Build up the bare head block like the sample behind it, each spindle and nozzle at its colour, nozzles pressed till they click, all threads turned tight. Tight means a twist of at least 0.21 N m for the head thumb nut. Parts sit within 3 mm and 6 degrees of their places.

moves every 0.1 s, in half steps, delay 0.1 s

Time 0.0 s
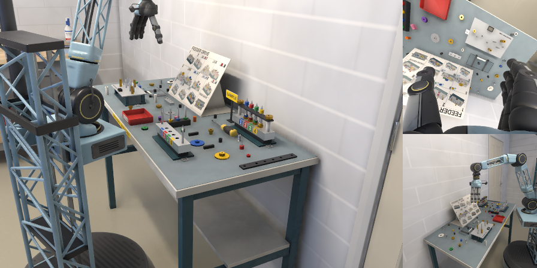C523 R436572716500600500428500569152t500408676i530590678m500590678r470590678e414491602

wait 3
Re500492500
Re502484502
R500502500e502480502
Re502480502
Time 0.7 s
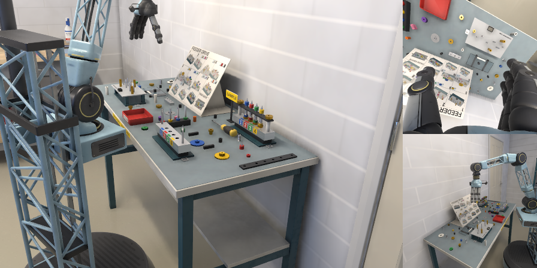C523 R436572716500600500428500569152t500408676i530590678m500590678r470590678e415490602

Re502478502
Re502474502
Re502470504
Re504466504
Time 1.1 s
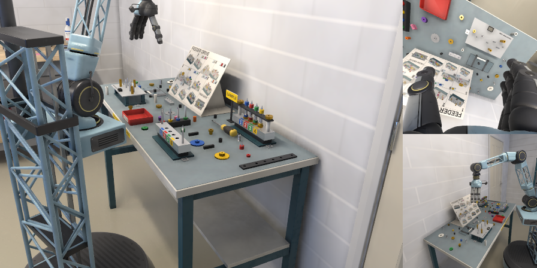C523 R436572716500600500428500569152t500408676i530590678m500590678r470590678e415485603

Re504464506
Re504462506
Re506462506
Re506462508
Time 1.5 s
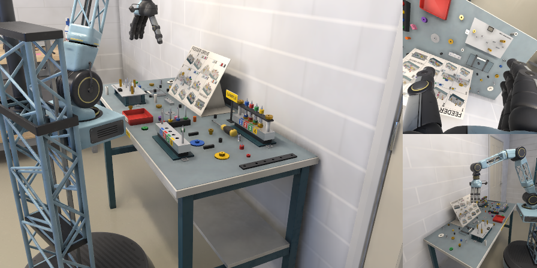C523 R436572716500600500428500569152t500408676i530590678m500590678r470590678e416477604

Re506462508
Re506462508
Re506462508
Re506462510
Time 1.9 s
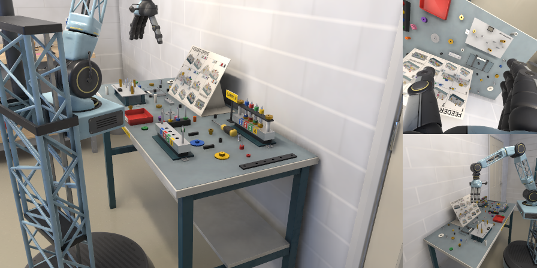C523 R436572716500600500428500569152t500408676i530590678m500590678r470590678e417469606

Re508462510
Re508464510
Re506464510
Re506464512
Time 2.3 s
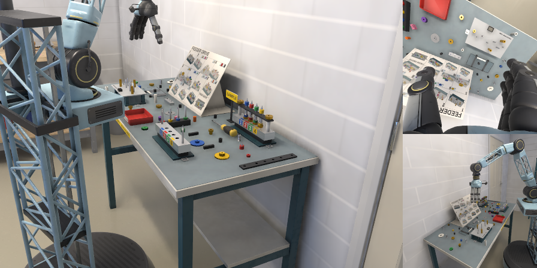C523 R436572716500600499428500569152t500408676i530590678m500590678r470590678e419462609

Re508464512
R502500498e508466512
Re508466512
Re508466514
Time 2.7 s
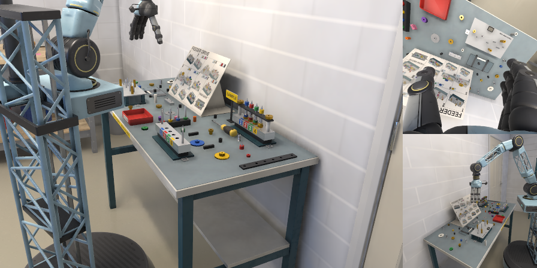C523 R436572716500600499428500569152t500408676i530590678m500590678r470590678e421454611

R500498500e508472512
Re506480510
Re504484506
Re502486504
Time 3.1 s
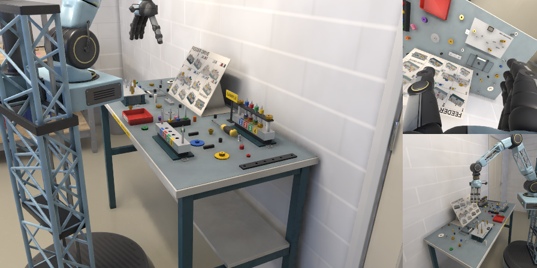C523 R436572716500600499428500569152t500408676i530590678m500590678r470590678e422448614

hold
Re502492502
hold
hold
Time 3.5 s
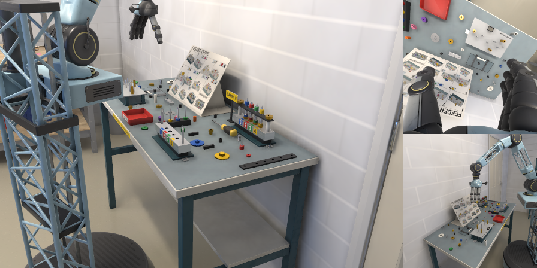C523 R436572716500600500428500569152t500408676i530590678m500590678r470590678e423446615

hold
hold
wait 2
Re500494502
Re502490506
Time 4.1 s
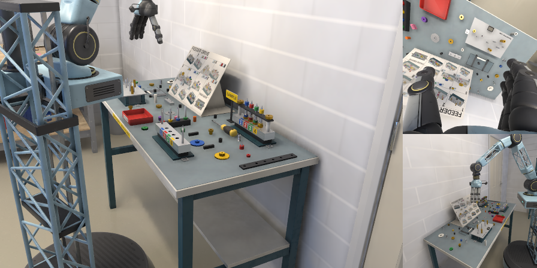C523 R436572716500600500428500569152t500408676i530590678m500590678r470590678e423446615

Re504488508
R500502500e504486508
Re504484510
Re506480510
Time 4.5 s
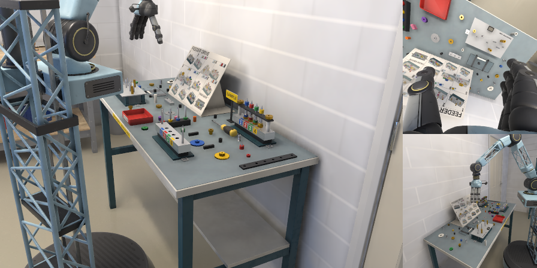C523 R436572716500600500428500569152t500408676i530590678m500590678r470590678e423443617

Re508478512
Re508476514
Re508474516
Re508472518
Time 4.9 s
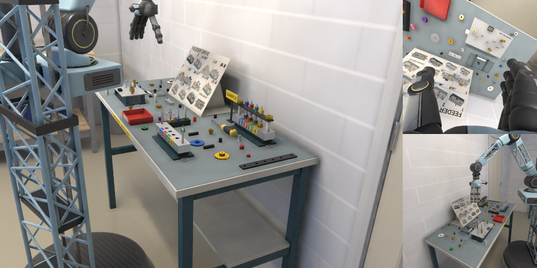C523 R436572716500600500428500569152t500408676i530590678m500590678r470590678e425439619

Re508472518
Re508472518
Re508472520
Re508472520
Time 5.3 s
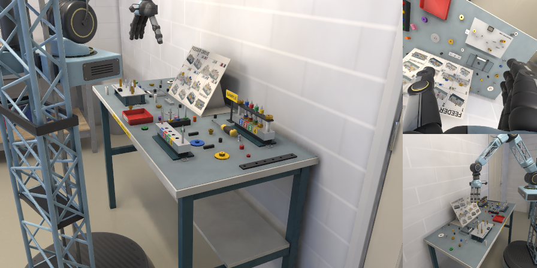C523 R436572716500600500428500569152t500408676i530590678m500590678r470590678e427433623

Re508472520
Re510474520
Re508474520
Re508474520
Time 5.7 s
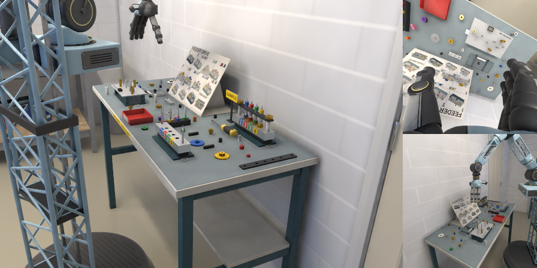C523 R436572716500600499428500569152t500408676i530590678m500590678r470590678e429427628

Re508474522
Re508474522
Re508476522
Re506476520
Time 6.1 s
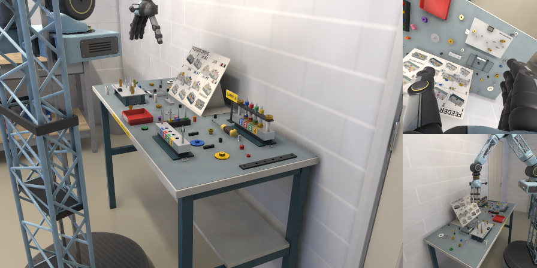C523 R436572716500600499428500569152t500408676i530590678m500590678r470590678e430422633

R500498500e506476520
Re506476522
Re504478520
Re504484516
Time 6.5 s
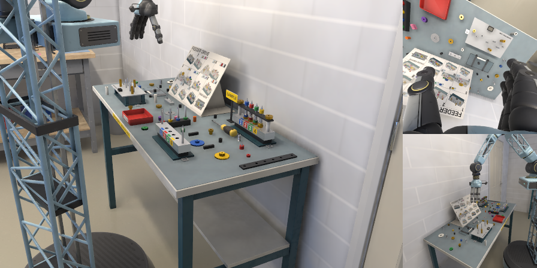C523 R436572716500600500428500569152t500408676i530590678m500590678r470590678e432417637

Re502486512
Re502488510
hold
Re502494504
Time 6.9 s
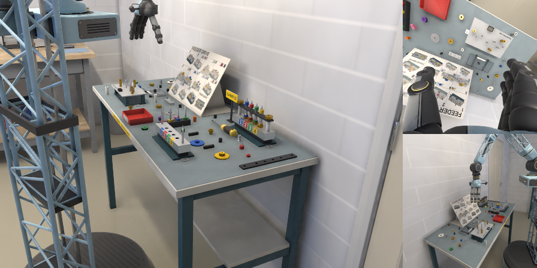C523 R436572716500600500428500569152t500408676i530590678m500590678r470590678e433414641

R500496500
hold
hold
hold
R496488480
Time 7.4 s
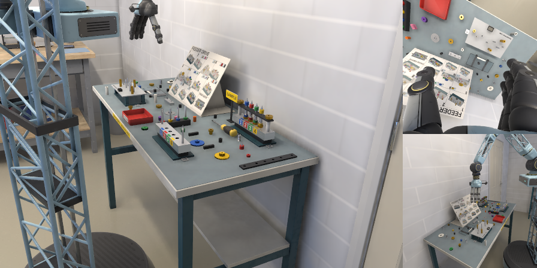C523 R436572716500600500428500569152t500408676i530590678m500590678r470590678e433414641

R488480458
R480482432
R476494418
R480506430
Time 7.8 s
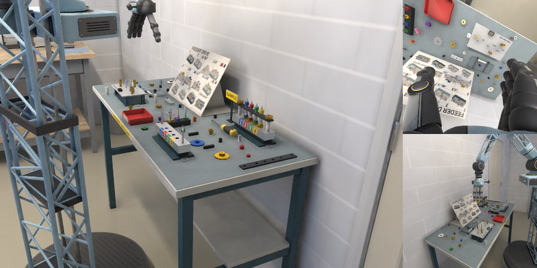C523 R433569708500600500428500569152t500408676i530590678m500590678r470590678e431408636

R488512454
R494512476
R498510490
hold
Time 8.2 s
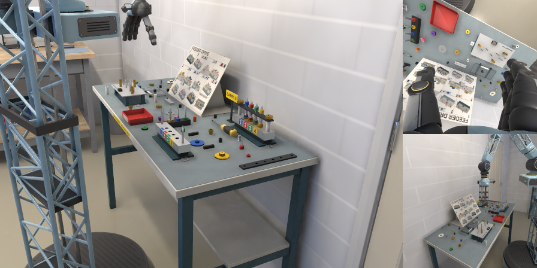C523 R430571697500600500428500569152t500408676i530590678m500590678r470590678e429405632

R500502500
hold
hold
hold
B500500504
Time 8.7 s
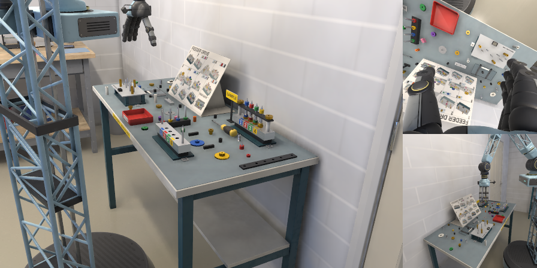C523 R430572697500600500428500569152t500408676i530590678m500590678r470590678e429405633

B500500511
B500500520
B500500528
R498500500 B500500536
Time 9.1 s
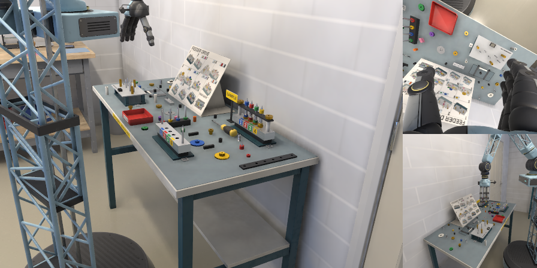C523 R426572698500600500426500567152t500408676i530590678m500590678r470590678e427405634

R498500500 B500500543
B500500549
R498498500 B500500555
B500500561
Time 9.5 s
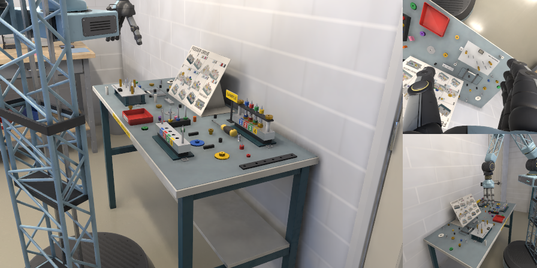C523 R408572702500600500418500557152t500408676i530590678m500590678r470590678e416406639

B500500567
B500500571
R498500500 B500500574
B500500577
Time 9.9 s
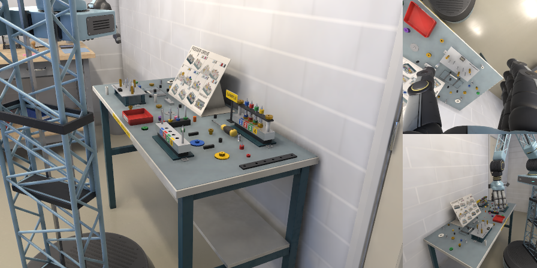C523 R378572704500600500409500540152t500408676i530590678m500590678r470590678e399405644

B500500579
B500500580
B500500579
B500500579
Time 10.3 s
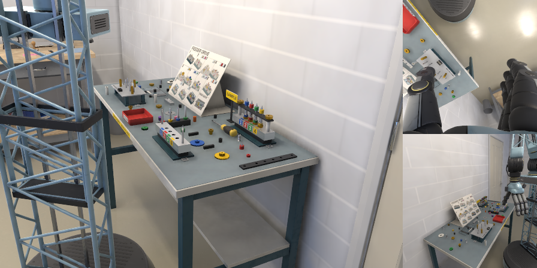C523 R343572699500600500402500518152t500408676i530590678m500590678r470590678e377406646

B500500577
B500500575
B500500571
B500500568
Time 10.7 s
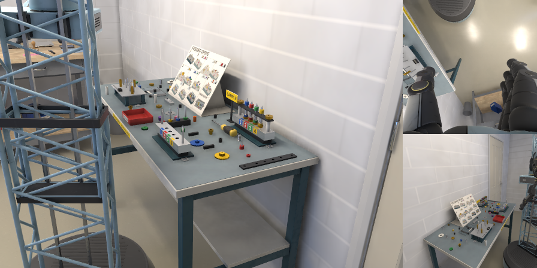C523 R310572687500600500400500495152t500408676i530590678m500590678r470590678e356405642

B500500563
R502500500 B500500557
B500500551
B500500544
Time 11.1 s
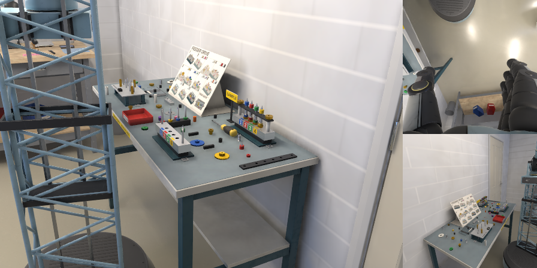C523 R286572671501600500403501476152t500408676i530590678m500590678r470590678e340405636

B500500537
B500500529
R502500502 B500500522
B500500514
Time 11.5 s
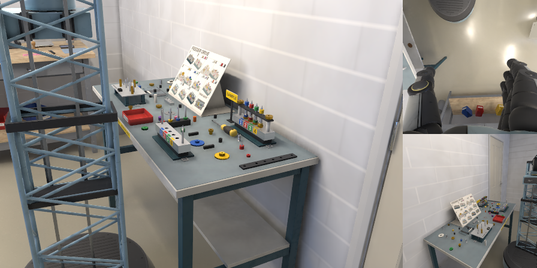C523 R274572659501600500406501465152t500408676i530590678m500590678r470590678e330405630

R504500502
B506500501
B516500499
R498500504 B527500499
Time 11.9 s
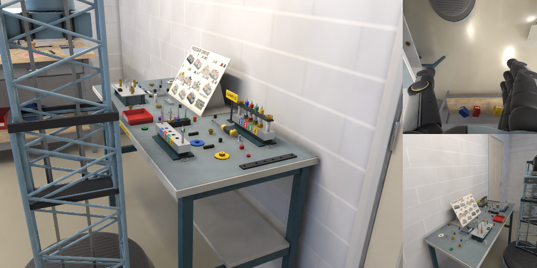C523 R271572657500600500407500463152t500408676i530590678m500590678r470590678e329405630

B537500499
B546500500
B554500500
B561500499
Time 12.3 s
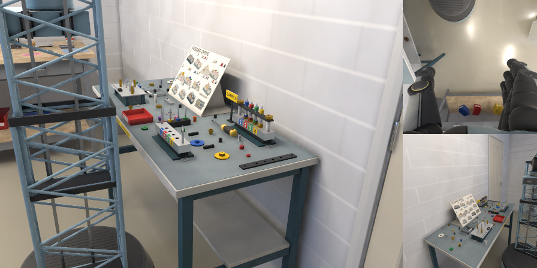C523 R266572671500600500407500463152t500408676i530590678m500590678r470590678e323405644

B565500499
B567500500
B568500500
B567500500
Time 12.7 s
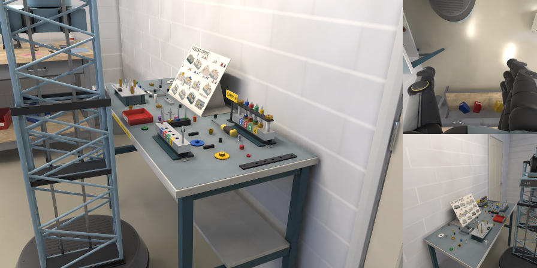C523 R256572697500600500407500463152t500408676i530590678m500590678r470590678e313405669

B563500499
B557500499
B550500500
B542500500
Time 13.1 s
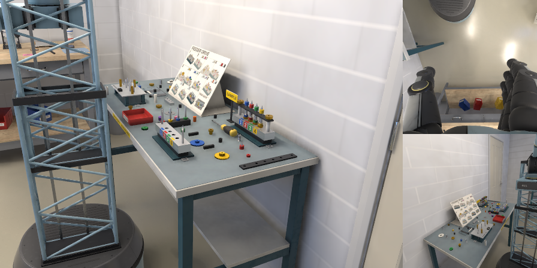C523 R246572722500600500407500463152t500408676i530590678m500590678r470590678e303405694

B532500500
B521500500
B510500500
B503500497
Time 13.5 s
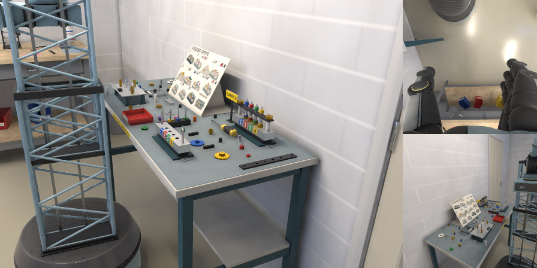C523 R240572736500600500407500463152t500408676i530590678m500590678r470590678e298406707

B500500490
B499500482
B499500473
R504500502 B500500465
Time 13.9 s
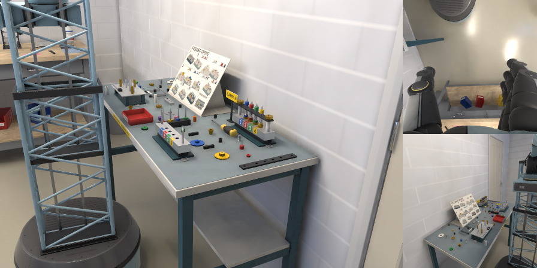C523 R243572739500600500406500466152t500408676i530590678m500590678r470590678e300405709

B500500458
R502500502500502500500 B500500452
B500500445
B500500439
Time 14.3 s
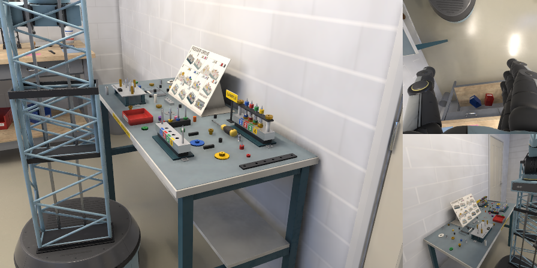C523 R255572749500600500403500476152t500408676i530590678m500590678r470590678e309405715

B500500434
R502500502 B500500430
B500500426
B500500423
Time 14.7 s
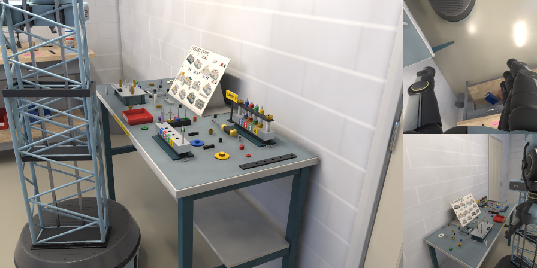C523 R281572767501600500400501497152t500408676i530590678m500590678r470590678e326405721

B500500421
B500500421
B500500421
B500500422
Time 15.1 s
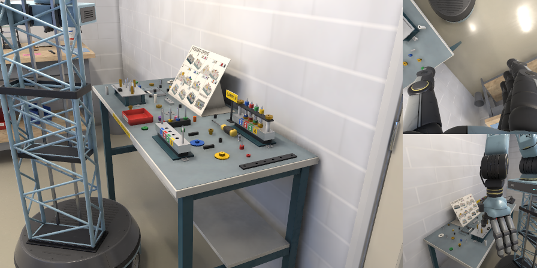C523 R315572779500600500402501521152t500408676i530590678m500590678r470590678e347405724

B500500423
B500500426
B500500429
B500500434
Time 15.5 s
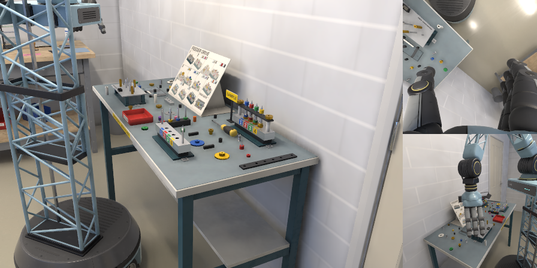C523 R345572783500600500408500540152t500408676i530590678m500590678r470590678e369405723

B500500439
B500500445
B500500451
B500500458
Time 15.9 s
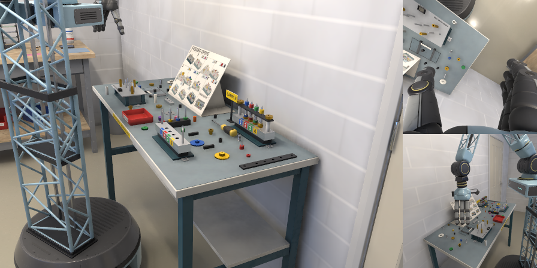C523 R377572781500600500419500558152t500408676i530590678m500590678r470590678e385405718

R498500500 B500500465
B500500473
B500500481
R498498500 B500500490
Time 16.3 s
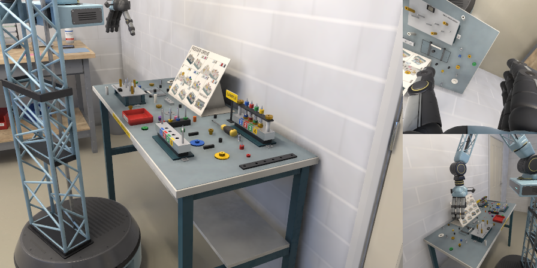C523 R393572777500600500425500567152t500408676i530590678m500590678r470590678e394405713

R496498500
hold
hold
hold
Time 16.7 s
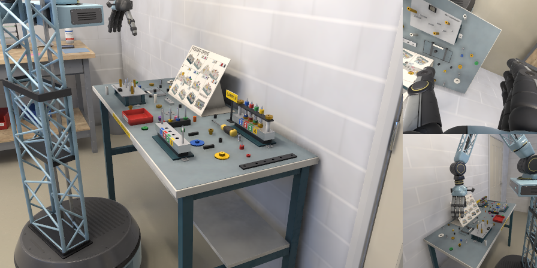C523 R395572776500600500427500568152t500408676i530590678m500590678r470590678e395405713

hold
Ri500505498r500505498
Ri500516492r500516492
Ri500522488r500522488
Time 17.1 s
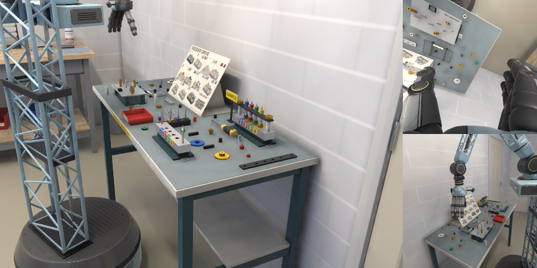C523 R395572776500600500427501568152t500408676i530592677m500590678r470592677e395405713

Ri500523486r500523486
Ri500516489r500516489
Ri500513490r500513490
Ri500509493r500509493
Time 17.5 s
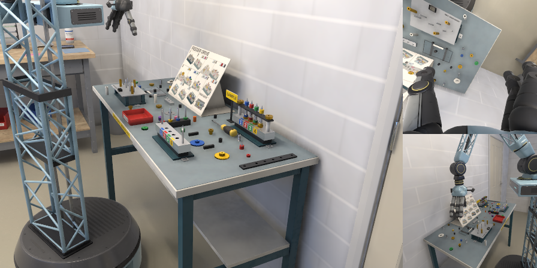C523 R395572776500600500427500568152t500407676i530617663m500590678r470617663e395405713

hold
R502500498t500502500i500503497m500499500r500503497
R510498484t500505500i500501499m500495500r500501499
R524496464500502500500t500508500m500492500
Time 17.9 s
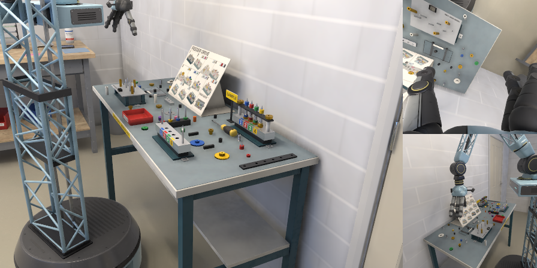C523 R395572776500600500427501568152t500408676i530624657m500590678r470624657e395405713

R540506440500504500500t500510500m500490500
R552520424500506500500t500511500m500490500
R558530416500506500500t500509500m500490500
R560532412500506500500t500507499m500489499
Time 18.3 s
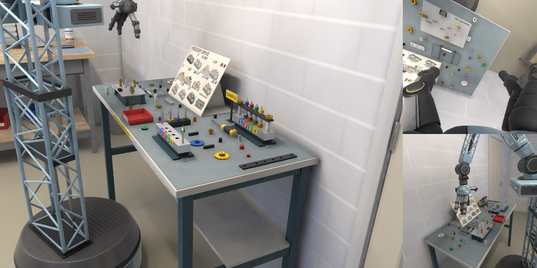C523 R403573765500600500428500570137t500418676i530625657m500579679r470625657e399403708

R558532410500508500500t500506499m500490499
R558532412500508500500t500506499m500490499
R560534414500508500500t500507500m500490500
R558534414500508500500t500508500m500489500
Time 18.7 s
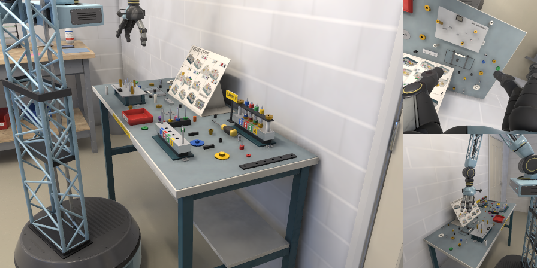C523 R417581744500600500433500574114t500427676i530625657m500565678r470625657e407404703

R558534412500508500500t500508500m500488500
R558534412500508500500t500509500m500488500
R560534412500508500500t500509500m500488497
R560534412500508500500t500509500m500488492
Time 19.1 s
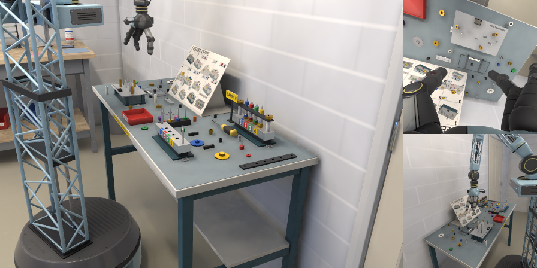C523 R429589725499600501437499578092t500436676i530625657m500551678r470625657e418407698

R558534410500508500500t500509500m500488487
R558532414500510500500t500509500m500489485
R560532414500510500500t500509500m500490490
R560534414500508500500t500510496m500491494
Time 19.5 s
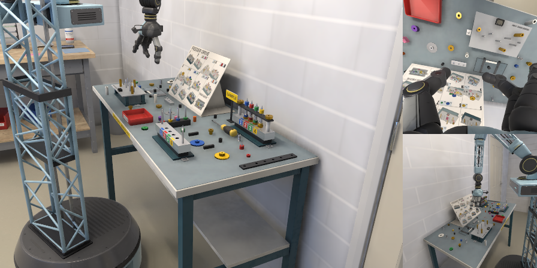C523 R442596706498600501442498582067t500445676i530625657m500535663r470625657e431412690

R560534412502508500500t500511491m500497498
R560532412500510498500t500511486m500496499
R558532412500510498500t500511485m500498500
R556534414500508500500t500510489
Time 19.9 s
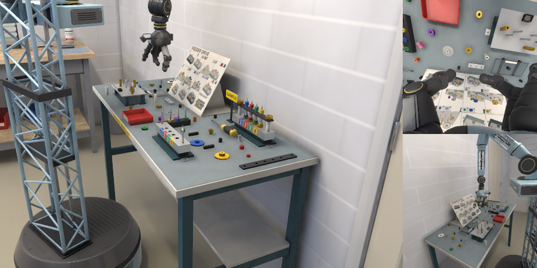C523 R455603688499600502448497585047t500459666i530625657m500529660r470625657e445418678

R558534412500508500500t500509494
R560534412500510500500t500502502i500499501m500497499r500499501
R560532414500510500500t500504503i500495504m500485494r500495504
R558532414500508500500t500495501i500501500m500500501r500501500
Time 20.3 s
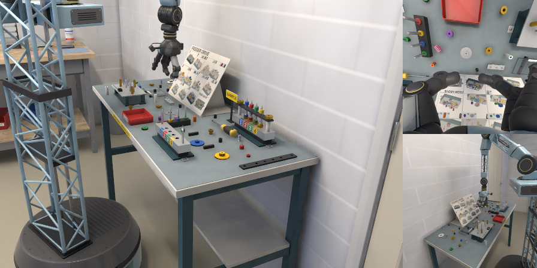C523 R468611669498600503454497589036t500467659i530624657m500527659r470624657e456425661

R558532412502508498500t500500498i500501499r500501499
R558534412502510498500t500502498m500508503
R558534414500508500500
R560532412500508500500
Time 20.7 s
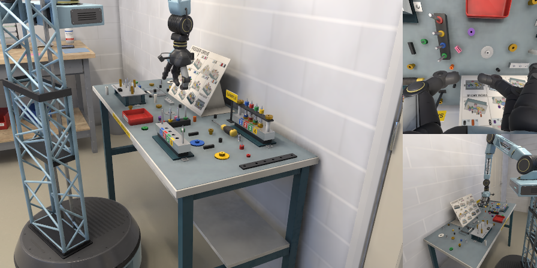C523 R480618650498600504459496591036t500468658i530624657m500527660r470624657e464433639

R560532412502508498500
R558534412502508498500
R558534412500508500500
R558534414500508500500e500550416
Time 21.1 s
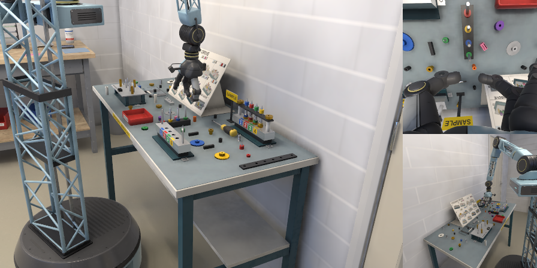C523 R493626632498600504464495593035t500470658i530624657m500528660r470624657e466443615

R558532414500508498500e496550420
R558534414500506498500e494554422
R556534418500506498500
R550536424500506500500
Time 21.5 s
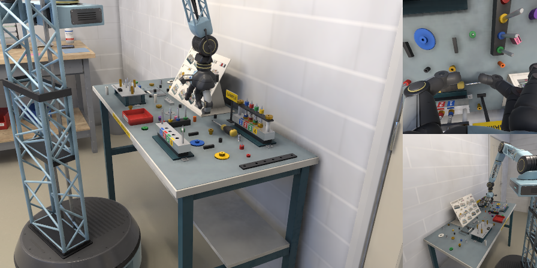C523 R506633613498600505469495595035t500470658i530625657m500528660r470625657e465455596

R538534446500504498500
R522532466500502498500
R510522488
R502514498
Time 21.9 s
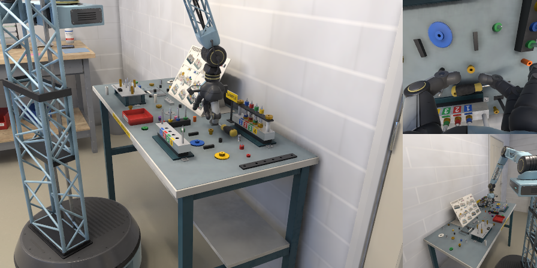C523 R513640603498600505472494596035t500470658i530624657m500528660r470624657e465466585

hold
hold
hold
R500500500
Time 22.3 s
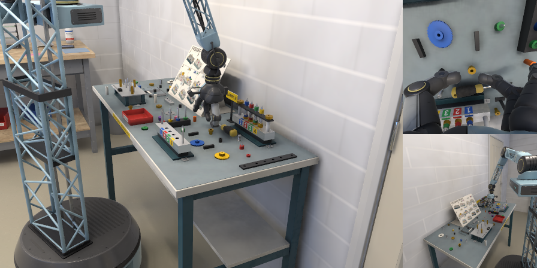C523 R513641603498600505472495596035t500470658i530624657m500528660r470624657e465467585

hold
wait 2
R502514508t500502500m500499500
R504528514
R502540514
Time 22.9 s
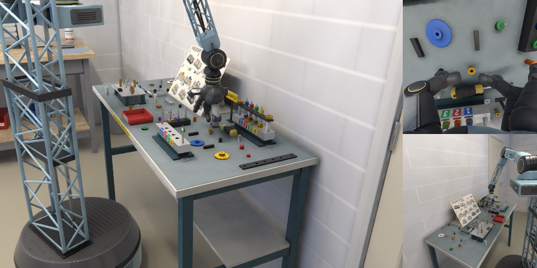C523 R513643604499600505472495596034t500470658i530625657m500527660r470625657e466468586

R500542508
R500536502
R500526500
R500514502
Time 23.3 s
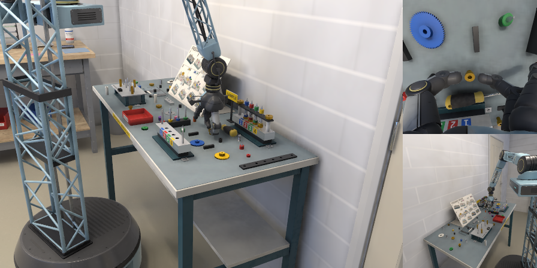C523 R513651605498600505472495596032t500471658i530625657m500527660r470625657e469475588

R500508502
hold
hold
hold
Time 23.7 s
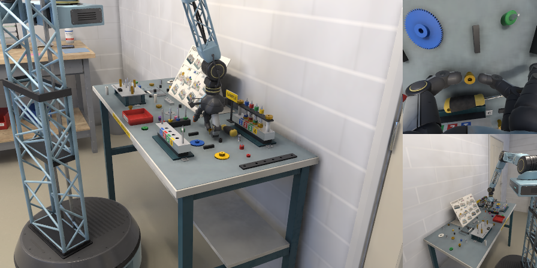C523 R513653605498600505472495596032t500471658i530625657m500527660r470625657e470477588

Rt500503500m500497500
Rt500506500m500493500
Rt500509500m500490500
Rt500501499i500499501m500497499r500499501
Rt500498500i500501500m500499500r500501500
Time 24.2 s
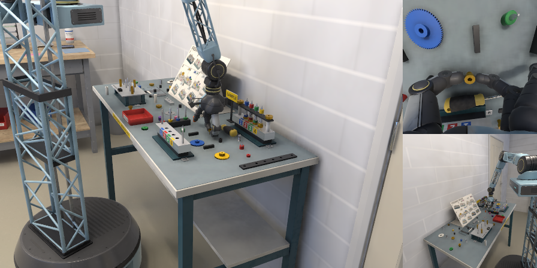C523 R513653605499600505472495596022t500476658i530625657m500521660r470625657e470477588

Rt500499499i500499501m500497499r500499501
Rt500503498i500494505m500491497r500494505
Rt500508496i500493506m500486494r500493506
Rt500508496i500492506r500492506
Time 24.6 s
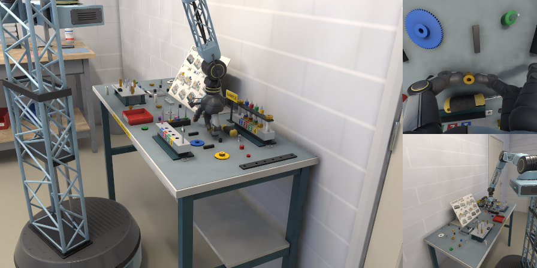C523 R513653605498600505472495596018t500476657i530622659m500517659r470622659e470477588

Rt500509497i500492506m500489495r500492506
R498486500500502500500i500492506m500489495r500492506
R498464498500506500500i500492505r500492505
R482442492500522500500i500492505m500488494r500492505
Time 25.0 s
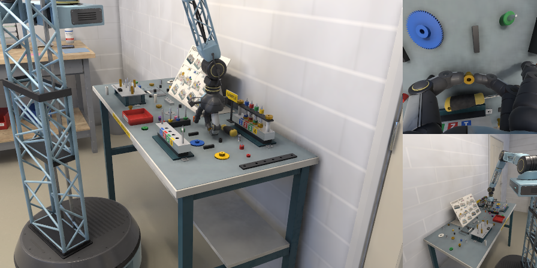C523 R513651605499600505473495596016t500477657i530613666m500517659r470613666e469476588

R454432480500544500500i500492505r500492505
R432436468500562500500i500492505r500492505
R422450462500572502500i500492505r500492505
R418464462502574502500i500491504r500491504
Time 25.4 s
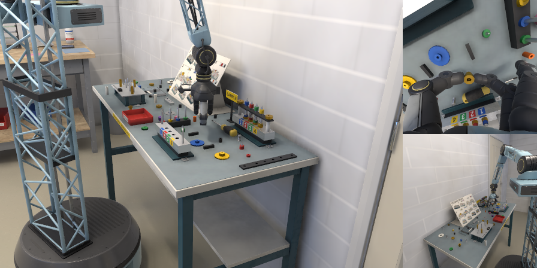C523 R505639601501600505501495600016t500477658i530604671m500517659r470604671e465461589

R418472462502574500500
R416474460500574502500
R416474460500574502500i500498501r500498501
R414484460500570502500
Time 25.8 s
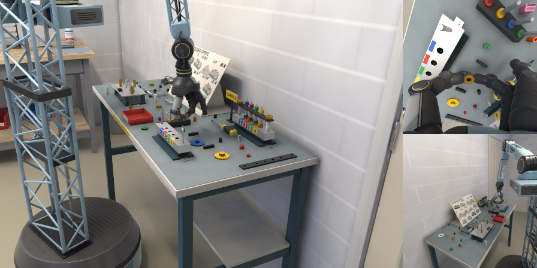C523 R485632592503600504560494580016t500477658i530595675m500517659r470595675e460450589

R412498458500566502500
R428516466500554500500
R460532480500534500500
R486534492500514502500
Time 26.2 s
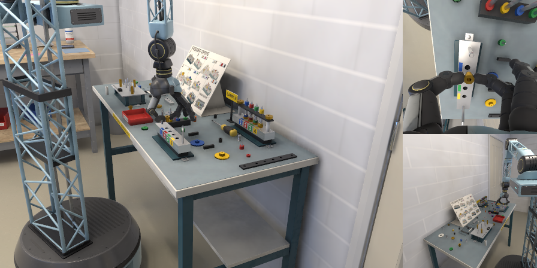C523 R469632584505600503589494546016t500477658i530595676m500517659r470595676e455447583

R498524500500504502500
R500510502
hold
hold
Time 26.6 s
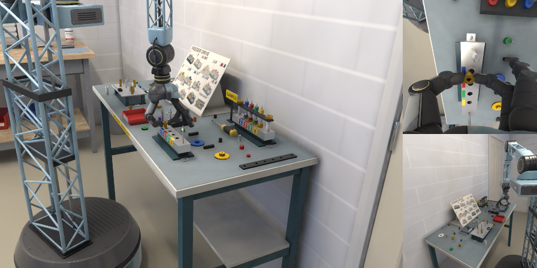C523 R468637583505600503590495543016t500477658i530595676m500517659r470595676e456452582

hold
hold
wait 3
R502500502
R504502504
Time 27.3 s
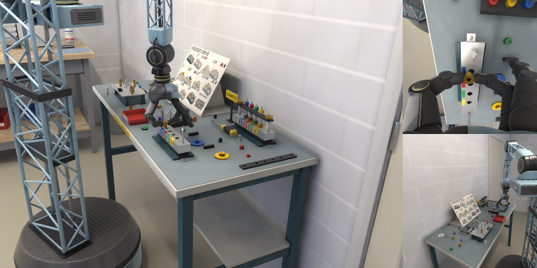C523 R468637583504600503590495543016t500477658i530595676m500517659r470595676e457452582

R504504506
R504504506
R504502504
R502502502
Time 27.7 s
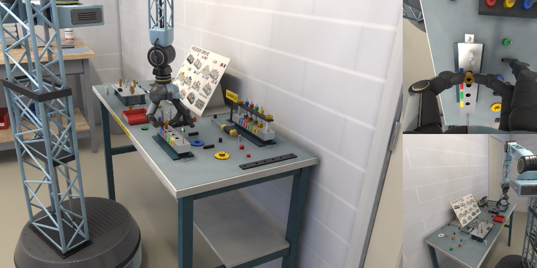C523 R469638584504600503590495543016t500477658i530595676m500517659r470595676e458452583

R500504500
R500506500
R500504500
R500504502
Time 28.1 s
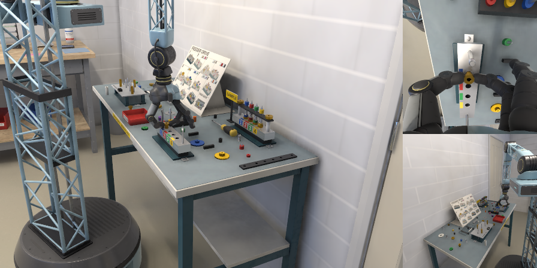C523 R470639585504600503590495543016t500477658i530595676m500517659r470595676e458453583

hold
hold
hold
R500496500
R500492500500498500500
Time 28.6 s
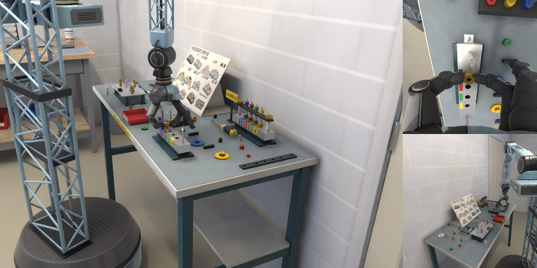C523 R470639585504600502590495543016t500477657i530595676m500517659r470595676e458454583

R500494500500486500500
R498496500500472500500
R500498500500466500500
R500500500500466500500
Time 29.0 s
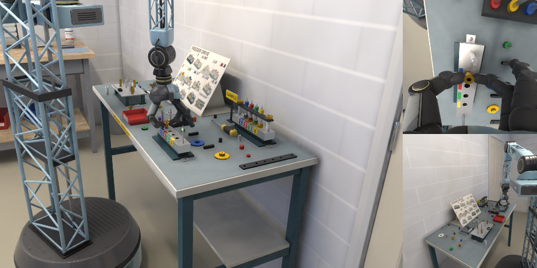C523 R469638585504600503587495549016t500477658i530595676m500517659r470595676e458453583

R500500500500466500500
R500500500500466500500
R500498500500466500500
R498500500500468500500
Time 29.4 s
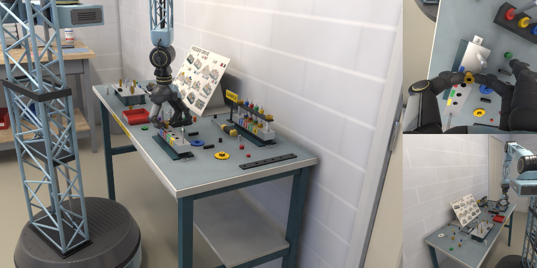C523 R469638585503600504569495572016t500477658i530595676m500517659r470595676e457453582

R500502500500480500500
R500504500
R500504500
R498504500
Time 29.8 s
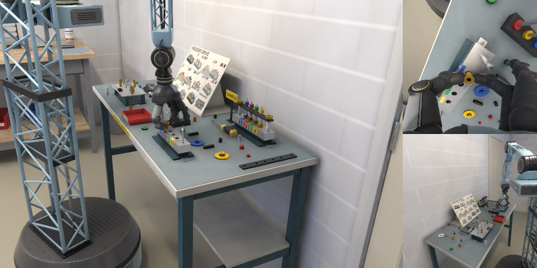C523 R469638585502600505557495582016t500477658i530595676m500517659r470595676e457453582

hold
R500502502
hold
hold
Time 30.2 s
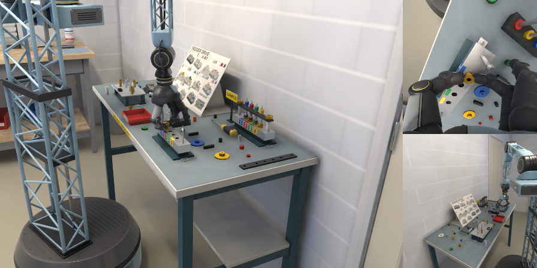C523 R469639585502600505557495582016t500478658i530595676m500517659r470595676e458454582

hold
R500496500
R500492500500502498500
R500494500500514498500
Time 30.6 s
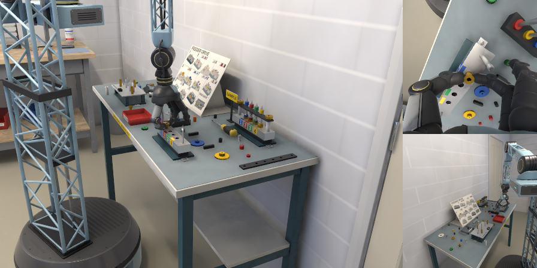C523 R469639585503600505557495582016t500477658i530595676m500517659r470595676e457454582

R498496500500526500500
R500498500500534500500
R502498500500536500500
R500500500500534500500
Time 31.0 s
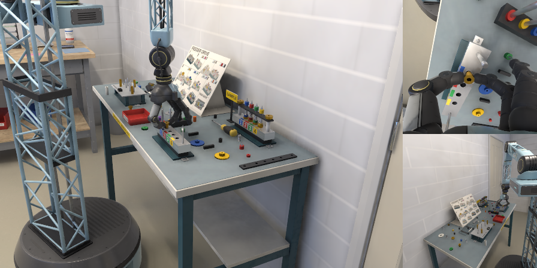C523 R469638585504600504572494569016t500477658i530595676m500517659r470595676e457453582

R500500500500534500500
R500500500500534500500
R500498500500534500500
R500500500500534500500
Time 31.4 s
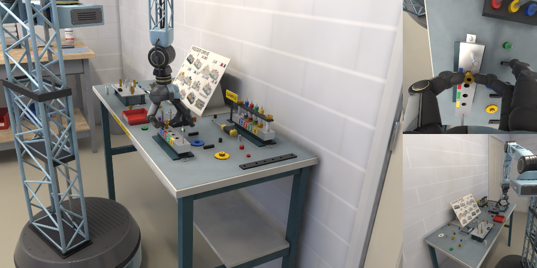C523 R470638585505600503588495548016t500477658i530595676m500517659r470595676e458453583

R500500500500534500500
R500500500500534500500
R500498500500534500500
R498498500500534500500
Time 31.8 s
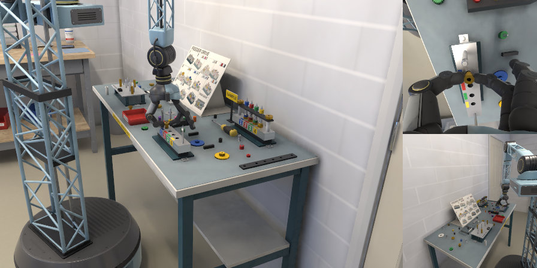C523 R470638584505600501597495524016t500477658i530595676m500517659r470595676e458453584

R498500500500534500500
R500500500500534500500
R500500500500532500500
R500502500500520500500
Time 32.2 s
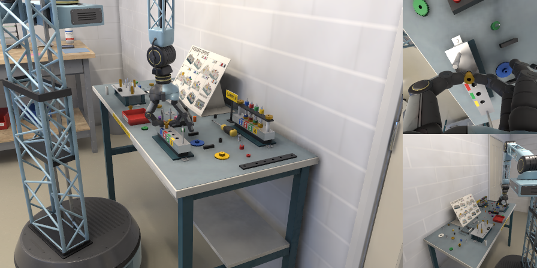C523 R470638584505600500600495498016t500477658i530595676m500517659r470595676e459453584

R500504500500508500500
R500504500
R500504500
hold
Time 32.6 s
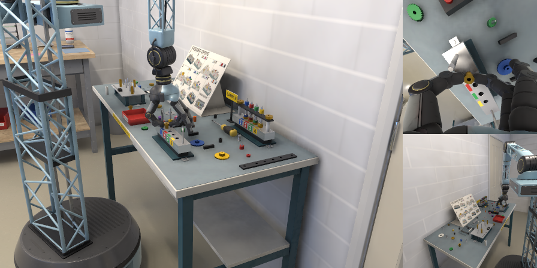C523 R470639584505600500600495492016t500477658i530595676m500517659r470595676e459453584

hold
hold
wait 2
Rt500504498m500494497
R500500500500498500500t500499500m500499500
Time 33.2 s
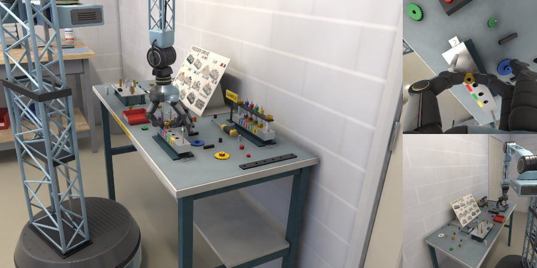C523 R470639584505600500600495492016t500477658i530595676m500517659r470595676e459454584

Rm500501500
Rt500499500
Rt500499500
Rt500499500m500501500
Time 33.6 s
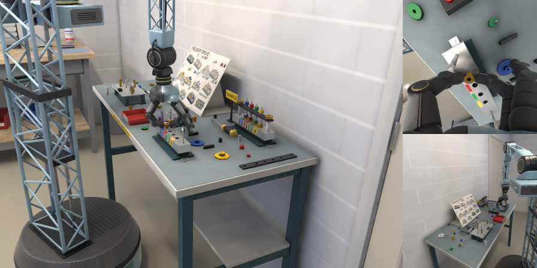C523 R470639584505600500600495493019t500476658i530595676m500518660r470595676e459454584

Rt500495500i500502499m500505500r500502499
R498498500t500492500i500515492m500509499r500515492
R498488500t500494500i500517491m500508500r500517491
R500478500t500498500i500517490m500504500r500517490
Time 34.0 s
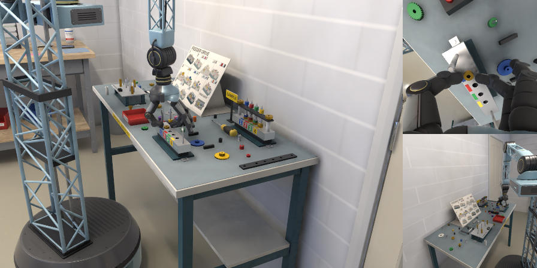C523 R470639584505600500600495493027t500472658i530598675m500522660r470598675e459454584

R500474502t500501500i500515489r500515489
R500476502i500513490r500513490
R500484500i500510492r500510492
R500492498
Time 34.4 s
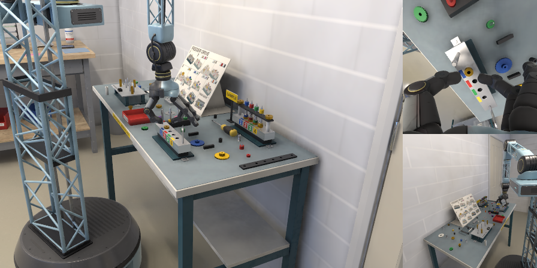C523 R469634585506600500600494493033t500470658i530618662m500526660r470618662e457449585

Ri500503498r500503498
hold
Ri500501499r500501499
hold
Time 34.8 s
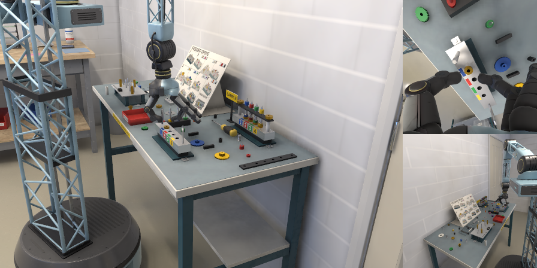C523 R470633584505600500600495493032t500471658i530625657m500526660r470625657e457448586

hold
R498476504500506500500t500499500m500501500
R494452512498516500500
R482436534496530500500
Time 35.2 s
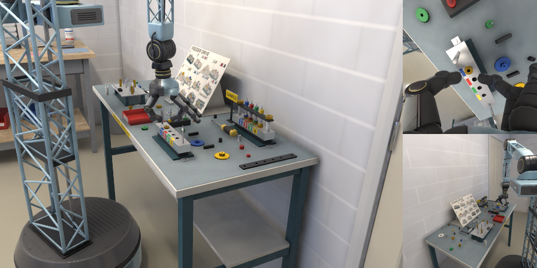C523 R469632584505600500599495491033t500471658i530624657m500526660r470624657e456446586

R468436558496542502500
R458450576494552504500
R450470588494558504500
R446486594494562504500
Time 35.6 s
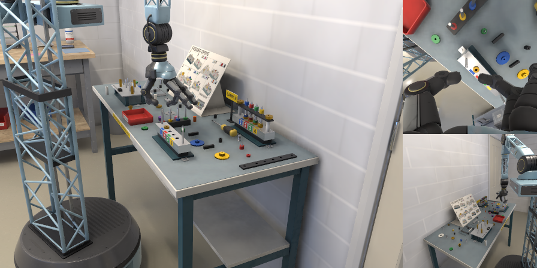C523 R463619595504600495593494463034t500470658i530625657m500527660r470625657e455434601

R446494594494566506500e526496586
R446500596494566508500
R448506598496568508500
R448508596496568508500
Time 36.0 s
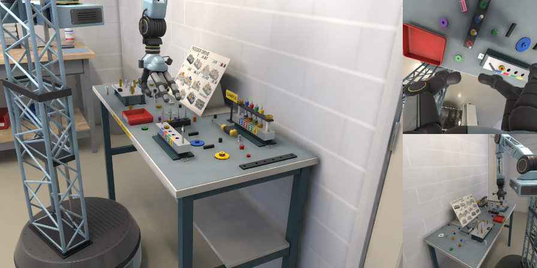C523 R452617615497599490565494424034t500470658i530625657m500527660r470625657e460432619

R448508592498570510500
R448508594500570510500
R448508594500570510500
R448508592500568508500e514528482
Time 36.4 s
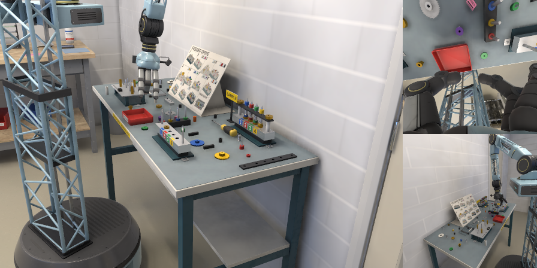C523 R440619636486599492518495402034t500470658i530625657m500527660r470625657e465435632

R448510590502568508500e516544436
R446516588504566508500e522566404
R448522586506562508500
R454528582506556506500e526604392
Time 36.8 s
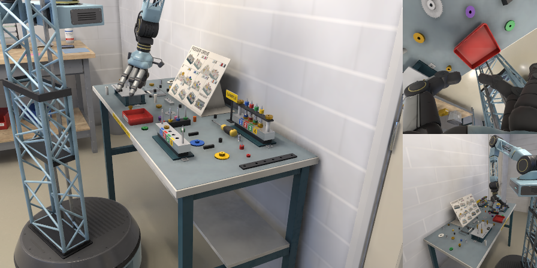C523 R428621655479598501468493406034t500470658i530625657m500527660r470625657e469444623

R460532572506550504500e524610418
R466544564506546502500e526614442
R472560554506544502500e524624454
R480564540506538502500e516620458
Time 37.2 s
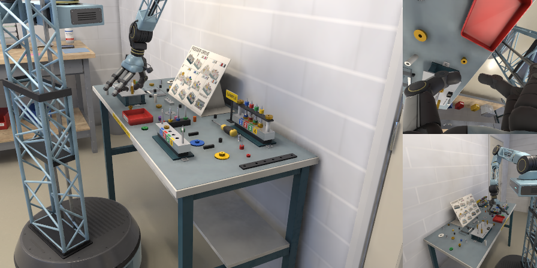C523 R419628671477597512434494425034t500470658i530625657m500527660r470625657e475467608

R490554520506526500500e504596454
R496538506504514500500e496566460
R498522500
R500510500
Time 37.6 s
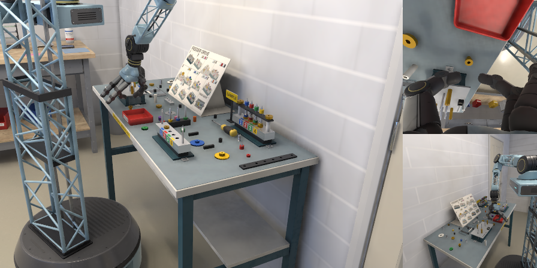C523 R416639677479596519420495440034t500470658i530625657m500527660r470625657e477487600

R500504500
hold
hold
hold
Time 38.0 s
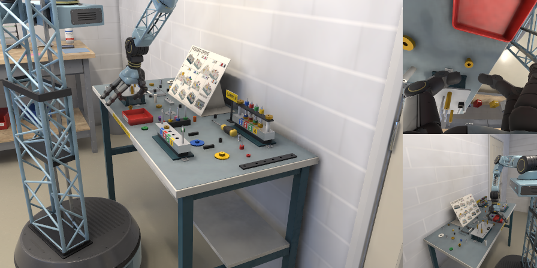C523 R416641677479596520420495440034t500470658i530625657m500527660r470625657e477490599

hold
R500514500t500501500m500499500
R500532500498498498500
R500542500
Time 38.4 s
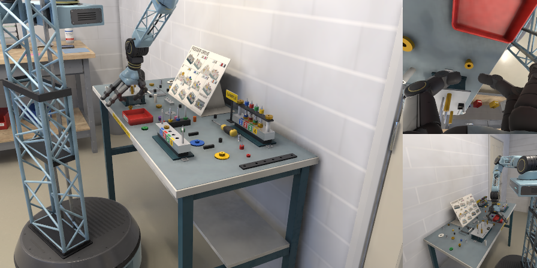C523 R416643677479596519420495440034t500470658i530625657m500527660r470625657e477491599

R502542502t500501500
R500534500
R500524500
R500516500
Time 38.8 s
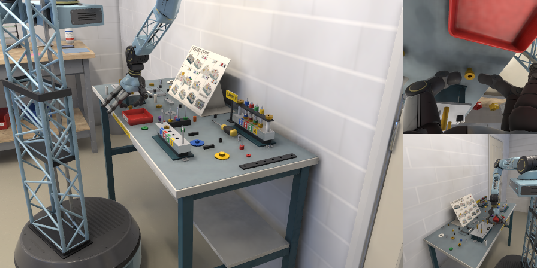C523 R416651677480596519421495439032t500471658i530625657m500527660r470625657e478500599

R500508500
hold
R500500500
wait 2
Rt500503500m500497500
R500500500t500507500m500494500
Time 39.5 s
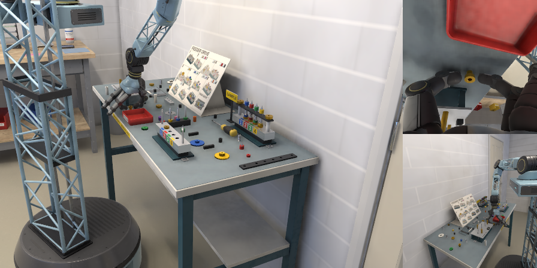C523 R416653677480596519421495439032t500471658i530625657m500526660r470625657e478502599

Rt500510500m500490500
Rt500501499i500499501m500498499r500499501
Rt500498500i500500501m500500501r500500501
Rt500499499i500499501m500497499r500499501
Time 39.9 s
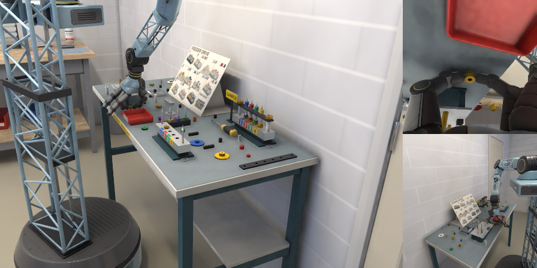C523 R416653677480596519421495439019t500478658i530625657m500520660r470625657e478502599

Rt500503498i500494505m500491497r500494505
Rt500508496i500492507m500486493r500492507
Ri500492506m500488494r500492506
Rt500508497i500494504m500489495r500494504
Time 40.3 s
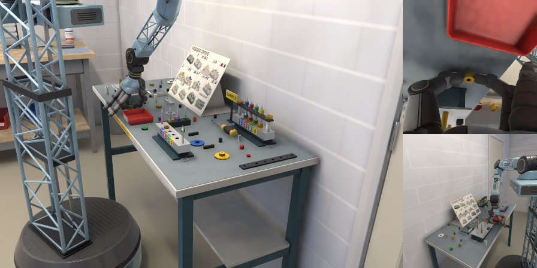C523 R416653677480596519421495439017t500477657i530616665m500517658r470616665e478502599

R500488500t500508497i500495504r500495504
R500466498i500498501r500498501
R508446484t500508497i500501499m500489496r500501499
R520434460m500488495
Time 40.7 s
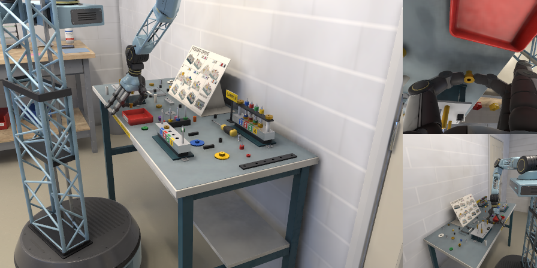C523 R416648677480596519421495439016t500477657i530606672m500517659r470606672e477499599

R534436438e472382470
R542446422500498502500e466378476
R546458412e466382494
R552464410500498500500e470384518
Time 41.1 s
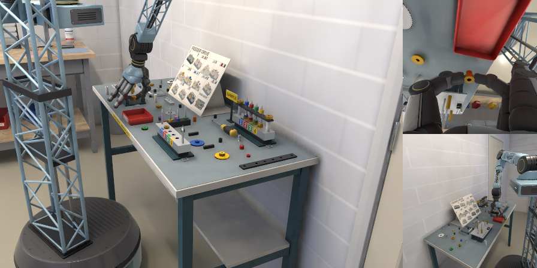C523 R424635662480596518421495439016t500478657i530603673m500517659r470603673e472476594

R552466410500498500500
R552468408
R552468408500498500500
R552468408
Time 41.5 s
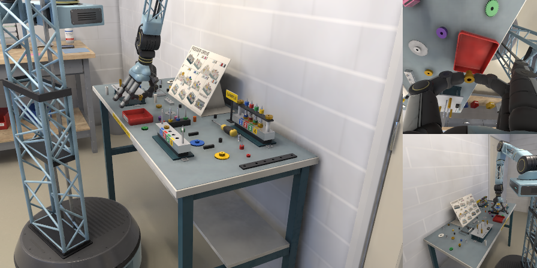C523 R435628643480596519422496438016t500478657i530603673m500517659r470603673e466452600

R552468408498498500500
R552468410
R550470408498496502500
R550472406
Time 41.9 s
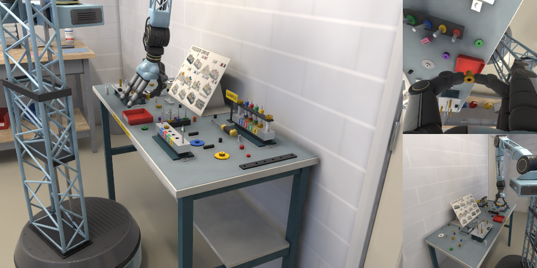C523 R446621623480596519422496437016t500478657i530603673m500517659r470603673e464439614

R552476406e498492512
R552482404498498500500e500500494
R552488402e504512490
R554498404500498500500
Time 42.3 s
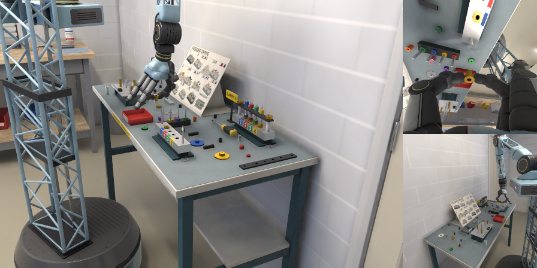C523 R458616602479596518424495435016t500478657i530603673m500517659r470603673e463437618

R552512408
R548530410498498500500
R542552422
R532574444
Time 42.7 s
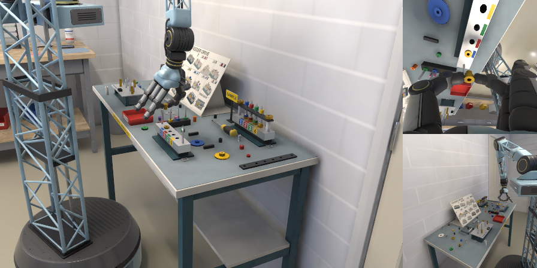C523 R467619585478596518425495435016t500478657i530603673m500517659r470603673e467445613

R518578468
R508564486
R502542498
R500522502
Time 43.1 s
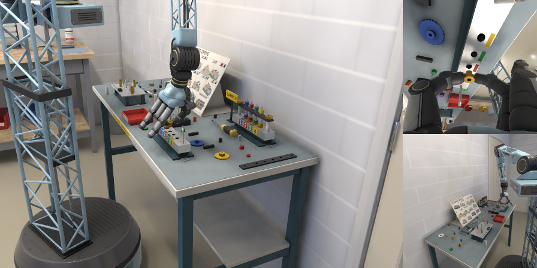C523 R472635576477596518425494434016t500478657i530603673m500517659r470603673e472460607

R498510500500498498500
hold
hold
hold
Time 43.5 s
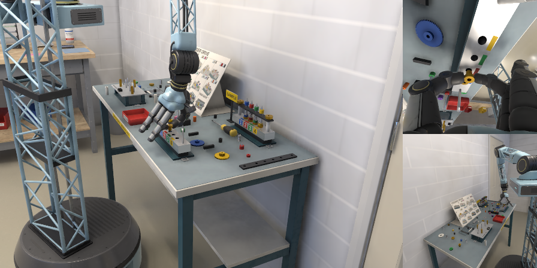C523 R472637576478596517425495434016t500478657i530603673m500517659r470603673e472463605

hold
R500500502
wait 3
R500500500
R502502498
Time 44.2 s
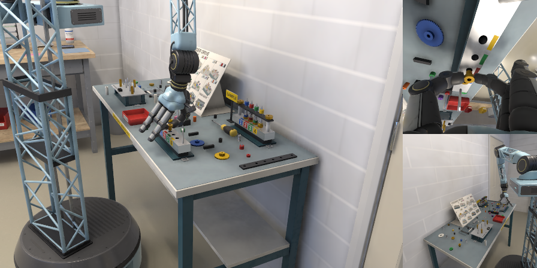C523 R472637577478596517425495434016t500478657i530603673m500517659r470603673e472463605

hold
R500504500
R500504500
R500504500
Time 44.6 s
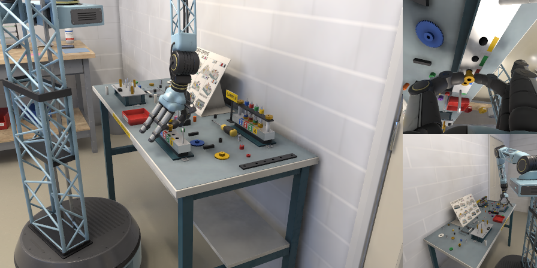C523 R472638576478596517425495434016t500478657i530603673m500517659r470603673e472463605

R500504500
R498504500
R500502500
hold
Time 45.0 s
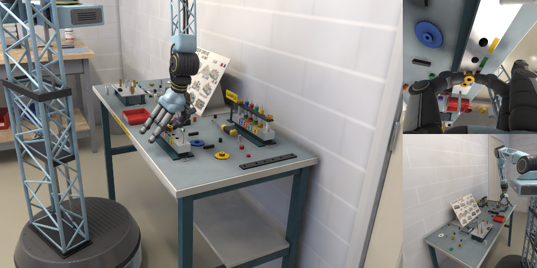C523 R472639576478596517425495434016t500478657i530603673m500517659r470603673e473464605

hold
Rt500506497i500504497m500490496r500504497
R500500502500498500500t500502499i500502499m500496499r500502499
Rt500499500i500501500m500499500r500501500
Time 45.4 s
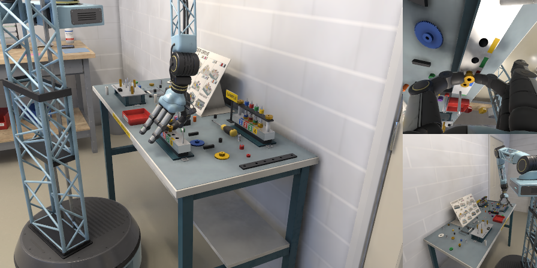C523 R472639576478596517425495434016t500478657i530602674m500517660r470602674e473464605

Rm500500499
R500500500t500499500m500500499
Rt500499499i500499500m500501499r500499500
Rt500497500i500502499m500503500r500502499
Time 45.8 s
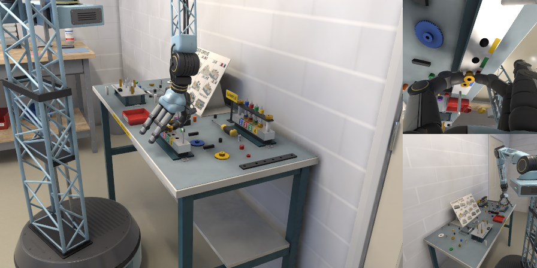C523 R473639576478596517426495433020t500476658i530603673m500519660r470603673e473464605

R498498500t500493500i500508495m500508500r500508495
R498488500i500515490r500515490
R500478500t500497500i500510493r500510493
R500474500i500512490m500502500r500512490
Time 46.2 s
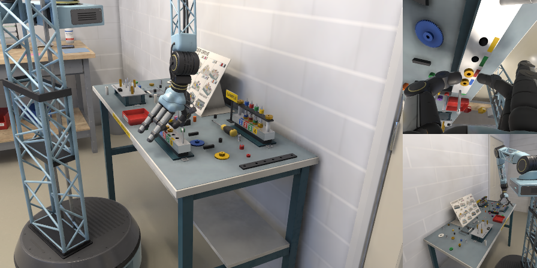C523 R472637576478596517426495433032t500471657i530612667m500526660r470612667e473463605

R500476500i500509492r500509492
R500484500i500509493r500509492
R500492500
Ri500505496
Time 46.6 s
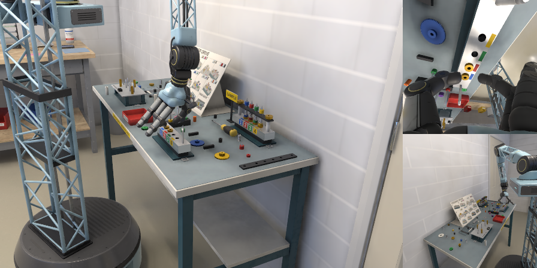C523 R472633576478596517426495433033t500471657i530620661m500527660r470619662e472459606

Ri500503497r500503497
Rr500503497
R500498500
Rr500503497
hold
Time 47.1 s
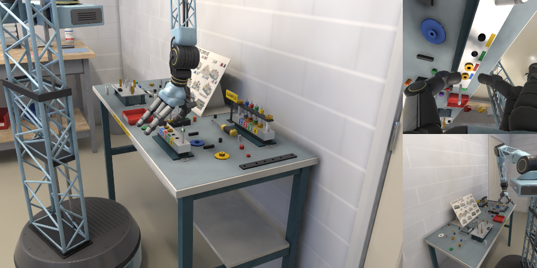C523 R472633576478596517426495433033t500471657i530624657m500527660r470619662e471459606

R500496500r500506495
R500476500t500502500i500499501m500497499r500506495
R498450500t500501500i500501500m500499500r500507494
R498424502
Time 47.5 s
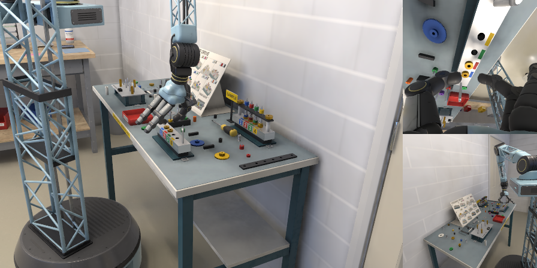C523 R473629576478596517426495433031t500471657i530624657m500526659r470622659e471457607

R500414502m500501501
R500436500t500500501
R500470500
R500496500
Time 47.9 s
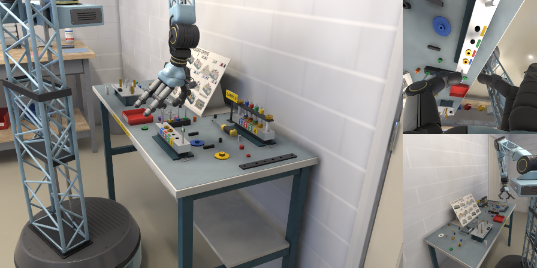C523 R472615576478596517426495433031t500472658i530624658m500526660r470625657e466445612

R500506500
hold
hold
R500500500
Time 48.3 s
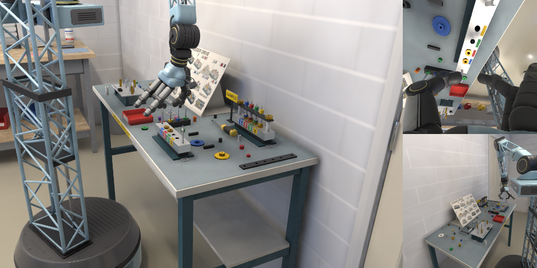C523 R472615576478596517426495433031t500472658i530624658m500526660r470625657e466445612

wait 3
Re494498498
hold
R498498500e492502504
Re492504510
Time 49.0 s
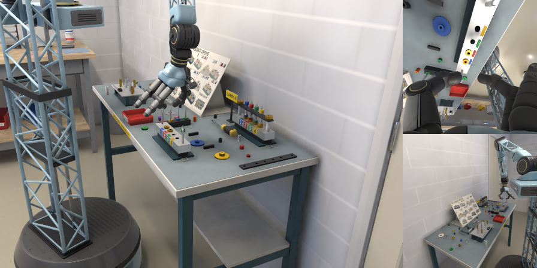C523 R473615576478596517426495433031t500472658i530624658m500526660r470625657e466445612

Re490506510
Re488504510
Re488508512
Re486510514
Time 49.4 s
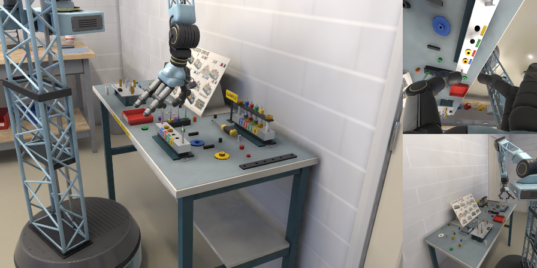C523 R472615576478596517426495433031t500472658i530624658m500526660r470625657e464446614

Re484510516
Re484510516
Re484510514
Re484512514
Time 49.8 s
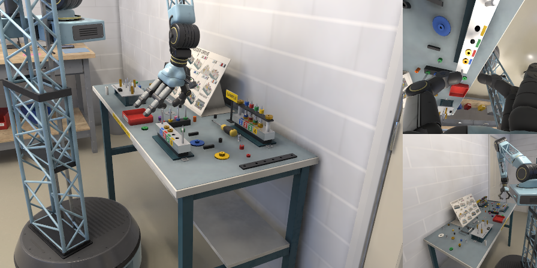C523 R472615576478596517426495433031t500472658i530624658m500526660r470625657e460448617

Re482512514
Re482514514
Re482514514
Re482514514
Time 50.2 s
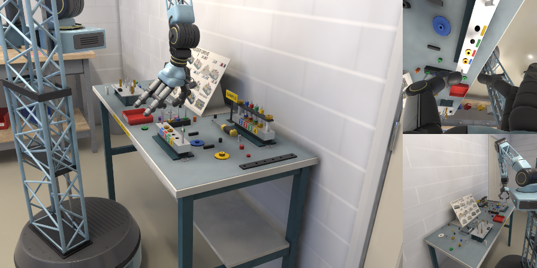C523 R472615576478596517426495433031t500472658i530624658m500526660r470625657e457451619

Re482514514
Re480516514
Re480518514
Re478518512
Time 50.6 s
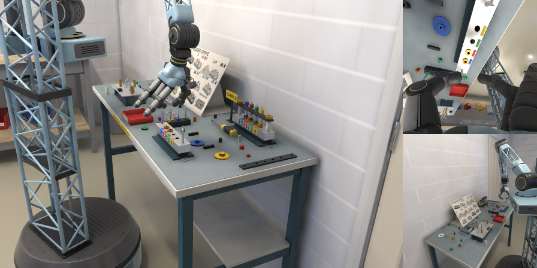C523 R472615576478596517426495433031t500472658i530624658m500526660r470625657e453454622

Re480516510
R500502500e484514510
Re490512508
Re492508506
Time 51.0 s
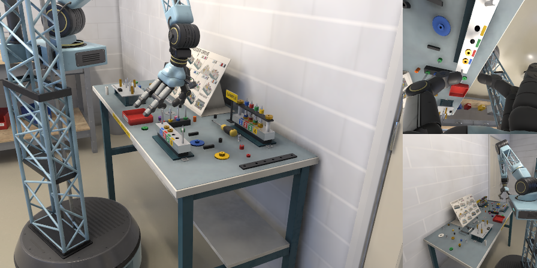C523 R472615576478596517426495433031t500472658i530624658m500526660r470625657e448457625

hold
Re496506502
hold
hold
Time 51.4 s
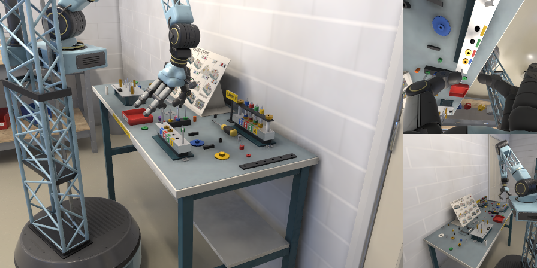C523 R472615576478596517426495433031t500472658i530624658m500526660r470625657e447459626

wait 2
Rt500499501m500501501
Rt500490509m500511509
Rt500470519m500532518
Rt500447519m500549518
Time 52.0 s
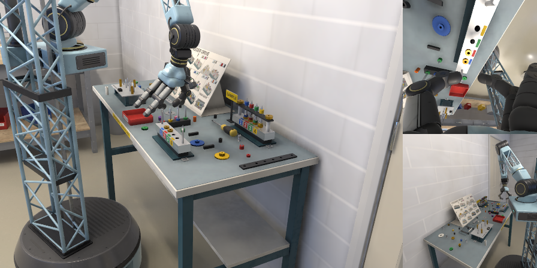C523 R472615576478596517426495433035t500470660i530624658m500528662r470625657e447459626

Rt500449511m500553509
hold
Rt500484498
Rt500490497
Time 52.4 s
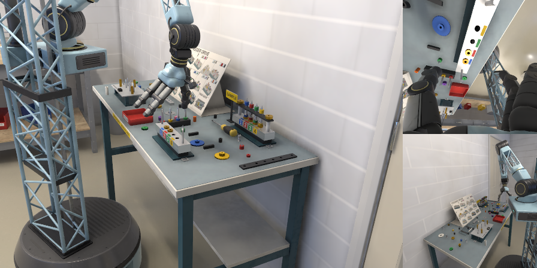C523 R472615576478596517426495433145t500417679i530624658m500585680r470625657e447459626

hold
R500494502500496500500t500498498i500501499m500498499
R498472506500486498500t500504499m500495500
R496448518498472498500t500508499m500492499
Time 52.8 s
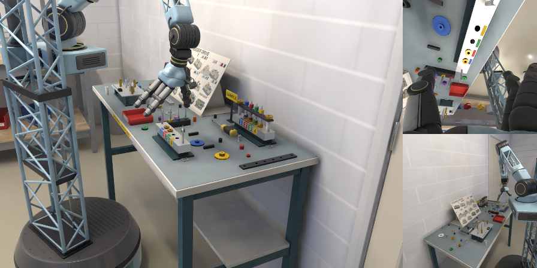C523 R472615576478596517427495432152t500409676i530624658m500589678r470625657e446459626

R494430542498454498500t500510500m500490500
R494424566498438498500t500510500m500489500
R492432582498430498500t500509500m500489500
R492444588498428498500t500507500m500489500
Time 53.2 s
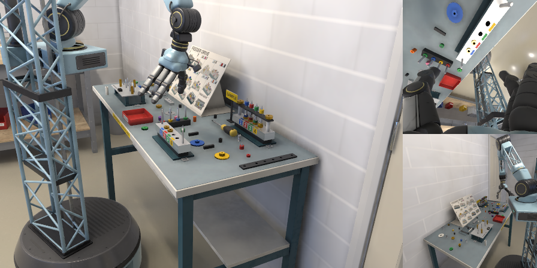C523 R472604582476597510446495416138t500418676i530623659m500579678r470625657e435448635

R494456590498428498500t500506500m500489500
R498462592500428498500t500506500m500489500
R500468592500428496500t500507499m500489500
R502472590502428496500t500507499m500488500
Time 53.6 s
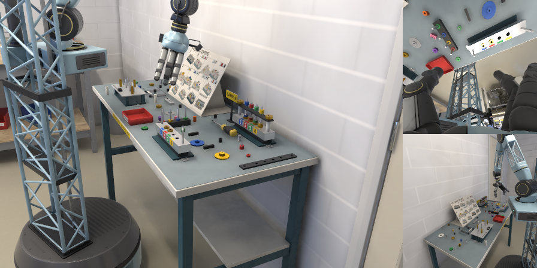C523 R470591603477597494503495400114t500427677i530623659m500565678r470625657e419437646

R506476586502428498500t500508499m500488500
R510478584502428498500t500508500m500488500
R516482582502428498500t500509500m500488500
R518482580502428498500t500509500m500488500
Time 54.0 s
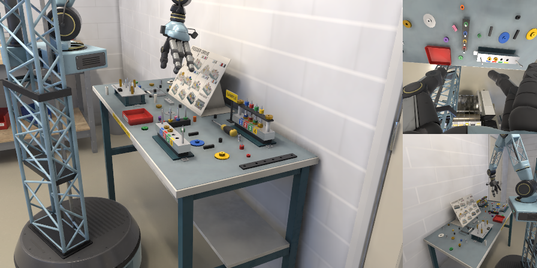C523 R472586622486598484555495417093t500435676i530623659m500551678r470625657e406432651

R526484576504430498500t500510500m500488500
R536486572504430498500t500510500m500488500
R544488566504428498500t500510500m500488500
R552490558506428498500t500510500m500495500
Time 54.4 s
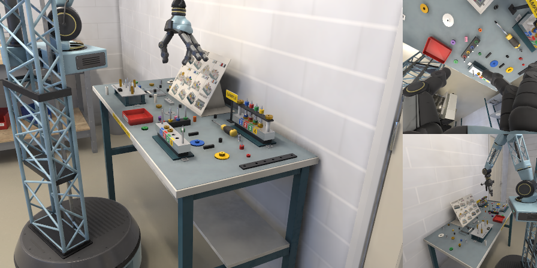C523 R478582638497598481590495457069t500445676i530623659m500537678r470625657e400430653

R562490548506428500500t500511500m500495500
R570492538504430500500t500512500m500496500e528508486
R576494528504428500500t500512500e534512480
R580494514506428500500t500512500e538514478
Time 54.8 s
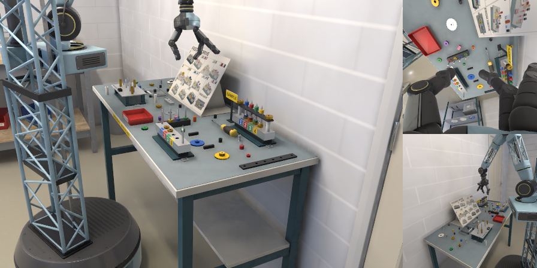C523 R491580650506599485599496509050t500457676i530623659m500530678r470625657e404431653

R582492504506430500500t500501499m500497499e542516474
R582494496504432500500t500504499i500499500m500491498r500498502
R582494488504432500500t500502500i500502498m500501500r500499500
R584494482504430502500t500504500m500502500
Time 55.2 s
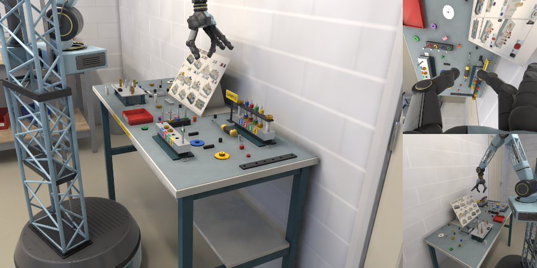C523 R508579652510599492581496558038t500464676i530622659m500525677r470625657e413434647

R586494476504430502500t500504500m500505501r500501499
R590496472502428502500t500501500m500498500
R592498468502428502500t500505498i500500499m500489497r500502499
R592502464502428502500t500502500i500503497m500501500r500504497
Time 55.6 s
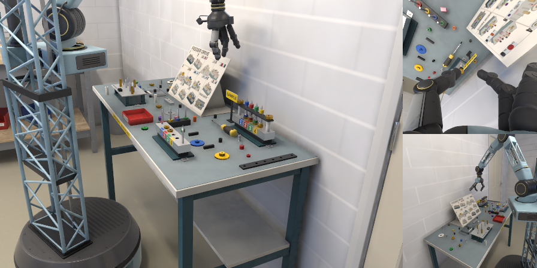C523 R526577648510600500541496591036t500468676i530622659m500527678r470621660e425441637

R596510458502428502500i500504496
R596520456500428502500i500503497
R584542460500434502500i500503497
R566566466500446500500i500503497
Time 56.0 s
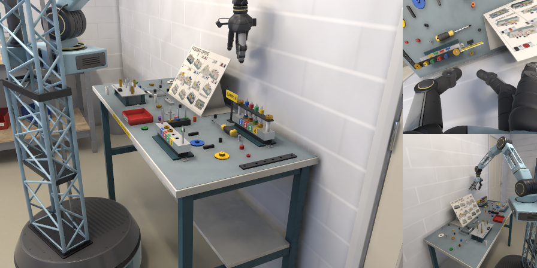C523 R547579639505600505488495599033t500470675i530620661m500526678r470624658e442454625

R536590480500468498500i500503497
R512604494i500503497
R500606502i500506494
R498598504
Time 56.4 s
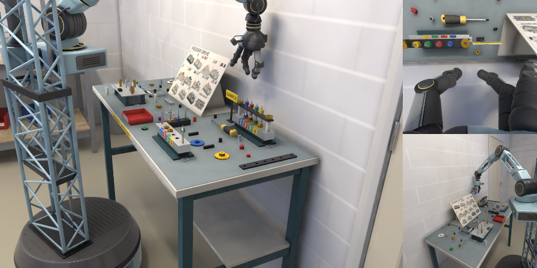C523 R556597634502600507462495592034t500470675i530618663m500527678r470624658e454469618

R498576502
R498552500
R498530500
R498514500
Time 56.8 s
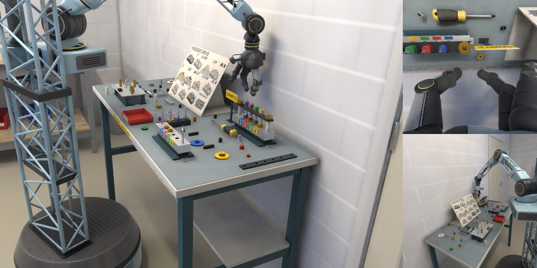C523 R556613635503600506463495593034t500470675i530619662m500527678r470624658e460477618

R498506500i500506495
hold
Ri500503497
Ri500503497
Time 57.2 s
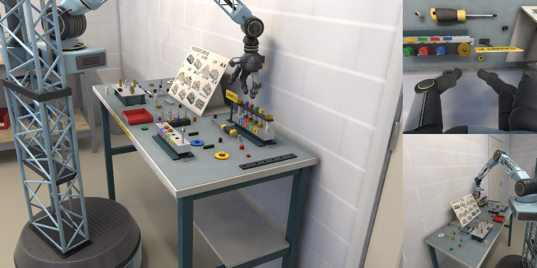C523 R555616635503600506463495593034t500470675i530622659m500527678r470624658e461478618

hold
hold
R500508504t500502500m500498500
R498518510t500503499i500499501m500495499r500500499
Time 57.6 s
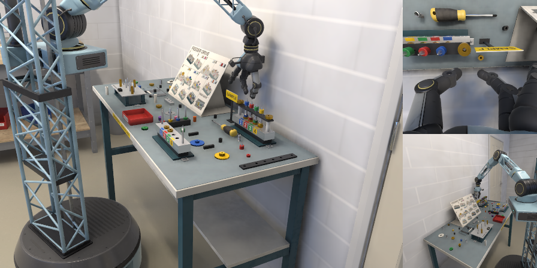C523 R555616635504600506463495593034t500470675i530625657m500527678r470624658e461477618

R498524512t500501500i500500501m500500501r500501499
R496524512t500501500m500498500
R496522512t500506499i500496503m500491498r500501499
R498522512t500499501i500499500m500499500r500503497
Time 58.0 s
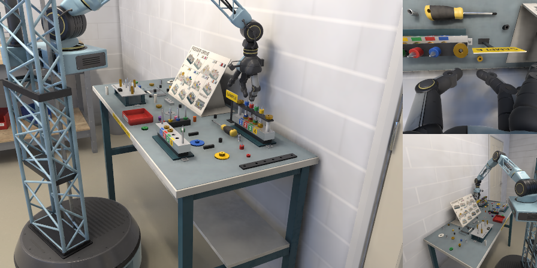C523 R555621637503600506463495593031t500472675i530625657m500526678r470621660e462480619

R498522512t500500501i500502498m500502501r500504497
R496524510t500498501i500503497
R496524510i500503497
R496524510i500505496m500501500r500501499
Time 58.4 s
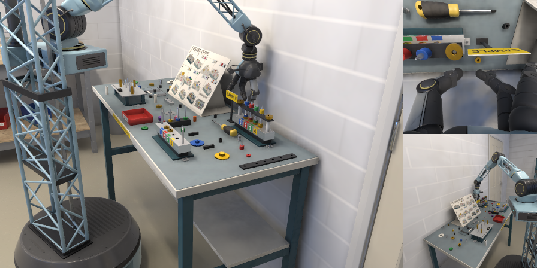C523 R555626639503600506463495593029t500472676i530620661m500524678r470623658e464482620

R498522512i500505496
R498522512i500508493
R496522512i500504496
R496524510
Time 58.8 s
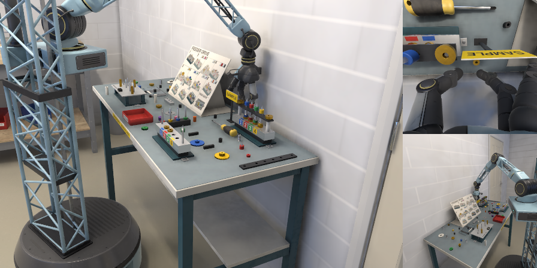C523 R554631642504600506463495593030t500472676i530623659m500525678r470625657e466484622

R498524510
R498522510
R496522510
R496522512
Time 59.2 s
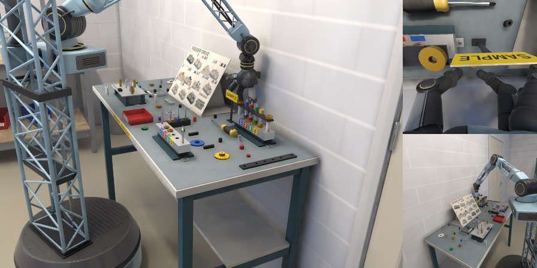C523 R554636644503600506463495593030t500472676i530624657m500525678r470624657e468487623

R498524512
R498524512
R498522510
R498522508
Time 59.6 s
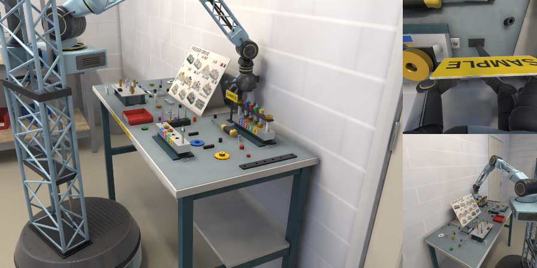C523 R553641646503600506463495593030t500472676i530625657m500525678r470624657e470490624

R498524504
R498524500
R500518500
R500510500
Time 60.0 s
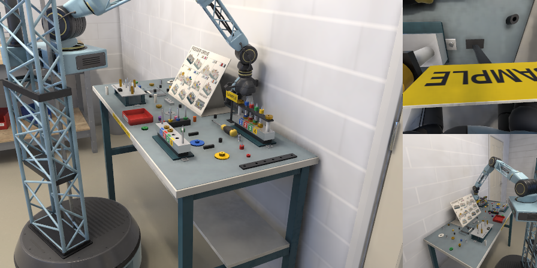C523 R553646647503600506463495593030t500472676i530625657m500525678r470624657e471493625

R500504500
hold
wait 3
R498500498
R498500498498500502500
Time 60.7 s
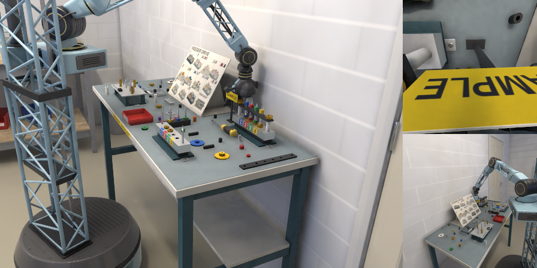C523 R553648647504600506463495593030t500472676i530625657m500525678r470624657e472494625

hold
R500500502500500500500
hold
R500498500t500502500m500498500
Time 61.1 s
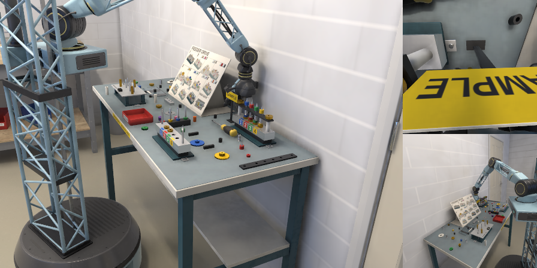C523 R552648647503600506463496593030t500472676i530625657m500525678r470624657e472494626

Rt500505500m500495500
hold
Rt500505500m500495500
Rt500505500m500495500
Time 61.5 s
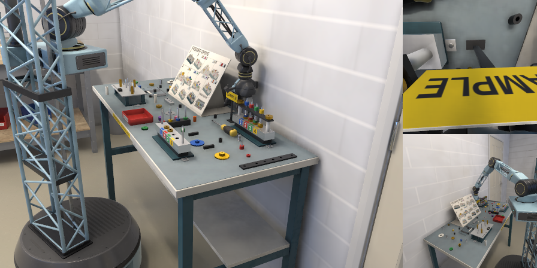C523 R552648647503600506463496593023t500475676i530625657m500522678r470624657e472494625

Rt500501499m500498499
Rt500504499i500497502m500494498r500498502
Rt500506498i500493506m500489496r500493506
R500498500t500507498i500493506m500488496
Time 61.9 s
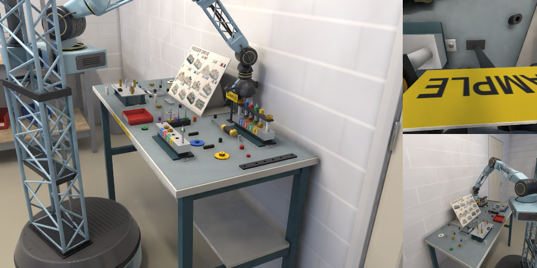C523 R552648647503600506463496593019t500478676i530624657m500520678r470624657e472494625

R500488500t500508498i500492506r500492506
R500478500i500492506m500489496r500492506
R500472498t500508497i500492506r500492506
R500472494i500492505r500492505
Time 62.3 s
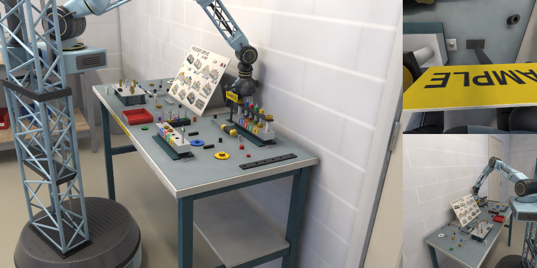C523 R553645647503600506463496593017t500479676i530615664m500518678r470615665e471493625

R500474492i500492505r500492505
R502476490i500492505r500492505
R504476490i500492505r500492505
R504474490i500492504r500492504
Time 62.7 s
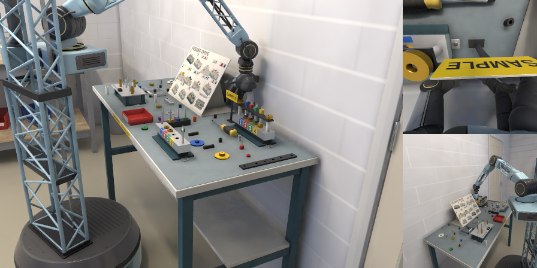C523 R553641646503600506463496593016t500479676i530607670m500518678r470607670e469489624

R502474490i500493504r500495502
R502476490
R502476490i500496502r500496502
R504476490
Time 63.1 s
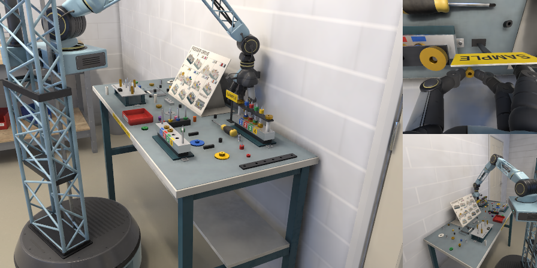C523 R553635643503600506463496593016t500479675i530598675m500518678r470598675e468487623

R502474488
R502476488
R502476488
R502476490
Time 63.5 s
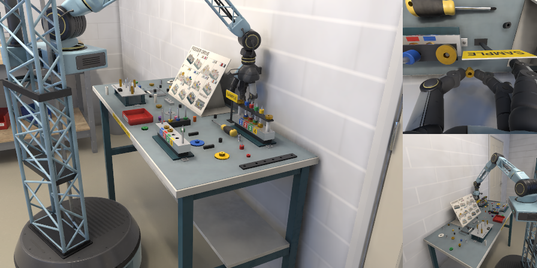C523 R554629641503600506463496593016t500479675i530595676m500518678r470595676e466484621

R504474490
R504474490
R502476490
R502476488
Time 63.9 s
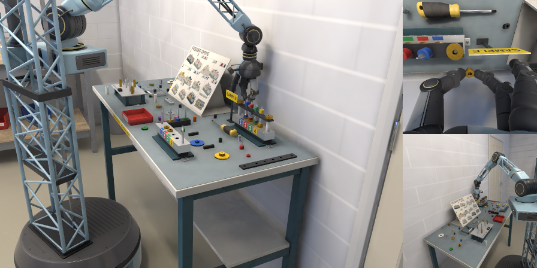C523 R555624639503600506463496593016t500479675i530595676m500518678r470595677e464481620

R504476488
R504474490
R502474490
R500472490
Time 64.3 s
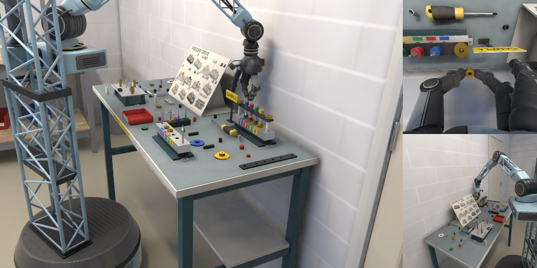C523 R556619636503600506463496593016t500479675i530595676m500518678r470595677e462479619

R488462484500506500500
R472454474500516500500
R446460454500526500500
R426476440500534502500
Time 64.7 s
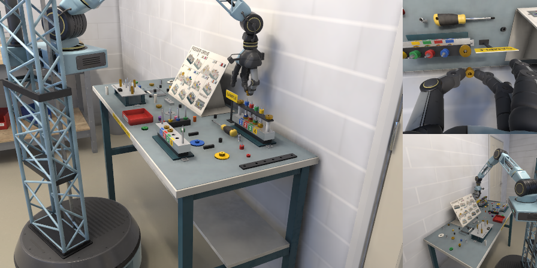C523 R553611632504600506468496595016t500479675i530595676m500518678r470595677e457473618

R418492430500538502500
R416500430502540502500
R414504430502542500500
R416504428500544500500
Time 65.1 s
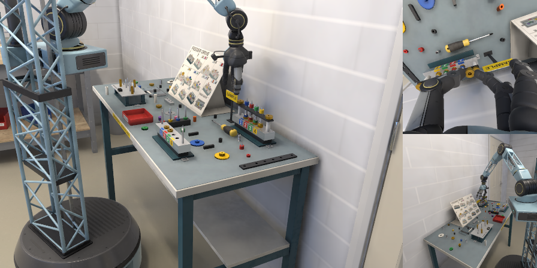C523 R537609619505600505495495600016t500479675i530595676m500518678r470595677e447462614

R416504430500546502500
R416504430500546502500
R416506430500546502500
R416504430500548502500
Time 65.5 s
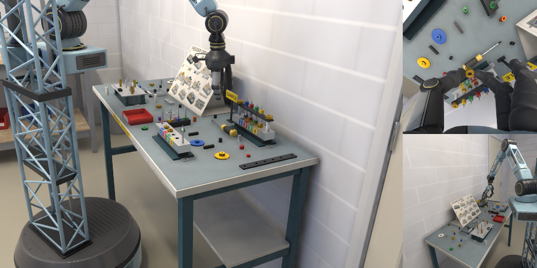C523 R519610603507600504528495596016t500479675i530595676m500518678r470595677e437454612

R418504432500546502500
R416508430500546502500
R416512430500544500500
R418518432500544500500
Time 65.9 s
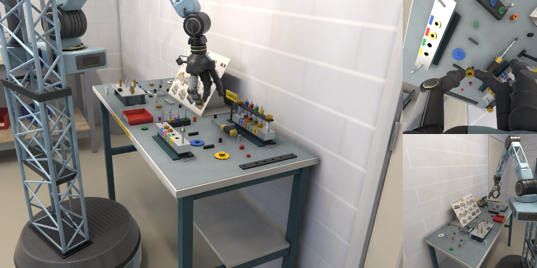C523 R501611588507600502559495580016t500479675i530595676m500518678r470595677e429449609

R420528432500542502500
R426540436500538502500
R440558448500534500500
R452568462500530500500
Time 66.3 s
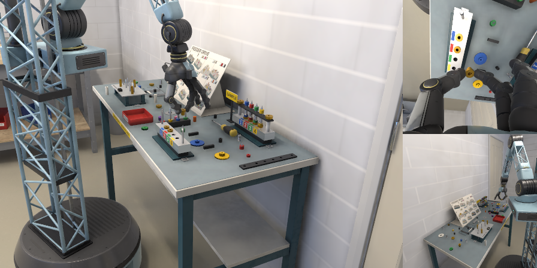C523 R486616575507600500579494561016t500479675i530595676m500518678r470595677e426449603

R472562478500520502500
R490546492498510500500
R498526500498504500500
R500514502
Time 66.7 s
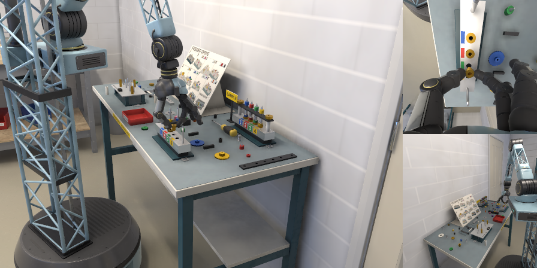C523 R477630568507600499589494544016t500479675i530595676m500518678r470595677e431455596

hold
hold
hold
hold
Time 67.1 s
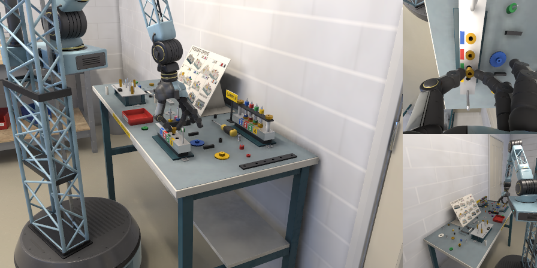C523 R477631568507600498590495544016t500479675i530595676m500518678r470595677e432457596

hold
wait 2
R498502500
R498504500
R498506500
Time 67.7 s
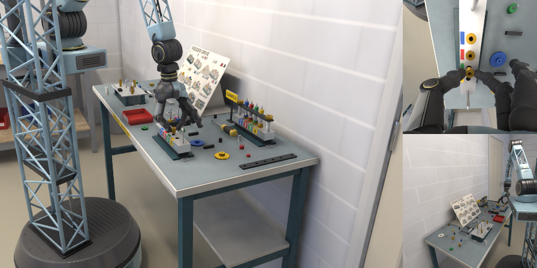C523 R477632568507600498590495544016t500479675i530595676m500518678r470595677e432457596

R500506500
R500506500
R500504500
R500504500
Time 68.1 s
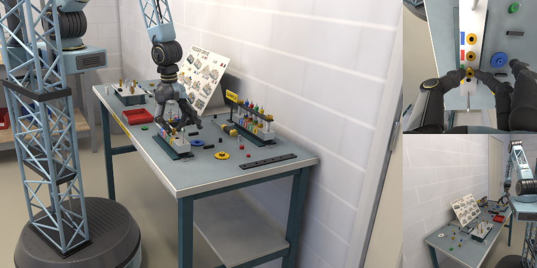C523 R477633568507600498590495544016t500479675i530595676m500518678r470595677e433458595

R500504500
hold
R500502500
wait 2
R500498500
R500494500500502500500
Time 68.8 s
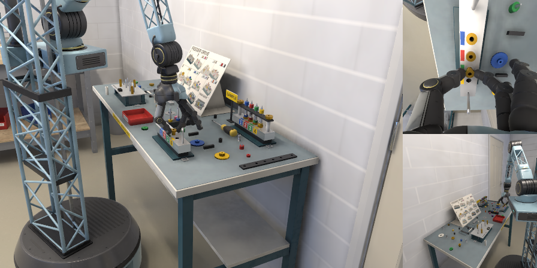C523 R477634568507600498590495544016t500479675i530595676m500519678r470595677e433458595

R500496500500514500500
R500498500500528500500
R500498500500534500500
R500498500500534500500
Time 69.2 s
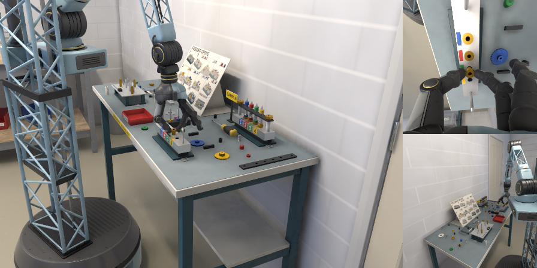C523 R477633568507600498594494534016t500479675i530595676m500519678r470595677e434458597

R498500500500534500500
R498500502500536500500
R500500502500536500500
R500500500500532500500
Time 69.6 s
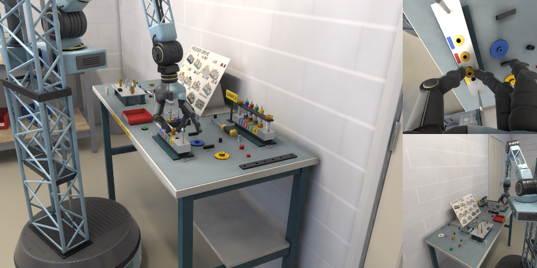C523 R477633568506600496600494505016t500479675i530595676m500519678r470595677e436458601

R500502500500520500500
R500504500
R500504500
R500504500
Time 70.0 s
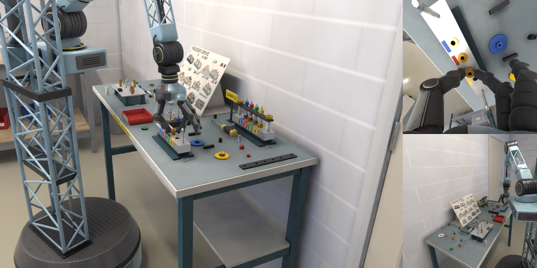C523 R477634568505600495600494493016t500479675i530595676m500519678r470595677e438458604

hold
hold
hold
hold
hold
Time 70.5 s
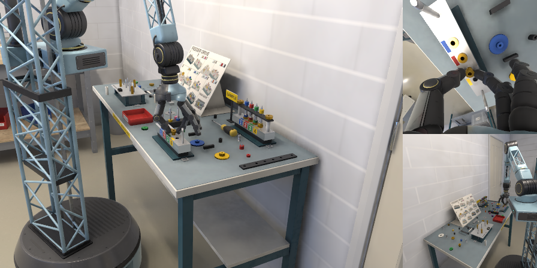C523 R477634568505600495600494493016t500479675i530595676m500519678r470595677e439459603

Rt500503499m500494498
R500500500500498500500t500500501m500499500
Rt500499500m500501500
hold
Rt500499499m500501499
hold
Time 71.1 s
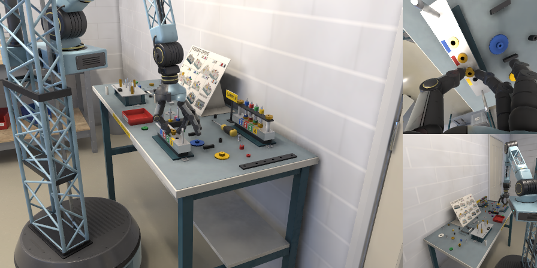C523 R477634568505600495600494494020t500478676i530595676m500520678r470595677e439459603

Rt500495500i500502499m500505500r500502499
R498498500t500494500i500516492m500506500r500516491
R498488500i500519489r500519489
R500478500i500518489m500503500r500519488
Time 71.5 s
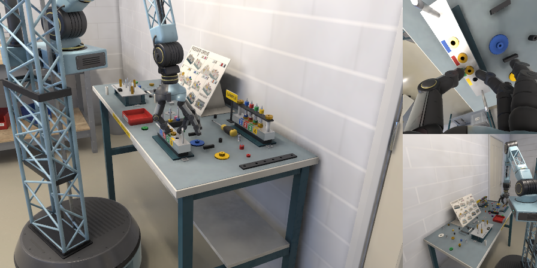C523 R477634568505600495600494494026t500474676i530598675m500524678r470598675e439459603

R500474502i500512491r500516489
R500478502i500512490r500512491
R500484500i500509492r500508493
Ri500507495
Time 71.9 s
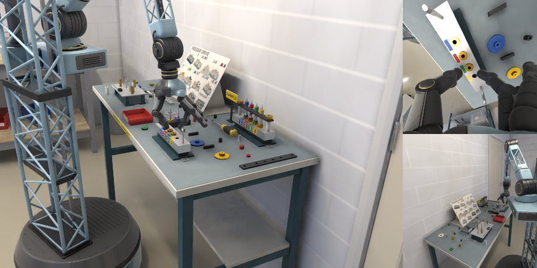C523 R477629568506600495600494494032t500471675i530618663m500526678r470621660e436455606

Rr500502498
R500500500r500503497
Rr500503497
Rr500503497
Rr500503497
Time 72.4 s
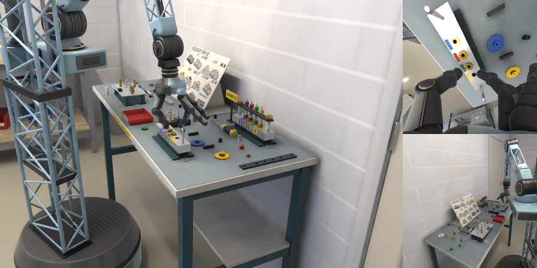C523 R477628568505600495600494494032t500471675i530624657m500526678r470620661e436455606

Rr500503497
R500494500t500501500r500506495
R500474500t500502500i500499501m500496499r500506495
R498450500t500501500i500501500m500499500r500507494
R498426502t500502500i500499501m500497500r500503497
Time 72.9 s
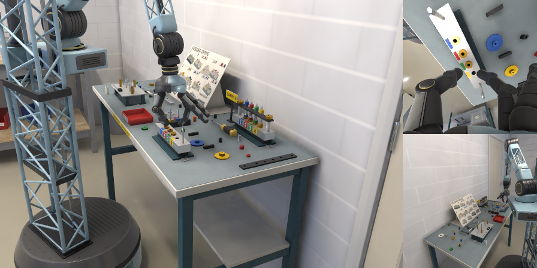C523 R477625568505600495600494494030t500472675i530624657m500525678r470622659e434454607

R500414502t500499501i500500499m500501501
R500436500r500501499
R500470500t500499500i500503497m500502500r500501499
R502496498i500503497
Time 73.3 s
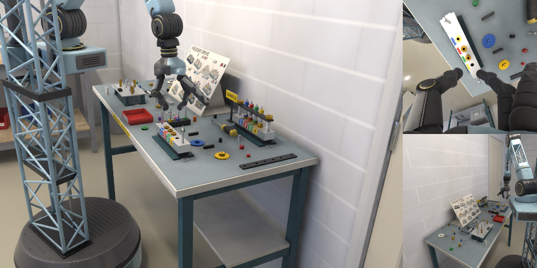C523 R477610568506600495600494494030t500472676i530620661m500525678r470625657e425445615

R502506498i500503497
Ri500503497
Ri500503497
Ri500503497
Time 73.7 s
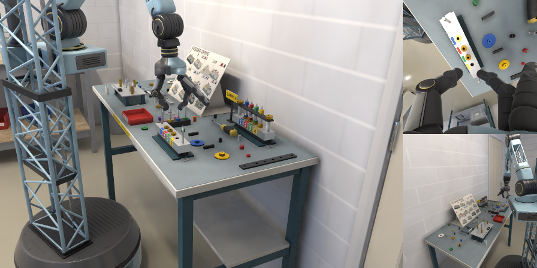C523 R477610568505600495600494494031t500472676i530618663m500526678r470625657e426445615

hold
Ri500505496
Rt500491504i500505496m500509503
Rt500469507m500526505
Rt500449504i500504496m500550504
Rt500447498i500503497m500550499
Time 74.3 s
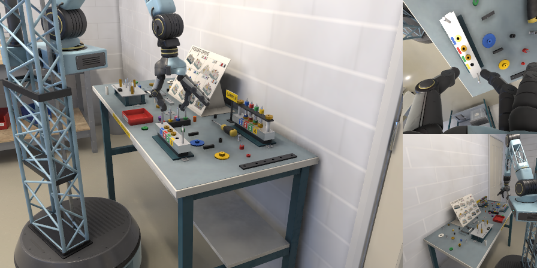C523 R477610568505600495600494494047t500464679i530622660m500535681r470625657e426445615

Rt500461495m500537496
Rt500477494i500505496m500522495
Rt500488496m500511497
Rt500495498i500504497
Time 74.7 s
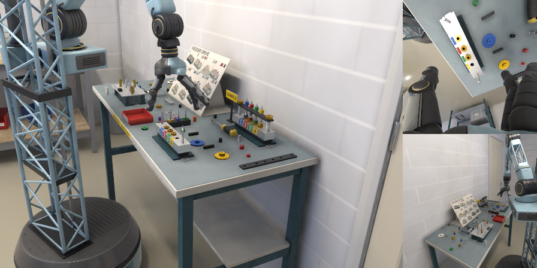C523 R477610568505600495600494494152t500412678i530623659m500588680r470625657e426445615

R500498502i500501499m500500499
R500480512500498500500t500503499m500495499
R500462526500496500500t500507499m500492499
R500460558500496500500t500510499m500490499
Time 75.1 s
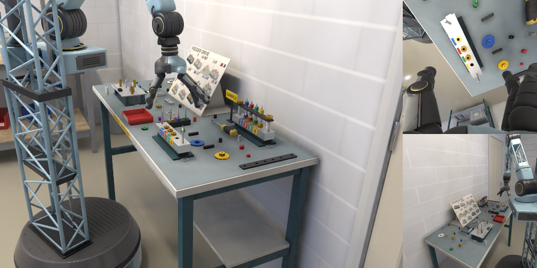C523 R477608569505600495600494495152t500411677i530624658m500586679r470625657e424444616

R500470588500494500500t500510499m500490499
R500486606500492500500t500509500m500490500
R498496610502492500500t500508500m500489500
R494502608502492502500t500506500m500489500
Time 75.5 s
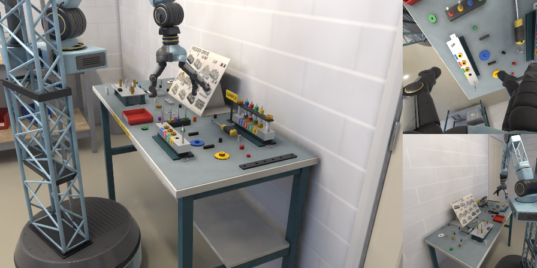C523 R477603585506600495600494499131t500421676i530623659m500575678r470625657e418438626

R494502610502490502500t500506499m500488500
R492504612502490500500t500507499m500489500
R490504610502490500500t500508500m500488501
R488502608502490500500t500508500m500488500
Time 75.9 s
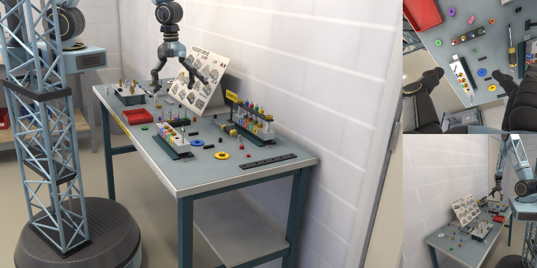C523 R475603612506600496600494507107t500430676i530623659m500560678r470625657e415436637

R486502608502490500500t500509500m500488500
R484504608500490500500t500509500m500488495
R482504608500490500500t500509500m500489490
R480502608502490500500t500509500m500489486
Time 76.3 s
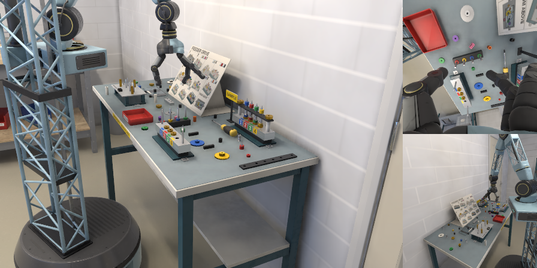C523 R472604635506600497599494514084t500439676i530623659m500545676r470625657e412434647

R478502608502490502500t500509500m500490486
R476504606502490502500t500510499m500490491
R474504608502488500500t500510495m500495496
R470504606502488500500t500511490m500497499
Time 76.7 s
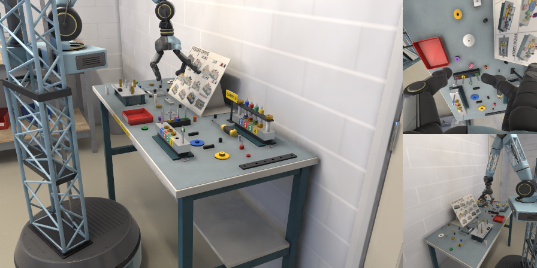C523 R467605658506600498598495521060t500449676i530623659m500532661r470625657e409433658

R468502604502488500500t500511486m500496500
R468504604502490502500t500511486
R468504604502490502500t500510490
R464504604502488500500t500508495
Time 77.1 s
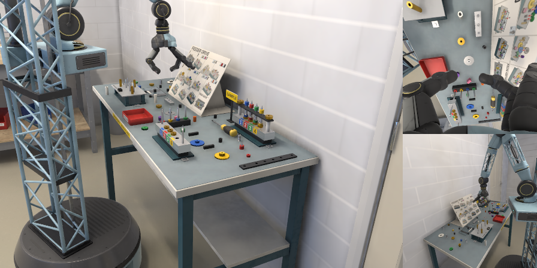C523 R460605681506600498596495529042t500463661i530623659m500528660r470625657e405433668

R460502602502488500500t500497504i500501499m500497499r500499501
R458502602502488500500t500497505i500499501m500494498r500495505
R458504602504488502500t500496500i500502498m500500499r500501500
R456504600504490502500t500502497m500502500r500501499
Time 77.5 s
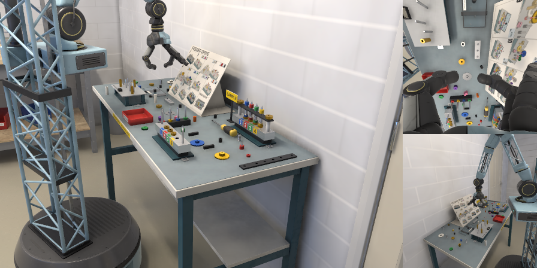C523 R452606703506600499592494538037t500464661i530622659m500525659r470623659e400434678

R456502598502490500500t500503497m500503501
R452502598502488500500
R450504598502488502500t500503500
R450504596502490502500t500503499m500499500
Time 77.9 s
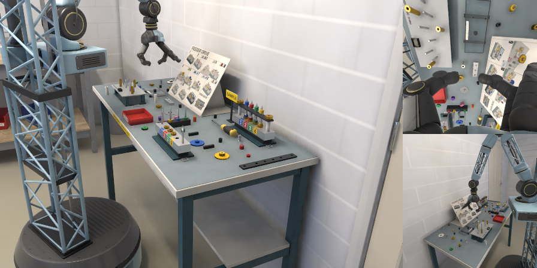C523 R442607724506600501589494545038t500467658i530622659m500527660r470622660e395436687

R446504594502490500500t500504499i500501499m500496499r500501499
R442504594502490500500i500503497m500501500r500504496
R444506594502490500500t500502500m500501500
R444512592502490502500i500504496
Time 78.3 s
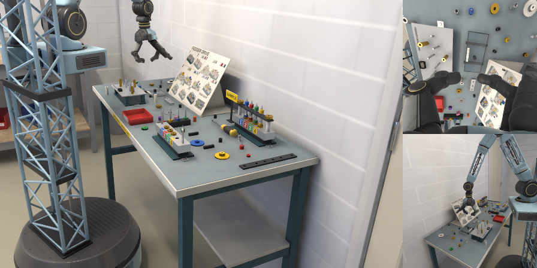C523 R430608745506600502586494551033t500470658i530622660m500526660r470621660e389438697

R440516590502490502500i500504496
R438520588502490500500
R438524586502490500500
R440534582500490500500
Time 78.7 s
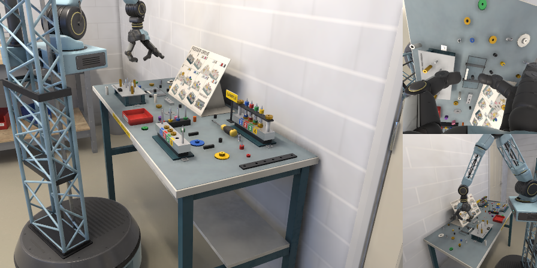C523 R417612764505600502582495557034t500470658i530622660m500527660r470621660e384443707

R442544580502492500500
R444556574502492502500
R448566564502492502500
R460578548502492500500
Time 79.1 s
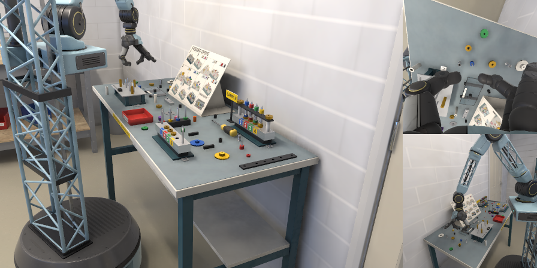C523 R404622781504600502578495563034t500470658i530622660m500527660r470621660e379452721

R472582534502494500500
R486568518502496500500
R496548504502496500500
R500528498
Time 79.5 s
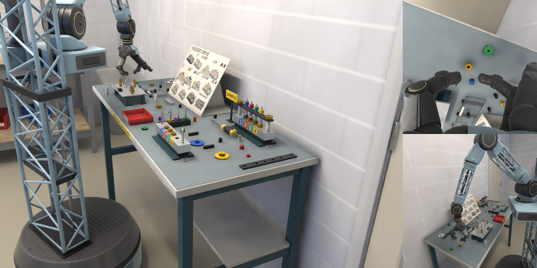C523 R399638787504600503575495566034t500470658i530622660m500527660r470621660e378464735

R500514498
R502506500
hold
hold
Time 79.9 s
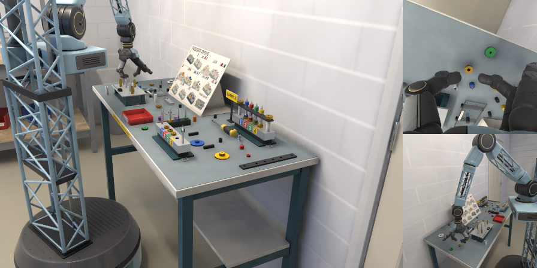C523 R399641787504600503575495566034t500470658i530622660m500527660r470621660e379467737

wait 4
R502500500
hold
hold
hold
R500514498t500501500i500503497m500499500r500503497
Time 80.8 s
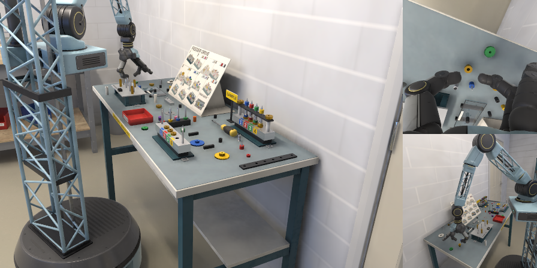C523 R399641787504600503575495566034t500470658i530622660m500527660r470621660e379467737

R502532498
R502544498500502500500
R502544498
R500534498i500503497r500503497
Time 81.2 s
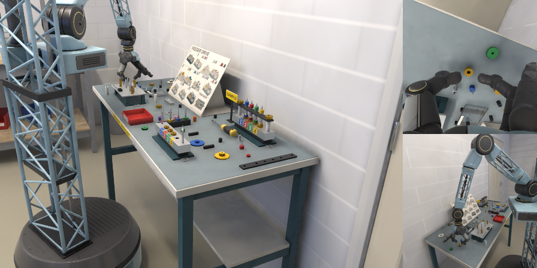C523 R400647786504600503575495566032t500471658i530621660m500526660r470621661e380471740

R500524500
R500514500
R500508498i500503497r500503497
hold
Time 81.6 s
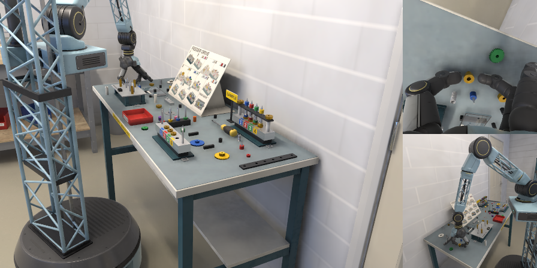C523 R400652786504600503575495566032t500471658i530620661m500526660r470619662e381476743

Ri500503497r500503497
Ri500503497r500506494
Ri500506494
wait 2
Rt500504500m500497501
Rt500507500m500494501
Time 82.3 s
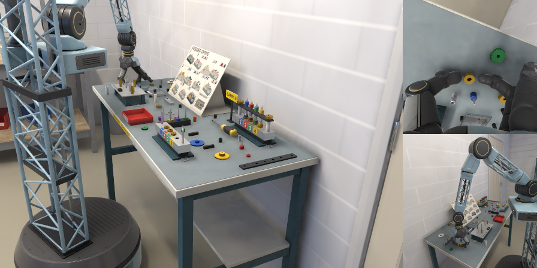C523 R400653786504600503575495566032t500471658i530619662m500526660r470619662e381476743

R500500500t500505500m500495500
Rt500504500m500495500
Rt500503500m500495500
hold
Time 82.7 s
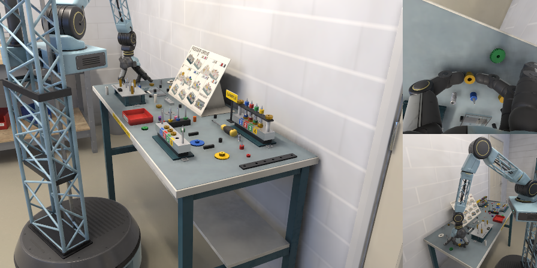C523 R400653786504600503575495566021t500477658i530619662m500521660r470619662e381476743

Rt500499500m500499500
Rt500501498i500505496m500495497r500505496
Rt500504497i500501499m500490495r500501499
Rt500507496i500496503m500487493r500496503
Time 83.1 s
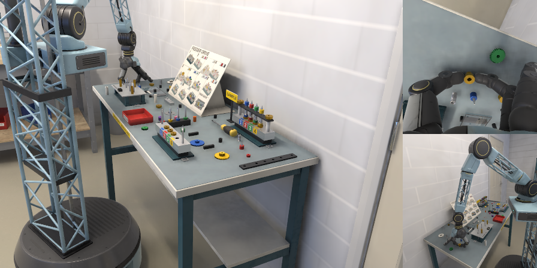C523 R400653786504600503575495566018t500477658i530620661m500518660r470620661e381476743

R500486500i500492506r500492506
R500464498t500509496i500493505m500488494r500493505
R506438492i500496503r500496502
R516416482r500499500
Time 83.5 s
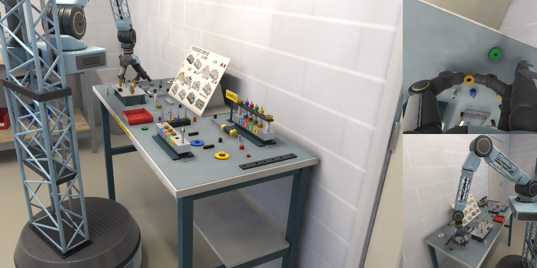C523 R400650786504600503575495566016t500477657i530609669m500517659r470609669e381473741

R530410466500502502500i500501499
R542416448
R554432434500504500500
R558446424i500497502r500505497
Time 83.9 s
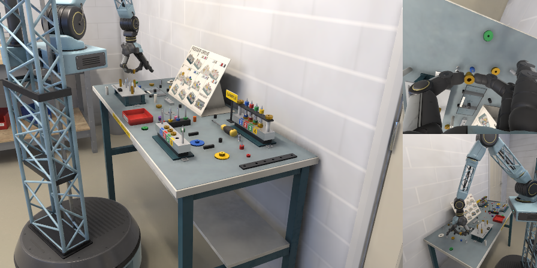C523 R407630778504600504576494565016t500478657i530608670m500517659r470603674e383459728

R560458418498502500500i500495503
R564468414498502500500
R564478412498504500500
R562484410498504500500
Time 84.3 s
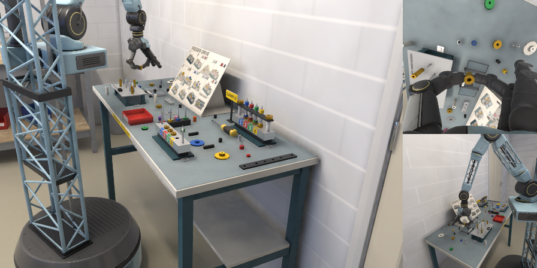C523 R420621760504600504577494563016t500478657i530604673m500517659r470607671e390449714

R562488408498504500500i500498501
R560492406
R558494404500504500500
R556498404
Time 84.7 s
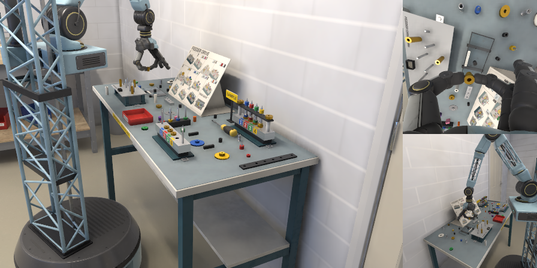C523 R433619740504600504579495561016t500478657i530602674m500517659r470608671e399444702

R556498402498504500500i500498501
R554500402498504500500
R552500402498504500500
R550498400498504500500
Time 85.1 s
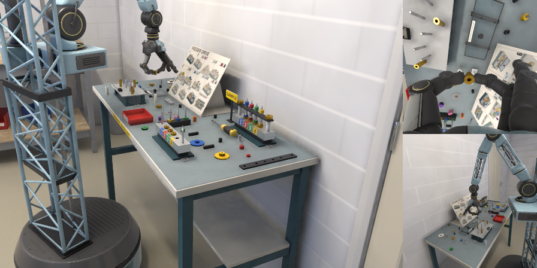C523 R445619719504600503581495559016t500478657i530600674m500517659r470608671e409442689

R548498398500504500500
R544498398500504500500
R544500398498504498500
R542500398498504498500
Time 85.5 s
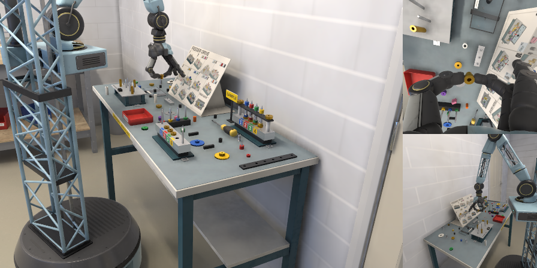C523 R455618697504600504582495557016t500478657i530600674m500517659r470608671e417441675

R540500396498504500500
R538498392500504500500
R536498394500504500500
R534498394498504500500
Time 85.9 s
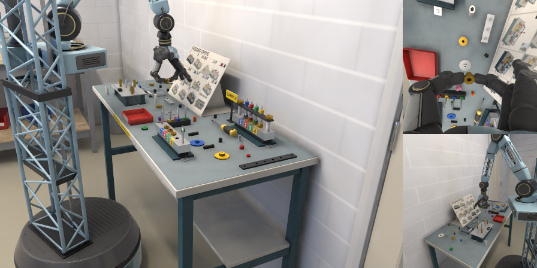C523 R464618675504600503584495554016t500478657i530600674m500517659r470608671e422440660

R532500394498504500500
R530500394498504500500
R528498392500504500500
R526498392500504500500
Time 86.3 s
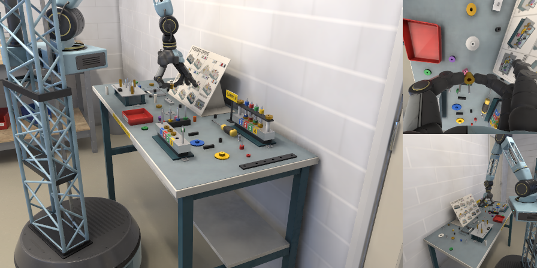C523 R471618652504600503585495552016t500478657i530600674m500517659r470608671e426441645

R524498390498504498500
R524498390498504498500
R520498392498504500500
R518500390500504500500
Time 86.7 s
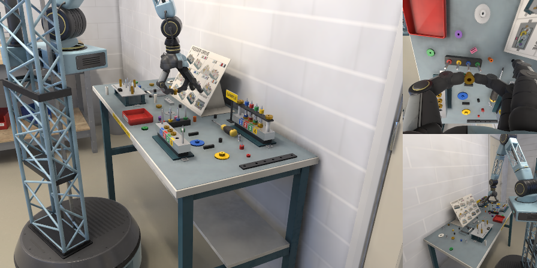C523 R476618629504600503587495550016t500478657i530600674m500517659r470608671e426442629

R516500390500504500500
R514498390
R512498390498504500500
R512500390
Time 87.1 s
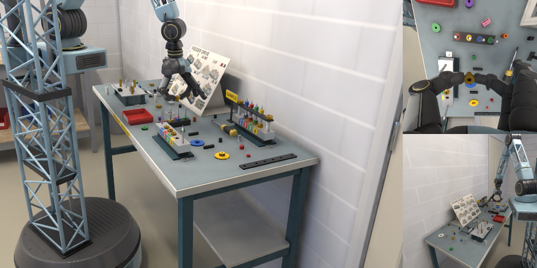C523 R479618605504600503588495548016t500478657i530600674m500517659r470608671e425445614

R508504388498504500500
R506508388
R504516392
R504526394500504498500
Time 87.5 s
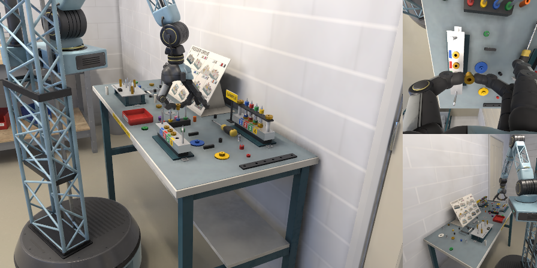C523 R481619581504600502589495546016t500478657i530600674m500517659r470608671e424449601

R502542404
R500560420
R500564448498502500500
R500556474
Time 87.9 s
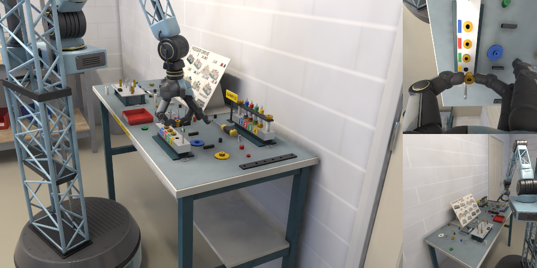C523 R482630562504600503590495544016t500478657i530600674m500517659r470608671e426458586

R500538494
R498520502
R500508502
hold
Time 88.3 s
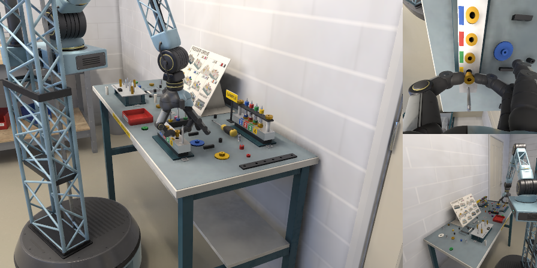C523 R481637560504600502590495543016t500478657i530600674m500517659r470608671e430464582

hold
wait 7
R498500500
hold
R498500502
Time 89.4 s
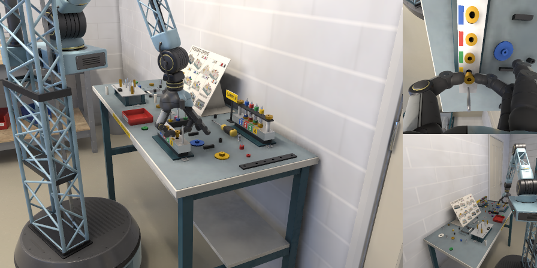C523 R481637560504600502590495543016t500478657i530600674m500517659r470608671e431464582

hold
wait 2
R498502500
R498504502
R498506502
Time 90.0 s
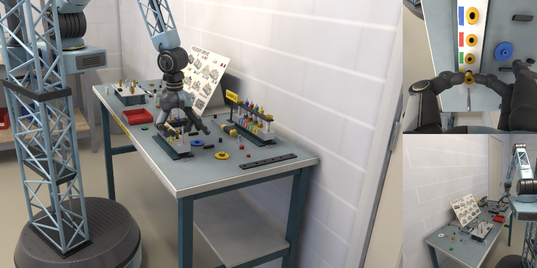C523 R481637560504600502590495543016t500478657i530600674m500517659r470608671e431464582

R500506502
R500504500
R500504500
R500504500
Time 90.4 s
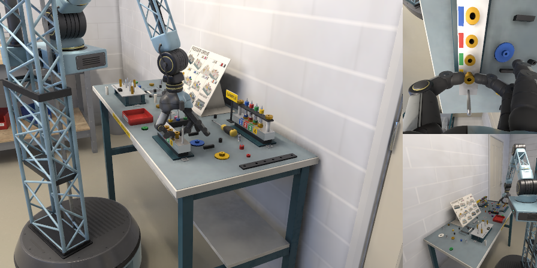C523 R481638560504600502590495543016t500478657i530600674m500517659r470608671e431465582

R500506500
hold
hold
R500500500
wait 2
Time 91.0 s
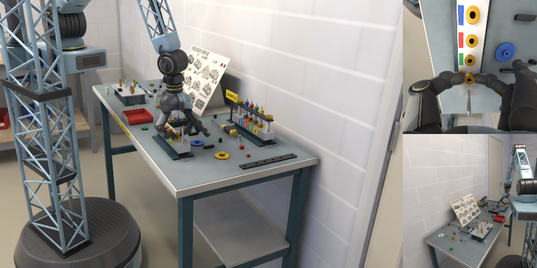C523 R481639560504600502590495543015t500478657i530600674m500517659r470608671e432466581

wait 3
R500498502
R500494502500502500500
R500496502500514500500
R498498500500528500500
R498500498500534500500
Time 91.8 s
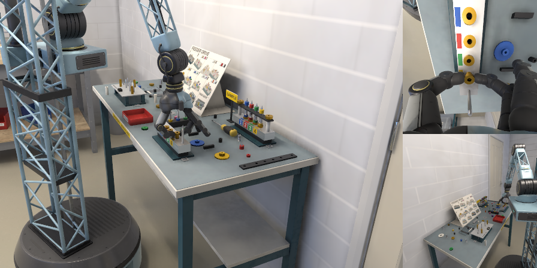C523 R481638561505600502592495540016t500478657i530600674m500517659r470608671e432465582

R500498500500534500500
R500498500500536500500
R502498500500536500500
R500500500500534500500
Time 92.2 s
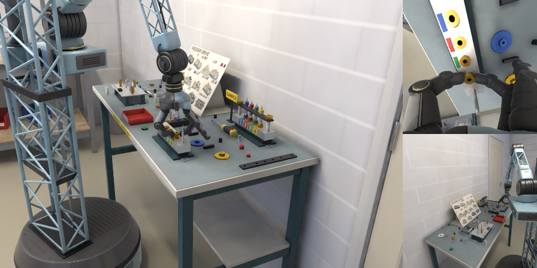C523 R481638560505600501599495511016t500478657i530600674m500517659r470608671e434465586

R500500498500532500500
R500502500500520500500
R500504500
hold
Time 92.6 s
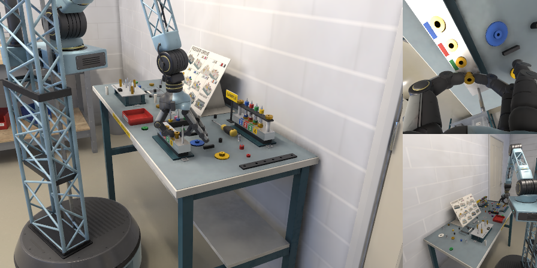C523 R481639560505600500600495492016t500478657i530600674m500517659r470608671e436465589

R500504500
R500504502
R498504502
R498504502
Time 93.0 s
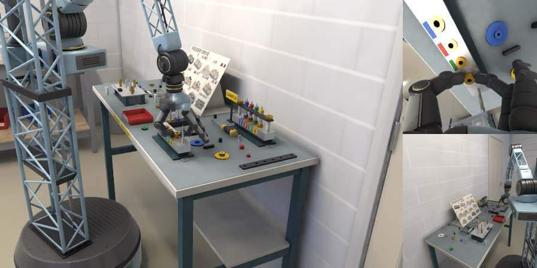C523 R481639560505600500600495493015t500479656i530600674m500517659r470608671e437465588

hold
hold
R500500500
R500496498
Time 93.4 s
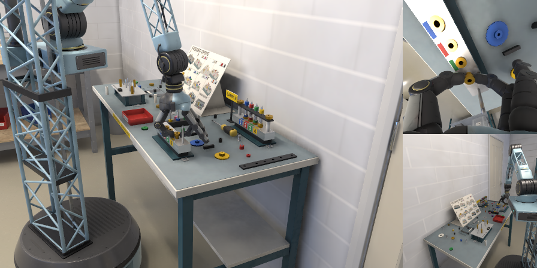C523 R481639560505600500600495493015t500479656i530600674m500517659r470608671e437465588

R500496500
hold
R500500500
R500502500
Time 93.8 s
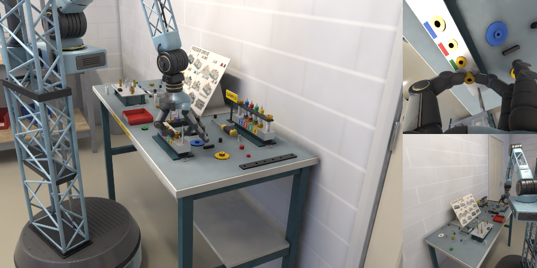C523 R481639560505600500600495493016t500479657i530600674m500517659r470608671e436465589

R500504500
R500504500
R500504500
hold
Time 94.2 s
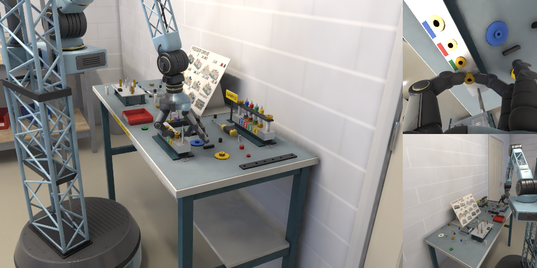C523 R481639560505600500600495493016t500479657i530600674m500517659r470608671e437465588

hold
hold
Rt500507497i500499500m500487493
hold
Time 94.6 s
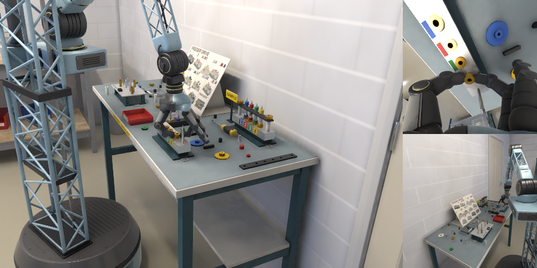C523 R481640560505600500600495493016t500478657i530600674m500517659r470608671e437465588

hold
Rt500504499m500493497
R500500500500498500500t500500499i500501500m500499500
Rt500499500m500501500
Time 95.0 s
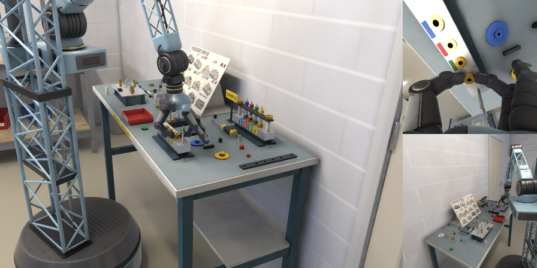C523 R481640560505600500600495493016t500478657i530599675m500517659r470608671e437465588

hold
Rt500499499m500500499
Rm500501499
Rt500495500i500501499m500505500r500501499
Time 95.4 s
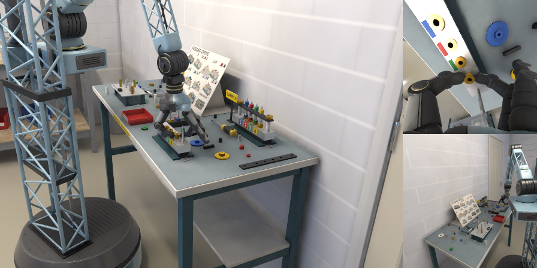C523 R481640560505600500600495494020t500476657i530600674m500519660r470608671e437465588

Rt500492501i500513492m500509500r500508494
R498488500t500494501i500518488m500507500r500511492
R498478500t500498501i500519487m500504500r500511492
R500472500i500513490
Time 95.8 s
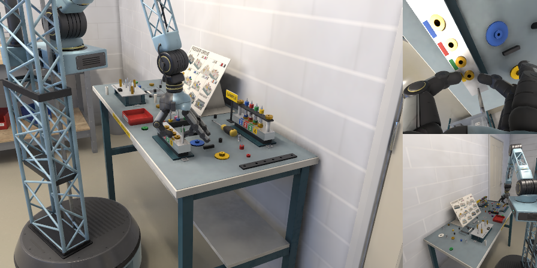C523 R481638560505600500600495494033t500471657i530613667m500527660r470613667e436465588

R500476500i500508493r500509492
R500484500i500505496r500505495
R500492500r500506494
hold
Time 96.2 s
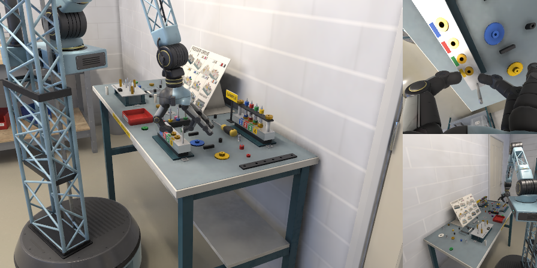C523 R481634560505600500600495494032t500471658i530624658m500527660r470621660e434461590

hold
Rr500502499
hold
hold
R500478508500502500500m500499500
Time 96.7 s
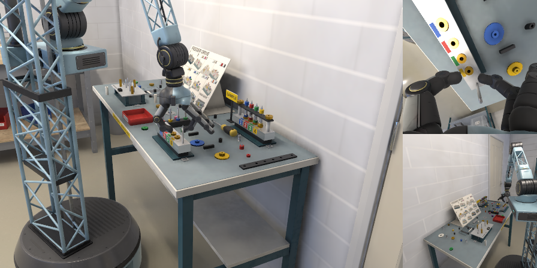C523 R481634560505600500600495494032t500471658i530624657m500527660r470626656e434461590

R498458520500506500500
R496448548500510500500i500500499
R496456578500516500500
R496470596500520500500i500501499
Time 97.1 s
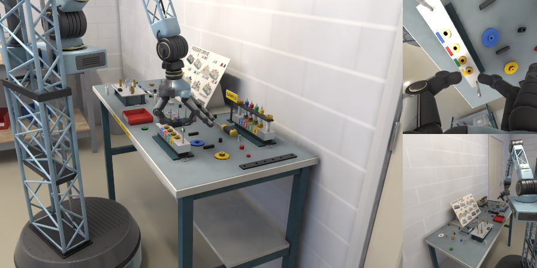C523 R481627565505600500599495490032t500471658i530624658m500526660r470625657e431456596

R494482606500522500500
R494488608500524498500
R496488608500524498500
R494490608500524500500
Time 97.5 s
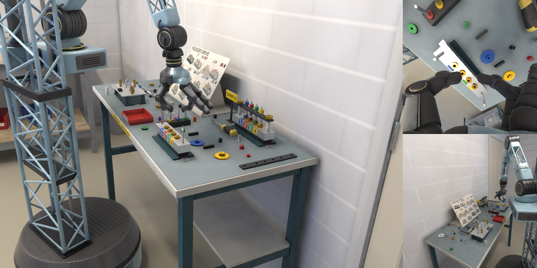C523 R480622586506600498596493473031t500471658i530625656m500526660r470625657e430449613

R494492608500524500500e498484578
R494494608500524500500e494486564
R494496606500522500500e496488558
R494512598500520500500e510500560
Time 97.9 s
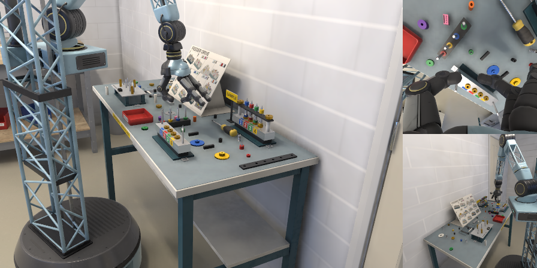C523 R479620609507600497590492456031t500471658i530625657m500526660r470625657e430445630

R496528586500516500500e524514558
R498536554500510500500e530522536
R500534524500506500500
R500524504
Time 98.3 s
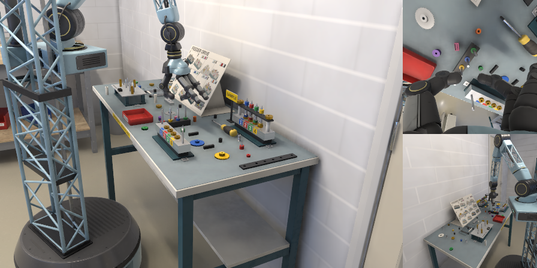C523 R478624627506600495584492446031t500471658i530625657m500526660r470625657e434447642

R500514500
R500506500
hold
hold
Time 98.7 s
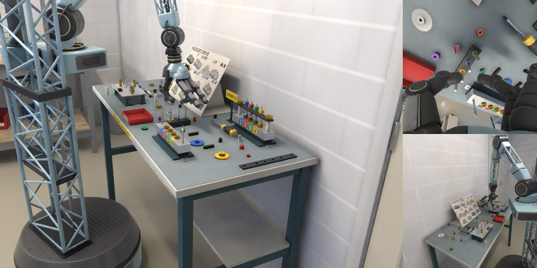C523 R478628628506600495583492445031t500471658i530625657m500526660r470625657e437449642

hold
hold
R502514500t500504500m500497500
R502532500t500505500m500495500
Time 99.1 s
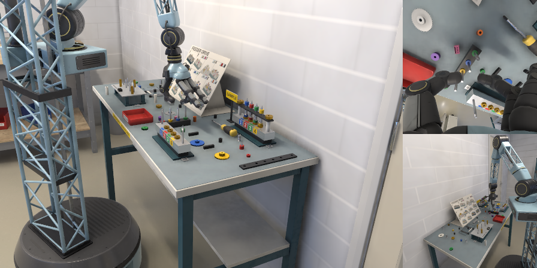C523 R478628628506600495583492445031t500471658i530625657m500526660r470625657e437449642

R502544500502500500500
R502542500t500504500m500496500
R500534500t500503500
R500524502t500499499i500499501r500499500
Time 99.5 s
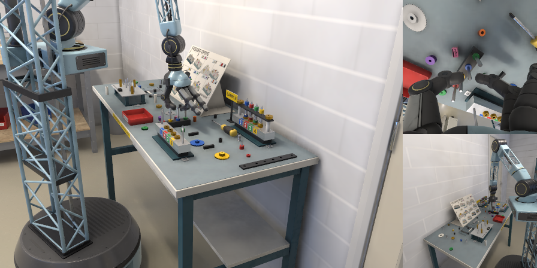C523 R478637628506600496583493445021t500476658i530625657m500521660r470625657e444455639

R500514500t500502498i500495505m500494498r500497503
R498508498t500501500i500499500m500499501r500500499
Rt500502500i500499501m500497499r500499500
Rt500501501i500503497m500502501r500501499
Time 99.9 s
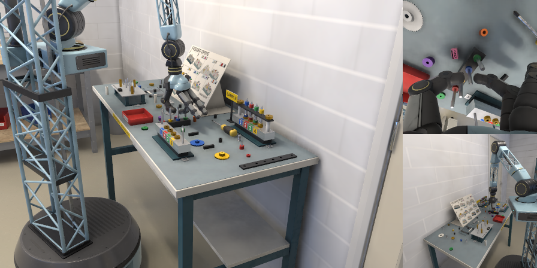C523 R478640628506600496583493445017t500478657i530622659m500518659r470623659e447458638

Ri500502498r500505496
Rr500505496
Rr500503497
hold
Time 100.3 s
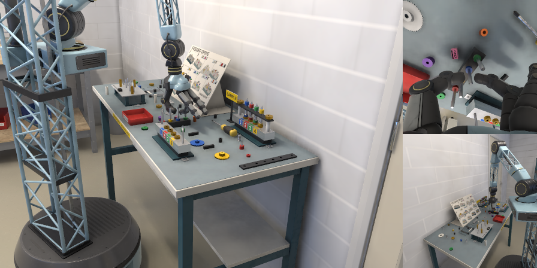C523 R478640628506600496583492445018t500478658i530624657m500519660r470625657e447458638

Rt500502500m500499500
Rt500505500m500495500
Rt500505500
Rt500505500m500495500
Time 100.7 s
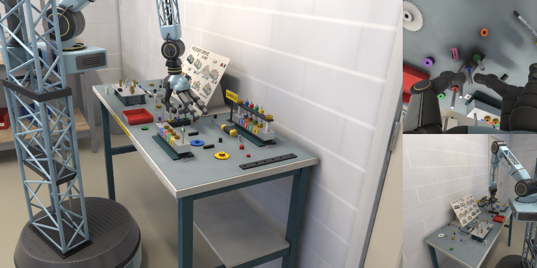C523 R478640628506600496583492445013t500480658i530624657m500517660r470621660e447458638

Rt500504500m500495500
Rt500503500m500495500
Rt500504500m500500501
Rt500501498i500499502m500496498r500502498
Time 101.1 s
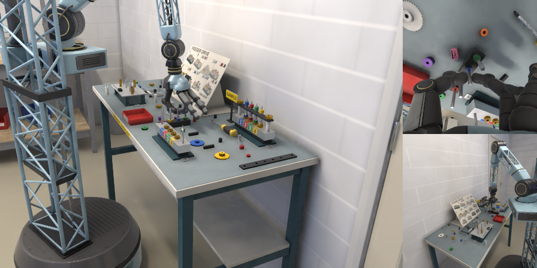C523 R478640628506600496583492445005t500484658i530624657m500512660r470621660e447458638

Rt500504496i500495504m500492494r500499501
Rt500506495i500493506m500486491r500495504
R500496500i500492506m500488493r500492506
R500478500t500507497i500492506m500488494r500492506
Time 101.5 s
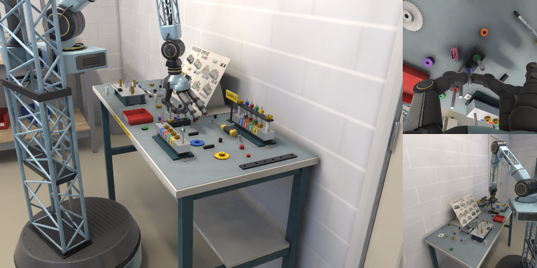C523 R478640628506600496583493445003t500485657i530619661m500511659r470618663e447458638

R502458500i500492506r500492506
R506440490500490500500i500492505r500492505
R512430474500478500500i500492505
R520436448500464500500i500492505r500497502e448462464
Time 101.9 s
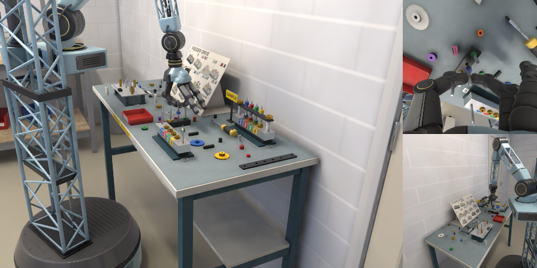C523 R479630626507600496586492449002t500485657i530610668m500511659r470608670e441452638

R526446426500454500500i500492505r500495502e460474452
R522458416500448500500i500492505r500495503e468482442
R508468414500446500500i500491504r500496502e472488440
R494474414498446500500i500493504r500495502e472490442
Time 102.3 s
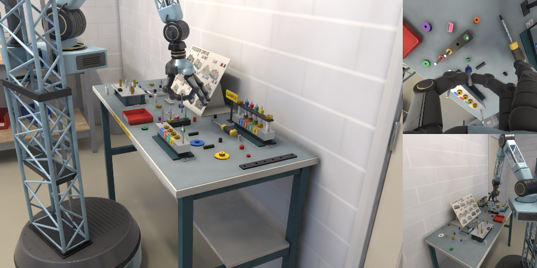C523 R484619611508600499598492481002t500485657i530601673m500511659r470602673e431446629

R478478418498448500500e468490448
R466480420500448500500e466490452
R452492428500450500500i500498500r500496502e470494456
R444504434500454500500e476498456
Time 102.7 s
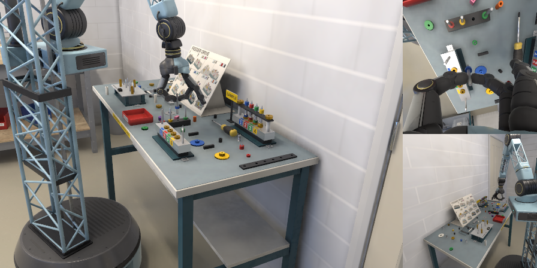C523 R478615593508600502598492520002t500485657i530596676m500511659r470598675e424444617

R450520452500464500500e492508460
R470532472498478500500
R488532490498490500500
R498522500
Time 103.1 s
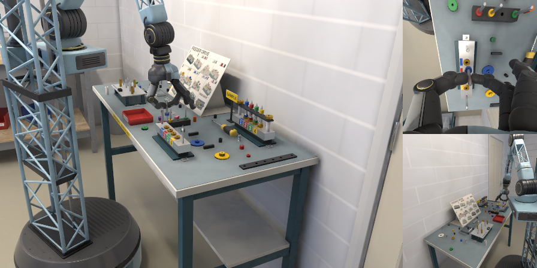C523 R470620585507600503590492542002t500485657i530594676m500511659r470595677e422445608

R500510500
hold
hold
R500498500500498500500
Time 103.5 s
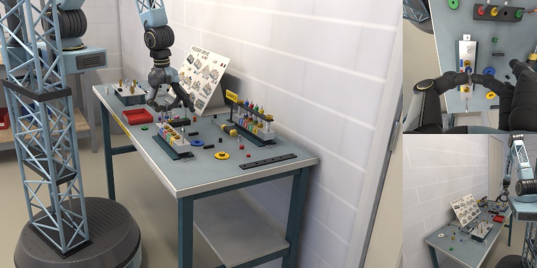C523 R470622585507600503590492542002t500485657i530594676m500511659r470595677e424447606

hold
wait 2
R498500500
R498502500
R498506500
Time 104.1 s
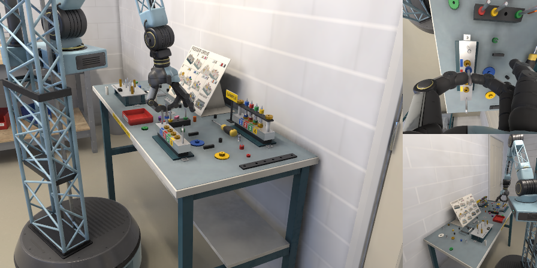C523 R470622585507600503590492543002t500485657i530594676m500511659r470595677e424447606

R498506500
R498506500
R498504500
R500506500
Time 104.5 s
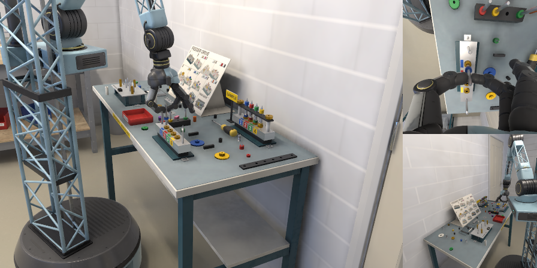C523 R469623584507600503590492543002t500485657i530594676m500511659r470595677e424447605

hold
R500504500
R500504500
R500506500
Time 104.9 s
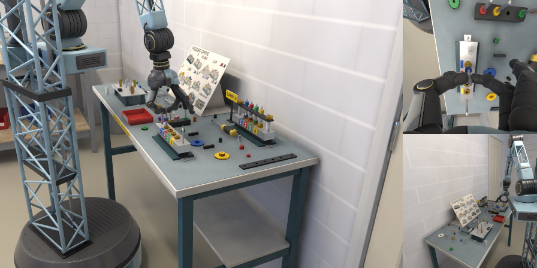C523 R469624584507600503590492543002t500485657i530594676m500511659r470595677e425448604

R502508500
R500510502
R500510502
R500510500
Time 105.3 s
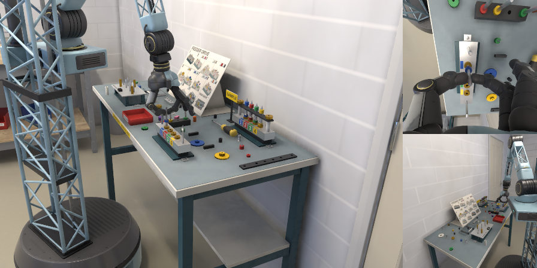C523 R469626585507600503590492543002t500485657i530594676m500511659r470595677e426449603

R500512500
R500512500
R500508500
R500504500
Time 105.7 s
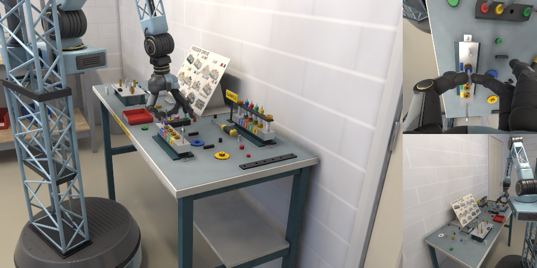C523 R469628585507600503590492543002t500485657i530594676m500511659r470595677e428451602

R500504500
R500506500
hold
R498504500
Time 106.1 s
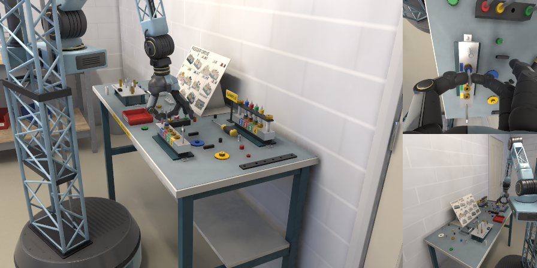C523 R470630584507600503590492543002t500485657i530594676m500511659r470595677e429452601

hold
hold
R500500502
hold
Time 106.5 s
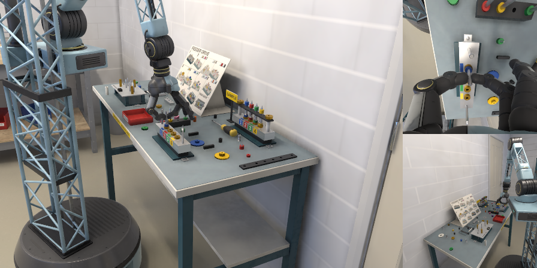C523 R469630584507600503590492543002t500485657i530594676m500511659r470595677e429452601

R500500500
hold
Rt500505498m500492496
Rt500501499m500497499
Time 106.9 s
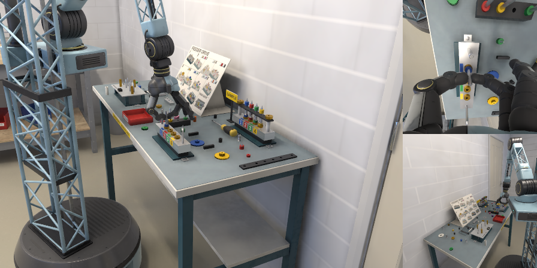C523 R469630585507600503590492543002t500485657i530594676m500511659r470595677e429452601

R500500500500498500500t500499500m500501500
hold
Rt500499500
Rt500499500m500501500
R500496502t500496500i500504498m500504500r500504498
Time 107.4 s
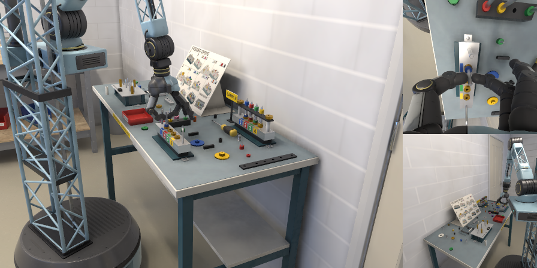C523 R470630584507600503589492544006t500484657i530594676m500513660r470595677e429452601

R500478502t500492501i500513494m500509500r500514493
R498460506500494500500t500491500i500520489m500509500r500519490
R492450528500476500500t500495500i500517490m500506500r500521486
R488454552500456500500t500498500i500515490r500516488
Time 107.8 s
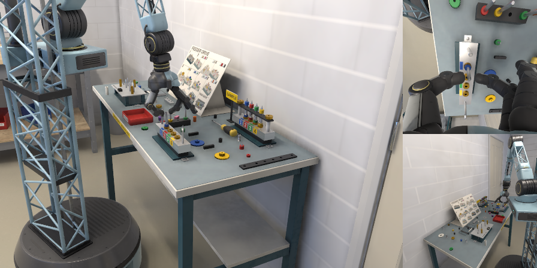C523 R469625586507600504588492547021t500477658i530609669m500521660r470609669e426449603

R486474572500442500500i500511492
R482494582500434502500i500509493r500507494
R482510584500432502500i500506495
R484514584500432500500r500503497
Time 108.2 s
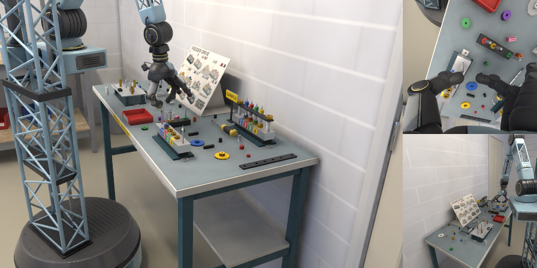C523 R466620601505600506559492580023t500476658i530622659m500522660r470622659e421444609

R482520582502438500500
R484522574502446500500r500501499
R488526552500466500500
R494524530500482500500
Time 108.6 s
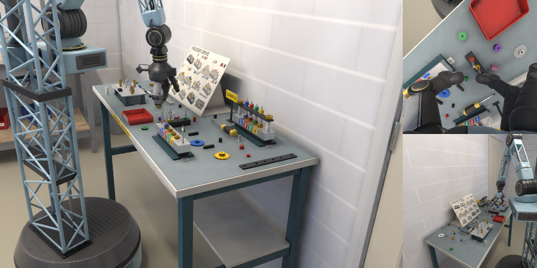C523 R462625618502600508520492598023t500476658i530624657m500522660r470624657e424445612

R496518512
R498510502
hold
hold
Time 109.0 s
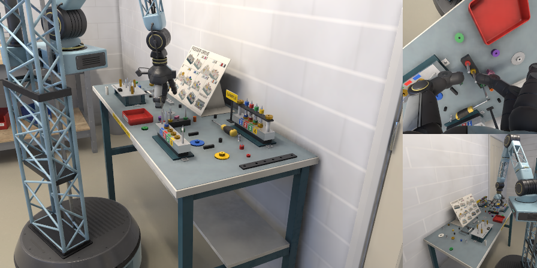C523 R461628620501600508515492599023t500476658i530624657m500522660r470625657e429447613

hold
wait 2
R502516500t500502500m500498500
R504532498t500501500m500499500
R504544498t500504499i500496503m500495498r500497503
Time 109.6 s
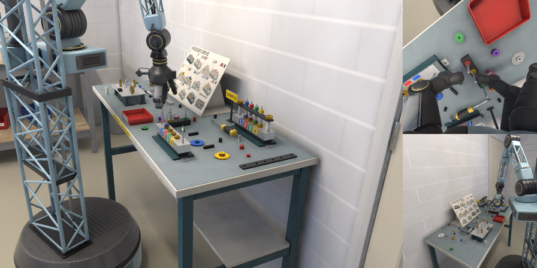C523 R461629620501600508515492599023t500476658i530624657m500522660r470625657e430448613

R500544500t500501500i500500499m500499500r500500501
R500534502t500502499i500499501m500496499r500498502
R500522500t500500501i500503498m500501501r500501499
R500514500t500501499i500501500m500498499
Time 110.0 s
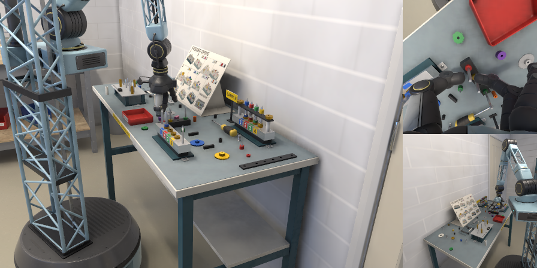C523 R462638620501600508515492598018t500478657i530623658m500519659r470624658e438455611

R500508500t500500501i500501499m500501501r500505496
Rm500501501
Rr500503497
Ri500503497
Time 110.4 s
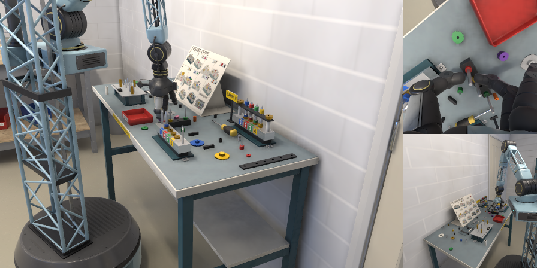C523 R462640620501600508515492599017t500479658i530624658m500518659r470623659e440457610

hold
hold
Rt500504499i500503498m500497500
Rt500505499m500495500
Rt500505500
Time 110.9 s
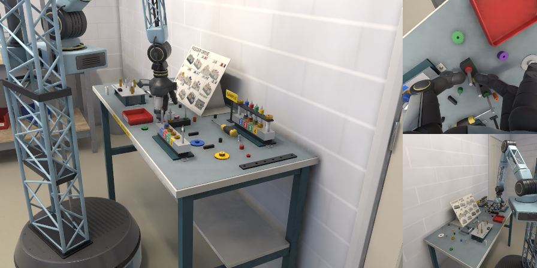C523 R462640620501600508515492599015t500480658i530623658m500518660r470625657e440457610

Rt500504500m500495500
Rt500503500m500495500
Rt500503500m500495500
Rt500499500m500499500
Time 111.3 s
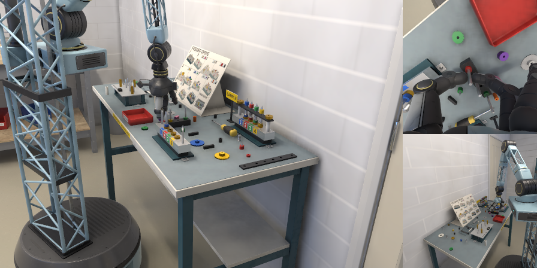C523 R462640620501600508515492599006t500484658i530624657m500513660r470625657e440457610

Rt500502498i500498502m500496497r500497502
Rt500505496i500493506m500491494r500493506
Rt500508495m500488492r500493506
R500490500t500507496i500492506m500489494r500492506
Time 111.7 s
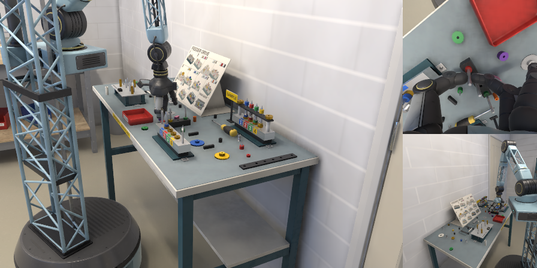C523 R462640620501600508515492599004t500484657i530623659m500511659r470622659e440457610

R500470500t500507497i500492506m500489495r500492506
R500446498500504500500i500492506r500492506
R504426496500510500500t500507497i500492505r500492505
R518416486500520502500t500506497i500492505m500490495r500492505
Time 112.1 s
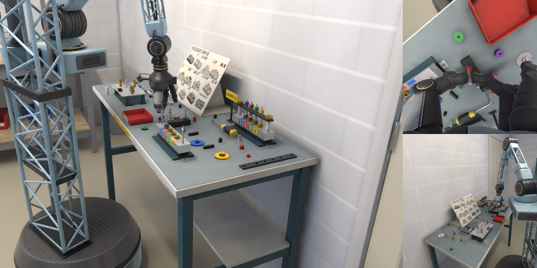C523 R462634620501600508516492598002t500485657i530613666m500511659r470613666e434452611

R538414470500534502500t500507497i500492505m500489494r500492505e432450524
R552422450502544500500i500492505m500488494r500492505e448464518
R558434436502548500500i500492505r500492504e466478508
R552450418500550500500t500507496i500493504r500493503
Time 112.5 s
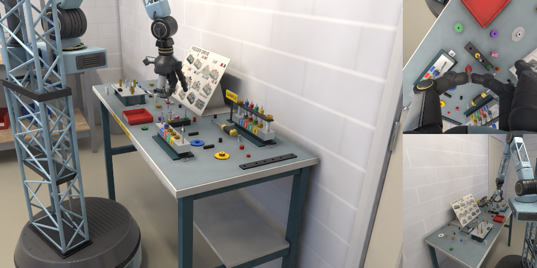C523 R471614612503600507542492590002t500485657i530603673m500511659r470602673e420441616

R540464406500550502500
R520478396500550500500i500498501r500496502
R500492392500550500500
R484518402498546500500
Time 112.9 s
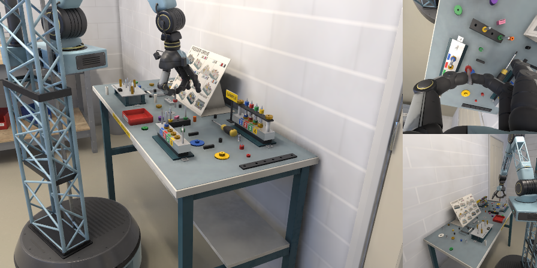C523 R478608591505600506573492568002t500485657i530598676m500510659r470596676e417440613

R476548422498540500500
R480562450498530500500
R488558476498520500500
R496540494
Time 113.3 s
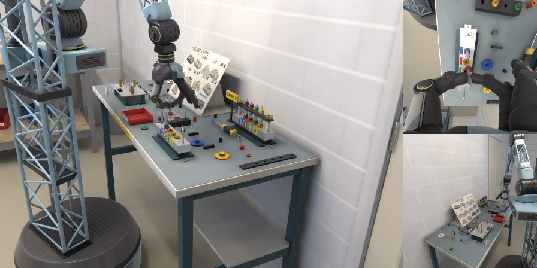C523 R474617577506600504588492546002t500485657i530597676m500510659r470594677e421445605

R498522502
R500510500t500506497i500499500m500490495
Rt500504498m500494497r500499500
Rt500503499i500499500m500495498
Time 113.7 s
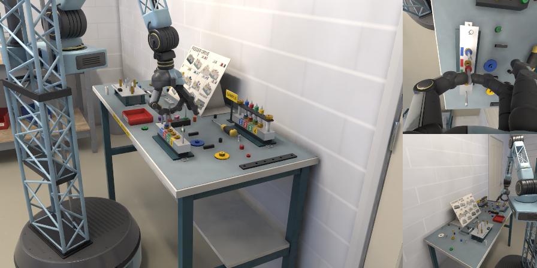C523 R474622576506600504589493545002t500485657i530597676m500511660r470594677e425449602

Ri500498501
Rm500495497r500501500
hold
hold
hold
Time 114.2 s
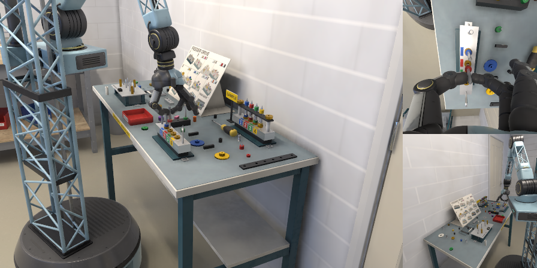C523 R474622576506600503589493545003t500485658i530595677m500511660r470594676e425449602

R498502500
R500504500
R500506500
R500506500
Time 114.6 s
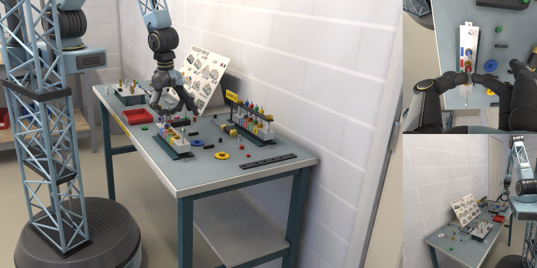C523 R474623576506600503589493545003t500485658i530594677m500511660r470594677e426449602

R500506500
R500504500
R500504500
R500504500
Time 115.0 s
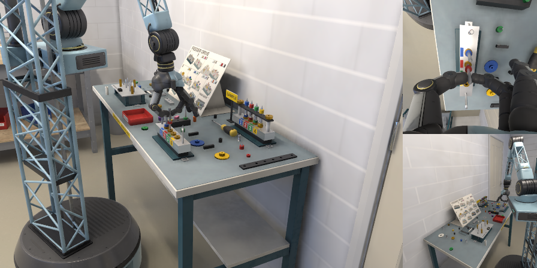C523 R474624576506600503589493545003t500485658i530594677m500511660r470594677e426450601

R500506498
R500508498
R500510498
R500512500
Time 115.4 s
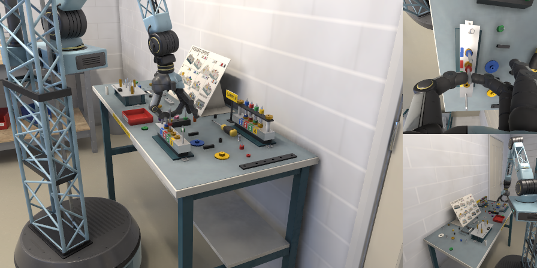C523 R474626576506600503589493545003t500485658i530594677m500511660r470594677e427451600

R500512500
R500510500
R500508500
R500508500
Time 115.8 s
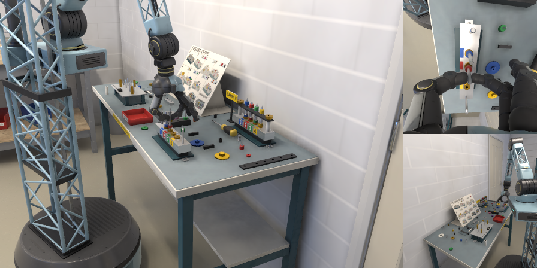C523 R474628576506600503589493545003t500485658i530594677m500511660r470594677e429453599

R500506500
R500504500
R500504502
R500504502
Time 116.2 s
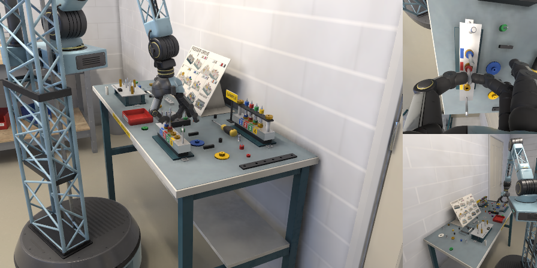C523 R474629576506600503589493545003t500485658i530594677m500511660r470594677e430454598

R500504500
R498502500
hold
hold
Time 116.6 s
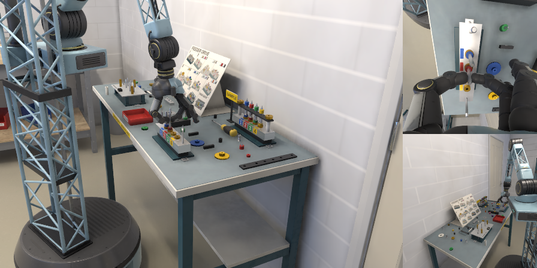C523 R474630576507600503589493545003t500485658i530594677m500511660r470594677e430454598

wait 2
R500502500500502500500t500502499m500496498
R500502500500504500500t500501499m500498499
Rt500499500m500501500
hold
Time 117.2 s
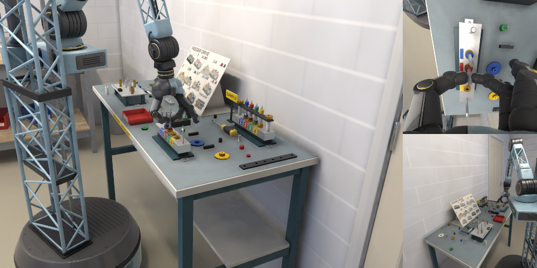C523 R474630576507600503590493544003t500485658i530594677m500512660r470594677e430454598

Rt500499500m500501500
R500496500t500498500m500501500
R500480500t500496500m500503500
R500460506t500492500i500510495m500508500r500510495
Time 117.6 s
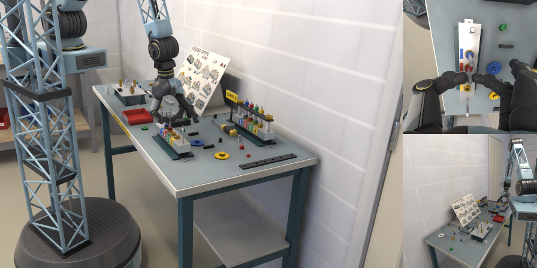C523 R474630576506600503590493543007t500483658i530594677m500513660r470594677e430454598

R504442524500506500500i500517491m500508500r500517491
R510438548500512500500t500495500i500519489r500523486
R518448576500516500500t500498500i500516490r500519487
R522464594500518500500i500512491r500513490
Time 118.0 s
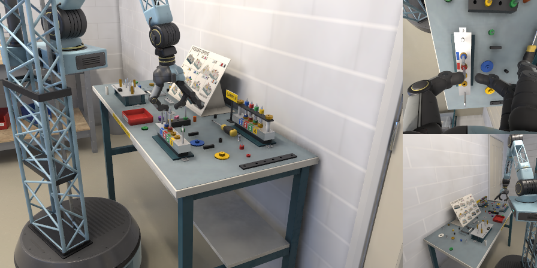C523 R475618583507600503592492538021t500476658i530611668m500521660r470613667e425447607

R522478602500520500500i500510492r500508493
R522484604502520500500i500508493r500505496
R522488602502520500500r500503497e502490564
R522494600500522500500e502494552
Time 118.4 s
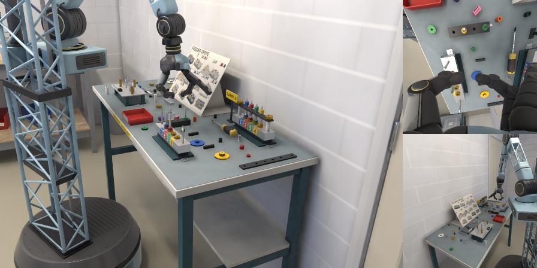C523 R480613605508600502597492524023t500476658i530623659m500522660r470624658e424442624

R524506598500522500500e514502550
R524520596500520500500e528512556
R520544582502516500500r500503497e544526550
R514562562502514500500r500503497e556538534
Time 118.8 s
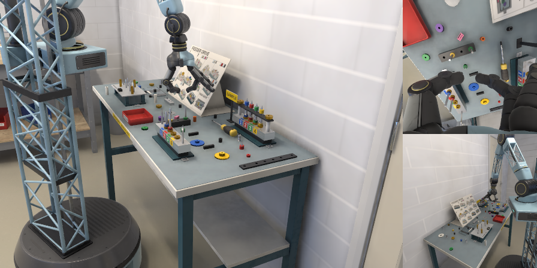C523 R485615625508600500599492509023t500476658i530625657m500522660r470620662e427442636

R508558532500510500500r500503497e552536512
R504544512500506500500r500503497e538528496
R498528502r500503497e522518490
R498516500r500503497e512510492
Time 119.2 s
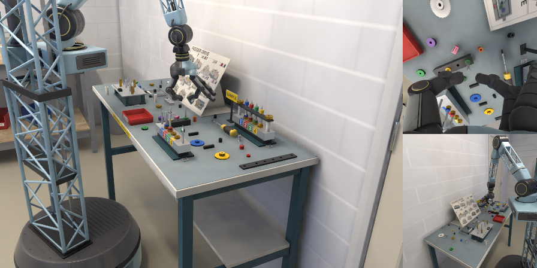C523 R486627632507600500600493502023t500476658i530625657m500522660r470617663e438449641

Re504502494
Rr500505496
Rr500506495
hold
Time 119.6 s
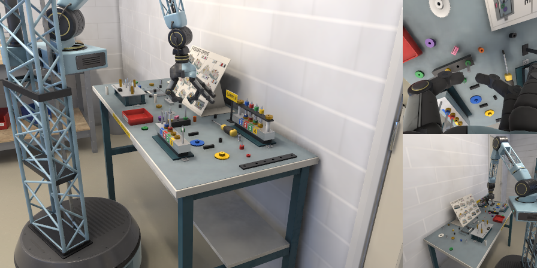C523 R486628632508600500600492502023t500476658i530625657m500522660r470617664e439451640

Rr500505496
Rr500505496
Rr500505496
Rr500503497
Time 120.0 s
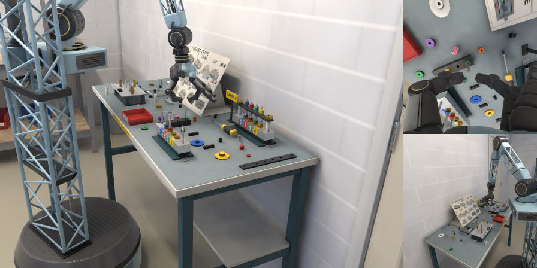C523 R486628632508600500600492502023t500476658i530625657m500522660r470622660e439451640

R500502500t500501500m500498500
R500514500m500498499
R500530500t500504498i500496504m500494497r500497503
R502542498t500500501i500501500m500499500r500501499
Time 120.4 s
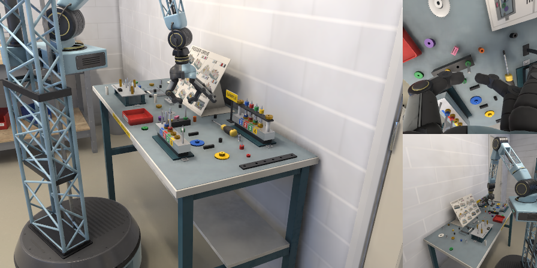C523 R486630632508600500600492502020t500477658i530625657m500520660r470624658e440452640

R500544498t500503499i500498502m500496499r500498501
R500536500500500498500t500500501i500502498m500502502r500501498
R500526502i500501499r500504496
R500516500m500502501r500503497
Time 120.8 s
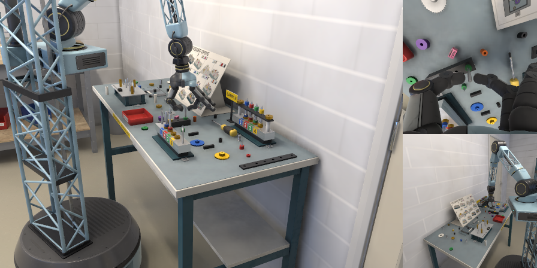C523 R486638632508600500600492502016t500478657i530623658m500517659r470619662e447458637

R500508500i500502498
Rr500503497
Rr500506495
R500500500r500507494
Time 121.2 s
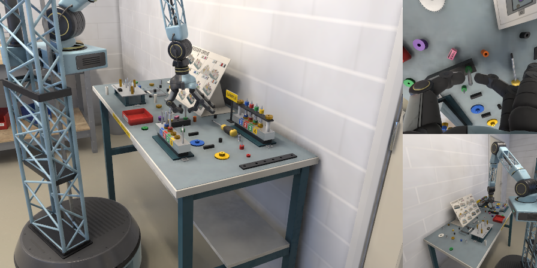C523 R486640632508600500600492502018t500478658i530623659m500519660r470618663e449459636

Ri500503497
hold
hold
Rt500503500i500502498m500497500
Rt500505500m500495500
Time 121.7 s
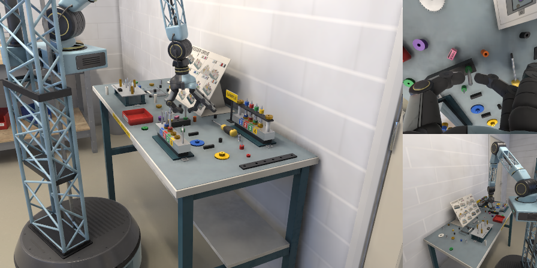C523 R486640632508600500600492502018t500478658i530622659m500519660r470624657e449459636

Rt500505500
Rt500504500m500495500
Rt500504500m500495500
Rm500495500
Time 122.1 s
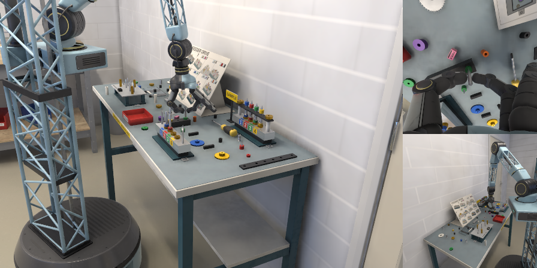C523 R486640632508600500600492502008t500483658i530621660m500514660r470625657e449459636

Rt500504500m500498500
Rt500501498i500502498m500496497r500499500
Rt500504496i500499501m500491494r500496504
Rt500506495i500495504m500487492r500492507
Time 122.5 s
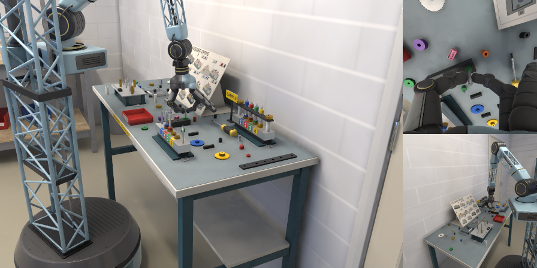C523 R486640632508600500600492502004t500484658i530621660m500512660r470623659e449459636

R500492500i500492506r500491507
R500472500t500507497i500491507m500488494r500491507
R500452496500498500500i500492506r500492506
R504436488500496500500i500492505r500493505
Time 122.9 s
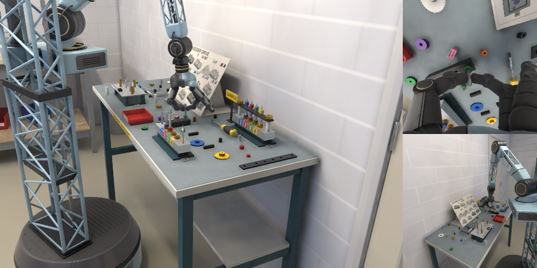C523 R487636632508600500600492502002t500485657i530613667m500510659r470613667e447458637

R512434468500494500500i500496502r500496503
R520442438500488500500
R524454414500484502500t500507496i500495503
R522466400500482502500i500492504
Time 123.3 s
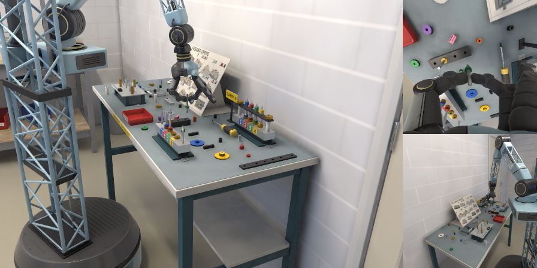C523 R489623622509600501599491509002t500485657i530607670m500510659r470608670e437449634

R514476396500482500500e482498436
R502478394500480500500
R492478396500480500500i500495502
R480478398500480500500
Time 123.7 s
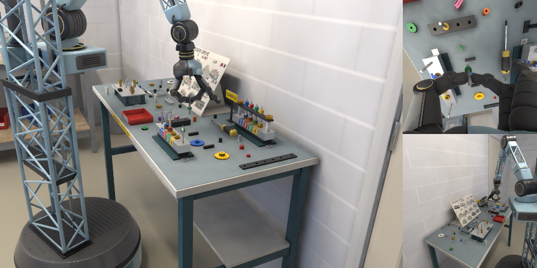C523 R492618600507600502597492523002t500485657i530599674m500510659r470608670e433448620

R470482400500482500500
R460484402498482500500
R452496410498484500500
R450512420500486500500
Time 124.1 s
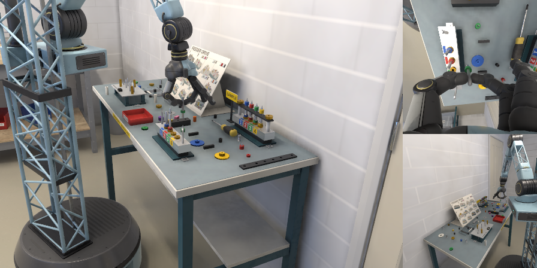C523 R485614579507600503593492537002t500485657i530596676m500510659r470608670e425447606

R458526440500490500500
R476534466500494500500
R492532492498496500500
R498522500
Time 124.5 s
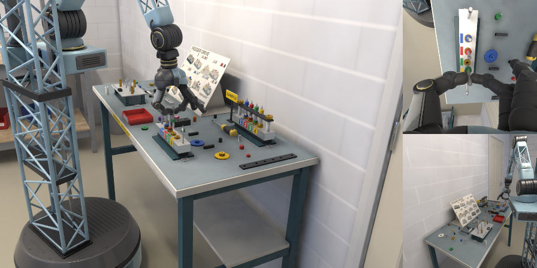C523 R477620568507600504590492543002t500485657i530596676m500510659r470608670e422450595

R500508500
hold
R500500500
hold
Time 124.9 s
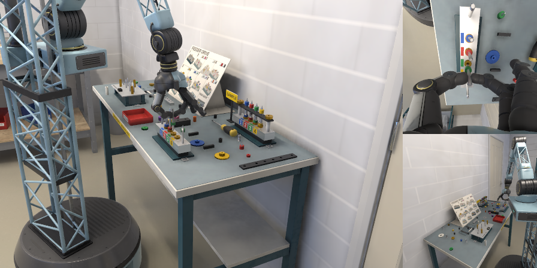C523 R477622568507600503590492543002t500485657i530596676m500510659r470608670e423451594

hold
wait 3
R500502502
R500506504
R500508504
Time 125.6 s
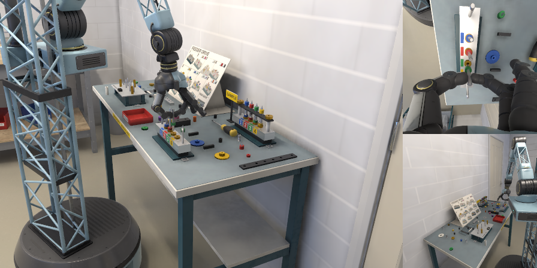C523 R477622568507600503590492543002t500485657i530596676m500510659r470608670e424452594

R500506500
R500504500
R500504500
R500504500
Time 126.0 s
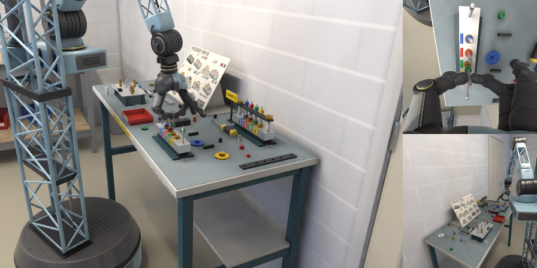C523 R477624568507600503590492543002t500485657i530596676m500510659r470608670e425452594

R500504500
R500506500
R500508500
R500510500
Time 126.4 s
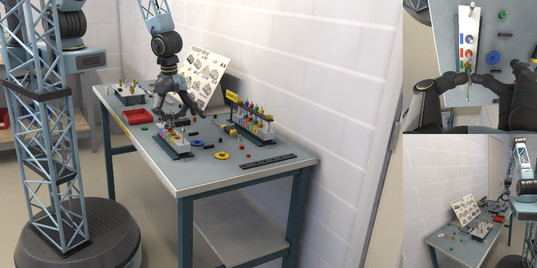C523 R477625568507600503590492543002t500485657i530596676m500510659r470608670e425453593

R500510500
R500512500
R500512500
R498510500
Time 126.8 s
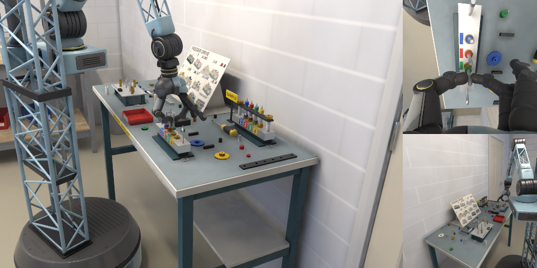C523 R478627568507600503590492543002t500485657i530596676m500510659r470608670e427455592

R498506500
R500506502
hold
R500504500
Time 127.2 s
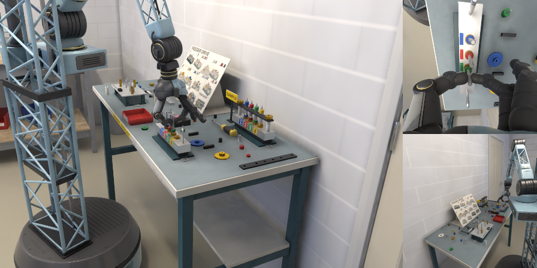C523 R477629568507600503590492543002t500485657i530596676m500510659r470608670e428456591

R500504500
R500504500
R500502500
R498502500
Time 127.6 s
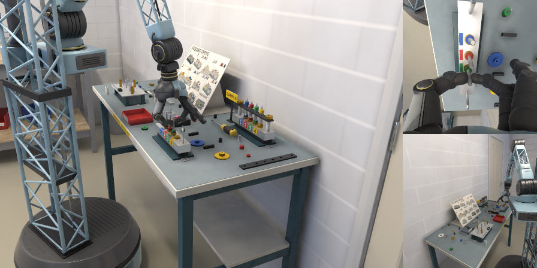C523 R478630568507600503590492543002t500485657i530596676m500510659r470608670e428457591

hold
hold
hold
R500500500502498500500t500504498m500493496
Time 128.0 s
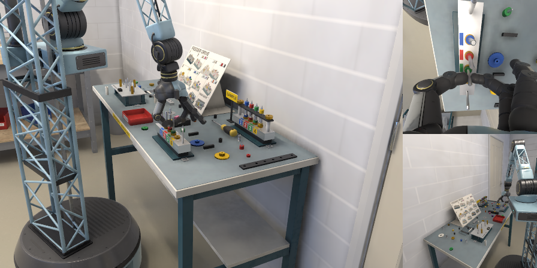C523 R477631568507600503590492543002t500485657i530596676m500511659r470608670e428457591

Rt500501500m500499500
R500500500500498500500t500499500m500501500
hold
Rt500499500
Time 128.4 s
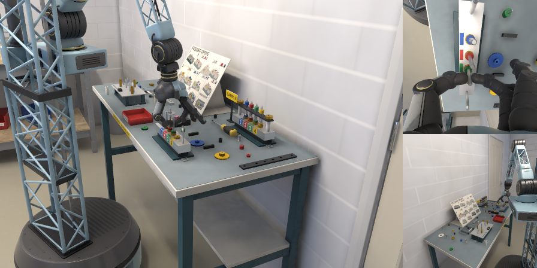C523 R477630568507600504589492545005t500484657i530596676m500512660r470608670e428457590

R500498500t500498500m500501500
R500480500t500495500m500504500
R500458504t500490501i500514493m500510500r500508494
R498436514t500492500i500517491r500511491
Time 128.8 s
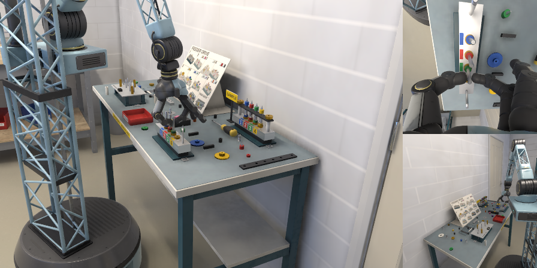C523 R478628569507600504589492545010t500481657i530596676m500514660r470608670e427456591

R494426530t500496500i500517490m500506500r500509493
R492436558i500515489
R488456584t500501500i500513490
R486480600i500510492r500505496
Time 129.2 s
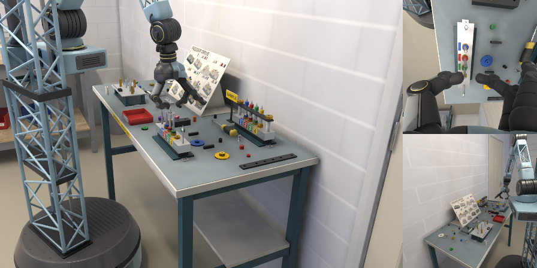C523 R476614578507600503589492544023t500475657i530616664m500522660r470614666e419446601

R486496604i500506495r500510491
R486508604r500511490
R486514604r500510491
R486520604r500507494
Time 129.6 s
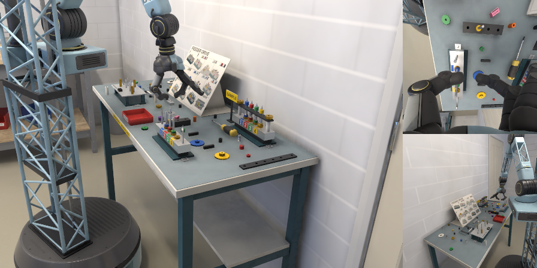C523 R473613600507600503589492544022t500476658i530624657m500522660r470618663e418441613

R486526600r500503497
R488538588r500503497
R490546572502500500500r500505496
R494544544r500503497
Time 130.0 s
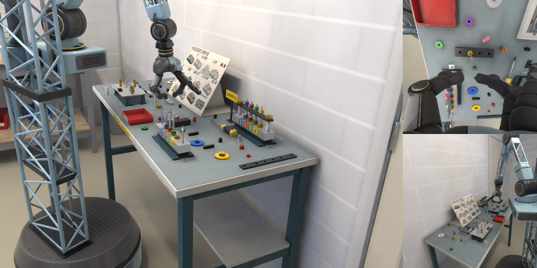C523 R470620620507600503589492544022t500476658i530624657m500522660r470619662e424442623

R496538520
R500524506r500505496
R500514502r500503497
Rr500503497
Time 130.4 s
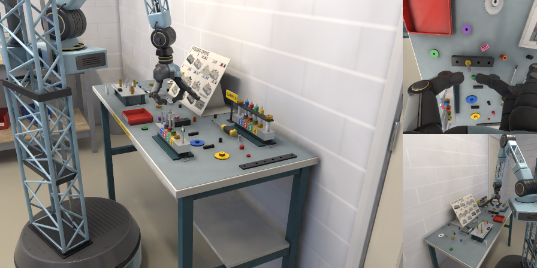C523 R470627624507600504589492544022t500476658i530624657m500522660r470620661e431447624

Rr500505496
Rr500503497
Rr500506494
hold
Rr500505496
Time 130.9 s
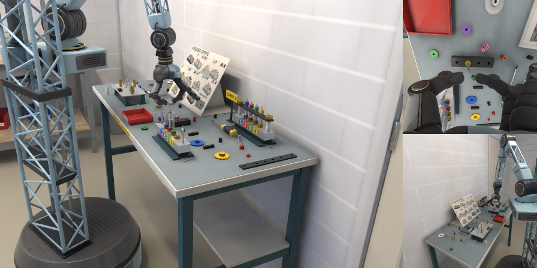C523 R470628624507600504589492544022t500476658i530624657m500522660r470619662e432447624

hold
hold
R502516498r500504496
R502534498t500502499i500498501m500496498r500501498
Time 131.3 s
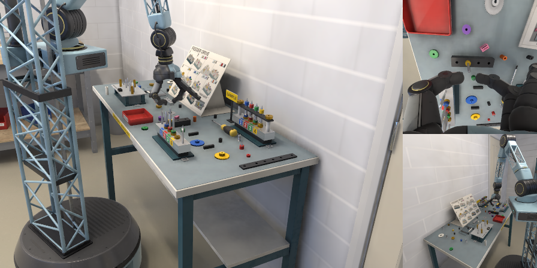C523 R470628624507600504589492544022t500476658i530624657m500522660r470622659e432447624

R504544498t500501500i500500499m500499500r500502498
R502544500i500501500m500498499
R498536500498502500500t500504499i500497503m500494498r500501499
R498526500t500500501i500501500m500500501r500504496
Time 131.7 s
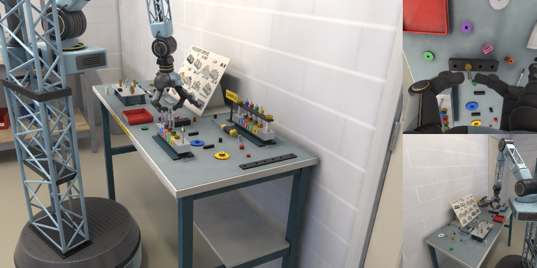C523 R470637624507600504589492544020t500477657i530624657m500520659r470621661e440454621

R500514502500500500500t500503499i500497502m500496499r500502498
R500506500t500500501i500502498m500503502r500505496
R500502500
hold
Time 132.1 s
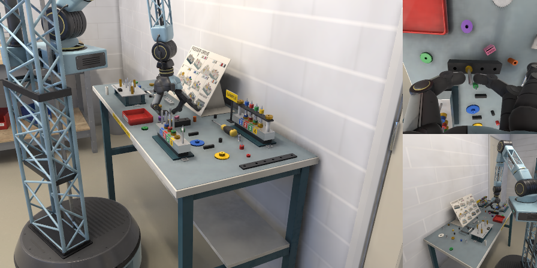C523 R470640624507600504589492544016t500479658i530623658m500518659r470620661e443457621

Rr500504496
hold
Rr500503497
R500500500r500505496
Rt500502500m500498500r500504497
Rt500505500m500495500
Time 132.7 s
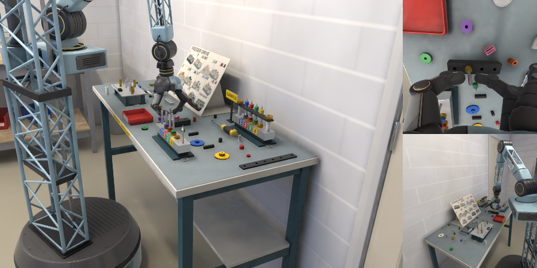C523 R470640624507600504589492544018t500478658i530624657m500520660r470622660e443457621

hold
Rt500505500m500495500
Rt500504500m500495500
Rt500504500m500495500
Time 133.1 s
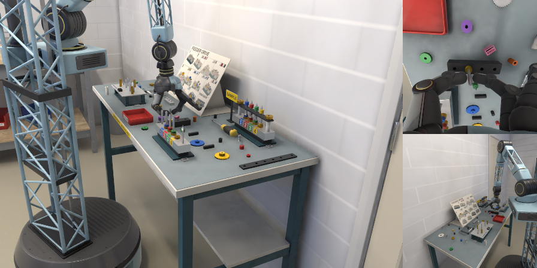C523 R470640624507600504589492544009t500483658i530624657m500515660r470624658e443457621

Rt500499500m500498500
Rt500501498i500498502m500496497r500500499
Rt500504496i500494505m500491494r500496503
Rt500508495i500493506m500488492r500493506
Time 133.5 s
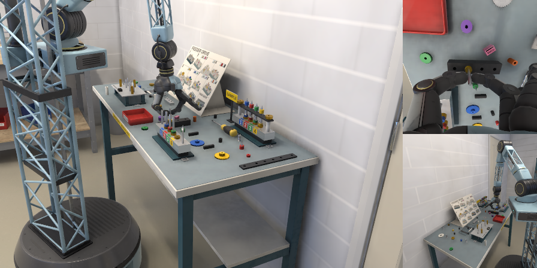C523 R470640624507600504589492544005t500484658i530624658m500512660r470622659e443457621

R500498500t500507496i500492506m500489494r500492506
R500480500t500508496i500492506r500494504
R500460498i500492506m500489495r500494504
R504442494i500492505r500493505
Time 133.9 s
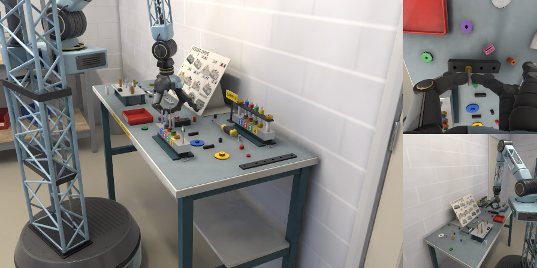C523 R470637624507600504589492544003t500485657i530614665m500511659r470611668e442456621

R512434486i500492505r500492505
R530434462i500492505m500488494r500494504
R544442438i500492505r500499501
R550452420i500492505r500499501
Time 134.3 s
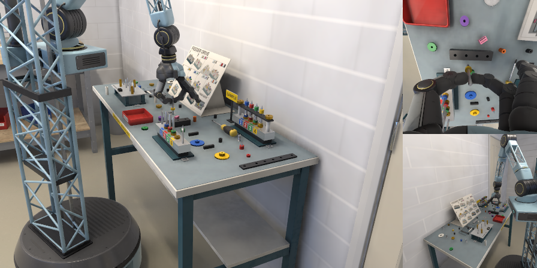C523 R475624618507600503589492544002t500485657i530605671m500511659r470604673e431447623

R548462412i500492504r500500499
R538466408r500502499
R530468404
R520468400i500497501
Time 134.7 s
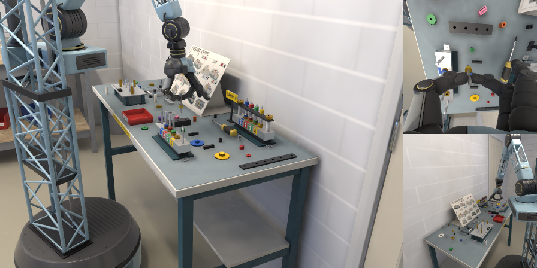C523 R484615599507600504589492544002t500485657i530597676m500511659r470603674e426445615

R510470400500502500500
R500470400
R492472400
R482484400
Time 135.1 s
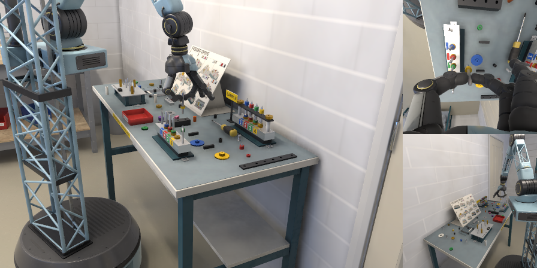C523 R486609578507600504590492543002t500485657i530594676m500511659r470606672e421445605

R476502406
R480536434
R488564464
R494566488
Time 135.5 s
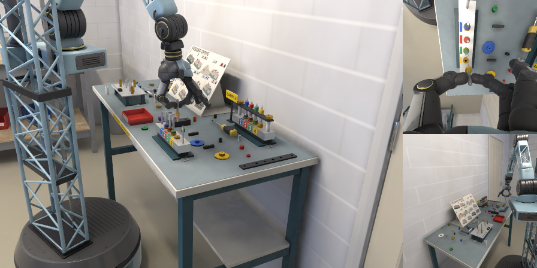C523 R481613561507600504590492543002t500485657i530594676m500511659r470606672e419448595

R498546498
R498526502
R500514502
hold
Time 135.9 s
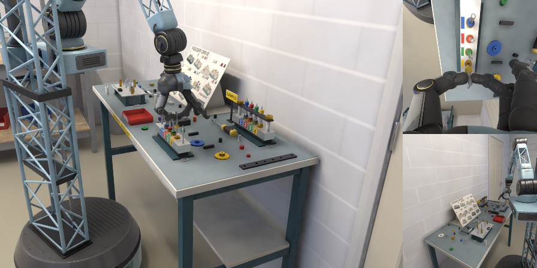C523 R481622560507600504590492543002t500485657i530594676m500511659r470606672e424454590

hold
hold
hold
hold
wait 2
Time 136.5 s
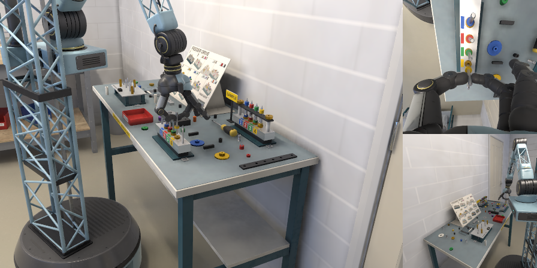C523 R481622560507600504590492543002t500485657i530594676m500511659r470606672e424454590

R500502502
R502506502
R502506502
R500506500
R500504500
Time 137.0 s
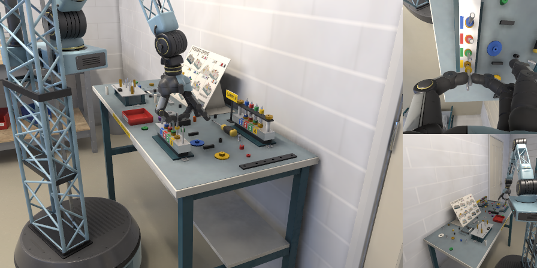C523 R481623560507600504590492543002t500485657i530594676m500511659r470606672e425455590

R500504500
R500504500
R500504500
R500506500
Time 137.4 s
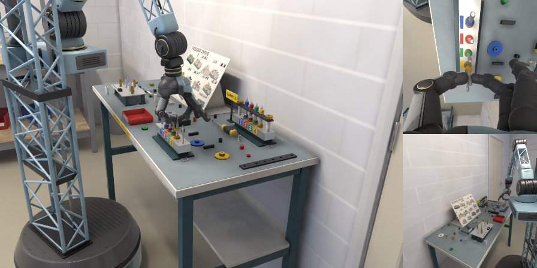C523 R481624560507600504590492543002t500485657i530594676m500511659r470606672e425456589

R500508502
R500510502
R500512500
R500512500
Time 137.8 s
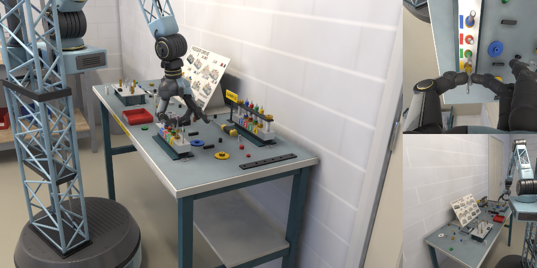C523 R481626560507600504590492543002t500485657i530594676m500511659r470606672e426457589

R500512500
R500510500
R498506500
R500504500
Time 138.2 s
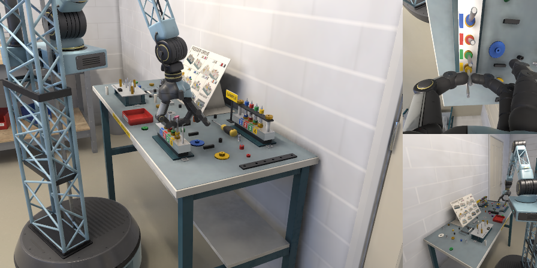C523 R481629560506600504590493543002t500485657i530594676m500511659r470606672e428458587

R500504500
R500504500
R500504500
R500504500
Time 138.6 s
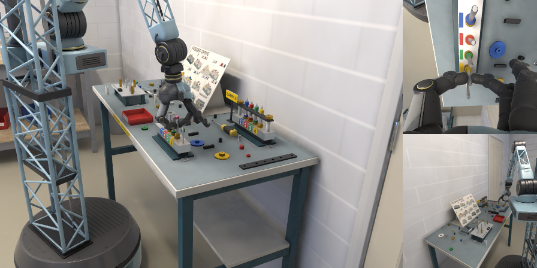C523 R481630560507600504590492543002t500485657i530594676m500511659r470606672e428459587

hold
hold
R498500502
hold
hold
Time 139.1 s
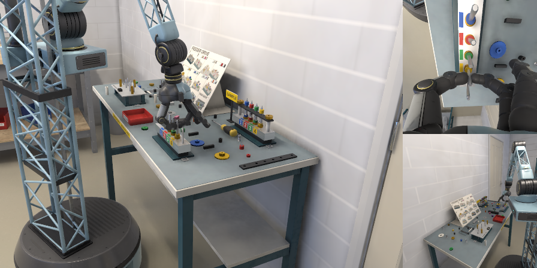C523 R481630560507600504590492543002t500485657i530594676m500511659r470606672e429459587

hold
R500500500500502500500t500503499m500494497r500501499
Rt500499500m500499500r500501500
Rm500501500
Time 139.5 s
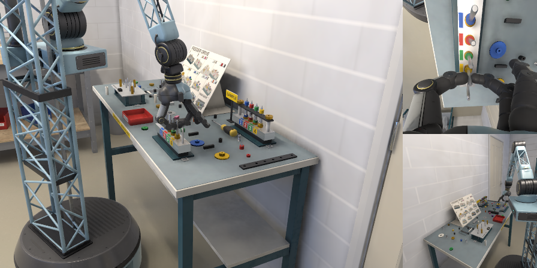C523 R481630560507600504590492543003t500485657i530594676m500511659r470605672e429459587

Rr500501499
Rt500499500m500501500
R500496500
R500480500t500495500i500502499m500505500r500502499
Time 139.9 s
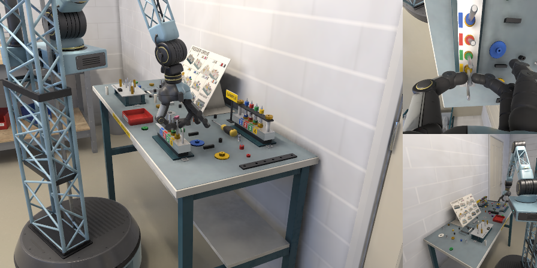C523 R481630560507600504590492542006t500484657i530594676m500513660r470605672e429459587

R502458502500506500500t500490500i500515492m500510500r500510493
R512440506504526500500t500489500i500517491m500511500r500514490
R528434514508546502500t500493500i500517490r500511492e496470550
R550448520510560502500t500497500i500515489m500503500r500510492
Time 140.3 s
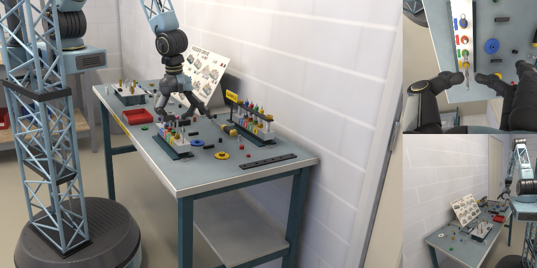C523 R483621561507600505595492530024t500475658i530608670m500522660r470616665e426455591

R568470528512568502500i500513490m500501500r500506494
R572492530514572502500i500510492r500505495
R572504528514572498500r500504497
R568512528512572496500i500504497
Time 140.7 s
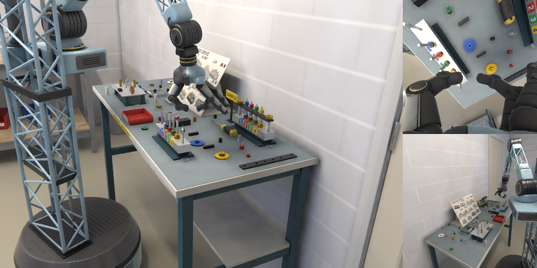C523 R497615567509599509598493479028t500473657i530622659m500524660r470620661e431454600

R564516528512572494500
R562518528510570492500
R560520528510570490500
R560522528508572490500
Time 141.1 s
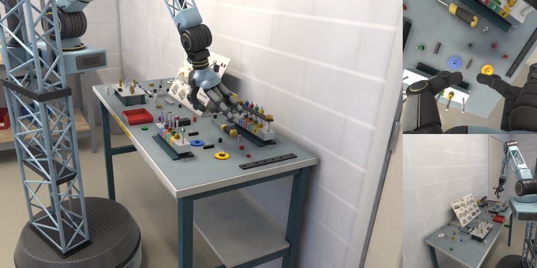C523 R511619573519598510573493432028t500473657i530625656m500524660r470624657e439458605

R562522528508572488500
R562522530506572488500
R562524528504572488500
R564526532502570486500
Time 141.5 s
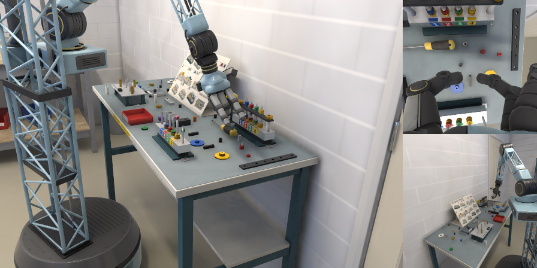C523 R525623579530596502526494404028t500473657i530625657m500524660r470625657e446462612

R562532532500568486500
R556538528498562488500
R552544526496556490500
R542546520496546492500e550554578
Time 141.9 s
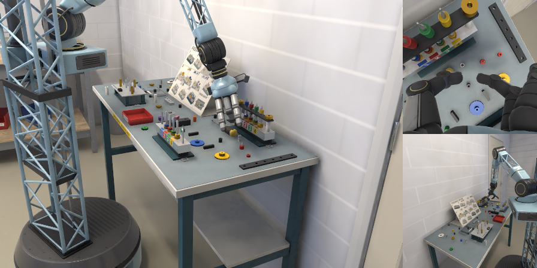C523 R538631585535593487478495403028t500473657i530625657m500524660r470625657e456469627

R524546512496532494500e538546548
R508536504496518496500e524532520
R502522500
hold
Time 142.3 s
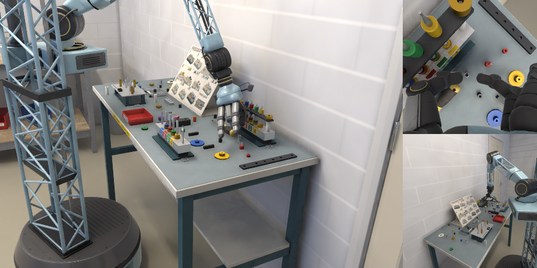C523 R543639587535591478457494410028t500473657i530625657m500524660r470625657e465479639

R500502500500500500500
hold
hold
hold
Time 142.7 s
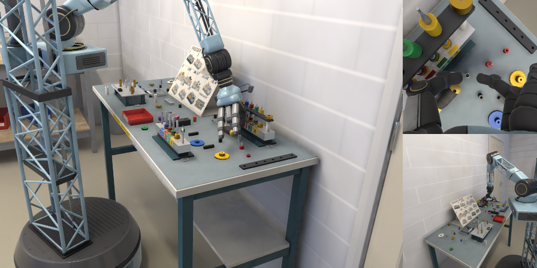C523 R543640587535591477457494410028t500473657i530625657m500524660r470625657e465480639

hold
R498494500498500494500
R498486500494500488500
R496480496492500484500e466472398
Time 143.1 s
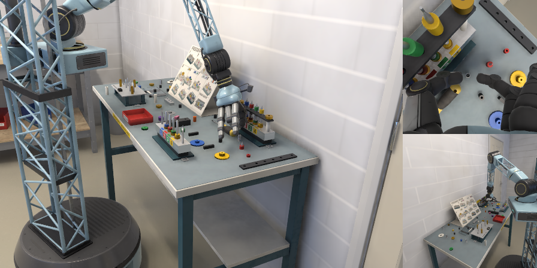C523 R543639587537590476457494410028t500473657i530625657m500524660r470625657e464479635

R498488502490500482500e470486402
R506494510490500480500e476500404
R506498506492502480500e484512414
R504506502494500484500
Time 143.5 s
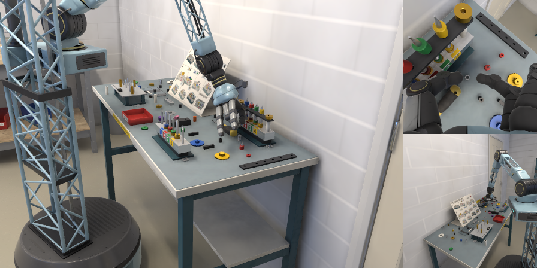C523 R543637588548582470456493411028t500473657i530625657m500524660r470625657e459476615

R502516504496500488500
R500516502
R498512500
hold
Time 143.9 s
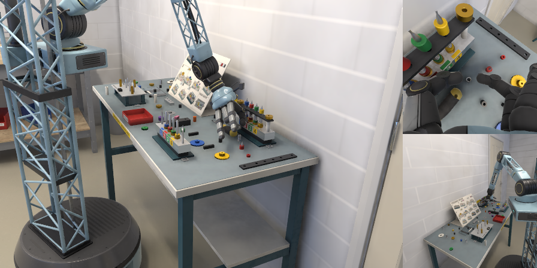C523 R544639588554578467455494411028t500473657i530625657m500524660r470625657e459479606

hold
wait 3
R500502500t500503500m500498500
R500506500t500502500i500498501m500497499r500499501
R500508500t500501500i500500501m500499500r500501500
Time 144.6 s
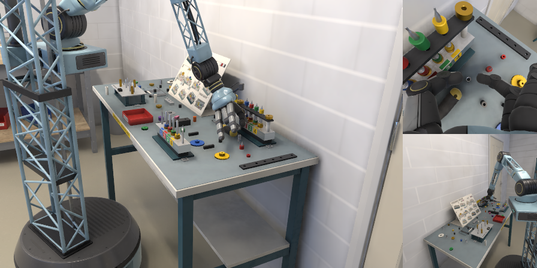C523 R543640588554578468455494411026t500474657i530625657m500523660r470625657e459480605

R500510500m500499500r500500501
R500512500
R500512500m500499500
R500510500t500504498i500496504m500493497r500496503
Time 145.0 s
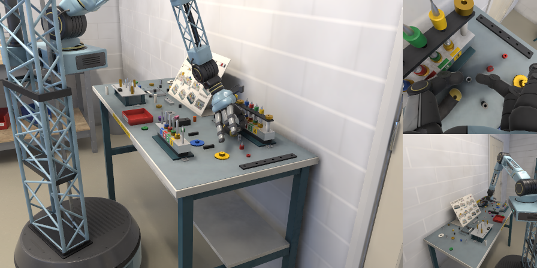C523 R544643588554578468455494411024t500475658i530624657m500522660r470624658e460482605

R500510500t500507497i500493506m500489495r500493506
R500512500t500501501i500501500m500501501r500502499
R500512500
R500512502t500497502
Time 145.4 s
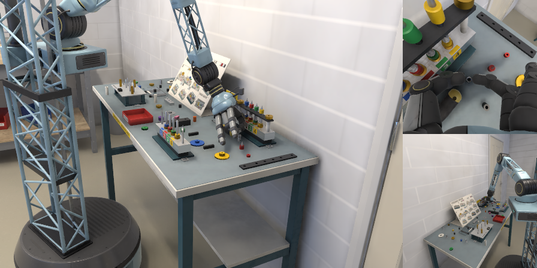C523 R544645588554578467455494411015t500478657i530621660m500516658r470621660e461484604

R498510502
R500512500
R500512500
R500510500
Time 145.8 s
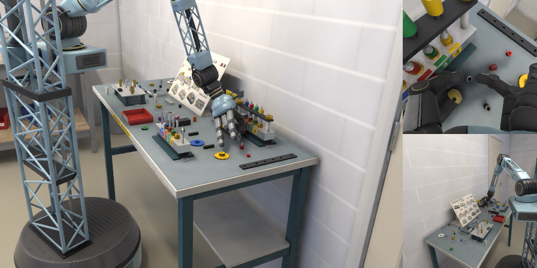C523 R544648588554578468455494411022t500476658i530625657m500521660r470625657e462486603

R500510500
R500510500
R500512500
R500510500
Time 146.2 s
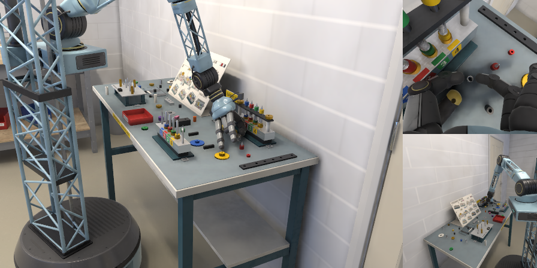C523 R544650588554578468455494411022t500476658i530625657m500521660r470625657e463488603

R500510500
R500508500
hold
hold
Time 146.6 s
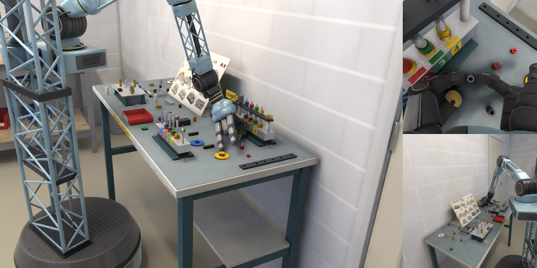C523 R544652588554578468455494411022t500476658i530625657m500521660r470625657e464490602

Rt500502500m500499500
Rt500505500m500496500
Rt500506500m500495500
Rm500495500
Rt500504500m500495500
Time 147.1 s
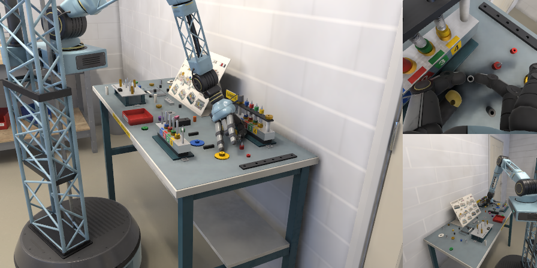C523 R544652588554578467455494411015t500480658i530625657m500518660r470625657e464490602

Rt500503500m500495500
Rt500499499m500499499
Rt500501498i500497503m500495497r500497503
Rt500504496i500493506m500491494r500493506
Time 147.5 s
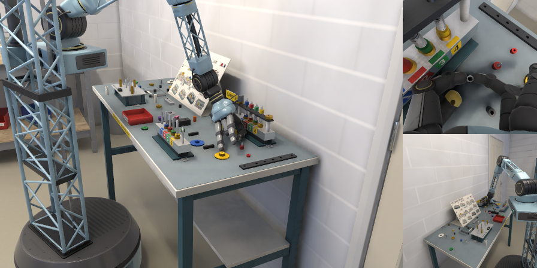C523 R544652588554578468455494411011t500482658i530625657m500516660r470625657e464490602

Rt500507496m500488494
R500498500t500507496i500492506m500489494r500492507
R500492500i500492506r500492506
R500482500t500508497i500492506m500488495r500492506
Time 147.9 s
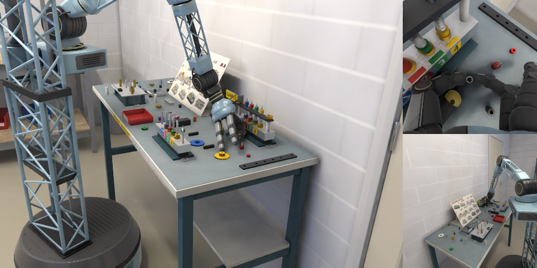C523 R544652588553578467455493411008t500482657i530617663m500513658r470621661e464490603

R500474500i500492505r500492506
R500472500i500492505r500492505
R500472500i500492505m500488494r500492505
R500472500t500508496i500492505r500492505
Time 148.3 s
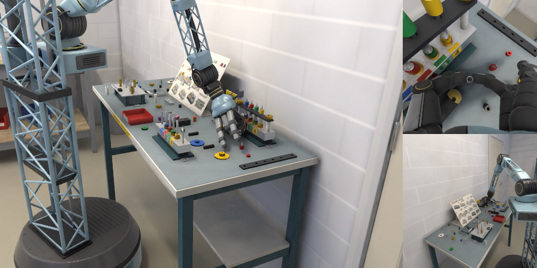C523 R544646588554578467455494411007t500483657i530607670m500513659r470610668e462486604

R498472502i500492505r500492505
R500472502i500494503r500492505
R496462500500502500500
R486450498500506500500
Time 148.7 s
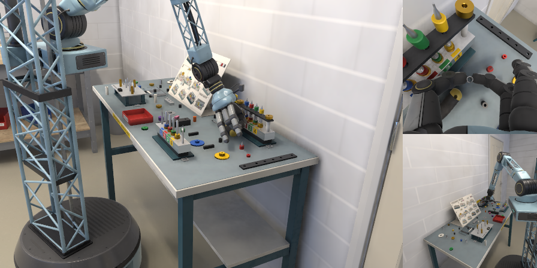C523 R544640588554578468455494411007t500483657i530598675m500513659r470601674e459481606

R462438498500512500500i500498501
R434434498500518502500
R416436496500522502500
R406444496500526500500
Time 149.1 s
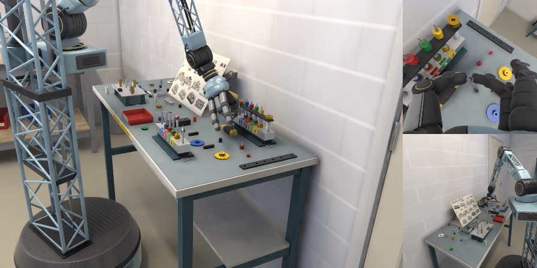C523 R534627587550578463446494416007t500483657i530596676m500513659r470599675e452469611

R400452494500528500500
R400454492500528502500
R400454494500528502500e448448526
R400454494500528502500
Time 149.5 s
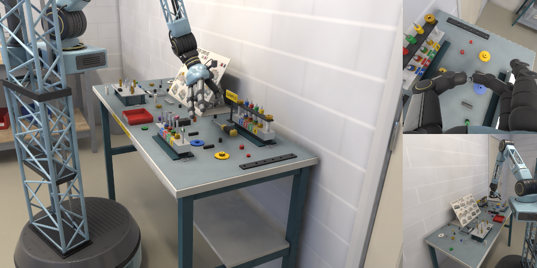C523 R513616586543578454431495428007t500483657i530596676m500513659r470599675e441456617

R398456494500530502500
R398458494498530502500
R396466494498528502500
R394476492500526502500
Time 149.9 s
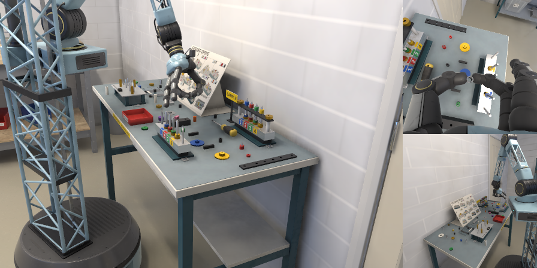C523 R491607585532578446418495443007t500483657i530596676m500513659r470599675e429445623

R400500492500524500500
R414530494500522500500
R444548496500516502500e538528478
R476548498500510502500e546534478
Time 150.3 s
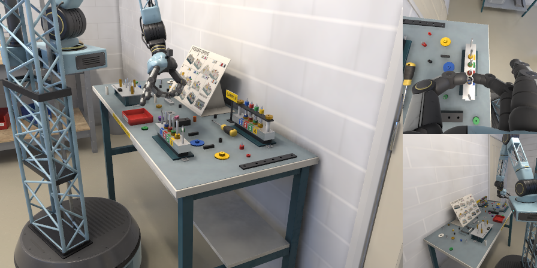C523 R471609583524578442410496458007t500483657i530596676m500513659r470599675e424442624

R492534500e536528486
R498520502e522518494
R500508500e510508498
Re502504498
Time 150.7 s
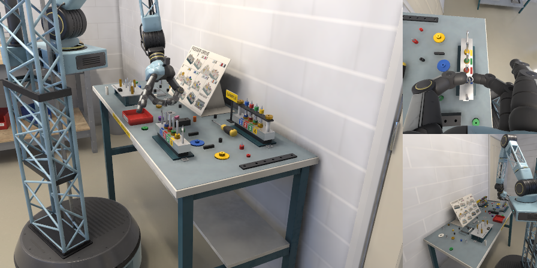C523 R469615583521578441408495460007t500483657i530596676m500513659r470599675e431447621

hold
hold
hold
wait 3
R502504500500498498500
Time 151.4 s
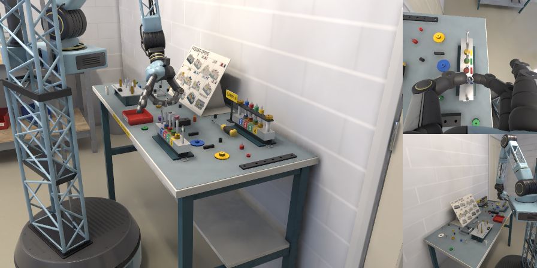C523 R470615583521578441408495460007t500483657i530596676m500513659r470599675e432448620

R502508500500496496500
R502510500500496494500
R502510500502496494500
R502510500502496494500
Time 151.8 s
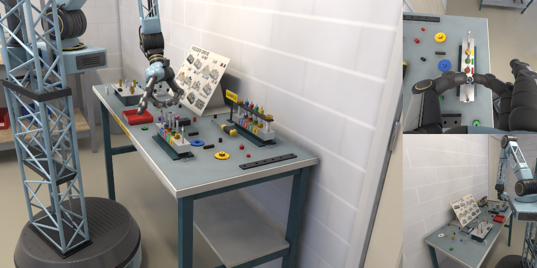C523 R470617583525578442409497458007t500483657i530596676m500513659r470599675e433449619

R502510500502496494500
R502510500500496496500
R500508500500496496500
R500506500
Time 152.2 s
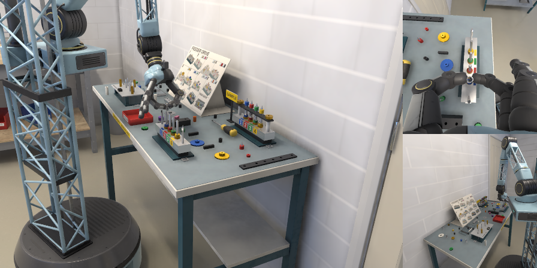C523 R471619583529577443410501455007t500483657i530596676m500513659r470599675e434451615

R500504498
R500504500
R500506500
R500506500
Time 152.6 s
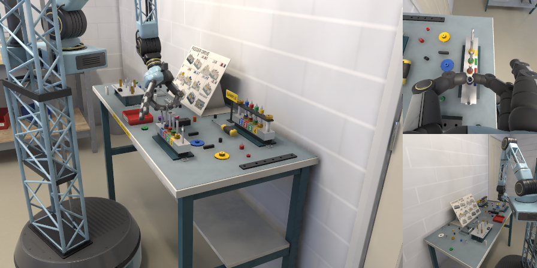C523 R471620583531577444411502455007t500483657i530596676m500513659r470599675e435452614

R500500500
hold
hold
R500500500
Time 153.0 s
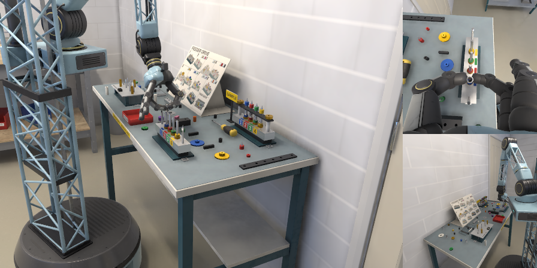C523 R471620583531577444411502455007t500483657i530596676m500513659r470599675e435452614

hold
hold
R500490500
R500480500
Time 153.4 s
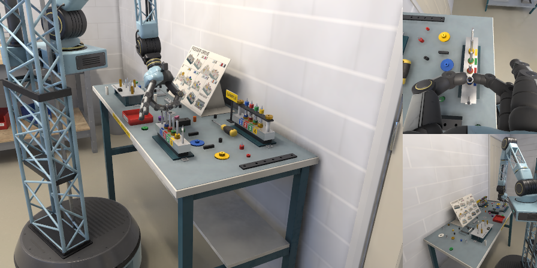C523 R471620583531577444411502455007t500483657i530596676m500513659r470599675e435452614

R500480502
R500488500
hold
hold
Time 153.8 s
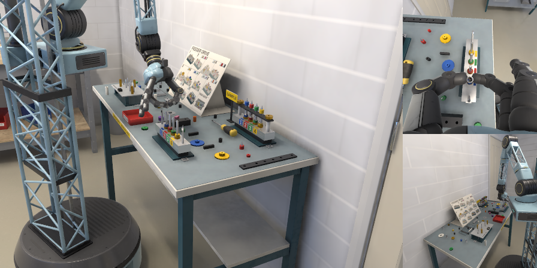C523 R471617583531577444411502455007t500483657i530596676m500513659r470599675e432449616

hold
hold
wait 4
R500504500
R498508500
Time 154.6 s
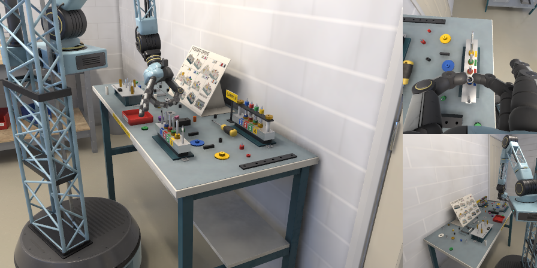C523 R471617583531577444411502455007t500483657i530596676m500513659r470599675e432449616

R498510500
R500510500
R500508500
R500508500
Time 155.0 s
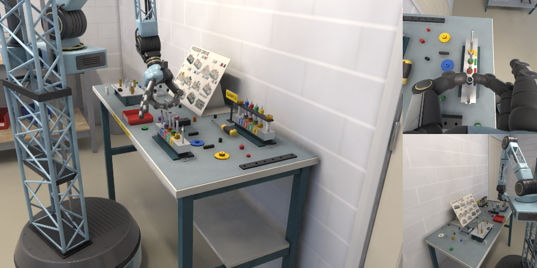C523 R471619583531577444411502455007t500483657i530596676m500513659r470599675e434451615

R500506500
R500506500t500507497i500499500m500487493
R500506500
hold
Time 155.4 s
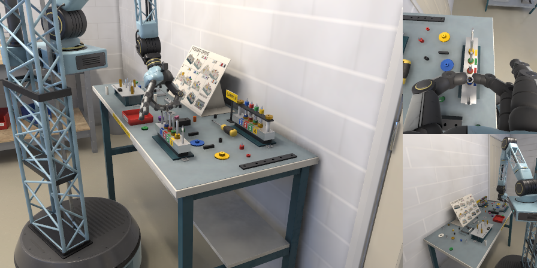C523 R471620583531577444411502455007t500483657i530596676m500513659r470599675e435452614

R500500500
hold
hold
hold
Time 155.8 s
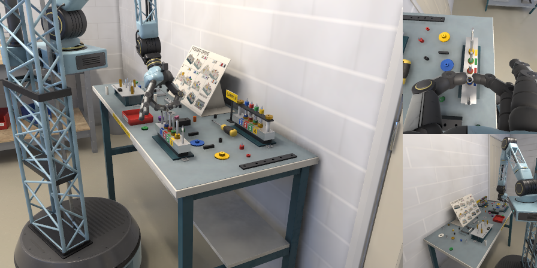C523 R471620583531577444411502455007t500483657i530595676m500513659r470599675e435452614

hold
hold
R498490500
R498480500
R500480500
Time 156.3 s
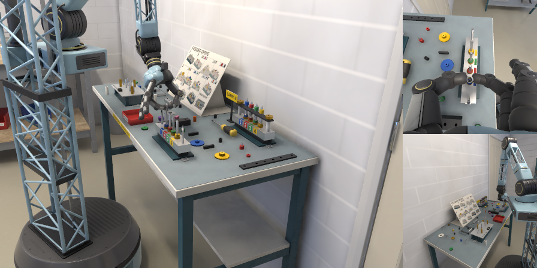C523 R471619583531577444411502455007t500483657i530595676m500513659r470599675e435451615

R500488500
hold
R500498500
hold
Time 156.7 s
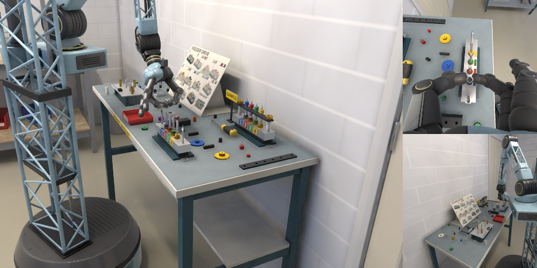C523 R471617583531577444411502455007t500483657i530595676m500513659r470599675e432449616

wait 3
R500500500
hold
hold
R498502500
R498506500
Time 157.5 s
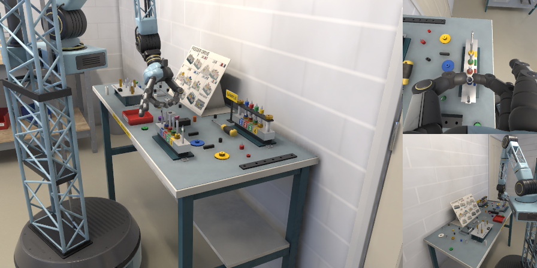C523 R471617583531577444411502455007t500483657i530595676m500513659r470599675e432449616

R496510500
R496510500
R496510500
R496510500
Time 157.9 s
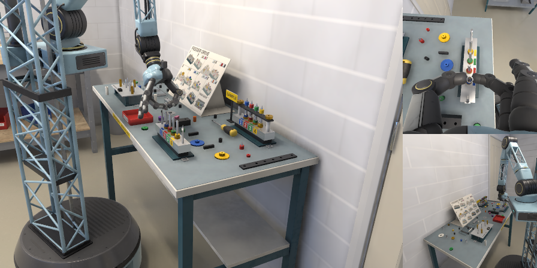C523 R470619583531577444411502455007t500483657i530595676m500513659r470599675e434450615

R498508500
R498506500
R500506500
R500506500
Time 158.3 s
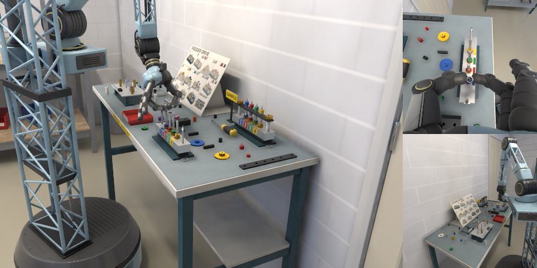C523 R469620582531577444411502455007t500483657i530595676m500513659r470599675e435452614

R500500500
hold
hold
hold
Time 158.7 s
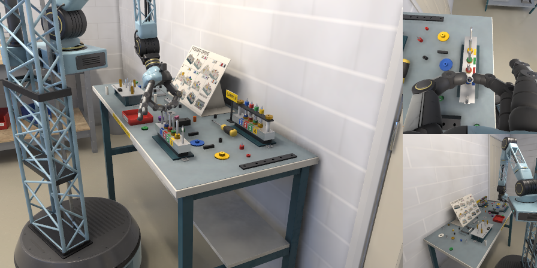C523 R470620582531577444411502455007t500483657i530595676m500513659r470599675e435452614

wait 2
R500498500
R500490500
R500482500
R498482502
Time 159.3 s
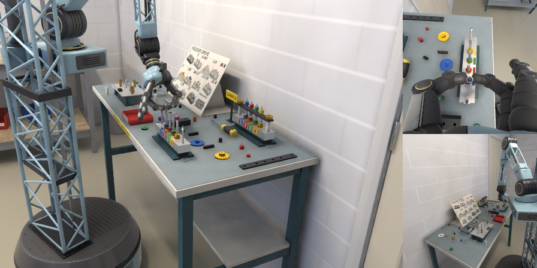C523 R470620582531577444411502455007t500483657i530595676m500513659r470599675e435451615

R500488500
hold
hold
hold
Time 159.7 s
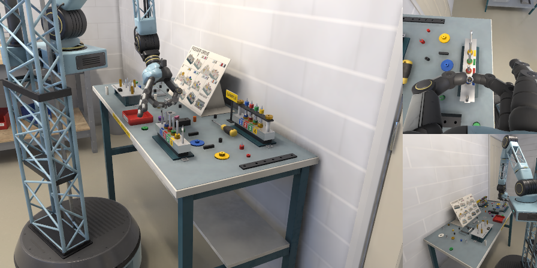C523 R470617583531577444411502455007t500483657i530595676m500513659r470599675e432449616

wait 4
R500502502
R502506502
R502508502
R502510502
R504510502
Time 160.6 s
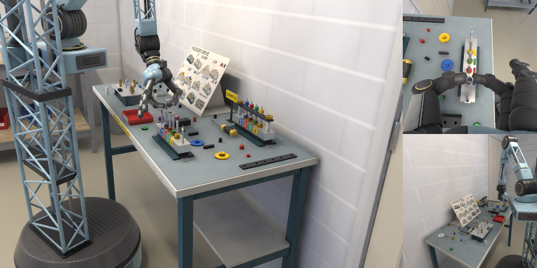C523 R470618583531577444411502455007t500483657i530595676m500513659r470599675e433450616

R504510502
R504508500
R502506500
R500506500
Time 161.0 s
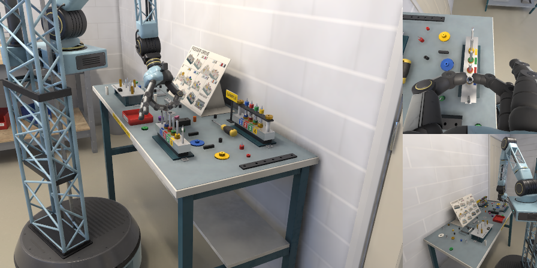C523 R471620583531577444411502455007t500483657i530595676m500513659r470599675e436452615

hold
R500498500
hold
hold
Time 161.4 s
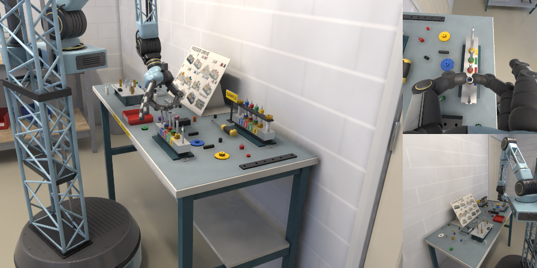C523 R471620583531577444411502455007t500483657i530595676m500513659r470599675e436452615

hold
hold
hold
R498490500
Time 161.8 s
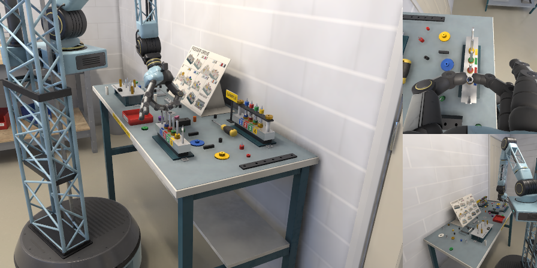C523 R471620583531577444411502455007t500483657i530595676m500513659r470599675e436452615

R498482500
R500482500
R500488500
hold
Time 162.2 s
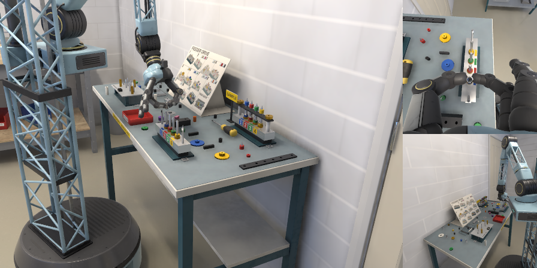C523 R470618583531577444411502455007t500483657i530595676m500513659r470599675e433449617

R500498500
hold
hold
hold
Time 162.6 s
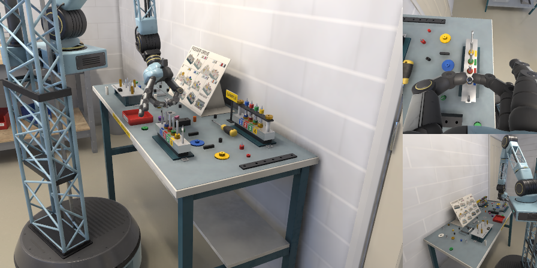C523 R471617583531577444411502455007t500483657i530595676m500513659r470599675e432449617

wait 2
R500502500
R500506500
R500510498
R500512498
R500512498
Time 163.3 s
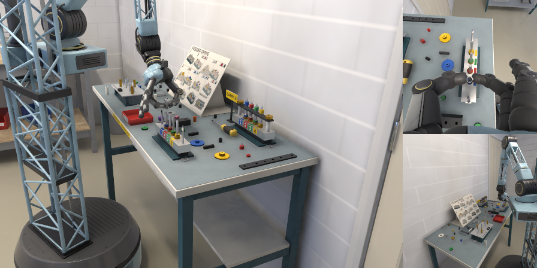C523 R471618583531577444411502455007t500483657i530595676m500513659r470599675e433450616

R500510498
R498508498
R498506500
R500506500
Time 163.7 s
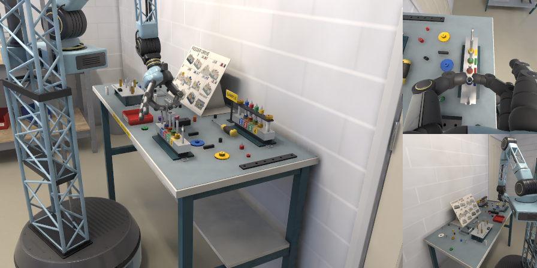C523 R470620582531577444411502455007t500483657i530595676m500513659r470599675e436452615

R500506500
R500504500
R500504500
R500506500
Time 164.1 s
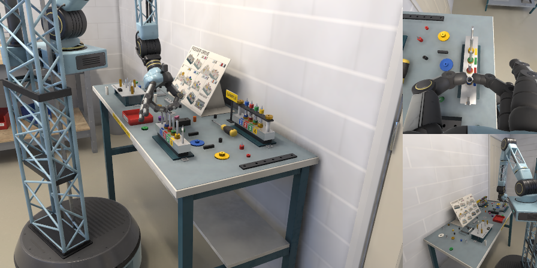C523 R471621582531577444411502455007t500483657i530595676m500513659r470599675e437453614

R500510500
R500510500
R498510500
R498512500
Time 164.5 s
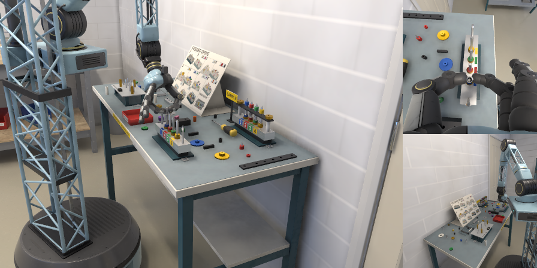C523 R471623582531577444411502455007t500483657i530595676m500513659r470599675e439455614

R500512500
R500510500
R500510502
R500512502
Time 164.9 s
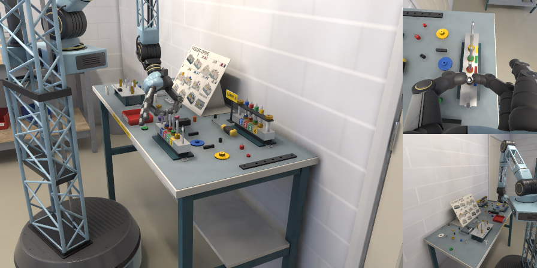C523 R470626582531577444411502455007t500483657i530595676m500513659r470599675e441457613

R500512500
R500512500
R500510500
R500510500
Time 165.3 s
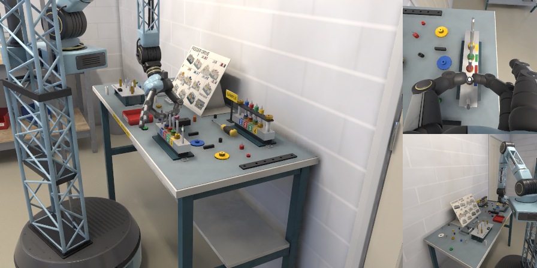C523 R470628583531577444411502455007t500483657i530595676m500513659r470599675e443459612

R500512500
R500512500
R500510500
R500510500
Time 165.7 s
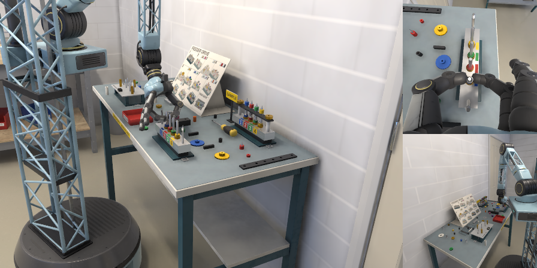C523 R471631583531577444411502455007t500483657i530595676m500513659r470599675e445462611

R500512500
R500510500
R500506500
R500504500
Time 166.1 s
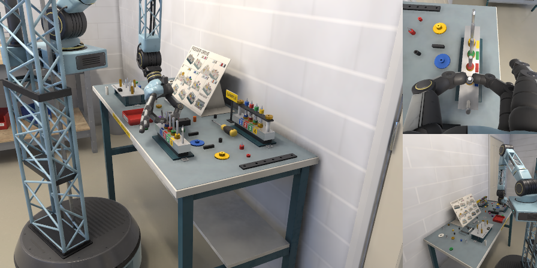C523 R471633583531577444411502455007t500483657i530595676m500513659r470599675e447464610

R500506500
R500506500
R500500500
hold
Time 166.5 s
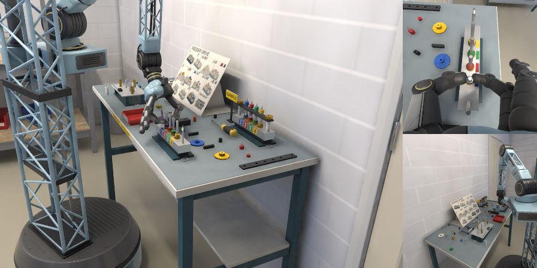C523 R471634583531577444411502455007t500483657i530595676m500513659r470599675e448465609

hold
hold
hold
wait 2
R498500500
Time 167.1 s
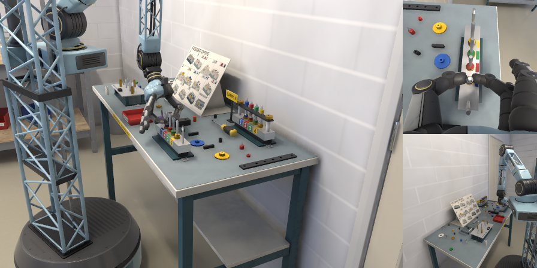C523 R471634583531577444411502455007t500483657i530595676m500513659r470599675e448465609

hold
R498502500
R500504500
R500506502
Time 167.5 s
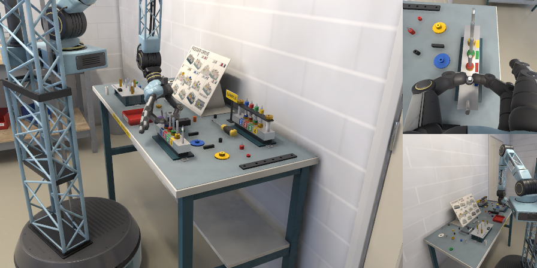C523 R470634583531577444411502455007t500483657i530595676m500513659r470599675e448465609

R500508500
R500500500
hold
hold
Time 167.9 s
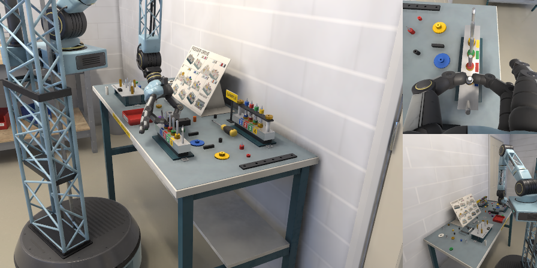C523 R470634583531577444411502455007t500483657i530595676m500513659r470599675e448465609

hold
hold
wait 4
R500502500
R500504500
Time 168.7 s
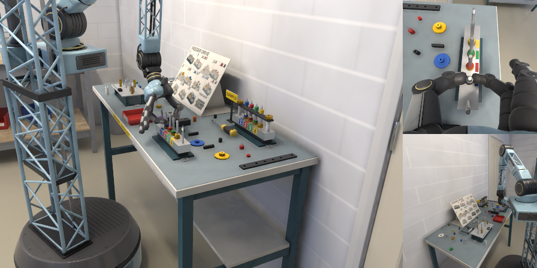C523 R470634583531577444411502455007t500483657i530595676m500513659r470599675e448465609

R500506500
R500508500
hold
R500500500m500488495
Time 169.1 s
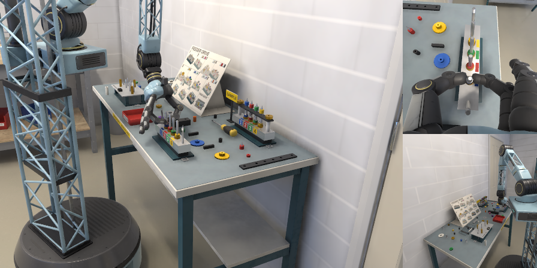C523 R470634583531577444411502455007t500483657i530595676m500513659r470599675e448465609

hold
hold
hold
hold
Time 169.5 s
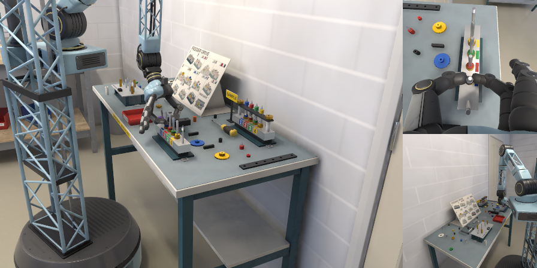C523 R470634583531577444411502455007t500483657i530595676m500513659r470599675e448465609

hold
hold
R498502500e506500516
Re512498534
Re514498544
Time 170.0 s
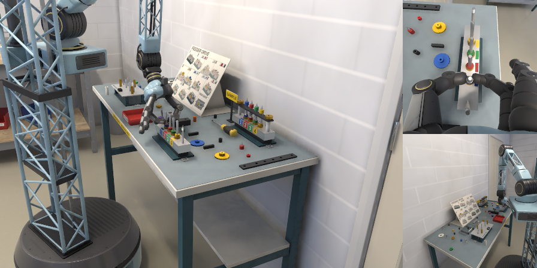C523 R470634583531577444411502455007t500483657i530595676m500513659r470599675e448465611

Re514500546
Re514500546
Re514502546
Re514504546
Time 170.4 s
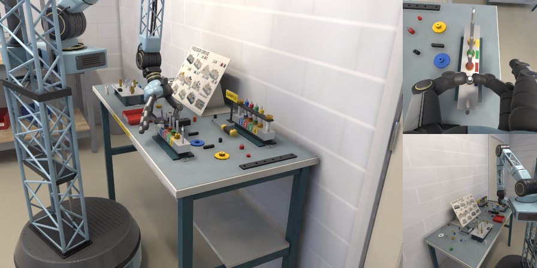C523 R470634583531577444411502454007t500483657i530595676m500513659r470599675e451465620

Re512504546
Re512504546
Re512506546
Re512508546
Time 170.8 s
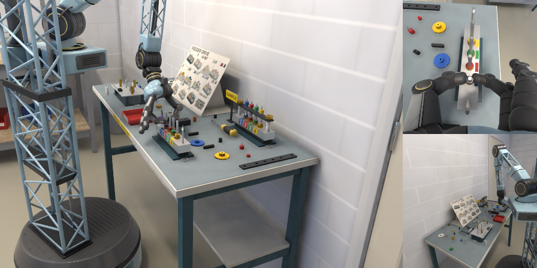C523 R470634583531577444411502454007t500483657i530595676m500513659r470599675e453465629

Re512508544
Re512508544
Re512510544
Re510512546
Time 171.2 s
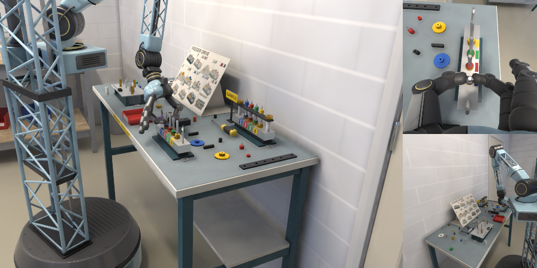C523 R470634583531577444411502454007t500483657i530595676m500513659r470599675e455466638

Re510512546
Re510512544
Re508514542
Re508514542
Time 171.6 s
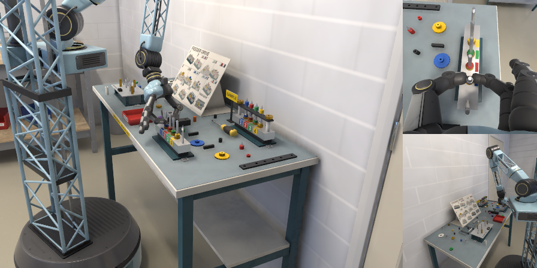C523 R470634582531577444411502454007t500483657i530595676m500513659r470599675e456468647

Re508516544
Re508516542
Re508516542
Re508518542
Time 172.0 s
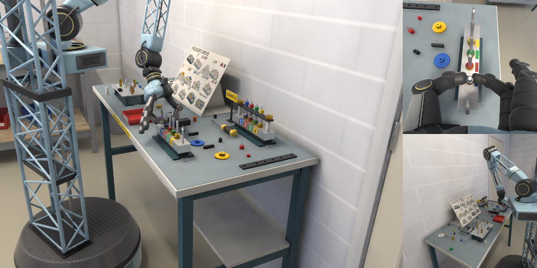C523 R470634582531577444411502455007t500483657i530595676m500513659r470599675e458470655

Re506518540
Re506518540
Re506520540
Re506520540
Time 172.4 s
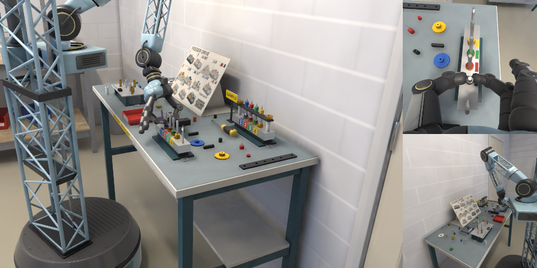C523 R470634582531577444411502455007t500483657i530595676m500513659r470599675e458473663

R500504502m500490495e504520538
Rt500503499m500495498e504514524
R500502500500498500500t500499500m500499500e504508510
Rm500501500
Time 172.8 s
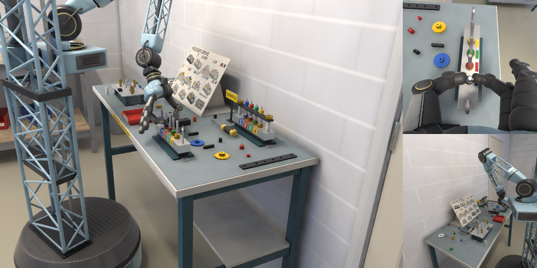C523 R470634583531577444411502454008t500483657i530595676m500514659r470599675e459476670

Rt500499500
Rt500499500m500501500
Rt500498500m500502500
Rt500493500i500507497m500507500r500506497
Rt500490501i500517491m500510500r500514491
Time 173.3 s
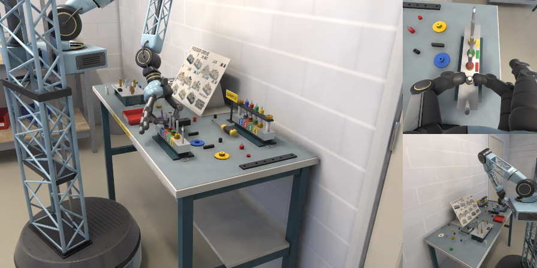C523 R470634582531577444411502454012t500481657i530595676m500515660r470599675e459476670

R500482500t500493500i500519489m500508500r500514491
R500458500t500497500i500516490m500504500r500513491
R500432508500496504500i500514490r500513490
R500416520498490510500i500511491r500511491
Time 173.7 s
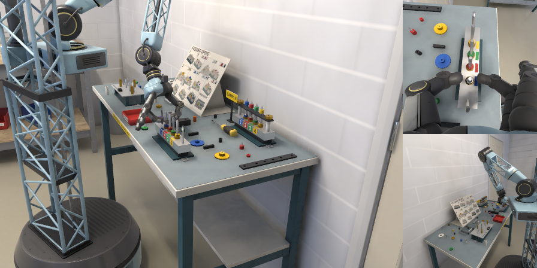C523 R470630583531577444411502454028t500473657i530613666m500524660r470613666e456472670

R502430546496480518500r500508493
R504458574494472524500i500504496e426460572
R506484592492466530500r500502498e438480578
R504500598492460534500e448494582
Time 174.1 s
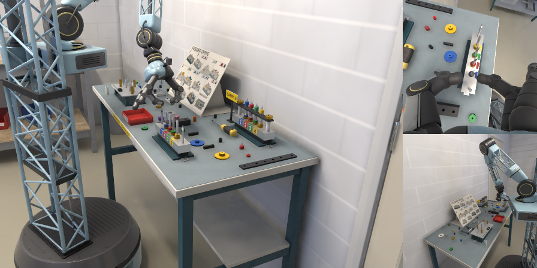C523 R471616592529579447419491442028t500473657i530623658m500524660r470623658e439458680

R502506598492456536500i500501499e452506586
R500508594492452536500e452512586
R498508592494450536500e450512580
R494506590494446536500
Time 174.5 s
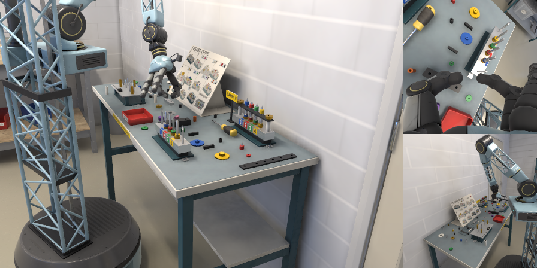C523 R471617613525583450447469421028t500473657i530624657m500524660r470624657e428458698

R492506588492442536500
R492508588492438534500
R492508588492438534500
R490506586494436534500
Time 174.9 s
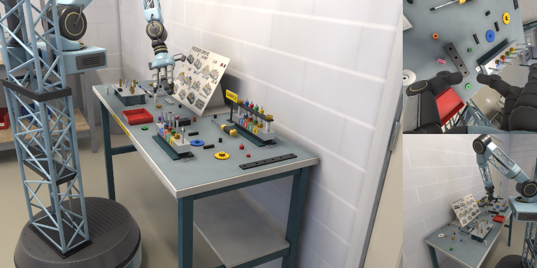C523 R470618630523586454487456411028t500473657i530624657m500524660r470624657e417459711

R488506584494434534500
R486506582496434534500
R484506582496434532500
R482506582496436530500
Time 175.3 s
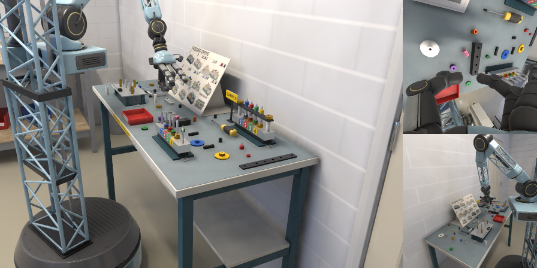C523 R467620651521589461547455424028t500473657i530625657m500524660r470624657e408457714

R480506582496436530500
R478506582498436530500
R478506580498438528500
R476506578498438528500
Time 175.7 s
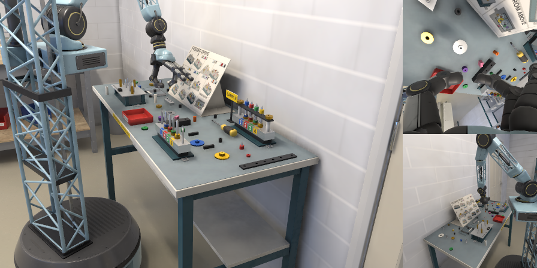C523 R463621666519592466582466454028t500473657i530625657m500524660r470624657e403452712

R474506580500438526500
R474506578500438526500
R472506578502438524500
R470506580502436524500
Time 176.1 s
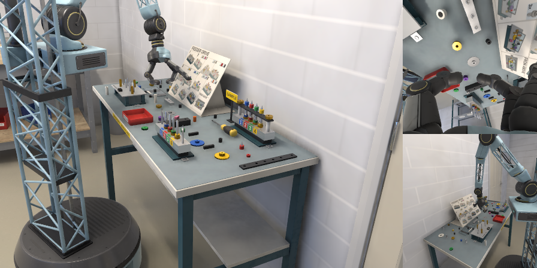C523 R457622684515595471599484498028t500473657i530625657m500524660r470624657e403449707

R466506578502436522500
R464506578504436522500
R462506580504434522500
R462506580504432520500e530500476
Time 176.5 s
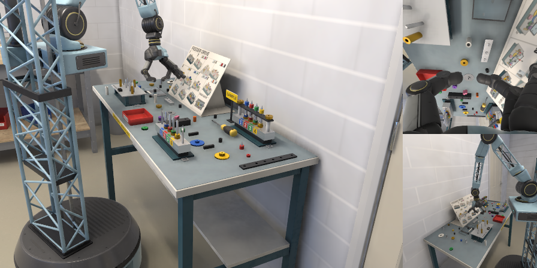C523 R449624703510597478586502550028t500473657i530625657m500524660r470624657e405447703

R458508580506430518500
R456508578506430518500
R452508578506430518500
R450508582508430516500
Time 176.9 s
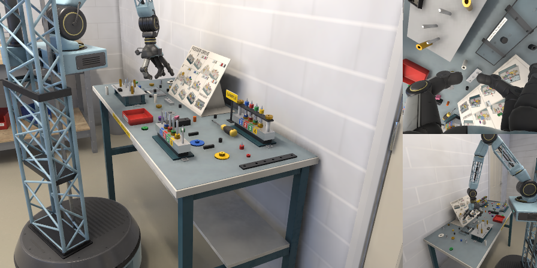C523 R440625720507599485548510587028t500473657i530625657m500524660r470624657e410448700

R448508582508428516500
R444508582508428514500
R440510584510428512500
R436510584510428512500
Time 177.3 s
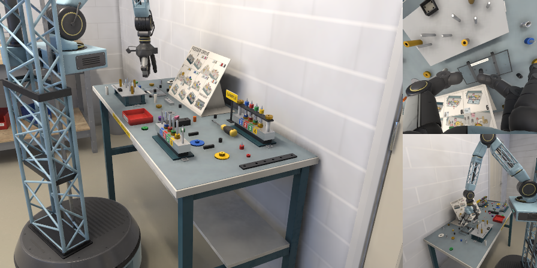C523 R429627738502600491495509599028t500473657i530625657m500524660r470624657e415451701

R430510584510430510500
R430512584512432508500
R428520580512434508500
R434532574510440506500
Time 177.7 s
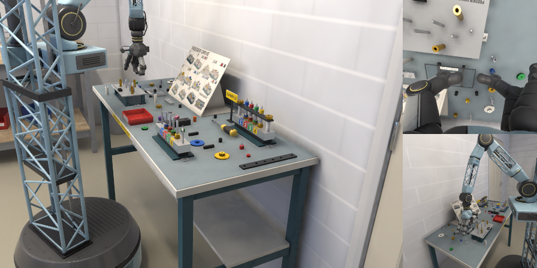C523 R414629756499600498445501583028t500473657i530625657m500524660r470624657e418456705

R448542558510450504500
R468544534508468502500
R486538512504484502500
R498524502502494502500
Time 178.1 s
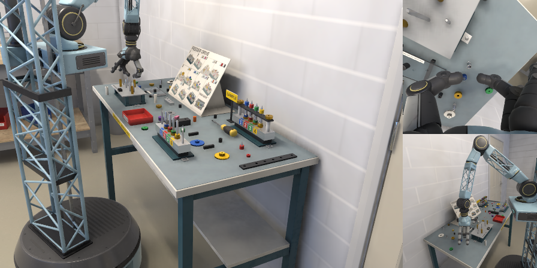C523 R402637769495600503418495558028t500473657i530625657m500524660r470624657e420465715

R500512500
hold
hold
hold
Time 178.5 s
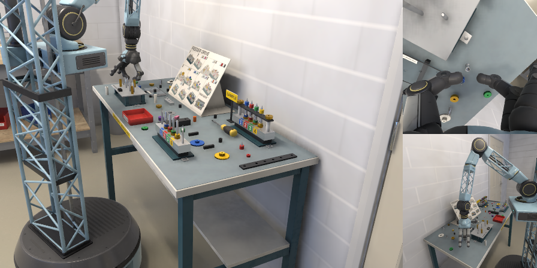C523 R402640769494600503417493555028t500473657i530625657m500524660r470624657e421467717

hold
hold
R502522500
R506544498t500503500i500498502m500496499r500498502
R504552498t500501500i500501500m500499500r500501500
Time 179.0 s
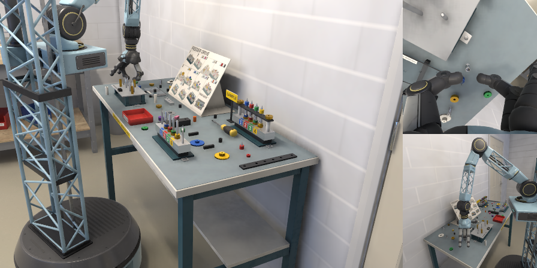C523 R402642769494600504417493555028t500473657i530625657m500524660r470624657e421468718

R502542500t500502500i500499501m500497499r500499501
R500528500t500505498i500494505m500492497r500494505
R502516500t500500501i500499500m500499500r500499500
Rt500500501i500502499m500502501r500502498
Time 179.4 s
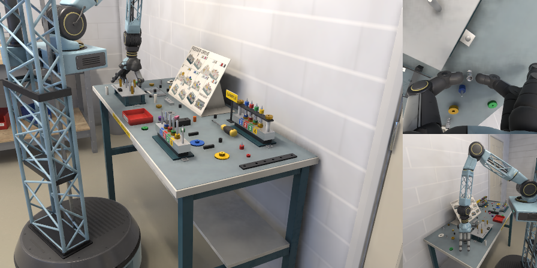C523 R403651769494600503417493555022t500476657i530623658m500521659r470623658e421474725

hold
Rr500503498
hold
R500500500
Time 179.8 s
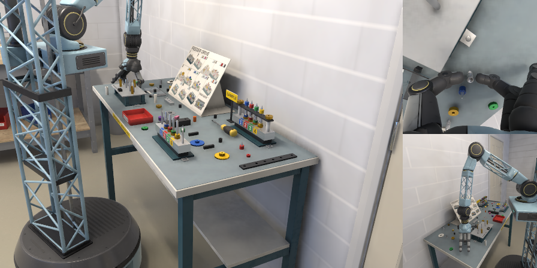C523 R403652769494600503417493555023t500476658i530625657m500522660r470625656e420475725

hold
Rt500502500m500499501
Rt500506500m500496501
Rm500495500
Rm500495500
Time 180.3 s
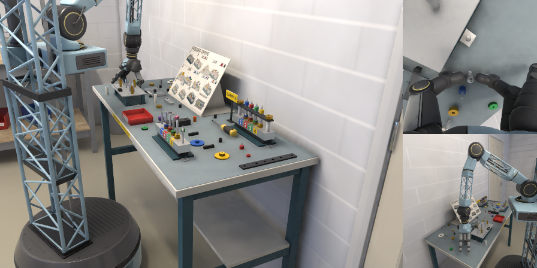C523 R403652769494600503417493555019t500478658i530625657m500521660r470625657e420475725

Rt500503500m500495500
Rt500503500m500495500
Rt500503500m500495500
Rt500499499m500499499
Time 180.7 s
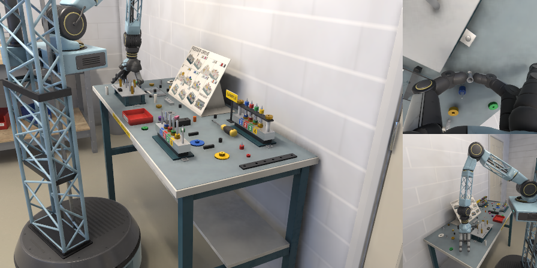C523 R403652769494600503417493555011t500482658i530625657m500516661r470625657e420475725

Rt500502497i500497503m500494496r500498502
Rt500505495i500493506m500489493r500494505
R500496500t500508495i500493506m500487492r500492506
R500476500500502498500i500492506m500488494r500492506e502484484
R502452496500504498500t500508497i500492506m500488494r500492506e506466464
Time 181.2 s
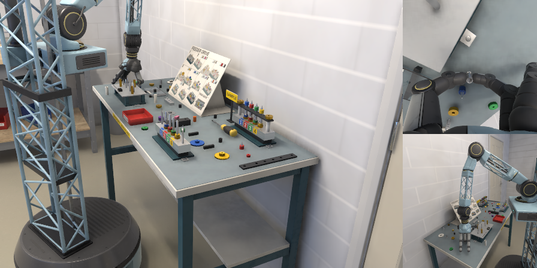C523 R403652769494600503417493555008t500483657i530620661m500513659r470620661e420475725

R510426488500510500500i500492506r500492505e508446440
R520412476500518502500i500492505r500492505e508434420
R536412460500522500500i500492505r500492505e512434410
R548420444500524500500i500492505r500492505e514438404
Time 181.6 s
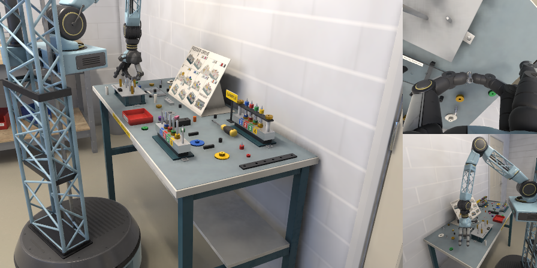C523 R405638767495600504421494561007t500483657i530611668m500513659r470610668e421464714

R558434432500524502500i500492505m500487494r500492505e514446404
R562448426500526502500i500492504r500492505e512454408
R564460420498528500500i500495502r500491504
R564466418498528500500
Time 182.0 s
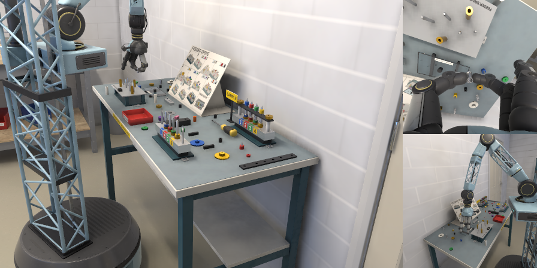C523 R417623753496600506434493575007t500483657i530601674m500513659r470601673e423452694

R564474414500528500500i500496502
R564478410500530502500
R562484408498532502500
R560488408498532500500
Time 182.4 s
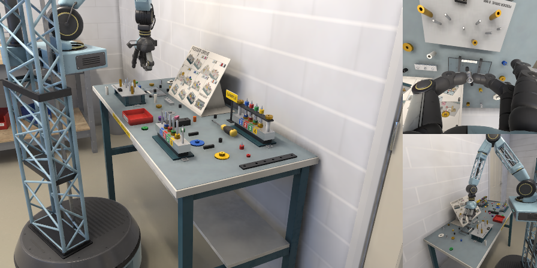C523 R430617735497600507451493587007t500483657i530596676m500513660r470595676e424445676

R556490406498532500500
R556490406498532500500
R554492404500532500500
R550494402500532498500
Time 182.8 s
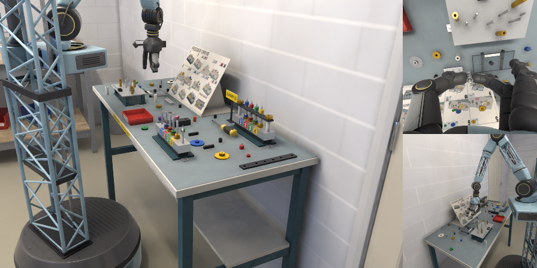C523 R443614715498600507474493596007t500483657i530595677m500513660r470595676e423441662

R548494400498532498500
R546492400498534500500
R544492400500534500500
R540492396500534500500
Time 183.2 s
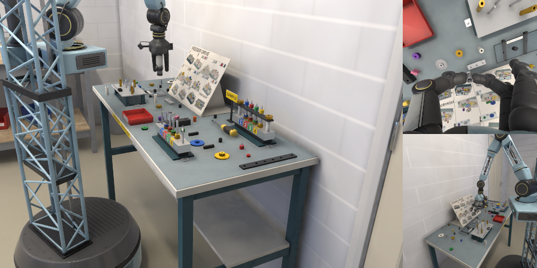C523 R454613694500600507498493600007t500483657i530595677m500513660r470595676e422439650

R536494396498534500500
R536494396498534500500
R534494396498532500500
R530492394498532500500
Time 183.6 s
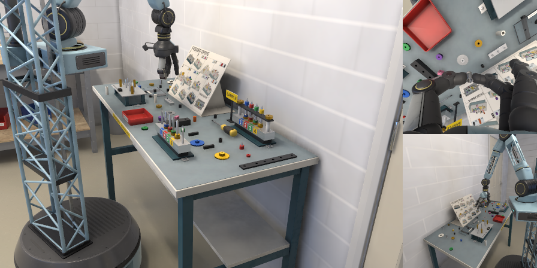C523 R462611671501600507523493597007t500483657i530595677m500513660r470595676e420438637

R526492394498532500500
R524492394500532500500
R522492392500532500500e482500448
R520492390498532500500e482502452
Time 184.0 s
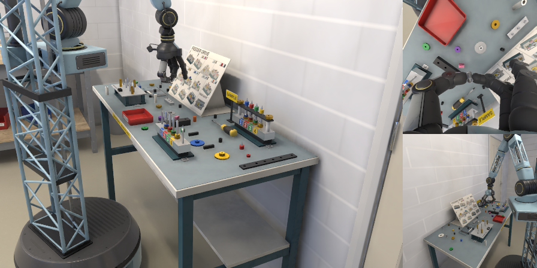C523 R468610649503600507546493589007t500483657i530595677m500513660r470595676e417437626

R518494392498532500500
R514494394498530498500
R512492390498528498500
R508492390498528500500
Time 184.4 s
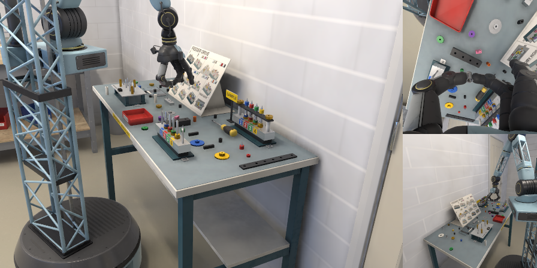C523 R472608625504600506565493575007t500483657i530595677m500513660r470595676e413438615

R506494390500528500500
R506494390500528500500
R502496390500526500500
R500500392498524500500
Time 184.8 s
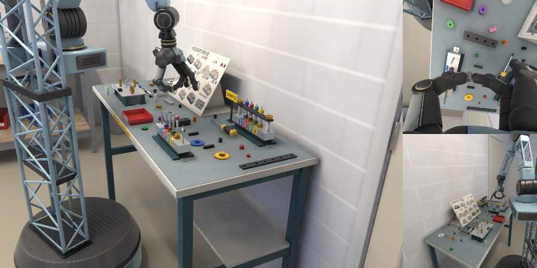C523 R474607601506600505579493560007t500483657i530595677m500513660r470595676e410439606

R498514398498522500500
R496530412498520500500
R496540444498514500500
R500538476498508500500
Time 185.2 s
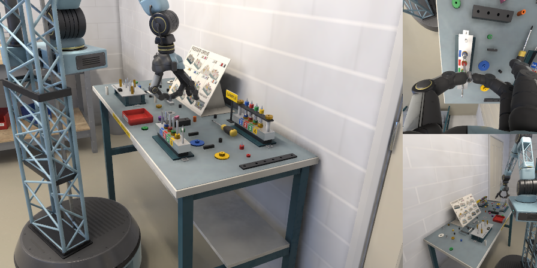C523 R474610580506600504588493546007t500483657i530595677m500513660r470595676e410443596

R500526496
R500514502
hold
R500502500
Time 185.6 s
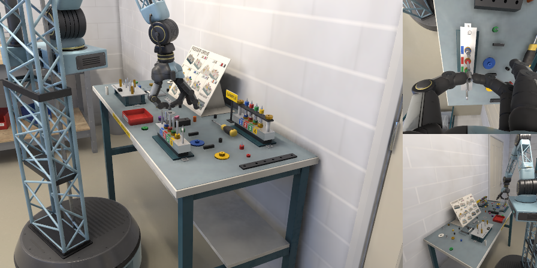C523 R474616576506600503590493543007t500483657i530595677m500513660r470595676e414446593

hold
hold
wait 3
R500502502
R500504502
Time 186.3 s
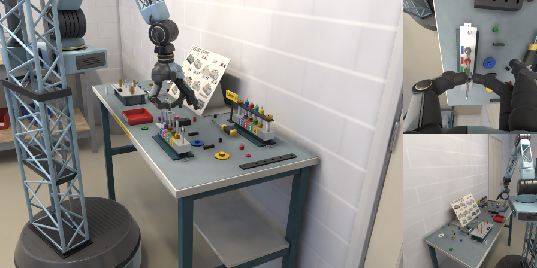C523 R474616576506600503590493543007t500483657i530595677m500513660r470595676e414446593

R500508500
R500508500
R500508500
R500508502
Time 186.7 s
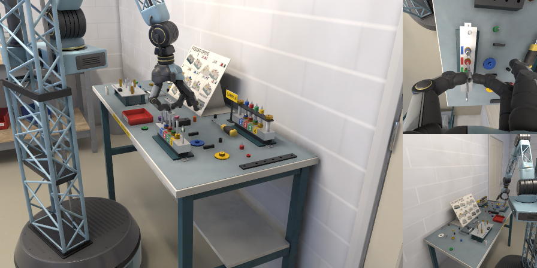C523 R474618576506600503590493543007t500483657i530595677m500513660r470595676e415447593

R500508502
R500506500
R500504500
R500504500
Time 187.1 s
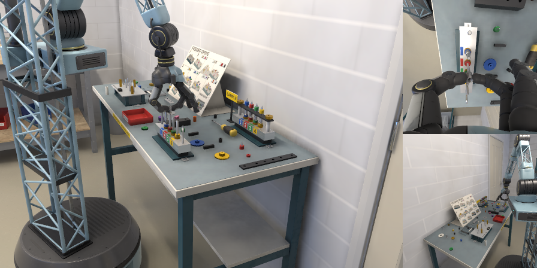C523 R474619577506600503590493543007t500483657i530595677m500513660r470595676e417448592

R500504500
R500504500
R500506500
R500510500
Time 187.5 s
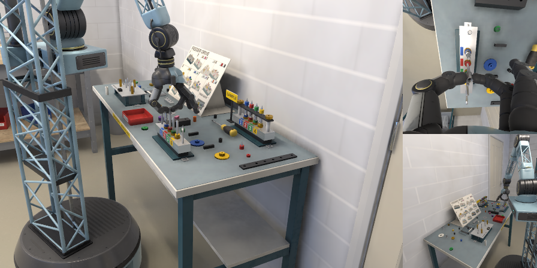C523 R474620576506600503590493543007t500483657i530595677m500513660r470595676e417449592

R500512500
R500512500
R500510502
R500510500
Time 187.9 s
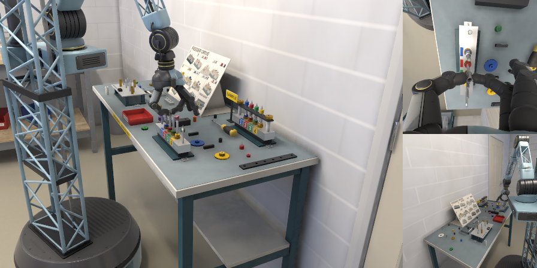C523 R474623576506600503590493543007t500483657i530595677m500513660r470595676e419450591

R500510500
R500512500
R500512500
R500512500
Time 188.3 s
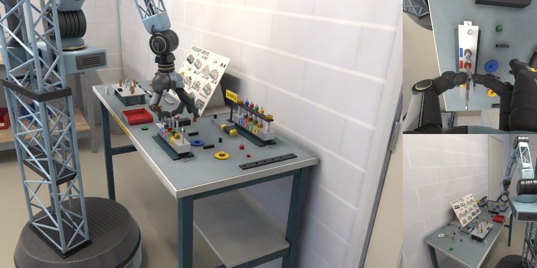C523 R474625577506600503590493543007t500483657i530595677m500513660r470595676e421452590

R498510500
R498510500
R500510500t500507497m500487492
R502512500
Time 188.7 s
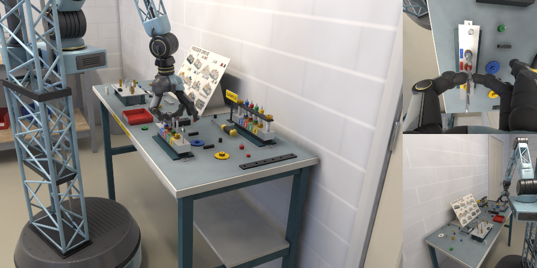C523 R474628577506600503590493543007t500483657i530595677m500513660r470595676e422453589

R500512502
R500512502
R500510500
R500510500
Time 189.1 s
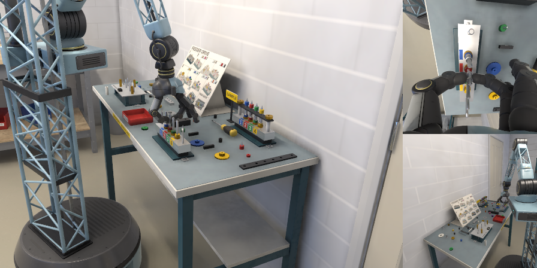C523 R474630577506600503590493543007t500483657i530595677m500513659r470595676e424455589

R500510500
R500508500
R500504500
R500504500
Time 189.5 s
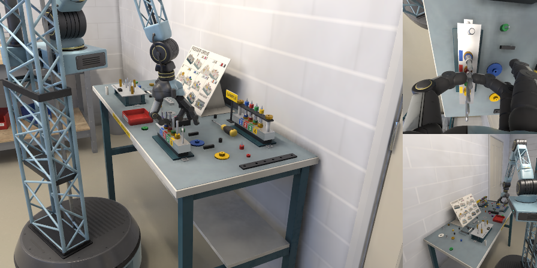C523 R474632577506600503590493543007t500483657i530595677m500513659r470595676e426456588

R500504500
R500506500
hold
hold
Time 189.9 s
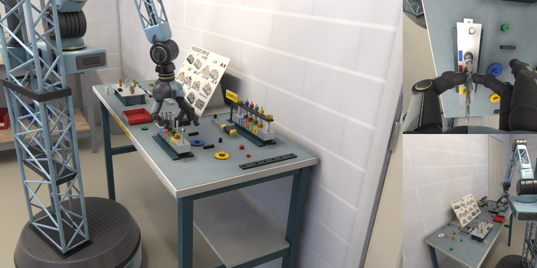C523 R474633577506600503590493543007t500483657i530595677m500513659r470595676e426457588

hold
R500502500
hold
hold
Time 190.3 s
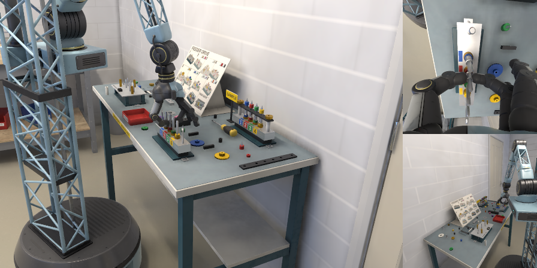C523 R474634577506600503590493543007t500483657i530595677m500513659r470595676e427457588

hold
Rt500504499m500493497
R500500500500498500500t500500499m500499500
Rt500499500m500501500
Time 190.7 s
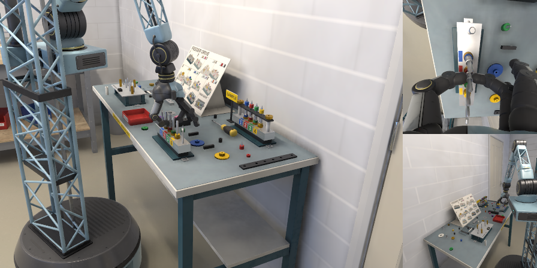C523 R474634577506600503590493543008t500483657i530595677m500513659r470595676e427457588

hold
Rt500499500m500500499
Rt500499500i500502499m500501500r500502499
Rt500495500i500504498m500505500r500504498
R498496502t500490500i500516491m500510500r500516491
R498476502i500520488r500520489
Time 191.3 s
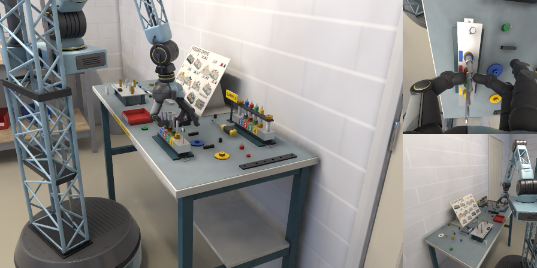C523 R474634577506600503590493544015t500479657i530597675m500517660r470597675e427457587

R496450500t500495500i500520487m500505500r500517490
R484422494t500499500i500515489r500515490
R472410496500498500500i500510492r500510492
R464420526500492500500i500506495r500508494
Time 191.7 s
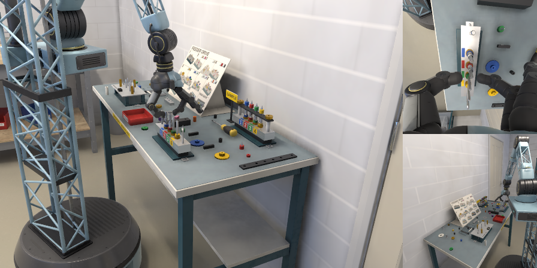C523 R472621576506600503590493544028t500473657i530619661m500524660r470618662e419451590

R466440564500486500500t500501501i500504497r500504496
R478464594500482500500
R488478608500480500500r500501499
R492488614500478502500
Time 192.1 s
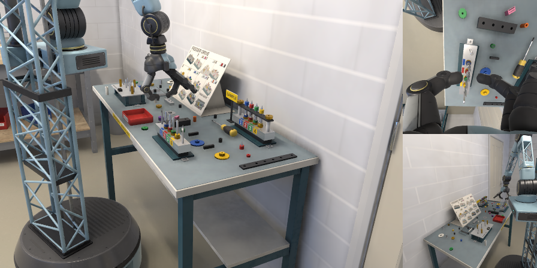C523 R466610590507600503584493553028t500473658i530625657m500524660r470624658e407440601

R494492614500478502500
R496494614500478500500
R498494614500476498500
R500494614500474498500
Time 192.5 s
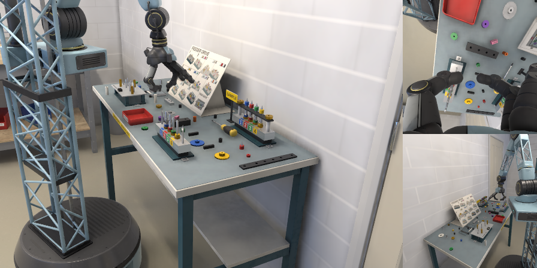C523 R465608612506600503576494565027t500474658i530625657m500524660r470625657e408436614

R500494614500474500500
R500496612500476500500e508494544
R498496612500476498500e508496542
R498494614500474498500e508496546
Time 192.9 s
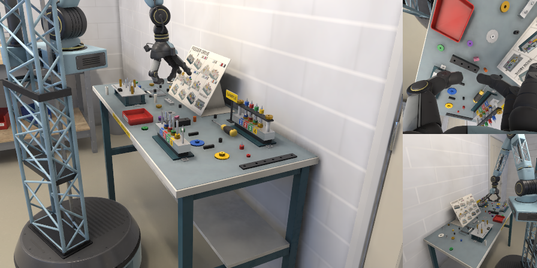C523 R464607639507600503561494579027t500474658i530625657m500524660r470625657e409434626

R500494614500472498500e508498548
R500496614500472498500
R498496612502474498500
R498494612502474500500
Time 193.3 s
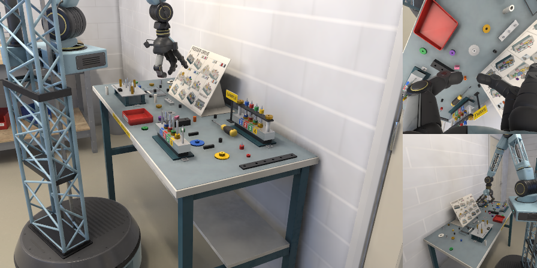C523 R464606664508600503543494590027t500474658i530625657m500524660r470625657e411433637

R498494614500472500500
R500496614500472498500
R500496614502474498500
R498494612502474498500
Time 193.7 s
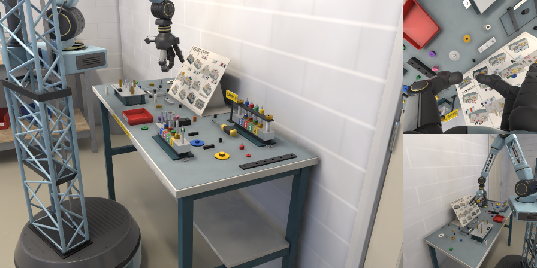C523 R464605688508600504524494597027t500474658i530625657m500524660r470625657e413435648

R498494612502474498500
R500494614502474498500
R500496612500474498500
R500496612500474498500
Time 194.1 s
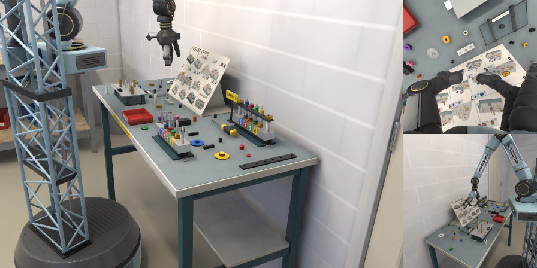C523 R463604713508600506505494600027t500474658i530625657m500524660r470625657e417437657

R498496614502474498500
R498494614502476498500
R500494612502478498500
R502498614502478498500
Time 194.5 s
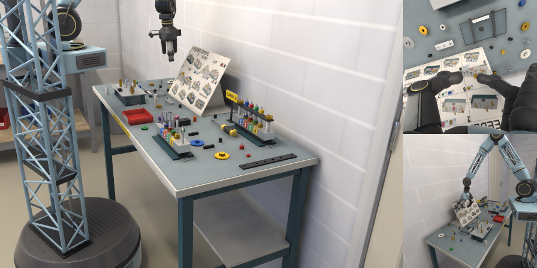C523 R463603737508599507486494599027t500474658i530625657m500524660r470625657e422442668

R504502614502478498500
R506506612502478498500
R508512610502480498500e538546552
R514520608502484498500
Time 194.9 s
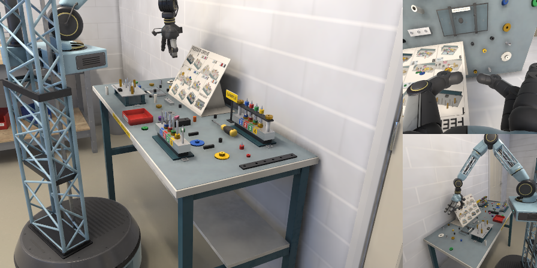C523 R464603758508599508472494596027t500474658i530625657m500524660r470625657e428449679

R522532606502488498500
R528546598502492498500
R536560586
R546574568
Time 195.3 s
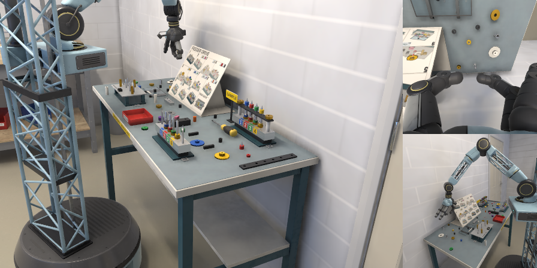C523 R469611783507599509463494593027t500474658i530625657m500524660r470625657e437462693

R550584554
R546588544
R540586536
R526570522
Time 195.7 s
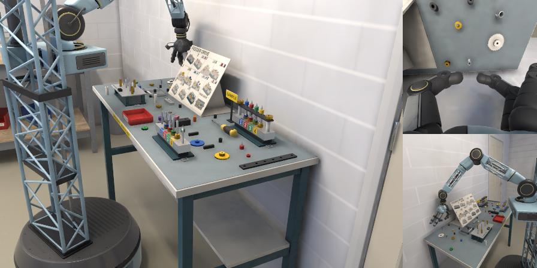C523 R478629795507599509463494593027t500474658i530625657m500524660r470625657e445480706

R514552508
R504530502
R502516500
hold
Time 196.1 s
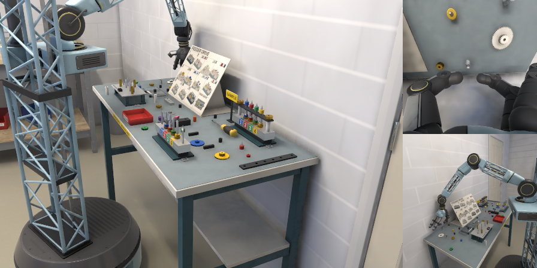C523 R481639797508599510463494593027t500474658i530625657m500524660r470625657e448490711

hold
hold
hold
hold
R500516498500500502500
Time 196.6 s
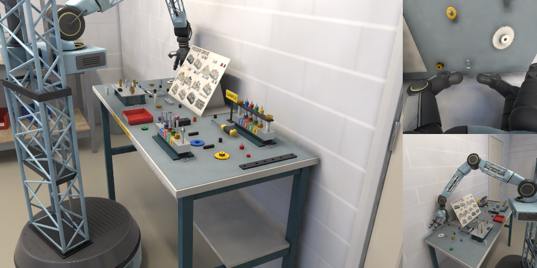C523 R481640797508599510463494593027t500474658i530625657m500524660r470625657e448490711

R498534496t500503499i500499501m500496499r500498502
R498546496t500501500i500500499m500499501r500500501
R498546498t500502499i500499500m500497499r500499501
R500536498t500505498i500497503m500493497r500496503e512528506
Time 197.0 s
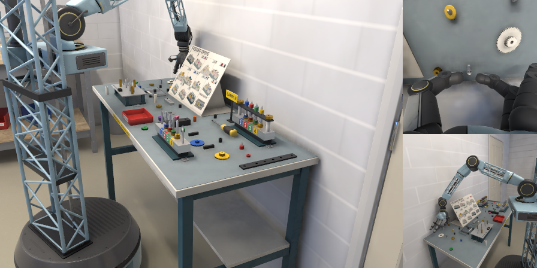C523 R481647797507599510463494593024t500475658i530623658m500522660r470625657e449494713

R500528500t500501500i500505496m500500501r500501499e510520502
R500514500t500499500i500505496m500502501r500504496e504510502
R498508500t500498501r500505496e500506504
Rr500505496e500502502
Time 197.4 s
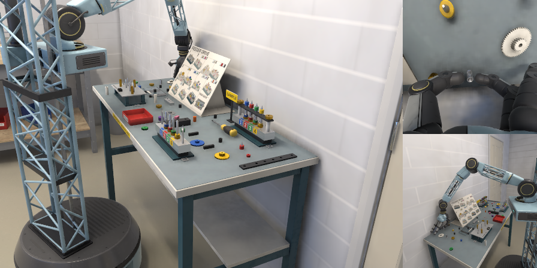C523 R481652797507599510463493593022t500476657i530624658m500521660r470621660e451498714

hold
Rr500501498
Rr500501499
R500500500r500502498
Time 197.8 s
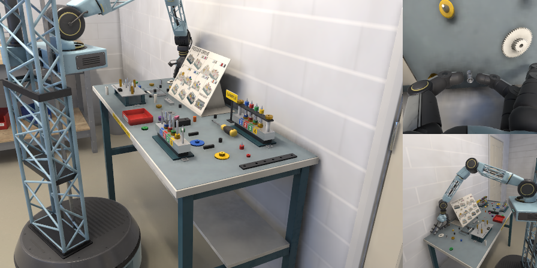C523 R481652797507599510463493593024t500476658i530624657m500523660r470622659e451499714

Rr500505496
Rt500502500m500498500r500503497
Rt500505500m500495500
hold
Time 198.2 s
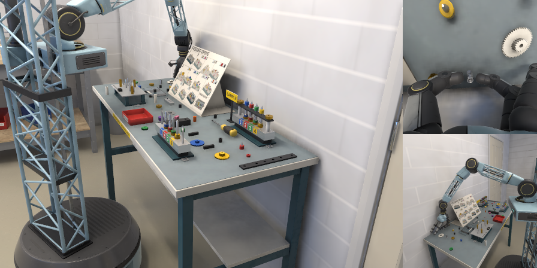C523 R481652797507599510463493593023t500476658i530624657m500522660r470624657e451499714

Rt500504500m500495500
Rt500503500m500495500
Rt500503500m500495500
Rt500503500m500496500
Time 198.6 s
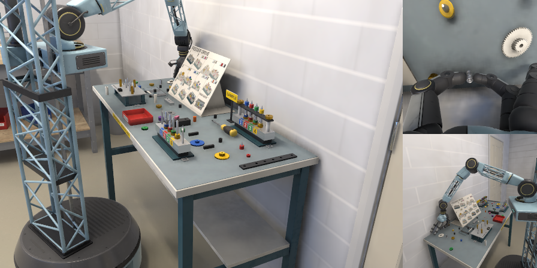C523 R481652797507599510463493593012t500480658i530624657m500516660r470625657e451499714

Rt500500499m500498499
Rt500503497i500497503m500493496r500495505
Rt500506496i500493506m500488493r500493506
R498496500t500507496i500493506m500487493r500493506
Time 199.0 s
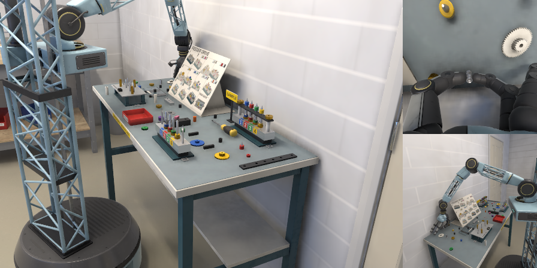C523 R481652797507599510463493593010t500481657i530623658m500514659r470623658e451499714

R496476496t500508496i500492506m500487493r500492506
R490454492500502500500i500492506m500488494r500492506
R468438476500508500500t500509496i500492506r500492506
R446430460500512500500i500492505r500492505
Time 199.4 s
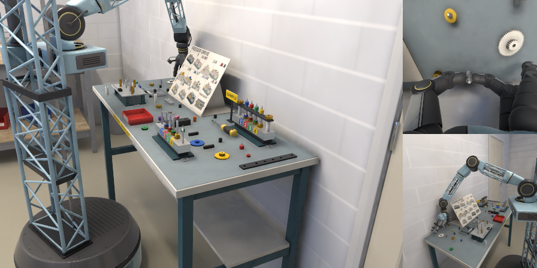C523 R479646795507599510464493593007t500482657i530614666m500513659r470614666e450494713

R434428446500514500500i500492505r500492505
R436432436498516502500i500493504r500492505
R442440424498518502500i500492504m500487493r500492505
R450446414498518502500
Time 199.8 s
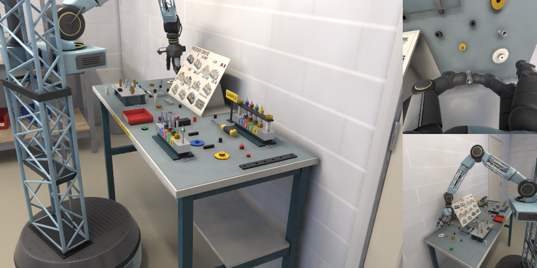C523 R466631783508599510475493597007t500482657i530605671m500513659r470604672e439475707

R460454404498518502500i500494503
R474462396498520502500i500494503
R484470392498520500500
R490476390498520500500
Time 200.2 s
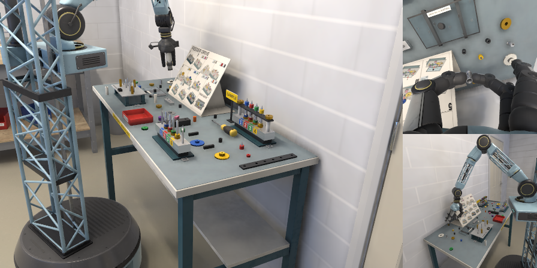C523 R459622763510599508489493599007t500482657i530597675m500513659r470600675e429458697

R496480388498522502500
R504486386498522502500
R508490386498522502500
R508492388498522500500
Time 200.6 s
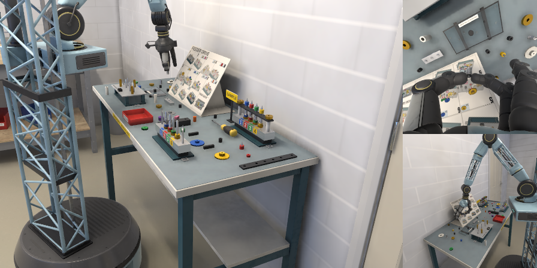C523 R458618738511599507504493600000t500486655i530595676m500507656r470600675e423448686

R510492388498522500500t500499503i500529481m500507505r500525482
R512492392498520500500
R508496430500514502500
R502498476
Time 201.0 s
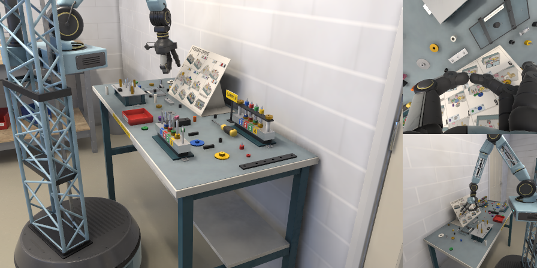C523 R460616718511599505518493598000t500486657i530615665m500509659r470616664e420443676

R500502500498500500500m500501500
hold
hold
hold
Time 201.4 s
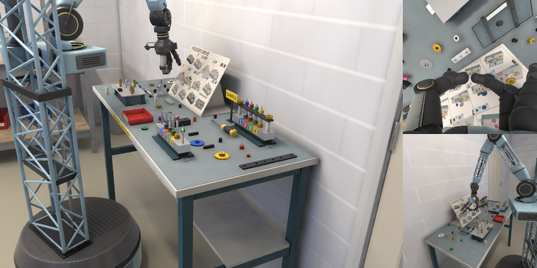C523 R461616715511599505520493598004t500485658i530624657m500512660r470624657e420442674

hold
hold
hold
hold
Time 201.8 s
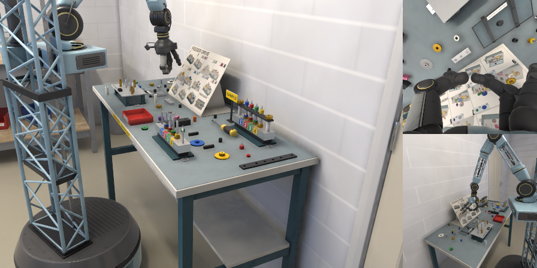C523 R461616715511599504520493598004t500485658i530624657m500512660r470624657e420442674

hold
R500496502
R498482506500498500500t500496500m500504500
R494472518500494500500t500493500m500508500
R484488548502478498500t500489500m500510500
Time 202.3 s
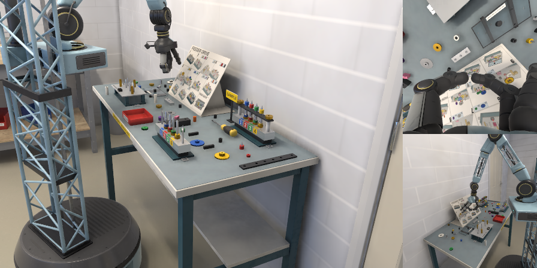C523 R460614715511599505519493598006t500484658i530624657m500514660r470624657e419442673

R474514578502462496500m500509500
R470534596504452496500
R470540598506444496500t500497500
R470540594506440496500
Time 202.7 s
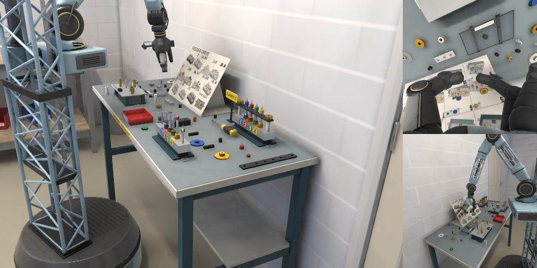C523 R455617732511599510490491599025t500475658i530624657m500523660r470624657e420444679

R472540594506438496500
R470542596508436496500
R470542596508436496500
R472542594508440498500
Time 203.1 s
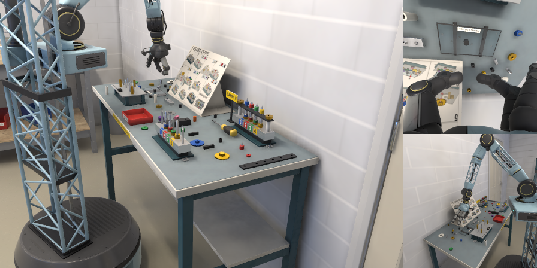C523 R449625750508598517451489587027t500474658i530624657m500524660r470624657e427453690

R472542592508442500500
R476542588508448500500
R478542580508456500500
R482538556506470500500
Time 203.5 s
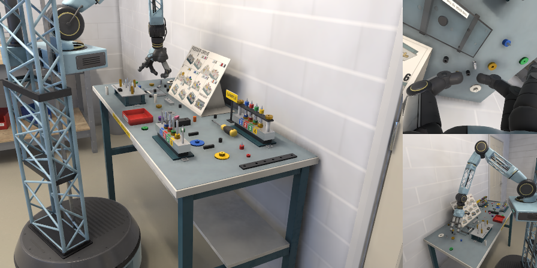C523 R442635772499597524417486554027t500474658i530624657m500524660r470624657e440466696

R490532532504484500500
R496520512
R500512504
hold
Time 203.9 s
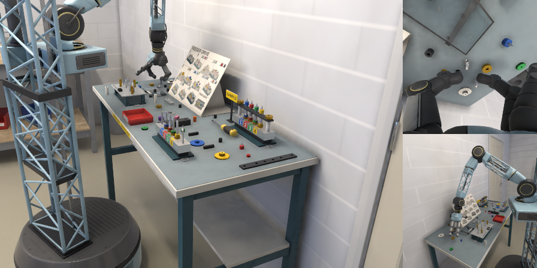C523 R440642779496597525412485544027t500474658i530624657m500524660r470624657e445475700

hold
R500500498
hold
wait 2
R500520498500494502500t500501500m500499500
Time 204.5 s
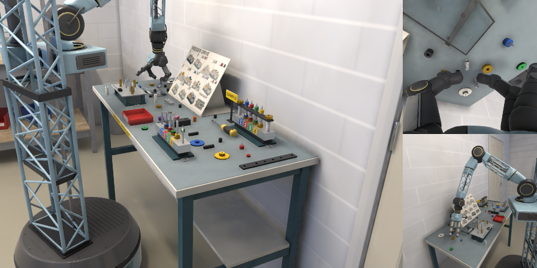C523 R440642779496597526412485545027t500474658i530624657m500524660r470624657e445476701

R498540498500488502500
R500548498
R500540500
R498526500
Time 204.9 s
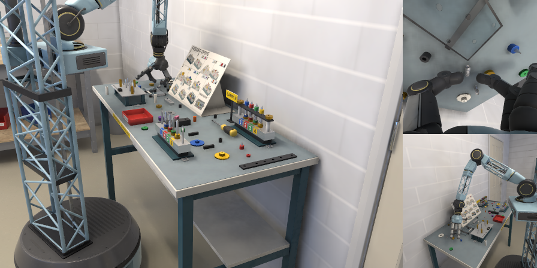C523 R440649778494597525410484540025t500475658i530624657m500523660r470624657e448481702

R500514500
hold
hold
hold
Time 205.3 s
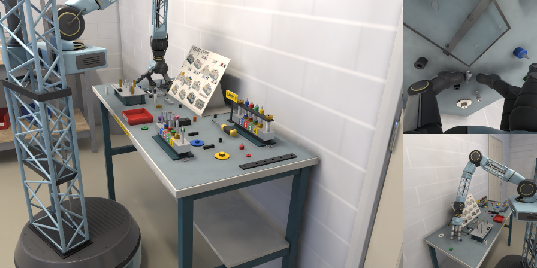C523 R440653778494597525410484540025t500475658i530624657m500523660r470624657e448484705

R500502500
R500504500
R500506500
R500506500
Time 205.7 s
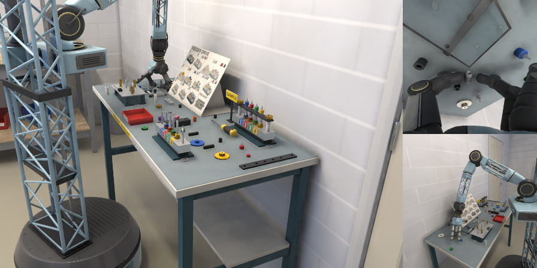C523 R440653778494597526410484540025t500475658i530624657m500523660r470624657e448484706

R500500500
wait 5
Rm500499500
R498500500t500503500m500496500
Rt500504500m500495500
Rt500504500m500495500
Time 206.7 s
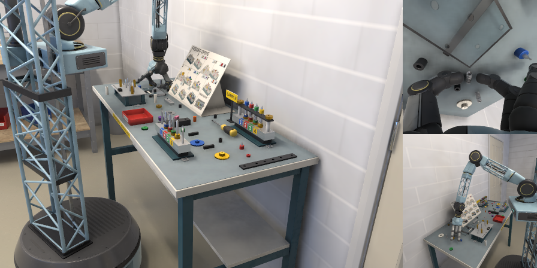C523 R440653778494597525410484540023t500476658i530624657m500522660r470624657e448484706

Rt500504500m500495500
Rt500503500m500495500
Rt500503500m500495500
Rt500503500
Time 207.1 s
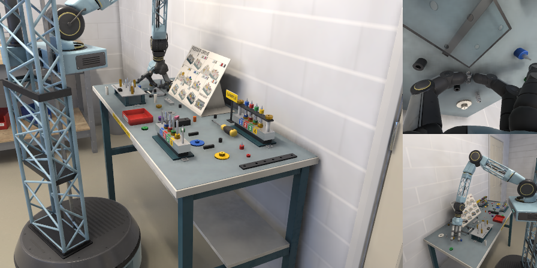C523 R440653778494597526410484540013t500480658i530624657m500516660r470624657e448484706

Rt500504500
Rt500499500
Rt500502498i500498502m500495498r500498502
Ri500495504r500494505
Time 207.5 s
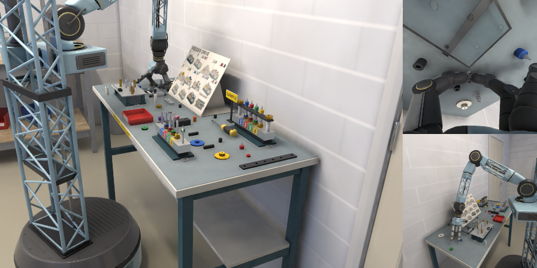C523 R440653778494597526410484540008t500483658i530624657m500513660r470624657e448484706

Rm500495498r500493506
R500498500t500503499i500496503r500493506
R500496500i500494504m500495498r500493505
R500494500t500504498i500492506m500494497r500494504
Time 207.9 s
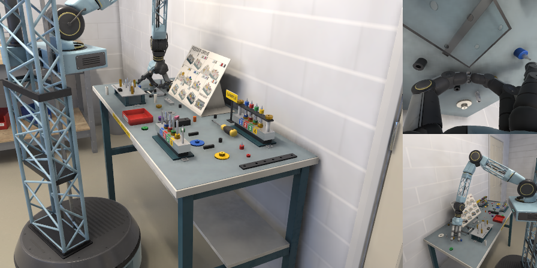C523 R440653778494597526410484540006t500482657i530619662m500511659r470618662e448484706

R500492500t500505498i500492506m500493497r500495504
R500488500i500493505m500492496r500493505
R500486500t500506498i500492505m500491496r500492505
R502474498i500492505m500492496r500494504
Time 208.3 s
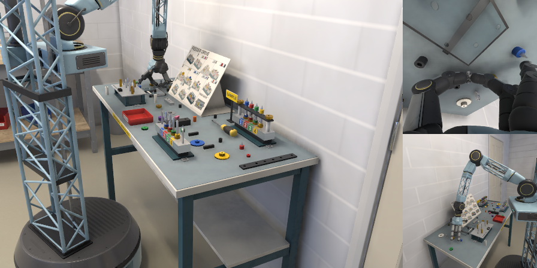C523 R440651779494597526410484540006t500483658i530611668m500511660r470612667e448483705

R502458496498500500500t500505498i500492505m500493497r500494503
R504440478494506502500t500504498i500492504m500495497r500493504
R508434452490516504500t500503498i500495502r500496502
R514444424488522506500t500502499i500500499m500496498
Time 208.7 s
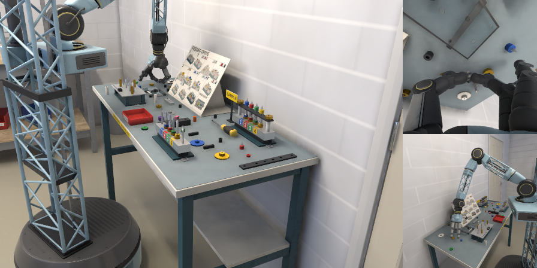C523 R440643777495597524410485542005t500483658i530602673m500511660r470603672e448478698

R518462404484524508500i500506497m500497498r500504497
R520476394482526510500t500501499i500510495r500508495
R522480392482528512500i500511494m500498499r500510494
R522482392484530514500i500509494r500510494
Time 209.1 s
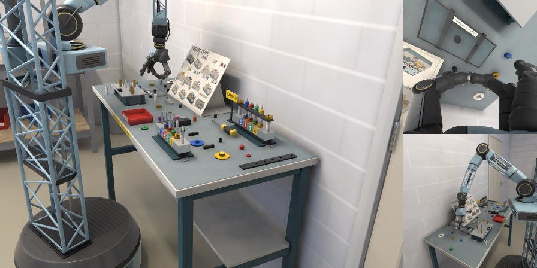C523 R444634758493599515420486558005t500483658i530605671m500511660r470604671e448468683

R522484390484530514500i500508495r500508495
R522486390482532514500i500506496r500506496
R522484392482532516500i500504497
R522484390484532518500i500503498
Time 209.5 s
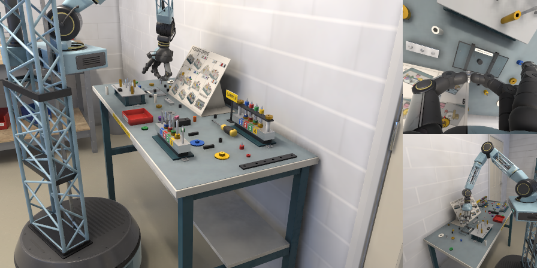C523 R449630734486599506437487576006t500483658i530616664m500511660r470615665e451464667

R522484388484532520500i500501499r500501499e514502408
R522484390486534520500e512504406
R524484392486534522500
R524484390488534524500
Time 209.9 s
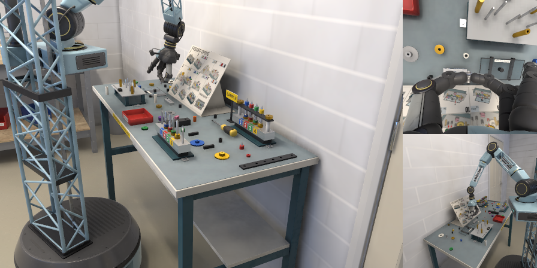C523 R453626711474597500459489590006t500483658i530617663m500511660r470617664e453463647

R524486390490534524500
R522486390490534524500
R522484390492534524500
R524484390494534524500
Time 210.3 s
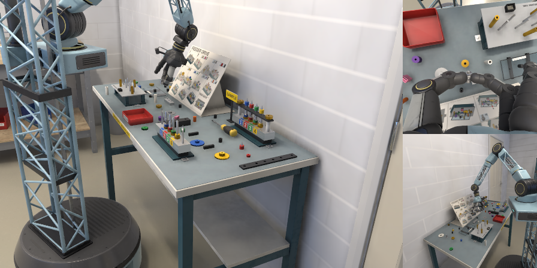C523 R458622687458591502485491598006t500483658i530617663m500511660r470617663e453465628

R524484390496534526500
R524484390498534526500
R522486388498534526500e488526410
R522486388500534526500
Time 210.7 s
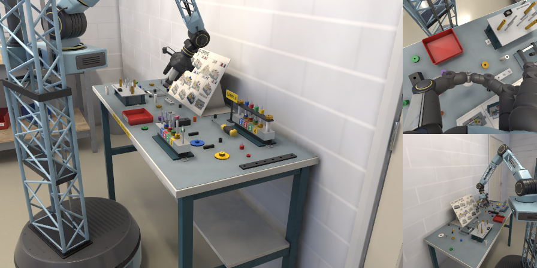C523 R463619664444582512512493599006t500483658i530617663m500511660r470617663e450468609

R522486388502534526500
R522486388504534524500
R520486388506532524500
R520486388508532522500
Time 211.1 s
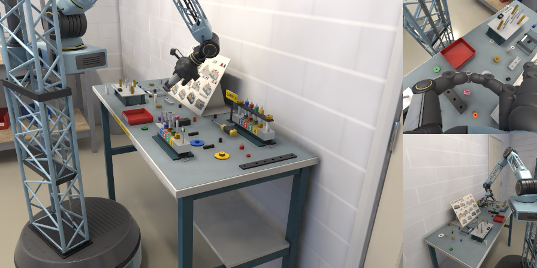C523 R467615640436571529538496592006t500483658i530617663m500511660r470617663e447474591

R522488386510532522500
R520486386510530522500
R518486386512530520500e478550428
R520486390512530518500e476552428
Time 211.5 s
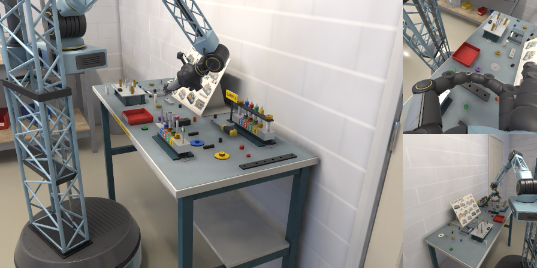C523 R471611616435557550559498581006t500483658i530617663m500511660r470617663e442482575

R518488388512528518500e478556434
R520488388514526516500
R520486390514526514500
R518486388514526514500
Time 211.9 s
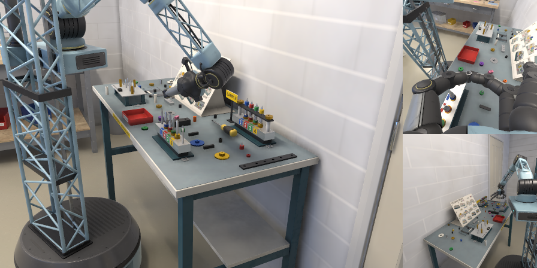C523 R476608593441544568575499566006t500483658i530617663m500511660r470617663e437493560

R518490388514524514500
R518506394514522512500
R516522404514520508500
R510534436510516506500
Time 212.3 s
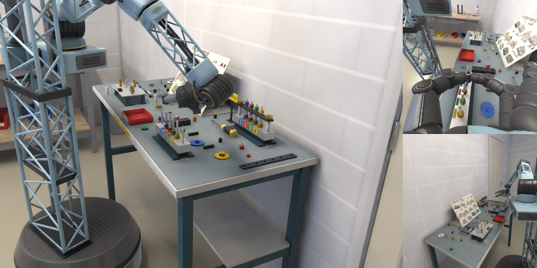C523 R480606569452531582586500551006t500483658i530617663m500511660r470617663e433508550

R506540470506510504500
R504532494
R502520500
R500510502
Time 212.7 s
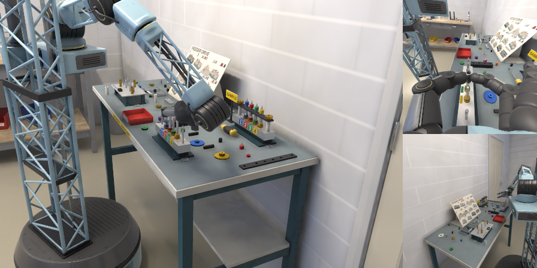C523 R482613560458525587590500543006t500483658i530617663m500511660r470617663e433521545

hold
hold
hold
hold
hold
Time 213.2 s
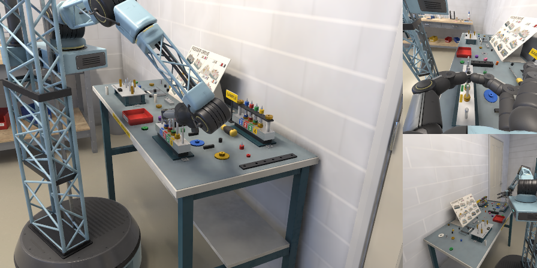C523 R482614560458526587590500543006t500483658i530617663m500511660r470617663e433522545

hold
Rt500503499i500499500m500496498r500499501
Rt500504498i500495504m500493496r500494504
Rt500505497i500492505m500492495r500492506
Ri500492505r500492505
Ri500492505r500492505
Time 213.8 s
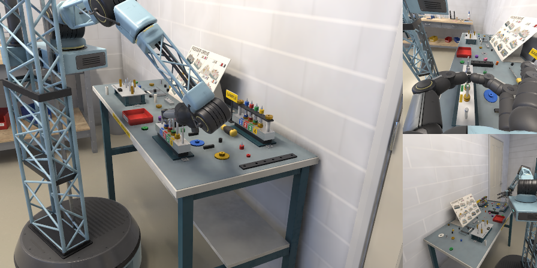C523 R482614560458526587590500544005t500483658i530612667m500511660r470612667e433521545

Rt500506497i500492505r500492505
Ri500492505r500492505
Ri500492505r500492504
R500504500i500493504
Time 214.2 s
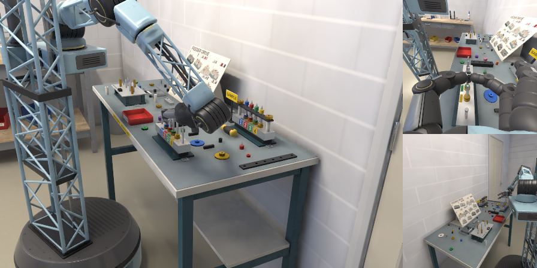C523 R482614560458526587590500544005t500483658i530602673m500511660r470602673e433521545

R500508500
R500510500r500496502
R498508500
R498508500
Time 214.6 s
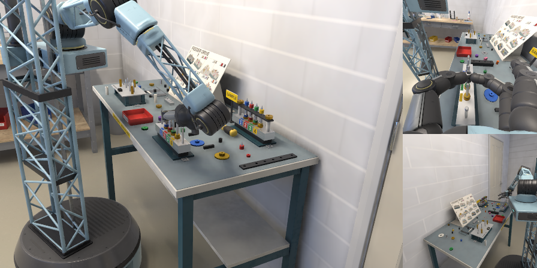C523 R482616560458526587590500544005t500483658i530597676m500511660r470597675e434523545

R500508500
R500508500
R498508500
R498508500
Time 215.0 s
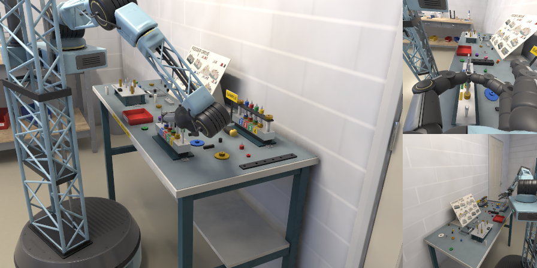C523 R482617560458526587590500544005t500483658i530597676m500511660r470595676e434524544

R500506500
R500504502
R500504502
R500504500
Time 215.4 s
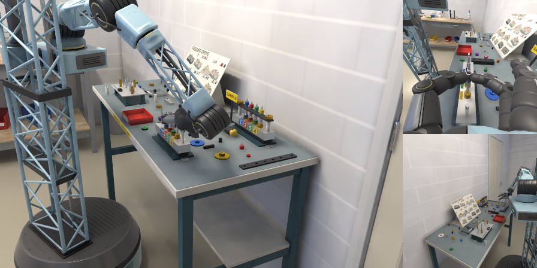C523 R482619560458526587590500544005t500483658i530597676m500511660r470595677e434525544

R500506500
R500508500
R500510500
R500512500
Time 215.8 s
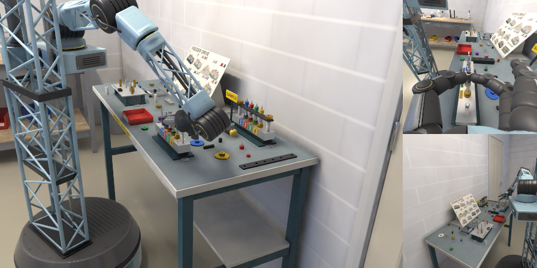C523 R482620560458526587590500544005t500483658i530597676m500511660r470595677e434526544

R500512500
R500510500
R500510500
R498512500
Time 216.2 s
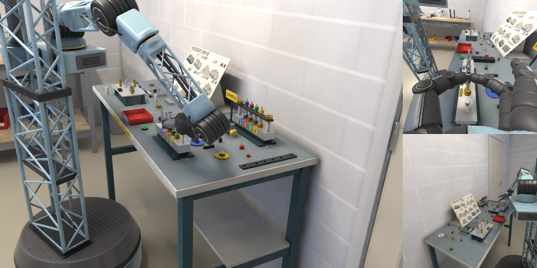C523 R482623560458526587590500544005t500483658i530597676m500511660r470595677e435528544

R498512500
R500512500
R500510500
R500510500
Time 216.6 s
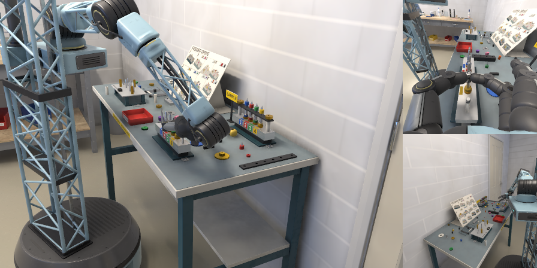C523 R482625560458526587590500544005t500483658i530597676m500511660r470595677e435531544

R498512500
R498512502
R500512500
R500510500
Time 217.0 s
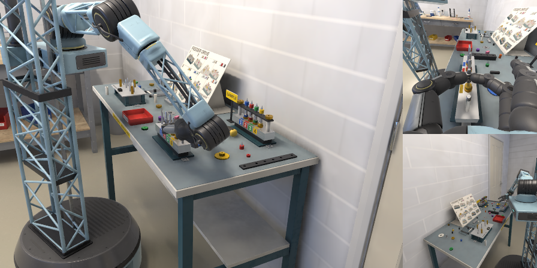C523 R481628560458526587590500544005t500483658i530597676m500511660r470595677e436532544

R500510500
R500510500
R500510500
R498508502
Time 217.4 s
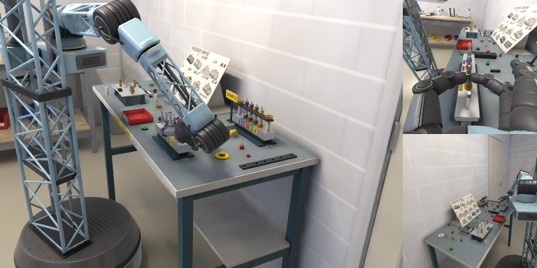C523 R482630560458526587590500544005t500483658i530597676m500511660r470595677e436535544

R498506502
R500506500
R500504500
R500504500
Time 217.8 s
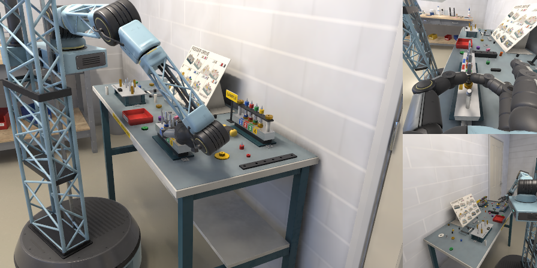C523 R482632560458526587590500544005t500483658i530597676m500511660r470595677e436536544

R498504500
R498506502
hold
hold
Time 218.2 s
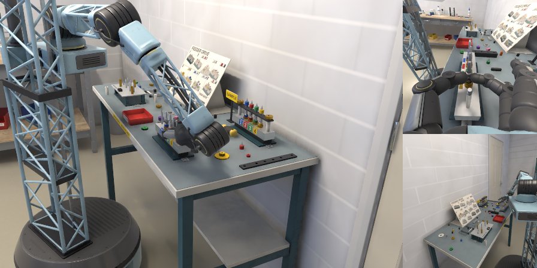C523 R481632560458526587590500544005t500483658i530597676m500511660r470595677e436536544

R500500500
hold
hold
Rt500504498m500495498
R500500500500502500500t500501500m500499500
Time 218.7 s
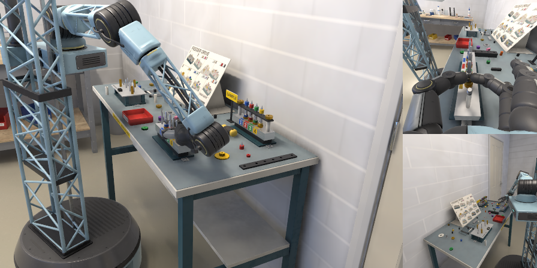C523 R481632560458526587590500544005t500483658i530597676m500511660r470595677e436537544

Rt500499500m500501500
hold
Rt500498500m500502500
Rt500498500m500502500
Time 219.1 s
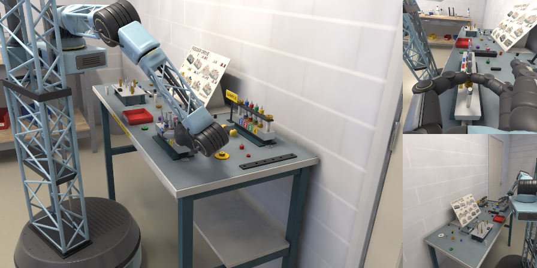C523 R481633560459526587590500543006t500483658i530597676m500512660r470595677e436537544

Rt500495500i500502499m500505500r500502499
R500496500t500493500i500514492m500509500r500516492
R500478500t500492500i500520487m500510500r500520488
R500458500t500495499i500520487r500521486
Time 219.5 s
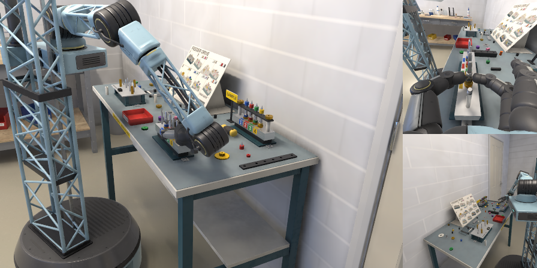C523 R481632560459526587590500543015t500479659i530600674m500516660r470598675e436536544

R498436502i500515489r500512491e484448496
R498422506498502500500i500510492r500510492
R496412518494504498500
R494406534492506496500
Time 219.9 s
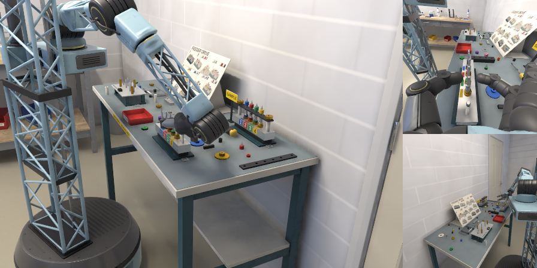C523 R481620560459526587591500542026t500474657i530621660m500524660r470617664e433526544

R490412556490506494500i500502498r500505496
R486424576488508494500
R484442592488508496500r500505496
R484456600488508496500r500505496
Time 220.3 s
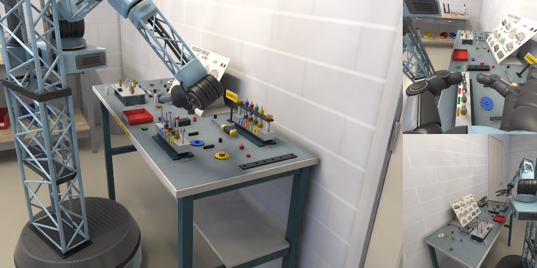C523 R479602572464534587593500538027t500473657i530624657m500524660r470620661e427500548

R484468604486508494500
R482476608486510494500
R480484610486510496500r500502498e494410574
R482490610484510496500e514408600
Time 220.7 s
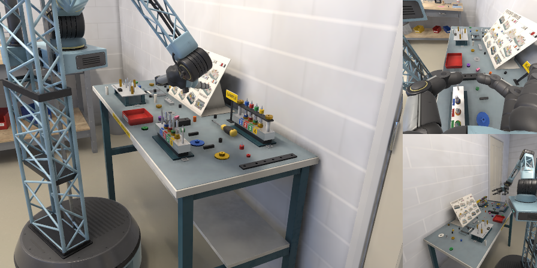C523 R476595593471544585595500532027t500473657i530625657m500524660r470623659e421478558

R484494612484508494500e508416598
R482496610484508494500
R478500606484510494500
R480502608484510494500
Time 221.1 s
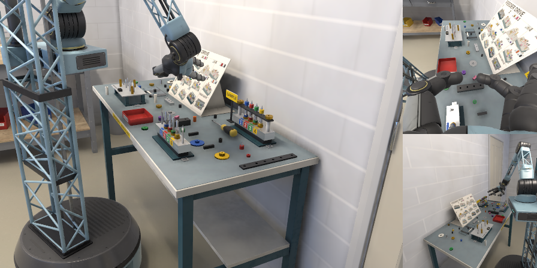C523 R472594617478554581597500526027t500473657i530625657m500524660r470623659e422461577

R482502612482510496500
R482500610482510496500
R482500608482510496500
R480502608482510496500
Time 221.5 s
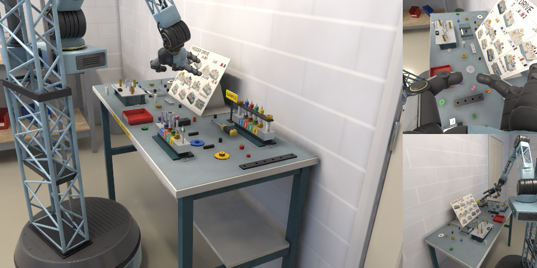C523 R468594640486565575598499519027t500473657i530625657m500524660r470623659e418450591

R480502610482510496500
R480502610482510496500
R482500610482510496500
R482500610482510496500
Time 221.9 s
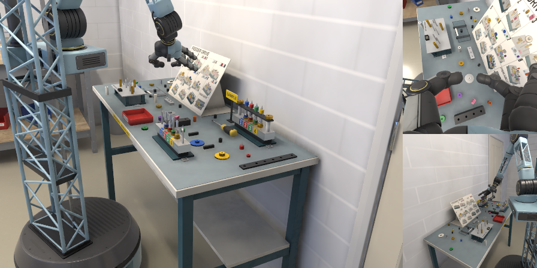C523 R464595664493575566599499512027t500473657i530625657m500524660r470623659e415441607

R482502610482510496500
R482502608482510496500
R484500602484510498500
R484500596486508498500e498488558
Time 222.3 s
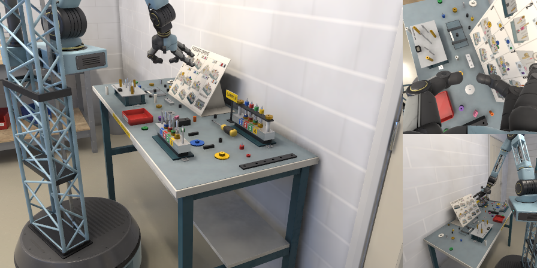C523 R461596687500583556600497505027t500473657i530625657m500524660r470623659e413436623

R486500586486508498500e504494546
R488500574488506498500e502496544
R490500566490504498500e500498546
R490500562492506498500e498498548
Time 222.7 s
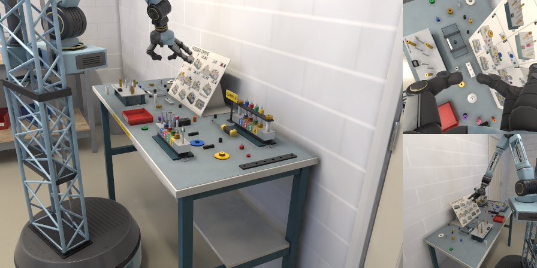C523 R458596706503589546600497499027t500473657i530625657m500524660r470623659e413434635

R492500556492506500500e498498548
R492500550492504500500e496498548
R494502546492504500500e494498550
R492502546494504500500e492498552
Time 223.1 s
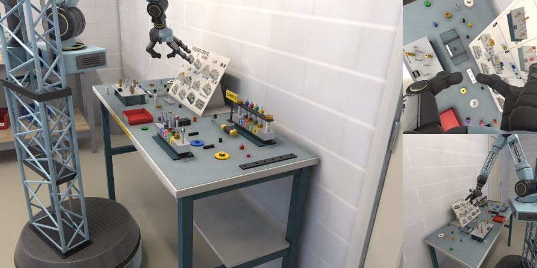C523 R456596718505591540600496496027t500473657i530625657m500524660r470623659e412434645

R492500548494502500500e490500552
R492500548492502500500e486500552
R492500546492504498500e484500552
R492500546494504498500e484500552
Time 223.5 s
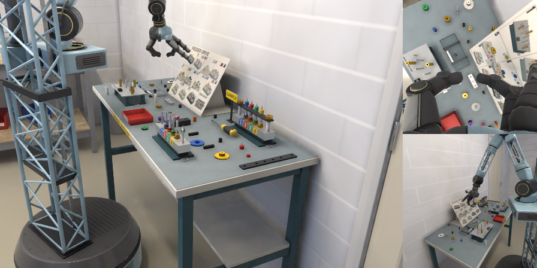C523 R454597728506593535600496493027t500473657i530625657m500524660r470623659e410434656

R494498546494504500500e484502552
R492500548492504500500e486504552
R492502552492504500500e486506554
R492502552492504500500e486508554
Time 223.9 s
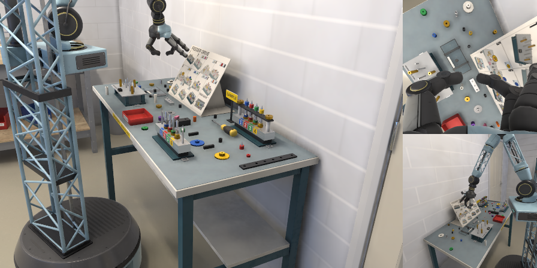C523 R453597737507595530599496490027t500473657i530625657m500524660r470623659e407434667

R492502554492504500500e486508552
R490502560492504500500e488512554
R488502574490506500500e492516560
R486502586488506500500e496522564
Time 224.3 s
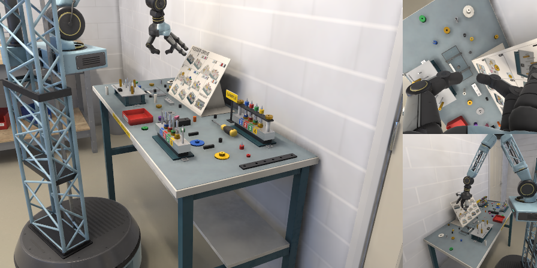C523 R451598749507597524599495488027t500473657i530625657m500524660r470623659e404436679

R484502598486506502500e502528568
R484502606486508502500e500534578
R484504610486508500500e494538586
R482506612486508500500
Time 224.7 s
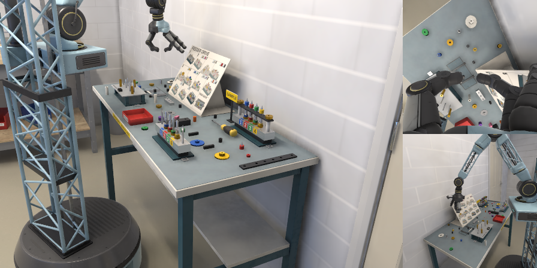C523 R448598769507599514598495483027t500473657i530625657m500524660r470623659e404442694

R482512610488506502500
R486522604488506502500
R488550582490506502500e496566590
R490580558492504502500
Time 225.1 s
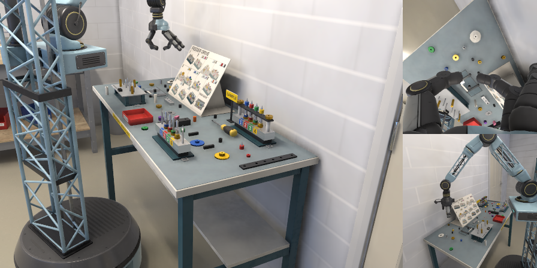C523 R444601792507600503597494478027t500473657i530625657m500524660r470623659e403453713

R494598530496502500500
R500606510
R502604500
R500598498
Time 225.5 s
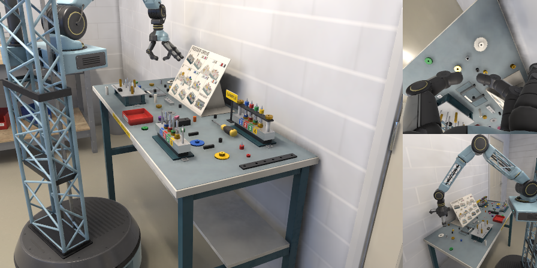C523 R443620801506600498597494477027t500473657i530625657m500524660r470623659e405468728

R500578498
R500554498
R500528498
R500514498
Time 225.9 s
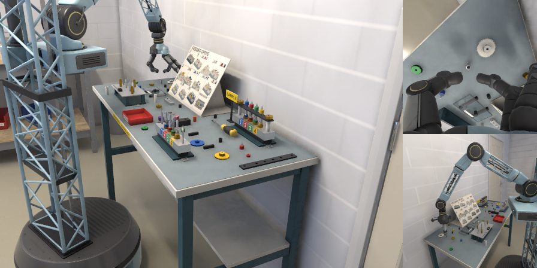C523 R442637800506600498597494477027t500473657i530625657m500524660r470623659e407478736

R500506498
hold
hold
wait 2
R500516500m500499499r500502498
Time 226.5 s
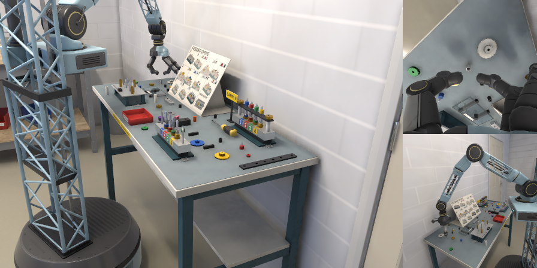C523 R442639800506600499597494477027t500473657i530625657m500524660r470623659e408479736

R498534500498502500500t500502499i500497502m500496498r500500499
R498546500t500501500i500501500m500499500r500502498
R500546500i500500501m500498500r500502498
R500536498t500503499i500497503m500496499r500502498e512526510
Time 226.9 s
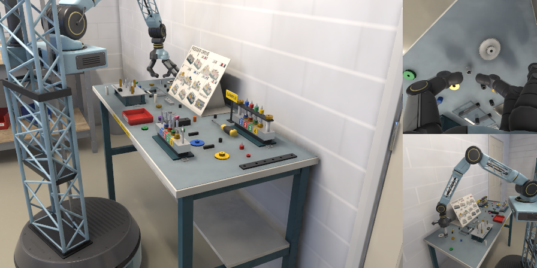C523 R442646800506600498597494476024t500474657i530623658m500521659r470620661e408483739

R500526498t500501501i500500501m500501501r500505496
R500514500
R500508500i500504496m500503501r500505496
Rr500504496
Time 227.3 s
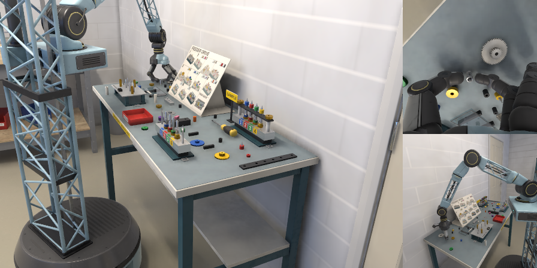C523 R442652800506600498597494476023t500475658i530622659m500521660r470621660e410487741

Rr500502498
hold
hold
Rt500504500m500497500
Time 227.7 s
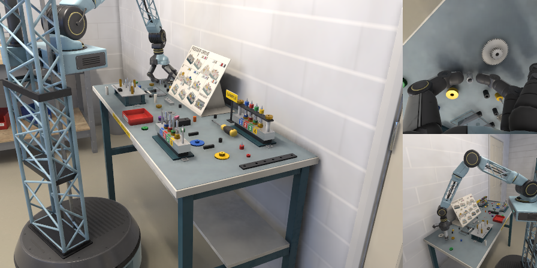C523 R442652800506600498597493476024t500475658i530625657m500523660r470625657e410488741

Rt500505500m500495500
Rt500505500
Rt500504500m500495500
Rt500503500m500495500
Rt500503500m500495500
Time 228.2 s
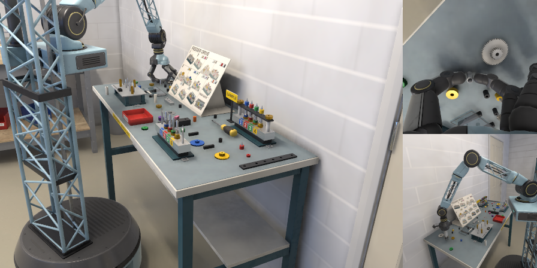C523 R442652800506600498597493476015t500480658i530625657m500518660r470625657e410488741

Rt500504500m500499500
Rt500502498i500498502m500496498r500498502
Rt500505496i500494505m500491494r500493506
Rt500507494i500493506m500485491
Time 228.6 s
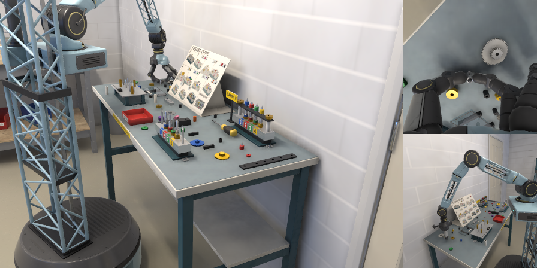C523 R442652800506600498597493476011t500482659i530625657m500516661r470625657e410488741

R500488500i500492506m500487492r500493506
R500468500t500507496i500492506m500486493r500492506
R500440500i500492506m500487494r500492506
R500414500i500492505r500492506
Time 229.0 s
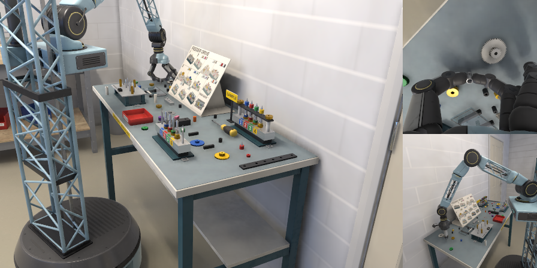C523 R442649800506600498597493476008t500483657i530616664m500514659r470617664e409486740

R500398498i500492505r500492505
R500392498i500492505r500493504
R500392500i500492505r500497502
R500390500i500492505r500495503
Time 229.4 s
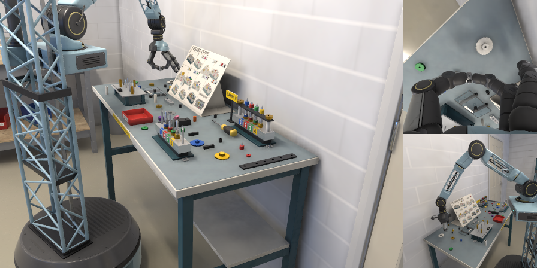C523 R442629800507600499597493476008t500483657i530607670m500514659r470606671e405472732

R502392490498498500500i500491504r500495503e488440448
R504398474498496500500r500497501
R510418448500494502500i500495502r500499501
R512448420500494502500r500498501
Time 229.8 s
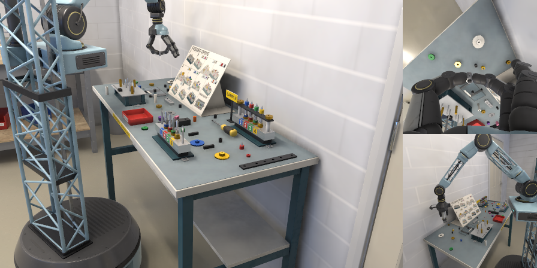C523 R443606798507600498597493477008t500483657i530596675m500514659r470601674e402459721

R516472400498494500500
R516490392498492500500r500501499
R514498390500492500500r500500499
R516500390498492500500r500499500
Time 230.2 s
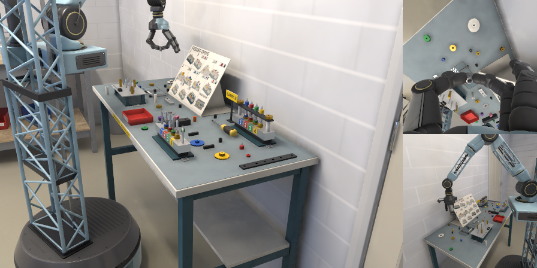C523 R446598778507600499598493482008t500483657i530595676m500514659r470600675e401448706

R516498390498492500500
R516500392498492502500r500495502
R516500390498492502500
R518498390500490500500
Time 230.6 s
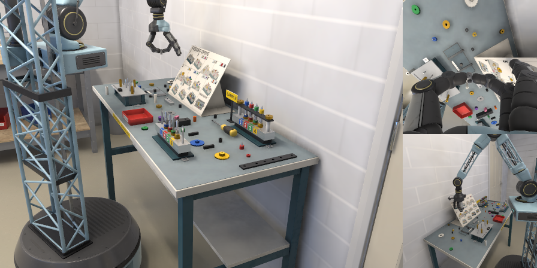C523 R449598755506600499599493488008t500483657i530595676m500514659r470599675e401441693

R516498390500490500500
R514498390498492500500
R516500392498492500500
R516500392498490500500
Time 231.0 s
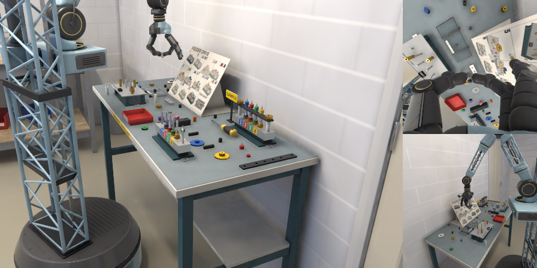C523 R452598731506600500600494495008t500483657i530595676m500514659r470596676e401435680

R516498392498490500500
R516498392498490500500
R516500392500490500500
R516500390500490500500
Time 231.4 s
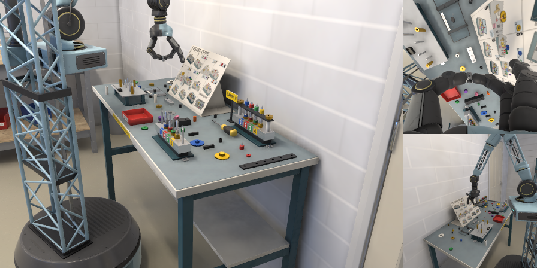C523 R456598708506600500600494503008t500483657i530595676m500514659r470596676e401432669

R516498390498490500500e498492444
R516498392498490500500
R516498392498490500500
R516500390498492500500
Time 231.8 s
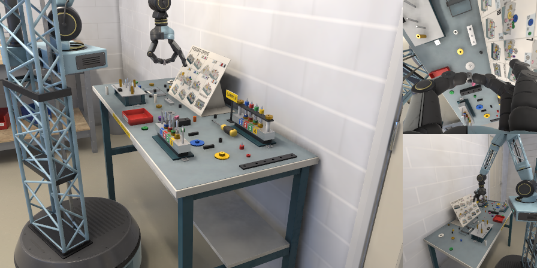C523 R460598684506600501599494511008t500483657i530595676m500514659r470596676e400430656

R516498392498492500500
R516498392498490500500
R516498390498490500500
R516500390498490498500
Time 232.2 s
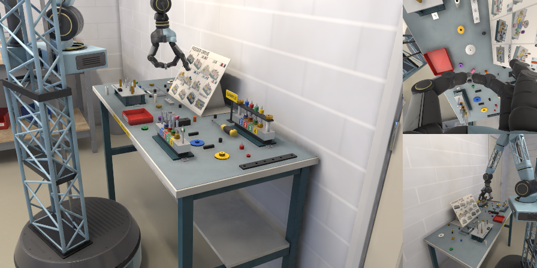C523 R463597661506600501598494518008t500483657i530595676m500514659r470596676e400429646

R516500392500490498500
R516498392498490500500
R516498392498492500500
R516498392498492500500
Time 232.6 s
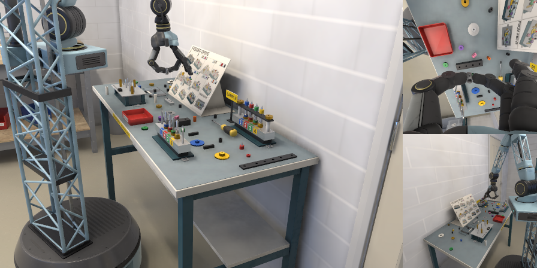C523 R466597641507600502597493524008t500483657i530595676m500514659r470595676e401429636

R514500390498490500500
R516500390498490500500e510510444
R516500392498492500500
R516498390498492500500
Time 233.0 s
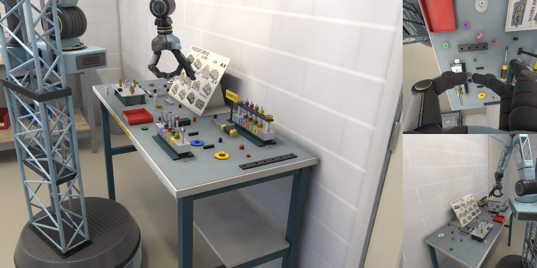C523 R470597614506600502594493532008t500483657i530594676m500514659r470595676e403431625

R516502392500492500500
R516508392500492500500
R516518392498494500500
R516528396498494498500
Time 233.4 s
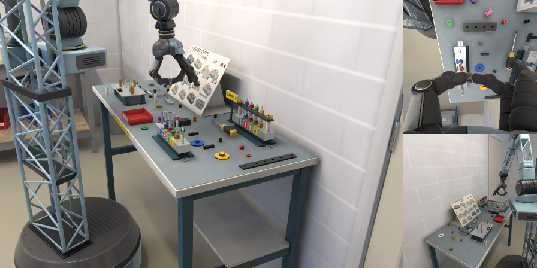C523 R473598594506600503593494537008t500483657i530594676m500514659r470595676e406435613

R514544410498492498500
R510560426498494500500
R508564450498496500500
R504554478
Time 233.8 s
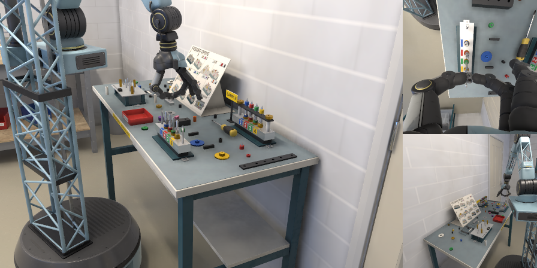C523 R476605573506600503590493542008t500483657i530594676m500514659r470595676e413443599

R500536494498498498500
R500520502
R500510502
hold
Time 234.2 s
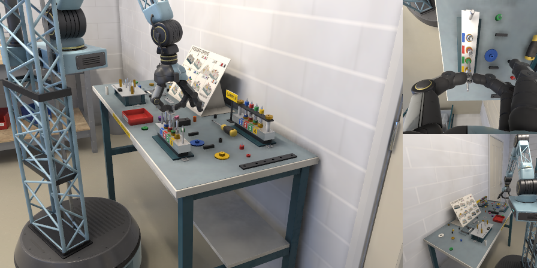C523 R477615568506600503590493544008t500483657i530594676m500514659r470595676e418448593

hold
hold
hold
hold
Rt500507497m500486493r500499501
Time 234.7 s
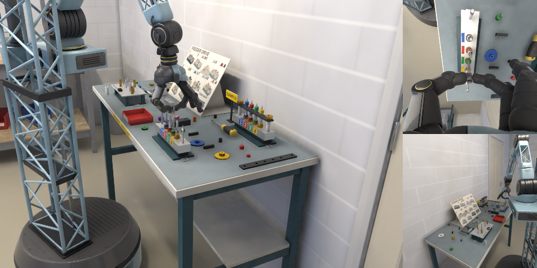C523 R477616568506600502590493544008t500483657i530594676m500514659r470595676e418448594

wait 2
R500502500
R500506502
R500508502
R500510502
R500510502
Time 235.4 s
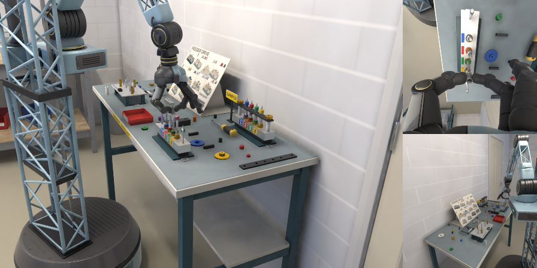C523 R477617568506600502590493544008t500482657i530594676m500513659r470595677e419449593

R500510502
R500508502
R500506502
R500504500
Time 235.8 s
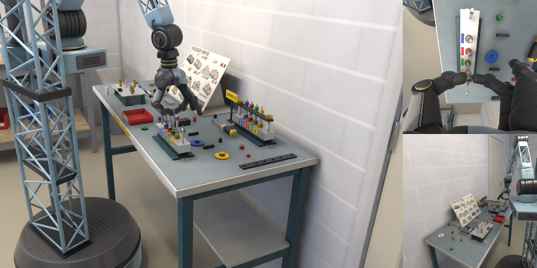C523 R477619569506600502590493544008t500482657i530594676m500513659r470595677e420450593

R500504500
R500504500
R500506500
R500506500
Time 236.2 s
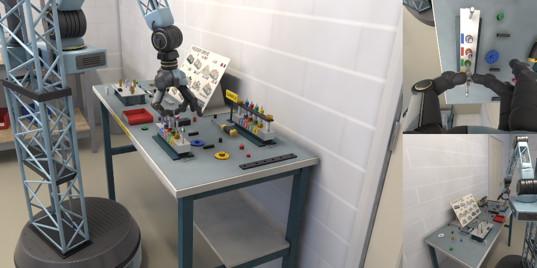C523 R477620569506600502590493544008t500482657i530594676m500513659r470595677e421450592

R500508500
R500510502
R500512502
R500512500
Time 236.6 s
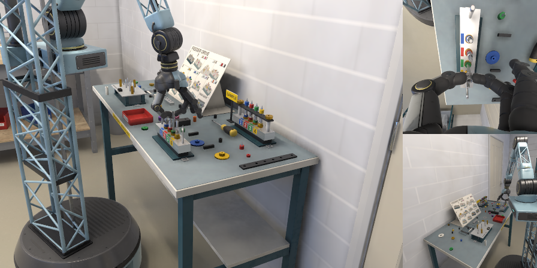C523 R477622569506600502590493544008t500482657i530594676m500513659r470595677e422452591

R500512500
R500510500
R500510500
R500510500
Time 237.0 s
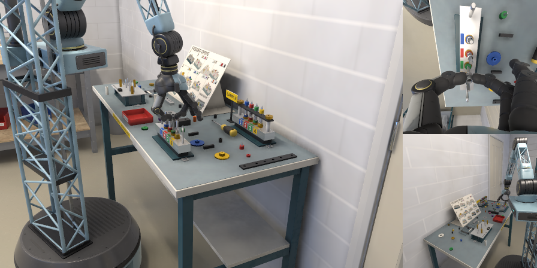C523 R477625569506600502590493544008t500482657i530594676m500513659r470595677e423453590

R500512500
R500512502
R500512502
R500512500
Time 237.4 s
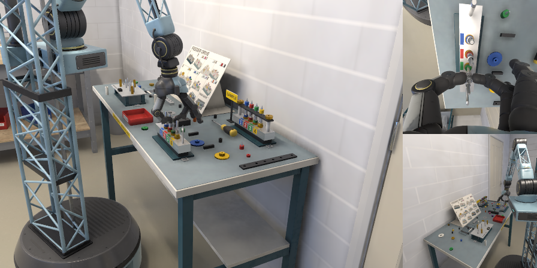C523 R477627569506600502590493544008t500482657i530594676m500513659r470595677e425455589

R500510500
R500510500
R500510500
R500512500
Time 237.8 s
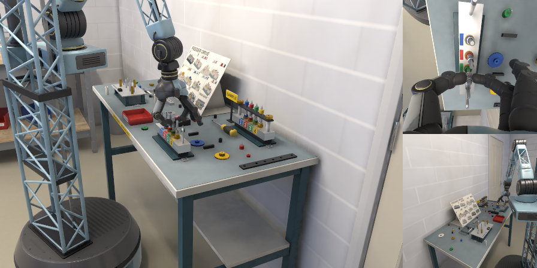C523 R477630569506600502590493544008t500482657i530594676m500513659r470595677e426456589

R498512500
R498510500
R500506500
R500504500
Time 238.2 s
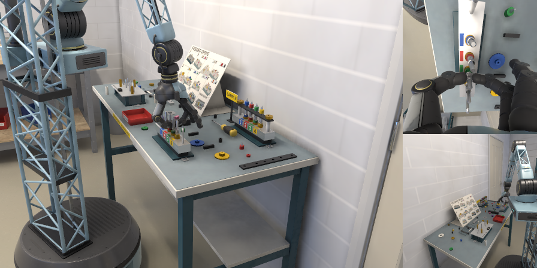C523 R477632569506600502590493544008t500482657i530594676m500513659r470595677e428458588

R500504500
R500506500
R500506500
hold
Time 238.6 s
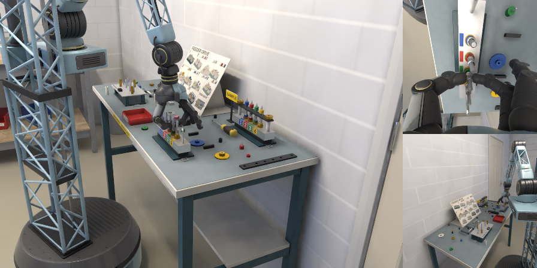C523 R477633569506600502590493544008t500482657i530594676m500513659r470595677e429459587

hold
hold
R500502500
hold
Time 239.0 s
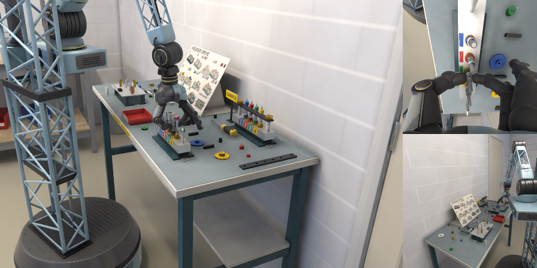C523 R477634569506600502590493544008t500482657i530594676m500513659r470595677e429459587

hold
R500500500500502500500t500505498m500490495
Rt500502499m500496498
Rt500499500m500499500
Rm500501500
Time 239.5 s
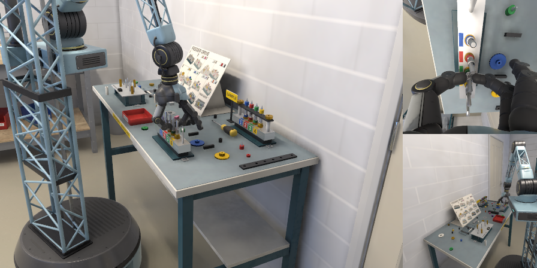C523 R477634569506600502590493543009t500482657i530594676m500514659r470595677e429459587

Rt500499500
Rt500499500m500501500
Rt500497500m500503500
R500498500t500492501i500510495m500508500r500510495
R500478500t500490500i500519489m500510500r500517491
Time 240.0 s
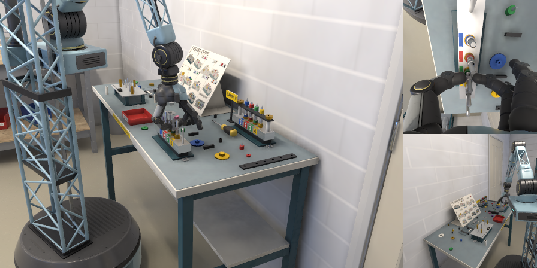C523 R477634569506600502590493543013t500480657i530594676m500516660r470595677e429459587

R500454502500502500500t500494500i500520489m500507500r500517490
R498428510500506500500i500519487r500515490
R498416524500510500500i500512491r500512491
R502434558500518500500i500509493r500512490
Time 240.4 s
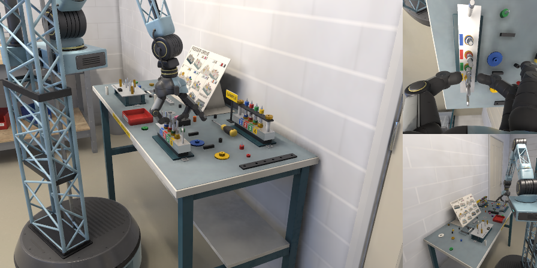C523 R477625569506600502591493541029t500472657i530615665m500525660r470612667e424453591

R502464592502526502500
R502490606502530502500i500503497r500505495
R498504604500530502500r500503498e516486566
R494508598500530502500e518490564
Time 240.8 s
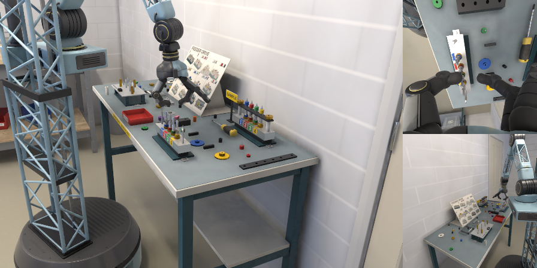C523 R478616586507600501597493525029t500472657i530624658m500525660r470623658e422445607

R494508596502530500500i500501499
R494508596502532500500
R490508594500532500500
R488508594500532500500e510496562
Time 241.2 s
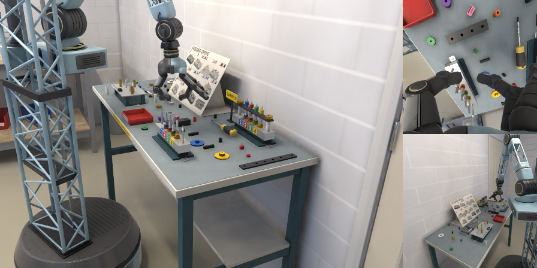C523 R476617607507600500600493502029t500472657i530625657m500525660r470625657e425443621

R486508598500534500500e506496554
R482508602502538502500e506498560
R480508606502540502500e506498566
R480508606500540500500e502500570
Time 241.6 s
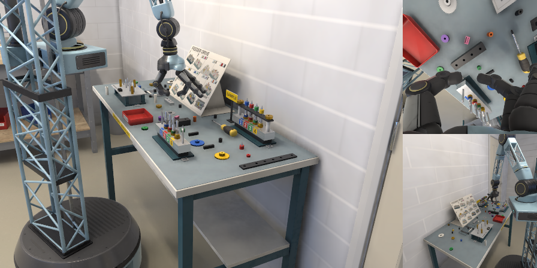C523 R473619627506600498597494476029t500472657i530625657m500525660r470624657e427442635

R476508604500540500500e500500570
R474510604502540500500e498502570
R470510604502540500500e496502572
R466510606500540502500e492504572
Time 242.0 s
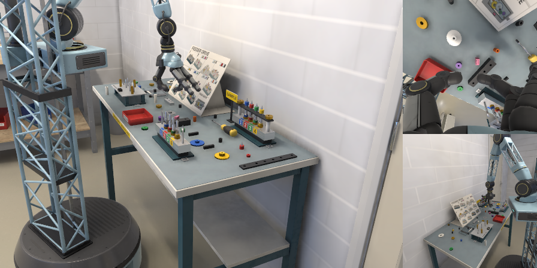C523 R468621650505600497585494448029t500472657i530625657m500525660r470624657e427442651

R464508606500540502500e490504570
R464508606502540500500e488506568
R462508606502540500500e486506564
R458510604502538500500e484508562
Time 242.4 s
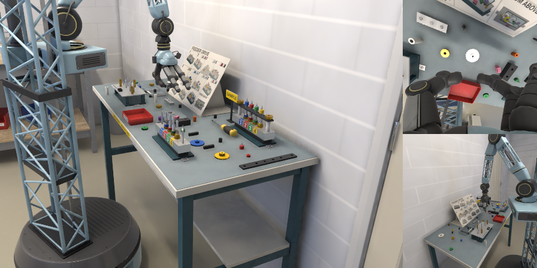C523 R461623673504600495566494425029t500472657i530625657m500525660r470624657e425443667

R458510600502534500500e484508560
R458512594502532500500e482510562
R458520588500530500500e484518570
R458534582500528502500e490528578
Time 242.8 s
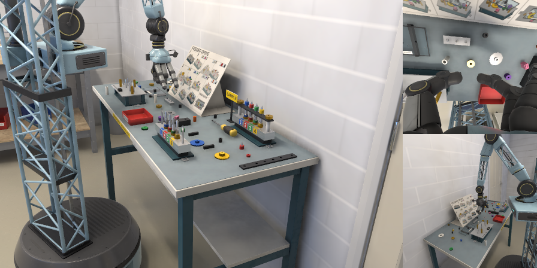C523 R452625694503600495544494411029t500472657i530625657m500525660r470624657e420445682

R466542566502522500500e500534570
R480544538502514500500e512534550
R492534512502508500500
R500520502
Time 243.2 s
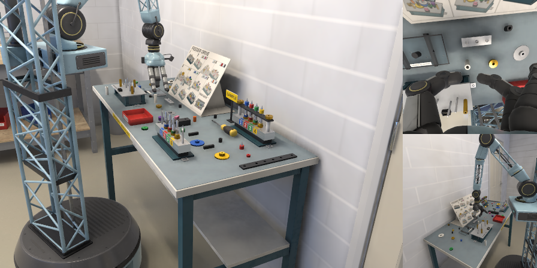C523 R444634708502600494529494404029t500472658i530625657m500525660r470624657e419452697

R500510500
hold
hold
hold
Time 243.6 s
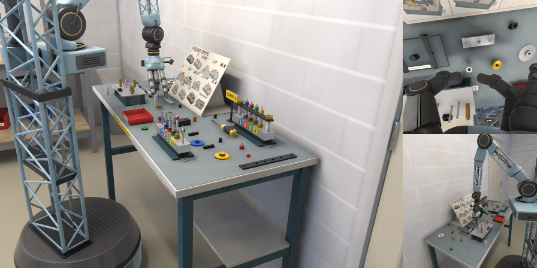C523 R444637708502600495528494404029t500472657i530625657m500525660r470624657e421454699

hold
hold
R502516500t500501500m500499500
R502532500498498500500t500503499i500497503m500495498r500499501
R502542500t500501500i500500501m500499500r500500499
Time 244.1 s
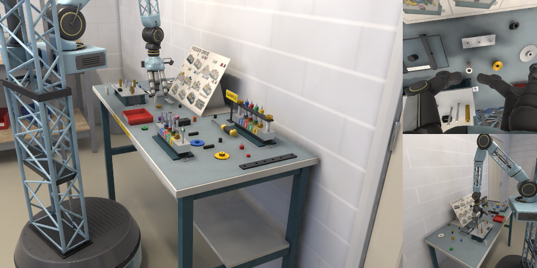C523 R444638708502600495528495404029t500472657i530625657m500525660r470624657e422455700

R500542500t500504499i500497503m500495498r500498501
R500534498t500500501i500501499m500502501r500502498
R500526498t500500501
R500514500i500504496r500505496
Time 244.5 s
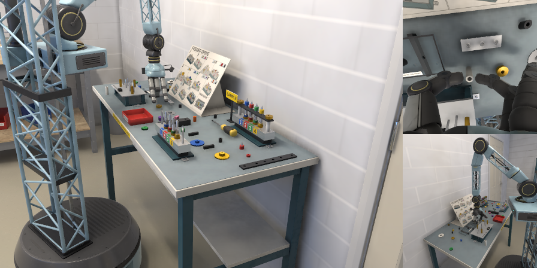C523 R445647708502600494529494404024t500475657i530621660m500522659r470620661e427462706

R498508500i500505496m500501501r500505496
Rr500503497
Rr500501499
Ri500501499r500501499
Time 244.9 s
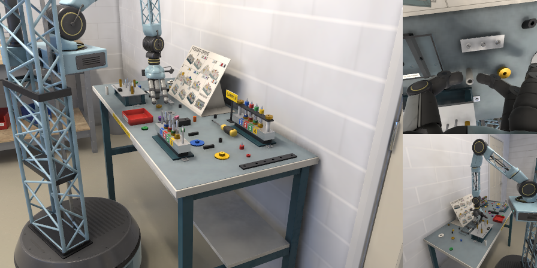C523 R444649708502600494528494404026t500474658i530624657m500524660r470624658e428464707

R500500500
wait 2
Rt500504500m500496500
Rt500507500m500493500
Rt500510500
Rt500504500m500495500
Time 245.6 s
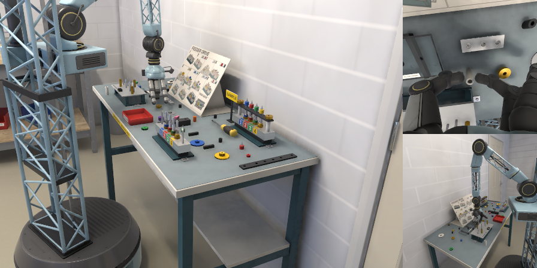C523 R444649708502600494528494404021t500477658i530625657m500521660r470623659e428464707

Rt500503500m500495500
Rt500498499i500499501m500497498r500501499
Rt500502497i500495504m500492495r500498501
Rt500505496i500493506m500488493r500494505
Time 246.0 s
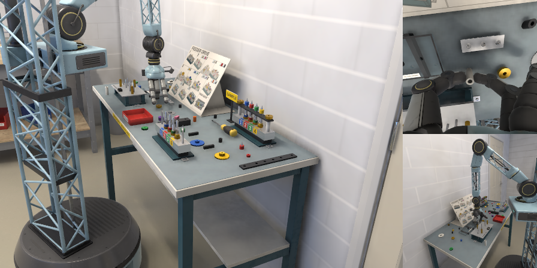C523 R444648708502600494528494404013t500480658i530625657m500516660r470623659e428464707

R502488498t500507496i500493506r500492506
R504470492500498500500t500508496i500492506m500489495r500493505
R514458472500490500500i500492506r500495503
R530458440500478500500i500492506r500499501
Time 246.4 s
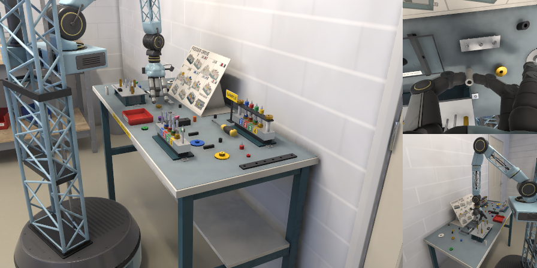C523 R445644707502600494530494405010t500481657i530616664m500514659r470609670e427462705

R542464416500466500500i500492505m500489495r500501499
R544468406500460502500i500492505
R540472404500458500500i500492505
R536474404500456500500i500492504r500503498
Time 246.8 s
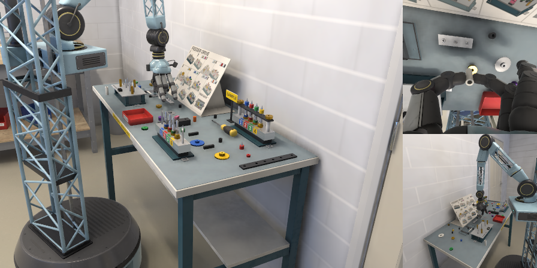C523 R454637689503600495553494415010t500481657i530606671m500514659r470604673e430454688

R532474404500456500500
R530474404498456500500e508478412
R526476408498456500500i500495502e500480418
R520478414500458500500e496482420
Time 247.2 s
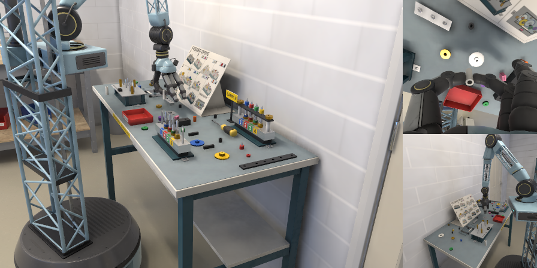C523 R461631669505600496578494438010t500481657i530599674m500514659r470604673e433449668

R518478416500458500500e492482418
R516476416500460500500e490482418
R514478420498460500500e486484422
R512480422498462500500e482486424
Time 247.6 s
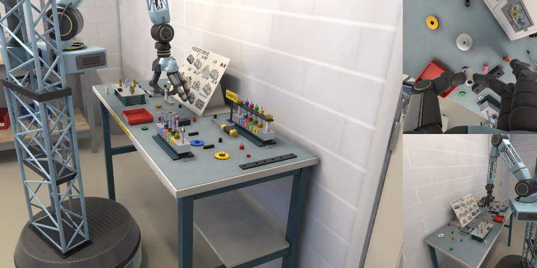C523 R464626651505600498593494464010t500481657i530595676m500514659r470604673e432445650

R508480422500462500500e478488424
R506480420500464500500e476488426
R504480420500464500500e472490428
R502480420500464500500e470490432
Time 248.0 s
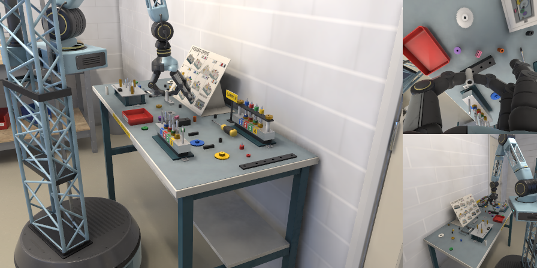C523 R466622634506600499599494492010t500481657i530595676m500514659r470605673e428443633

R502478420500464500500e466490434
R500478416500462500500e464492438
R496478410500462500500e462492442
R492478408500464500500e462494448
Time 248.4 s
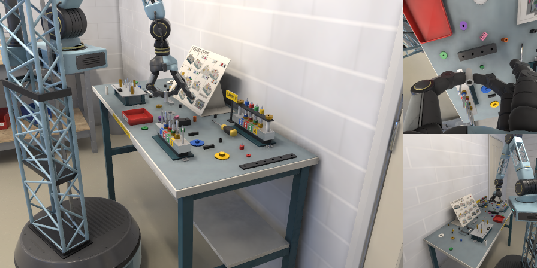C523 R466618616506600501598494519010t500481657i530595676m500514659r470605673e421441618

R490482406498466500500e466496454
R490492418498472500500e478502462
R492506444500482500500e496508470
R496514472500492500500
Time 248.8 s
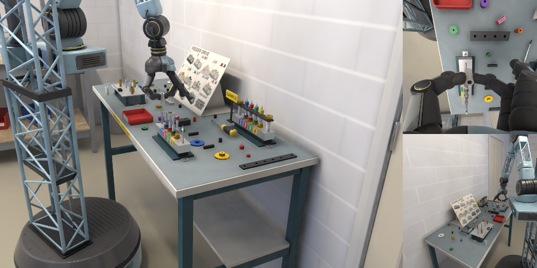C523 R464615598505600503591494541010t500481657i530595676m500514659r470605672e413440608

R500514490
R500508498
hold
hold
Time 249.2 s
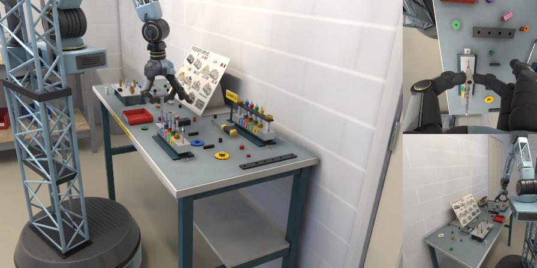C523 R464617596505600503590494542010t500481657i530595676m500514659r470605672e415442605

hold
R500500500500498500500
hold
hold
hold
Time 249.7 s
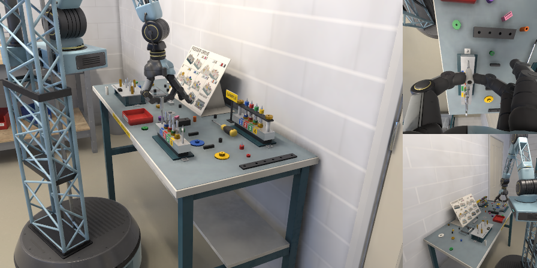C523 R464617596505600503590494543010t500481657i530595676m500514659r470605672e415442604

R498502502
R498504502
R498506502
R500506502
R500506502
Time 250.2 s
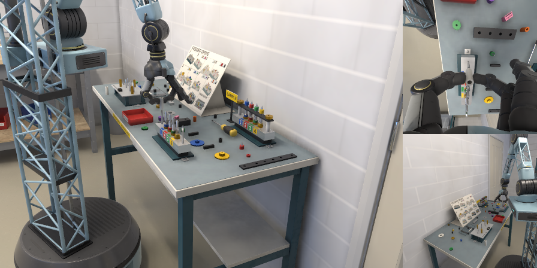C523 R464618596505600503590494543010t500481657i530595676m500514659r470605672e416442604

R500504500
R500504500
R500504500
R500506500
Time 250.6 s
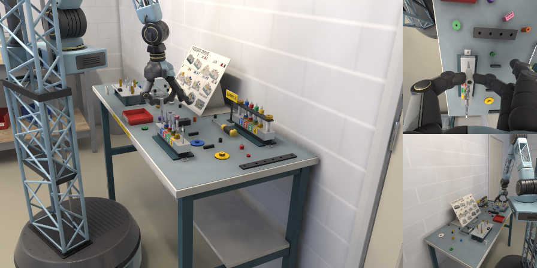C523 R464619596505600503590494543010t500481657i530595676m500514659r470605672e417443604

R500510500
R500512500
R500510500
R500510500
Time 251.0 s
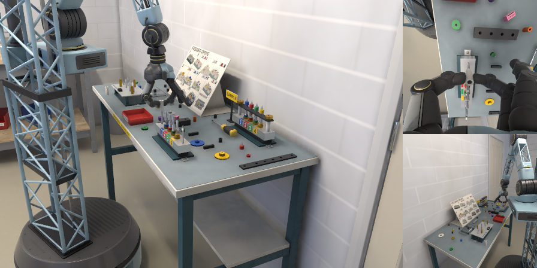C523 R464621596505600503590494543010t500481657i530595676m500514659r470605672e418444603

R500512500
R500512500
R500510500
R498510502
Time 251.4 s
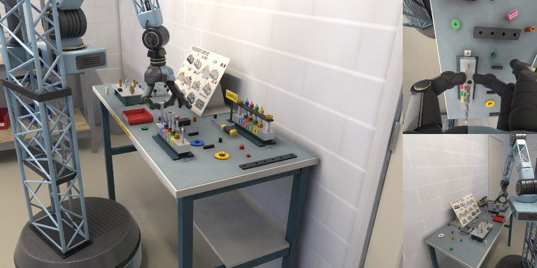C523 R464624596505600503590494543010t500481657i530595676m500514659r470605672e421446603

R500512502
R500512500
R500512500
R500512500
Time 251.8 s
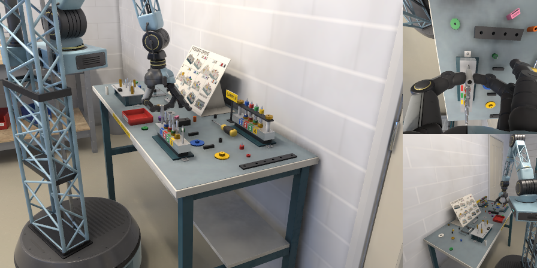C523 R464626596505600503590494543010t500481657i530595676m500514659r470605672e423447602

R500510502
R500510500
R498512500
R498512502
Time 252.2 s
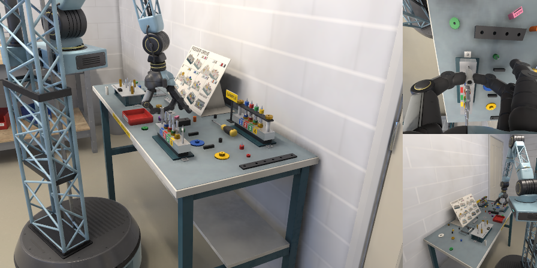C523 R464628596505600503590494543010t500481657i530595676m500514659r470605672e425449601

R500512502
R500512500
R500512500
R500510502
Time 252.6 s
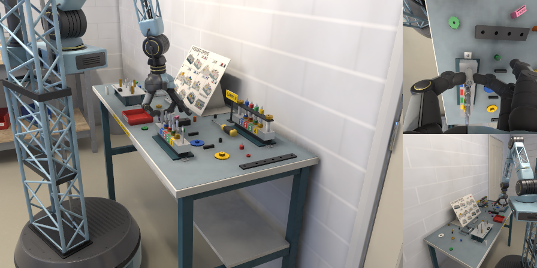C523 R464631596505600503590494543010t500481657i530595676m500514659r470605672e427451600

R500508502
R500508502
R500506502
R500506500
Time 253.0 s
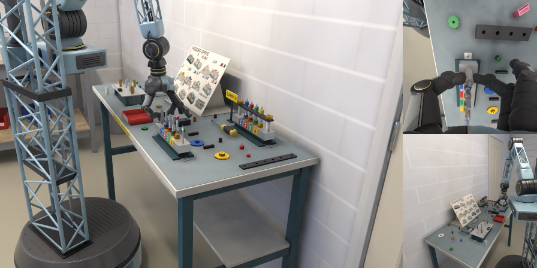C523 R464633596505600503590494543010t500481657i530595676m500514659r470605672e429452600

hold
R500504502
hold
hold
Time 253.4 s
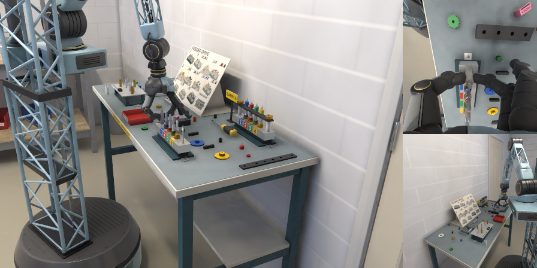C523 R464634596505600503590494543010t500481657i530595676m500514659r470605672e430453600

hold
Rt500504498m500493497r500502499
R500500500500498500500t500501500m500499500r500501500
Rt500499500m500501500
hold
Rt500499500
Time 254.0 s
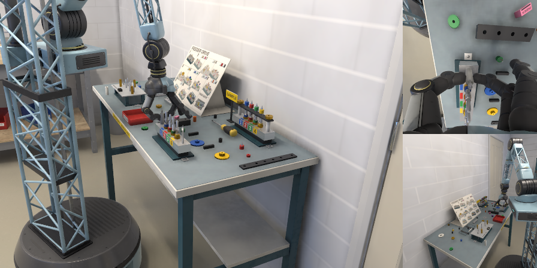C523 R464634596505600503590494544012t500481657i530595676m500516660r470606672e430453599

Rt500499500m500501500
Rt500495500i500502499m500505500r500502499
R500496500t500491501i500515492m500510500r500508494
R500478502i500517491r500510493
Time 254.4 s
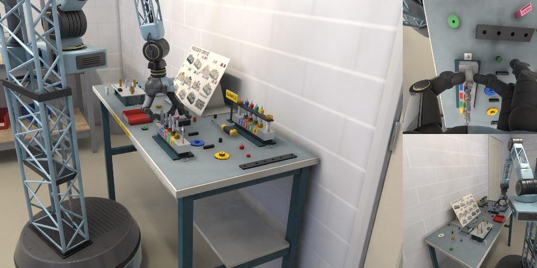C523 R464634596505600503590494544015t500479657i530595676m500517660r470605672e430453599

R500456502t500496500i500516490m500505500r500515488
R502430510500498500500t500499500i500516489r500511491
R506418524500496500500i500513490r500510492
R518434556500492500500i500510492r500506495
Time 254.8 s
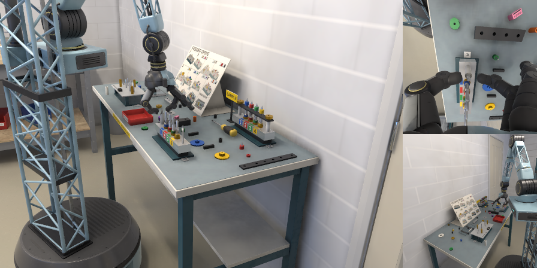C523 R464626597505600503589494545030t500472657i530614665m500525660r470618663e423447603

R528460586500488502500r500504497
R534482604500486502500i500504496
R534492608500486500500r500502498
R526500608502484500500
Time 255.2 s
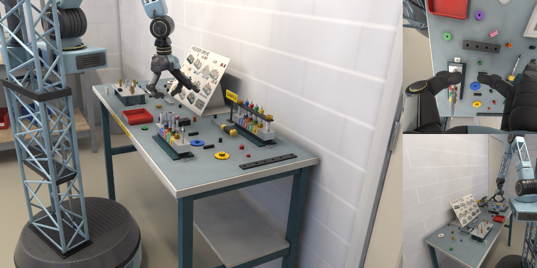C523 R470615613505600503586494551030t500472658i530621660m500525660r470623658e418440615

R524502610502484500500r500501499
R520504610500484500500r500502498
R516502610500482500500
R510502612502482500500
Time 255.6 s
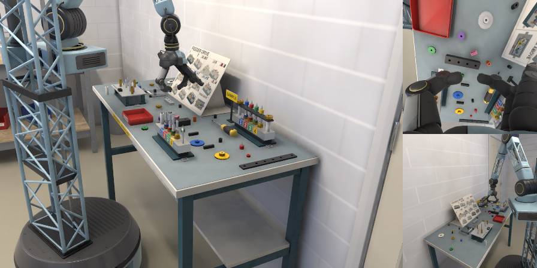C523 R475616636504600503579495561030t500472658i530622660m500525660r470623659e424441629

R506502610502482500500
R500502610502482500500
R494502612502482498500
R486502610500482498500
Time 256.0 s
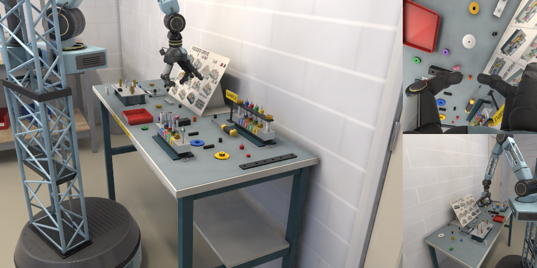C523 R476616657504600504571495570030t500472658i530622660m500525660r470623659e427442641

R480502608500480500500
R470502608502480500500
R462504604502482500500
R452504600502482500500
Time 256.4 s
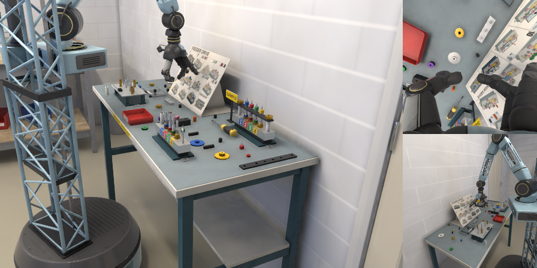C523 R472617684503600504559494580030t500472658i530622660m500525660r470623659e427442655

R444502596500480500500
R434502590500480500500
R428502584502480500500
R422502578502480500500
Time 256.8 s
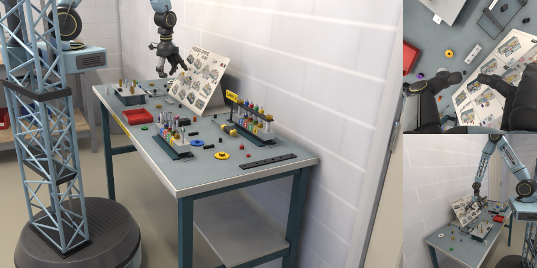C523 R460617705503600505547495588030t500472658i530622660m500525660r470623659e423442669

R416502572500480500500
R410504566500482502500
R406502560502482502500
R402502552502482500500
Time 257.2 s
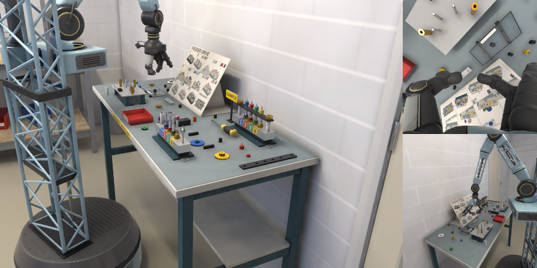C523 R442618721502600505534495594030t500472658i530622660m500525660r470623659e415441680

R398502546500482500500
R396502542500482502500
R398502538500482502500
R398502532500484500500
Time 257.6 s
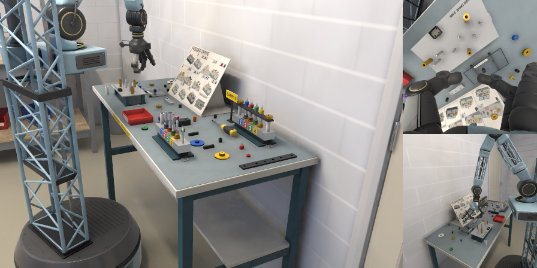C523 R420618731502600505521494598030t500472658i530622660m500525660r470623659e404440690

R396502528500484500500
R398504524502486502500e452498526
R402504520502486502500e452500524
R406508516500488502500e452504530
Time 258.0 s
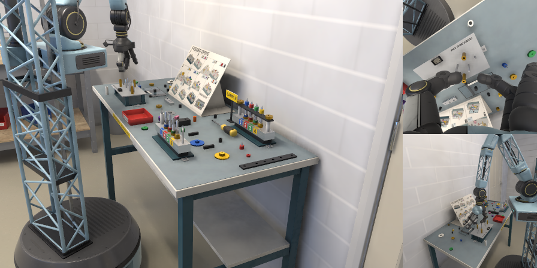C523 R398619737501600506510494599030t500472658i530622660m500525660r470623659e390439698

R412514514500488500500e454508536
R422526512500490500500e454516544
R440546508500492502500e454532564
R458562504500494502500
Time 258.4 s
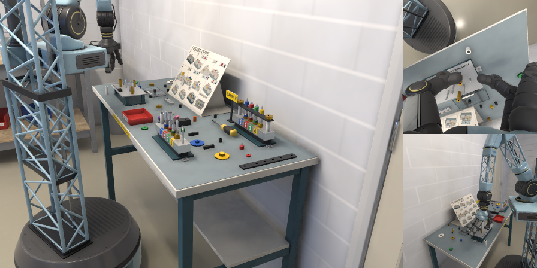C523 R379622740501600506501494600030t500472658i530622660m500525660r470623659e379441706

R478562502
R492552500500498500500
R500532498
R500518500
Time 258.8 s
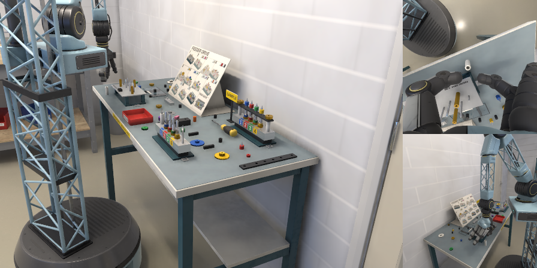C523 R373635741500600505498495600030t500472658i530622660m500525660r470623659e371450721

hold
hold
hold
hold
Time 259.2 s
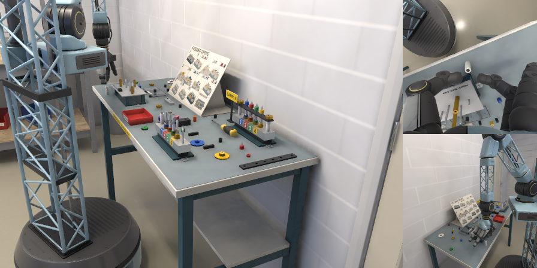C523 R373637741500600506498494600030t500472658i530622660m500525660r470623659e370453724

hold
R502522498i500503497r500502498
R502544496502500500500t500502499i500502498m500497499r500501499
R502552498t500501500i500503497m500499500r500502498
R500544500t500502499i500503497m500497499r500502498
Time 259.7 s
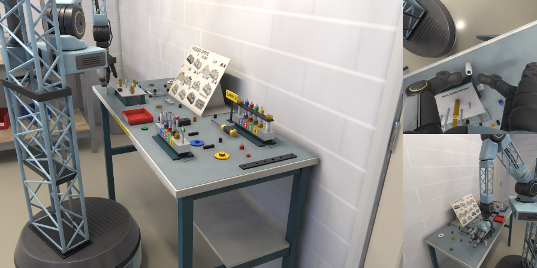C523 R373642740500600506498494600029t500472658i530621660m500525659r470622659e369457728

R500528498t500505499i500500499m500493498r500499501
R500514500t500500501i500504496m500499500r500503497
R500506500t500503499i500503497m500496499r500501499
Rt500499501m500504502r500504496
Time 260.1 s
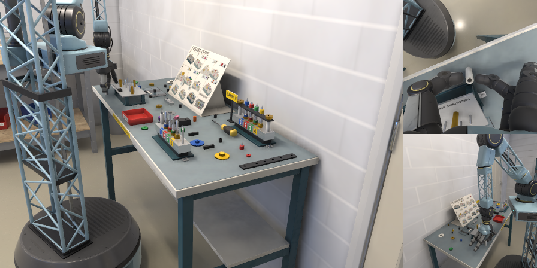C523 R373648740500600506498494600021t500475657i530618663m500520658r470621660e367463735

Ri500505496r500505496
hold
Rr500504496
Ri500504496r500501499
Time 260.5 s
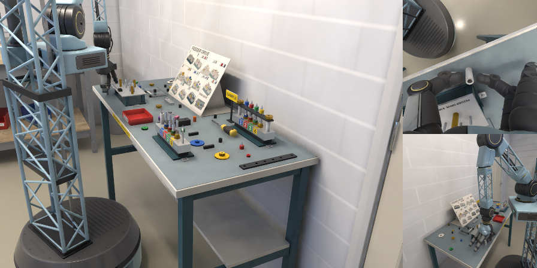C523 R373649740500600506498494600025t500475658i530620661m500523660r470624658e367464735

Rt500502500m500498500
Rt500505500m500495500
Rm500491500
Rt500504500m500495500
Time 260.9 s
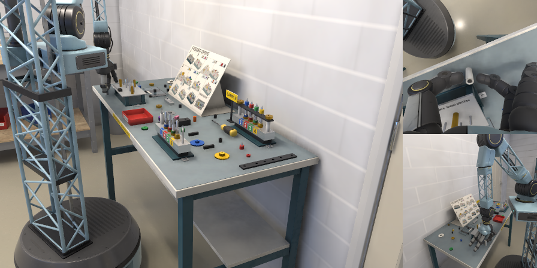C523 R373649740500600506498494600023t500476658i530621661m500522660r470625657e367464735

Rt500503500m500495500
Rt500503500m500496500
Rt500503500
Rt500501499i500504497m500496498r500498502
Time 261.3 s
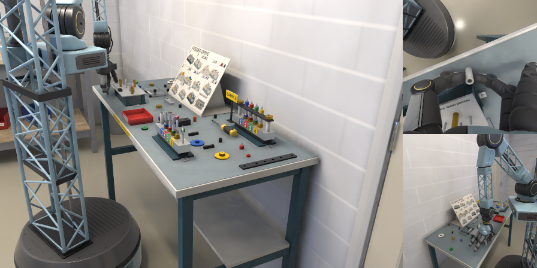C523 R373649740500600506498494600013t500480658i530620661m500516660r470625657e367464735

Rt500504497i500499500m500491495r500494505
Rt500506495i500495504m500487492r500493506
R500496500i500492506m500488493r500493506
R500476500t500508496i500492506m500487493r500492506
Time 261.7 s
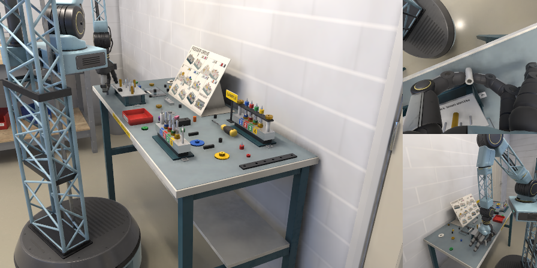C523 R373649740500600506498494600010t500481657i530619661m500514659r470620661e367464735

R500454498i500492506m500488494r500492506
R500428498i500492505r500492506
R502412498i500492505r500492505
R502402500i500492505r500493504
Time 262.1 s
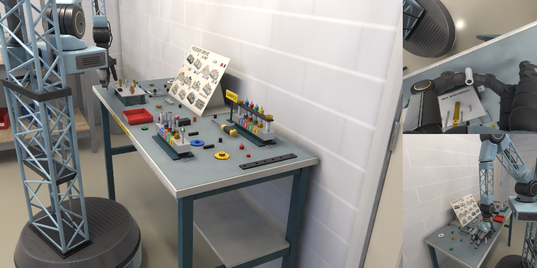C523 R373640740500600507498493600009t500481657i530610668m500514659r470612667e369455726

R502400498i500492504r500497502
R514402496r500495503
R530408492498504502500e534442382
R556426484498508502500i500495502r500497502e522458402
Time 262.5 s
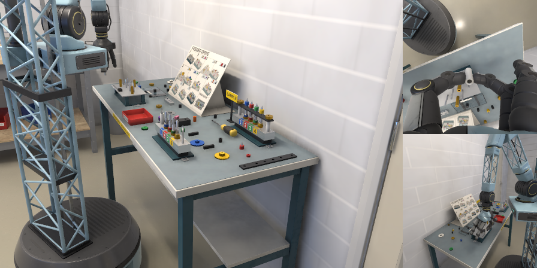C523 R374618740501600507498493600009t500481657i530600674m500514659r470606671e376438702

R582452478500510502500r500498501e520474430
R598476472500512500500e528488456
R604490468500512500500i500498501r500500499e538496470
R602498462498512500500r500499500
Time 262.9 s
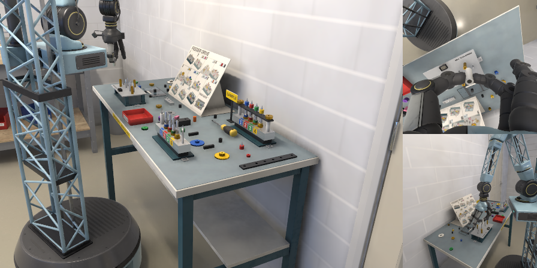C523 R390607735500600507505493600009t500481657i530596676m500514659r470602674e381431685

R602500460498512500500r500498501
R602500458500514498500r500495502
R602500452500514498500
R600500450500514498500
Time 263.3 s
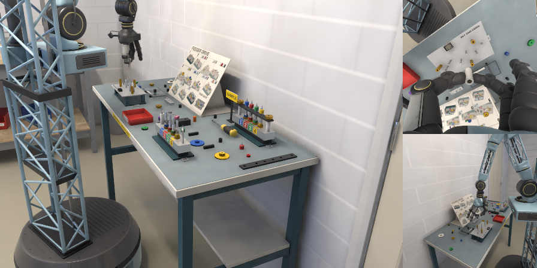C523 R412606727500600507514493599009t500481657i530595676m500514659r470600674e391432679

R598500448498514498500r500497501
R596500444498514498500
R594500440500514500500
R592500438500516500500
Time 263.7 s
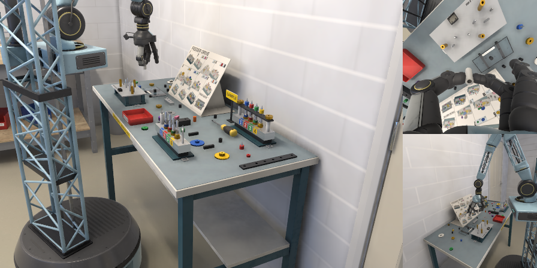C523 R433607716501600506524494597009t500481657i530595676m500514659r470595676e400433673

R590502434498516498500
R586500432498516498500
R582500428500514498500
R580500422500516498500
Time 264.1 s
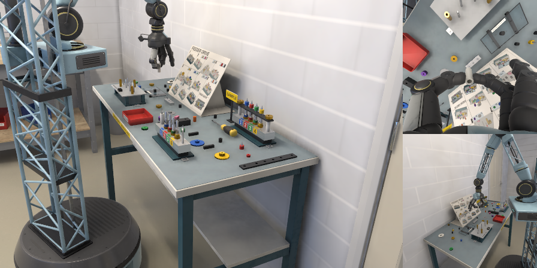C523 R453607702501600506535494593009t500481657i530595676m500514659r470595676e409435666

R576500418498516498500
R572500416498516498500
R566500412500516500500
R562500408500516500500
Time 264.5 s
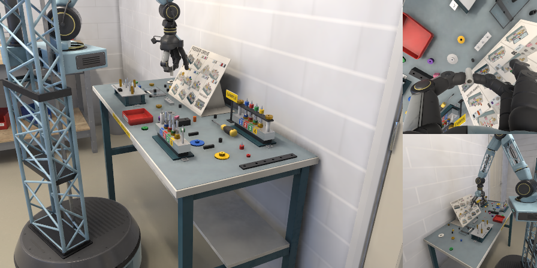C523 R469607685503600505546494589009t500481657i530595676m500514659r470595676e416436657

R558500404500516500500
R552500402498516498500
R546500400498516498500
R542500398498516500500
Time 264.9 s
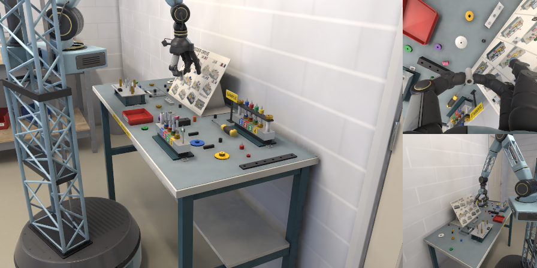C523 R482607664503600505556494583009t500481657i530595676m500514659r470595676e421438647

R538500396500516500500
R532500394500516498500
R526500392498516498500
R520500392498514500500
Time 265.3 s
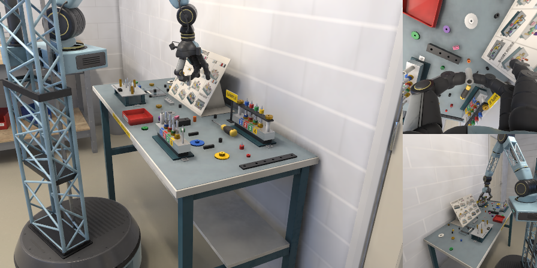C523 R491607642504600505565494575009t500481657i530595676m500514659r470595676e425440637

R518500392498514500500
R512500388500516500500
R508500388500516500500
R504500390498514500500
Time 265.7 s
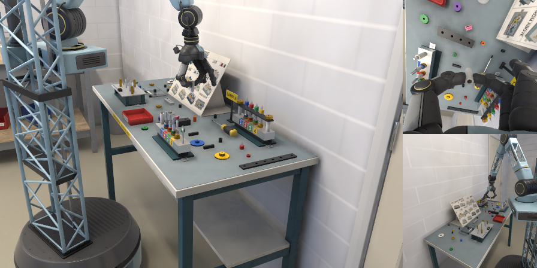C523 R494607618504600504573494568009t500481657i530595676m500514659r470595676e426442627

R500500390498514498500
R496500390498514498500
R492500388498514500500
R490500390500512500500
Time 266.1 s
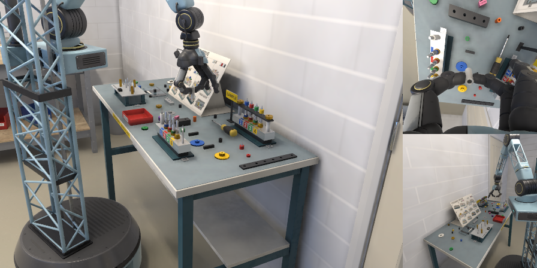C523 R495607594505600504580494559009t500481657i530595676m500514659r470595676e426445616

R488500390500512500500
R482502390498512500500
R480506392498512500500
R480514396498512500500
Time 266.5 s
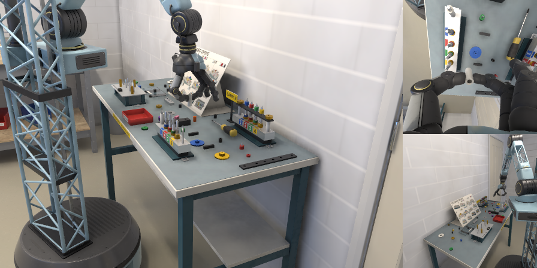C523 R492607571505600503585494552009t500481657i530595676m500514659r470595676e426448605

R478528402500510500500
R484538428500508500500
R492540460
R496532486498502500500
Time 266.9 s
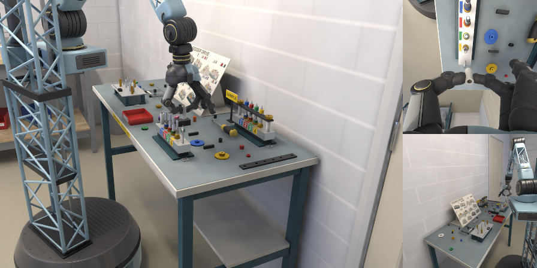C523 R488613551505600503589494545009t500481657i530595676m500514659r470595676e427454594

R498520498
R500508500
R500504502
hold
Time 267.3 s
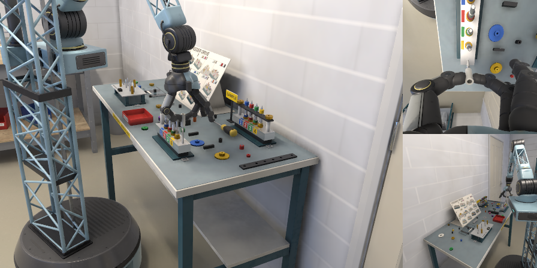C523 R487618548505600503589495544009t500481657i530595676m500514659r470595676e429456591

hold
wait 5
R498502500
R498504500
R500506502
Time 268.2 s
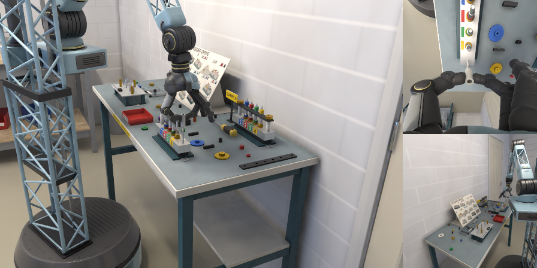C523 R487618549505600502589495545009t500481657i530595676m500514659r470595676e429457591

R500506502
R500506500
R498504500
R500504500
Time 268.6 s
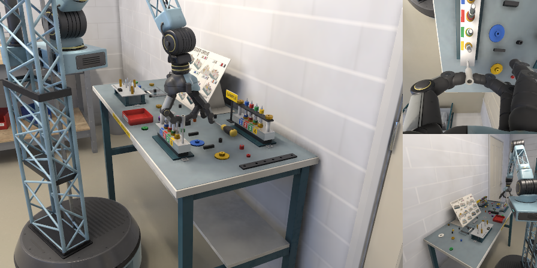C523 R487620549505600502589495545009t500481657i530595676m500514659r470595676e429457591

R500506500
R500508500
R498510500
R498510500
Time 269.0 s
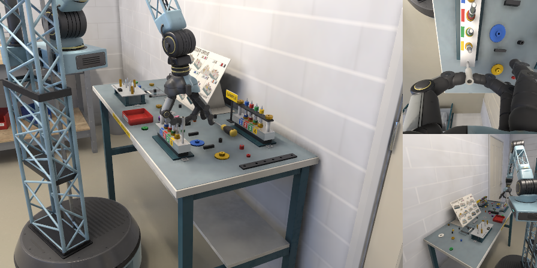C523 R487621549505600502589495545009t500481657i530595676m500514659r470595676e430458590

R500512500
R500512500
R500512500
R500510500
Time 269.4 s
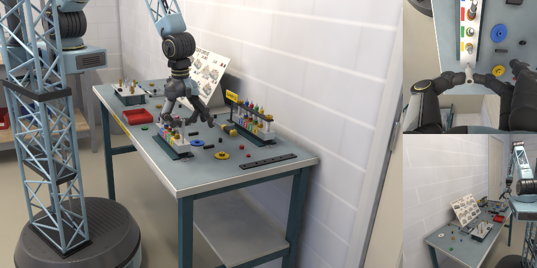C523 R487624549505600502589495545009t500481657i530595676m500514659r470595676e431460589

R500510500
R500512500
R500512502
R500510500
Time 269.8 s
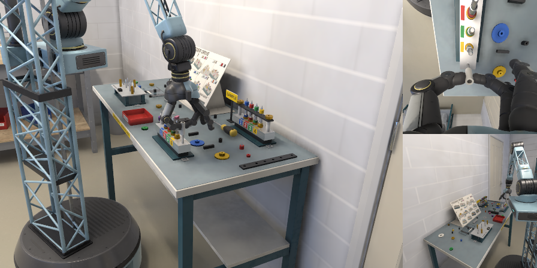C523 R487626549505600502589495545009t500481657i530595676m500514659r470595676e432461588

R500510500
R500512500
R500512500
R500510500
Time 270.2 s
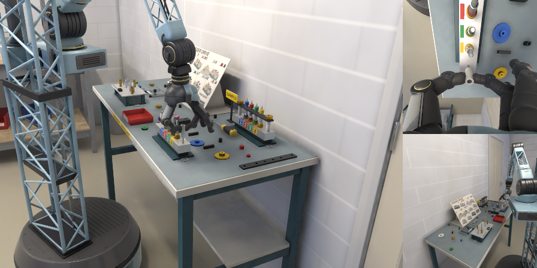C523 R487628549505600502589495545009t500481657i530595676m500514659r470595676e433463587

R500510500
R500512500
R500512500
R500510500
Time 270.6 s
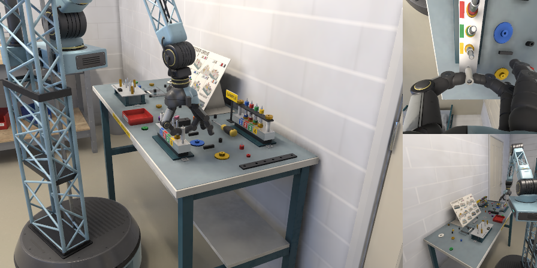C523 R487631549505600502589495545009t500481657i530595676m500514659r470595676e434464586

R500510500
R500510500
R500508500
R500506500
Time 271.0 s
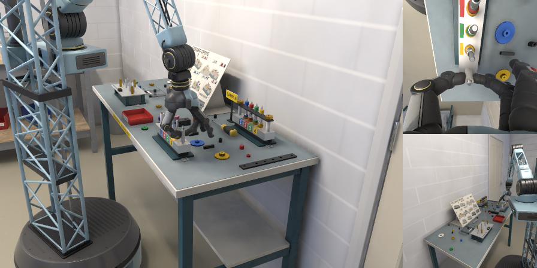C523 R487633549505600502589495545009t500481657i530595676m500514659r470595676e435466585

R500504502
R500504502
R500504500
hold
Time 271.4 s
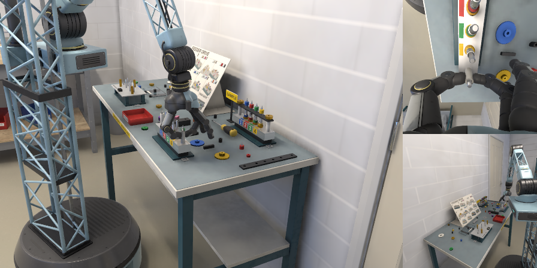C523 R487634549505600502589495545009t500481657i530595676m500514659r470595676e436466585

R500502500
hold
hold
R500502500500502500500t500505498m500490495
Rt500502500m500496499
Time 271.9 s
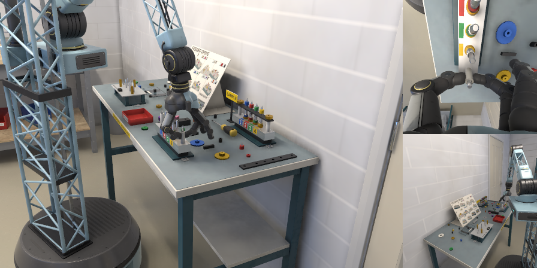C523 R487635549505600502589495544009t500481657i530595676m500514659r470595676e436466585

R500502500500502500500t500499500m500500501
Rm500501500
Rt500499500
Rt500499500m500501500
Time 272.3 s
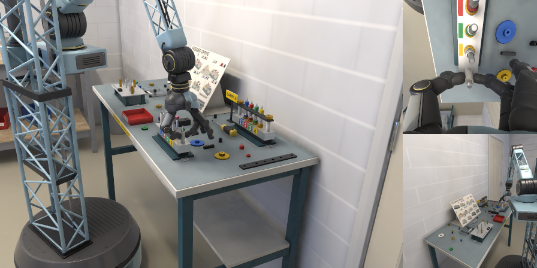C523 R487635549505600502590494543012t500480657i530595676m500515660r470595676e436466585

R500500500t500497500m500503500
R500496500t500492501i500510495m500509500r500510495
R500478500t500487502i500517491m500513500r500517491
R500456502t500488501i500517491m500513500r500517491
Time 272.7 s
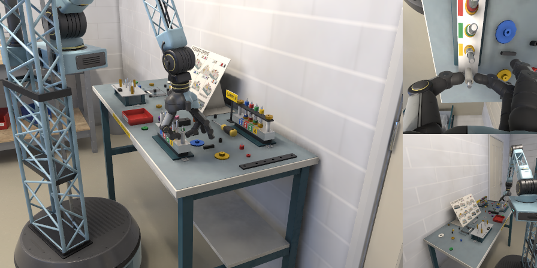C523 R487634549505600502590495543021t500476657i530599674m500520660r470599674e436466585

R506432502500506500500i500516489m500509500r500516490
R518420498500514500500t500496500i500514489r500515489
R552440496500528502500t500499500i500511491r500512491
R584472494500542502500i500508494
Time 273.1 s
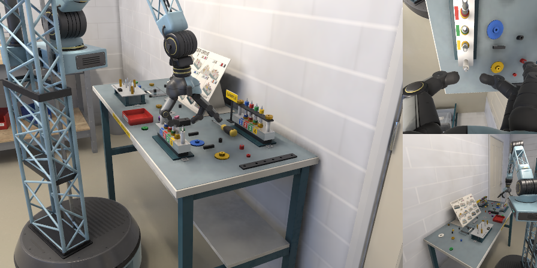C523 R490620548506600502593494536042t500466658i530619662m500531660r470619662e431459590

R606504492500552502500i500504497r500503497
R608520490500558502500
R604524490500560502500r500503497
R604524492500562502500i500501499
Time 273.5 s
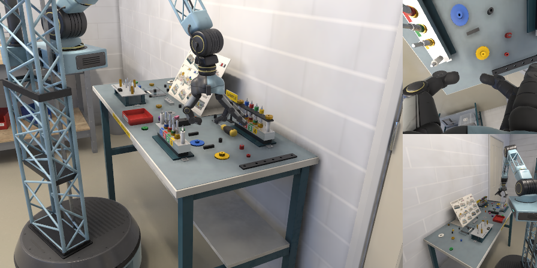C523 R512620547504600500600496497042t500466658i530624658m500531660r470621660e444467598

R606524492500564502500
R606524490500564500500
R606524490500562500500
R604526490500562500500
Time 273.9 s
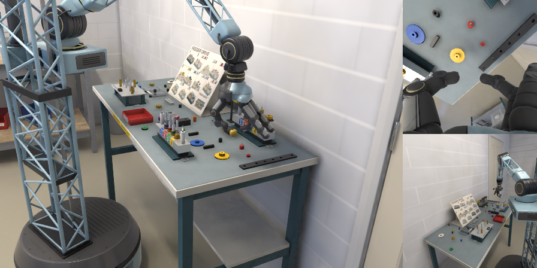C523 R534625545501600499588498452042t500466658i530623659m500531660r470622659e461483604

R604528490500560500500
R600532488500556500500
R590544490502550498500
R574554492502542498500
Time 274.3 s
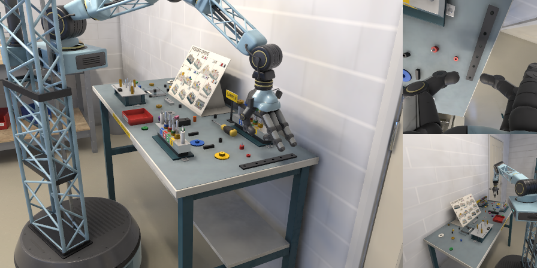C523 R554630543499600499563500422042t500466658i530623659m500531660r470622659e473507606

R544550492500528498500
R520540496500516498500
R504524498
R500514498
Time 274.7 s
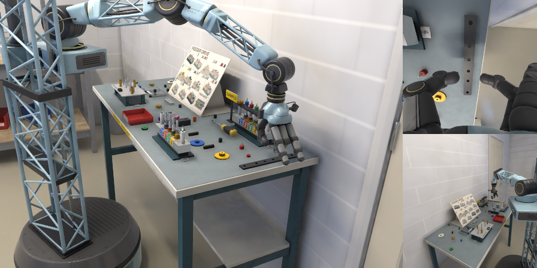C523 R565641542499600500544501410042t500466658i530623659m500531660r470622659e477526602

R498506500
R498502500
hold
hold
hold
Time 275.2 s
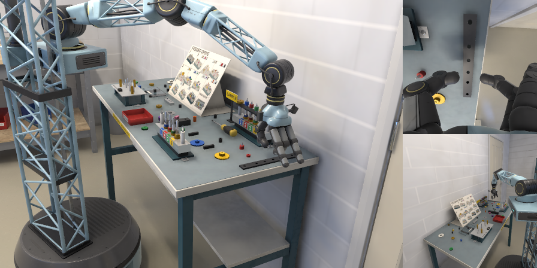C523 R565643542500600500543500410042t500466658i530623659m500531660r470622659e477527602

R500516506t500502500r500502498
R498532510t500504499i500500499m500496499r500501499
R498544508t500502500i500502498m500499500r500502498
R500544504t500502499i500501499m500497499
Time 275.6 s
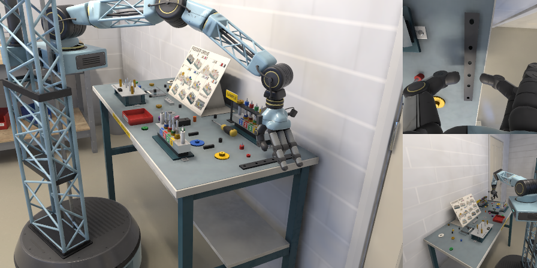C523 R564646543500600500543500410040t500467658i530623659m500531660r470622660e477529602

R500536502t500499500m500500501r500505496
R500526500i500505496
R500514500498500498500t500499501r500503497
R498506500i500503497
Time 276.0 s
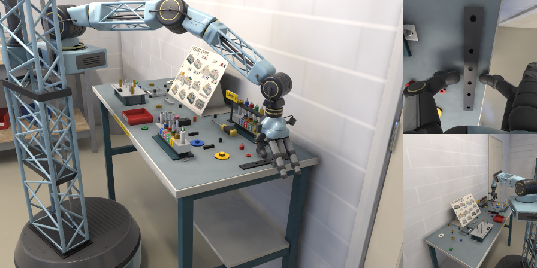C523 R564654544500600500543500410038t500468658i530623659m500529660r470624657e478534601

R498504502
hold
R500504500
hold
Rm500501500
Rm500501501
Rt500502500m500499500
R500500500t500505500m500495500
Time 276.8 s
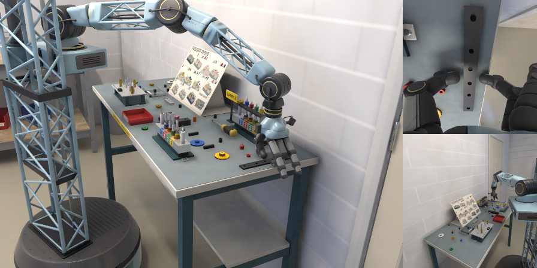C523 R564654544501600500543499410038t500468658i530625657m500529660r470625657e478534602

R500498500t500509500m500492500
R500496500t500511500m500489500
Rt500510500m500489500
Rt500508500m500501500
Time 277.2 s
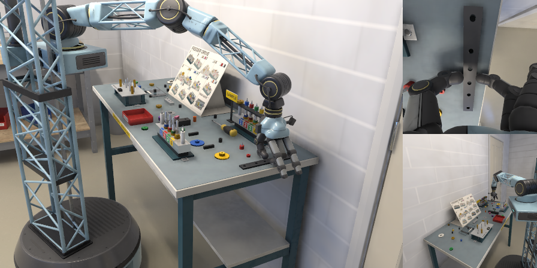C523 R564654543501600500543499410022t500476658i530625657m500521660r470625657e478534602

Rt500498498i500499501m500495497r500499501
Ri500496503r500496503
Rt500499498i500495504m500491497r500495504
Ri500495504m500494499r500495504
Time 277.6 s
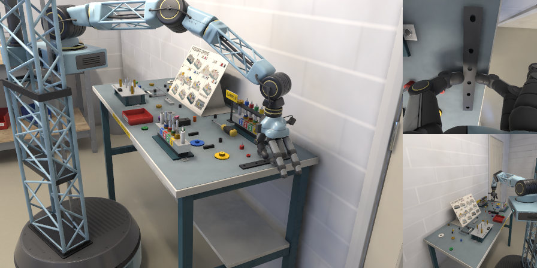C523 R565654543501600500543499410021t500476657i530622659m500520659r470622659e478534602

Rt500503499i500497503r500497503
Rt500504499i500497503m500495499r500497503
Rt500505498i500497503m500494498r500497503
Rt500506498i500497502m500493497r500497502
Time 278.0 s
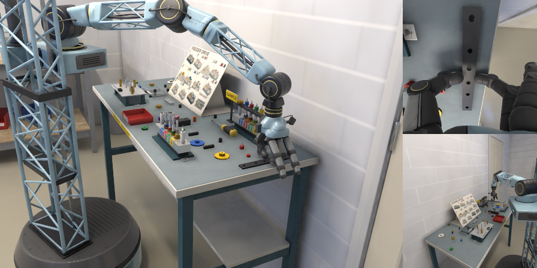C523 R564654543501600500543499410020t500475658i530619662m500519660r470618662e478533602

R500498500
R500496500t500507497m500491496
R500494500i500497502m500490496r500498502
R498492500t500508497m500489495r500497502
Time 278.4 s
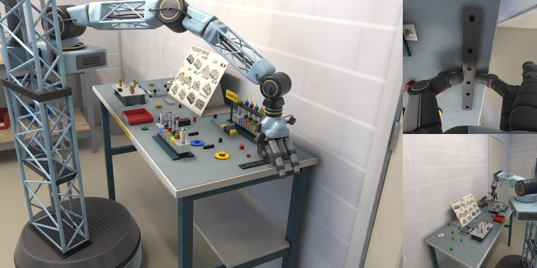C523 R565654543501600500543499410020t500476658i530616664m500519660r470616664e478533602

R498490502t500508496i500497502m500488494
R500490502t500509496i500497502m500487494r500499500
R500486500500498500500m500486493r500498501
R494468500500494502500
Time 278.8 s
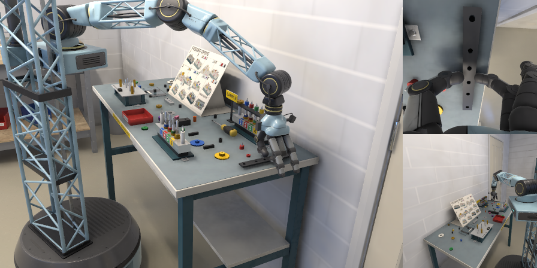C523 R564652544501600500543499410020t500476658i530612666m500519661r470613666e478532602

R484450500500488500500t500510495i500498502m500484492r500497502e498452514
R460438502500478500500e492418524
R432438502500466500500t500511494i500497502m500483491r500497502e482394524
R412442504500458500500e470380516
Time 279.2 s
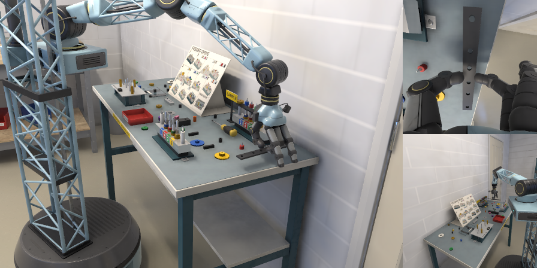C523 R559641544501600500554499416020t500476658i530611668m500519661r470610668e477521605

R400450510500452502500t500512494i500499500m500481490r500497502
R398454516500448502500i500498501m500481489
R398460522500446502500
R398460528500446502500t500513492i500497502m500480488r500497501
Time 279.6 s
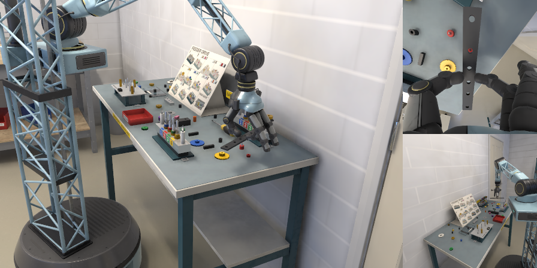C523 R538631546501600500581499441020t500476659i530608669m500519661r470608669e468496608

R400460532500444502500
R402460538500442502500t500514492i500497502m500478487r500497502
R404460544500444502500
R408460550502444502500t500515491i500497501m500477486r500498502
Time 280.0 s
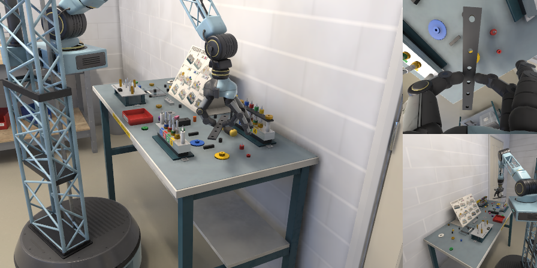C523 R519624552502600500597498474020t500476659i530606671m500519661r470605671e455474608

R412460556502446502500
R414462560500448502500t500516491i500498501m500475485r500497501
R416466566500450502500
R422480568500456504500t500517490i500498501m500474484r500498501
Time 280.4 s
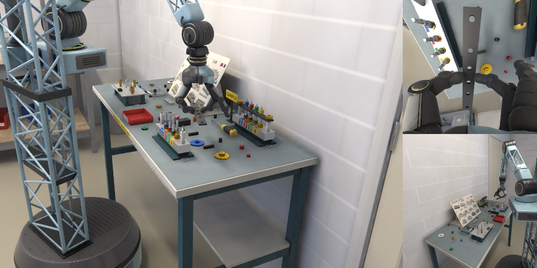C523 R498615565502600500598498519020t500476659i530602672m500519661r470602673e440457609

R432500564502462504500
R456520544502474502500t500518490i500497501m500473483r500498501
R480532520500486502500
R496528506t500519489i500498501m500472482r500497501
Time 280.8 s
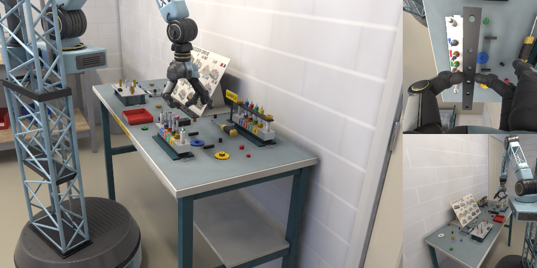C523 R485616576501600500590499543020t500476659i530600674m500519661r470600674e431449612

R502518504
R500506502502500500500t500520488i500498501m500471481r500498501
R498500500
Rt500520487i500497502m500470479r500498501
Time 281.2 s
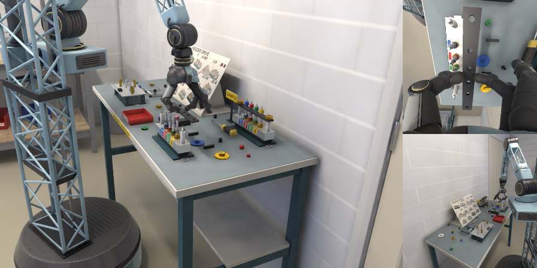C523 R485619577500600501590500544020t500476659i530598674m500519661r470598675e434452611

hold
Rm500470480r500498501
hold
hold
R480500490
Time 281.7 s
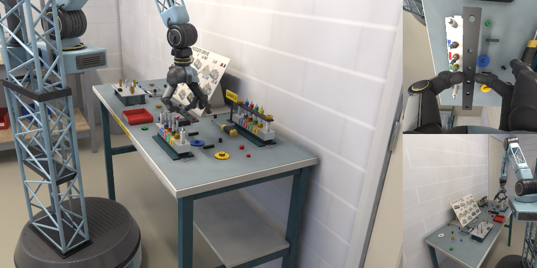C523 R485619577500600501590500544020t500476659i530595676m500519661r470596676e434452610

R460502482498500500500
R454502480498500502500
R464500484
R478502490
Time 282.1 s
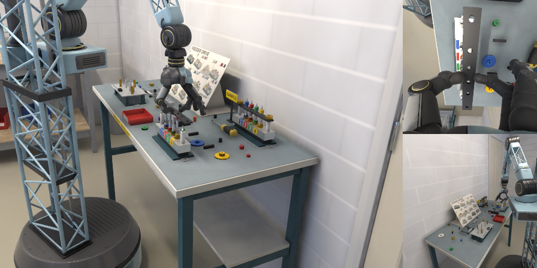C523 R479620574499600500590500544020t500476659i530595676m500519661r470595676e431450608

R488504494
hold
hold
hold
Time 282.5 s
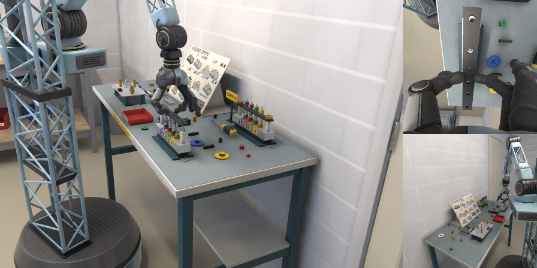C523 R476620572499600500590501544020t500476659i530595676m500519661r470595676e430450607

hold
R500500500
hold
R500502500
R500502500
R500504500
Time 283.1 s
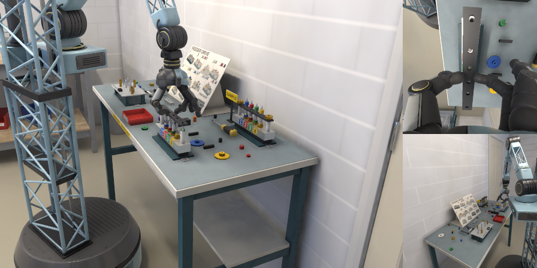C523 R476621572499600500590501544020t500476659i530595676m500519661r470595676e431451607

R498504500
R498504500
R500504500
hold
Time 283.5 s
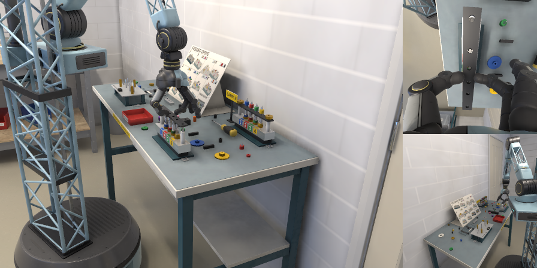C523 R476622572499600500590501544020t500476659i530595676m500519661r470595676e431451607

R500502500
R500502500
hold
R500500500
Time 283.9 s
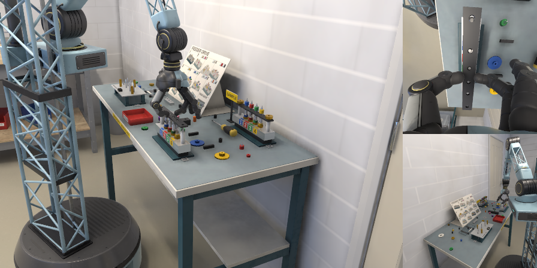C523 R476622572499600500590501544020t500476659i530595676m500519661r470595676e432452606

hold
hold
R498500500500502500500
R498502500500502502500
hold
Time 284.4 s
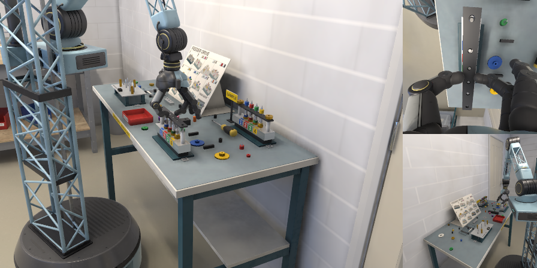C523 R476623572499600500590501543020t500476659i530595676m500519661r470595676e432452606

R500502502500500502500
R500504502
R500504500
R500504500
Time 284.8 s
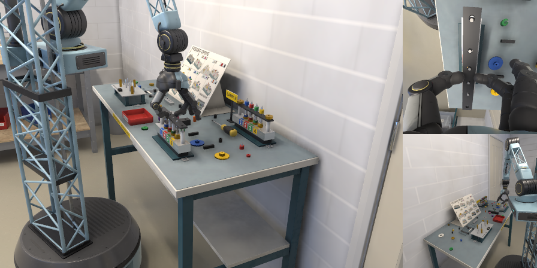C523 R476624572497600500590502543020t500476659i530595676m500519661r470595676e433452607

R500504500
hold
R500502500
R498504500
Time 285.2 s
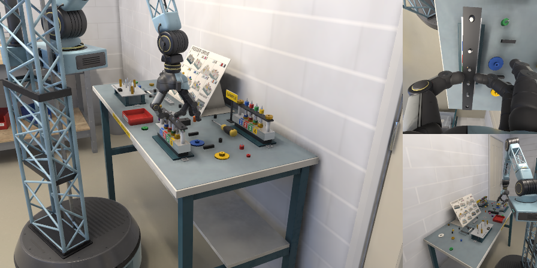C523 R476624572497600500590502543020t500476659i530595676m500519661r470595676e434453606

R498508500
R500508500
R500508500
R500506500
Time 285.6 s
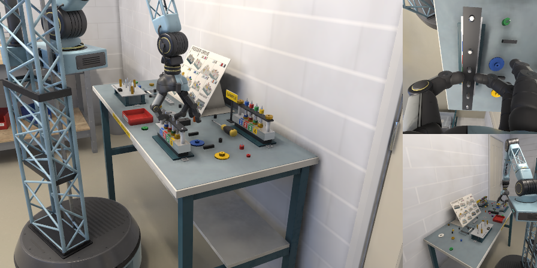C523 R476626572498600500590502543020t500476659i530595676m500519661r470595676e434454606

R500506500
R500504500
R498504502
R498504502
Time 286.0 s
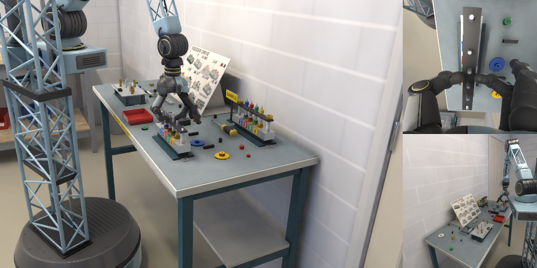C523 R476627572498600500590502543020t500476659i530595676m500519661r470595676e435455605

hold
R500500500
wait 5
Rt500512493m500482490
R500500500500498500500t500501499m500498499
Rt500499500m500501500
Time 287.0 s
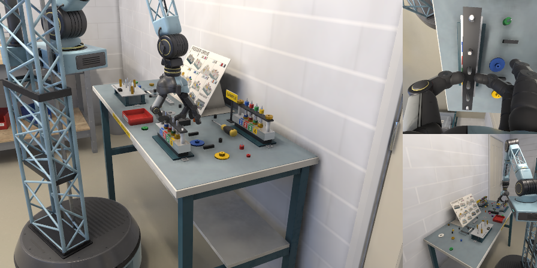C523 R476627572498600500590502543020t500476659i530595676m500519661r470595676e435455605

hold
Rt500498500
Rt500498500m500502500
Rt500495500m500505500
Rt500493500i500514492m500508500r500514493
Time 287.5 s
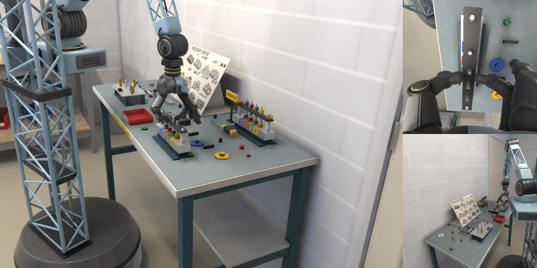C523 R476628572497600500590502544023t500474659i530595676m500520661r470595676e435455605

Rt500491500i500517491m500511500r500520489
Ri500520487r500520488
Rt500496499i500516489r500516489
R500496500i500512490r500511491
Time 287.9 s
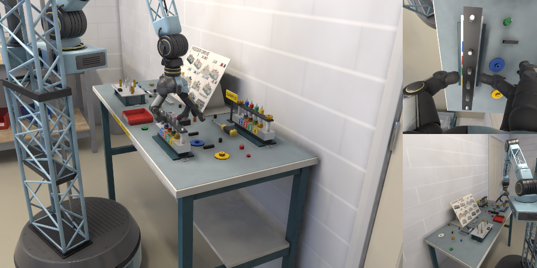C523 R476628572497600500590502544041t500466658i530613666m500530661r470614665e435455605

R500478502i500509493r500508493
R500460508500498500500
R502452534500488500500i500503498r500503497
R504454564500480500500r500503497
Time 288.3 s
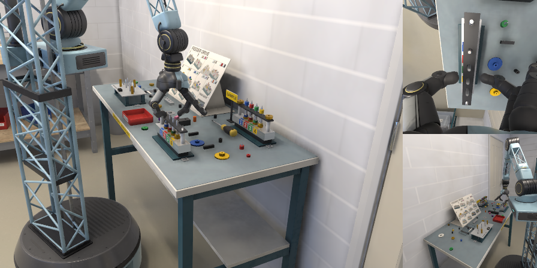C523 R476623573498600500590502544043t500465657i530624658m500532661r470620661e433452607

R506474588500474500500
R504496602500470500500r500503497
R502510606500468500500r500503497
R500514608500468500500r500506494
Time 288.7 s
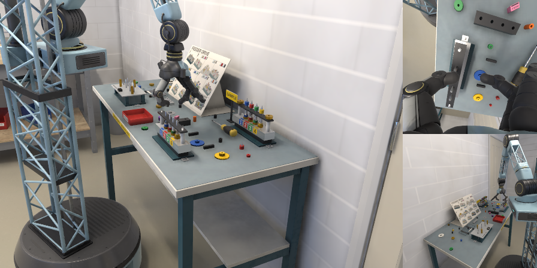C523 R477618593498600499578502562043t500465658i530623658m500532661r470618663e429446617

R494514608502466500500i500502498
R492516606502464498500
R490516604502462498500
R486516606502462500500
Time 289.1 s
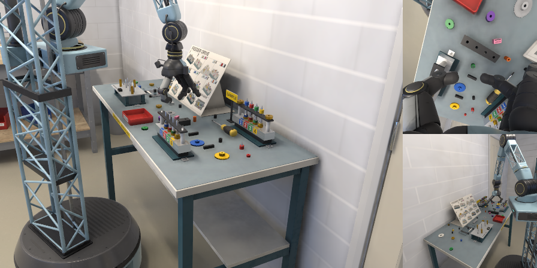C523 R475621616499600499560501580043t500465658i530623659m500532661r470619662e431445626

R480514606502462500500
R478514604502462498500
R474516602502462498500
R472516602502462500500
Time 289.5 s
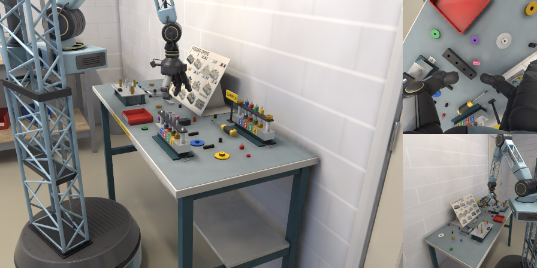C523 R471624638500600500534500594043t500465658i530623659m500532661r470619662e432446637

R468516600502462500500
R466514600502462500500
R460516598502464500500
R460516598502466500500
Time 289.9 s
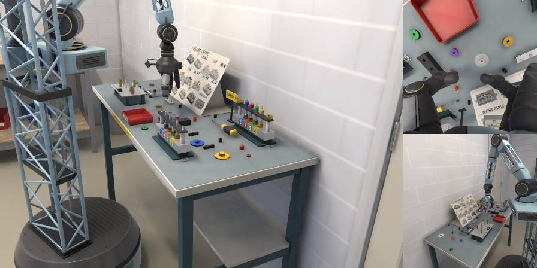C523 R464628660500600500506500600043t500465658i530623659m500532661r470619662e434447649

R456518596502468500500
R454522592502468500500
R458534582502472500500
R464546568502476500500
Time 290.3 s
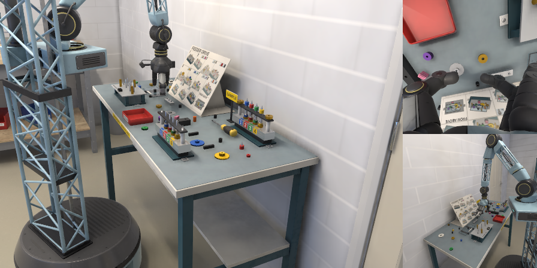C523 R455632680500600501482499598043t500465658i530623659m500532661r470619662e434449665

R476546542502484500500
R488538518502492500500
R496524504
R502514500500498500500
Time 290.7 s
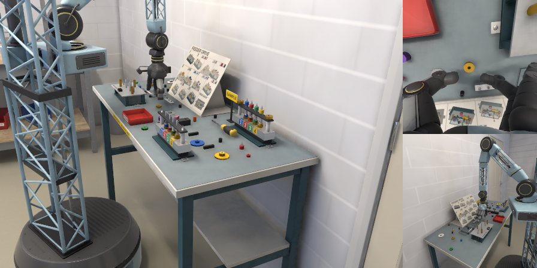C523 R450641688499600502472498596043t500465658i530623659m500532661r470619662e438456678

hold
hold
hold
hold
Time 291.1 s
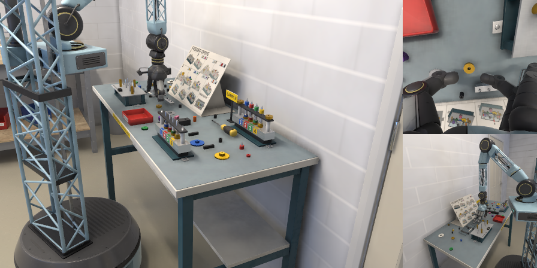C523 R450643688499600501472499596043t500465658i530623659m500532661r470619662e440458679

hold
R500516498t500502500m500499499
R500534498502502500500
R502544500
R500544500
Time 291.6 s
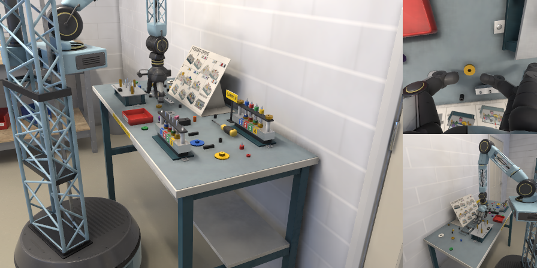C523 R450646688499600502472498596042t500466658i530623659m500531660r470619662e443461680

R498536500
R500524500
R502514500
R500508500
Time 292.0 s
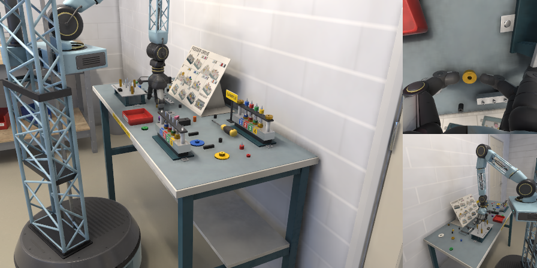C523 R451654688499600502472498596041t500467657i530623659m500531660r470619662e448468684

Rt500500501
hold
hold
Rt500503501i500502498m500497500
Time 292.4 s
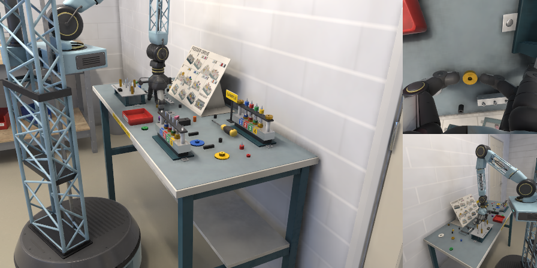C523 R451654688499600502472498596040t500467657i530623659m500531660r470619662e448469684

Rt500507501m500494501
Rt500510501m500490501
Rt500500501i500502498m500499500
Rt500502499i500500499m500496498r500503497
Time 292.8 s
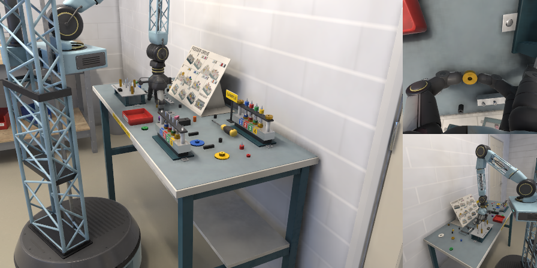C523 R451654688500600502472498596028t500473657i530622659m500524660r470619662e448469685

Rt500503498i500496503m500493496r500499501
R500492498t500504499i500493506r500495504
R500472498t500505499i500493506m500492497r500493505
R500446498t500505499i500494504m500493498r500493505
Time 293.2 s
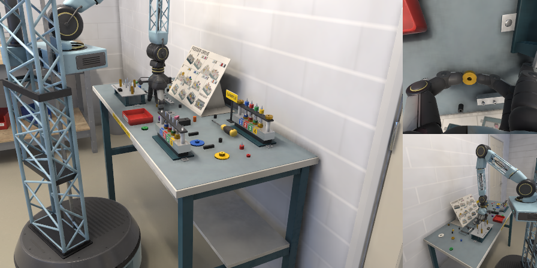C523 R451653688499600502472498596025t500474657i530615665m500522658r470616665e448468684

R502422496500502500500t500506499i500495503r500494504
R510416478500508500500t500506498i500497502m500492498r500493505
R526426450500514500500r500493504
R538442428500518500500t500506498m500491497r500496503
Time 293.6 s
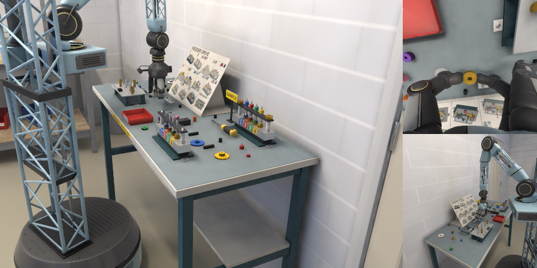C523 R452637684500600502476498597024t500475657i530605672m500523660r470608670e439455674

R542456414500522502500m500490496r500499500
R540466410500524502500r500499501e488478418
R536470406500524500500r500502499e486482426
R532472406500524500500e482482428
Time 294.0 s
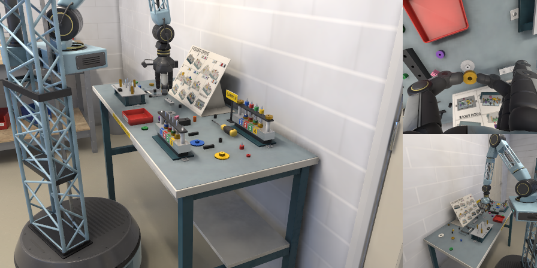C523 R461628666500600503492497600024t500476657i530605672m500523660r470603674e434447655

R526472402498526500500e478484428
R524470400498526500500e474484434
R518470400500526500500
R512470400500526500500
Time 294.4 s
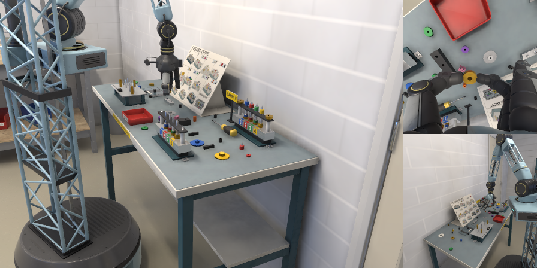C523 R467622645500600502511498599024t500476657i530605672m500523660r470606672e430443639

R508472400498526500500
R502472402498524500500
R498470400500524500500
R492472398500524500500
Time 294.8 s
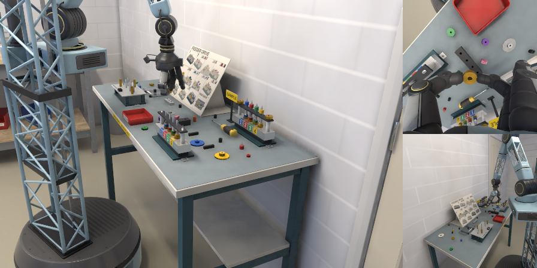C523 R468616624501600502529498596024t500476657i530605672m500523660r470606672e422440626

R488476398498522500500
R486488406498520500500
R482506414500518500500
R484522434500514500500
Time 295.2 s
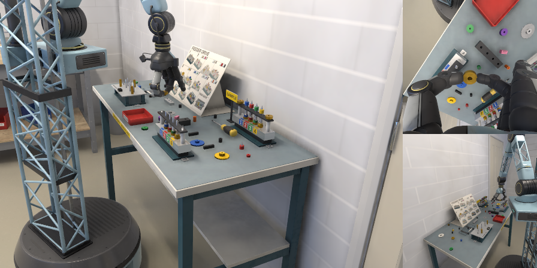C523 R465612603501600502544497590024t500476657i530605672m500523660r470606672e415438616

R492532464498508500500
R498528490
R500518500
R500508500
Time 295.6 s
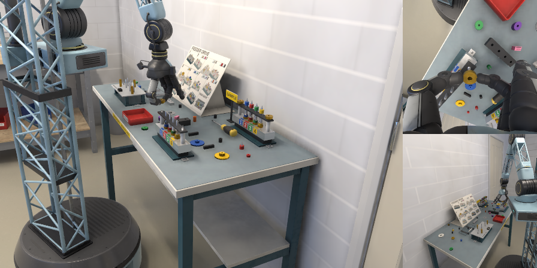C523 R464618596501600502549498587024t500476657i530605672m500523660r470606672e418442610

hold
hold
hold
hold
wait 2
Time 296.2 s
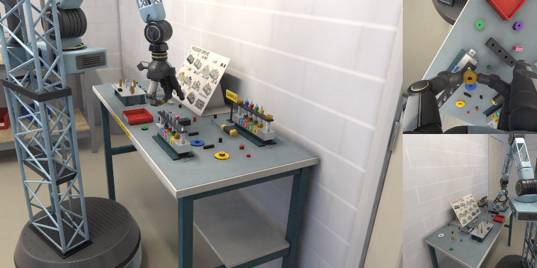C523 R464619596501600502549498587024t500476657i530605672m500523660r470606672e420443610

hold
R500502500
R500506500
R500508500
R500510500
R500510500
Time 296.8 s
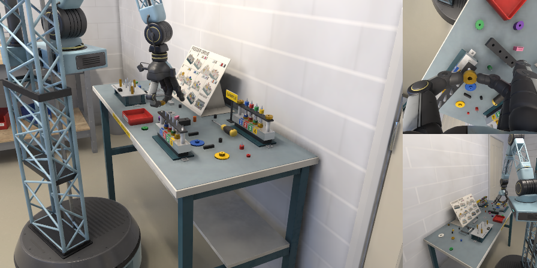C523 R464620596501600502549498587024t500476657i530605672m500523660r470606672e421443609

R500508500
R500508500
R500510500
R500510500
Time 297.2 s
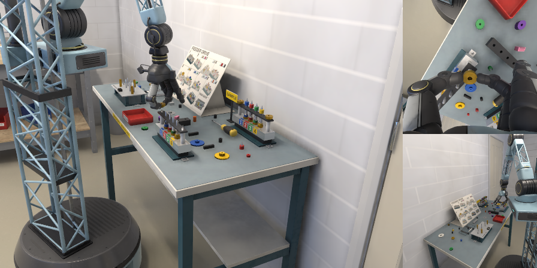C523 R464621596501600502549498587024t500476657i530605672m500523660r470606672e422445608

R500508500
R500508500
R500506500
R500504500
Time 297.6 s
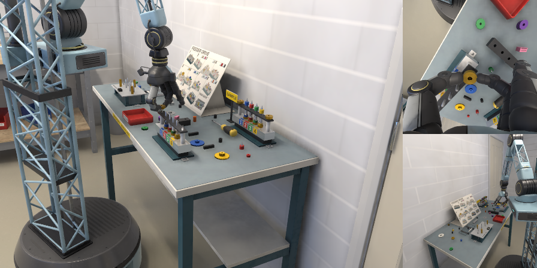C523 R464624596501600502549498587024t500476657i530605672m500523660r470606672e424446608

R500504500
R498504500
R500504500
R500506500
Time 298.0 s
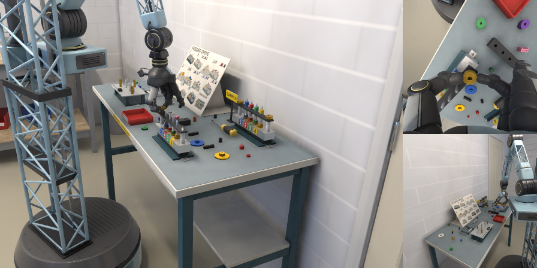C523 R464625596501600502549498587024t500476657i530605672m500523660r470606672e425447607

hold
R500504500
R500504502
R500500500
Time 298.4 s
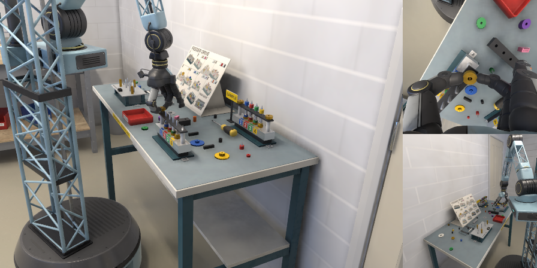C523 R464626595501600502549498587024t500476657i530605672m500522660r470606672e426447607

hold
hold
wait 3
R500500502500508500500
R500500502502546502500
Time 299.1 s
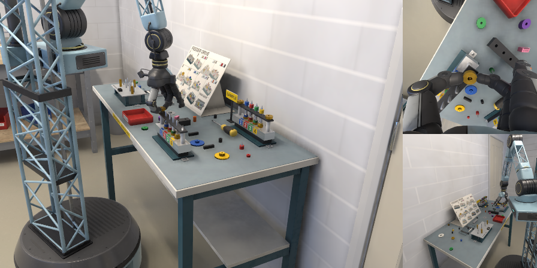C523 R464626595501600502549498587024t500476657i530605672m500522660r470606672e426447607

R500502502502586502500
R500502502502606502500
R500500502502610502500
R500500500502610502500
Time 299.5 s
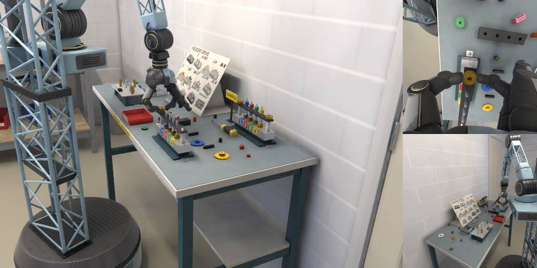C523 R464626595501600502591498542024t500475657i530605672m500522660r470606672e428447611

R500502500500602502500
R500500502500564502500
R500500502
R500502500500502500500
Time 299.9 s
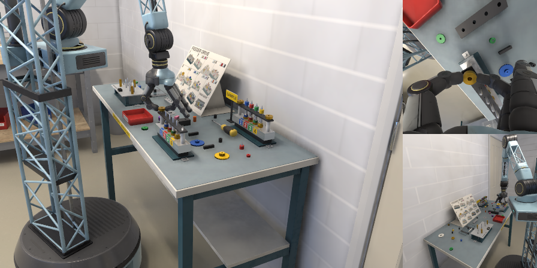C523 R464626595501600502599499484024t500475657i530605672m500522660r470606672e431447618

hold
Rt500504498i500502499m500493497r500501499
Rt500501499i500501500m500497499r500501500
Rt500499500m500500501
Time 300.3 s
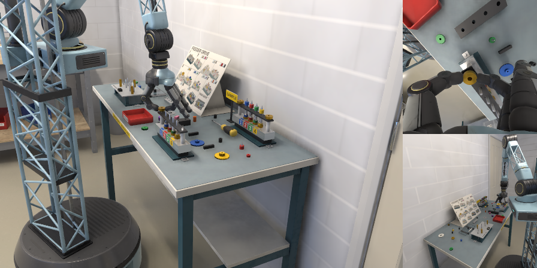C523 R464626595501600502599499483024t500475657i530606672m500522660r470606672e431447618

Rm500501500r500501499
Rt500499500
Rt500499500m500501499
Rt500497500m500503499
Rt500495500m500505500
Rt500495500m500504500
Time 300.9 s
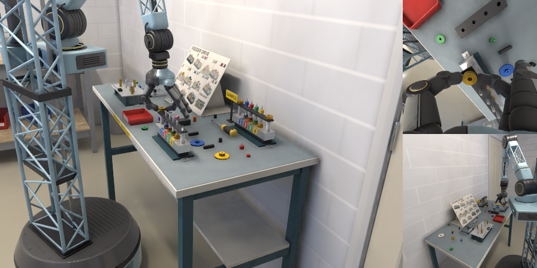C523 R464626596501600502599499484028t500473657i530605672m500525660r470606672e431448618

Rt500497500i500508495r500507496
R500496500t500499501i500512492r500513491
R498482500496500492500i500509494r500513490
R500470500494500484500i500512491r500510492
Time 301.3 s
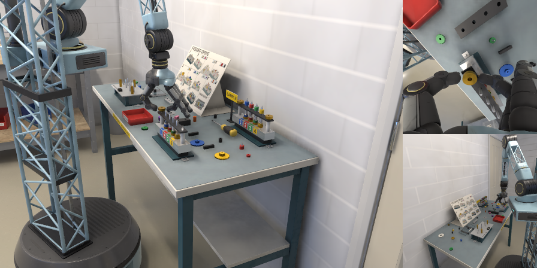C523 R464626596501600502599499484036t500469657i530609669m500528660r470611668e431447618

R510474498494500480500
R524486496496500480500i500508493r500509492
R522500496498500486500i500506495r500509492
R512510500
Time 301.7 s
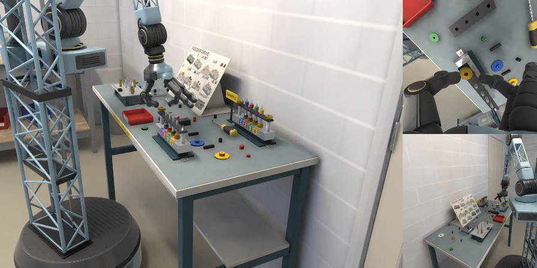C523 R467621595514599498598485484036t500469658i530620661m500529660r470618663e423443614

R512514512500496498500r500505496
R522516524500492500500r500504496
R534516520500490498500r500502498
R542514506500488498500t500500503
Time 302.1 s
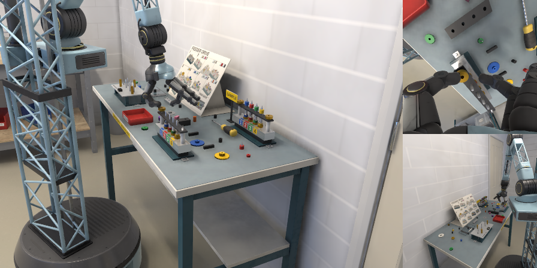C523 R469622597516599498598484487036t500469655i530625657m500529660r470624658e423444613

R536514484500488498500t500500504
R524512468500488496500t500499505
R500512462500488496500t500498506
R484514462500488496500t500498505
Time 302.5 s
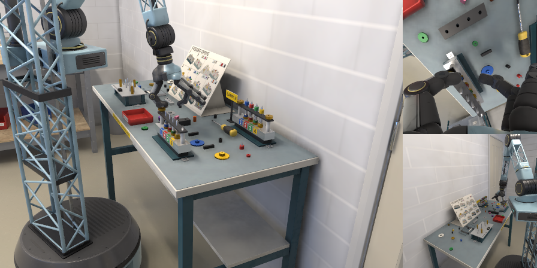C523 R475622596515599499599485495035t500471656i530625657m500529660r470625657e426445613

R468514480500488496500t500496505
R460514500500486494500t500494505
R464514522500486496500t500491506
R476514538500488498500t500489506
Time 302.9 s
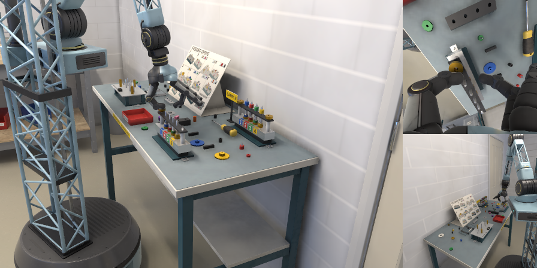C523 R470622592516599500599484503030t500476656i530625657m500529660r470625657e422445607

R500514546500490498500t500488507
R518514542502490498500t500487507
R532514524502488498500t500488507
R538516506502488498500t500488507
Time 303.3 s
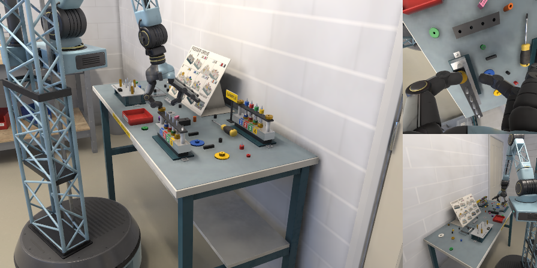C523 R469622599516599501598484511033t500472656i530625657m500529660r470625657e422444609

R532518486500490496500e518520474
R522518470500490496500t500491506
R500518464502488496500
R482518466502488496500t500492506
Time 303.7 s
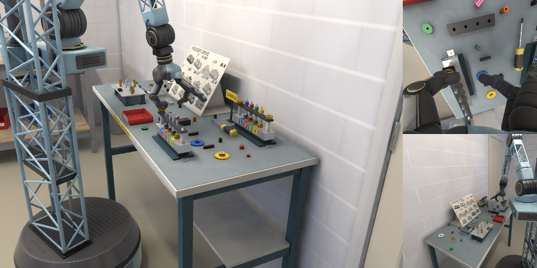C523 R475622598515599503597485519037t500468657i530625657m500529660r470625657e425445611

R466518482502488496500
R462518502500488496500t500492507
R466516520502488496500t500491507
R476516536502488496500
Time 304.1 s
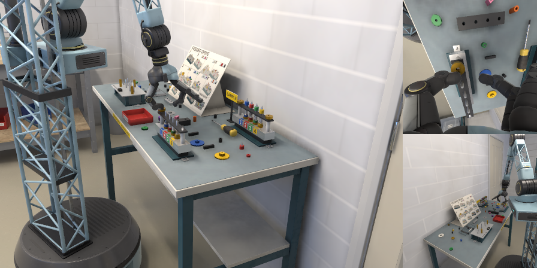C523 R470622594515599504595485527035t500470657i530625657m500529660r470625657e421445605

R496518544502488496500t500489507
R516518542502488498500
R532518526502490498500t500490507
R540520506502490496500
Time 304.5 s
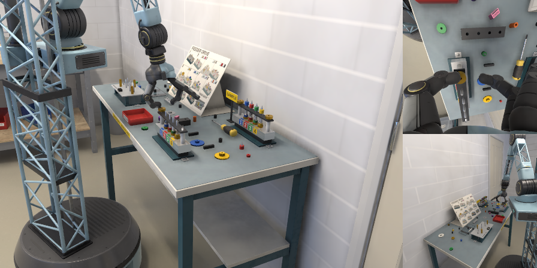C523 R468622601515599505593484535038t500468658i530625657m500529660r470625657e421444607

R534520484502488496500
R522520466504488496500t500494506
R500520460504488496500t500493506
R480520466504488496500t500493506
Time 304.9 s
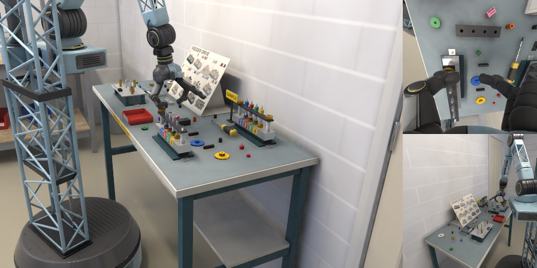C523 R475622600513599506590485541037t500468658i530625657m500529660r470625657e423446607

R466518484502486494500
R460518500502488496500
R464518520502488496500
R476518538504488498500
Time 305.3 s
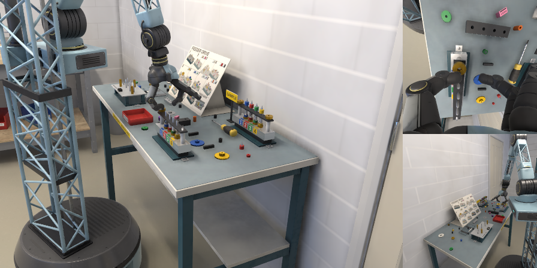C523 R469622596514599507586485549034t500471658i530625657m500529660r470625657e419445601

R496518544504488498500t500489507
R514518540504490498500
R530520526504490498500t500491506
R538520506504488498500
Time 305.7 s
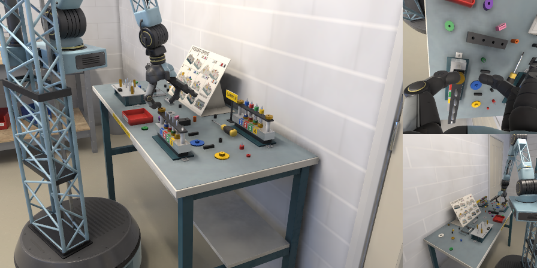C523 R468622603513599508582485556038t500467659i530625657m500529660r470625657e419444603

R534520484504488496500t500494505
R520520468504488496500
R498520462504488496500t500494505
R480520468504488496500
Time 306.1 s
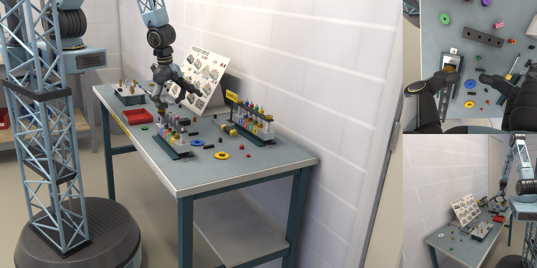C523 R473622601512599509577485562037t500468658i530625657m500529660r470625657e422446602

R466518482504488496500t500493505
R460518500504488496500
R462518522504488498500
R474516538504488498500t500490506
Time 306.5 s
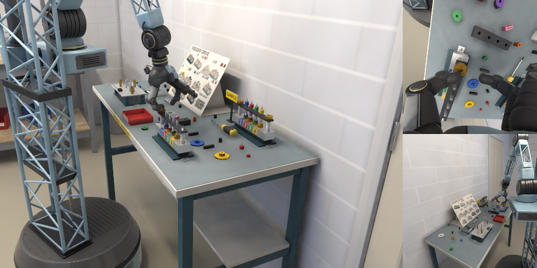C523 R468622597512599510572484568034t500471657i530625657m500529660r470625657e417446597

R494516544504488498500
R514518538504490498500t500491505
R530518524504490500500t500492505
R538518506504488500500
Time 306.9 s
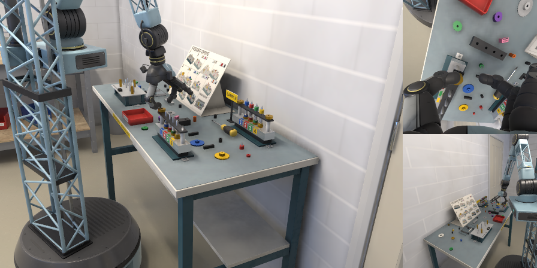C523 R466622604511599511566484574038t500468658i530625657m500529660r470625657e418445599

R534518482504488498500t500494505
R518518466504488496500t500495505
R496518464504488496500
R480516468504488498500e484514450
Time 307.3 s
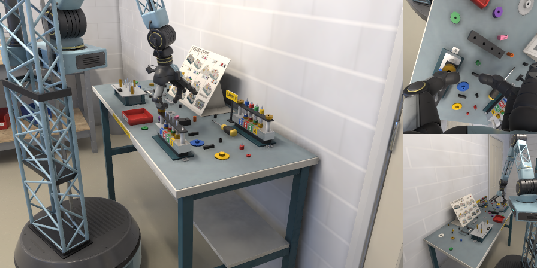C523 R472623602509599512560485579037t500469657i530625657m500529660r470625657e420447598

R466516480504488498500e480510458
R456514498504488498500
R458514520504490500500t500489506
R468512534504490500500t500488506
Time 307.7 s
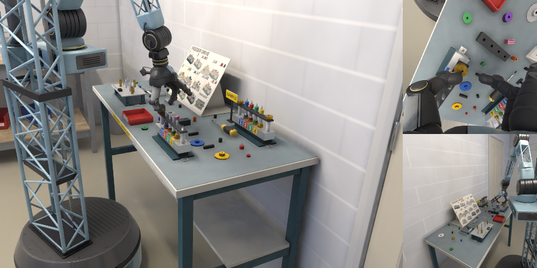C523 R468623598509599513553484583032t500473656i530625657m500529660r470625657e417447594

R480504530502494502500t500489506
R488496512498498504500
R500498478490502508500
R504502452486502510500t500496502
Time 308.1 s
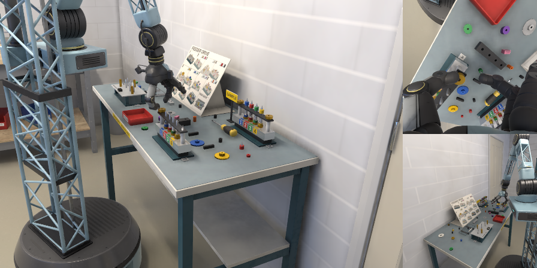C523 R463622603507599512548486587041t500465661i530625657m500529660r470625657e416445598

R504512462486500510500t500499500
R500518486490500506500t500505497
R500518500t500507496
R500514500
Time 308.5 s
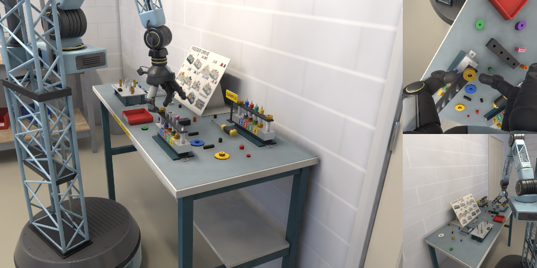C523 R464624596501600503549497587043t500462662i530625657m500529660r470625657e423446606

R500510498498500502500t500504498
R500508500
hold
hold
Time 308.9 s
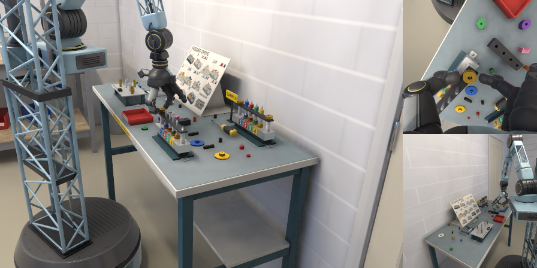C523 R464626596500600501549499587037t500468658i530625657m500529660r470625657e426447607

hold
Rt500503499m500497500
Rt500507499m500494500
Rt500510500m500490501
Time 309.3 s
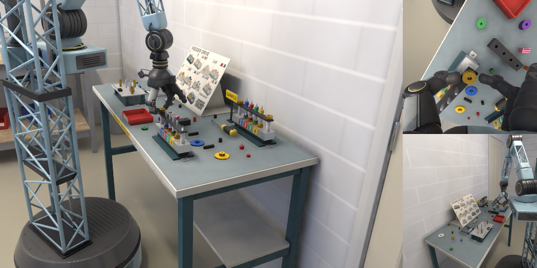C523 R464626596500600501549499587035t500469658i530625657m500527660r470625657e426447607

Rt500511500m500489500
Rt500499500m500499500
Rt500503496i500498502m500489493r500497503
Rt500510492i500495504m500478486r500493506
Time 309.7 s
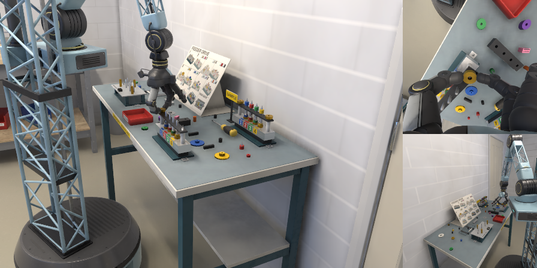C523 R464626596500600501549499587026t500474659i530625657m500524661r470625657e426447607

Rt500517490i500492507m500471481
R500498500500508500500t500516491i500492507m500473483r500492506
R500498498500524500500t500518491i500492506m500471483r500492506
R502498498500534500500i500492506r500492506
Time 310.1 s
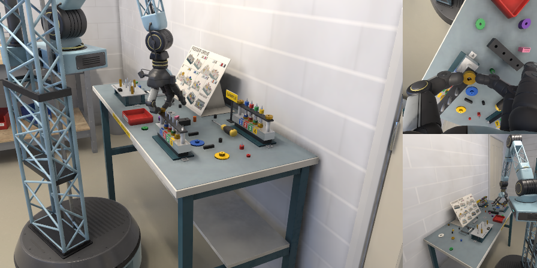C523 R463626596500600501553499585022t500475656i530617664m500521659r470617664e427448608

R502498498500538500500t500517492i500492505r500492505
R502500498502538500500i500492505r500492505
R500500498502540500500r500492505
R500500498500540500500i500493504r500492505
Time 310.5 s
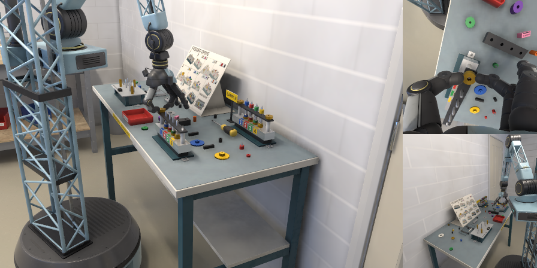C523 R464626596500600502574499568022t500476656i530607670m500521659r470607670e428447610

R500500498500538500500i500494503r500492504
R500500498500538500500
R500500498502540500500i500495502
R500500500502540500500i500495502r500496501
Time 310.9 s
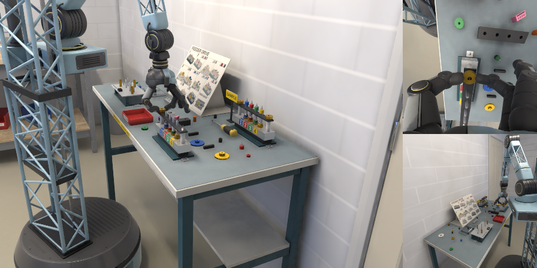C523 R464626596501600501589499545022t500476657i530600674m500521659r470598675e429447613

R498500500500538500500
R498500500500532500500i500496502r500497501
R498500500500524500500
R500500500500496500500
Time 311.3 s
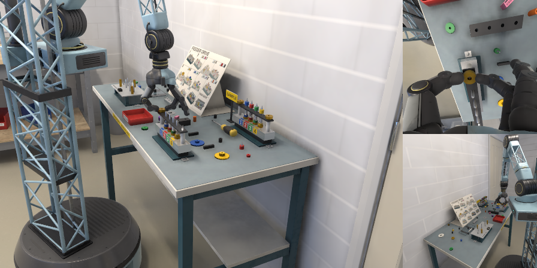C523 R464626596501600501598499521022t500476657i530595676m500521659r470595676e430447615

hold
hold
hold
hold
R498500498500512498500
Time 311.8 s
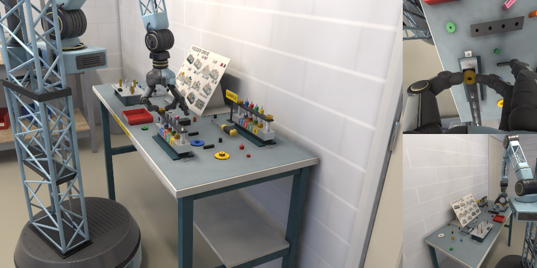C523 R464626596501600501597499525022t500476657i530594677m500521659r470594676e430448615

R498500498498524498500
R498500498498530498500
R498500500500530498500
R498500498502530500500
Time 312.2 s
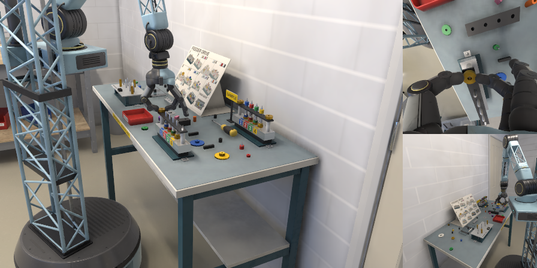C523 R464626596502600500599498510022t500476657i530594677m500521659r470594676e430447616

R498500498502530500500
R498500500500520500500
hold
R498500500
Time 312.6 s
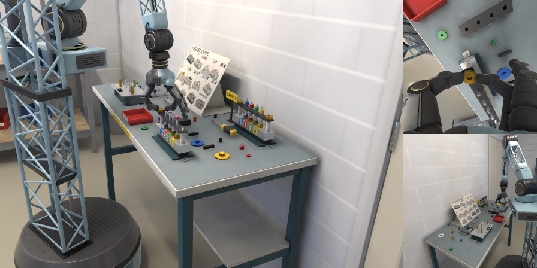C523 R464626596501600500600499495022t500476657i530594677m500521659r470594676e431447618

hold
Rt500512494m500477487
Rt500504498m500491496
R498500500500502500500t500499500m500499500
Rm500500501
Rt500499500m500499500
Rt500499500m500500499
Rt500497500i500502499m500502499r500502499
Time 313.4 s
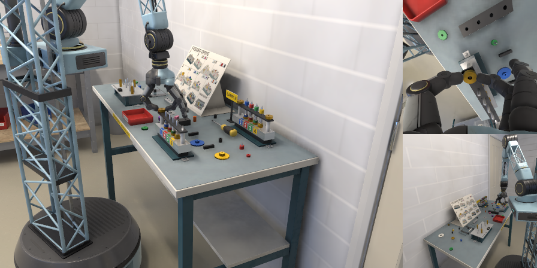C523 R464626596501600500600499495026t500474657i530594677m500524660r470594676e431447618

Rt500492501i500511494m500506499r500511494
Rt500488502i500519490m500510499r500517491
Rt500493501i500520488m500508500r500522487
R500496500i500517488m500504501r500518489
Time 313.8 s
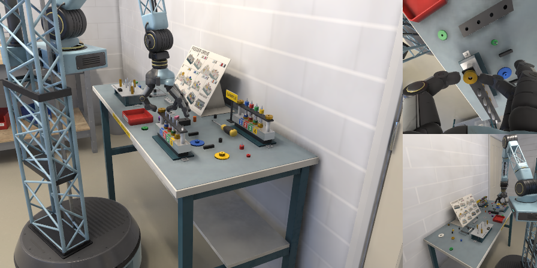C523 R464626596501600500600499494040t500467658i530608670m500530659r470606670e431447618

R500478500i500511492m500500501r500514490
R500458506500498498500i500509492
R500444534500494500500i500506495r500504496
R500446564500488500500
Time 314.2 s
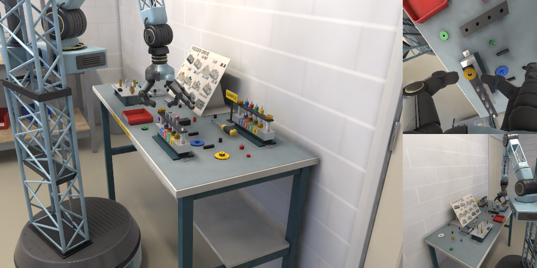C523 R464620596502600500600498495044t500465657i530622659m500532660r470623659e427444620

R502462592500486500500r500502498
R502480604500484500500r500505496
R500492610500482502500r500505496
R500498612500482502500r500503497
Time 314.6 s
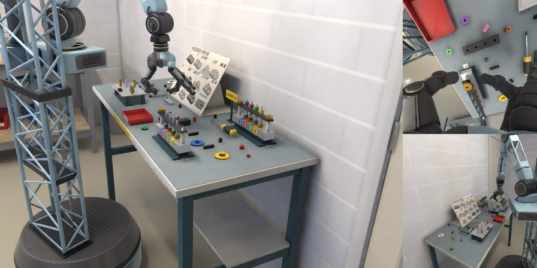C523 R464613613502600500600498504044t500465658i530624657m500532660r470622660e420438634

R498500612500482500500
R496498610500482500500
R494498610502482500500r500503497
R494500610502482500500
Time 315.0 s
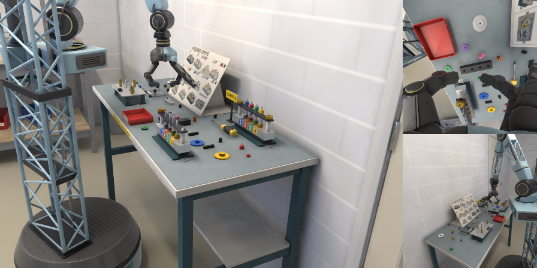C523 R463613640502600500598498520044t500465658i530624657m500532660r470622660e418437647

R492500608502480500500
R490498610502478500500
R490498610500478500500
R490498610500480500500
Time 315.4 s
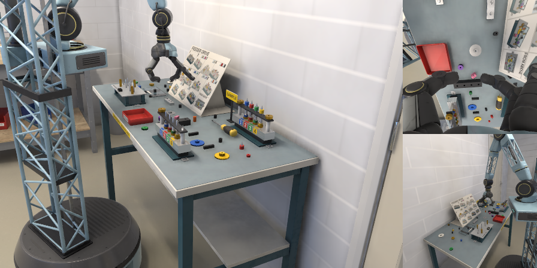C523 R461613664502600500594498534044t500465658i530624657m500532660r470622659e415436659

R488498610502480500500
R486498608502478500500
R484498608502478500500
R484498610502478500500
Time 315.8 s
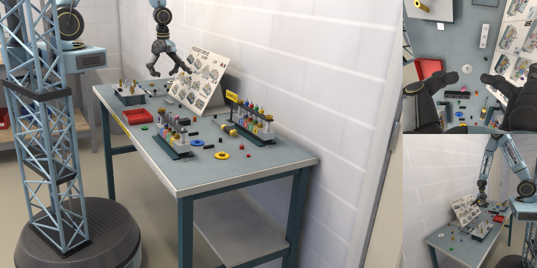C523 R459612687502600500587498549044t500465658i530624657m500532660r470622659e412437671

R482498608502478500500
R480500606500480500500
R480500608500480500500
R478498610502478500500
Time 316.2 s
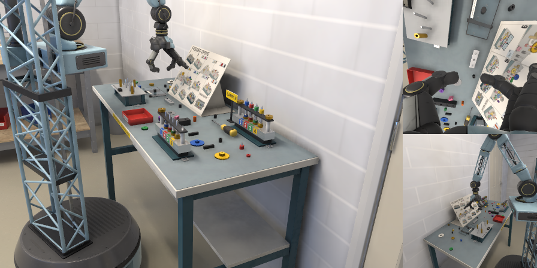C523 R454612710502600500579499562044t500465658i530624657m500532660r470622659e408439683

R476498608502478500500
R476498606502478500500
R476500608502480500500
R474502606500480500500
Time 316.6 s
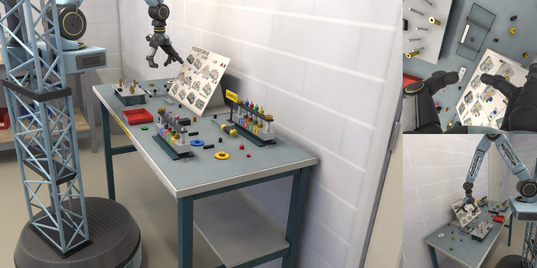C523 R450612734502600501568498574044t500465658i530624657m500532660r470622659e405442693

R472506606500480500500
R470508606502480500500e486524554
R470514604502480500500
R468520602502482500500
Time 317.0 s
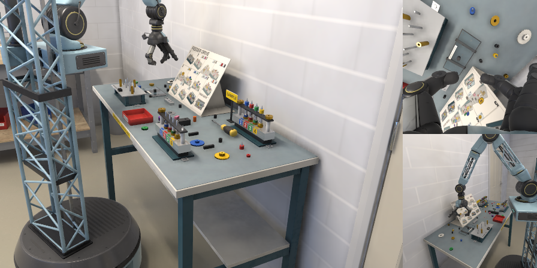C523 R443613757501600501556499583044t500465658i530624657m500532660r470622659e402447704

R468530600502482500500
R470538596502482500500
R470552590502484500500
R472566580502484500500
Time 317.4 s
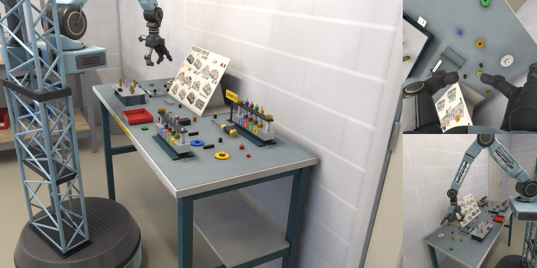C523 R436620778501600501544499590044t500465658i530624657m500532660r470622659e401455717

R478578560502486500500
R486582540502488500500
R494570520502490500500
R498550508502494498500
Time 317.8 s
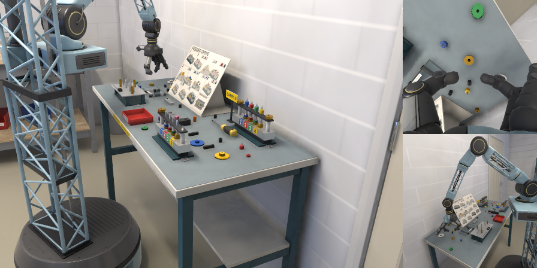C523 R432637790500600501535499594044t500465658i530624657m500532660r470622659e403469731

R500528500
R500514498
hold
hold
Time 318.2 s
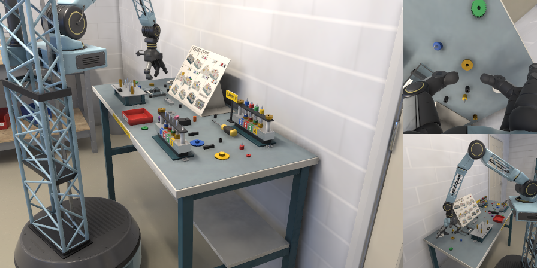C523 R432642790501600501533498594044t500465658i530624657m500532660r470622659e404474735

hold
hold
hold
R492514498500498502500t500502500m500498500r500502498
R486530496t500504499i500497503m500495498r500500499
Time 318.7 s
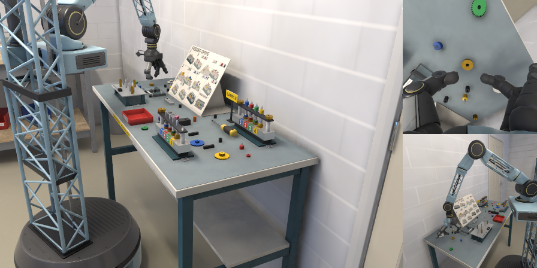C523 R432643790501600502533498594044t500465658i530624657m500532660r470622659e404474735

R486542496t500502500i500501500m500499500r500504497
R490544498500498500500
R496536498r500503497
R500526500r500503497
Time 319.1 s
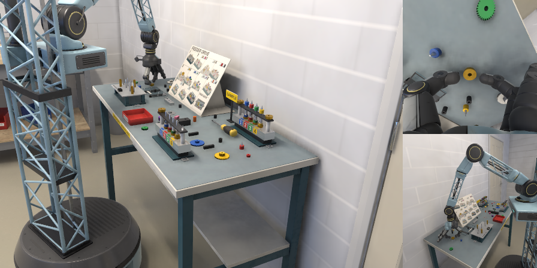C523 R429650789500600501532499595039t500467657i530624657m500530660r470622659e405479738

R502516500
R500510500r500505496
hold
Rr500503497
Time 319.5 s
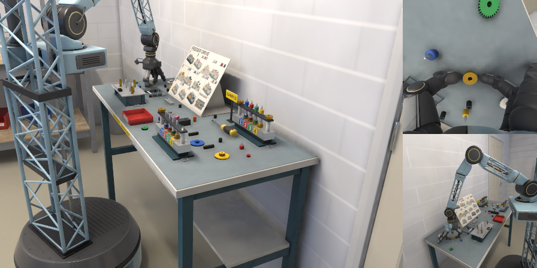C523 R429654789500600501532499595040t500467657i530624658m500530660r470623658e406482740

Rt500500501
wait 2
Rt500503501m500497501
Rt500507501m500493501
Rt500510500m500490500
Rt500501500i500500499m500498499r500499501
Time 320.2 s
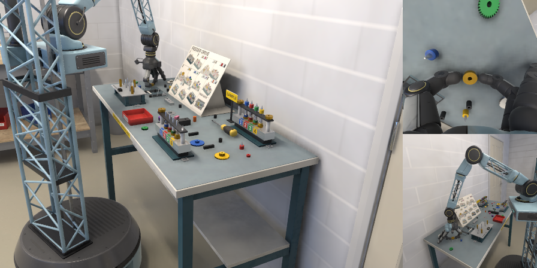C523 R429654789500600501532499595033t500471658i530624658m500527660r470625657e406482740

Rt500502499i500498502m500496498r500495505
Rt500503498i500494505m500493496r500493506
R500490498t500504499i500492506r500493506
R500466498t500505499i500491507m500492497r500492506
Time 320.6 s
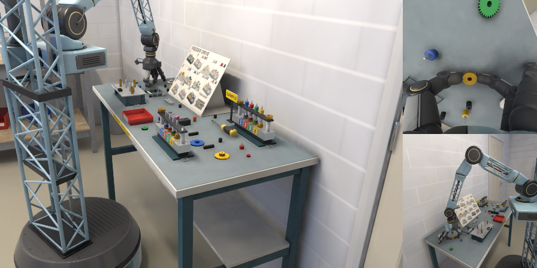C523 R429655789500600501532499595026t500474656i530620661m500523659r470621660e406482740

R504438486t500505499i500492506r500492506
R508420462500502500500i500492505r500492506
R514420436t500506498i500493505m500492498r500492505
R520436416500502500500i500494504r500492505
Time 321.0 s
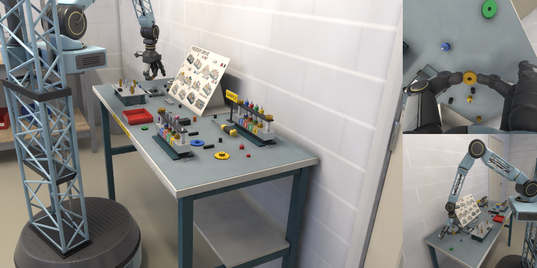C523 R430641784501600502533498594025t500475657i530609669m500522659r470611668e405473733

R524454402i500494503r500492505
R524466394i500499500m500491496r500492505
R524474392498502502500i500499500
R526482392498504502500i500496502
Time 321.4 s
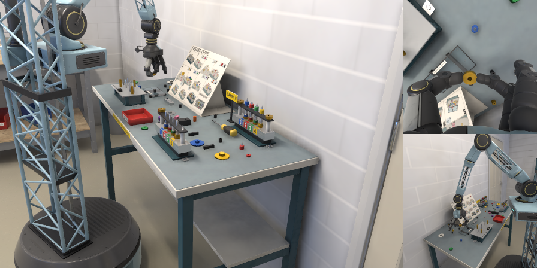C523 R435631763501600502533497594024t500475657i530604672m500523660r470602673e407459719

R526488390
R526488388498502500500
R526488388498502500500i500496502
R526488390500504500500
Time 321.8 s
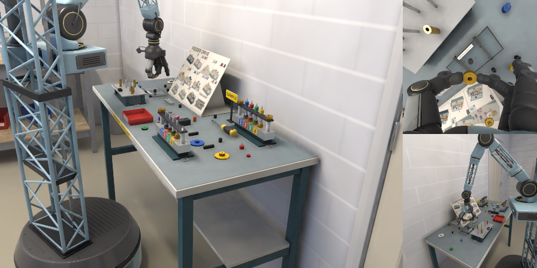C523 R441629739500600502535498594024t500475657i530600674m500522660r470600675e413452705

R526490390
R524488390498502500500
R524488390498502500500
R526488390498504500500
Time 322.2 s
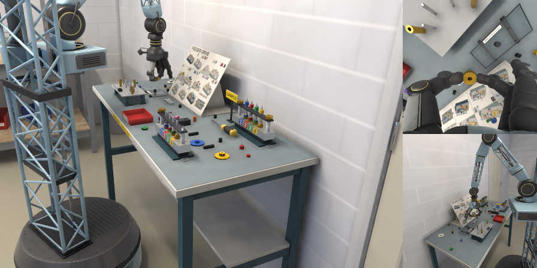C523 R446626716500600502537498593024t500475657i530597676m500522660r470600675e419447690

R526490388
R526490390498502500500i500498500
R524488392498502500500
R524488394498504500500
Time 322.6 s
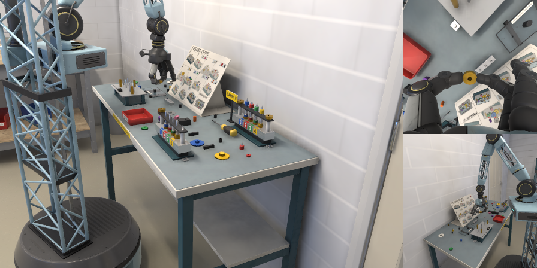C523 R452624692500600502539498592024t500475657i530596676m500522660r470600675e424444674

R526488394e502490434
R524490392500502500500e500490442
R524490392500502500500e498492448
R526488394498504500500
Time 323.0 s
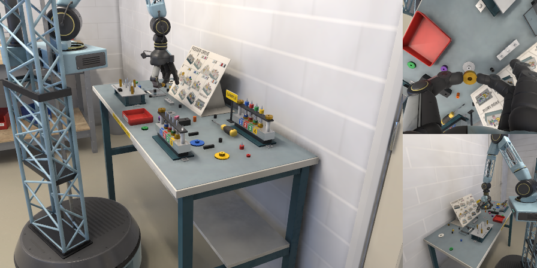C523 R457621669500600502541498591024t500475657i530595676m500522660r470600675e425441658

R526488394498504500500
R526488392
R524488390498502500500
R526488390498504500500
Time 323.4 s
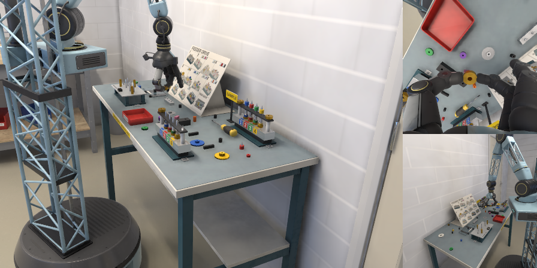C523 R463619646500600502543498590024t500475657i530595676m500522660r470600675e425440643

R526488392
R526490390
R524490390498502500500
R524488390498504500500
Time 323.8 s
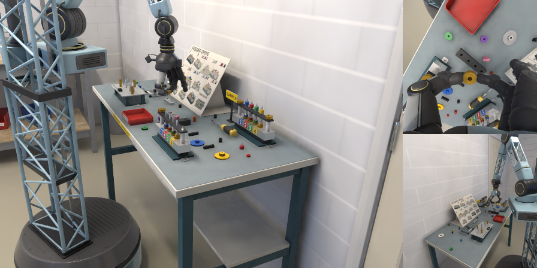C523 R469617622500600502544498590024t500475657i530595676m500522660r470600675e423440628

R526488390
R526488390500504498500
R526488390
R526488390
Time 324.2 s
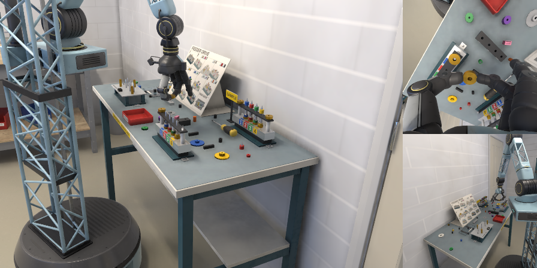C523 R474614599501600502546498589024t500475657i530595676m500522660r470600675e422442615

R526488390498502500500
R526488390498504500500
R526488390
R526490390
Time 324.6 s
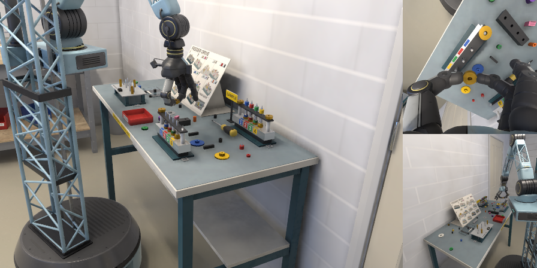C523 R479612578500600502548498588024t500475657i530595676m500522660r470600675e421445604

R524498392498502500500
R522514400
R520528418
R512536450500502498500
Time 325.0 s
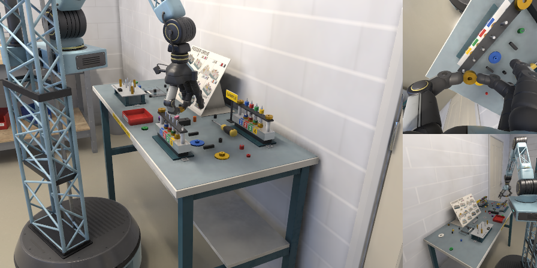C523 R485613553500600502549498587024t500475657i530595676m500522660r470600675e423452592

R504536482
R500524498
R500512502
R500504500498500500500
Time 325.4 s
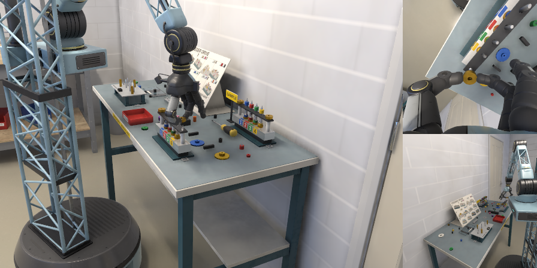C523 R486619548501600502549498587024t500475657i530595676m500522660r470600675e426458586

hold
hold
hold
hold
hold
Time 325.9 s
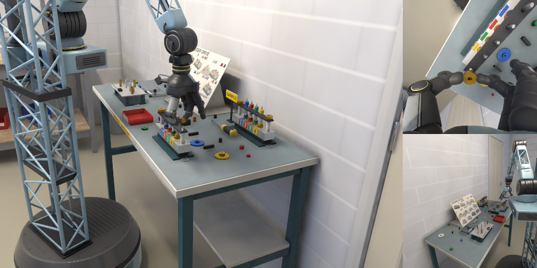C523 R486620548500600501549498587024t500475657i530595676m500522660r470600675e427458586

hold
R500500502
R500504502
R500508502
R502510502
R502510502
R502510502
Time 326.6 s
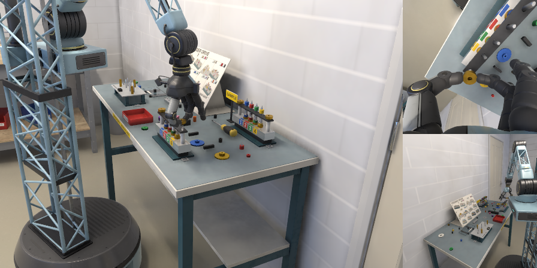C523 R486621549500600502549498587024t500475657i530595676m500522660r470600675e428459586

R500510502
R500508502
R500508502
R500506500
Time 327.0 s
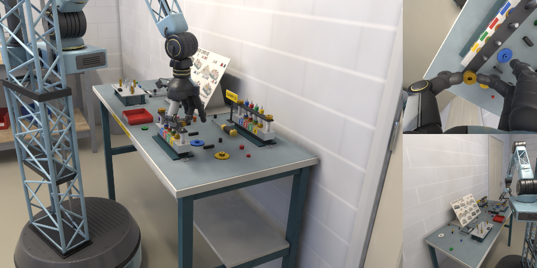C523 R486623549500600501549498587024t500475657i530595676m500522660r470600675e429460585

R500506500
R500504500
R500504502
R500504500
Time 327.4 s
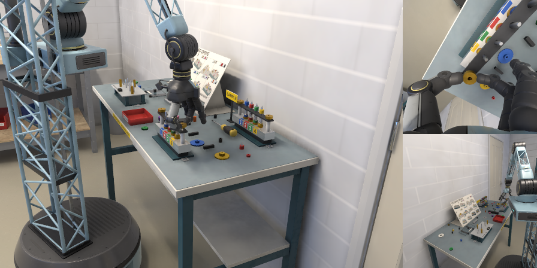C523 R486625549500600502549498587024t500475657i530595676m500522660r470600675e429461585

R500504500
R500504500
R500504502
R498504502
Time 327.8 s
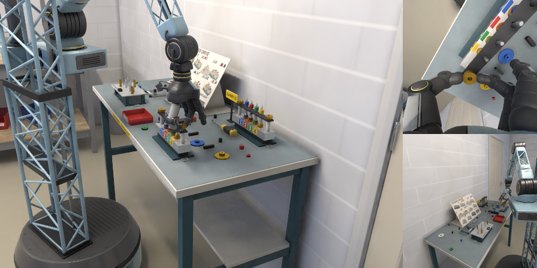C523 R487626549500600501549498587024t500475657i530595676m500522660r470600675e430462585

hold
R500498500
hold
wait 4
R498500502500546500500
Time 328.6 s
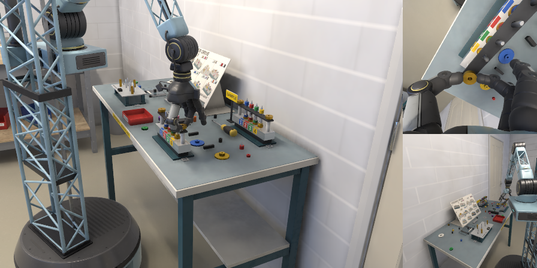C523 R487626549500600501549498587024t500475657i530595676m500522659r470600675e430462585

R498502502502590502500
R498500502502608502500
R498500502500610502500
R498500502500612502500
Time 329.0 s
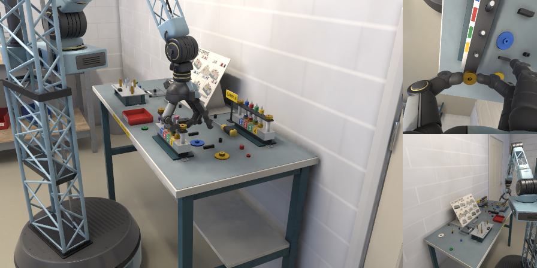C523 R487626549501600502586498551024t500475657i530595676m500522659r470600675e434462590

R500500502500604502500
R498500500500564502500
R498500502500524500500
hold
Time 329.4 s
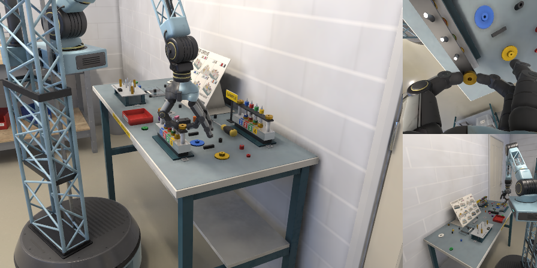C523 R487626549501600501599500485024t500475657i530595676m500523659r470600675e440462598

hold
Rt500504498i500499501m500493498
Rt500501499i500499500m500497499
Rt500499500i500500499m500500501
R500502500i500501500m500500499
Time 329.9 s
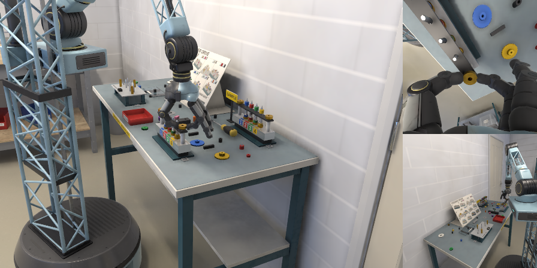C523 R486626549501600501599499483026t500475657i530594676m500524660r470600675e440462598

Rt500499500i500501500m500501500
Rt500499500
Rt500496500m500503500
Rt500495500m500504500
hold
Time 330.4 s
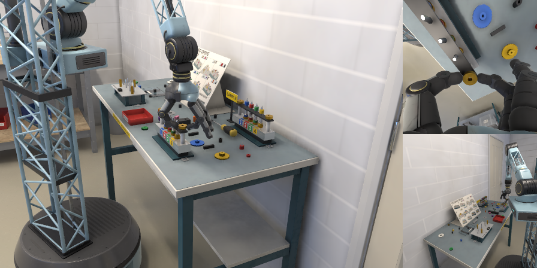C523 R487626549501600501599499483030t500473657i530596676m500526660r470600675e440463598

Ri500512494r500510494
Rt500499501i500517491r500517489
Ri500517490r500518488
R500496502i500516489r500516488
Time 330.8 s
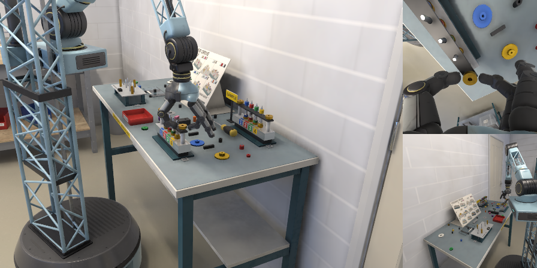C523 R487626549501600501599499483036t500469657i530608670m500528660r470610668e441463598

R498482502496500492500i500513490r500510492
R498470500494500482500i500511492r500507494
R510472496494500478500
R524484492496500478500
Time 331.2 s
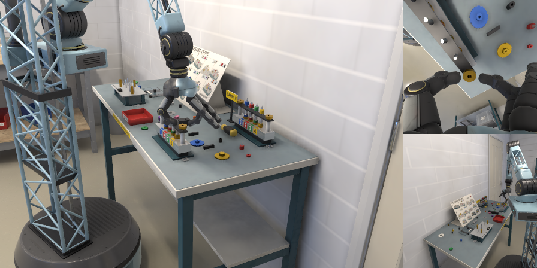C523 R487622549509600498598491483036t500469658i530623658m500528660r470623658e436459598

R524502496498500486500
R512510500i500502498
R510514514500496498500
R520518526500490500500
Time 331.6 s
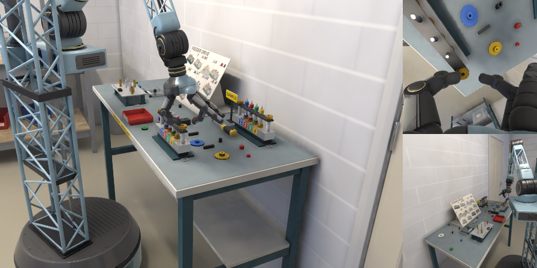C523 R490621548517599497597483484036t500469657i530623659m500528660r470624658e431457594

R532516522500488500500
R542516508500488498500t500500503
R536514484500490498500t500500504
R520514470500490498500
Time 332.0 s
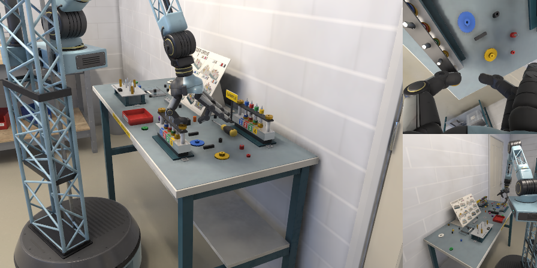C523 R496622551516599498598484492034t500471655i530623659m500529660r470624658e434458596

R500514464500488496500t500498505
R482516464500486496500t500498504
R466516478500488496500t500496505
R460516498500488496500t500494505
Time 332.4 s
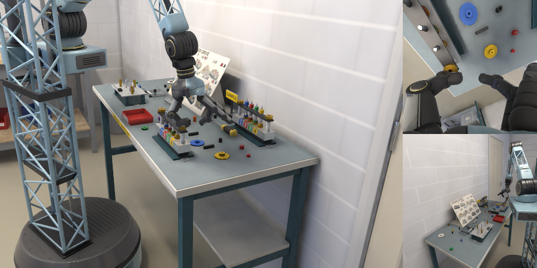C523 R496622546515599500599485499032t500474656i530623659m500529660r470624658e434460592

R464514522502486496500t500492506
R476514538502488496500t500490506
R498514544502488498500t500488506
R518514542500488498500t500487506
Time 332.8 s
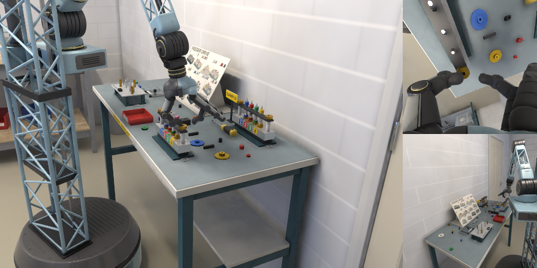C523 R490622549517599501598483507031t500475656i530623659m500528660r470624658e429458589

R532516526500490498500t500488506
R538516508502490498500t500489506
R532518486502488498500t500491506
R520518470502488496500t500493506
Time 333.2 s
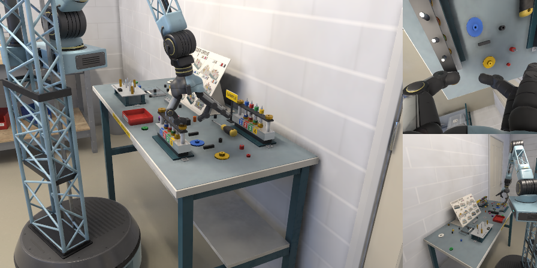C523 R496622553516599502597484516038t500467657i530623659m500529660r470624658e431458592

R498518462502490496500
R480518466502490496500t500494506
R466518484502488496500
R460518500500486496500t500493506
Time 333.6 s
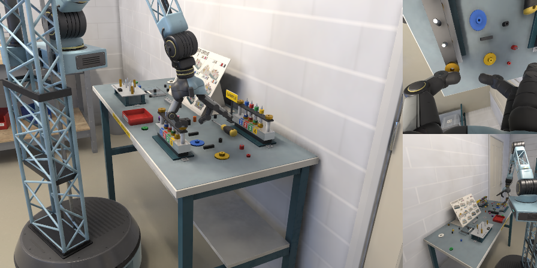C523 R496622547515599504596484523036t500469657i530623659m500529660r470624657e430460587

R462518520502488496500
R476518536502488496500
R496518544502488498500t500490506
R516518542502488498500t500489506
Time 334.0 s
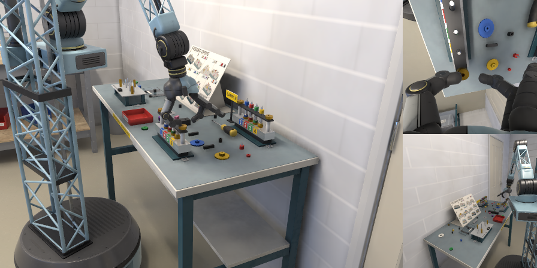C523 R490622551516599504593483532034t500471657i530623659m500528660r470624658e426458585

R530518528502490498500t500490506
R536518508504490498500t500491506
R534520486504488498500
R522520468502488496500t500494506e506526466
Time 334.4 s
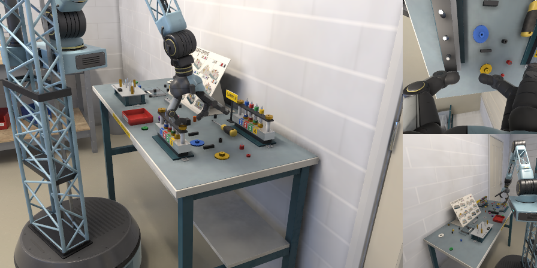C523 R496622555514599506591484539039t500467658i530623659m500529660r470624657e428458588

R498520462502488496500t500494506
R478520468502488496500t500494506
R464520482502488496500t500493506
R458518500504488496500
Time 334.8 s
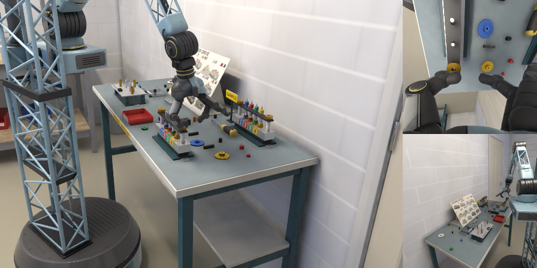C523 R495622549514599507587485546035t500471658i530623659m500529660r470624657e429461584

R464518522504488496500
R474518536504488498500t500490506
R496520544504488498500
R516520540502490498500t500489505
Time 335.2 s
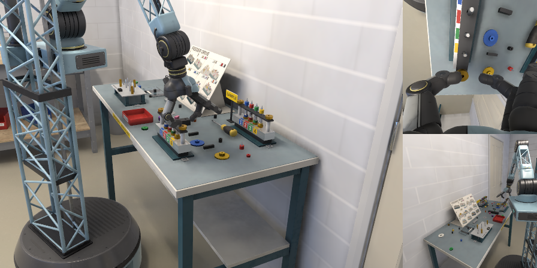C523 R489622553514599508583484553035t500471658i530623659m500528660r470624658e424458582

R530520526504490498500
R536520508504488498500
R532520484504488498500
R520520468504488496500t500495505
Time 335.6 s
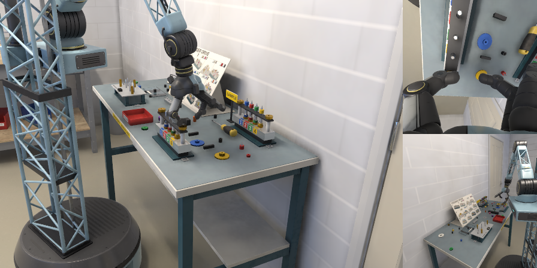C523 R495622557513599509579485560039t500467658i530623659m500529660r470624657e427459584

R498520462504488496500t500495505
R478520468504488496500
R466518482504488496500
R458518500504488498500
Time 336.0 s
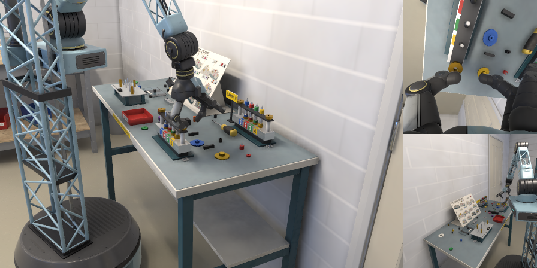C523 R494622551512599510574484566035t500470658i530623659m500529660r470624657e426461580

R462518522504488498500
R474518538504488498500t500491505
R494518542504490498500t500491505
R514518540504490500500
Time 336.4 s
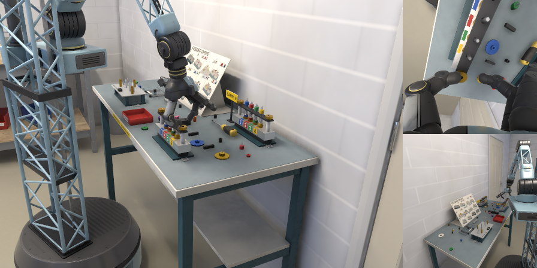C523 R488622555512599511567484572036t500470658i530623659m500529660r470624657e422459579

R528518526504490500500
R536520506504488498500
R532520482504488498500
R518518468504488498500t500495504
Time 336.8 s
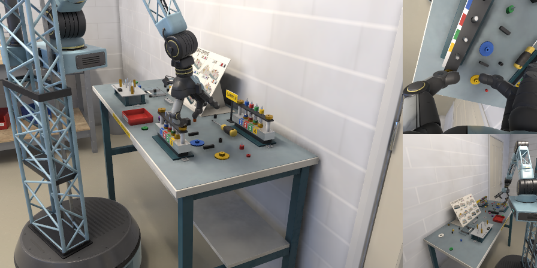C523 R494622558510599512562484577038t500468658i530623659m500529660r470624657e425460581

R498518464504488498500
R478518468504488498500t500495504
R464518482504488498500
R456516500504488498500t500493505
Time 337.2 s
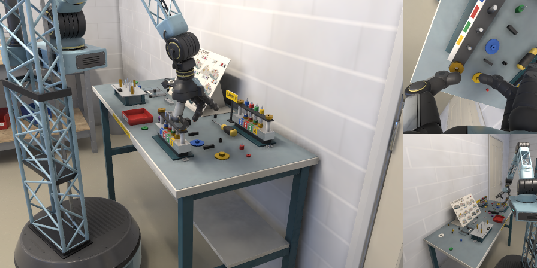C523 R493623552509599513555484582034t500471657i530623659m500529660r470624657e424462577

R458514522504488500500
R468514534504490500500t500491505
R482504530502494502500
R490496514498500504500t500493505
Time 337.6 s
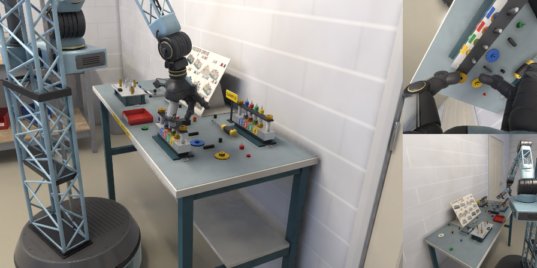C523 R486623555508599513548485586037t500468658i530623659m500529660r470624657e420460576

R500498478490502508500
R504502452486502510500t500498502
R506510462488500508500t500501500
R502518486490500506500t500504497
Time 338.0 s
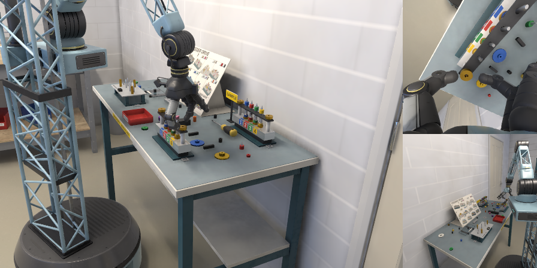C523 R486622550503600505549494587042t500463662i530623659m500529660r470624657e424459581

R500518498t500506496
R500514502
R498510500
R498506500
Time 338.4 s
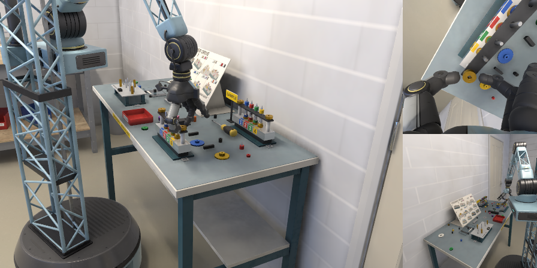C523 R486626549501600502550498587037t500468658i530623659m500529660r470624657e428461583

hold
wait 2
Rt500503500i500502498m500497500
Rt500506500m500493500
Rt500509500m500490500
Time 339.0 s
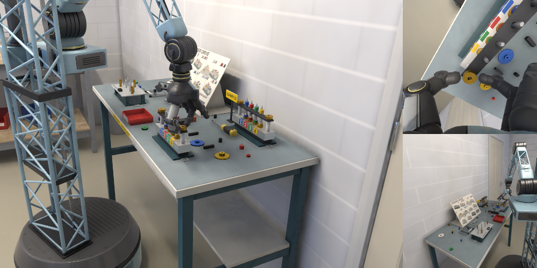C523 R486626549501600502549498587036t500469658i530623659m500528660r470624657e429462583

Rt500511500m500488500
Rt500506500m500501500
Rt500503497i500501499m500489494r500499501
Rt500510492i500497502m500477486r500495504
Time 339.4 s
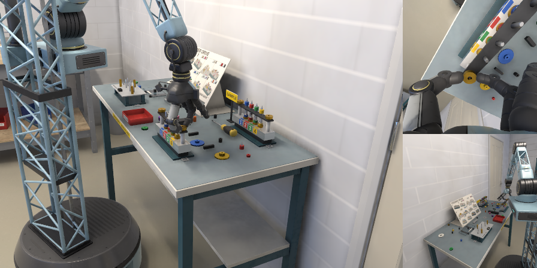C523 R486626549501600502549498587025t500475659i530622659m500523662r470624657e429462583

Rt500515489i500493505m500468480r500491507
R500500500500508500500i500492506m500471482r500492507
R500500500500522500500t500518491i500494504m500470482r500492506
R500500500500532502500i500498502r500492506
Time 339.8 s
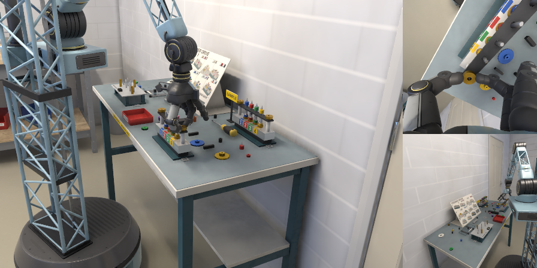C523 R486626549501600502550498587023t500475657i530614666m500521659r470618663e429462583

R500498500500538502500r500492505
R500500500500538500500i500502499r500492505
R498500500500538500500r500492505
R498500500500538500500r500492505
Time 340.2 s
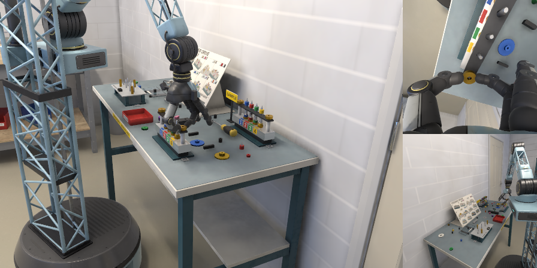C523 R487626549501600502572498570022t500476657i530609670m500521659r470608670e432462586

R498500500502538500500
R498500500502538500500
R500500498500538502500
R500500498500532502500
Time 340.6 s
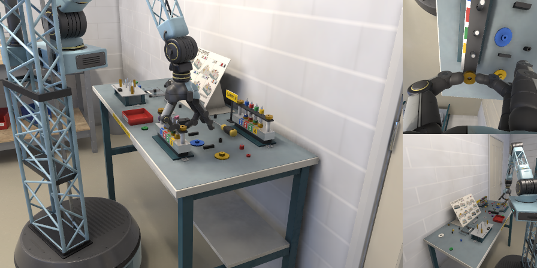C523 R486626549501600502588498548022t500476657i530607671m500521659r470600674e434461589

R498500498500522500500
R498502498500518500500
R498502498500516500500
R500500500500494500500
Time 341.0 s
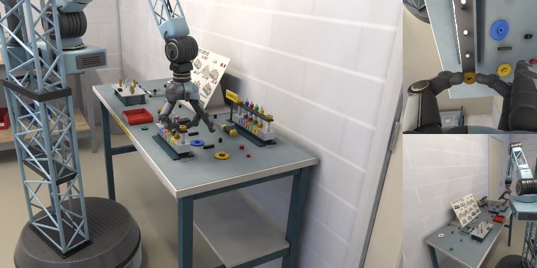C523 R487626549501600501595499531022t500476657i530607671m500521659r470600675e436462592

hold
hold
hold
hold
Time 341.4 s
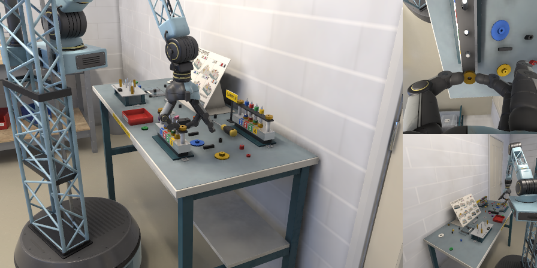C523 R487626549500600501594499534022t500476657i530607671m500521660r470600675e436462592

R498500498500512498500
R498500498500524496500
R500502496500528498500
R500502496500530500500
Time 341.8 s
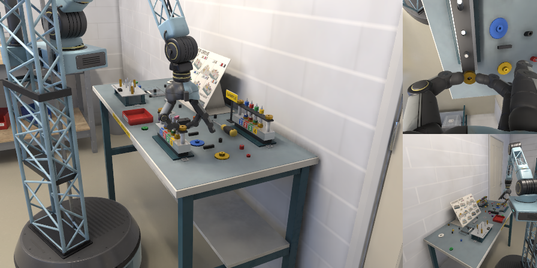C523 R487626549501600501597498526022t500476657i530607671m500521660r470600675e436461592

R500502498500530500500
R498502498500528498500
R498502498500520498500
hold
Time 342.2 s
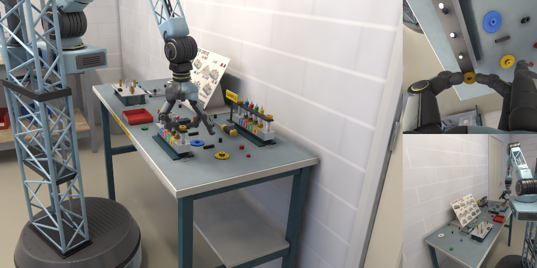C523 R487626549502600501600498507022t500476657i530607671m500521660r470600675e437461595

hold
hold
R498502496500510500500
R498502496500518500500
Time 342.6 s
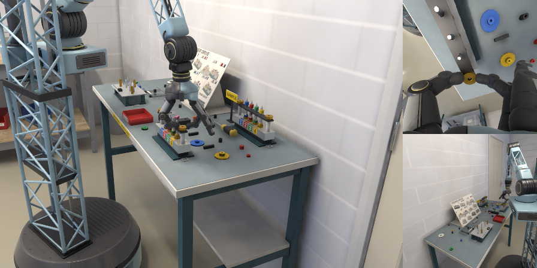C523 R487626549502600500600498503022t500476657i530607671m500521660r470600675e438461595

R498502494500520500500
R498500494502518500500
R498500492502512500500
hold
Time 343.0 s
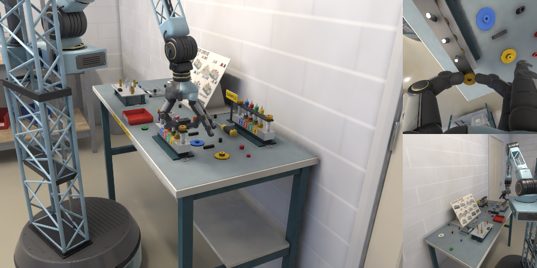C523 R487626550502600500600498492021t500477657i530607671m500521660r470600675e439462597

hold
R498502492500510498500
R498502492500518498500
R496500492500522500500
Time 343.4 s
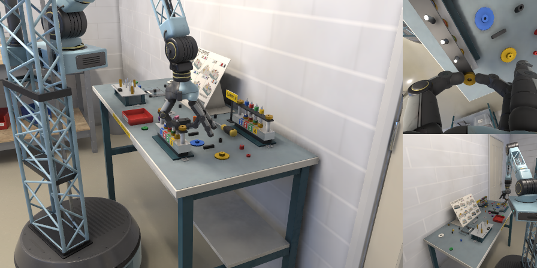C523 R487626550502600500599498488021t500477657i530607671m500520659r470600675e439462597

R496500490500520500500
R496502490500514500500
hold
hold
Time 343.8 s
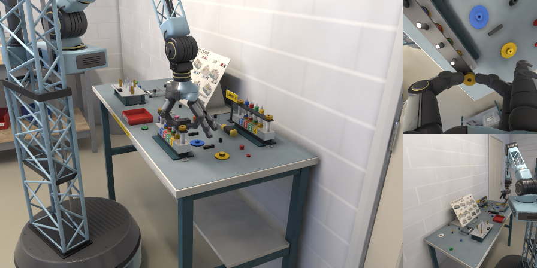C523 R487626550502600500597498477020t500477657i530607671m500520659r470600675e440462599

R500500498500500500500
hold
hold
hold
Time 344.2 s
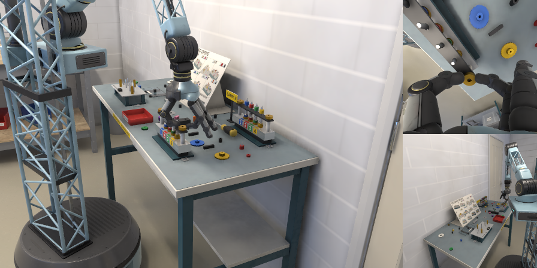C523 R487626550501600500598499478020t500477657i530607671m500520659r470600675e441462600

R500500500500500500500
hold
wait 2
R500500498t500515492i500501499m500472482
R498500494500504498500t500507497i500501500m500485493
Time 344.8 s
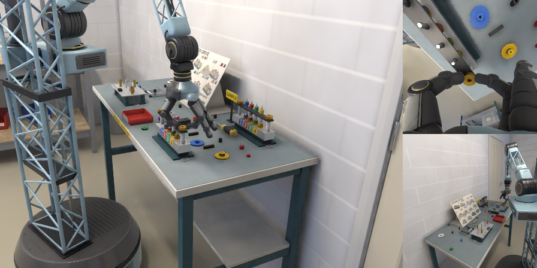C523 R487626550501600500598499479020t500477657i530607671m500520659r470600675e441462600

R496500490502506498500t500499500m500499500
R496502490i500501499m500500501
Rm500500499
R496502494t500499500i500499501m500499499
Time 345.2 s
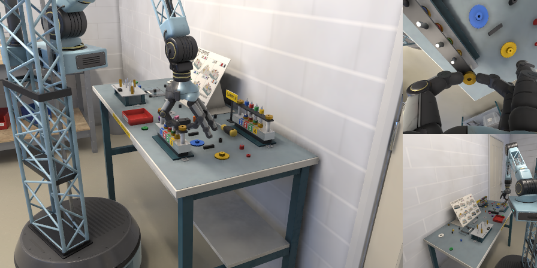C523 R487626550502600500597498477025t500475657i530607671m500523661r470600675e440462599

Ri500498501m500499499
Rt500495500i500502499m500503499r500503498
Rt500491501i500510493m500507499r500513492
R500500502t500491501i500513491m500508499r500519488
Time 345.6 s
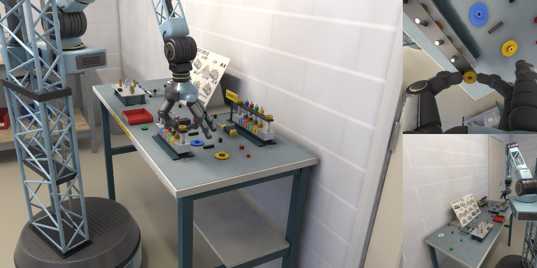C523 R486626549502600500597498476029t500473657i530607671m500525660r470601674e440462598

R500496502t500496501i500512490m500506500r500518487
R500478502i500510492m500502500r500510492
R498458508t500501500i500508493m500499500r500505496
R496446534500496500500i500509492r500505496
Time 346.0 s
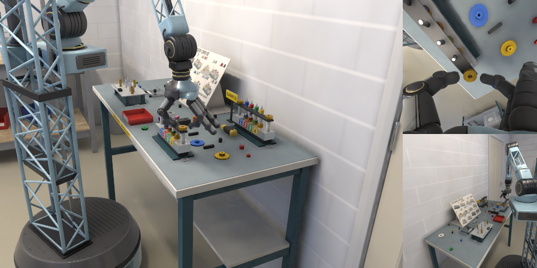C523 R487623549502600500597498476041t500467658i530618663m500531660r470617664e439461599

R490448566500494500500i500505496
R486466590500492500500i500504496r500505496
R484486604500492500500i500502498r500504496
R484498608500490500500
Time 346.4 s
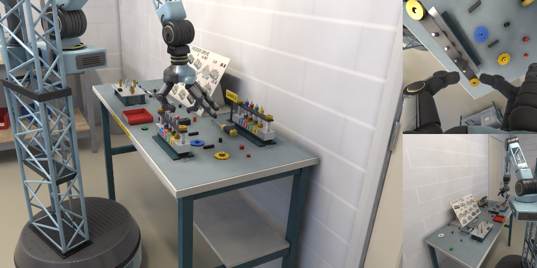C523 R484614564503600500598497481040t500467658i530624658m500530660r470622660e433452608

R482502610500490500500r500503497
R480504610500490502500r500505496
R480504608500490502500r500503497
R480506608502490500500r500503497
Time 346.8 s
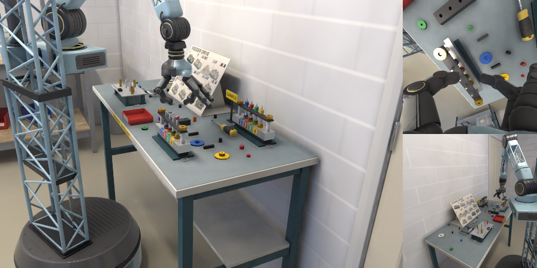C523 R480615587503600500599497488040t500467658i530625657m500530660r470623658e430446620

R478504608502490500500
R476504606500490500500
R478504608500488500500
R476504608502488500500
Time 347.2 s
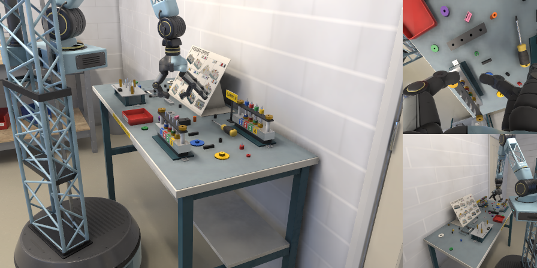C523 R476616610503600500600497496040t500467658i530625657m500530660r470625657e428443631

R474504606502488500500
R474504606500488500500
R474504608500488500500
R472504608502488500500
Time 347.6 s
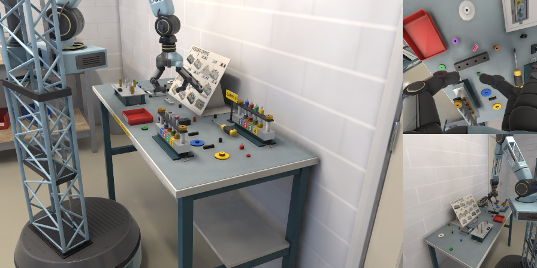C523 R470617633503600500600497505040t500467658i530625657m500530660r470625657e425440643

R472504606502488500500
R470504606502488500500
R470504606500488500500
R468504604500486500500
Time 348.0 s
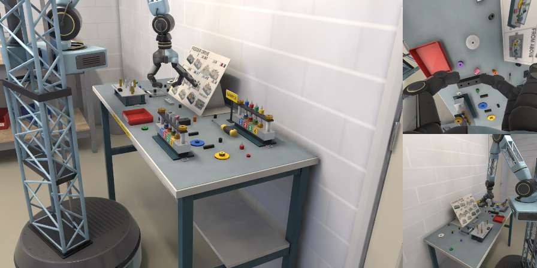C523 R464618656504600501599496513040t500467658i530625657m500530660r470625657e422439655

R468504604502486500500
R468504606502488500500
R466504604502488500500
R464504606502488500500
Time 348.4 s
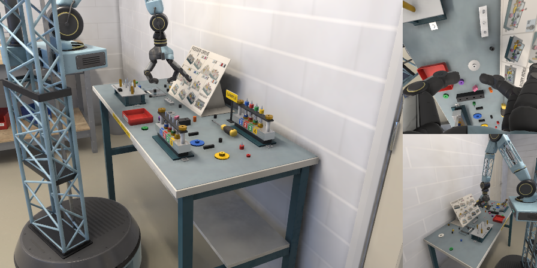C523 R457619679504600501597496523040t500467658i530625657m500530660r470625657e418440670

R464504604502488500500
R464504604500488500500
R462504604500488500500
R462504604502488500500
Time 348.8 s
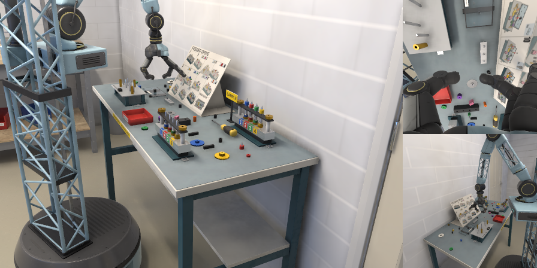C523 R449620701504600501595496532040t500467658i530625657m500530660r470625657e411441684

R462502602502488500500
R460504600502488500500
R460504602502488498500
R458504602502488498500
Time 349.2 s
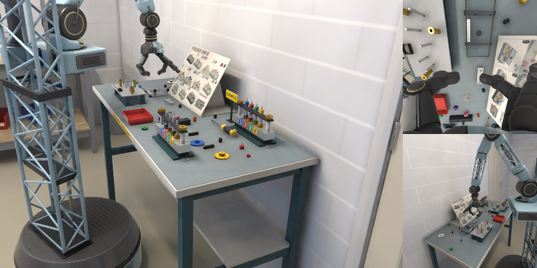C523 R440621723504600502592495540040t500467658i530625657m500530660r470625657e403443697

R458504602500488500500
R458506600500490500500
R458506600502490500500
R454510598502490500500e458524552
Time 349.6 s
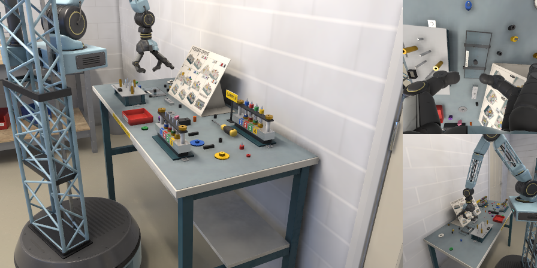C523 R431622745505600502588495547040t500467658i530625657m500530660r470625657e393447710

R454516598502490500500
R454528596502490500500
R460538590502490500500
R466554574502492500500
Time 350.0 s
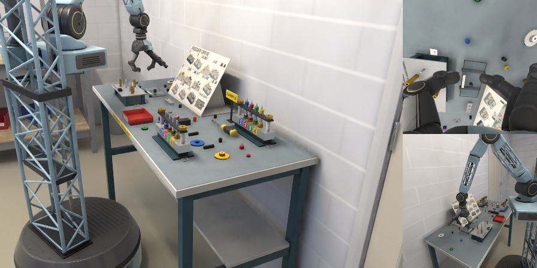C523 R421626766505600503584495554040t500467658i530625657m500530660r470625657e385453721

R472566558502492500500
R484560534
R494546514502498500500
R500528502
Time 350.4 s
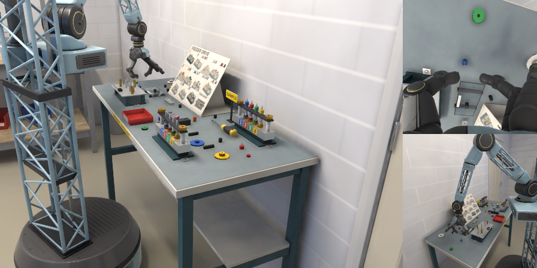C523 R416639777505600503582495557040t500467658i530625657m500530660r470625657e383464733

R500516498
hold
hold
hold
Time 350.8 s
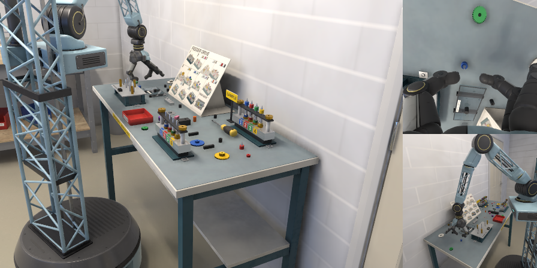C523 R416642777504600504582494558040t500467658i530625657m500530660r470625657e385467736

hold
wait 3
R502500498
hold
hold
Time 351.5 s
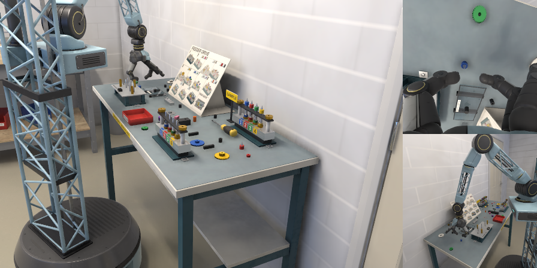C523 R416642777504600504582494557040t500467658i530625657m500530660r470625657e386467735

hold
R490514500498498500500t500504500m500497500
R482530500498496500500t500505500m500495500
R482542500t500505500
R490546498500498500500t500501499i500499501m500498499r500499501
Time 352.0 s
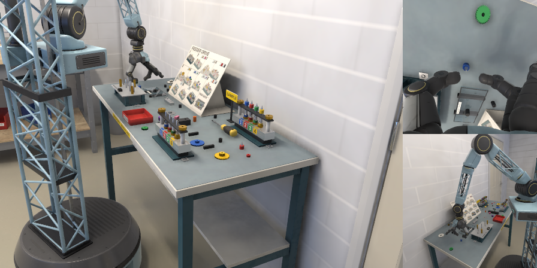C523 R415645777504600503581495559035t500470658i530625657m500528660r470625657e385469737

R496540498t500507497i500495505m500489495r500495505
R498530500t500501500i500499500m500499500r500501500
R500516500t500501500i500499500m500496500r500499500
R500508500t500506498i500497503m500490497r500498502
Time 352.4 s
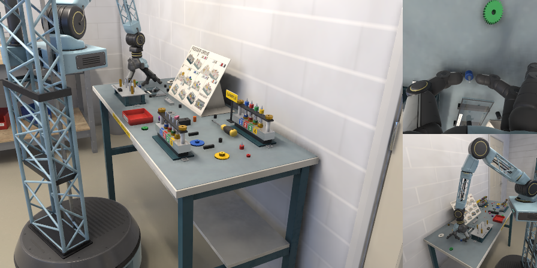C523 R413653777504600503580495559023t500474656i530622659m500520657r470623659e387475742

R500504500t500499501i500503498m500503502r500502498
hold
Rt500496503r500505496
Rt500496503
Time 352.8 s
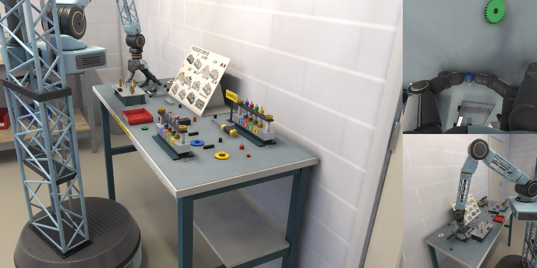C523 R413654777504600503580495559021t500476656i530624658m500521659r470622660e388476742

Rt500496503
Rt500495503
Rt500500502m500498500
Rt500504502m500495500
Rt500506501m500491500
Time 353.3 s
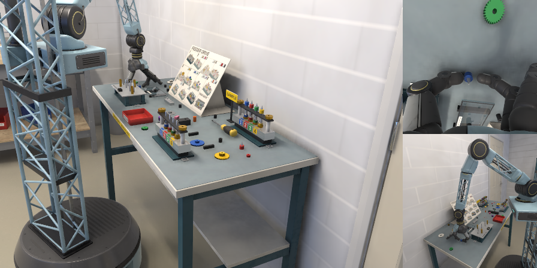C523 R413654777504600503580495559026t500475657i530625657m500524660r470625657e388476742

Rt500503501m500495500
Rt500502501m500495500
Rt500498501m500498499
Rt500501499i500498502m500494497r500496503
Rt500503498i500493506m500490494r500493506
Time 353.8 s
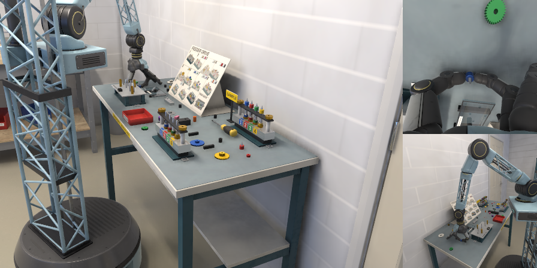C523 R413654776504600503580495559015t500479657i530625657m500518661r470625657e388476742

R502498500t500504498i500491508m500489494r500493506
R502478500t500506498i500491507r500492506
R502454496i500492506m500490496r500492506
R508428488i500493505r500492506
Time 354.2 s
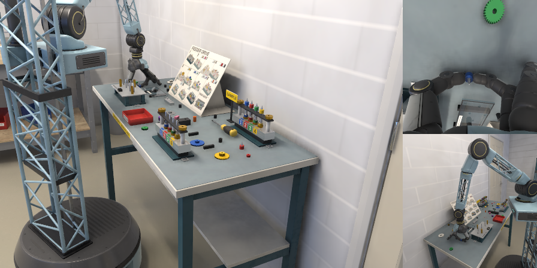C523 R413654776504600503580495559013t500479656i530618663m500515659r470618662e387475741

R518412476500502500500t500506498i500497502r500492505
R532412460r500492505
R544422446i500501499r500492505
R552434434498502500500r500492505
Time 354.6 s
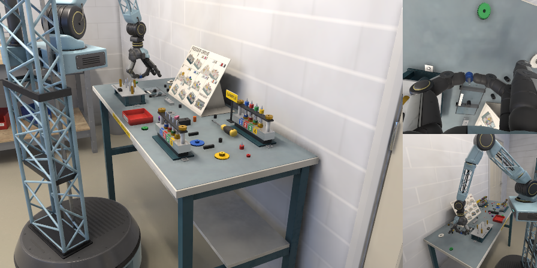C523 R417636772504600503581494559013t500480657i530606671m500516660r470607670e385461730

R556446424498504500500
R558456418
R560464416500502500500
R558472412500502500500
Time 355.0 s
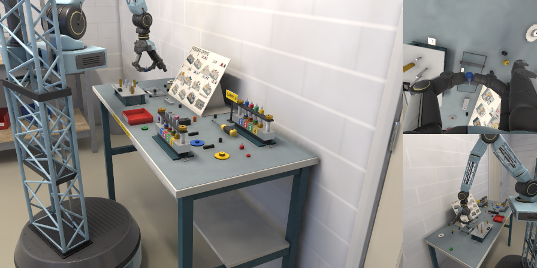C523 R429623756505600503582495557013t500480657i530603673m500516660r470600675e391450716

R556478410498504500500
R554482408
R554486406498502500500
R552488404500504500500
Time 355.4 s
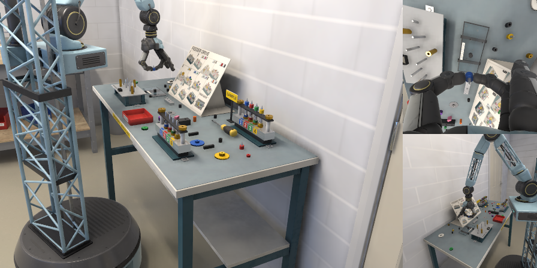C523 R441618737505600503583495556013t500480657i530603673m500516660r470600675e399444703

R550490404
R548492402498504500500
R544492400
R542492400498502500500
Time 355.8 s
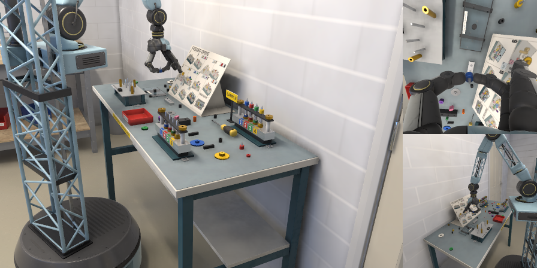C523 R452616716504600503584495554013t500480657i530603673m500516660r470600675e407441690

R538492398500504498500
R534492398
R534492398500504500500
R532492396
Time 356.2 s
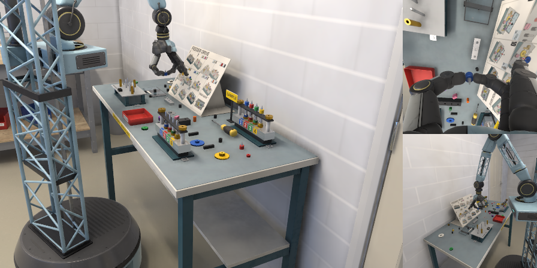C523 R460614695505600503585494552013t500480657i530603673m500516660r470600675e413439676

R528492394498504500500
R526492394e508494450
R522492394498502500500
R520492394498504500500
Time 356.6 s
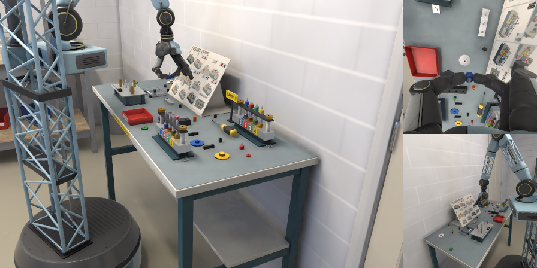C523 R467612672505600503586495550013t500480657i530603673m500516660r470600675e417437662

R518492392
R516492392500504500500
R512492392
R510492392498502500500
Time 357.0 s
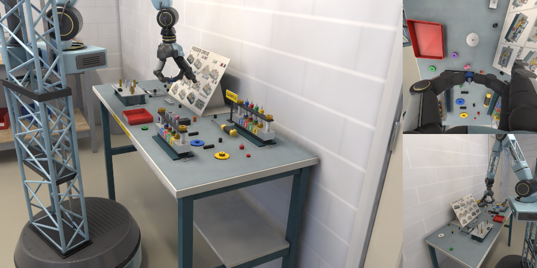C523 R471611649505600503588495548013t500480657i530603673m500516660r470600675e418437649

R506492394498502500500
R502492394498504500500
R502492390
R500492390498502500500
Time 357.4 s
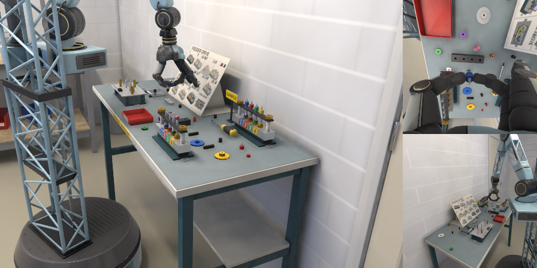C523 R472609626505600503589495546013t500480657i530603673m500516660r470600675e418436636

R496494392500504500500
R494496392
R492502394498502500500
R490516402498502500500
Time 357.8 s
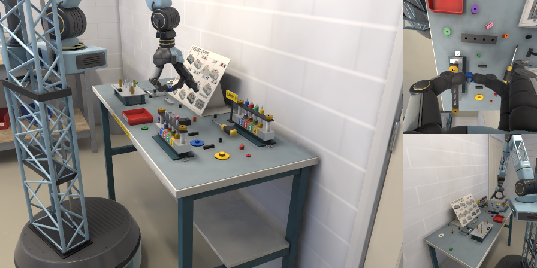C523 R472608602504600503589495544013t500480657i530603673m500516660r470600675e417437624

R490530416
R494536446
R498536476498502498500
R500526496
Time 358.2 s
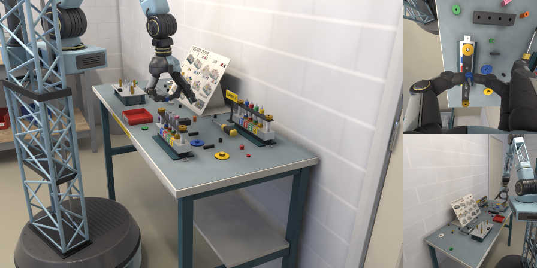C523 R470613585504600503590495544013t500480657i530603673m500516660r470600675e420442613

R498514500
R500506500
hold
hold
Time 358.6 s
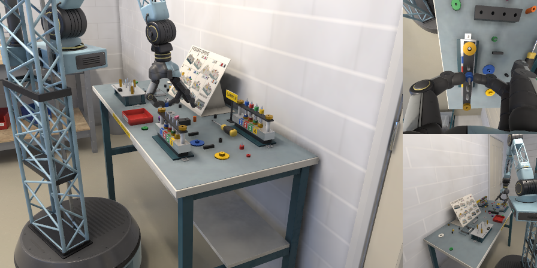C523 R470617584505600502590494543013t500480657i530603673m500516660r470600675e422444610

hold
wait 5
R498500502
hold
hold
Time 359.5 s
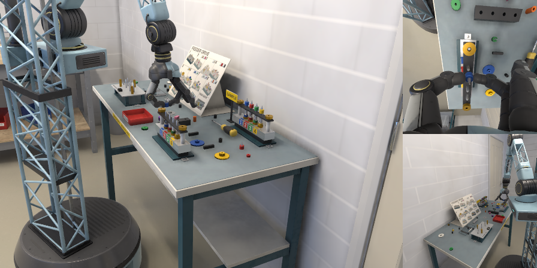C523 R470617584505600502590494543013t500480657i530603673m500516660r470600675e423444610

hold
R498502500
R498506500
R498508500
R500510502
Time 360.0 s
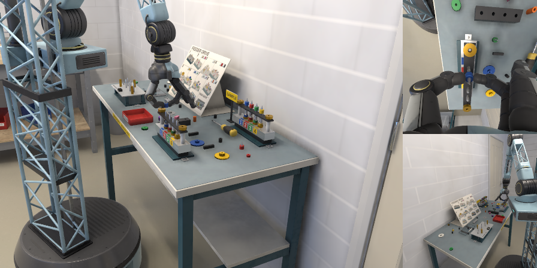C523 R469618584505600502590494543013t500480657i530603673m500516660r470600675e423444610

R500510502
R498510502
R498508500
R498508500
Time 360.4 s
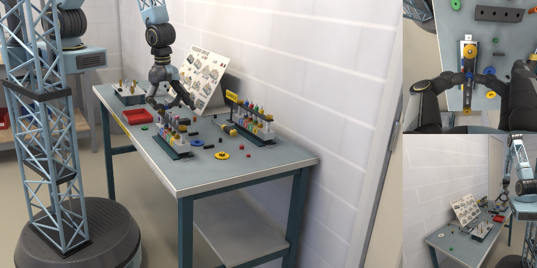C523 R469620585505600502590494543013t500480657i530603673m500516660r470600675e424445609

R500508502
R500508502
R500506500
R500504500t500507497i500505497m500490496
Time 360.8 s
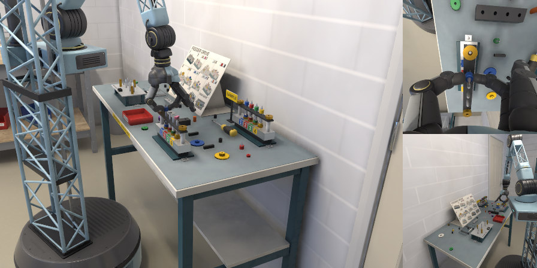C523 R469622585505600502590494543013t500480657i530603673m500516660r470600675e425446608

R500504500
R500506500
hold
R500506500
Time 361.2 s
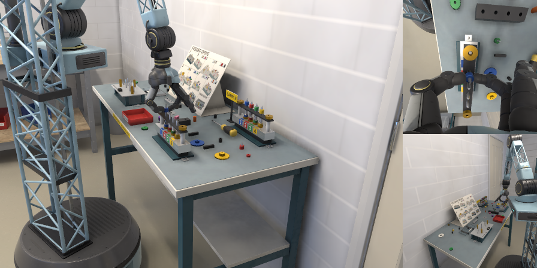C523 R469623585505600502590494543012t500481656i530607671m500516660r470600675e426447608

R498506500
R498508500
hold
R500500500
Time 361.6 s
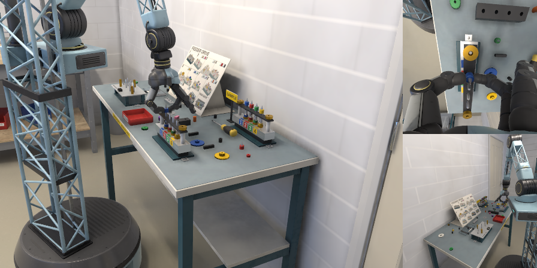C523 R469623584505600502590494543012t500481656i530608671m500516660r470600675e426447607

R500498500
hold
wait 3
Ri500501499m500487493r500500499
Rt500513493i500503498m500477486r500502498
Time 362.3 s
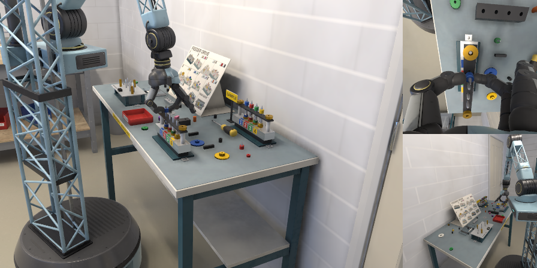C523 R469623584505600502590494543012t500481656i530608671m500516660r470599675e426447607

Rt500520488m500467476r500501499
R498504500t500520487i500503498m500466475r500498501
R498508500t500521487i500500499m500466475r500496502
R500510502i500499501m500466476r500495502
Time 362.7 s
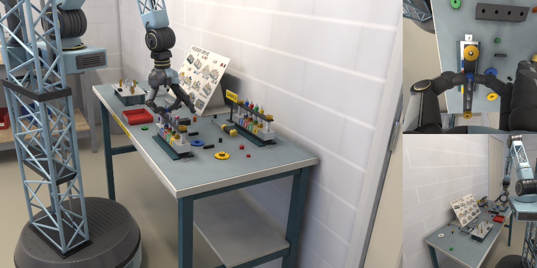C523 R469623584505600502590494543010t500482655i530610669m500515659r470599674e426447607

R500512502t500521488i500498501
R500514502i500495503
R500514500t500520489i500496502
R500514500i500496502
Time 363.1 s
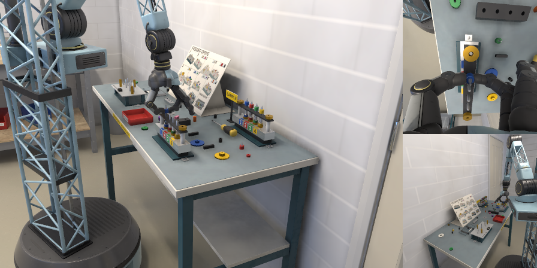C523 R469625584505600502590494543010t500482654i530606671m500515659r470595676e427448606

R500516502i500496502
R500518502t500519491i500495502
R498516500
Rt500518493i500496502
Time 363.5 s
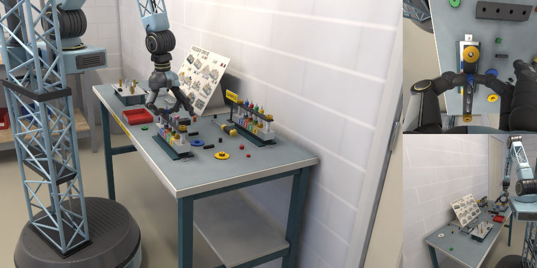C523 R469626584505600502590494543009t500484653i530601673m500515659r470595676e428449606

Ri500495502
R500512502
hold
hold
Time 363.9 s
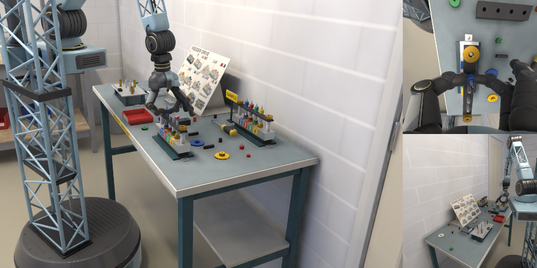C523 R469626584506600502590494543009t500484653i530595676m500515659r470595676e428449606

R498514500
R498518500
hold
R500518502
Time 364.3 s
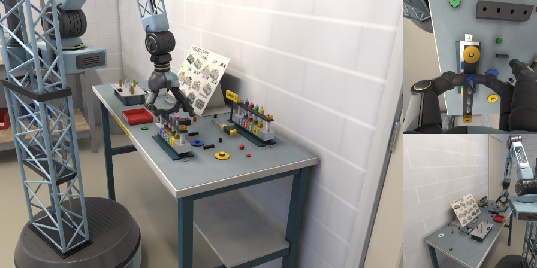C523 R469627584506600502590494543009t500484653i530594676m500515659r470595676e428449605

hold
hold
hold
R498506500502500498500t500517493m500467478r500499500
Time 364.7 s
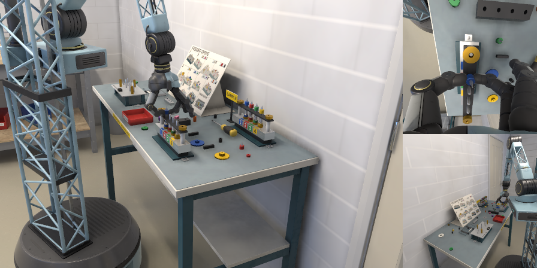C523 R469627584506600502590494543009t500483653i530594676m500515658r470595676e429450605

R498500500504500496500t500514495m500471483r500499501
R498496500502500496500t500512496m500474485
R500494502t500511496m500476486
R500494502t500510496m500478486
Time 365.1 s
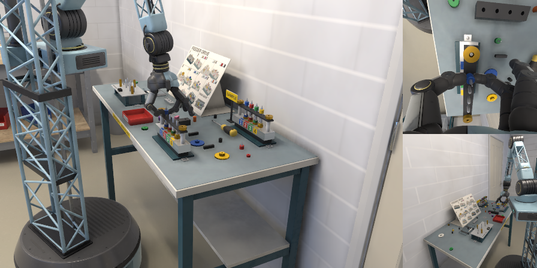C523 R469626585508600503590491543010t500483655i530594676m500515660r470594677e426449602

Rt500510496m500479487
Rt500510496m500480488
R500498500
Rt500509496m500481489
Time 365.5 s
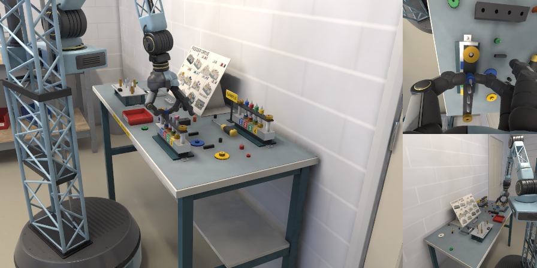C523 R469626585508600503590491543010t500482656i530594676m500515661r470594677e426449603

hold
Rt500507497m500485492
Rt500502499m500495498
R500500500500502500500t500499500m500499500
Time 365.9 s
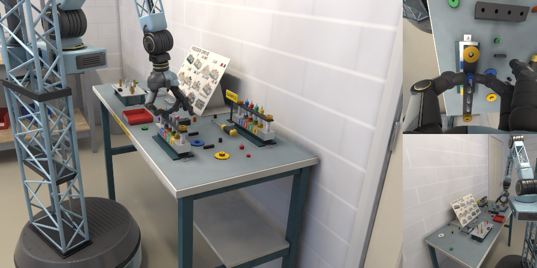C523 R469626585508600503590491543011t500482656i530594676m500516661r470594677e426449602

R500500500m500500499
Rt500499500m500500499
Rm500500499
Rt500497500m500502499
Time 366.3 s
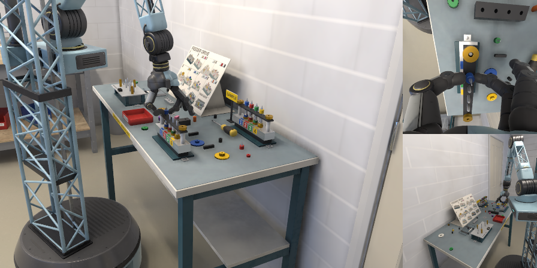C523 R469626585508600503590491542015t500480656i530594676m500518661r470594677e426449603

Rt500492501i500510495m500508499r500510495
Rt500488502i500519489m500511498r500517491
Rt500491501i500520489m500508499r500523486
R500496500t500497501i500519487m500503500r500519487
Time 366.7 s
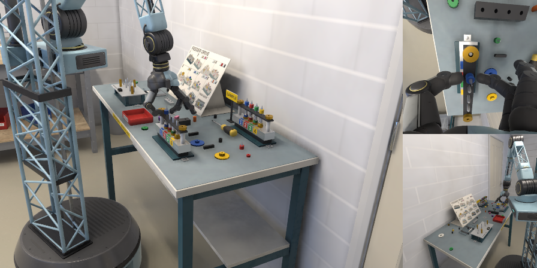C523 R469626585508600503590491542030t500473657i530606670m500526660r470605671e426449603

R500480500i500512491r500514490
R502460500500502500500i500509493m500499500r500509493
R510442498500508500500m500499500
R526434496500514500500i500503497r500503498
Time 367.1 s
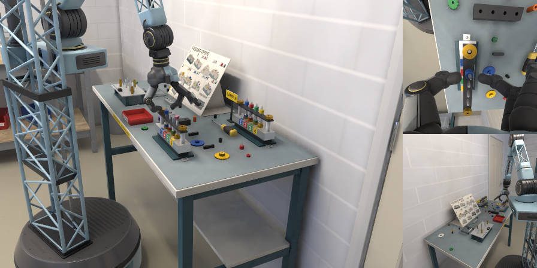C523 R470620584508600503591491541033t500471657i530623659m500527660r470623659e423446605

R560448490500520502500i500501499
R588474484500526502500
R602502480500532502500r500501499
R602518480500534502500
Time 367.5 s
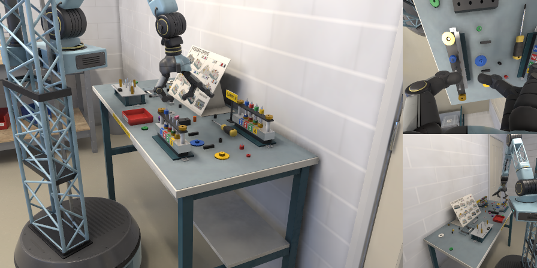C523 R481611582508600502596492528032t500471658i530625657m500526660r470624658e423443614

R600528482500534502500
R600534482500536500500
R598538480500536500500
R596540480500536500500r500502498
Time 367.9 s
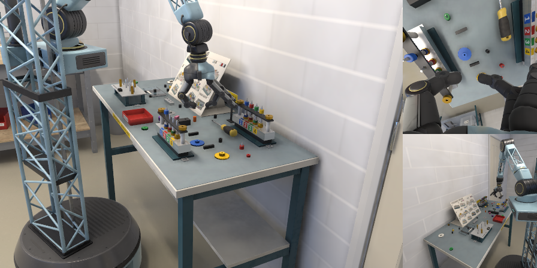C523 R505617578506600500600494499032t500471658i530625657m500526660r470623658e440454617

R596540480500536500500
R598540482500536498500
R596544482498534498500
R590548480498532500500
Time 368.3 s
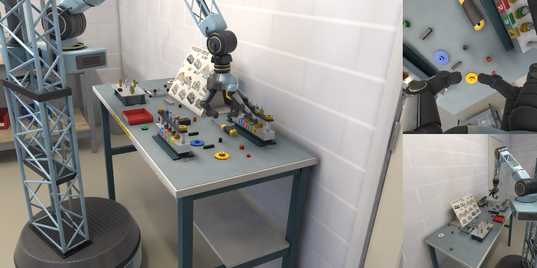C523 R526625574505600499596495472032t500471658i530625657m500526660r470623659e455470619

R580556486500528500500
R564560486500522498500
R536554492500514498500
R514542496500508498500
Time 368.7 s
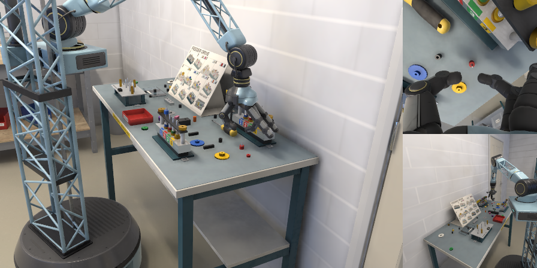C523 R542637571504600498589496454032t500471658i530625657m500526660r470623659e468488621

R504526498
R500514498
R500504500498500498500
hold
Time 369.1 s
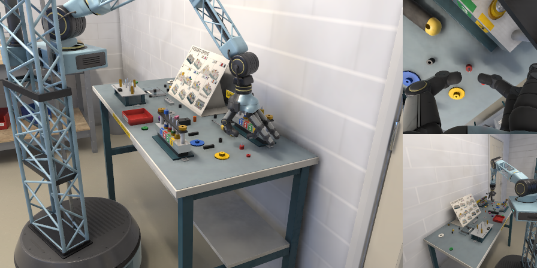C523 R543643570504600498588496452032t500471658i530625657m500526660r470623659e471493620

hold
hold
hold
R498514500m500499500r500502498
R498532500t500503499i500498502m500495498r500501499
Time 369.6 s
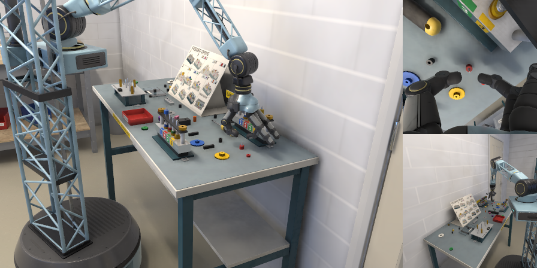C523 R543643570504600497588495452032t500471658i530625657m500526660r470623659e471493620

R500544500t500501500i500499500m500499500r500502498
R500546500t500502499i500499501m500497499r500502498
R500536500t500505498i500495504m500493497r500499501
R500526500t500501501i500502499m500501501r500504496
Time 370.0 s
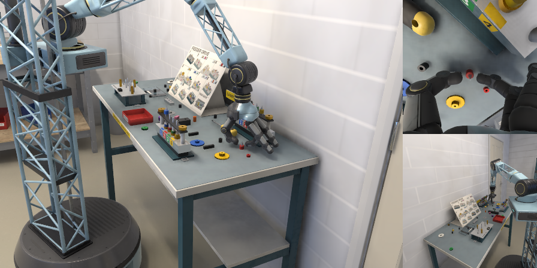C523 R543651570504600498588495452028t500473657i530623658m500524659r470622660e473499619

R500514500t500500501r500504496
R498508500r500504496
Rr500504496
Rt500498501
hold
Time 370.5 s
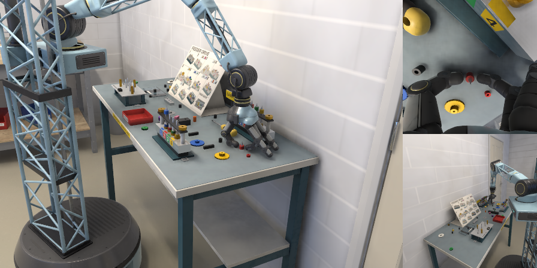C523 R543654570504600498588495452026t500475657i530625657m500524660r470621660e474501618

Rt500497502
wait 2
Rt500502502m500496500r500503497
Rt500506501m500493500
Rt500509501m500490500
Rt500501500i500499501m500498499
Rt500502499i500497503m500495497r500502499
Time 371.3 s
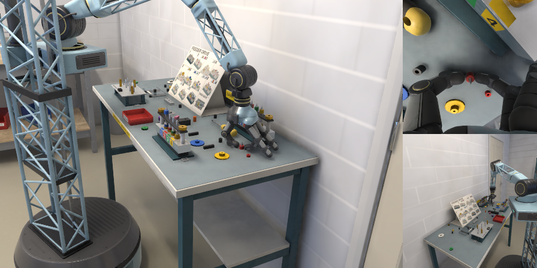C523 R543654570504600498588495452017t500479657i530625657m500519660r470620661e474501618

R500504500t500503498i500493506m500492495r500498502
Rt500504498i500492507m500490495r500494505
Rt500505499i500491507m500490496r500492506
R498490500t500506499i500492506r500492506
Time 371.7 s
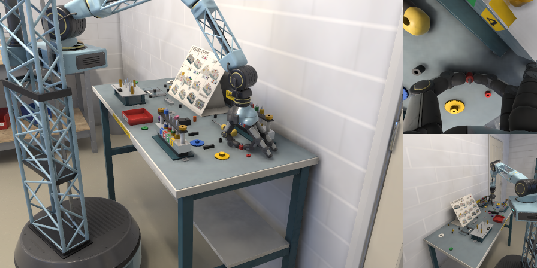C523 R543654570504600498588495452013t500480656i530619662m500517659r470619662e474501618

R496466498i500492506r500493505
R482442494500492498500t500506498i500492505m500490496r500492505
R458426484500480498500t500506497m500489495e464428490
R432426476500472500500
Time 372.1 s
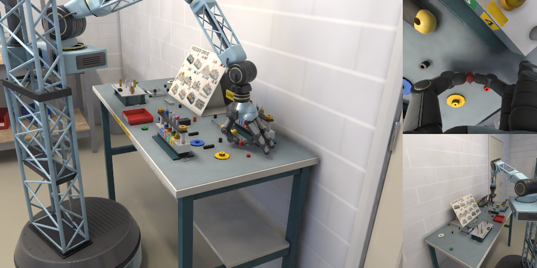C523 R541648570505600497589494454013t500481657i530610669m500517660r470610669e471496618

R416432474500468502500i500495503r500495503
R406442478500466502500i500494503r500495503
R402446484502462502500
R400448490500460502500
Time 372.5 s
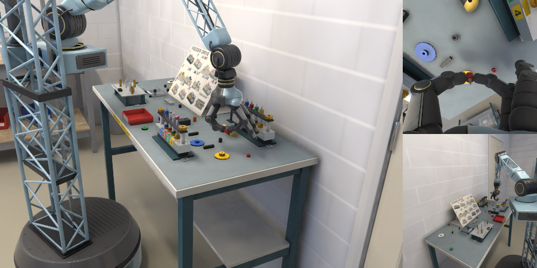C523 R525634565506600498597494476012t500481657i530603673m500517660r470603673e460478612

R398450498500460502500i500496502r500498501
R398450510500462502500
R400448516500462502500i500496502
R402450524500462502500
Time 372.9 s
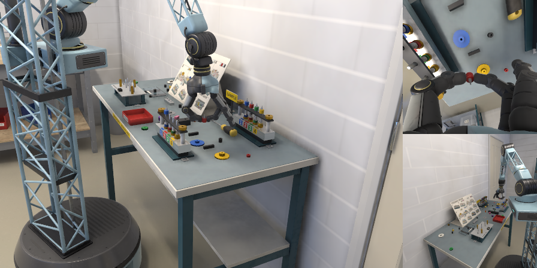C523 R503623564506600500600494505012t500481657i530598675m500517660r470600674e443461607

R404452534502464502500
R408462542502466502500
R412478548500470502500
R430502540500478502500
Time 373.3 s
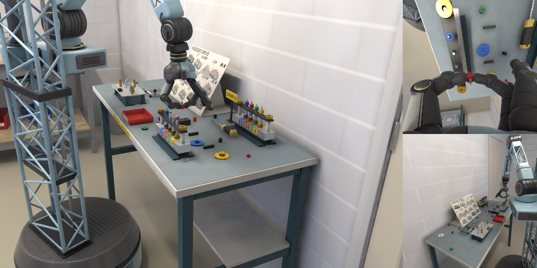C523 R483613571506600502595494532012t500481657i530596676m500517660r470600674e426447607

R460524524502486502500
R486532508502494502500
R498524502
R500510502
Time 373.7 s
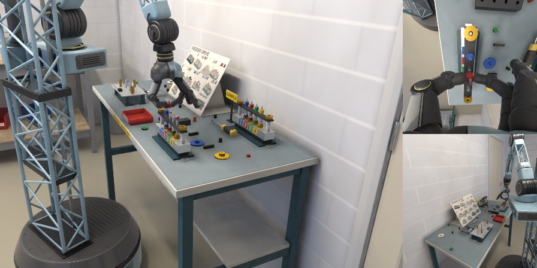C523 R473616576505600502590494543012t500481657i530596676m500517660r470600674e422445606

hold
hold
hold
hold
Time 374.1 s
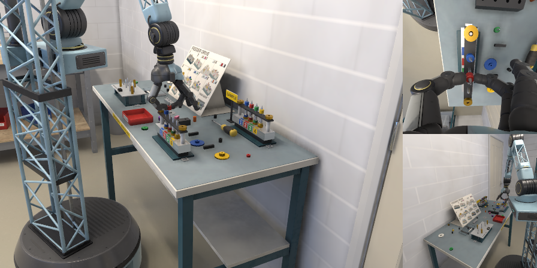C523 R473617577505600502590494543012t500481657i530596676m500517660r470600674e423446606

R498500500
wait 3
R500502500
R502506500
R502508500
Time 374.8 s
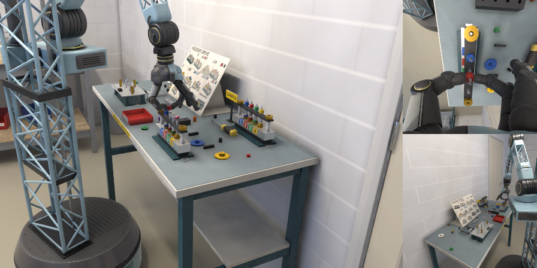C523 R473618577505600502590494542012t500481657i530596676m500517660r470600674e424446605

R500510500
R500510500
R502508500
R502508498
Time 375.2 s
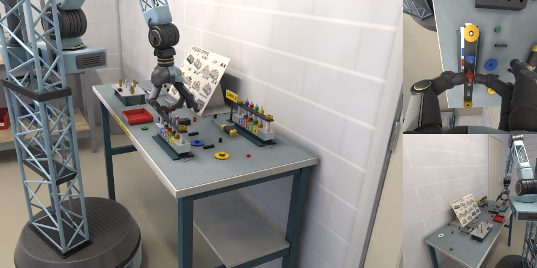C523 R473620577505600503590495542012t500481657i530596676m500517660r470600674e425447604

R502508498
R500508500
R500506500
R500506500
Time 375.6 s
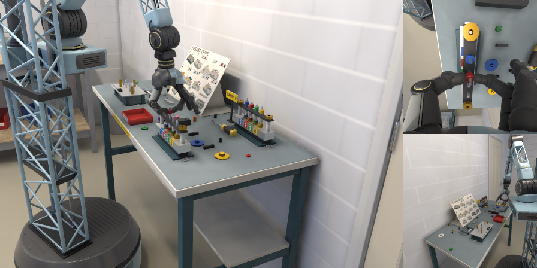C523 R473622576505600502590494542012t500481657i530596676m500517660r470600674e426449604

R500504500
R500504502
R500504502
R500506500
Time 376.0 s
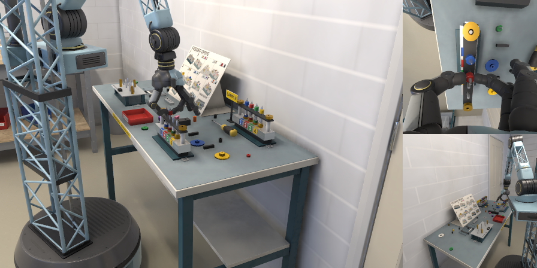C523 R473622576505600502590494542012t500481657i530596676m500517660r470600674e427449603

R500508500
R500508500
R500508500
R500500500
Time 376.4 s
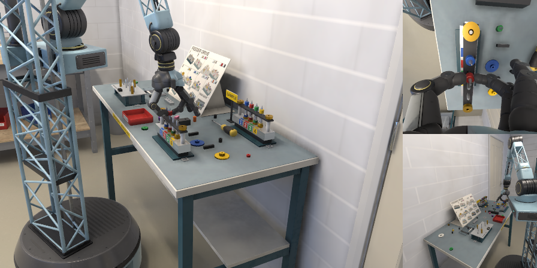C523 R473623576505600502590494542012t500481656i530596676m500517659r470600674e427450603

hold
hold
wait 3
Rt500507497m500488494
Rt500514493i500503498m500478487r500501499
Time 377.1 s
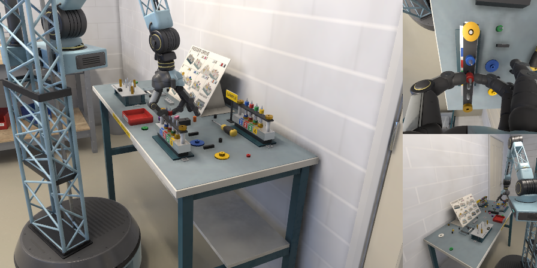C523 R473623576505600502590494542012t500481656i530596676m500517659r470600674e427450603

Rt500521488m500467477
R500504500t500521487i500501499m500467476r500500499
R500508500t500521487i500498501m500466477r500497501
R500512500r500496502
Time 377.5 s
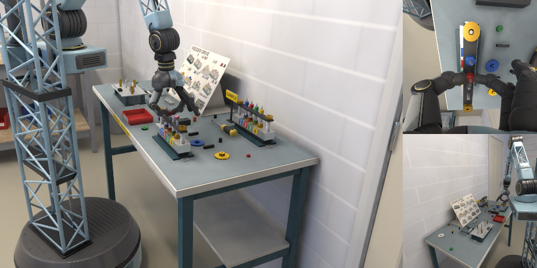C523 R473623576505600502590494542011t500482656i530598675m500516659r470600674e427450603

R500514500r500496502
R500514500
R500518502
R502520502
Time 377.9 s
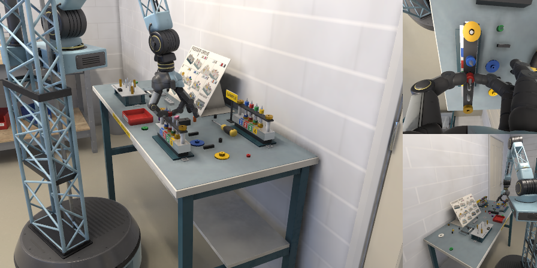C523 R473624576505600502590494542011t500482656i530596676m500517659r470596676e428450602

R502520500
R500516500t500519491i500499500r500499500
R500514500
R500512502t500517494m500466476
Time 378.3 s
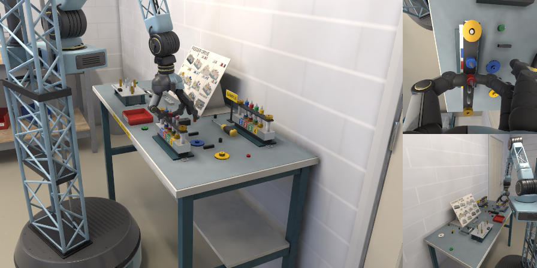C523 R473626576505600502590494542009t500484652i530595676m500517659r470595676e429451601

hold
hold
hold
R500504502502498498500t500516494m500468478
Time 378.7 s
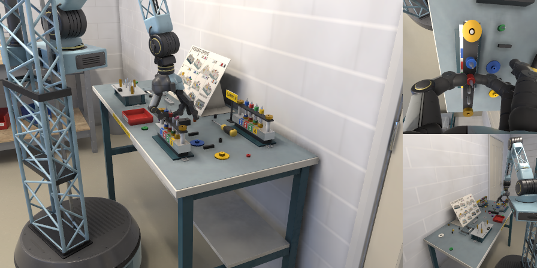C523 R473626576505600502590494542009t500484653i530595676m500516658r470595676e429452601

R500498500502498494500t500513496i500499501m500472482r500499501
R500496500502500494500t500512497m500475485
R500494502t500511497m500477486
Rt500510497m500478487
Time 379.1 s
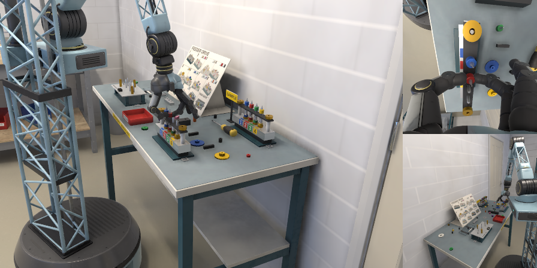C523 R473626576508600504590491543010t500483655i530594677m500516659r470594677e426451598

Rm500479487
Rt500510496i500501500m500480488
Rm500481488r500501500
Rt500509496m500481489
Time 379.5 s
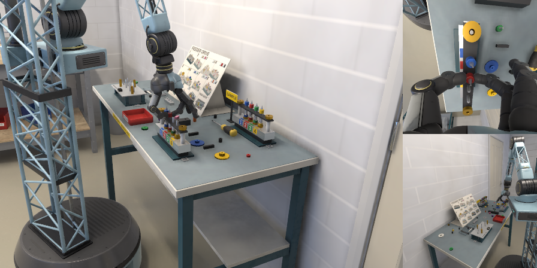C523 R473625576508600504590491543011t500482656i530594677m500516660r470594677e426451598

Rm500482489
hold
R500498500i500500499r500500499
R500496500
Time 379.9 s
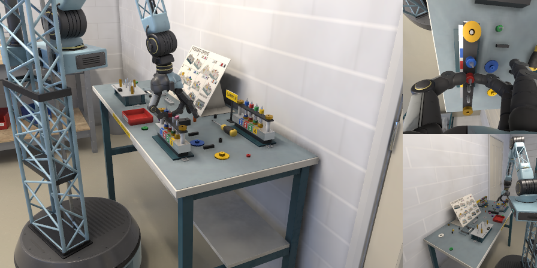C523 R473625576508600504590491543011t500482656i530595677m500516660r470595677e426451598

hold
hold
hold
R500498500500502500500t500506498m500487493
Rt500502499m500496498
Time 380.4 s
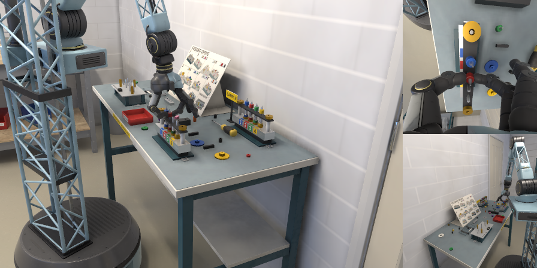C523 R473625576508600504590491543011t500482657i530595676m500516660r470595676e426450598

Rt500499500m500499500
R500500500m500500499
Rt500499499m500500499
Rm500501499
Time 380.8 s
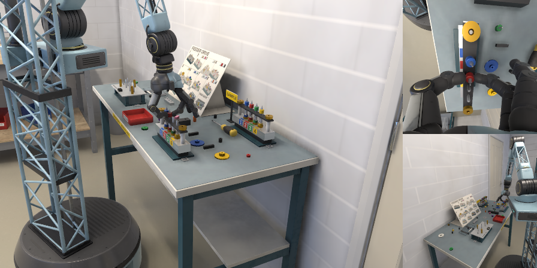C523 R473625576508600504590491542015t500480657i530595676m500518661r470595676e426450598

Rt500497499m500503499
Rt500492501i500511495m500507499r500511495
Rt500489502i500517491m500509500r500517491
R500496500t500494501i500521488m500506500r500521488
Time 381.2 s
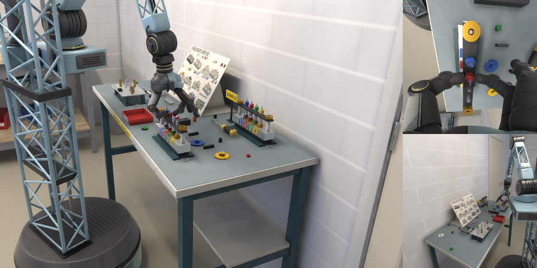C523 R473625576508600504590491542023t500476657i530600674m500522660r470600674e426450598

R500478500i500518488r500518488
R500458504500502500500i500513490r500513490
R506444524500506502500i500508493m500499500r500508493
R514440548500510502500i500505496r500505496
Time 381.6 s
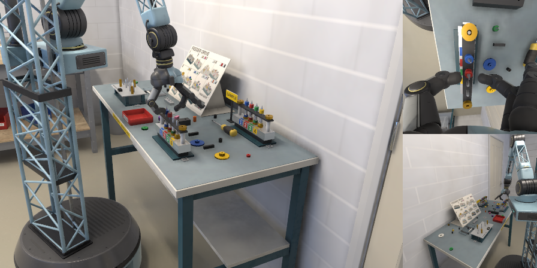C523 R473619577508600504591491541032t500471657i530620661m500527660r470620661e423448601

R526456576500512502500i500503497e486470564
R530478594500516502500e500484552
R532508602500518504500e526500550
R532532598500520504500
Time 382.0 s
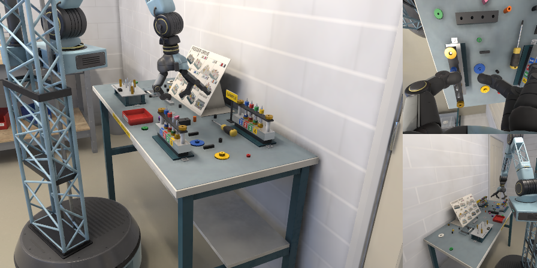C523 R479611594508600502595492531031t500471657i530624657m500526660r470624657e420442614

R526564580500518502500
R518586556500518502500
R510598534500518502500
R506596520500514502500
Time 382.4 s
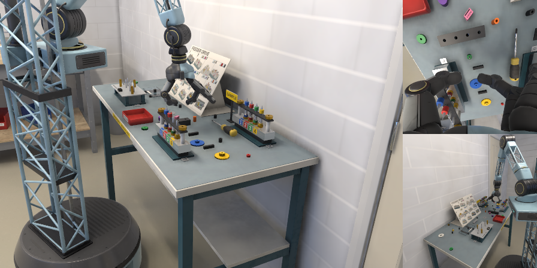C523 R484626609505600501598495517031t500471657i530624657m500526660r470624657e434448622

R502578508500510500500
R500554502
R500530500500502498500
R498514500
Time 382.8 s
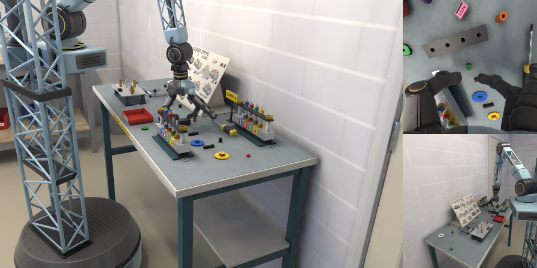C523 R484641611504600501599496511031t500471657i530624657m500526660r470624657e448460621

R500504500
hold
hold
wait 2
R500516500
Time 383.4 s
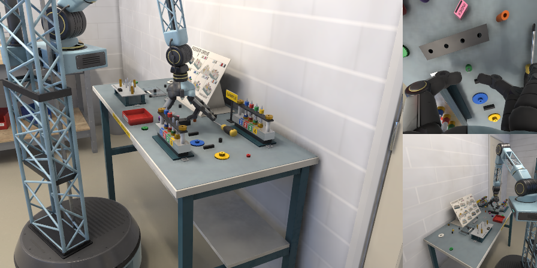C523 R484642611505600501599495511031t500471657i530624657m500526660r470624657e449462620

R500534498t500503499i500498502m500496498r500499501
R500546498t500501500i500501500m500499500r500500499
R500544498t500502499i500500501m500497499r500499500
R498536502t500505499i500494505m500493498r500497503
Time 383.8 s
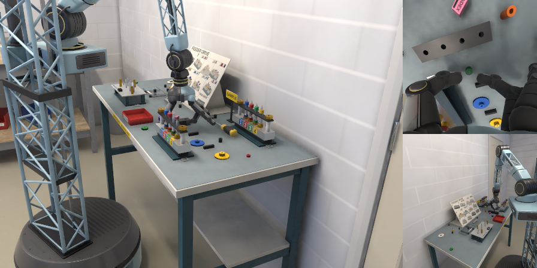C523 R484648611505600501599495511028t500473657i530624658m500524659r470624657e453467618

R500526502t500500501i500499500m500500501r500503497
R500516500t500500501i500502498m500502501r500504497
R500508500i500503497r500504496
hold
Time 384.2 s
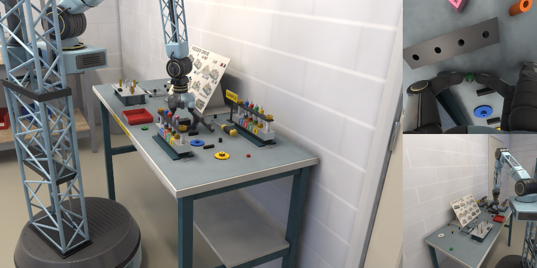C523 R484654611505600501599495511024t500475657i530618662m500522659r470622659e456472616

R500504500t500498502i500505496
Ri500505496
R500504500t500497503
Ri500505496
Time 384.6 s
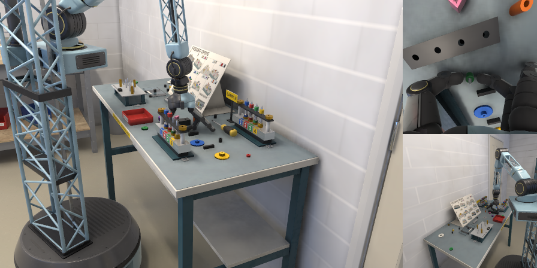C523 R484654611505600501599495511026t500475656i530620661m500524660r470624657e456472616

hold
Rt500500502m500499500
Rt500504501m500495500
Rt500508501m500492500
Rt500502501m500497500
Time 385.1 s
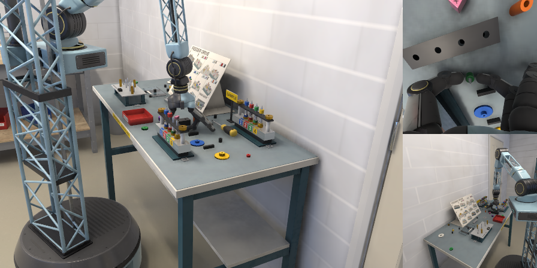C523 R484654611504600501599496511023t500476657i530623659m500522660r470624657e456472617

Rt500501500i500501499m500498499r500498502
Rt500502499i500498502m500495497r500494505
Rt500505498i500494505m500490495r500493506
Ri500491507r500492506
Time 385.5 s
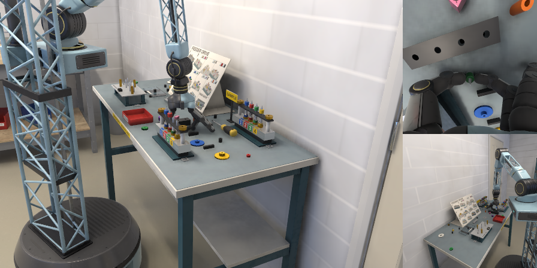C523 R484655611505600501599495511015t500480656i530621660m500518658r470621660e456472616

R500500500t500505499i500491507r500492506
R500480500t500505499i500493505m500492497r500492506
R498458500t500506499r500492505
R498428500i500497502m500491496r500492505
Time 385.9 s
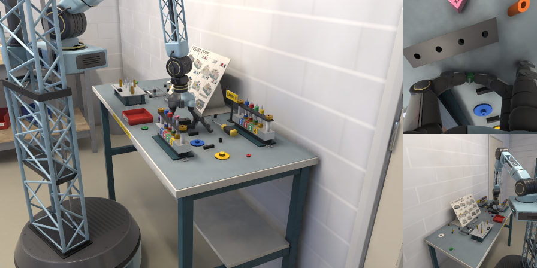C523 R484652611505600501599495511013t500481656i530609669m500517658r470612667e455471616

R498408500t500506498m500490496r500492505
R498396494500496500500r500492505
R496396484500492500500r500492505
R492408458500488500500r500492504
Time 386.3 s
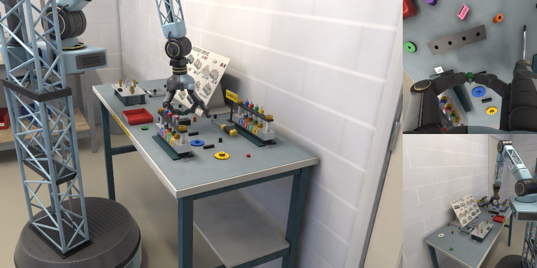C523 R484632610506600501599494513013t500481657i530606672m500517659r470603672e443456621

R488424432500482502500
R486440412500480502500
R484454402500478500500r500497501
R482462398500478500500
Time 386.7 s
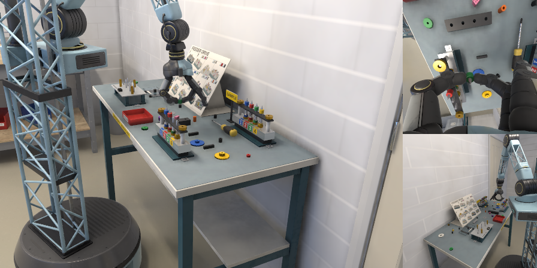C523 R481617595505600501597494526013t500481657i530606672m500517659r470596676e428446617

R482468396500480500500
R484484402498482502500
R486504412498484500500
R492524444500490500500
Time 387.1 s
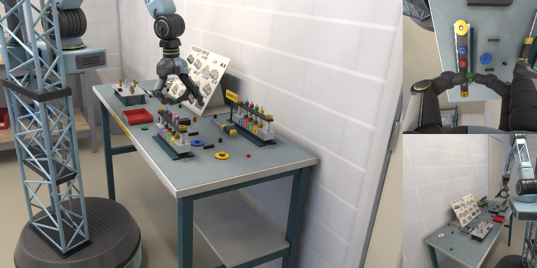C523 R478612574505600502592495540013t500481657i530606672m500517659r470594676e420444604

R496532474500494500500
R500526494
R500514500
R500506500
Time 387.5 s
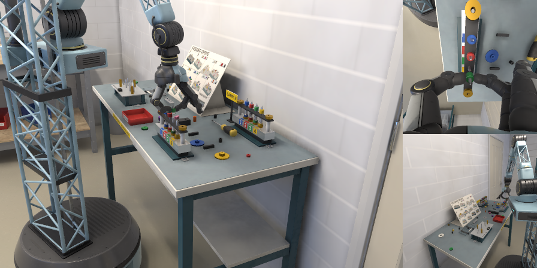C523 R477617568505600502590495544013t500481657i530606672m500517659r470594676e421448597

hold
R500500502
hold
hold
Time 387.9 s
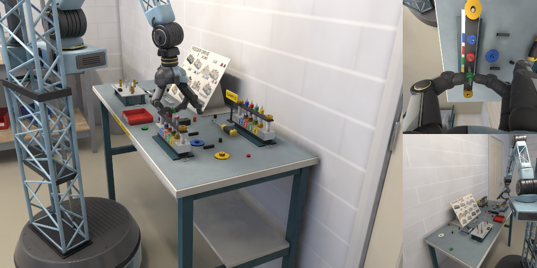C523 R477618568505600502590495544013t500481657i530606672m500517659r470594676e422449597

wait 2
R500502500
R500506500
R500508502
R500508502
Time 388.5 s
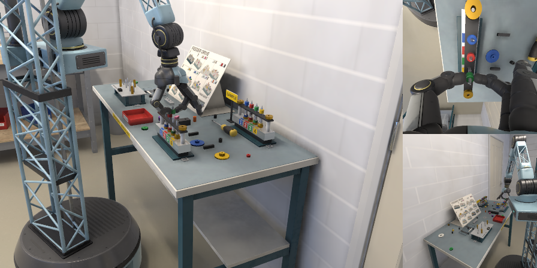C523 R477618568505600502590495544013t500481657i530606672m500517659r470594676e422449597

R500508502
R500508500
R500508500
R500508502
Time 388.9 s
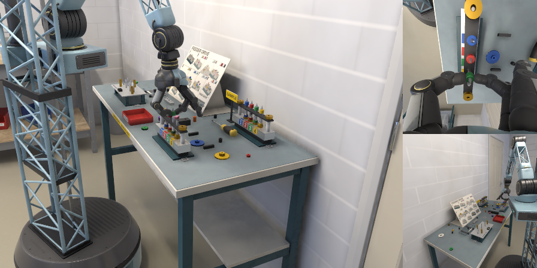C523 R477620568505600502590495544013t500481657i530606672m500517659r470594676e424450596

R500508502
R500506500
R500504500
R500504500
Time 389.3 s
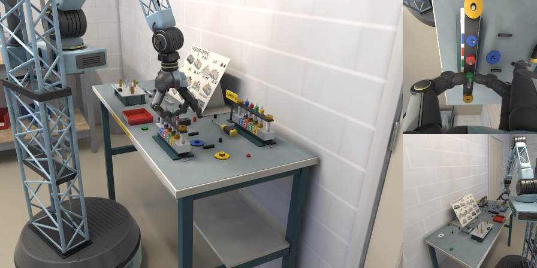C523 R477622568505600502590495544013t500481657i530606672m500517659r470594676e425451595

R500506500
R500506500
R498504500
R498506502
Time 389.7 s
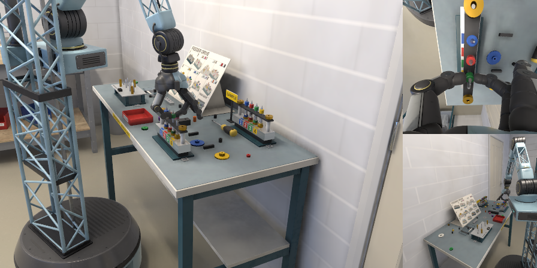C523 R477623568505600502590495544012t500481656i530606672m500517659r470594676e425452595

hold
R500508500
hold
hold
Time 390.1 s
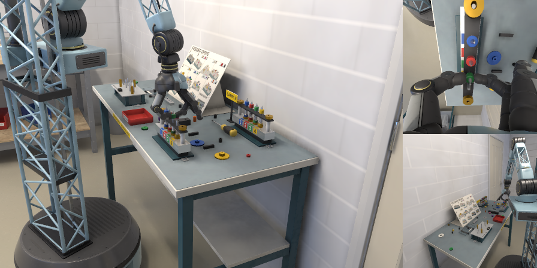C523 R477624568505600502590495544012t500481656i530606672m500517659r470594676e426452595

R500500500
hold
hold
hold
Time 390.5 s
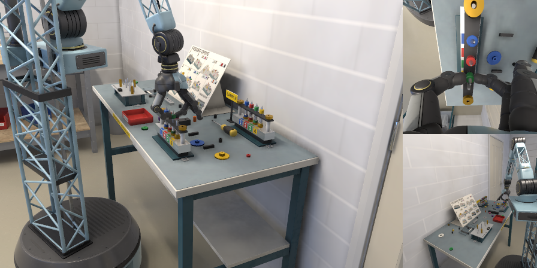C523 R477623568505600502590495544012t500481656i530606672m500517659r470594676e425452595

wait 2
Rt500508496i500503498m500487494r500502499
Rt500515492i500505497m500476486r500505498
Rt500521487i500504497m500468477r500504498
R498506500i500502498m500467477r500501500
R500510502t500521487r500498501
R500512502i500496503
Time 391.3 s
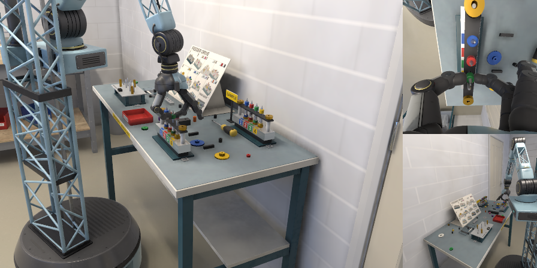C523 R477624568505600502590495544011t500482656i530608670m500517659r470598675e426452594

R500514500i500493504r500498501
R500516500
R500518502i500499500r500498501
R500520502t500521488i500498501m500466477
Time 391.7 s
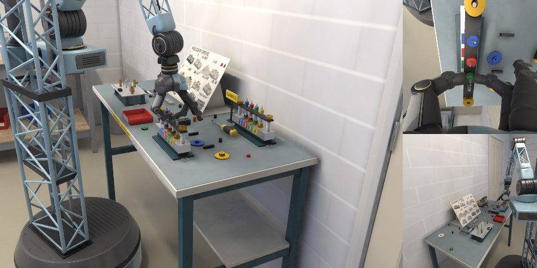C523 R477624568505600502590495544011t500482656i530602673m500517659r470596676e426453594

R500516500i500497501r500499500
R498514500
R500514502t500519491i500496502
Ri500496502
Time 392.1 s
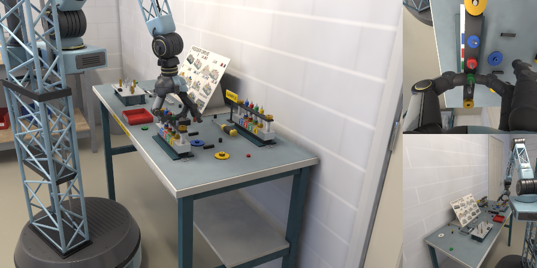C523 R477626568505600502590494544010t500484654i530599674m500517658r470594676e427454593

hold
hold
R500506500502500498500t500516493i500498501m500470482
R500500500502500494500t500513496m500474486
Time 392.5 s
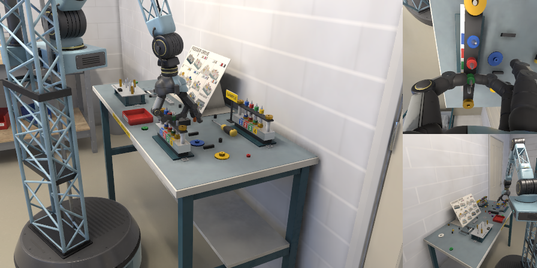C523 R477626568505600502590494544010t500484654i530596676m500517658r470594676e427454593

R500496500t500511497i500498500m500477488
R500496502502500498500t500510496m500478488
R500498502m500479488
Rt500510496i500501500m500480489
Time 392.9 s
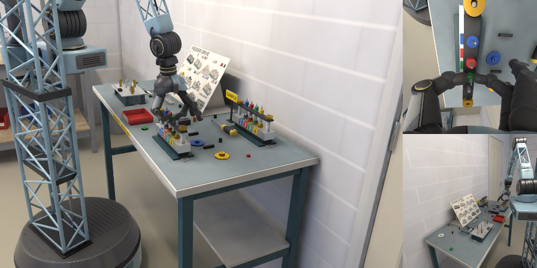C523 R477625569508600503590491543011t500483656i530593676m500517659r470594676e424453591

Rm500481490
Rt500509496
Rm500482490
hold
hold
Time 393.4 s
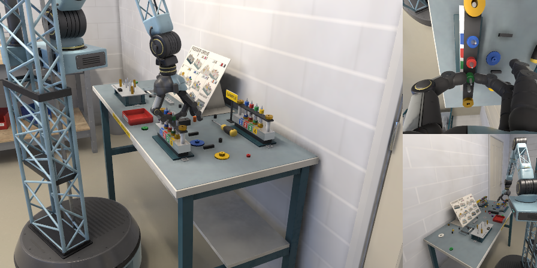C523 R477625568508600504590491543011t500482656i530595676m500517660r470594676e424453591

R500498500
Rt500509496
R500498500
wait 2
R500498500
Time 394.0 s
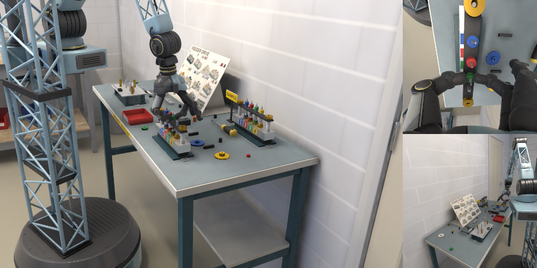C523 R477625568508600504590491543011t500482657i530595676m500517660r470594676e424453591

R500496500
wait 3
Rt500505498m500491495
R500498500500498500500t500500499m500499500
Rt500499500m500501500
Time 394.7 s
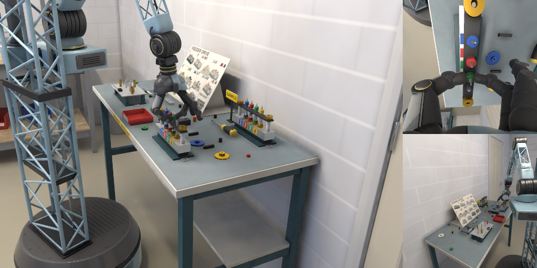C523 R477625568508600504590491543012t500482657i530595676m500517660r470594676e424453591

hold
Rt500499500m500500499
Rt500499500m500500499
Rt500495500i500502499m500504499r500502499
Rt500490501i500516492m500508499r500515492
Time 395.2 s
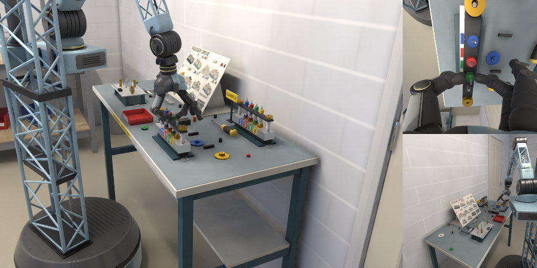C523 R477625568508600504589491544016t500480657i530595676m500519661r470594676e424453591

Ri500520488r500520489
R498496500t500494500i500521486m500504500
R498478500t500498500i500514489r500515490
R500458504i500511491r500512491
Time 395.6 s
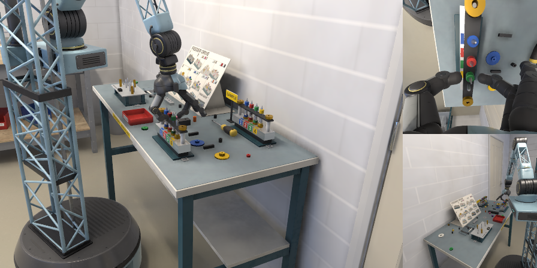C523 R477624568508600504589491544032t500472657i530615665m500526660r470613666e423452591

R498440524i500507494r500510492
R496432546i500505496
R492442574500498502500
R492456596
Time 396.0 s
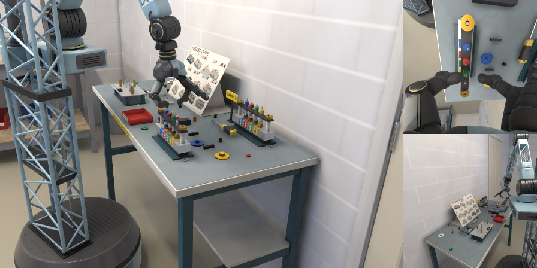C523 R477611575508600503589491544032t500471658i530624657m500526660r470624658e417445599

R492470608500498502500
R492476610500498500500
R490480612500496500500
R490480612
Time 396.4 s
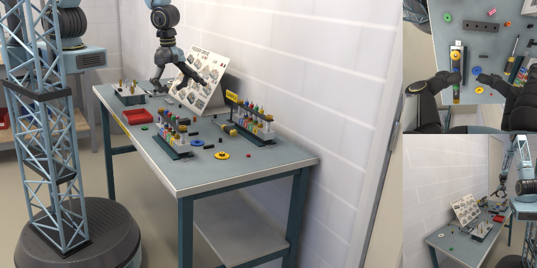C523 R474605598508600503589492546032t500471658i530625657m500526660r470624657e412437614

R490480612502498502500
R490480610502496502500
R492480610
R492480610
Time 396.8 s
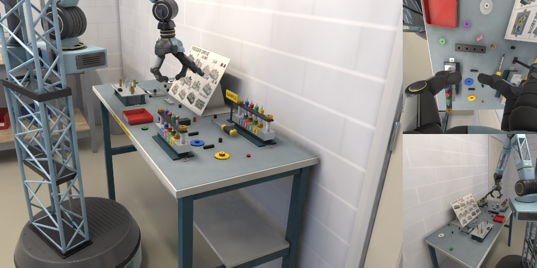C523 R472600622507600503587492548032t500471658i530625657m500526660r470624657e408433627

R492478612500498500500
R490480612500496502500
R490480610502496502500
R490480610
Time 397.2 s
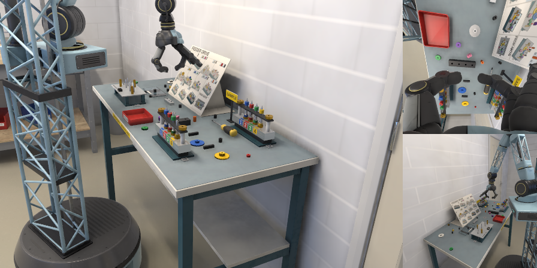C523 R470596646506600502587493550032t500471658i530625657m500526660r470624657e403430639

R492478610502496500500
R492478612
R492480610500496502500
R492480610
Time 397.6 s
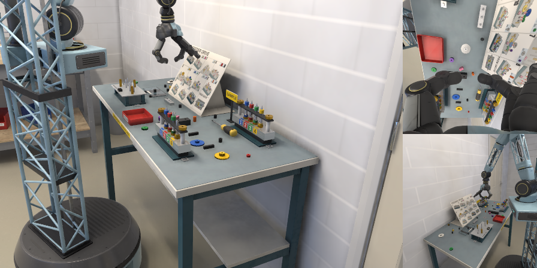C523 R468591670506600503586493551032t500471658i530625657m500526660r470624657e399428648

R490480610502498500500
R490480610502496500500
R492480610
R492480610502496502500
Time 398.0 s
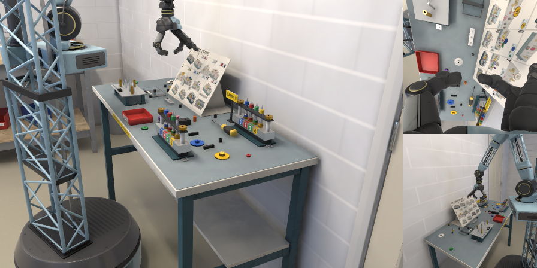C523 R466587693506600503584494553032t500471658i530625657m500526660r470624657e397428655

R492480612
R490478612
R490478610500498500500
R492480610500496500500
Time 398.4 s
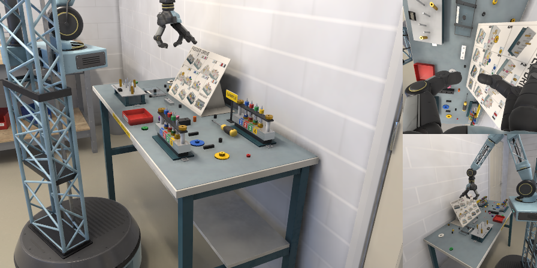C523 R464582717505600503584494554032t500471658i530625657m500526660r470624657e398430663

R492480610
R492480610502496500500
R490480610
R490478610502498500500
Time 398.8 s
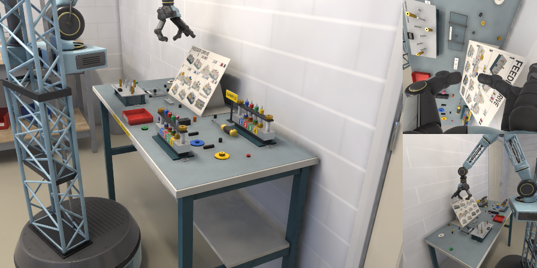C523 R462578741505600503582494557032t500471658i530625657m500526660r470624657e400432672

R492482612500498502500e524522544
R492486612
R492504608502496500500
R492526600
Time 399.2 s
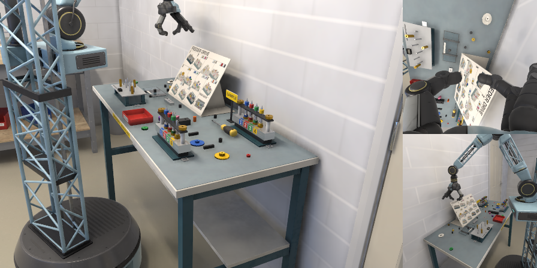C523 R461575762504600502582495557032t500471658i530625657m500526660r470624657e405437682

R494562572
R498592542
R500608516
R500612502502498500500
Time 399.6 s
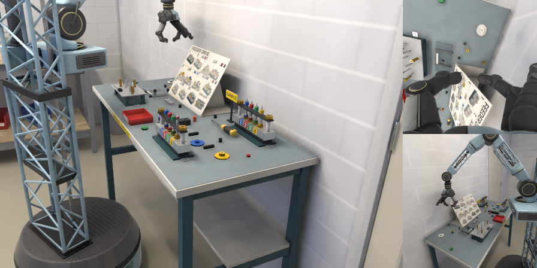C523 R459589779504600502581495558032t500471658i530625657m500526660r470625657e411446696

R500616496
R502616496
R502614498
R500612498
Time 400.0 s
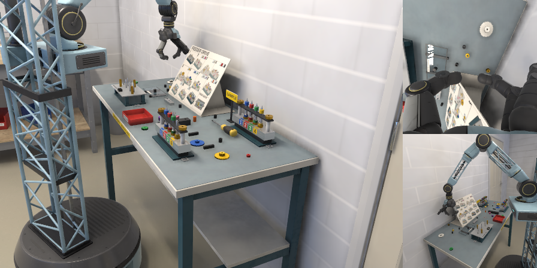C523 R459614779504600503580495559032t500471658i530625657m500526660r470625657e419457706

R500608498e532560546
R500600498e528560542
R500578498e520548532
R500554498e512534524
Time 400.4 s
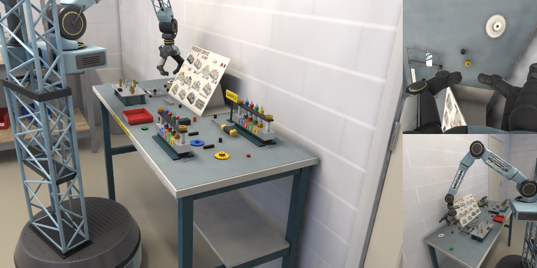C523 R459636779504600503580496559032t500471658i530625657m500526660r470625657e426470717

R500530498e506518514
R500516498e502510508
Re500504502
R498500500
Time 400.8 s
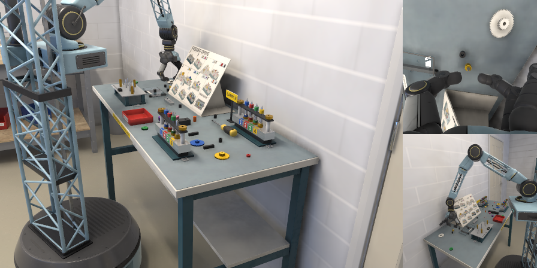C523 R459643778504600503580495559032t500471658i530625657m500526660r470625657e428475720

hold
hold
hold
R498516500
R498532500500502500500t500503499i500497502m500495498r500498502
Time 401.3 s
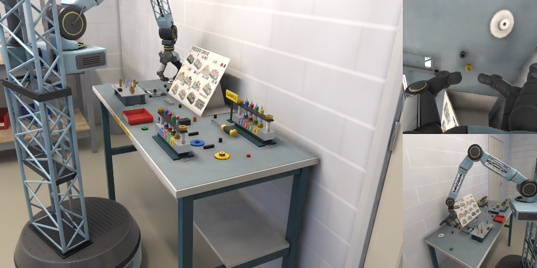C523 R459643778504600503580495559032t500471658i530625657m500526660r470625657e428475720

R498544500t500501500i500500501m500499500r500500499
R498544500t500502499i500499501m500497499r500499500
R500534498t500505498i500496504m500493497r500497503
R500524500t500500501i500501499m500499500r500503497
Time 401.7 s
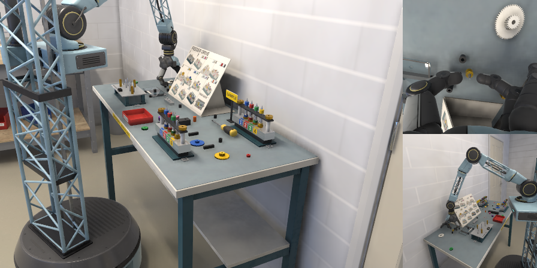C523 R458651778504600503581495559028t500473657i530624658m500524659r470622660e429481724

R500514500t500500501m500502502r500504497
R500508500r500504496
hold
Rt500499501m500501500
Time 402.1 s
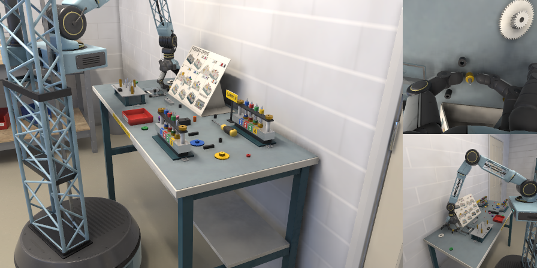C523 R459654778504600503581495559026t500474657i530624657m500523660r470623658e430484726

hold
Rt500498501
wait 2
Rt500503501m500497500
Rt500507501m500493500
Rt500510501m500490500
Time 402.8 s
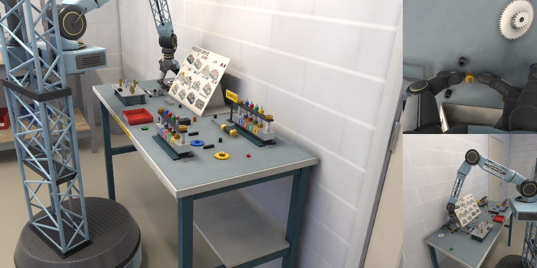C523 R459654778504600503581495559025t500475657i530625657m500523660r470624657e430484726

Rt500501500i500499501m500498499r500499501
Rt500502499i500496504m500496497r500495504
Rt500503498i500493506m500492495r500493506
Rt500505498i500493506m500490495r500492506
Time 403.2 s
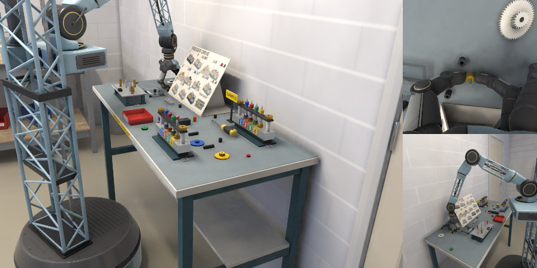C523 R459654778504600503581495559015t500480657i530623658m500518659r470622659e430484726

Rt500505498i500492506r500492506
R500490500t500506498i500492506m500491497r500492506
R500468500i500492506r500492505
R500440500t500505498i500492505m500492497r500492505
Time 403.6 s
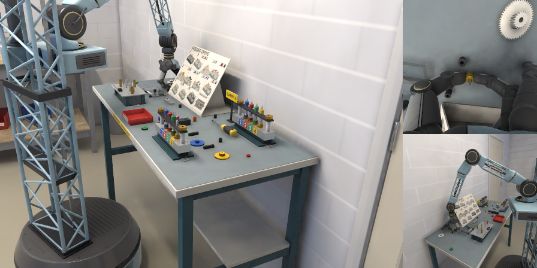C523 R459653778504600503581495559013t500481657i530614666m500516659r470613666e429483725

R500414500t500502499i500492505m500495498r500492505
R500400498i500492505m500497499r500492505
R500394500i500492505m500496498r500492504
R498390500t500503499i500493504m500494498r500492504e478436448
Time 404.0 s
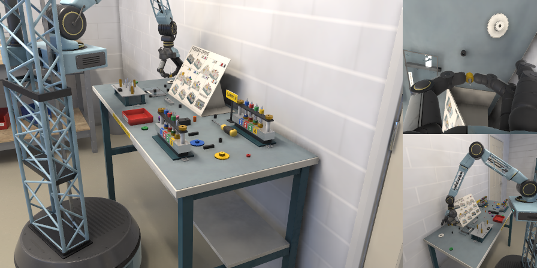C523 R459634778505600504581494559014t500480657i530604672m500517660r470603672e425472718

R498390500t500504498m500493496r500493503
R500390500t500505498m500492496
R500390500i500498501m500491496r500497502
R500390498t500506497m500490495
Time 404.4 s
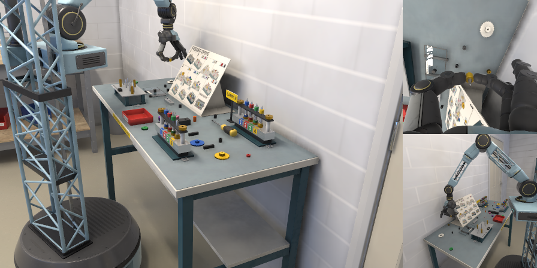C523 R458611779505600504581494558013t500481657i530599675m500517659r470596675e419458707

R500390496
R502402476t500507497i500499500m500489495
R506420444i500499500
R508448416498502500500
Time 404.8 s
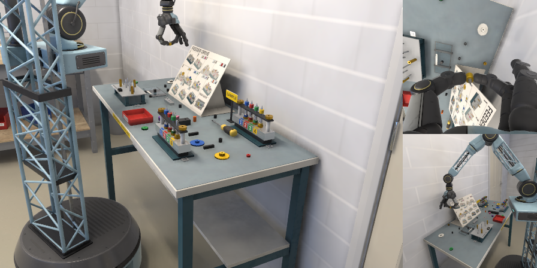C523 R458591777505600504581494558012t500481657i530598676m500516659r470595676e412447696

R512474400i500498501
R512498394498502502500
R512508390498502502500
R512512390t500504499i500498500m500492497r500499500
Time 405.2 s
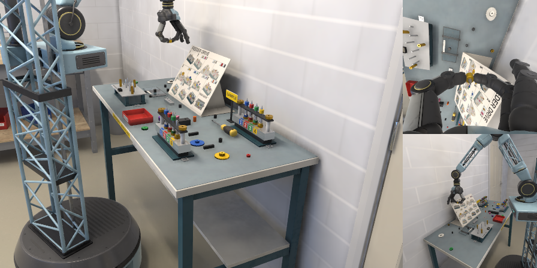C523 R461584754504600503582495557012t500481657i530595676m500517660r470595676e407438683

R510512390500504500500t500502499i500499500m500495498
R510512392i500500499r500501499
R512512390i500502499r500502499
R512512390498502500500t500503499i500503499r500503499
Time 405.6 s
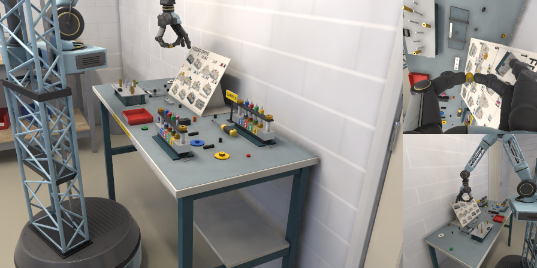C523 R463586730505600503583494556013t500481657i530594676m500517660r470594676e404434672

R512512392498504500500
R510512392
R510512390498504500500e498492456
R510514390
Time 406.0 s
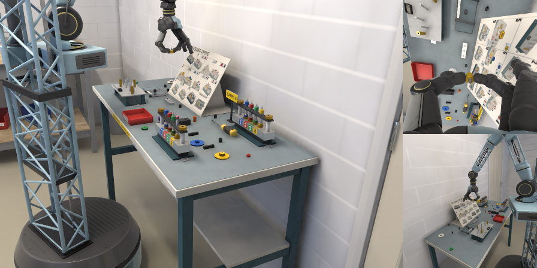C523 R466589707505600503584495554013t500480657i530597675m500517660r470597675e402431663

R512512392
R512512392500502500500
R510512392500504500500
R510512390498504500500
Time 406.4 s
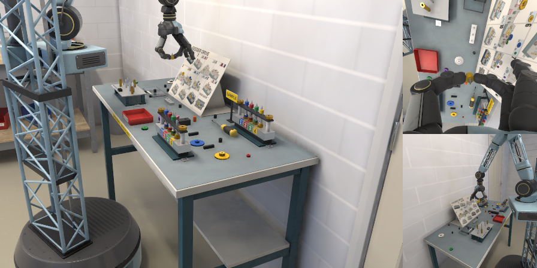C523 R468592683505600503585494553013t500480657i530597675m500517660r470597675e402430653

R512512392498504500500r500501500
R510512392
R510512390498502500500r500499500
R512512390498504500500r500499500
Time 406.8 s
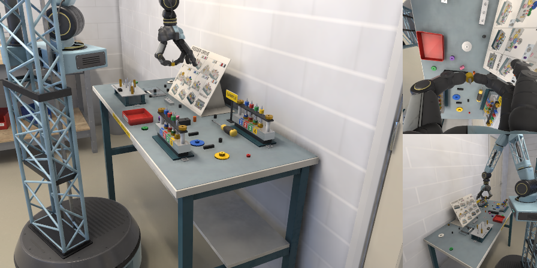C523 R471595660504600503586495551013t500480657i530597675m500517660r470598675e403430645

R512512392
R512512392498504500500t500504498i500499500m500494497
R512510390r500499500
R510512390m500493497
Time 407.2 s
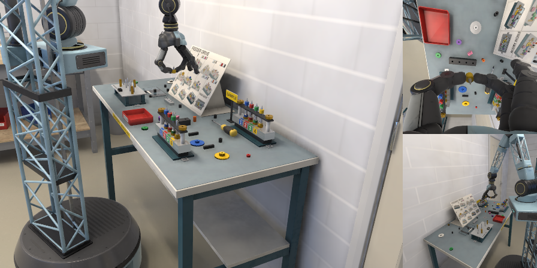C523 R473597639504600503587495549013t500480657i530597675m500517660r470597675e406431637

R510512392500504500500i500499501m500494497
R512512392m500493497
R512512392498502498500m500495498r500499501
R512512392498502498500t500503499r500500501
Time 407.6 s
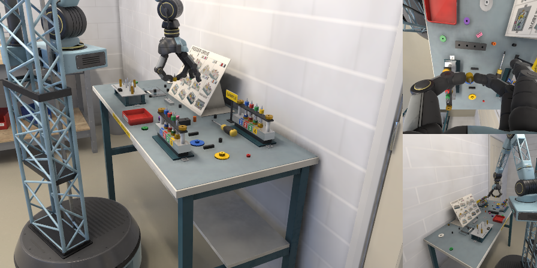C523 R476600613504600503588495547013t500481657i530596676m500517660r470596675e410433626

R510512392498504500500t500504499m500494497
R510512390t500503499m500495497e514520442
R510512390498502500500i500501499r500500499
R512512390r500501499
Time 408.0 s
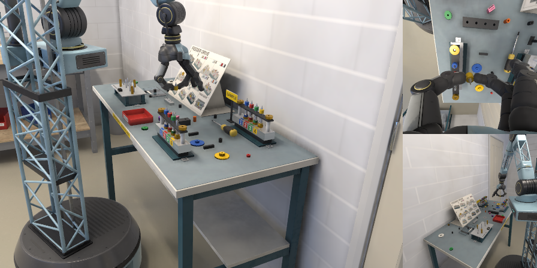C523 R478603589504600503589495545013t500481658i530595676m500517660r470596676e413437614

R512516394498502500500
R510526400i500502499
R510538410500502498500i500501500m500494497
R506546434500502498500
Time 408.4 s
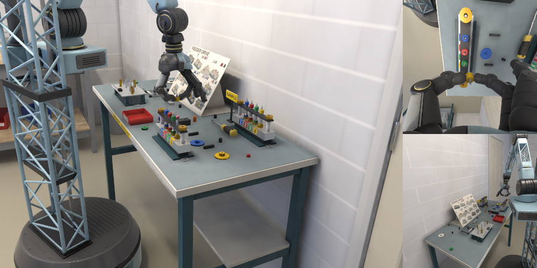C523 R481607567504600502589495545013t500481658i530596675m500517660r470596675e417444601

R502546466
R502534490t500504498i500499500m500493497r500499500
R500520500t500505498i500498501m500492496
R500508500t500503499m500495498
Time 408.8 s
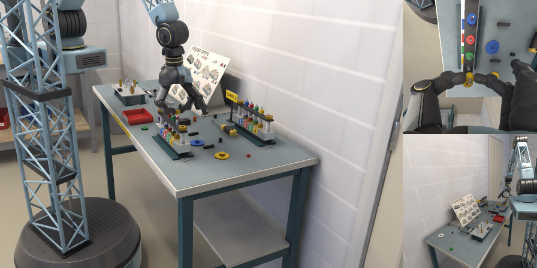C523 R481616560505600503590495544013t500481657i530596676m500517660r470596676e422450592

Ri500500499
Ri500501499r500501500
Ri500502499r500502500
hold
hold
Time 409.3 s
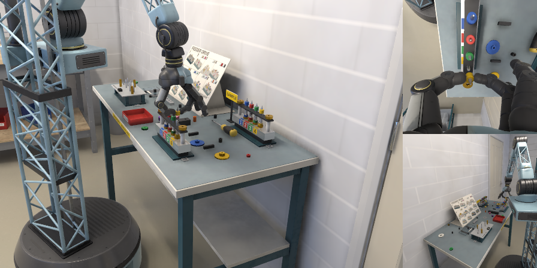C523 R481616560505600502590495544013t500481658i530597675m500517660r470597675e422451592

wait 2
R500502500
R498508500
R498512502
R498512502
R500510502
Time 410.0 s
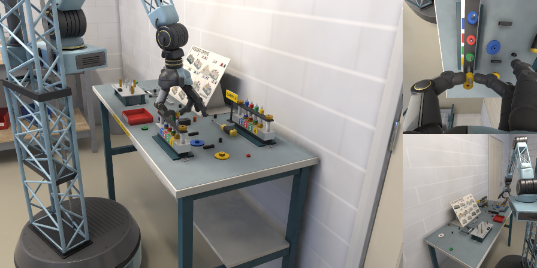C523 R481618560505600502590495544013t500481658i530597675m500517660r470597675e423452592

R498510500
R498510500
R498510500
R500510502
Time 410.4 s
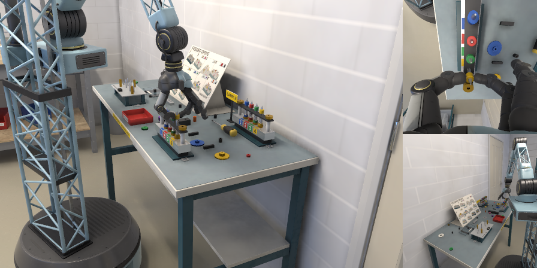C523 R481620560505600502590495544013t500481658i530597675m500517660r470597675e424453591

R500508502
R500506500
R498504500
R498504500
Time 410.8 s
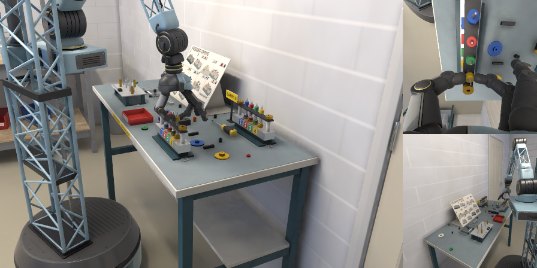C523 R481622561505600502590495544013t500481658i530597675m500517660r470597675e425454590

R500506500
R500506500
R500506500i500499500m500493497
R500508500t500504498i500498501m500492496r500499500
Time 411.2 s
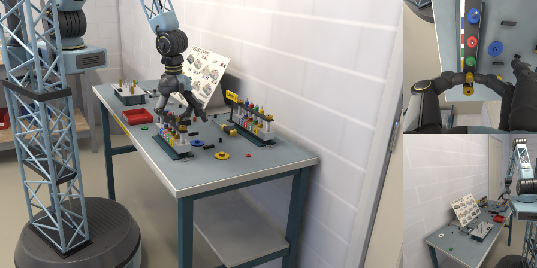C523 R481623560505600502590495544013t500481657i530597675m500517660r470597675e425454590

R500508500t500505498m500491496
Rm500490496r500498500
R498506500t500506498m500490496
R500500500i500499500m500489495
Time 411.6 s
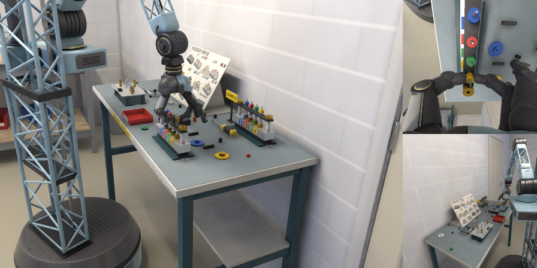C523 R481623561505600502590495544012t500481657i530596676m500517659r470596676e426455590

Rr500499501
hold
hold
hold
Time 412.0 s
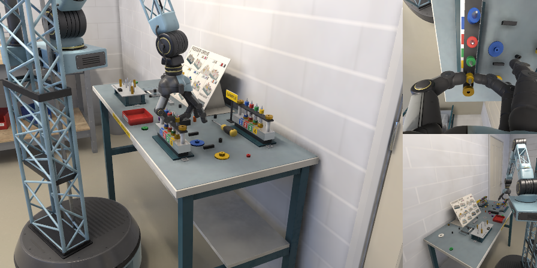C523 R481623561505600502590495544012t500481657i530595676m500517659r470595676e426455590

hold
Rt500510495i500503499m500484492r500503498
Rt500517490i500505498m500473483r500505497
Rt500518489i500503499m500471481r500503498
R500504500t500515492i500497502m500476486r500497501
R500508500t500511494i500492503m500482490r500493503
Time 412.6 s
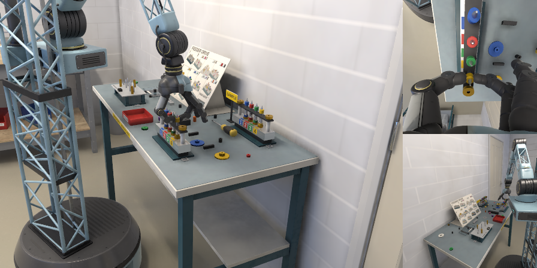C523 R481623560505600502590495544011t500482657i530598675m500516659r470598674e426455590

R500512500i500494502r500495503
R500514500t500514492i500498501m500478487r500498501
R500516500t500515492i500502499m500475485r500501500
R500516500t500517491m500472482
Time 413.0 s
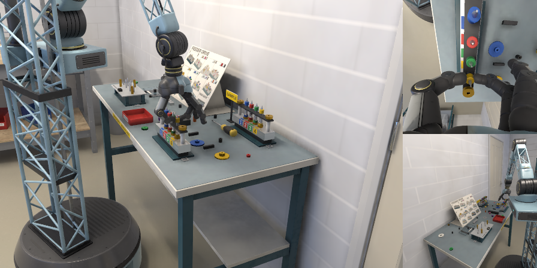C523 R481624561505600502590495544011t500482656i530592677m500516659r470593677e426455589

R500518500t500518491m500469480
R500514498t500518491i500501500m500468479
R500514498r500501500
R502514496t500517492
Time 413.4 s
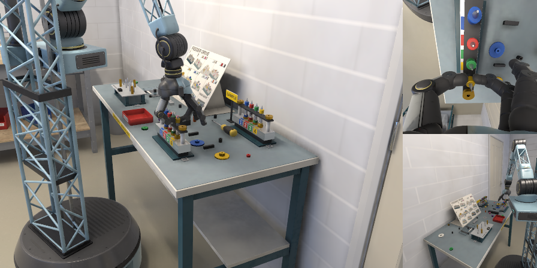C523 R481626561505600502590494544007t500485653i530594676m500515657r470594677e427456589

hold
R502512496
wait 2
R502506496
R502500496
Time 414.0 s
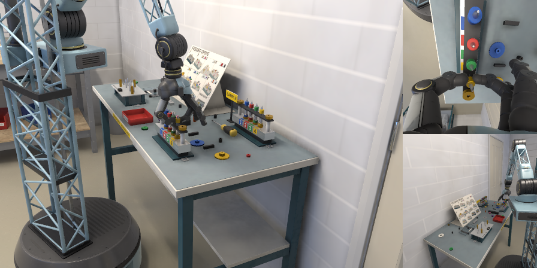C523 R481626561505600502590494544007t500485653i530594677m500515657r470595677e427456589

hold
R502502496
hold
hold
R500500500
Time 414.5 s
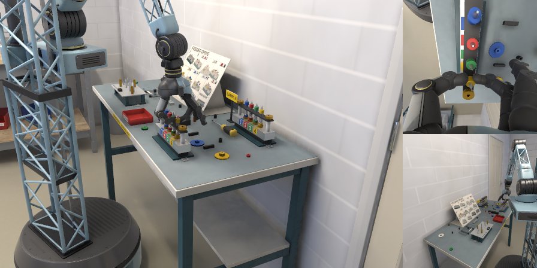C523 R481626561505600502590495544007t500485654i530594677m500515658r470595677e427456589

hold
Rt500518490m500469477
hold
R500500500
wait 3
R500500500
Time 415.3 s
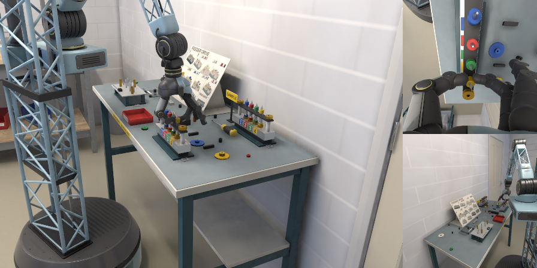C523 R481625561505600502590495544006t500485654i530594677m500514658r470595677e427456589

hold
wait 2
Rt500514492m500474483
Rt500506498m500489495
Rt500499500m500499500
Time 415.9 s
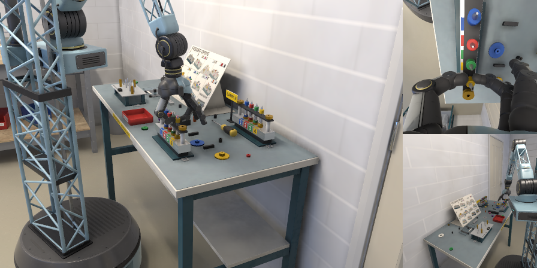C523 R481625561505600502590495544006t500485654i530594677m500514658r470595677e427456589

Rm500499500
Rm500499499
Rt500500499m500499499
Rt500498500m500501499
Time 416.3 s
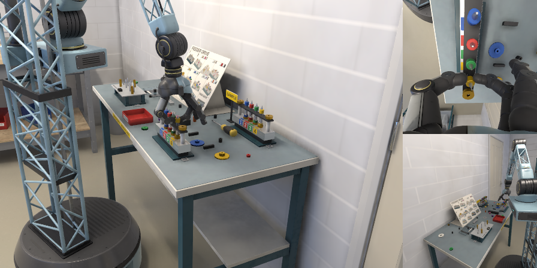C523 R481625561505600502590494544010t500483655i530594677m500516660r470595677e427456589

Rt500496500m500503499
Rt500496500m500503499
Rt500496500
Rt500499500i500504498m500502500r500504498
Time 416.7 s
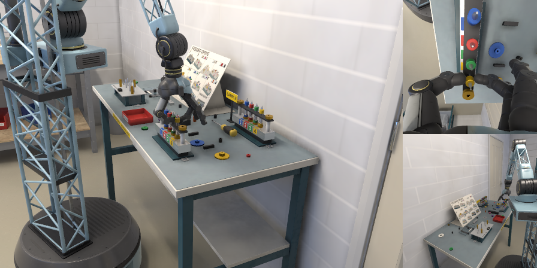C523 R481625561505600502590495544017t500479655i530594677m500519658r470595677e427456589

R500500498t500500501i500511494m500501501r500511494
R502500496t500499502i500519490m500501501r500517491
R500490496t500499503i500520488r500518489
R500478498t500498502i500517488m500501501r500515489
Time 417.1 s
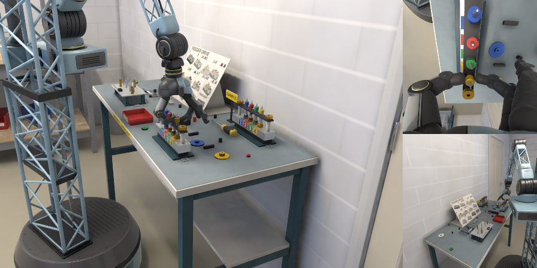C523 R481625561505600502590495544019t500478656i530609670m500521659r470608670e427456589

R500480500i500507494r500512490
Rt500499501i500505496r500512490
Ri500505496
Rr500508493
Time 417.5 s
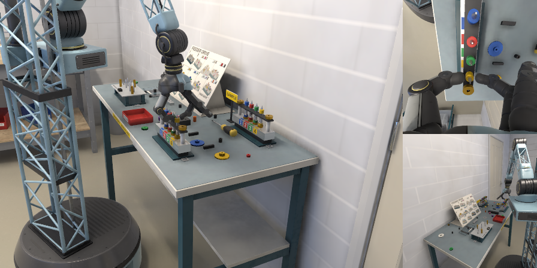C523 R481622561505600502590495544021t500477657i530616665m500521660r470620661e425454590

Rt500502500i500508493m500499500r500503497
Rt500505500m500496500
Rt500505500
Rt500504500m500495500
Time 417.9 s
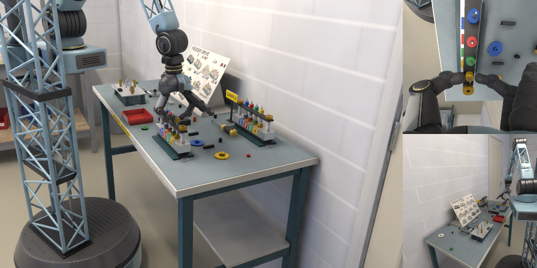C523 R481622560505600502590495544017t500479658i530621660m500519660r470624657e425454590

Rt500499500m500500501
Rt500506496i500501499m500488494r500497503
Rt500514491i500497502m500476484r500493506
Rt500522486i500493505m500467475
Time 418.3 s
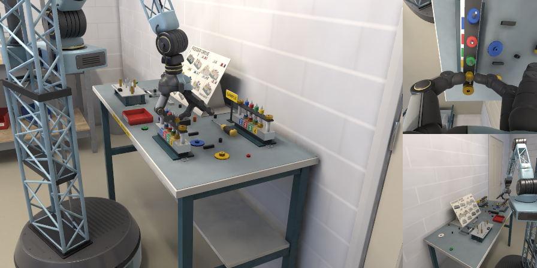C523 R481622560505600502590495544013t500480657i530622660m500516659r470624658e425454590

Rt500521487i500492506m500469478r500492506
R500502500t500522486i500494504m500468477r500492506
R500508500i500498502r500492506
R500512500r500492505
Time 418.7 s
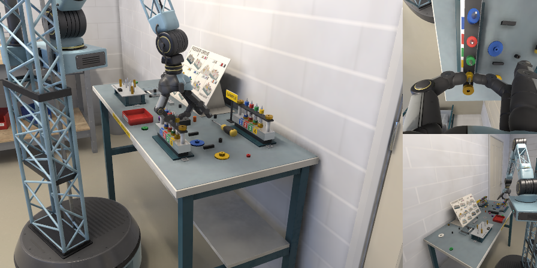C523 R481622560505600502590495544011t500481657i530607671m500516659r470614665e425454590

R500514500i500502499r500492505
R500516500r500492505
R500520500r500492505
R500522500i500499501r500492504
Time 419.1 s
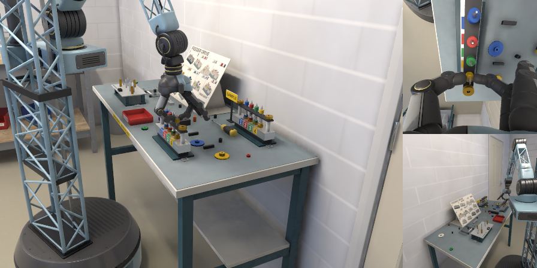C523 R481623560505600502590495544011t500482657i530609670m500516658r470606671e426455590

R500516500
R500516502
R500516502t500521487r500496502
hold
hold
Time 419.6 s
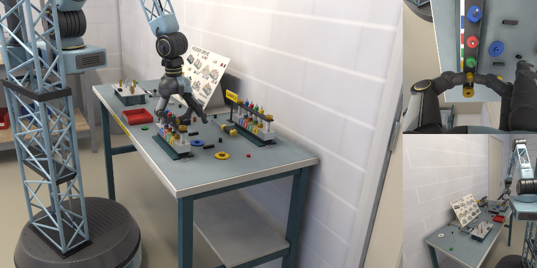C523 R481625560505600502590495544012t500482656i530608670m500516658r470598675e427456589

R498508500502502498500t500520488m500468479
R498500500504502494500t500517491i500499500m500472483r500499500
R500496500t500515492m500475486
R500492502t500513493i500499501m500478487
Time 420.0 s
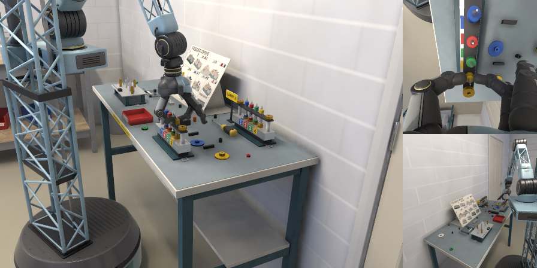C523 R481624560507600503590493543011t500482657i530607671m500516659r470595676e425455588

Rt500512493i500495503m500480488
R500496500t500512493m500481489
Rt500509495i500497501m500486493r500499501
Rt500506497i500497501m500491496r500497501
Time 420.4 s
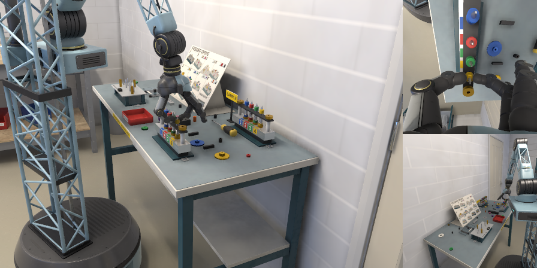C523 R481623561508600504590492543011t500481657i530603673m500516659r470594676e424455588

Rt500505498i500497501m500493497r500498501
Ri500495502r500499500
Ri500495502r500502499
hold
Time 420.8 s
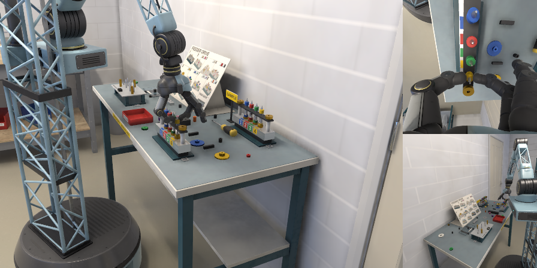C523 R481623560508600504590491543012t500481658i530598675m500516660r470592677e423455587

R500498502t500505497i500497501
hold
R500498500
hold
hold
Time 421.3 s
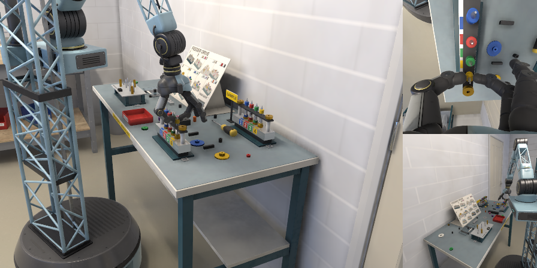C523 R481623561508600504590491543012t500481658i530595676m500516660r470593677e423454588

hold
hold
R498496500
hold
R500496500
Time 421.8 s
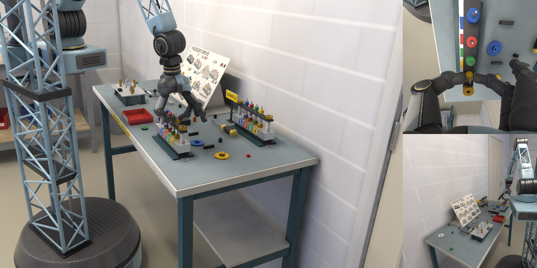C523 R481623560508600504590491543012t500481658i530595676m500516660r470594676e423454588

Rt500504498m500494497r500502500
Ri500502499r500503499
Rt500505498m500493497
Ri500501500r500500499
Rr500499500
Rt500504498m500494497
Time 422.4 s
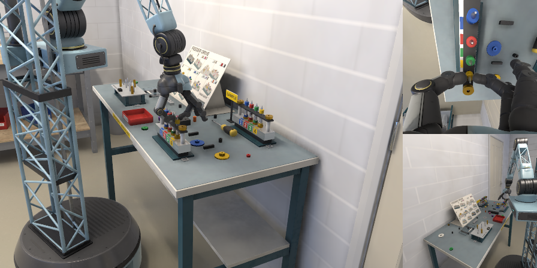C523 R481622561508600504590491543011t500482657i530596675m500516660r470596676e423454588

R500500500500498500500t500501499m500498499r500501500
Rt500499500m500501500
R500500500500498500500
Rt500498500
Rm500502500
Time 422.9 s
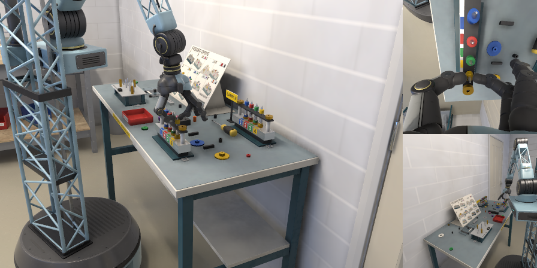C523 R481622560508600504589491544012t500481657i530596676m500516660r470596676e423454588

Rt500496500m500504500
Rt500493500i500510495m500507500r500509495
Rt500490500i500517490m500510500r500517490
Rt500489500i500517490m500512500r500517490
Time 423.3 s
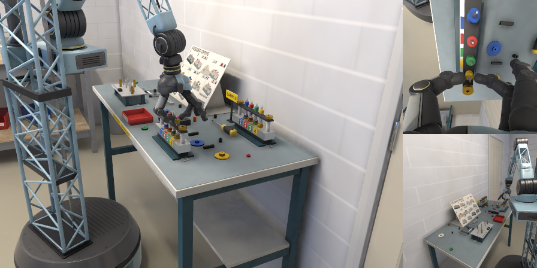C523 R481623560508600504589491544019t500478658i530597675m500520660r470597675e423454588

R500496500t500488501i500516489m500512501r500516490
R498482500t500488506i500514490m500512506r500512491
R496464500i500510492m500509506r500510492
R484448494i500506495
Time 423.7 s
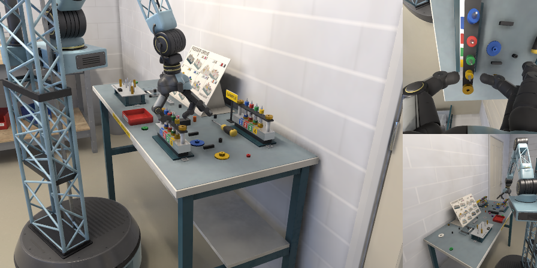C523 R481621560508600504589491544045t500465659i530618663m500533661r470619662e422453588

R470440486i500503497r500503497
R454442478r500505496
R446450474500502500500
R452468478
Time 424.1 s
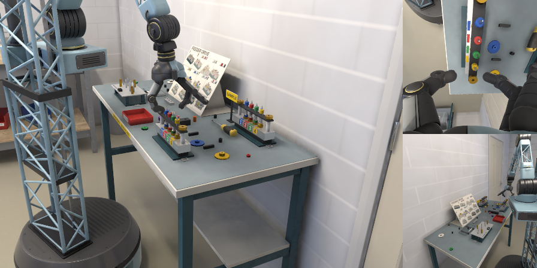C523 R475609558508600503589491544056t500460664i530624657m500538666r470620661e413446592

R468486484r500504496
R484500492
R494506496r500503497
Rr500504496
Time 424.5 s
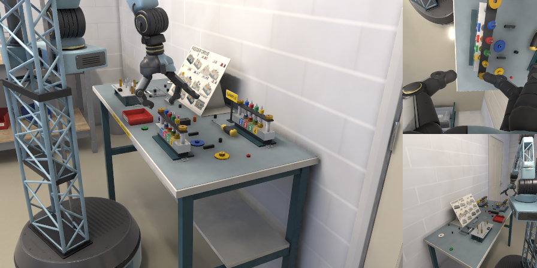C523 R468605554508600503590491543055t500460664i530624657m500538666r470622660e406442592

hold
hold
R512502506t500501497m500498497r500503497
R528506514500500502500t500505494m500495494
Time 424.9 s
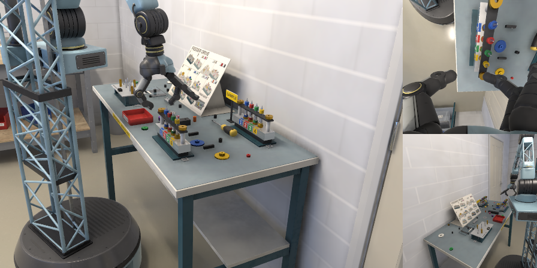C523 R468606554508600503590491543055t500460664i530624657m500538666r470622660e407443592

R546524522500500504500t500508495m500492495
R556544526498500504500t500510497m500490497
R550556522498500504500t500508499m500491499
R536556518m500494499
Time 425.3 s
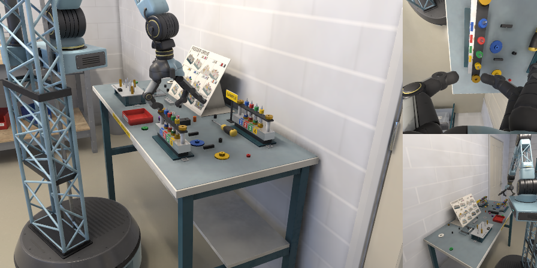C523 R476611558506600503590493543041t500466658i530624657m500531661r470621660e415447592

R518546510t500504500
R504538502t500500499i500499501m500495498r500503497
R500532500t500500501i500501500m500499500r500504496
R500526500t500500499i500500501m500498500r500504496
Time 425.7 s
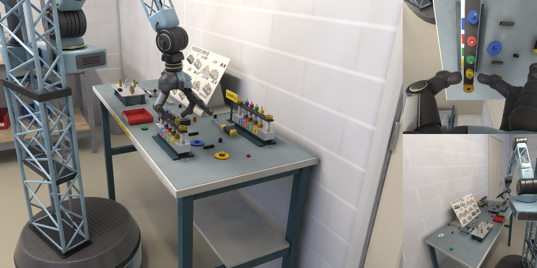C523 R481621560504600503590495543030t500472658i530624657m500525660r470621661e424454590

R500518500t500505499i500495504m500493498r500502498
R500508500t500501500i500499500m500500501r500505496
R498504500t500501501m500502501
Rr500505496
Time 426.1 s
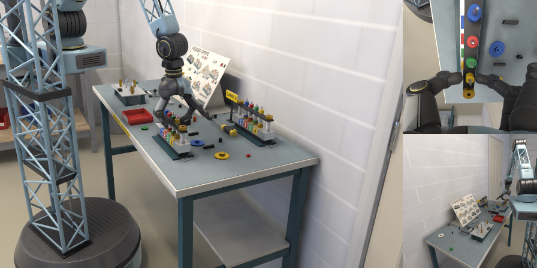C523 R481625560505600503590495543023t500474657i530621660m500520659r470619662e426456588

Rr500504496
Ri500501500r500502498
hold
hold
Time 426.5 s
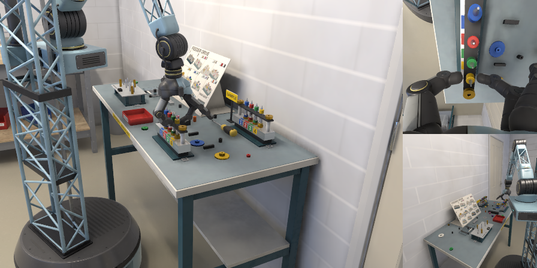C523 R481626560505600503590494543028t500473658i530625656m500524660r470624658e427456588

Rt500505500m500496500
Rt500506500m500495500
Rm500495500
Rt500504500m500495500
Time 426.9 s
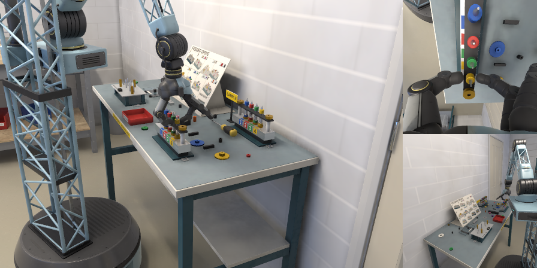C523 R481626560505600503590494543022t500476658i530625657m500522660r470624657e427456588

Rt500503500m500495500
Rt500503500m500495500
Rt500500498m500497498
R500498500t500504496i500497503m500491494r500495505
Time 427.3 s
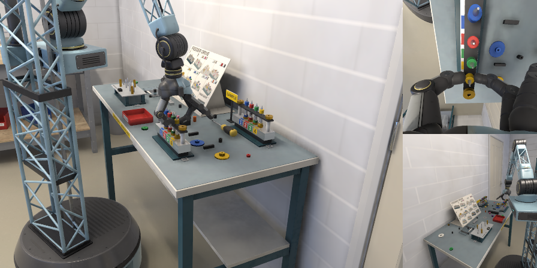C523 R481626560505600503590494543015t500479659i530625657m500517661r470624657e426456588

Rt500508494i500493506m500485491r500493506
R500496500i500491508m500485491r500493506
Rt500510495i500492507m500484492r500492506
Ri500492506r500492506
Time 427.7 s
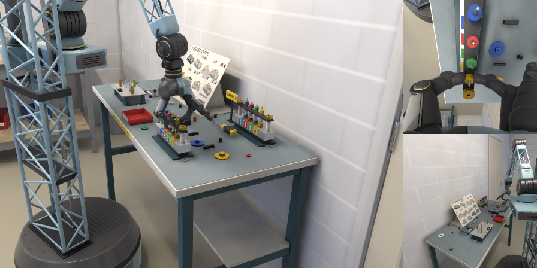C523 R481626560505600503590495543012t500480657i530619662m500515659r470619662e427456588

Ri500492506r500492506
Ri500494504r500492505
Ri500495504r500492505
R500500500
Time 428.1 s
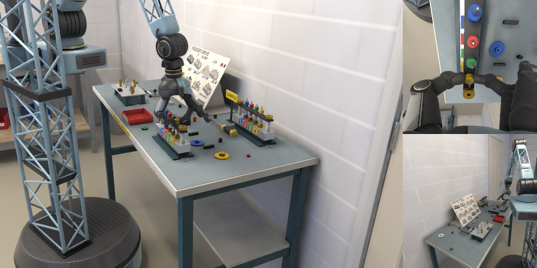C523 R481626560505600503590494543012t500480657i530610669m500515660r470610669e426456588

Rm500484491r500493504
hold
hold
R498498500t500508496m500486493r500497501
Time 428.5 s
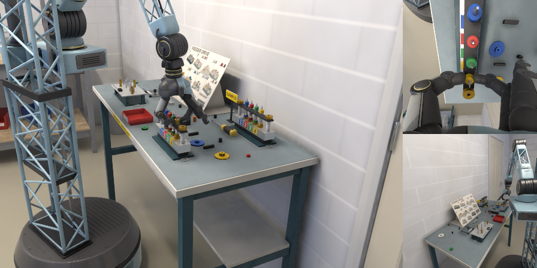C523 R481626560505600503590494543012t500481657i530605672m500515659r470602673e427456588

R498496500t500503498i500501499m500494497r500500499
R498496500500498500500t500499500i500501500m500499500r500502499
Rm500500499
Rt500499500m500500499
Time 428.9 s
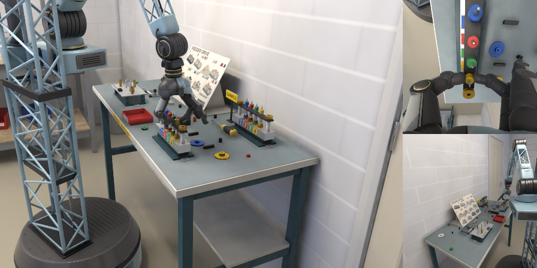C523 R481625560505600503590494544014t500479657i530604673m500517660r470601673e426456588

Rm500500499
Rt500498499i500499501m500501499
Rt500493500i500504498m500506499r500505497
Rt500489500i500512492m500511499r500514491
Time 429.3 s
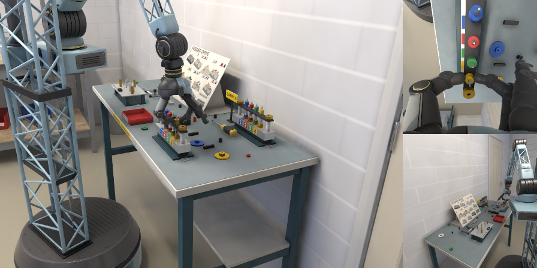C523 R481625560505600503590494544017t500478657i530605672m500518660r470602673e426456588

R500496500t500488501i500513490m500514500r500516490
R500482500t500488502i500509493m500513501r500515489
R498462500t500489507m500511506r500510492
R486444494t500492506i500512490m500508506r500505496
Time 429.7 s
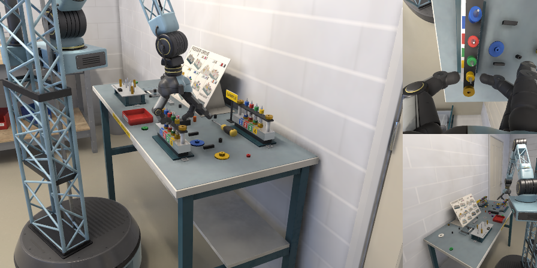C523 R481623560505600503590494544044t500466658i530613667m500532660r470618663e425455589

R468434488500502502500r500505496
R454432478r500504496
R448440476i500505496m500500501
R454460478i500502498
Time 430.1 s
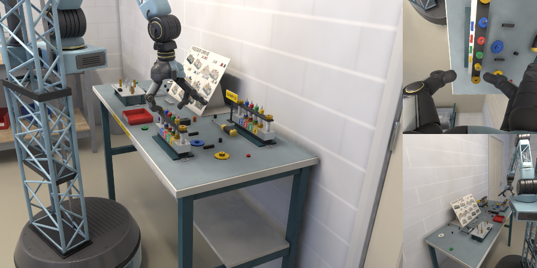C523 R475611557505600502590495543056t500459664i530622659m500539665r470623659e416447593

R466480484r500504496
R482496492
R494502498
R498504500
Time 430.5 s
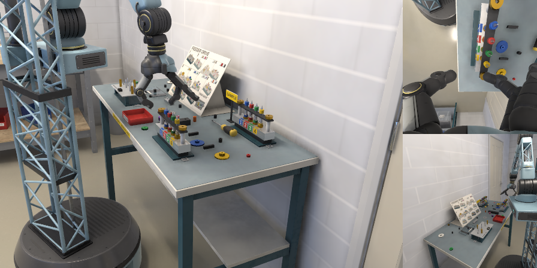C523 R467605554505600503590495543056t500459664i530624657m500539666r470621660e409443594

hold
hold
hold
hold
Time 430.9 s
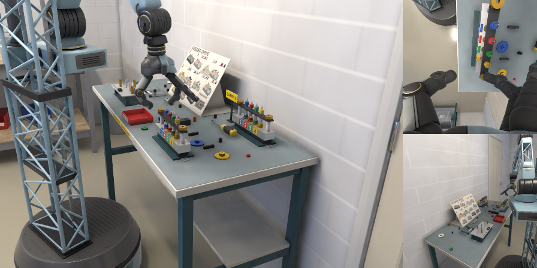C523 R467606554504600503590495543056t500459664i530624657m500539666r470621660e409443594

hold
hold
hold
hold
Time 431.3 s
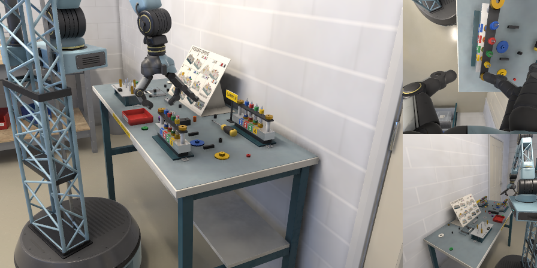C523 R467606554504600502590495543056t500459664i530624657m500539666r470621660e409443594

hold
hold
hold
hold
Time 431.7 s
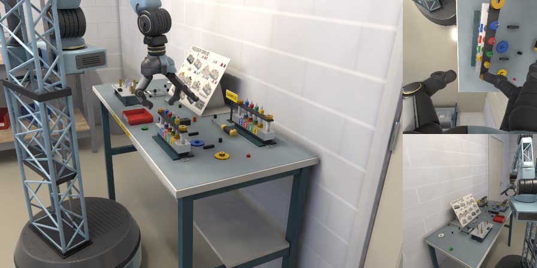C523 R467606554504600502590495543056t500459664i530624657m500539666r470621660e409443594

done
